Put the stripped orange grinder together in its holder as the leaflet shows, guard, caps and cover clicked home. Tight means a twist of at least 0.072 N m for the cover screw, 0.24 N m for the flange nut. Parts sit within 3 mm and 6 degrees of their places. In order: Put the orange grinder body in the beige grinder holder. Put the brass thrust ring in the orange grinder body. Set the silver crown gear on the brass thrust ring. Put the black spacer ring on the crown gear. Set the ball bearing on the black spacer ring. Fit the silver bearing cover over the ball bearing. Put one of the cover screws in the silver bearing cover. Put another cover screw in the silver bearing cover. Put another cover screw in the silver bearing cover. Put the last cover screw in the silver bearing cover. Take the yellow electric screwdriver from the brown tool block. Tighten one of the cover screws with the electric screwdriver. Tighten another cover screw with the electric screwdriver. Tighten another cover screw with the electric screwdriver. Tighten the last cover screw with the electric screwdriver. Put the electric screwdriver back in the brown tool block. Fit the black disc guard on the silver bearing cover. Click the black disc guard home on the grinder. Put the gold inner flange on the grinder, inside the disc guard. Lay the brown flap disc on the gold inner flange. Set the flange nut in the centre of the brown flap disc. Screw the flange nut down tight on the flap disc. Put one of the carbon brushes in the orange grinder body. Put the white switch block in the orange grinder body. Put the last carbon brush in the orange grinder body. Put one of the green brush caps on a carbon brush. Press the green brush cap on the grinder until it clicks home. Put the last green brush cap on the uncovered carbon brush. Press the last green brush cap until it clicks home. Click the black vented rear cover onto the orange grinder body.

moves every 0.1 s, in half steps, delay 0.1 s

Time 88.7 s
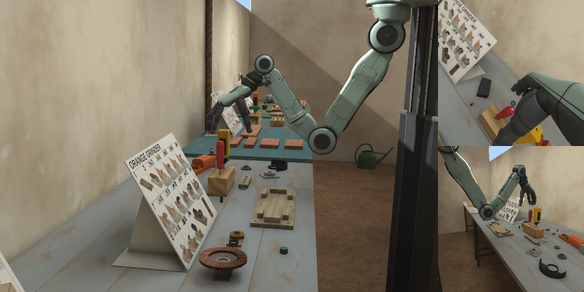C511 R512570678500600500402500482115t519487648i527625649m505626650r484626645e595578674

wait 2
Ri501500500m501500500r500488501
Ri502500500m502500500r500451492
Ri503500500m502500500r502429465
Rm502500500r503439437
Rr503470444
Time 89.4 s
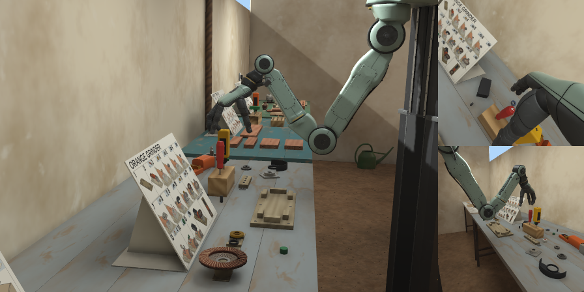C511 R512570678500600500402500482115t519487648i529625649m507626650r483578637e595578674

hold
Rr500500491
Ri500499500
R487486507500502500500t500504501i500494501m500496500
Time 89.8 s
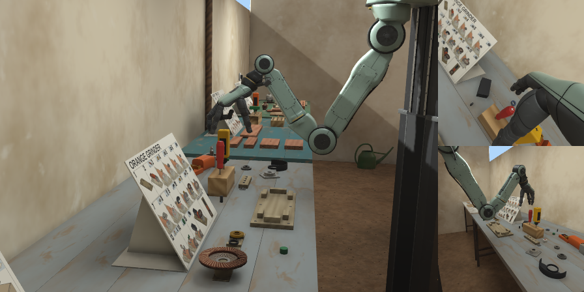C511 R512570678500600500402500482115t519487647i530625649m508626650r486548581e595578674

R468466517500504500500t500507501i500491501m500493500r500500499
R442468532500508500500t500510501i500489500m500490500
R418488547500512500500t500510500i500489500m500489500
R406504552500514500500t500511500i500489500m500489500
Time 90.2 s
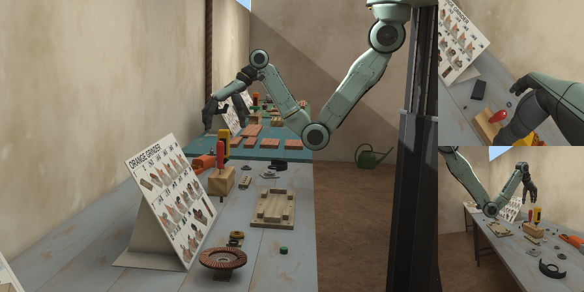C511 R502564683500600500401500487101t520496649i530613650m508617650r486548580e584571678

R406514552501514503500t500511500i501495500m500489500
R407520555501514503500t500505500i500496500m500495500
R412522559501516503500t500505500i500498500m500495500
R417524567501516503500t500511500i500494500m500495499r500500499
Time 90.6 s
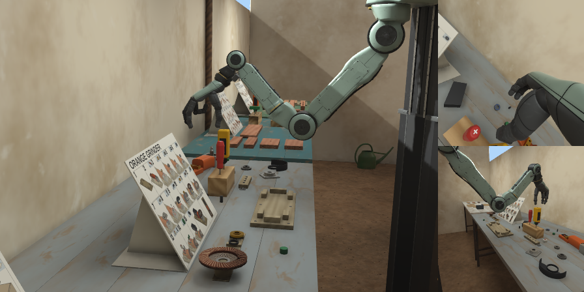C511 R485567693501600499400501496081t520506649i531606650m508606650r486548580e577565681

R425528573501516503500t500501500i500499500m500498500r500500501
R437530584503518504500t500506500i500497500m500497500r500501500
R452530594503520504500t500496500i500502500m500501501r500500501
R471530598502520505500
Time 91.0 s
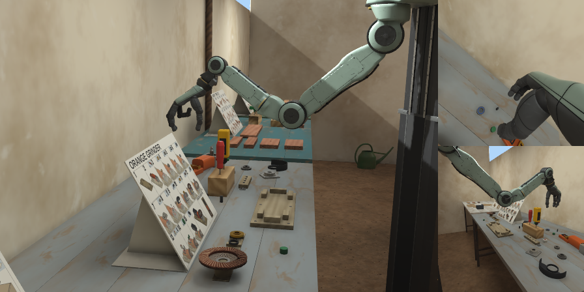C511 R468573710502600499400502508073t520511649i531602650m508603650r486548580e569556688

R488532603502518505500
R505530605501518503500
R521528604502518501500
R534526602502516501500
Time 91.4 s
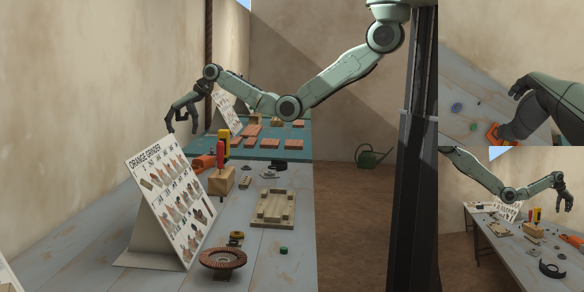C511 R465580735501600499403501524075t520509649i531604650m508603650r486548580e569551699

R543526598501514503500
R546528592501514503500
R546534588502514501500
R544542580503512499500
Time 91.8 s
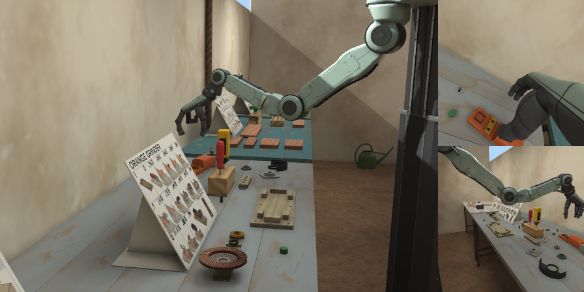C511 R475586756500600499406500534075t520509649i531604650m508603650r486548580e575552707

R538548573502510501500
R532558560500508500500
R524568544500506500500
R515568526502504501500
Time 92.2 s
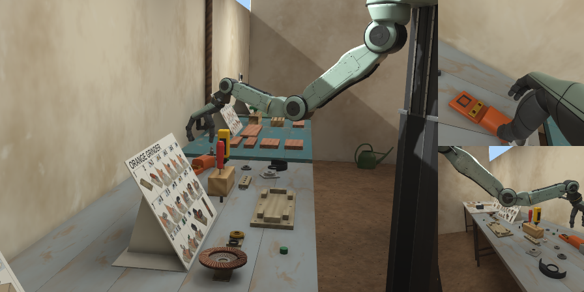C511 R482596770500600499408500540076t520509649i531604650m508603650r486548580e579553711

R508558511
R503536504
R500516500
hold
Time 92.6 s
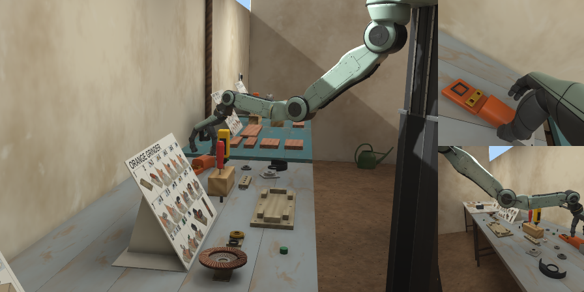C511 R484609774500600500409500542076t520509649i531604650m508603650r486548580e581554711

hold
hold
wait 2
R500522500
R500544500
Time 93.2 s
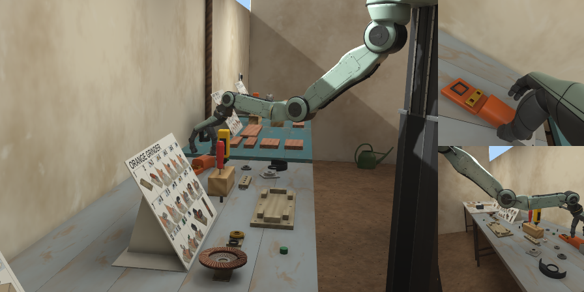C511 R484609774500600500409500542076t520509649i531604650m508603650r486548580e581554711

R500554500
R499550502
R500538500
R500522500
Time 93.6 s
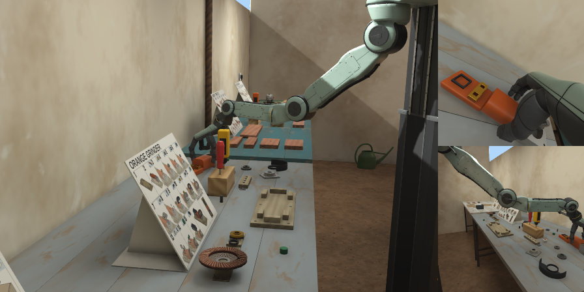C511 R484620774500600500409500542076t520509649i531604650m508603650r486548580e580553712

hold
R500502500
hold
hold
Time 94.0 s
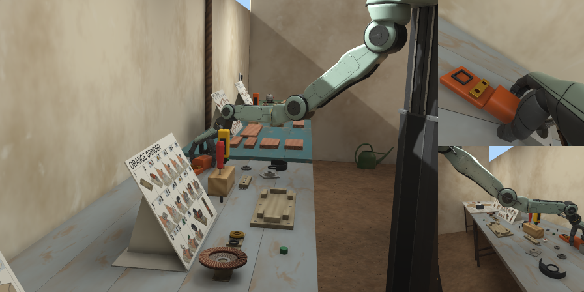C511 R484623774500600500409500542076t520509649i531604650m508603650r486548580e580553712

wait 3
Rt500503500i500497500m500496500
Rt500507500i500493500m500493500
Rt500510500i500490500m500490500
Rt500511500i500489500m500489500
Rt500510500i500489500m500489500
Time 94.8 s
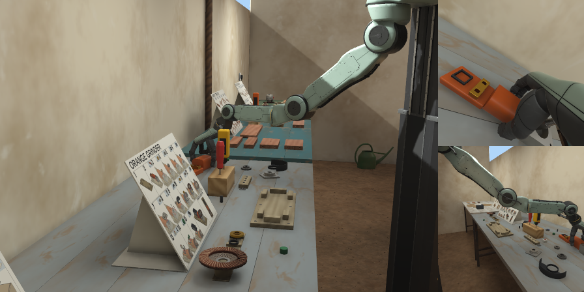C511 R484623774500600500409500542063t520515649i531597650m508597650r486548580e580553712

Rt500506499i500497499m500496498r500500499
Rt501524496i499490498m500488496r500500497
Rt503542489i498482496m500481493r500500496
Rt504546487i498478496m499477493
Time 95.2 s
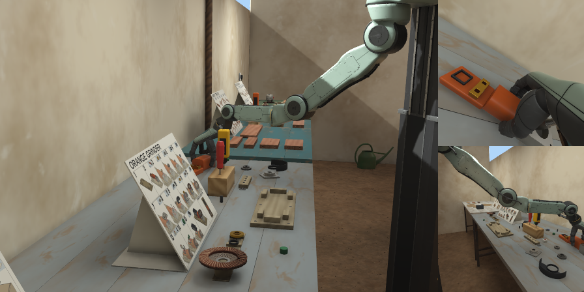C511 R484623774500600500409500542057t520518649i531593650m508594650r486548578e580553712

Rt504547486i498475495m499474492r500500496
hold
Rr500500497
Rt504547485r500501497
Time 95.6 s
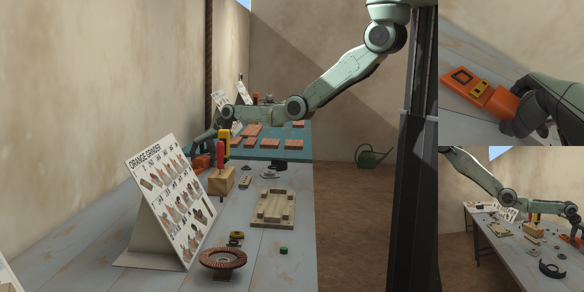C511 R484623774500600500409500542055t520519649i531593650m508594650r487548574e580553712

hold
Rr500501497
hold
Rr500501497
hold
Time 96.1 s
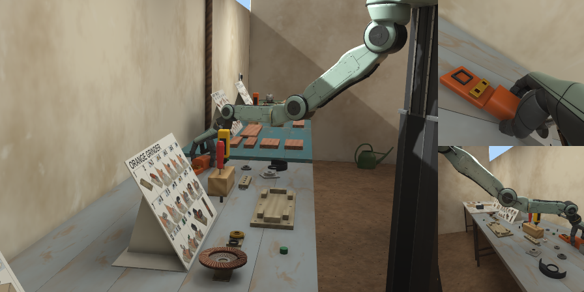C511 R484623774500600500409500542055t520519649i531593650m508594650r486550570e580553712

hold
R501478498r500502499
R504456497
R509430496
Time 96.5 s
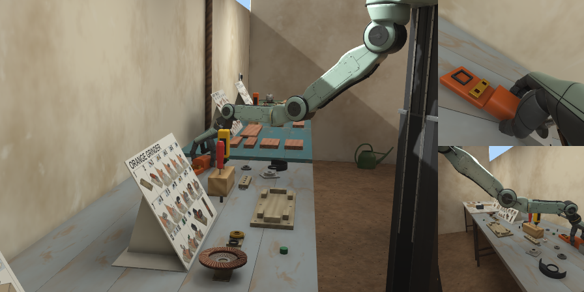C511 R485622773501600499409501542055t520519649i531593650m508594650r486551568e580554712

R523408492
R541416483500500500500
R552434478501498498500
R564454473499496497500
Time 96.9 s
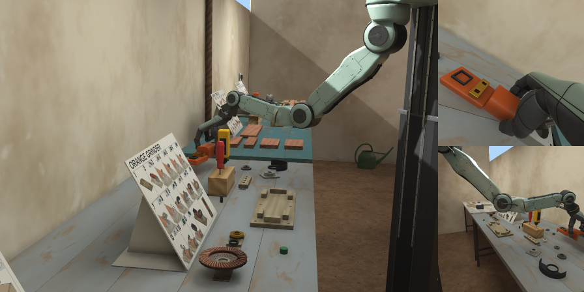C511 R491607771500600500409500542055t520519649i531593650m508594650r486552568e585560708

R573462469
R580470465498496499500
R583476463
R583482463497496496500
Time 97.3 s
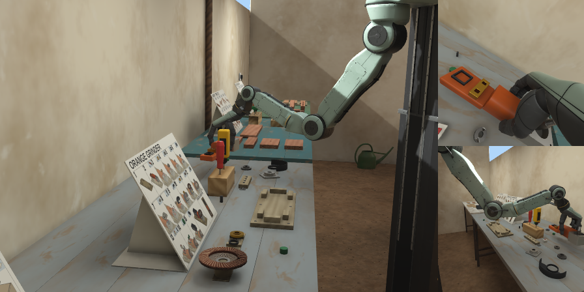C511 R507602764500600500408500539055t520519649i531593650m508594650r486552568e596570702

R582488462
R580490461499496497500
R579490458498496499500
R577490453496496498500
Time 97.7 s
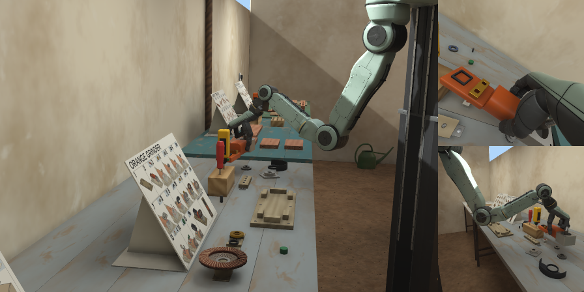C511 R525601755502600500407502537055t520519649i531593650m508594650r486552568e608579694

R576490450497496496500
R572492446499496497500
R568492441499496497500
R563492436497496496500
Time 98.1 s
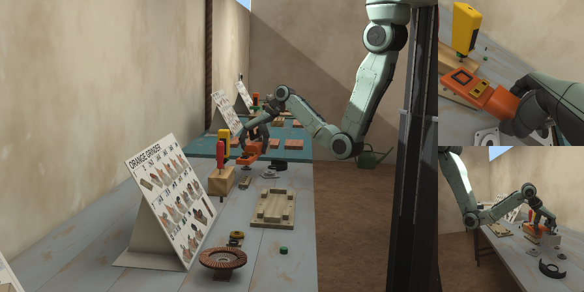C511 R541601743502600499406503535055t520519649i531593650m508594650r486552568e620585685

R559490432497496496500
R552490428497494496500
R544492422
R537492418498496499500
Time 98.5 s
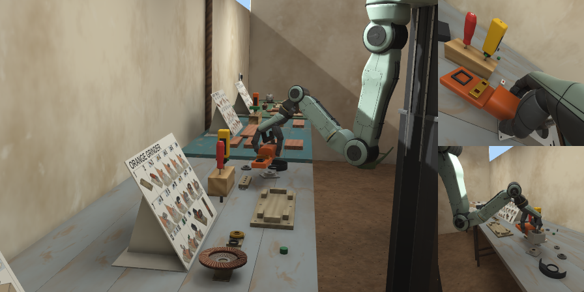C511 R553601728504600498405505531055t520519649i531593650m508594650r486552568e630588674

R530492414496494498500
R519492413496494498500
R511492411499496497500
R504492412499496497500
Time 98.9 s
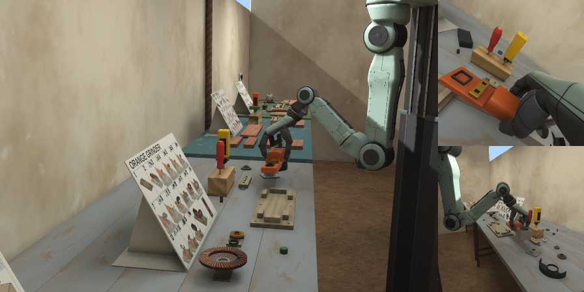C511 R559601709505600497404506528055t520519649i531593650m508594650r486552568e641589663

R498492410496494498500
R491492411
R484494412496496500500
R478494414497496501500
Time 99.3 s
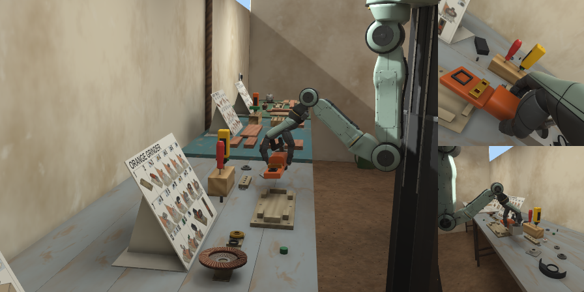C511 R557601689507600497404508525055t520519649i531593650m508594650r486552568e649589659

R475492414498496499500
R470492416496496498500
R466492419496496500500
R464492419497496501500
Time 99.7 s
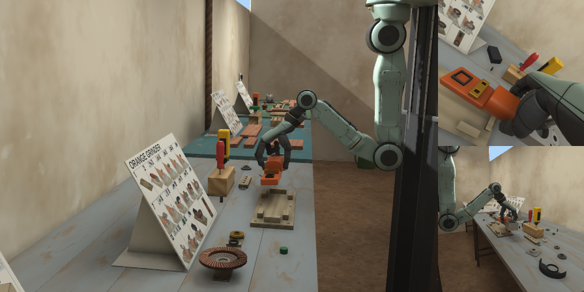C511 R551601670509600496403509523055t520519649i531593650m508594650r486552568e649589662

R464492419498496499500
R464494422
R465494425497496501500
R466494428
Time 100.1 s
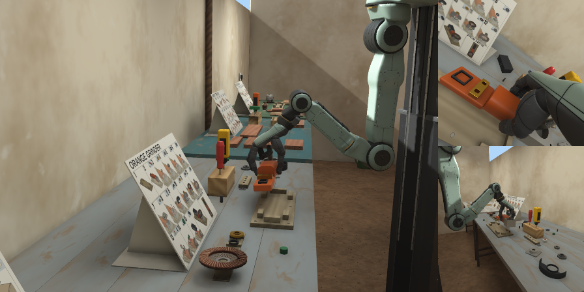C511 R543601653509599496403510520055t520519649i531593650m508594650r486552568e641589663

R467496430497498501500
R471500439496498498500
R477506449
R486504467497498501500
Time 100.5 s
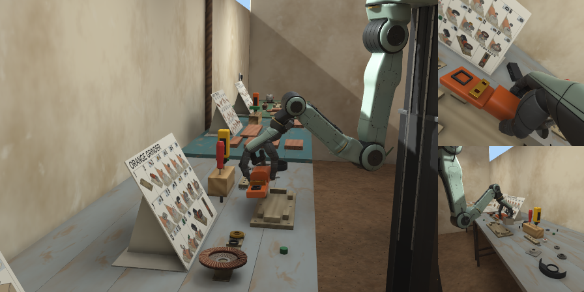C511 R536603637510599495402511518055t520519649i531593650m508594650r486552568e630589660

R495498488
hold
hold
hold
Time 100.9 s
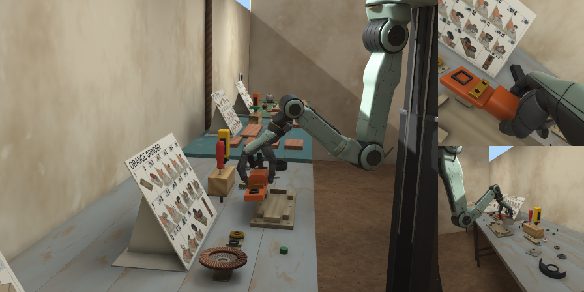C511 R535604635510599494402511517055t520519649i531593650m508594650r486552568e630589660

hold
B499500500
B491500500
B478500500
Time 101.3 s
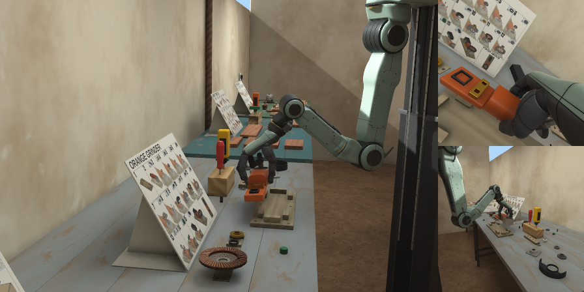C511 R536605635510599494402511517055t520519649i531593650m508594650r486552568e632589660

B468500500
B467500500
B474500500
B487500500
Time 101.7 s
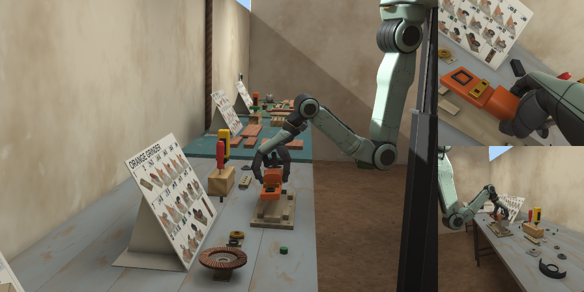C511 R549604638510599494402510517055t520519649i531593650m508594650r486552568e642589662

hold
hold
hold
hold
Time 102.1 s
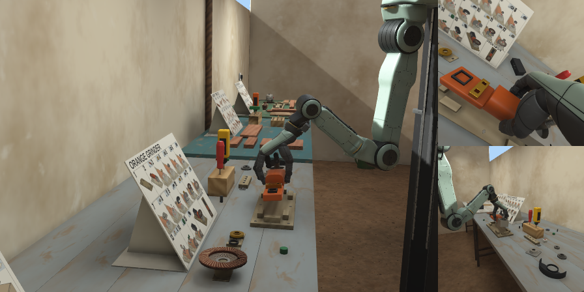C511 R549605638510599494402511517055t520519649i531593650m508594650r486552568e645589662

hold
hold
Rt505547485
hold
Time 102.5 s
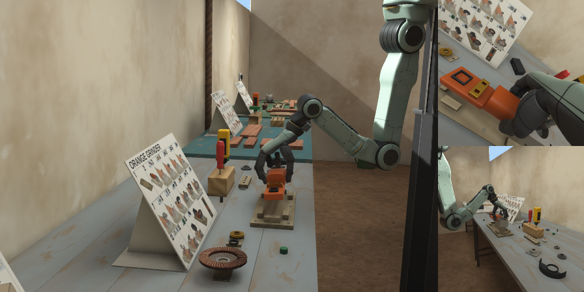C511 R550604638510599494402511517055t520519649i531593650m508594650r486552568e645589662

hold
R504508502
R504526502498500499500
R502530501
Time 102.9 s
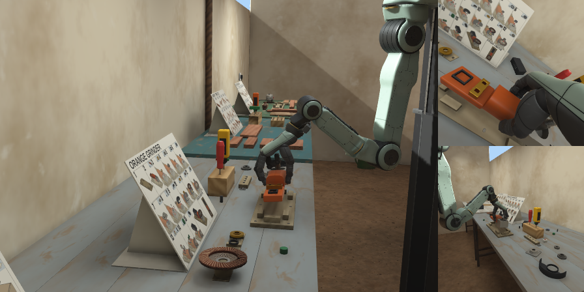C511 R550607638510599494402511517055t520519649i531593650m508593650r486552568e646589663

R502520501498500499500
R502506501
hold
hold
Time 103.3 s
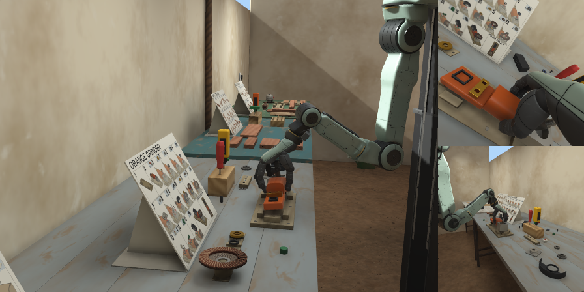C511 R550612638511599493402512517055t520519649i531593650m508593650r486552568e649589664

hold
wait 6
R502490501
hold
hold
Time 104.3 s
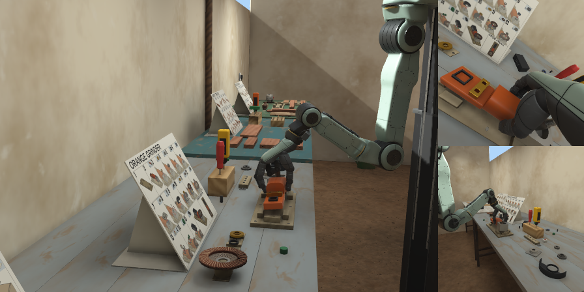C511 R550612638511599493402512517055t520519649i531593650m508593650r486552568e649589664

hold
R500500500499498502500
R497508501
R500506504502498501500
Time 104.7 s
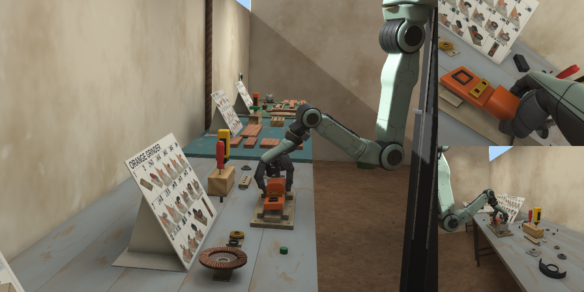C511 R550613638510599493402511516055t520519649i531593650m508593650r486552568e649589664

R501496507
R501494503504500500500
R501496498506500501500
R498496499504500500500
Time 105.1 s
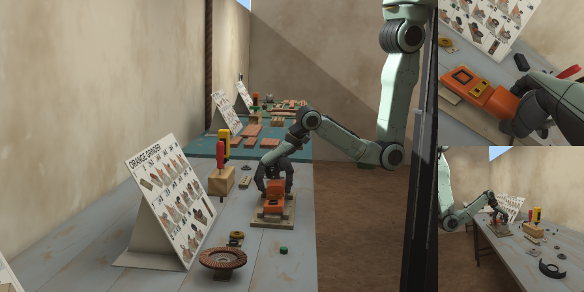C511 R550614639510599496402511516055t521519649i531593650m508593650r486552568e650589664

R495494502
R497496501500500504500
R503498499500500509500
R504498500502500510500
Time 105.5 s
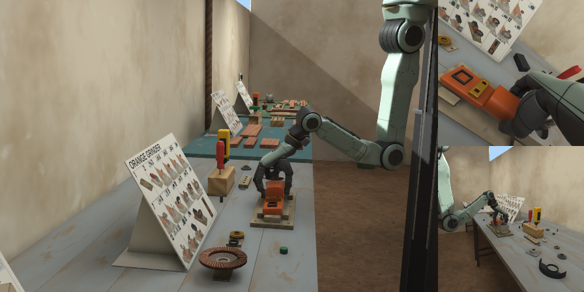C511 R549615639508600497402509516055t521518649i531593650m508593650r486552568e650589664

R504496500502500508500
R505500498502500508500
R506504497500500509500
R505506498
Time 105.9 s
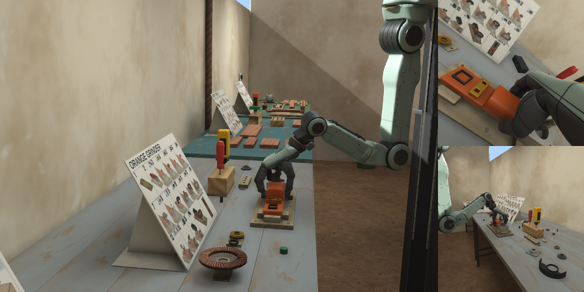C511 R550617638501600499401501516055t521518649i531593650m508593650r486552568e657589666

R504506500t503547485m499476493
R500500500
hold
hold
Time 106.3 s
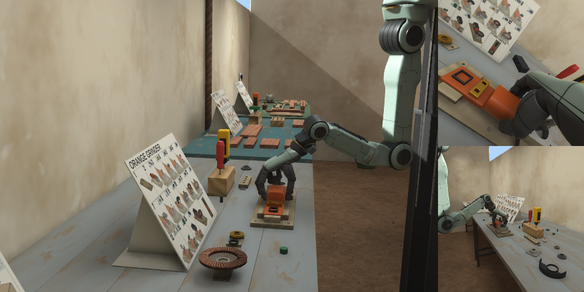C511 R550619638500600498401501516055t521518649i531593650m508593650r486552568e658589666

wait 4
R502500501t501525495i499488498m500487497
Rt500499500i500499500m500499500
Ri500501500m500501500
hold
Rt500501500i500501500m500501500
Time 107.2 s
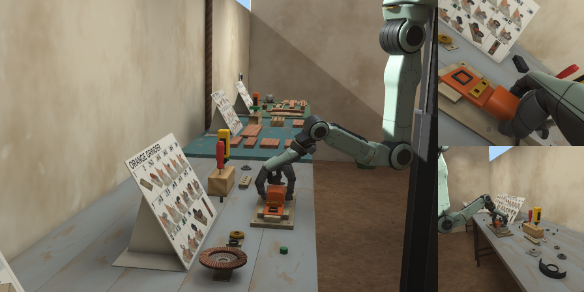C511 R550619638500600498401500516059t521516649i531594650m508594650r486552568e658589666

Rt500500499i500501500m500501500
Rt500496500i500505500m500504500r500500501
Rt499492499i500509499m500508499r500498505
Rt499494500i500509500m500508499r500499506
Rt499498500i500504500m500504500r500499506
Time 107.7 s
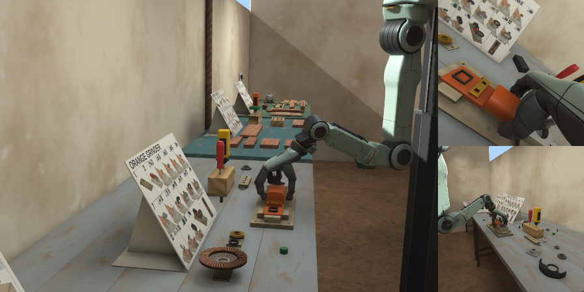C511 R550619638500600498401501516068t521512649i531599650m508599650r486552569e658589666

Ri500499500m500499500r500499506
Rt500502500i500496500m500497500r500498505
Rr500498504
Rt500501500
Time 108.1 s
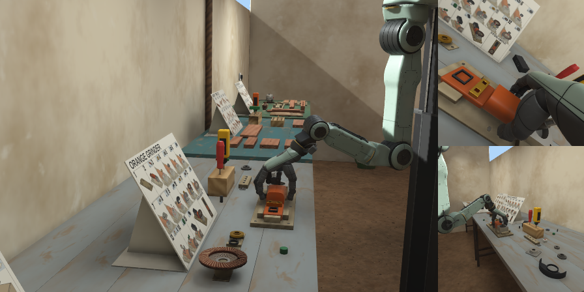C511 R550619638500600498401501516073t520510649i531602650m508602650r487550577e658589666

hold
R500492500r500500501
R500476500
R500466500502500501500
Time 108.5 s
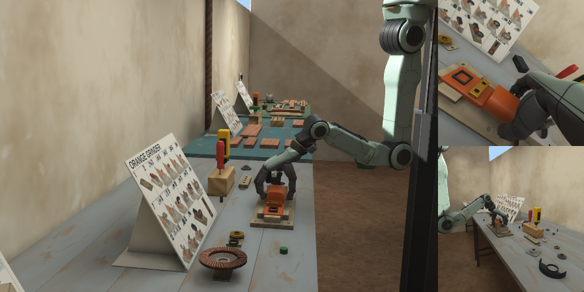C511 R550618639500600498401501516071t520511649i531601650m508601650r487548579e658589666

R500462500
R500464500
R500468500
R500478500
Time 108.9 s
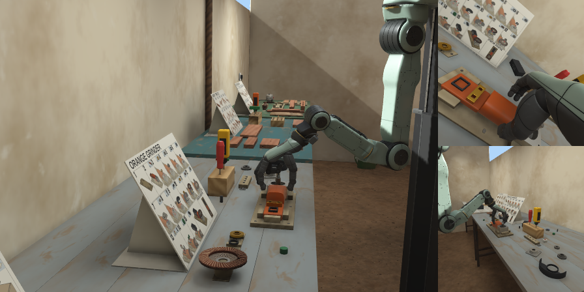C511 R550609639500600499401500516071t520511649i531601650m508601650r487549580e654589665

hold
R500498500
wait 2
Ri499501500m500499500
Rt499495501i497507501m499487497
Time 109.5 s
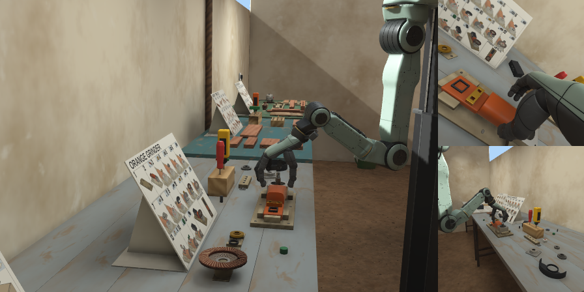C511 R550608638500600499401500516071t520511649i531601650m508601650r487549580e653589665

Rt499486501i493516501m498462475
Rt500479499i493520499m499455453
Rt500481498i492516497m501468447
Rm502488469
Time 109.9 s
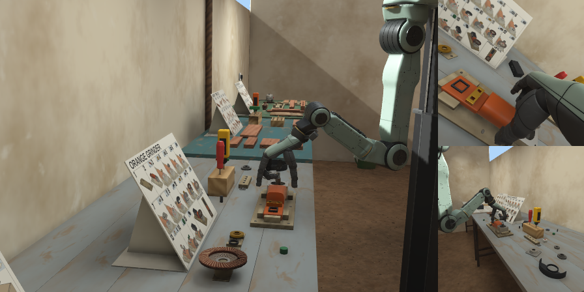C511 R550608639500600499401500516075t519495649i524619650m507558615r487549580e653589665

Rm501497489
Rm500499495
Rm500500495
hold
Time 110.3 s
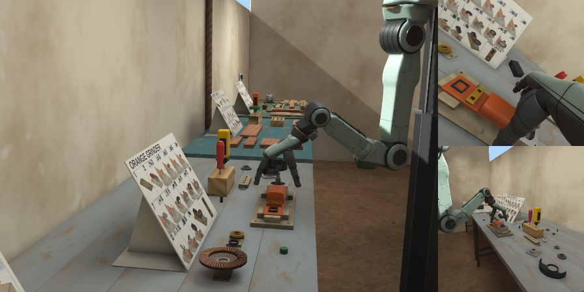C511 R550608638500600499401500516083t519487647i520625648m508552592r487549580e653589665

hold
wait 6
R490480481500498500500t500503501i499490502
R481462458500494500500t500507501i499486502
R470468432500488500500t501510501i500485501
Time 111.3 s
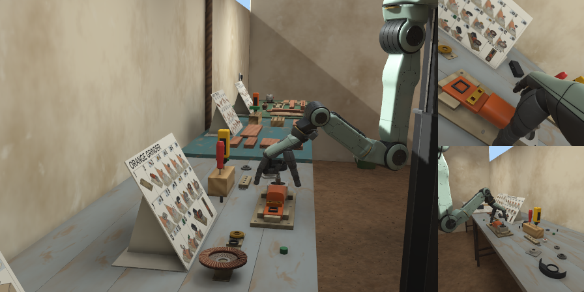C511 R550606637500600499401500515082t519487647i520623649m508552590r487549580e652589664

R463486412500484500500t500511500i500488500
R460498404500482500500t500510500i500489498
R460506406500482500500t500510500i500489493
R460510406500484500500t500511500i501489487
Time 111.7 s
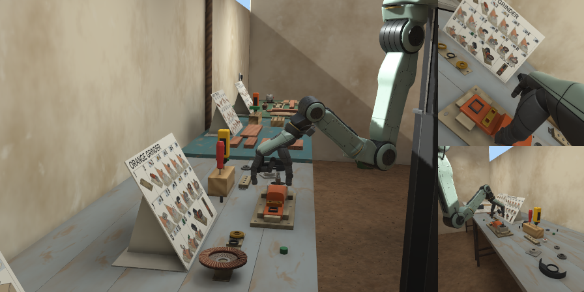C511 R542602619500600499400500505059t519500649i519604649m508552590r487549580e639587657

R459512403497484501500t500510497i502491484
R459514403497482501500t500511490i502491488
R460516406499482502500t502511483i502492493
R460516406499482502500t502509483i501497498
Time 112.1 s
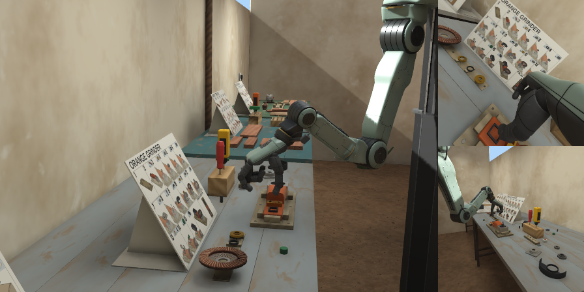C511 R533605599501600500400501492039t520514646i521590633m508552590r487549580e628584648

R460514406497484501500t502508489i501498499
R460514406497484501500t501504496i500498500
R460514406499482502500t500503499i500498500
R460516406498484504500
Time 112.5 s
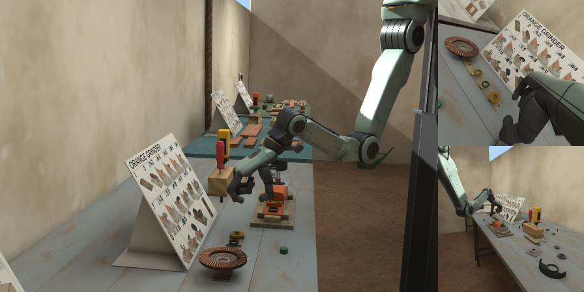C511 R524608578501600500402501479025t522525629i523585630m508552590r487549580e617577637

R460516409496484503500t500502500
R462518414497484501500t500501500i500499500
R465520418499484502500t501504499i501496499m500500499r500500499
R467522426498486504500t500501500i500501500m500500501r500499500
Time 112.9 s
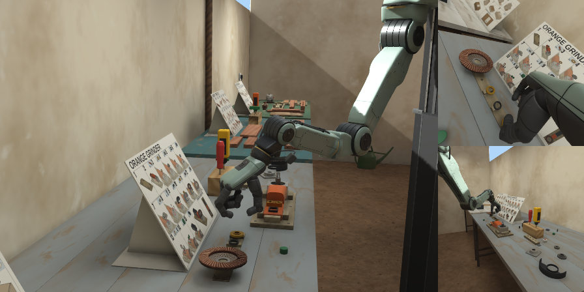C511 R514612555501600501406502465022t522527629i523584630m508552590r487549580e605564623

R471524435496490503500t500502500i500501500m500500501r500500501
R479528450497492501500r500500501
R486534467497494501500
R492528485m500500499
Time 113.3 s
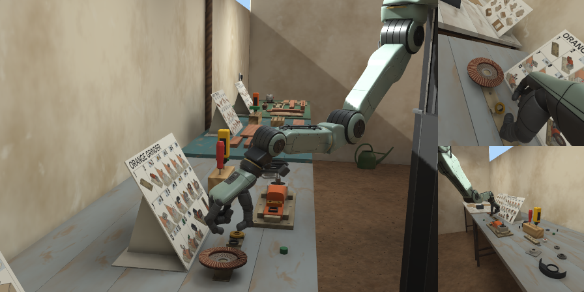C511 R508618542501600501409501458020t522529629i523584630m508552590r486548580e597554615

R497514496
hold
R499500502499500502500
R499500502
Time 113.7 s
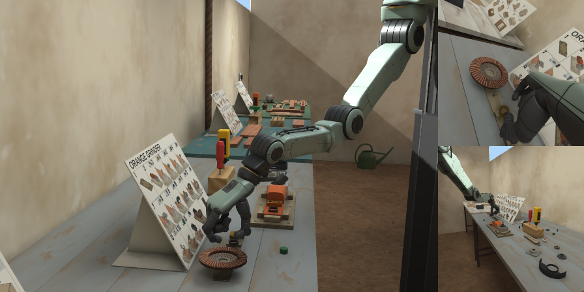C511 R508621541501600500409501458020t522529629i523584630m508552589r486548580e597554614

hold
hold
hold
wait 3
R498502499
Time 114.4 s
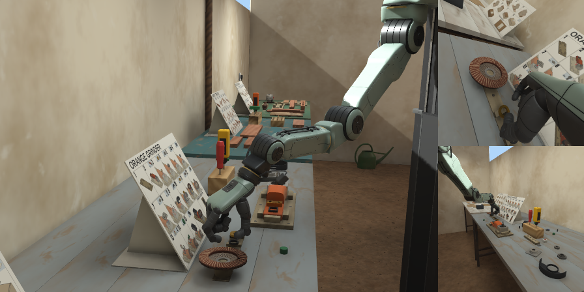C511 R508621541500600500409500458020t522529629i523584630m508552589r486548580e597554615

hold
hold
R500500500
R503516499
R504530500
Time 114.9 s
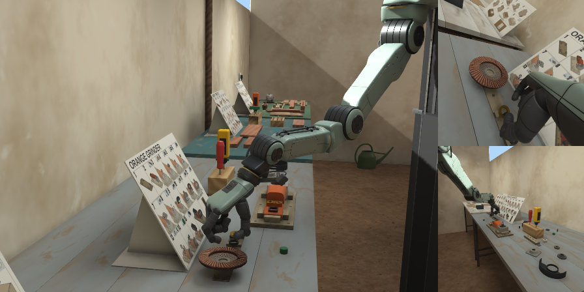C511 R508622541500600500409500458020t522529629i523584630m508552589r486548580e597553614

R504530500
R503520499
hold
R500502500
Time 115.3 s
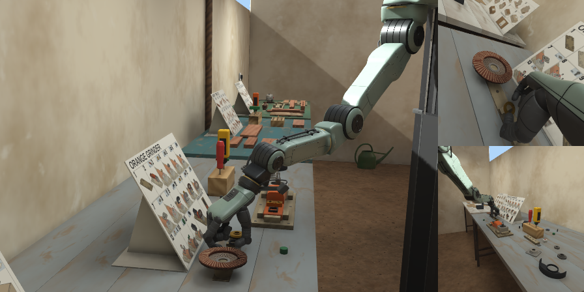C511 R508627541500600500409500458020t522529629i523584630m508552589r486548580e597553614

hold
hold
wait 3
Rt500503500i500497500
Rt500505500i500495500
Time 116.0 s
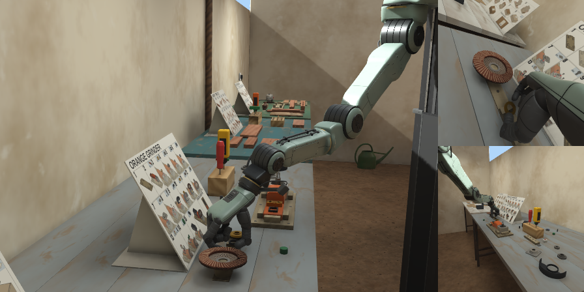C511 R508627541500600500409500458020t522529629i523584630m508552589r486548580e597553614

hold
Ri501495500
Ri501495500
Rt500501500i501495500
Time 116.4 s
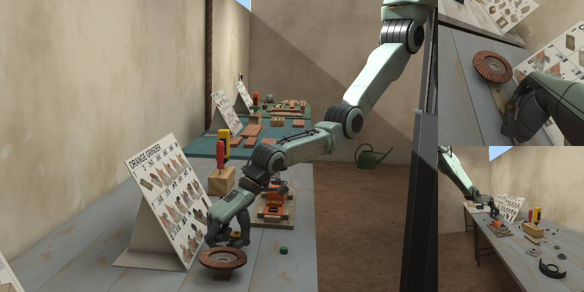C511 R508628541500600500409500458013t522534629i523578630m508552589r486548580e597553614

Rt500499499i500499499r500500499
Rt501502498i500498498m500500497r500500497
Rt501504498i500497498m500500496r500500496
hold
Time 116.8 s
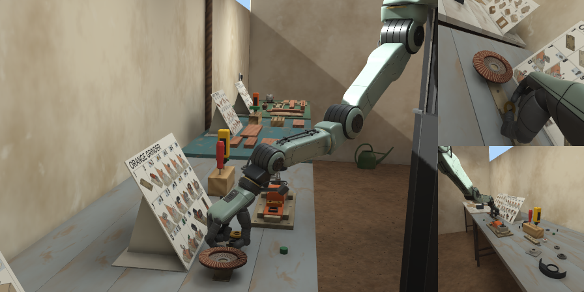C511 R508628541500600500409500458013t523533629i523577630m508552588r486548578e597553614

Rt500505498i501495498m500500496r500500496
Ri501494498m500500496
Rm500500496r500500497
Rm500500496r500501497
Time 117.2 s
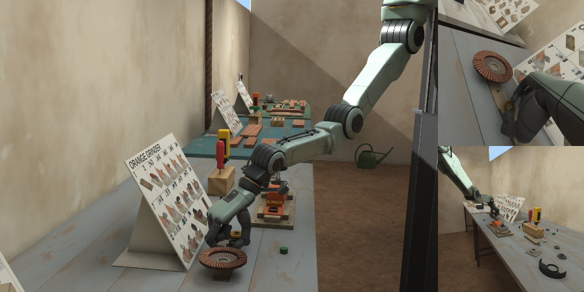C511 R508628541500600500409500458012t523534629i523578630m508553583r487548574e597553614

hold
R501490503m500500496r500501497
R500474504
R504466514m500501497r500501497
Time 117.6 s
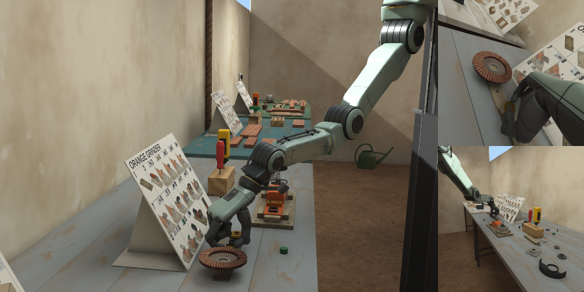C511 R508625541500600500409500458012t523534629i523578631m508553578r486550570e598554615

R513464532
R518466546
R521466554m500501499r500501499
R523472567501502498500
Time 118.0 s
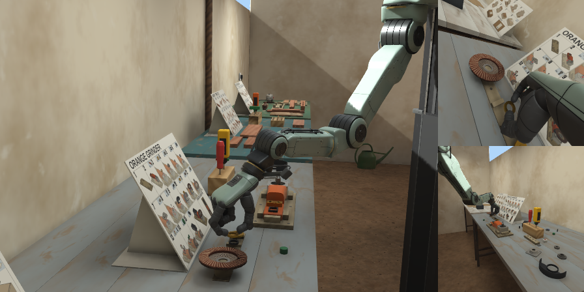C511 R511618548500600499409499458013t523534629i523578631m508554576r486550568e602561620

R528476579
R533478588501502498500
R535478596
R537482601501502498500
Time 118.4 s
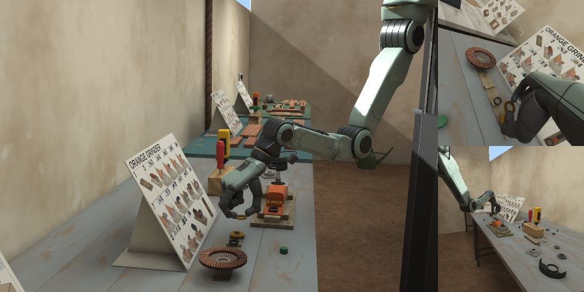C511 R518612566499600499409499459013t523534629i523578631m508554575r486551568e610572632

R538484602501504498500
R537484601
R538484599
R537484601504502497500
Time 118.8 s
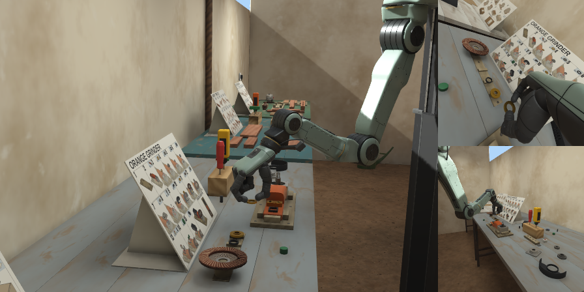C511 R526608588499600499408499461013t523534629i523578631m508554575r486551568e621581645

R537484601
R537484601501502498500
R539484600501504498500
R538484602
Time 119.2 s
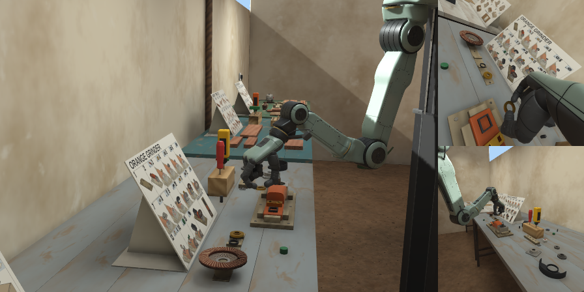C511 R536604613499600499407499463013t523534629i523578631m508554575r486551568e634586657

R537484601
R535486600502502496500
R536486598
R535488596501504498500
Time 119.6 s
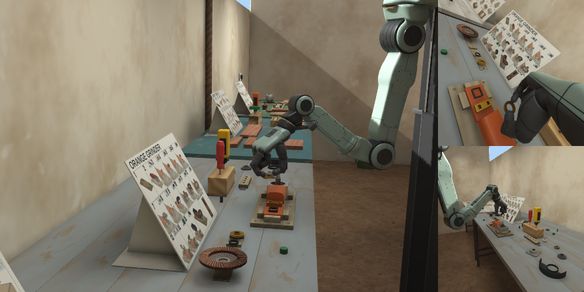C511 R543601632500600499407499464013t523534629i523578631m508554575r486551568e641588662

R534492593
R533498590
R532504585503502499500
R522516561
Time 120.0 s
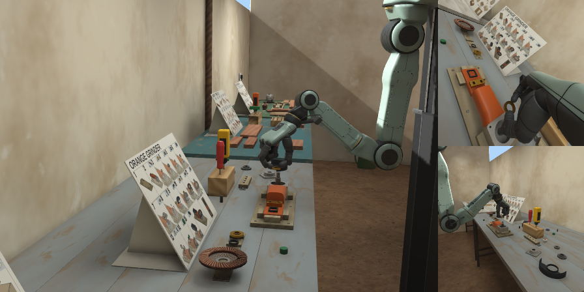C511 R552599654499600499406499466013t523534629i523578631m508554575r486551568e651589666

R512526536
R506522519
hold
hold
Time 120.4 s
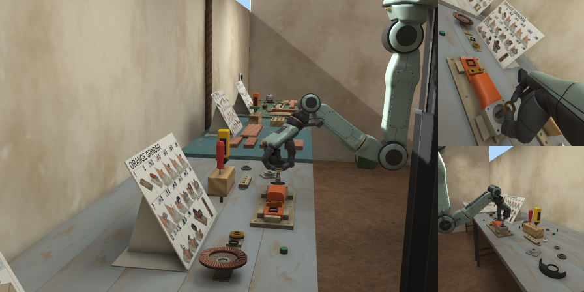C511 R554603659500600499406500466013t523534629i523578631m508554575r486551568e654589666

R500500500501500498500
hold
hold
hold
R500510500499500502500
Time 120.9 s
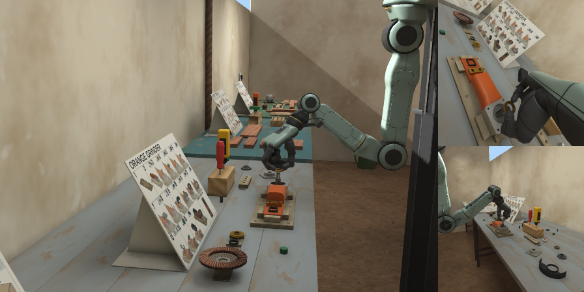C511 R554603659501600500406501466013t523534629i523578631m508554575r486551568e654589666

R500522500
R500528500499500502500
R500526500
R500522500
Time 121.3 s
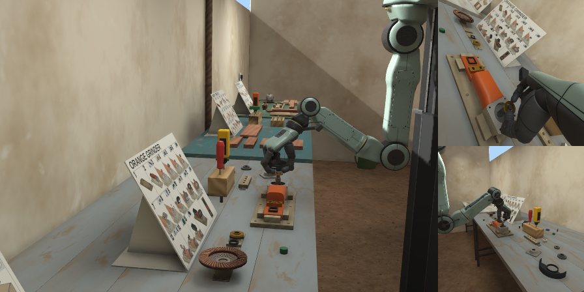C511 R553607659500600499406500466013t523534629i523578631m508554575r486551568e656589665

R500520500
R500520500
R500520500
R500512500t499504499i501493497
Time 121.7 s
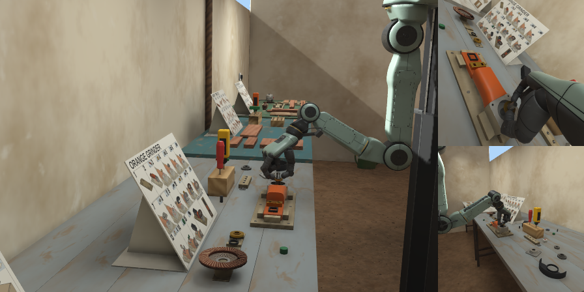C511 R553612659500600499406499466013t523534629i523578631m508554575r486551568e659589665

hold
R500500500
hold
hold
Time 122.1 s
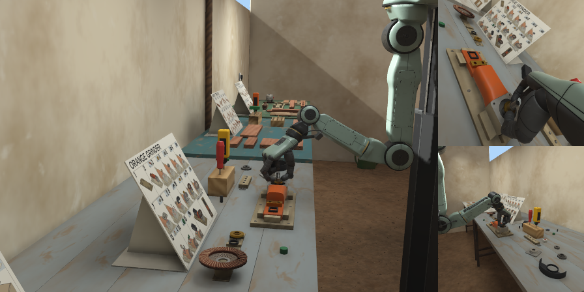C511 R553613659499600499406499466013t522533629i523577631m508554575r486551568e659589665

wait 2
Rt500502499i501497499
Rt500501500i500499500
Rt500499500i500501500
hold
Rt500498500i500502500
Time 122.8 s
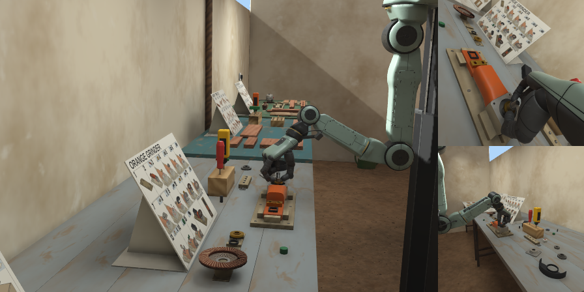C511 R553614659499600499406499466014t522533629i523577631m508554575r486551568e659589665

Rt500496500i499505500m500499505r500498504
Rt500497500m500498509r500497507
Rm500499510r500497508
Rm500499508r500499507
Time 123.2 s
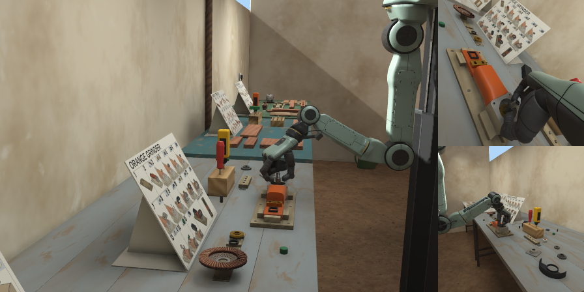C511 R553614659499600499406499466019t522530629i523582631m508553582r487549573e659589665

Rm500500505r500500505
Rm500500503
hold
Rm500500501r500500501
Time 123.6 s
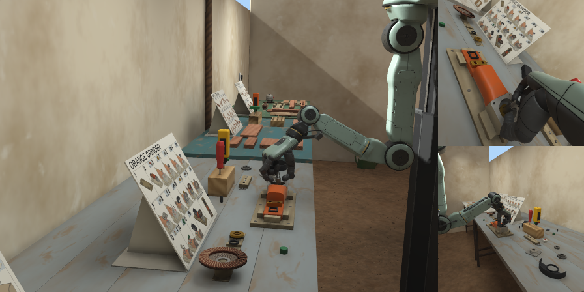C511 R553613659499600499406499466019t522529629i523583631m508552589r486548579e659589665

Rm500500501
hold
R500488500t500501499i500499500
R500466500
R500450504
R499442511498502499500
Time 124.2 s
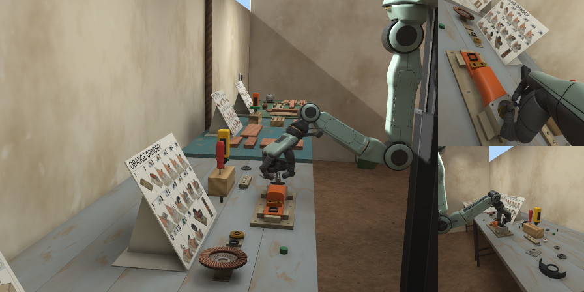C511 R553610659499600499406499466018t522530629i523582631m508552589r486548580e658589665

R493448535498504499500
R485466571501508498500
R480484598501510498500
R479500607501510498500
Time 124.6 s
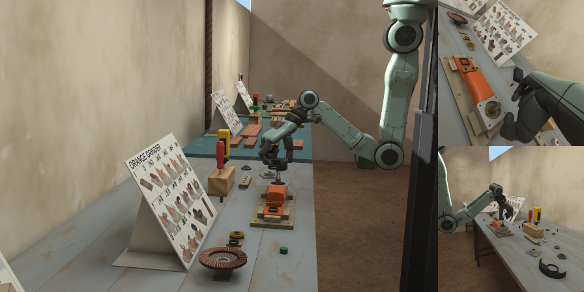C511 R552600668499600499405499469018t522530628i523582631m508552589r486548580e650589667

R479508607501512498500
R480512605502512501500
R478516604502512501500
R478518604503512499500
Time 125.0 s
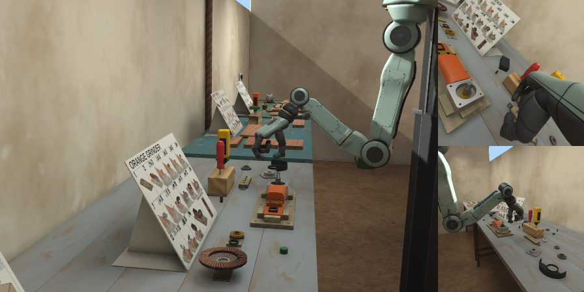C511 R548601691499600498403499477018t522530628i523582631m508552589r486548580e643588672

R480518605503512499500
R480518605503512499500
R478518604503512499500
R479516602502510501500
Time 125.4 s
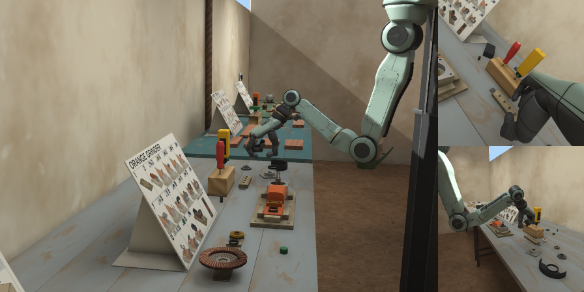C511 R543604714500600498401500486018t522530628i523582631m508552589r486548580e635586680

R478518604502510501500
R478518604503512499500
R478518604504512500500
R479518602504512502500
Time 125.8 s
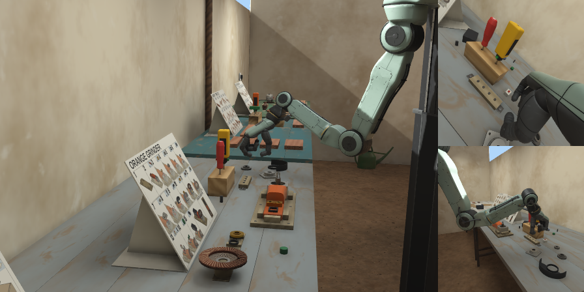C511 R539608737500600498400500494018t522530628i523582631m508552589r486548580e628582691

R481520599502512501500
R480522596502510501500
R481524592504510502500
R482528585504510500500
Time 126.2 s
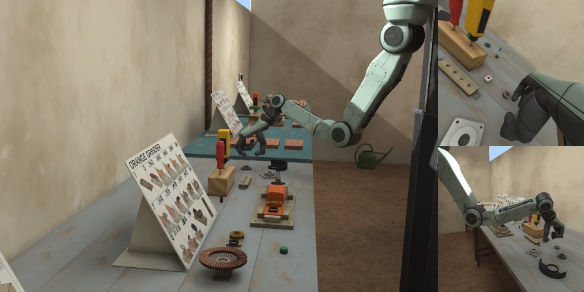C511 R535613760500600498400500502018t522530628i523582631m508552589r486548580e622576703

R487534568503508499500
R491538543502506501500
R494530520
R497516505
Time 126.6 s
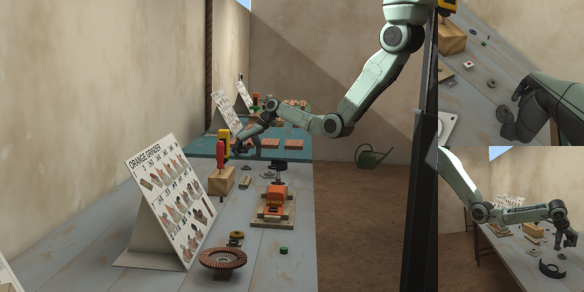C511 R532620775501600498400501508018t522530628i523582631m508552589r486548580e617569712

hold
hold
R499500497502500501500
hold
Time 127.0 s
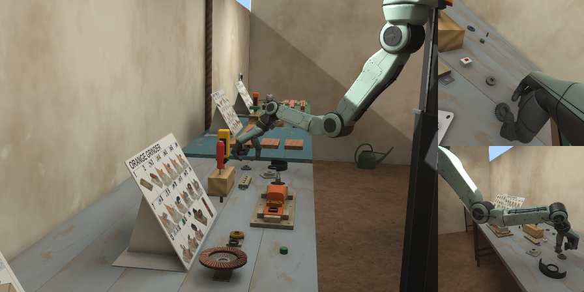C511 R532622776500600500400500508018t522530628i523582631m508552589r486548580e617570712

hold
hold
R498516499
R498532499
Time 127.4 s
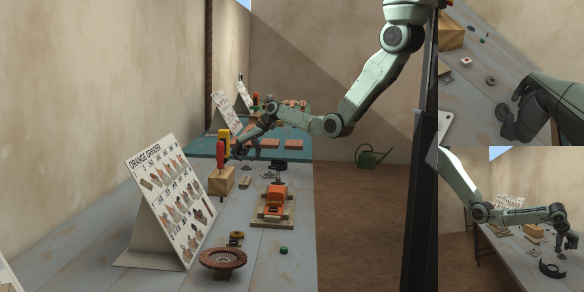C511 R532622776500600500400500508018t522530628i523582631m508552589r486548580e617570712

R499532497
R500520500
R500510500
hold
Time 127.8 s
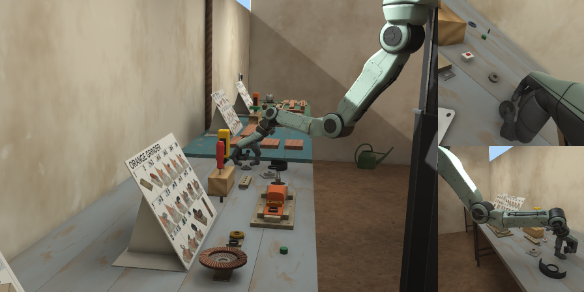C511 R532628775500600500400500508018t522530628i523582631m508552589r486548580e617570712

hold
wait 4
Rt500503500i500496500
Rt500505500i500495500
Ri501495500
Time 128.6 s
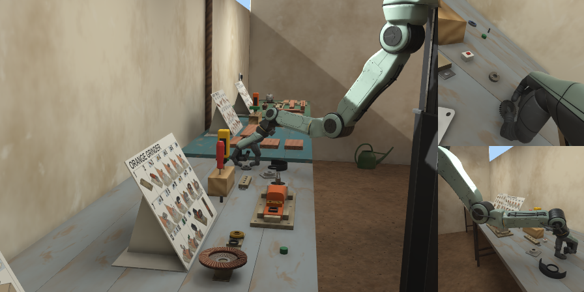C511 R532628775500600500400500508014t522532629i523579631m508552589r486548580e617570712

Ri501495500
Rt500497500i501495500
Rt500499500i500498499
Rt501504498i501496497m500500497r500501498
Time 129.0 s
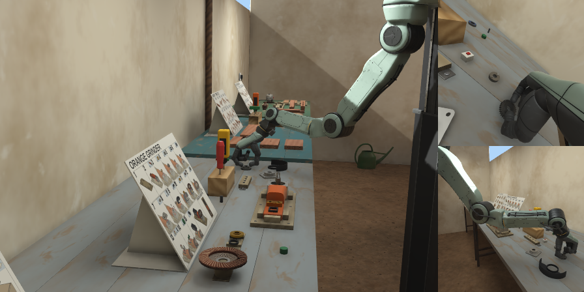C511 R532628775500600500400500508012t522532629i524575631m508552589r486548580e617570712

Rt501509497i501494496m500500496r500500496
Rt501509496i501492496
Rt501510496i502490496m500500496r500500497
Ri502489496m500500496r500500497
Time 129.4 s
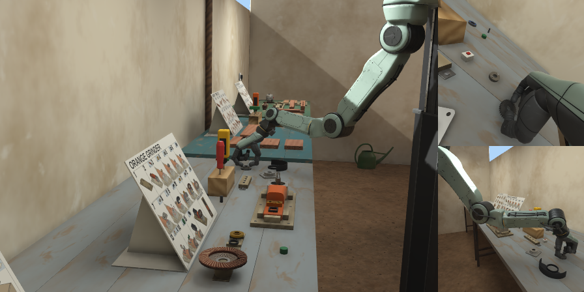C511 R532628775500600500400500508011t523534629i523576631m508552586r486548576e617570712

Rm500500496r500500497
Rm500500496r500501497
Rm500500496r500501497
hold
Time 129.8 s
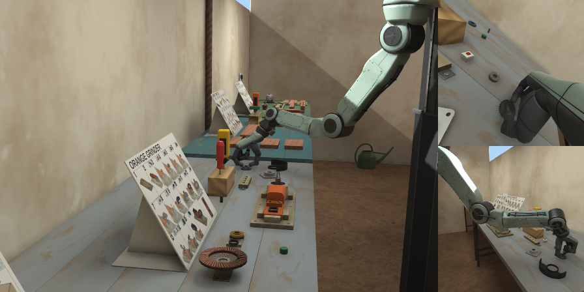C511 R532628775500600500400500508011t523534629i524576631m508553580r486549572e617570712

Rm500500497r500501497
hold
Rt500510495m500501498r500501497
hold
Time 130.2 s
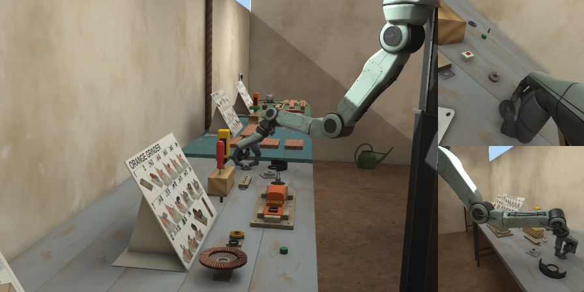C511 R532628775500600500400500508011t523534629i524576631m508553577r486550569e617570712

hold
R501486498
R502468492
R506452467500496500500
R511446440500492500500
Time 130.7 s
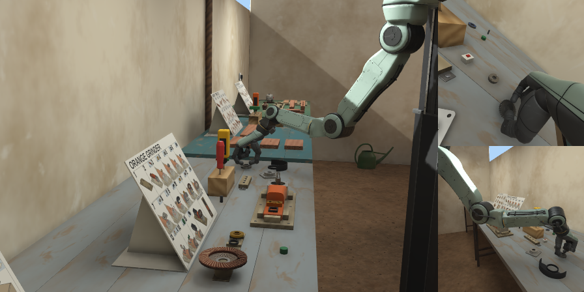C511 R532625775500600500400500508012t523534629i524576632m508554576r486551567e618570711

R516452420500492500500
R517460409498490499500
R518470403498490499500
R519474401498490499500
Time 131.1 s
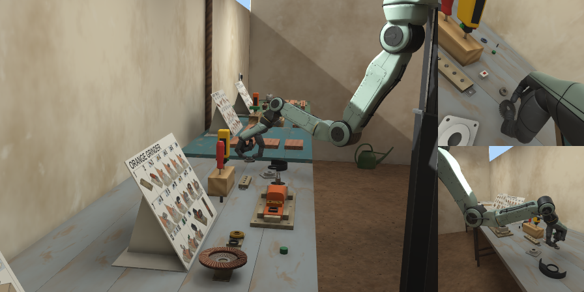C511 R535614756499600501400499501011t523534629i524576632m508554576r486551567e624579698

R519478401498488499500
R517478400498488499500
R518478398498488499500
R520480399498488499500
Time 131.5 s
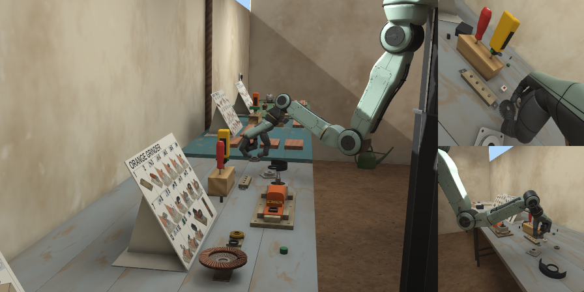C511 R539609737499600501400499494011t523534629i524576632m508554576r486551567e629583689

R519480401496490498500
R520480399496490498500
R518480398498488499500
R517480400498488499500
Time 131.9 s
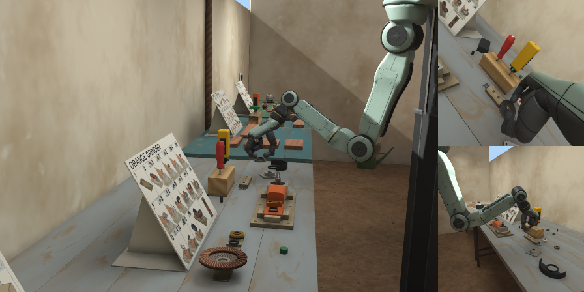C511 R543605715499600500401499487011t523534629i524576632m508554576r486551567e636586680

R519478401498488499500
R520478399498488499500
R519480401498490499500
R518482403498490499500
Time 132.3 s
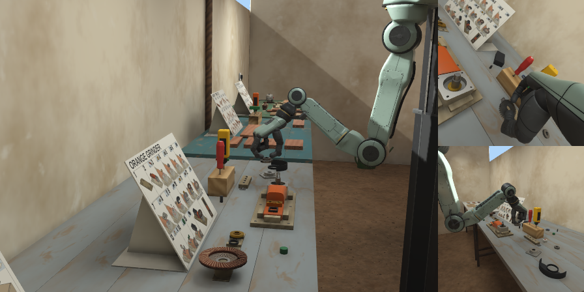C511 R548600691500600501403500477011t523534629i524576632m508554576r486551567e643588671

R517486405497488501500
R518490407497490501500
R518494412498490499500
R516500420498490499500
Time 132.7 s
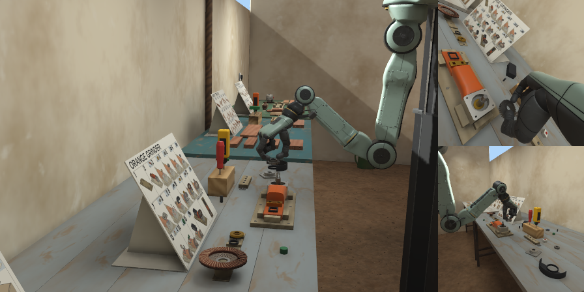C511 R551597672499600501404500471011t523534629i524576632m508554576r486551567e647589668

R510514444t500509496i502488494r500501500
R505524469497496501500
R503516486
R500504496
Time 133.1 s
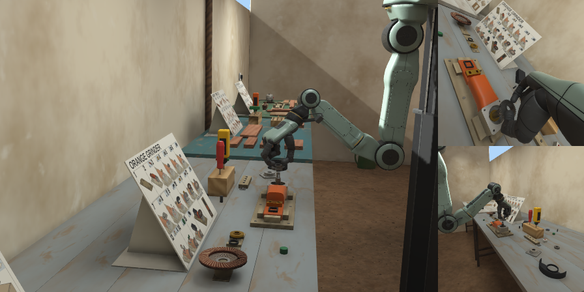C511 R553600659500600500406500466012t523534629i524576632m508554576r486552567e652589666

hold
hold
hold
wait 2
R502512501499500502500
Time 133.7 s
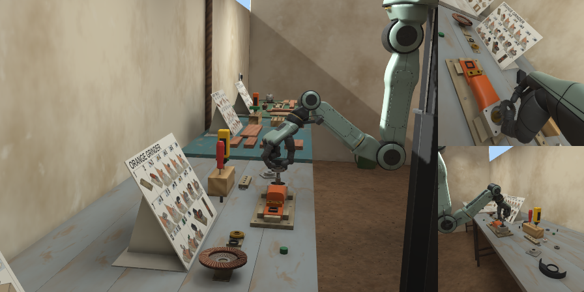C511 R553600659499600500406499466012t523534629i524576632m508554576r486552567e652589666

R502522501497500505500
R502526501
R502524501
R500524500
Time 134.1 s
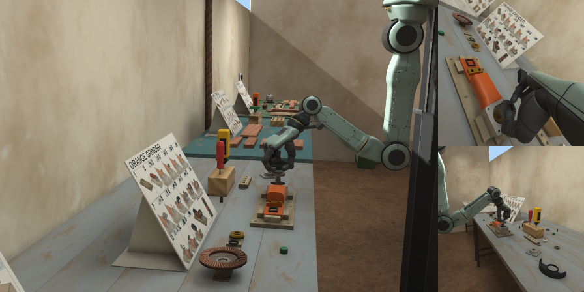C511 R553605659497600498406497466012t523534629i524576632m508554576r486552567e656589665

R500522500
R500524500
R500526500
R500526500
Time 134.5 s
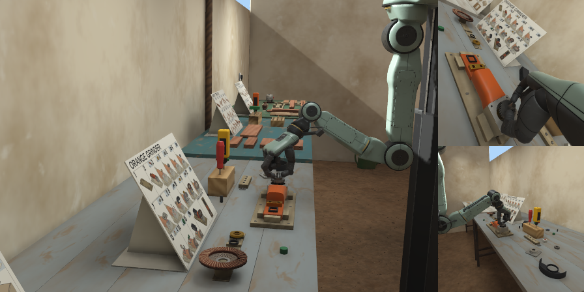C511 R553611659497600498406497466012t523534629i524576632m508554576r486552567e660589665

R500522500
hold
R500502500
hold
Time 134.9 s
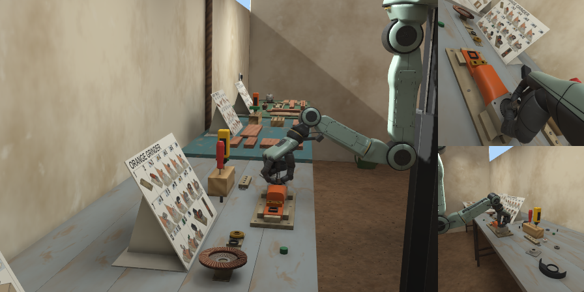C511 R553614659497600498406497466012t523534629i524576632m508554576r486552567e661589665

Rt499508496
hold
hold
hold
R500500500t500504498i501494497
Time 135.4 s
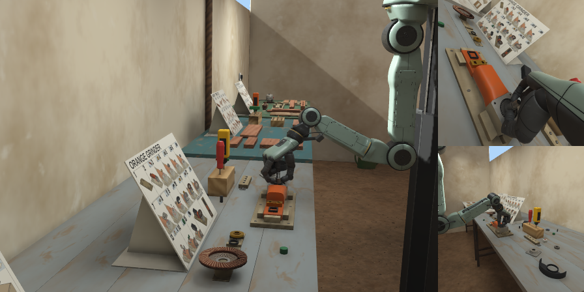C511 R553614659497600498406497466012t522534629i524576632m508554576r486552567e661589665

Rt501500500i500499500
Rt500499500i500501500
hold
Rt500498500i500503500m500500502r500499502
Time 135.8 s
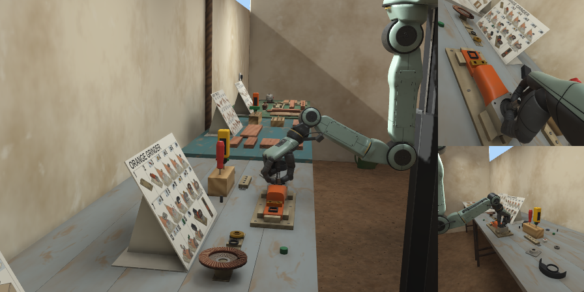C511 R553615659497600498406497466012t523534629i524576632m508554576r486552567e661589665

Rt500497500i500505499m500499507r500498506
Rt500498500i499504499m500500507r500497508
Rm500501506r500498508
Rt500501500m500501505
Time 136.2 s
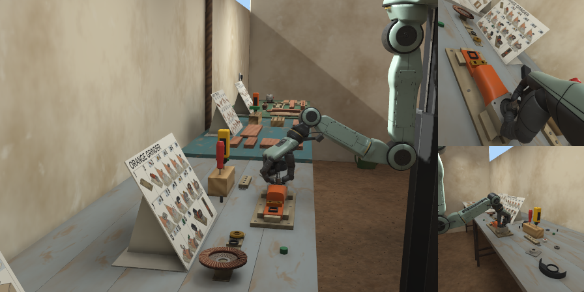C511 R553614659497600498406497466017t522531629i523581631m508553582r486549574e661589665

Rm500500505
Rm500499504
Rm500499502
Rm500499500
R500488500t500499500
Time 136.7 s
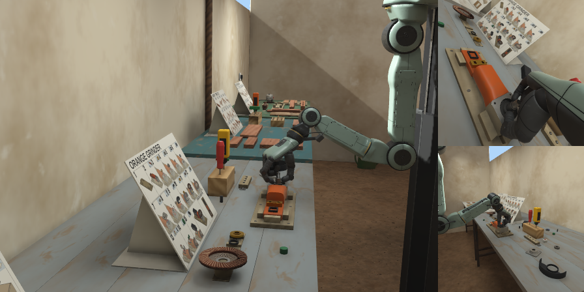C511 R553614659497600498406497466016t522532629i523581631m508553588r486548578e661589665

R500468500
R500452500
R501446498r500500501
R491448479500498500500m500500501
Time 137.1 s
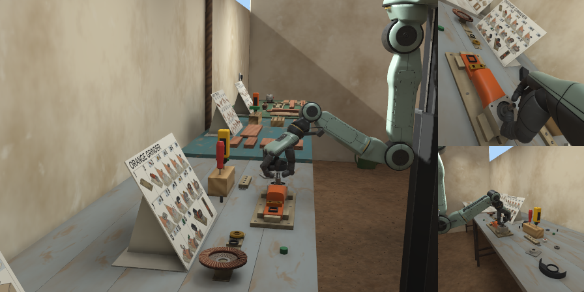C511 R553608659497600498406496466016t522531629i523581631m508552588r486548578e659589665

R477456445500494500500r500500502
R467472417501492498500m500500502
R462492405501490498500
R461504402500490500500
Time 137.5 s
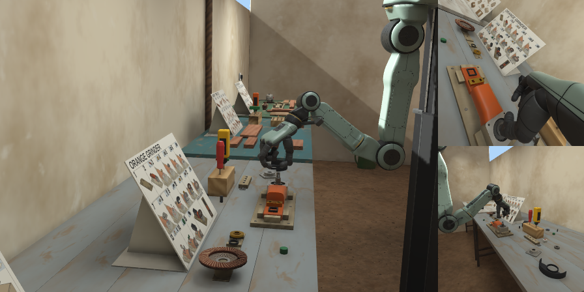C511 R549599649497600499407497463017t522531629i523581631m508552589r486548579e649589665

R461510402498490499500
R461512402498490499500
R461516402500490500500
R461518402499490502500
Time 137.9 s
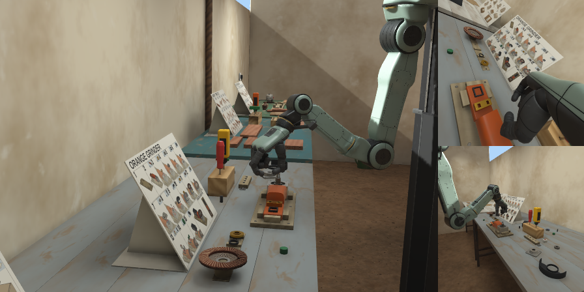C511 R540601627499600500410499456017t522531629i523581631m508552590r486548580e638588662

R463518403497490501500
R463518403497490501500
R461518402499490502500
R461518402499490502500
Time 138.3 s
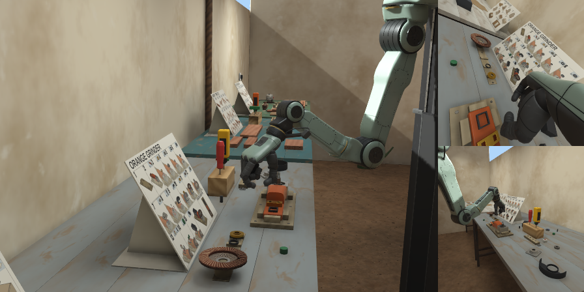C511 R532605605499600500414499449017t522531629i523581631m508552590r486548580e628585654

R462518405500492500500
R462520405498492499500
R462520405497490501500
R463520408499490502500
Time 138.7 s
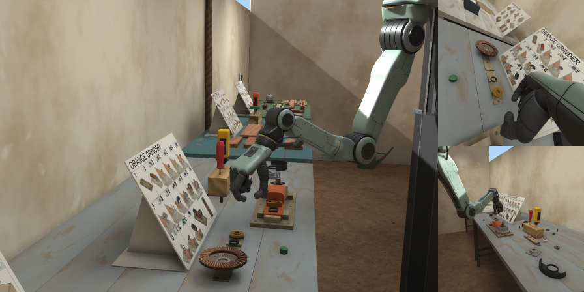C511 R522609581500600500418501443017t522531629i523581631m508552590r486548580e614577641

R466522411499492502500
R467526417497492501500
R466530423497492501500
R474534438498494504500
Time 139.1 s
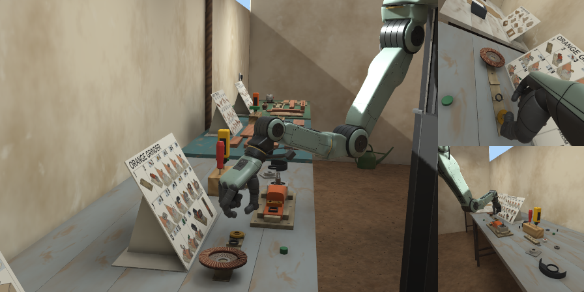C511 R516613564501600501422501438017t522531629i523581631m508552590r486548580e607571633

R484538462498496504500
R492530482
R496514495
R499504502
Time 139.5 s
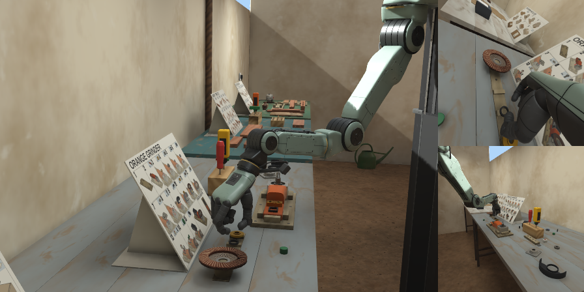C511 R512621554500600501424501435017t522531629i523582631m508552590r486548580e602565627

hold
hold
hold
hold
hold
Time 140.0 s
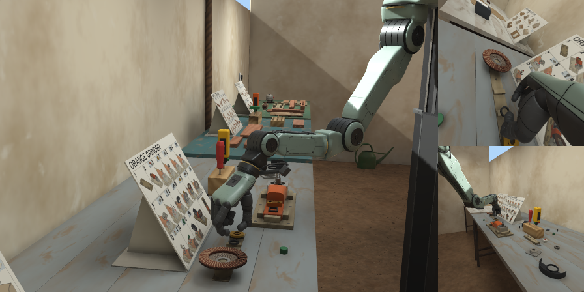C511 R512621554500600500424500435017t522531629i523582631m508552590r486548580e602565627

R499518502
R499534502
R499532502
R500520500
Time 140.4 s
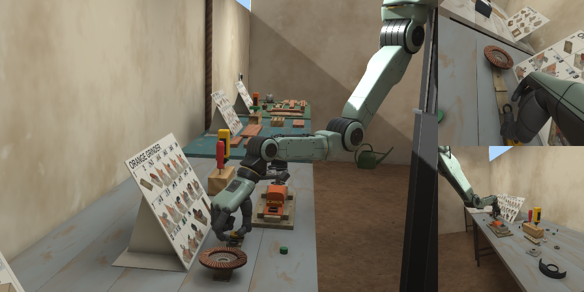C511 R512626555500600500424500435017t522531629i523582631m508552590r486548580e602565627

R500510500
hold
hold
hold
hold
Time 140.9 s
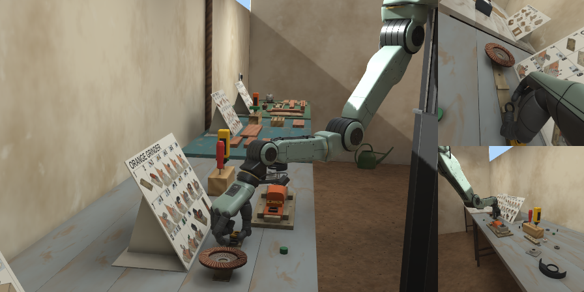C511 R511628555500600500424500435017t522531629i523582631m508552590r486548580e602565627

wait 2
Rt500504500i501496500
Rt500505500i501494500
hold
Ri501494500
Rt500501500i501495500
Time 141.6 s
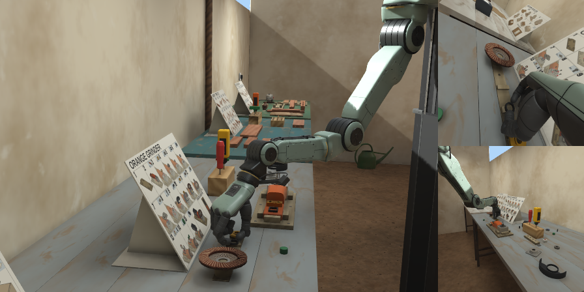C511 R511628555500600500424500435010t522535629i524576631m508552590r486548580e602565627

Rt500497499i500499499
Rt500500498i500498498m500500499r500500499
Rt500504497i500497497m500499496r500500496
Rt501506498i501495498
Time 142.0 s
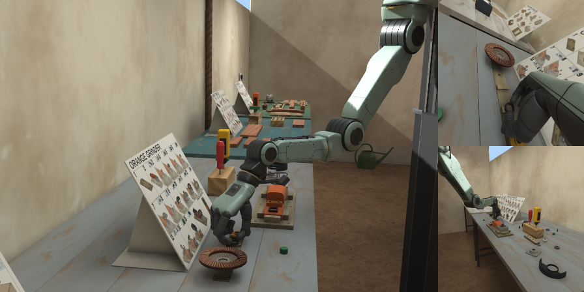C511 R511628555500600500424500435010t522534628i524574630m508552590r486548580e602565627

Rm500500496r500500496
Rt500504499i501493498m500500496r500500497
Rm500500496r500500497
Rm500500496r500501497
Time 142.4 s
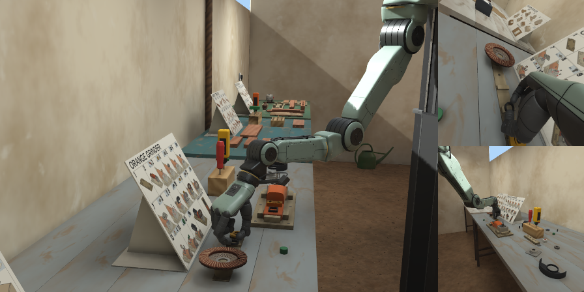C511 R511628555500600500424500435009t523535629i524575631m508552584r486549575e602565627

Ri501494497m500500496r500501497
hold
Rm500500497r500501497
hold
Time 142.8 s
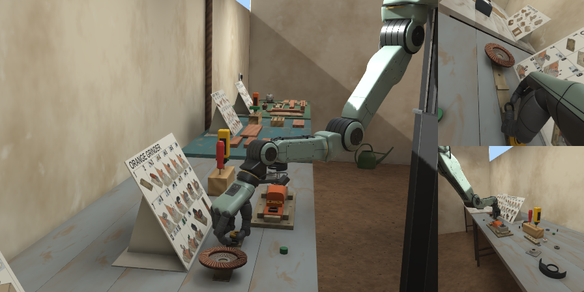C511 R511627555500600500424500435009t523535629i524574631m508552579r486550571e602565627

Rm500501498r500501497
hold
hold
R501486503m500502499r500501499
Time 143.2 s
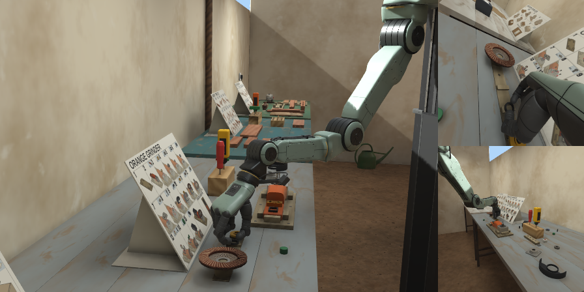C511 R511627555500600500424500435009t523535629i524574631m508553577r486551568e602565627

R502468508
R512456529500502500500
R522452552501506498500
R528456574501508498500
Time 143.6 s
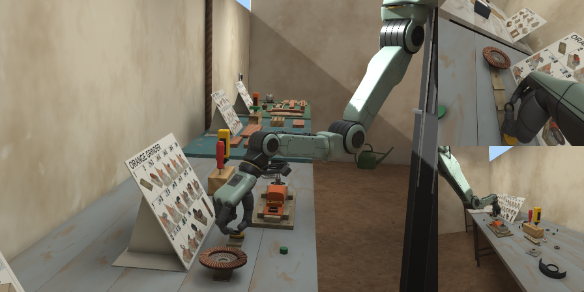C511 R513620559499600500423500436010t523535629i524574631m508554576r486552567e604567630

R533462588500508500500
R536470594501508498500
R536474598501510498500
R536478598501510498500
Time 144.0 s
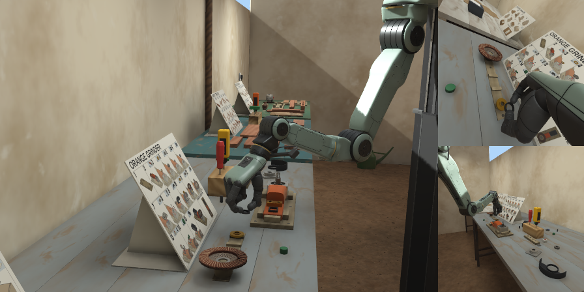C511 R521612578499600499419499442010t523535629i524574631m508554576r486552567e613577640

R539482598502510496500
R539482598502508496500
R538482599501508498500
R538482599503510499500
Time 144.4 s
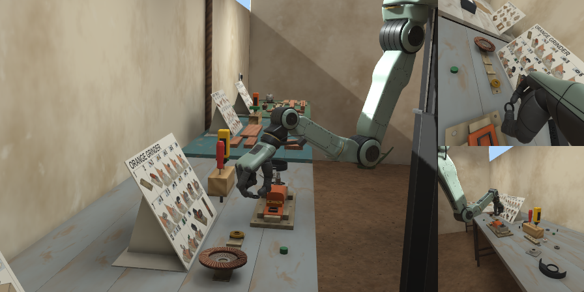C511 R530607602499600499414499448010t523535629i524574631m508554576r486552567e627584653

R538482599504510497500
R538480599502510496500
R538482599501510498500
R536482598503510499500
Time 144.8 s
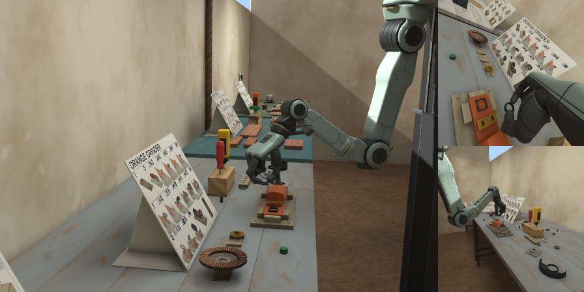C511 R538603621499600499411499454010t523535629i524574631m508554576r486552567e635587659

R536482598504510497500
R535486596502510496500
R534488593501508498500t499504497
R534494589501508498500
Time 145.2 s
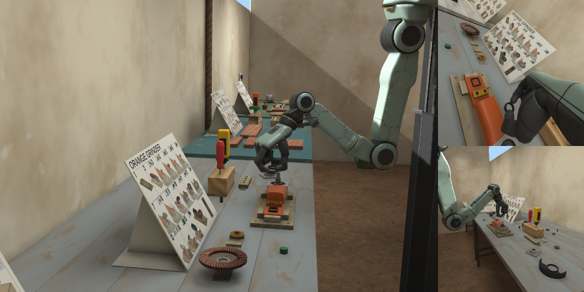C511 R546600642500600499408500461010t523535629i524574631m508554576r486552567e644588664

R532500585503508499500
R524512565503506499500
R516524542501504498500
R507522522
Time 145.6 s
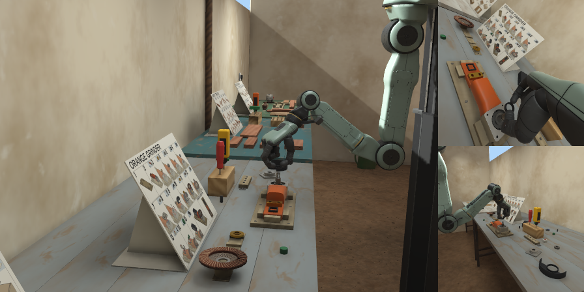C511 R553601657500600499406499465010t523535629i524574631m508554576r486552567e651589666

R502510505503502499500
R500502500
hold
hold
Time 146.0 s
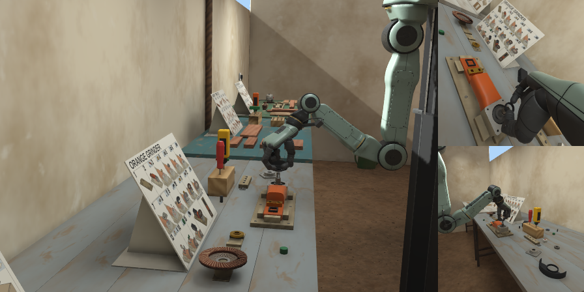C511 R553603659500600500406500466010t523535629i524574631m508554576r486552567e654589666

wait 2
R499512502499500497500
R499524502
R500528500
R500526500
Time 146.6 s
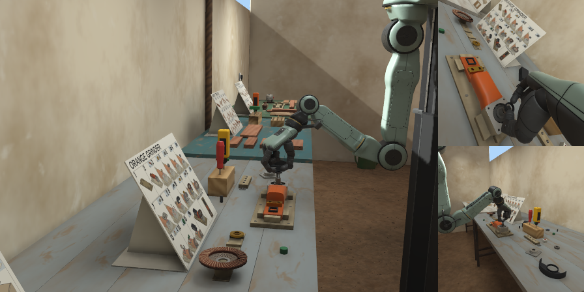C511 R553606659502600500406501466010t523535629i524574631m508554576r486552567e654589666

R500524500
R500522500500500500500
R500522500
R500520500
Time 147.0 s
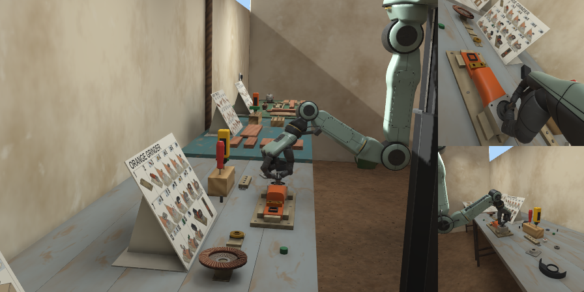C511 R553611659502600500406502466010t522535629i524574631m508554576r486552567e656589665

R500512500
R500504500
hold
hold
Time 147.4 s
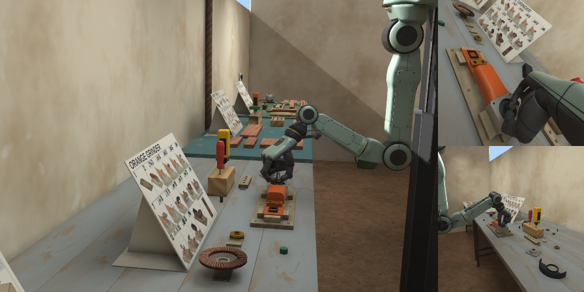C511 R553614659502600500406502466010t522535629i524574631m508554576r486552567e658589665

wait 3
Rt499502499i500497499
Rt501500500i500499500
Rt500499500i500501500
hold
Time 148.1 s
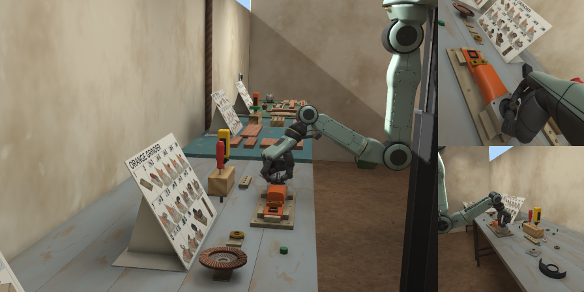C511 R553614659502600500406501466010t523535629i524574631m508554576r486552567e658589665

Rt500498500i500502500
Rt500496500i500505500m500499505r500498505
Rt500498500m500498509r500498506
Rm500498509r500500508
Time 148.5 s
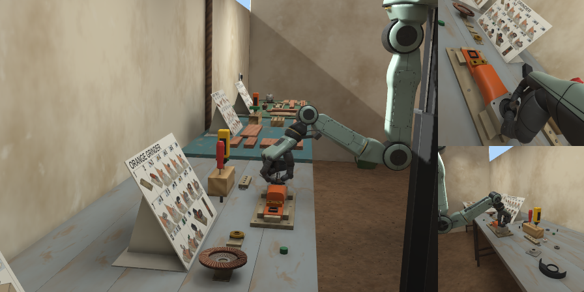C511 R553614659502600500406502466015t523532629i524579631m508553581r486550571e658589665

Ri499501500m500500507r500499507
Rm500500505r500499506
Rr500498504
Rm500500502
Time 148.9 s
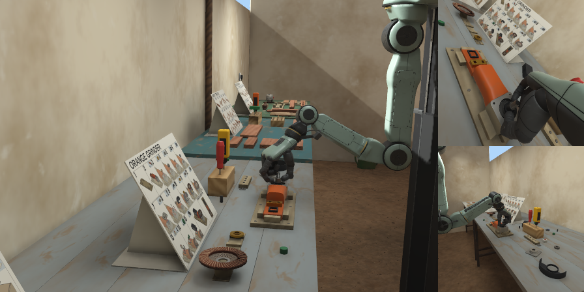C511 R553614659502600500406502466015t522532629i523580631m508552588r486549578e658589665

hold
Rr500500501
hold
R500490500
R500472500
R500460500
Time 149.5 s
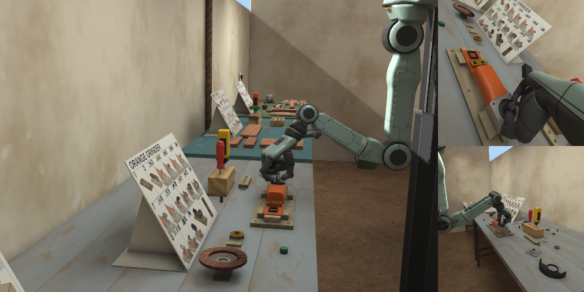C511 R553612659502600500406501466015t522532629i523580631m508553589r486548580e658589665

R500460500
R500472500
R500488500
hold
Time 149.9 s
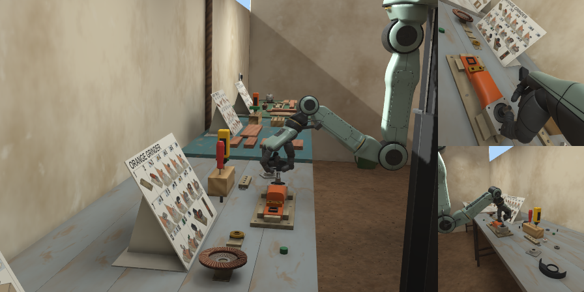C511 R553605659502600500406501466015t522532629i523580631m508553589r486548580e654589666

hold
hold
R500496500
R500486500e497486501
R500472500e500468500
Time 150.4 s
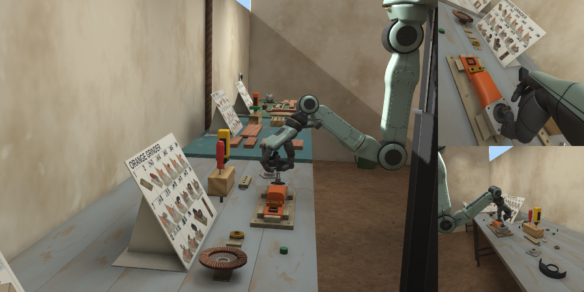C511 R553604659502600500406501466015t522532629i523580631m508553589r486548580e653589666

R500458500e497458501
R500448500e493458501
R500450500e493460501
R500462500e500460500
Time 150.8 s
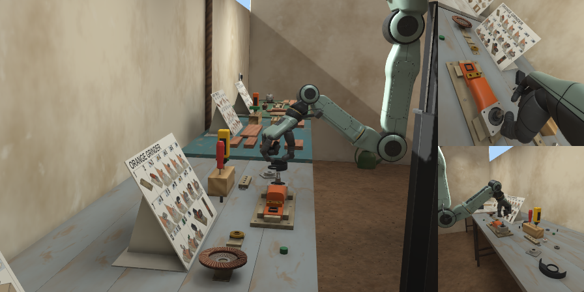C511 R553593659502600500406501466015t522532629i523580631m508553589r486548580e652579666

R500462500e500460500
R500462500e500460500
R500462500e500460500
R500460500e500460500
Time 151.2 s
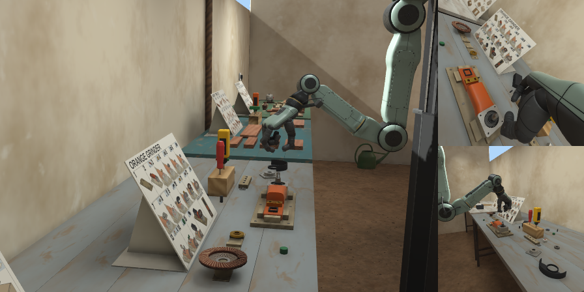C511 R553586659502600500406502466015t522532629i523580631m508553589r486548580e652573666

R500460500e500460500
R500468500e504460500
R500484500e507470499
hold
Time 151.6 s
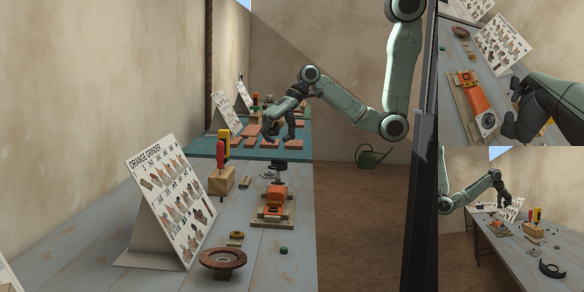C511 R553578659502600500406501466015t522532629i523580631m508553589r486548580e653564666

hold
hold
R500498500
hold
R492484507500506500500t500497500i500504500
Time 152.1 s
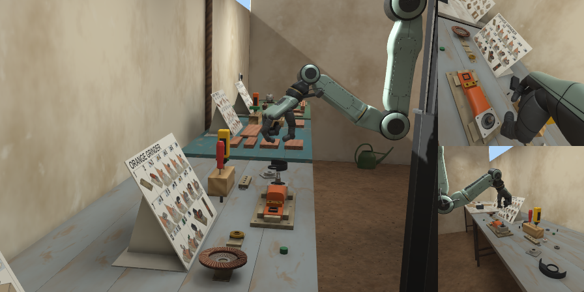C511 R553578659502600500406502466015t522532629i523580631m508553589r486548580e654562666

R476462519500518500500t500495500i500506500
R454456535500534500500
R435464549501546498500
R426476558503554499500
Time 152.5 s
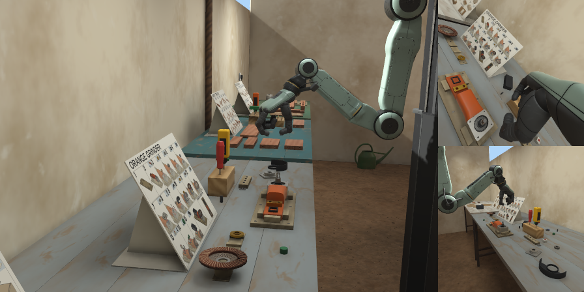C511 R548572664501600499402501480022t522528629i523585631m508553589r486548580e647562667

R423482559502556501500
R424488557504556502500
R423492559504556502500
R423494559504558502500
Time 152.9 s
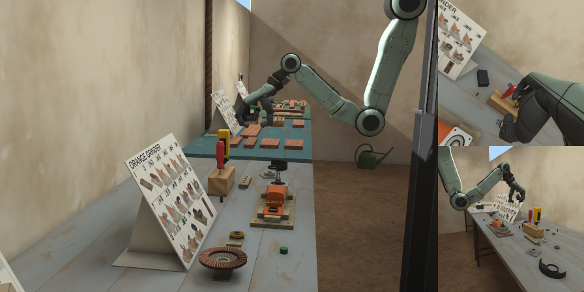C511 R532568677502600499402502521023t522527629i523586631m508553589r486548580e631559668

R423496559504558502500
R423496559504556502500
R423496559504556502500
R427494556504554502500
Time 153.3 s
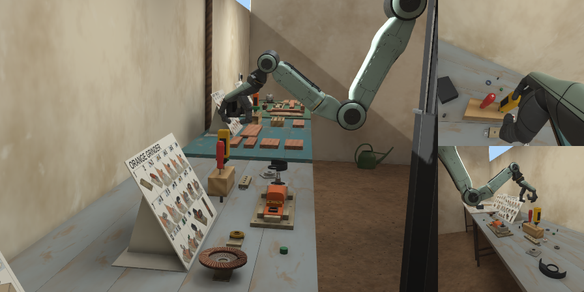C511 R513567691501600499424502565023t522527629i523586631m508553589r486548580e609551670

R431496554504552502500
R442496546502544501500
R454498535502534501500
R473498522504522502500
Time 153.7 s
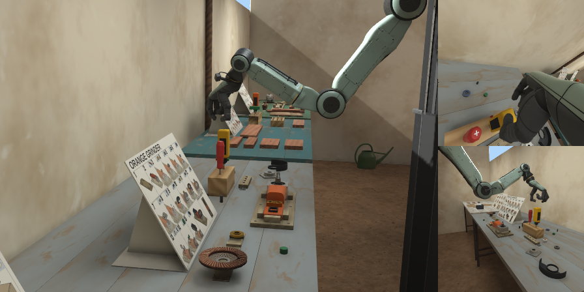C511 R500566701501600499449501586023t522527629i523586631m508553589r486548580e597543671

hold
R500500500
hold
hold
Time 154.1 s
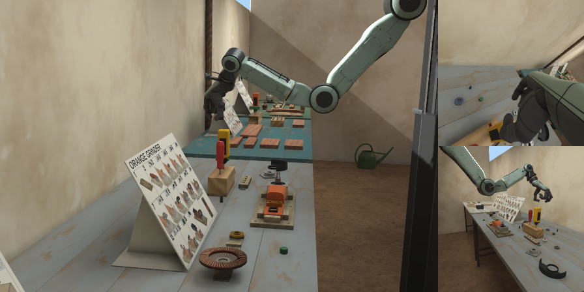C511 R496565704501600500457500590023t522527629i523586631m508553589r486548580e592540671

B504500500
B514500500
B528500500
B539500500
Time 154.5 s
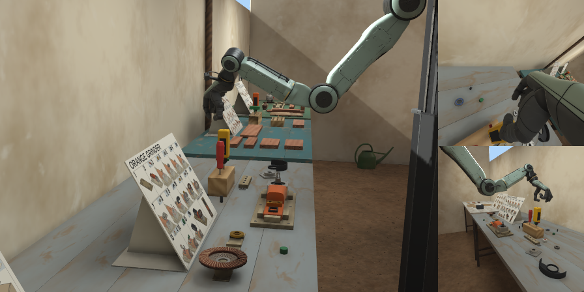C511 R495565704500600501457499590023t522527629i523586631m508553589r486548580e590540671

B547500501
R494504499498500499500 B551500501
B550500501
B544500500
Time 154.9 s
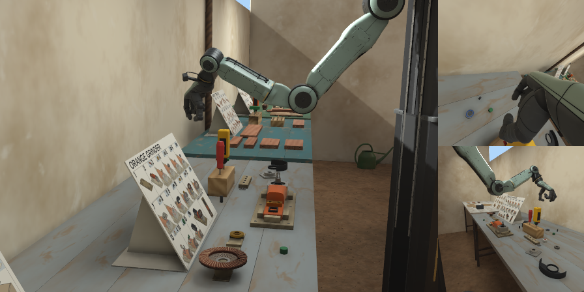C511 R474566700500600500457500590023t522527629i523586631m508553589r486548580e571540667

B535500500
B523500500
hold
hold
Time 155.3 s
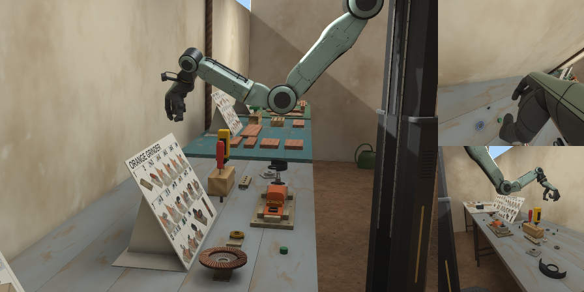C511 R458566697501600500457500590023t522527629i523586631m508553589r486548580e555540664

hold
hold
hold
hold
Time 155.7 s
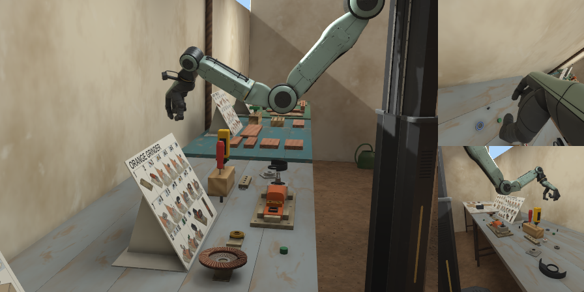C511 R460565697500600500457500590023t522527629i523586631m508553589r486548580e555540664

hold
hold
hold
hold
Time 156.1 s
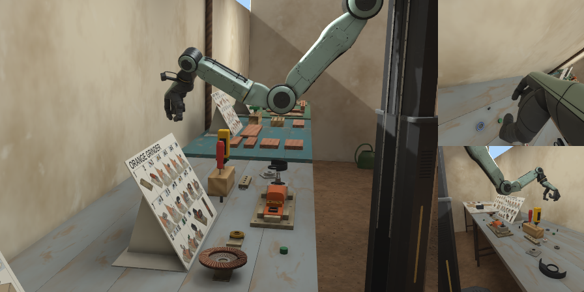C511 R459565697500600500457500590023t522527629i523586631m508553589r486548580e555540664

R498526499
R498552499
R502562501
R502560501
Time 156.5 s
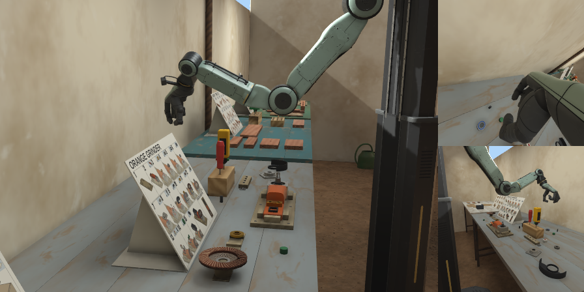C511 R459571697501600500457500590023t522527629i523586631m508553589r486548580e557542664

R502562501
R500564500
R500562500
R500560500
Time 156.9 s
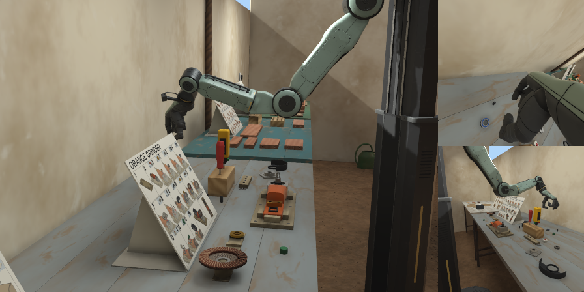C511 R459585697501600500457501590023t522527629i523586631m508553589r486548580e560544664

R502562501
R502562501
R502562501
R502562501
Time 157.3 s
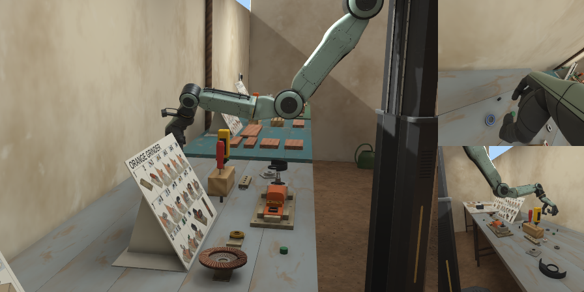C511 R459600697501600500457501590023t522527629i523586631m508553589r486548580e561545664

R502562501
R500562500
R500562500
R500560500
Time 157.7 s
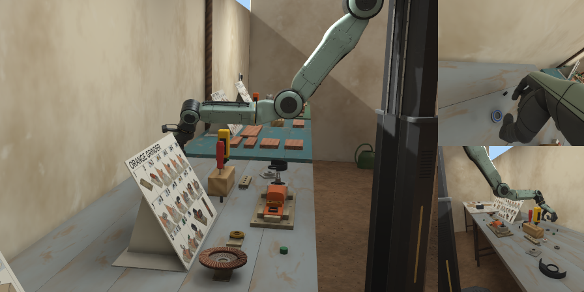C511 R459613698501600500457501590023t522527629i523586631m508553589r486548580e561544664

R500560500
R500556500
R500542500
R500526500
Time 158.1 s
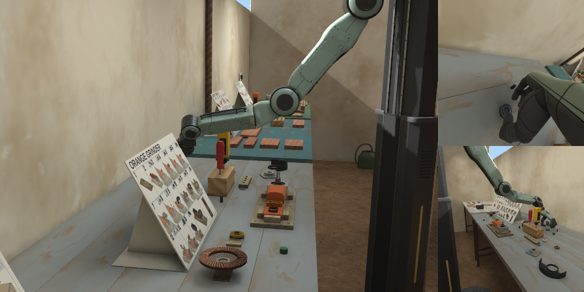C511 R459626698501600500457501590023t522527629i523586631m508553589r486548580e557542664

R500512500
hold
hold
hold
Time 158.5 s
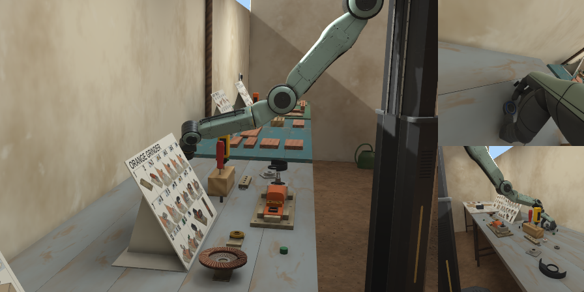C511 R459630698500600500457500590023t522527629i523586631m508553589r486548580e556541665

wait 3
R502498501t500504500i500496500
Rt500505500i500495500
Ri500495500
Rt500503500i501495500
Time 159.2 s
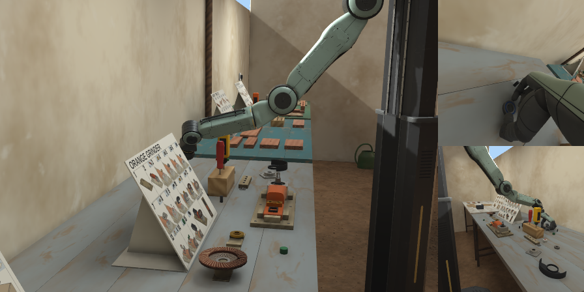C511 R459630698500600500457500590019t522530629i523583631m508553589r486548580e556541665

Rt500498500i500498500
Rt500500499i500497499r500500499
Rt500504497i500495497m500500496r500500496
Rt500503498
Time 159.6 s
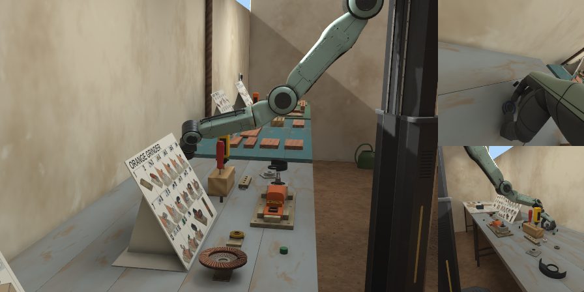C511 R459629698500600500457500590017t522530629i523579631m508553589r486548580e556541665

Rt500506498i501493498r500500496
Rm500500496r500500497
Rt500506498i501491497r500500497
Rt501507497m500500496r500500497
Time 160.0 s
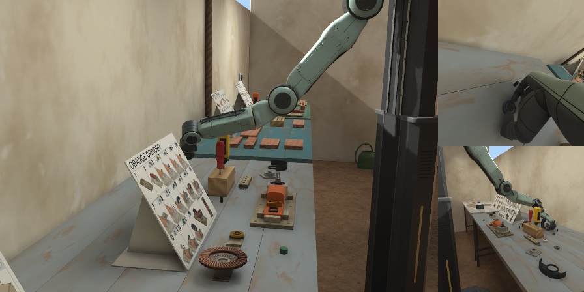C511 R459629698500600500457500590016t522531629i523580631m508553585r486548575e556541665

Rt501508497i502491496m500500496r500501497
hold
Rm500500497r500501497
Rm500501497r500501497
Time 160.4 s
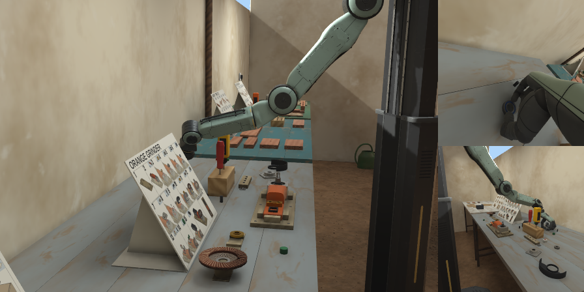C511 R459629698500600500457500590016t522531629i523580631m508553580r486549571e556541665

hold
R501496498
R502476496m500500499r500502499
R505454496502496501500
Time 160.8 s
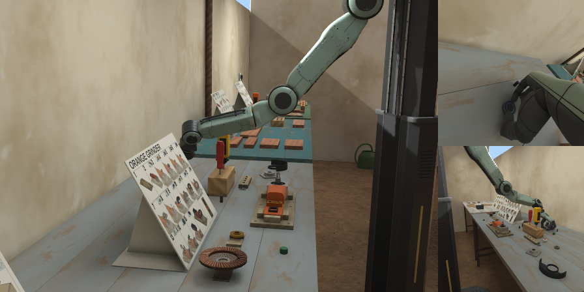C511 R459629698500600500457500590017t522531629i524580631m508554577r486550568e556541665

R512446486502490501500
R523450478500484500500
R526450473498480499500
R532454465498474499500
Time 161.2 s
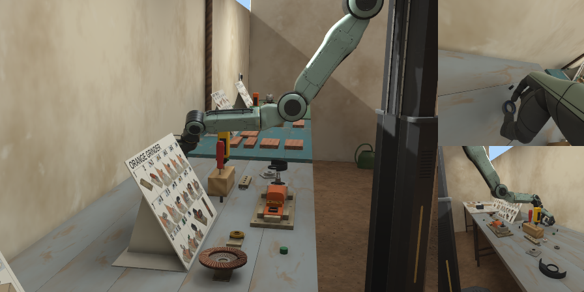C511 R462619695500600500451499587017t522531629i524580631m508554576r486552568e566548663

R540458455500466500500
R547462446500460500500
R556462437501454498500
R564466430499450497500
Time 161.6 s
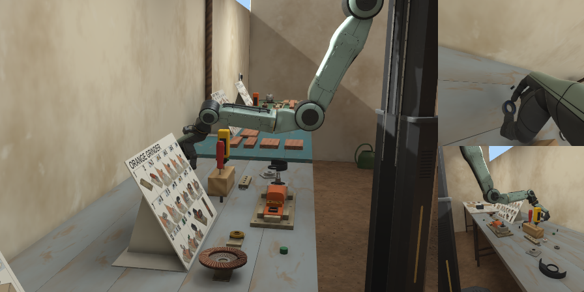C511 R470609685499600500431499573017t522531629i524580631m508554576r486552568e581555661

R566470427498446499500
R566472427498444499500
R565474428498446499500
R563474429498448499500
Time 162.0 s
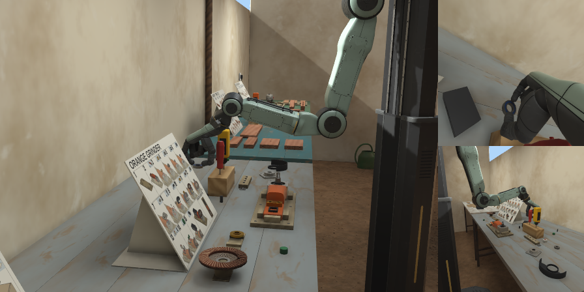C511 R485602670500600501409499540017t522531629i524580631m508554576r486552568e599560659

R560476430499450497500
R556478437499454497500
R545482449498462499500
R531488462496472498500
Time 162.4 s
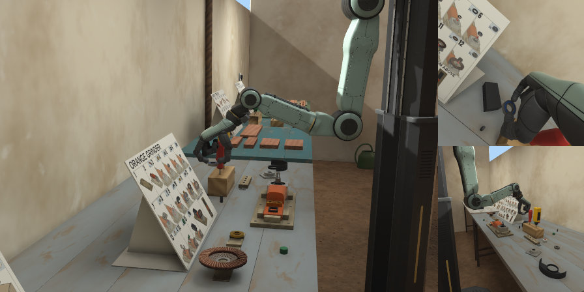C511 R499596653499600501400499501017t522531629i524580631m508554576r486552568e613562659

R517496482
R503498495498496499500
hold
R500500500
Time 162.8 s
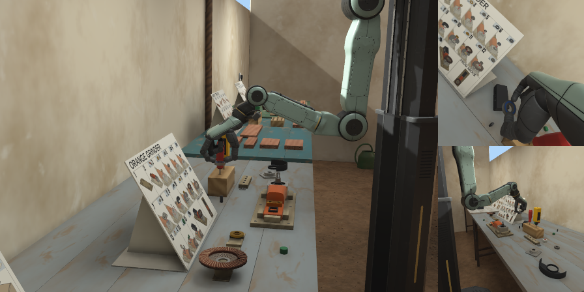C511 R502594650500600500400500492017t522531629i524580631m508554576r486552568e614562659

hold
hold
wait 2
B499500500
B493500500
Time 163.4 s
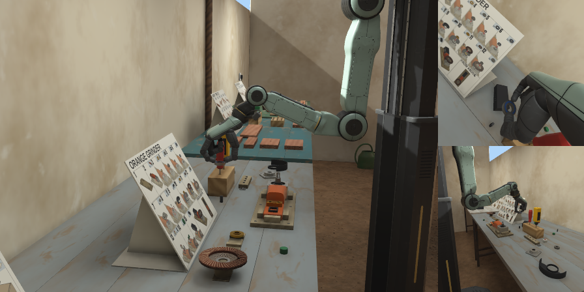C511 R502595650500600500400500492017t522531629i524580631m508554576r486552568e614562659

R502500501 B482500500
R504498500500500500500 B470500500
B460500500
B452500500
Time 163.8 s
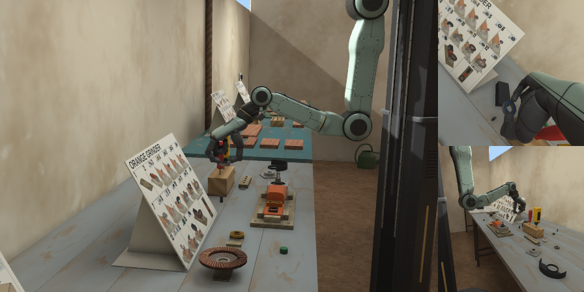C511 R508595651501600500400501492017t522531629i524580631m508554576r486552568e621562660

B447500500
B445500500
B445500500
B449500500
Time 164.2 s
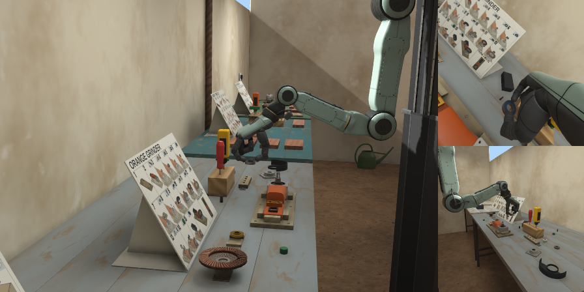C511 R531595655500600500400500492017t522531629i524580631m508554576r486552568e643562664

B455500500
B463500500
B474500500
B486500500
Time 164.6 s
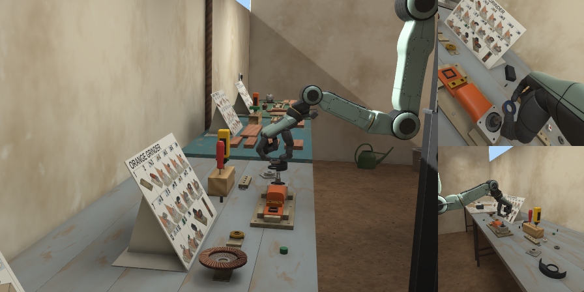C511 R552594659500600500400500492017t522531629i524580631m508554576r486552568e663562668

hold
hold
hold
R502500501
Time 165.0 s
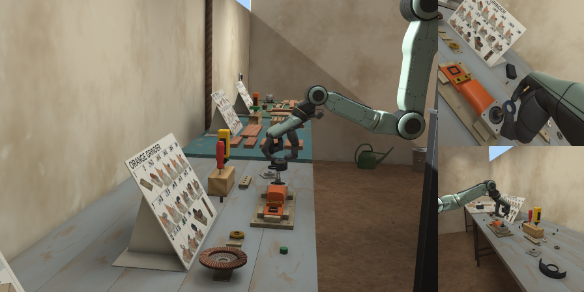C511 R555595659500600500400500492017t522531629i524580631m508554576r486552568e667562668

hold
hold
hold
hold
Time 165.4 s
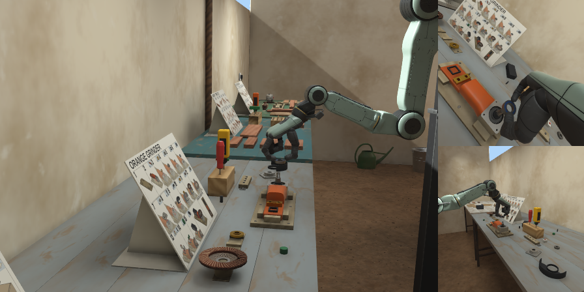C511 R555595660500600500400500492017t522531629i524580631m508554576r486552568e667562668

R496518498
R496532498501500498500
R496534500t502508497i501491497
R496528500
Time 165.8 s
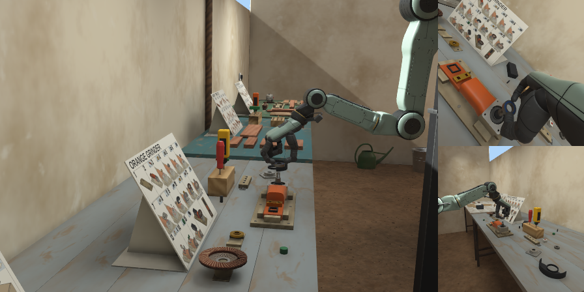C511 R554599659501600500400501492017t522531629i524580631m508554576r486552568e667562668

R498516499
hold
hold
hold
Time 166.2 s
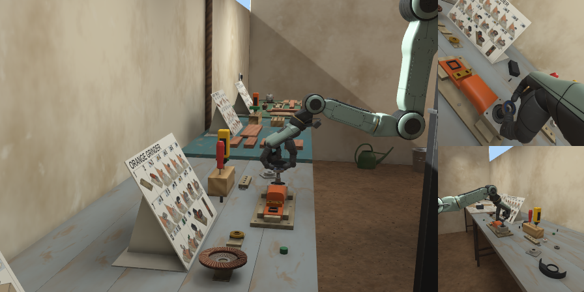C511 R554602659501600500400501492017t523531630i523579631m508554576r486552568e667562668

hold
hold
hold
R500510500
R499522502
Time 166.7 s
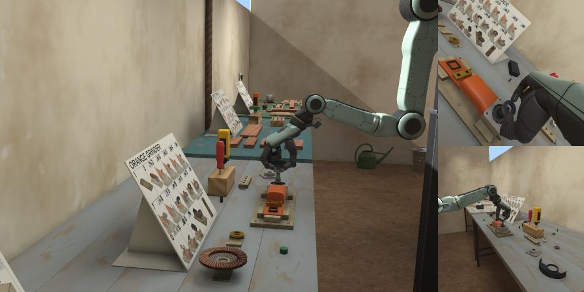C511 R554602659501600500400501492017t523531630i523579631m508554576r486552568e667562668

R499526502
R500524500
R500520500
R500516500502500501500
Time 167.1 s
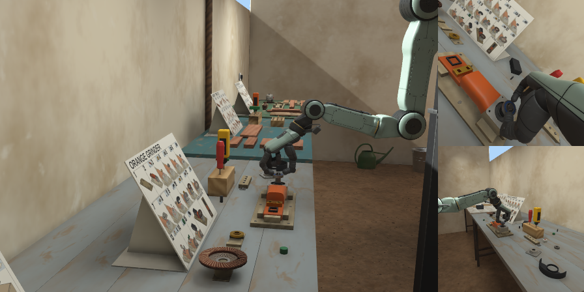C511 R553608659501600500400501492017t523531630i523579631m508554576r486552568e668562668

R500516500
R500518500
R500512500
hold
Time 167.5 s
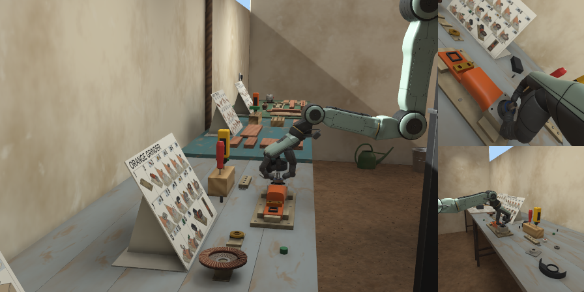C511 R553612659501600501400501492017t523531630i523579631m508554576r486552568e668562668

hold
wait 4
Rt500504498i500495498
Rt500499500i500499500
Ri500501500
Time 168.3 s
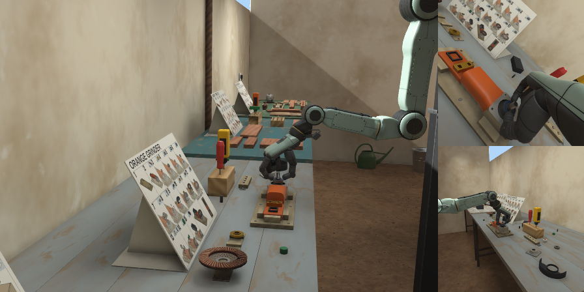C511 R553612659501600501400501492017t523531630i523579631m508554576r486552568e669562668

hold
Rt500499500i500502500
Rt500497500i500505500m500499506r500498505
Rt499498499m500498509r500499506
Rt499499499i499503499m500498509r500499506
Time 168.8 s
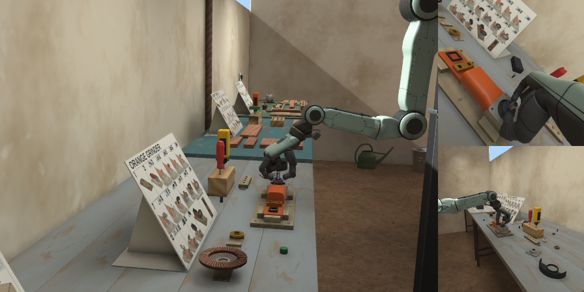C511 R553612659501600501400501492020t523528629i523583631m508553579r486551570e668562668

Rm500500507r500499506
Rt500501500i500500499m500501505r500498505
Rr500498505
hold
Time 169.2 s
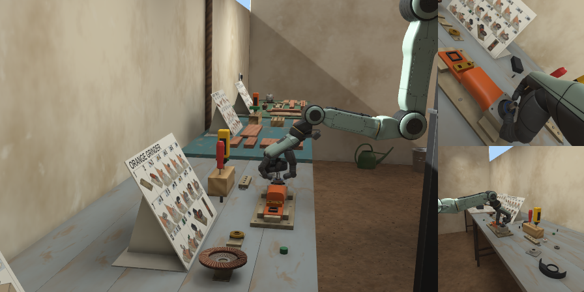C511 R553612659501600501400501492021t522528629i522584630m508552588r487549577e668562668

hold
R500478500t500496500i500504500
R499454502t499495500i499505500
R500444518
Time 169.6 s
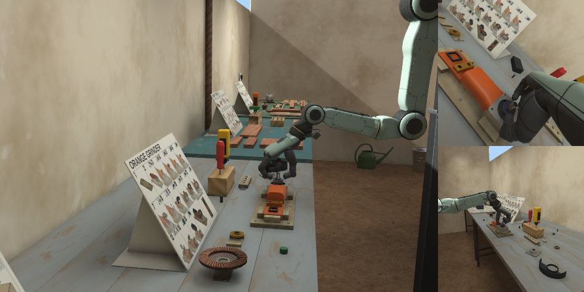C511 R553610659501600501400501492022t522528629i523585630m508553589r487548580e668562668

R502448539t500498500
R501466571498502499500
R500490598498504499500
R501506609500504500500
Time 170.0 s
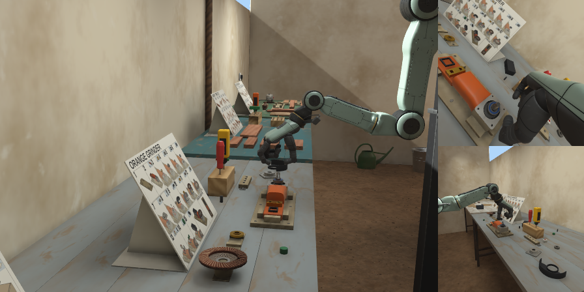C511 R554599671500600500400500493028t522524629i522589630m508553589r487548580e666562669

R499514608
R500520606503504499500
R501522605
R501522605500504500500
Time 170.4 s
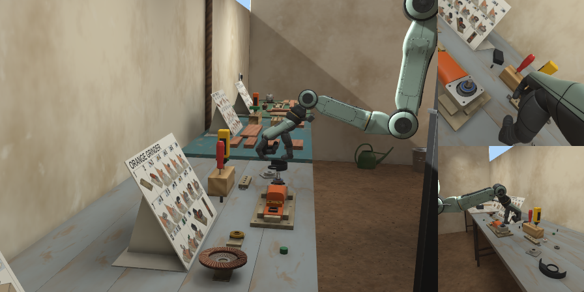C511 R554602692501600500400501495028t522524629i522589630m508553589r487548580e663562671

R501522605500504500500
R501522605502504501500
R502524603502504501500
R502524598
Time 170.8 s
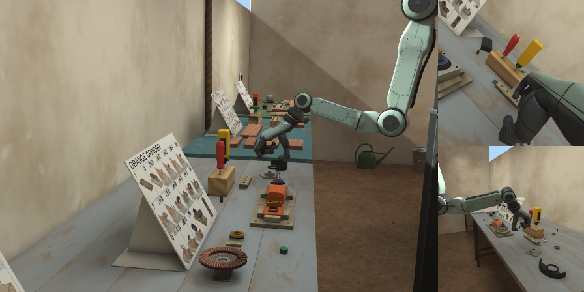C511 R554608718500600499400500497028t522524629i522589630m508553589r487548580e655561679

R502526594503504499500
R500530589
R501534580502502501500
R501538557502502501500
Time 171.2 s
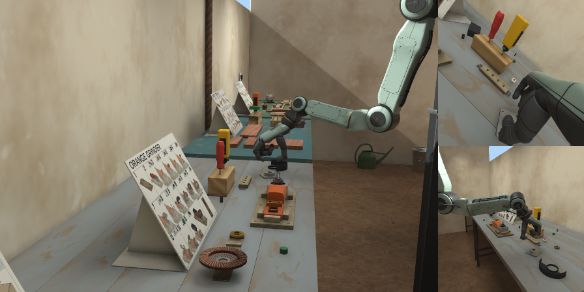C511 R555613736500600500400500499028t522524629i522589630m508553589r487548580e650559686

R502538530
R501522512
hold
hold
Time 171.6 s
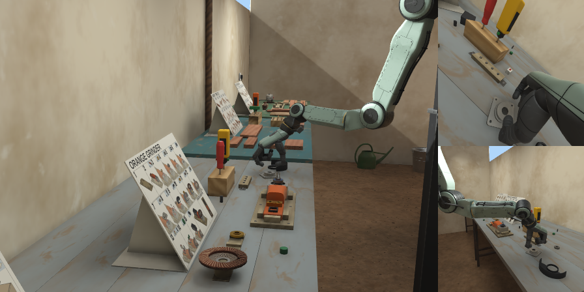C511 R555621745500600500400500500028t522524629i522589630m508553589r487548580e647557691

hold
hold
hold
hold
R500518500
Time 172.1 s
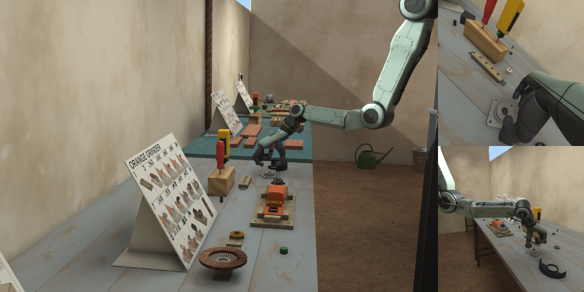C511 R555620745500600500400500500028t522524629i522589630m508553589r487548580e648557690

R500536500498502499500
R500534500
R500520500
R502508501502500501500
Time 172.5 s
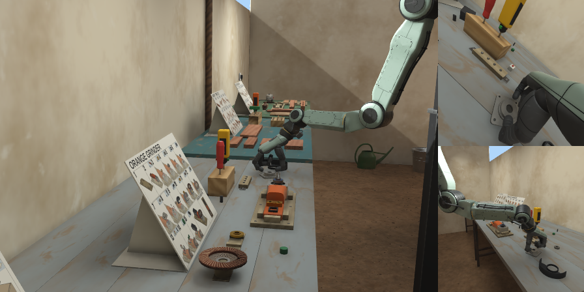C511 R555627745501600499400501501028t522524629i522589630m508553589r487548580e647557691

hold
R501500498
hold
hold
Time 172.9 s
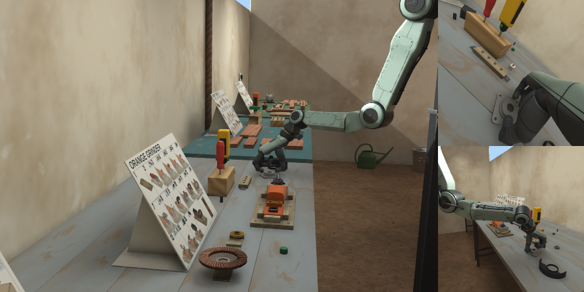C511 R555627745500600500400500501028t522524629i522589630m508553589r487548580e647557691

hold
hold
Rt500504500i500497500
Rt500505500i500495500
Ri501495500
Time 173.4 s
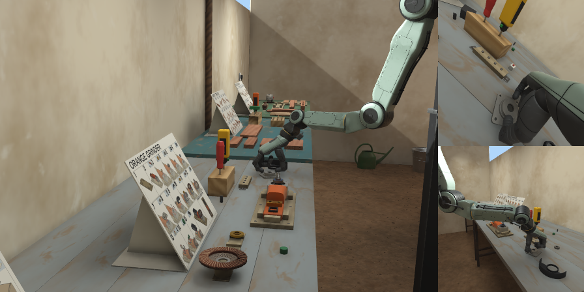C511 R555627745500600500400500501026t522525629i522588630m508553589r487548580e647557691

Rt500503500i501495500
Rt500499500i500499500
Rt500503499i500496499m500500499r500500499
Rt500507497i501492497m500500496r500500496
Rt501510497i502490496
Rm500500496r500500496
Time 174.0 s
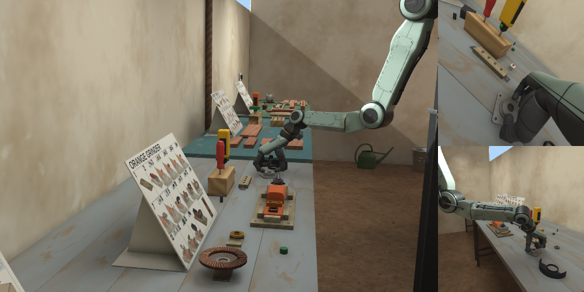C511 R555627745500600500400500501023t522527629i522585630m508553587r487548577e647557691

Rt501512497i502488496m500500496r500500497
R500500500m500500496r500500497
Rm500500496r500501497
Rt501512496m500500496r500501497
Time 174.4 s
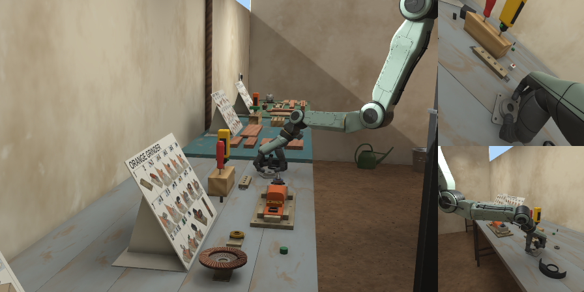C511 R555627745500600500400500501022t522527629i523585631m508553582r487548573e647557691

hold
Rm500500497r500501497
hold
Rm500501498r500501497
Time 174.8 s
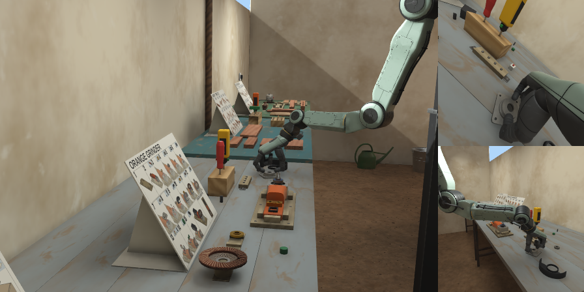C511 R555627745500600500400500501022t522527629i523585631m508553578r486550570e647557691

hold
Rm500501499r500502499
hold
R500492500
R499476497
R499458481500502500500
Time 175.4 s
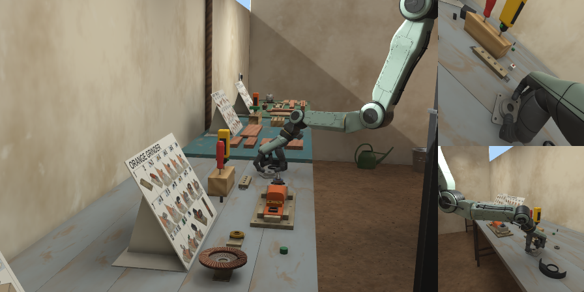C511 R555627745500600500400500501023t522527629i523584631m508554576r486552568e647557691

R500446453500506500500
R500446428500510500500
R500450411500514500500
R499458404500514500500
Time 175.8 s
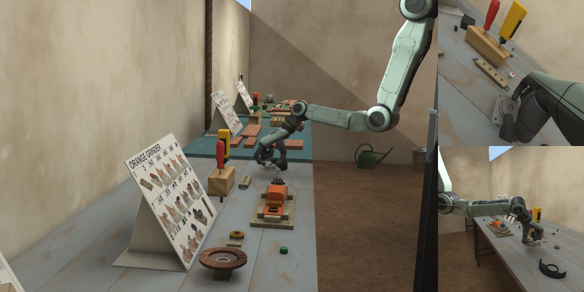C511 R555616736500600500400500505023t523527629i523584631m508554576r486552568e652559684

R501464401498514499500
R499468400498514499500
R498472402500514500500
R499472400499514502500
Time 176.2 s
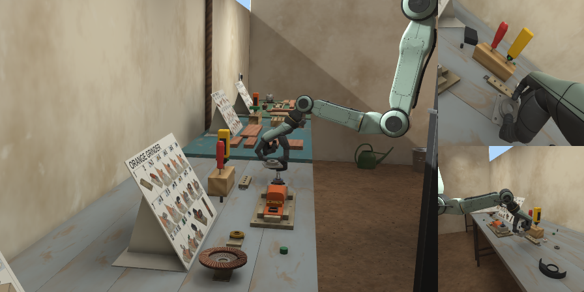C511 R555607711500600501402500518023t523527629i523584631m508554576r486552568e663562672

R500472398497514501500
R499472400498514499500
R498474402498514499500
R500476402498514499500
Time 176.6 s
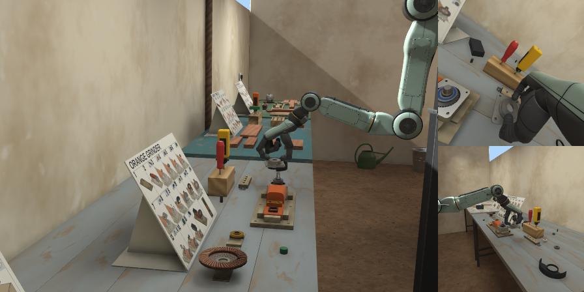C511 R554601689500600501404500529023t523527629i523584631m508554576r486552568e668562669

R501480405498514499500
R499484409498512499500
R500490411498512499500
R500502428497510501500
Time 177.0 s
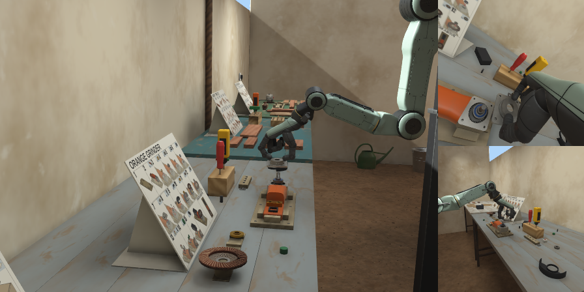C511 R554597668500600501408500539023t523527629i523584631m508554576r486552568e666562668

R498516453497506501500
R499520477
hold
hold
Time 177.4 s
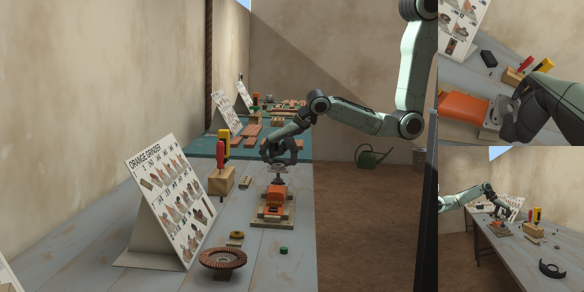C511 R554600659500600500410500543023t523527629i523584631m508554576r486552568e666562667

R500498500500500500500
hold
R500500500
hold
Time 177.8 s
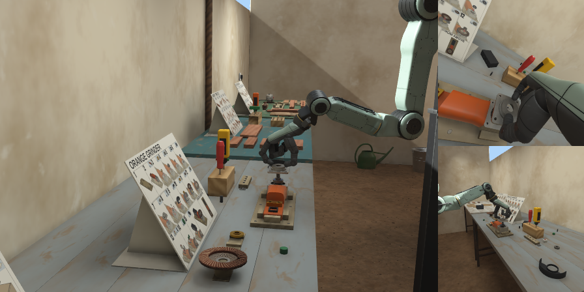C511 R554599659500600500410500543023t523527629i523584631m508554576r486552568e665562667

hold
hold
R500510500495500502500
R502520501492500502500
R502526501
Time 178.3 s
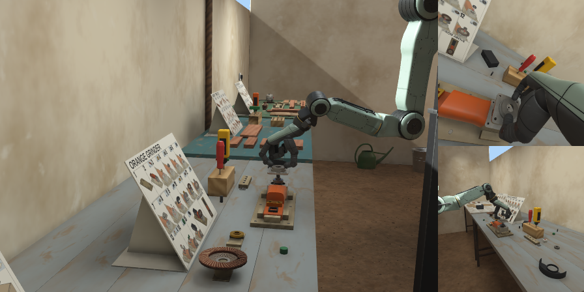C511 R554601659499600497410500543023t523527629i523584631m508554576r486552568e666562667

R500528500
R500526500
R500522500
R502518501
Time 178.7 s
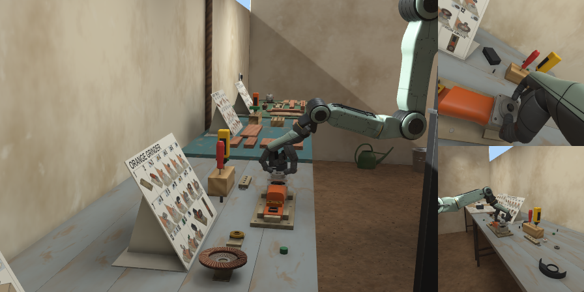C511 R554607659499600496410501543023t523527629i523584631m508554576r486552568e668562668

R502514501
R501508503
hold
R499502502
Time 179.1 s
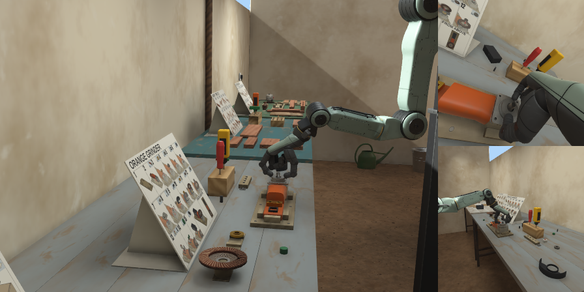C511 R554610659499600496410500543023t523527629i523584631m508554576r486552568e668562668

R500506500
hold
R501502498
hold
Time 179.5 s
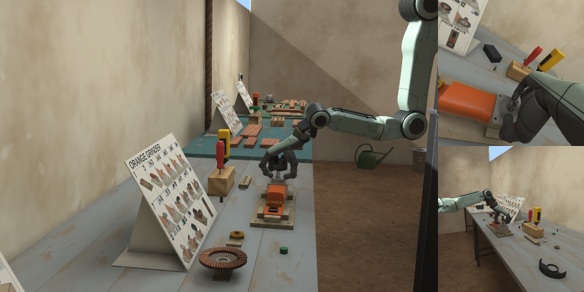C511 R554611659499600496410500543023t523527629i523584631m508554576r486552568e668562668

hold
hold
R500500500
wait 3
Rt500506498i501494498
Rt500501500i500499500
Rt500499500i500501500
hold
Rt500498500i500502500
Rt500497500i500503500m500499504r500498504
Rt499498500i499503500m500498508r500499506
Rm500498509r500499506
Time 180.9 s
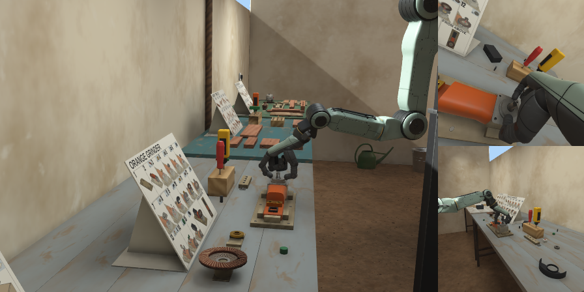C511 R554611659499600496410500543026t523525629i523586631m508554577r486552568e668562668

Rm500500507r500499506
Rm500501506r500498505
Rr500498505
hold
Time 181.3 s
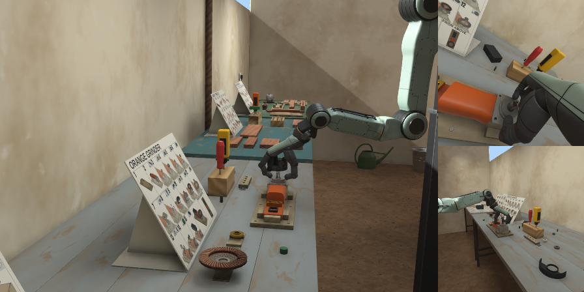C511 R554611659499600496410500543027t522524629i522588631m508552587r487550576e668562668

hold
R500480500t501504500i501496500
R499460502t500508500i501492500
R490452515500506500500t500511500i501490500
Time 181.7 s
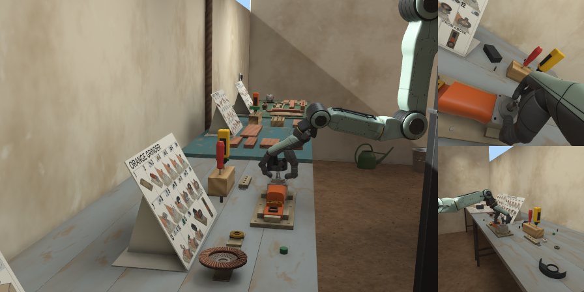C511 R554609659499600497410500543027t522525629i522588631m508553589r487548579e668562668

R479456532500516500500t500510500i501489500
R465474554501528498500i500495500
R452498572502538496500t500501499i500499499
R449514579502540496500t500500498i501493497m500500499r500500499
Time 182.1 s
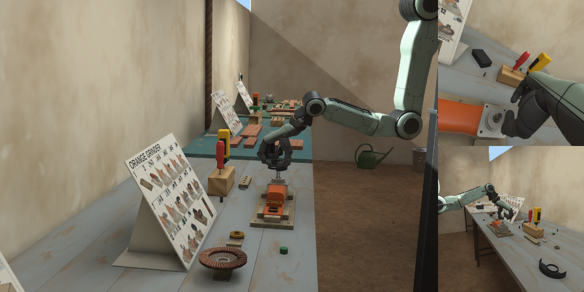C511 R550600666498600497416500554009t522536629i523576631m508553589r487548579e662562667

R450520582503540499500t500495500i500498500m500500501r500500501
R450522580503540499500t500499500
R452524577503540499500t500503500r500500501
R454530573504538500500t501509497i501492497m500500498r500500498
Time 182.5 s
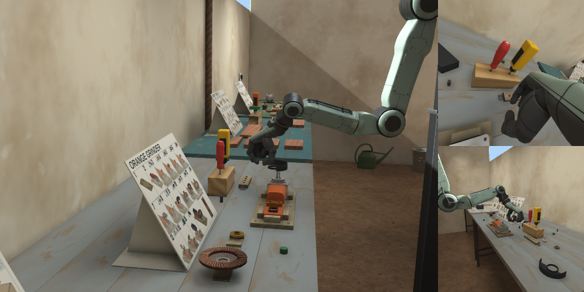C511 R539604684500600497436502577010t522534629i524573630m508553590r487548580e647560668

R456536570504536500500t500501500i500501500m499500500r500500499
R461542561503532499500t500500501i500500499
R469546549503526499500i499505502m500500501r500500501
R481546531503516499500
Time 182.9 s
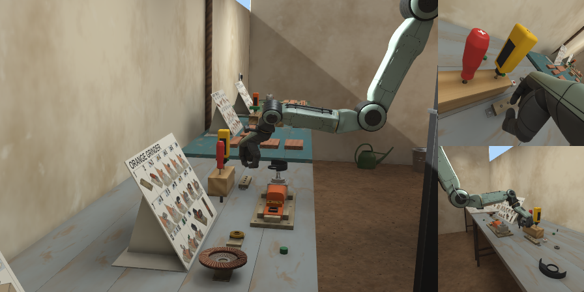C511 R530612699500600499459501591005t522539628i524572630m508553589r487548579e632555670

R491540513i500501501
R498524504502502501500
hold
hold
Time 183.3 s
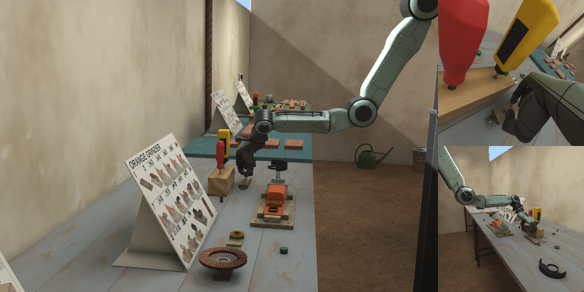C511 R527620704501600500466501594006t522538629i524574631m508553590r487548580e626552671

hold
hold
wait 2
R500518500
R500534500
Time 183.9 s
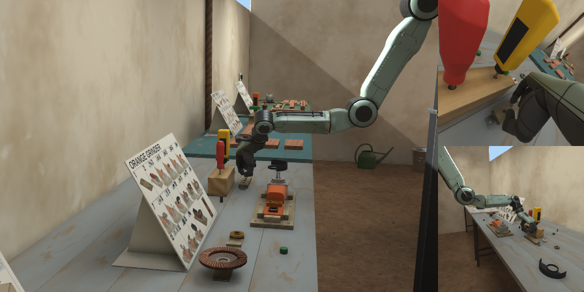C511 R527620703501600500466500594006t522538629i524574631m508553590r487548580e626552671

R500532500
R499520502
R500510500
hold
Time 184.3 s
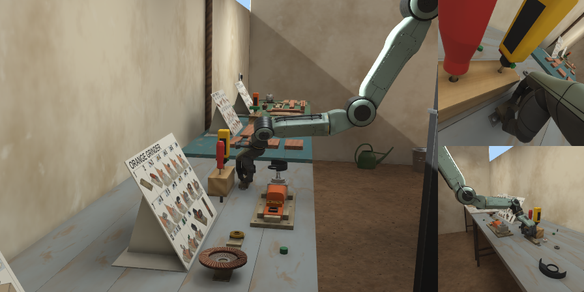C511 R527626704501600500466500594006t522538629i524574631m508553590r487548580e625551671

hold
hold
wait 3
Rt500504500i500496500
Rt500505500i500495500
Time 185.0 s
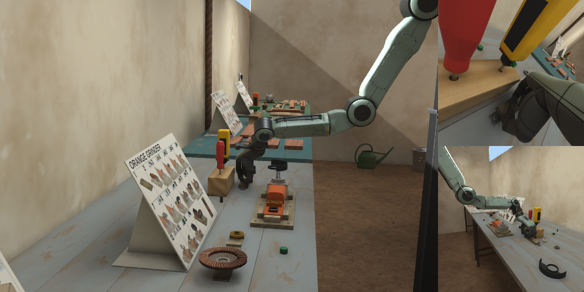C511 R527627703501600500466500594006t522538629i524574631m508553590r487548580e625551671

Rt500505500i501495500
Rt500504500i501495500
Ri501495500
Rt500503500i500495500
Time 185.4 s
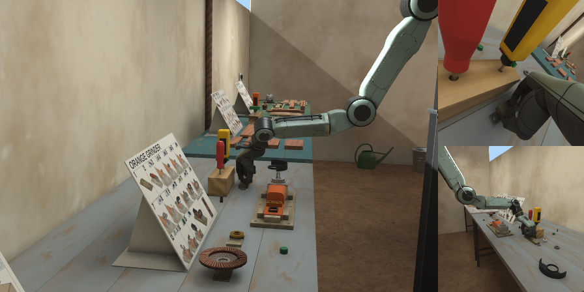C511 R527627703501600500466500594000t522544629i525568631m508553590r487548580e625551671

Rt500504500i500496500
Rt500501499i500498499
Rt501503497i501496497m500500497r500500497
Rm500499496r500500496
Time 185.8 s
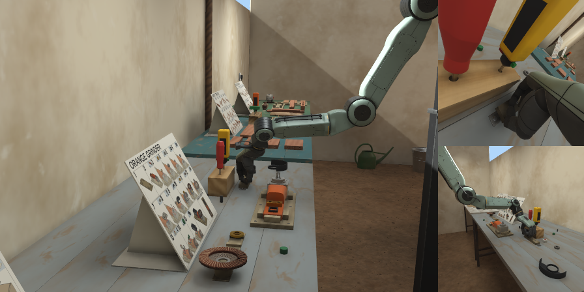C511 R527627703501600500466500594000t522545630i525566632m508553590r487548580e625551671

Rt501505497i501495497
Ri501496498m500500496r500500497
Rm500500496r500500497
Rm500500496r500500497
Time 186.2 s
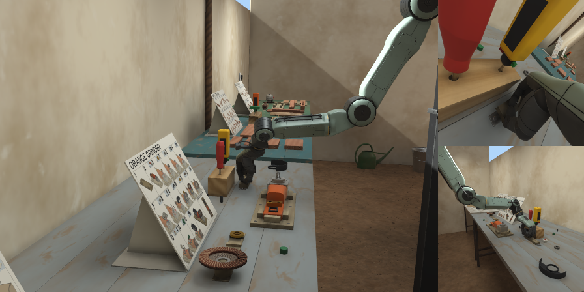C511 R527627703501600500466500594000t522544629i525565631m508552585r487548576e625551671

Rm500500496r500501497
hold
Rm500501497r500501497
hold
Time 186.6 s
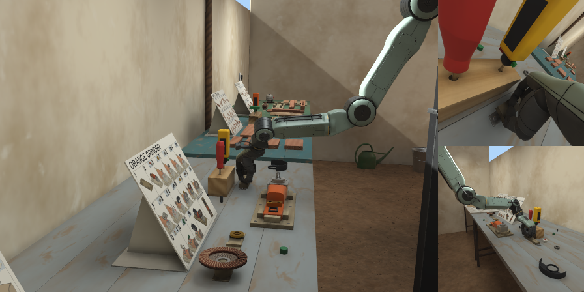C511 R527627703501600500466500594000t522544629i525565631m508552580r487549572e625551671

R497498501
Rr500501499
R500500500
hold
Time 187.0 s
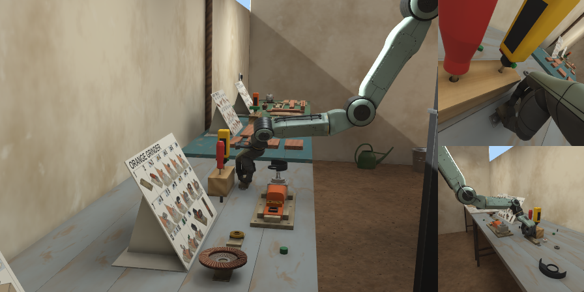C511 R527627704501600500466500594000t522544629i525565631m508553578r487550570e625551671

R500498500
R500486500
R500472500
R501456498500498500500
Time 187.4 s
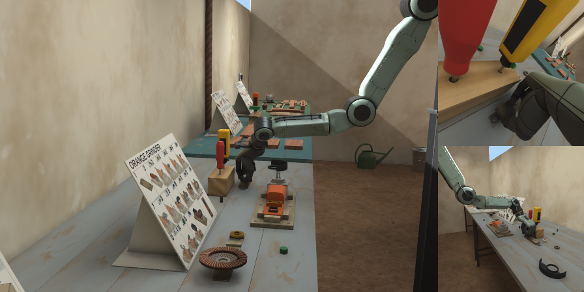C511 R527625704501600500466500594000t522544629i525565631m508553578r487551569e625552671

R502438496500496500500
R508422489500488500500
R513414480500476500500
R520422467500462500500
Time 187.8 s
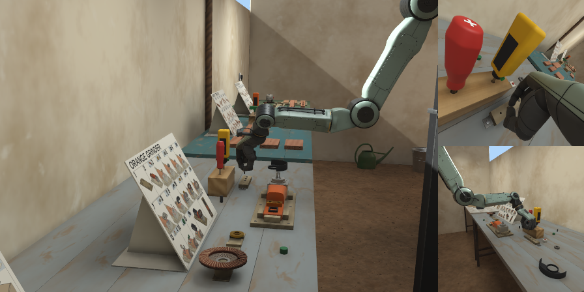C511 R527612702500600500462500592000t522544629i525565631m508553578r487551569e629553671

R528436456500452500500
R531456451500444500500
R530472448499442497500
R530486448499442497500
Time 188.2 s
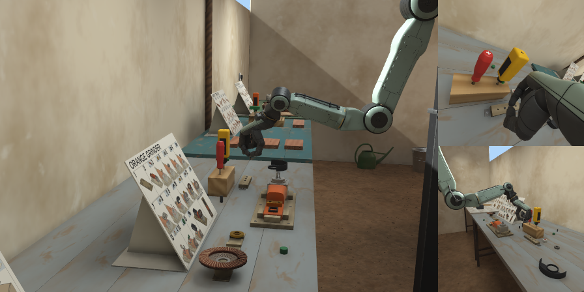C511 R533598694499600501433499574000t522544629i525565631m508553578r487551569e641558670

R529496450498442499500
R531502451498442499500
R531502451497442501500
R532500449497442501500
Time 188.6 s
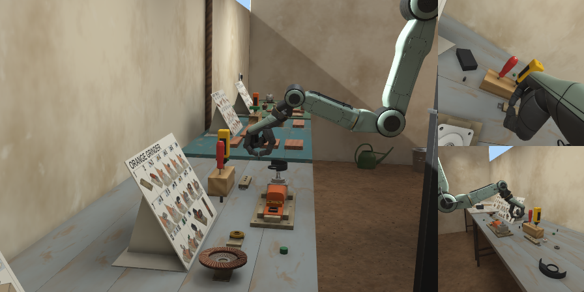C511 R539596683500600501408500538000t522544629i525565631m508553578r487551569e652560669

R530500448500444500500
R529502450500444500500
R529502450498442499500
R531504451496442498500
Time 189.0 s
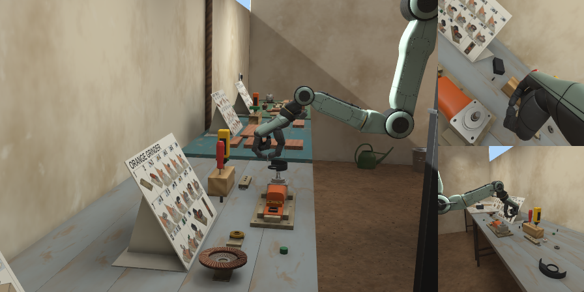C511 R546596671499600502400499496000t522544629i525565631m508553578r487551569e659561669

R529506450498442499500
R530510448498442499500
R530514448498442499500
R528526452498444499500
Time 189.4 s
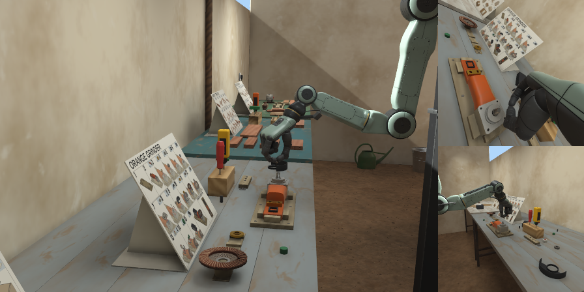C511 R553597659499600501414500449000t522544629i525565631m508553578r487551569e660562669

R526540455498448499500
R520548467499464497500
R511546483499482497500
R503530495498494499500
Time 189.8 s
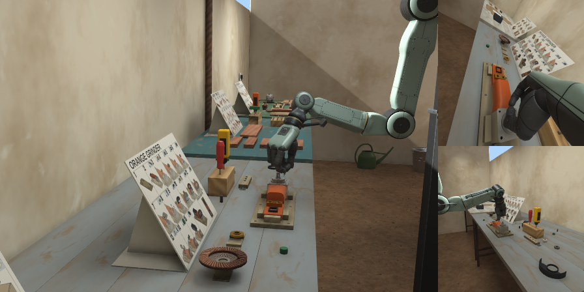C511 R558604651499600502433501426000t522544629i525565631m508553578r487551569e659562669

R501512498
R500502500
hold
hold
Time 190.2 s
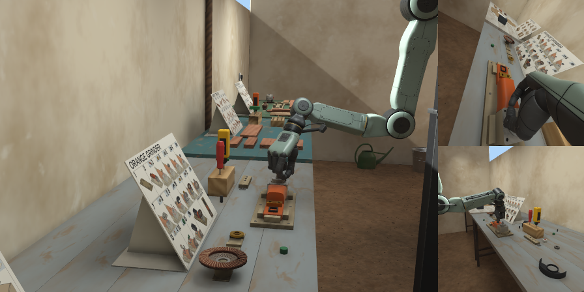C511 R558608650500600501435500424000t522544629i525565631m508553578r487551569e659562669

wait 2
R500506500
R502510501
R503512499
R500512500
hold
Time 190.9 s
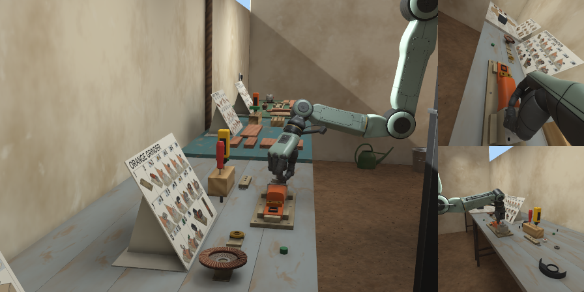C511 R558610650500600501435500424000t522544629i525565631m508553578r487551569e660562669

hold
hold
hold
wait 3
Rt500503499i500498499
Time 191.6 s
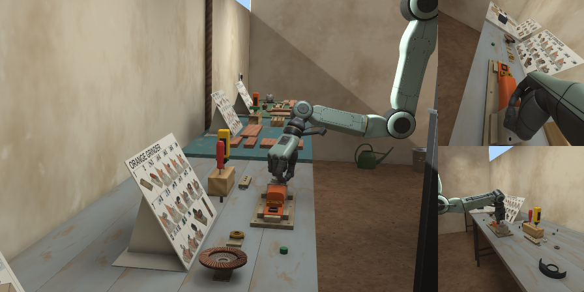C511 R558611650500600501435500424000t522544629i525565631m508553578r487551569e660562669

Rt500500501i500499500
Rt500499500i500501500
hold
Rt500498500i500502500
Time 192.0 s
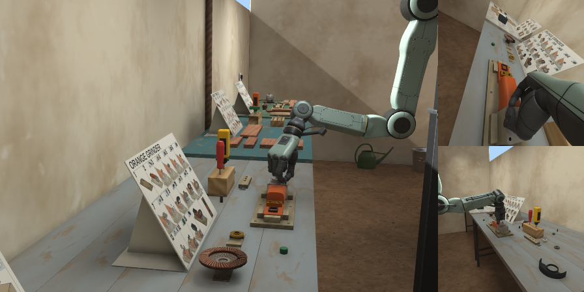C511 R558611650500600501435500424000t522543629i525565631m508553578r487551569e660562669

Rt500496500i499506500m500499505r500499504
Rt500496500i499507500m500500507r500499506
Rt500498499m500500507r500499507
Rm500500506r500499506
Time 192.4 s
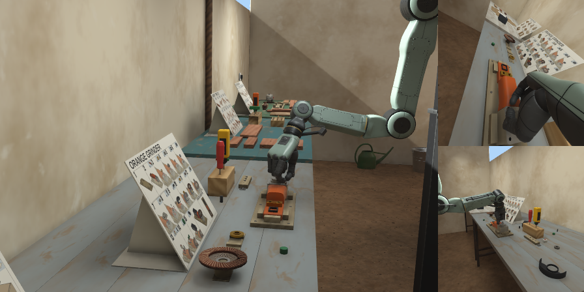C511 R558611650500600501435500424003t522540629i524572631m508552584r487550574e660562669

Rm500500504r500499504
Rm500500503r500499503
hold
hold
R500480500t500499500i499501499
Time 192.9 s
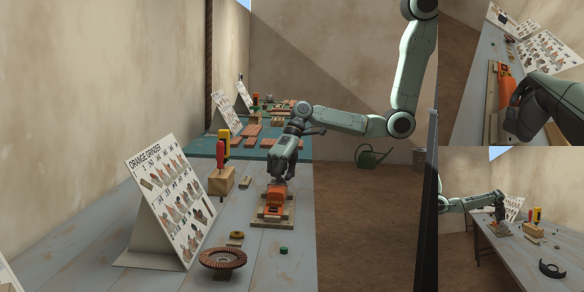C511 R558611650500600501435500424004t522540628i524573631m508553589r487548579e660562669

R500458500
R497444505500504500500
R492444514500512500500
R481456535500530500500
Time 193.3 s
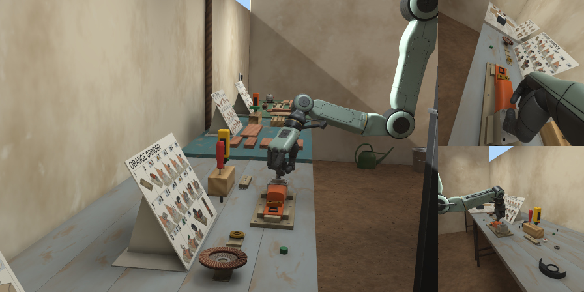C511 R558603651499600501434500425005t522539628i524574630m508553589r487548579e659562669

R474474554498546499500
R469488563498554499500
R469496563500556500500
R467500562502554501500
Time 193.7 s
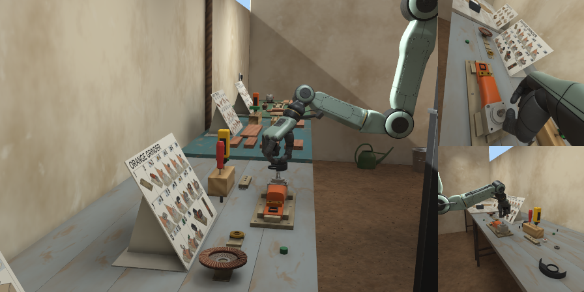C511 R553596661500600500414500448005t522539628i524574630m508553589r487548579e659561670

R467504562502554501500
R469506563502556501500
R469508563502556501500
R467508562502554501500
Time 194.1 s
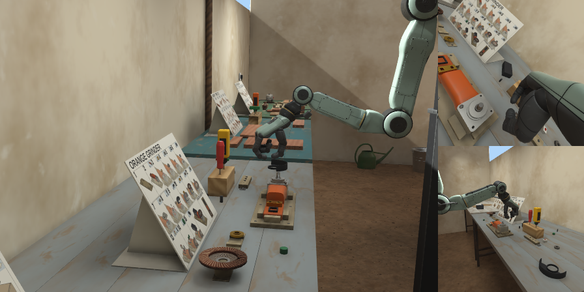C511 R546597675500600500401500488005t522539628i524574630m508553589r487548579e658561670

R467508562502554501500
R467510562502554501500
R467514562502554501500
R467518562502556501500
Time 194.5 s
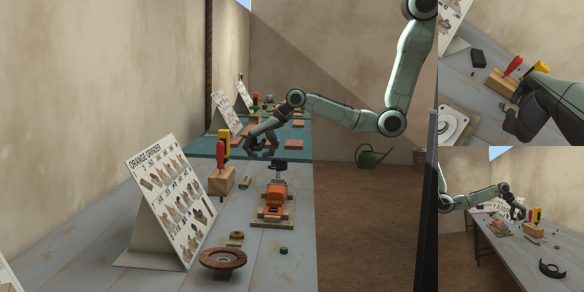C511 R539599689500600499404500529005t522539628i524574630m508553589r487548579e652560671

R469524563503556499500
R470534561503554499500
R469544558502550501500
R475558548502542501500
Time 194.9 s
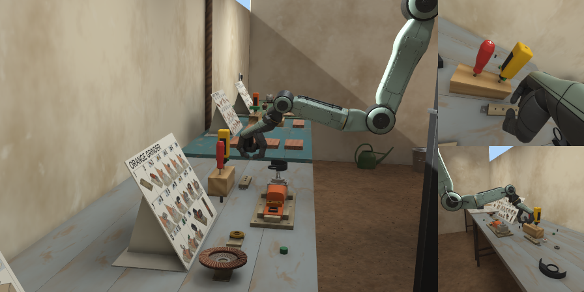C511 R531605705500600499427501569005t522539628i524574630m508553589r487548579e639557674

R482566534503530499500
R491560518503518499500
R497548505
R500528500
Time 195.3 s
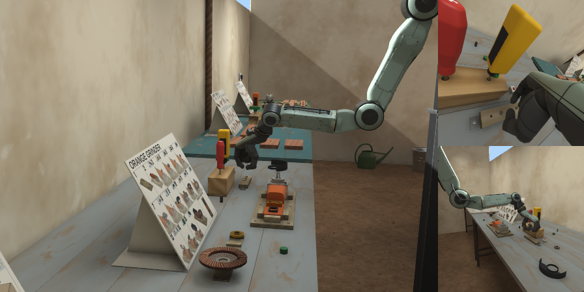C511 R528617711500600499442501582005t522539628i524574630m508553589r487548579e634555675

R501510498
hold
hold
hold
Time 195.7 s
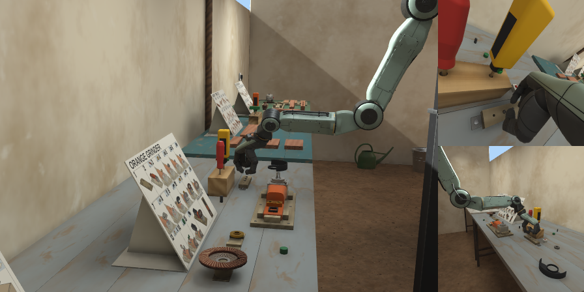C511 R528620711500600500442500582005t522539628i524574630m508553589r487548579e633555675

hold
hold
R502518501
R502534501
R500532500
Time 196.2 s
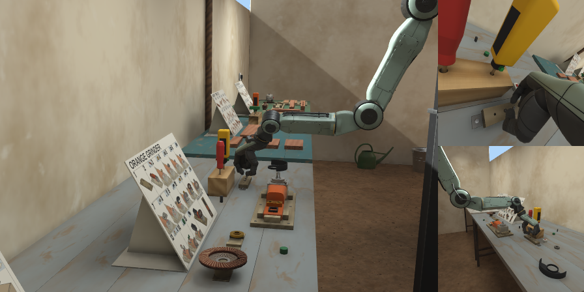C511 R528623711500600500442500582005t522539628i524574630m508553589r487548579e633555675

R500522500
R500510500
hold
hold
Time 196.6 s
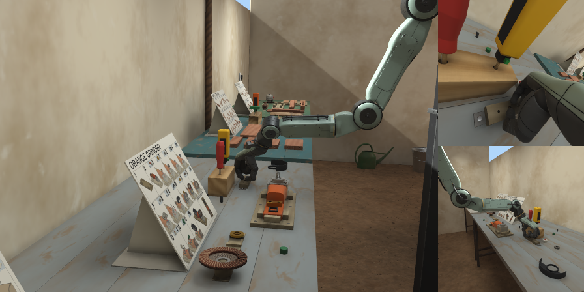C511 R528627711500600500442500582005t522539628i524574630m508553589r487548579e633555675

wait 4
Rt500503500i500497500
Rt500505500i500495500
hold
Ri500495500
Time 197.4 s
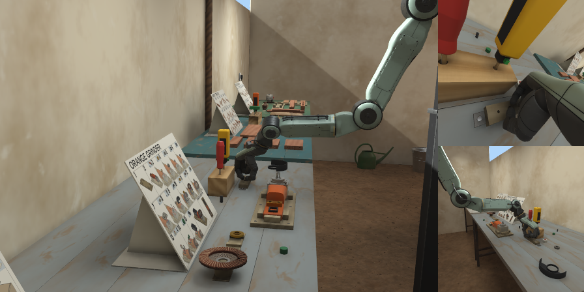C511 R528627711500600500442500582001t522542628i524571630m508553589r487548579e633555675

Rt500502500i500495500
Rt500502500
Rt500503500i501495500
Rt500499500i500499500
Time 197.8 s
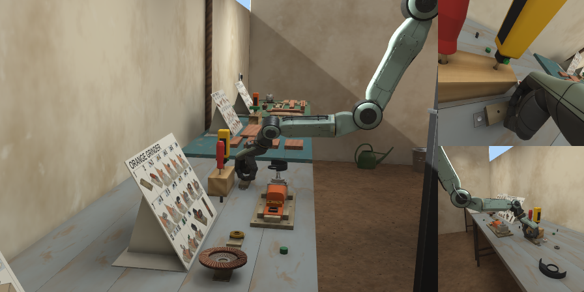C511 R528627711500600500442500582000t522544628i525566631m508553589r487548579e633555675

Rt501501499i501498498m500500499r500500499
Rt501503498i501497497m500500496r500500496
hold
Rt500504498m500500496r500500496
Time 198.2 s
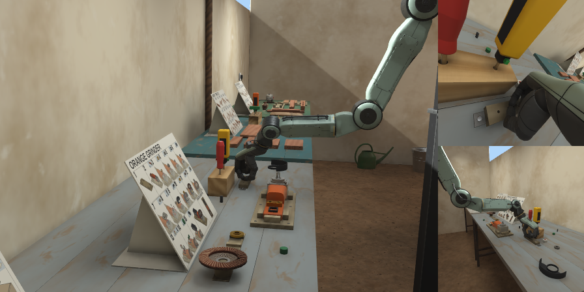C511 R528627711500600500442500582000t523544629i525566630m508553587r487548577e633555675

Ri500497499m500500496r500500497
Rm500500496r500500497
Rm500500496r500501497
R500494500
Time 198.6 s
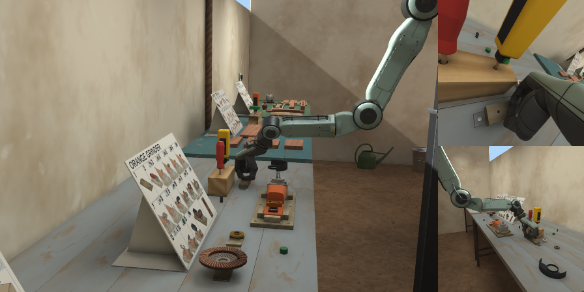C511 R528627711500600500442500582000t522544628i525566631m508553582r487548573e633555675

R500482500i501496498m500500497r500501497
R502464496
R506448492
R519438476498496499500m500501499r500502499
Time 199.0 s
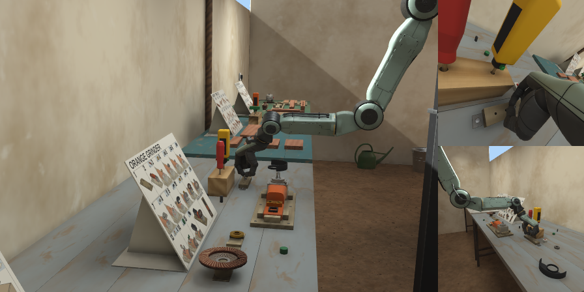C511 R528621711500600500442500582000t522544628i525566631m508553579r487549570e634555674

R535434455500492500500
R548444435500490500500
R557460424501488498500
R562474418499486497500
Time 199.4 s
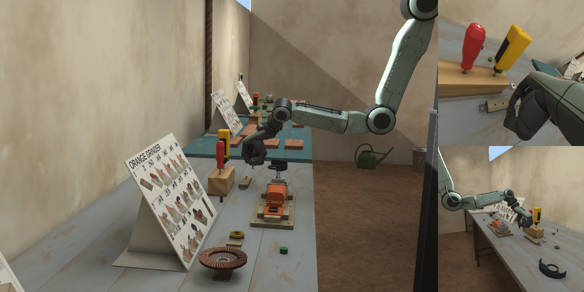C511 R536608700499600500438499578000t522544628i525566631m508554578r487551569e643558671

R565484417499486497500
R564490418499486497500
R562494418498486499500
R558500420498488499500
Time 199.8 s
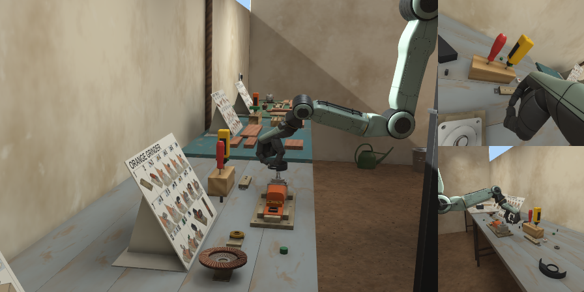C511 R552604679499600501429499570000t522544628i525566631m508554578r487551569e662562668

R556506425499488497500
R546514439499490497500
R530526461498492499500
R515526481
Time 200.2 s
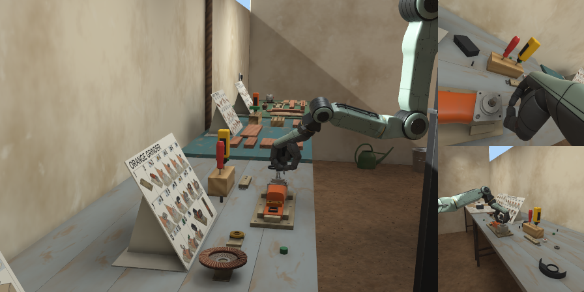C511 R561606667500600501424499565000t522544628i525566631m508554578r487551569e669562668

hold
hold
R500500500
hold
hold
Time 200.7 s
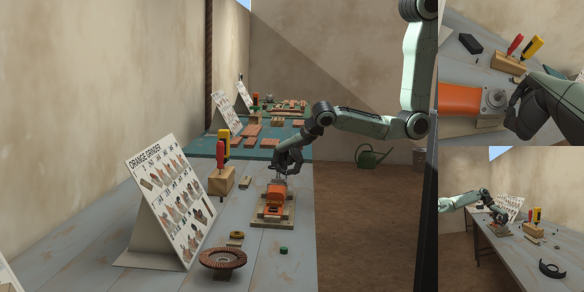C511 R562609665500600500424500565000t522544628i525566631m508554578r487551569e672562669

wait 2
R500506500497500501500
R503512499496500503500
R503512499
R500510500499500502500
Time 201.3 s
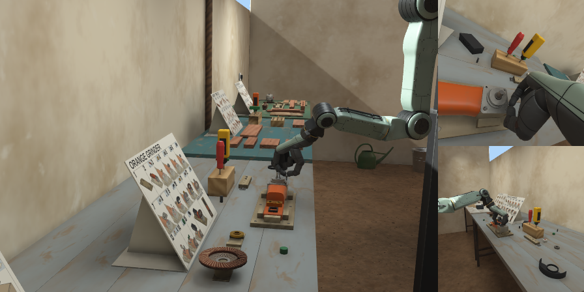C511 R563610665499600499424500565000t522544628i525566631m508554578r487551569e673562669

hold
hold
R500500500
hold
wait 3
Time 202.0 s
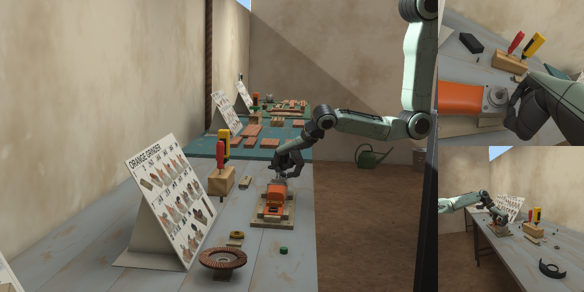C511 R562611665498600499424500565000t522544628i525566631m508554578r487551569e673562669

Rt500502499i500498499
Rt500500499i500499500
Rt500499500i500501500
hold
Rt500498501i500502500
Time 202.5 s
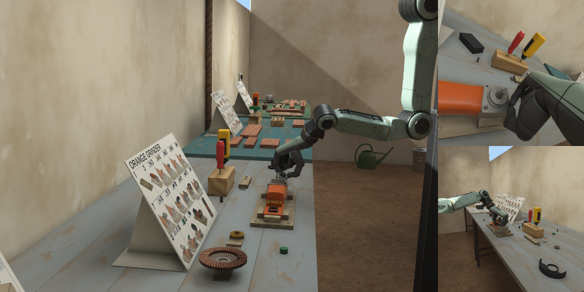C511 R562611665498600499424500565000t522544628i525566631m508554578r487551569e673562669

Rt500495501i499506500m500499505r500498504
Ri499506500m500499508r500499506
Rt500498500m500499509r500499507
Rm500500506r500499506
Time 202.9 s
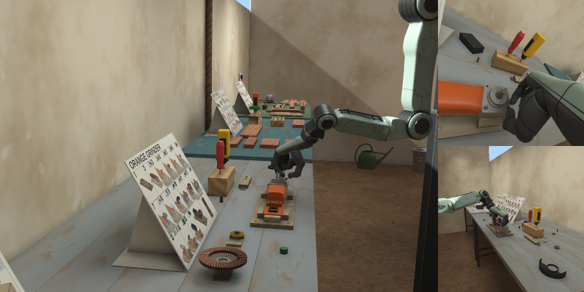C511 R562611665498600499424500565004t522540629i524572631m508552584r487550574e673562669

Rm500500504r500498505
Rr500499503
hold
hold
R500480500t500499500i500501500
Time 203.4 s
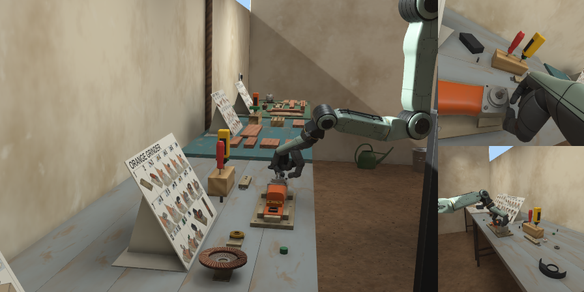C511 R562611665498600499424500565004t522540629i524573631m508552589r487548579e673562669

R499458502
R497448505
R490450515500498500500t500499500
R472466544501494498500
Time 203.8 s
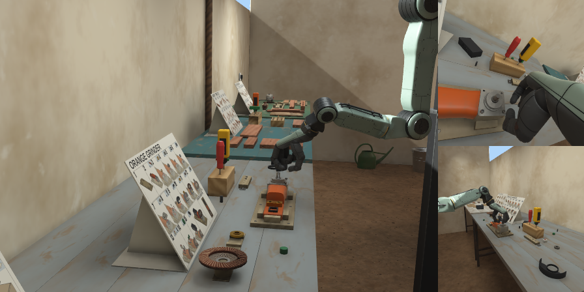C511 R562604666498600498424500565005t522539629i524574631m508552589r487549580e672562669

R454488569501490498500
R448508581500488500500
R447518583502488501500
R447524583502488501500
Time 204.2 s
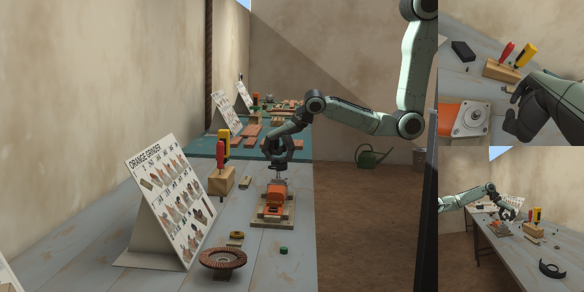C511 R554600679499600498419500559005t522539629i524574631m508552589r487549580e666562668

R449526579502488501500
R449528579502490501500
R450530577502490501500
R451532576502490501500
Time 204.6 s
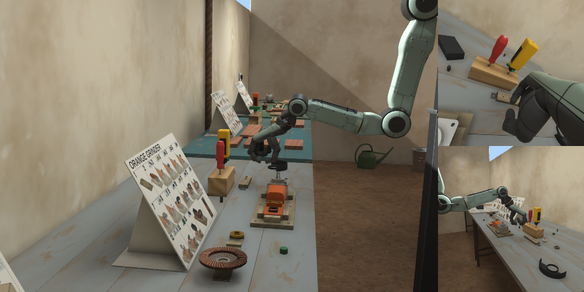C511 R543606697500600498414501552005t522539629i524574631m508552589r487549580e655561671

R453532570504490502500
R459534564504492502500
R464538558502492501500
R474540540
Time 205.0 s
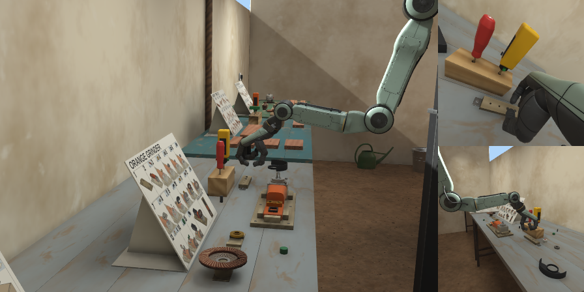C511 R533613713500600500411501545005t522539629i524574631m508552589r487549580e643558677

R484536521501498503500
R494522506
R500508500
hold
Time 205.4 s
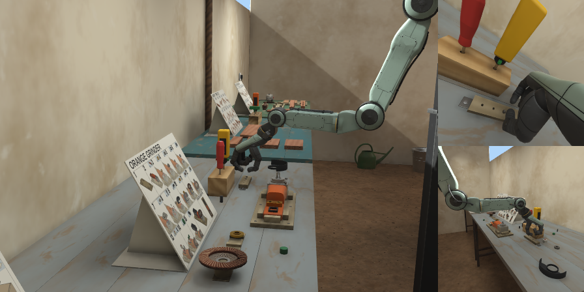C511 R528620719500600499410500543005t522539629i524574631m508552589r487549580e638556680

hold
hold
hold
hold
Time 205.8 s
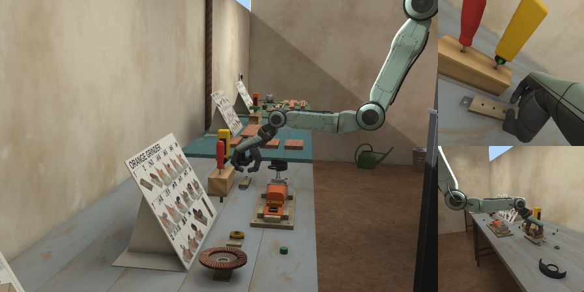C511 R529620719500600500410500543005t522539629i524574631m508552589r487549580e639556680

R501516498
R501532498
R500532500
R500520500
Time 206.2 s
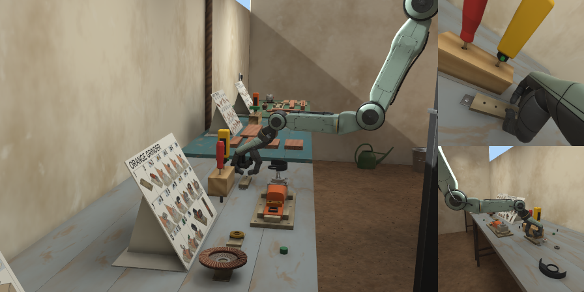C511 R529624718500600500410500543005t522539629i524574631m508552589r487549580e638556680

R500510500
hold
hold
hold
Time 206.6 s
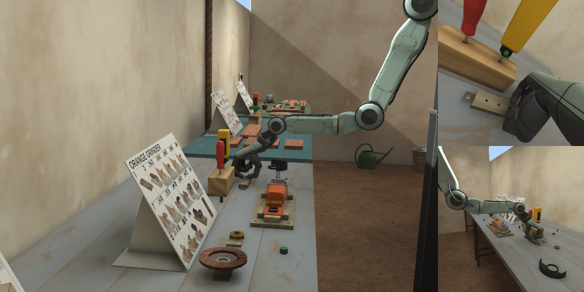C511 R529627719500600500410500543005t522539629i524574631m508552589r487549580e638556680

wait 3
Rt500504500i500496500
Rt500505500i500495500
Rt500505500i500495500
Rt500503500i501494500
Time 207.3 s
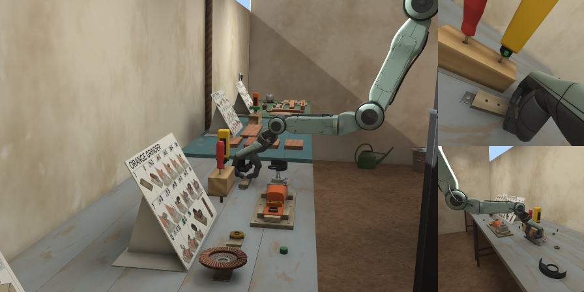C511 R529627719500600500410500543000t522542629i524570631m508552589r487549580e638556680

Rt500503500i501494500
Rt500503500i501494500
Rt500499500i500499499
Rt500502498i500497498r500500499
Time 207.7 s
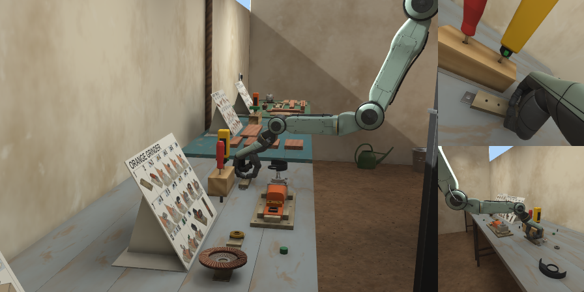C511 R529627719499600500410500543000t522544629i525565632m508552589r487549580e638556680

Rt501503497i501496497m500500496r500500496
Ri501497498
Rt501504499r500500496
Rt500503499i500498499m500500496r500500497
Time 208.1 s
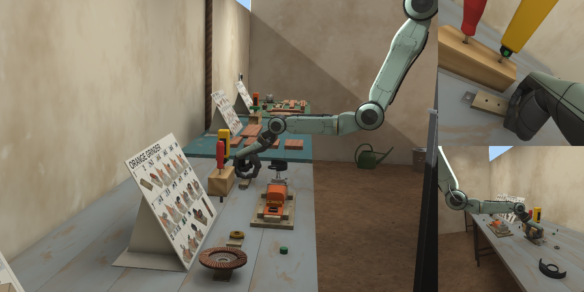C511 R529627719500600500410500543000t522543629i525565631m508552586r487549576e638556680

Rr500501497
hold
hold
R500488500
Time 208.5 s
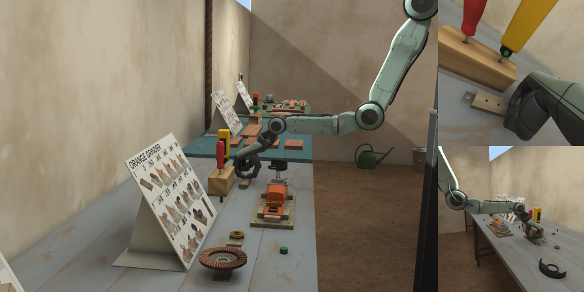C511 R529627719500600500410500543000t522543629i525565631m508553582r487549573e638556680

R501472498500498500500
R503458495500496500500
R506450485501494498500
R514444460501482498500
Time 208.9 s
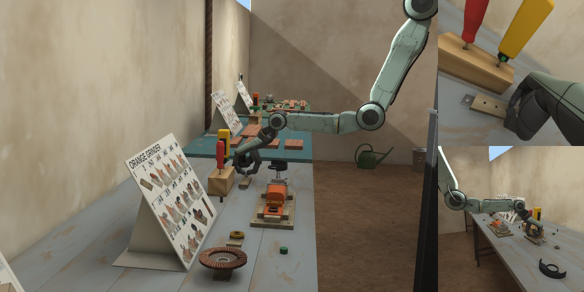C511 R529621718499600500409499542000t522544629i525565631m508553582r487550573e639557680

R523444435498470499500
R530456418498464499500t501503498i501497498
R532466410498462499500t501504498m500500499
R534476407498460499500i501496498m500500498r500501499
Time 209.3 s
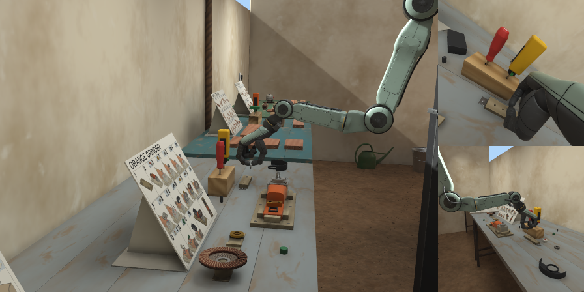C511 R533610705500600500403499523000t522544629i525565631m508553582r487550573e646559676

R535484405498458499500t500505498m500501497r500501498
R536488408498458499500
R535490410498460499500m500501498r500500498
R532496415498462499500
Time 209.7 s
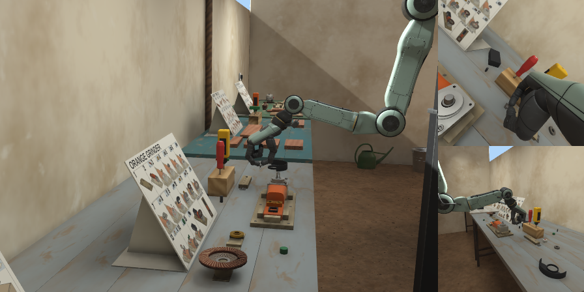C511 R541606685499600501400499493000t522544629i525565631m508553579r487551571e654561672

R528506422498464499500
R518516444498474499500
R512524468498486499500
R507520488
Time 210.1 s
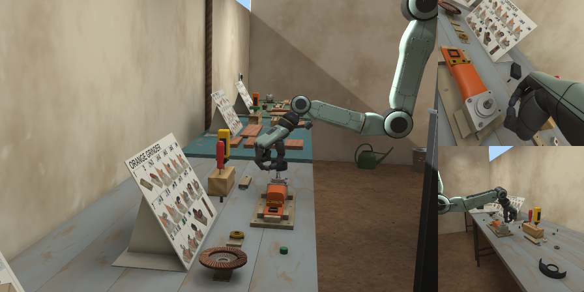C511 R547606669499600501405500468000t522544629i525565631m508554578r487550570e658561670

hold
hold
R498500499498500499500
R498500499
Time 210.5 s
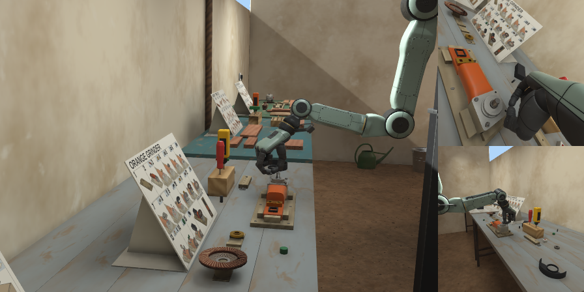C511 R547609667500600500406500466000t522544629i525565631m508554578r487550570e659562670

hold
hold
R500504500502500501500
R501510498504500502500
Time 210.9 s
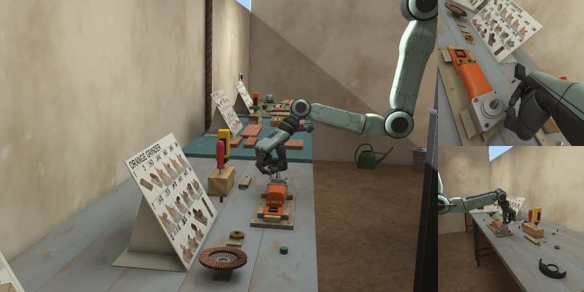C511 R547609667500600500406500466000t522544629i525565631m508554578r487550570e659561670

R501512498
R500510500
hold
R500502500
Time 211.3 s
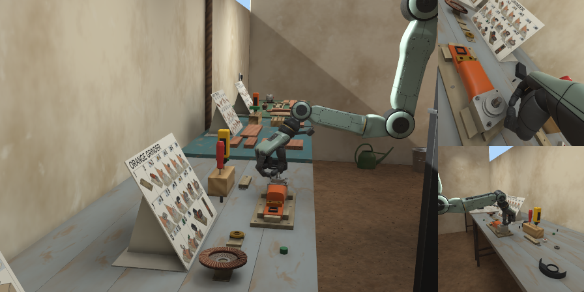C511 R547611667499600501406500466000t522544629i525565631m508554578r487550570e659562670

hold
hold
hold
hold
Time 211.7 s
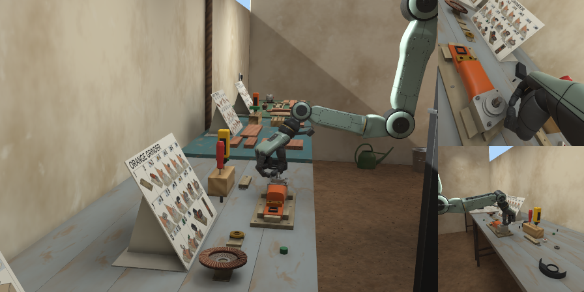C511 R547611667499600501406500466000t522544629i525565631m508554578r487550570e659562670

hold
Rt501502499i500498499
Rt499500500i500499500
Rt500499500i500501500
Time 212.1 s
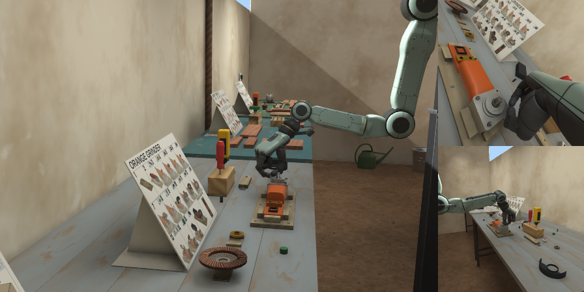C511 R547611667499600501406500466000t522544629i525565631m508554578r487550570e659562670

hold
Rt500498500i500502500
Rt500496500i499506500m500499505r500499504
Rt500496500i499507499m500500507r500499506
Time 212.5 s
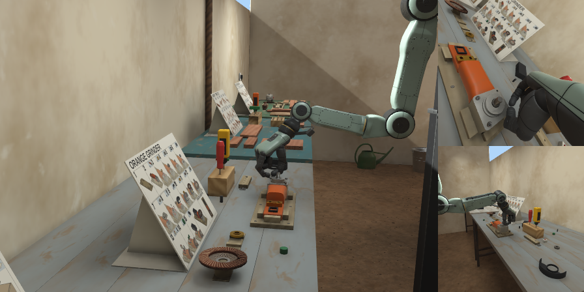C511 R547611667499600501406500466000t522542629i525567631m508554578r487550570e659562670

Rt501498500i499505499m499499508r500499507
Rm499500506r500499506
hold
Rm500500502
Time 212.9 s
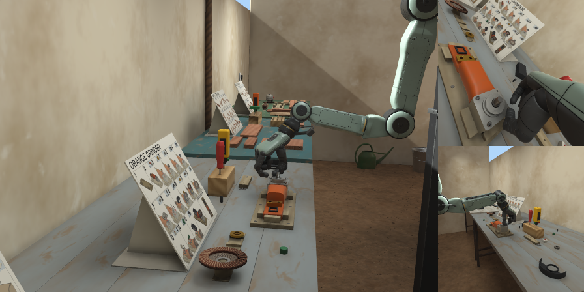C511 R547611667499600501406500466004t522540629i524573631m508553588r487548579e659562670

Rm500500502r500500501
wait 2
R500478500t500499500i500501500
R499454502
R494444515500504500500
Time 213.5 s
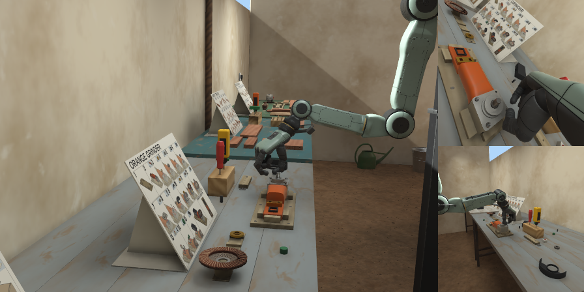C511 R547608667499600501406499466005t522539629i524573631m508553590r487548579e659562670

R491448534501512498500
R481472565499524497500
R472500591498534499500
R468518603500540500500
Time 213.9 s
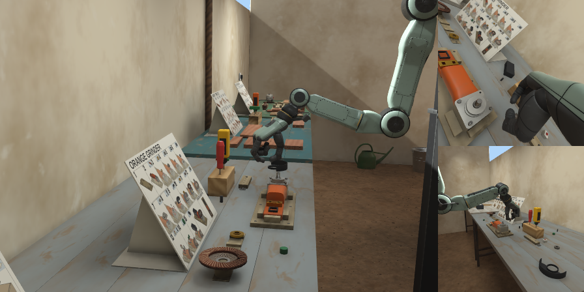C511 R544600678500600501402500479005t522539629i524574631m508553590r487548579e656561671

R468526603500540500500
R470530599500540500500
R471532598502538501500
R472534596502536501500
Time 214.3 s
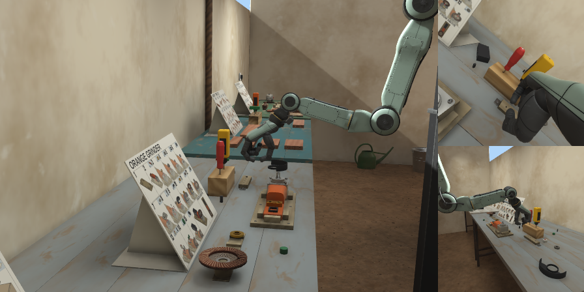C511 R537606703500600499401500513005t522539629i524574631m508553590r487548579e648559676

R472536594502536501500
R474538586502534501500
R477540576502530501500
R483542552504522502500
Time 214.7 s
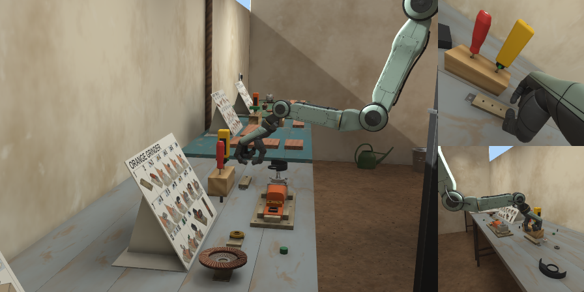C511 R532613720500600498406501534005t522539629i524574631m508553590r487548579e642557680

R490540531504512502500
R496526512502506501500
R499508502502502501500
hold
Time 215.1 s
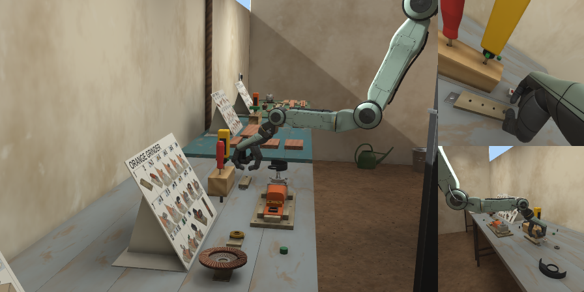C511 R530620726500600499409500543005t522539629i524574631m508553590r487548579e638556683

hold
hold
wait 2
R502518501
R502534501
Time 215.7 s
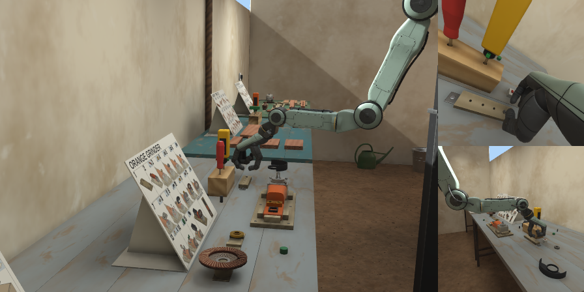C511 R530620726500600500409500542005t522539629i524574631m508553590r487548579e638556683

R500532500
R500520500
R500510500
hold
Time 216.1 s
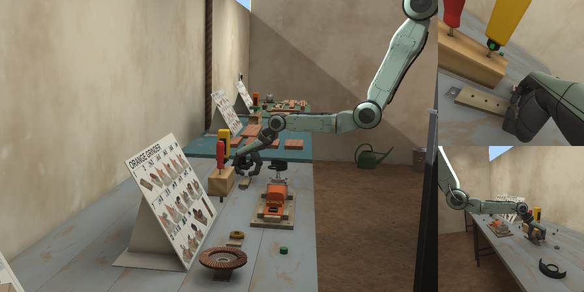C511 R530627726500600500409500542005t522539629i524574631m508553590r487548579e637555683

hold
hold
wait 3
Rt500504500i500496500
Rt500505500i500495500
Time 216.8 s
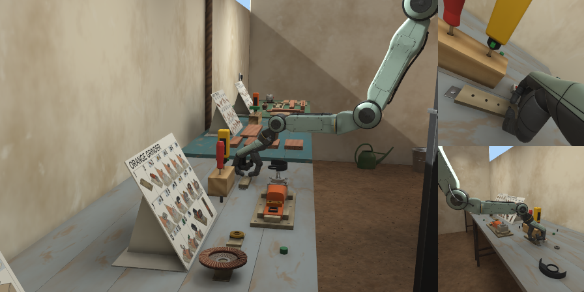C511 R530627726500600500409500542005t522539629i524574631m508553590r487548579e637555683

Rt500505500
Rt500504500i501495500
Rt500503500i501495500
Rt500503500i501495500
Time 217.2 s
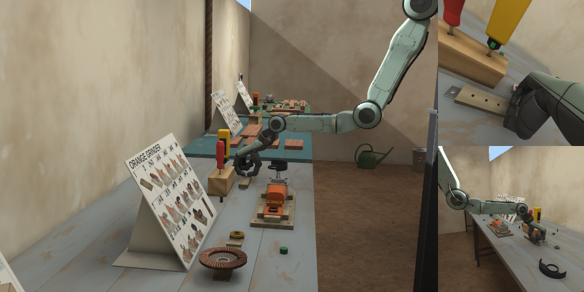C511 R530627726500600500409500542000t522544629i525568631m508553590r487548579e637555683

Rt500499499i500499499
Rt500501498i500498498m500500498r500500499
Rt500503497i500497497m500499496r500500496
hold
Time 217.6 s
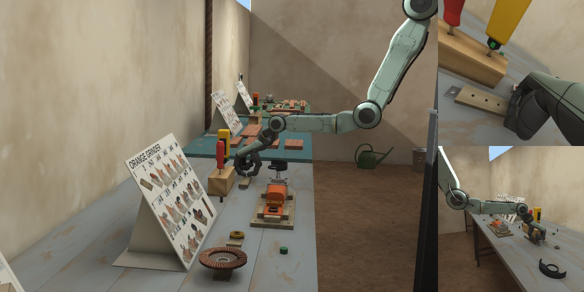C511 R530627726500600500409500542000t522544628i525566630m508553588r487549578e637555683

Rm500500496r500500496
Rm500500496r500500497
Rt501504499m500500496r500500497
Rm500500496r500500497
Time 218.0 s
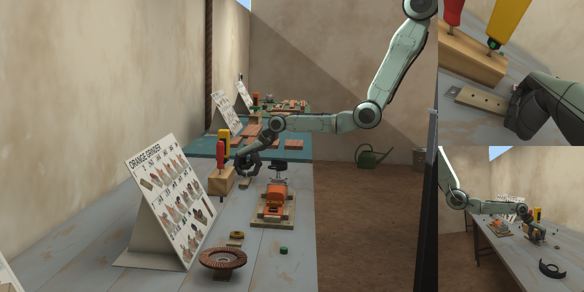C511 R530627726500600500409500542000t522544628i525566630m508552583r487549574e637555683

hold
R500494500m500500497r500501497
R500480500
R501462498m500501498r500501498
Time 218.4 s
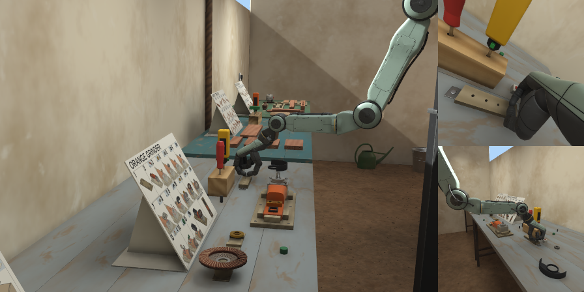C511 R530626726500600500409500542000t522545629i525566630m508552580r487549571e637555683

R501446494
R503432481500502500500
R509420462498504499500
R514424440499506497500
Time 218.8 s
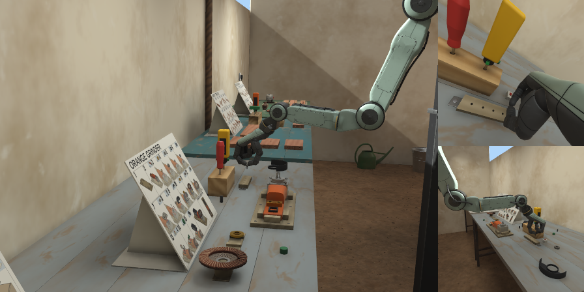C511 R531613723499600500410499543000t523545629i525566630m508553578r487550569e639556682

R518438419501508498500
R523458406501510498500
R524472400498510499500
R523486397498510499500
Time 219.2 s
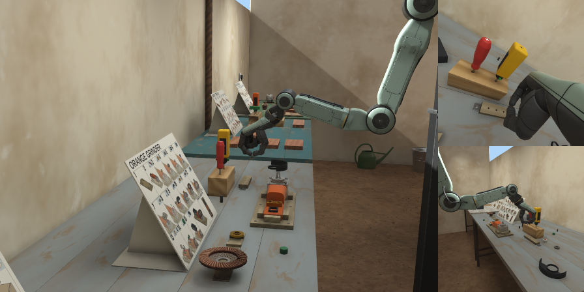C511 R535600702499600500413499550000t523545629i525566630m508553578r487550569e647559673

R524496395499510497500
R524500395499510497500
R523502397498510499500
R522506399498510499500
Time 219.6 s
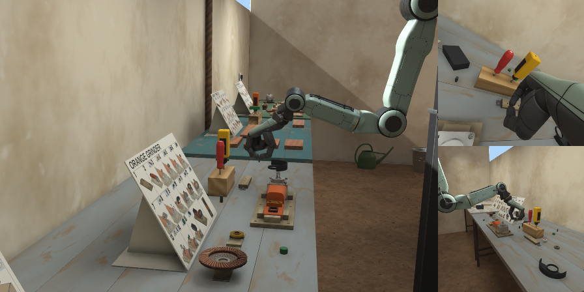C511 R540599682499600501417499556000t523545629i525566630m508553578r487550569e651560669

R522512403498510499500
R519518408498510499500
R518524415499508497500
R515532433499506497500
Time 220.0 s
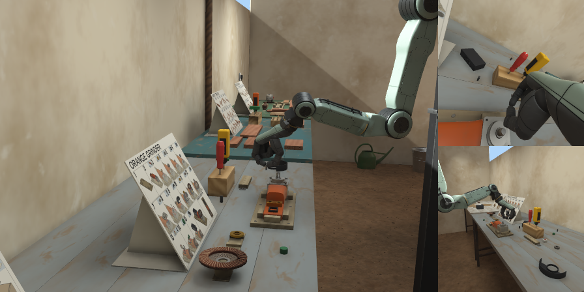C511 R545603659500600501422499563000t523545629i525566630m508553578r487550569e654561664

R509538462500504500500
R504532484
hold
R500502500
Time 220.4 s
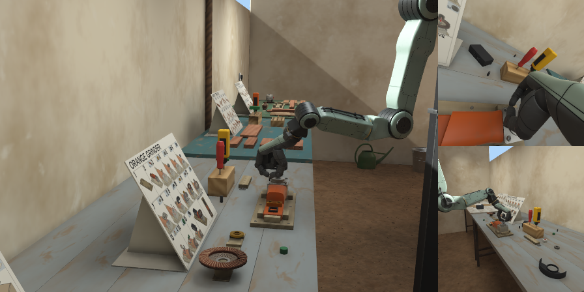C511 R546609654500600501424499565000t523545629i525566630m508553578r487550569e654561663

R500500500498500499500
hold
hold
hold
hold
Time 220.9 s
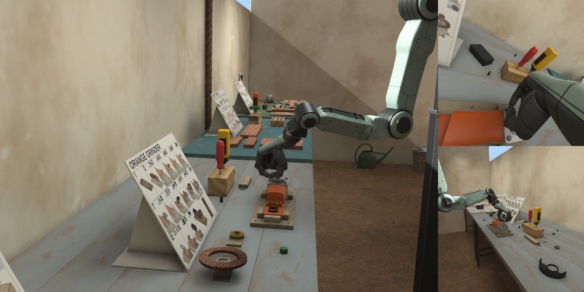C511 R546609654500600500424500565000t523545629i525566630m508553578r487550569e654561663

R502504501
R502508501497500501500
R500510500
R500508500
R500508500
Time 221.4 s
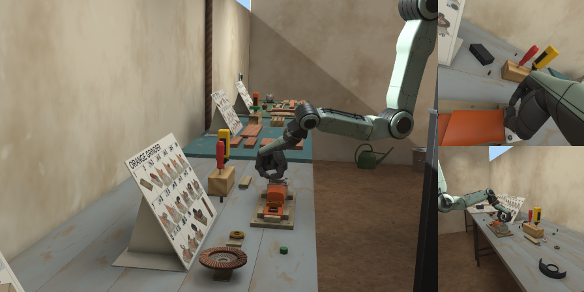C511 R546610654500600499424501565000t523545629i525566630m508553578r487550569e654561663

R500506500
R500504500
hold
hold
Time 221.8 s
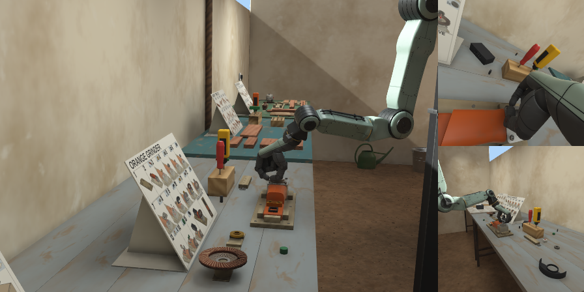C511 R546611654500600499424500565000t523545629i525566630m508553578r487550569e655561663

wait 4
Rt500502499i500499500r500501500
Rt500501500i500499500r500500501
Rt500499500i500501500r500499500
Rr500499500
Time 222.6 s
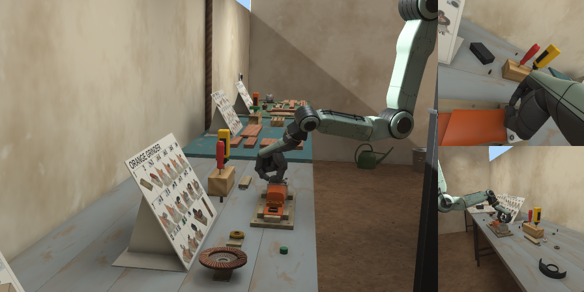C511 R546611654500600499424500565000t522545629i525566631m508553578r487550569e655561663

Rt500498500i500502500
Rt500496500i499505500m500499503r500500504
Ri499505500m500499507r500499507
Rm500499509r500499507
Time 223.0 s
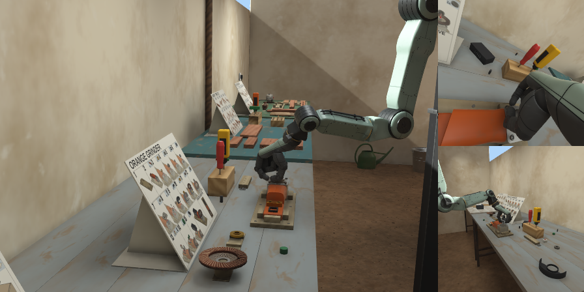C511 R546611654500600499424500565000t522543629i525569630m508553579r487549570e655561663

Rm500500506r500500506
hold
Rm500500503
Rm500500503r500500501
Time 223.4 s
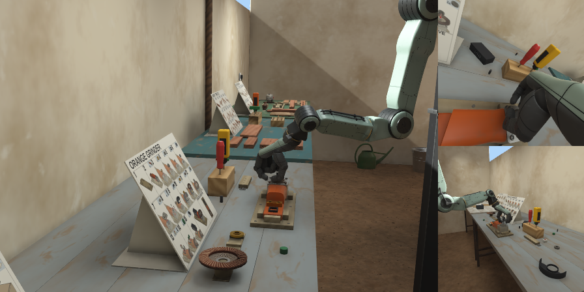C511 R546611654500600499424500565003t522540629i524572630m508552587r487549579e655561663

hold
Rm500501501
hold
R500490500
R500476500
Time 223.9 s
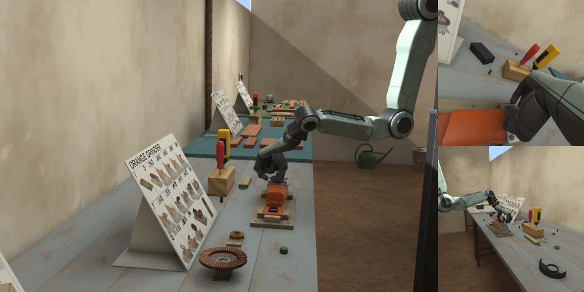C511 R546611654500600499424501565003t522540629i524572630m508552590r487549579e655561663

R500466500
R500466500
R500476500
hold
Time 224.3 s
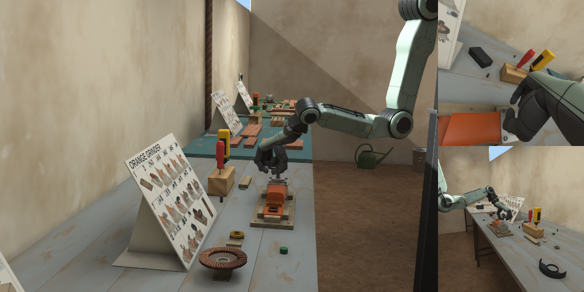C511 R546604654500600499424500565003t522540629i524572630m508553590r487549579e654561663

hold
hold
Rt500499502i500502503m500500501
Rt500490511i498512513m499501512
Rt500476518i499530519m498515539
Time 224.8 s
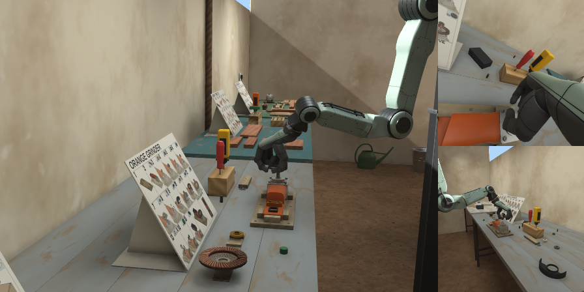C511 R546604654500600499424500565005t522539630i524574632m508552590r487549579e654561663

Rt501460517i503544515m497550555
Rt500460509i504535506m499567546
Rt499472501i507519500m501551521
Rt497486498i506509498m503528502
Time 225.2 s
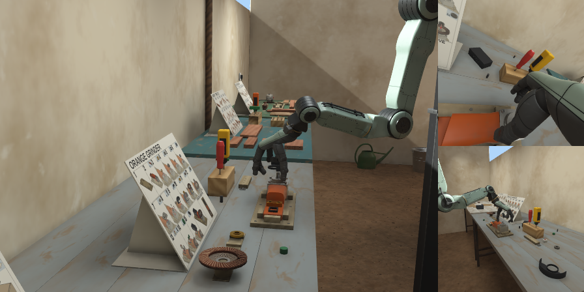C511 R546604654500600499424501565097t523497649i526619650m505606650r487549579e654561663

Rt497494499i504505499m502512500
Rm501508500
Rt499499500
hold
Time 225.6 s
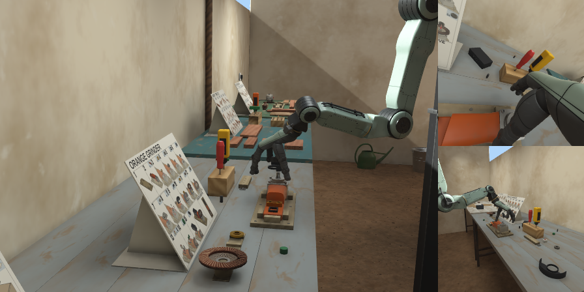C511 R546604654500600499424500565115t519487648i531626649m508625650r487549579e654561663

R499480502t500503501i500494501m500497500
R496446503500498500500t500506501i500491501m500493500
R486420513500496500500t500509501i500489500m500490500
R476408528500492500500t500510500i500490500m500489500
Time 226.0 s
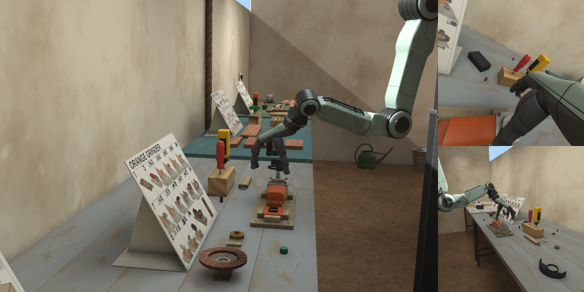C511 R545594655499600499423500563105t519493649i530616650m508619650r487549579e651560663

R466410543501488498500t500511500i500490500m500489500
R455420555501482498500t500511500i500490500m500489500
R445434566500480500500t500511500i500489500m500489500
R438446574500478500500t500511500i500490500m500489500
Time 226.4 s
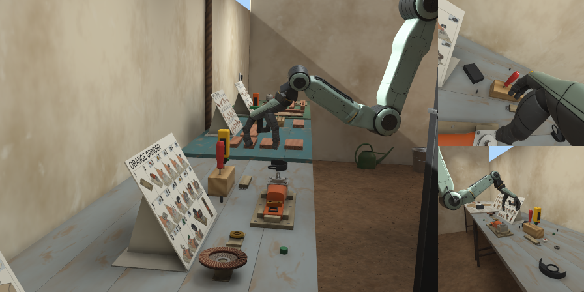C511 R537578665500600499416501555082t519505649i530605650m508607650r487549579e643558663

R434454578501476498500t500511500i500496500m500490500
R433462580502476501500t500503500i500496500m500495500
R433468580502478501500t500503500i500497500m500496500
R435472579502478501500t500502500i500498500
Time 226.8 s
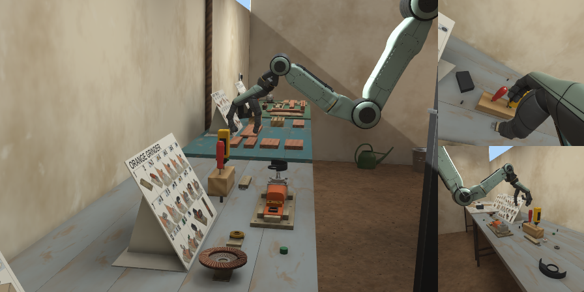C511 R523568682501600500408501539063t520515649i530597650m508596650r487549579e629553670

R437476575499478502500t501517498i500492499m500491498r500500498
R438482574499478502500t500501500i500499500m501500500r500500501
R449496561502482501500t500499500r500500501
R467514541501488503500m500504501
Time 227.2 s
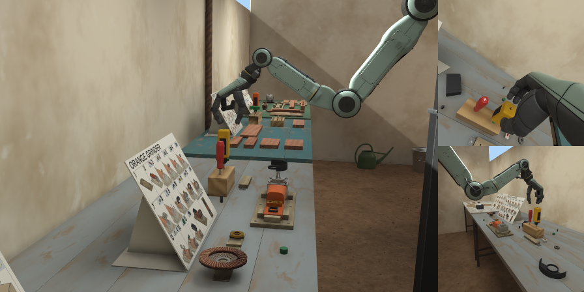C511 R509563699502600500403502523050t520523648i530592650m508592649r487549579e615545679

R482520520501494503500t500497500
R494512506
hold
R501502498500500500500
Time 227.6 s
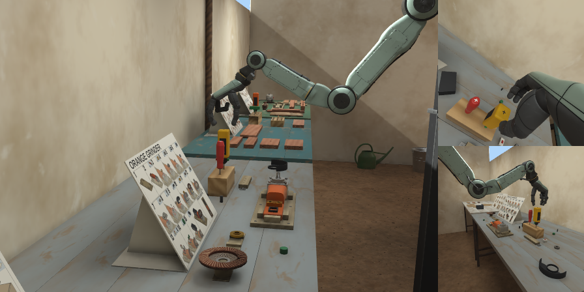C511 R506566703501600500402501518058t519518649i530594650m508595650r487549580e612543683

hold
hold
hold
hold
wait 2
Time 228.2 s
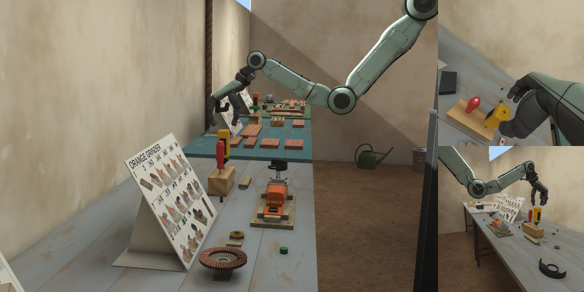C511 R506566703501600500402501518058t519518649i530594650m508595650r487549580e612543683

R500524500
R500546500
R501556498
R500554500
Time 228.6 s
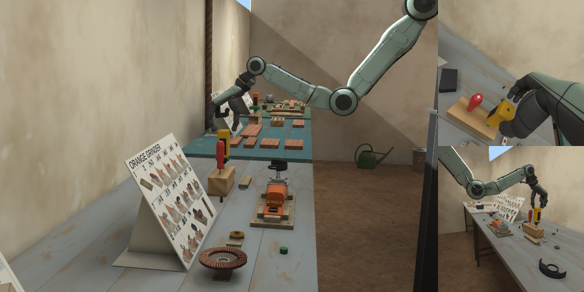C511 R506573703502600500402502518058t519518649i530594650m508595650r487549580e614544683

R500554500
R500550500
R500538500
R500524500
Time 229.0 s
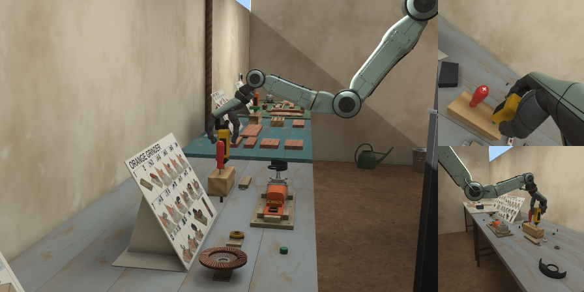C511 R506585703502600500402502518058t519518649i530594650m508595650r487549580e617546682

R501512498
hold
hold
hold
hold
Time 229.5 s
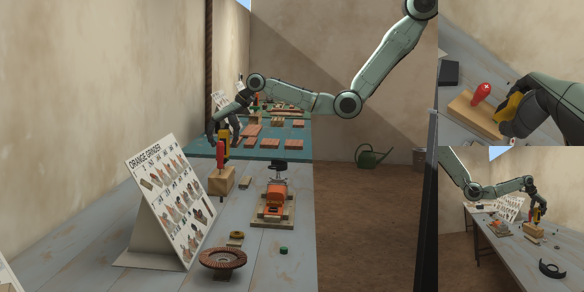C511 R506587703501600500402501518058t519518649i530594650m508595650r487549580e617546682

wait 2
Rt500504500i500496500m500496500
Rt500508500i500493500m500493500
R501500503t500511500i500490500m500490500
Rt500511500i500489500m500489500
R500498500t500510500i500494500m500495500
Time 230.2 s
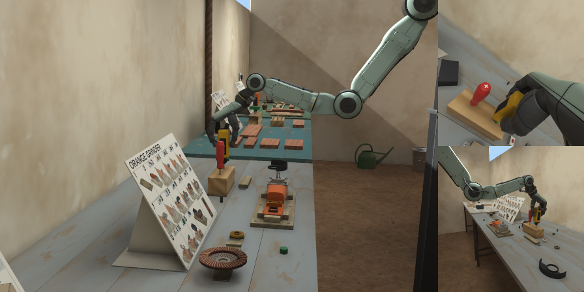C511 R506587703501600500402501518041t520526649i530586650m508586650r487549580e617546682

Rt500499500i500499500m500499500
Rt501516496i499492498m500493497r500500498
R500500500t503533489i498483495m499484494r500500496
Rt505545482i498477492m499479491
Rt505543483m499479491r500500496
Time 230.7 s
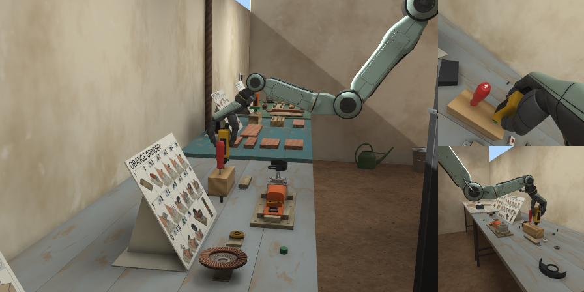C511 R506587703501600500402501518037t520528649i530584650m508584650r487549578e617546682

Rt505544483i497475492m499476491r500500497
Rr500500497
Rt505544482r500500497
hold
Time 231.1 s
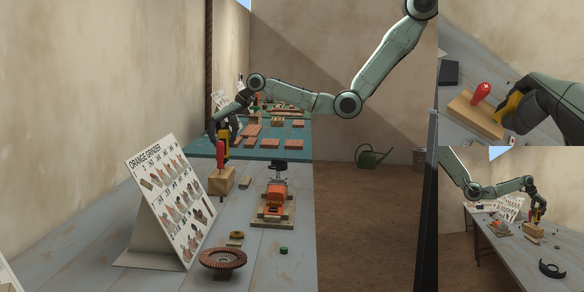C511 R506587703501600500402501518035t520529649i530583650m507583650r487549574e617546682

Rm500478491r500501497
Rt504543483r500501497
hold
R500496500t504542484i498476493r500501498
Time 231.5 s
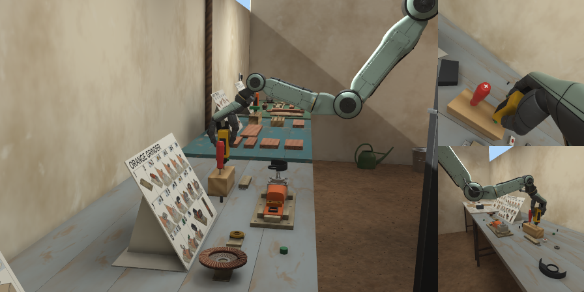C511 R506587703501600500402501518035t520529649i530583650m508583650r487550570e617546682

R500480500t504541484i498477493m499479491
R500458500t504540485m499480492r500502499
R500438500t503538486i498478493
R500426500i499478494
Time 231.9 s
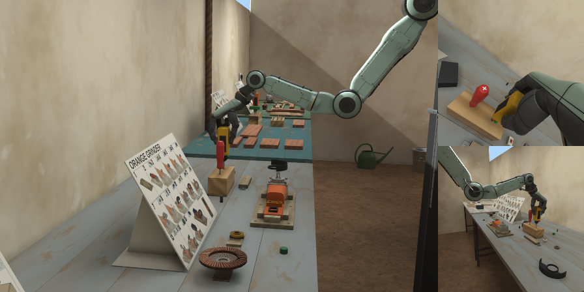C511 R506583703501600500402501518035t520529649i530583650m507583650r487551568e617546682

R500432500t503537487i499479494m500481493
R500448500
R500470500
hold
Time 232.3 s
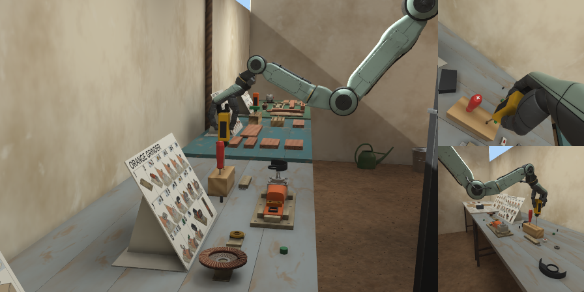C511 R506568703501600500402501518035t520529649i531583650m508583650r487552568e613543683

hold
Rt503536487i497480494
hold
hold
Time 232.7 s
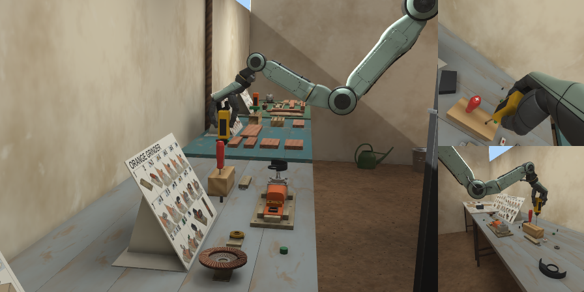C511 R506568703501600500402501518036t520529648i531583650m508583650r487552568e613543683

Rt503537487i498479494
Rt503539486m499480492
hold
hold
R516476488500496500500
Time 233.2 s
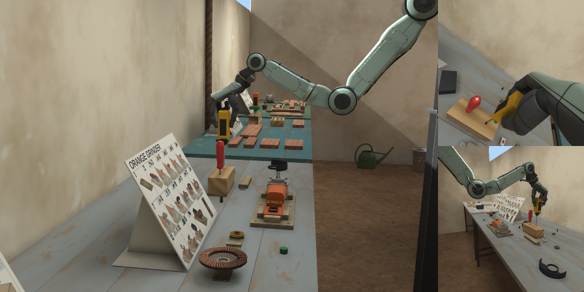C511 R506568703501600500402501518035t519529649i531583650m508583650r487552568e613543683

R533456472500494500500
R551458455500492500500
R566472444500488500500
R574486438500486500500t504538487
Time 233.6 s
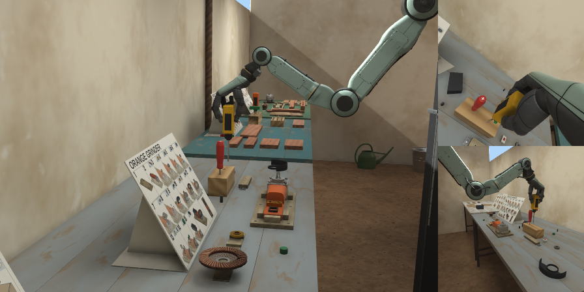C511 R512562698501600500401501514035t519529648i531583650m508583650r487552568e616545681

R574492438500488500500
R572496437499488497500
R572500437499486497500
R571502438499486497500
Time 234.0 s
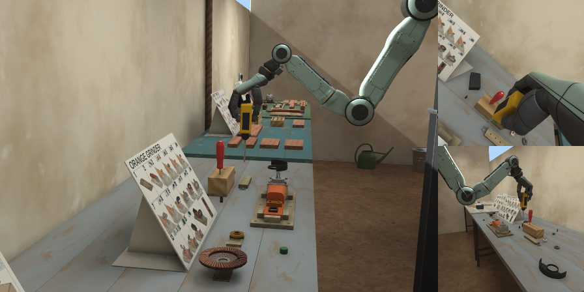C511 R528559684500600501400500505035t519529649i531583650m508583650r487552568e627552676

R570504442499488497500
R566510444498488499500
R558518451498490499500
R540528467499492497500
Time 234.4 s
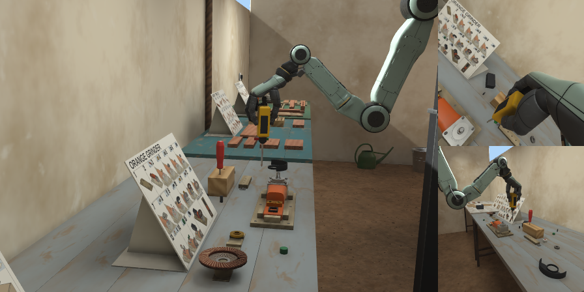C511 R542561671499600501400500495035t519528649i531583650m508583650r487552568e640557671

R521532482
R508522493
hold
hold
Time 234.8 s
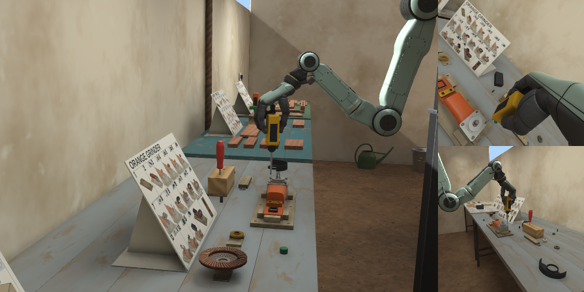C511 R548567666500600501400501492036t519528649i531583650m508583650r487552568e648560670

hold
hold
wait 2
R500502500
R500508500
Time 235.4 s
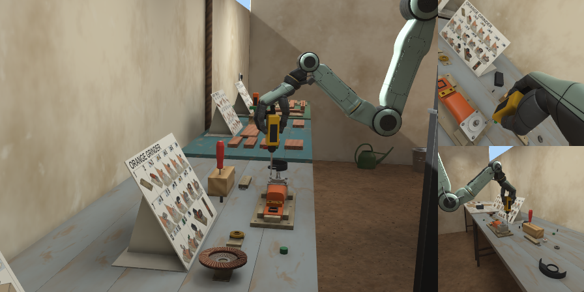C511 R548567666501600501400501492036t519528649i531583650m508583650r487552568e647560670

R501510498
R501508498
hold
R502504501
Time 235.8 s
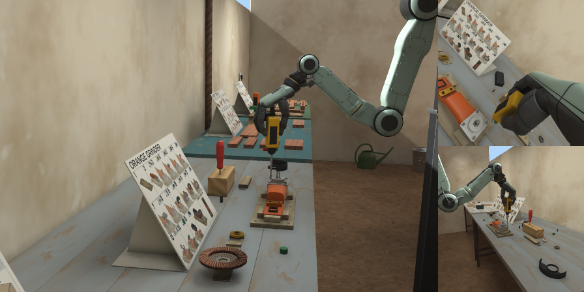C511 R548569666500600501400501492035t519528649i531583650m508583650r487552568e649560669

hold
R500502500
R500504500
R500510500
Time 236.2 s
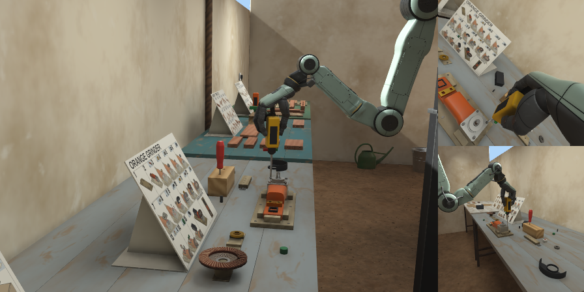C511 R548569666500600501400500492035t519528649i531583650m508583650r487552568e649560669

R500514500
Rt505538486
R500516500t505540485i497478493
Rt505541485m499479492
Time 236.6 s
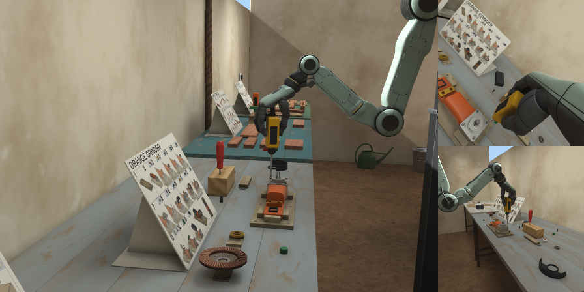C511 R548569666500600501400500492035t520529648i531583650m508583650r487552568e649560669

Rt506543483i497476492m499478491
Rt506544482
Rt506545482
hold
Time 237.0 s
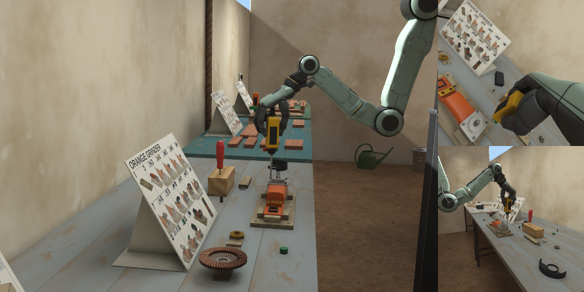C511 R548569666500600501400500492035t520529648i531583650m508583650r487552568e649560669

hold
hold
hold
R502514501
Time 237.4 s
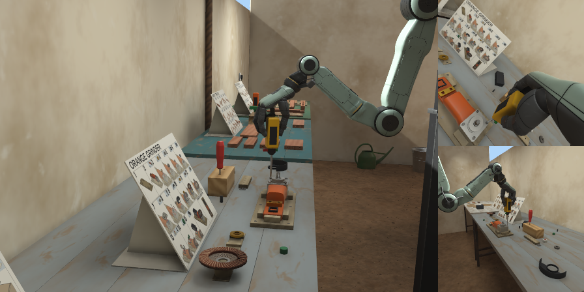C511 R548569666500600501400500492035t520529648i531583650m508583650r487552568e649560669

Rt506544483
R500514500
hold
R500514500
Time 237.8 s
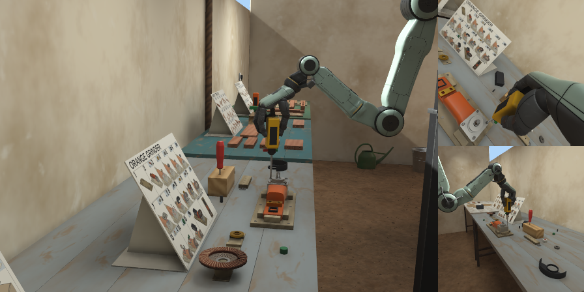C511 R548570666500600501400500492035t520529648i531583650m508583650r487552568e649560669

hold
hold
R500514500t505543483
hold
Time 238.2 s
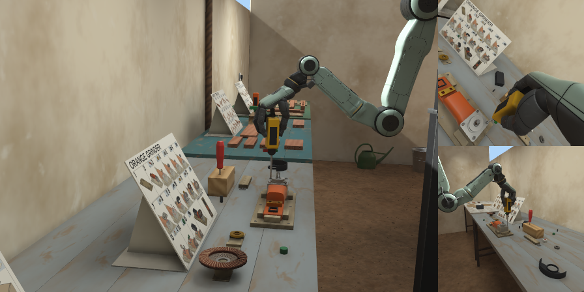C511 R548570666500600501400500492035t520529648i531583650m508583650r487552568e649560669

R502514501
hold
R500514500
R500514500
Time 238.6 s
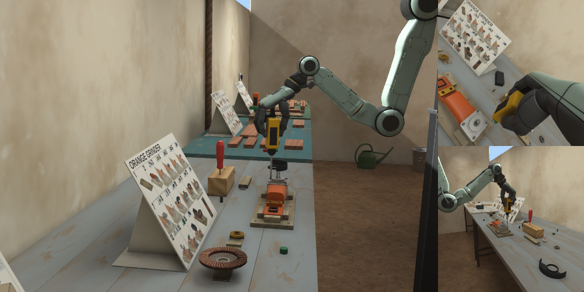C511 R548570666500600501400500492035t520529648i531583650m508583650r487552568e649560669

hold
hold
hold
hold
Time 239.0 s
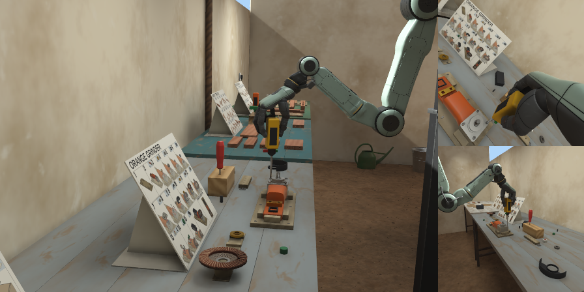C511 R548570666500600501400500492035t520529648i531583650m508583650r487552568e649560669

R500512500
hold
hold
hold
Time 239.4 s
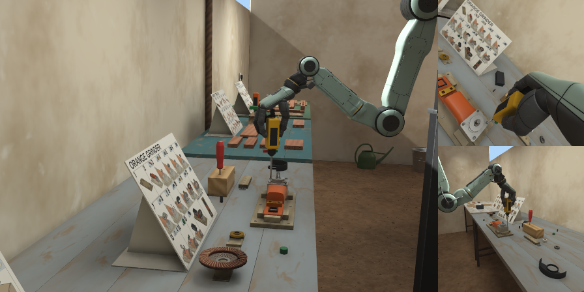C511 R548570666500600501400500491035t518528648i531582650m508583650r487552568e649560669

Rt509544483
hold
Rt514544483i497480494r500500499
hold
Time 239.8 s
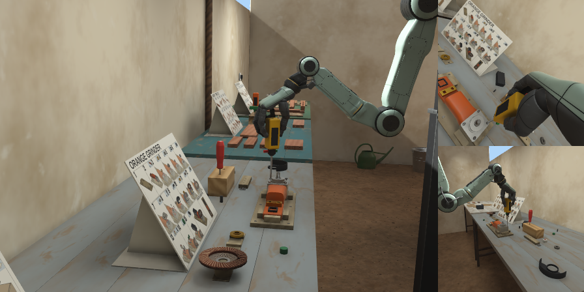C511 R548570666500600500400500490035t512528648i531580649m509584650r487552568e649560669

Rt517542485i496482495m498477492
R500510504500502500500t517539487i497484495m498479492
R501502503500494500500t517538488m498480493
R501496503501484498500t517536488i497485495m498481493
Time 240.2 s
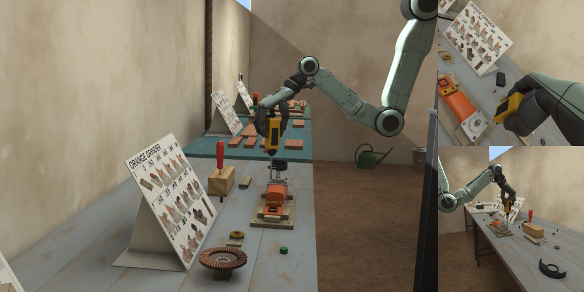C511 R548570666500600500401500486035t514528648i531580650m509584650r487552567e649560670

R499494502501474498500t517535489
R500492500500468500500t515534490m498482494
R500492500499466502500t513539487i498482495m499481493
R500492500499466502500t510541485i498480494
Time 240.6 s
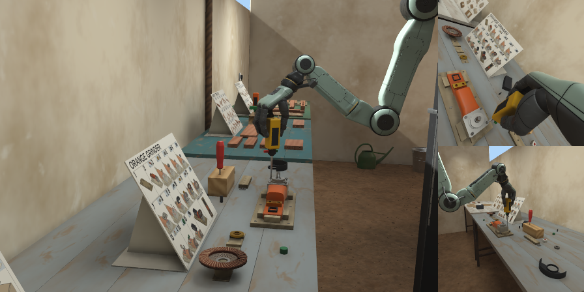C511 R548570666501600501406501466036t522527649i530582650m508582650r487552567e647559671

R500492500500468500500t507541485
R500490500500470500500t503539486i497478493
R501490498500476500500t500539486m499485493
R502492501500482500500
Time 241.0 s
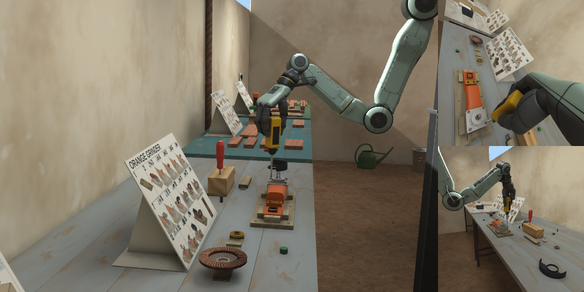C511 R548569666500600501418500442035t527528649i529583650m508580649r487552567e641558674

hold
Rt499540486
hold
hold
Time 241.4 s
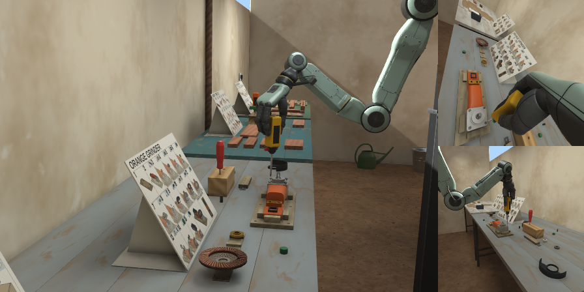C511 R548568666500600501421500439035t526528649i529583650m508581649r487552567e640557674

Rt500540485m499484493
hold
R501498498t499541485i499477493
hold
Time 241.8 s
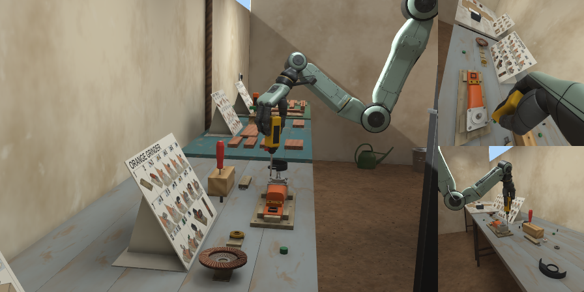C511 R548568666500600501421500439035t524528649i529583650m507581649r487552567e640557674

R501498498500498500500
hold
hold
R500482496500508500500t502539486i498478493m500481493
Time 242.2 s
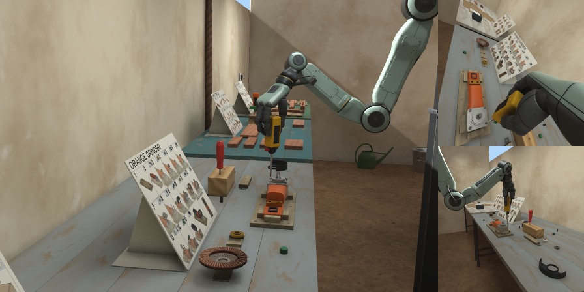C511 R548568666500600501421500438035t521528649i530583650m508583650r487552567e640557674

R499466488500516500500
R497472480500524500500
R495488475500530500500
R496496473500532500500
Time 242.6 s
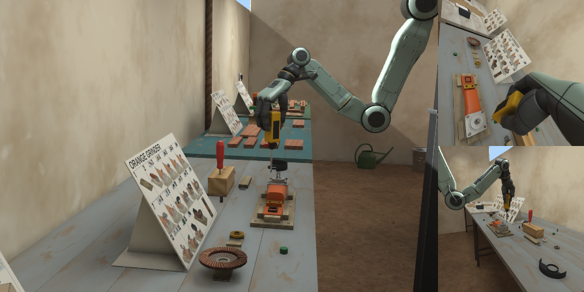C511 R548564663500600501413500450035t520528649i531583650m509583650r487552567e639557673

R496496473500532500500t502538487i498479494m499482493
R496498473500530500500
R496498473500530500500
R495500475500530500500
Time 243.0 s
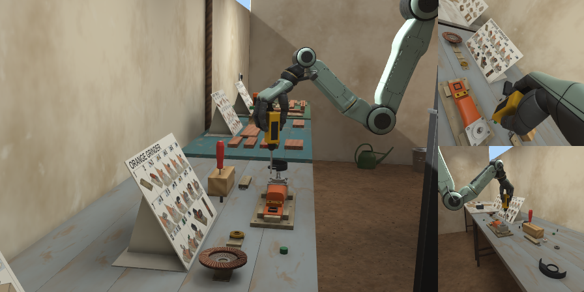C511 R547564657501600501404501473035t520528649i532582650m509583650r487552567e642558669

R496506478500526500500t503537487i497481494
R498514483502518501500
R498518490502512501500
R500512496500506500500
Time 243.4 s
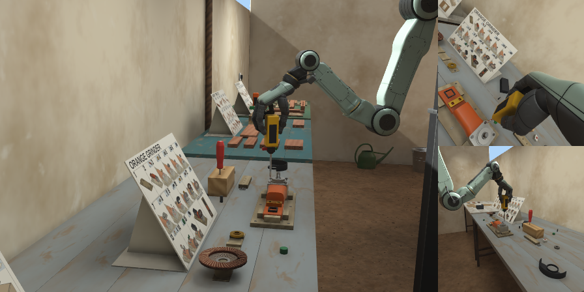C511 R546566653501600501401501490036t520528649i531582650m509583650r487552567e644559666

hold
hold
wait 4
R499502502
R497508501
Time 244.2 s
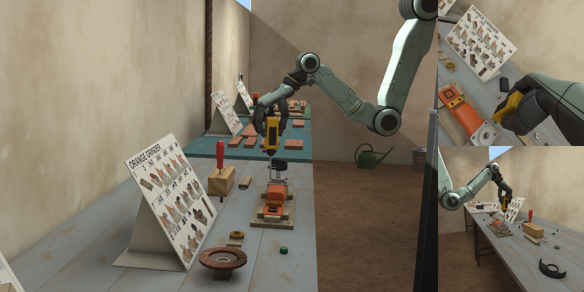C511 R546567652501600501400501491036t520528649i531582650m509583650r487552567e645559666

R499510502
R500508500
hold
hold
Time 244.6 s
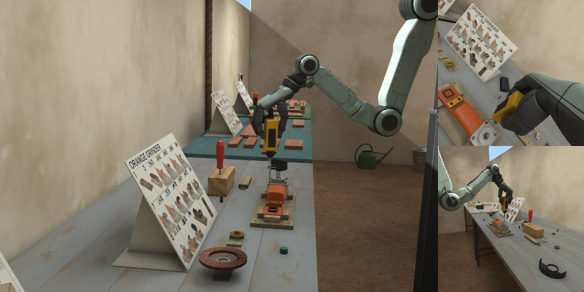C511 R545569653501600501400501491036t520528649i531582650m509583650r487552567e646559666

Rt504538487i497480494
hold
R500504500
R502510501
R502514501
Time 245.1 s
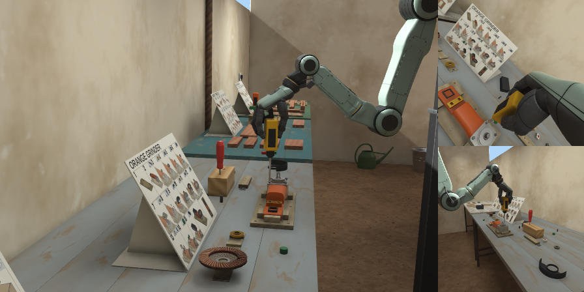C511 R545569653501600501400501491035t520528649i530582650m509583650r487552567e646559666

R500516500
Rt504540486i498479494m499481493
Rt504541485
Ri498478493m499480492
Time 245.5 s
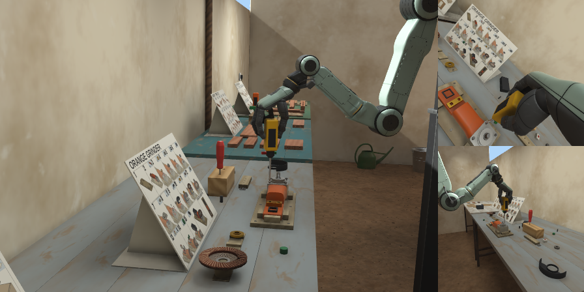C511 R545569653500600501400500491035t520528648i530582650m509583650r487552567e646559666

hold
R502516501
hold
hold
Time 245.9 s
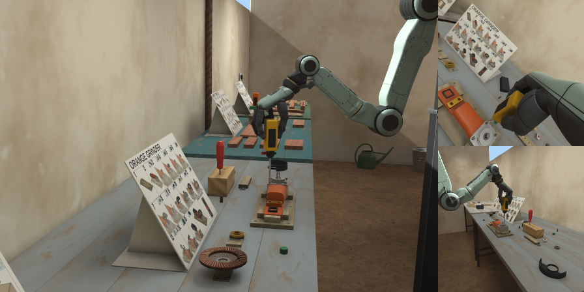C511 R545569653500600501400500491035t519528648i531582650m509583650r487552567e646559666

hold
R500516500
Ri497479494
hold
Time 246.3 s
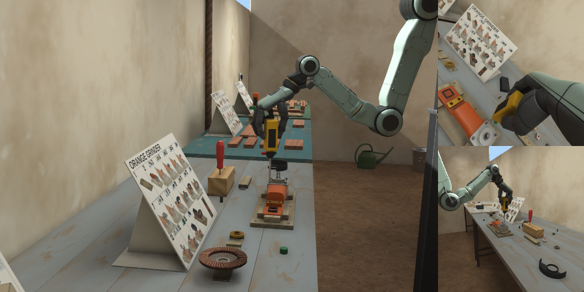C511 R545570653500600501400500491035t519528648i531582650m509583650r487552567e646559666

hold
Rt505540486
hold
hold
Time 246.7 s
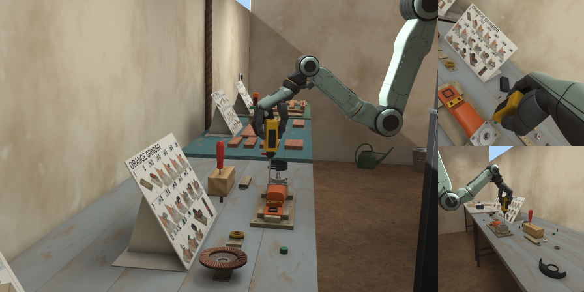C511 R545570653500600501400500491035t520528648i531582650m509583650r487552567e646559666

R500516500
hold
hold
hold
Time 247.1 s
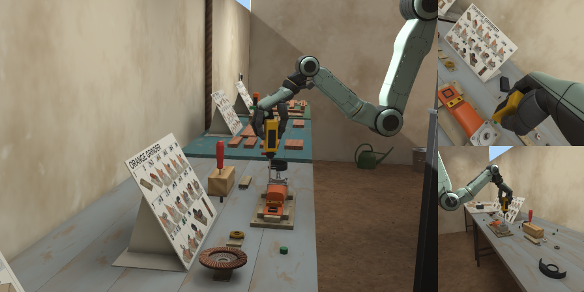C511 R545570653500600501400500491035t520528649i531582650m509583650r487552567e646559666

hold
hold
hold
hold
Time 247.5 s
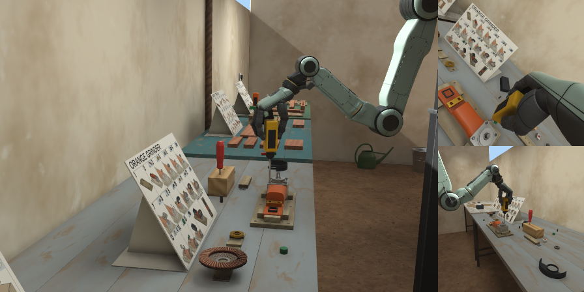C511 R545570653500600501400501491035t520528649i531582650m509583650r487552567e646559666

hold
hold
hold
hold
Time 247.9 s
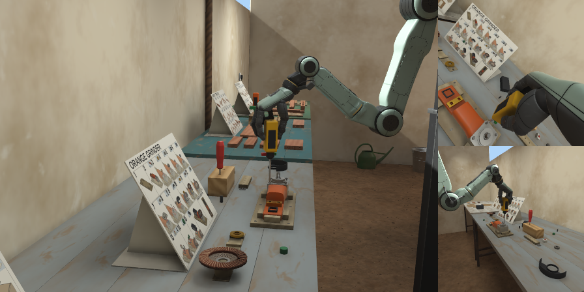C511 R545570653500600501400501491035t520528649i531582650m509583650r487552567e646559666

hold
hold
hold
hold
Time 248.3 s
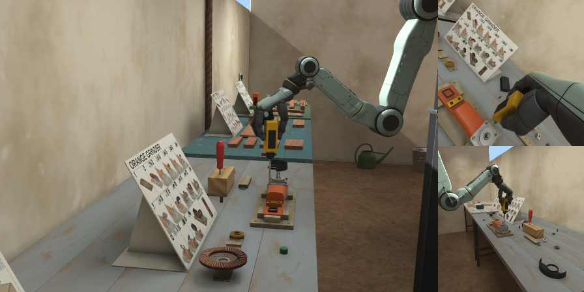C511 R545570653501600501400501491035t519528648i531582650m509583650r487552567e646559666

R502512501t508540486i498480494
hold
hold
R500512500
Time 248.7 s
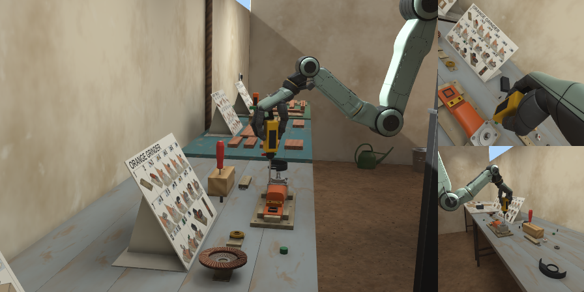C511 R545570653500600501400500491035t516529648i532581650m510584650r487552567e647559666

Rt513539486i496482494m497478492
hold
Rt517538487i496484495
hold
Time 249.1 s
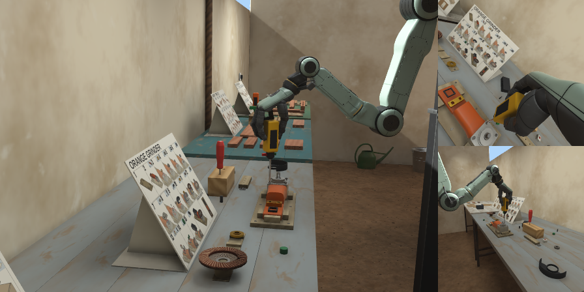C511 R545570652500600500401500490035t512528648i531579649m510585650r486552567e647559666

Rt519540486
R499504502501496498500
R499496502501484498500
R499492502500476500500t519541486i497483495
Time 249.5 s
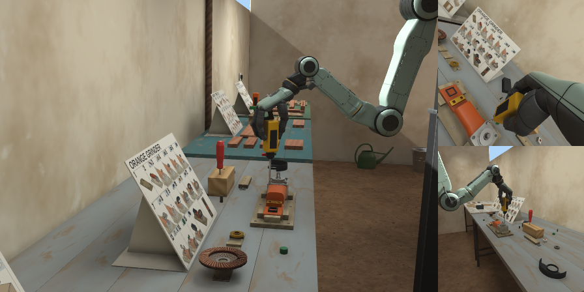C511 R545570652501600500401501484035t514528648i531580650m509584650r487552567e646559667

R500492500500470500500
R501492498502468501500t515540485m498480492
R501492498500468500500t512539486m498482493
R501490498500468500500t509537487i498482494m498484493
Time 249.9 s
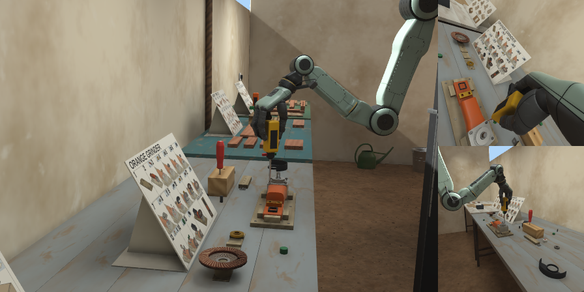C511 R545570653501600501408501460035t524527649i530582650m508581650r487552567e644559668

R500490500499468502500t506536488m499485494
R500488500499474502500t503536488m500487495
R502490501500482500500t500539486i499478493m500486494
R502494501501490498500t499541485i499477493m500485494
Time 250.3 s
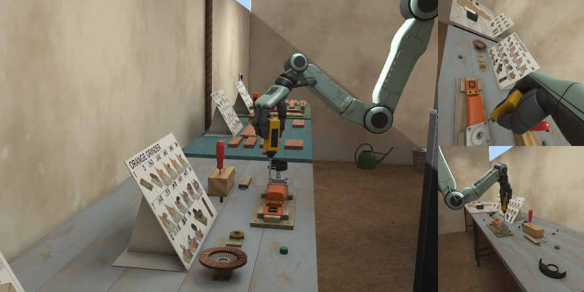C511 R545568652499600501419500441035t529528649i530584650m507580649r487552567e640557670

R502498501t498542484
hold
Rt499541485m499484493
R503496499498502499500t499540485
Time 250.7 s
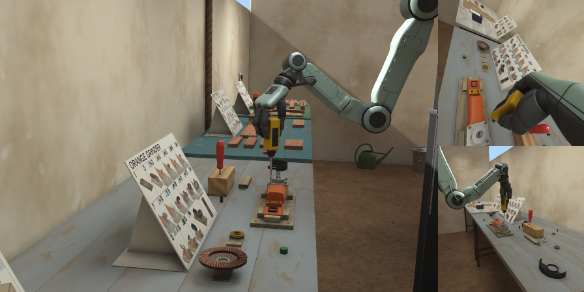C511 R545568652500600502421501438035t527528649i531584650m508581650r487552567e638557670

R505484498498508499500t499539486i498478494
R513470498500514500500
R520472497502522501500t499539486i498479494m500484493
R525486495500528500500
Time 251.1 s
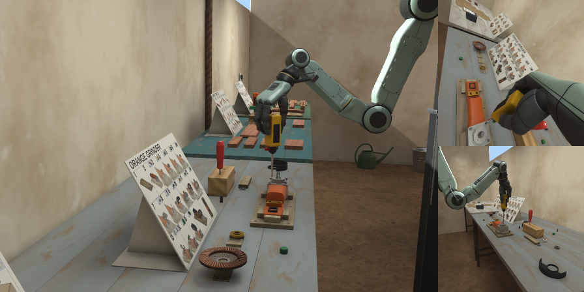C511 R547564652500600501416501445035t525528649i531583650m508581650r487552567e639557670

R528494494500530500500t499538487
R527496496500532500500
R527498496500532500500t500537487
R527500496500532500500
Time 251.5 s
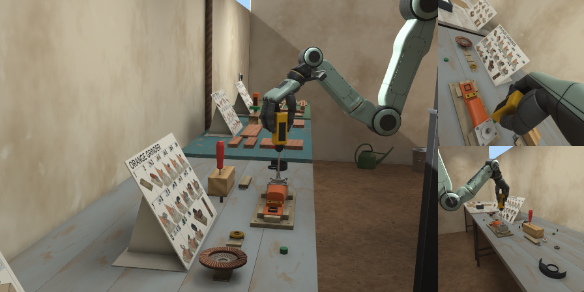C511 R553563651500600501406501467035t522528649i531583650m509583650r487552567e646559668

R527502496500530500500i497480494
R525504495500526500500
R517512498500520500500
R510520498500512500500
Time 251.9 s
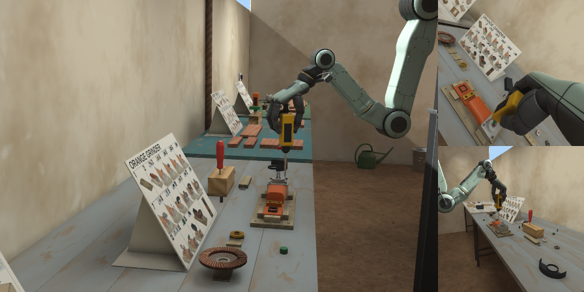C511 R558564650500600500401500488036t521528649i531583650m509583650r487552567e653561666

R505514498t501538486m499482493
R502504501500502500500
hold
hold
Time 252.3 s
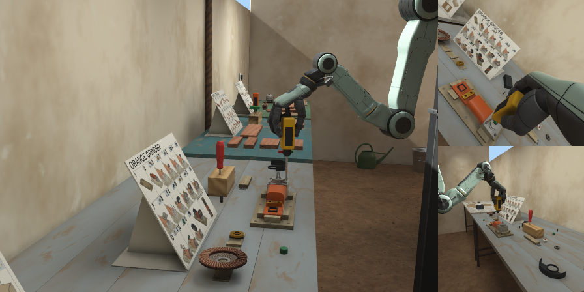C511 R559567650500600500400500492035t521528649i530583650m508583650r487552567e657561666

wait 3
R499502502
R496506503
R497510501
R500508500
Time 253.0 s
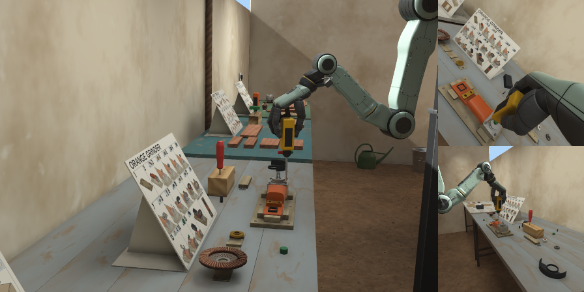C511 R559568651500600500400500492035t521529649i530583650m508583650r487552567e657561667

R502504501
hold
hold
hold
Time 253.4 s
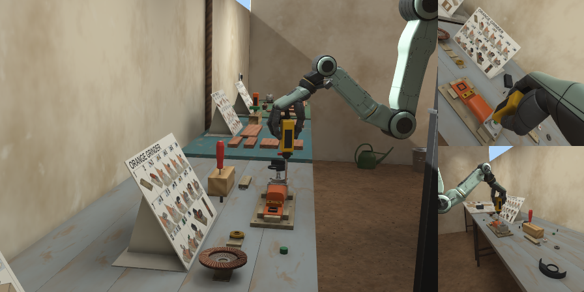C511 R559569651500600500400500492035t520529648i530583650m508583650r487552567e658561667

R500506500
R500512500
R500512500t502539486i498479494m499480492
R500512500t503540485
Rt503542484i498478493m499478491
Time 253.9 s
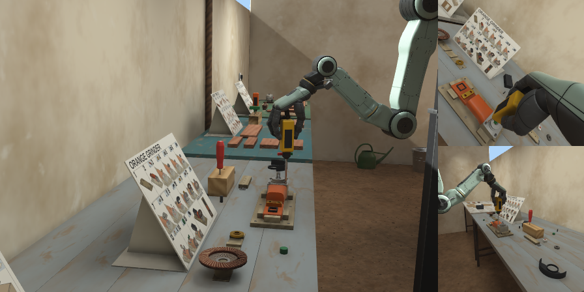C511 R559569651500600500400500492035t520529648i530583650m509583650r487552567e658561667

R500514500
hold
hold
hold
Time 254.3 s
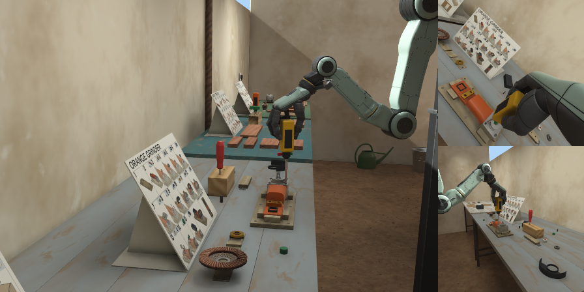C511 R559569651500600500400500492035t518529648i531582650m509583650r487552567e658561667

hold
hold
hold
Rt506542484i497479494m498478491
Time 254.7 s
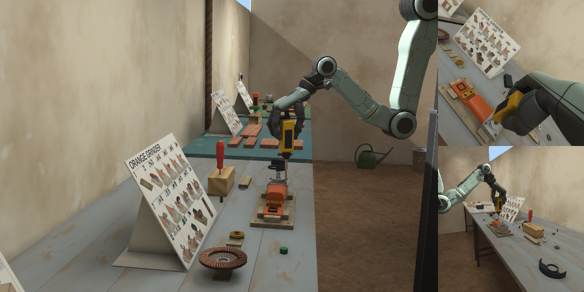C511 R559570651500600500400500492035t518529648i531582650m509583650r487552567e658561667

hold
R500512500
hold
hold
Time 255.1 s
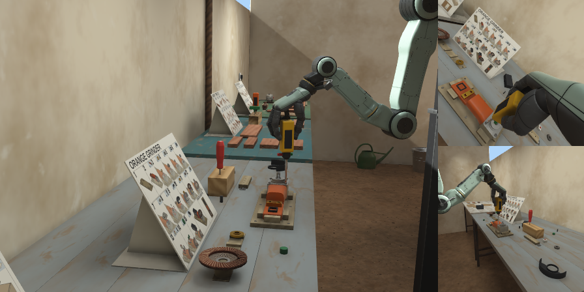C511 R559570651500600500400500492035t519529648i531583650m509583650r487552567e659561667

R500514500
hold
hold
hold
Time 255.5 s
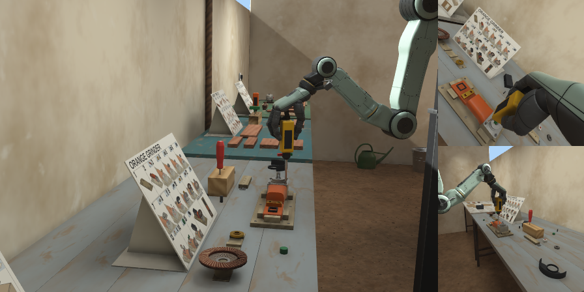C511 R559570651500600500400500492035t519529648i531583650m509583650r487552567e659561667

hold
hold
hold
hold
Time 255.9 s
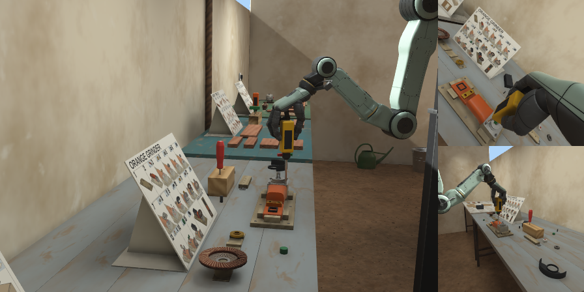C511 R559570651500600500400500492035t519529648i531583650m509583650r487552567e659561667

hold
R500512500
hold
hold
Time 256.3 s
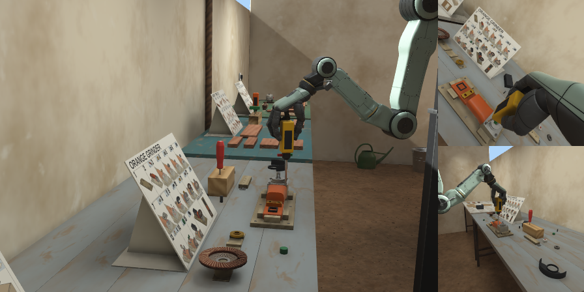C511 R559570651500600500400500492035t519529648i531583650m509583650r487552567e659561667

hold
hold
hold
Rt509542484
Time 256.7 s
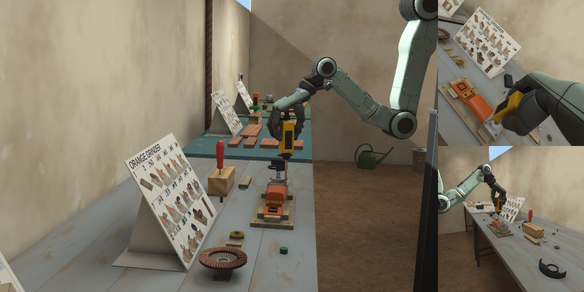C511 R559570651500600500400500491035t516529648i531582650m509584650r487552567e659562667

hold
Rt513541485i497482494
hold
Rt515540486i498485495m497478491
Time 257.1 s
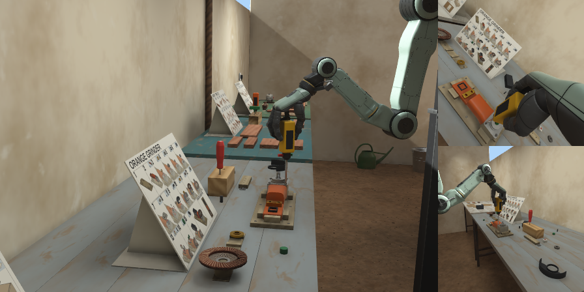C511 R559570650500600500400500490035t513528648i531580650m510584650r487552567e659562667

hold
R497510501503502499500t517540487i498486496m497479492
R499502502503494499500
R499494502503484499500t518540486
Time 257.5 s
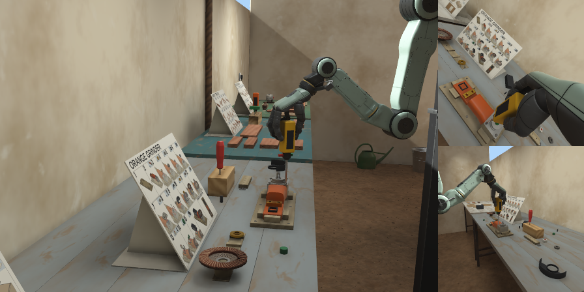C511 R559570650500600500401500487035t513528648i532579649m509584650r486552567e659562667

R497492501501476498500
R498492499500470500500
R499490497500466500500t513540486i497483495m499481493
R499490497500466500500
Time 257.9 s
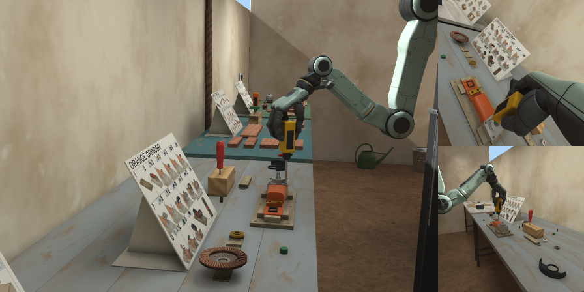C511 R559570651500600501405500469036t521527649i531581650m508582649r487552567e657561668

R498490499500468500500
R500490500500470500500t503538487m499485494
R502492501500474500500t500536488m499487494
R502492501500482500500t498535488
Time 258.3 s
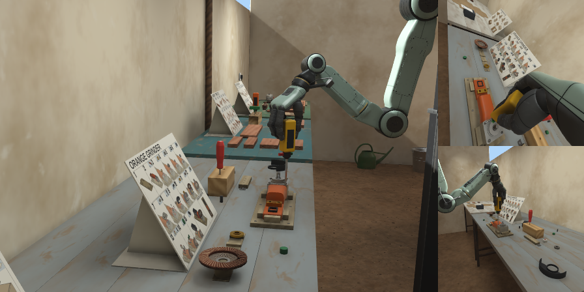C511 R559569650500600501416501446035t529528649i530583650m508580649r487552567e652560669

R500494500500492500500i498481495m499487495
hold
Rt499537487i498480494m500486494
R500498500498500499500
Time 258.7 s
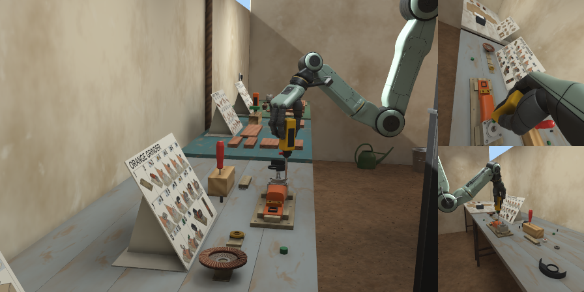C511 R559568650500600501421500439035t526528649i530583650m507581650r487552567e650560669

hold
Rt499537487i499480494
R502496501
R504482505500508500500t499538487m499484493
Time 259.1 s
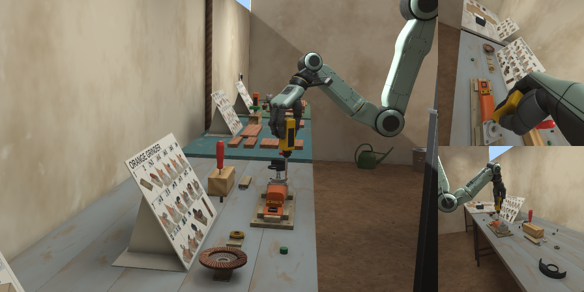C511 R558568650500600500421500439035t524528649i530583650m508581650r487552567e650560669

R505468512502516501500
R506474519502522501500
R506488523500528500500
R506496526500532500500
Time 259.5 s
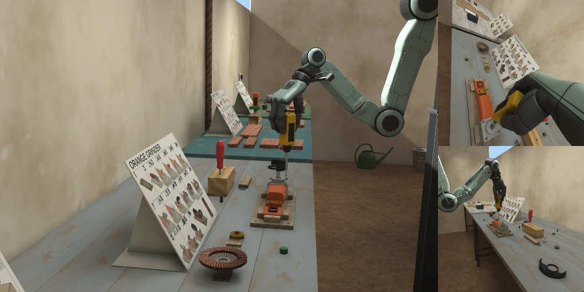C511 R559564653500600501415500448036t521528649i531583650m508583650r487552567e650560669

R506496526502532501500
R508498527502532501500
R506498526501532503500
R507502524502530501500
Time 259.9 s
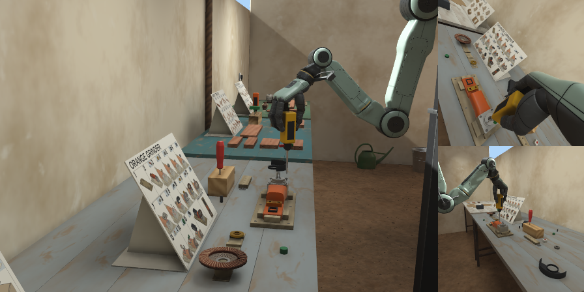C511 R561563659499600501405500470036t521528649i531583650m508583650r487552567e654561669

R507506522502526501500
R503514515502520501500
R503520511500512500500
R502512505
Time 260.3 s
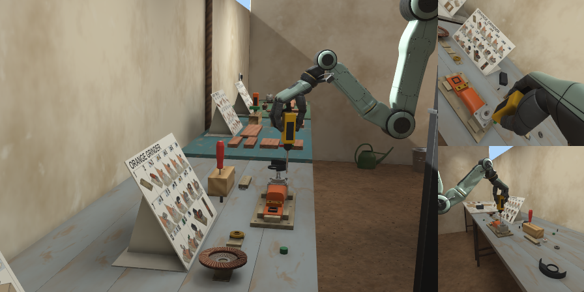C511 R562565663499600502401499489036t521528649i531583650m508583650r487552567e659562669

R502502501
R500498500502500501500
R500498500
hold
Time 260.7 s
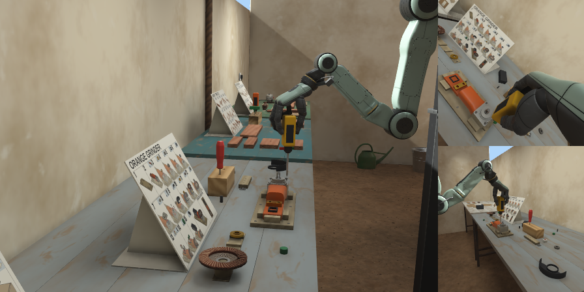C511 R562567664499600502400499492036t521528649i531583650m508583650r487552567e661562669

Rt501537487m499482493
hold
hold
R501504498
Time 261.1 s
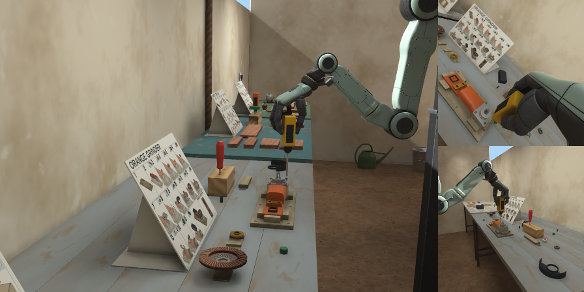C511 R562567664499600502400499492035t520528648i531582650m507583650r487552567e661562669

R501508498
R501510498
R500508500
R500504500
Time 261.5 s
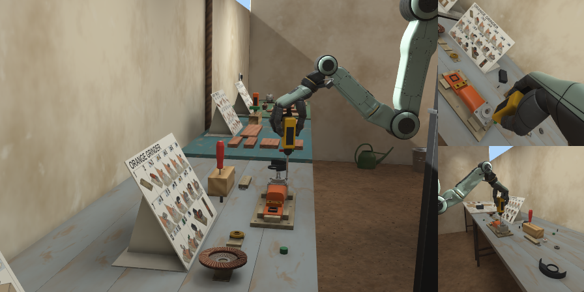C511 R562569664498600502400499492035t520528648i531582650m507583650r487552567e662562668

hold
hold
R500510500
R500514500
R500516500t503539486m500481492
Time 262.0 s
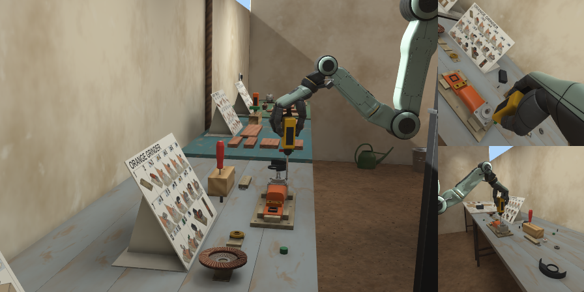C511 R562569664498600502400498492035t519528648i531582650m507583650r487552567e663562668

Rt504541485i497479494m500480492
Rt505543484m499479492
Rt505544483i497478493m499478491
hold
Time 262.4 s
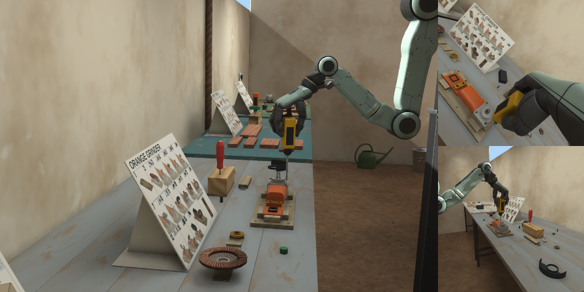C511 R562569664498600502400498492035t519528648i531582650m508583650r487552567e663562668

hold
R502516501
hold
hold
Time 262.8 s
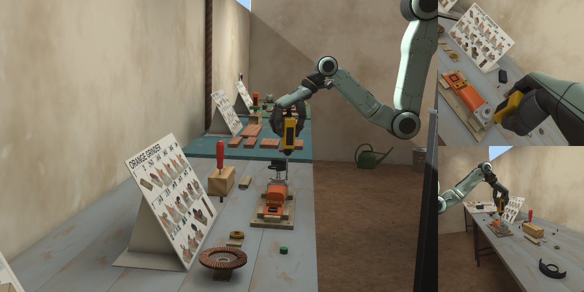C511 R562569664498600502400498492035t519528648i531582650m509583650r487552567e663562668

hold
hold
hold
R500514500
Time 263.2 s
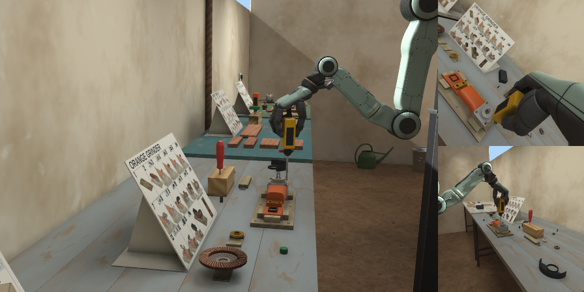C511 R562570664498600502400498492035t519528648i531582650m509583650r487552567e663562668

hold
R500514500
hold
Rt506544483
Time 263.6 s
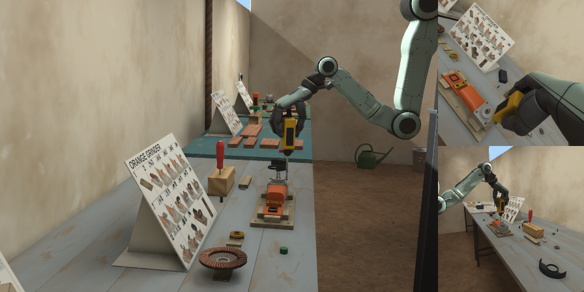C511 R562570664498600502400498492035t519528648i531582650m509583650r487552567e663562668

R500514500
hold
R502514501
hold
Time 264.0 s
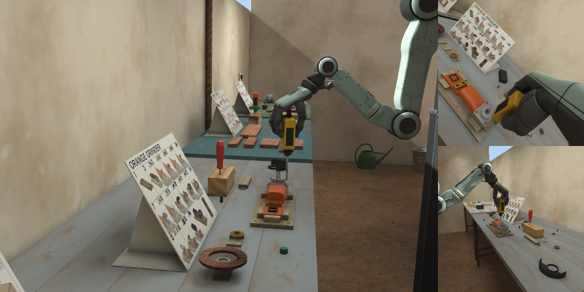C511 R562570664498600502400498492035t519528648i531582650m509583650r487552567e663562668

R500514500
hold
R500514500
hold
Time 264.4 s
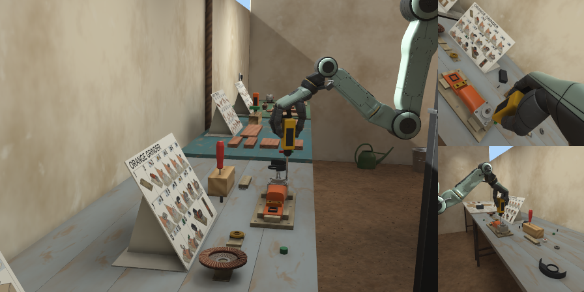C511 R562570664498600502400498492035t519528648i531582650m509583650r487552567e663562668

hold
hold
Rt508544483
hold
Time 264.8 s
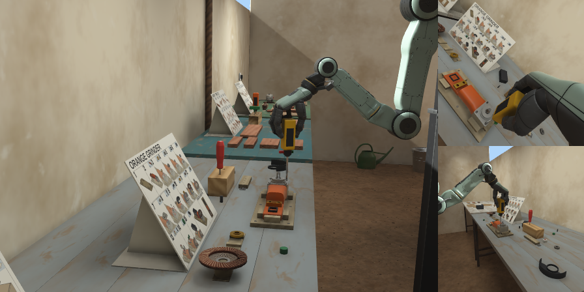C511 R562570664498600502400498491035t518528648i531582650m509584650r487552567e663562668

hold
Rt511543484m498476491
hold
Rt514542484i497481494m497476491
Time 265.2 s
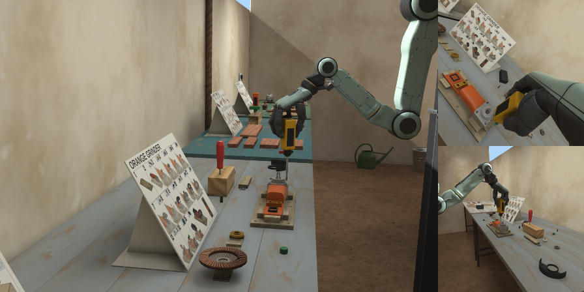C511 R562570663498600502400498490035t514529648i531580650m510585650r487552567e663562668

Rt515541486i497483495m497477491
Rt516538487i497485495m497478492
Rt517537488i497485496m497479492
R501510503501504498500t517535489i497486496m497480493
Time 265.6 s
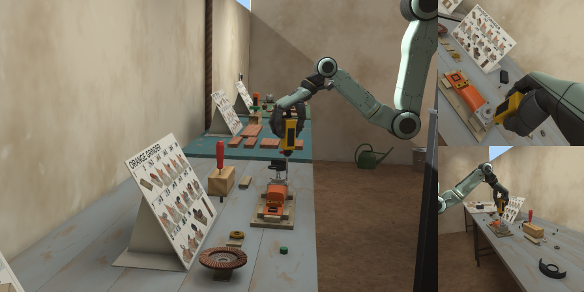C511 R562570663498600501401498489035t513528648i531580650m509585650r486552567e663562669

R501502503501494498500t517534489
R501496503501484498500t518534489m498480493
R501494503500476500500m499481493
R502492501500470500500t516537488i498484496m499481493
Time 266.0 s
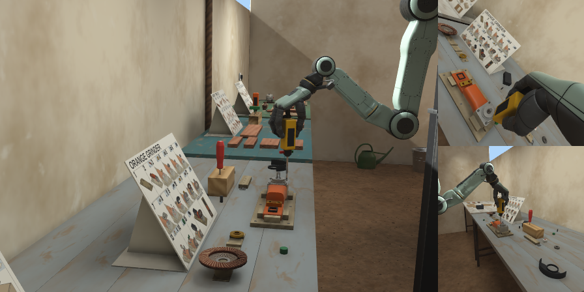C511 R562570664499600501402499478036t517528648i531581650m508584650r487552567e662562669

R501492498500470500500t513538487i498482495m499481493
R501492498500468500500t510539486i498481494
R501490498500468500500t507538487
R500490500499470502500t503536488m499485494
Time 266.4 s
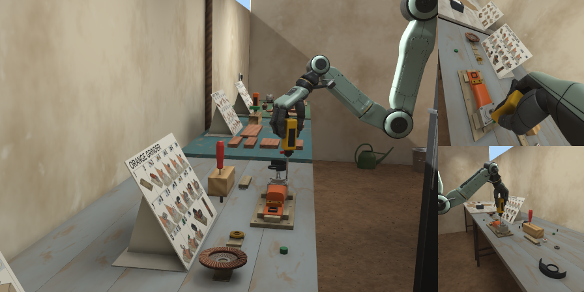C511 R562570664498600501411499454035t528528649i531583650m507580649r487552567e658561670

R502492501500474500500
R502492501500482500500t499536488m500487494
R500494500498492499500t498537487
hold
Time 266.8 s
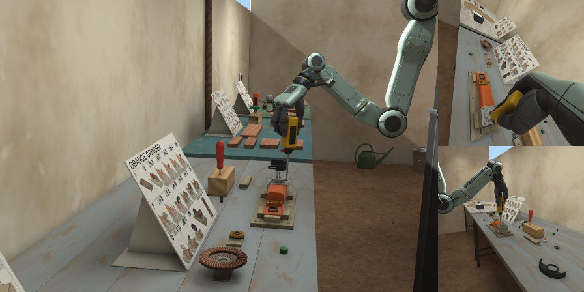C511 R562568664497600500421498439035t527528649i530583650m508580649r487552567e654561672

R500498500501500498500
Rt499538487m499484494
R500498500500498500500
hold
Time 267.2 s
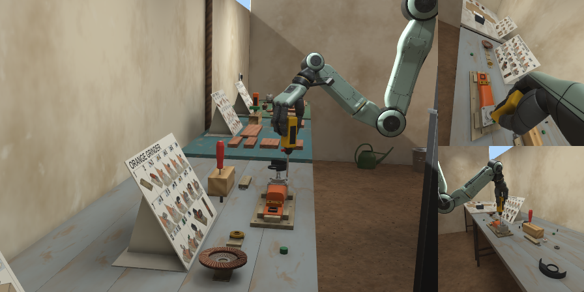C511 R562568664498600501421499439035t525528649i531583650m508581650r487552567e653561672

hold
R488476510500506500500t499537487m500484493
R471456521500514500500
R449458536500522500500
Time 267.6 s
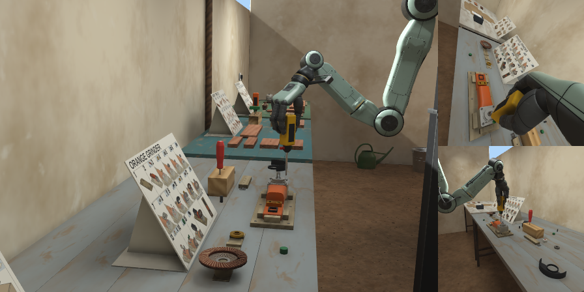C511 R560565665498600501419499441035t523528649i531583650m508582650r487552567e651560672

R429474548500530500500
R420484557500534500500
R420492557500536500500
R420496557502536501500
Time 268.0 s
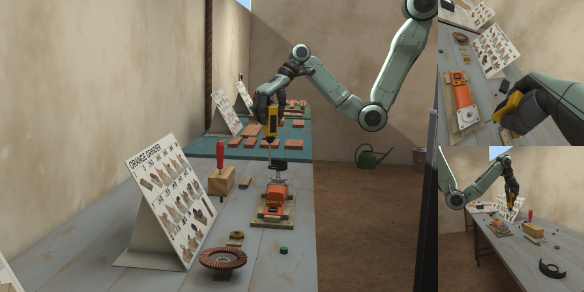C511 R545560676499600501408499461035t522528649i531583650m508583650r487552567e638557676

R421498555502536501500
R421500555502534501500
R421504555502534501500
R422506553504534502500
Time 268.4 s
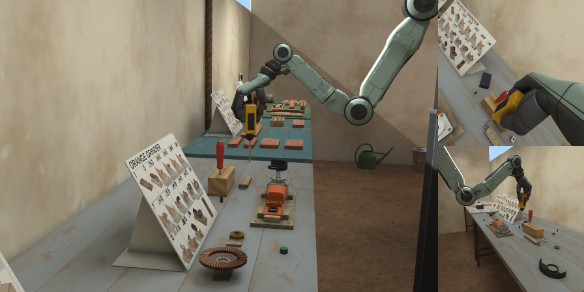C511 R527560688500600501401500486035t522528649i531583650m508583650r487552567e627552679

R425508551504532502500t501537487m499482492
R432512547503530504500
R438516544503528504500
R456524531503520504500t501538486m499481492
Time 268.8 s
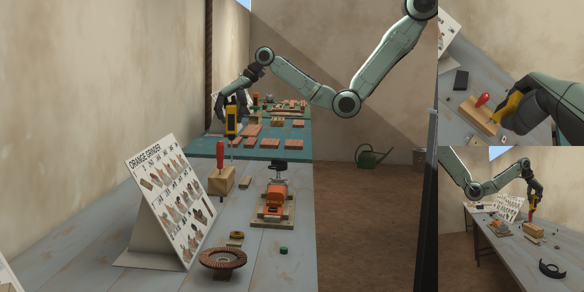C511 R511563700501600502401501510035t521528649i531583650m508583650r487552567e617546682

R473530517501512503500t501539486i498480494
R489520508502506501500t502539486i498479494m499480492
hold
hold
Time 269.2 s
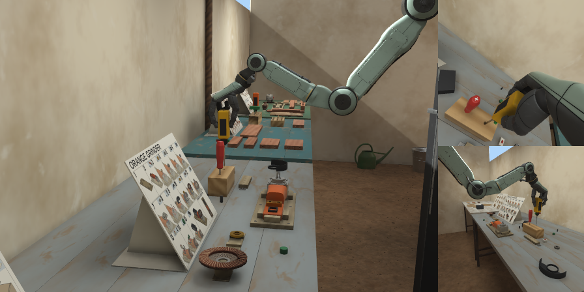C511 R506568704501600502402500519035t520528648i531583650m508583650r487552567e613543682

hold
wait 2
Rt502538486i497480494m499481492
hold
hold
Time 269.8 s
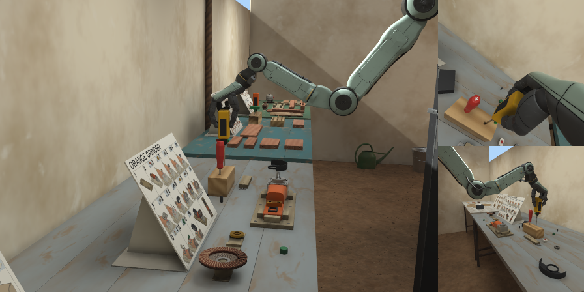C511 R506568703500600503402500519035t520528648i531583650m508583650r487552567e614544682

hold
R500506500499502502500t503540486i498479494m500480492
R501516498498506504500
R501520498
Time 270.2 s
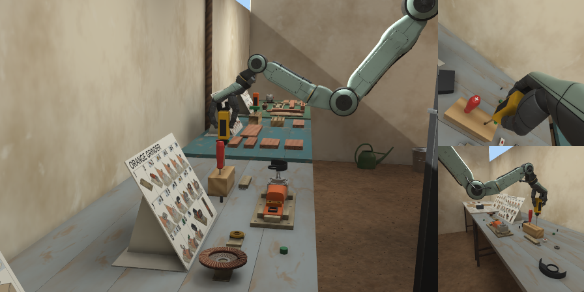C511 R506569703500600502402499520035t519528648i530583650m508583650r487552567e614544682

R501518498
R501510498
R500502500t503539486i498480494
hold
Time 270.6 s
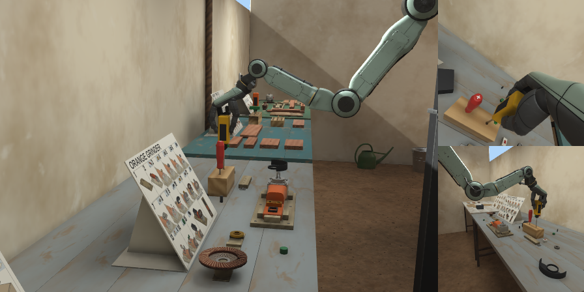C511 R506573703499600502402499521035t519528649i531582650m508583650r487552567e616545682

Rt503538487m499481493
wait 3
R500496500
hold
Rt503537487i498481494
hold
hold
R503520499
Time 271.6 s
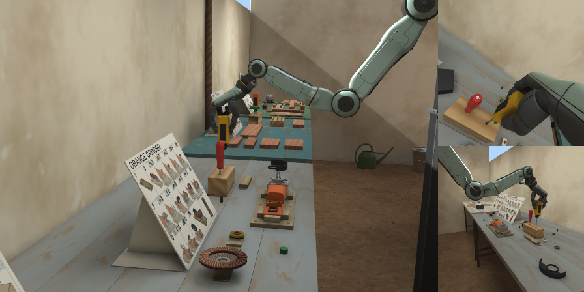C511 R506573703499600502402499521036t519528649i531582650m508583650r487552567e616545682

R503542499
R503560499t504539486m499480492
R503578499t506543484i497478493m499478491
R496568500t507545483i497478493
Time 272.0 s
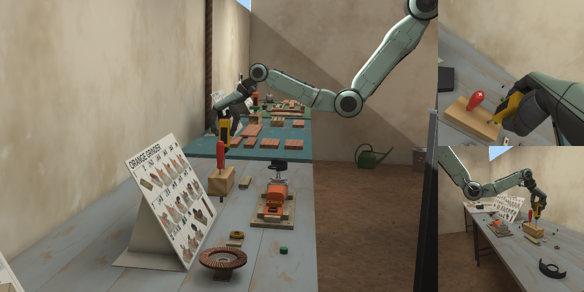C511 R507580703499600502402499521036t517528648i531581650m508583650r487552567e616545681

R497526501t506546482
R505504498
R505496498m498478491
hold
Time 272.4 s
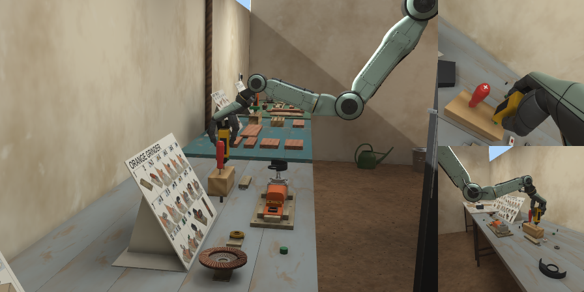C511 R506586703499600502402498521035t517528648i531581650m509583650r487552567e619547681

Rt506545483
hold
Rt505544484i497479493m499479492
R503496499t502523494i498489497m500489496
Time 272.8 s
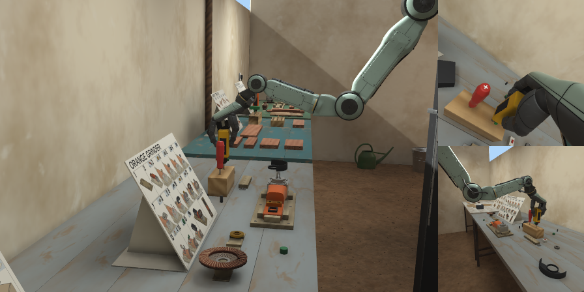C511 R505587703499600502402499521035t517528648i531581650m508583650r487552567e619547681

Rt501500500i500499500m500499500
Rt500499500i500501500m500501500
hold
Rt500501500i500501500m500501500
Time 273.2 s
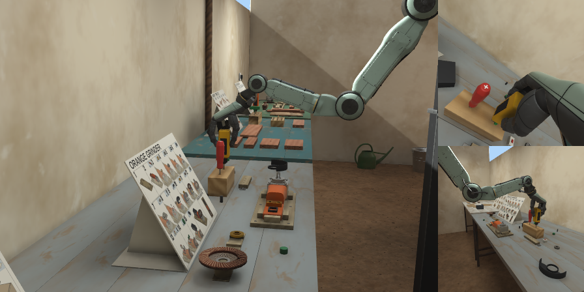C511 R506587703499600502402498521040t518525649i531582650m508584650r487552567e619547681

Rt500500499i500501500m500501500
Rt500496500i500505500m500505500r500500501
Rt501493500i500509500m500509500r500498506
Rt502493500i500509500m500509500
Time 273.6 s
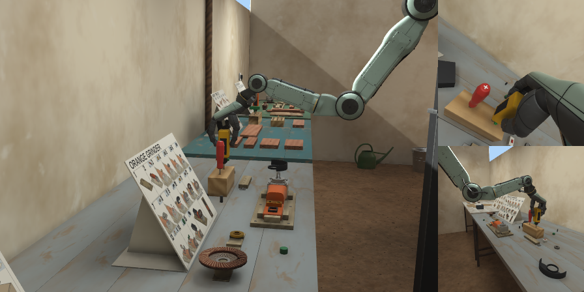C511 R506586703499600502402498521045t517523648i531586650m508588650r487552567e619547681

Rt502496500m500505500r500499506
Rt501499500m500501500r500499506
Rr500499506
Rt500501500r500498505
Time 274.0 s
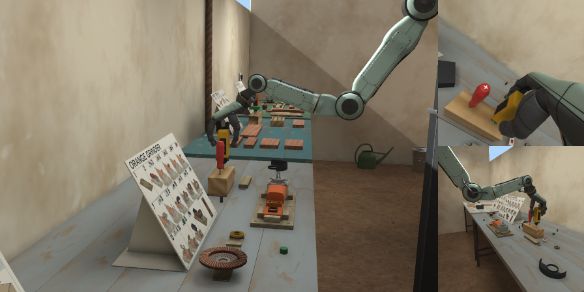C511 R506586703499600502402498521057t519518648i531593650m508594650r487550576e619547681

Ri499500500r500499503
hold
hold
R500478500
R500454500
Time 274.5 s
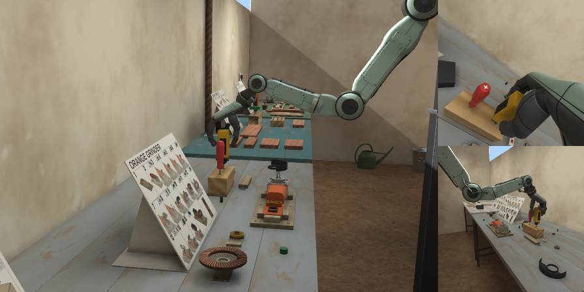C511 R506586703499600502402498521056t519518648i530593650m508594650r487548580e619547681

R500440500
R500440500
R500450500
R500464500
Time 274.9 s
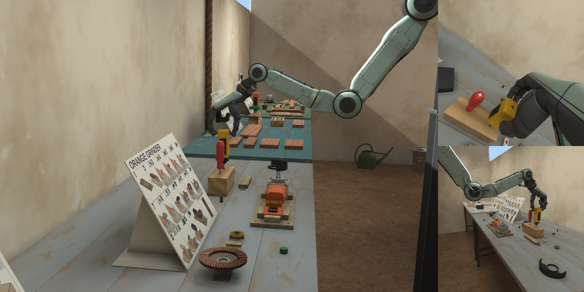C511 R506575703498600502402498521056t519518648i530593650m508594650r487548580e616546681

R500482500
R500494500
hold
hold
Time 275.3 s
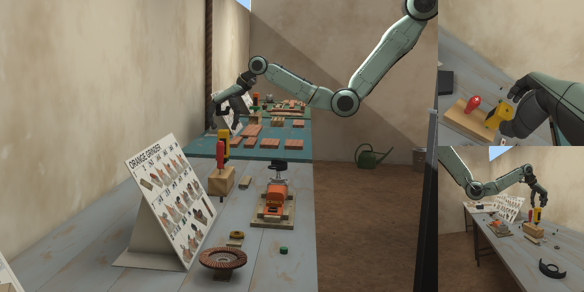C511 R506570703499600502402498521056t519518648i530593650m508594650r487548580e615545682

hold
hold
R500502500
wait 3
R516484517500496500500t500503500i500497500m500496500
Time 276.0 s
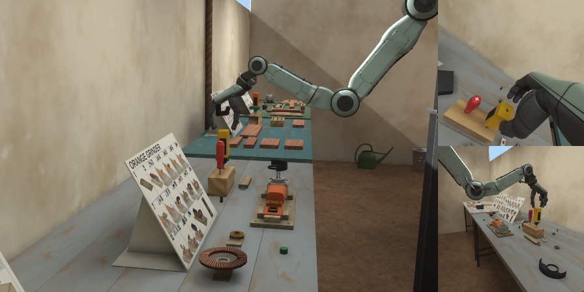C511 R506570703499600502402498521056t519518648i530593650m508594650r487548580e615545682

R534472538500492500500t500507500i500493500m500493500
R551486561500490500500t500510500i500490500m500490500
R564510575499486497500t500511500i500489500m500489500
R568524581499486497500t500510500i500489500m500489500
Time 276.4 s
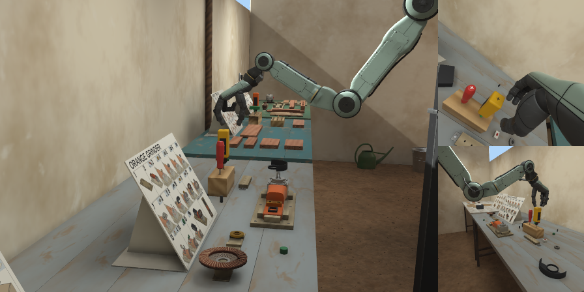C511 R514567713499600502401498515041t519526648i530585650m508586650r487548580e618546685

R566532580498486499500t500509500i500495500m500494500
R565536578498486499500t500504500i500495500m500494500
R566538576501486498500t500503500i500497500
R566538576501486498500t500499500i500499500m500499500
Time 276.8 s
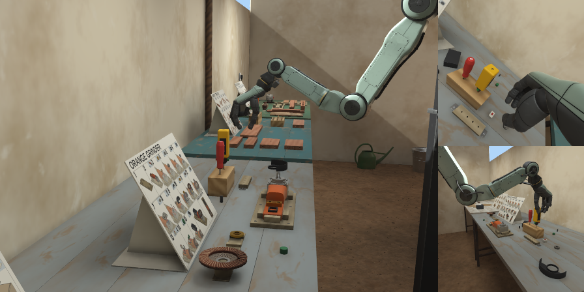C511 R529574730499600501400499504023t519535649i530577650m508576650r487548580e628550692

R566538576498486499500t501510498i500495499m500495498r500500498
R564538575498486499500t500501500i500499500m500500499r500501500
R564538575501486498500t500502500i500498500m500498500r500500501
R566538576501486498500i500501500m500502501r500500501
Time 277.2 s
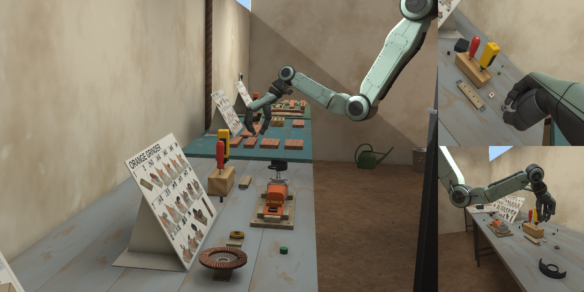C511 R546584749499600501400499491016t520538648i530574650m508574649r487549579e636551700

R566538576500486500500i500501500
R565538578500486500500
R563538577501486498500
R561540573499486497500
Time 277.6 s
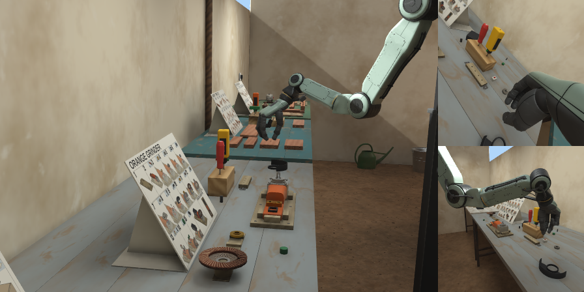C511 R560592766499600501402499480018t520538648i530574650m508575650r487548580e640549709

R559542568499488497500
R556546564501488498500
R552550560500488500500
R545554551500490500500
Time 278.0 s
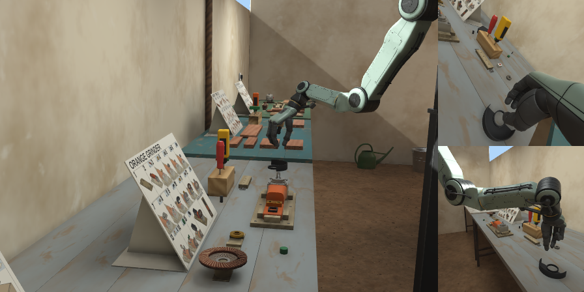C511 R571602778500600500404500471018t520538648i530575650m508575650r487548580e642545716

R536558542501494498500
R522556527503496499500
R511546513
R505526503
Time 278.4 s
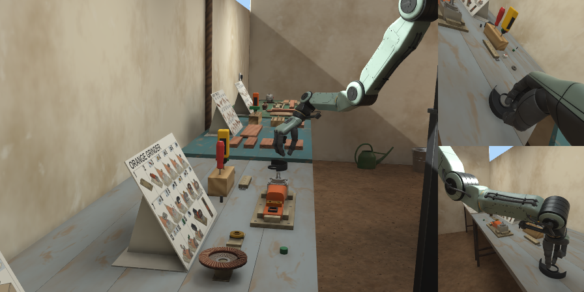C511 R578614786500600499406500467018t520538648i530575650m508575650r487548580e643540726

hold
hold
hold
hold
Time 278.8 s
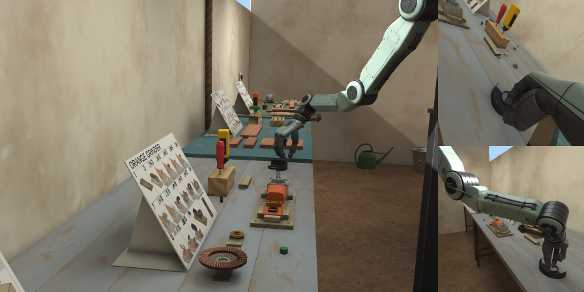C511 R579616787500600500406500467018t520538648i530575650m508575650r487548580e643539726

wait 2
R498524499
R497546501500498500500
R499542502
R499526502
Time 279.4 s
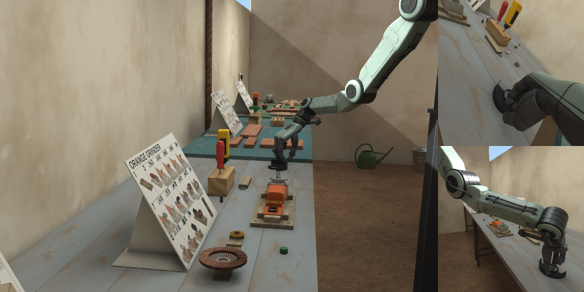C511 R579621786500600500406500466018t520538648i530575650m508575650r487548580e641537728

R500514500
hold
hold
R501500498
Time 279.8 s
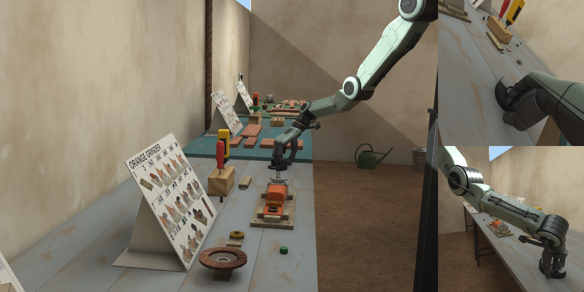C511 R578625787500600500406500466018t520538648i530575650m508575650r487548580e640535731

hold
hold
hold
Rt500502500i500497500m500496500
Rt500504500i500496500m500495500
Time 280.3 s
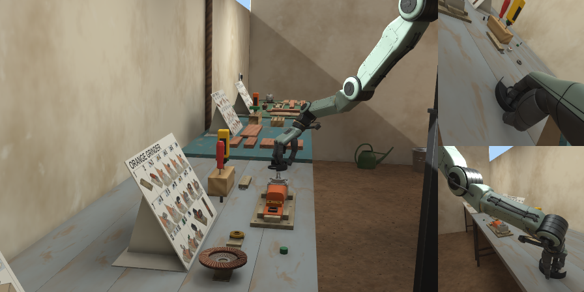C511 R578625787500600500406500466018t520538648i530575650m508575650r487548580e640536730

Ri500495500m500495500
Rt500504500i500495500m500494500
Rt500503500i500495500m500495500
Rt500503500i500495500m500494500
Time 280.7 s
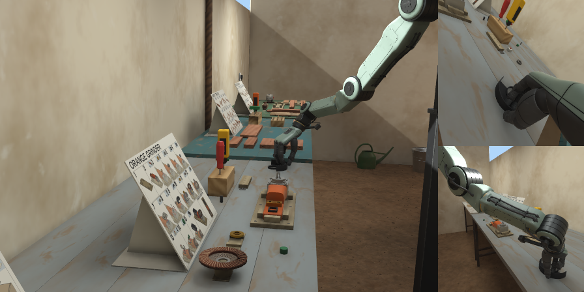C511 R578625787500600500406500466007t520542648i531569650m508568650r487548580e640536730

Rt500503500i500495500m500500499
Rt500503501i500495500
Rt500506498i499496498m499495498
Rt502523491i497489495m499486495r500500497
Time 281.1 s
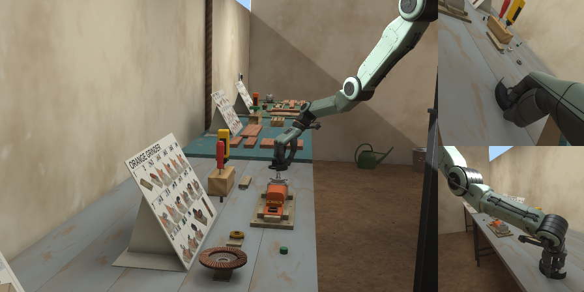C511 R578625787500600500406500466002t520544649i531565651m508567649r487548580e640536730

Rt505538480i495481490m498480490r500500496
Rt506542477i496479490m498480488
Ri497478489m497480488r500500496
Rm498480489
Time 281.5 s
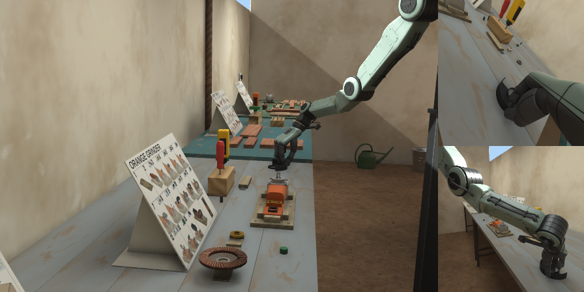C511 R578625787500600500406500466000t519547648i525564649m508562649r487548576e641536730

Ri501477489r500500497
Rt505540478r500501497
hold
Ri497478490r500501497
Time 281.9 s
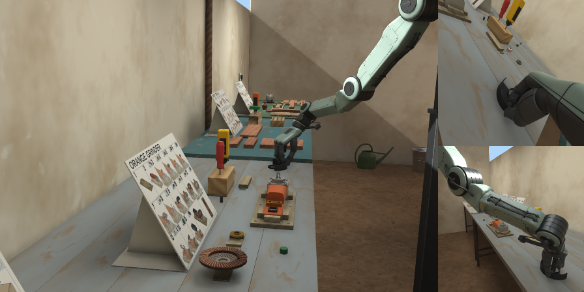C511 R578625787500600500406500466000t521547648i528564650m508562649r487549572e641536730

hold
Rt504541478r500501497
R499488497
R497466494500502500500
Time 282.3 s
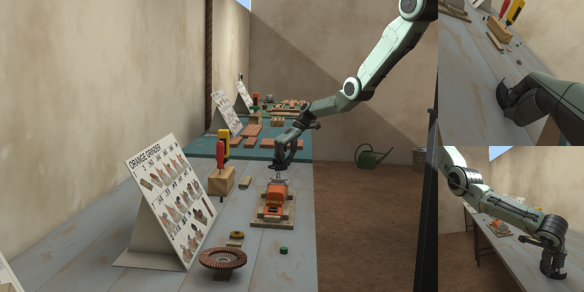C511 R578625787500600500406500466000t521547648i531563650m508562649r487550569e641536729

R494458481500506500500t504541478i495480490m498480488r500501499
R491464466500512500500
R488470455500514500500
R486472454500514500500
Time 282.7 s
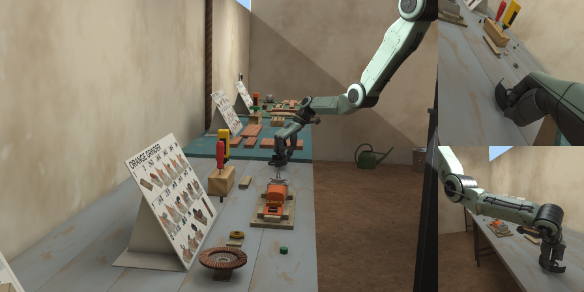C511 R577617782500600501404500472000t520547648i530563650m509562650r487551567e644546718

R484476446500518500500
R480478431500524500500
R477478420500526500500
R472478408502530501500
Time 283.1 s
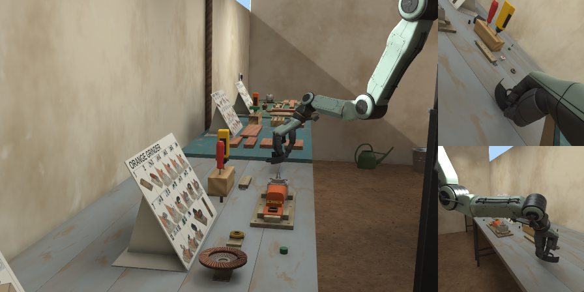C511 R573611768500600501401500488000t520547648i530563650m509562650r487551567e649554701

R470480400502532501500
R470482398502532501500
R470484398502534501500
R470484398499534502500
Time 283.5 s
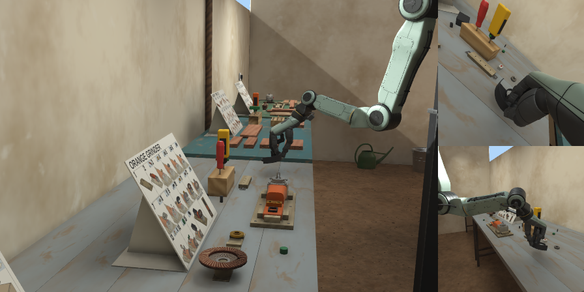C511 R567607750501600503400500509000t520547648i530563650m509562650r487551567e654559687

R470482398501534503500
R471482401501532503500t503540478m497479487
R470484403501532503500
R471486405501532503500
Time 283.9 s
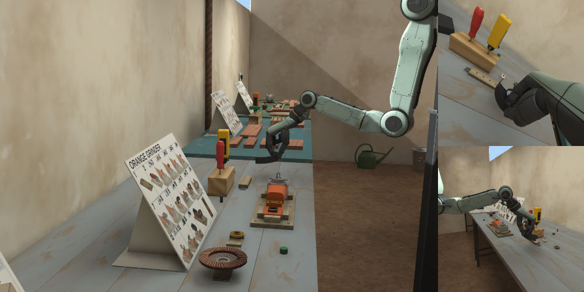C511 R560603727501600504406499534000t520547648i530563650m509562650r487551567e662562674

R473486406501530503500
R472484408499530502500
R472484408499532502500
R468484406502532501500
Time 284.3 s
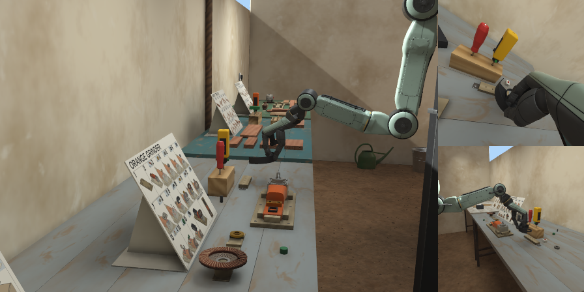C511 R554600707500600505417497556000t520547648i530563650m509562650r487551567e663562670

R469484402502532501500
R469484397499532502500
R469482397499534502500
R470482400502534501500
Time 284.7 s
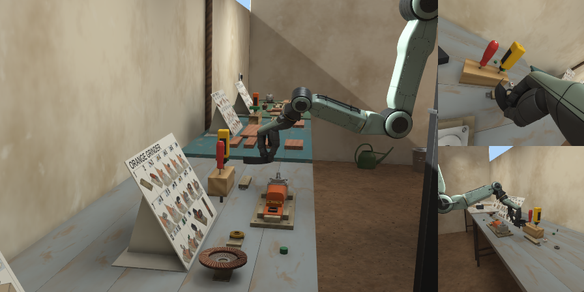C511 R547597685500600507434495575000t520547648i530563650m509562650r487551567e654561667

R470484400502534501500
R470484400499532502500
R470484403499532502500
R472484408500530500500
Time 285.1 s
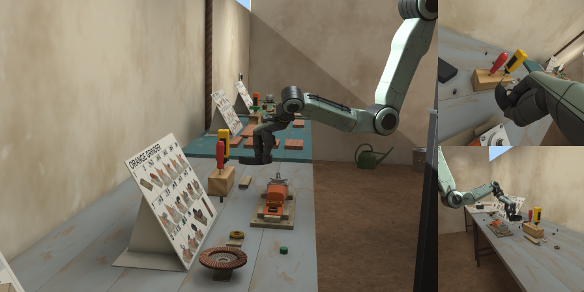C511 R540593663500600508455492589000t520547648i530563650m509562650r487551567e638556658

R472484412500528500500
R475486423499524502500m497478486
R482488440499520502500
R491492466500512500500
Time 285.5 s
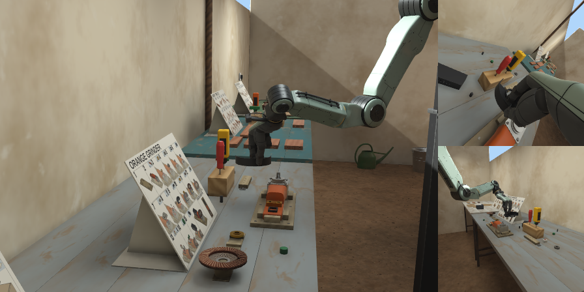C511 R534590642500600509477491597000t520547648i530563650m509562650r487551567e621546644

R495496488
hold
hold
hold
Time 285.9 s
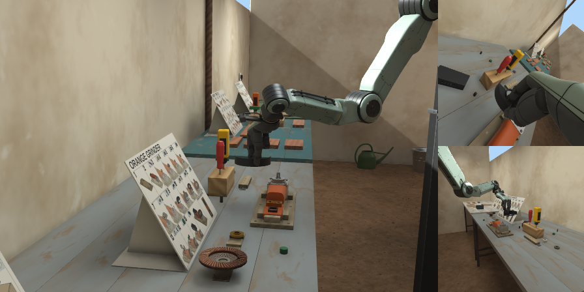C511 R533589639501600510481491598000t520547648i530563650m508562650r487551567e619544643

B495500500
B484500500
B470500500
B461500500
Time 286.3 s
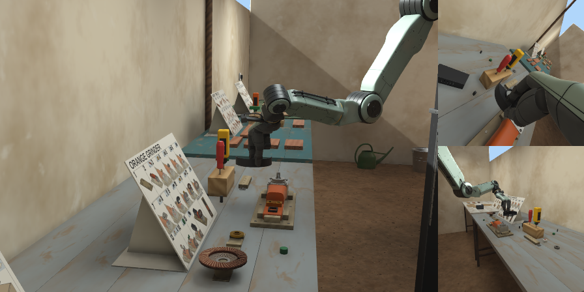C511 R535590640501600509481491598000t520547648i530563650m508562650r487551567e622544643

R511492501 B459500500
B464500500
B476500500
hold
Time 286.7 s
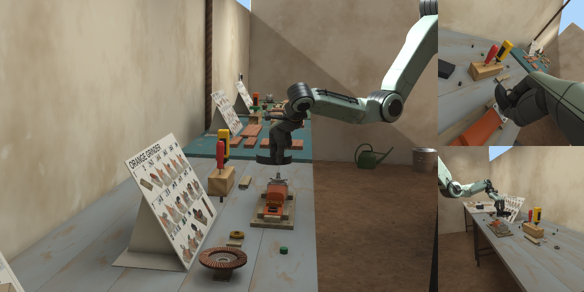C511 R553588643500600509481491598000t520547648i530563650m508562650r487551567e639545646

hold
hold
hold
hold
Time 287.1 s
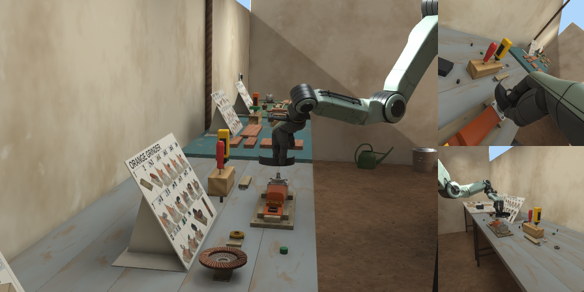C511 R554590643501600509481491598000t520547648i530563650m508562650r487551567e641545647

hold
Rt502539479i496481491m497477485
hold
hold
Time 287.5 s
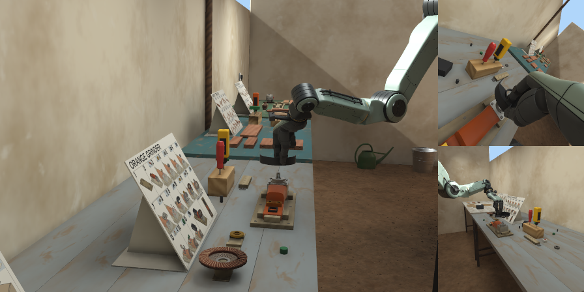C511 R554589643501600509481491598000t520547648i531563650m508562650r487551567e641545647

R502498501
R504506500502502501500
R504530500504508500500
R503550499507512499500
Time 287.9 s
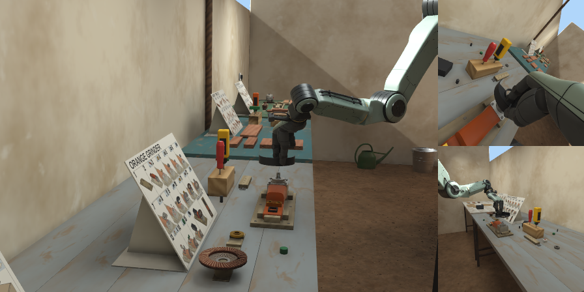C511 R555590643500600510481491598000t520547648i532563650m508562650r487551567e641545647

R503554499504510500500
R503542499504508502500
R502522501502504501500
hold
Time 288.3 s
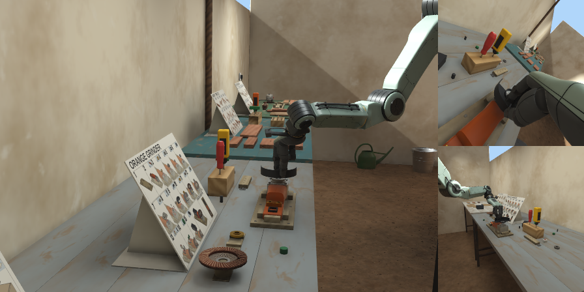C511 R555601643502599514489487598000t520547648i532563650m508562650r487551567e639543645

hold
hold
hold
hold
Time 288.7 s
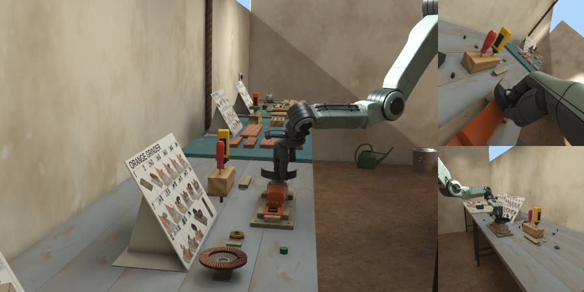C511 R555601643501599514489487599000t520547648i532563650m508562650r487551567e639543645

R502498501
hold
hold
R499504502495500502500
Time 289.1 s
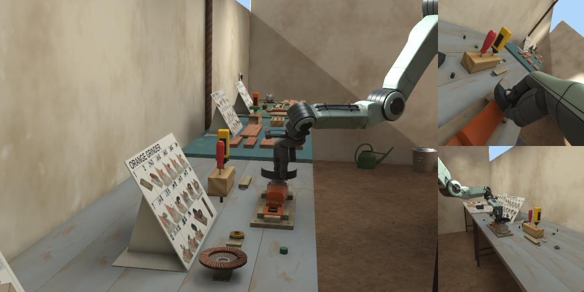C511 R555601643501599513489487599000t520547648i532563650m508562650r487551567e639543645

R498508504490500502500
R500510504
R499510502497500501500
R500512500
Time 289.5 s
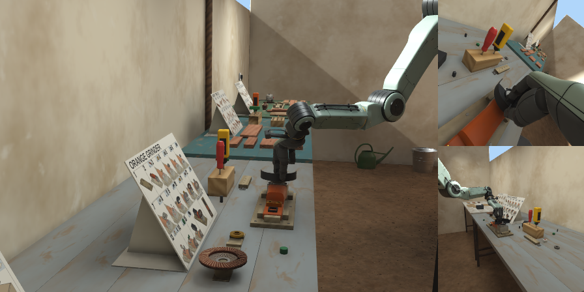C511 R555603644501600509489491599000t520547648i532563650m508562650r487551567e640544646

R501510498
R501506498
Rt504540479m497477484
hold
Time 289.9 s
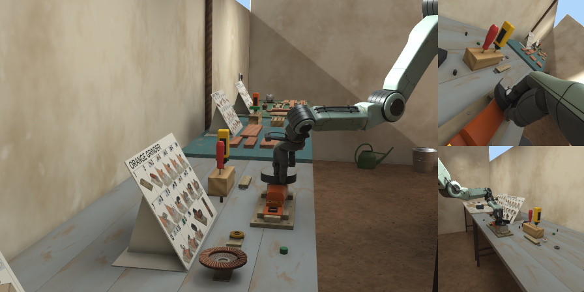C511 R555605644500600509489491599000t520547648i532563650m508562649r487551567e640544646

hold
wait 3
Rt501521492i497491496m498488493
Rt500501500i500499500m500499500
Rt500499500i500501500m501500500
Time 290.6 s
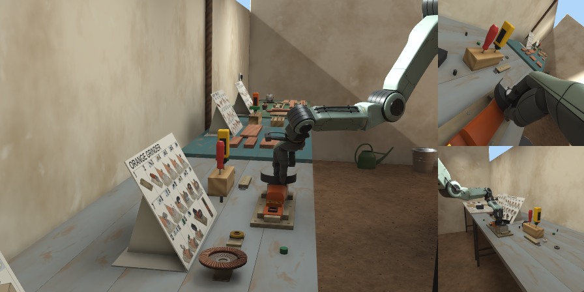C511 R555605644500600509489491599000t520546648i531563650m507563650r487551567e640544646

Rm501500500
Rt500500499i500501499m500501499
hold
Rt500497499i500505500m500505499r500500501
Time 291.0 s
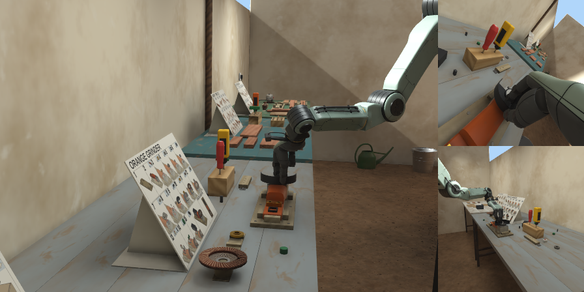C511 R555605644500600509489491599002t520543648i532565649m508565650r487551567e640544646

Rt500492500i500511500m500511500r500498506
Rt500491500i499510500
Rt500495501i499506501m500506501r500499506
Rt500500501i499501501r500499506
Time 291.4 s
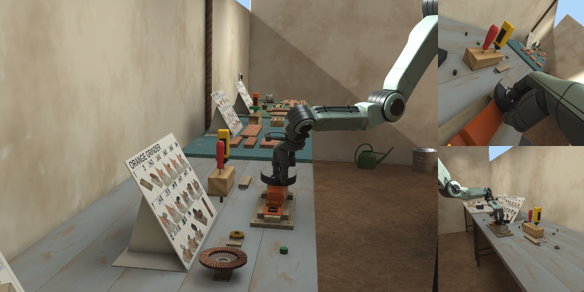C511 R555605644500600509489491599021t520535648i531575650m508575650r487549573e640544646

Rr500499506
Rt500502500
hold
Rr500500501
hold
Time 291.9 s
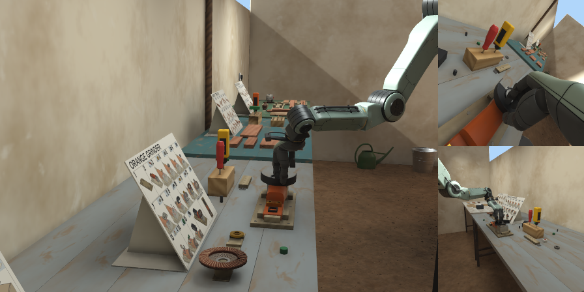C511 R555605644500600509489491599018t520538649i531575650m508575650r487548580e640544646

hold
R500486500t500497500i500503500m500503500
R500474500t500493500i500507500m500507500
R500472500t500492500i500508500m500507500
R500476504
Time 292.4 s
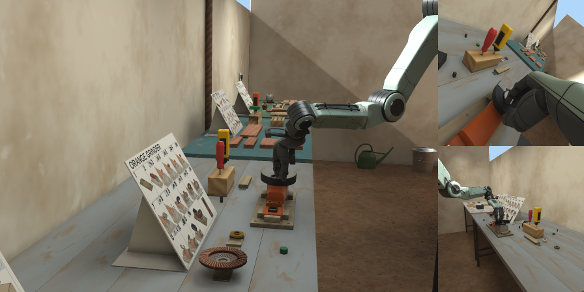C511 R555601644500600509489491599030t520532649i531580650m508581650r487548580e640544647

R500476518497500501500
R497478535493500501500
R496498554491500500500
R492520566489500499500
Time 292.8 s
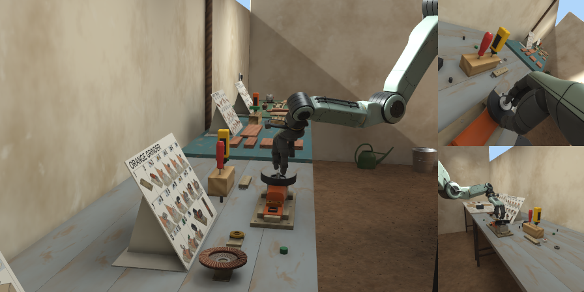C511 R555597649500600505489495599034t520529649i531583650m508582650r487548580e641545649

R495534552491500500500
R498534529
R500528509
R499520502
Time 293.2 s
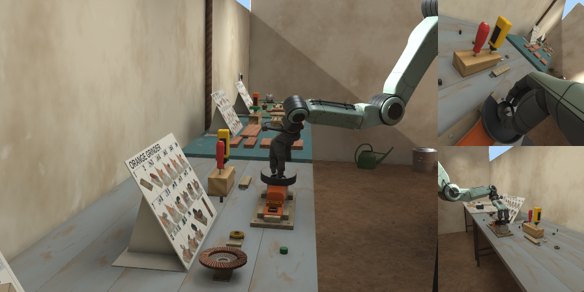C511 R554604658500600500489500599034t520529649i531583650m508582650r487548580e643548655

R500512500500504500500
R500508500500508500500
R500514500500508500500
R501518498m500502501
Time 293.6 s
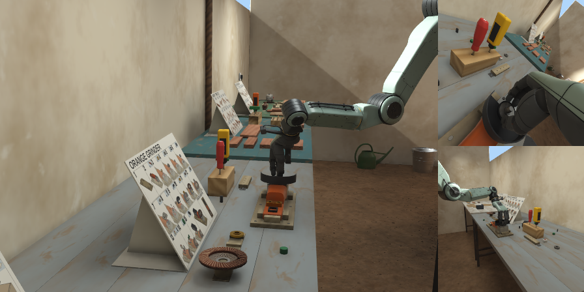C511 R554605659500600501494499600034t519529649i531583650m508581649r487548580e641547655

R502524496t500501500
R501528498
R501528498
Ri500499499m500502503
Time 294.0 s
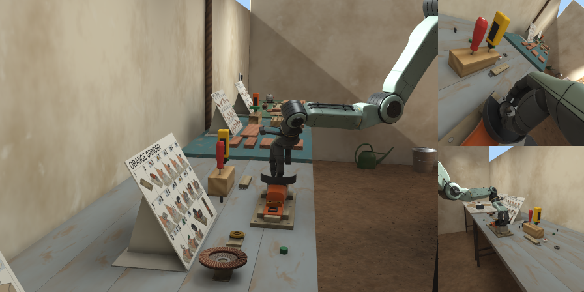C511 R554606658499600501494499600034t519529648i531583650m508582648r487548580e641547655

Rt501501500
Rm500503504
Rt501505500i500498500m500502502r500500499
Rt502512498i499494499m500498501r500500497
Rt503519495i499491498m500495499r500500496
hold
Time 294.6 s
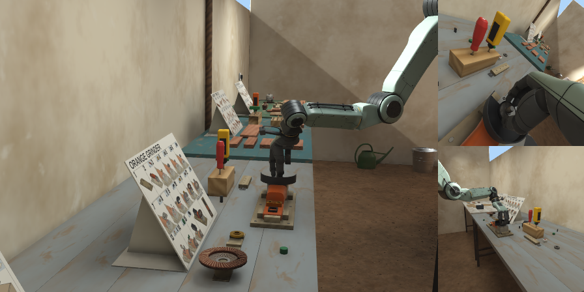C511 R553606658500600501494499600030t519532648i531581649m508582648r487548578e641546655

Rt502513497i499493499m500496500r500500497
Rt502511498i499494499r500500497
R504522502t502509498i499494499m500501501r500500497
R502504501t502505499i500497499m500504501r500500499
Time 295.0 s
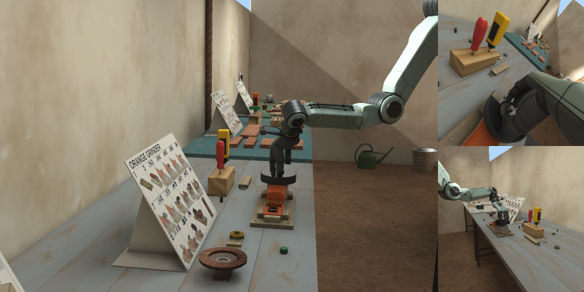C511 R553606658499600501494499600028t518533648i531582650m508578647r487549574e641547655

R503480499t501496500i500503500m500508502r500500504
R503454495498496499500t501491501i500507500m500511502r500500507
R502440483500490500500t500489502
R501458451500472500500t500492501
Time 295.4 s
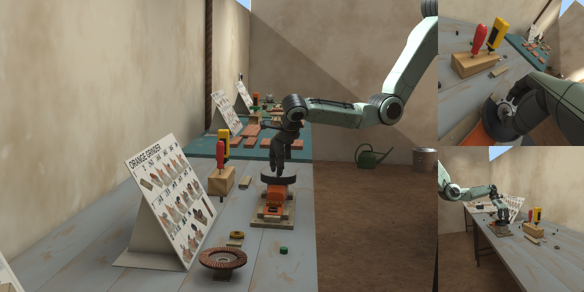C511 R554598657500600500490500600042t520526648i531588650m508588649r487548579e642548655

R499480418500452500500
R498502402500442500500
R497514399500442500500
R497520399500442500500
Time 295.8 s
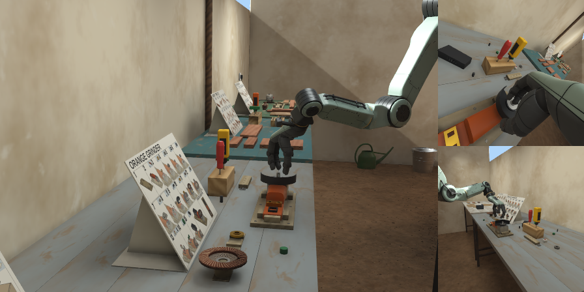C511 R553596639500600501457500590047t519523649i531589650m508589650r487548580e647549651

R499524400498440499500
R499528400497440501500
R499528400497440501500
R500530398497440501500
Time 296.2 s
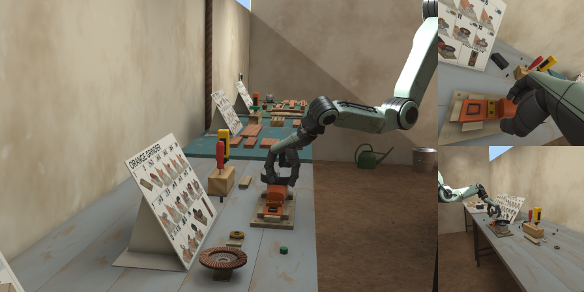C511 R553602617500600501422500563047t519523649i531589650m508589650r487548580e651550647

R499528400497442501500
R499528400497442501500
R498526402497442501500
R499526404497444501500
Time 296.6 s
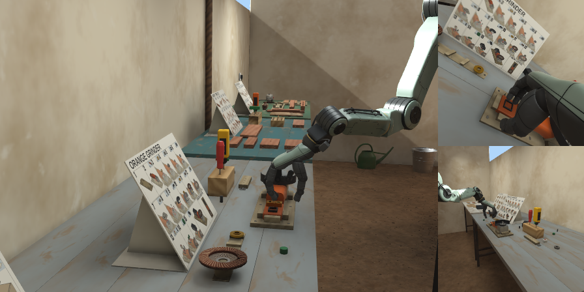C511 R552608595501600501403500522047t519523649i531589650m508589650r487548580e652550644

R498524410497448501500
R497520428497458501500
R498514449497468501500
R499506472497482501500
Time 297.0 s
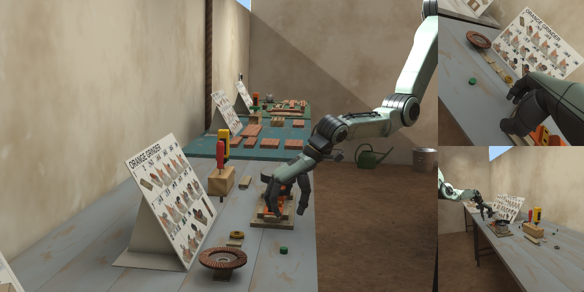C511 R552613577500600502401500484047t519523649i531589650m508589650r487548580e648546638

hold
hold
hold
hold
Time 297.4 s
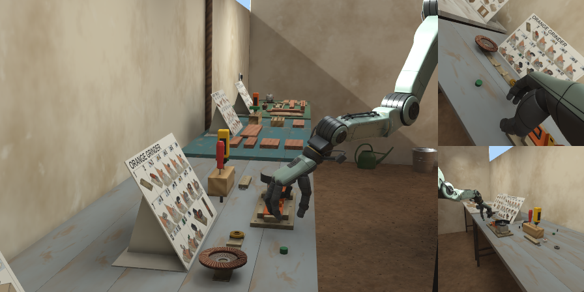C511 R552613575500600501402500482047t519523649i531589650m508589650r487548580e648546638

B507500500
B520500500
B533500499
B543500499
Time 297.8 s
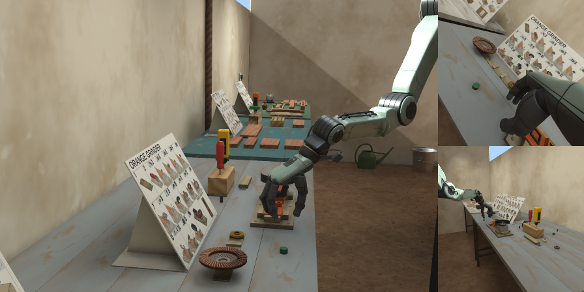C511 R547612575499600500402499482047t519523649i531589650m508589650r487548580e645546637

B549500499
B551500499
B548500499
B541500499
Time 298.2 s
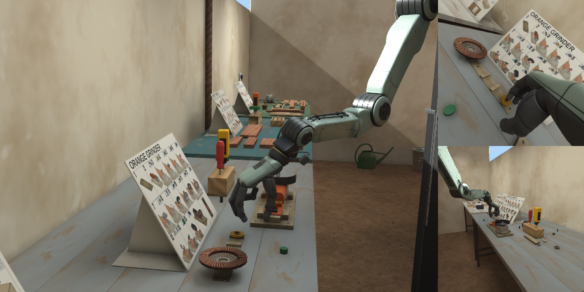C511 R525613571500600501402500482047t519523649i531589650m508589650r487548580e624546634

B530500500
B517500500
hold
R506496501499500502500
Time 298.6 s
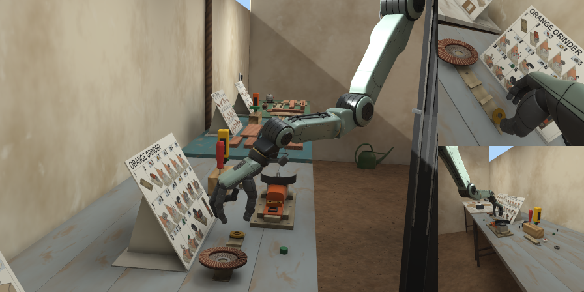C511 R513614569501600501402501483047t519523649i531589650m508589650r487548580e611546631

hold
hold
R497502501
hold
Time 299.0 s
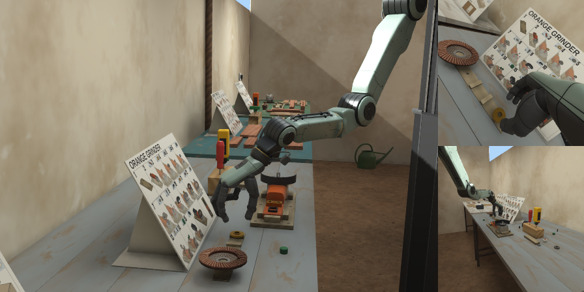C511 R514613569500600500402500483047t519523649i531589650m508589650r487548580e611546631

hold
hold
R505518498
R506540497
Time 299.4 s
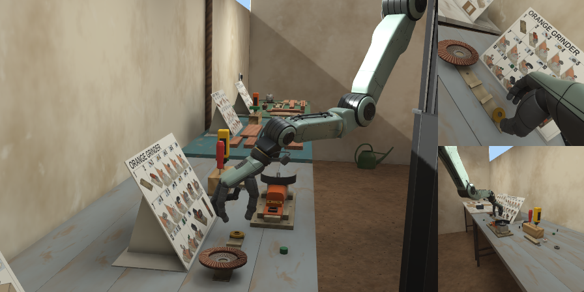C511 R514613569500600500402500483047t519523649i531589650m508589650r487548580e611546632

R506548497
R504540497
R503530499
R502518501
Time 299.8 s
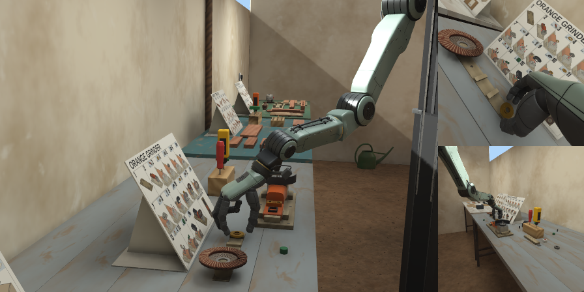C511 R515623569500600500402500482047t519523649i531589650m508589650r487548580e610545630

R500510500
hold
R500500500500498500500
hold
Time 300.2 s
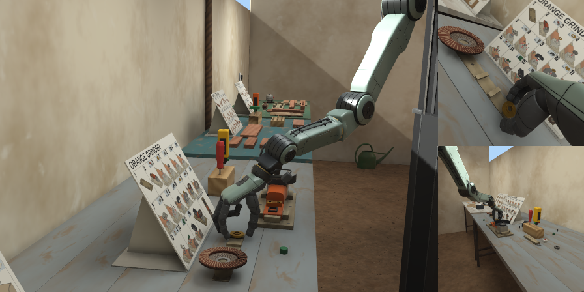C511 R515625569500600500402500482047t519523649i531589650m508589650r487548580e610545630

hold
hold
hold
R497500501t500504500i500497500m500497500
R497502501t500506500i500496500m500496500
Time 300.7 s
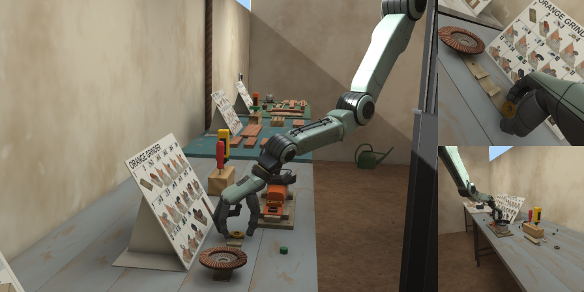C511 R516625569500600500402500482047t519523649i531589650m508589650r487548580e610545630

Rm500496500
R499500502t500505500i500496500m500496500
Rt500504500i500496500m500496500
Rt500499500i500496500m500496500
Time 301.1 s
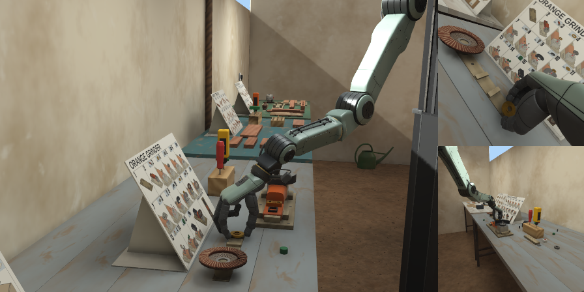C511 R515625569500600500402500482036t520529649i531584650m508584650r487548580e609544630

Ri500496500m500496500
Rt500503499i499500500m501500500
Rt500508499i499500500m500499500r500500498
Rt501509498m500499499r500500496
Rt501508499i500498500
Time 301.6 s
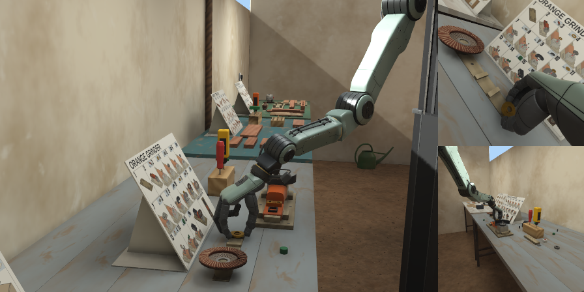C511 R515625569500600500402500482035t519529649i530582650m508582650r487548580e609544630

Rm500497499r500500496
Ri500497499r500500497
Ri500497499r500500497
Rr500500497
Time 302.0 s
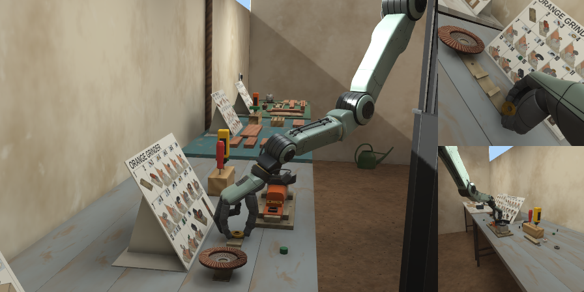C511 R515625569500600500402500482033t520530649i531582650m508582650r487549574e610544630

hold
Rr500501497
R500498500
R500484500
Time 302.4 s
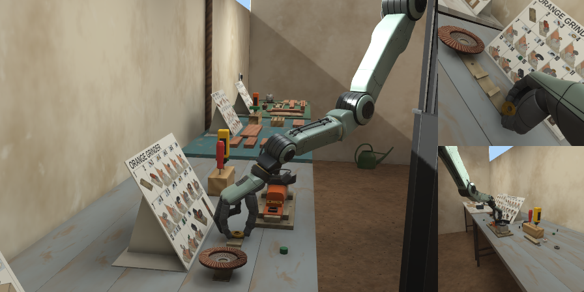C511 R515625569500600500402500482033t520530649i531582650m508582650r487549571e609544630

R503468504r500502499
R509456521500498500500
R516450538500496500500
R522450552498494499500
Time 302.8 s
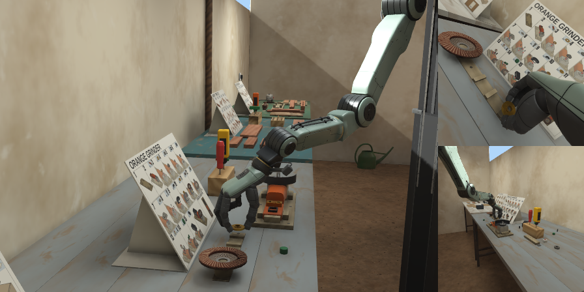C511 R516619571500600500402500481033t520531649i531582650m508582650r487551569e612547633

R528456567501490498500
R534464581501488498500
R536470590501488498500
R540474594501488498500
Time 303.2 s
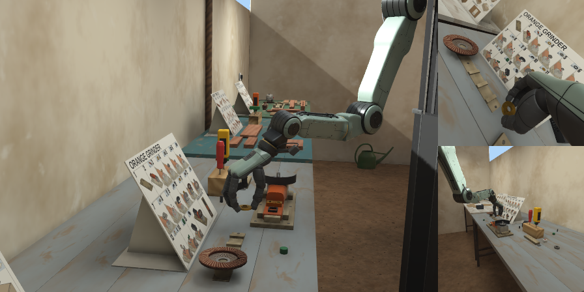C511 R522609585499600500403499475033t520531649i531582650m508582650r487551569e623555644

R541478597501488498500
R541482597501488498500
R540482596501488498500
R540482596501486498500
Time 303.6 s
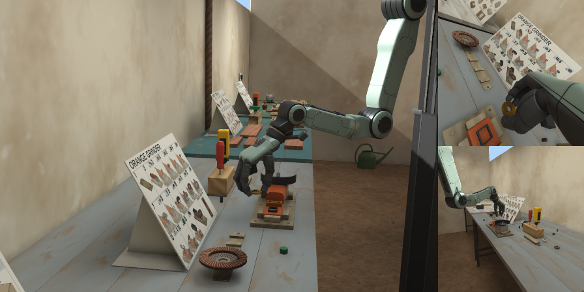C511 R531604606500600499406499466033t520531649i531582650m508582650r487551569e635560657

R541482597501486498500
R541484597501488498500
R540484596501488498500
R539486593501488498500
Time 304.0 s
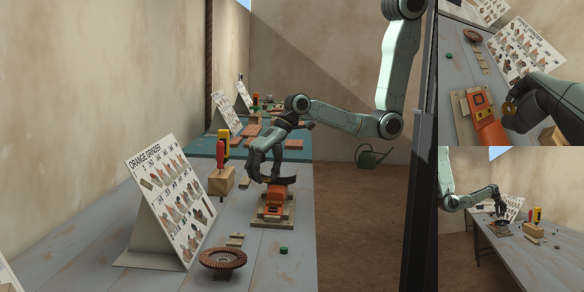C511 R540599627500600499410499457033t520531649i531582650m508582650r487551569e647562664

R537488592501488498500
R536492590502488496500
R536498585503488499500
R532508576503490499500
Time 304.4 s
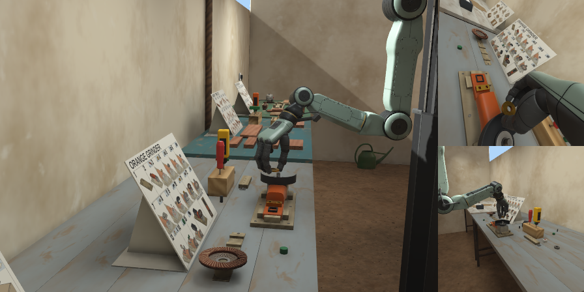C511 R549596646500600499414499448033t520531649i531582650m508582650r487551569e655562666

R522520552501494498500
R512524529
R503516511501498498500
hold
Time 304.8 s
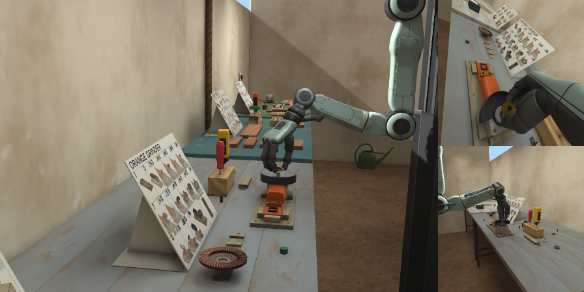C511 R554600658500600499417499444033t520531649i531582650m508582650r487551569e659562665

R500500500503500499500
hold
hold
R500500500
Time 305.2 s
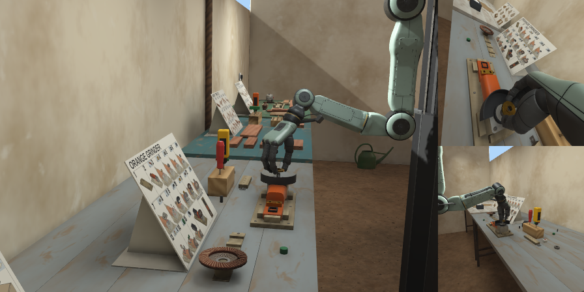C511 R554600659501600500417500444033t520531649i531582650m508582650r487551569e659562665

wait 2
R500506500
R500512500
R500514500
R500514500
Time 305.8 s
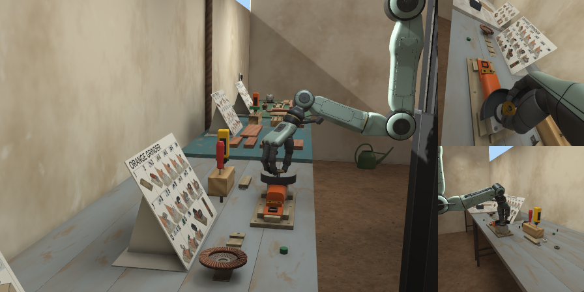C511 R554602659501600500417501444033t520531649i531582650m508582650r487551569e659562665

R500516500
R500516500
R500510500
hold
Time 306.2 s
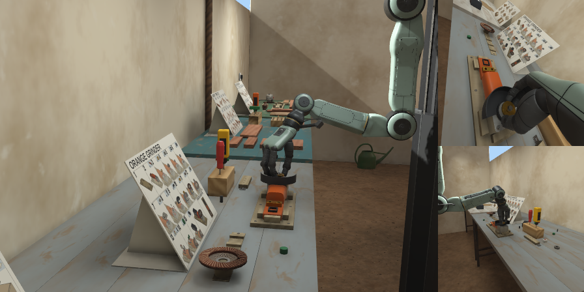C511 R554605659501600500417500444033t520531649i531582650m508582650r487551569e659562665

hold
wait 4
Rt500503500i500499500m500499500
Rt501500500i500499500m500499500
Rt500499500i500501500m500501500
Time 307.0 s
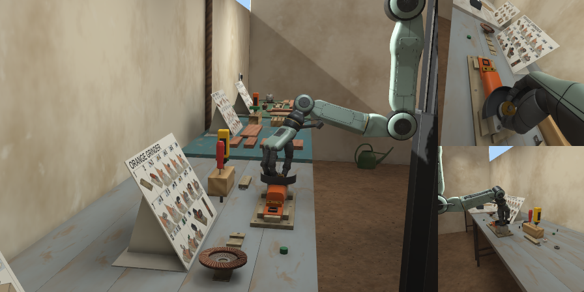C511 R554605659500600500417500444033t520530649i531582650m508582650r487551569e660562665

hold
Rt500499500i500502500m500502500
Ri500503500m500502500
Rt500496499i500507500m500506500
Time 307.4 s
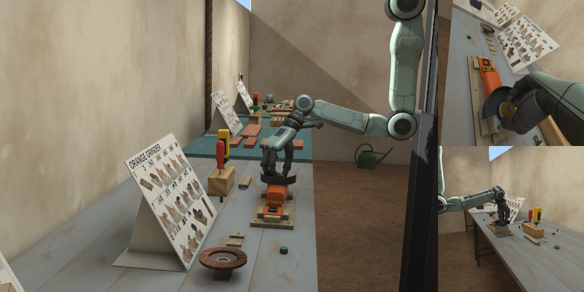C511 R554605659500600500417500444035t520528649i531582649m508583649r487551569e660562665

Rt500496500i500507501m500507501
Rt500497500i500504500m500507501
Ri500499500m500506501
hold
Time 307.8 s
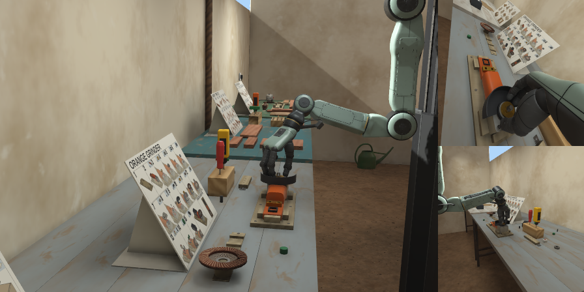C511 R554605659500600500417500444044t520524649i531589650m508587649r487551569e660562665

Rm500505501
Rm500500501r500499503
hold
Rr500499502
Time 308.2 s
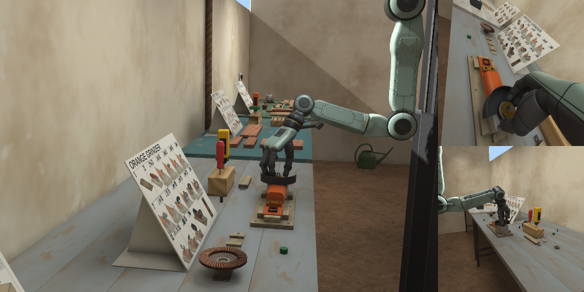C511 R554606659500600500417500444045t520524649i531587649m508590650r487551571e660562665

R500488500t500496500i500504500m500503500r500499504
R500468500t500493500i500508501m500508500r500498505
R499452488t500490500i500511501m500510500r500499506
R498444465500498500500t500489500i500512500m500510500r500499504
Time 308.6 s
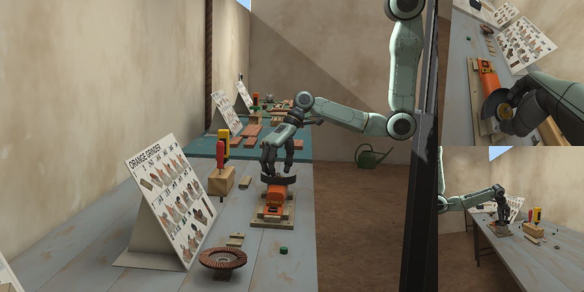C511 R554599658500600500417500444058t520518649i531594650m508596650r487549577e659562665

R497454437500494500500t500488500i500511500m500510500r500500503
R497474412500492500500t500488500i500511500m500510500
R498492397498492499500t500488500i500511500m500511500
R497500392498492499500t500488500i500511500m500511500
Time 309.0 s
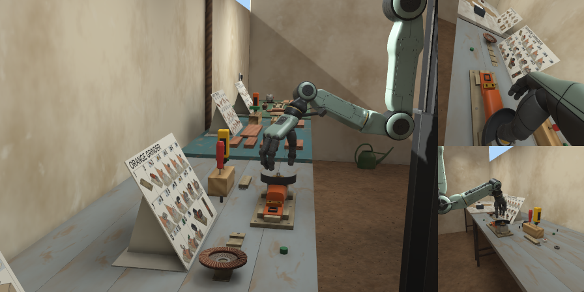C511 R553593640500600501420501440086t519504649i531609650m508609650r487549580e656562666

R497506392498492499500t500488500i500511500m500511500
R497510394497492501500t500489499m500511499
R497512394497492501500t500492498i500508499m500509499
R497512394497492501500t500496499
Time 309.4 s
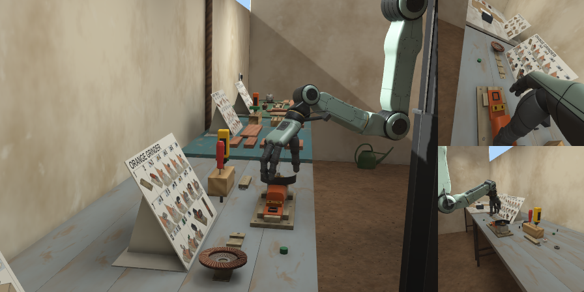C511 R553594619501600501423501436110t519491649i531620650m508621650r487549580e652562665

R497512392499490502500
R496512393499490502500
R496512393497492501500
R497514394497492501500
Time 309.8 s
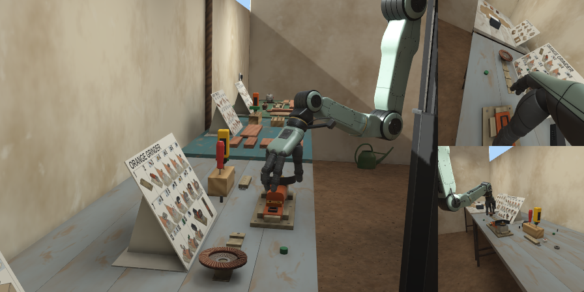C511 R552597596500600501428501431115t519488648i531624649m508625649r487549580e644561660

R497512394497492501500
R496512393497492501500
R496512393497492501500
R496512393497492501500
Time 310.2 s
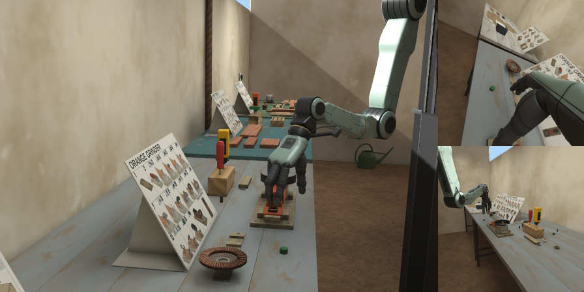C511 R551600569500600501433501426115t519488648i531624649m508625649r487549580e633558648

R496512393497492501500
R496512393497492501500
R496512396497492501500
R497512399497492501500
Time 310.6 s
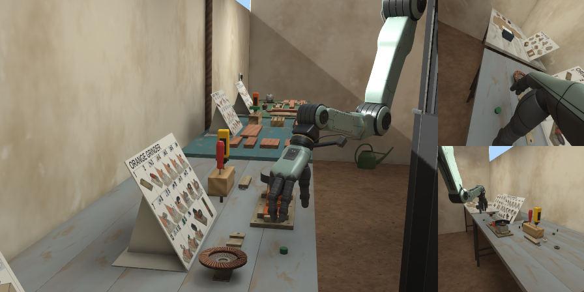C511 R550603546501600501438501422115t519488648i531624649m508625649r487549580e624552634

R497510403499492502500
R495510407499492502500
R495508420497494501500
R497508437497496501500
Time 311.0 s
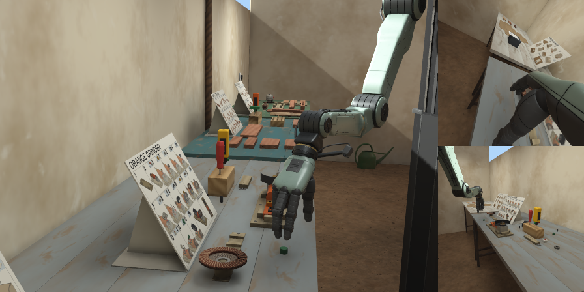C511 R550605525501600501442501418115t519488648i531624649m508625649r487549580e617543619

R497504462
R497500485
R498500499
hold
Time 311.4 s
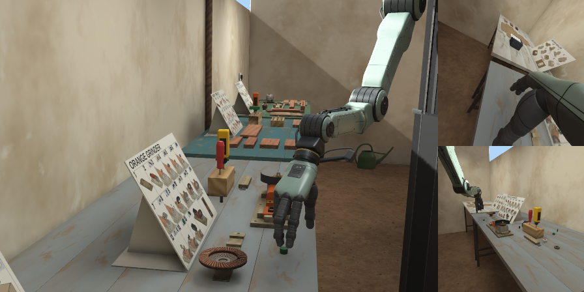C511 R549605520500600500443500418115t519488648i531624649m508625649r487549580e615539615

hold
hold
hold
R497500501
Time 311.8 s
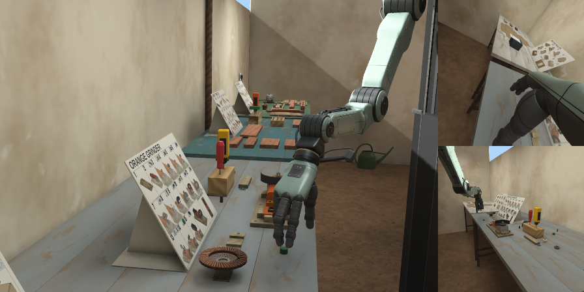C511 R549605520500600500443500418115t519488648i531624649m508625649r487549580e615540615

hold
R497500501
hold
hold
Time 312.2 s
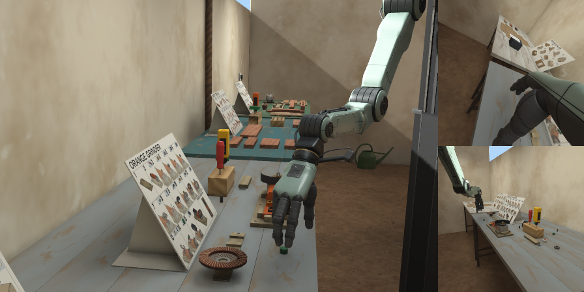C511 R549605520500600500443500418115t519488648i531624649m508625649r487549580e615540615

B501500500
B507500500
B518500500
B531500500
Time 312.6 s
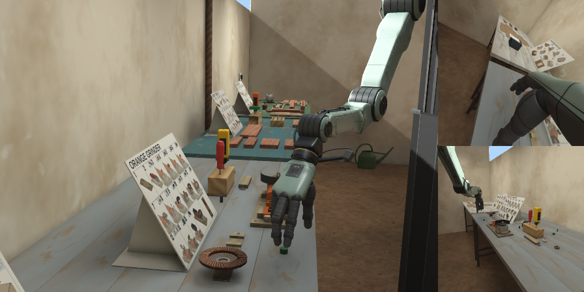C511 R546605520499600500443500418115t519488648i531624649m508625649r487549580e612540615

B541500500
B548500500
B552500500
B553500500
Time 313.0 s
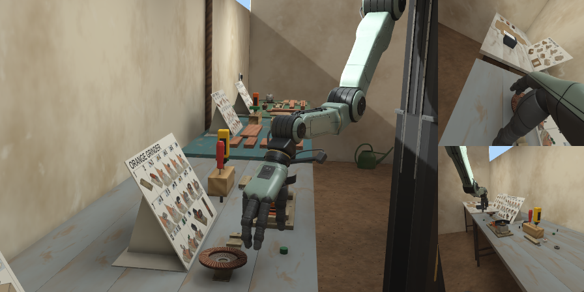C511 R525606516500600500443500418115t519488648i531624649m508625649r487549580e592540611

B550500500
B543500499
B533500499
B521500500
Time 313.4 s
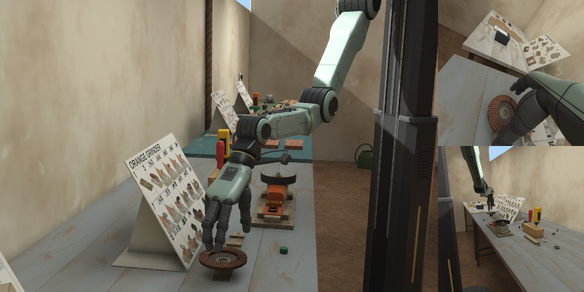C511 R507606513500600500443500418115t519488648i531624649m508625649r487549580e576540608

B509500500
hold
hold
hold
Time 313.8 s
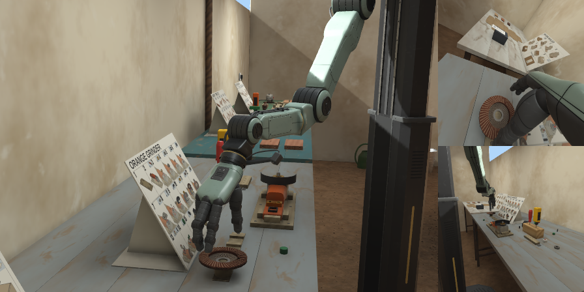C511 R504605513500600500443500418115t519488648i531624649m508625649r487549580e570539607

hold
R498522499
R503542499
R505548498500498500500
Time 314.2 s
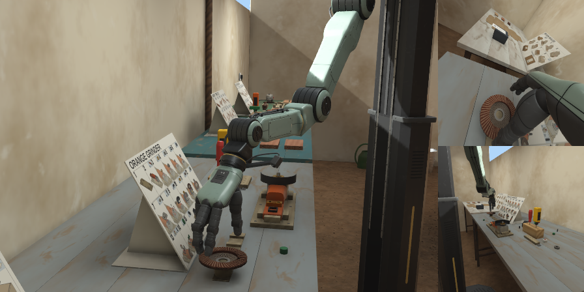C511 R504609512500600500443500418115t519488648i531624649m508625649r487549580e571539607

R503542499
R500532500
R500522500
hold
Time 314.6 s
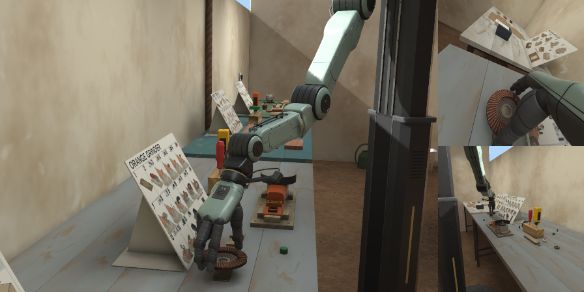C511 R505617512500600500443500418115t519488648i531624649m508625649r487549580e569537605

R502502501
hold
hold
hold
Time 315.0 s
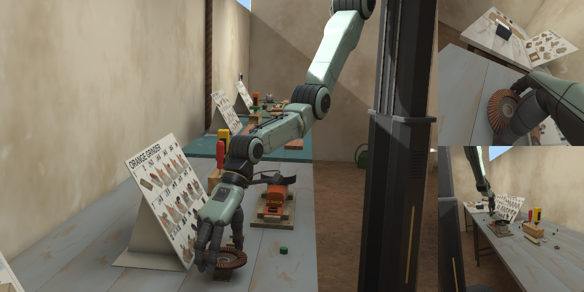C511 R505618512500600500443500418115t519488648i531624649m508625649r487549580e569537605

hold
hold
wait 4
R502498501t500502501i500494501m500496501
R502496501t500504501i500493501m500494501
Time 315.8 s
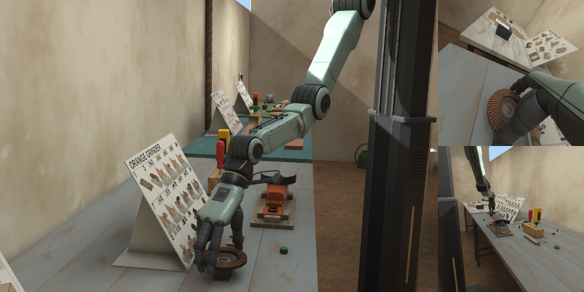C511 R505618512500600500443500418115t519488648i531624649m508625649r487549580e569537605

Rt500505501
Rt501500500i500501500m500496500
Ri499500500m500501499
Rt500506502i499496501m500498500r500500499
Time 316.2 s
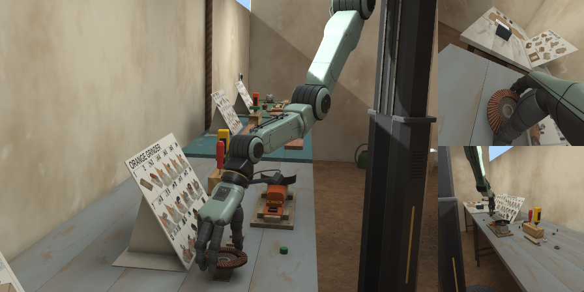C511 R505617512500600500443500418112t520489648i531620650m508620650r487549580e569538605

Rt499513503i499493501m500495500r500500496
Rt499517504i500492502m500492501
Rr500500496
Rt500516503i500491501m500492500r500500497
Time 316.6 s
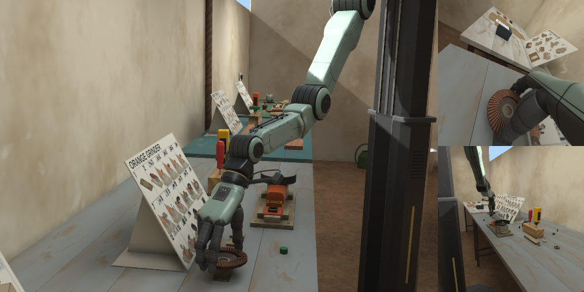C511 R505617512500600500443500418109t519491649i531619650m508619650r487549576e569538605

Rr500500497
Rr500500497
Rr500501497
hold
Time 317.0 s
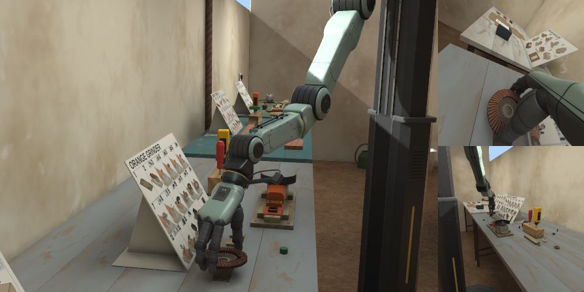C511 R505618512500600500443500418108t519491649i531618650m508619650r487549572e569538605

Rr500501497
hold
hold
R501476503r499501498
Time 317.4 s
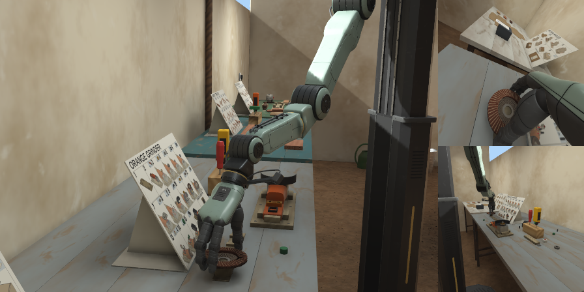C511 R505618512500600500443500418108t519491649i531618650m508619650r487550569e569538605

R501452507
R499440520500502500500
R499440536
R499442549500504500500
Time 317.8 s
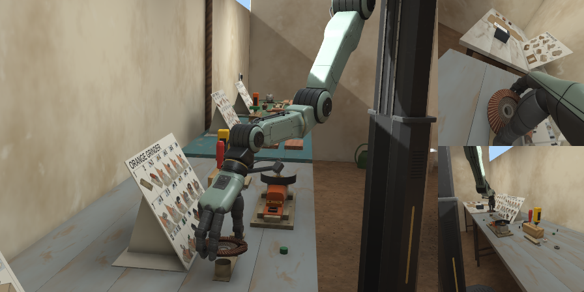C511 R505609514500600500443500418108t519491649i531618650m508619650r486551567e572541609

R498450567499506502500
R498460585499506502500
R497472598500506500500
R496482605502508501500
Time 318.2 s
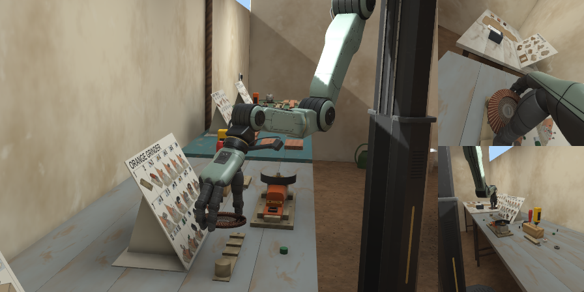C511 R505597531498600498439498421108t519491649i531618650m508619650r486551567e579551624

R497488607502508501500
R498492606500508500500
R498496606499508502500
R497498607499508502500
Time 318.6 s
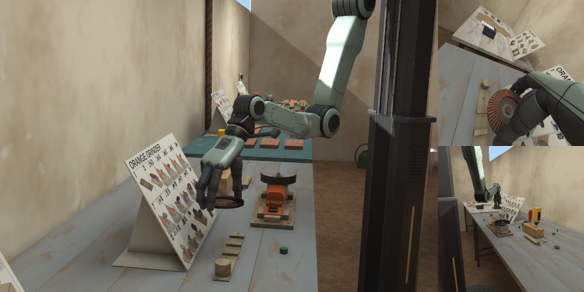C511 R504595554497600498435496424108t519491649i531618650m508619650r486551567e587558638

R497496607500508500500
R497496607502510501500
R497496607502510501500
R497496607499508502500
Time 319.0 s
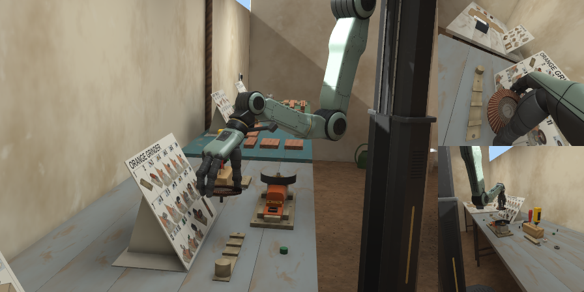C511 R504594578495600497430495429108t519491649i531618650m508619650r486551567e596561649

R497496607499508502500
R497496607502508501500
R497496607502508501500
R497496607499508502500
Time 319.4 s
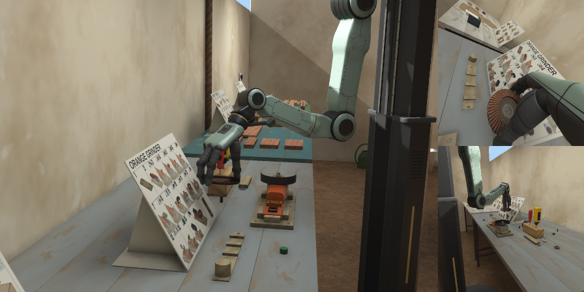C511 R504593601494600496426493433108t519491649i531618650m508619650r486551567e605562656

R497496607499510502500
R496496605502510501500
R497496603502508501500
R496496600499508502500
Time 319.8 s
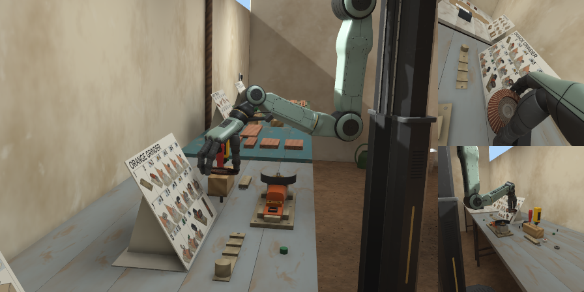C511 R503592622492600495422491438108t519491649i531618650m508619650r486551567e610562658

R497498596499508502500
R496498588502506501500
R498498572502506501500
R498498551
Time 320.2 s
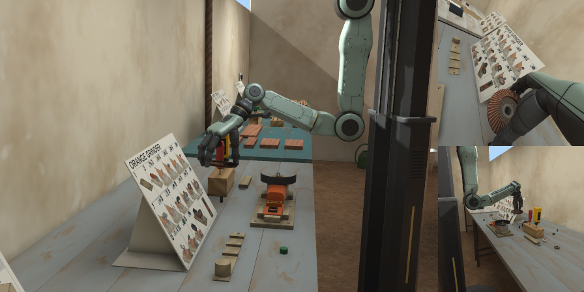C511 R503591642490599494419489442108t519491649i531618650m508619650r486551567e612562657

R499498527501502498500
hold
hold
hold
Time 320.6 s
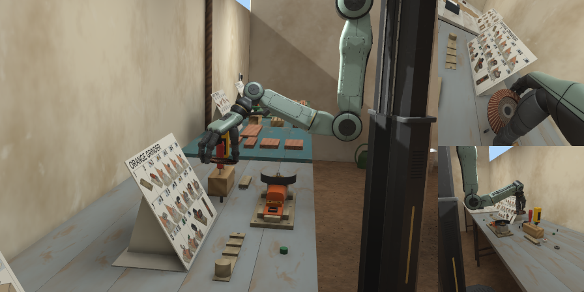C511 R503591649490599494418489444108t519491649i531618650m508619650r486551567e611562658

B497500500
Rt499515503i499491502r500501500 B488500500
B476500500
B464500500
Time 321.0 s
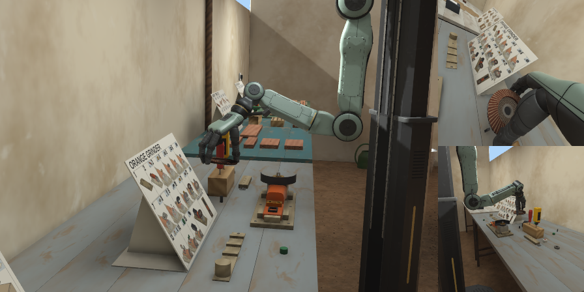C511 R504591649491599495418490444108t519491649i531618650m508619650r486551567e613562658

B455500501
B449500501
B446500501
R497500501 B445500500
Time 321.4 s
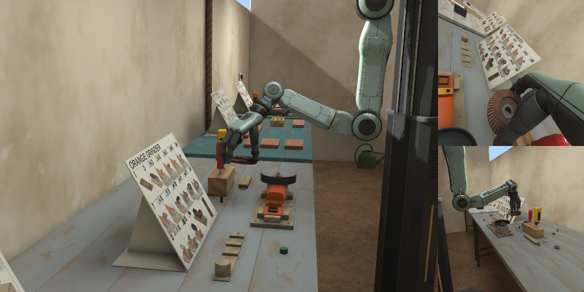C511 R527591653491599495418489443108t518491649i531618650m508618650r486552567e637562662

Rt502515503 B447500500
B452500501
B460500501
B470500500
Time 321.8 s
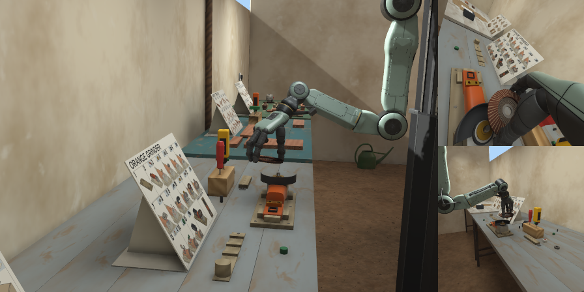C511 R546590657490599495418489443108t519491649i531618650m508618650r486552567e654562665

B481500500
hold
hold
R496504500 B500500500
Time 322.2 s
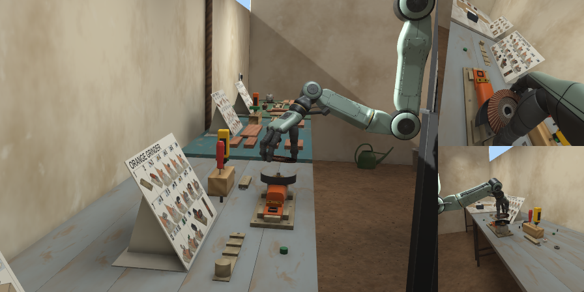C511 R555590658490599495418489443108t520491649i531618650m508618650r486552567e663562667

R498518499
R502532501498500499500
R502536501
R498530499
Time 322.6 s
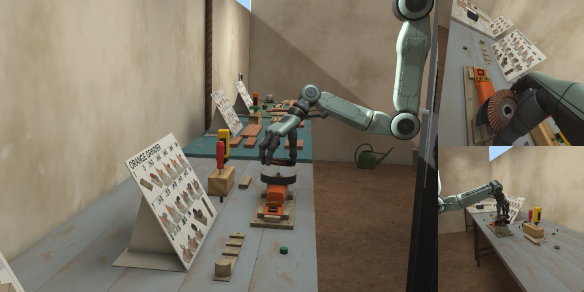C511 R555594658491599494418489443108t520491649i531618650m508618650r486552567e663562667

R498518499
hold
Rt499515503
hold
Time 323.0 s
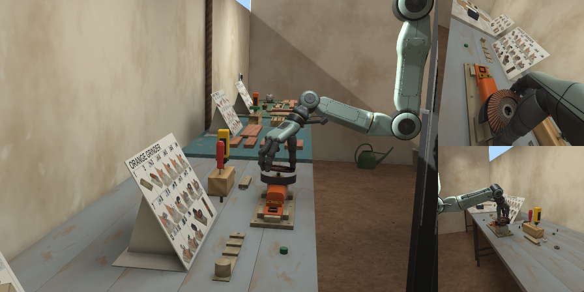C511 R554599658491599494418489443108t520491649i531618650m508618650r486552567e664562667

hold
hold
hold
hold
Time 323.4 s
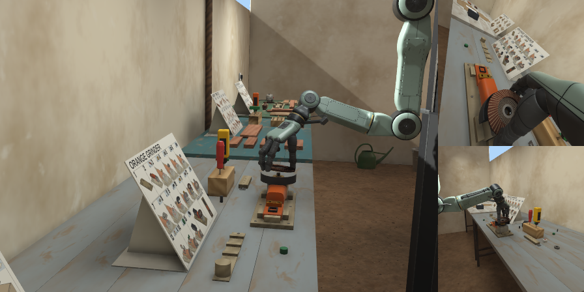C511 R555599658491599494418489443108t518491649i531617650m508618650r486552567e664562667

R500510500
R497520501499502502500
R497522501
R500518500
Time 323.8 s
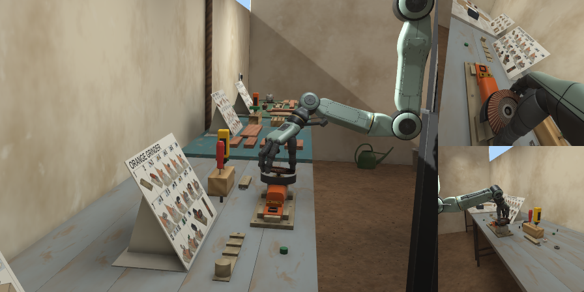C511 R554601658491599494418489444108t518491648i531617650m508618650r486552567e665562666

hold
Rt501515503i499492501m500493501
hold
hold
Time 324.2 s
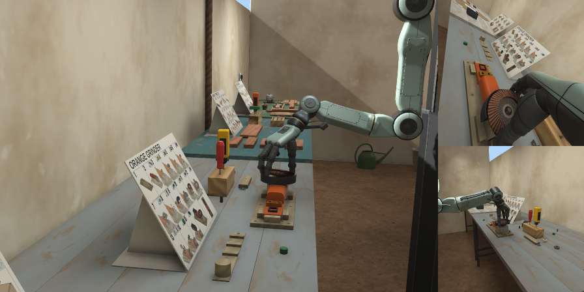C511 R554603658490599493418488444108t518491649i531618650m508618650r486552567e665562666

hold
hold
hold
Rt501507502i500496501m500496500
Rt500499500i500499500m500499500
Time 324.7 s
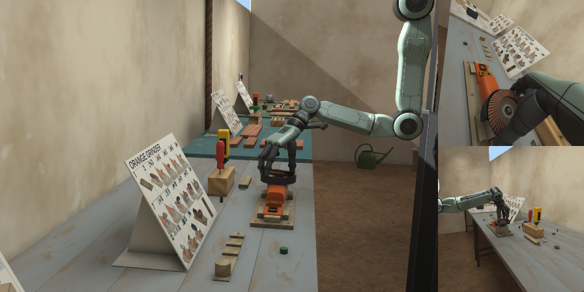C511 R554603658490599494418488444108t519491649i531618650m508618650r486552567e665562666

Ri500501500m500501500
Ri500501500
R500504500t500501500i500502500m500502500
Rt500499500m500502500
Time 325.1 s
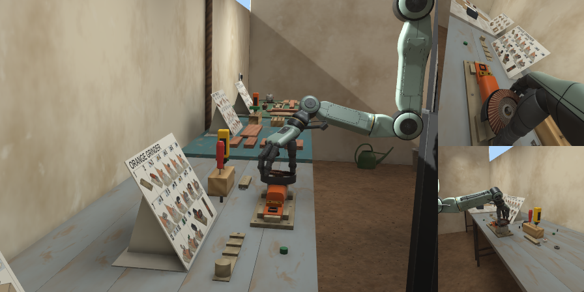C511 R554603658490599493418488444112t519489648i531620650m508620650r486552567e666562666

Rt500497499i500503500m500504500
Rm500504500
Rt500499500i500502500
Rt500501500
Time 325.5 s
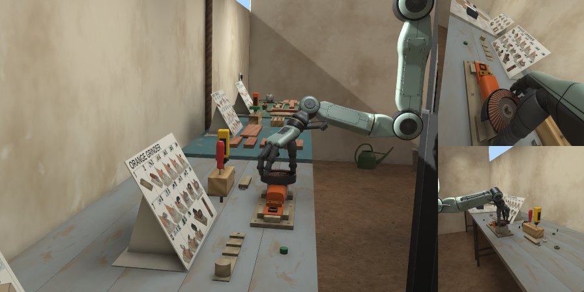C511 R554603658490599494418488444115t519486647i531623650m508624650r486552567e665562666

Rm500499500
hold
Ri500499500
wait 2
R500486500
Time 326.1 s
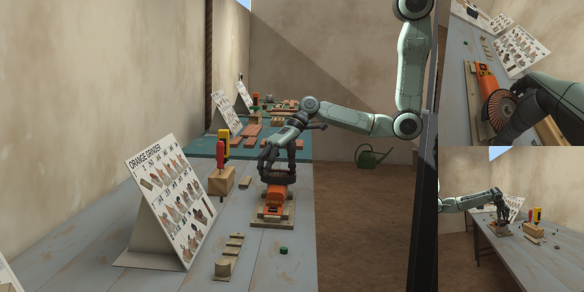C511 R554603658490599494418488444115t519487647i531623650m508624650r486552567e665562666

R500472500
R500470500i500501500m500501500r500499503
R500476500r500499506
R500484500t501500501r500499506
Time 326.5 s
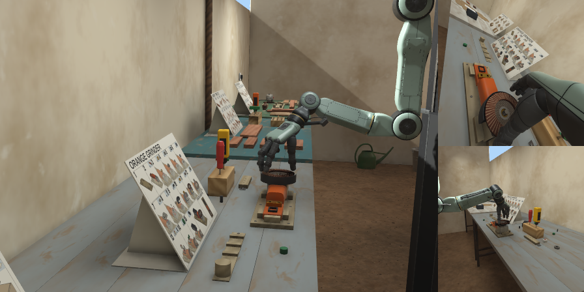C511 R554599658490599494418488444115t519487647i531623650m508623650r486552568e665562666

Rr500499507
Rr501499506
Ri499501500r501498505
hold
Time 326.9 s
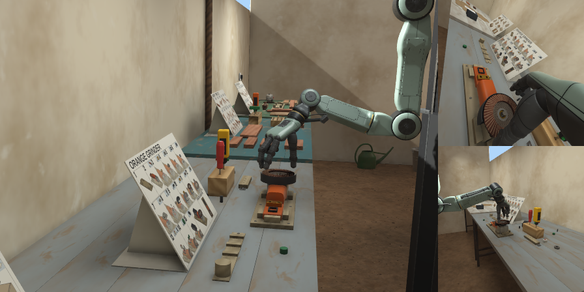C511 R554597658490599494418488444115t520488648i531624650m508624650r486550577e664562667

Ri498500500m500493500
Ri495500500m498470494
Rt500499500i492501499m498441471
Ri492501499m500438446r500500501
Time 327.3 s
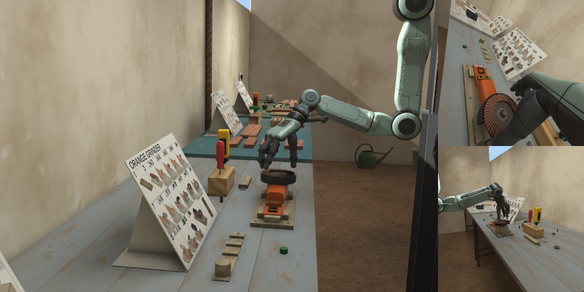C511 R554597658490599494418488444112t520488647i529624650m508614649r487548579e664562667

Ri494501499m502461453
hold
Rm500497492
Rm500499493
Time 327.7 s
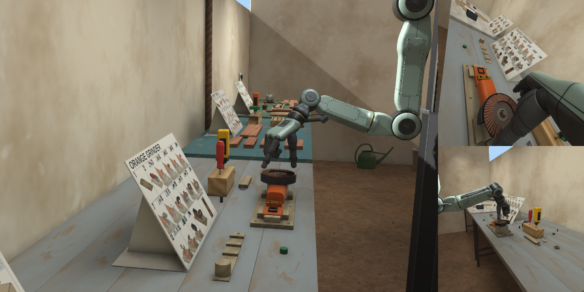C511 R554597658490599494418488444083t520487647i520625648m508553596r487548580e664562667

R498498504t500502501i500498501
R491482520499506497500t500505501i500495501
R482468542499516497500t500508501i500492501
R470478570499524497500t500511501i500491501
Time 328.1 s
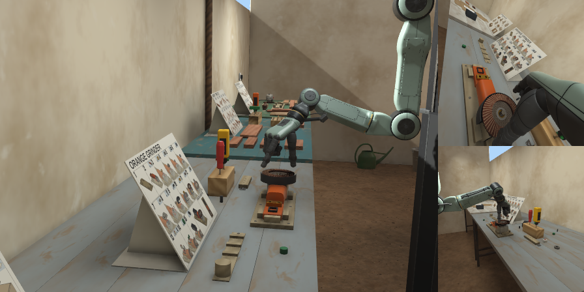C511 R553594661491599494416489447078t520489648i520620650m508552590r487548580e662562667

R464500589498530495500t500510500i500493499
R460514596498534495500t500507500
R460520596500534496500t500505499
R461524595502534496500t499503498i499497499
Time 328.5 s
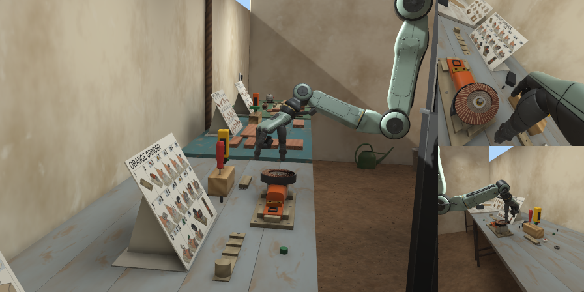C511 R546594678493600494407491465060t520502650i520609651m508552590r487548580e655562669

R461526595502534496500t499506500i499493500
R461528595502534496500t500508499i500490496
R461528595504534497500t500509495i500489490
R461528595504534497500t501511488i502490485
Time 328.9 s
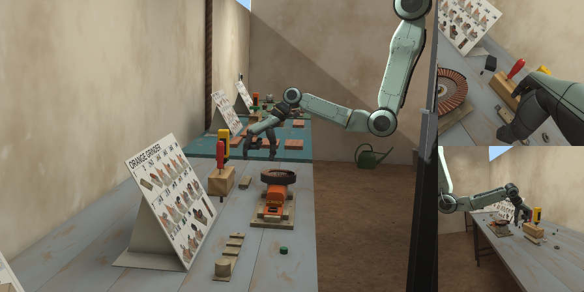C511 R538599699495600495401494490051t519507649i519602649m508552590r487548580e647561674

R461528595504534497500t502510483i502491484
R461528595504534497500t501506487i502491490
R462528593504534497500t502506491i501496496
R462528593504534497500t501506496i501497499
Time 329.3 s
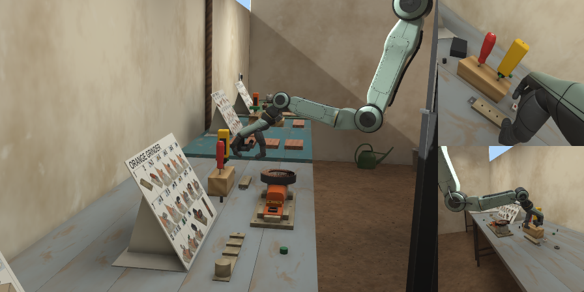C511 R530606720497600496401497515031t521520633i522589631m508552590r487548580e637558681

R461528590504532497500i501497500
R463530587504532497500t500502499i500497500
R466532584504530497500t500501500
R468536578505528498500t500502500
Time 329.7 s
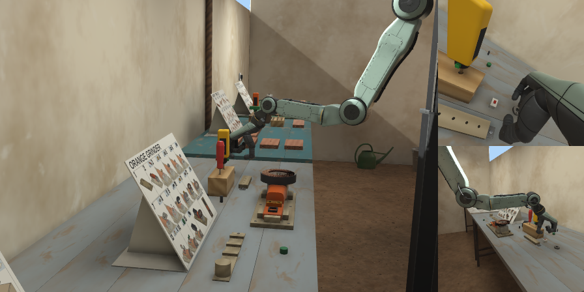C511 R521613743499600498409500542023t522526629i523584631m508552590r487548580e622550692

R470538568504526500500t500502499i500498499r500500499
R480540546503518499500t500506498i501493498m500500497r500500497
R489536526503510499500t500501500i500499500m500501500r499500500
R496522512t500500501i500502501r500500501
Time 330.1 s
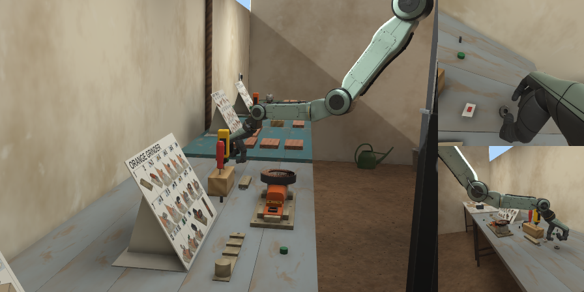C511 R516620755501600498417501555019t522529628i523582630m508552589r487548579e614544698

R499508502t500499501m500500502
hold
R502500496502500501500
R501500498
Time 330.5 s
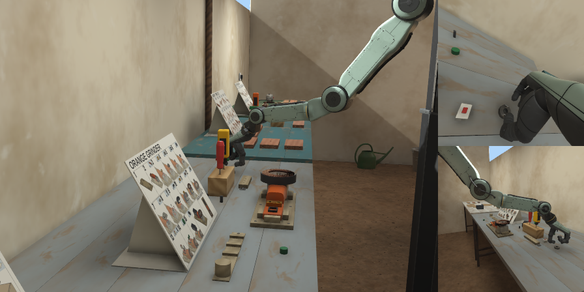C511 R515623757500600499418501557020t522529629i523583631m508552590r487548580e612543699

hold
hold
hold
R500516500
R500532500
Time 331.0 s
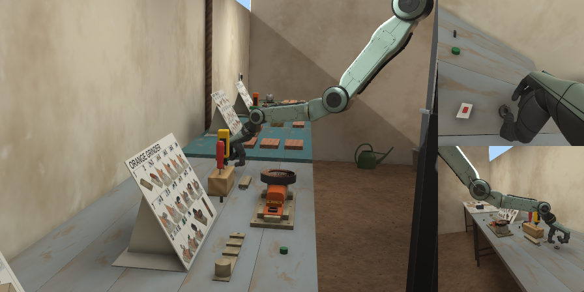C511 R515623757500600500418500557019t522529629i523584631m508552590r487548580e613543699

R499530502
R499520502
R500508500
R503502499
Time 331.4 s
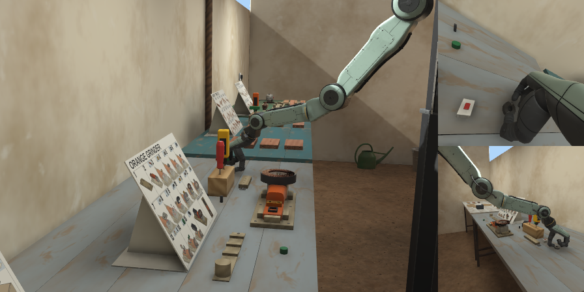C511 R515629757500600500418500557019t522529629i523584631m508552590r487548580e610541700

hold
hold
hold
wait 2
Rt500503500i500496500
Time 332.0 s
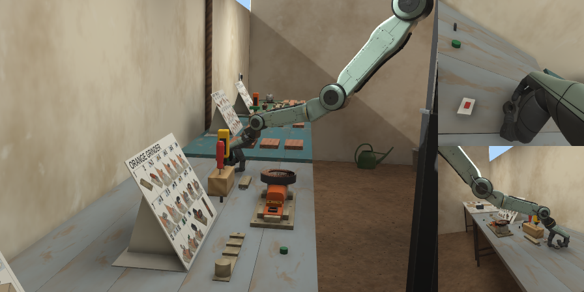C511 R515629757500600500418500557019t522529629i523584631m508552590r487548580e611541700

Rt500505500i500495500
Ri500495500
Ri501495500
Rt500498500i500499500
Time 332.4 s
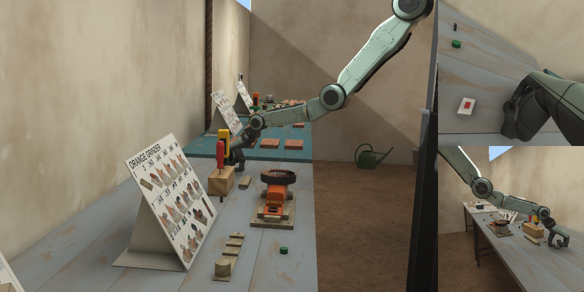C511 R515629757500600500418500557014t522533629i523579631m508552590r487548580e611541700

Rt501501498i501496498m500500498r500500499
Rt501505497i501494497m500499496r500500496
Rt501504498i501495498
Rt500506498i501493498m500500496r500500496
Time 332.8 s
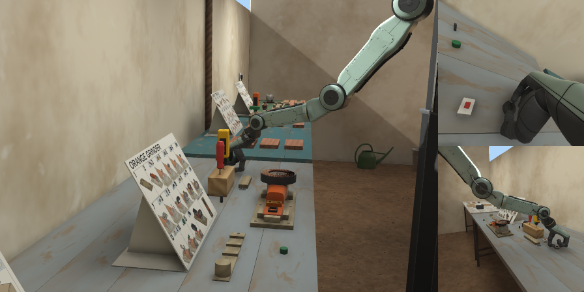C511 R515629757500600500418500557014t523532629i523578631m508551586r487549577e611541700

Rt500506498i501492497m500500496r500500497
Rt500507498m500500496r500500497
Rt500507497i501491496m500500496r500500497
Rt500508497m500500496r500501497
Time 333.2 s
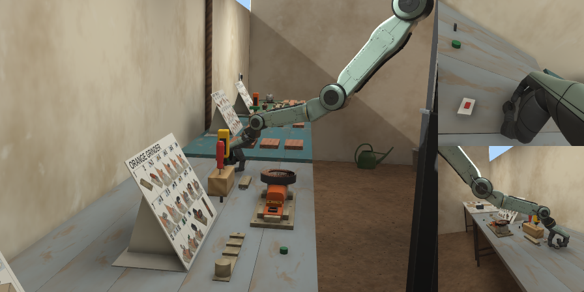C511 R515629757500600500418500557013t523532629i523578631m508552582r487549573e611541700

hold
Ri502490496m500501497r500501497
hold
hold
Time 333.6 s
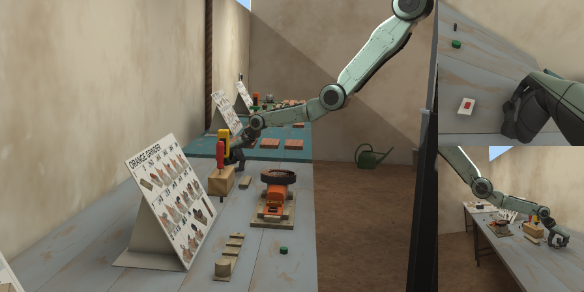C511 R515629757500600500418500557014t522533629i523578631m508553578r487550570e611541700

R501486498m500501498r499501498
R501470494500496500500
R508460477500486500500
R518456458500476500500
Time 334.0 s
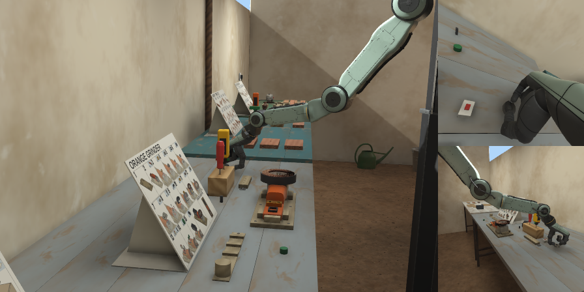C511 R515625756500600500416500555014t522532629i524578631m508553576r486551568e612543699

R523456440500466500500
R529458425500456500500
R534466414498450499500
R535470410498446499500
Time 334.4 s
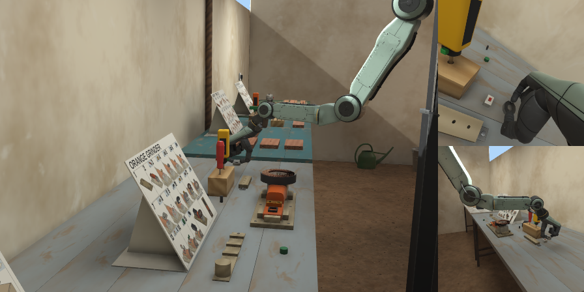C511 R521616742500600501404499529014t522532629i524578631m508554576r486551568e623551692

R536474408498444499500
R536476406498446499500
R536478406496446498500
R536478408496444498500
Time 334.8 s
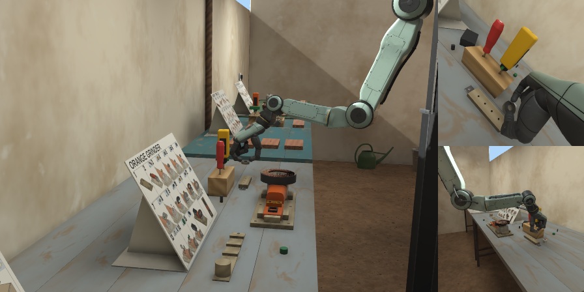C511 R529610721499600502401500489014t522532629i524578631m508554576r486551568e632556685

R536478408496444498500
R535478405498446499500
R536478406499446497500
R536478406497444496500
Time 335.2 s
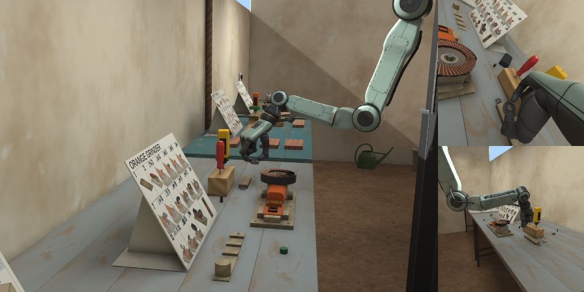C511 R537605701499600502414500450014t522532629i524578631m508554576r486551568e637558681

R536478408496444498500
R535480410496446498500
R535482410497448496500
R534484411499450497500
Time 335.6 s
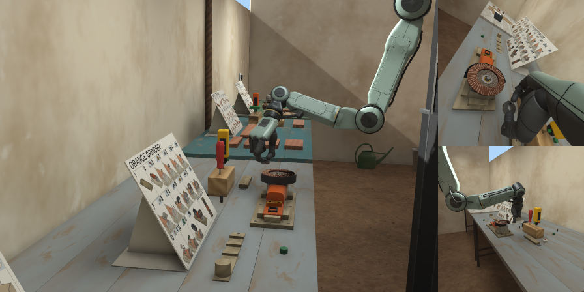C511 R546600678500600501445501417014t522532629i524578631m508554576r486551568e637559676

R532490415499450497500
R530496418497452496500
R523506435496462498500
R515520458498476499500
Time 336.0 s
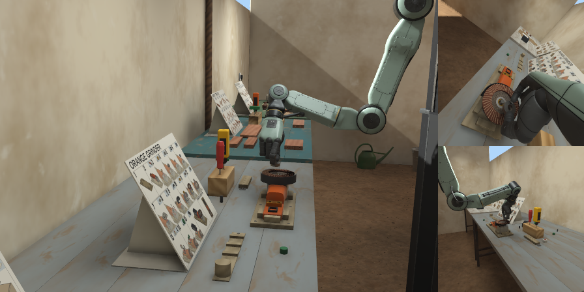C511 R551599663500600502473502404014t522532629i524578631m508554576r486551568e636559674

R510522478498488499500
R504510493498494499500
hold
hold
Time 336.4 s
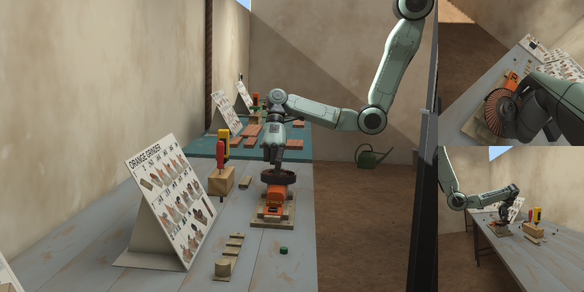C511 R553602659500600501482501402014t522532629i524578631m508554576r486551568e637559672

hold
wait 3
R499504497
R499510497501500498500
R498512499
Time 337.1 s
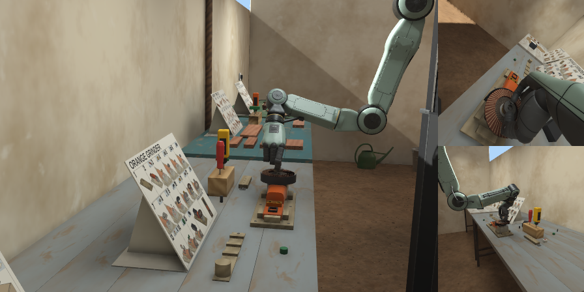C511 R553602658500600501482501402014t522532629i524578631m508554576r486551568e636559672

R498510499
hold
hold
Rt501509496i501491497r500501500
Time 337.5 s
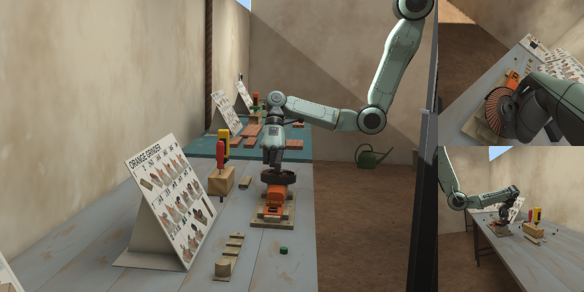C511 R553604658501600501482501402014t522532630i524578631m508554576r486551568e636559672

hold
hold
hold
hold
R500502500498524499500
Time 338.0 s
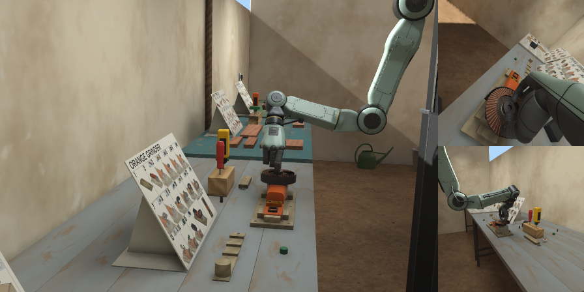C511 R553604658501600501482501402014t523532630i523578631m508554576r486552568e636559672

R499502502500548500500
R502502501500562500500
R502502501500570500500
R502504501500572500500
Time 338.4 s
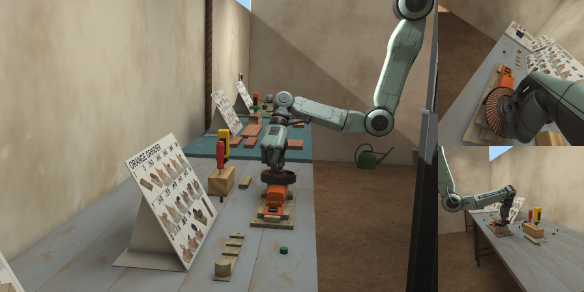C511 R553604659502600500454501411014t523532630i523577631m508554576r486552568e644560671

R502504501502572501500
R502502501502570501500
R503502499502568501500
R503502499499564502500
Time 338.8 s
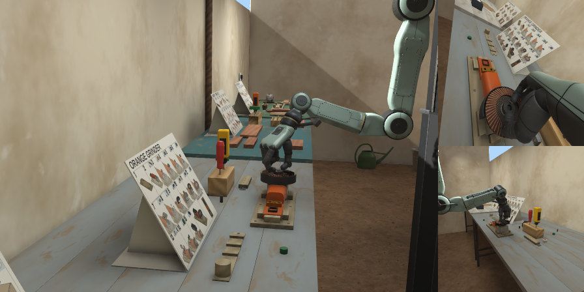C511 R553604659502600500415501448014t523532630i523578631m508554576r486552568e659562668

R503502499499560502500
R503502499500558500500
R503502499502558501500
R503502499502556501500
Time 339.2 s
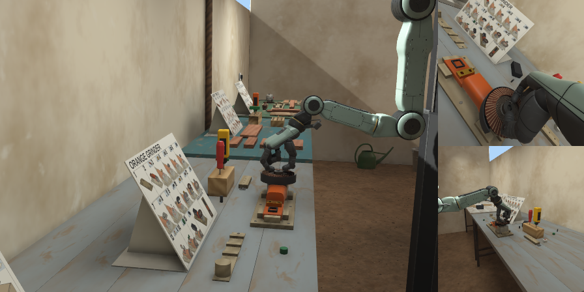C511 R554604659501600498400501497014t522532630i523578631m508554576r486552568e668562667

R503502499500556500500
R503502499501558498500
R501502498501558498500
R501502498500562500500
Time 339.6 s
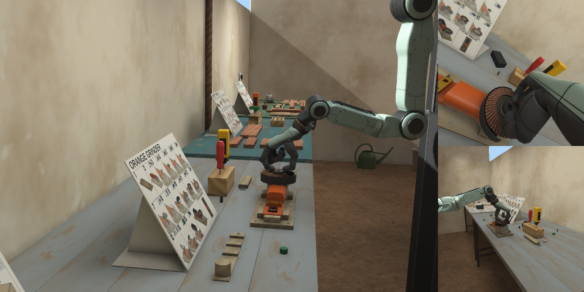C511 R554604660500600499406501534014t523532630i523578631m508554576r486552568e667562668

R501504498500566500500
R502504496501568498500
R502504496501570498500
R502504496499570497500
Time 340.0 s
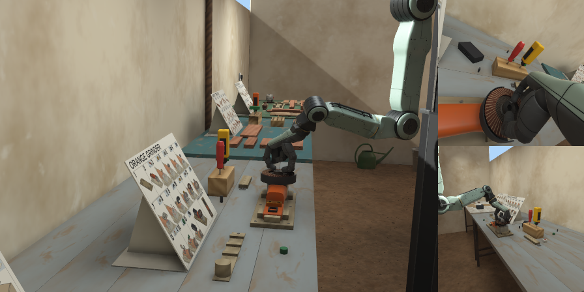C511 R555604659499600498433501574014t523532630i523578631m508554576r486552568e659562666

R501502498499568497500
R499502497501554498500
R499502497501538498500
R500502500499522497500
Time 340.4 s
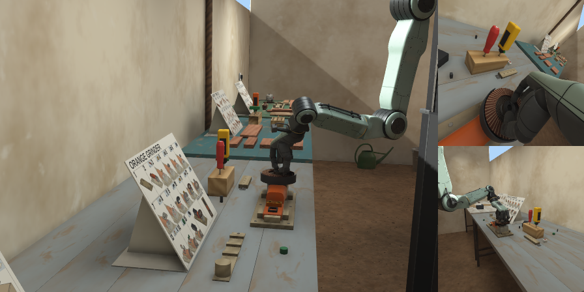C511 R555604659498600499475501597014t522532629i523578631m508554576r486552568e647561661

hold
hold
R498502499501500498500t500507497i501493497
R498502499503496499500t500502499i501498499
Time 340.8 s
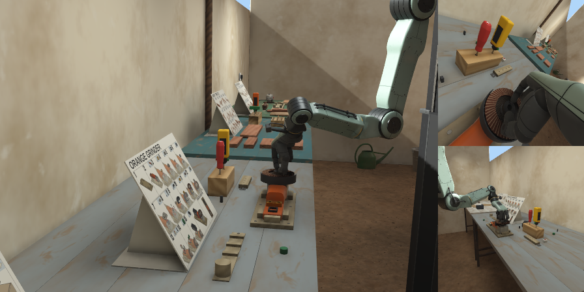C511 R555604659499600499484501599014t522532630i523578631m508554576r486552568e644560660

R497502501501474498500t500499500i500501500
R497502501501450498500
R499502502500434500500t500498500i500501500
R499500502499424502500t500498500i500501500
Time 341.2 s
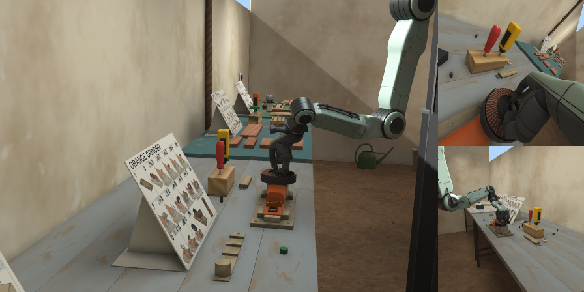C511 R554604659501600500460500591015t522532629i523579631m508554576r486552568e652562663

R499500502499424502500t500497500i499503500
R499500502499426502500t500499500i499504500m500499503r500499502
R499500502499432502500m500499507r500499506
R499498502499438502500t500501499i500501499m500498509
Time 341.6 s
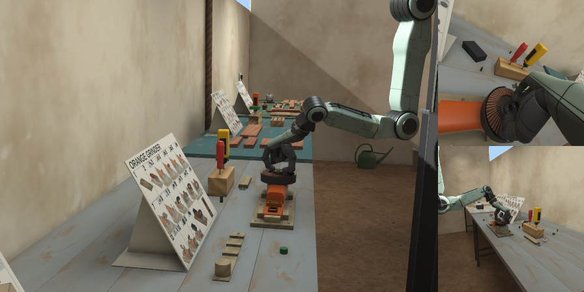C511 R554605659501600500421501561019t522529629i523581631m508553576r486551568e662562667

R497498501499442502500m500499508r500499507
R498500499499444502500m500500507r501499506
R500500500499444502500r501498505
R499498502499444502500r500499503
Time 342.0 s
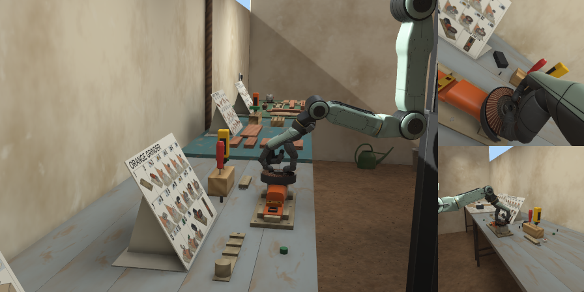C511 R554605659501600500401501515018t522530628i523582630m508552588r486549577e668562667

R497500501499446502500r500499502
R498500499499446502500
R498500499500444500500
R498500499498442499500
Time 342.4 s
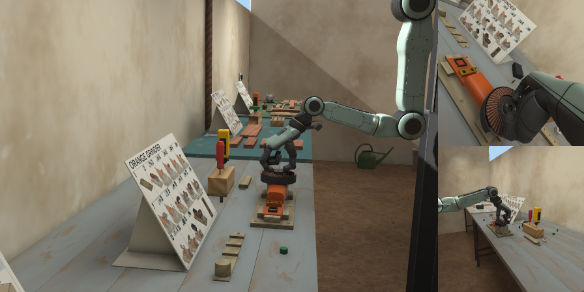C511 R554604659500600500403500478018t522530628i523582630m508552589r487548580e667562667

R498500499498438499500
R498500499500432500500
R498500499500428500500
R498500499499426497500
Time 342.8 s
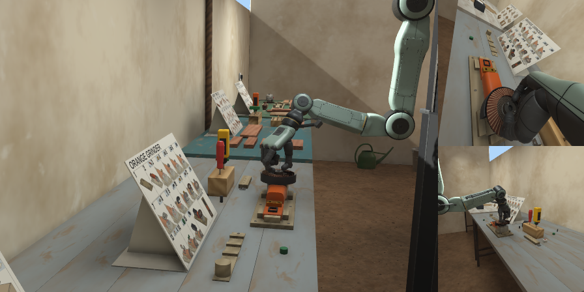C511 R553604659499600500424500435018t522530628i523582630m508552589r487548580e657562668

R498500499499422497500
R498500499501422498500
R499500497501426498500
R501500498499438497500
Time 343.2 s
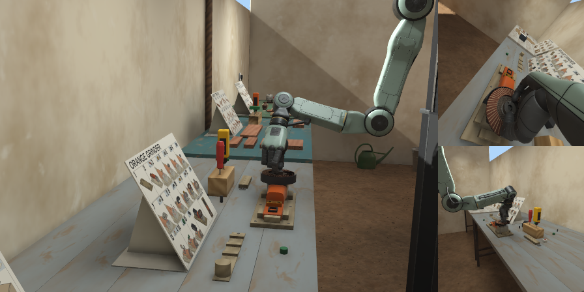C511 R553604658499600500472500404018t522530628i523582630m508552589r487548580e640560672

R501498498499452497500
R501498498501472498500
hold
hold
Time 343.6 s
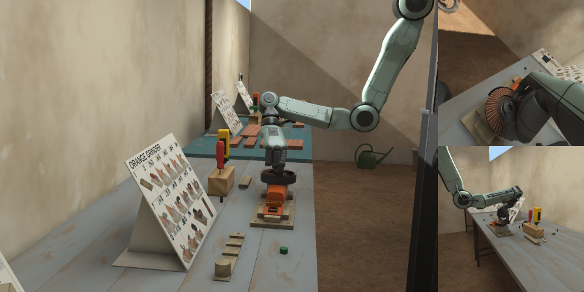C511 R553604658499600499509499400018t522530628i523582630m508552589r487548580e630557673

R502500501501500498500
hold
Rt500502500i500498500
Rt500505500i501495500
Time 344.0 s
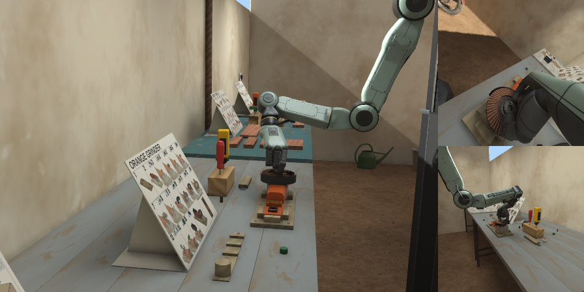C511 R553604658500600500509500400018t522530628i523582630m508552589r487548580e629556673

hold
Rt500502500i501495500
Rt500498500i500499500
Rt500502498i500496498m500500499r500500499
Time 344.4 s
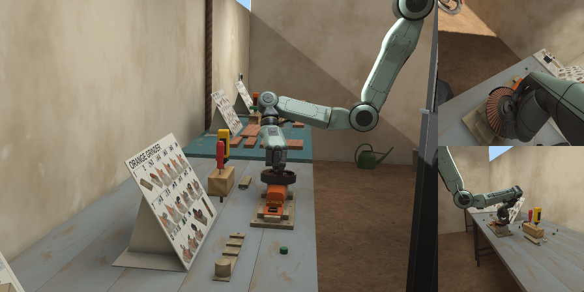C511 R553604658500600500509500400014t522532629i524578631m508552589r487548580e629556673

Rt501506498i501493497m500500496r500500496
Rt501509497i502491496
Rm500500496r500500496
Rt501510496i502489495m500500496r500500497
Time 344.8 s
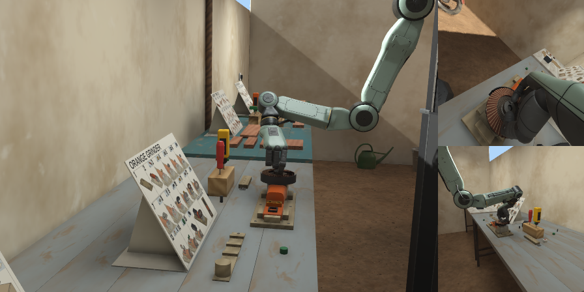C511 R553604658500600500509500400014t522532629i524578631m508552585r487548576e629556673

R500502500500508500500m500500496r500500497
R500502500500528500500m500500496r500500497
R502502501500548500500m500500496r500501497
R502502501500562500500
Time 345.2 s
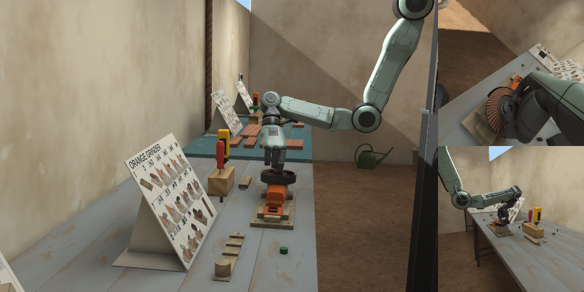C511 R553604658500600500495500400014t522532629i524578631m508552581r487548572e632557673

R502502501500570500500m500501497r500501497
R502502501499572502500
R502502501499572502500
R502502501500574500500m500501498r500501498
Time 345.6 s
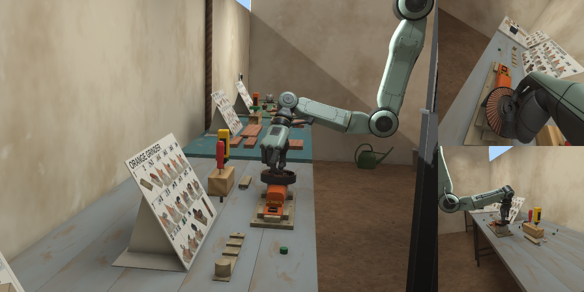C511 R553604659500600500440500420014t522533629i524578631m508553577r487549569e650561670

R502502501502572501500
R502502501501568503500
R502502501501564503500i501489496r500502499
R502502501500560500500
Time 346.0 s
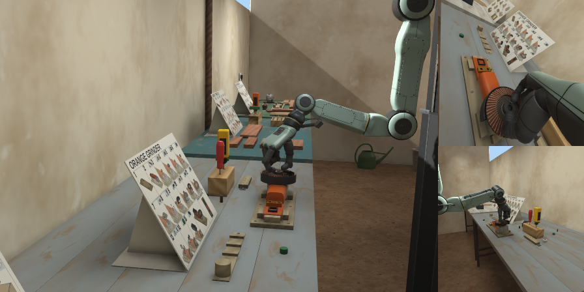C511 R553604659500600500411500455015t522533629i524578631m508554575r487550568e660562667

R502502501500558500500
R502502501502556501500
R503502499502556501500
R501502498502556501500
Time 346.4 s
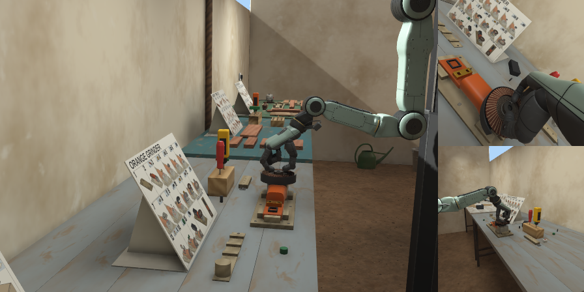C511 R554604659500600500400500497015t522533629i523578631m508554575r487552567e668562667

R501502498500556500500
R503502499500556500500
R501502498500558500500
R501502498500562500500
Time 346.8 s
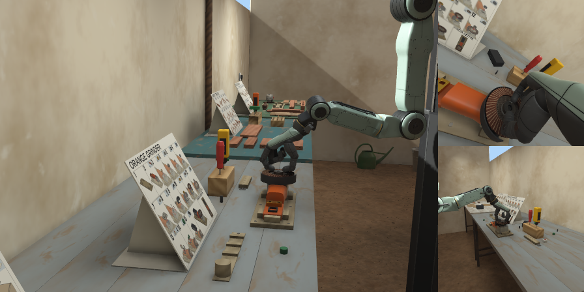C511 R554604659500600500408500539015t522533629i523578631m508554575r487552567e668562668

R501502498501566498500
R501502498501568498500
R501502498501570498500
R501502498501570498500
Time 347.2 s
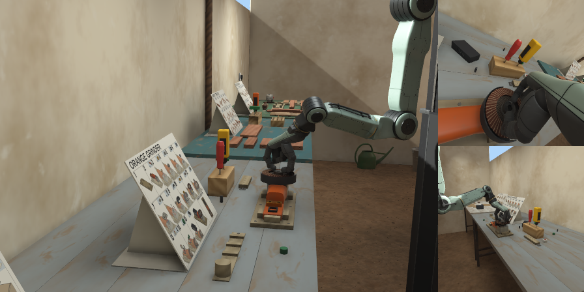C511 R555604659499600500444500583014t522533629i523578631m508554575r487552567e656562664

R501502498501566498500
R500502500501554498500
R500502500499538497500
R500502500499520497500
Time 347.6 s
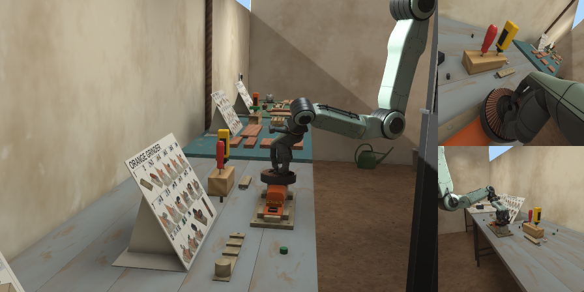C511 R555604659499600500479500598014t522533629i523578631m508554575r487552567e646561661

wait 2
Rt501507497i502492496
Rt500502499i500497499
R500502500500500500500t500499500i500501500
hold
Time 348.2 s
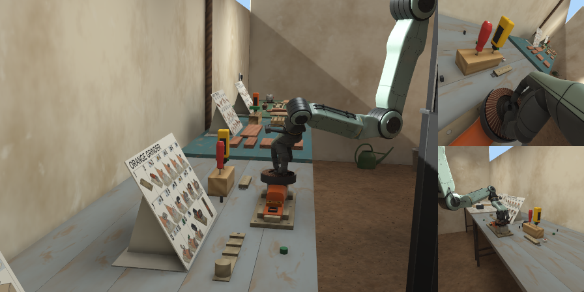C511 R555604659500600500484500599015t522533629i523578631m508554575r487552567e643560660

Rt500498500
Rt500497500i500504500m500499503r500499503
Rt500499500m500499507r500497507
Rm500501508r500497508
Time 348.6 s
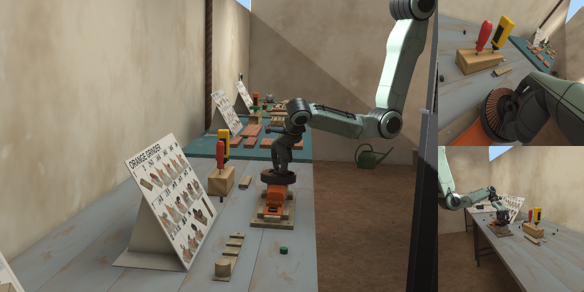C511 R555605659500600500484500599018t522530629i523581631m508553577r487552568e644560660

R500500500500496500500m500500507r500498508
R497500501500476500500i500500499m500500507r500499506
R499500502500452500500
R501500503500434500500m500499504r500500502
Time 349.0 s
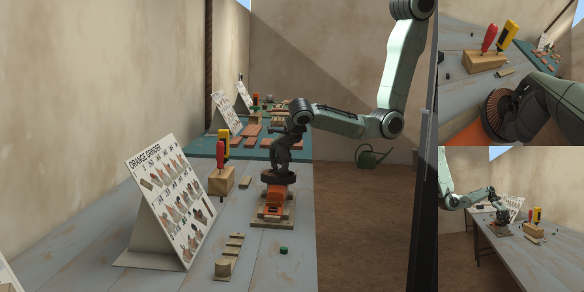C511 R554605659500600500472500596018t522530629i523583631m508553587r487548578e645561660

R501500503499424502500r500500501
R499500502499424502500
R499500502499426502500
R497500501499432502500
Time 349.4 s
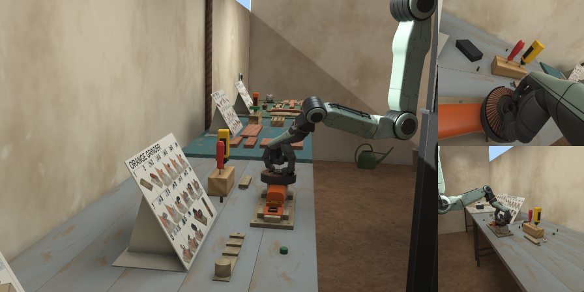C511 R554605659501600500421501561018t522530629i523582630m508552589r487548579e662562667

R497500501499438502500
R500500500499440502500
R500500500499444502500
R497500501499446502500
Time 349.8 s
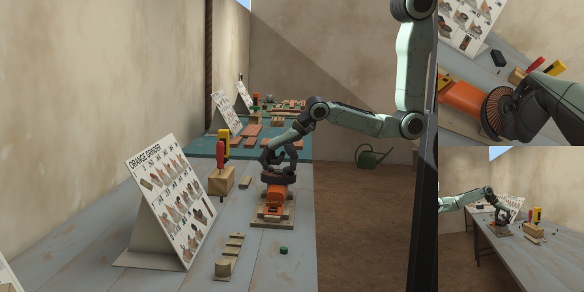C511 R554605659501600500403501524018t522530629i523582630m508552589r487548579e668562668

R497500501499446502500
R498500499499446502500
R498500499498446499500
R498500499498444499500
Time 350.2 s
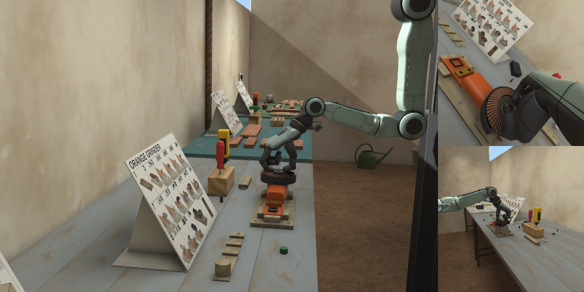C511 R554605659500600501401500483018t522530629i523582630m508552589r487548579e668562667

R498498499500440500500
R498500499500438500500
R498500499498434499500
R498500499498428499500
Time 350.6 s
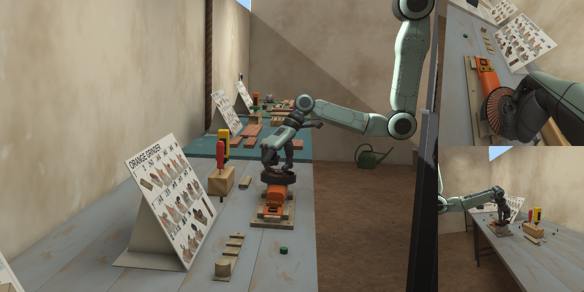C511 R553605659500600500419500441018t522530629i523582630m508552589r487548579e660562667

R498500499499424497500
R498500499501422498500
R498500499501422498500
R501500498499426497500
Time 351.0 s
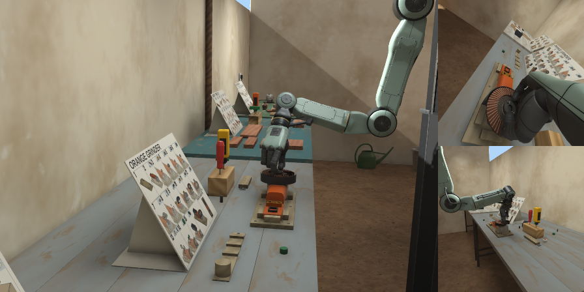C511 R553605658499600500472500404018t522530629i523582630m508552589r487548579e640560672

R501498498499438497500
R501498498499452497500
R501500498501472498500
hold
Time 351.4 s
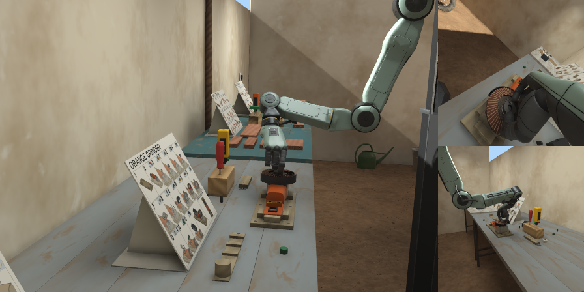C511 R553605658499600499507499400018t522530629i523582630m508552589r487548579e631557673

hold
R500500500501500498500
R500500500t500504499i500496500
Rt500505499i500495500
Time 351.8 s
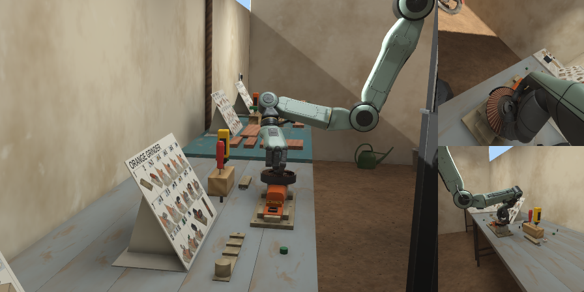C511 R553605658500600500509500400018t522531629i523582630m508552589r487548579e629556673

Rt500504500
Rt500499500i501495500
Rt500500499i500498499
Rt501504498i501495498m500500497r500500497
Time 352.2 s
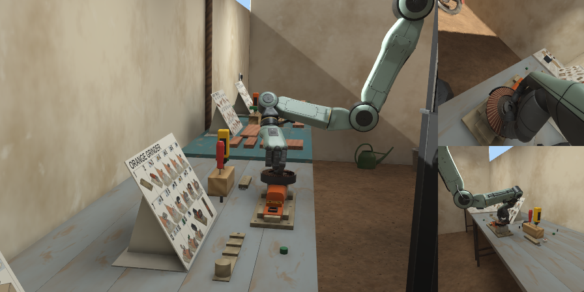C511 R553605658500600500509500400014t522532629i523578631m508552589r487548579e629556673

Rt501509497i501492496m500500496r500500496
Rt501510497
Rt501510496i502490496m500500496r500500497
Rt501510496m500500496r500500497
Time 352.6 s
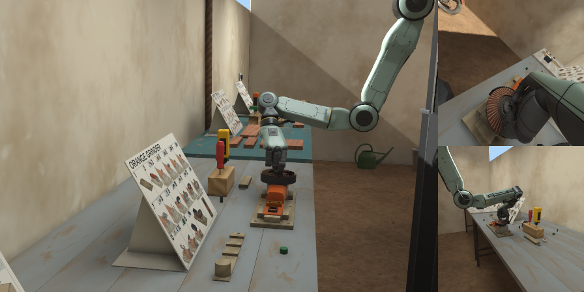C511 R553605658500600500509500400014t522532629i523578631m508552586r487548576e629556673

R500500500500516500500m500500496r500500497
R500500500500540500500m500500496r500501497
R502502501500556500500m500500496r500501497
R502502501499566502500
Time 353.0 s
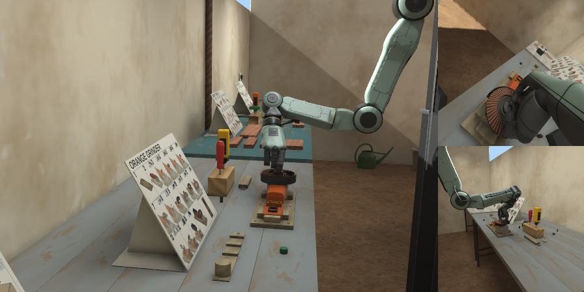C511 R553605658501600500483500401014t522533629i524578631m508552580r487549571e636559672

R502502501499572502500m500501497r500501497
R502502501500574500500
R502502501500572500500
R502502501502572501500m500501499r500501498
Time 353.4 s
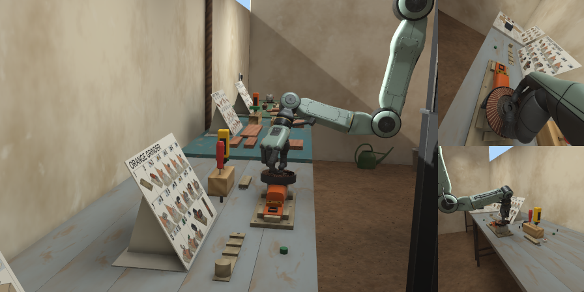C511 R553605659501600500440500420014t522533629i524578631m508553577r487550569e648561670

R502502501502570501500
R502502501501566503500
R503502499501562503500
R503502499502558501500
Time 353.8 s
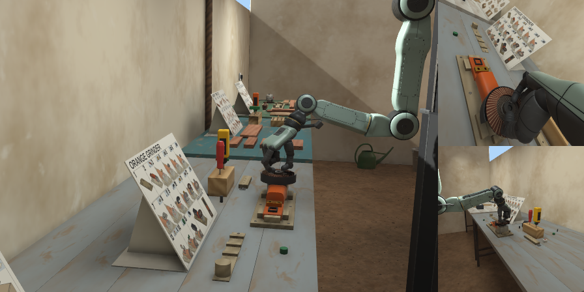C511 R553605659500600500408500460014t522533629i524578631m508554576r487551567e662562667

R503502499500556500500
R503502499500556500500
R503502499502556501500
R503502499502556501500
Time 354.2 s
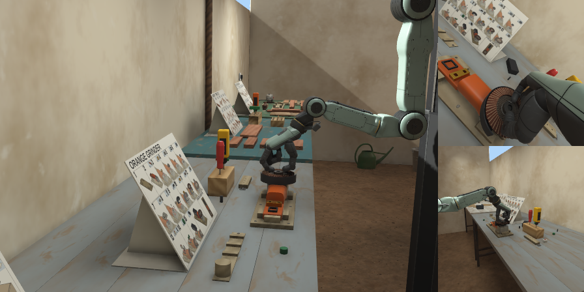C511 R554605659500600499400500503014t522533629i524578631m508554576r487551567e668562667

R501502498500556500500
R501502498500558500500
R501502498501560498500
R501502498501564498500
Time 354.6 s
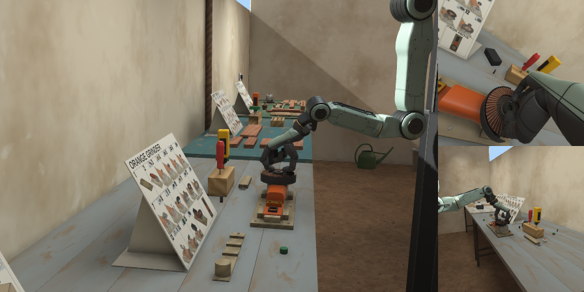C511 R554605659500600499411500545014t522533629i524578631m508554576r487551567e667562668

R501502498501566498500
R501502498501570498500
R501502498501572498500
R499502497501570498500
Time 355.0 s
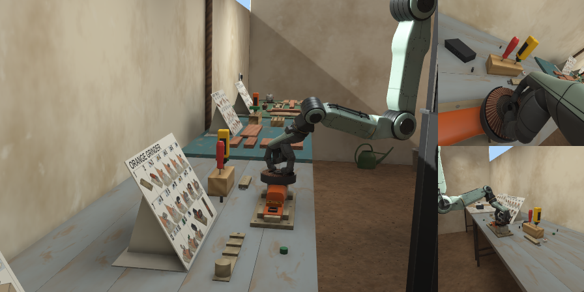C511 R555605659499600499450500586014t522533629i524578631m508554576r487551567e654562664

R499502497501560498500
R499502497501546498500
R498502499501528498500
R498500499501512498500
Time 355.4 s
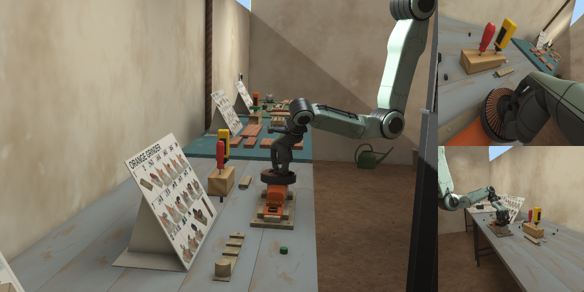C511 R555605659499600500481500598014t522533629i524578631m508554576r487551567e646561660

hold
hold
Rt501505498i500495498
Rt500501500i500499500
Rt500499500i500501500
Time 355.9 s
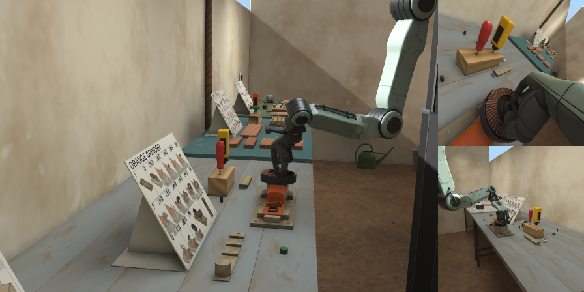C511 R555605659500600500484500599014t522533629i523578631m508554576r487551567e644560660

hold
Rt500498500i500502500
Rt500497500i499504500m500499504r500499504
Rt500499500i499503500m500498508r500498506
Rm500498509r500500508
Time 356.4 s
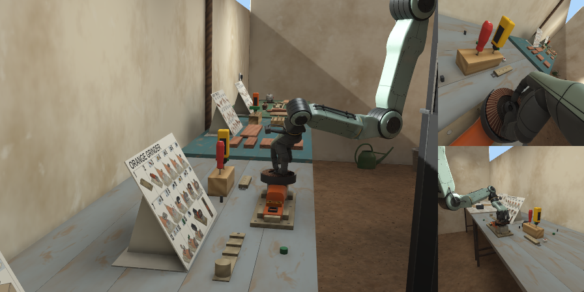C511 R555605659500600500484500599018t522530629i523582631m508553578r487550569e643560660

R500502500500488500500m500500508r500499507
R499502502500464500500i500500499m500500505r500499506
R501500503500442500500m500500504r500498504
R501498503500428500500t501500500m500500502
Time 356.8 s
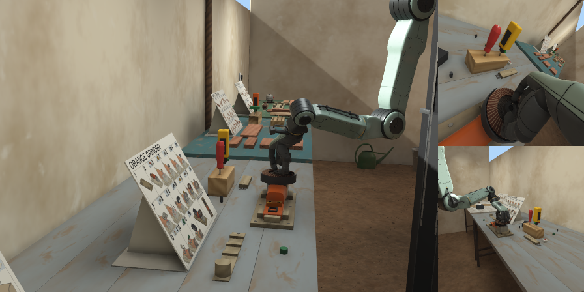C511 R554605659500600500460500592017t522531629i523582630m508552588r487549578e650561662

R499500502499424502500r500500501
R499500502499424502500
R500500500499428502500
R500500500499436502500
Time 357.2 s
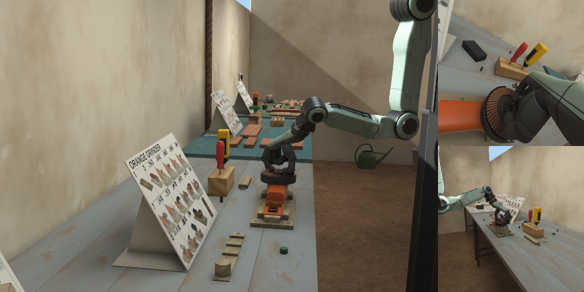C511 R554605659501600500421501561018t522531629i523582630m508552589r487548579e661562666

R499500502499440502500
R497500501499442502500
R497500501499444502500
R498500499499446502500
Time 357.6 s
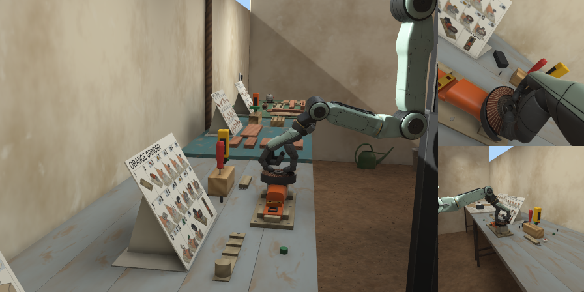C511 R554605659500600501401500514018t522531629i523582630m508552589r487548579e668562668

R498500499497446501500
R500500500498446499500
R499500502500446500500
R498500499500442500500
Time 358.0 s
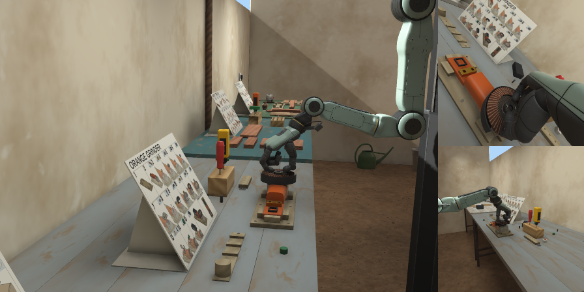C511 R554605659500600500402500478018t522531629i523582630m508552589r487548579e667562667

R498500499498438499500
R498500499498436499500
R498500499498430499500
R498500499498426499500
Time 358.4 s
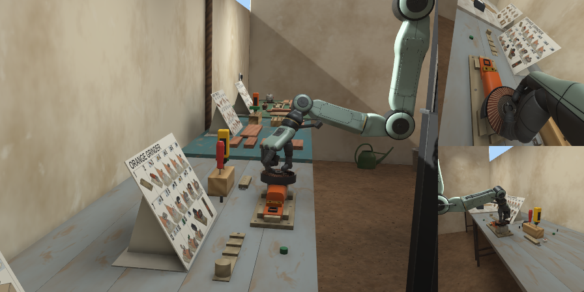C511 R553605659500600500424500435018t522531629i523582630m508552589r487548579e659562668

R498500499501424498500
R499500497501422498500
R499498497499424497500
R499498497499430497500
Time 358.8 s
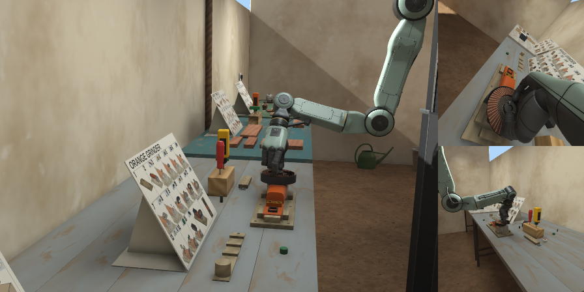C511 R553605658499600500472500404018t522531629i523582630m508552589r487548579e643560671

R501500498499444497500
R501500498501462498500
R500498500501482498500
hold
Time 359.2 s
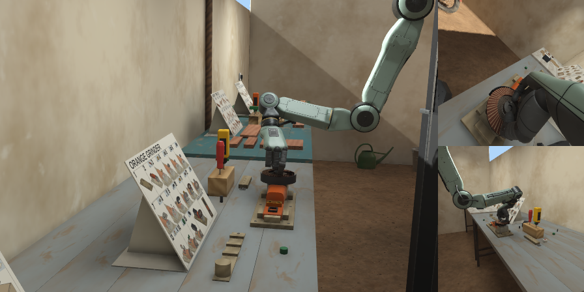C511 R553605658499600500509500400018t522531629i523582630m508552589r487548579e630557673

R500500500
hold
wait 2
Rt500504499i501496500
Rt500505499i501495500
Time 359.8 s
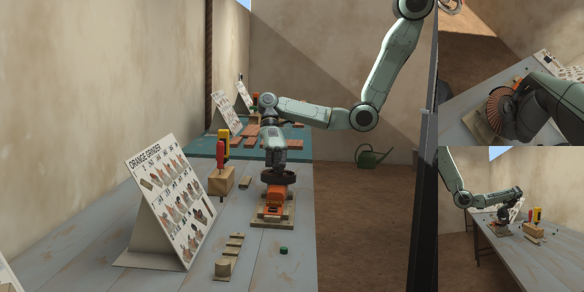C511 R553605658500600500509500400018t522531629i523582630m508552589r487548579e629556673

hold
Rt500499500i500495500
Rt500501499i500498499
Rt500504498i500495498m500500497r500500498
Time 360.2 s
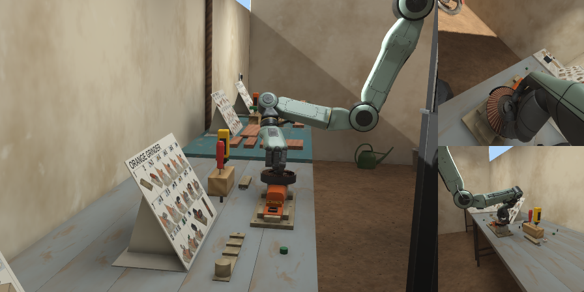C511 R553605658500600500509500400014t522532629i523579631m508552589r487548579e629556673

Rt501509496i502492496m500500496r500500496
Rt501509496
Rt501510496i502490496m500500496r500500496
Rm500500496r500500497
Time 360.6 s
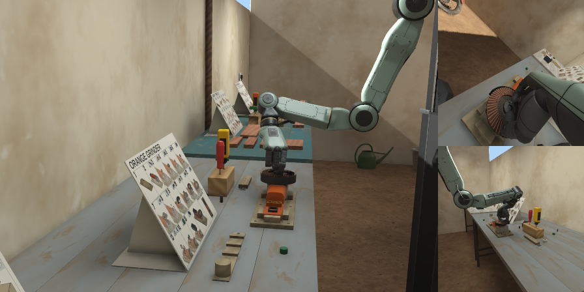C511 R553605658500600500509500400014t523532629i524578631m508552586r487548576e629556673

R503500499500516500500m500500496r500500497
R502500501500540500500m500500496r500501497
R502502501500558500500
R502502501500568500500m500500496r500501497
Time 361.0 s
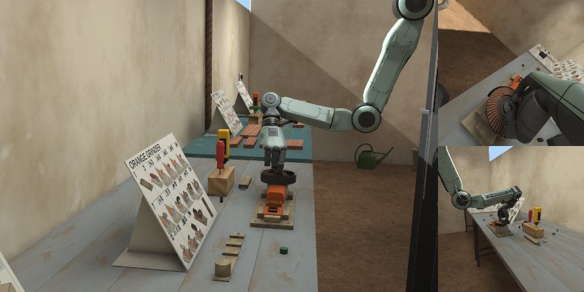C511 R553605658500600500495500400014t522533629i524578631m508552581r487549572e633558673

R502502501500572500500
R502502501502572501500m500501497r500501497
R502502501502572501500
R502502501500572500500
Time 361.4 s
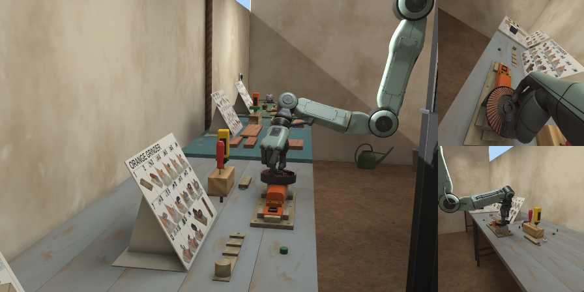C511 R553605659501600500446500416014t522533629i524578631m508553577r487550569e648561670

R502502501499570502500m500501499r500501499
R503502499501566503500
R503502499502564501500
R503502499502560501500
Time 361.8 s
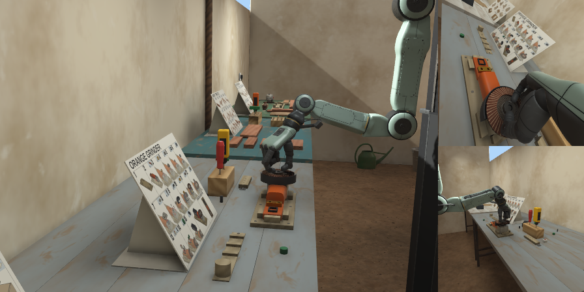C511 R553605659500600499411500455015t522533629i524578631m508554576r487551567e662562667

R503500499502556501500
R503500499502556501500
R503502499500556500500
R503502499500556500500
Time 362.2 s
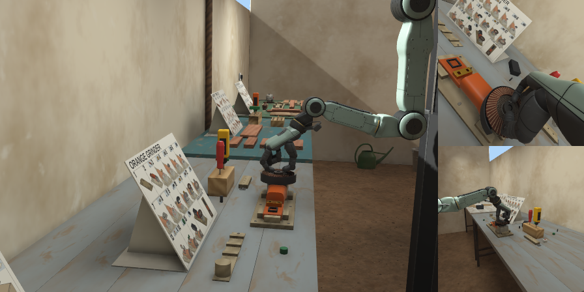C511 R554605659500600500400500497015t522533629i524578631m508554575r487551567e668562667

R501502498502558501500
R501502498502558501500
R501502498500560500500
R501502498501564498500
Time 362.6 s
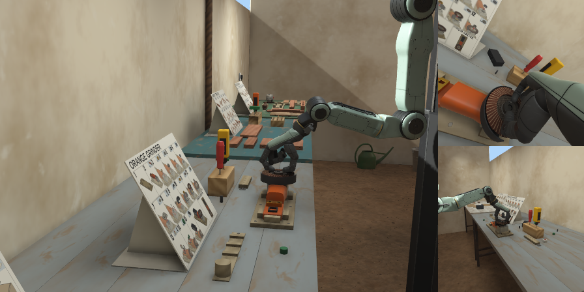C511 R554605659500600500408500539015t522533629i524579631m508554575r487551567e667562668

R501502498501568498500
R501502498501570498500
R501502498501570498500
R499502497501570498500
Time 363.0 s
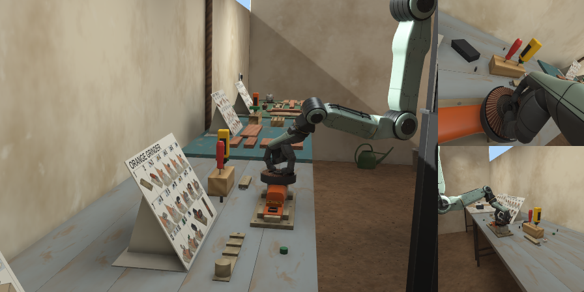C511 R555605659500600500444500583015t523533629i524578631m508554575r487551567e654562664

R499502497501560498500
R499500497501546498500
R498500499500530500500
hold
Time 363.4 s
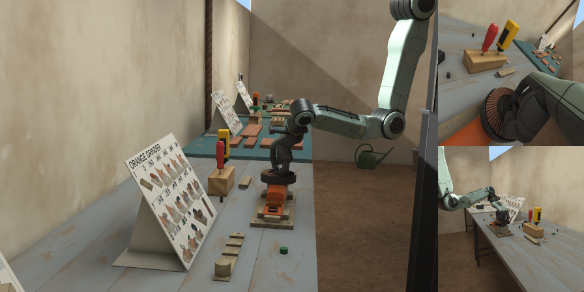C511 R555605659500600500478500598015t523533629i524579631m508554575r487551567e645561660

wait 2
Rt501505498i501494498
Rt499500500i500499500
Rt500499500i500501500
hold
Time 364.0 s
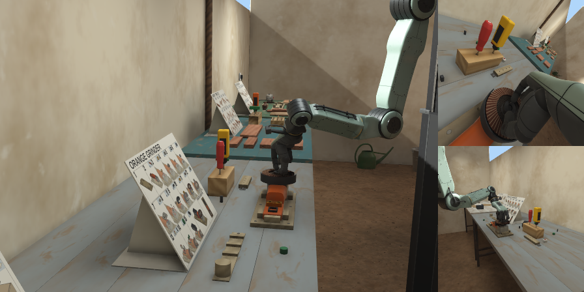C511 R555605659499600500484500599015t522533629i523579631m508554575r487551567e644560660

Rt500498500i500502500
Rt500498500i499503500m500499503r500499503
Rm500499507r500499506
Rm500500508r500499507
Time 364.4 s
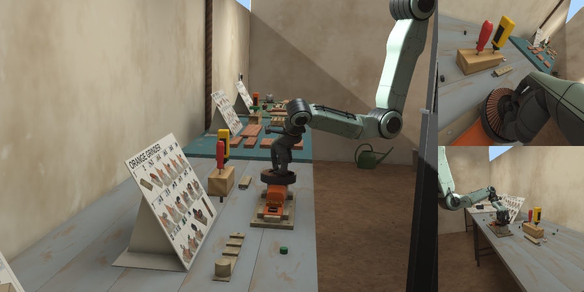C511 R555605659500600500484500599017t522531629i523580631m508554576r487551568e644560660

R500500500500488500500m500500507r500499507
R500502500500464500500m500500507r500499506
R501500503500442500500m500499506r500499505
R501500503500428500500i500500499r500499503
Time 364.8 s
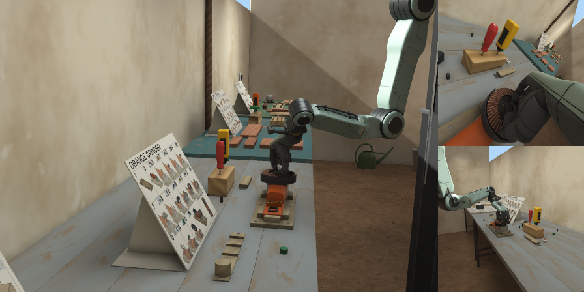C511 R554605659500600500471500596018t522530629i523582631m508553585r487549577e647561661

R499500502500424500500
R499500502499424502500
R499500502499428502500
R499500502499436502500
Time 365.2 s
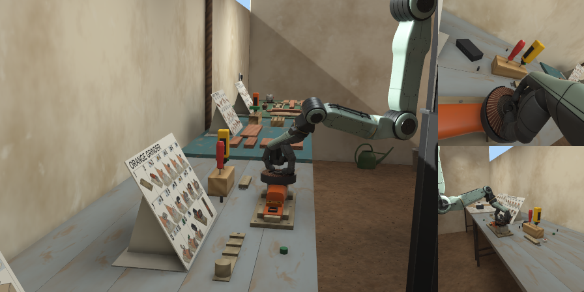C511 R554605659501600500425500566018t522530629i523582630m508552589r487548580e661562666

R500500500499440502500
R498500499499442502500
R497498501499444502500
R497500501497446501500
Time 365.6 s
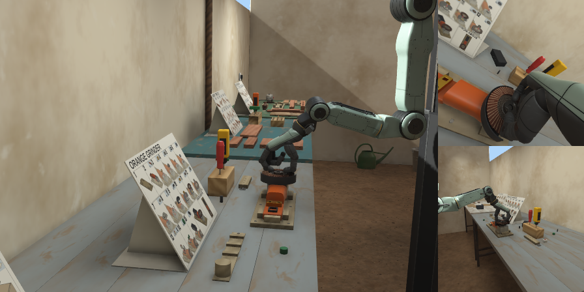C511 R554605659501600501403500524018t522530629i523582630m508552589r487548580e668562668

R500500500497446501500
R500500500499446502500
R498500499500446500500
R498500499500442500500
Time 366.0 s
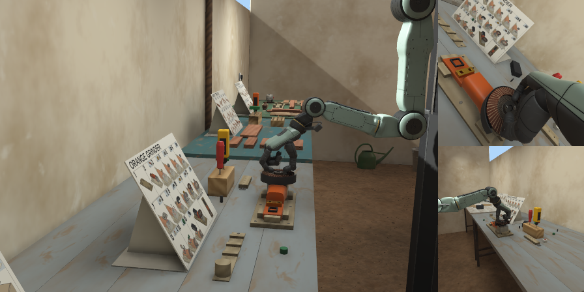C511 R554605659500600500401500483018t522530629i523582630m508552589r487548580e668562667

R498500499498438499500
R498500499498436499500
R498500499500432500500
R498500499501426498500
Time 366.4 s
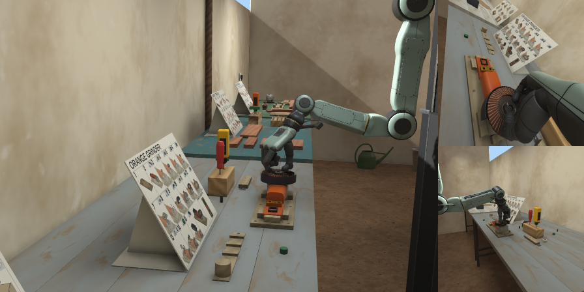C511 R553605659499600500424499435018t522530629i523582630m508552589r487548580e656562668

R498500499499422497500
R498500499499422497500
R499500497499424497500
R499500497501430498500
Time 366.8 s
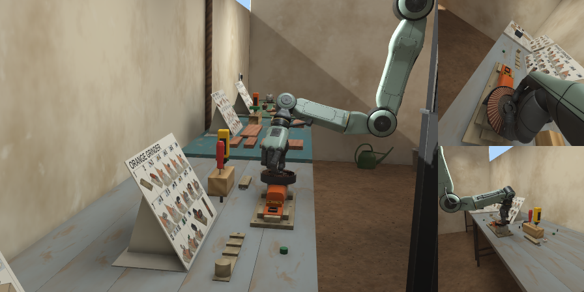C511 R553605658499600500472500404018t522530629i523582630m508552589r487548580e638559672

R501498498501446498500
R501498498499464497500
R501500498499482497500
R500500500501494498500
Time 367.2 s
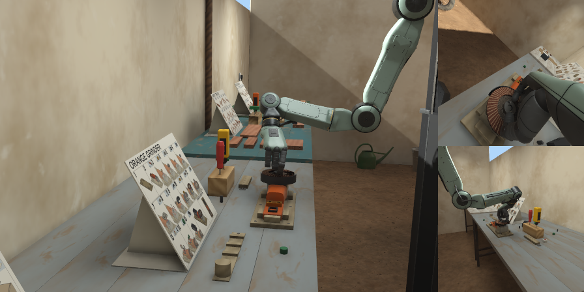C511 R553605658499600499507499400018t522530629i523582630m508552589r487548580e630557673

hold
hold
Rt500503499i500498500
Rt500505499i500495500
Rt500505500
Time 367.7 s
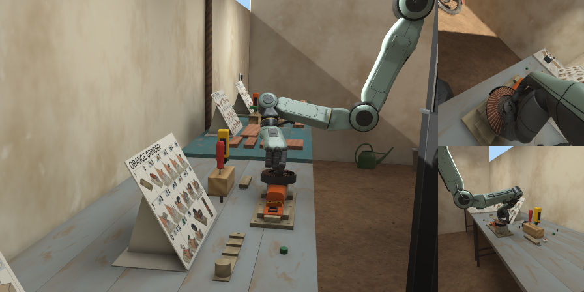C511 R553605658500600500509500400018t522530629i523582630m508552589r487548580e629556673

Rt500499500i500495500
Rt500499500i500499500
Rt501503498i501496498m500500498r500500499
Rt501508497i501493497m500500496r500500496
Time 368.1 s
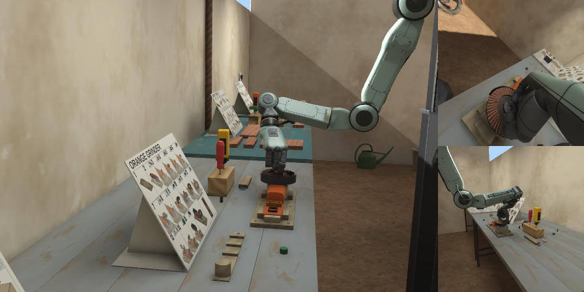C511 R553605658500600500509500400015t522531629i523578631m508552589r487548580e629556673

Rt501510497i501492496
Rm500500496r500500496
Rt501510497i502489496m500500496r500500497
R501500498500508500500t501510496m500500496r500500497
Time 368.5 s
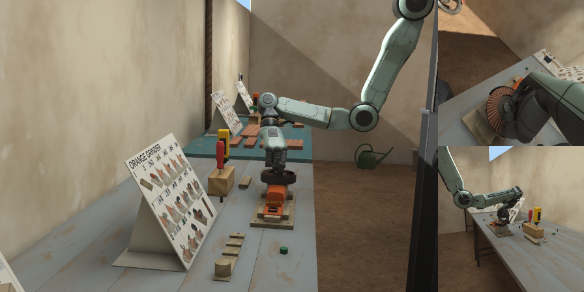C511 R553605658500600500509500400014t522532629i523578631m508553585r487548576e629556673

R502502501500528500500m500500496r500500497
R502502501500548500500m500500496r500501497
R502502501500562500500
R502502501500570500500m500500497r500501497
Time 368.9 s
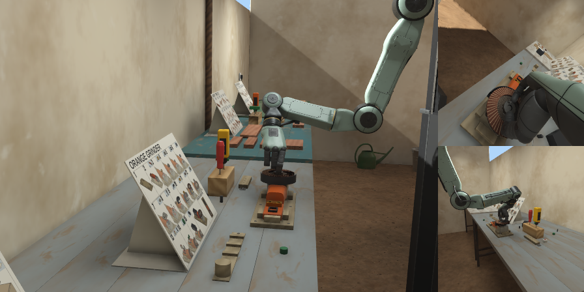C511 R553605658500600500490500401014t522532629i523578631m508553580r487549572e635558673

R502502501500574500500
R502502501500574500500m500501498r500501498
R502502501501572503500
R502502501501572503500m500501499r499502499
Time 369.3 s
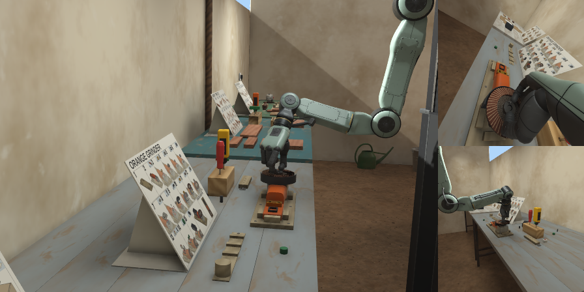C511 R553605659501600500440500420014t521532629i523578631m508553577r487550569e650561670

R502502501502568501500
R503502499502564501500
R503502499499562502500
R503502499499558502500
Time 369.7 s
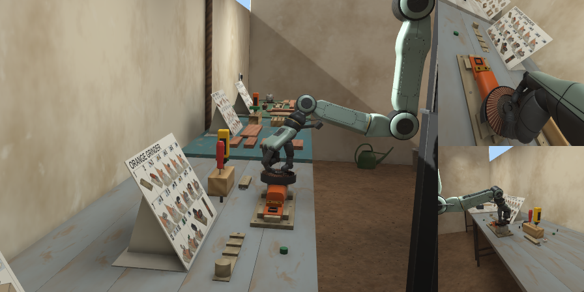C511 R553605659501600500408501460015t521532629i523578631m508554576r486552568e663562667

R503502499502556501500
R503502499502556501500
R503502499500556500500
R503502499500556500500
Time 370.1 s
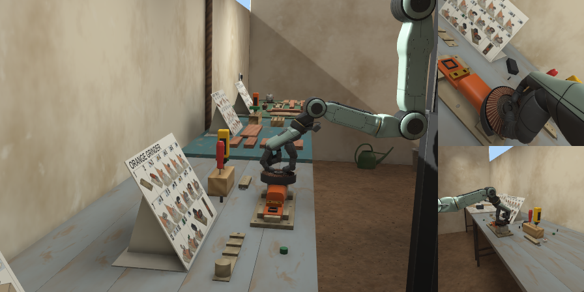C511 R554605659500600500400500502015t521532629i523578631m508554576r486552568e669562667

R501502498501558498500
R501502498501560498500
R501502498500562500500
R501502498500564500500
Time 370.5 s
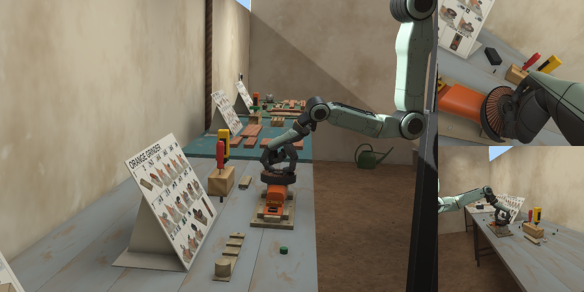C511 R554605659500600499411500545015t522532629i523578631m508554576r486552568e666562668

R501502498501568498500
R502502496501572498500
R502502496501570498500
R499502497501566498500
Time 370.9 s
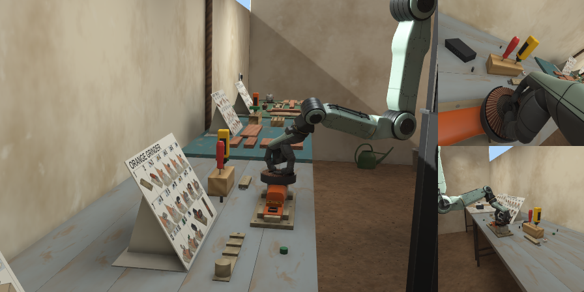C511 R555605659499600499444500583014t522532629i523578631m508554576r486552568e656562665

R499502497501554498500
R499502497501538498500
R498502499501520498500
hold
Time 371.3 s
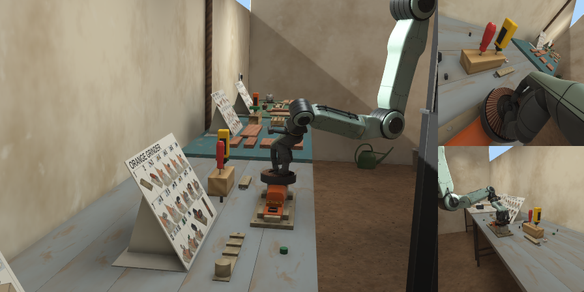C511 R555605659499600500481500598014t521533629i523578631m508554576r486552568e645560660

R500502500498502499500
hold
hold
Rt501508497i501492497
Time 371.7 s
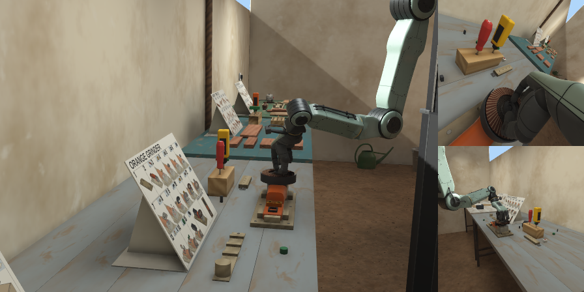C511 R555605659500600500484500599015t522532629i523578631m508554576r486552568e644560660

Rt500503499i500497499
Rt500499500i500501500
hold
Rt500498500
Rt500498500i500502500
Rt500497500i500503500
Rt500499500
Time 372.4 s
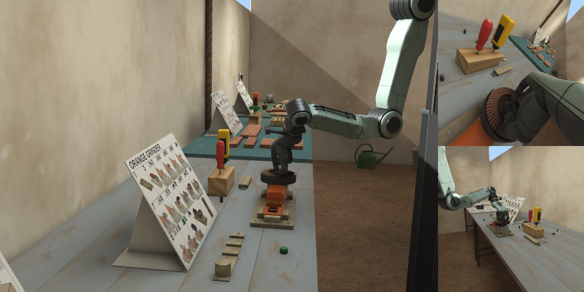C511 R555605659500600500484500599017t522531629i523579631m508554576r486552568e644560660

R498500499500496500500i499502500m500499505r500498505
R498500499500474500500m500499507r500498506
R499500502500450500500i500501500
R501500503500434500500m500500505r501499504
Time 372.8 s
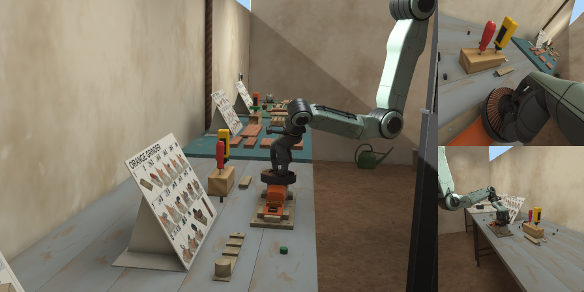C511 R554606658500600500471500596019t522530629i523582631m508553582r486550573e649561662

R501500503499426502500t500501500
R501500503499424502500m500500503r500499503
R499500502501426503500
R497500501501432503500r500500501
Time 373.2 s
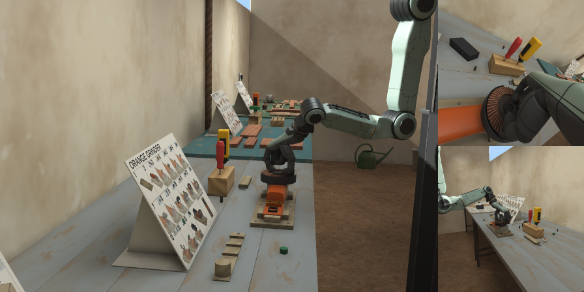C511 R554606659501600500425501566018t522530629i523583631m508553586r486549576e662562667

R497500501499438502500i500500499m500500501r500500501
R499500502499442502500
R499500502499444502500m500500502r500500502
R497498501497444501500t501500499
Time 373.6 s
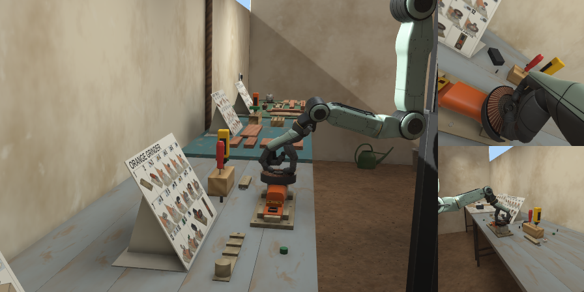C511 R554606659501600501405501530018t522531629i523583630m508553587r486549577e668562668

R497500501497446501500
R498500499499446502500m500500501
R500500500499446502500m500500501r500500501
R498500499500444500500m500500501
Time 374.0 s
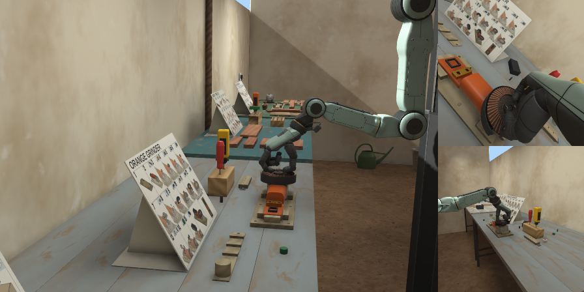C511 R554606659500600500401500483018t523531628i523583630m508553588r486549579e667562667

R498500499500442500500
R498500499498438499500
R497500501498432499500
R498500499501428498500
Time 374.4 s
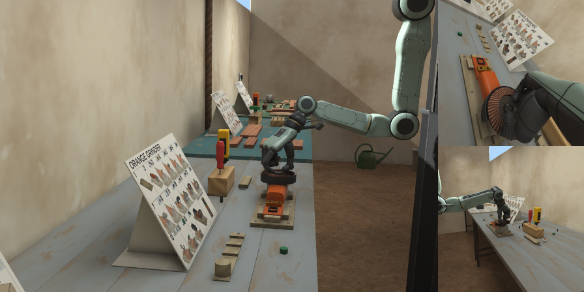C511 R553605659499600500416500446018t523531628i523583630m508553589r486549580e660562667

R498500499501424498500
R498500499499422497500
R499500497499422497500
R499500497499426497500i500499500
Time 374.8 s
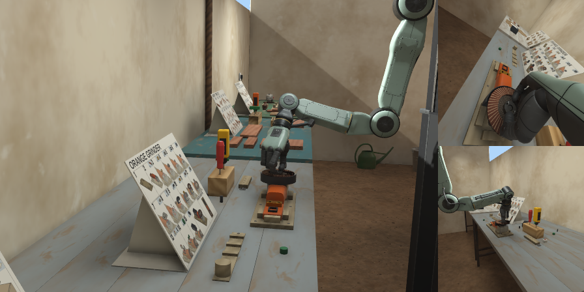C511 R553606658499600500459500409018t523531628i523583630m508553589r486549580e645561671

R501498498499438497500
R501498498501454498500
R501500498501472498500
hold
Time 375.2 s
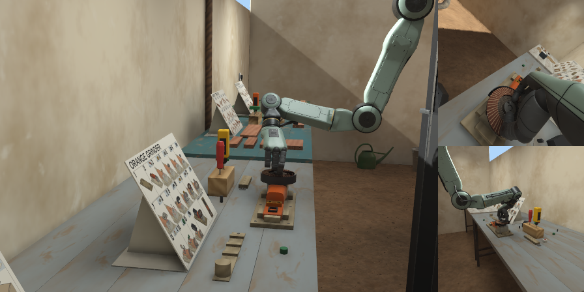C511 R553605658499600500504500400017t523531628i523582630m508553589r486549580e631557673

hold
hold
Rt500502500i500498500
Rt499505500i500496500
Rt499503500i500496500
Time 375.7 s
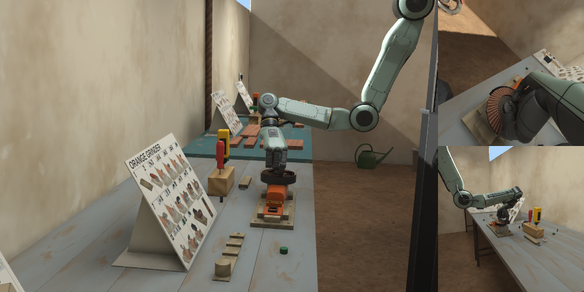C511 R553605658500600500509500400017t523531628i523581630m508553589r486549580e629556673

Rt500499500i501496501
Ri500496501
Rt500502499i500498499
Rt500504499i500498498m500500498r500500497
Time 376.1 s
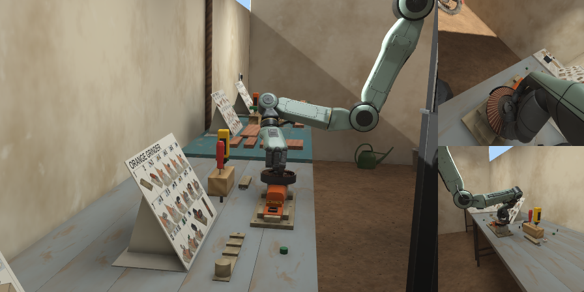C511 R553605658500600500509500400015t522531629i524577631m508553589r486549580e629556673

Rt500506498i500497498m500500496
R500500500500506500500t500506498i501495498r500500496
R500500500500528500500i501494498m500500496r500500497
R500502500500548500500t501506498i501493498m500500496r500500497
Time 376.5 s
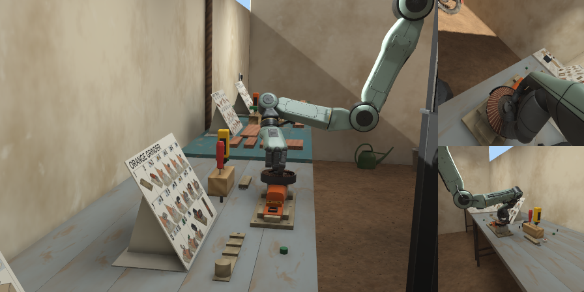C511 R553605658500600500507500400014t522532629i523578631m508553586r486549577e630557673

R502502501500562500500t501507497i501493497m500500496r500501497
R502502501500570500500
R502502501500572500500t501508497i501492497m500500497r500501497
R502502501502572501500
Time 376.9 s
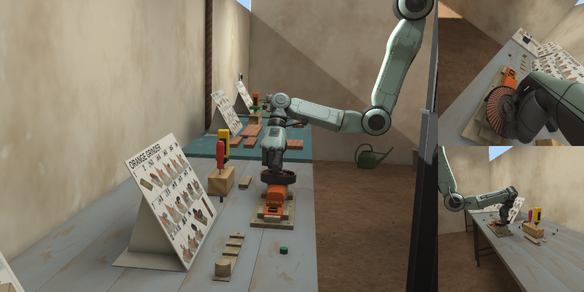C511 R553605658501600500464500407014t521532629i523578631m508553581r486550573e642560671

R503502499502574501500t502509496i502491496m500501497r500501497
R503502499499572502500
R503502499499568502500t502510496i502490496m500501498r500501498
R503502499502564501500
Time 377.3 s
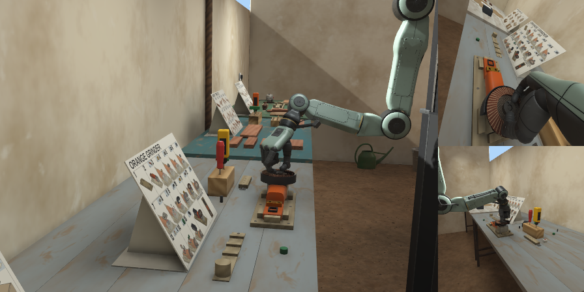C511 R553605659501600500421500439014t521532629i524578631m508554578r486551570e657562668

R503502499502560501500
R503502499502558501500
R503502499500556500500m500500499r500501499
R503502499500554500500
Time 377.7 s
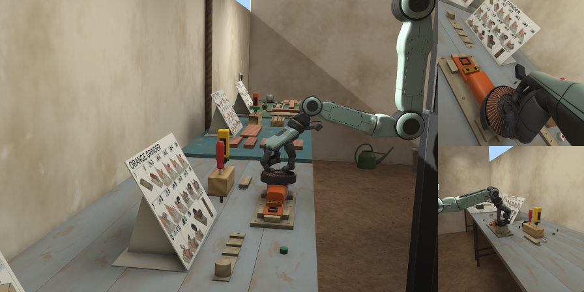C511 R553605659500600500402500481014t521533629i524578631m508554577r486551569e667562667

R501502498502554501500
R502502496502556501500
R502502496500556500500
R501502498500558500500
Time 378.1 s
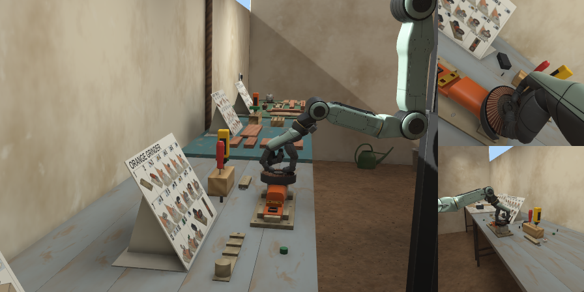C511 R554605659500600500404500528014t521533629i524578631m508554576r486552568e668562668

R502502496501562498500
R502502496501564498500
R502502496501568498500
R502502496501572498500
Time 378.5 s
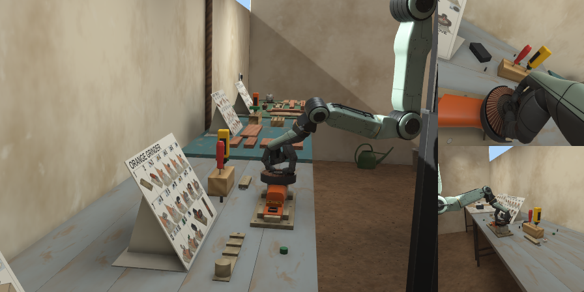C511 R554605659500600499423500564014t521533629i524578631m508554576r486552568e662562667

R500502496501570498500
R499502497501566498500
R499502497501554498500
R499502497501540498500
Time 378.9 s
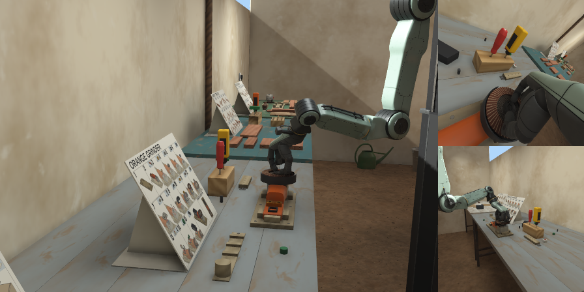C511 R555605659499600500465500594014t521533630i524578631m508554576r486552568e649561662

R498502499501524498500
R498502499t503510495i501491496m500500499
hold
hold
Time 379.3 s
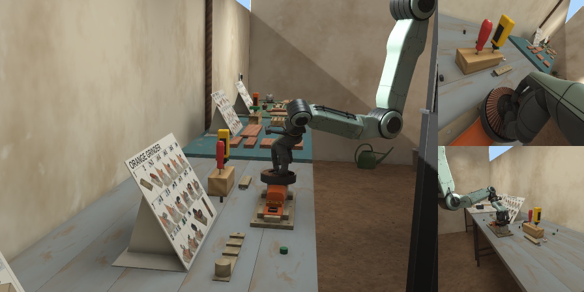C511 R555605659500600500484500599014t521533629i524578631m508554576r486552568e644560660

Rt501506498i501495498
Rt500501500i501499500m500500501
Rt499499500i500501500
Rt500499500
Rt500498500i500502500
Rt500498500i500502500
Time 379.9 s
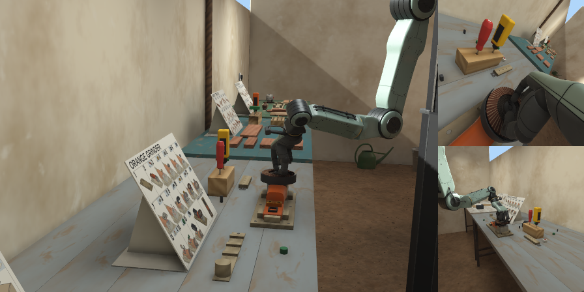C511 R555606659500600500484500599016t521532629i523579631m508554576r486552568e643560659

Rt500497500i500503500
Rt500497500i499503500
Rt500497500
R500500500
R500500500500488500500i500501500
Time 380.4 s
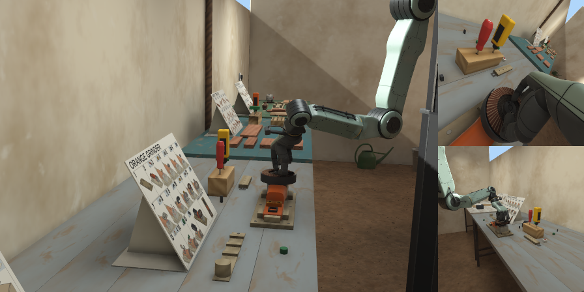C511 R555606659500600500484500599020t521529629i523582631m508554576r486552568e643560659

R500500500500466500500
R499500502500446500500t501502500m500498513r500496512
R501500503499432502500t501504499i501496499m500498512r500496511
R501500503499426502500t501508497i501492497m500499507r500498506
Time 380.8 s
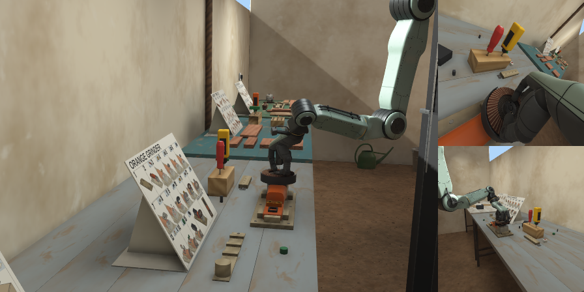C511 R554605659501600500462500592021t522528629i523583631m508553579r486551570e649561662

R499500502499426502500t500501500i499500500m500501504r500500503
R497500501499428502500i499503501
R498500499499434502500i500504501
R500500500499438502500i500502500
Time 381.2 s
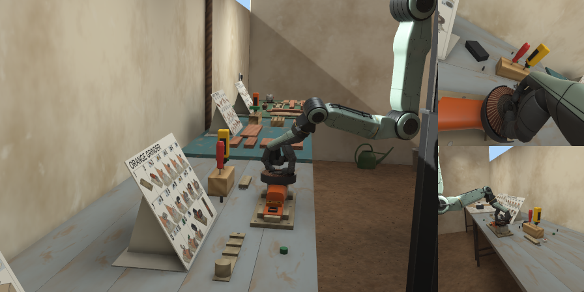C511 R554606659501600500419501558015t522532628i523581630m508552589r486548579e663562667

R500500500499442502500
R499500502499444502500
R497500501499446502500
R497500501499446502500
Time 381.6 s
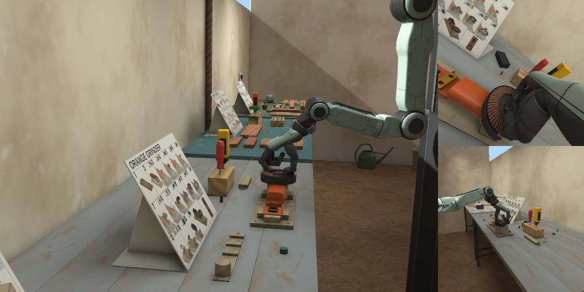C511 R554606659501600500401501517018t522531629i523583630m508553590r486548579e669562668

R498500499497446501500i500499500
R498500499498446499500
R500500500500444500500
R497500501500442500500
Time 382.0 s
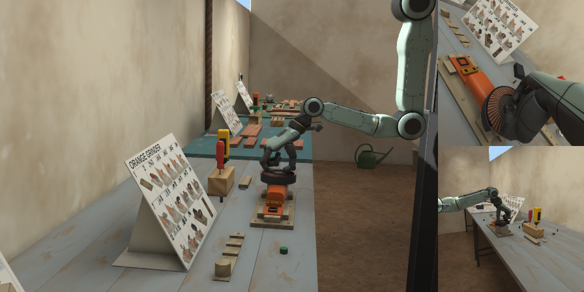C511 R554606659500600500405500470018t522530629i523582630m508553590r486548579e665562667

R498500499498438499500
R498500499498432499500
R498500499500428500500
R498500499500426500500
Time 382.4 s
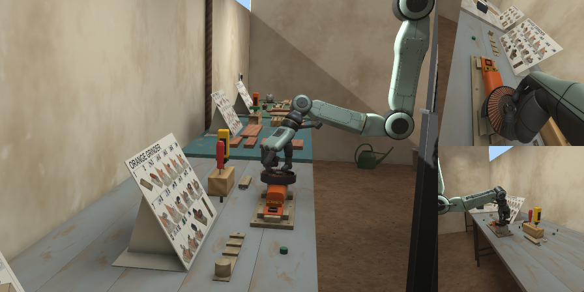C511 R553606659499600500430500428018t522530629i523582630m508553590r486548579e653562669

R498500499499424497500
R499500497499426497500
R499500497501436498500
R500500500501452498500
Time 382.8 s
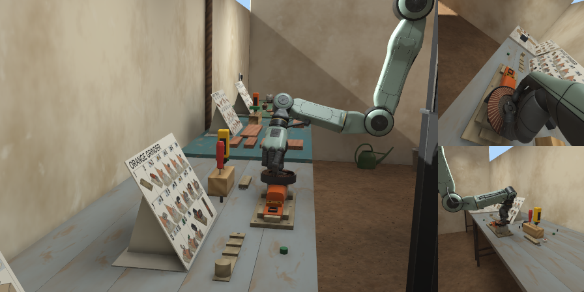C511 R553606658499600500479500402018t522530629i523582630m508553590r486548579e637559672

R501498498499468497500
hold
R500500500
hold
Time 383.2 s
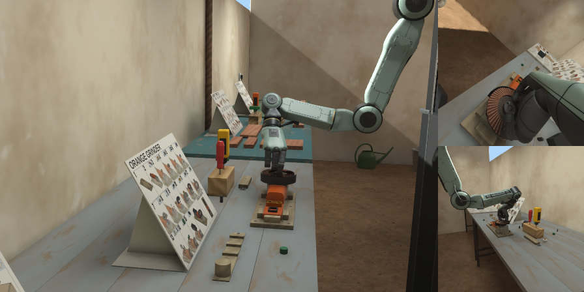C511 R553606658500600499499499400018t522530629i523582630m508553590r486548579e632557673

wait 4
Rt500503500i500497500
Rt500505500i500495500
R500502500
Rt500499499i500495500
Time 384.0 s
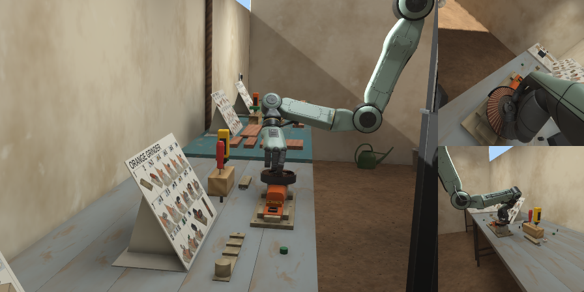C511 R553606658500600500498500400015t522532629i523579630m508553590r486548579e632557673

Rt500501499i500498499
Rt501507497i502492497m500500497r500500498
Rt501514495i502488494m500499496r500500496
Rt502516494i503486493
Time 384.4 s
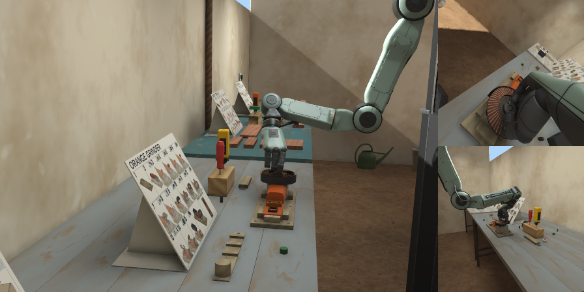C511 R553606658500600500498500400014t522532629i524578631m508553588r486548578e632557673

Rt502517493i503484492m500500496r500500496
Rm500500496r500500497
Rm500500496r500500497
Rm500500496r500501497
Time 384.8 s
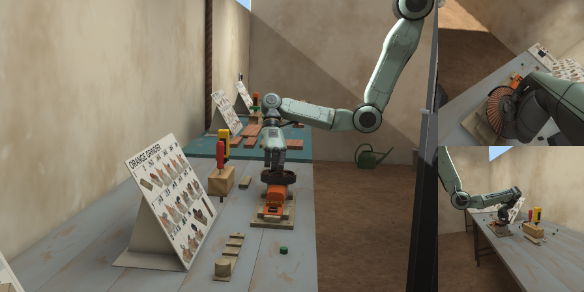C511 R553606658500600500498500400014t522532629i524578631m508552584r486548574e632557673

R503500499500508500500
R503502499500530500500m500500496r500501497
R502502501500550500500
R502502501500562500500m500501497r500501497
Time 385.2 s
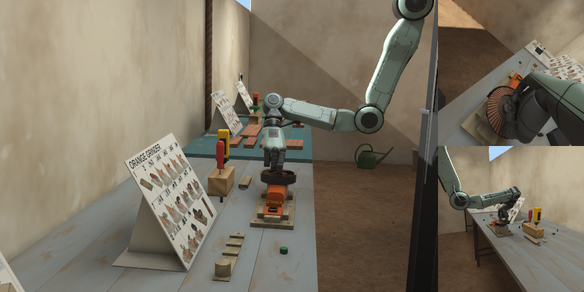C511 R553606658500600500483500401014t522533629i524578631m508552579r486550570e638559672

R502502501500568500500
R502502501500570500500
R502502501499570502500m500501499r500502499
R504502502501570503500
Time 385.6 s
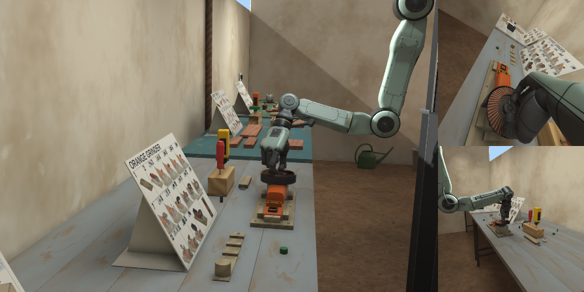C511 R553606659501600500437500422014t522533629i524578631m508553577r486550568e653562669

R503502499502570501500
R503502499500566500500
R503502499499562502500
R503502499502558501500
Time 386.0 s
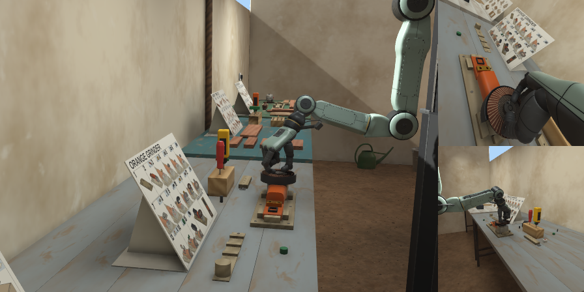C511 R553606659501600500409501458014t521533629i524578631m508554576r486552567e662562667

R503502499502556501500
R503502499502556501500
R503502499500556500500
R503502499499552502500
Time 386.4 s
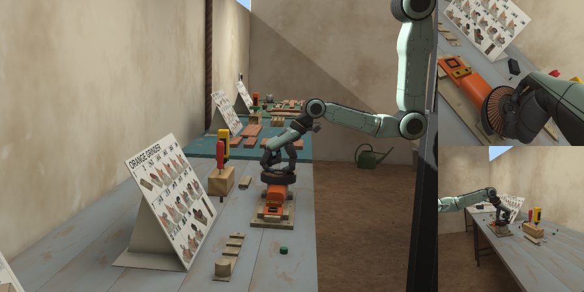C511 R554606659500600500400500499014t520533629i524578631m508554576r486552567e668562667

R503502499502544501500
R501502498502534501500t508516493
R500502496500518500500
hold
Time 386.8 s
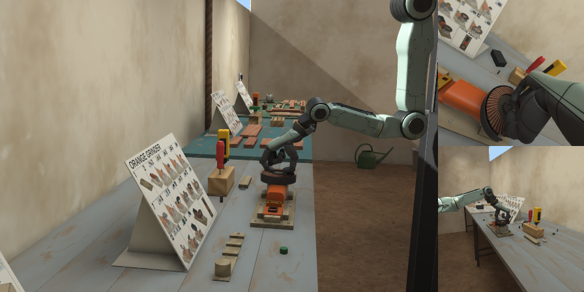C511 R554606659500600500405500531014t518533629i524578631m508554576r486552567e668562668

hold
R500502496500516500500
R502502496500532500500
R501502498500534500500
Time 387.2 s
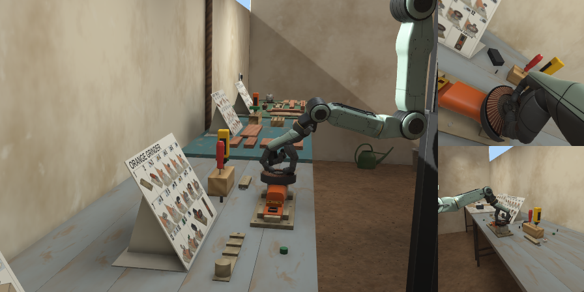C511 R554606659500600500407500537014t520533630i524578631m508554576r486552567e668562668

R501502498501528498500
R503502499501518498500
hold
hold
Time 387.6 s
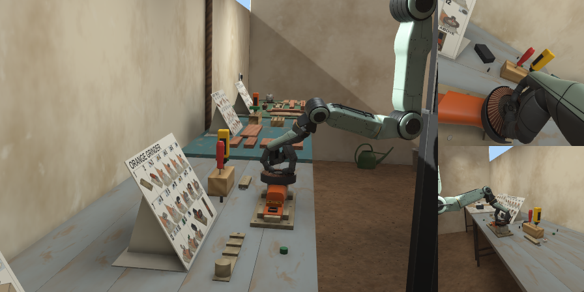C511 R554606659500600500416500554014t521533630i525578631m508554576r486552567e664562667

Rt505513495i501488495
Rt502504498i500496498
Rt500499500i500501500
hold
Rt500498500i500501500
Ri500501500
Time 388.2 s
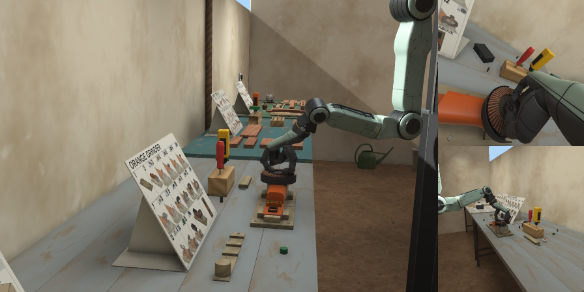C511 R554606659500600500416500555015t521533629i525579631m508554576r486552567e664562667

Rt500495501i500503500
Rt499495501
Rt499495501
Rt499495501
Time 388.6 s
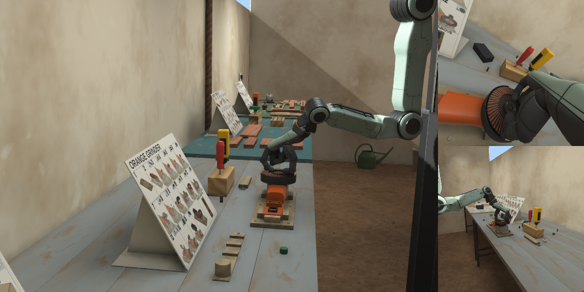C511 R554606659500600500417500555020t521529629i525582631m508554576r486552567e664562667

hold
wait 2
Rt502501500i498500499m500498514r500496513
Rt502502499i499497498m500498513r500496512
Rt502506498i499493497m500499507r500498506
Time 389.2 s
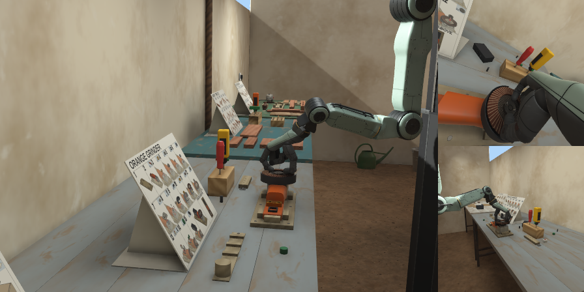C511 R554606659500600500417500555019t521529629i524582630m508552583r487549573e664562667

Rt501501500i499501500m500501503r500500503
Ri499503501
Ri499504502
R500490500t500498501i500501501
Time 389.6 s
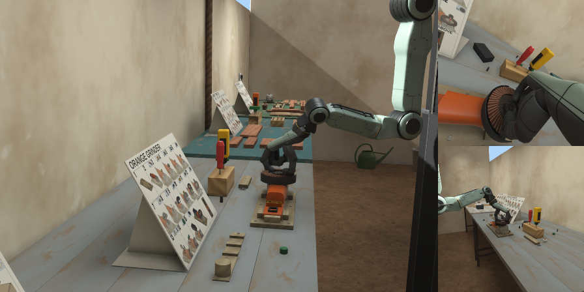C511 R554606659500600500417500555017t522531628i523582630m508552589r487548579e664562667

R500476500t500498501
R500466500
R500464500
R498474499
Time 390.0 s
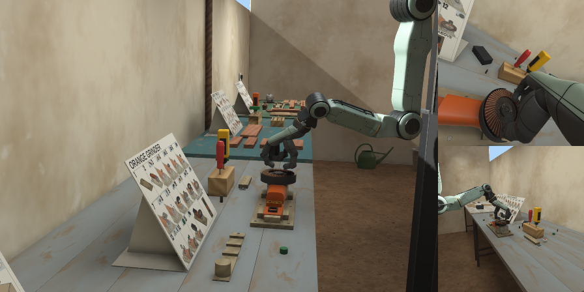C511 R554600659500600500417500555019t522530629i523583631m508553589r486548580e664562667

R498488499
R500498500
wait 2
Rt500500501i499501502
Rt501494510i498510512
Rt501478519i497526519
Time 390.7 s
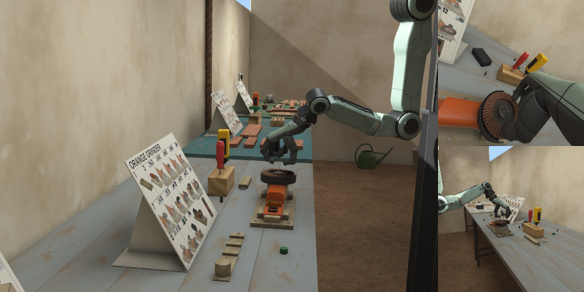C511 R554598659500600500417500555019t522530629i523583631m508553589r486548580e663562667

Rt501465518i497534515
Rt498466509i499528506
Rt497479501
Rt497490498i501507499
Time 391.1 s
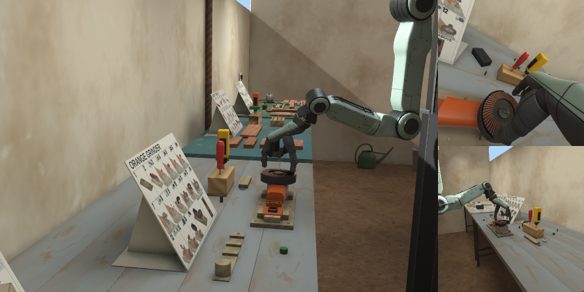C511 R554598659500600500417500555070t523497650i519618650m508553589r486548580e663562667

hold
hold
hold
R491474513500504500500t500503501i500497501
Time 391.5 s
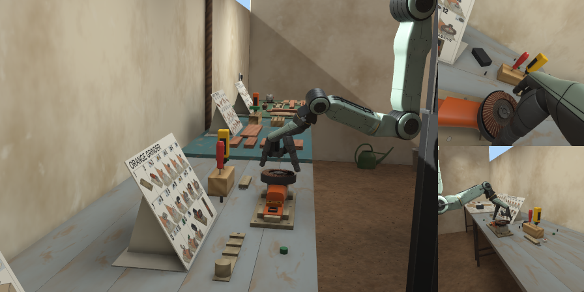C511 R554598659500600500417500555082t520487648i520623649m508553589r486548580e663562667

R480448530500508500500t499507501i499493501
R465440549500514500500t499510501i499490501
R452446565500520500500t500511500i500490500
R444452575500522500500t500510500i500490500
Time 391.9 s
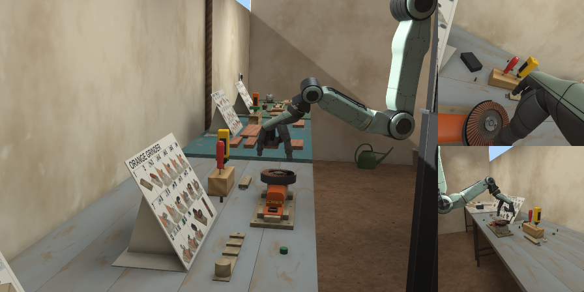C511 R549588667500600500421500562069t519495649i519614650m508553589r486548580e656562666

R442458578501522498500t500510500i500490500
R442462578503524499500t500511500i500490500
R442464578502524501500t500512500i500490500
R442466580502524501500t500511500i500490500
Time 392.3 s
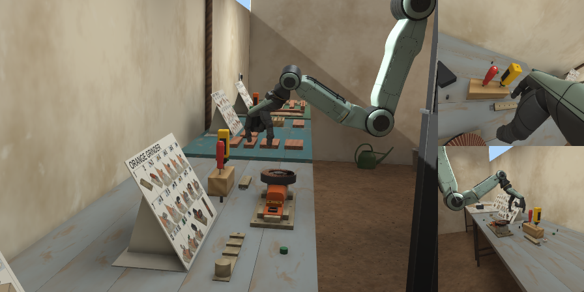C511 R535578686500600499435501576047t520510649i519600650m508553589r486548580e635558667

R442468580502524501500t500510500i500490500
R442468580502522501500t500510500i500490500
R442468578502522501500t500509500i501489500
R443468576502524501500t500510500i501489500
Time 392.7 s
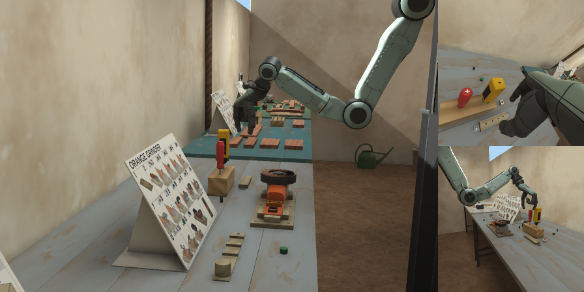C511 R524572702500600499447501585031t520521649i519589650m508553589r486548580e622554670

R447470574502522501500t500510500i501488500
R449470570502520501500t500510500i500493500
R452472565502520501500t500510500i500494500
R460478554502516501500t501509498i502487497m500500499r500500499
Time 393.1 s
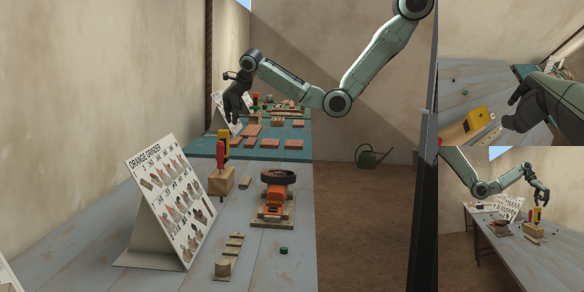C511 R512565718501600499462501593013t519532649i520577651m508553589r486548580e606545677

R472484540502512501500t500499500i500498500m499500500r500500501
R485492519t499500500i500501500r500500501
Rt499500501m500500501r500500501
Rt500502500
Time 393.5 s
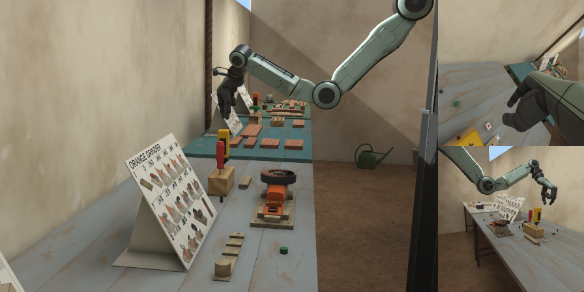C511 R507562726501600500469501595008t519536649i521573650m508553589r486548580e598538681

R501498498
hold
B506500500
B516500500
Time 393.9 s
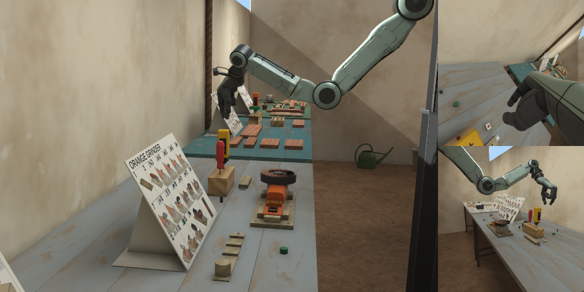C511 R507562726500600500469500595006t519538648i521574650m508553590r486548580e598538681

B528500500
B537500500
B546500500
B552500500
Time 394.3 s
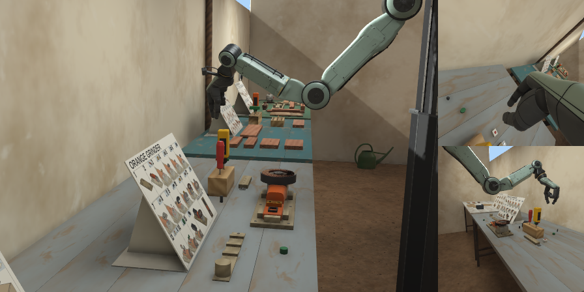C511 R491562723500600500469500595006t519538648i521574650m508553590r486548580e582538678

B555500500
B556500500
B555500499
B552500499
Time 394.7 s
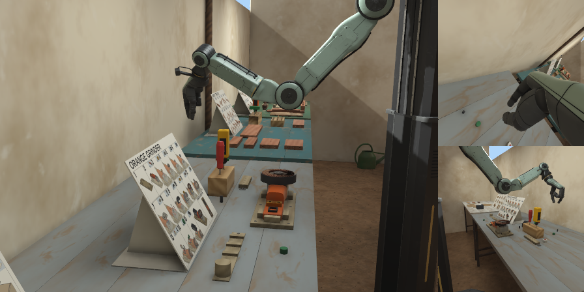C511 R470562719500600500469500595006t519538648i521574650m508553590r486548580e564538675

B546500500
B537500500
B527500500
B517500500
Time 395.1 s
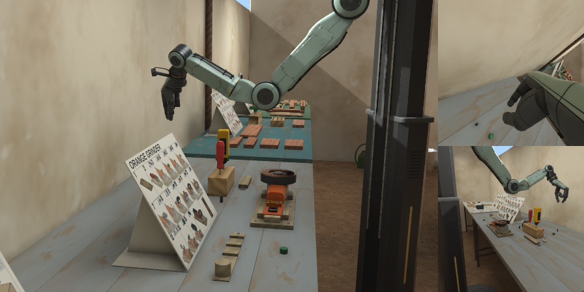C511 R450563715501600500469500595006t519538648i521574650m508553590r486548580e541538671

hold
hold
hold
hold
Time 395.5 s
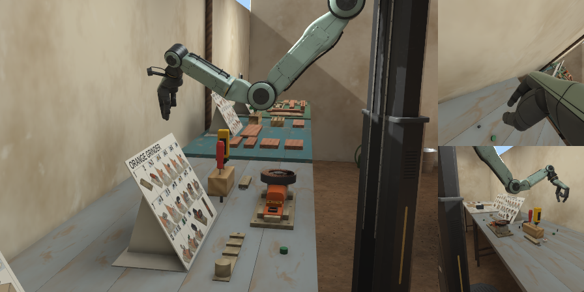C511 R449562715500600500469500595006t519538648i521574650m508553590r486548580e540538670

hold
R496528498
R498554499
R502566501
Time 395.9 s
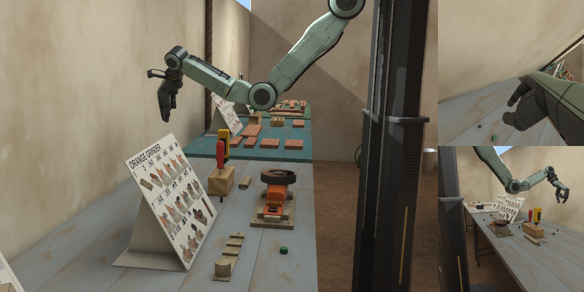C511 R448566715500600500469500595006t519538648i521574650m508553590r486548580e540539670

R502566501
R500566500
R499568497
R499568497
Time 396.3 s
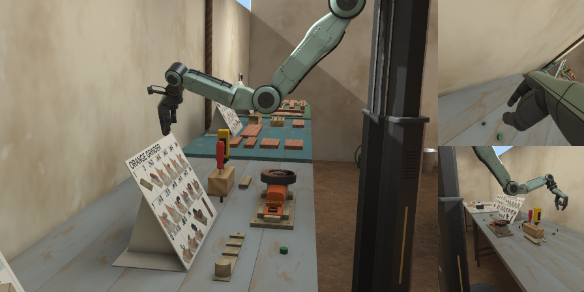C511 R449581715501600500469500595006t519538648i521574650m508553590r486548580e544541670

R498566499
R500564500
R500566500
R500566500
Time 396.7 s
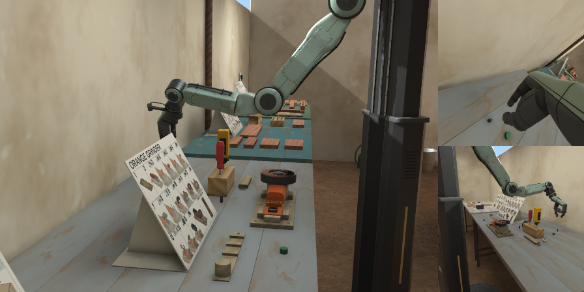C511 R448598715501600500469500595007t519538648i521574650m508553590r486548580e546543669

R498566499
R498566499
R499566497
R500564500
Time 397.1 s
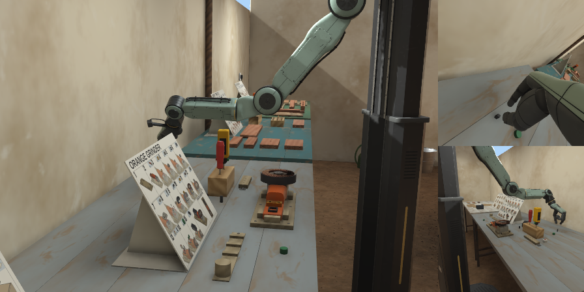C511 R448611715501600500469500595007t519538648i521574650m508553590r486548580e545542669

R500560500
R500546500
R501530498
R500512500
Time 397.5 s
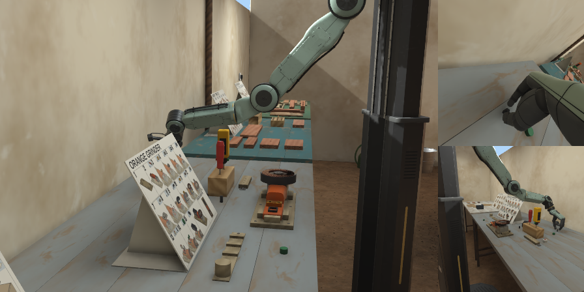C511 R448623715501600500469500595007t519538648i521574650m508553590r486548580e542540670

R500504500
hold
hold
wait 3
R500498500500502500500t500503500i500497500
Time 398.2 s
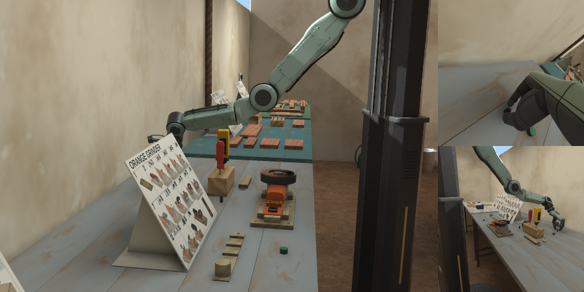C511 R448624715500600500469500595007t519538648i521574650m508553590r486548580e541539670

Rt500504500i500495500
R500498500500502500500t500504500
Rt500504500i501495500
R500500500t500504500i501495500
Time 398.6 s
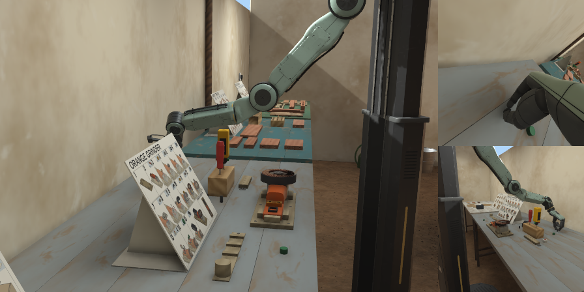C511 R448623715500600500471500596000t520542648i521569650m508553590r486548580e541539670

Rt500504500i501495500
Rt500499500
Rt500503499i500496498m500500499r500500498
Rt501507498i501493497m500499496r500500496
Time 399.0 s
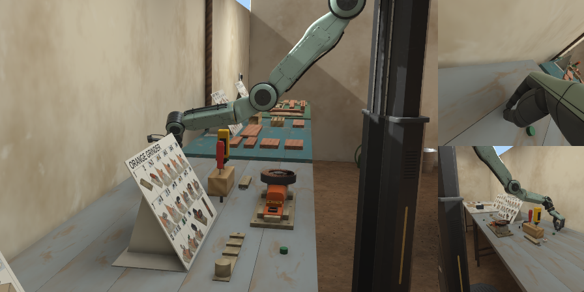C511 R448623715500600500471500596000t519542649i522566651m508553590r486548580e541539670

Rt501509497
Rm500500496r500500496
Ri501493498m500500496r500500497
Rt501507498m500500496r500500497
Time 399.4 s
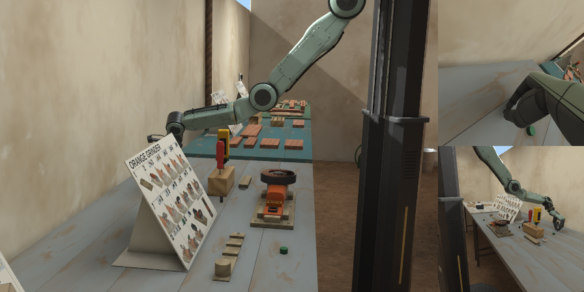C511 R448624715500600500471500596000t519545648i522566650m508552585r487548575e541539670

Rm500500496r500500497
hold
Rm500500496r500501497
hold
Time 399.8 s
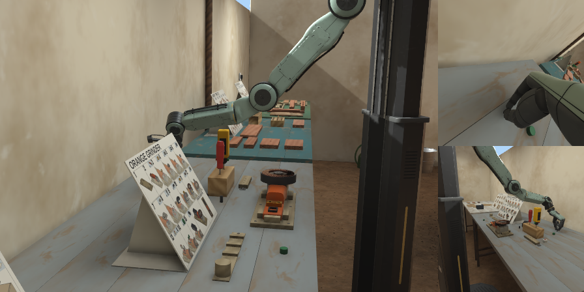C511 R448624715500600500471500596000t519544648i522566650m508552581r487548572e541539670

R500496500m500500497r500501497
R500476500m500501497r500501497
R502454496
R510440485500496500500
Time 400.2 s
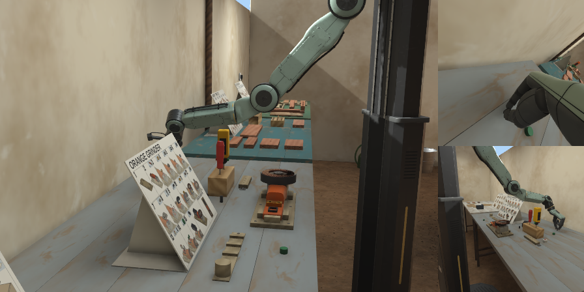C511 R448618715500600500471500596000t519544648i522566650m508553576r486550568e543541669

R517438473500492500500m500501499r500502499
R522442459500490500500
R530448444500486500500
R539458430500482500500
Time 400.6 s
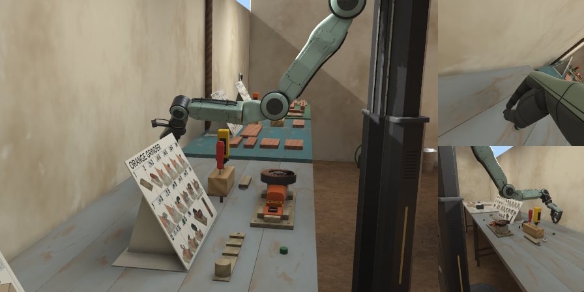C511 R453605706499600500463499593000t519544648i522566650m508554575r486552567e554548665

R545472420500480500500
R548482414500478500500
R550490411500476500500
R551498409500476500500
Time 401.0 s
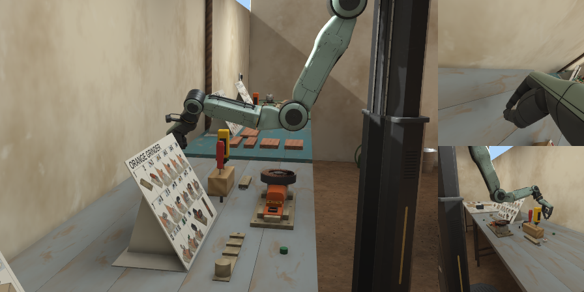C511 R462600690498600501450498587000t519544648i522566650m508554575r486552567e565554660

R551502409498476499500
R551502409498476499500
R551502409500476500500
R551502409500478500500
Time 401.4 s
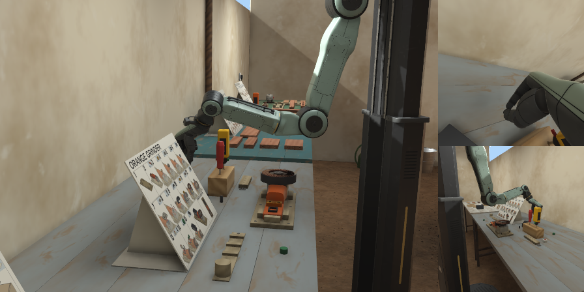C511 R472600670497600501436497577000t519544648i522566650m508554575r486552567e580559655

R551502409500478500500
R551502409500476500500
R551502409498476499500
R551502409498476499500
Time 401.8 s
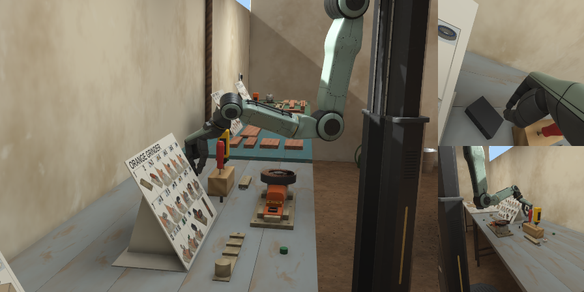C511 R483600650496600502424496564000t519544648i522566650m508554575r486552567e592561654

R550502411500476500500
R549502413500476500500
R549504413500478500500
R547504416498478499500
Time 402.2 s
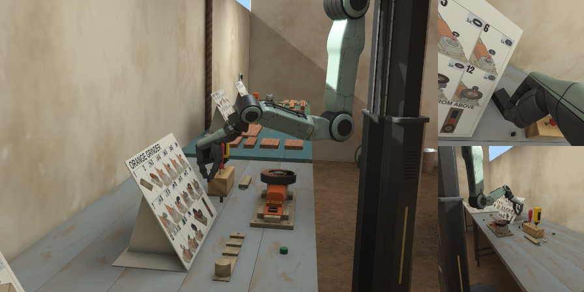C511 R494600631495600502414495550000t519544648i522566650m508554575r486552567e601562655

R545504420499478497500
R540506426501480498500
R532508440500484500500
R523510458498490499500
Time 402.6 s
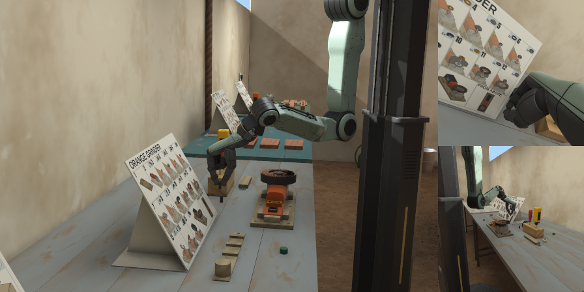C511 R503601614495600502407494536000t519544648i522566650m508554575r486552567e604562656

R511508479498494499500t502507499
R504502493
hold
R500500500
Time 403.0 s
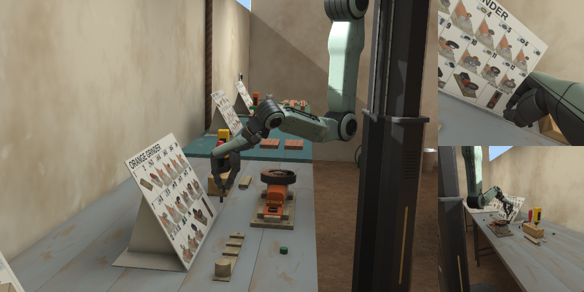C511 R506602610495600502406494533000t520544649i522566650m508554575r486552567e605562657

B499500500
B492500500
B479500500
B466500500
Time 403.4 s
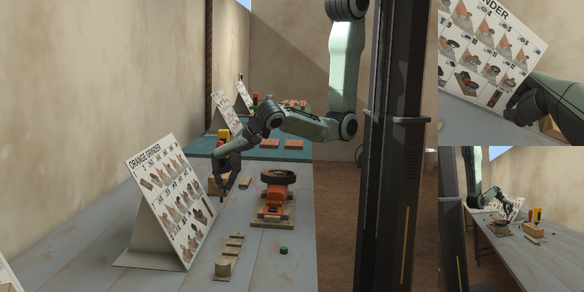C511 R507603610495600501406495533000t520544649i522566650m508554575r486552567e606562657

B456500500
B450500500
B450500500
B453500501
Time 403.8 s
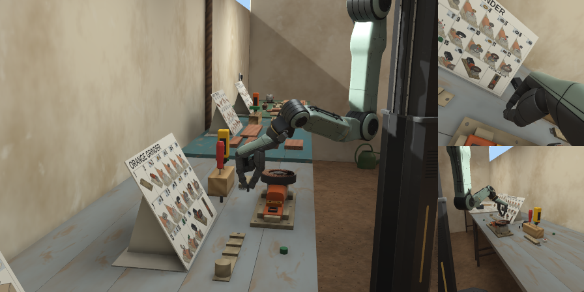C511 R528602614495600501406494533000t520544649i522566650m508554575r486552567e624562660

B460500501
B472500500
B485500500
hold
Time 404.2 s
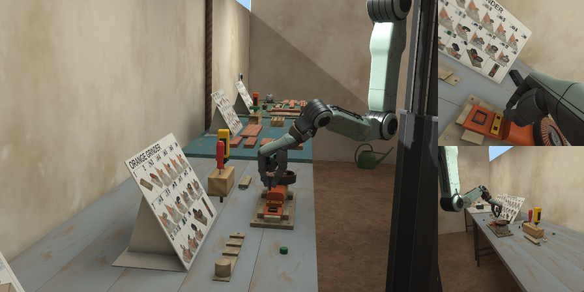C511 R543602617494600501406494533000t520544649i522566650m508554575r486552567e641562663

hold
hold
hold
hold
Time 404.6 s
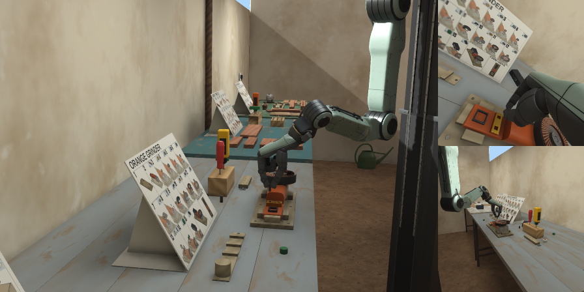C511 R542602616495600501406495533000t520544649i522566650m508554575r486552567e642562663

hold
hold
R498504499
R496518498504498497500
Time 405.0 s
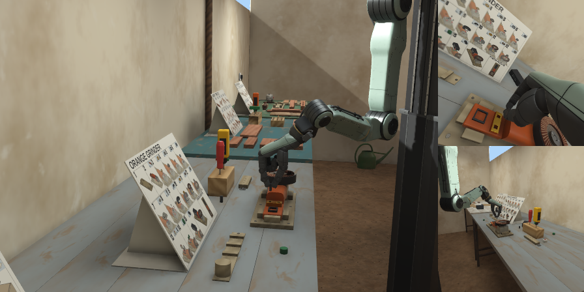C511 R543602617495600501406495533000t520544649i522566650m508554575r486552567e642562663

R497532496506498497500
R497534496505498496500
R497528496504498497500
R498516499
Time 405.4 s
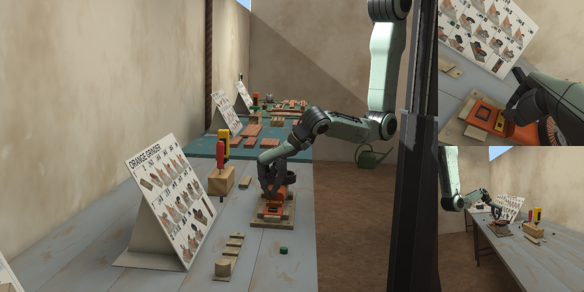C511 R542609616498600505405496531000t520544649i522566650m508554575r486552567e640562662

hold
hold
hold
hold
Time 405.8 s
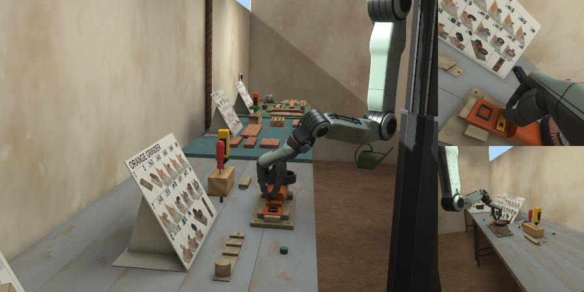C511 R542610616497600506405496531000t520544649i522566650m508554575r486552567e640562662

hold
hold
R502502501496498500500
R504502502492496502500
R503506504493496501500t502507497i501494498
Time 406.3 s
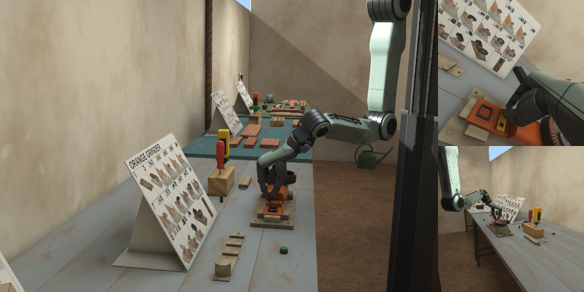C511 R542610616498600504405496531000t520544649i522566650m508554575r486552567e641562662

R502510501
R500512500499500502500
R500512500
R500508500500500500500
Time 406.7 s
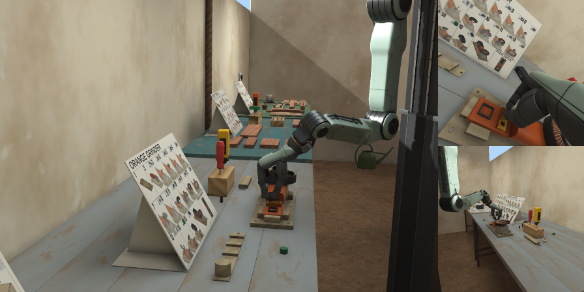C511 R543612616497600501404496529000t520545648i522566650m508554575r486552567e643562664

hold
hold
hold
hold
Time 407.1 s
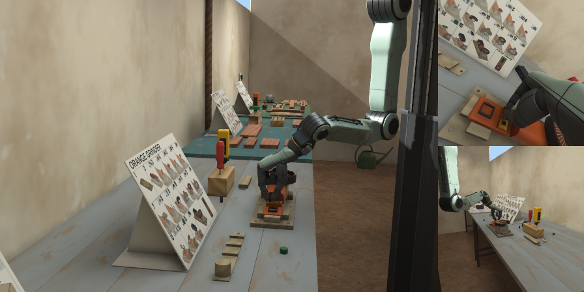C511 R543613616497600501404496529000t520545648i522566650m508554575r486552567e643562664

hold
hold
Rt501503499i500496499
Rt500501500i500499500
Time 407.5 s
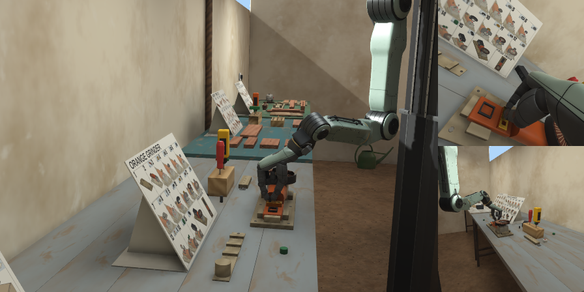C511 R543613616497600501404496529000t520545648i522566650m508554575r486552567e643562664

Rt500499500i500501500
hold
Rt500499500i500501500
Rt500499500i500502500
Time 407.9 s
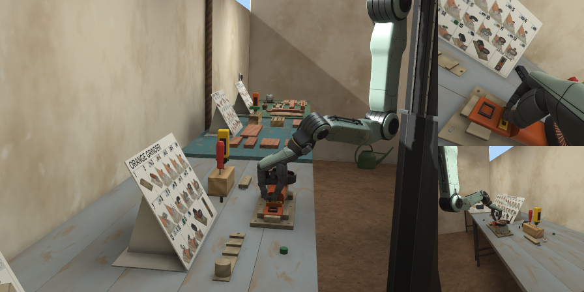C511 R543613616497600501404496529000t519543648i522567650m508554575r486552567e643562664

Rt501497500i500503500
hold
Rt500499500i499503500m500499505r500498504
Rr500497507
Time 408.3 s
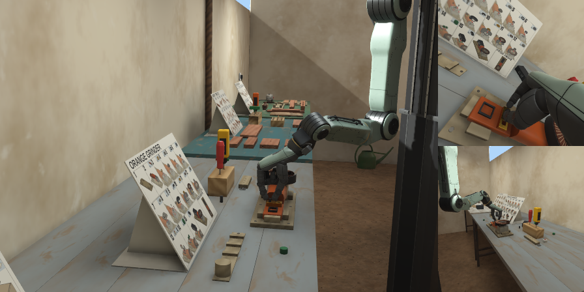C511 R543613616497600501404496529002t520541648i522570650m508554575r486552567e643562664

Rm500499509r500497509
Rm500500506r500498508
Rm500501505
Rm500500503r500500503
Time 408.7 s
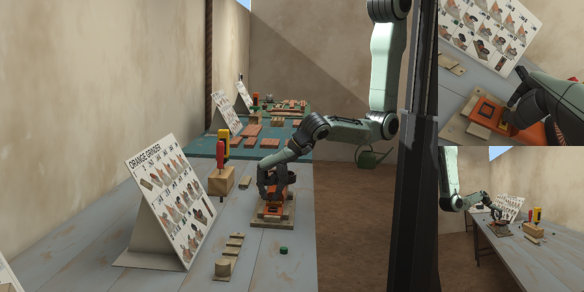C511 R543613616497600501404496529002t520541648i521572650m508553584r487548576e643562664

Rm500500503
R500486500t500496501i500504500
R500462500t500493501i499507500m499500502r500500501
R501434503t500490500i499510499m499500502
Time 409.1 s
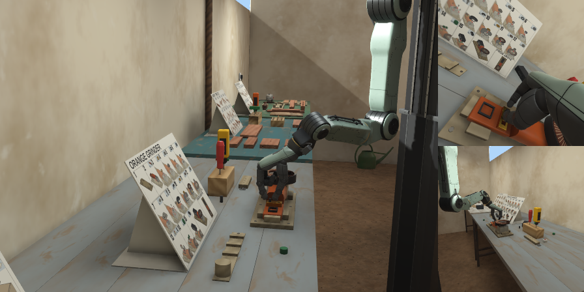C511 R543611616497600501404496529003t520540648i521572650m508553587r487548579e643562664

R501410507t500490500i499510500
R499398515i499507500m500499501
R498398529
R500406547501498498500
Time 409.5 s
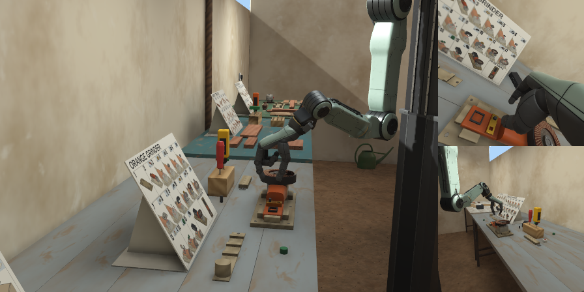C511 R543593618496600500404496529020t519529649i520583650m508553590r487548580e641562663

R498418567
R500442586501498498500
R499468599
R498486606501498498500
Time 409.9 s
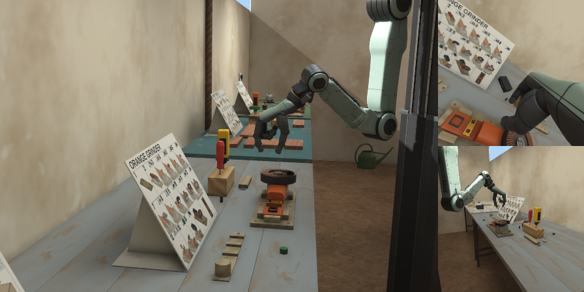C511 R543576632497600500404497528021t519528649i520584650m508552590r487548580e641562663

R495496604
R492500600
R489502596503498499500
R486502594
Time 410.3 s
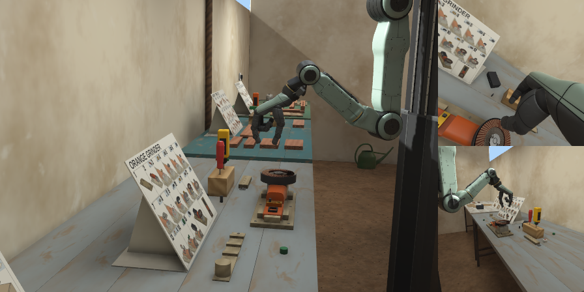C511 R542574655498600500404498526021t519528649i520584650m508552590r487548580e646562664

R481500594
R479500595500500500500
R474500600500498500500
R470500604503498499500
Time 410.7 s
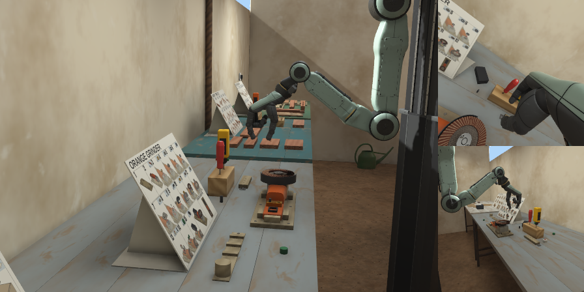C511 R538574676498600499403499525021t519528649i520584650m508552590r487548580e642562663

R463500603
R460500601503498499500
R456500599
R453500597500498500500
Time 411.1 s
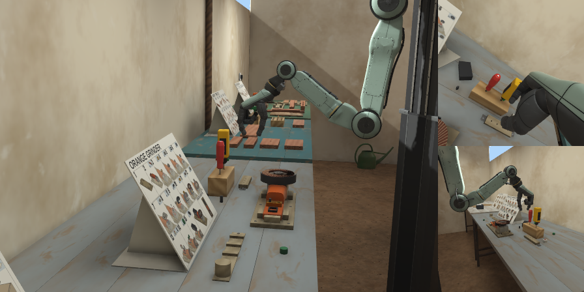C511 R531574698499600500403499523021t519528649i520584650m508552590r487548580e630561668

R450508594
R453520588
R458540575502500501500
R465560561
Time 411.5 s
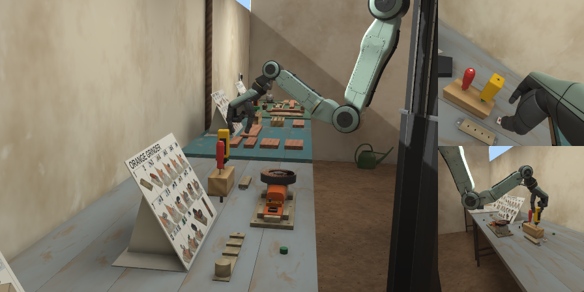C511 R521576719500600499402500522021t519528649i520584650m508552590r487548580e617558678

R475574543502500501500
R483580527
R491582518
R495584509502500501500
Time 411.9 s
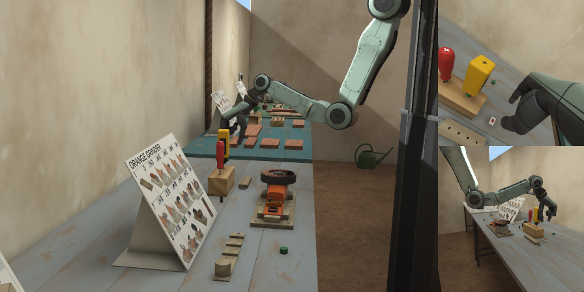C511 R515591730500600499402501521021t519528649i520584650m508552590r487548580e613556682

R496582503
R498580499
R500570496
R500558496
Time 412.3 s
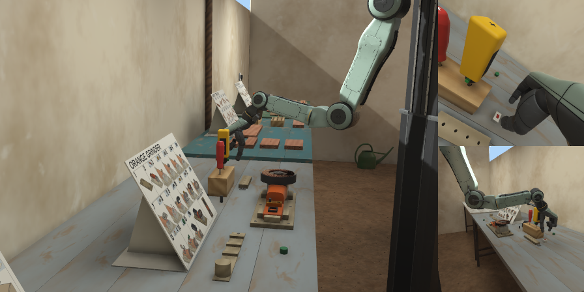C511 R514609733501600499402501521021t519528649i520584650m508552590r487548580e614557682

R500534496
R502512496
R501502498
hold
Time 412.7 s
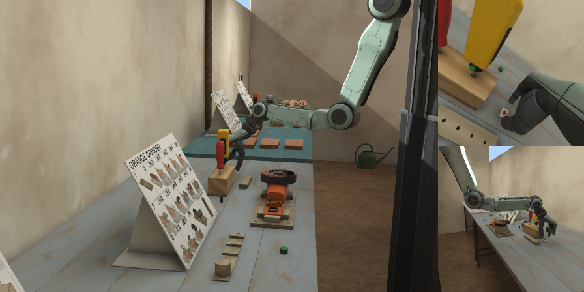C511 R514617732500600499402500521021t519528649i520584650m508552590r487548580e615557682

hold
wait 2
R500520500
R500540500500498500500
R499538502
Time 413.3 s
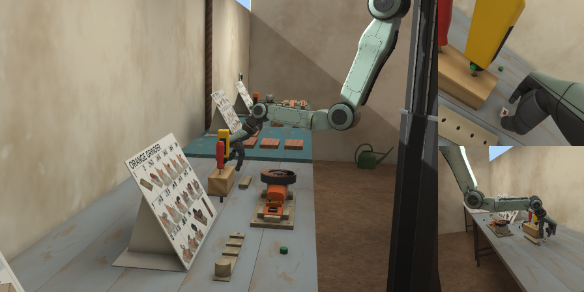C511 R514620732500600499402500521021t519528649i520584650m508552590r487548580e615557682

R499524502
R502512501
R503502499502500501500
hold
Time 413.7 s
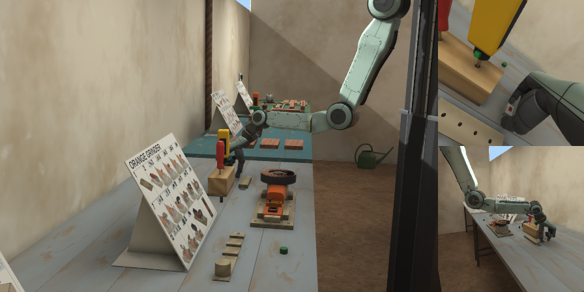C511 R514625732500600499402500520021t519528649i520584650m508552590r487548580e614557682

hold
hold
hold
hold
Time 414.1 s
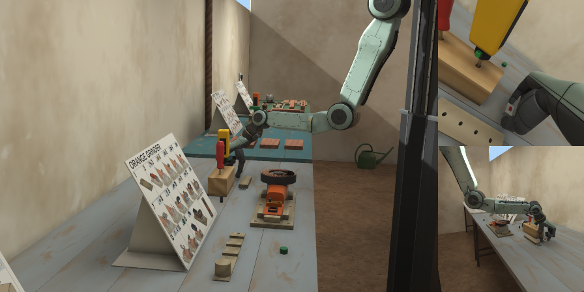C511 R514625732500600500402500520021t519528649i520584650m508552590r487548580e615557682

R500500500t500505500i500496500
Rt500507500i500494500
hold
Rt500505500i501494500
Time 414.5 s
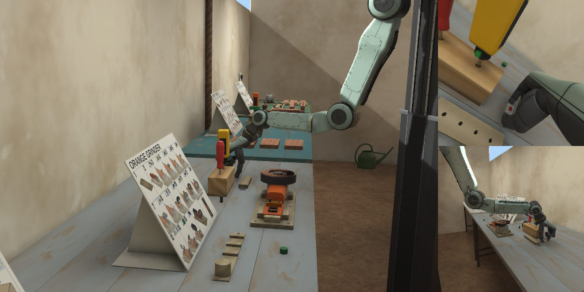C511 R514625732500600500402500520013t519534649i520580650m508552590r487548580e615557682

Rt500504500i501494500
Rt500504500i501494500
Rt500504499i500495499m500500499r500500499
Rt501509497i501491497m500500497r500500497
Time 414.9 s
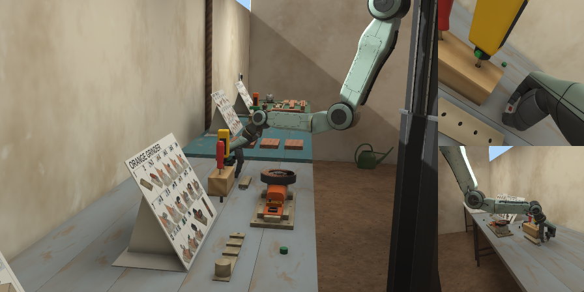C511 R514625732500600500402500520010t519535649i521577651m508552590r487548580e615557682

Rt502513496i502488496m500500496r500500496
Rt501513496m500500496
Rt501514496i502487496m500500496r500500496
Rm500500496
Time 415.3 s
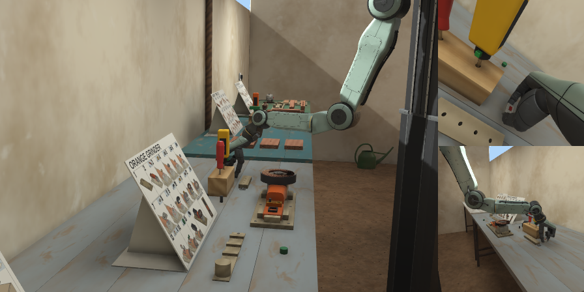C511 R514625732500600500402500520009t520536648i521576650m508552585r487548576e615557682

Rm500500496r500500497
Rm500500496r500501497
hold
R500490500m500500496r500501497
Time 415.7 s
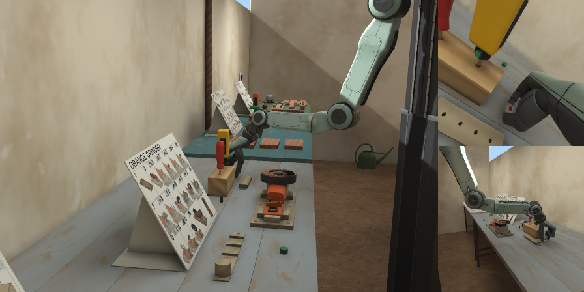C511 R514625732500600500402500520009t519536648i521576650m508552580r487549572e615557682

R500474500
R502450496t502513497m500501497r500501497
R505422491498498499500
R514406482498492499500
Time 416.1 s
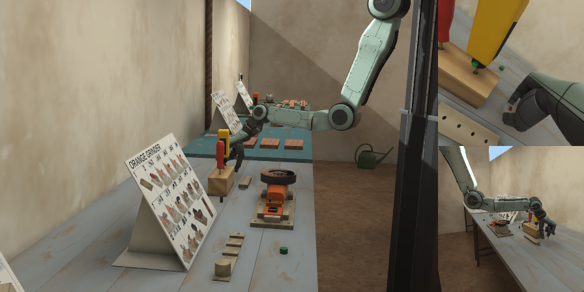C511 R514617732500600500402500520009t520536649i521576650m508553577r486550569e615557681

R525404470498488499500m500501499r500502499
R536418454497482496500
R547434437496474495500
R558458425495470497500
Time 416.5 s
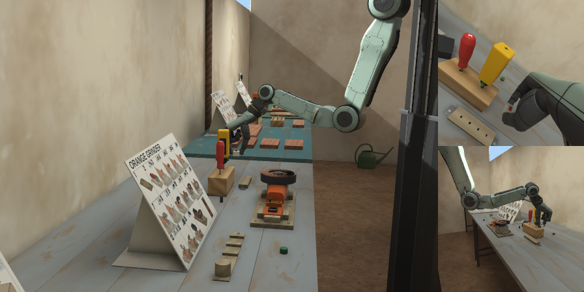C511 R520597724500600500400500509010t520536649i521576650m508554576r486552567e619558679

R564478418495466497500
R564492414493464496500
R561498410493464496500
R557502406493464496500
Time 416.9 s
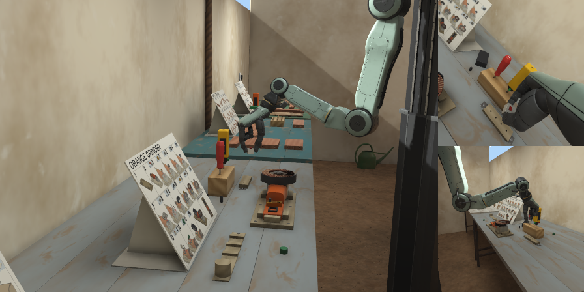C511 R534593706502600497401501484010t520536649i521576650m508554575r486552567e628561672

R552502403492464498500
R546502402490462497500
R542502400490462497500
R535500396492462498500
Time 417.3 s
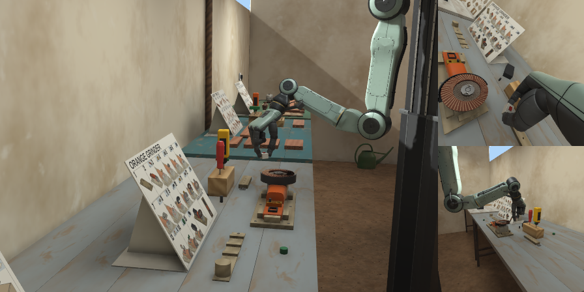C511 R545593684504600494409501458010t520536649i521576650m508554575r486552567e638562665

R529502395492462498500
R521500393491462500500
R514502392491462500500
R506502390491464500500
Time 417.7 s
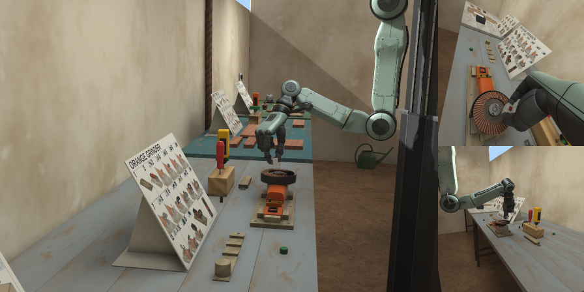C511 R550593661507599491425499434010t520536649i521576650m508554575r486552567e643562663

R499500391488464501500
R495500391488464501500
R489500392490464502500
R484502394489466503500
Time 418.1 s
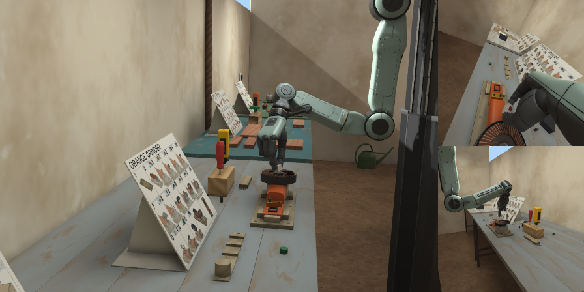C511 R550593637510599488446495416010t520536649i521576650m508554575r486552567e640562663

R481508395489468503500
R480518401490470502500
R480532410492472502500
R485548426492478502500
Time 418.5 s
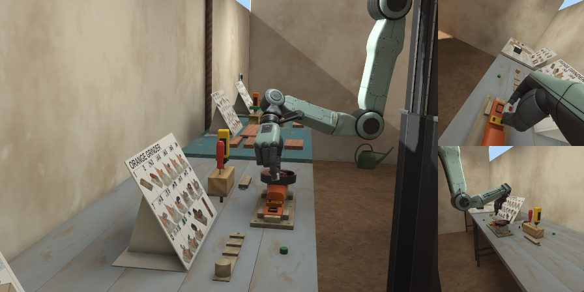C511 R545596615511598485467490406010t520536649i521576650m508554575r486552567e629561662

R490564447492484502500
R495566468495490502500
R497556485
R500540496
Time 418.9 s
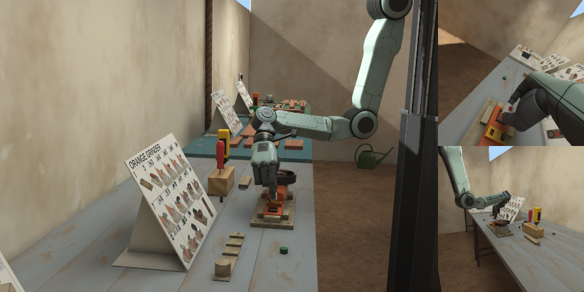C511 R543610605513598483478486403010t520536649i521576650m508554575r486552567e622560660

R501518498499500502500
hold
hold
hold
hold
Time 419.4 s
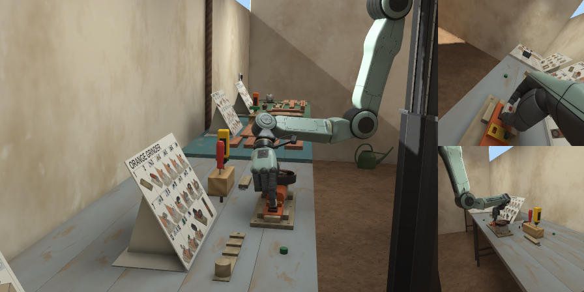C511 R543612605512598483478486403010t520536649i521576650m508554575r486552567e623560660

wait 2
R500506500498498499500
R499510502
R498508504
R497504505
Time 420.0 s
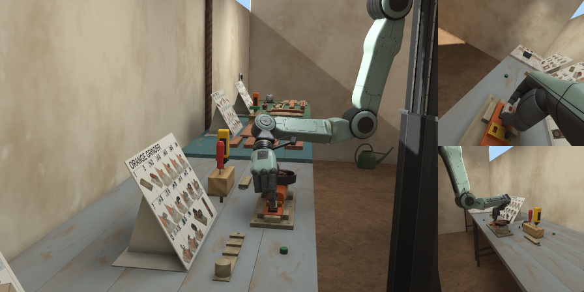C511 R543614605513598482479485403010t520536649i521576650m508554575r486552567e622560660

R499502502504500505500
R501502498510500507500
R503502495511500508500
R503502495510500507500
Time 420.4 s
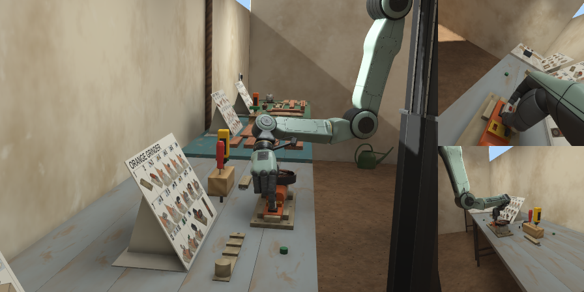C511 R543614605510598485479488403010t520536649i521576650m508554575r486552567e623560660

R502502496510500507500
R505502496511500508500
R505502496511500508500
R505502496508500506500
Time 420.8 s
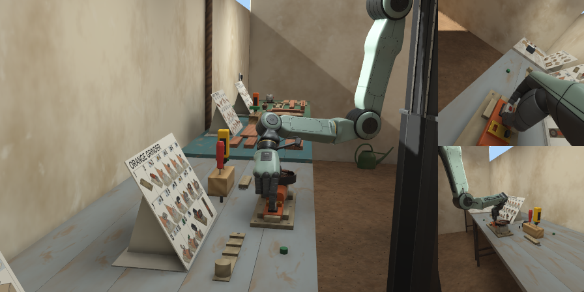C511 R543615604504600494480495402010t520536649i521576650m508554575r486552567e626561659

R502502496
R500504500502500501500
hold
hold
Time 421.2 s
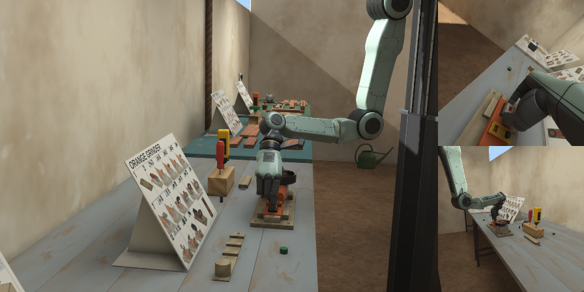C511 R544616604501600498480498402010t520536649i521576650m508554575r486552567e627561659

hold
hold
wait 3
Rt501507498i500494498
Rt499500500i500499500
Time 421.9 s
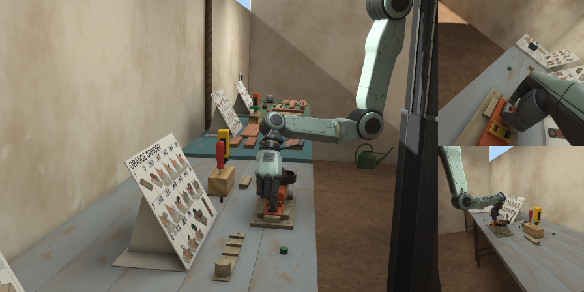C511 R544616604501600498480498402010t520536649i521576650m508554575r486552567e627561659

Rt500499500i500501500
Rt500499500
Ri500501500
Rt500499500
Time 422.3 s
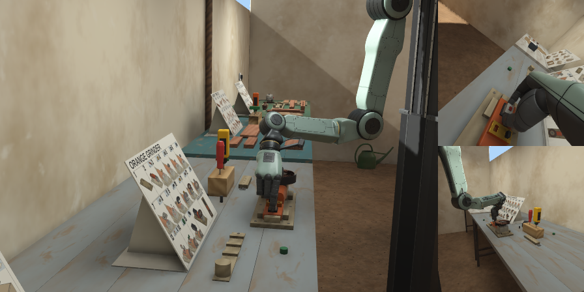C511 R544616604501600498480498402013t520534649i521578650m508554575r486552567e627561659

Rt500495500i499505500m500500501r500500501
Rm500500502r500498505
Rt500497500m500498508r500499506
Ri500501500m500499505r500499506
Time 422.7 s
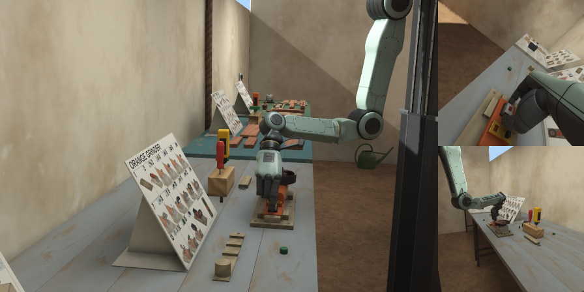C511 R544616604501600498480498402019t519530649i520582650m508554577r487551570e627561659

Rm500499509r500499506
Rm500500506r500498505
Rm500500506r500498505
hold
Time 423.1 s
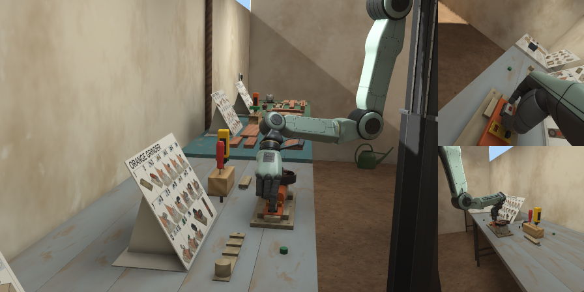C511 R544616604501600498480498402019t519530649i520583650m508552586r487549577e627561659

Rm500500503
R500488500
R500468500
R494454508500506500500
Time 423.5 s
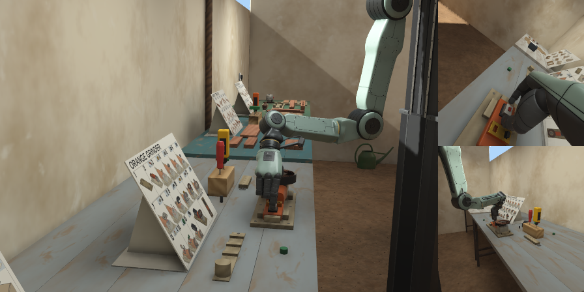C511 R544612604501600498480498402019t519530649i520583650m508552590r487548580e627561659

R482450522501520498500
R470458536501536498500
R458478548501548498500
R456494553503552499500
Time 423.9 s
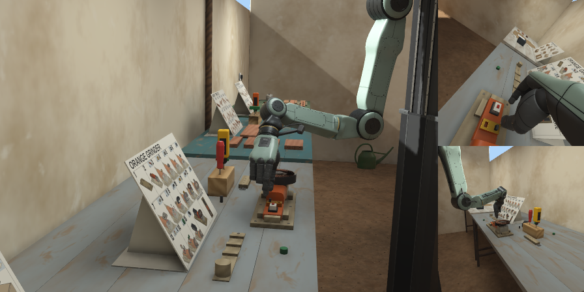C511 R539604610501600498461499408019t519530649i520583650m508552590r487548580e628561660

R455502555502554501500
R454506557502556501500
R454508557502556501500
R452510556504554502500
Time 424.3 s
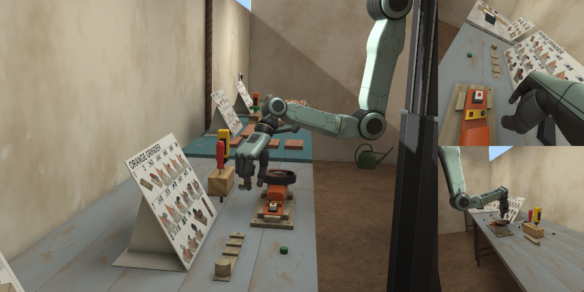C511 R529605622502600498427500432019t519530649i520583650m508552590r487548580e630562661

R452512556504554502500
R453510554504554502500
R453512554504556502500
R452514556502556501500
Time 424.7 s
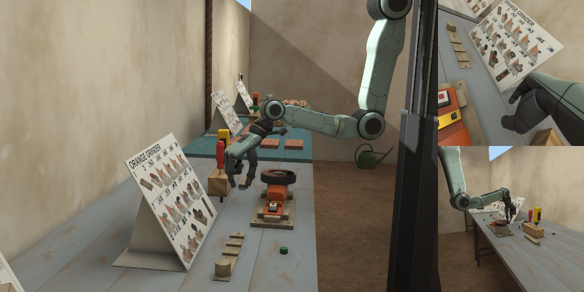C511 R519607635501600499406500467019t519530649i520583650m508552590r487548580e630562661

R454516557502554501500
R455520555504554502500
R457524552504552502500
R464528542504542502500
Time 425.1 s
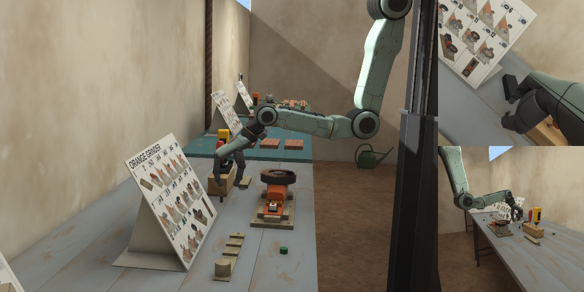C511 R509611647500600499400501508019t519530649i520583650m508552590r487548580e625561661

R476534528504528502500
R488530514502514501500
R495514504502506501500
R500502500
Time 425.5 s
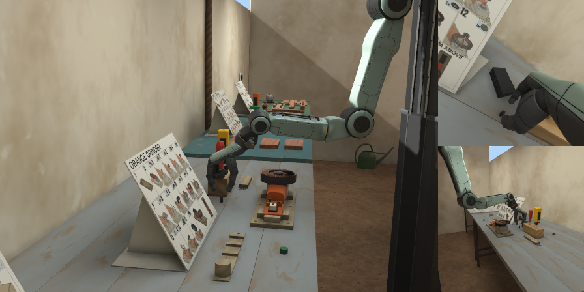C511 R504617653500600499404500526019t519530649i520583650m508552590r487548580e620560660

hold
hold
hold
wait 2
R500518500t500504500i500495500
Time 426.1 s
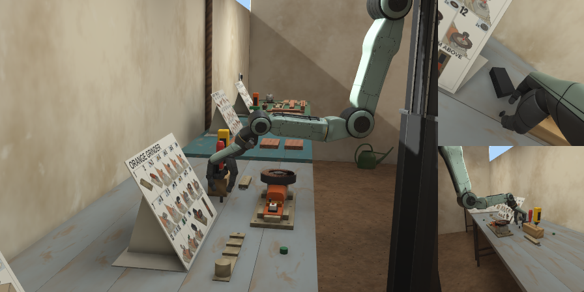C511 R504617653500600500404500526019t519530649i520583650m508552590r487548580e620560660

R500536500t500506500i500494500
R500534500t500502500i500497500
R500520500t501511497i502489497m500500498r500500499
R500510500t500501500i500498500m499500500r500500501
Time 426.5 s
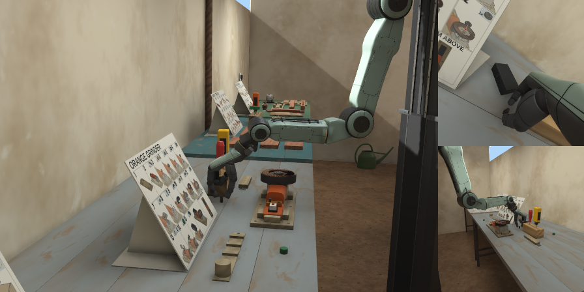C511 R504623653500600500404500526012t519534649i520578650m508552590r487548580e620560660

Rt500506498i501492498m500500499r500500499
Rt501512496i502487496m500500497r500500497
Rt500498501i500503501m500500501r500501500
Rr500500501
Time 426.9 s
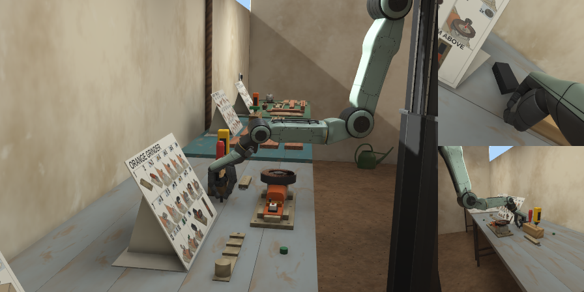C511 R504624653500600500404500526000t520543646i522568648m508552587r487548578e620560660

Rt499492502i498510502
Rt499497501i499504501
Rt500499500i500501500
Ri500499500
hold
Rt500503500i500497500
Rt500505500i501494500
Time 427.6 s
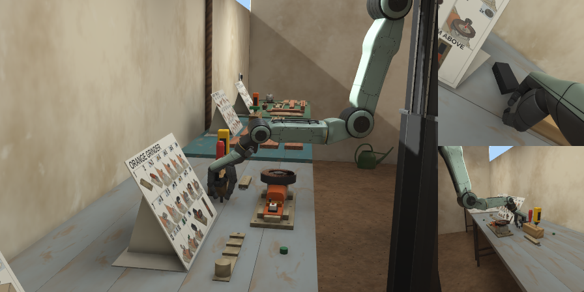C511 R504624653500600500404500526009t519536649i521576650m508552590r487548580e620560660

hold
Rt500505500i501494500
Rt500504500i500494500
Rt500504500i500494500
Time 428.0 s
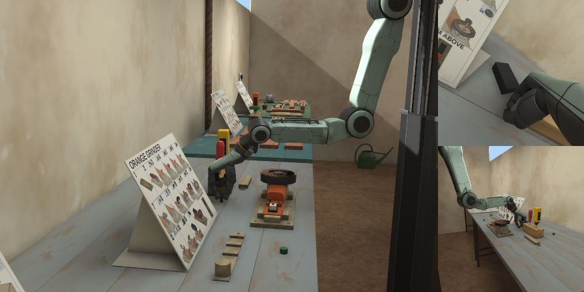C511 R504624653500600500404500526000t520541649i522570651m508552590r487548580e620560660

Rt500501499i500498499
Rt500505498i501495498m500500498r500500499
Rt501508497i502492497m500499496r500500496
hold
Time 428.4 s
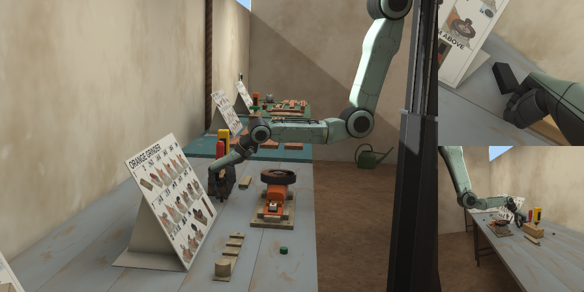C511 R504624653500600500404500526000t519542648i522568650m508552589r487548579e620560660

Rm500500496r500500496
Rm500500496r500500497
Rm500500496r500500497
Rm500500496r500501497
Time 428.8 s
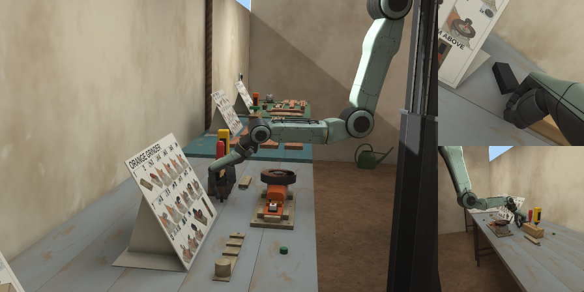C511 R504624653500600500404500526000t520543648i523567650m508552583r487549574e620560660

Rm500500496r500501497
hold
Rm500500496r500501497
hold
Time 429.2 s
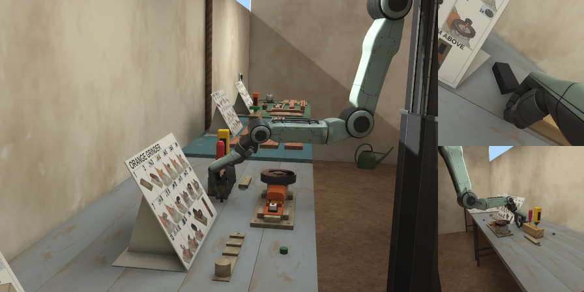C511 R504624653500600500404500526000t520543648i523567650m508552579r487550571e620560660

hold
R500484500i500493497m500502499r500501498
R503466499
R510442494500492500500
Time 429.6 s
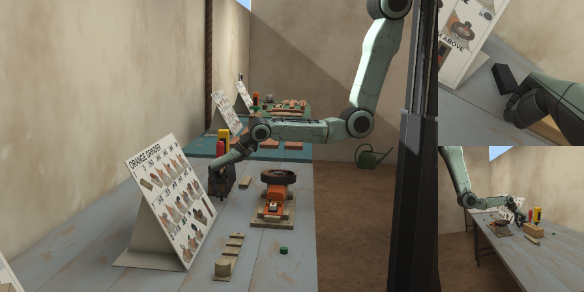C511 R504621653499600500404500526000t519543648i522567650m508553577r487551568e620560660

R518424487500482500500
R532424474498468499500
R548438462498454499500
R553456456498448499500
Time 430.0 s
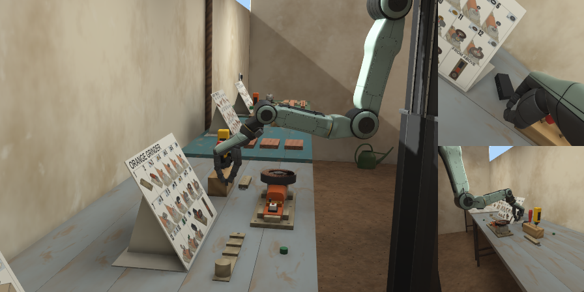C511 R509606648499600500400499509000t519543648i522567650m508554577r487551567e624561661

R556474455498446499500
R557486453496444498500
R557494453496444500500
R556498455496444500500
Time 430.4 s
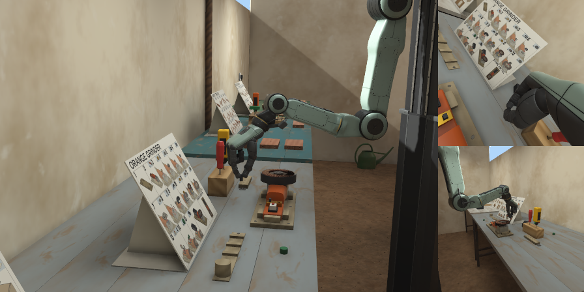C511 R522600638499600499405499468000t519543648i522567650m508554577r487551567e632562662

R556500455497444501500
R557502453497446501500
R557506453496446500500
R556506455496444500500
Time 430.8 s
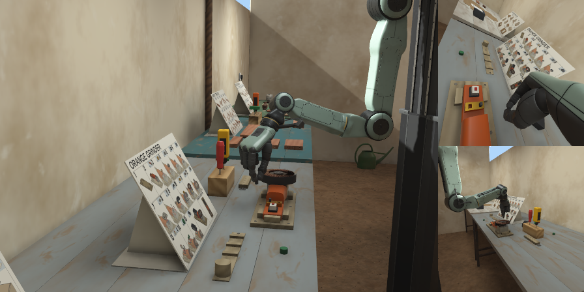C511 R534601628498600497426497433000t519543648i522567650m508554577r487551567e637562663

R556510455497444501500
R553520456497448501500
R548530460497452501500
R535536473497466501500
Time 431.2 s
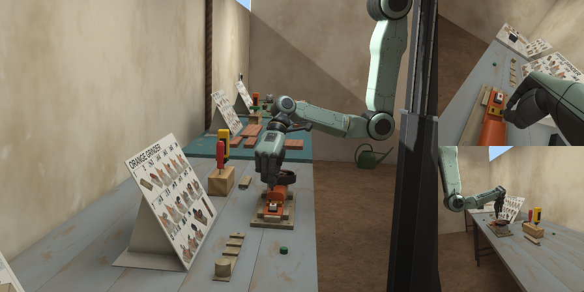C511 R546604618498600495458495409000t519543648i522567650m508554577r487551567e638562663

R519536485498482499500
R507524495
hold
hold
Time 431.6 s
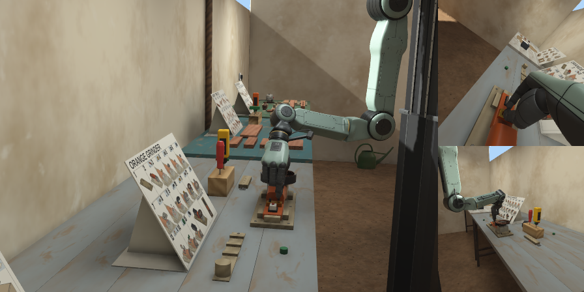C511 R549610615499600494470494405000t519543648i522567650m508554577r487551567e639562663

hold
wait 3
R501508498503500499500
R501514498
R500516500
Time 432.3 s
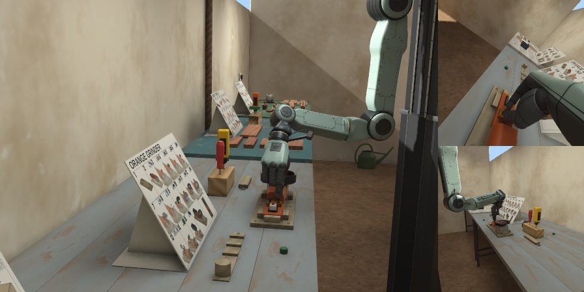C511 R549610615499600495470495405000t519543648i522567650m508554577r487551567e638562663

R500514500
R500510500
hold
hold
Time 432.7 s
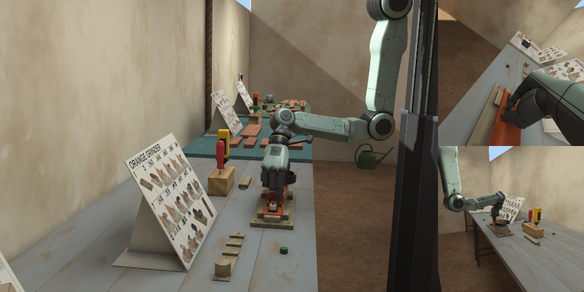C511 R549613615500600495470495405000t519543648i522567650m508554577r487551567e638562663

hold
hold
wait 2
Rt501504499i501497499
Rt499500500i500499500
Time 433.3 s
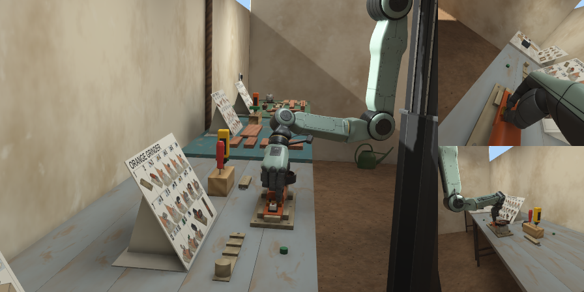C511 R549613615499600495470495405000t519543648i522567650m508554577r487551567e639562663

Rt500499500i500501500
Rt500499500
Rt501499500i500501500
Ri500501500
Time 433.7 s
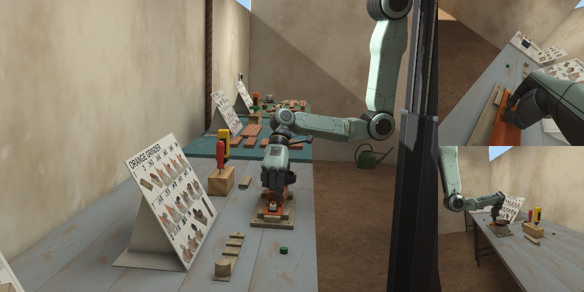C511 R549613615499600495470495405001t519541648i522568650m508554577r487551567e639562663

Rt500498500i499503500
hold
Rm500499502r500499502
Ri500502500m500500502r500498506
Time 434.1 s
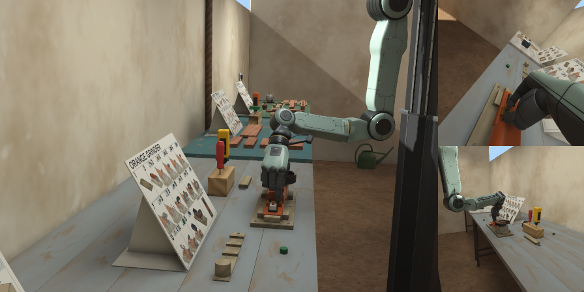C511 R549613615499600495470495405004t519539648i521571650m508554577r487551567e638562663

Ri500502500m500499509r500497508
Rr500498508
Rm500500504r500499506
Rm500500503r500500504
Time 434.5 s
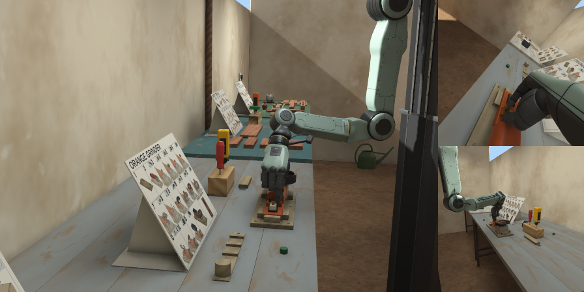C511 R549613615499600495470495405005t519539648i521573650m508552584r487548575e638562663

Rm500500503
R501486498t500496500i499504500m500500503
R499462497t500492500i499508500m500500503r500500501
R498454474503506499500t500492500i499508500
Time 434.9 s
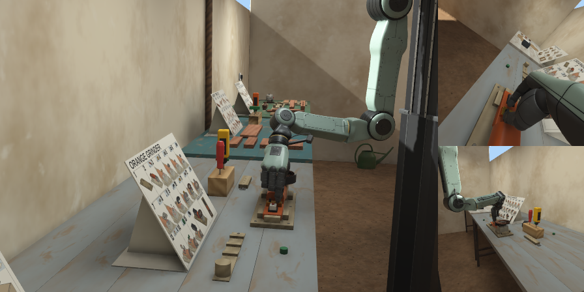C511 R549612615499600495470495405006t519538648i521574650m508553587r487548579e639562663

R496462435503516499500
R496478405501522498500
R496494393501524498500
R495506391500524500500
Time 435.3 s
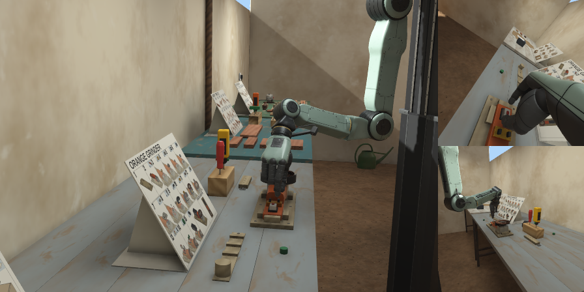C511 R549604603500600497460497408017t519531648i520581650m508553589r487548580e636562661

R494512392500524500500
R494516392500526500500
R496520393499526502500
R496522396499524502500
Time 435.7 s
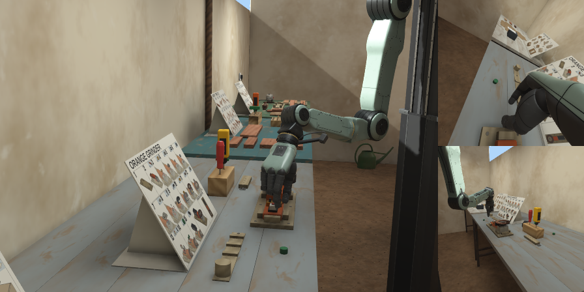C511 R547607579501600499444500417017t519531648i520582650m508553589r487548580e630561655

R495522400499522502500
R494524404500522500500
R495530411500520500500
R497534428499516502500
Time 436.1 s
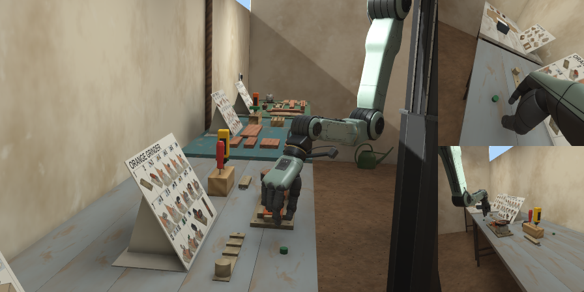C511 R546612557501600500430501429017t519531648i520582650m508553589r487548580e623559644

R499538454499510502500
R498532478499506502500
R498516495
hold
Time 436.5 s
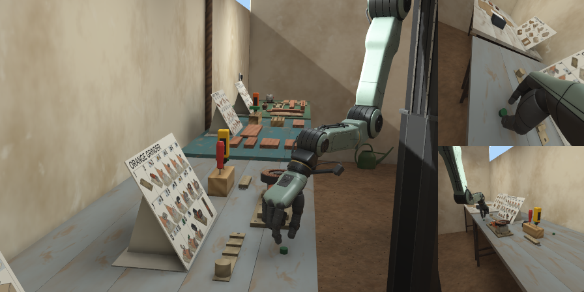C511 R545619546500600500424501435017t519531648i520582650m508553589r487548580e619556636

hold
hold
hold
hold
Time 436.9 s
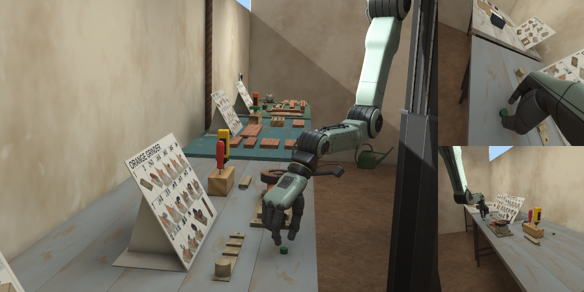C511 R545619546500600500424500435017t519531648i520582650m508553589r487548580e619556636

hold
R500516500
R498532499
R500532500
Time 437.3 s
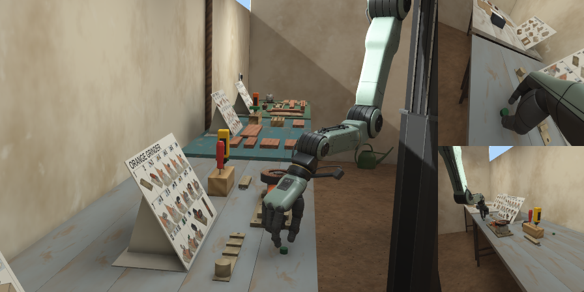C511 R545622546500600500424500435017t519531648i520582650m508553589r487548580e619556636

R500520500
R500510500
hold
hold
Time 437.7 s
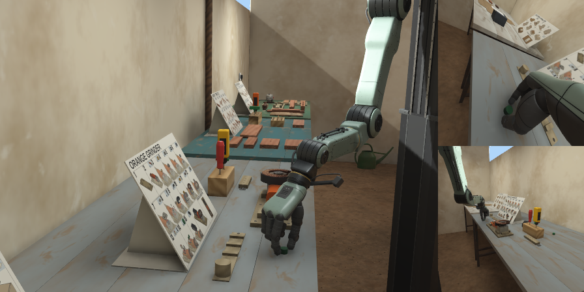C511 R545626546500600500424500435017t519531648i520582650m508553589r487548580e619556635

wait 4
Rt500503500i500497500
Rt500505500i500495500
hold
Rt500504500i500495500
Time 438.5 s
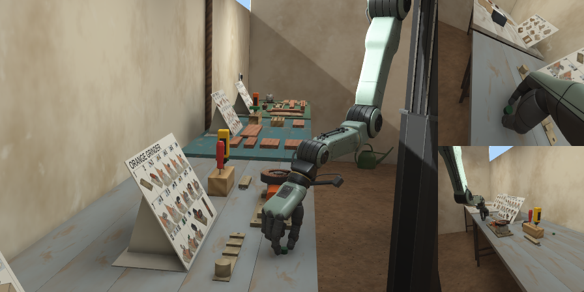C511 R545626546500600500424500435014t519533648i520579650m508552589r487548580e619556635

Rt500503500i500495500
Rt500503500i500495500
Rt500503500i501495500
Rt500501500i500497499
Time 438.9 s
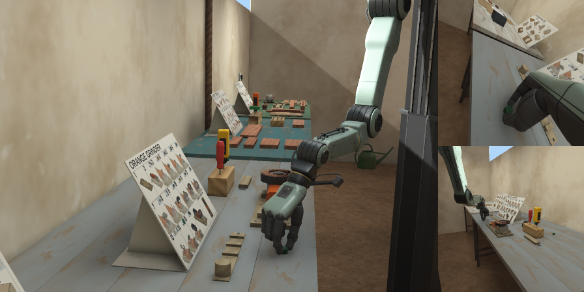C511 R545626546500600500424500435008t519537648i521574650m508552589r487548580e619556635

Rt501505499i501494498m500500498r500501498
Rt501508498i501492497m500500496r500500496
hold
Rt501510498i501492498m500500496r500500496
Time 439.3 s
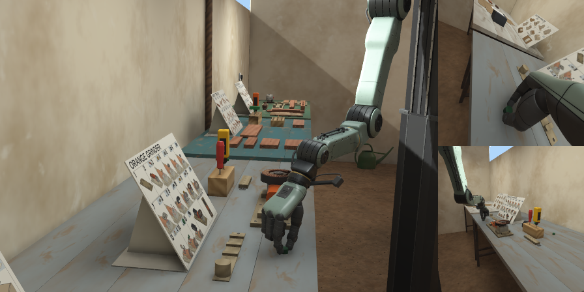C511 R545626546500600500424500435007t519537649i521572650m508553588r487549578e619556635

Rm500500496r500500497
Rm500500496r500500497
Rm500500496r500501497
R499492502
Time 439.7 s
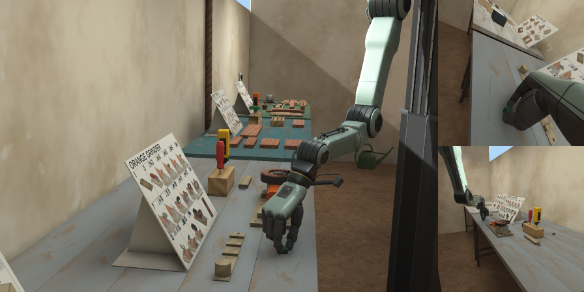C511 R545626546500600500424500435006t519538649i521573650m508553583r487548574e619556635

R499478502m500500496r500501497
R500464518
R497454544500502500500m500500497r500501497
R497454569500504500500m500501498
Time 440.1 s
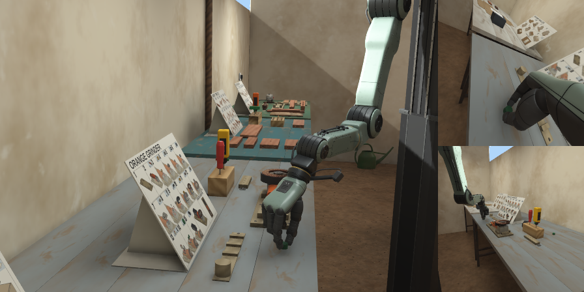C511 R545621547500600500424500435006t519538649i521573650m508553578r487550570e620556637

R498460585500504500500
R496468593m500501499r500502499
R497474596503504499500
R497480596503506499500
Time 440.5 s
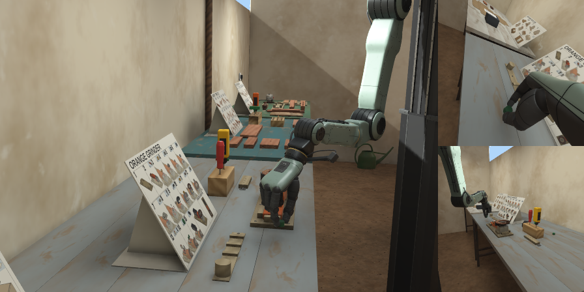C511 R544612564499600499422499437007t519538649i521573650m508554576r487551568e626560648

R496482597
R496484597500504500500
R496486597
R497488596503504499500
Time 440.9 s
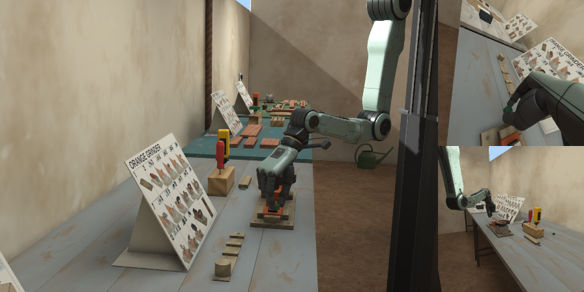C511 R544607588499600499420499440007t519538649i521573650m508554576r486552568e637562660

R497490591503504499500
R497494587503504499500
R496502584502504501500
R496512568502504501500
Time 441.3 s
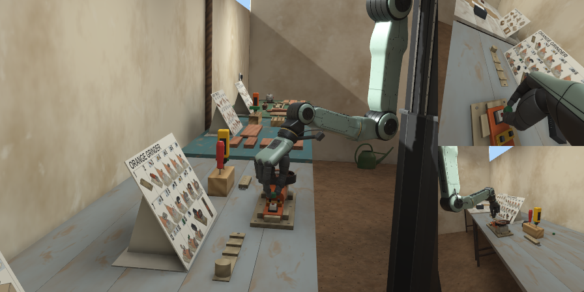C511 R543605606499600499419499442007t519538649i521573650m508554576r486552568e642562663

R498522542
R499522520
R499512506
hold
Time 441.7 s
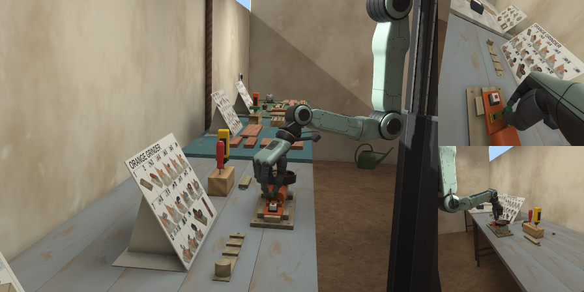C511 R543609616499600500418499443007t519538649i521573650m508554576r486552568e646562665

hold
hold
hold
hold
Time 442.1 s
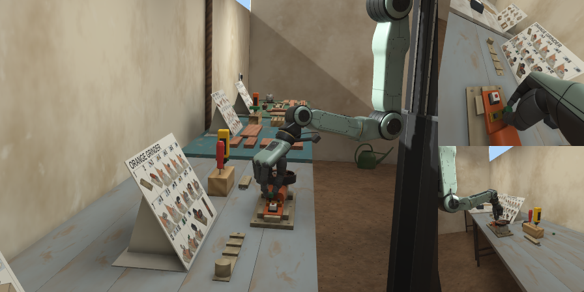C511 R543609616499600500418499443007t519538649i521573650m508554576r486552568e646562665

hold
R500506500497500501500
R501512503495500502500
R501514503
R502514501
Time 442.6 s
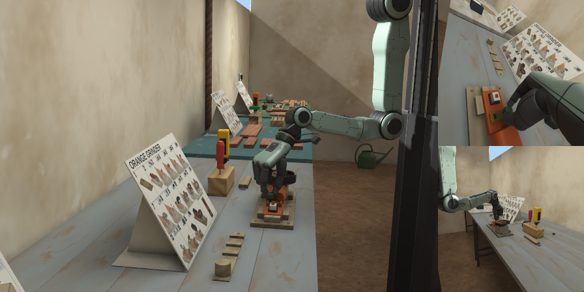C511 R543611616498600498418498443007t519538649i521573650m508554576r486552568e647562665

R500510500
hold
hold
hold
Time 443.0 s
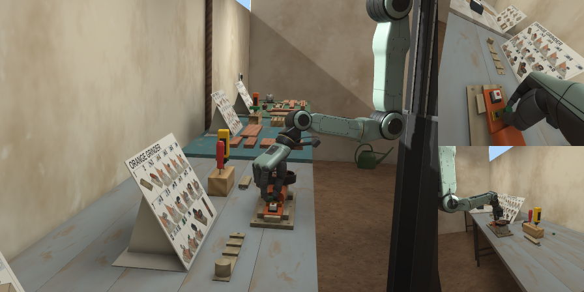C511 R543613617498600498418497443007t519538649i521573650m508554576r486552568e648562665

hold
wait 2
Rt501504499i501496499
Rt500501500i500499500
Rt500499500i500501500
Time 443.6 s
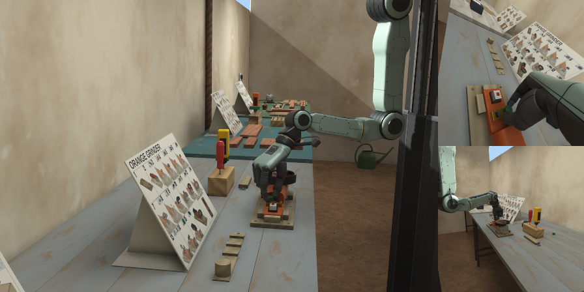C511 R543613617498600498418497443007t520537649i521573650m508554576r486552568e648562665

hold
Rt500499500i500501500
Rt500499500i500501500
Rt500496500i499504500
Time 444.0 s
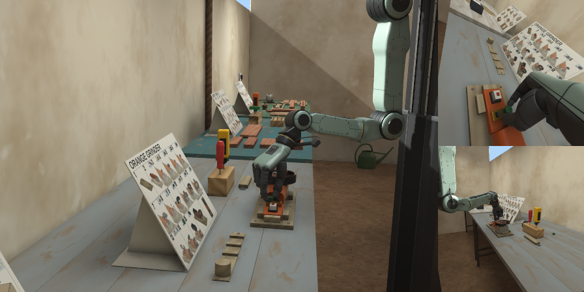C511 R543613617498600498418497443009t519536649i521575651m508554576r486552568e648562665

hold
Rt500498500m500500502r500499503
Rm500501505r500498506
Rm500500506r500499506
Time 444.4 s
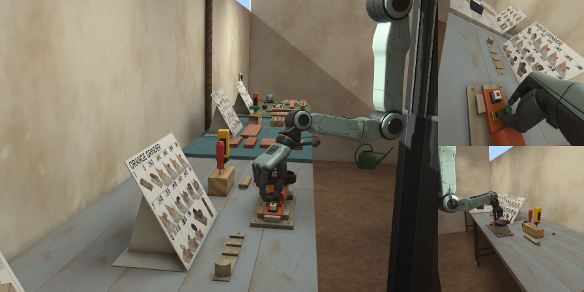C511 R543613617498600498418497443015t519533649i520579651m508554578r487551570e648562665

Rm500498509r500499506
R500490500r500499506
R500474500m499500504r500498505
R504470502503500495500m499500503
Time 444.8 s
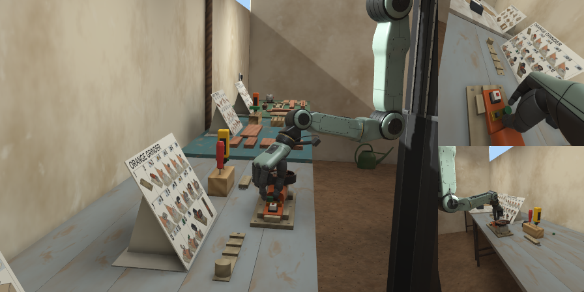C511 R543610617498600498418497443014t519533649i520579651m508552586r487549578e647562665

R508482506510500485500
R511494508516500479500m500500502r500500501
R511498508518500475500m500500502
R510502507515500476500
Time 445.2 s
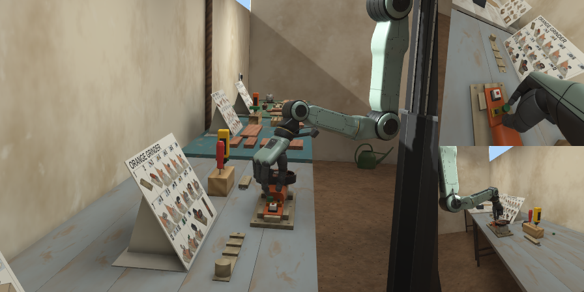C511 R545608618510599506418511444014t519533649i520579651m508552588r487549579e643562664

R506506506510500485500
R504510505505500491500
R504514502502500496500
R504516502
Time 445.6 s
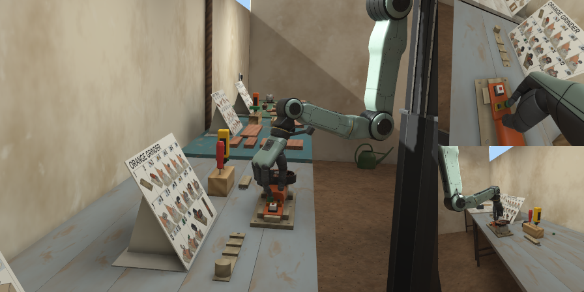C511 R547608619519597511420522445013t519533649i520578650m508552590r487549580e637562661

Ri500501500
R504508502i500502500
R505496503
R504490502
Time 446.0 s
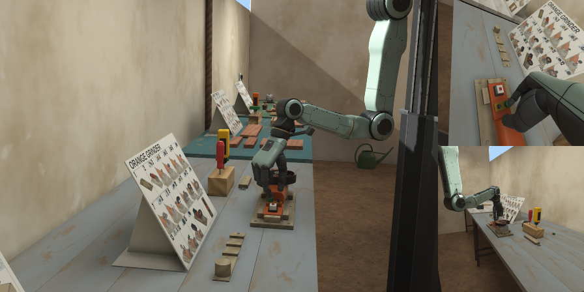C511 R547608620519597512420522445014t519533649i521579650m508552590r487549580e637562662

hold
hold
hold
hold
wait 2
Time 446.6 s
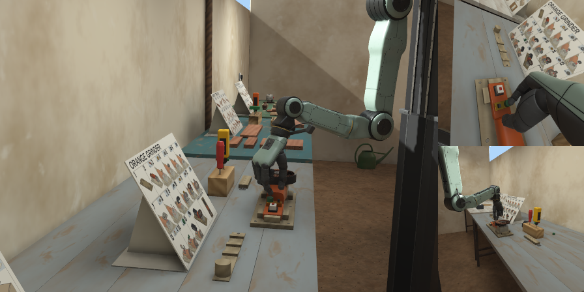C511 R547607620519597512420523445014t519533649i521579650m508552590r487549580e637562661

hold
R486470504502504501500t500498500i499503500
R468444508501510503500
R439442513503520504500
R413456519504530505500
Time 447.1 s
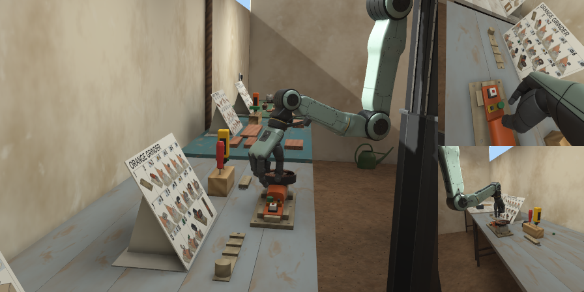C511 R542600621519598512416522450016t519531649i520581650m508552590r487549580e634562660

R399466523505534507500
R395474523505536507500
R395480523505536507500
R396482526504536509500
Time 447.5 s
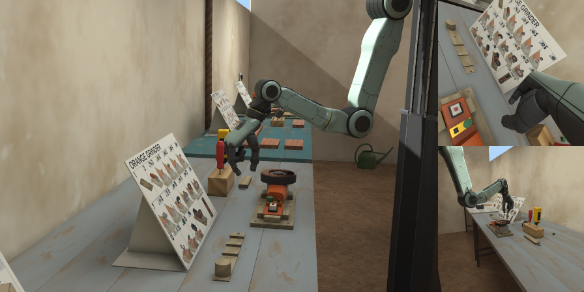C511 R520593626518598510405520474017t519531649i520582650m508552590r487549580e617559656

R395484528506538510500
R395484530506540510500
R400484539503542511500
R404484548503546511500
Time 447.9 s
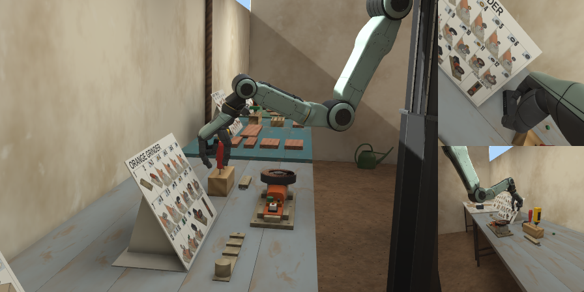C511 R497589633515598509401515503017t519531649i520582650m508552590r487549580e600553652

R412480559505550512500
R420478569505554512500
R436478582505556512500
R453478593506558510500
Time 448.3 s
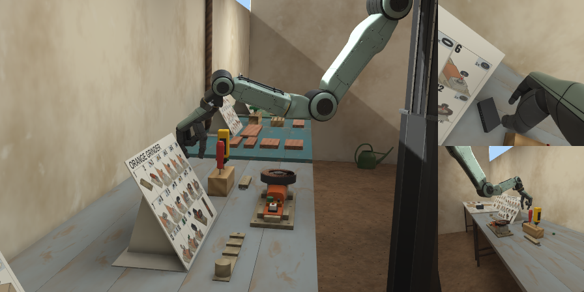C511 R478585647511599506409508542017t519531649i520582650m508552590r487549580e585544651

R473480601504558509500
R491480606502556510500
R508480608502552508500
R522482607503548506500
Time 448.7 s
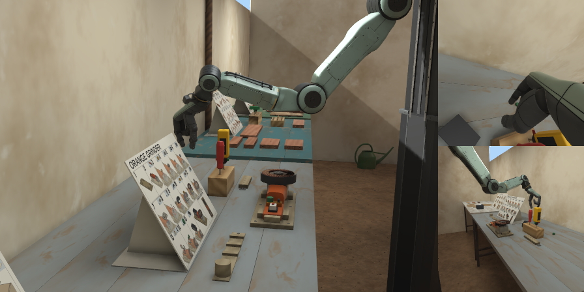C511 R473580669507600503435502576017t519531649i520582650m508552590r487549580e577539655

R535484605502544505500
R543486602502542505500
R548486598501540503500
R550486597501538503500
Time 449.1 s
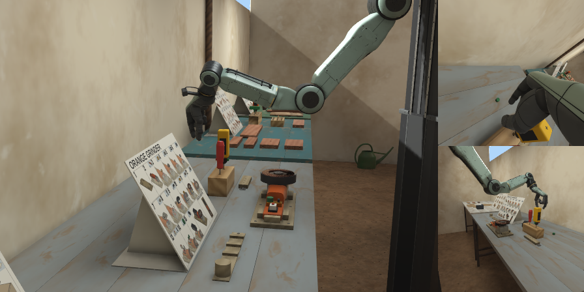C511 R481576692503600502463499593017t519531649i520582650m508552590r487549580e578540662

R549488594501536503500
R550490590499534502500
R546488588500534500500
R543488582502532501500
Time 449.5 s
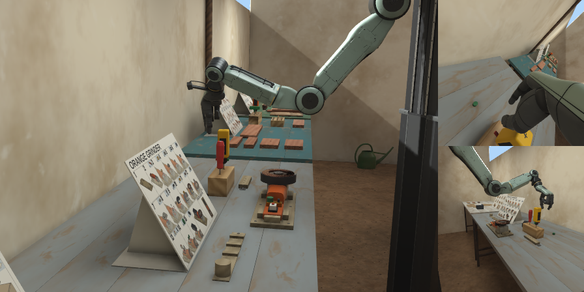C511 R492573712501600500490500599017t519531649i520582650m508552590r487549580e580541670

R535492566500526500500
R526496548500518500500
R515496526500510500500
hold
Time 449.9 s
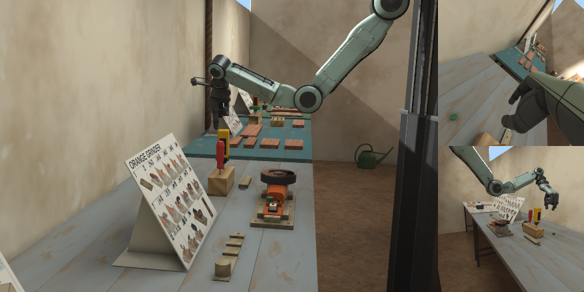C511 R499572725500600500507500600017t519531649i520582650m508552590r487549580e581541676

hold
hold
hold
hold
B508500500
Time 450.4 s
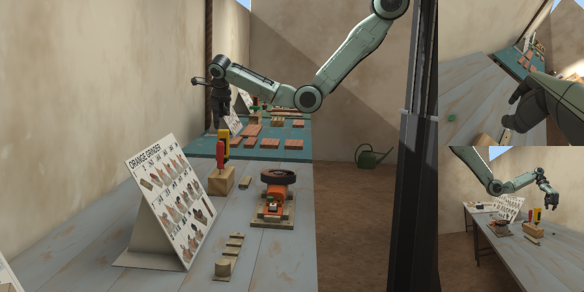C511 R499572725500600500508500600017t519531649i520582650m508552590r487549580e581541677

B521500500
B535500500
B544500500
B547500500
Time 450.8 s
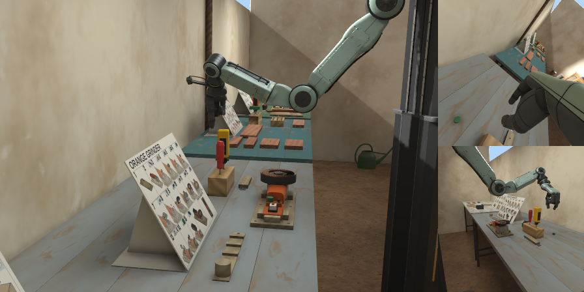C511 R492571724500600500508500600017t519531649i520582650m508552590r487549580e573541675

B545500501
B537500501
B525500500
hold
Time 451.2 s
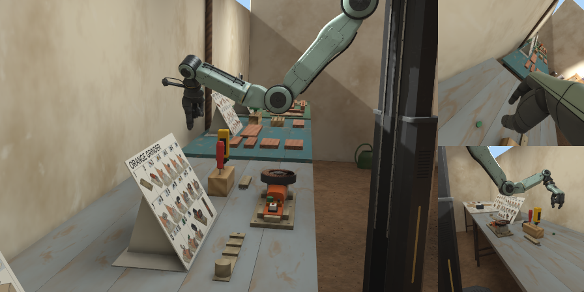C511 R471572720501600500508500600017t519531649i520582650m508552590r487549580e554541671

hold
hold
hold
hold
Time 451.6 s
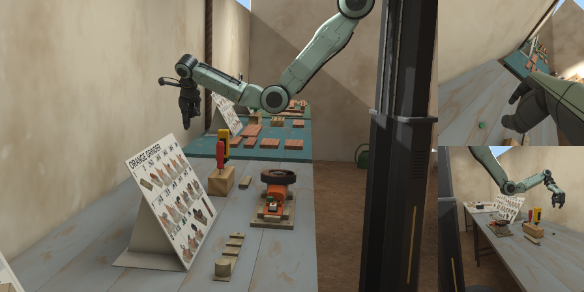C511 R470571720500600500508500600017t519531649i520582650m508552590r487549580e551541671

hold
R498528499
R502552501
R503564499
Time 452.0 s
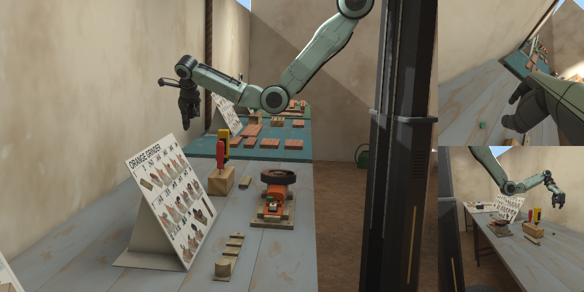C511 R469574720500600500508500600017t519531649i520582650m508552590r487549580e552541671

R498566499
R498568499
R498568499
R500566500
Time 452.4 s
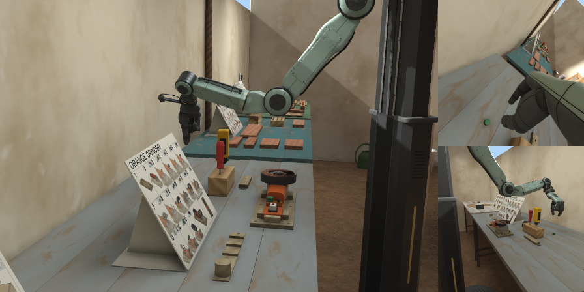C511 R469589720501600500508500600017t519531649i520582650m508552590r487549580e554543670

R500564500
R500566500
R498566499
R498566499
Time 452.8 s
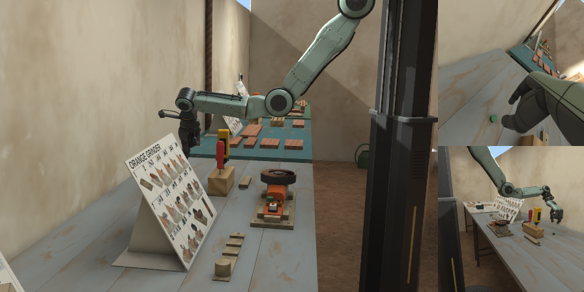C511 R469604720501600500508500600017t519531649i520582650m508552590r487549580e555544670

R498564499
R500564500
R501562498
R501548498
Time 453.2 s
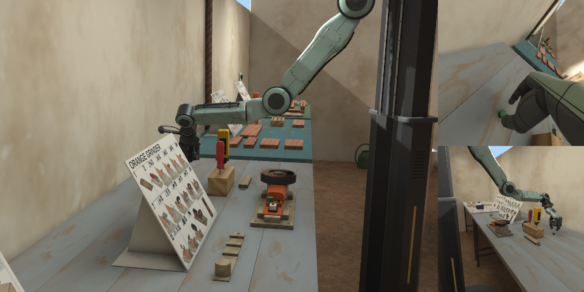C511 R469620719501600500508500600017t519531649i520582650m508552590r487549580e551541671

R500530500
R500514500
hold
hold
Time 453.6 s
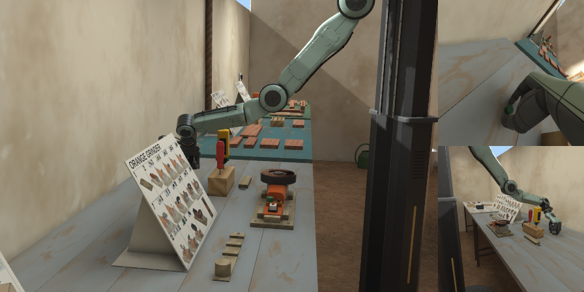C511 R469626719500600500508500600017t519531649i520581650m508552590r487549580e550540671

hold
hold
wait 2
R504500502t500505500i500497500
R504500505t501507500i501495500
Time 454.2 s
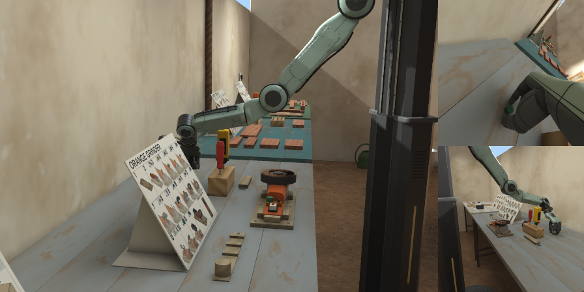C511 R469626719500600500508500600017t519531649i520581650m508552590r487549580e550540671

hold
Rt500506500i500495500
Rt500505500i500495500
Rt499505500i500495500
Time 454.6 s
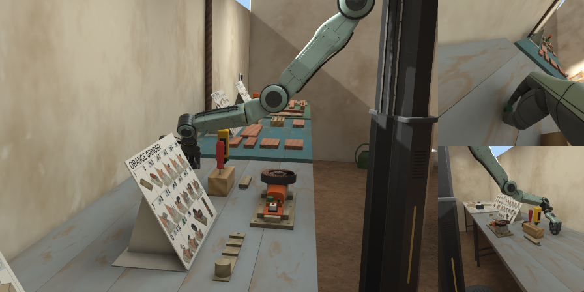C511 R469626720500600500508500600007t520538649i521577650m508552590r487549580e551540671

Rt500503499i500497499
Rt501506498i501493498m500500497r500500498
Rt501509497i501491497m500499496r500500496
hold
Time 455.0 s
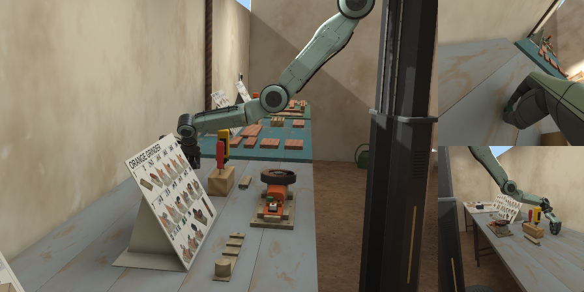C511 R469626720500600500508500600005t519539649i521575650m508552588r487549579e551540671

Rt501510497i502490497m500500496r500500496
Rm500500496r500500497
Rm500500496r500500497
Rm500500496r500501497
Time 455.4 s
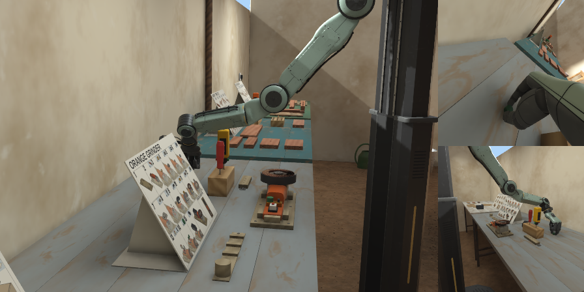C511 R469626720500600500508500600004t520540649i521575650m508552583r487549574e551540671

hold
Ri501491498m500500496r500501497
hold
R500498500m500500497r500501497
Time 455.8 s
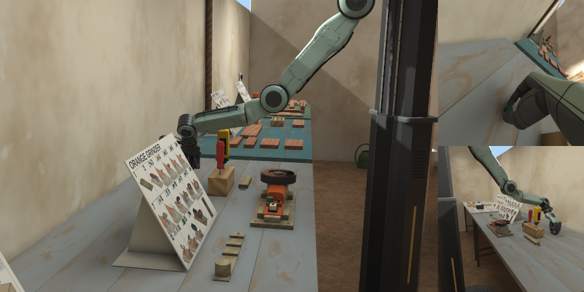C511 R469626720500600500508500600004t520540649i521575650m508552579r487550571e551540671

R501484498
R501466498i501490497m500501498r500501498
R503448490500494500500
R505436482500488500500
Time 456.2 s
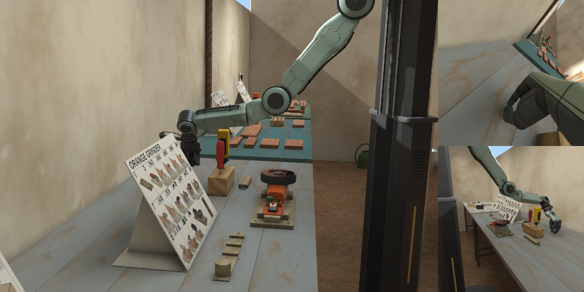C511 R469619719500600500506500600005t520540649i521575650m508553576r487551568e554543670

R508436472500480500500
R509444457500468500500
R513454446500460500500
R516466436500454500500
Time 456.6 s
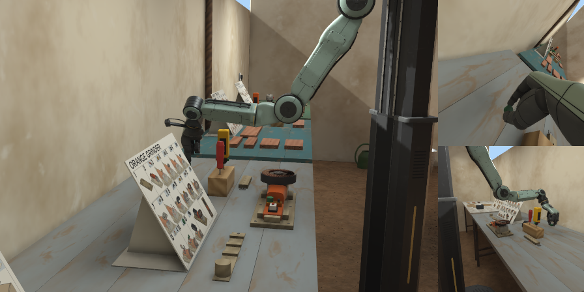C511 R471607712500600500488500599005t519540649i521575650m508553576r487551568e562549667

R516476427500448500500
R519488422500444500500
R519496422500442500500
R520500424498442499500
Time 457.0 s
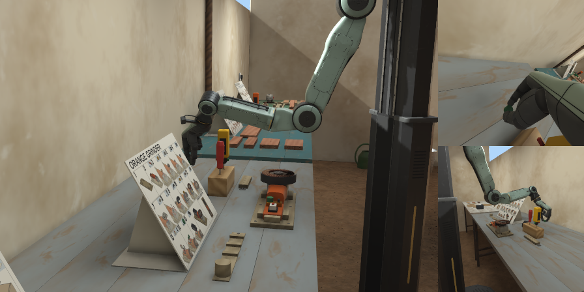C511 R475603696500600501451499587005t519540649i521575650m508553576r487551568e577556662

R522500425498442499500
R523502426497442501500
R527502428497444501500
R530500430499444502500
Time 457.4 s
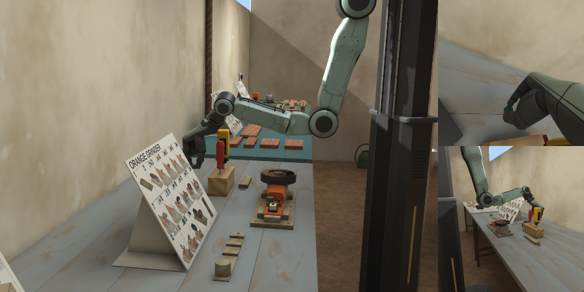C511 R480603680500600500419500558005t519540649i521575650m508553576r487551568e590560659

R531500433499442502500
R533502434498442499500
R537502436498442499500
R537500438497442501500t502509498m500501500r500501500
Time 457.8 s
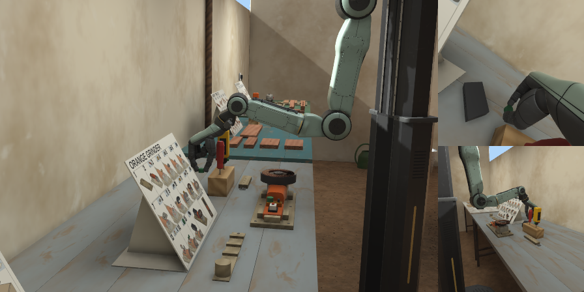C511 R487603665500600501402500519005t519540649i521575650m508553576r487551568e601562658

R541500440497444501500
R544500442497444501500
R546502443498442499500
R547502446498442499500
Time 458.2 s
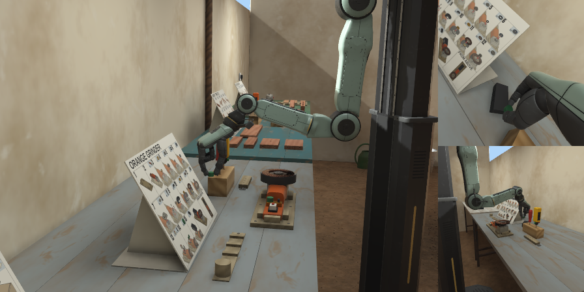C511 R496602652499600500403499476005t520540649i521574650m508554576r486552568e609562658

R551502448498442499500
R554502450498442499500
R556502450498444499500
R558500454498444499500
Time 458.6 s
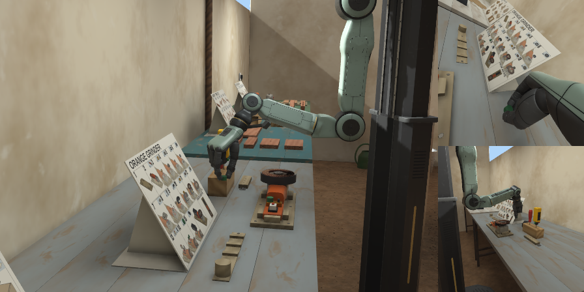C511 R507603641498600500422499437005t520540649i521574650m508554576r486552568e613562658

R560500455498442499500
R564502457498442499500
R565502460499444497500
R568502462499444497500
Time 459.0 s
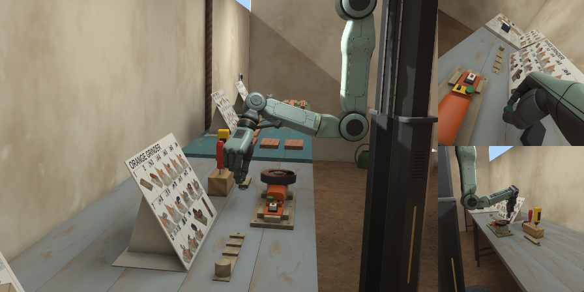C511 R521603631498600500456499410005t520540649i521574650m508554576r486552568e615562657

R570502462499442497500
R570504462499442497500
R570506462498442499500
R569512464500444500500
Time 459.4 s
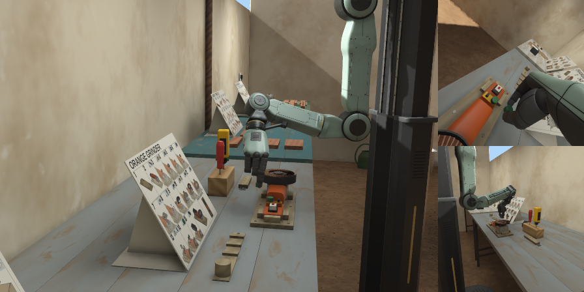C511 R538603622498600499503499400005t520540649i521574650m508554576r486552568e618562658

R564518466501448498500
R548526474499462497500
R529532484499476497500
R514526494
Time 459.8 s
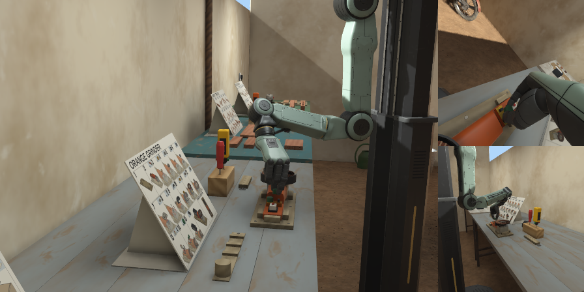C511 R548607616498600499530500405005t520540649i521574650m508554576r486552568e619562659

hold
R500502500498500499500
hold
hold
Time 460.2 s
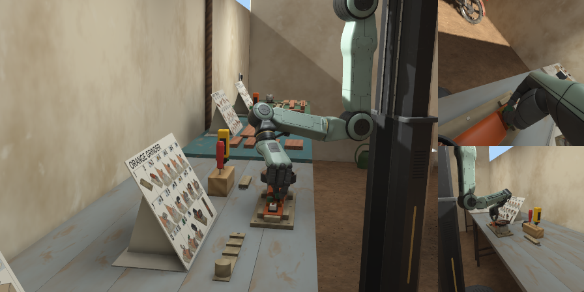C511 R549610616499600499533499406005t520540649i521574650m508554576r486552568e619562659

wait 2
R501504503497500501500
R503510504495500502500
R502514501496500500500
R500514500
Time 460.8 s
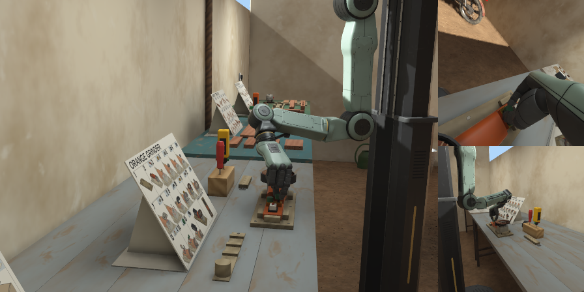C511 R549611616498600497533497406005t520540649i521574650m508554576r486552568e620562659

R500510500
hold
hold
hold
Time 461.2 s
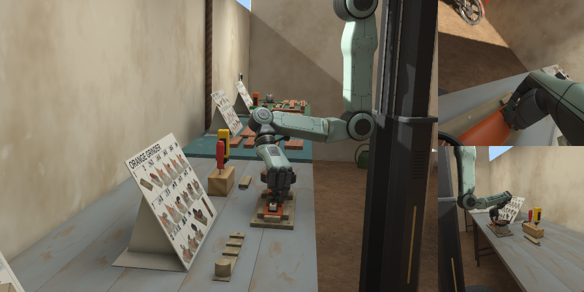C511 R549613616499600496533497406005t520540649i521574650m508554576r486552568e620562659

hold
hold
hold
Rt501505499i501495499
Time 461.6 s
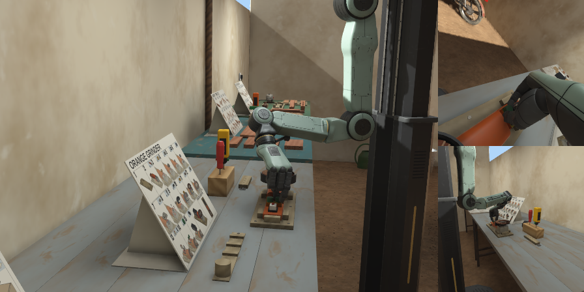C511 R549613616498600496533497406005t520540649i521574650m508554576r486552568e620562659

Rt499500500i500499500
Rt500499500i500501500
hold
Rt501499500i500501500
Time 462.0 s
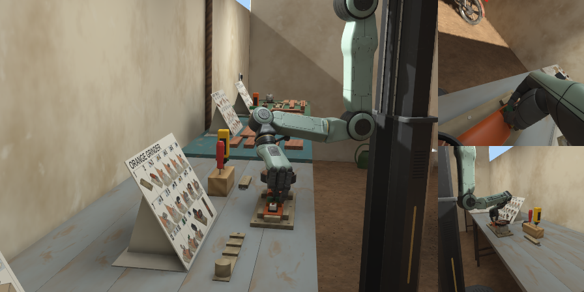C511 R550613616498600496533497406007t520539649i521576650m508554576r486552568e620562659

Rt501498500
Rt500495500i499504500
Rt500494500i499504499
Rt501493500i500503499
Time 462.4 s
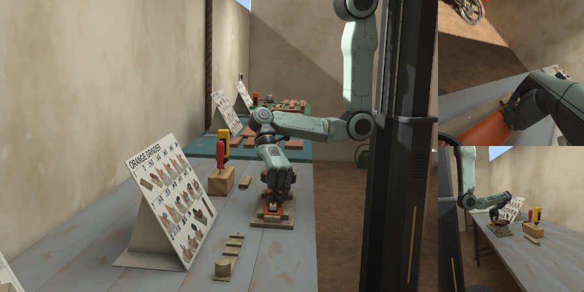C511 R550613616498600496533497406008t520538649i521577651m508554576r486552568e620562659

Ri500499500
R499490502t501493501
R498474504t501492501
R499470506505500503500t501493501
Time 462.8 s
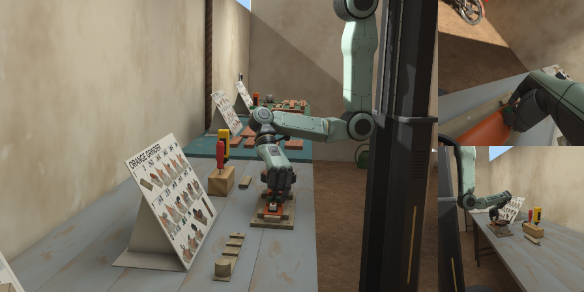C511 R549612615498600496533497406012t520536648i520579650m508554576r486552568e620562659

R497482510517500507500
R495494513525500509500t501497501
R494498515529500509500m500500501r500499501
R496500512525502509500t499503500m500498505r500498505
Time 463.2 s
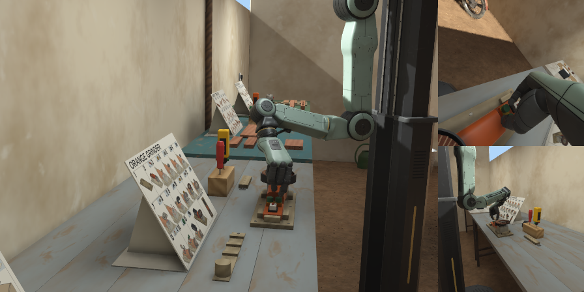C511 R549608618494600507533509406018t521530649i520579650m508554576r486552568e620562659

R496506507515500506500m500499505r500497508
R498510504508500502500m500499509r500497508
R499514502t500502500r500499506
R499516502t500501500i500501500m500500506
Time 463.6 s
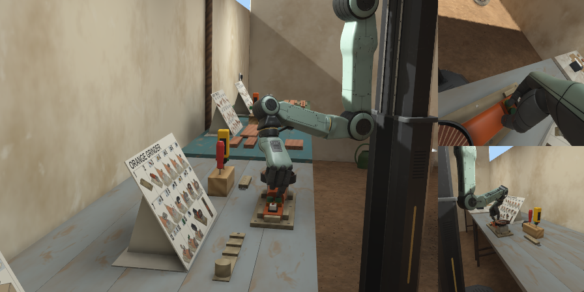C511 R548608620490597520532522408014t520532649i521578650m508552582r487549575e619562660

Rr500500502
R500506504502500501500i499503501m500500502
R500494504
R498490504
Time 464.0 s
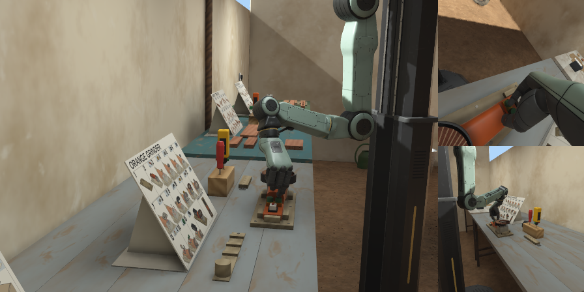C511 R548609620490598520532522408013t520533649i521578650m508552587r487548578e620562660

R500492500
Ri500499500m500500501r500500501
hold
Rm500500502
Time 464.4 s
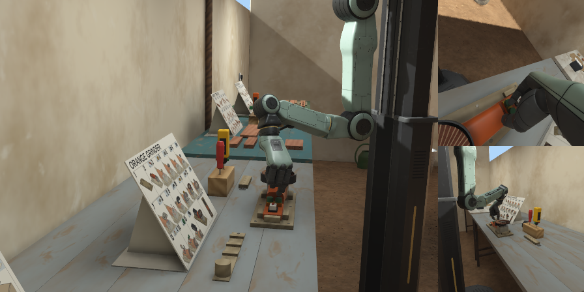C511 R548607621490597521531523408014t520533649i520580651m508552588r487548579e619562660

hold
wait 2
R500496500
R500492500
R498492499
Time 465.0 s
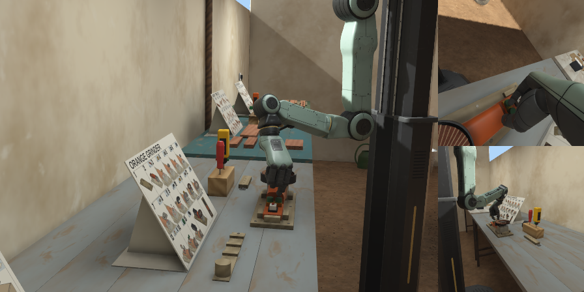C511 R548607620490597521531523408013t520533649i520579651m508552590r487548579e619562660

hold
R500500500
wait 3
Rt499499500i500502500
Rt499490502i500513502m499501513
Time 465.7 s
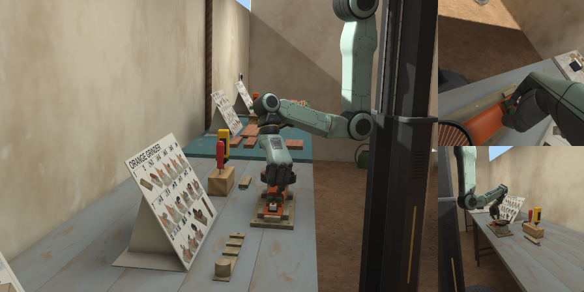C511 R548606620490597521531523408013t520533649i520579651m508552590r487548579e619562660

Rt499473502i504529502m498514538
Rt500462500i508539499m497548555
Rt501464497i506532497m499568545
Ri507519496m502551523
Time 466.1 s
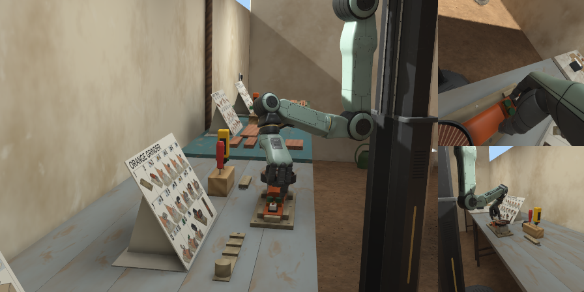C511 R548606620490597521531523408074t519502651i525613652m506578639r487548579e619562660

Ri504507498m503529503
Rm502513499
hold
Rm500505500
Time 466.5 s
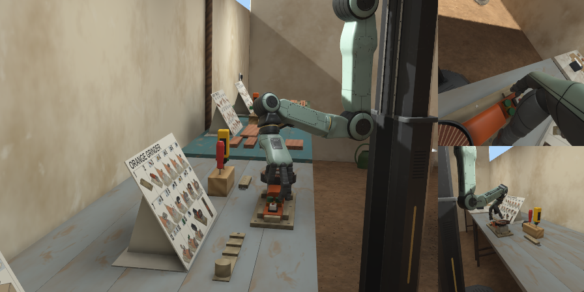C511 R548606620490597521532523408115t520488648i530622650m508621650r487548579e619562660

hold
hold
hold
R480482494498498499500t500507501i500498500m500496500
R457468486496496498500t500511501i500495500m500493500
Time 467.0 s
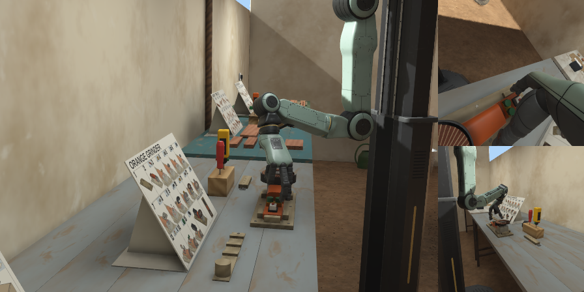C511 R546605620490597520532522408115t520489648i530621650m508625650r487548579e617562659

R431484481497494496500t500513501i501492500m500490500
R414508483496494495500t499511500i501495498m500489500
R409520506494492494500t499511500m500489500
R416524534492490494500t500505499i500496498m500489500
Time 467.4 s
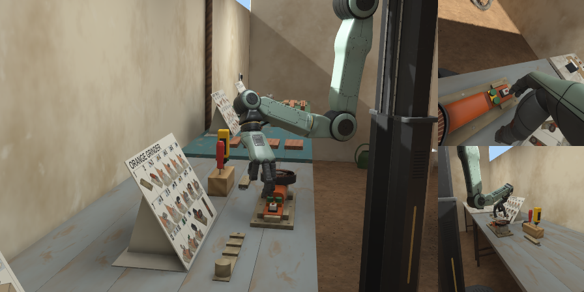C511 R531604617492598517537518409091t520503649i531611651m508614650r487548579e604562655

R435522558493492496500t500505500i500494500m500490500
R452520572495494497500t500504500i500494500m500495500
R469516563496494498500i500494500m500496500
R481510544t500503500i500498500
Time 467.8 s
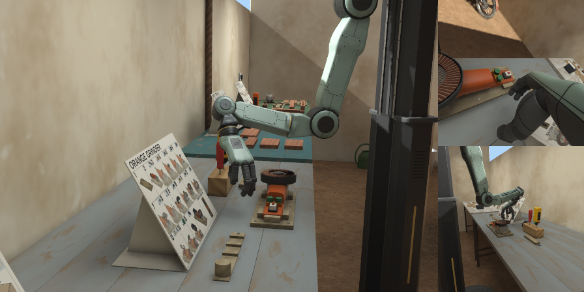C511 R518609630495599511543512410076t519509649i531605650m508603650r487548579e589560655

R490504522500498500500t501515499i500493500m500492499r500500498
Rt500501500i500498500m500499500r500500501
R500500500t500497500m500501500r500500501
hold
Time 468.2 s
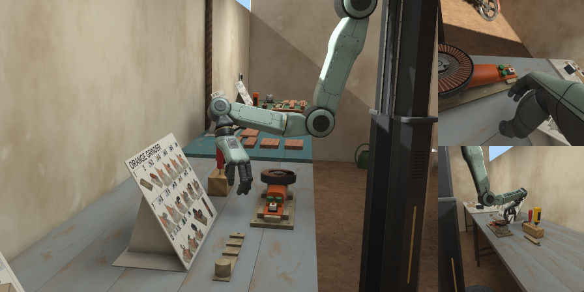C511 R516610634495599510544511411064t520517648i531600650m508599649r487548579e586559657

Rt500496500 B501500500
B507500500
B517500500
B521500500
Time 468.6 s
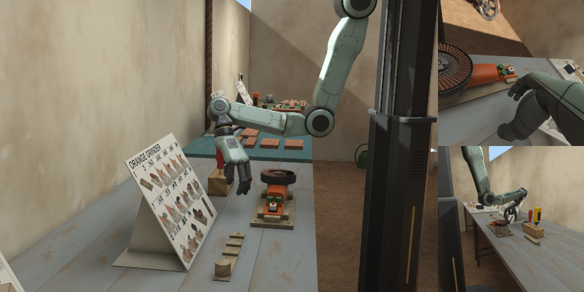C511 R514609634495599510544511411072t519511649i531601650m508601649r487548580e583559656

R494504499500500500500 B516500500
hold
hold
hold
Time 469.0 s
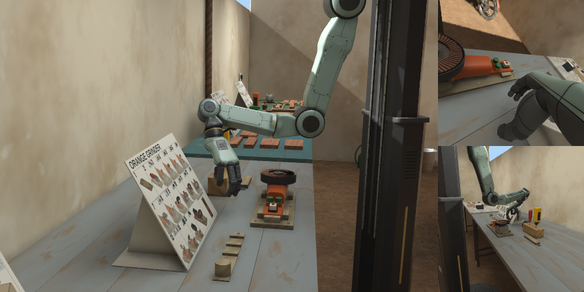C511 R508610633495599510544511411072t519511649i531601650m508601649r487548580e579559655

R513492505495510509500 B500500500
R513490509489522517500
R520496518482530525500
R528498528479532527500
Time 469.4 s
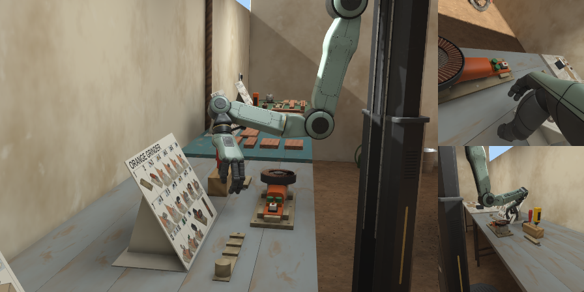C511 R510608634487599506533510406072t519511649i531601650m508601649r487548580e586560656

R515488549481526526500
R485478562486516522500
R450484551496498507500
R427494531506482492500
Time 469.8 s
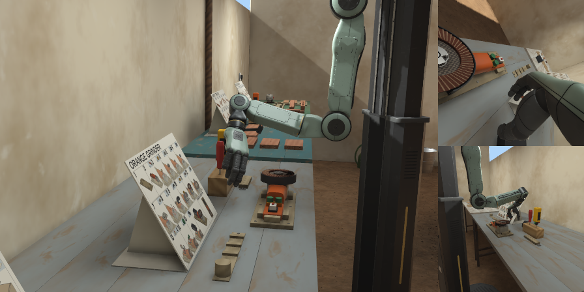C511 R509605645471596496518502402072t519510649i531601650m508601649r487548580e597562658

R421498517510474485500
R426500506509474482500
R434502501508476481500
R440504498507476483500
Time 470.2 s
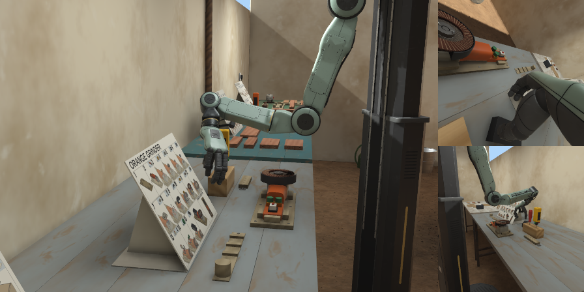C511 R493606648484599498537504407072t519510649i531601650m508601649r487548580e570556662

R447508497506480485500
R452512497505482487500
R455512494505482487500
R463514496503486490500
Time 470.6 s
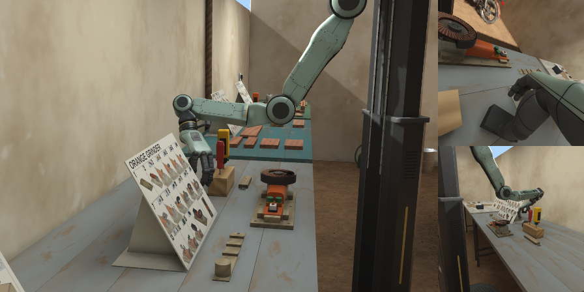C511 R483608647494600499550502413072t519510649i531601650m508601649r487548580e555549662

R475524496501490494500
R488528498
R496514500501498498500
R499502502500500500500
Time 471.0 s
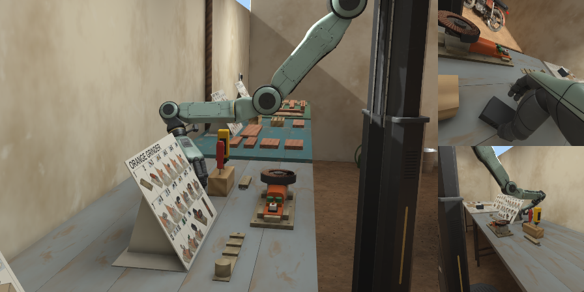C511 R479613647499600500555500417072t519510649i531601650m508601649r487548580e543541662

hold
hold
hold
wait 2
R495518497
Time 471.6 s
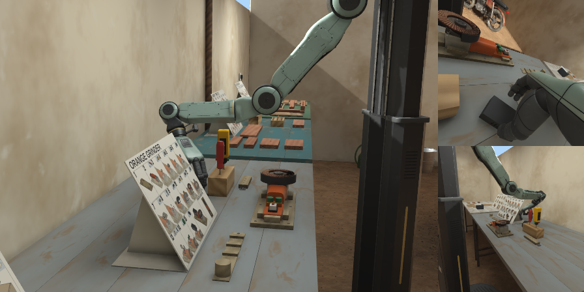C511 R479613647499600500555500417072t519510649i531601650m508601649r487548580e542541662

R491534495
R492536498
R496532500
R500526500
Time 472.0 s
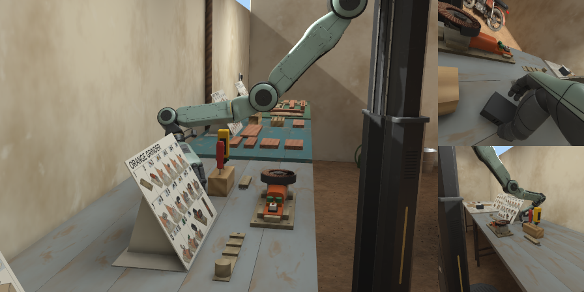C511 R477618646500600500555500417072t519510649i531601650m508601649r487548580e539538662

R500516500
hold
R500502500
hold
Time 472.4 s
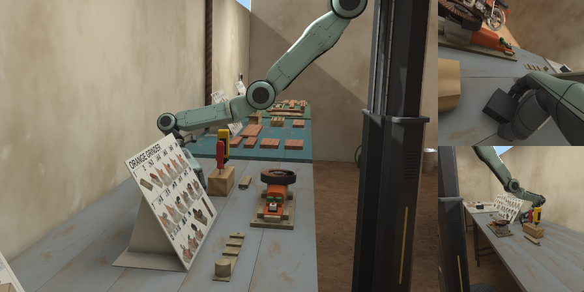C511 R477623646499600500555500417072t519510649i531601650m508601649r487548580e537537662

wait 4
Rt500504500i500496500m500497500
Rt500508500i500493500m500493500
Rt500511500i500490500m500490500
Rt500512500i500489500m500489500
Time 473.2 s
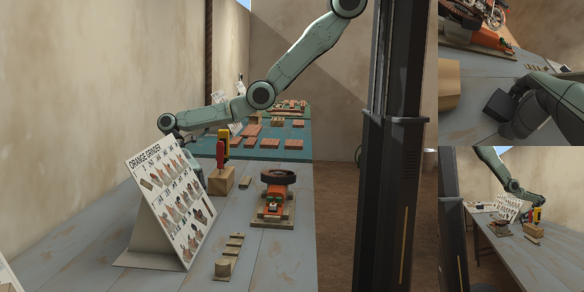C511 R477623646499600500555500417059t520517649i531595650m508595650r487548580e537537662

Rt500510500i500490500m500490500
Rt501514498i499494499m500495498r500500498
Rt503532493i498487498m499488496r500500496
Rt505547485i498480495m499481493
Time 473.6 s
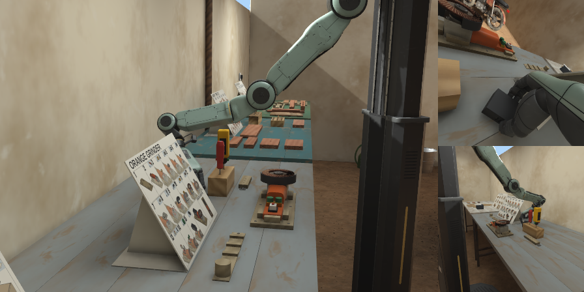C511 R477622646499600500555500417053t519519649i531591650m508592650r487548579e537537662

Rt504544486r500500496
Rt504546485i498475494m500476493r500500497
Ri498474494r500500497
Rr500500497
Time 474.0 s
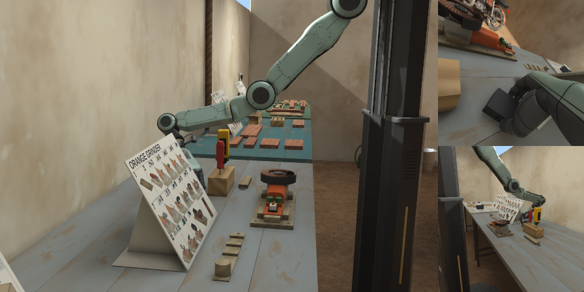C511 R477623646499600500555500417051t520522649i531592650m508592650r487548574e537537662

hold
Rr500501497
hold
Rr500501497
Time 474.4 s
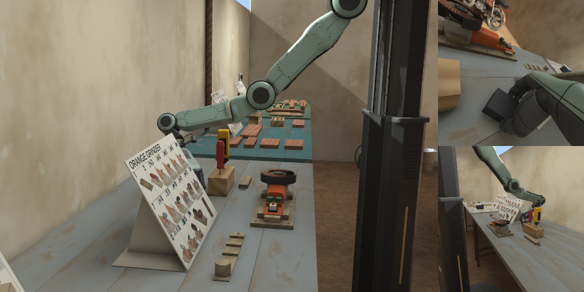C511 R477623646499600500555500417051t520521649i531591650m509592650r487549571e537537662

hold
Rr500501498
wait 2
R500478500r500502499
R501454498500502500500
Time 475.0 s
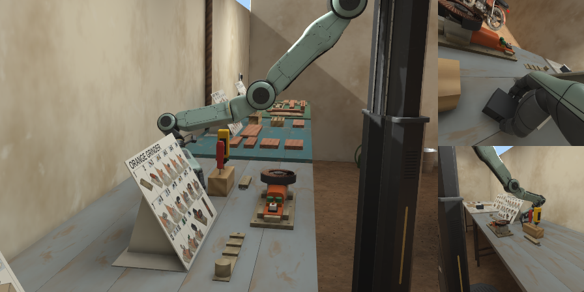C511 R478622646499600500555500417051t520521649i531591650m509592650r487550568e538538662

R506440497500508500500
R512438495501514498500
R517438493501518498500
R524446490500528500500
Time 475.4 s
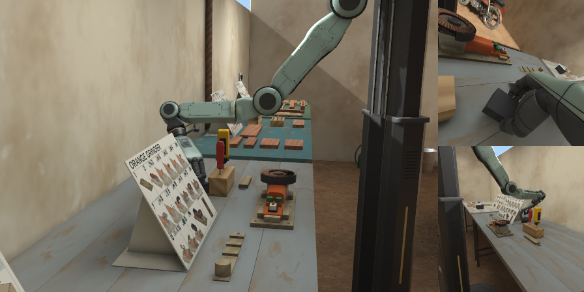C511 R479611646499600500550501414051t520521649i531591650m509592650r487552567e544542662

R533456486500538500500
R538466484499544497500
R542476481499552497500
R544486478500556500500
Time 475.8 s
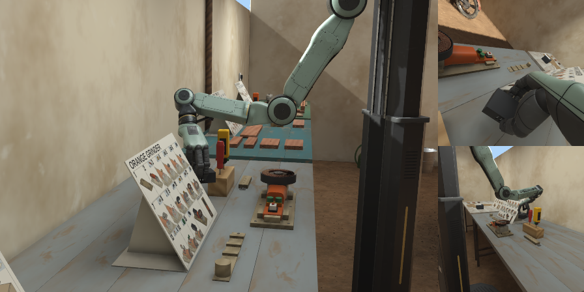C511 R485600643499600501526501404051t520521649i531591650m509592650r487552567e558551661

R546494477500556500500
R544498476498556499500
R541500474497556501500
R536500471499556502500
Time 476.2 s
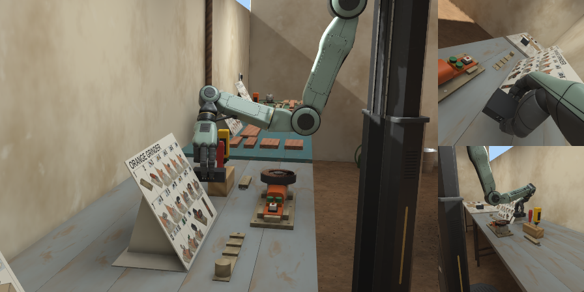C511 R495598638500600501484501401051t520521649i531591650m509592650r487552567e578559659

R533500468500556500500
R530498466500556500500
R526498464499556502500
R521498461499554502500t505546484i497475494
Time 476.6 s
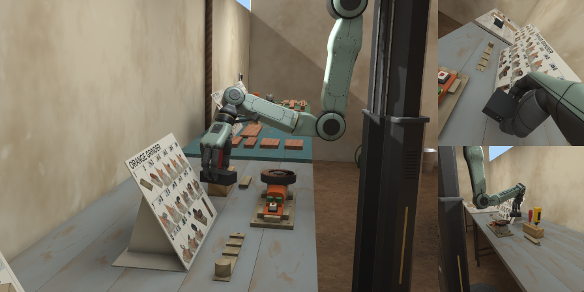C511 R502598631500600501444501417051t520521649i531591650m509592650r487552567e598562656

R516500461502552501500
R514500460502552501500
R510500460499550502500
R506498458499546502500
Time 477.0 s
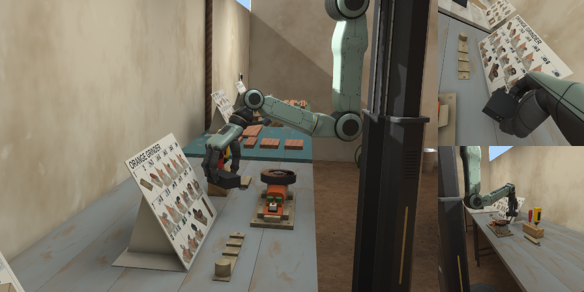C511 R506598621500600502413501451051t520521649i531591650m509592650r487552567e612562658

R506498458499546502500
R506498460499546502500
R505500457500546500500
R504500454500548500500
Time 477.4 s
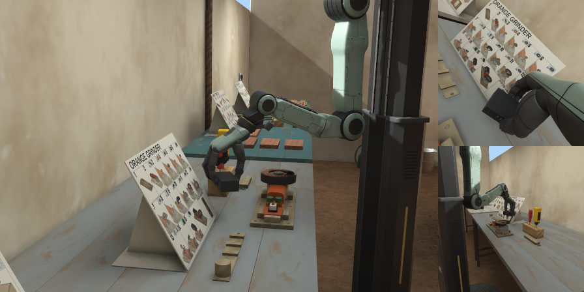C511 R507598614500600502402500480051t520521649i531591650m509592650r487552567e611562659

R505500457500546500500
R504498466499538502500
R502498479500526500500
R500498491
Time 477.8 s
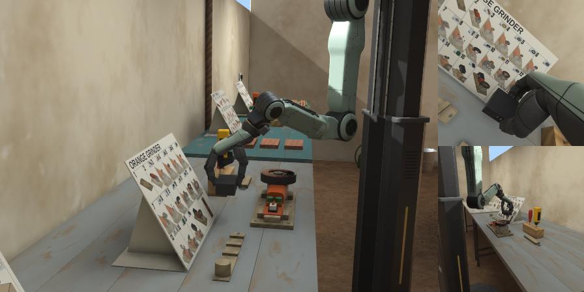C511 R508598605499600501401499514051t520521649i531591650m509592650r487552567e604562656

hold
R500500500
hold
B498500500
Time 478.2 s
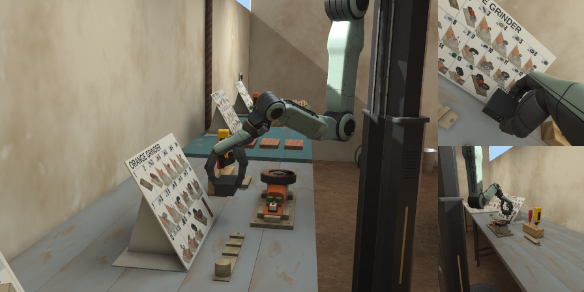C511 R508597603500600502402500519051t520521649i531591650m509592650r487552567e603562655

B490500500
B476500500
B463500500
B455500500
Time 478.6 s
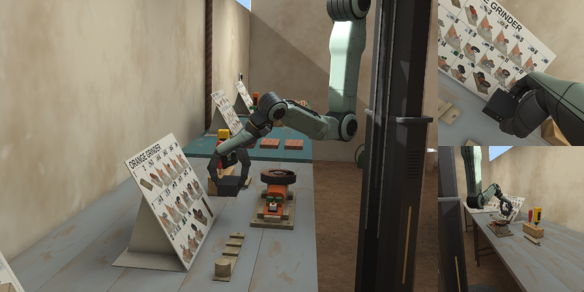C511 R512598604501600502402500519051t520521649i531591650m509592650r487552567e607562655

B450500500
R500500500499500502500 B450500500
B455500500
B463500500
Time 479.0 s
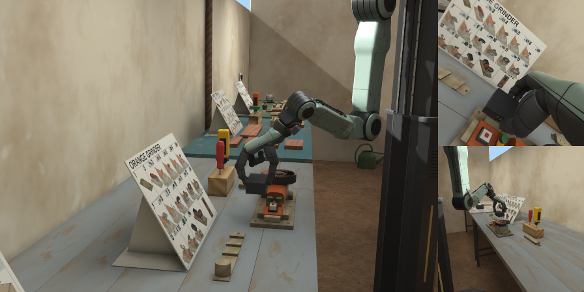C511 R536597609499600501402499519051t520521649i531591650m509592650r487552567e633562660

B475500500
R498500499 B489500500
hold
hold
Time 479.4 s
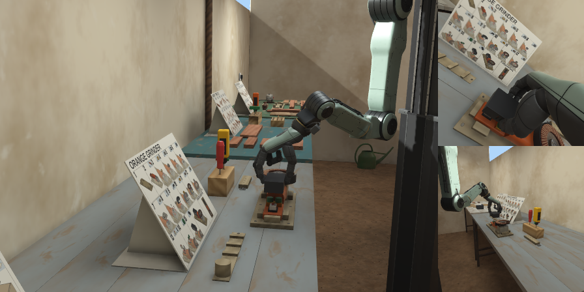C511 R546597610499600501402499519051t520521649i531591650m509592650r487552567e640562662

hold
hold
hold
hold
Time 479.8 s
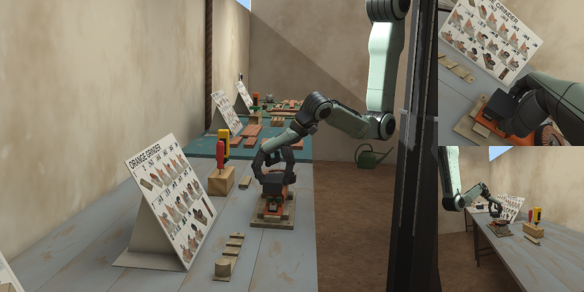C511 R545598610500600501402499519051t520521649i531591650m509592650r487552567e639562662

hold
R496518500498498499500
R498534499
R500536500498498499500
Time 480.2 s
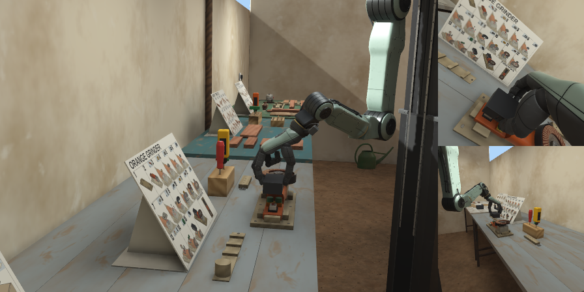C511 R544599610500600501402500518051t520521649i531591650m509592650r487552567e640562662

R500528500
R500516500
hold
hold
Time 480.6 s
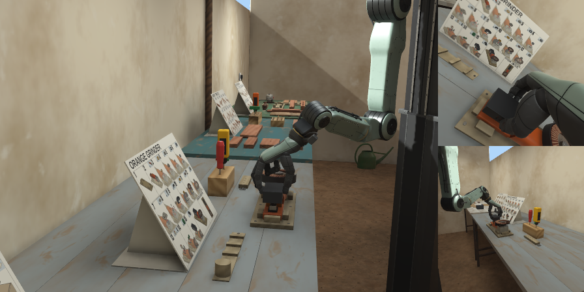C511 R544605610500600500401500517051t520521649i531591650m509592650r487552567e641562663

hold
hold
hold
hold
R502508501
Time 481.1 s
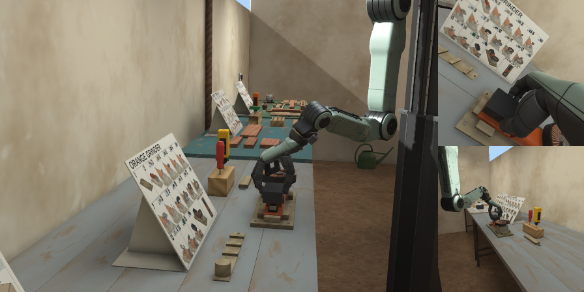C511 R544605610500600500401500517051t520521649i531591650m509592650r487552567e641562663

R504516502
R502524501
R499528502
R499526502
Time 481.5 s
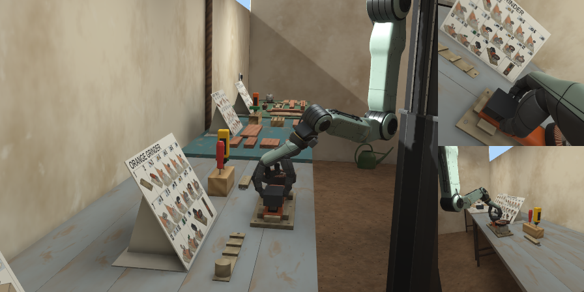C511 R545609610500600500401500517051t520521649i531591650m509592650r487552567e642562663

R501520503
R503520504
hold
hold
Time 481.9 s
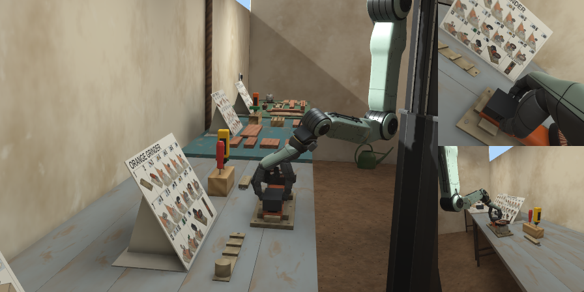C511 R545610610500600500401500517051t520522648i531592650m509592650r487552567e641562663

hold
hold
hold
hold
R503508504
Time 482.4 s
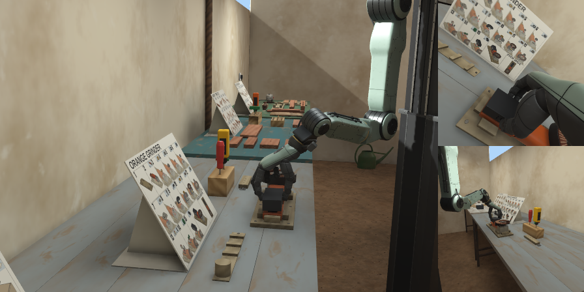C511 R544611610501600500401501517051t521522648i531592650m509592650r487552567e641562663

R503496504
R504488502
R502480501499500502500
R502474501
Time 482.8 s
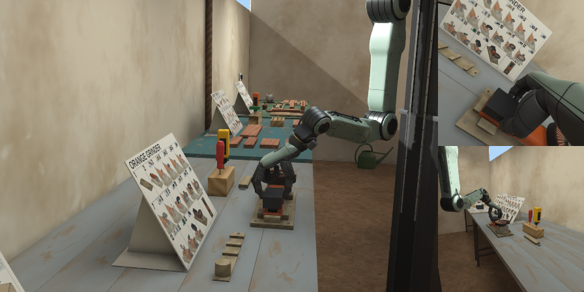C511 R545609610501600500401501517051t520521648i531592650m509592650r487552567e642562663

R500476500
R498486499
hold
hold
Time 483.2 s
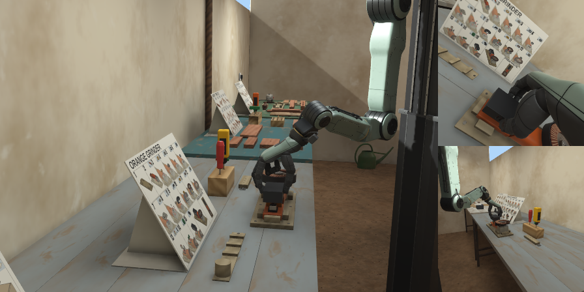C511 R545605610500600500401500517051t520521648i531592650m509592650r487552567e641562663

hold
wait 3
R501508498
R503518499
R502526501499500502500
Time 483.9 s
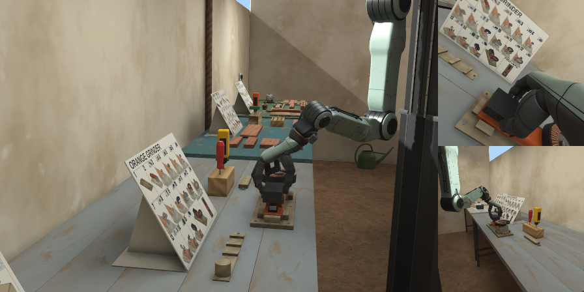C511 R545605610500600500401500517051t520521648i531592650m509592650r487552567e641562663

R502528501
R500526500
R499522502
R499512502
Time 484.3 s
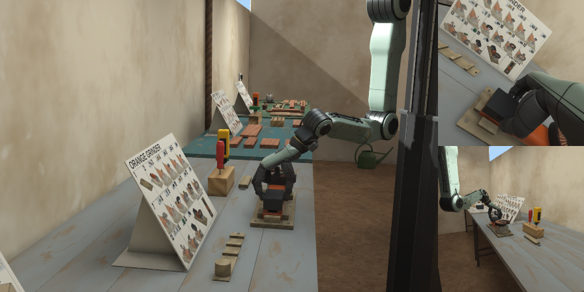C511 R545612610500600499401500517051t520521648i531592650m509592650r487552567e642562664

hold
hold
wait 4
R500506500
R500512500
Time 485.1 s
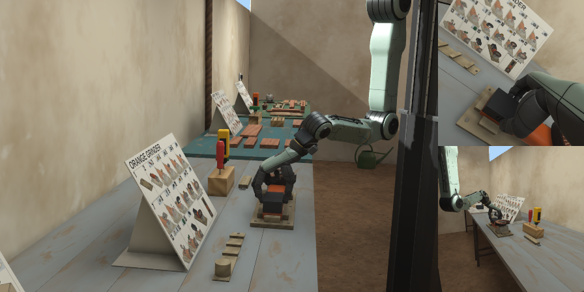C511 R545613610500600499401500517051t520521648i531592650m509592650r487552567e643562664

R500514500
R500520500501500498500
R500526500
R500530500
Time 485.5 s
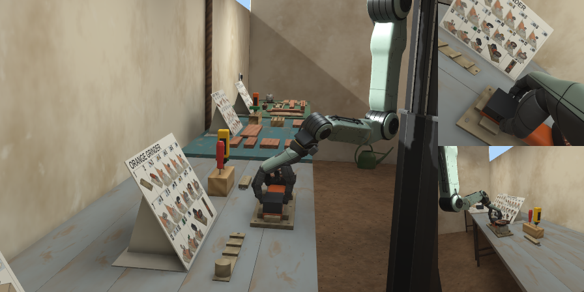C511 R545613610499600499402499517051t520521648i530591650m509591649r487552567e642562664

R502530501
R502526501
R502514501
R502504501
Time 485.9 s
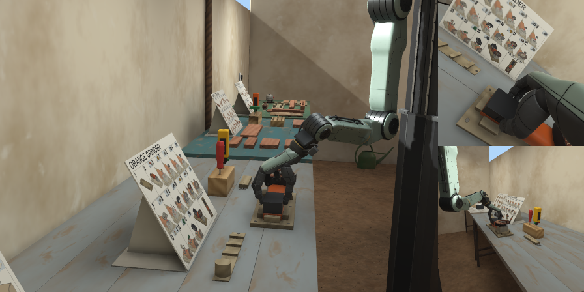C511 R545614610499600499402500517051t520521648i530591650m508591649r487552567e642562664

R502502501
hold
hold
Rt501525495i499488498m499488497
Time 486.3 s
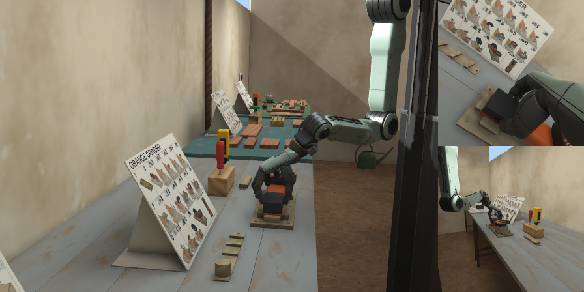C511 R545613610500600499402500517051t520521648i530591650m509591649r487552567e642562664

Rt499500500i500499500m500499500
Rt500499500i500501500m500501500
hold
Rt500500499i500501500
Rm500501500
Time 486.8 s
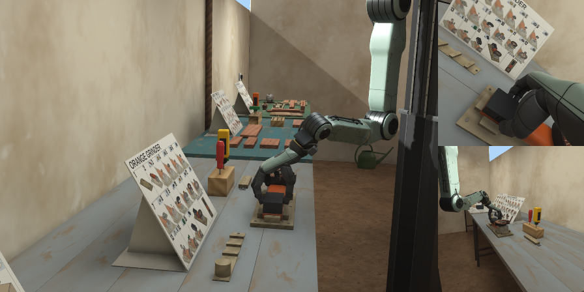C511 R545614610500600500402500517056t520518648i531593650m508593650r487552567e642562664

R500502500t500496500i500504500m500504500r500500501
Rt500491501i500509500m500509500r500498505
Rt499493501r500499506
Rt499498500i500503500m500503500r500499506
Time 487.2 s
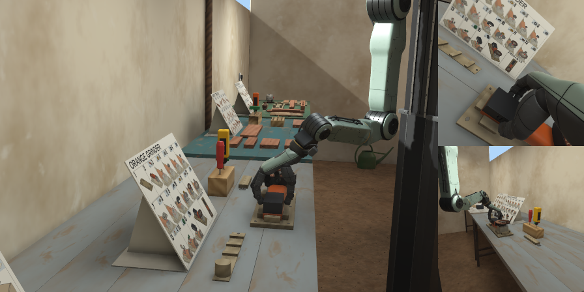C511 R545614610500600500401500517068t520513648i531600650m509599650r487551570e642562664

Ri500498500m500498500r500499506
Rt500502500i500497500r500498505
Rr500498505
Ri500499500
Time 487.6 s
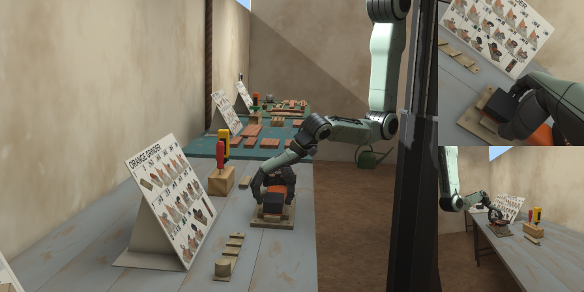C511 R545614610500600500401500517067t519513648i531600650m509599650r487549577e642562664

hold
R500488500t500496500i500503500m500504500
R500466500t500493500i500507500m500507500
R505446503t500490500i500510500m500510500
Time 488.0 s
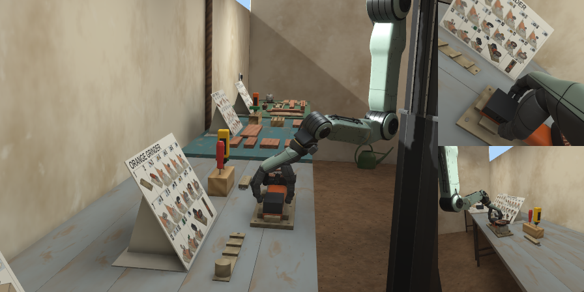C511 R545612610500600499401500517070t519512649i531600650m509601650r487548579e642562664

R518430509t500491500i500509500m500508500
R527422512i500505500
R533418515
R532428517
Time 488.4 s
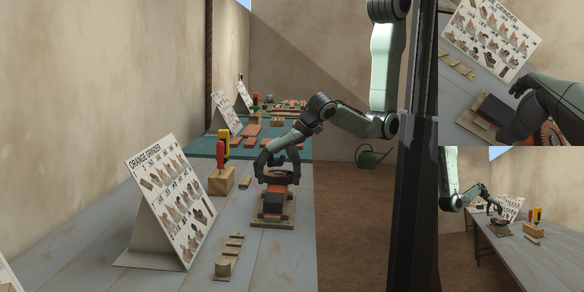C511 R549596612499600499401499517089t519502649i531610650m509610650r487548579e643562665

R526444514
R516464508
R505484503
hold
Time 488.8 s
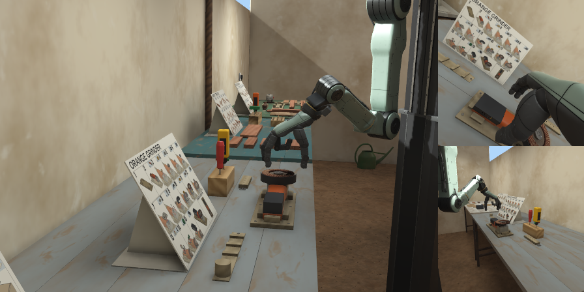C511 R554585615499600499401500517090t519501649i531610650m509610650r487548579e645562666

hold
hold
hold
hold
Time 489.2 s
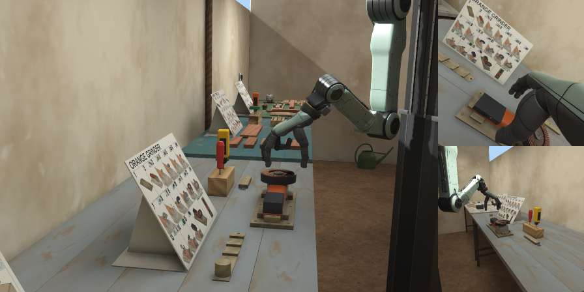C511 R554585615500600499401500517090t519501649i531610650m509610650r487548579e644562666

hold
hold
hold
hold
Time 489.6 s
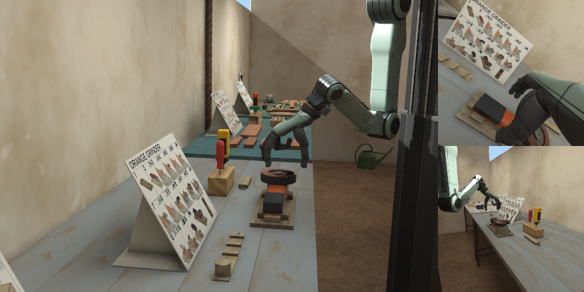C511 R554585615500600500401500517090t519501649i531610650m509610650r487548579e644562666

done
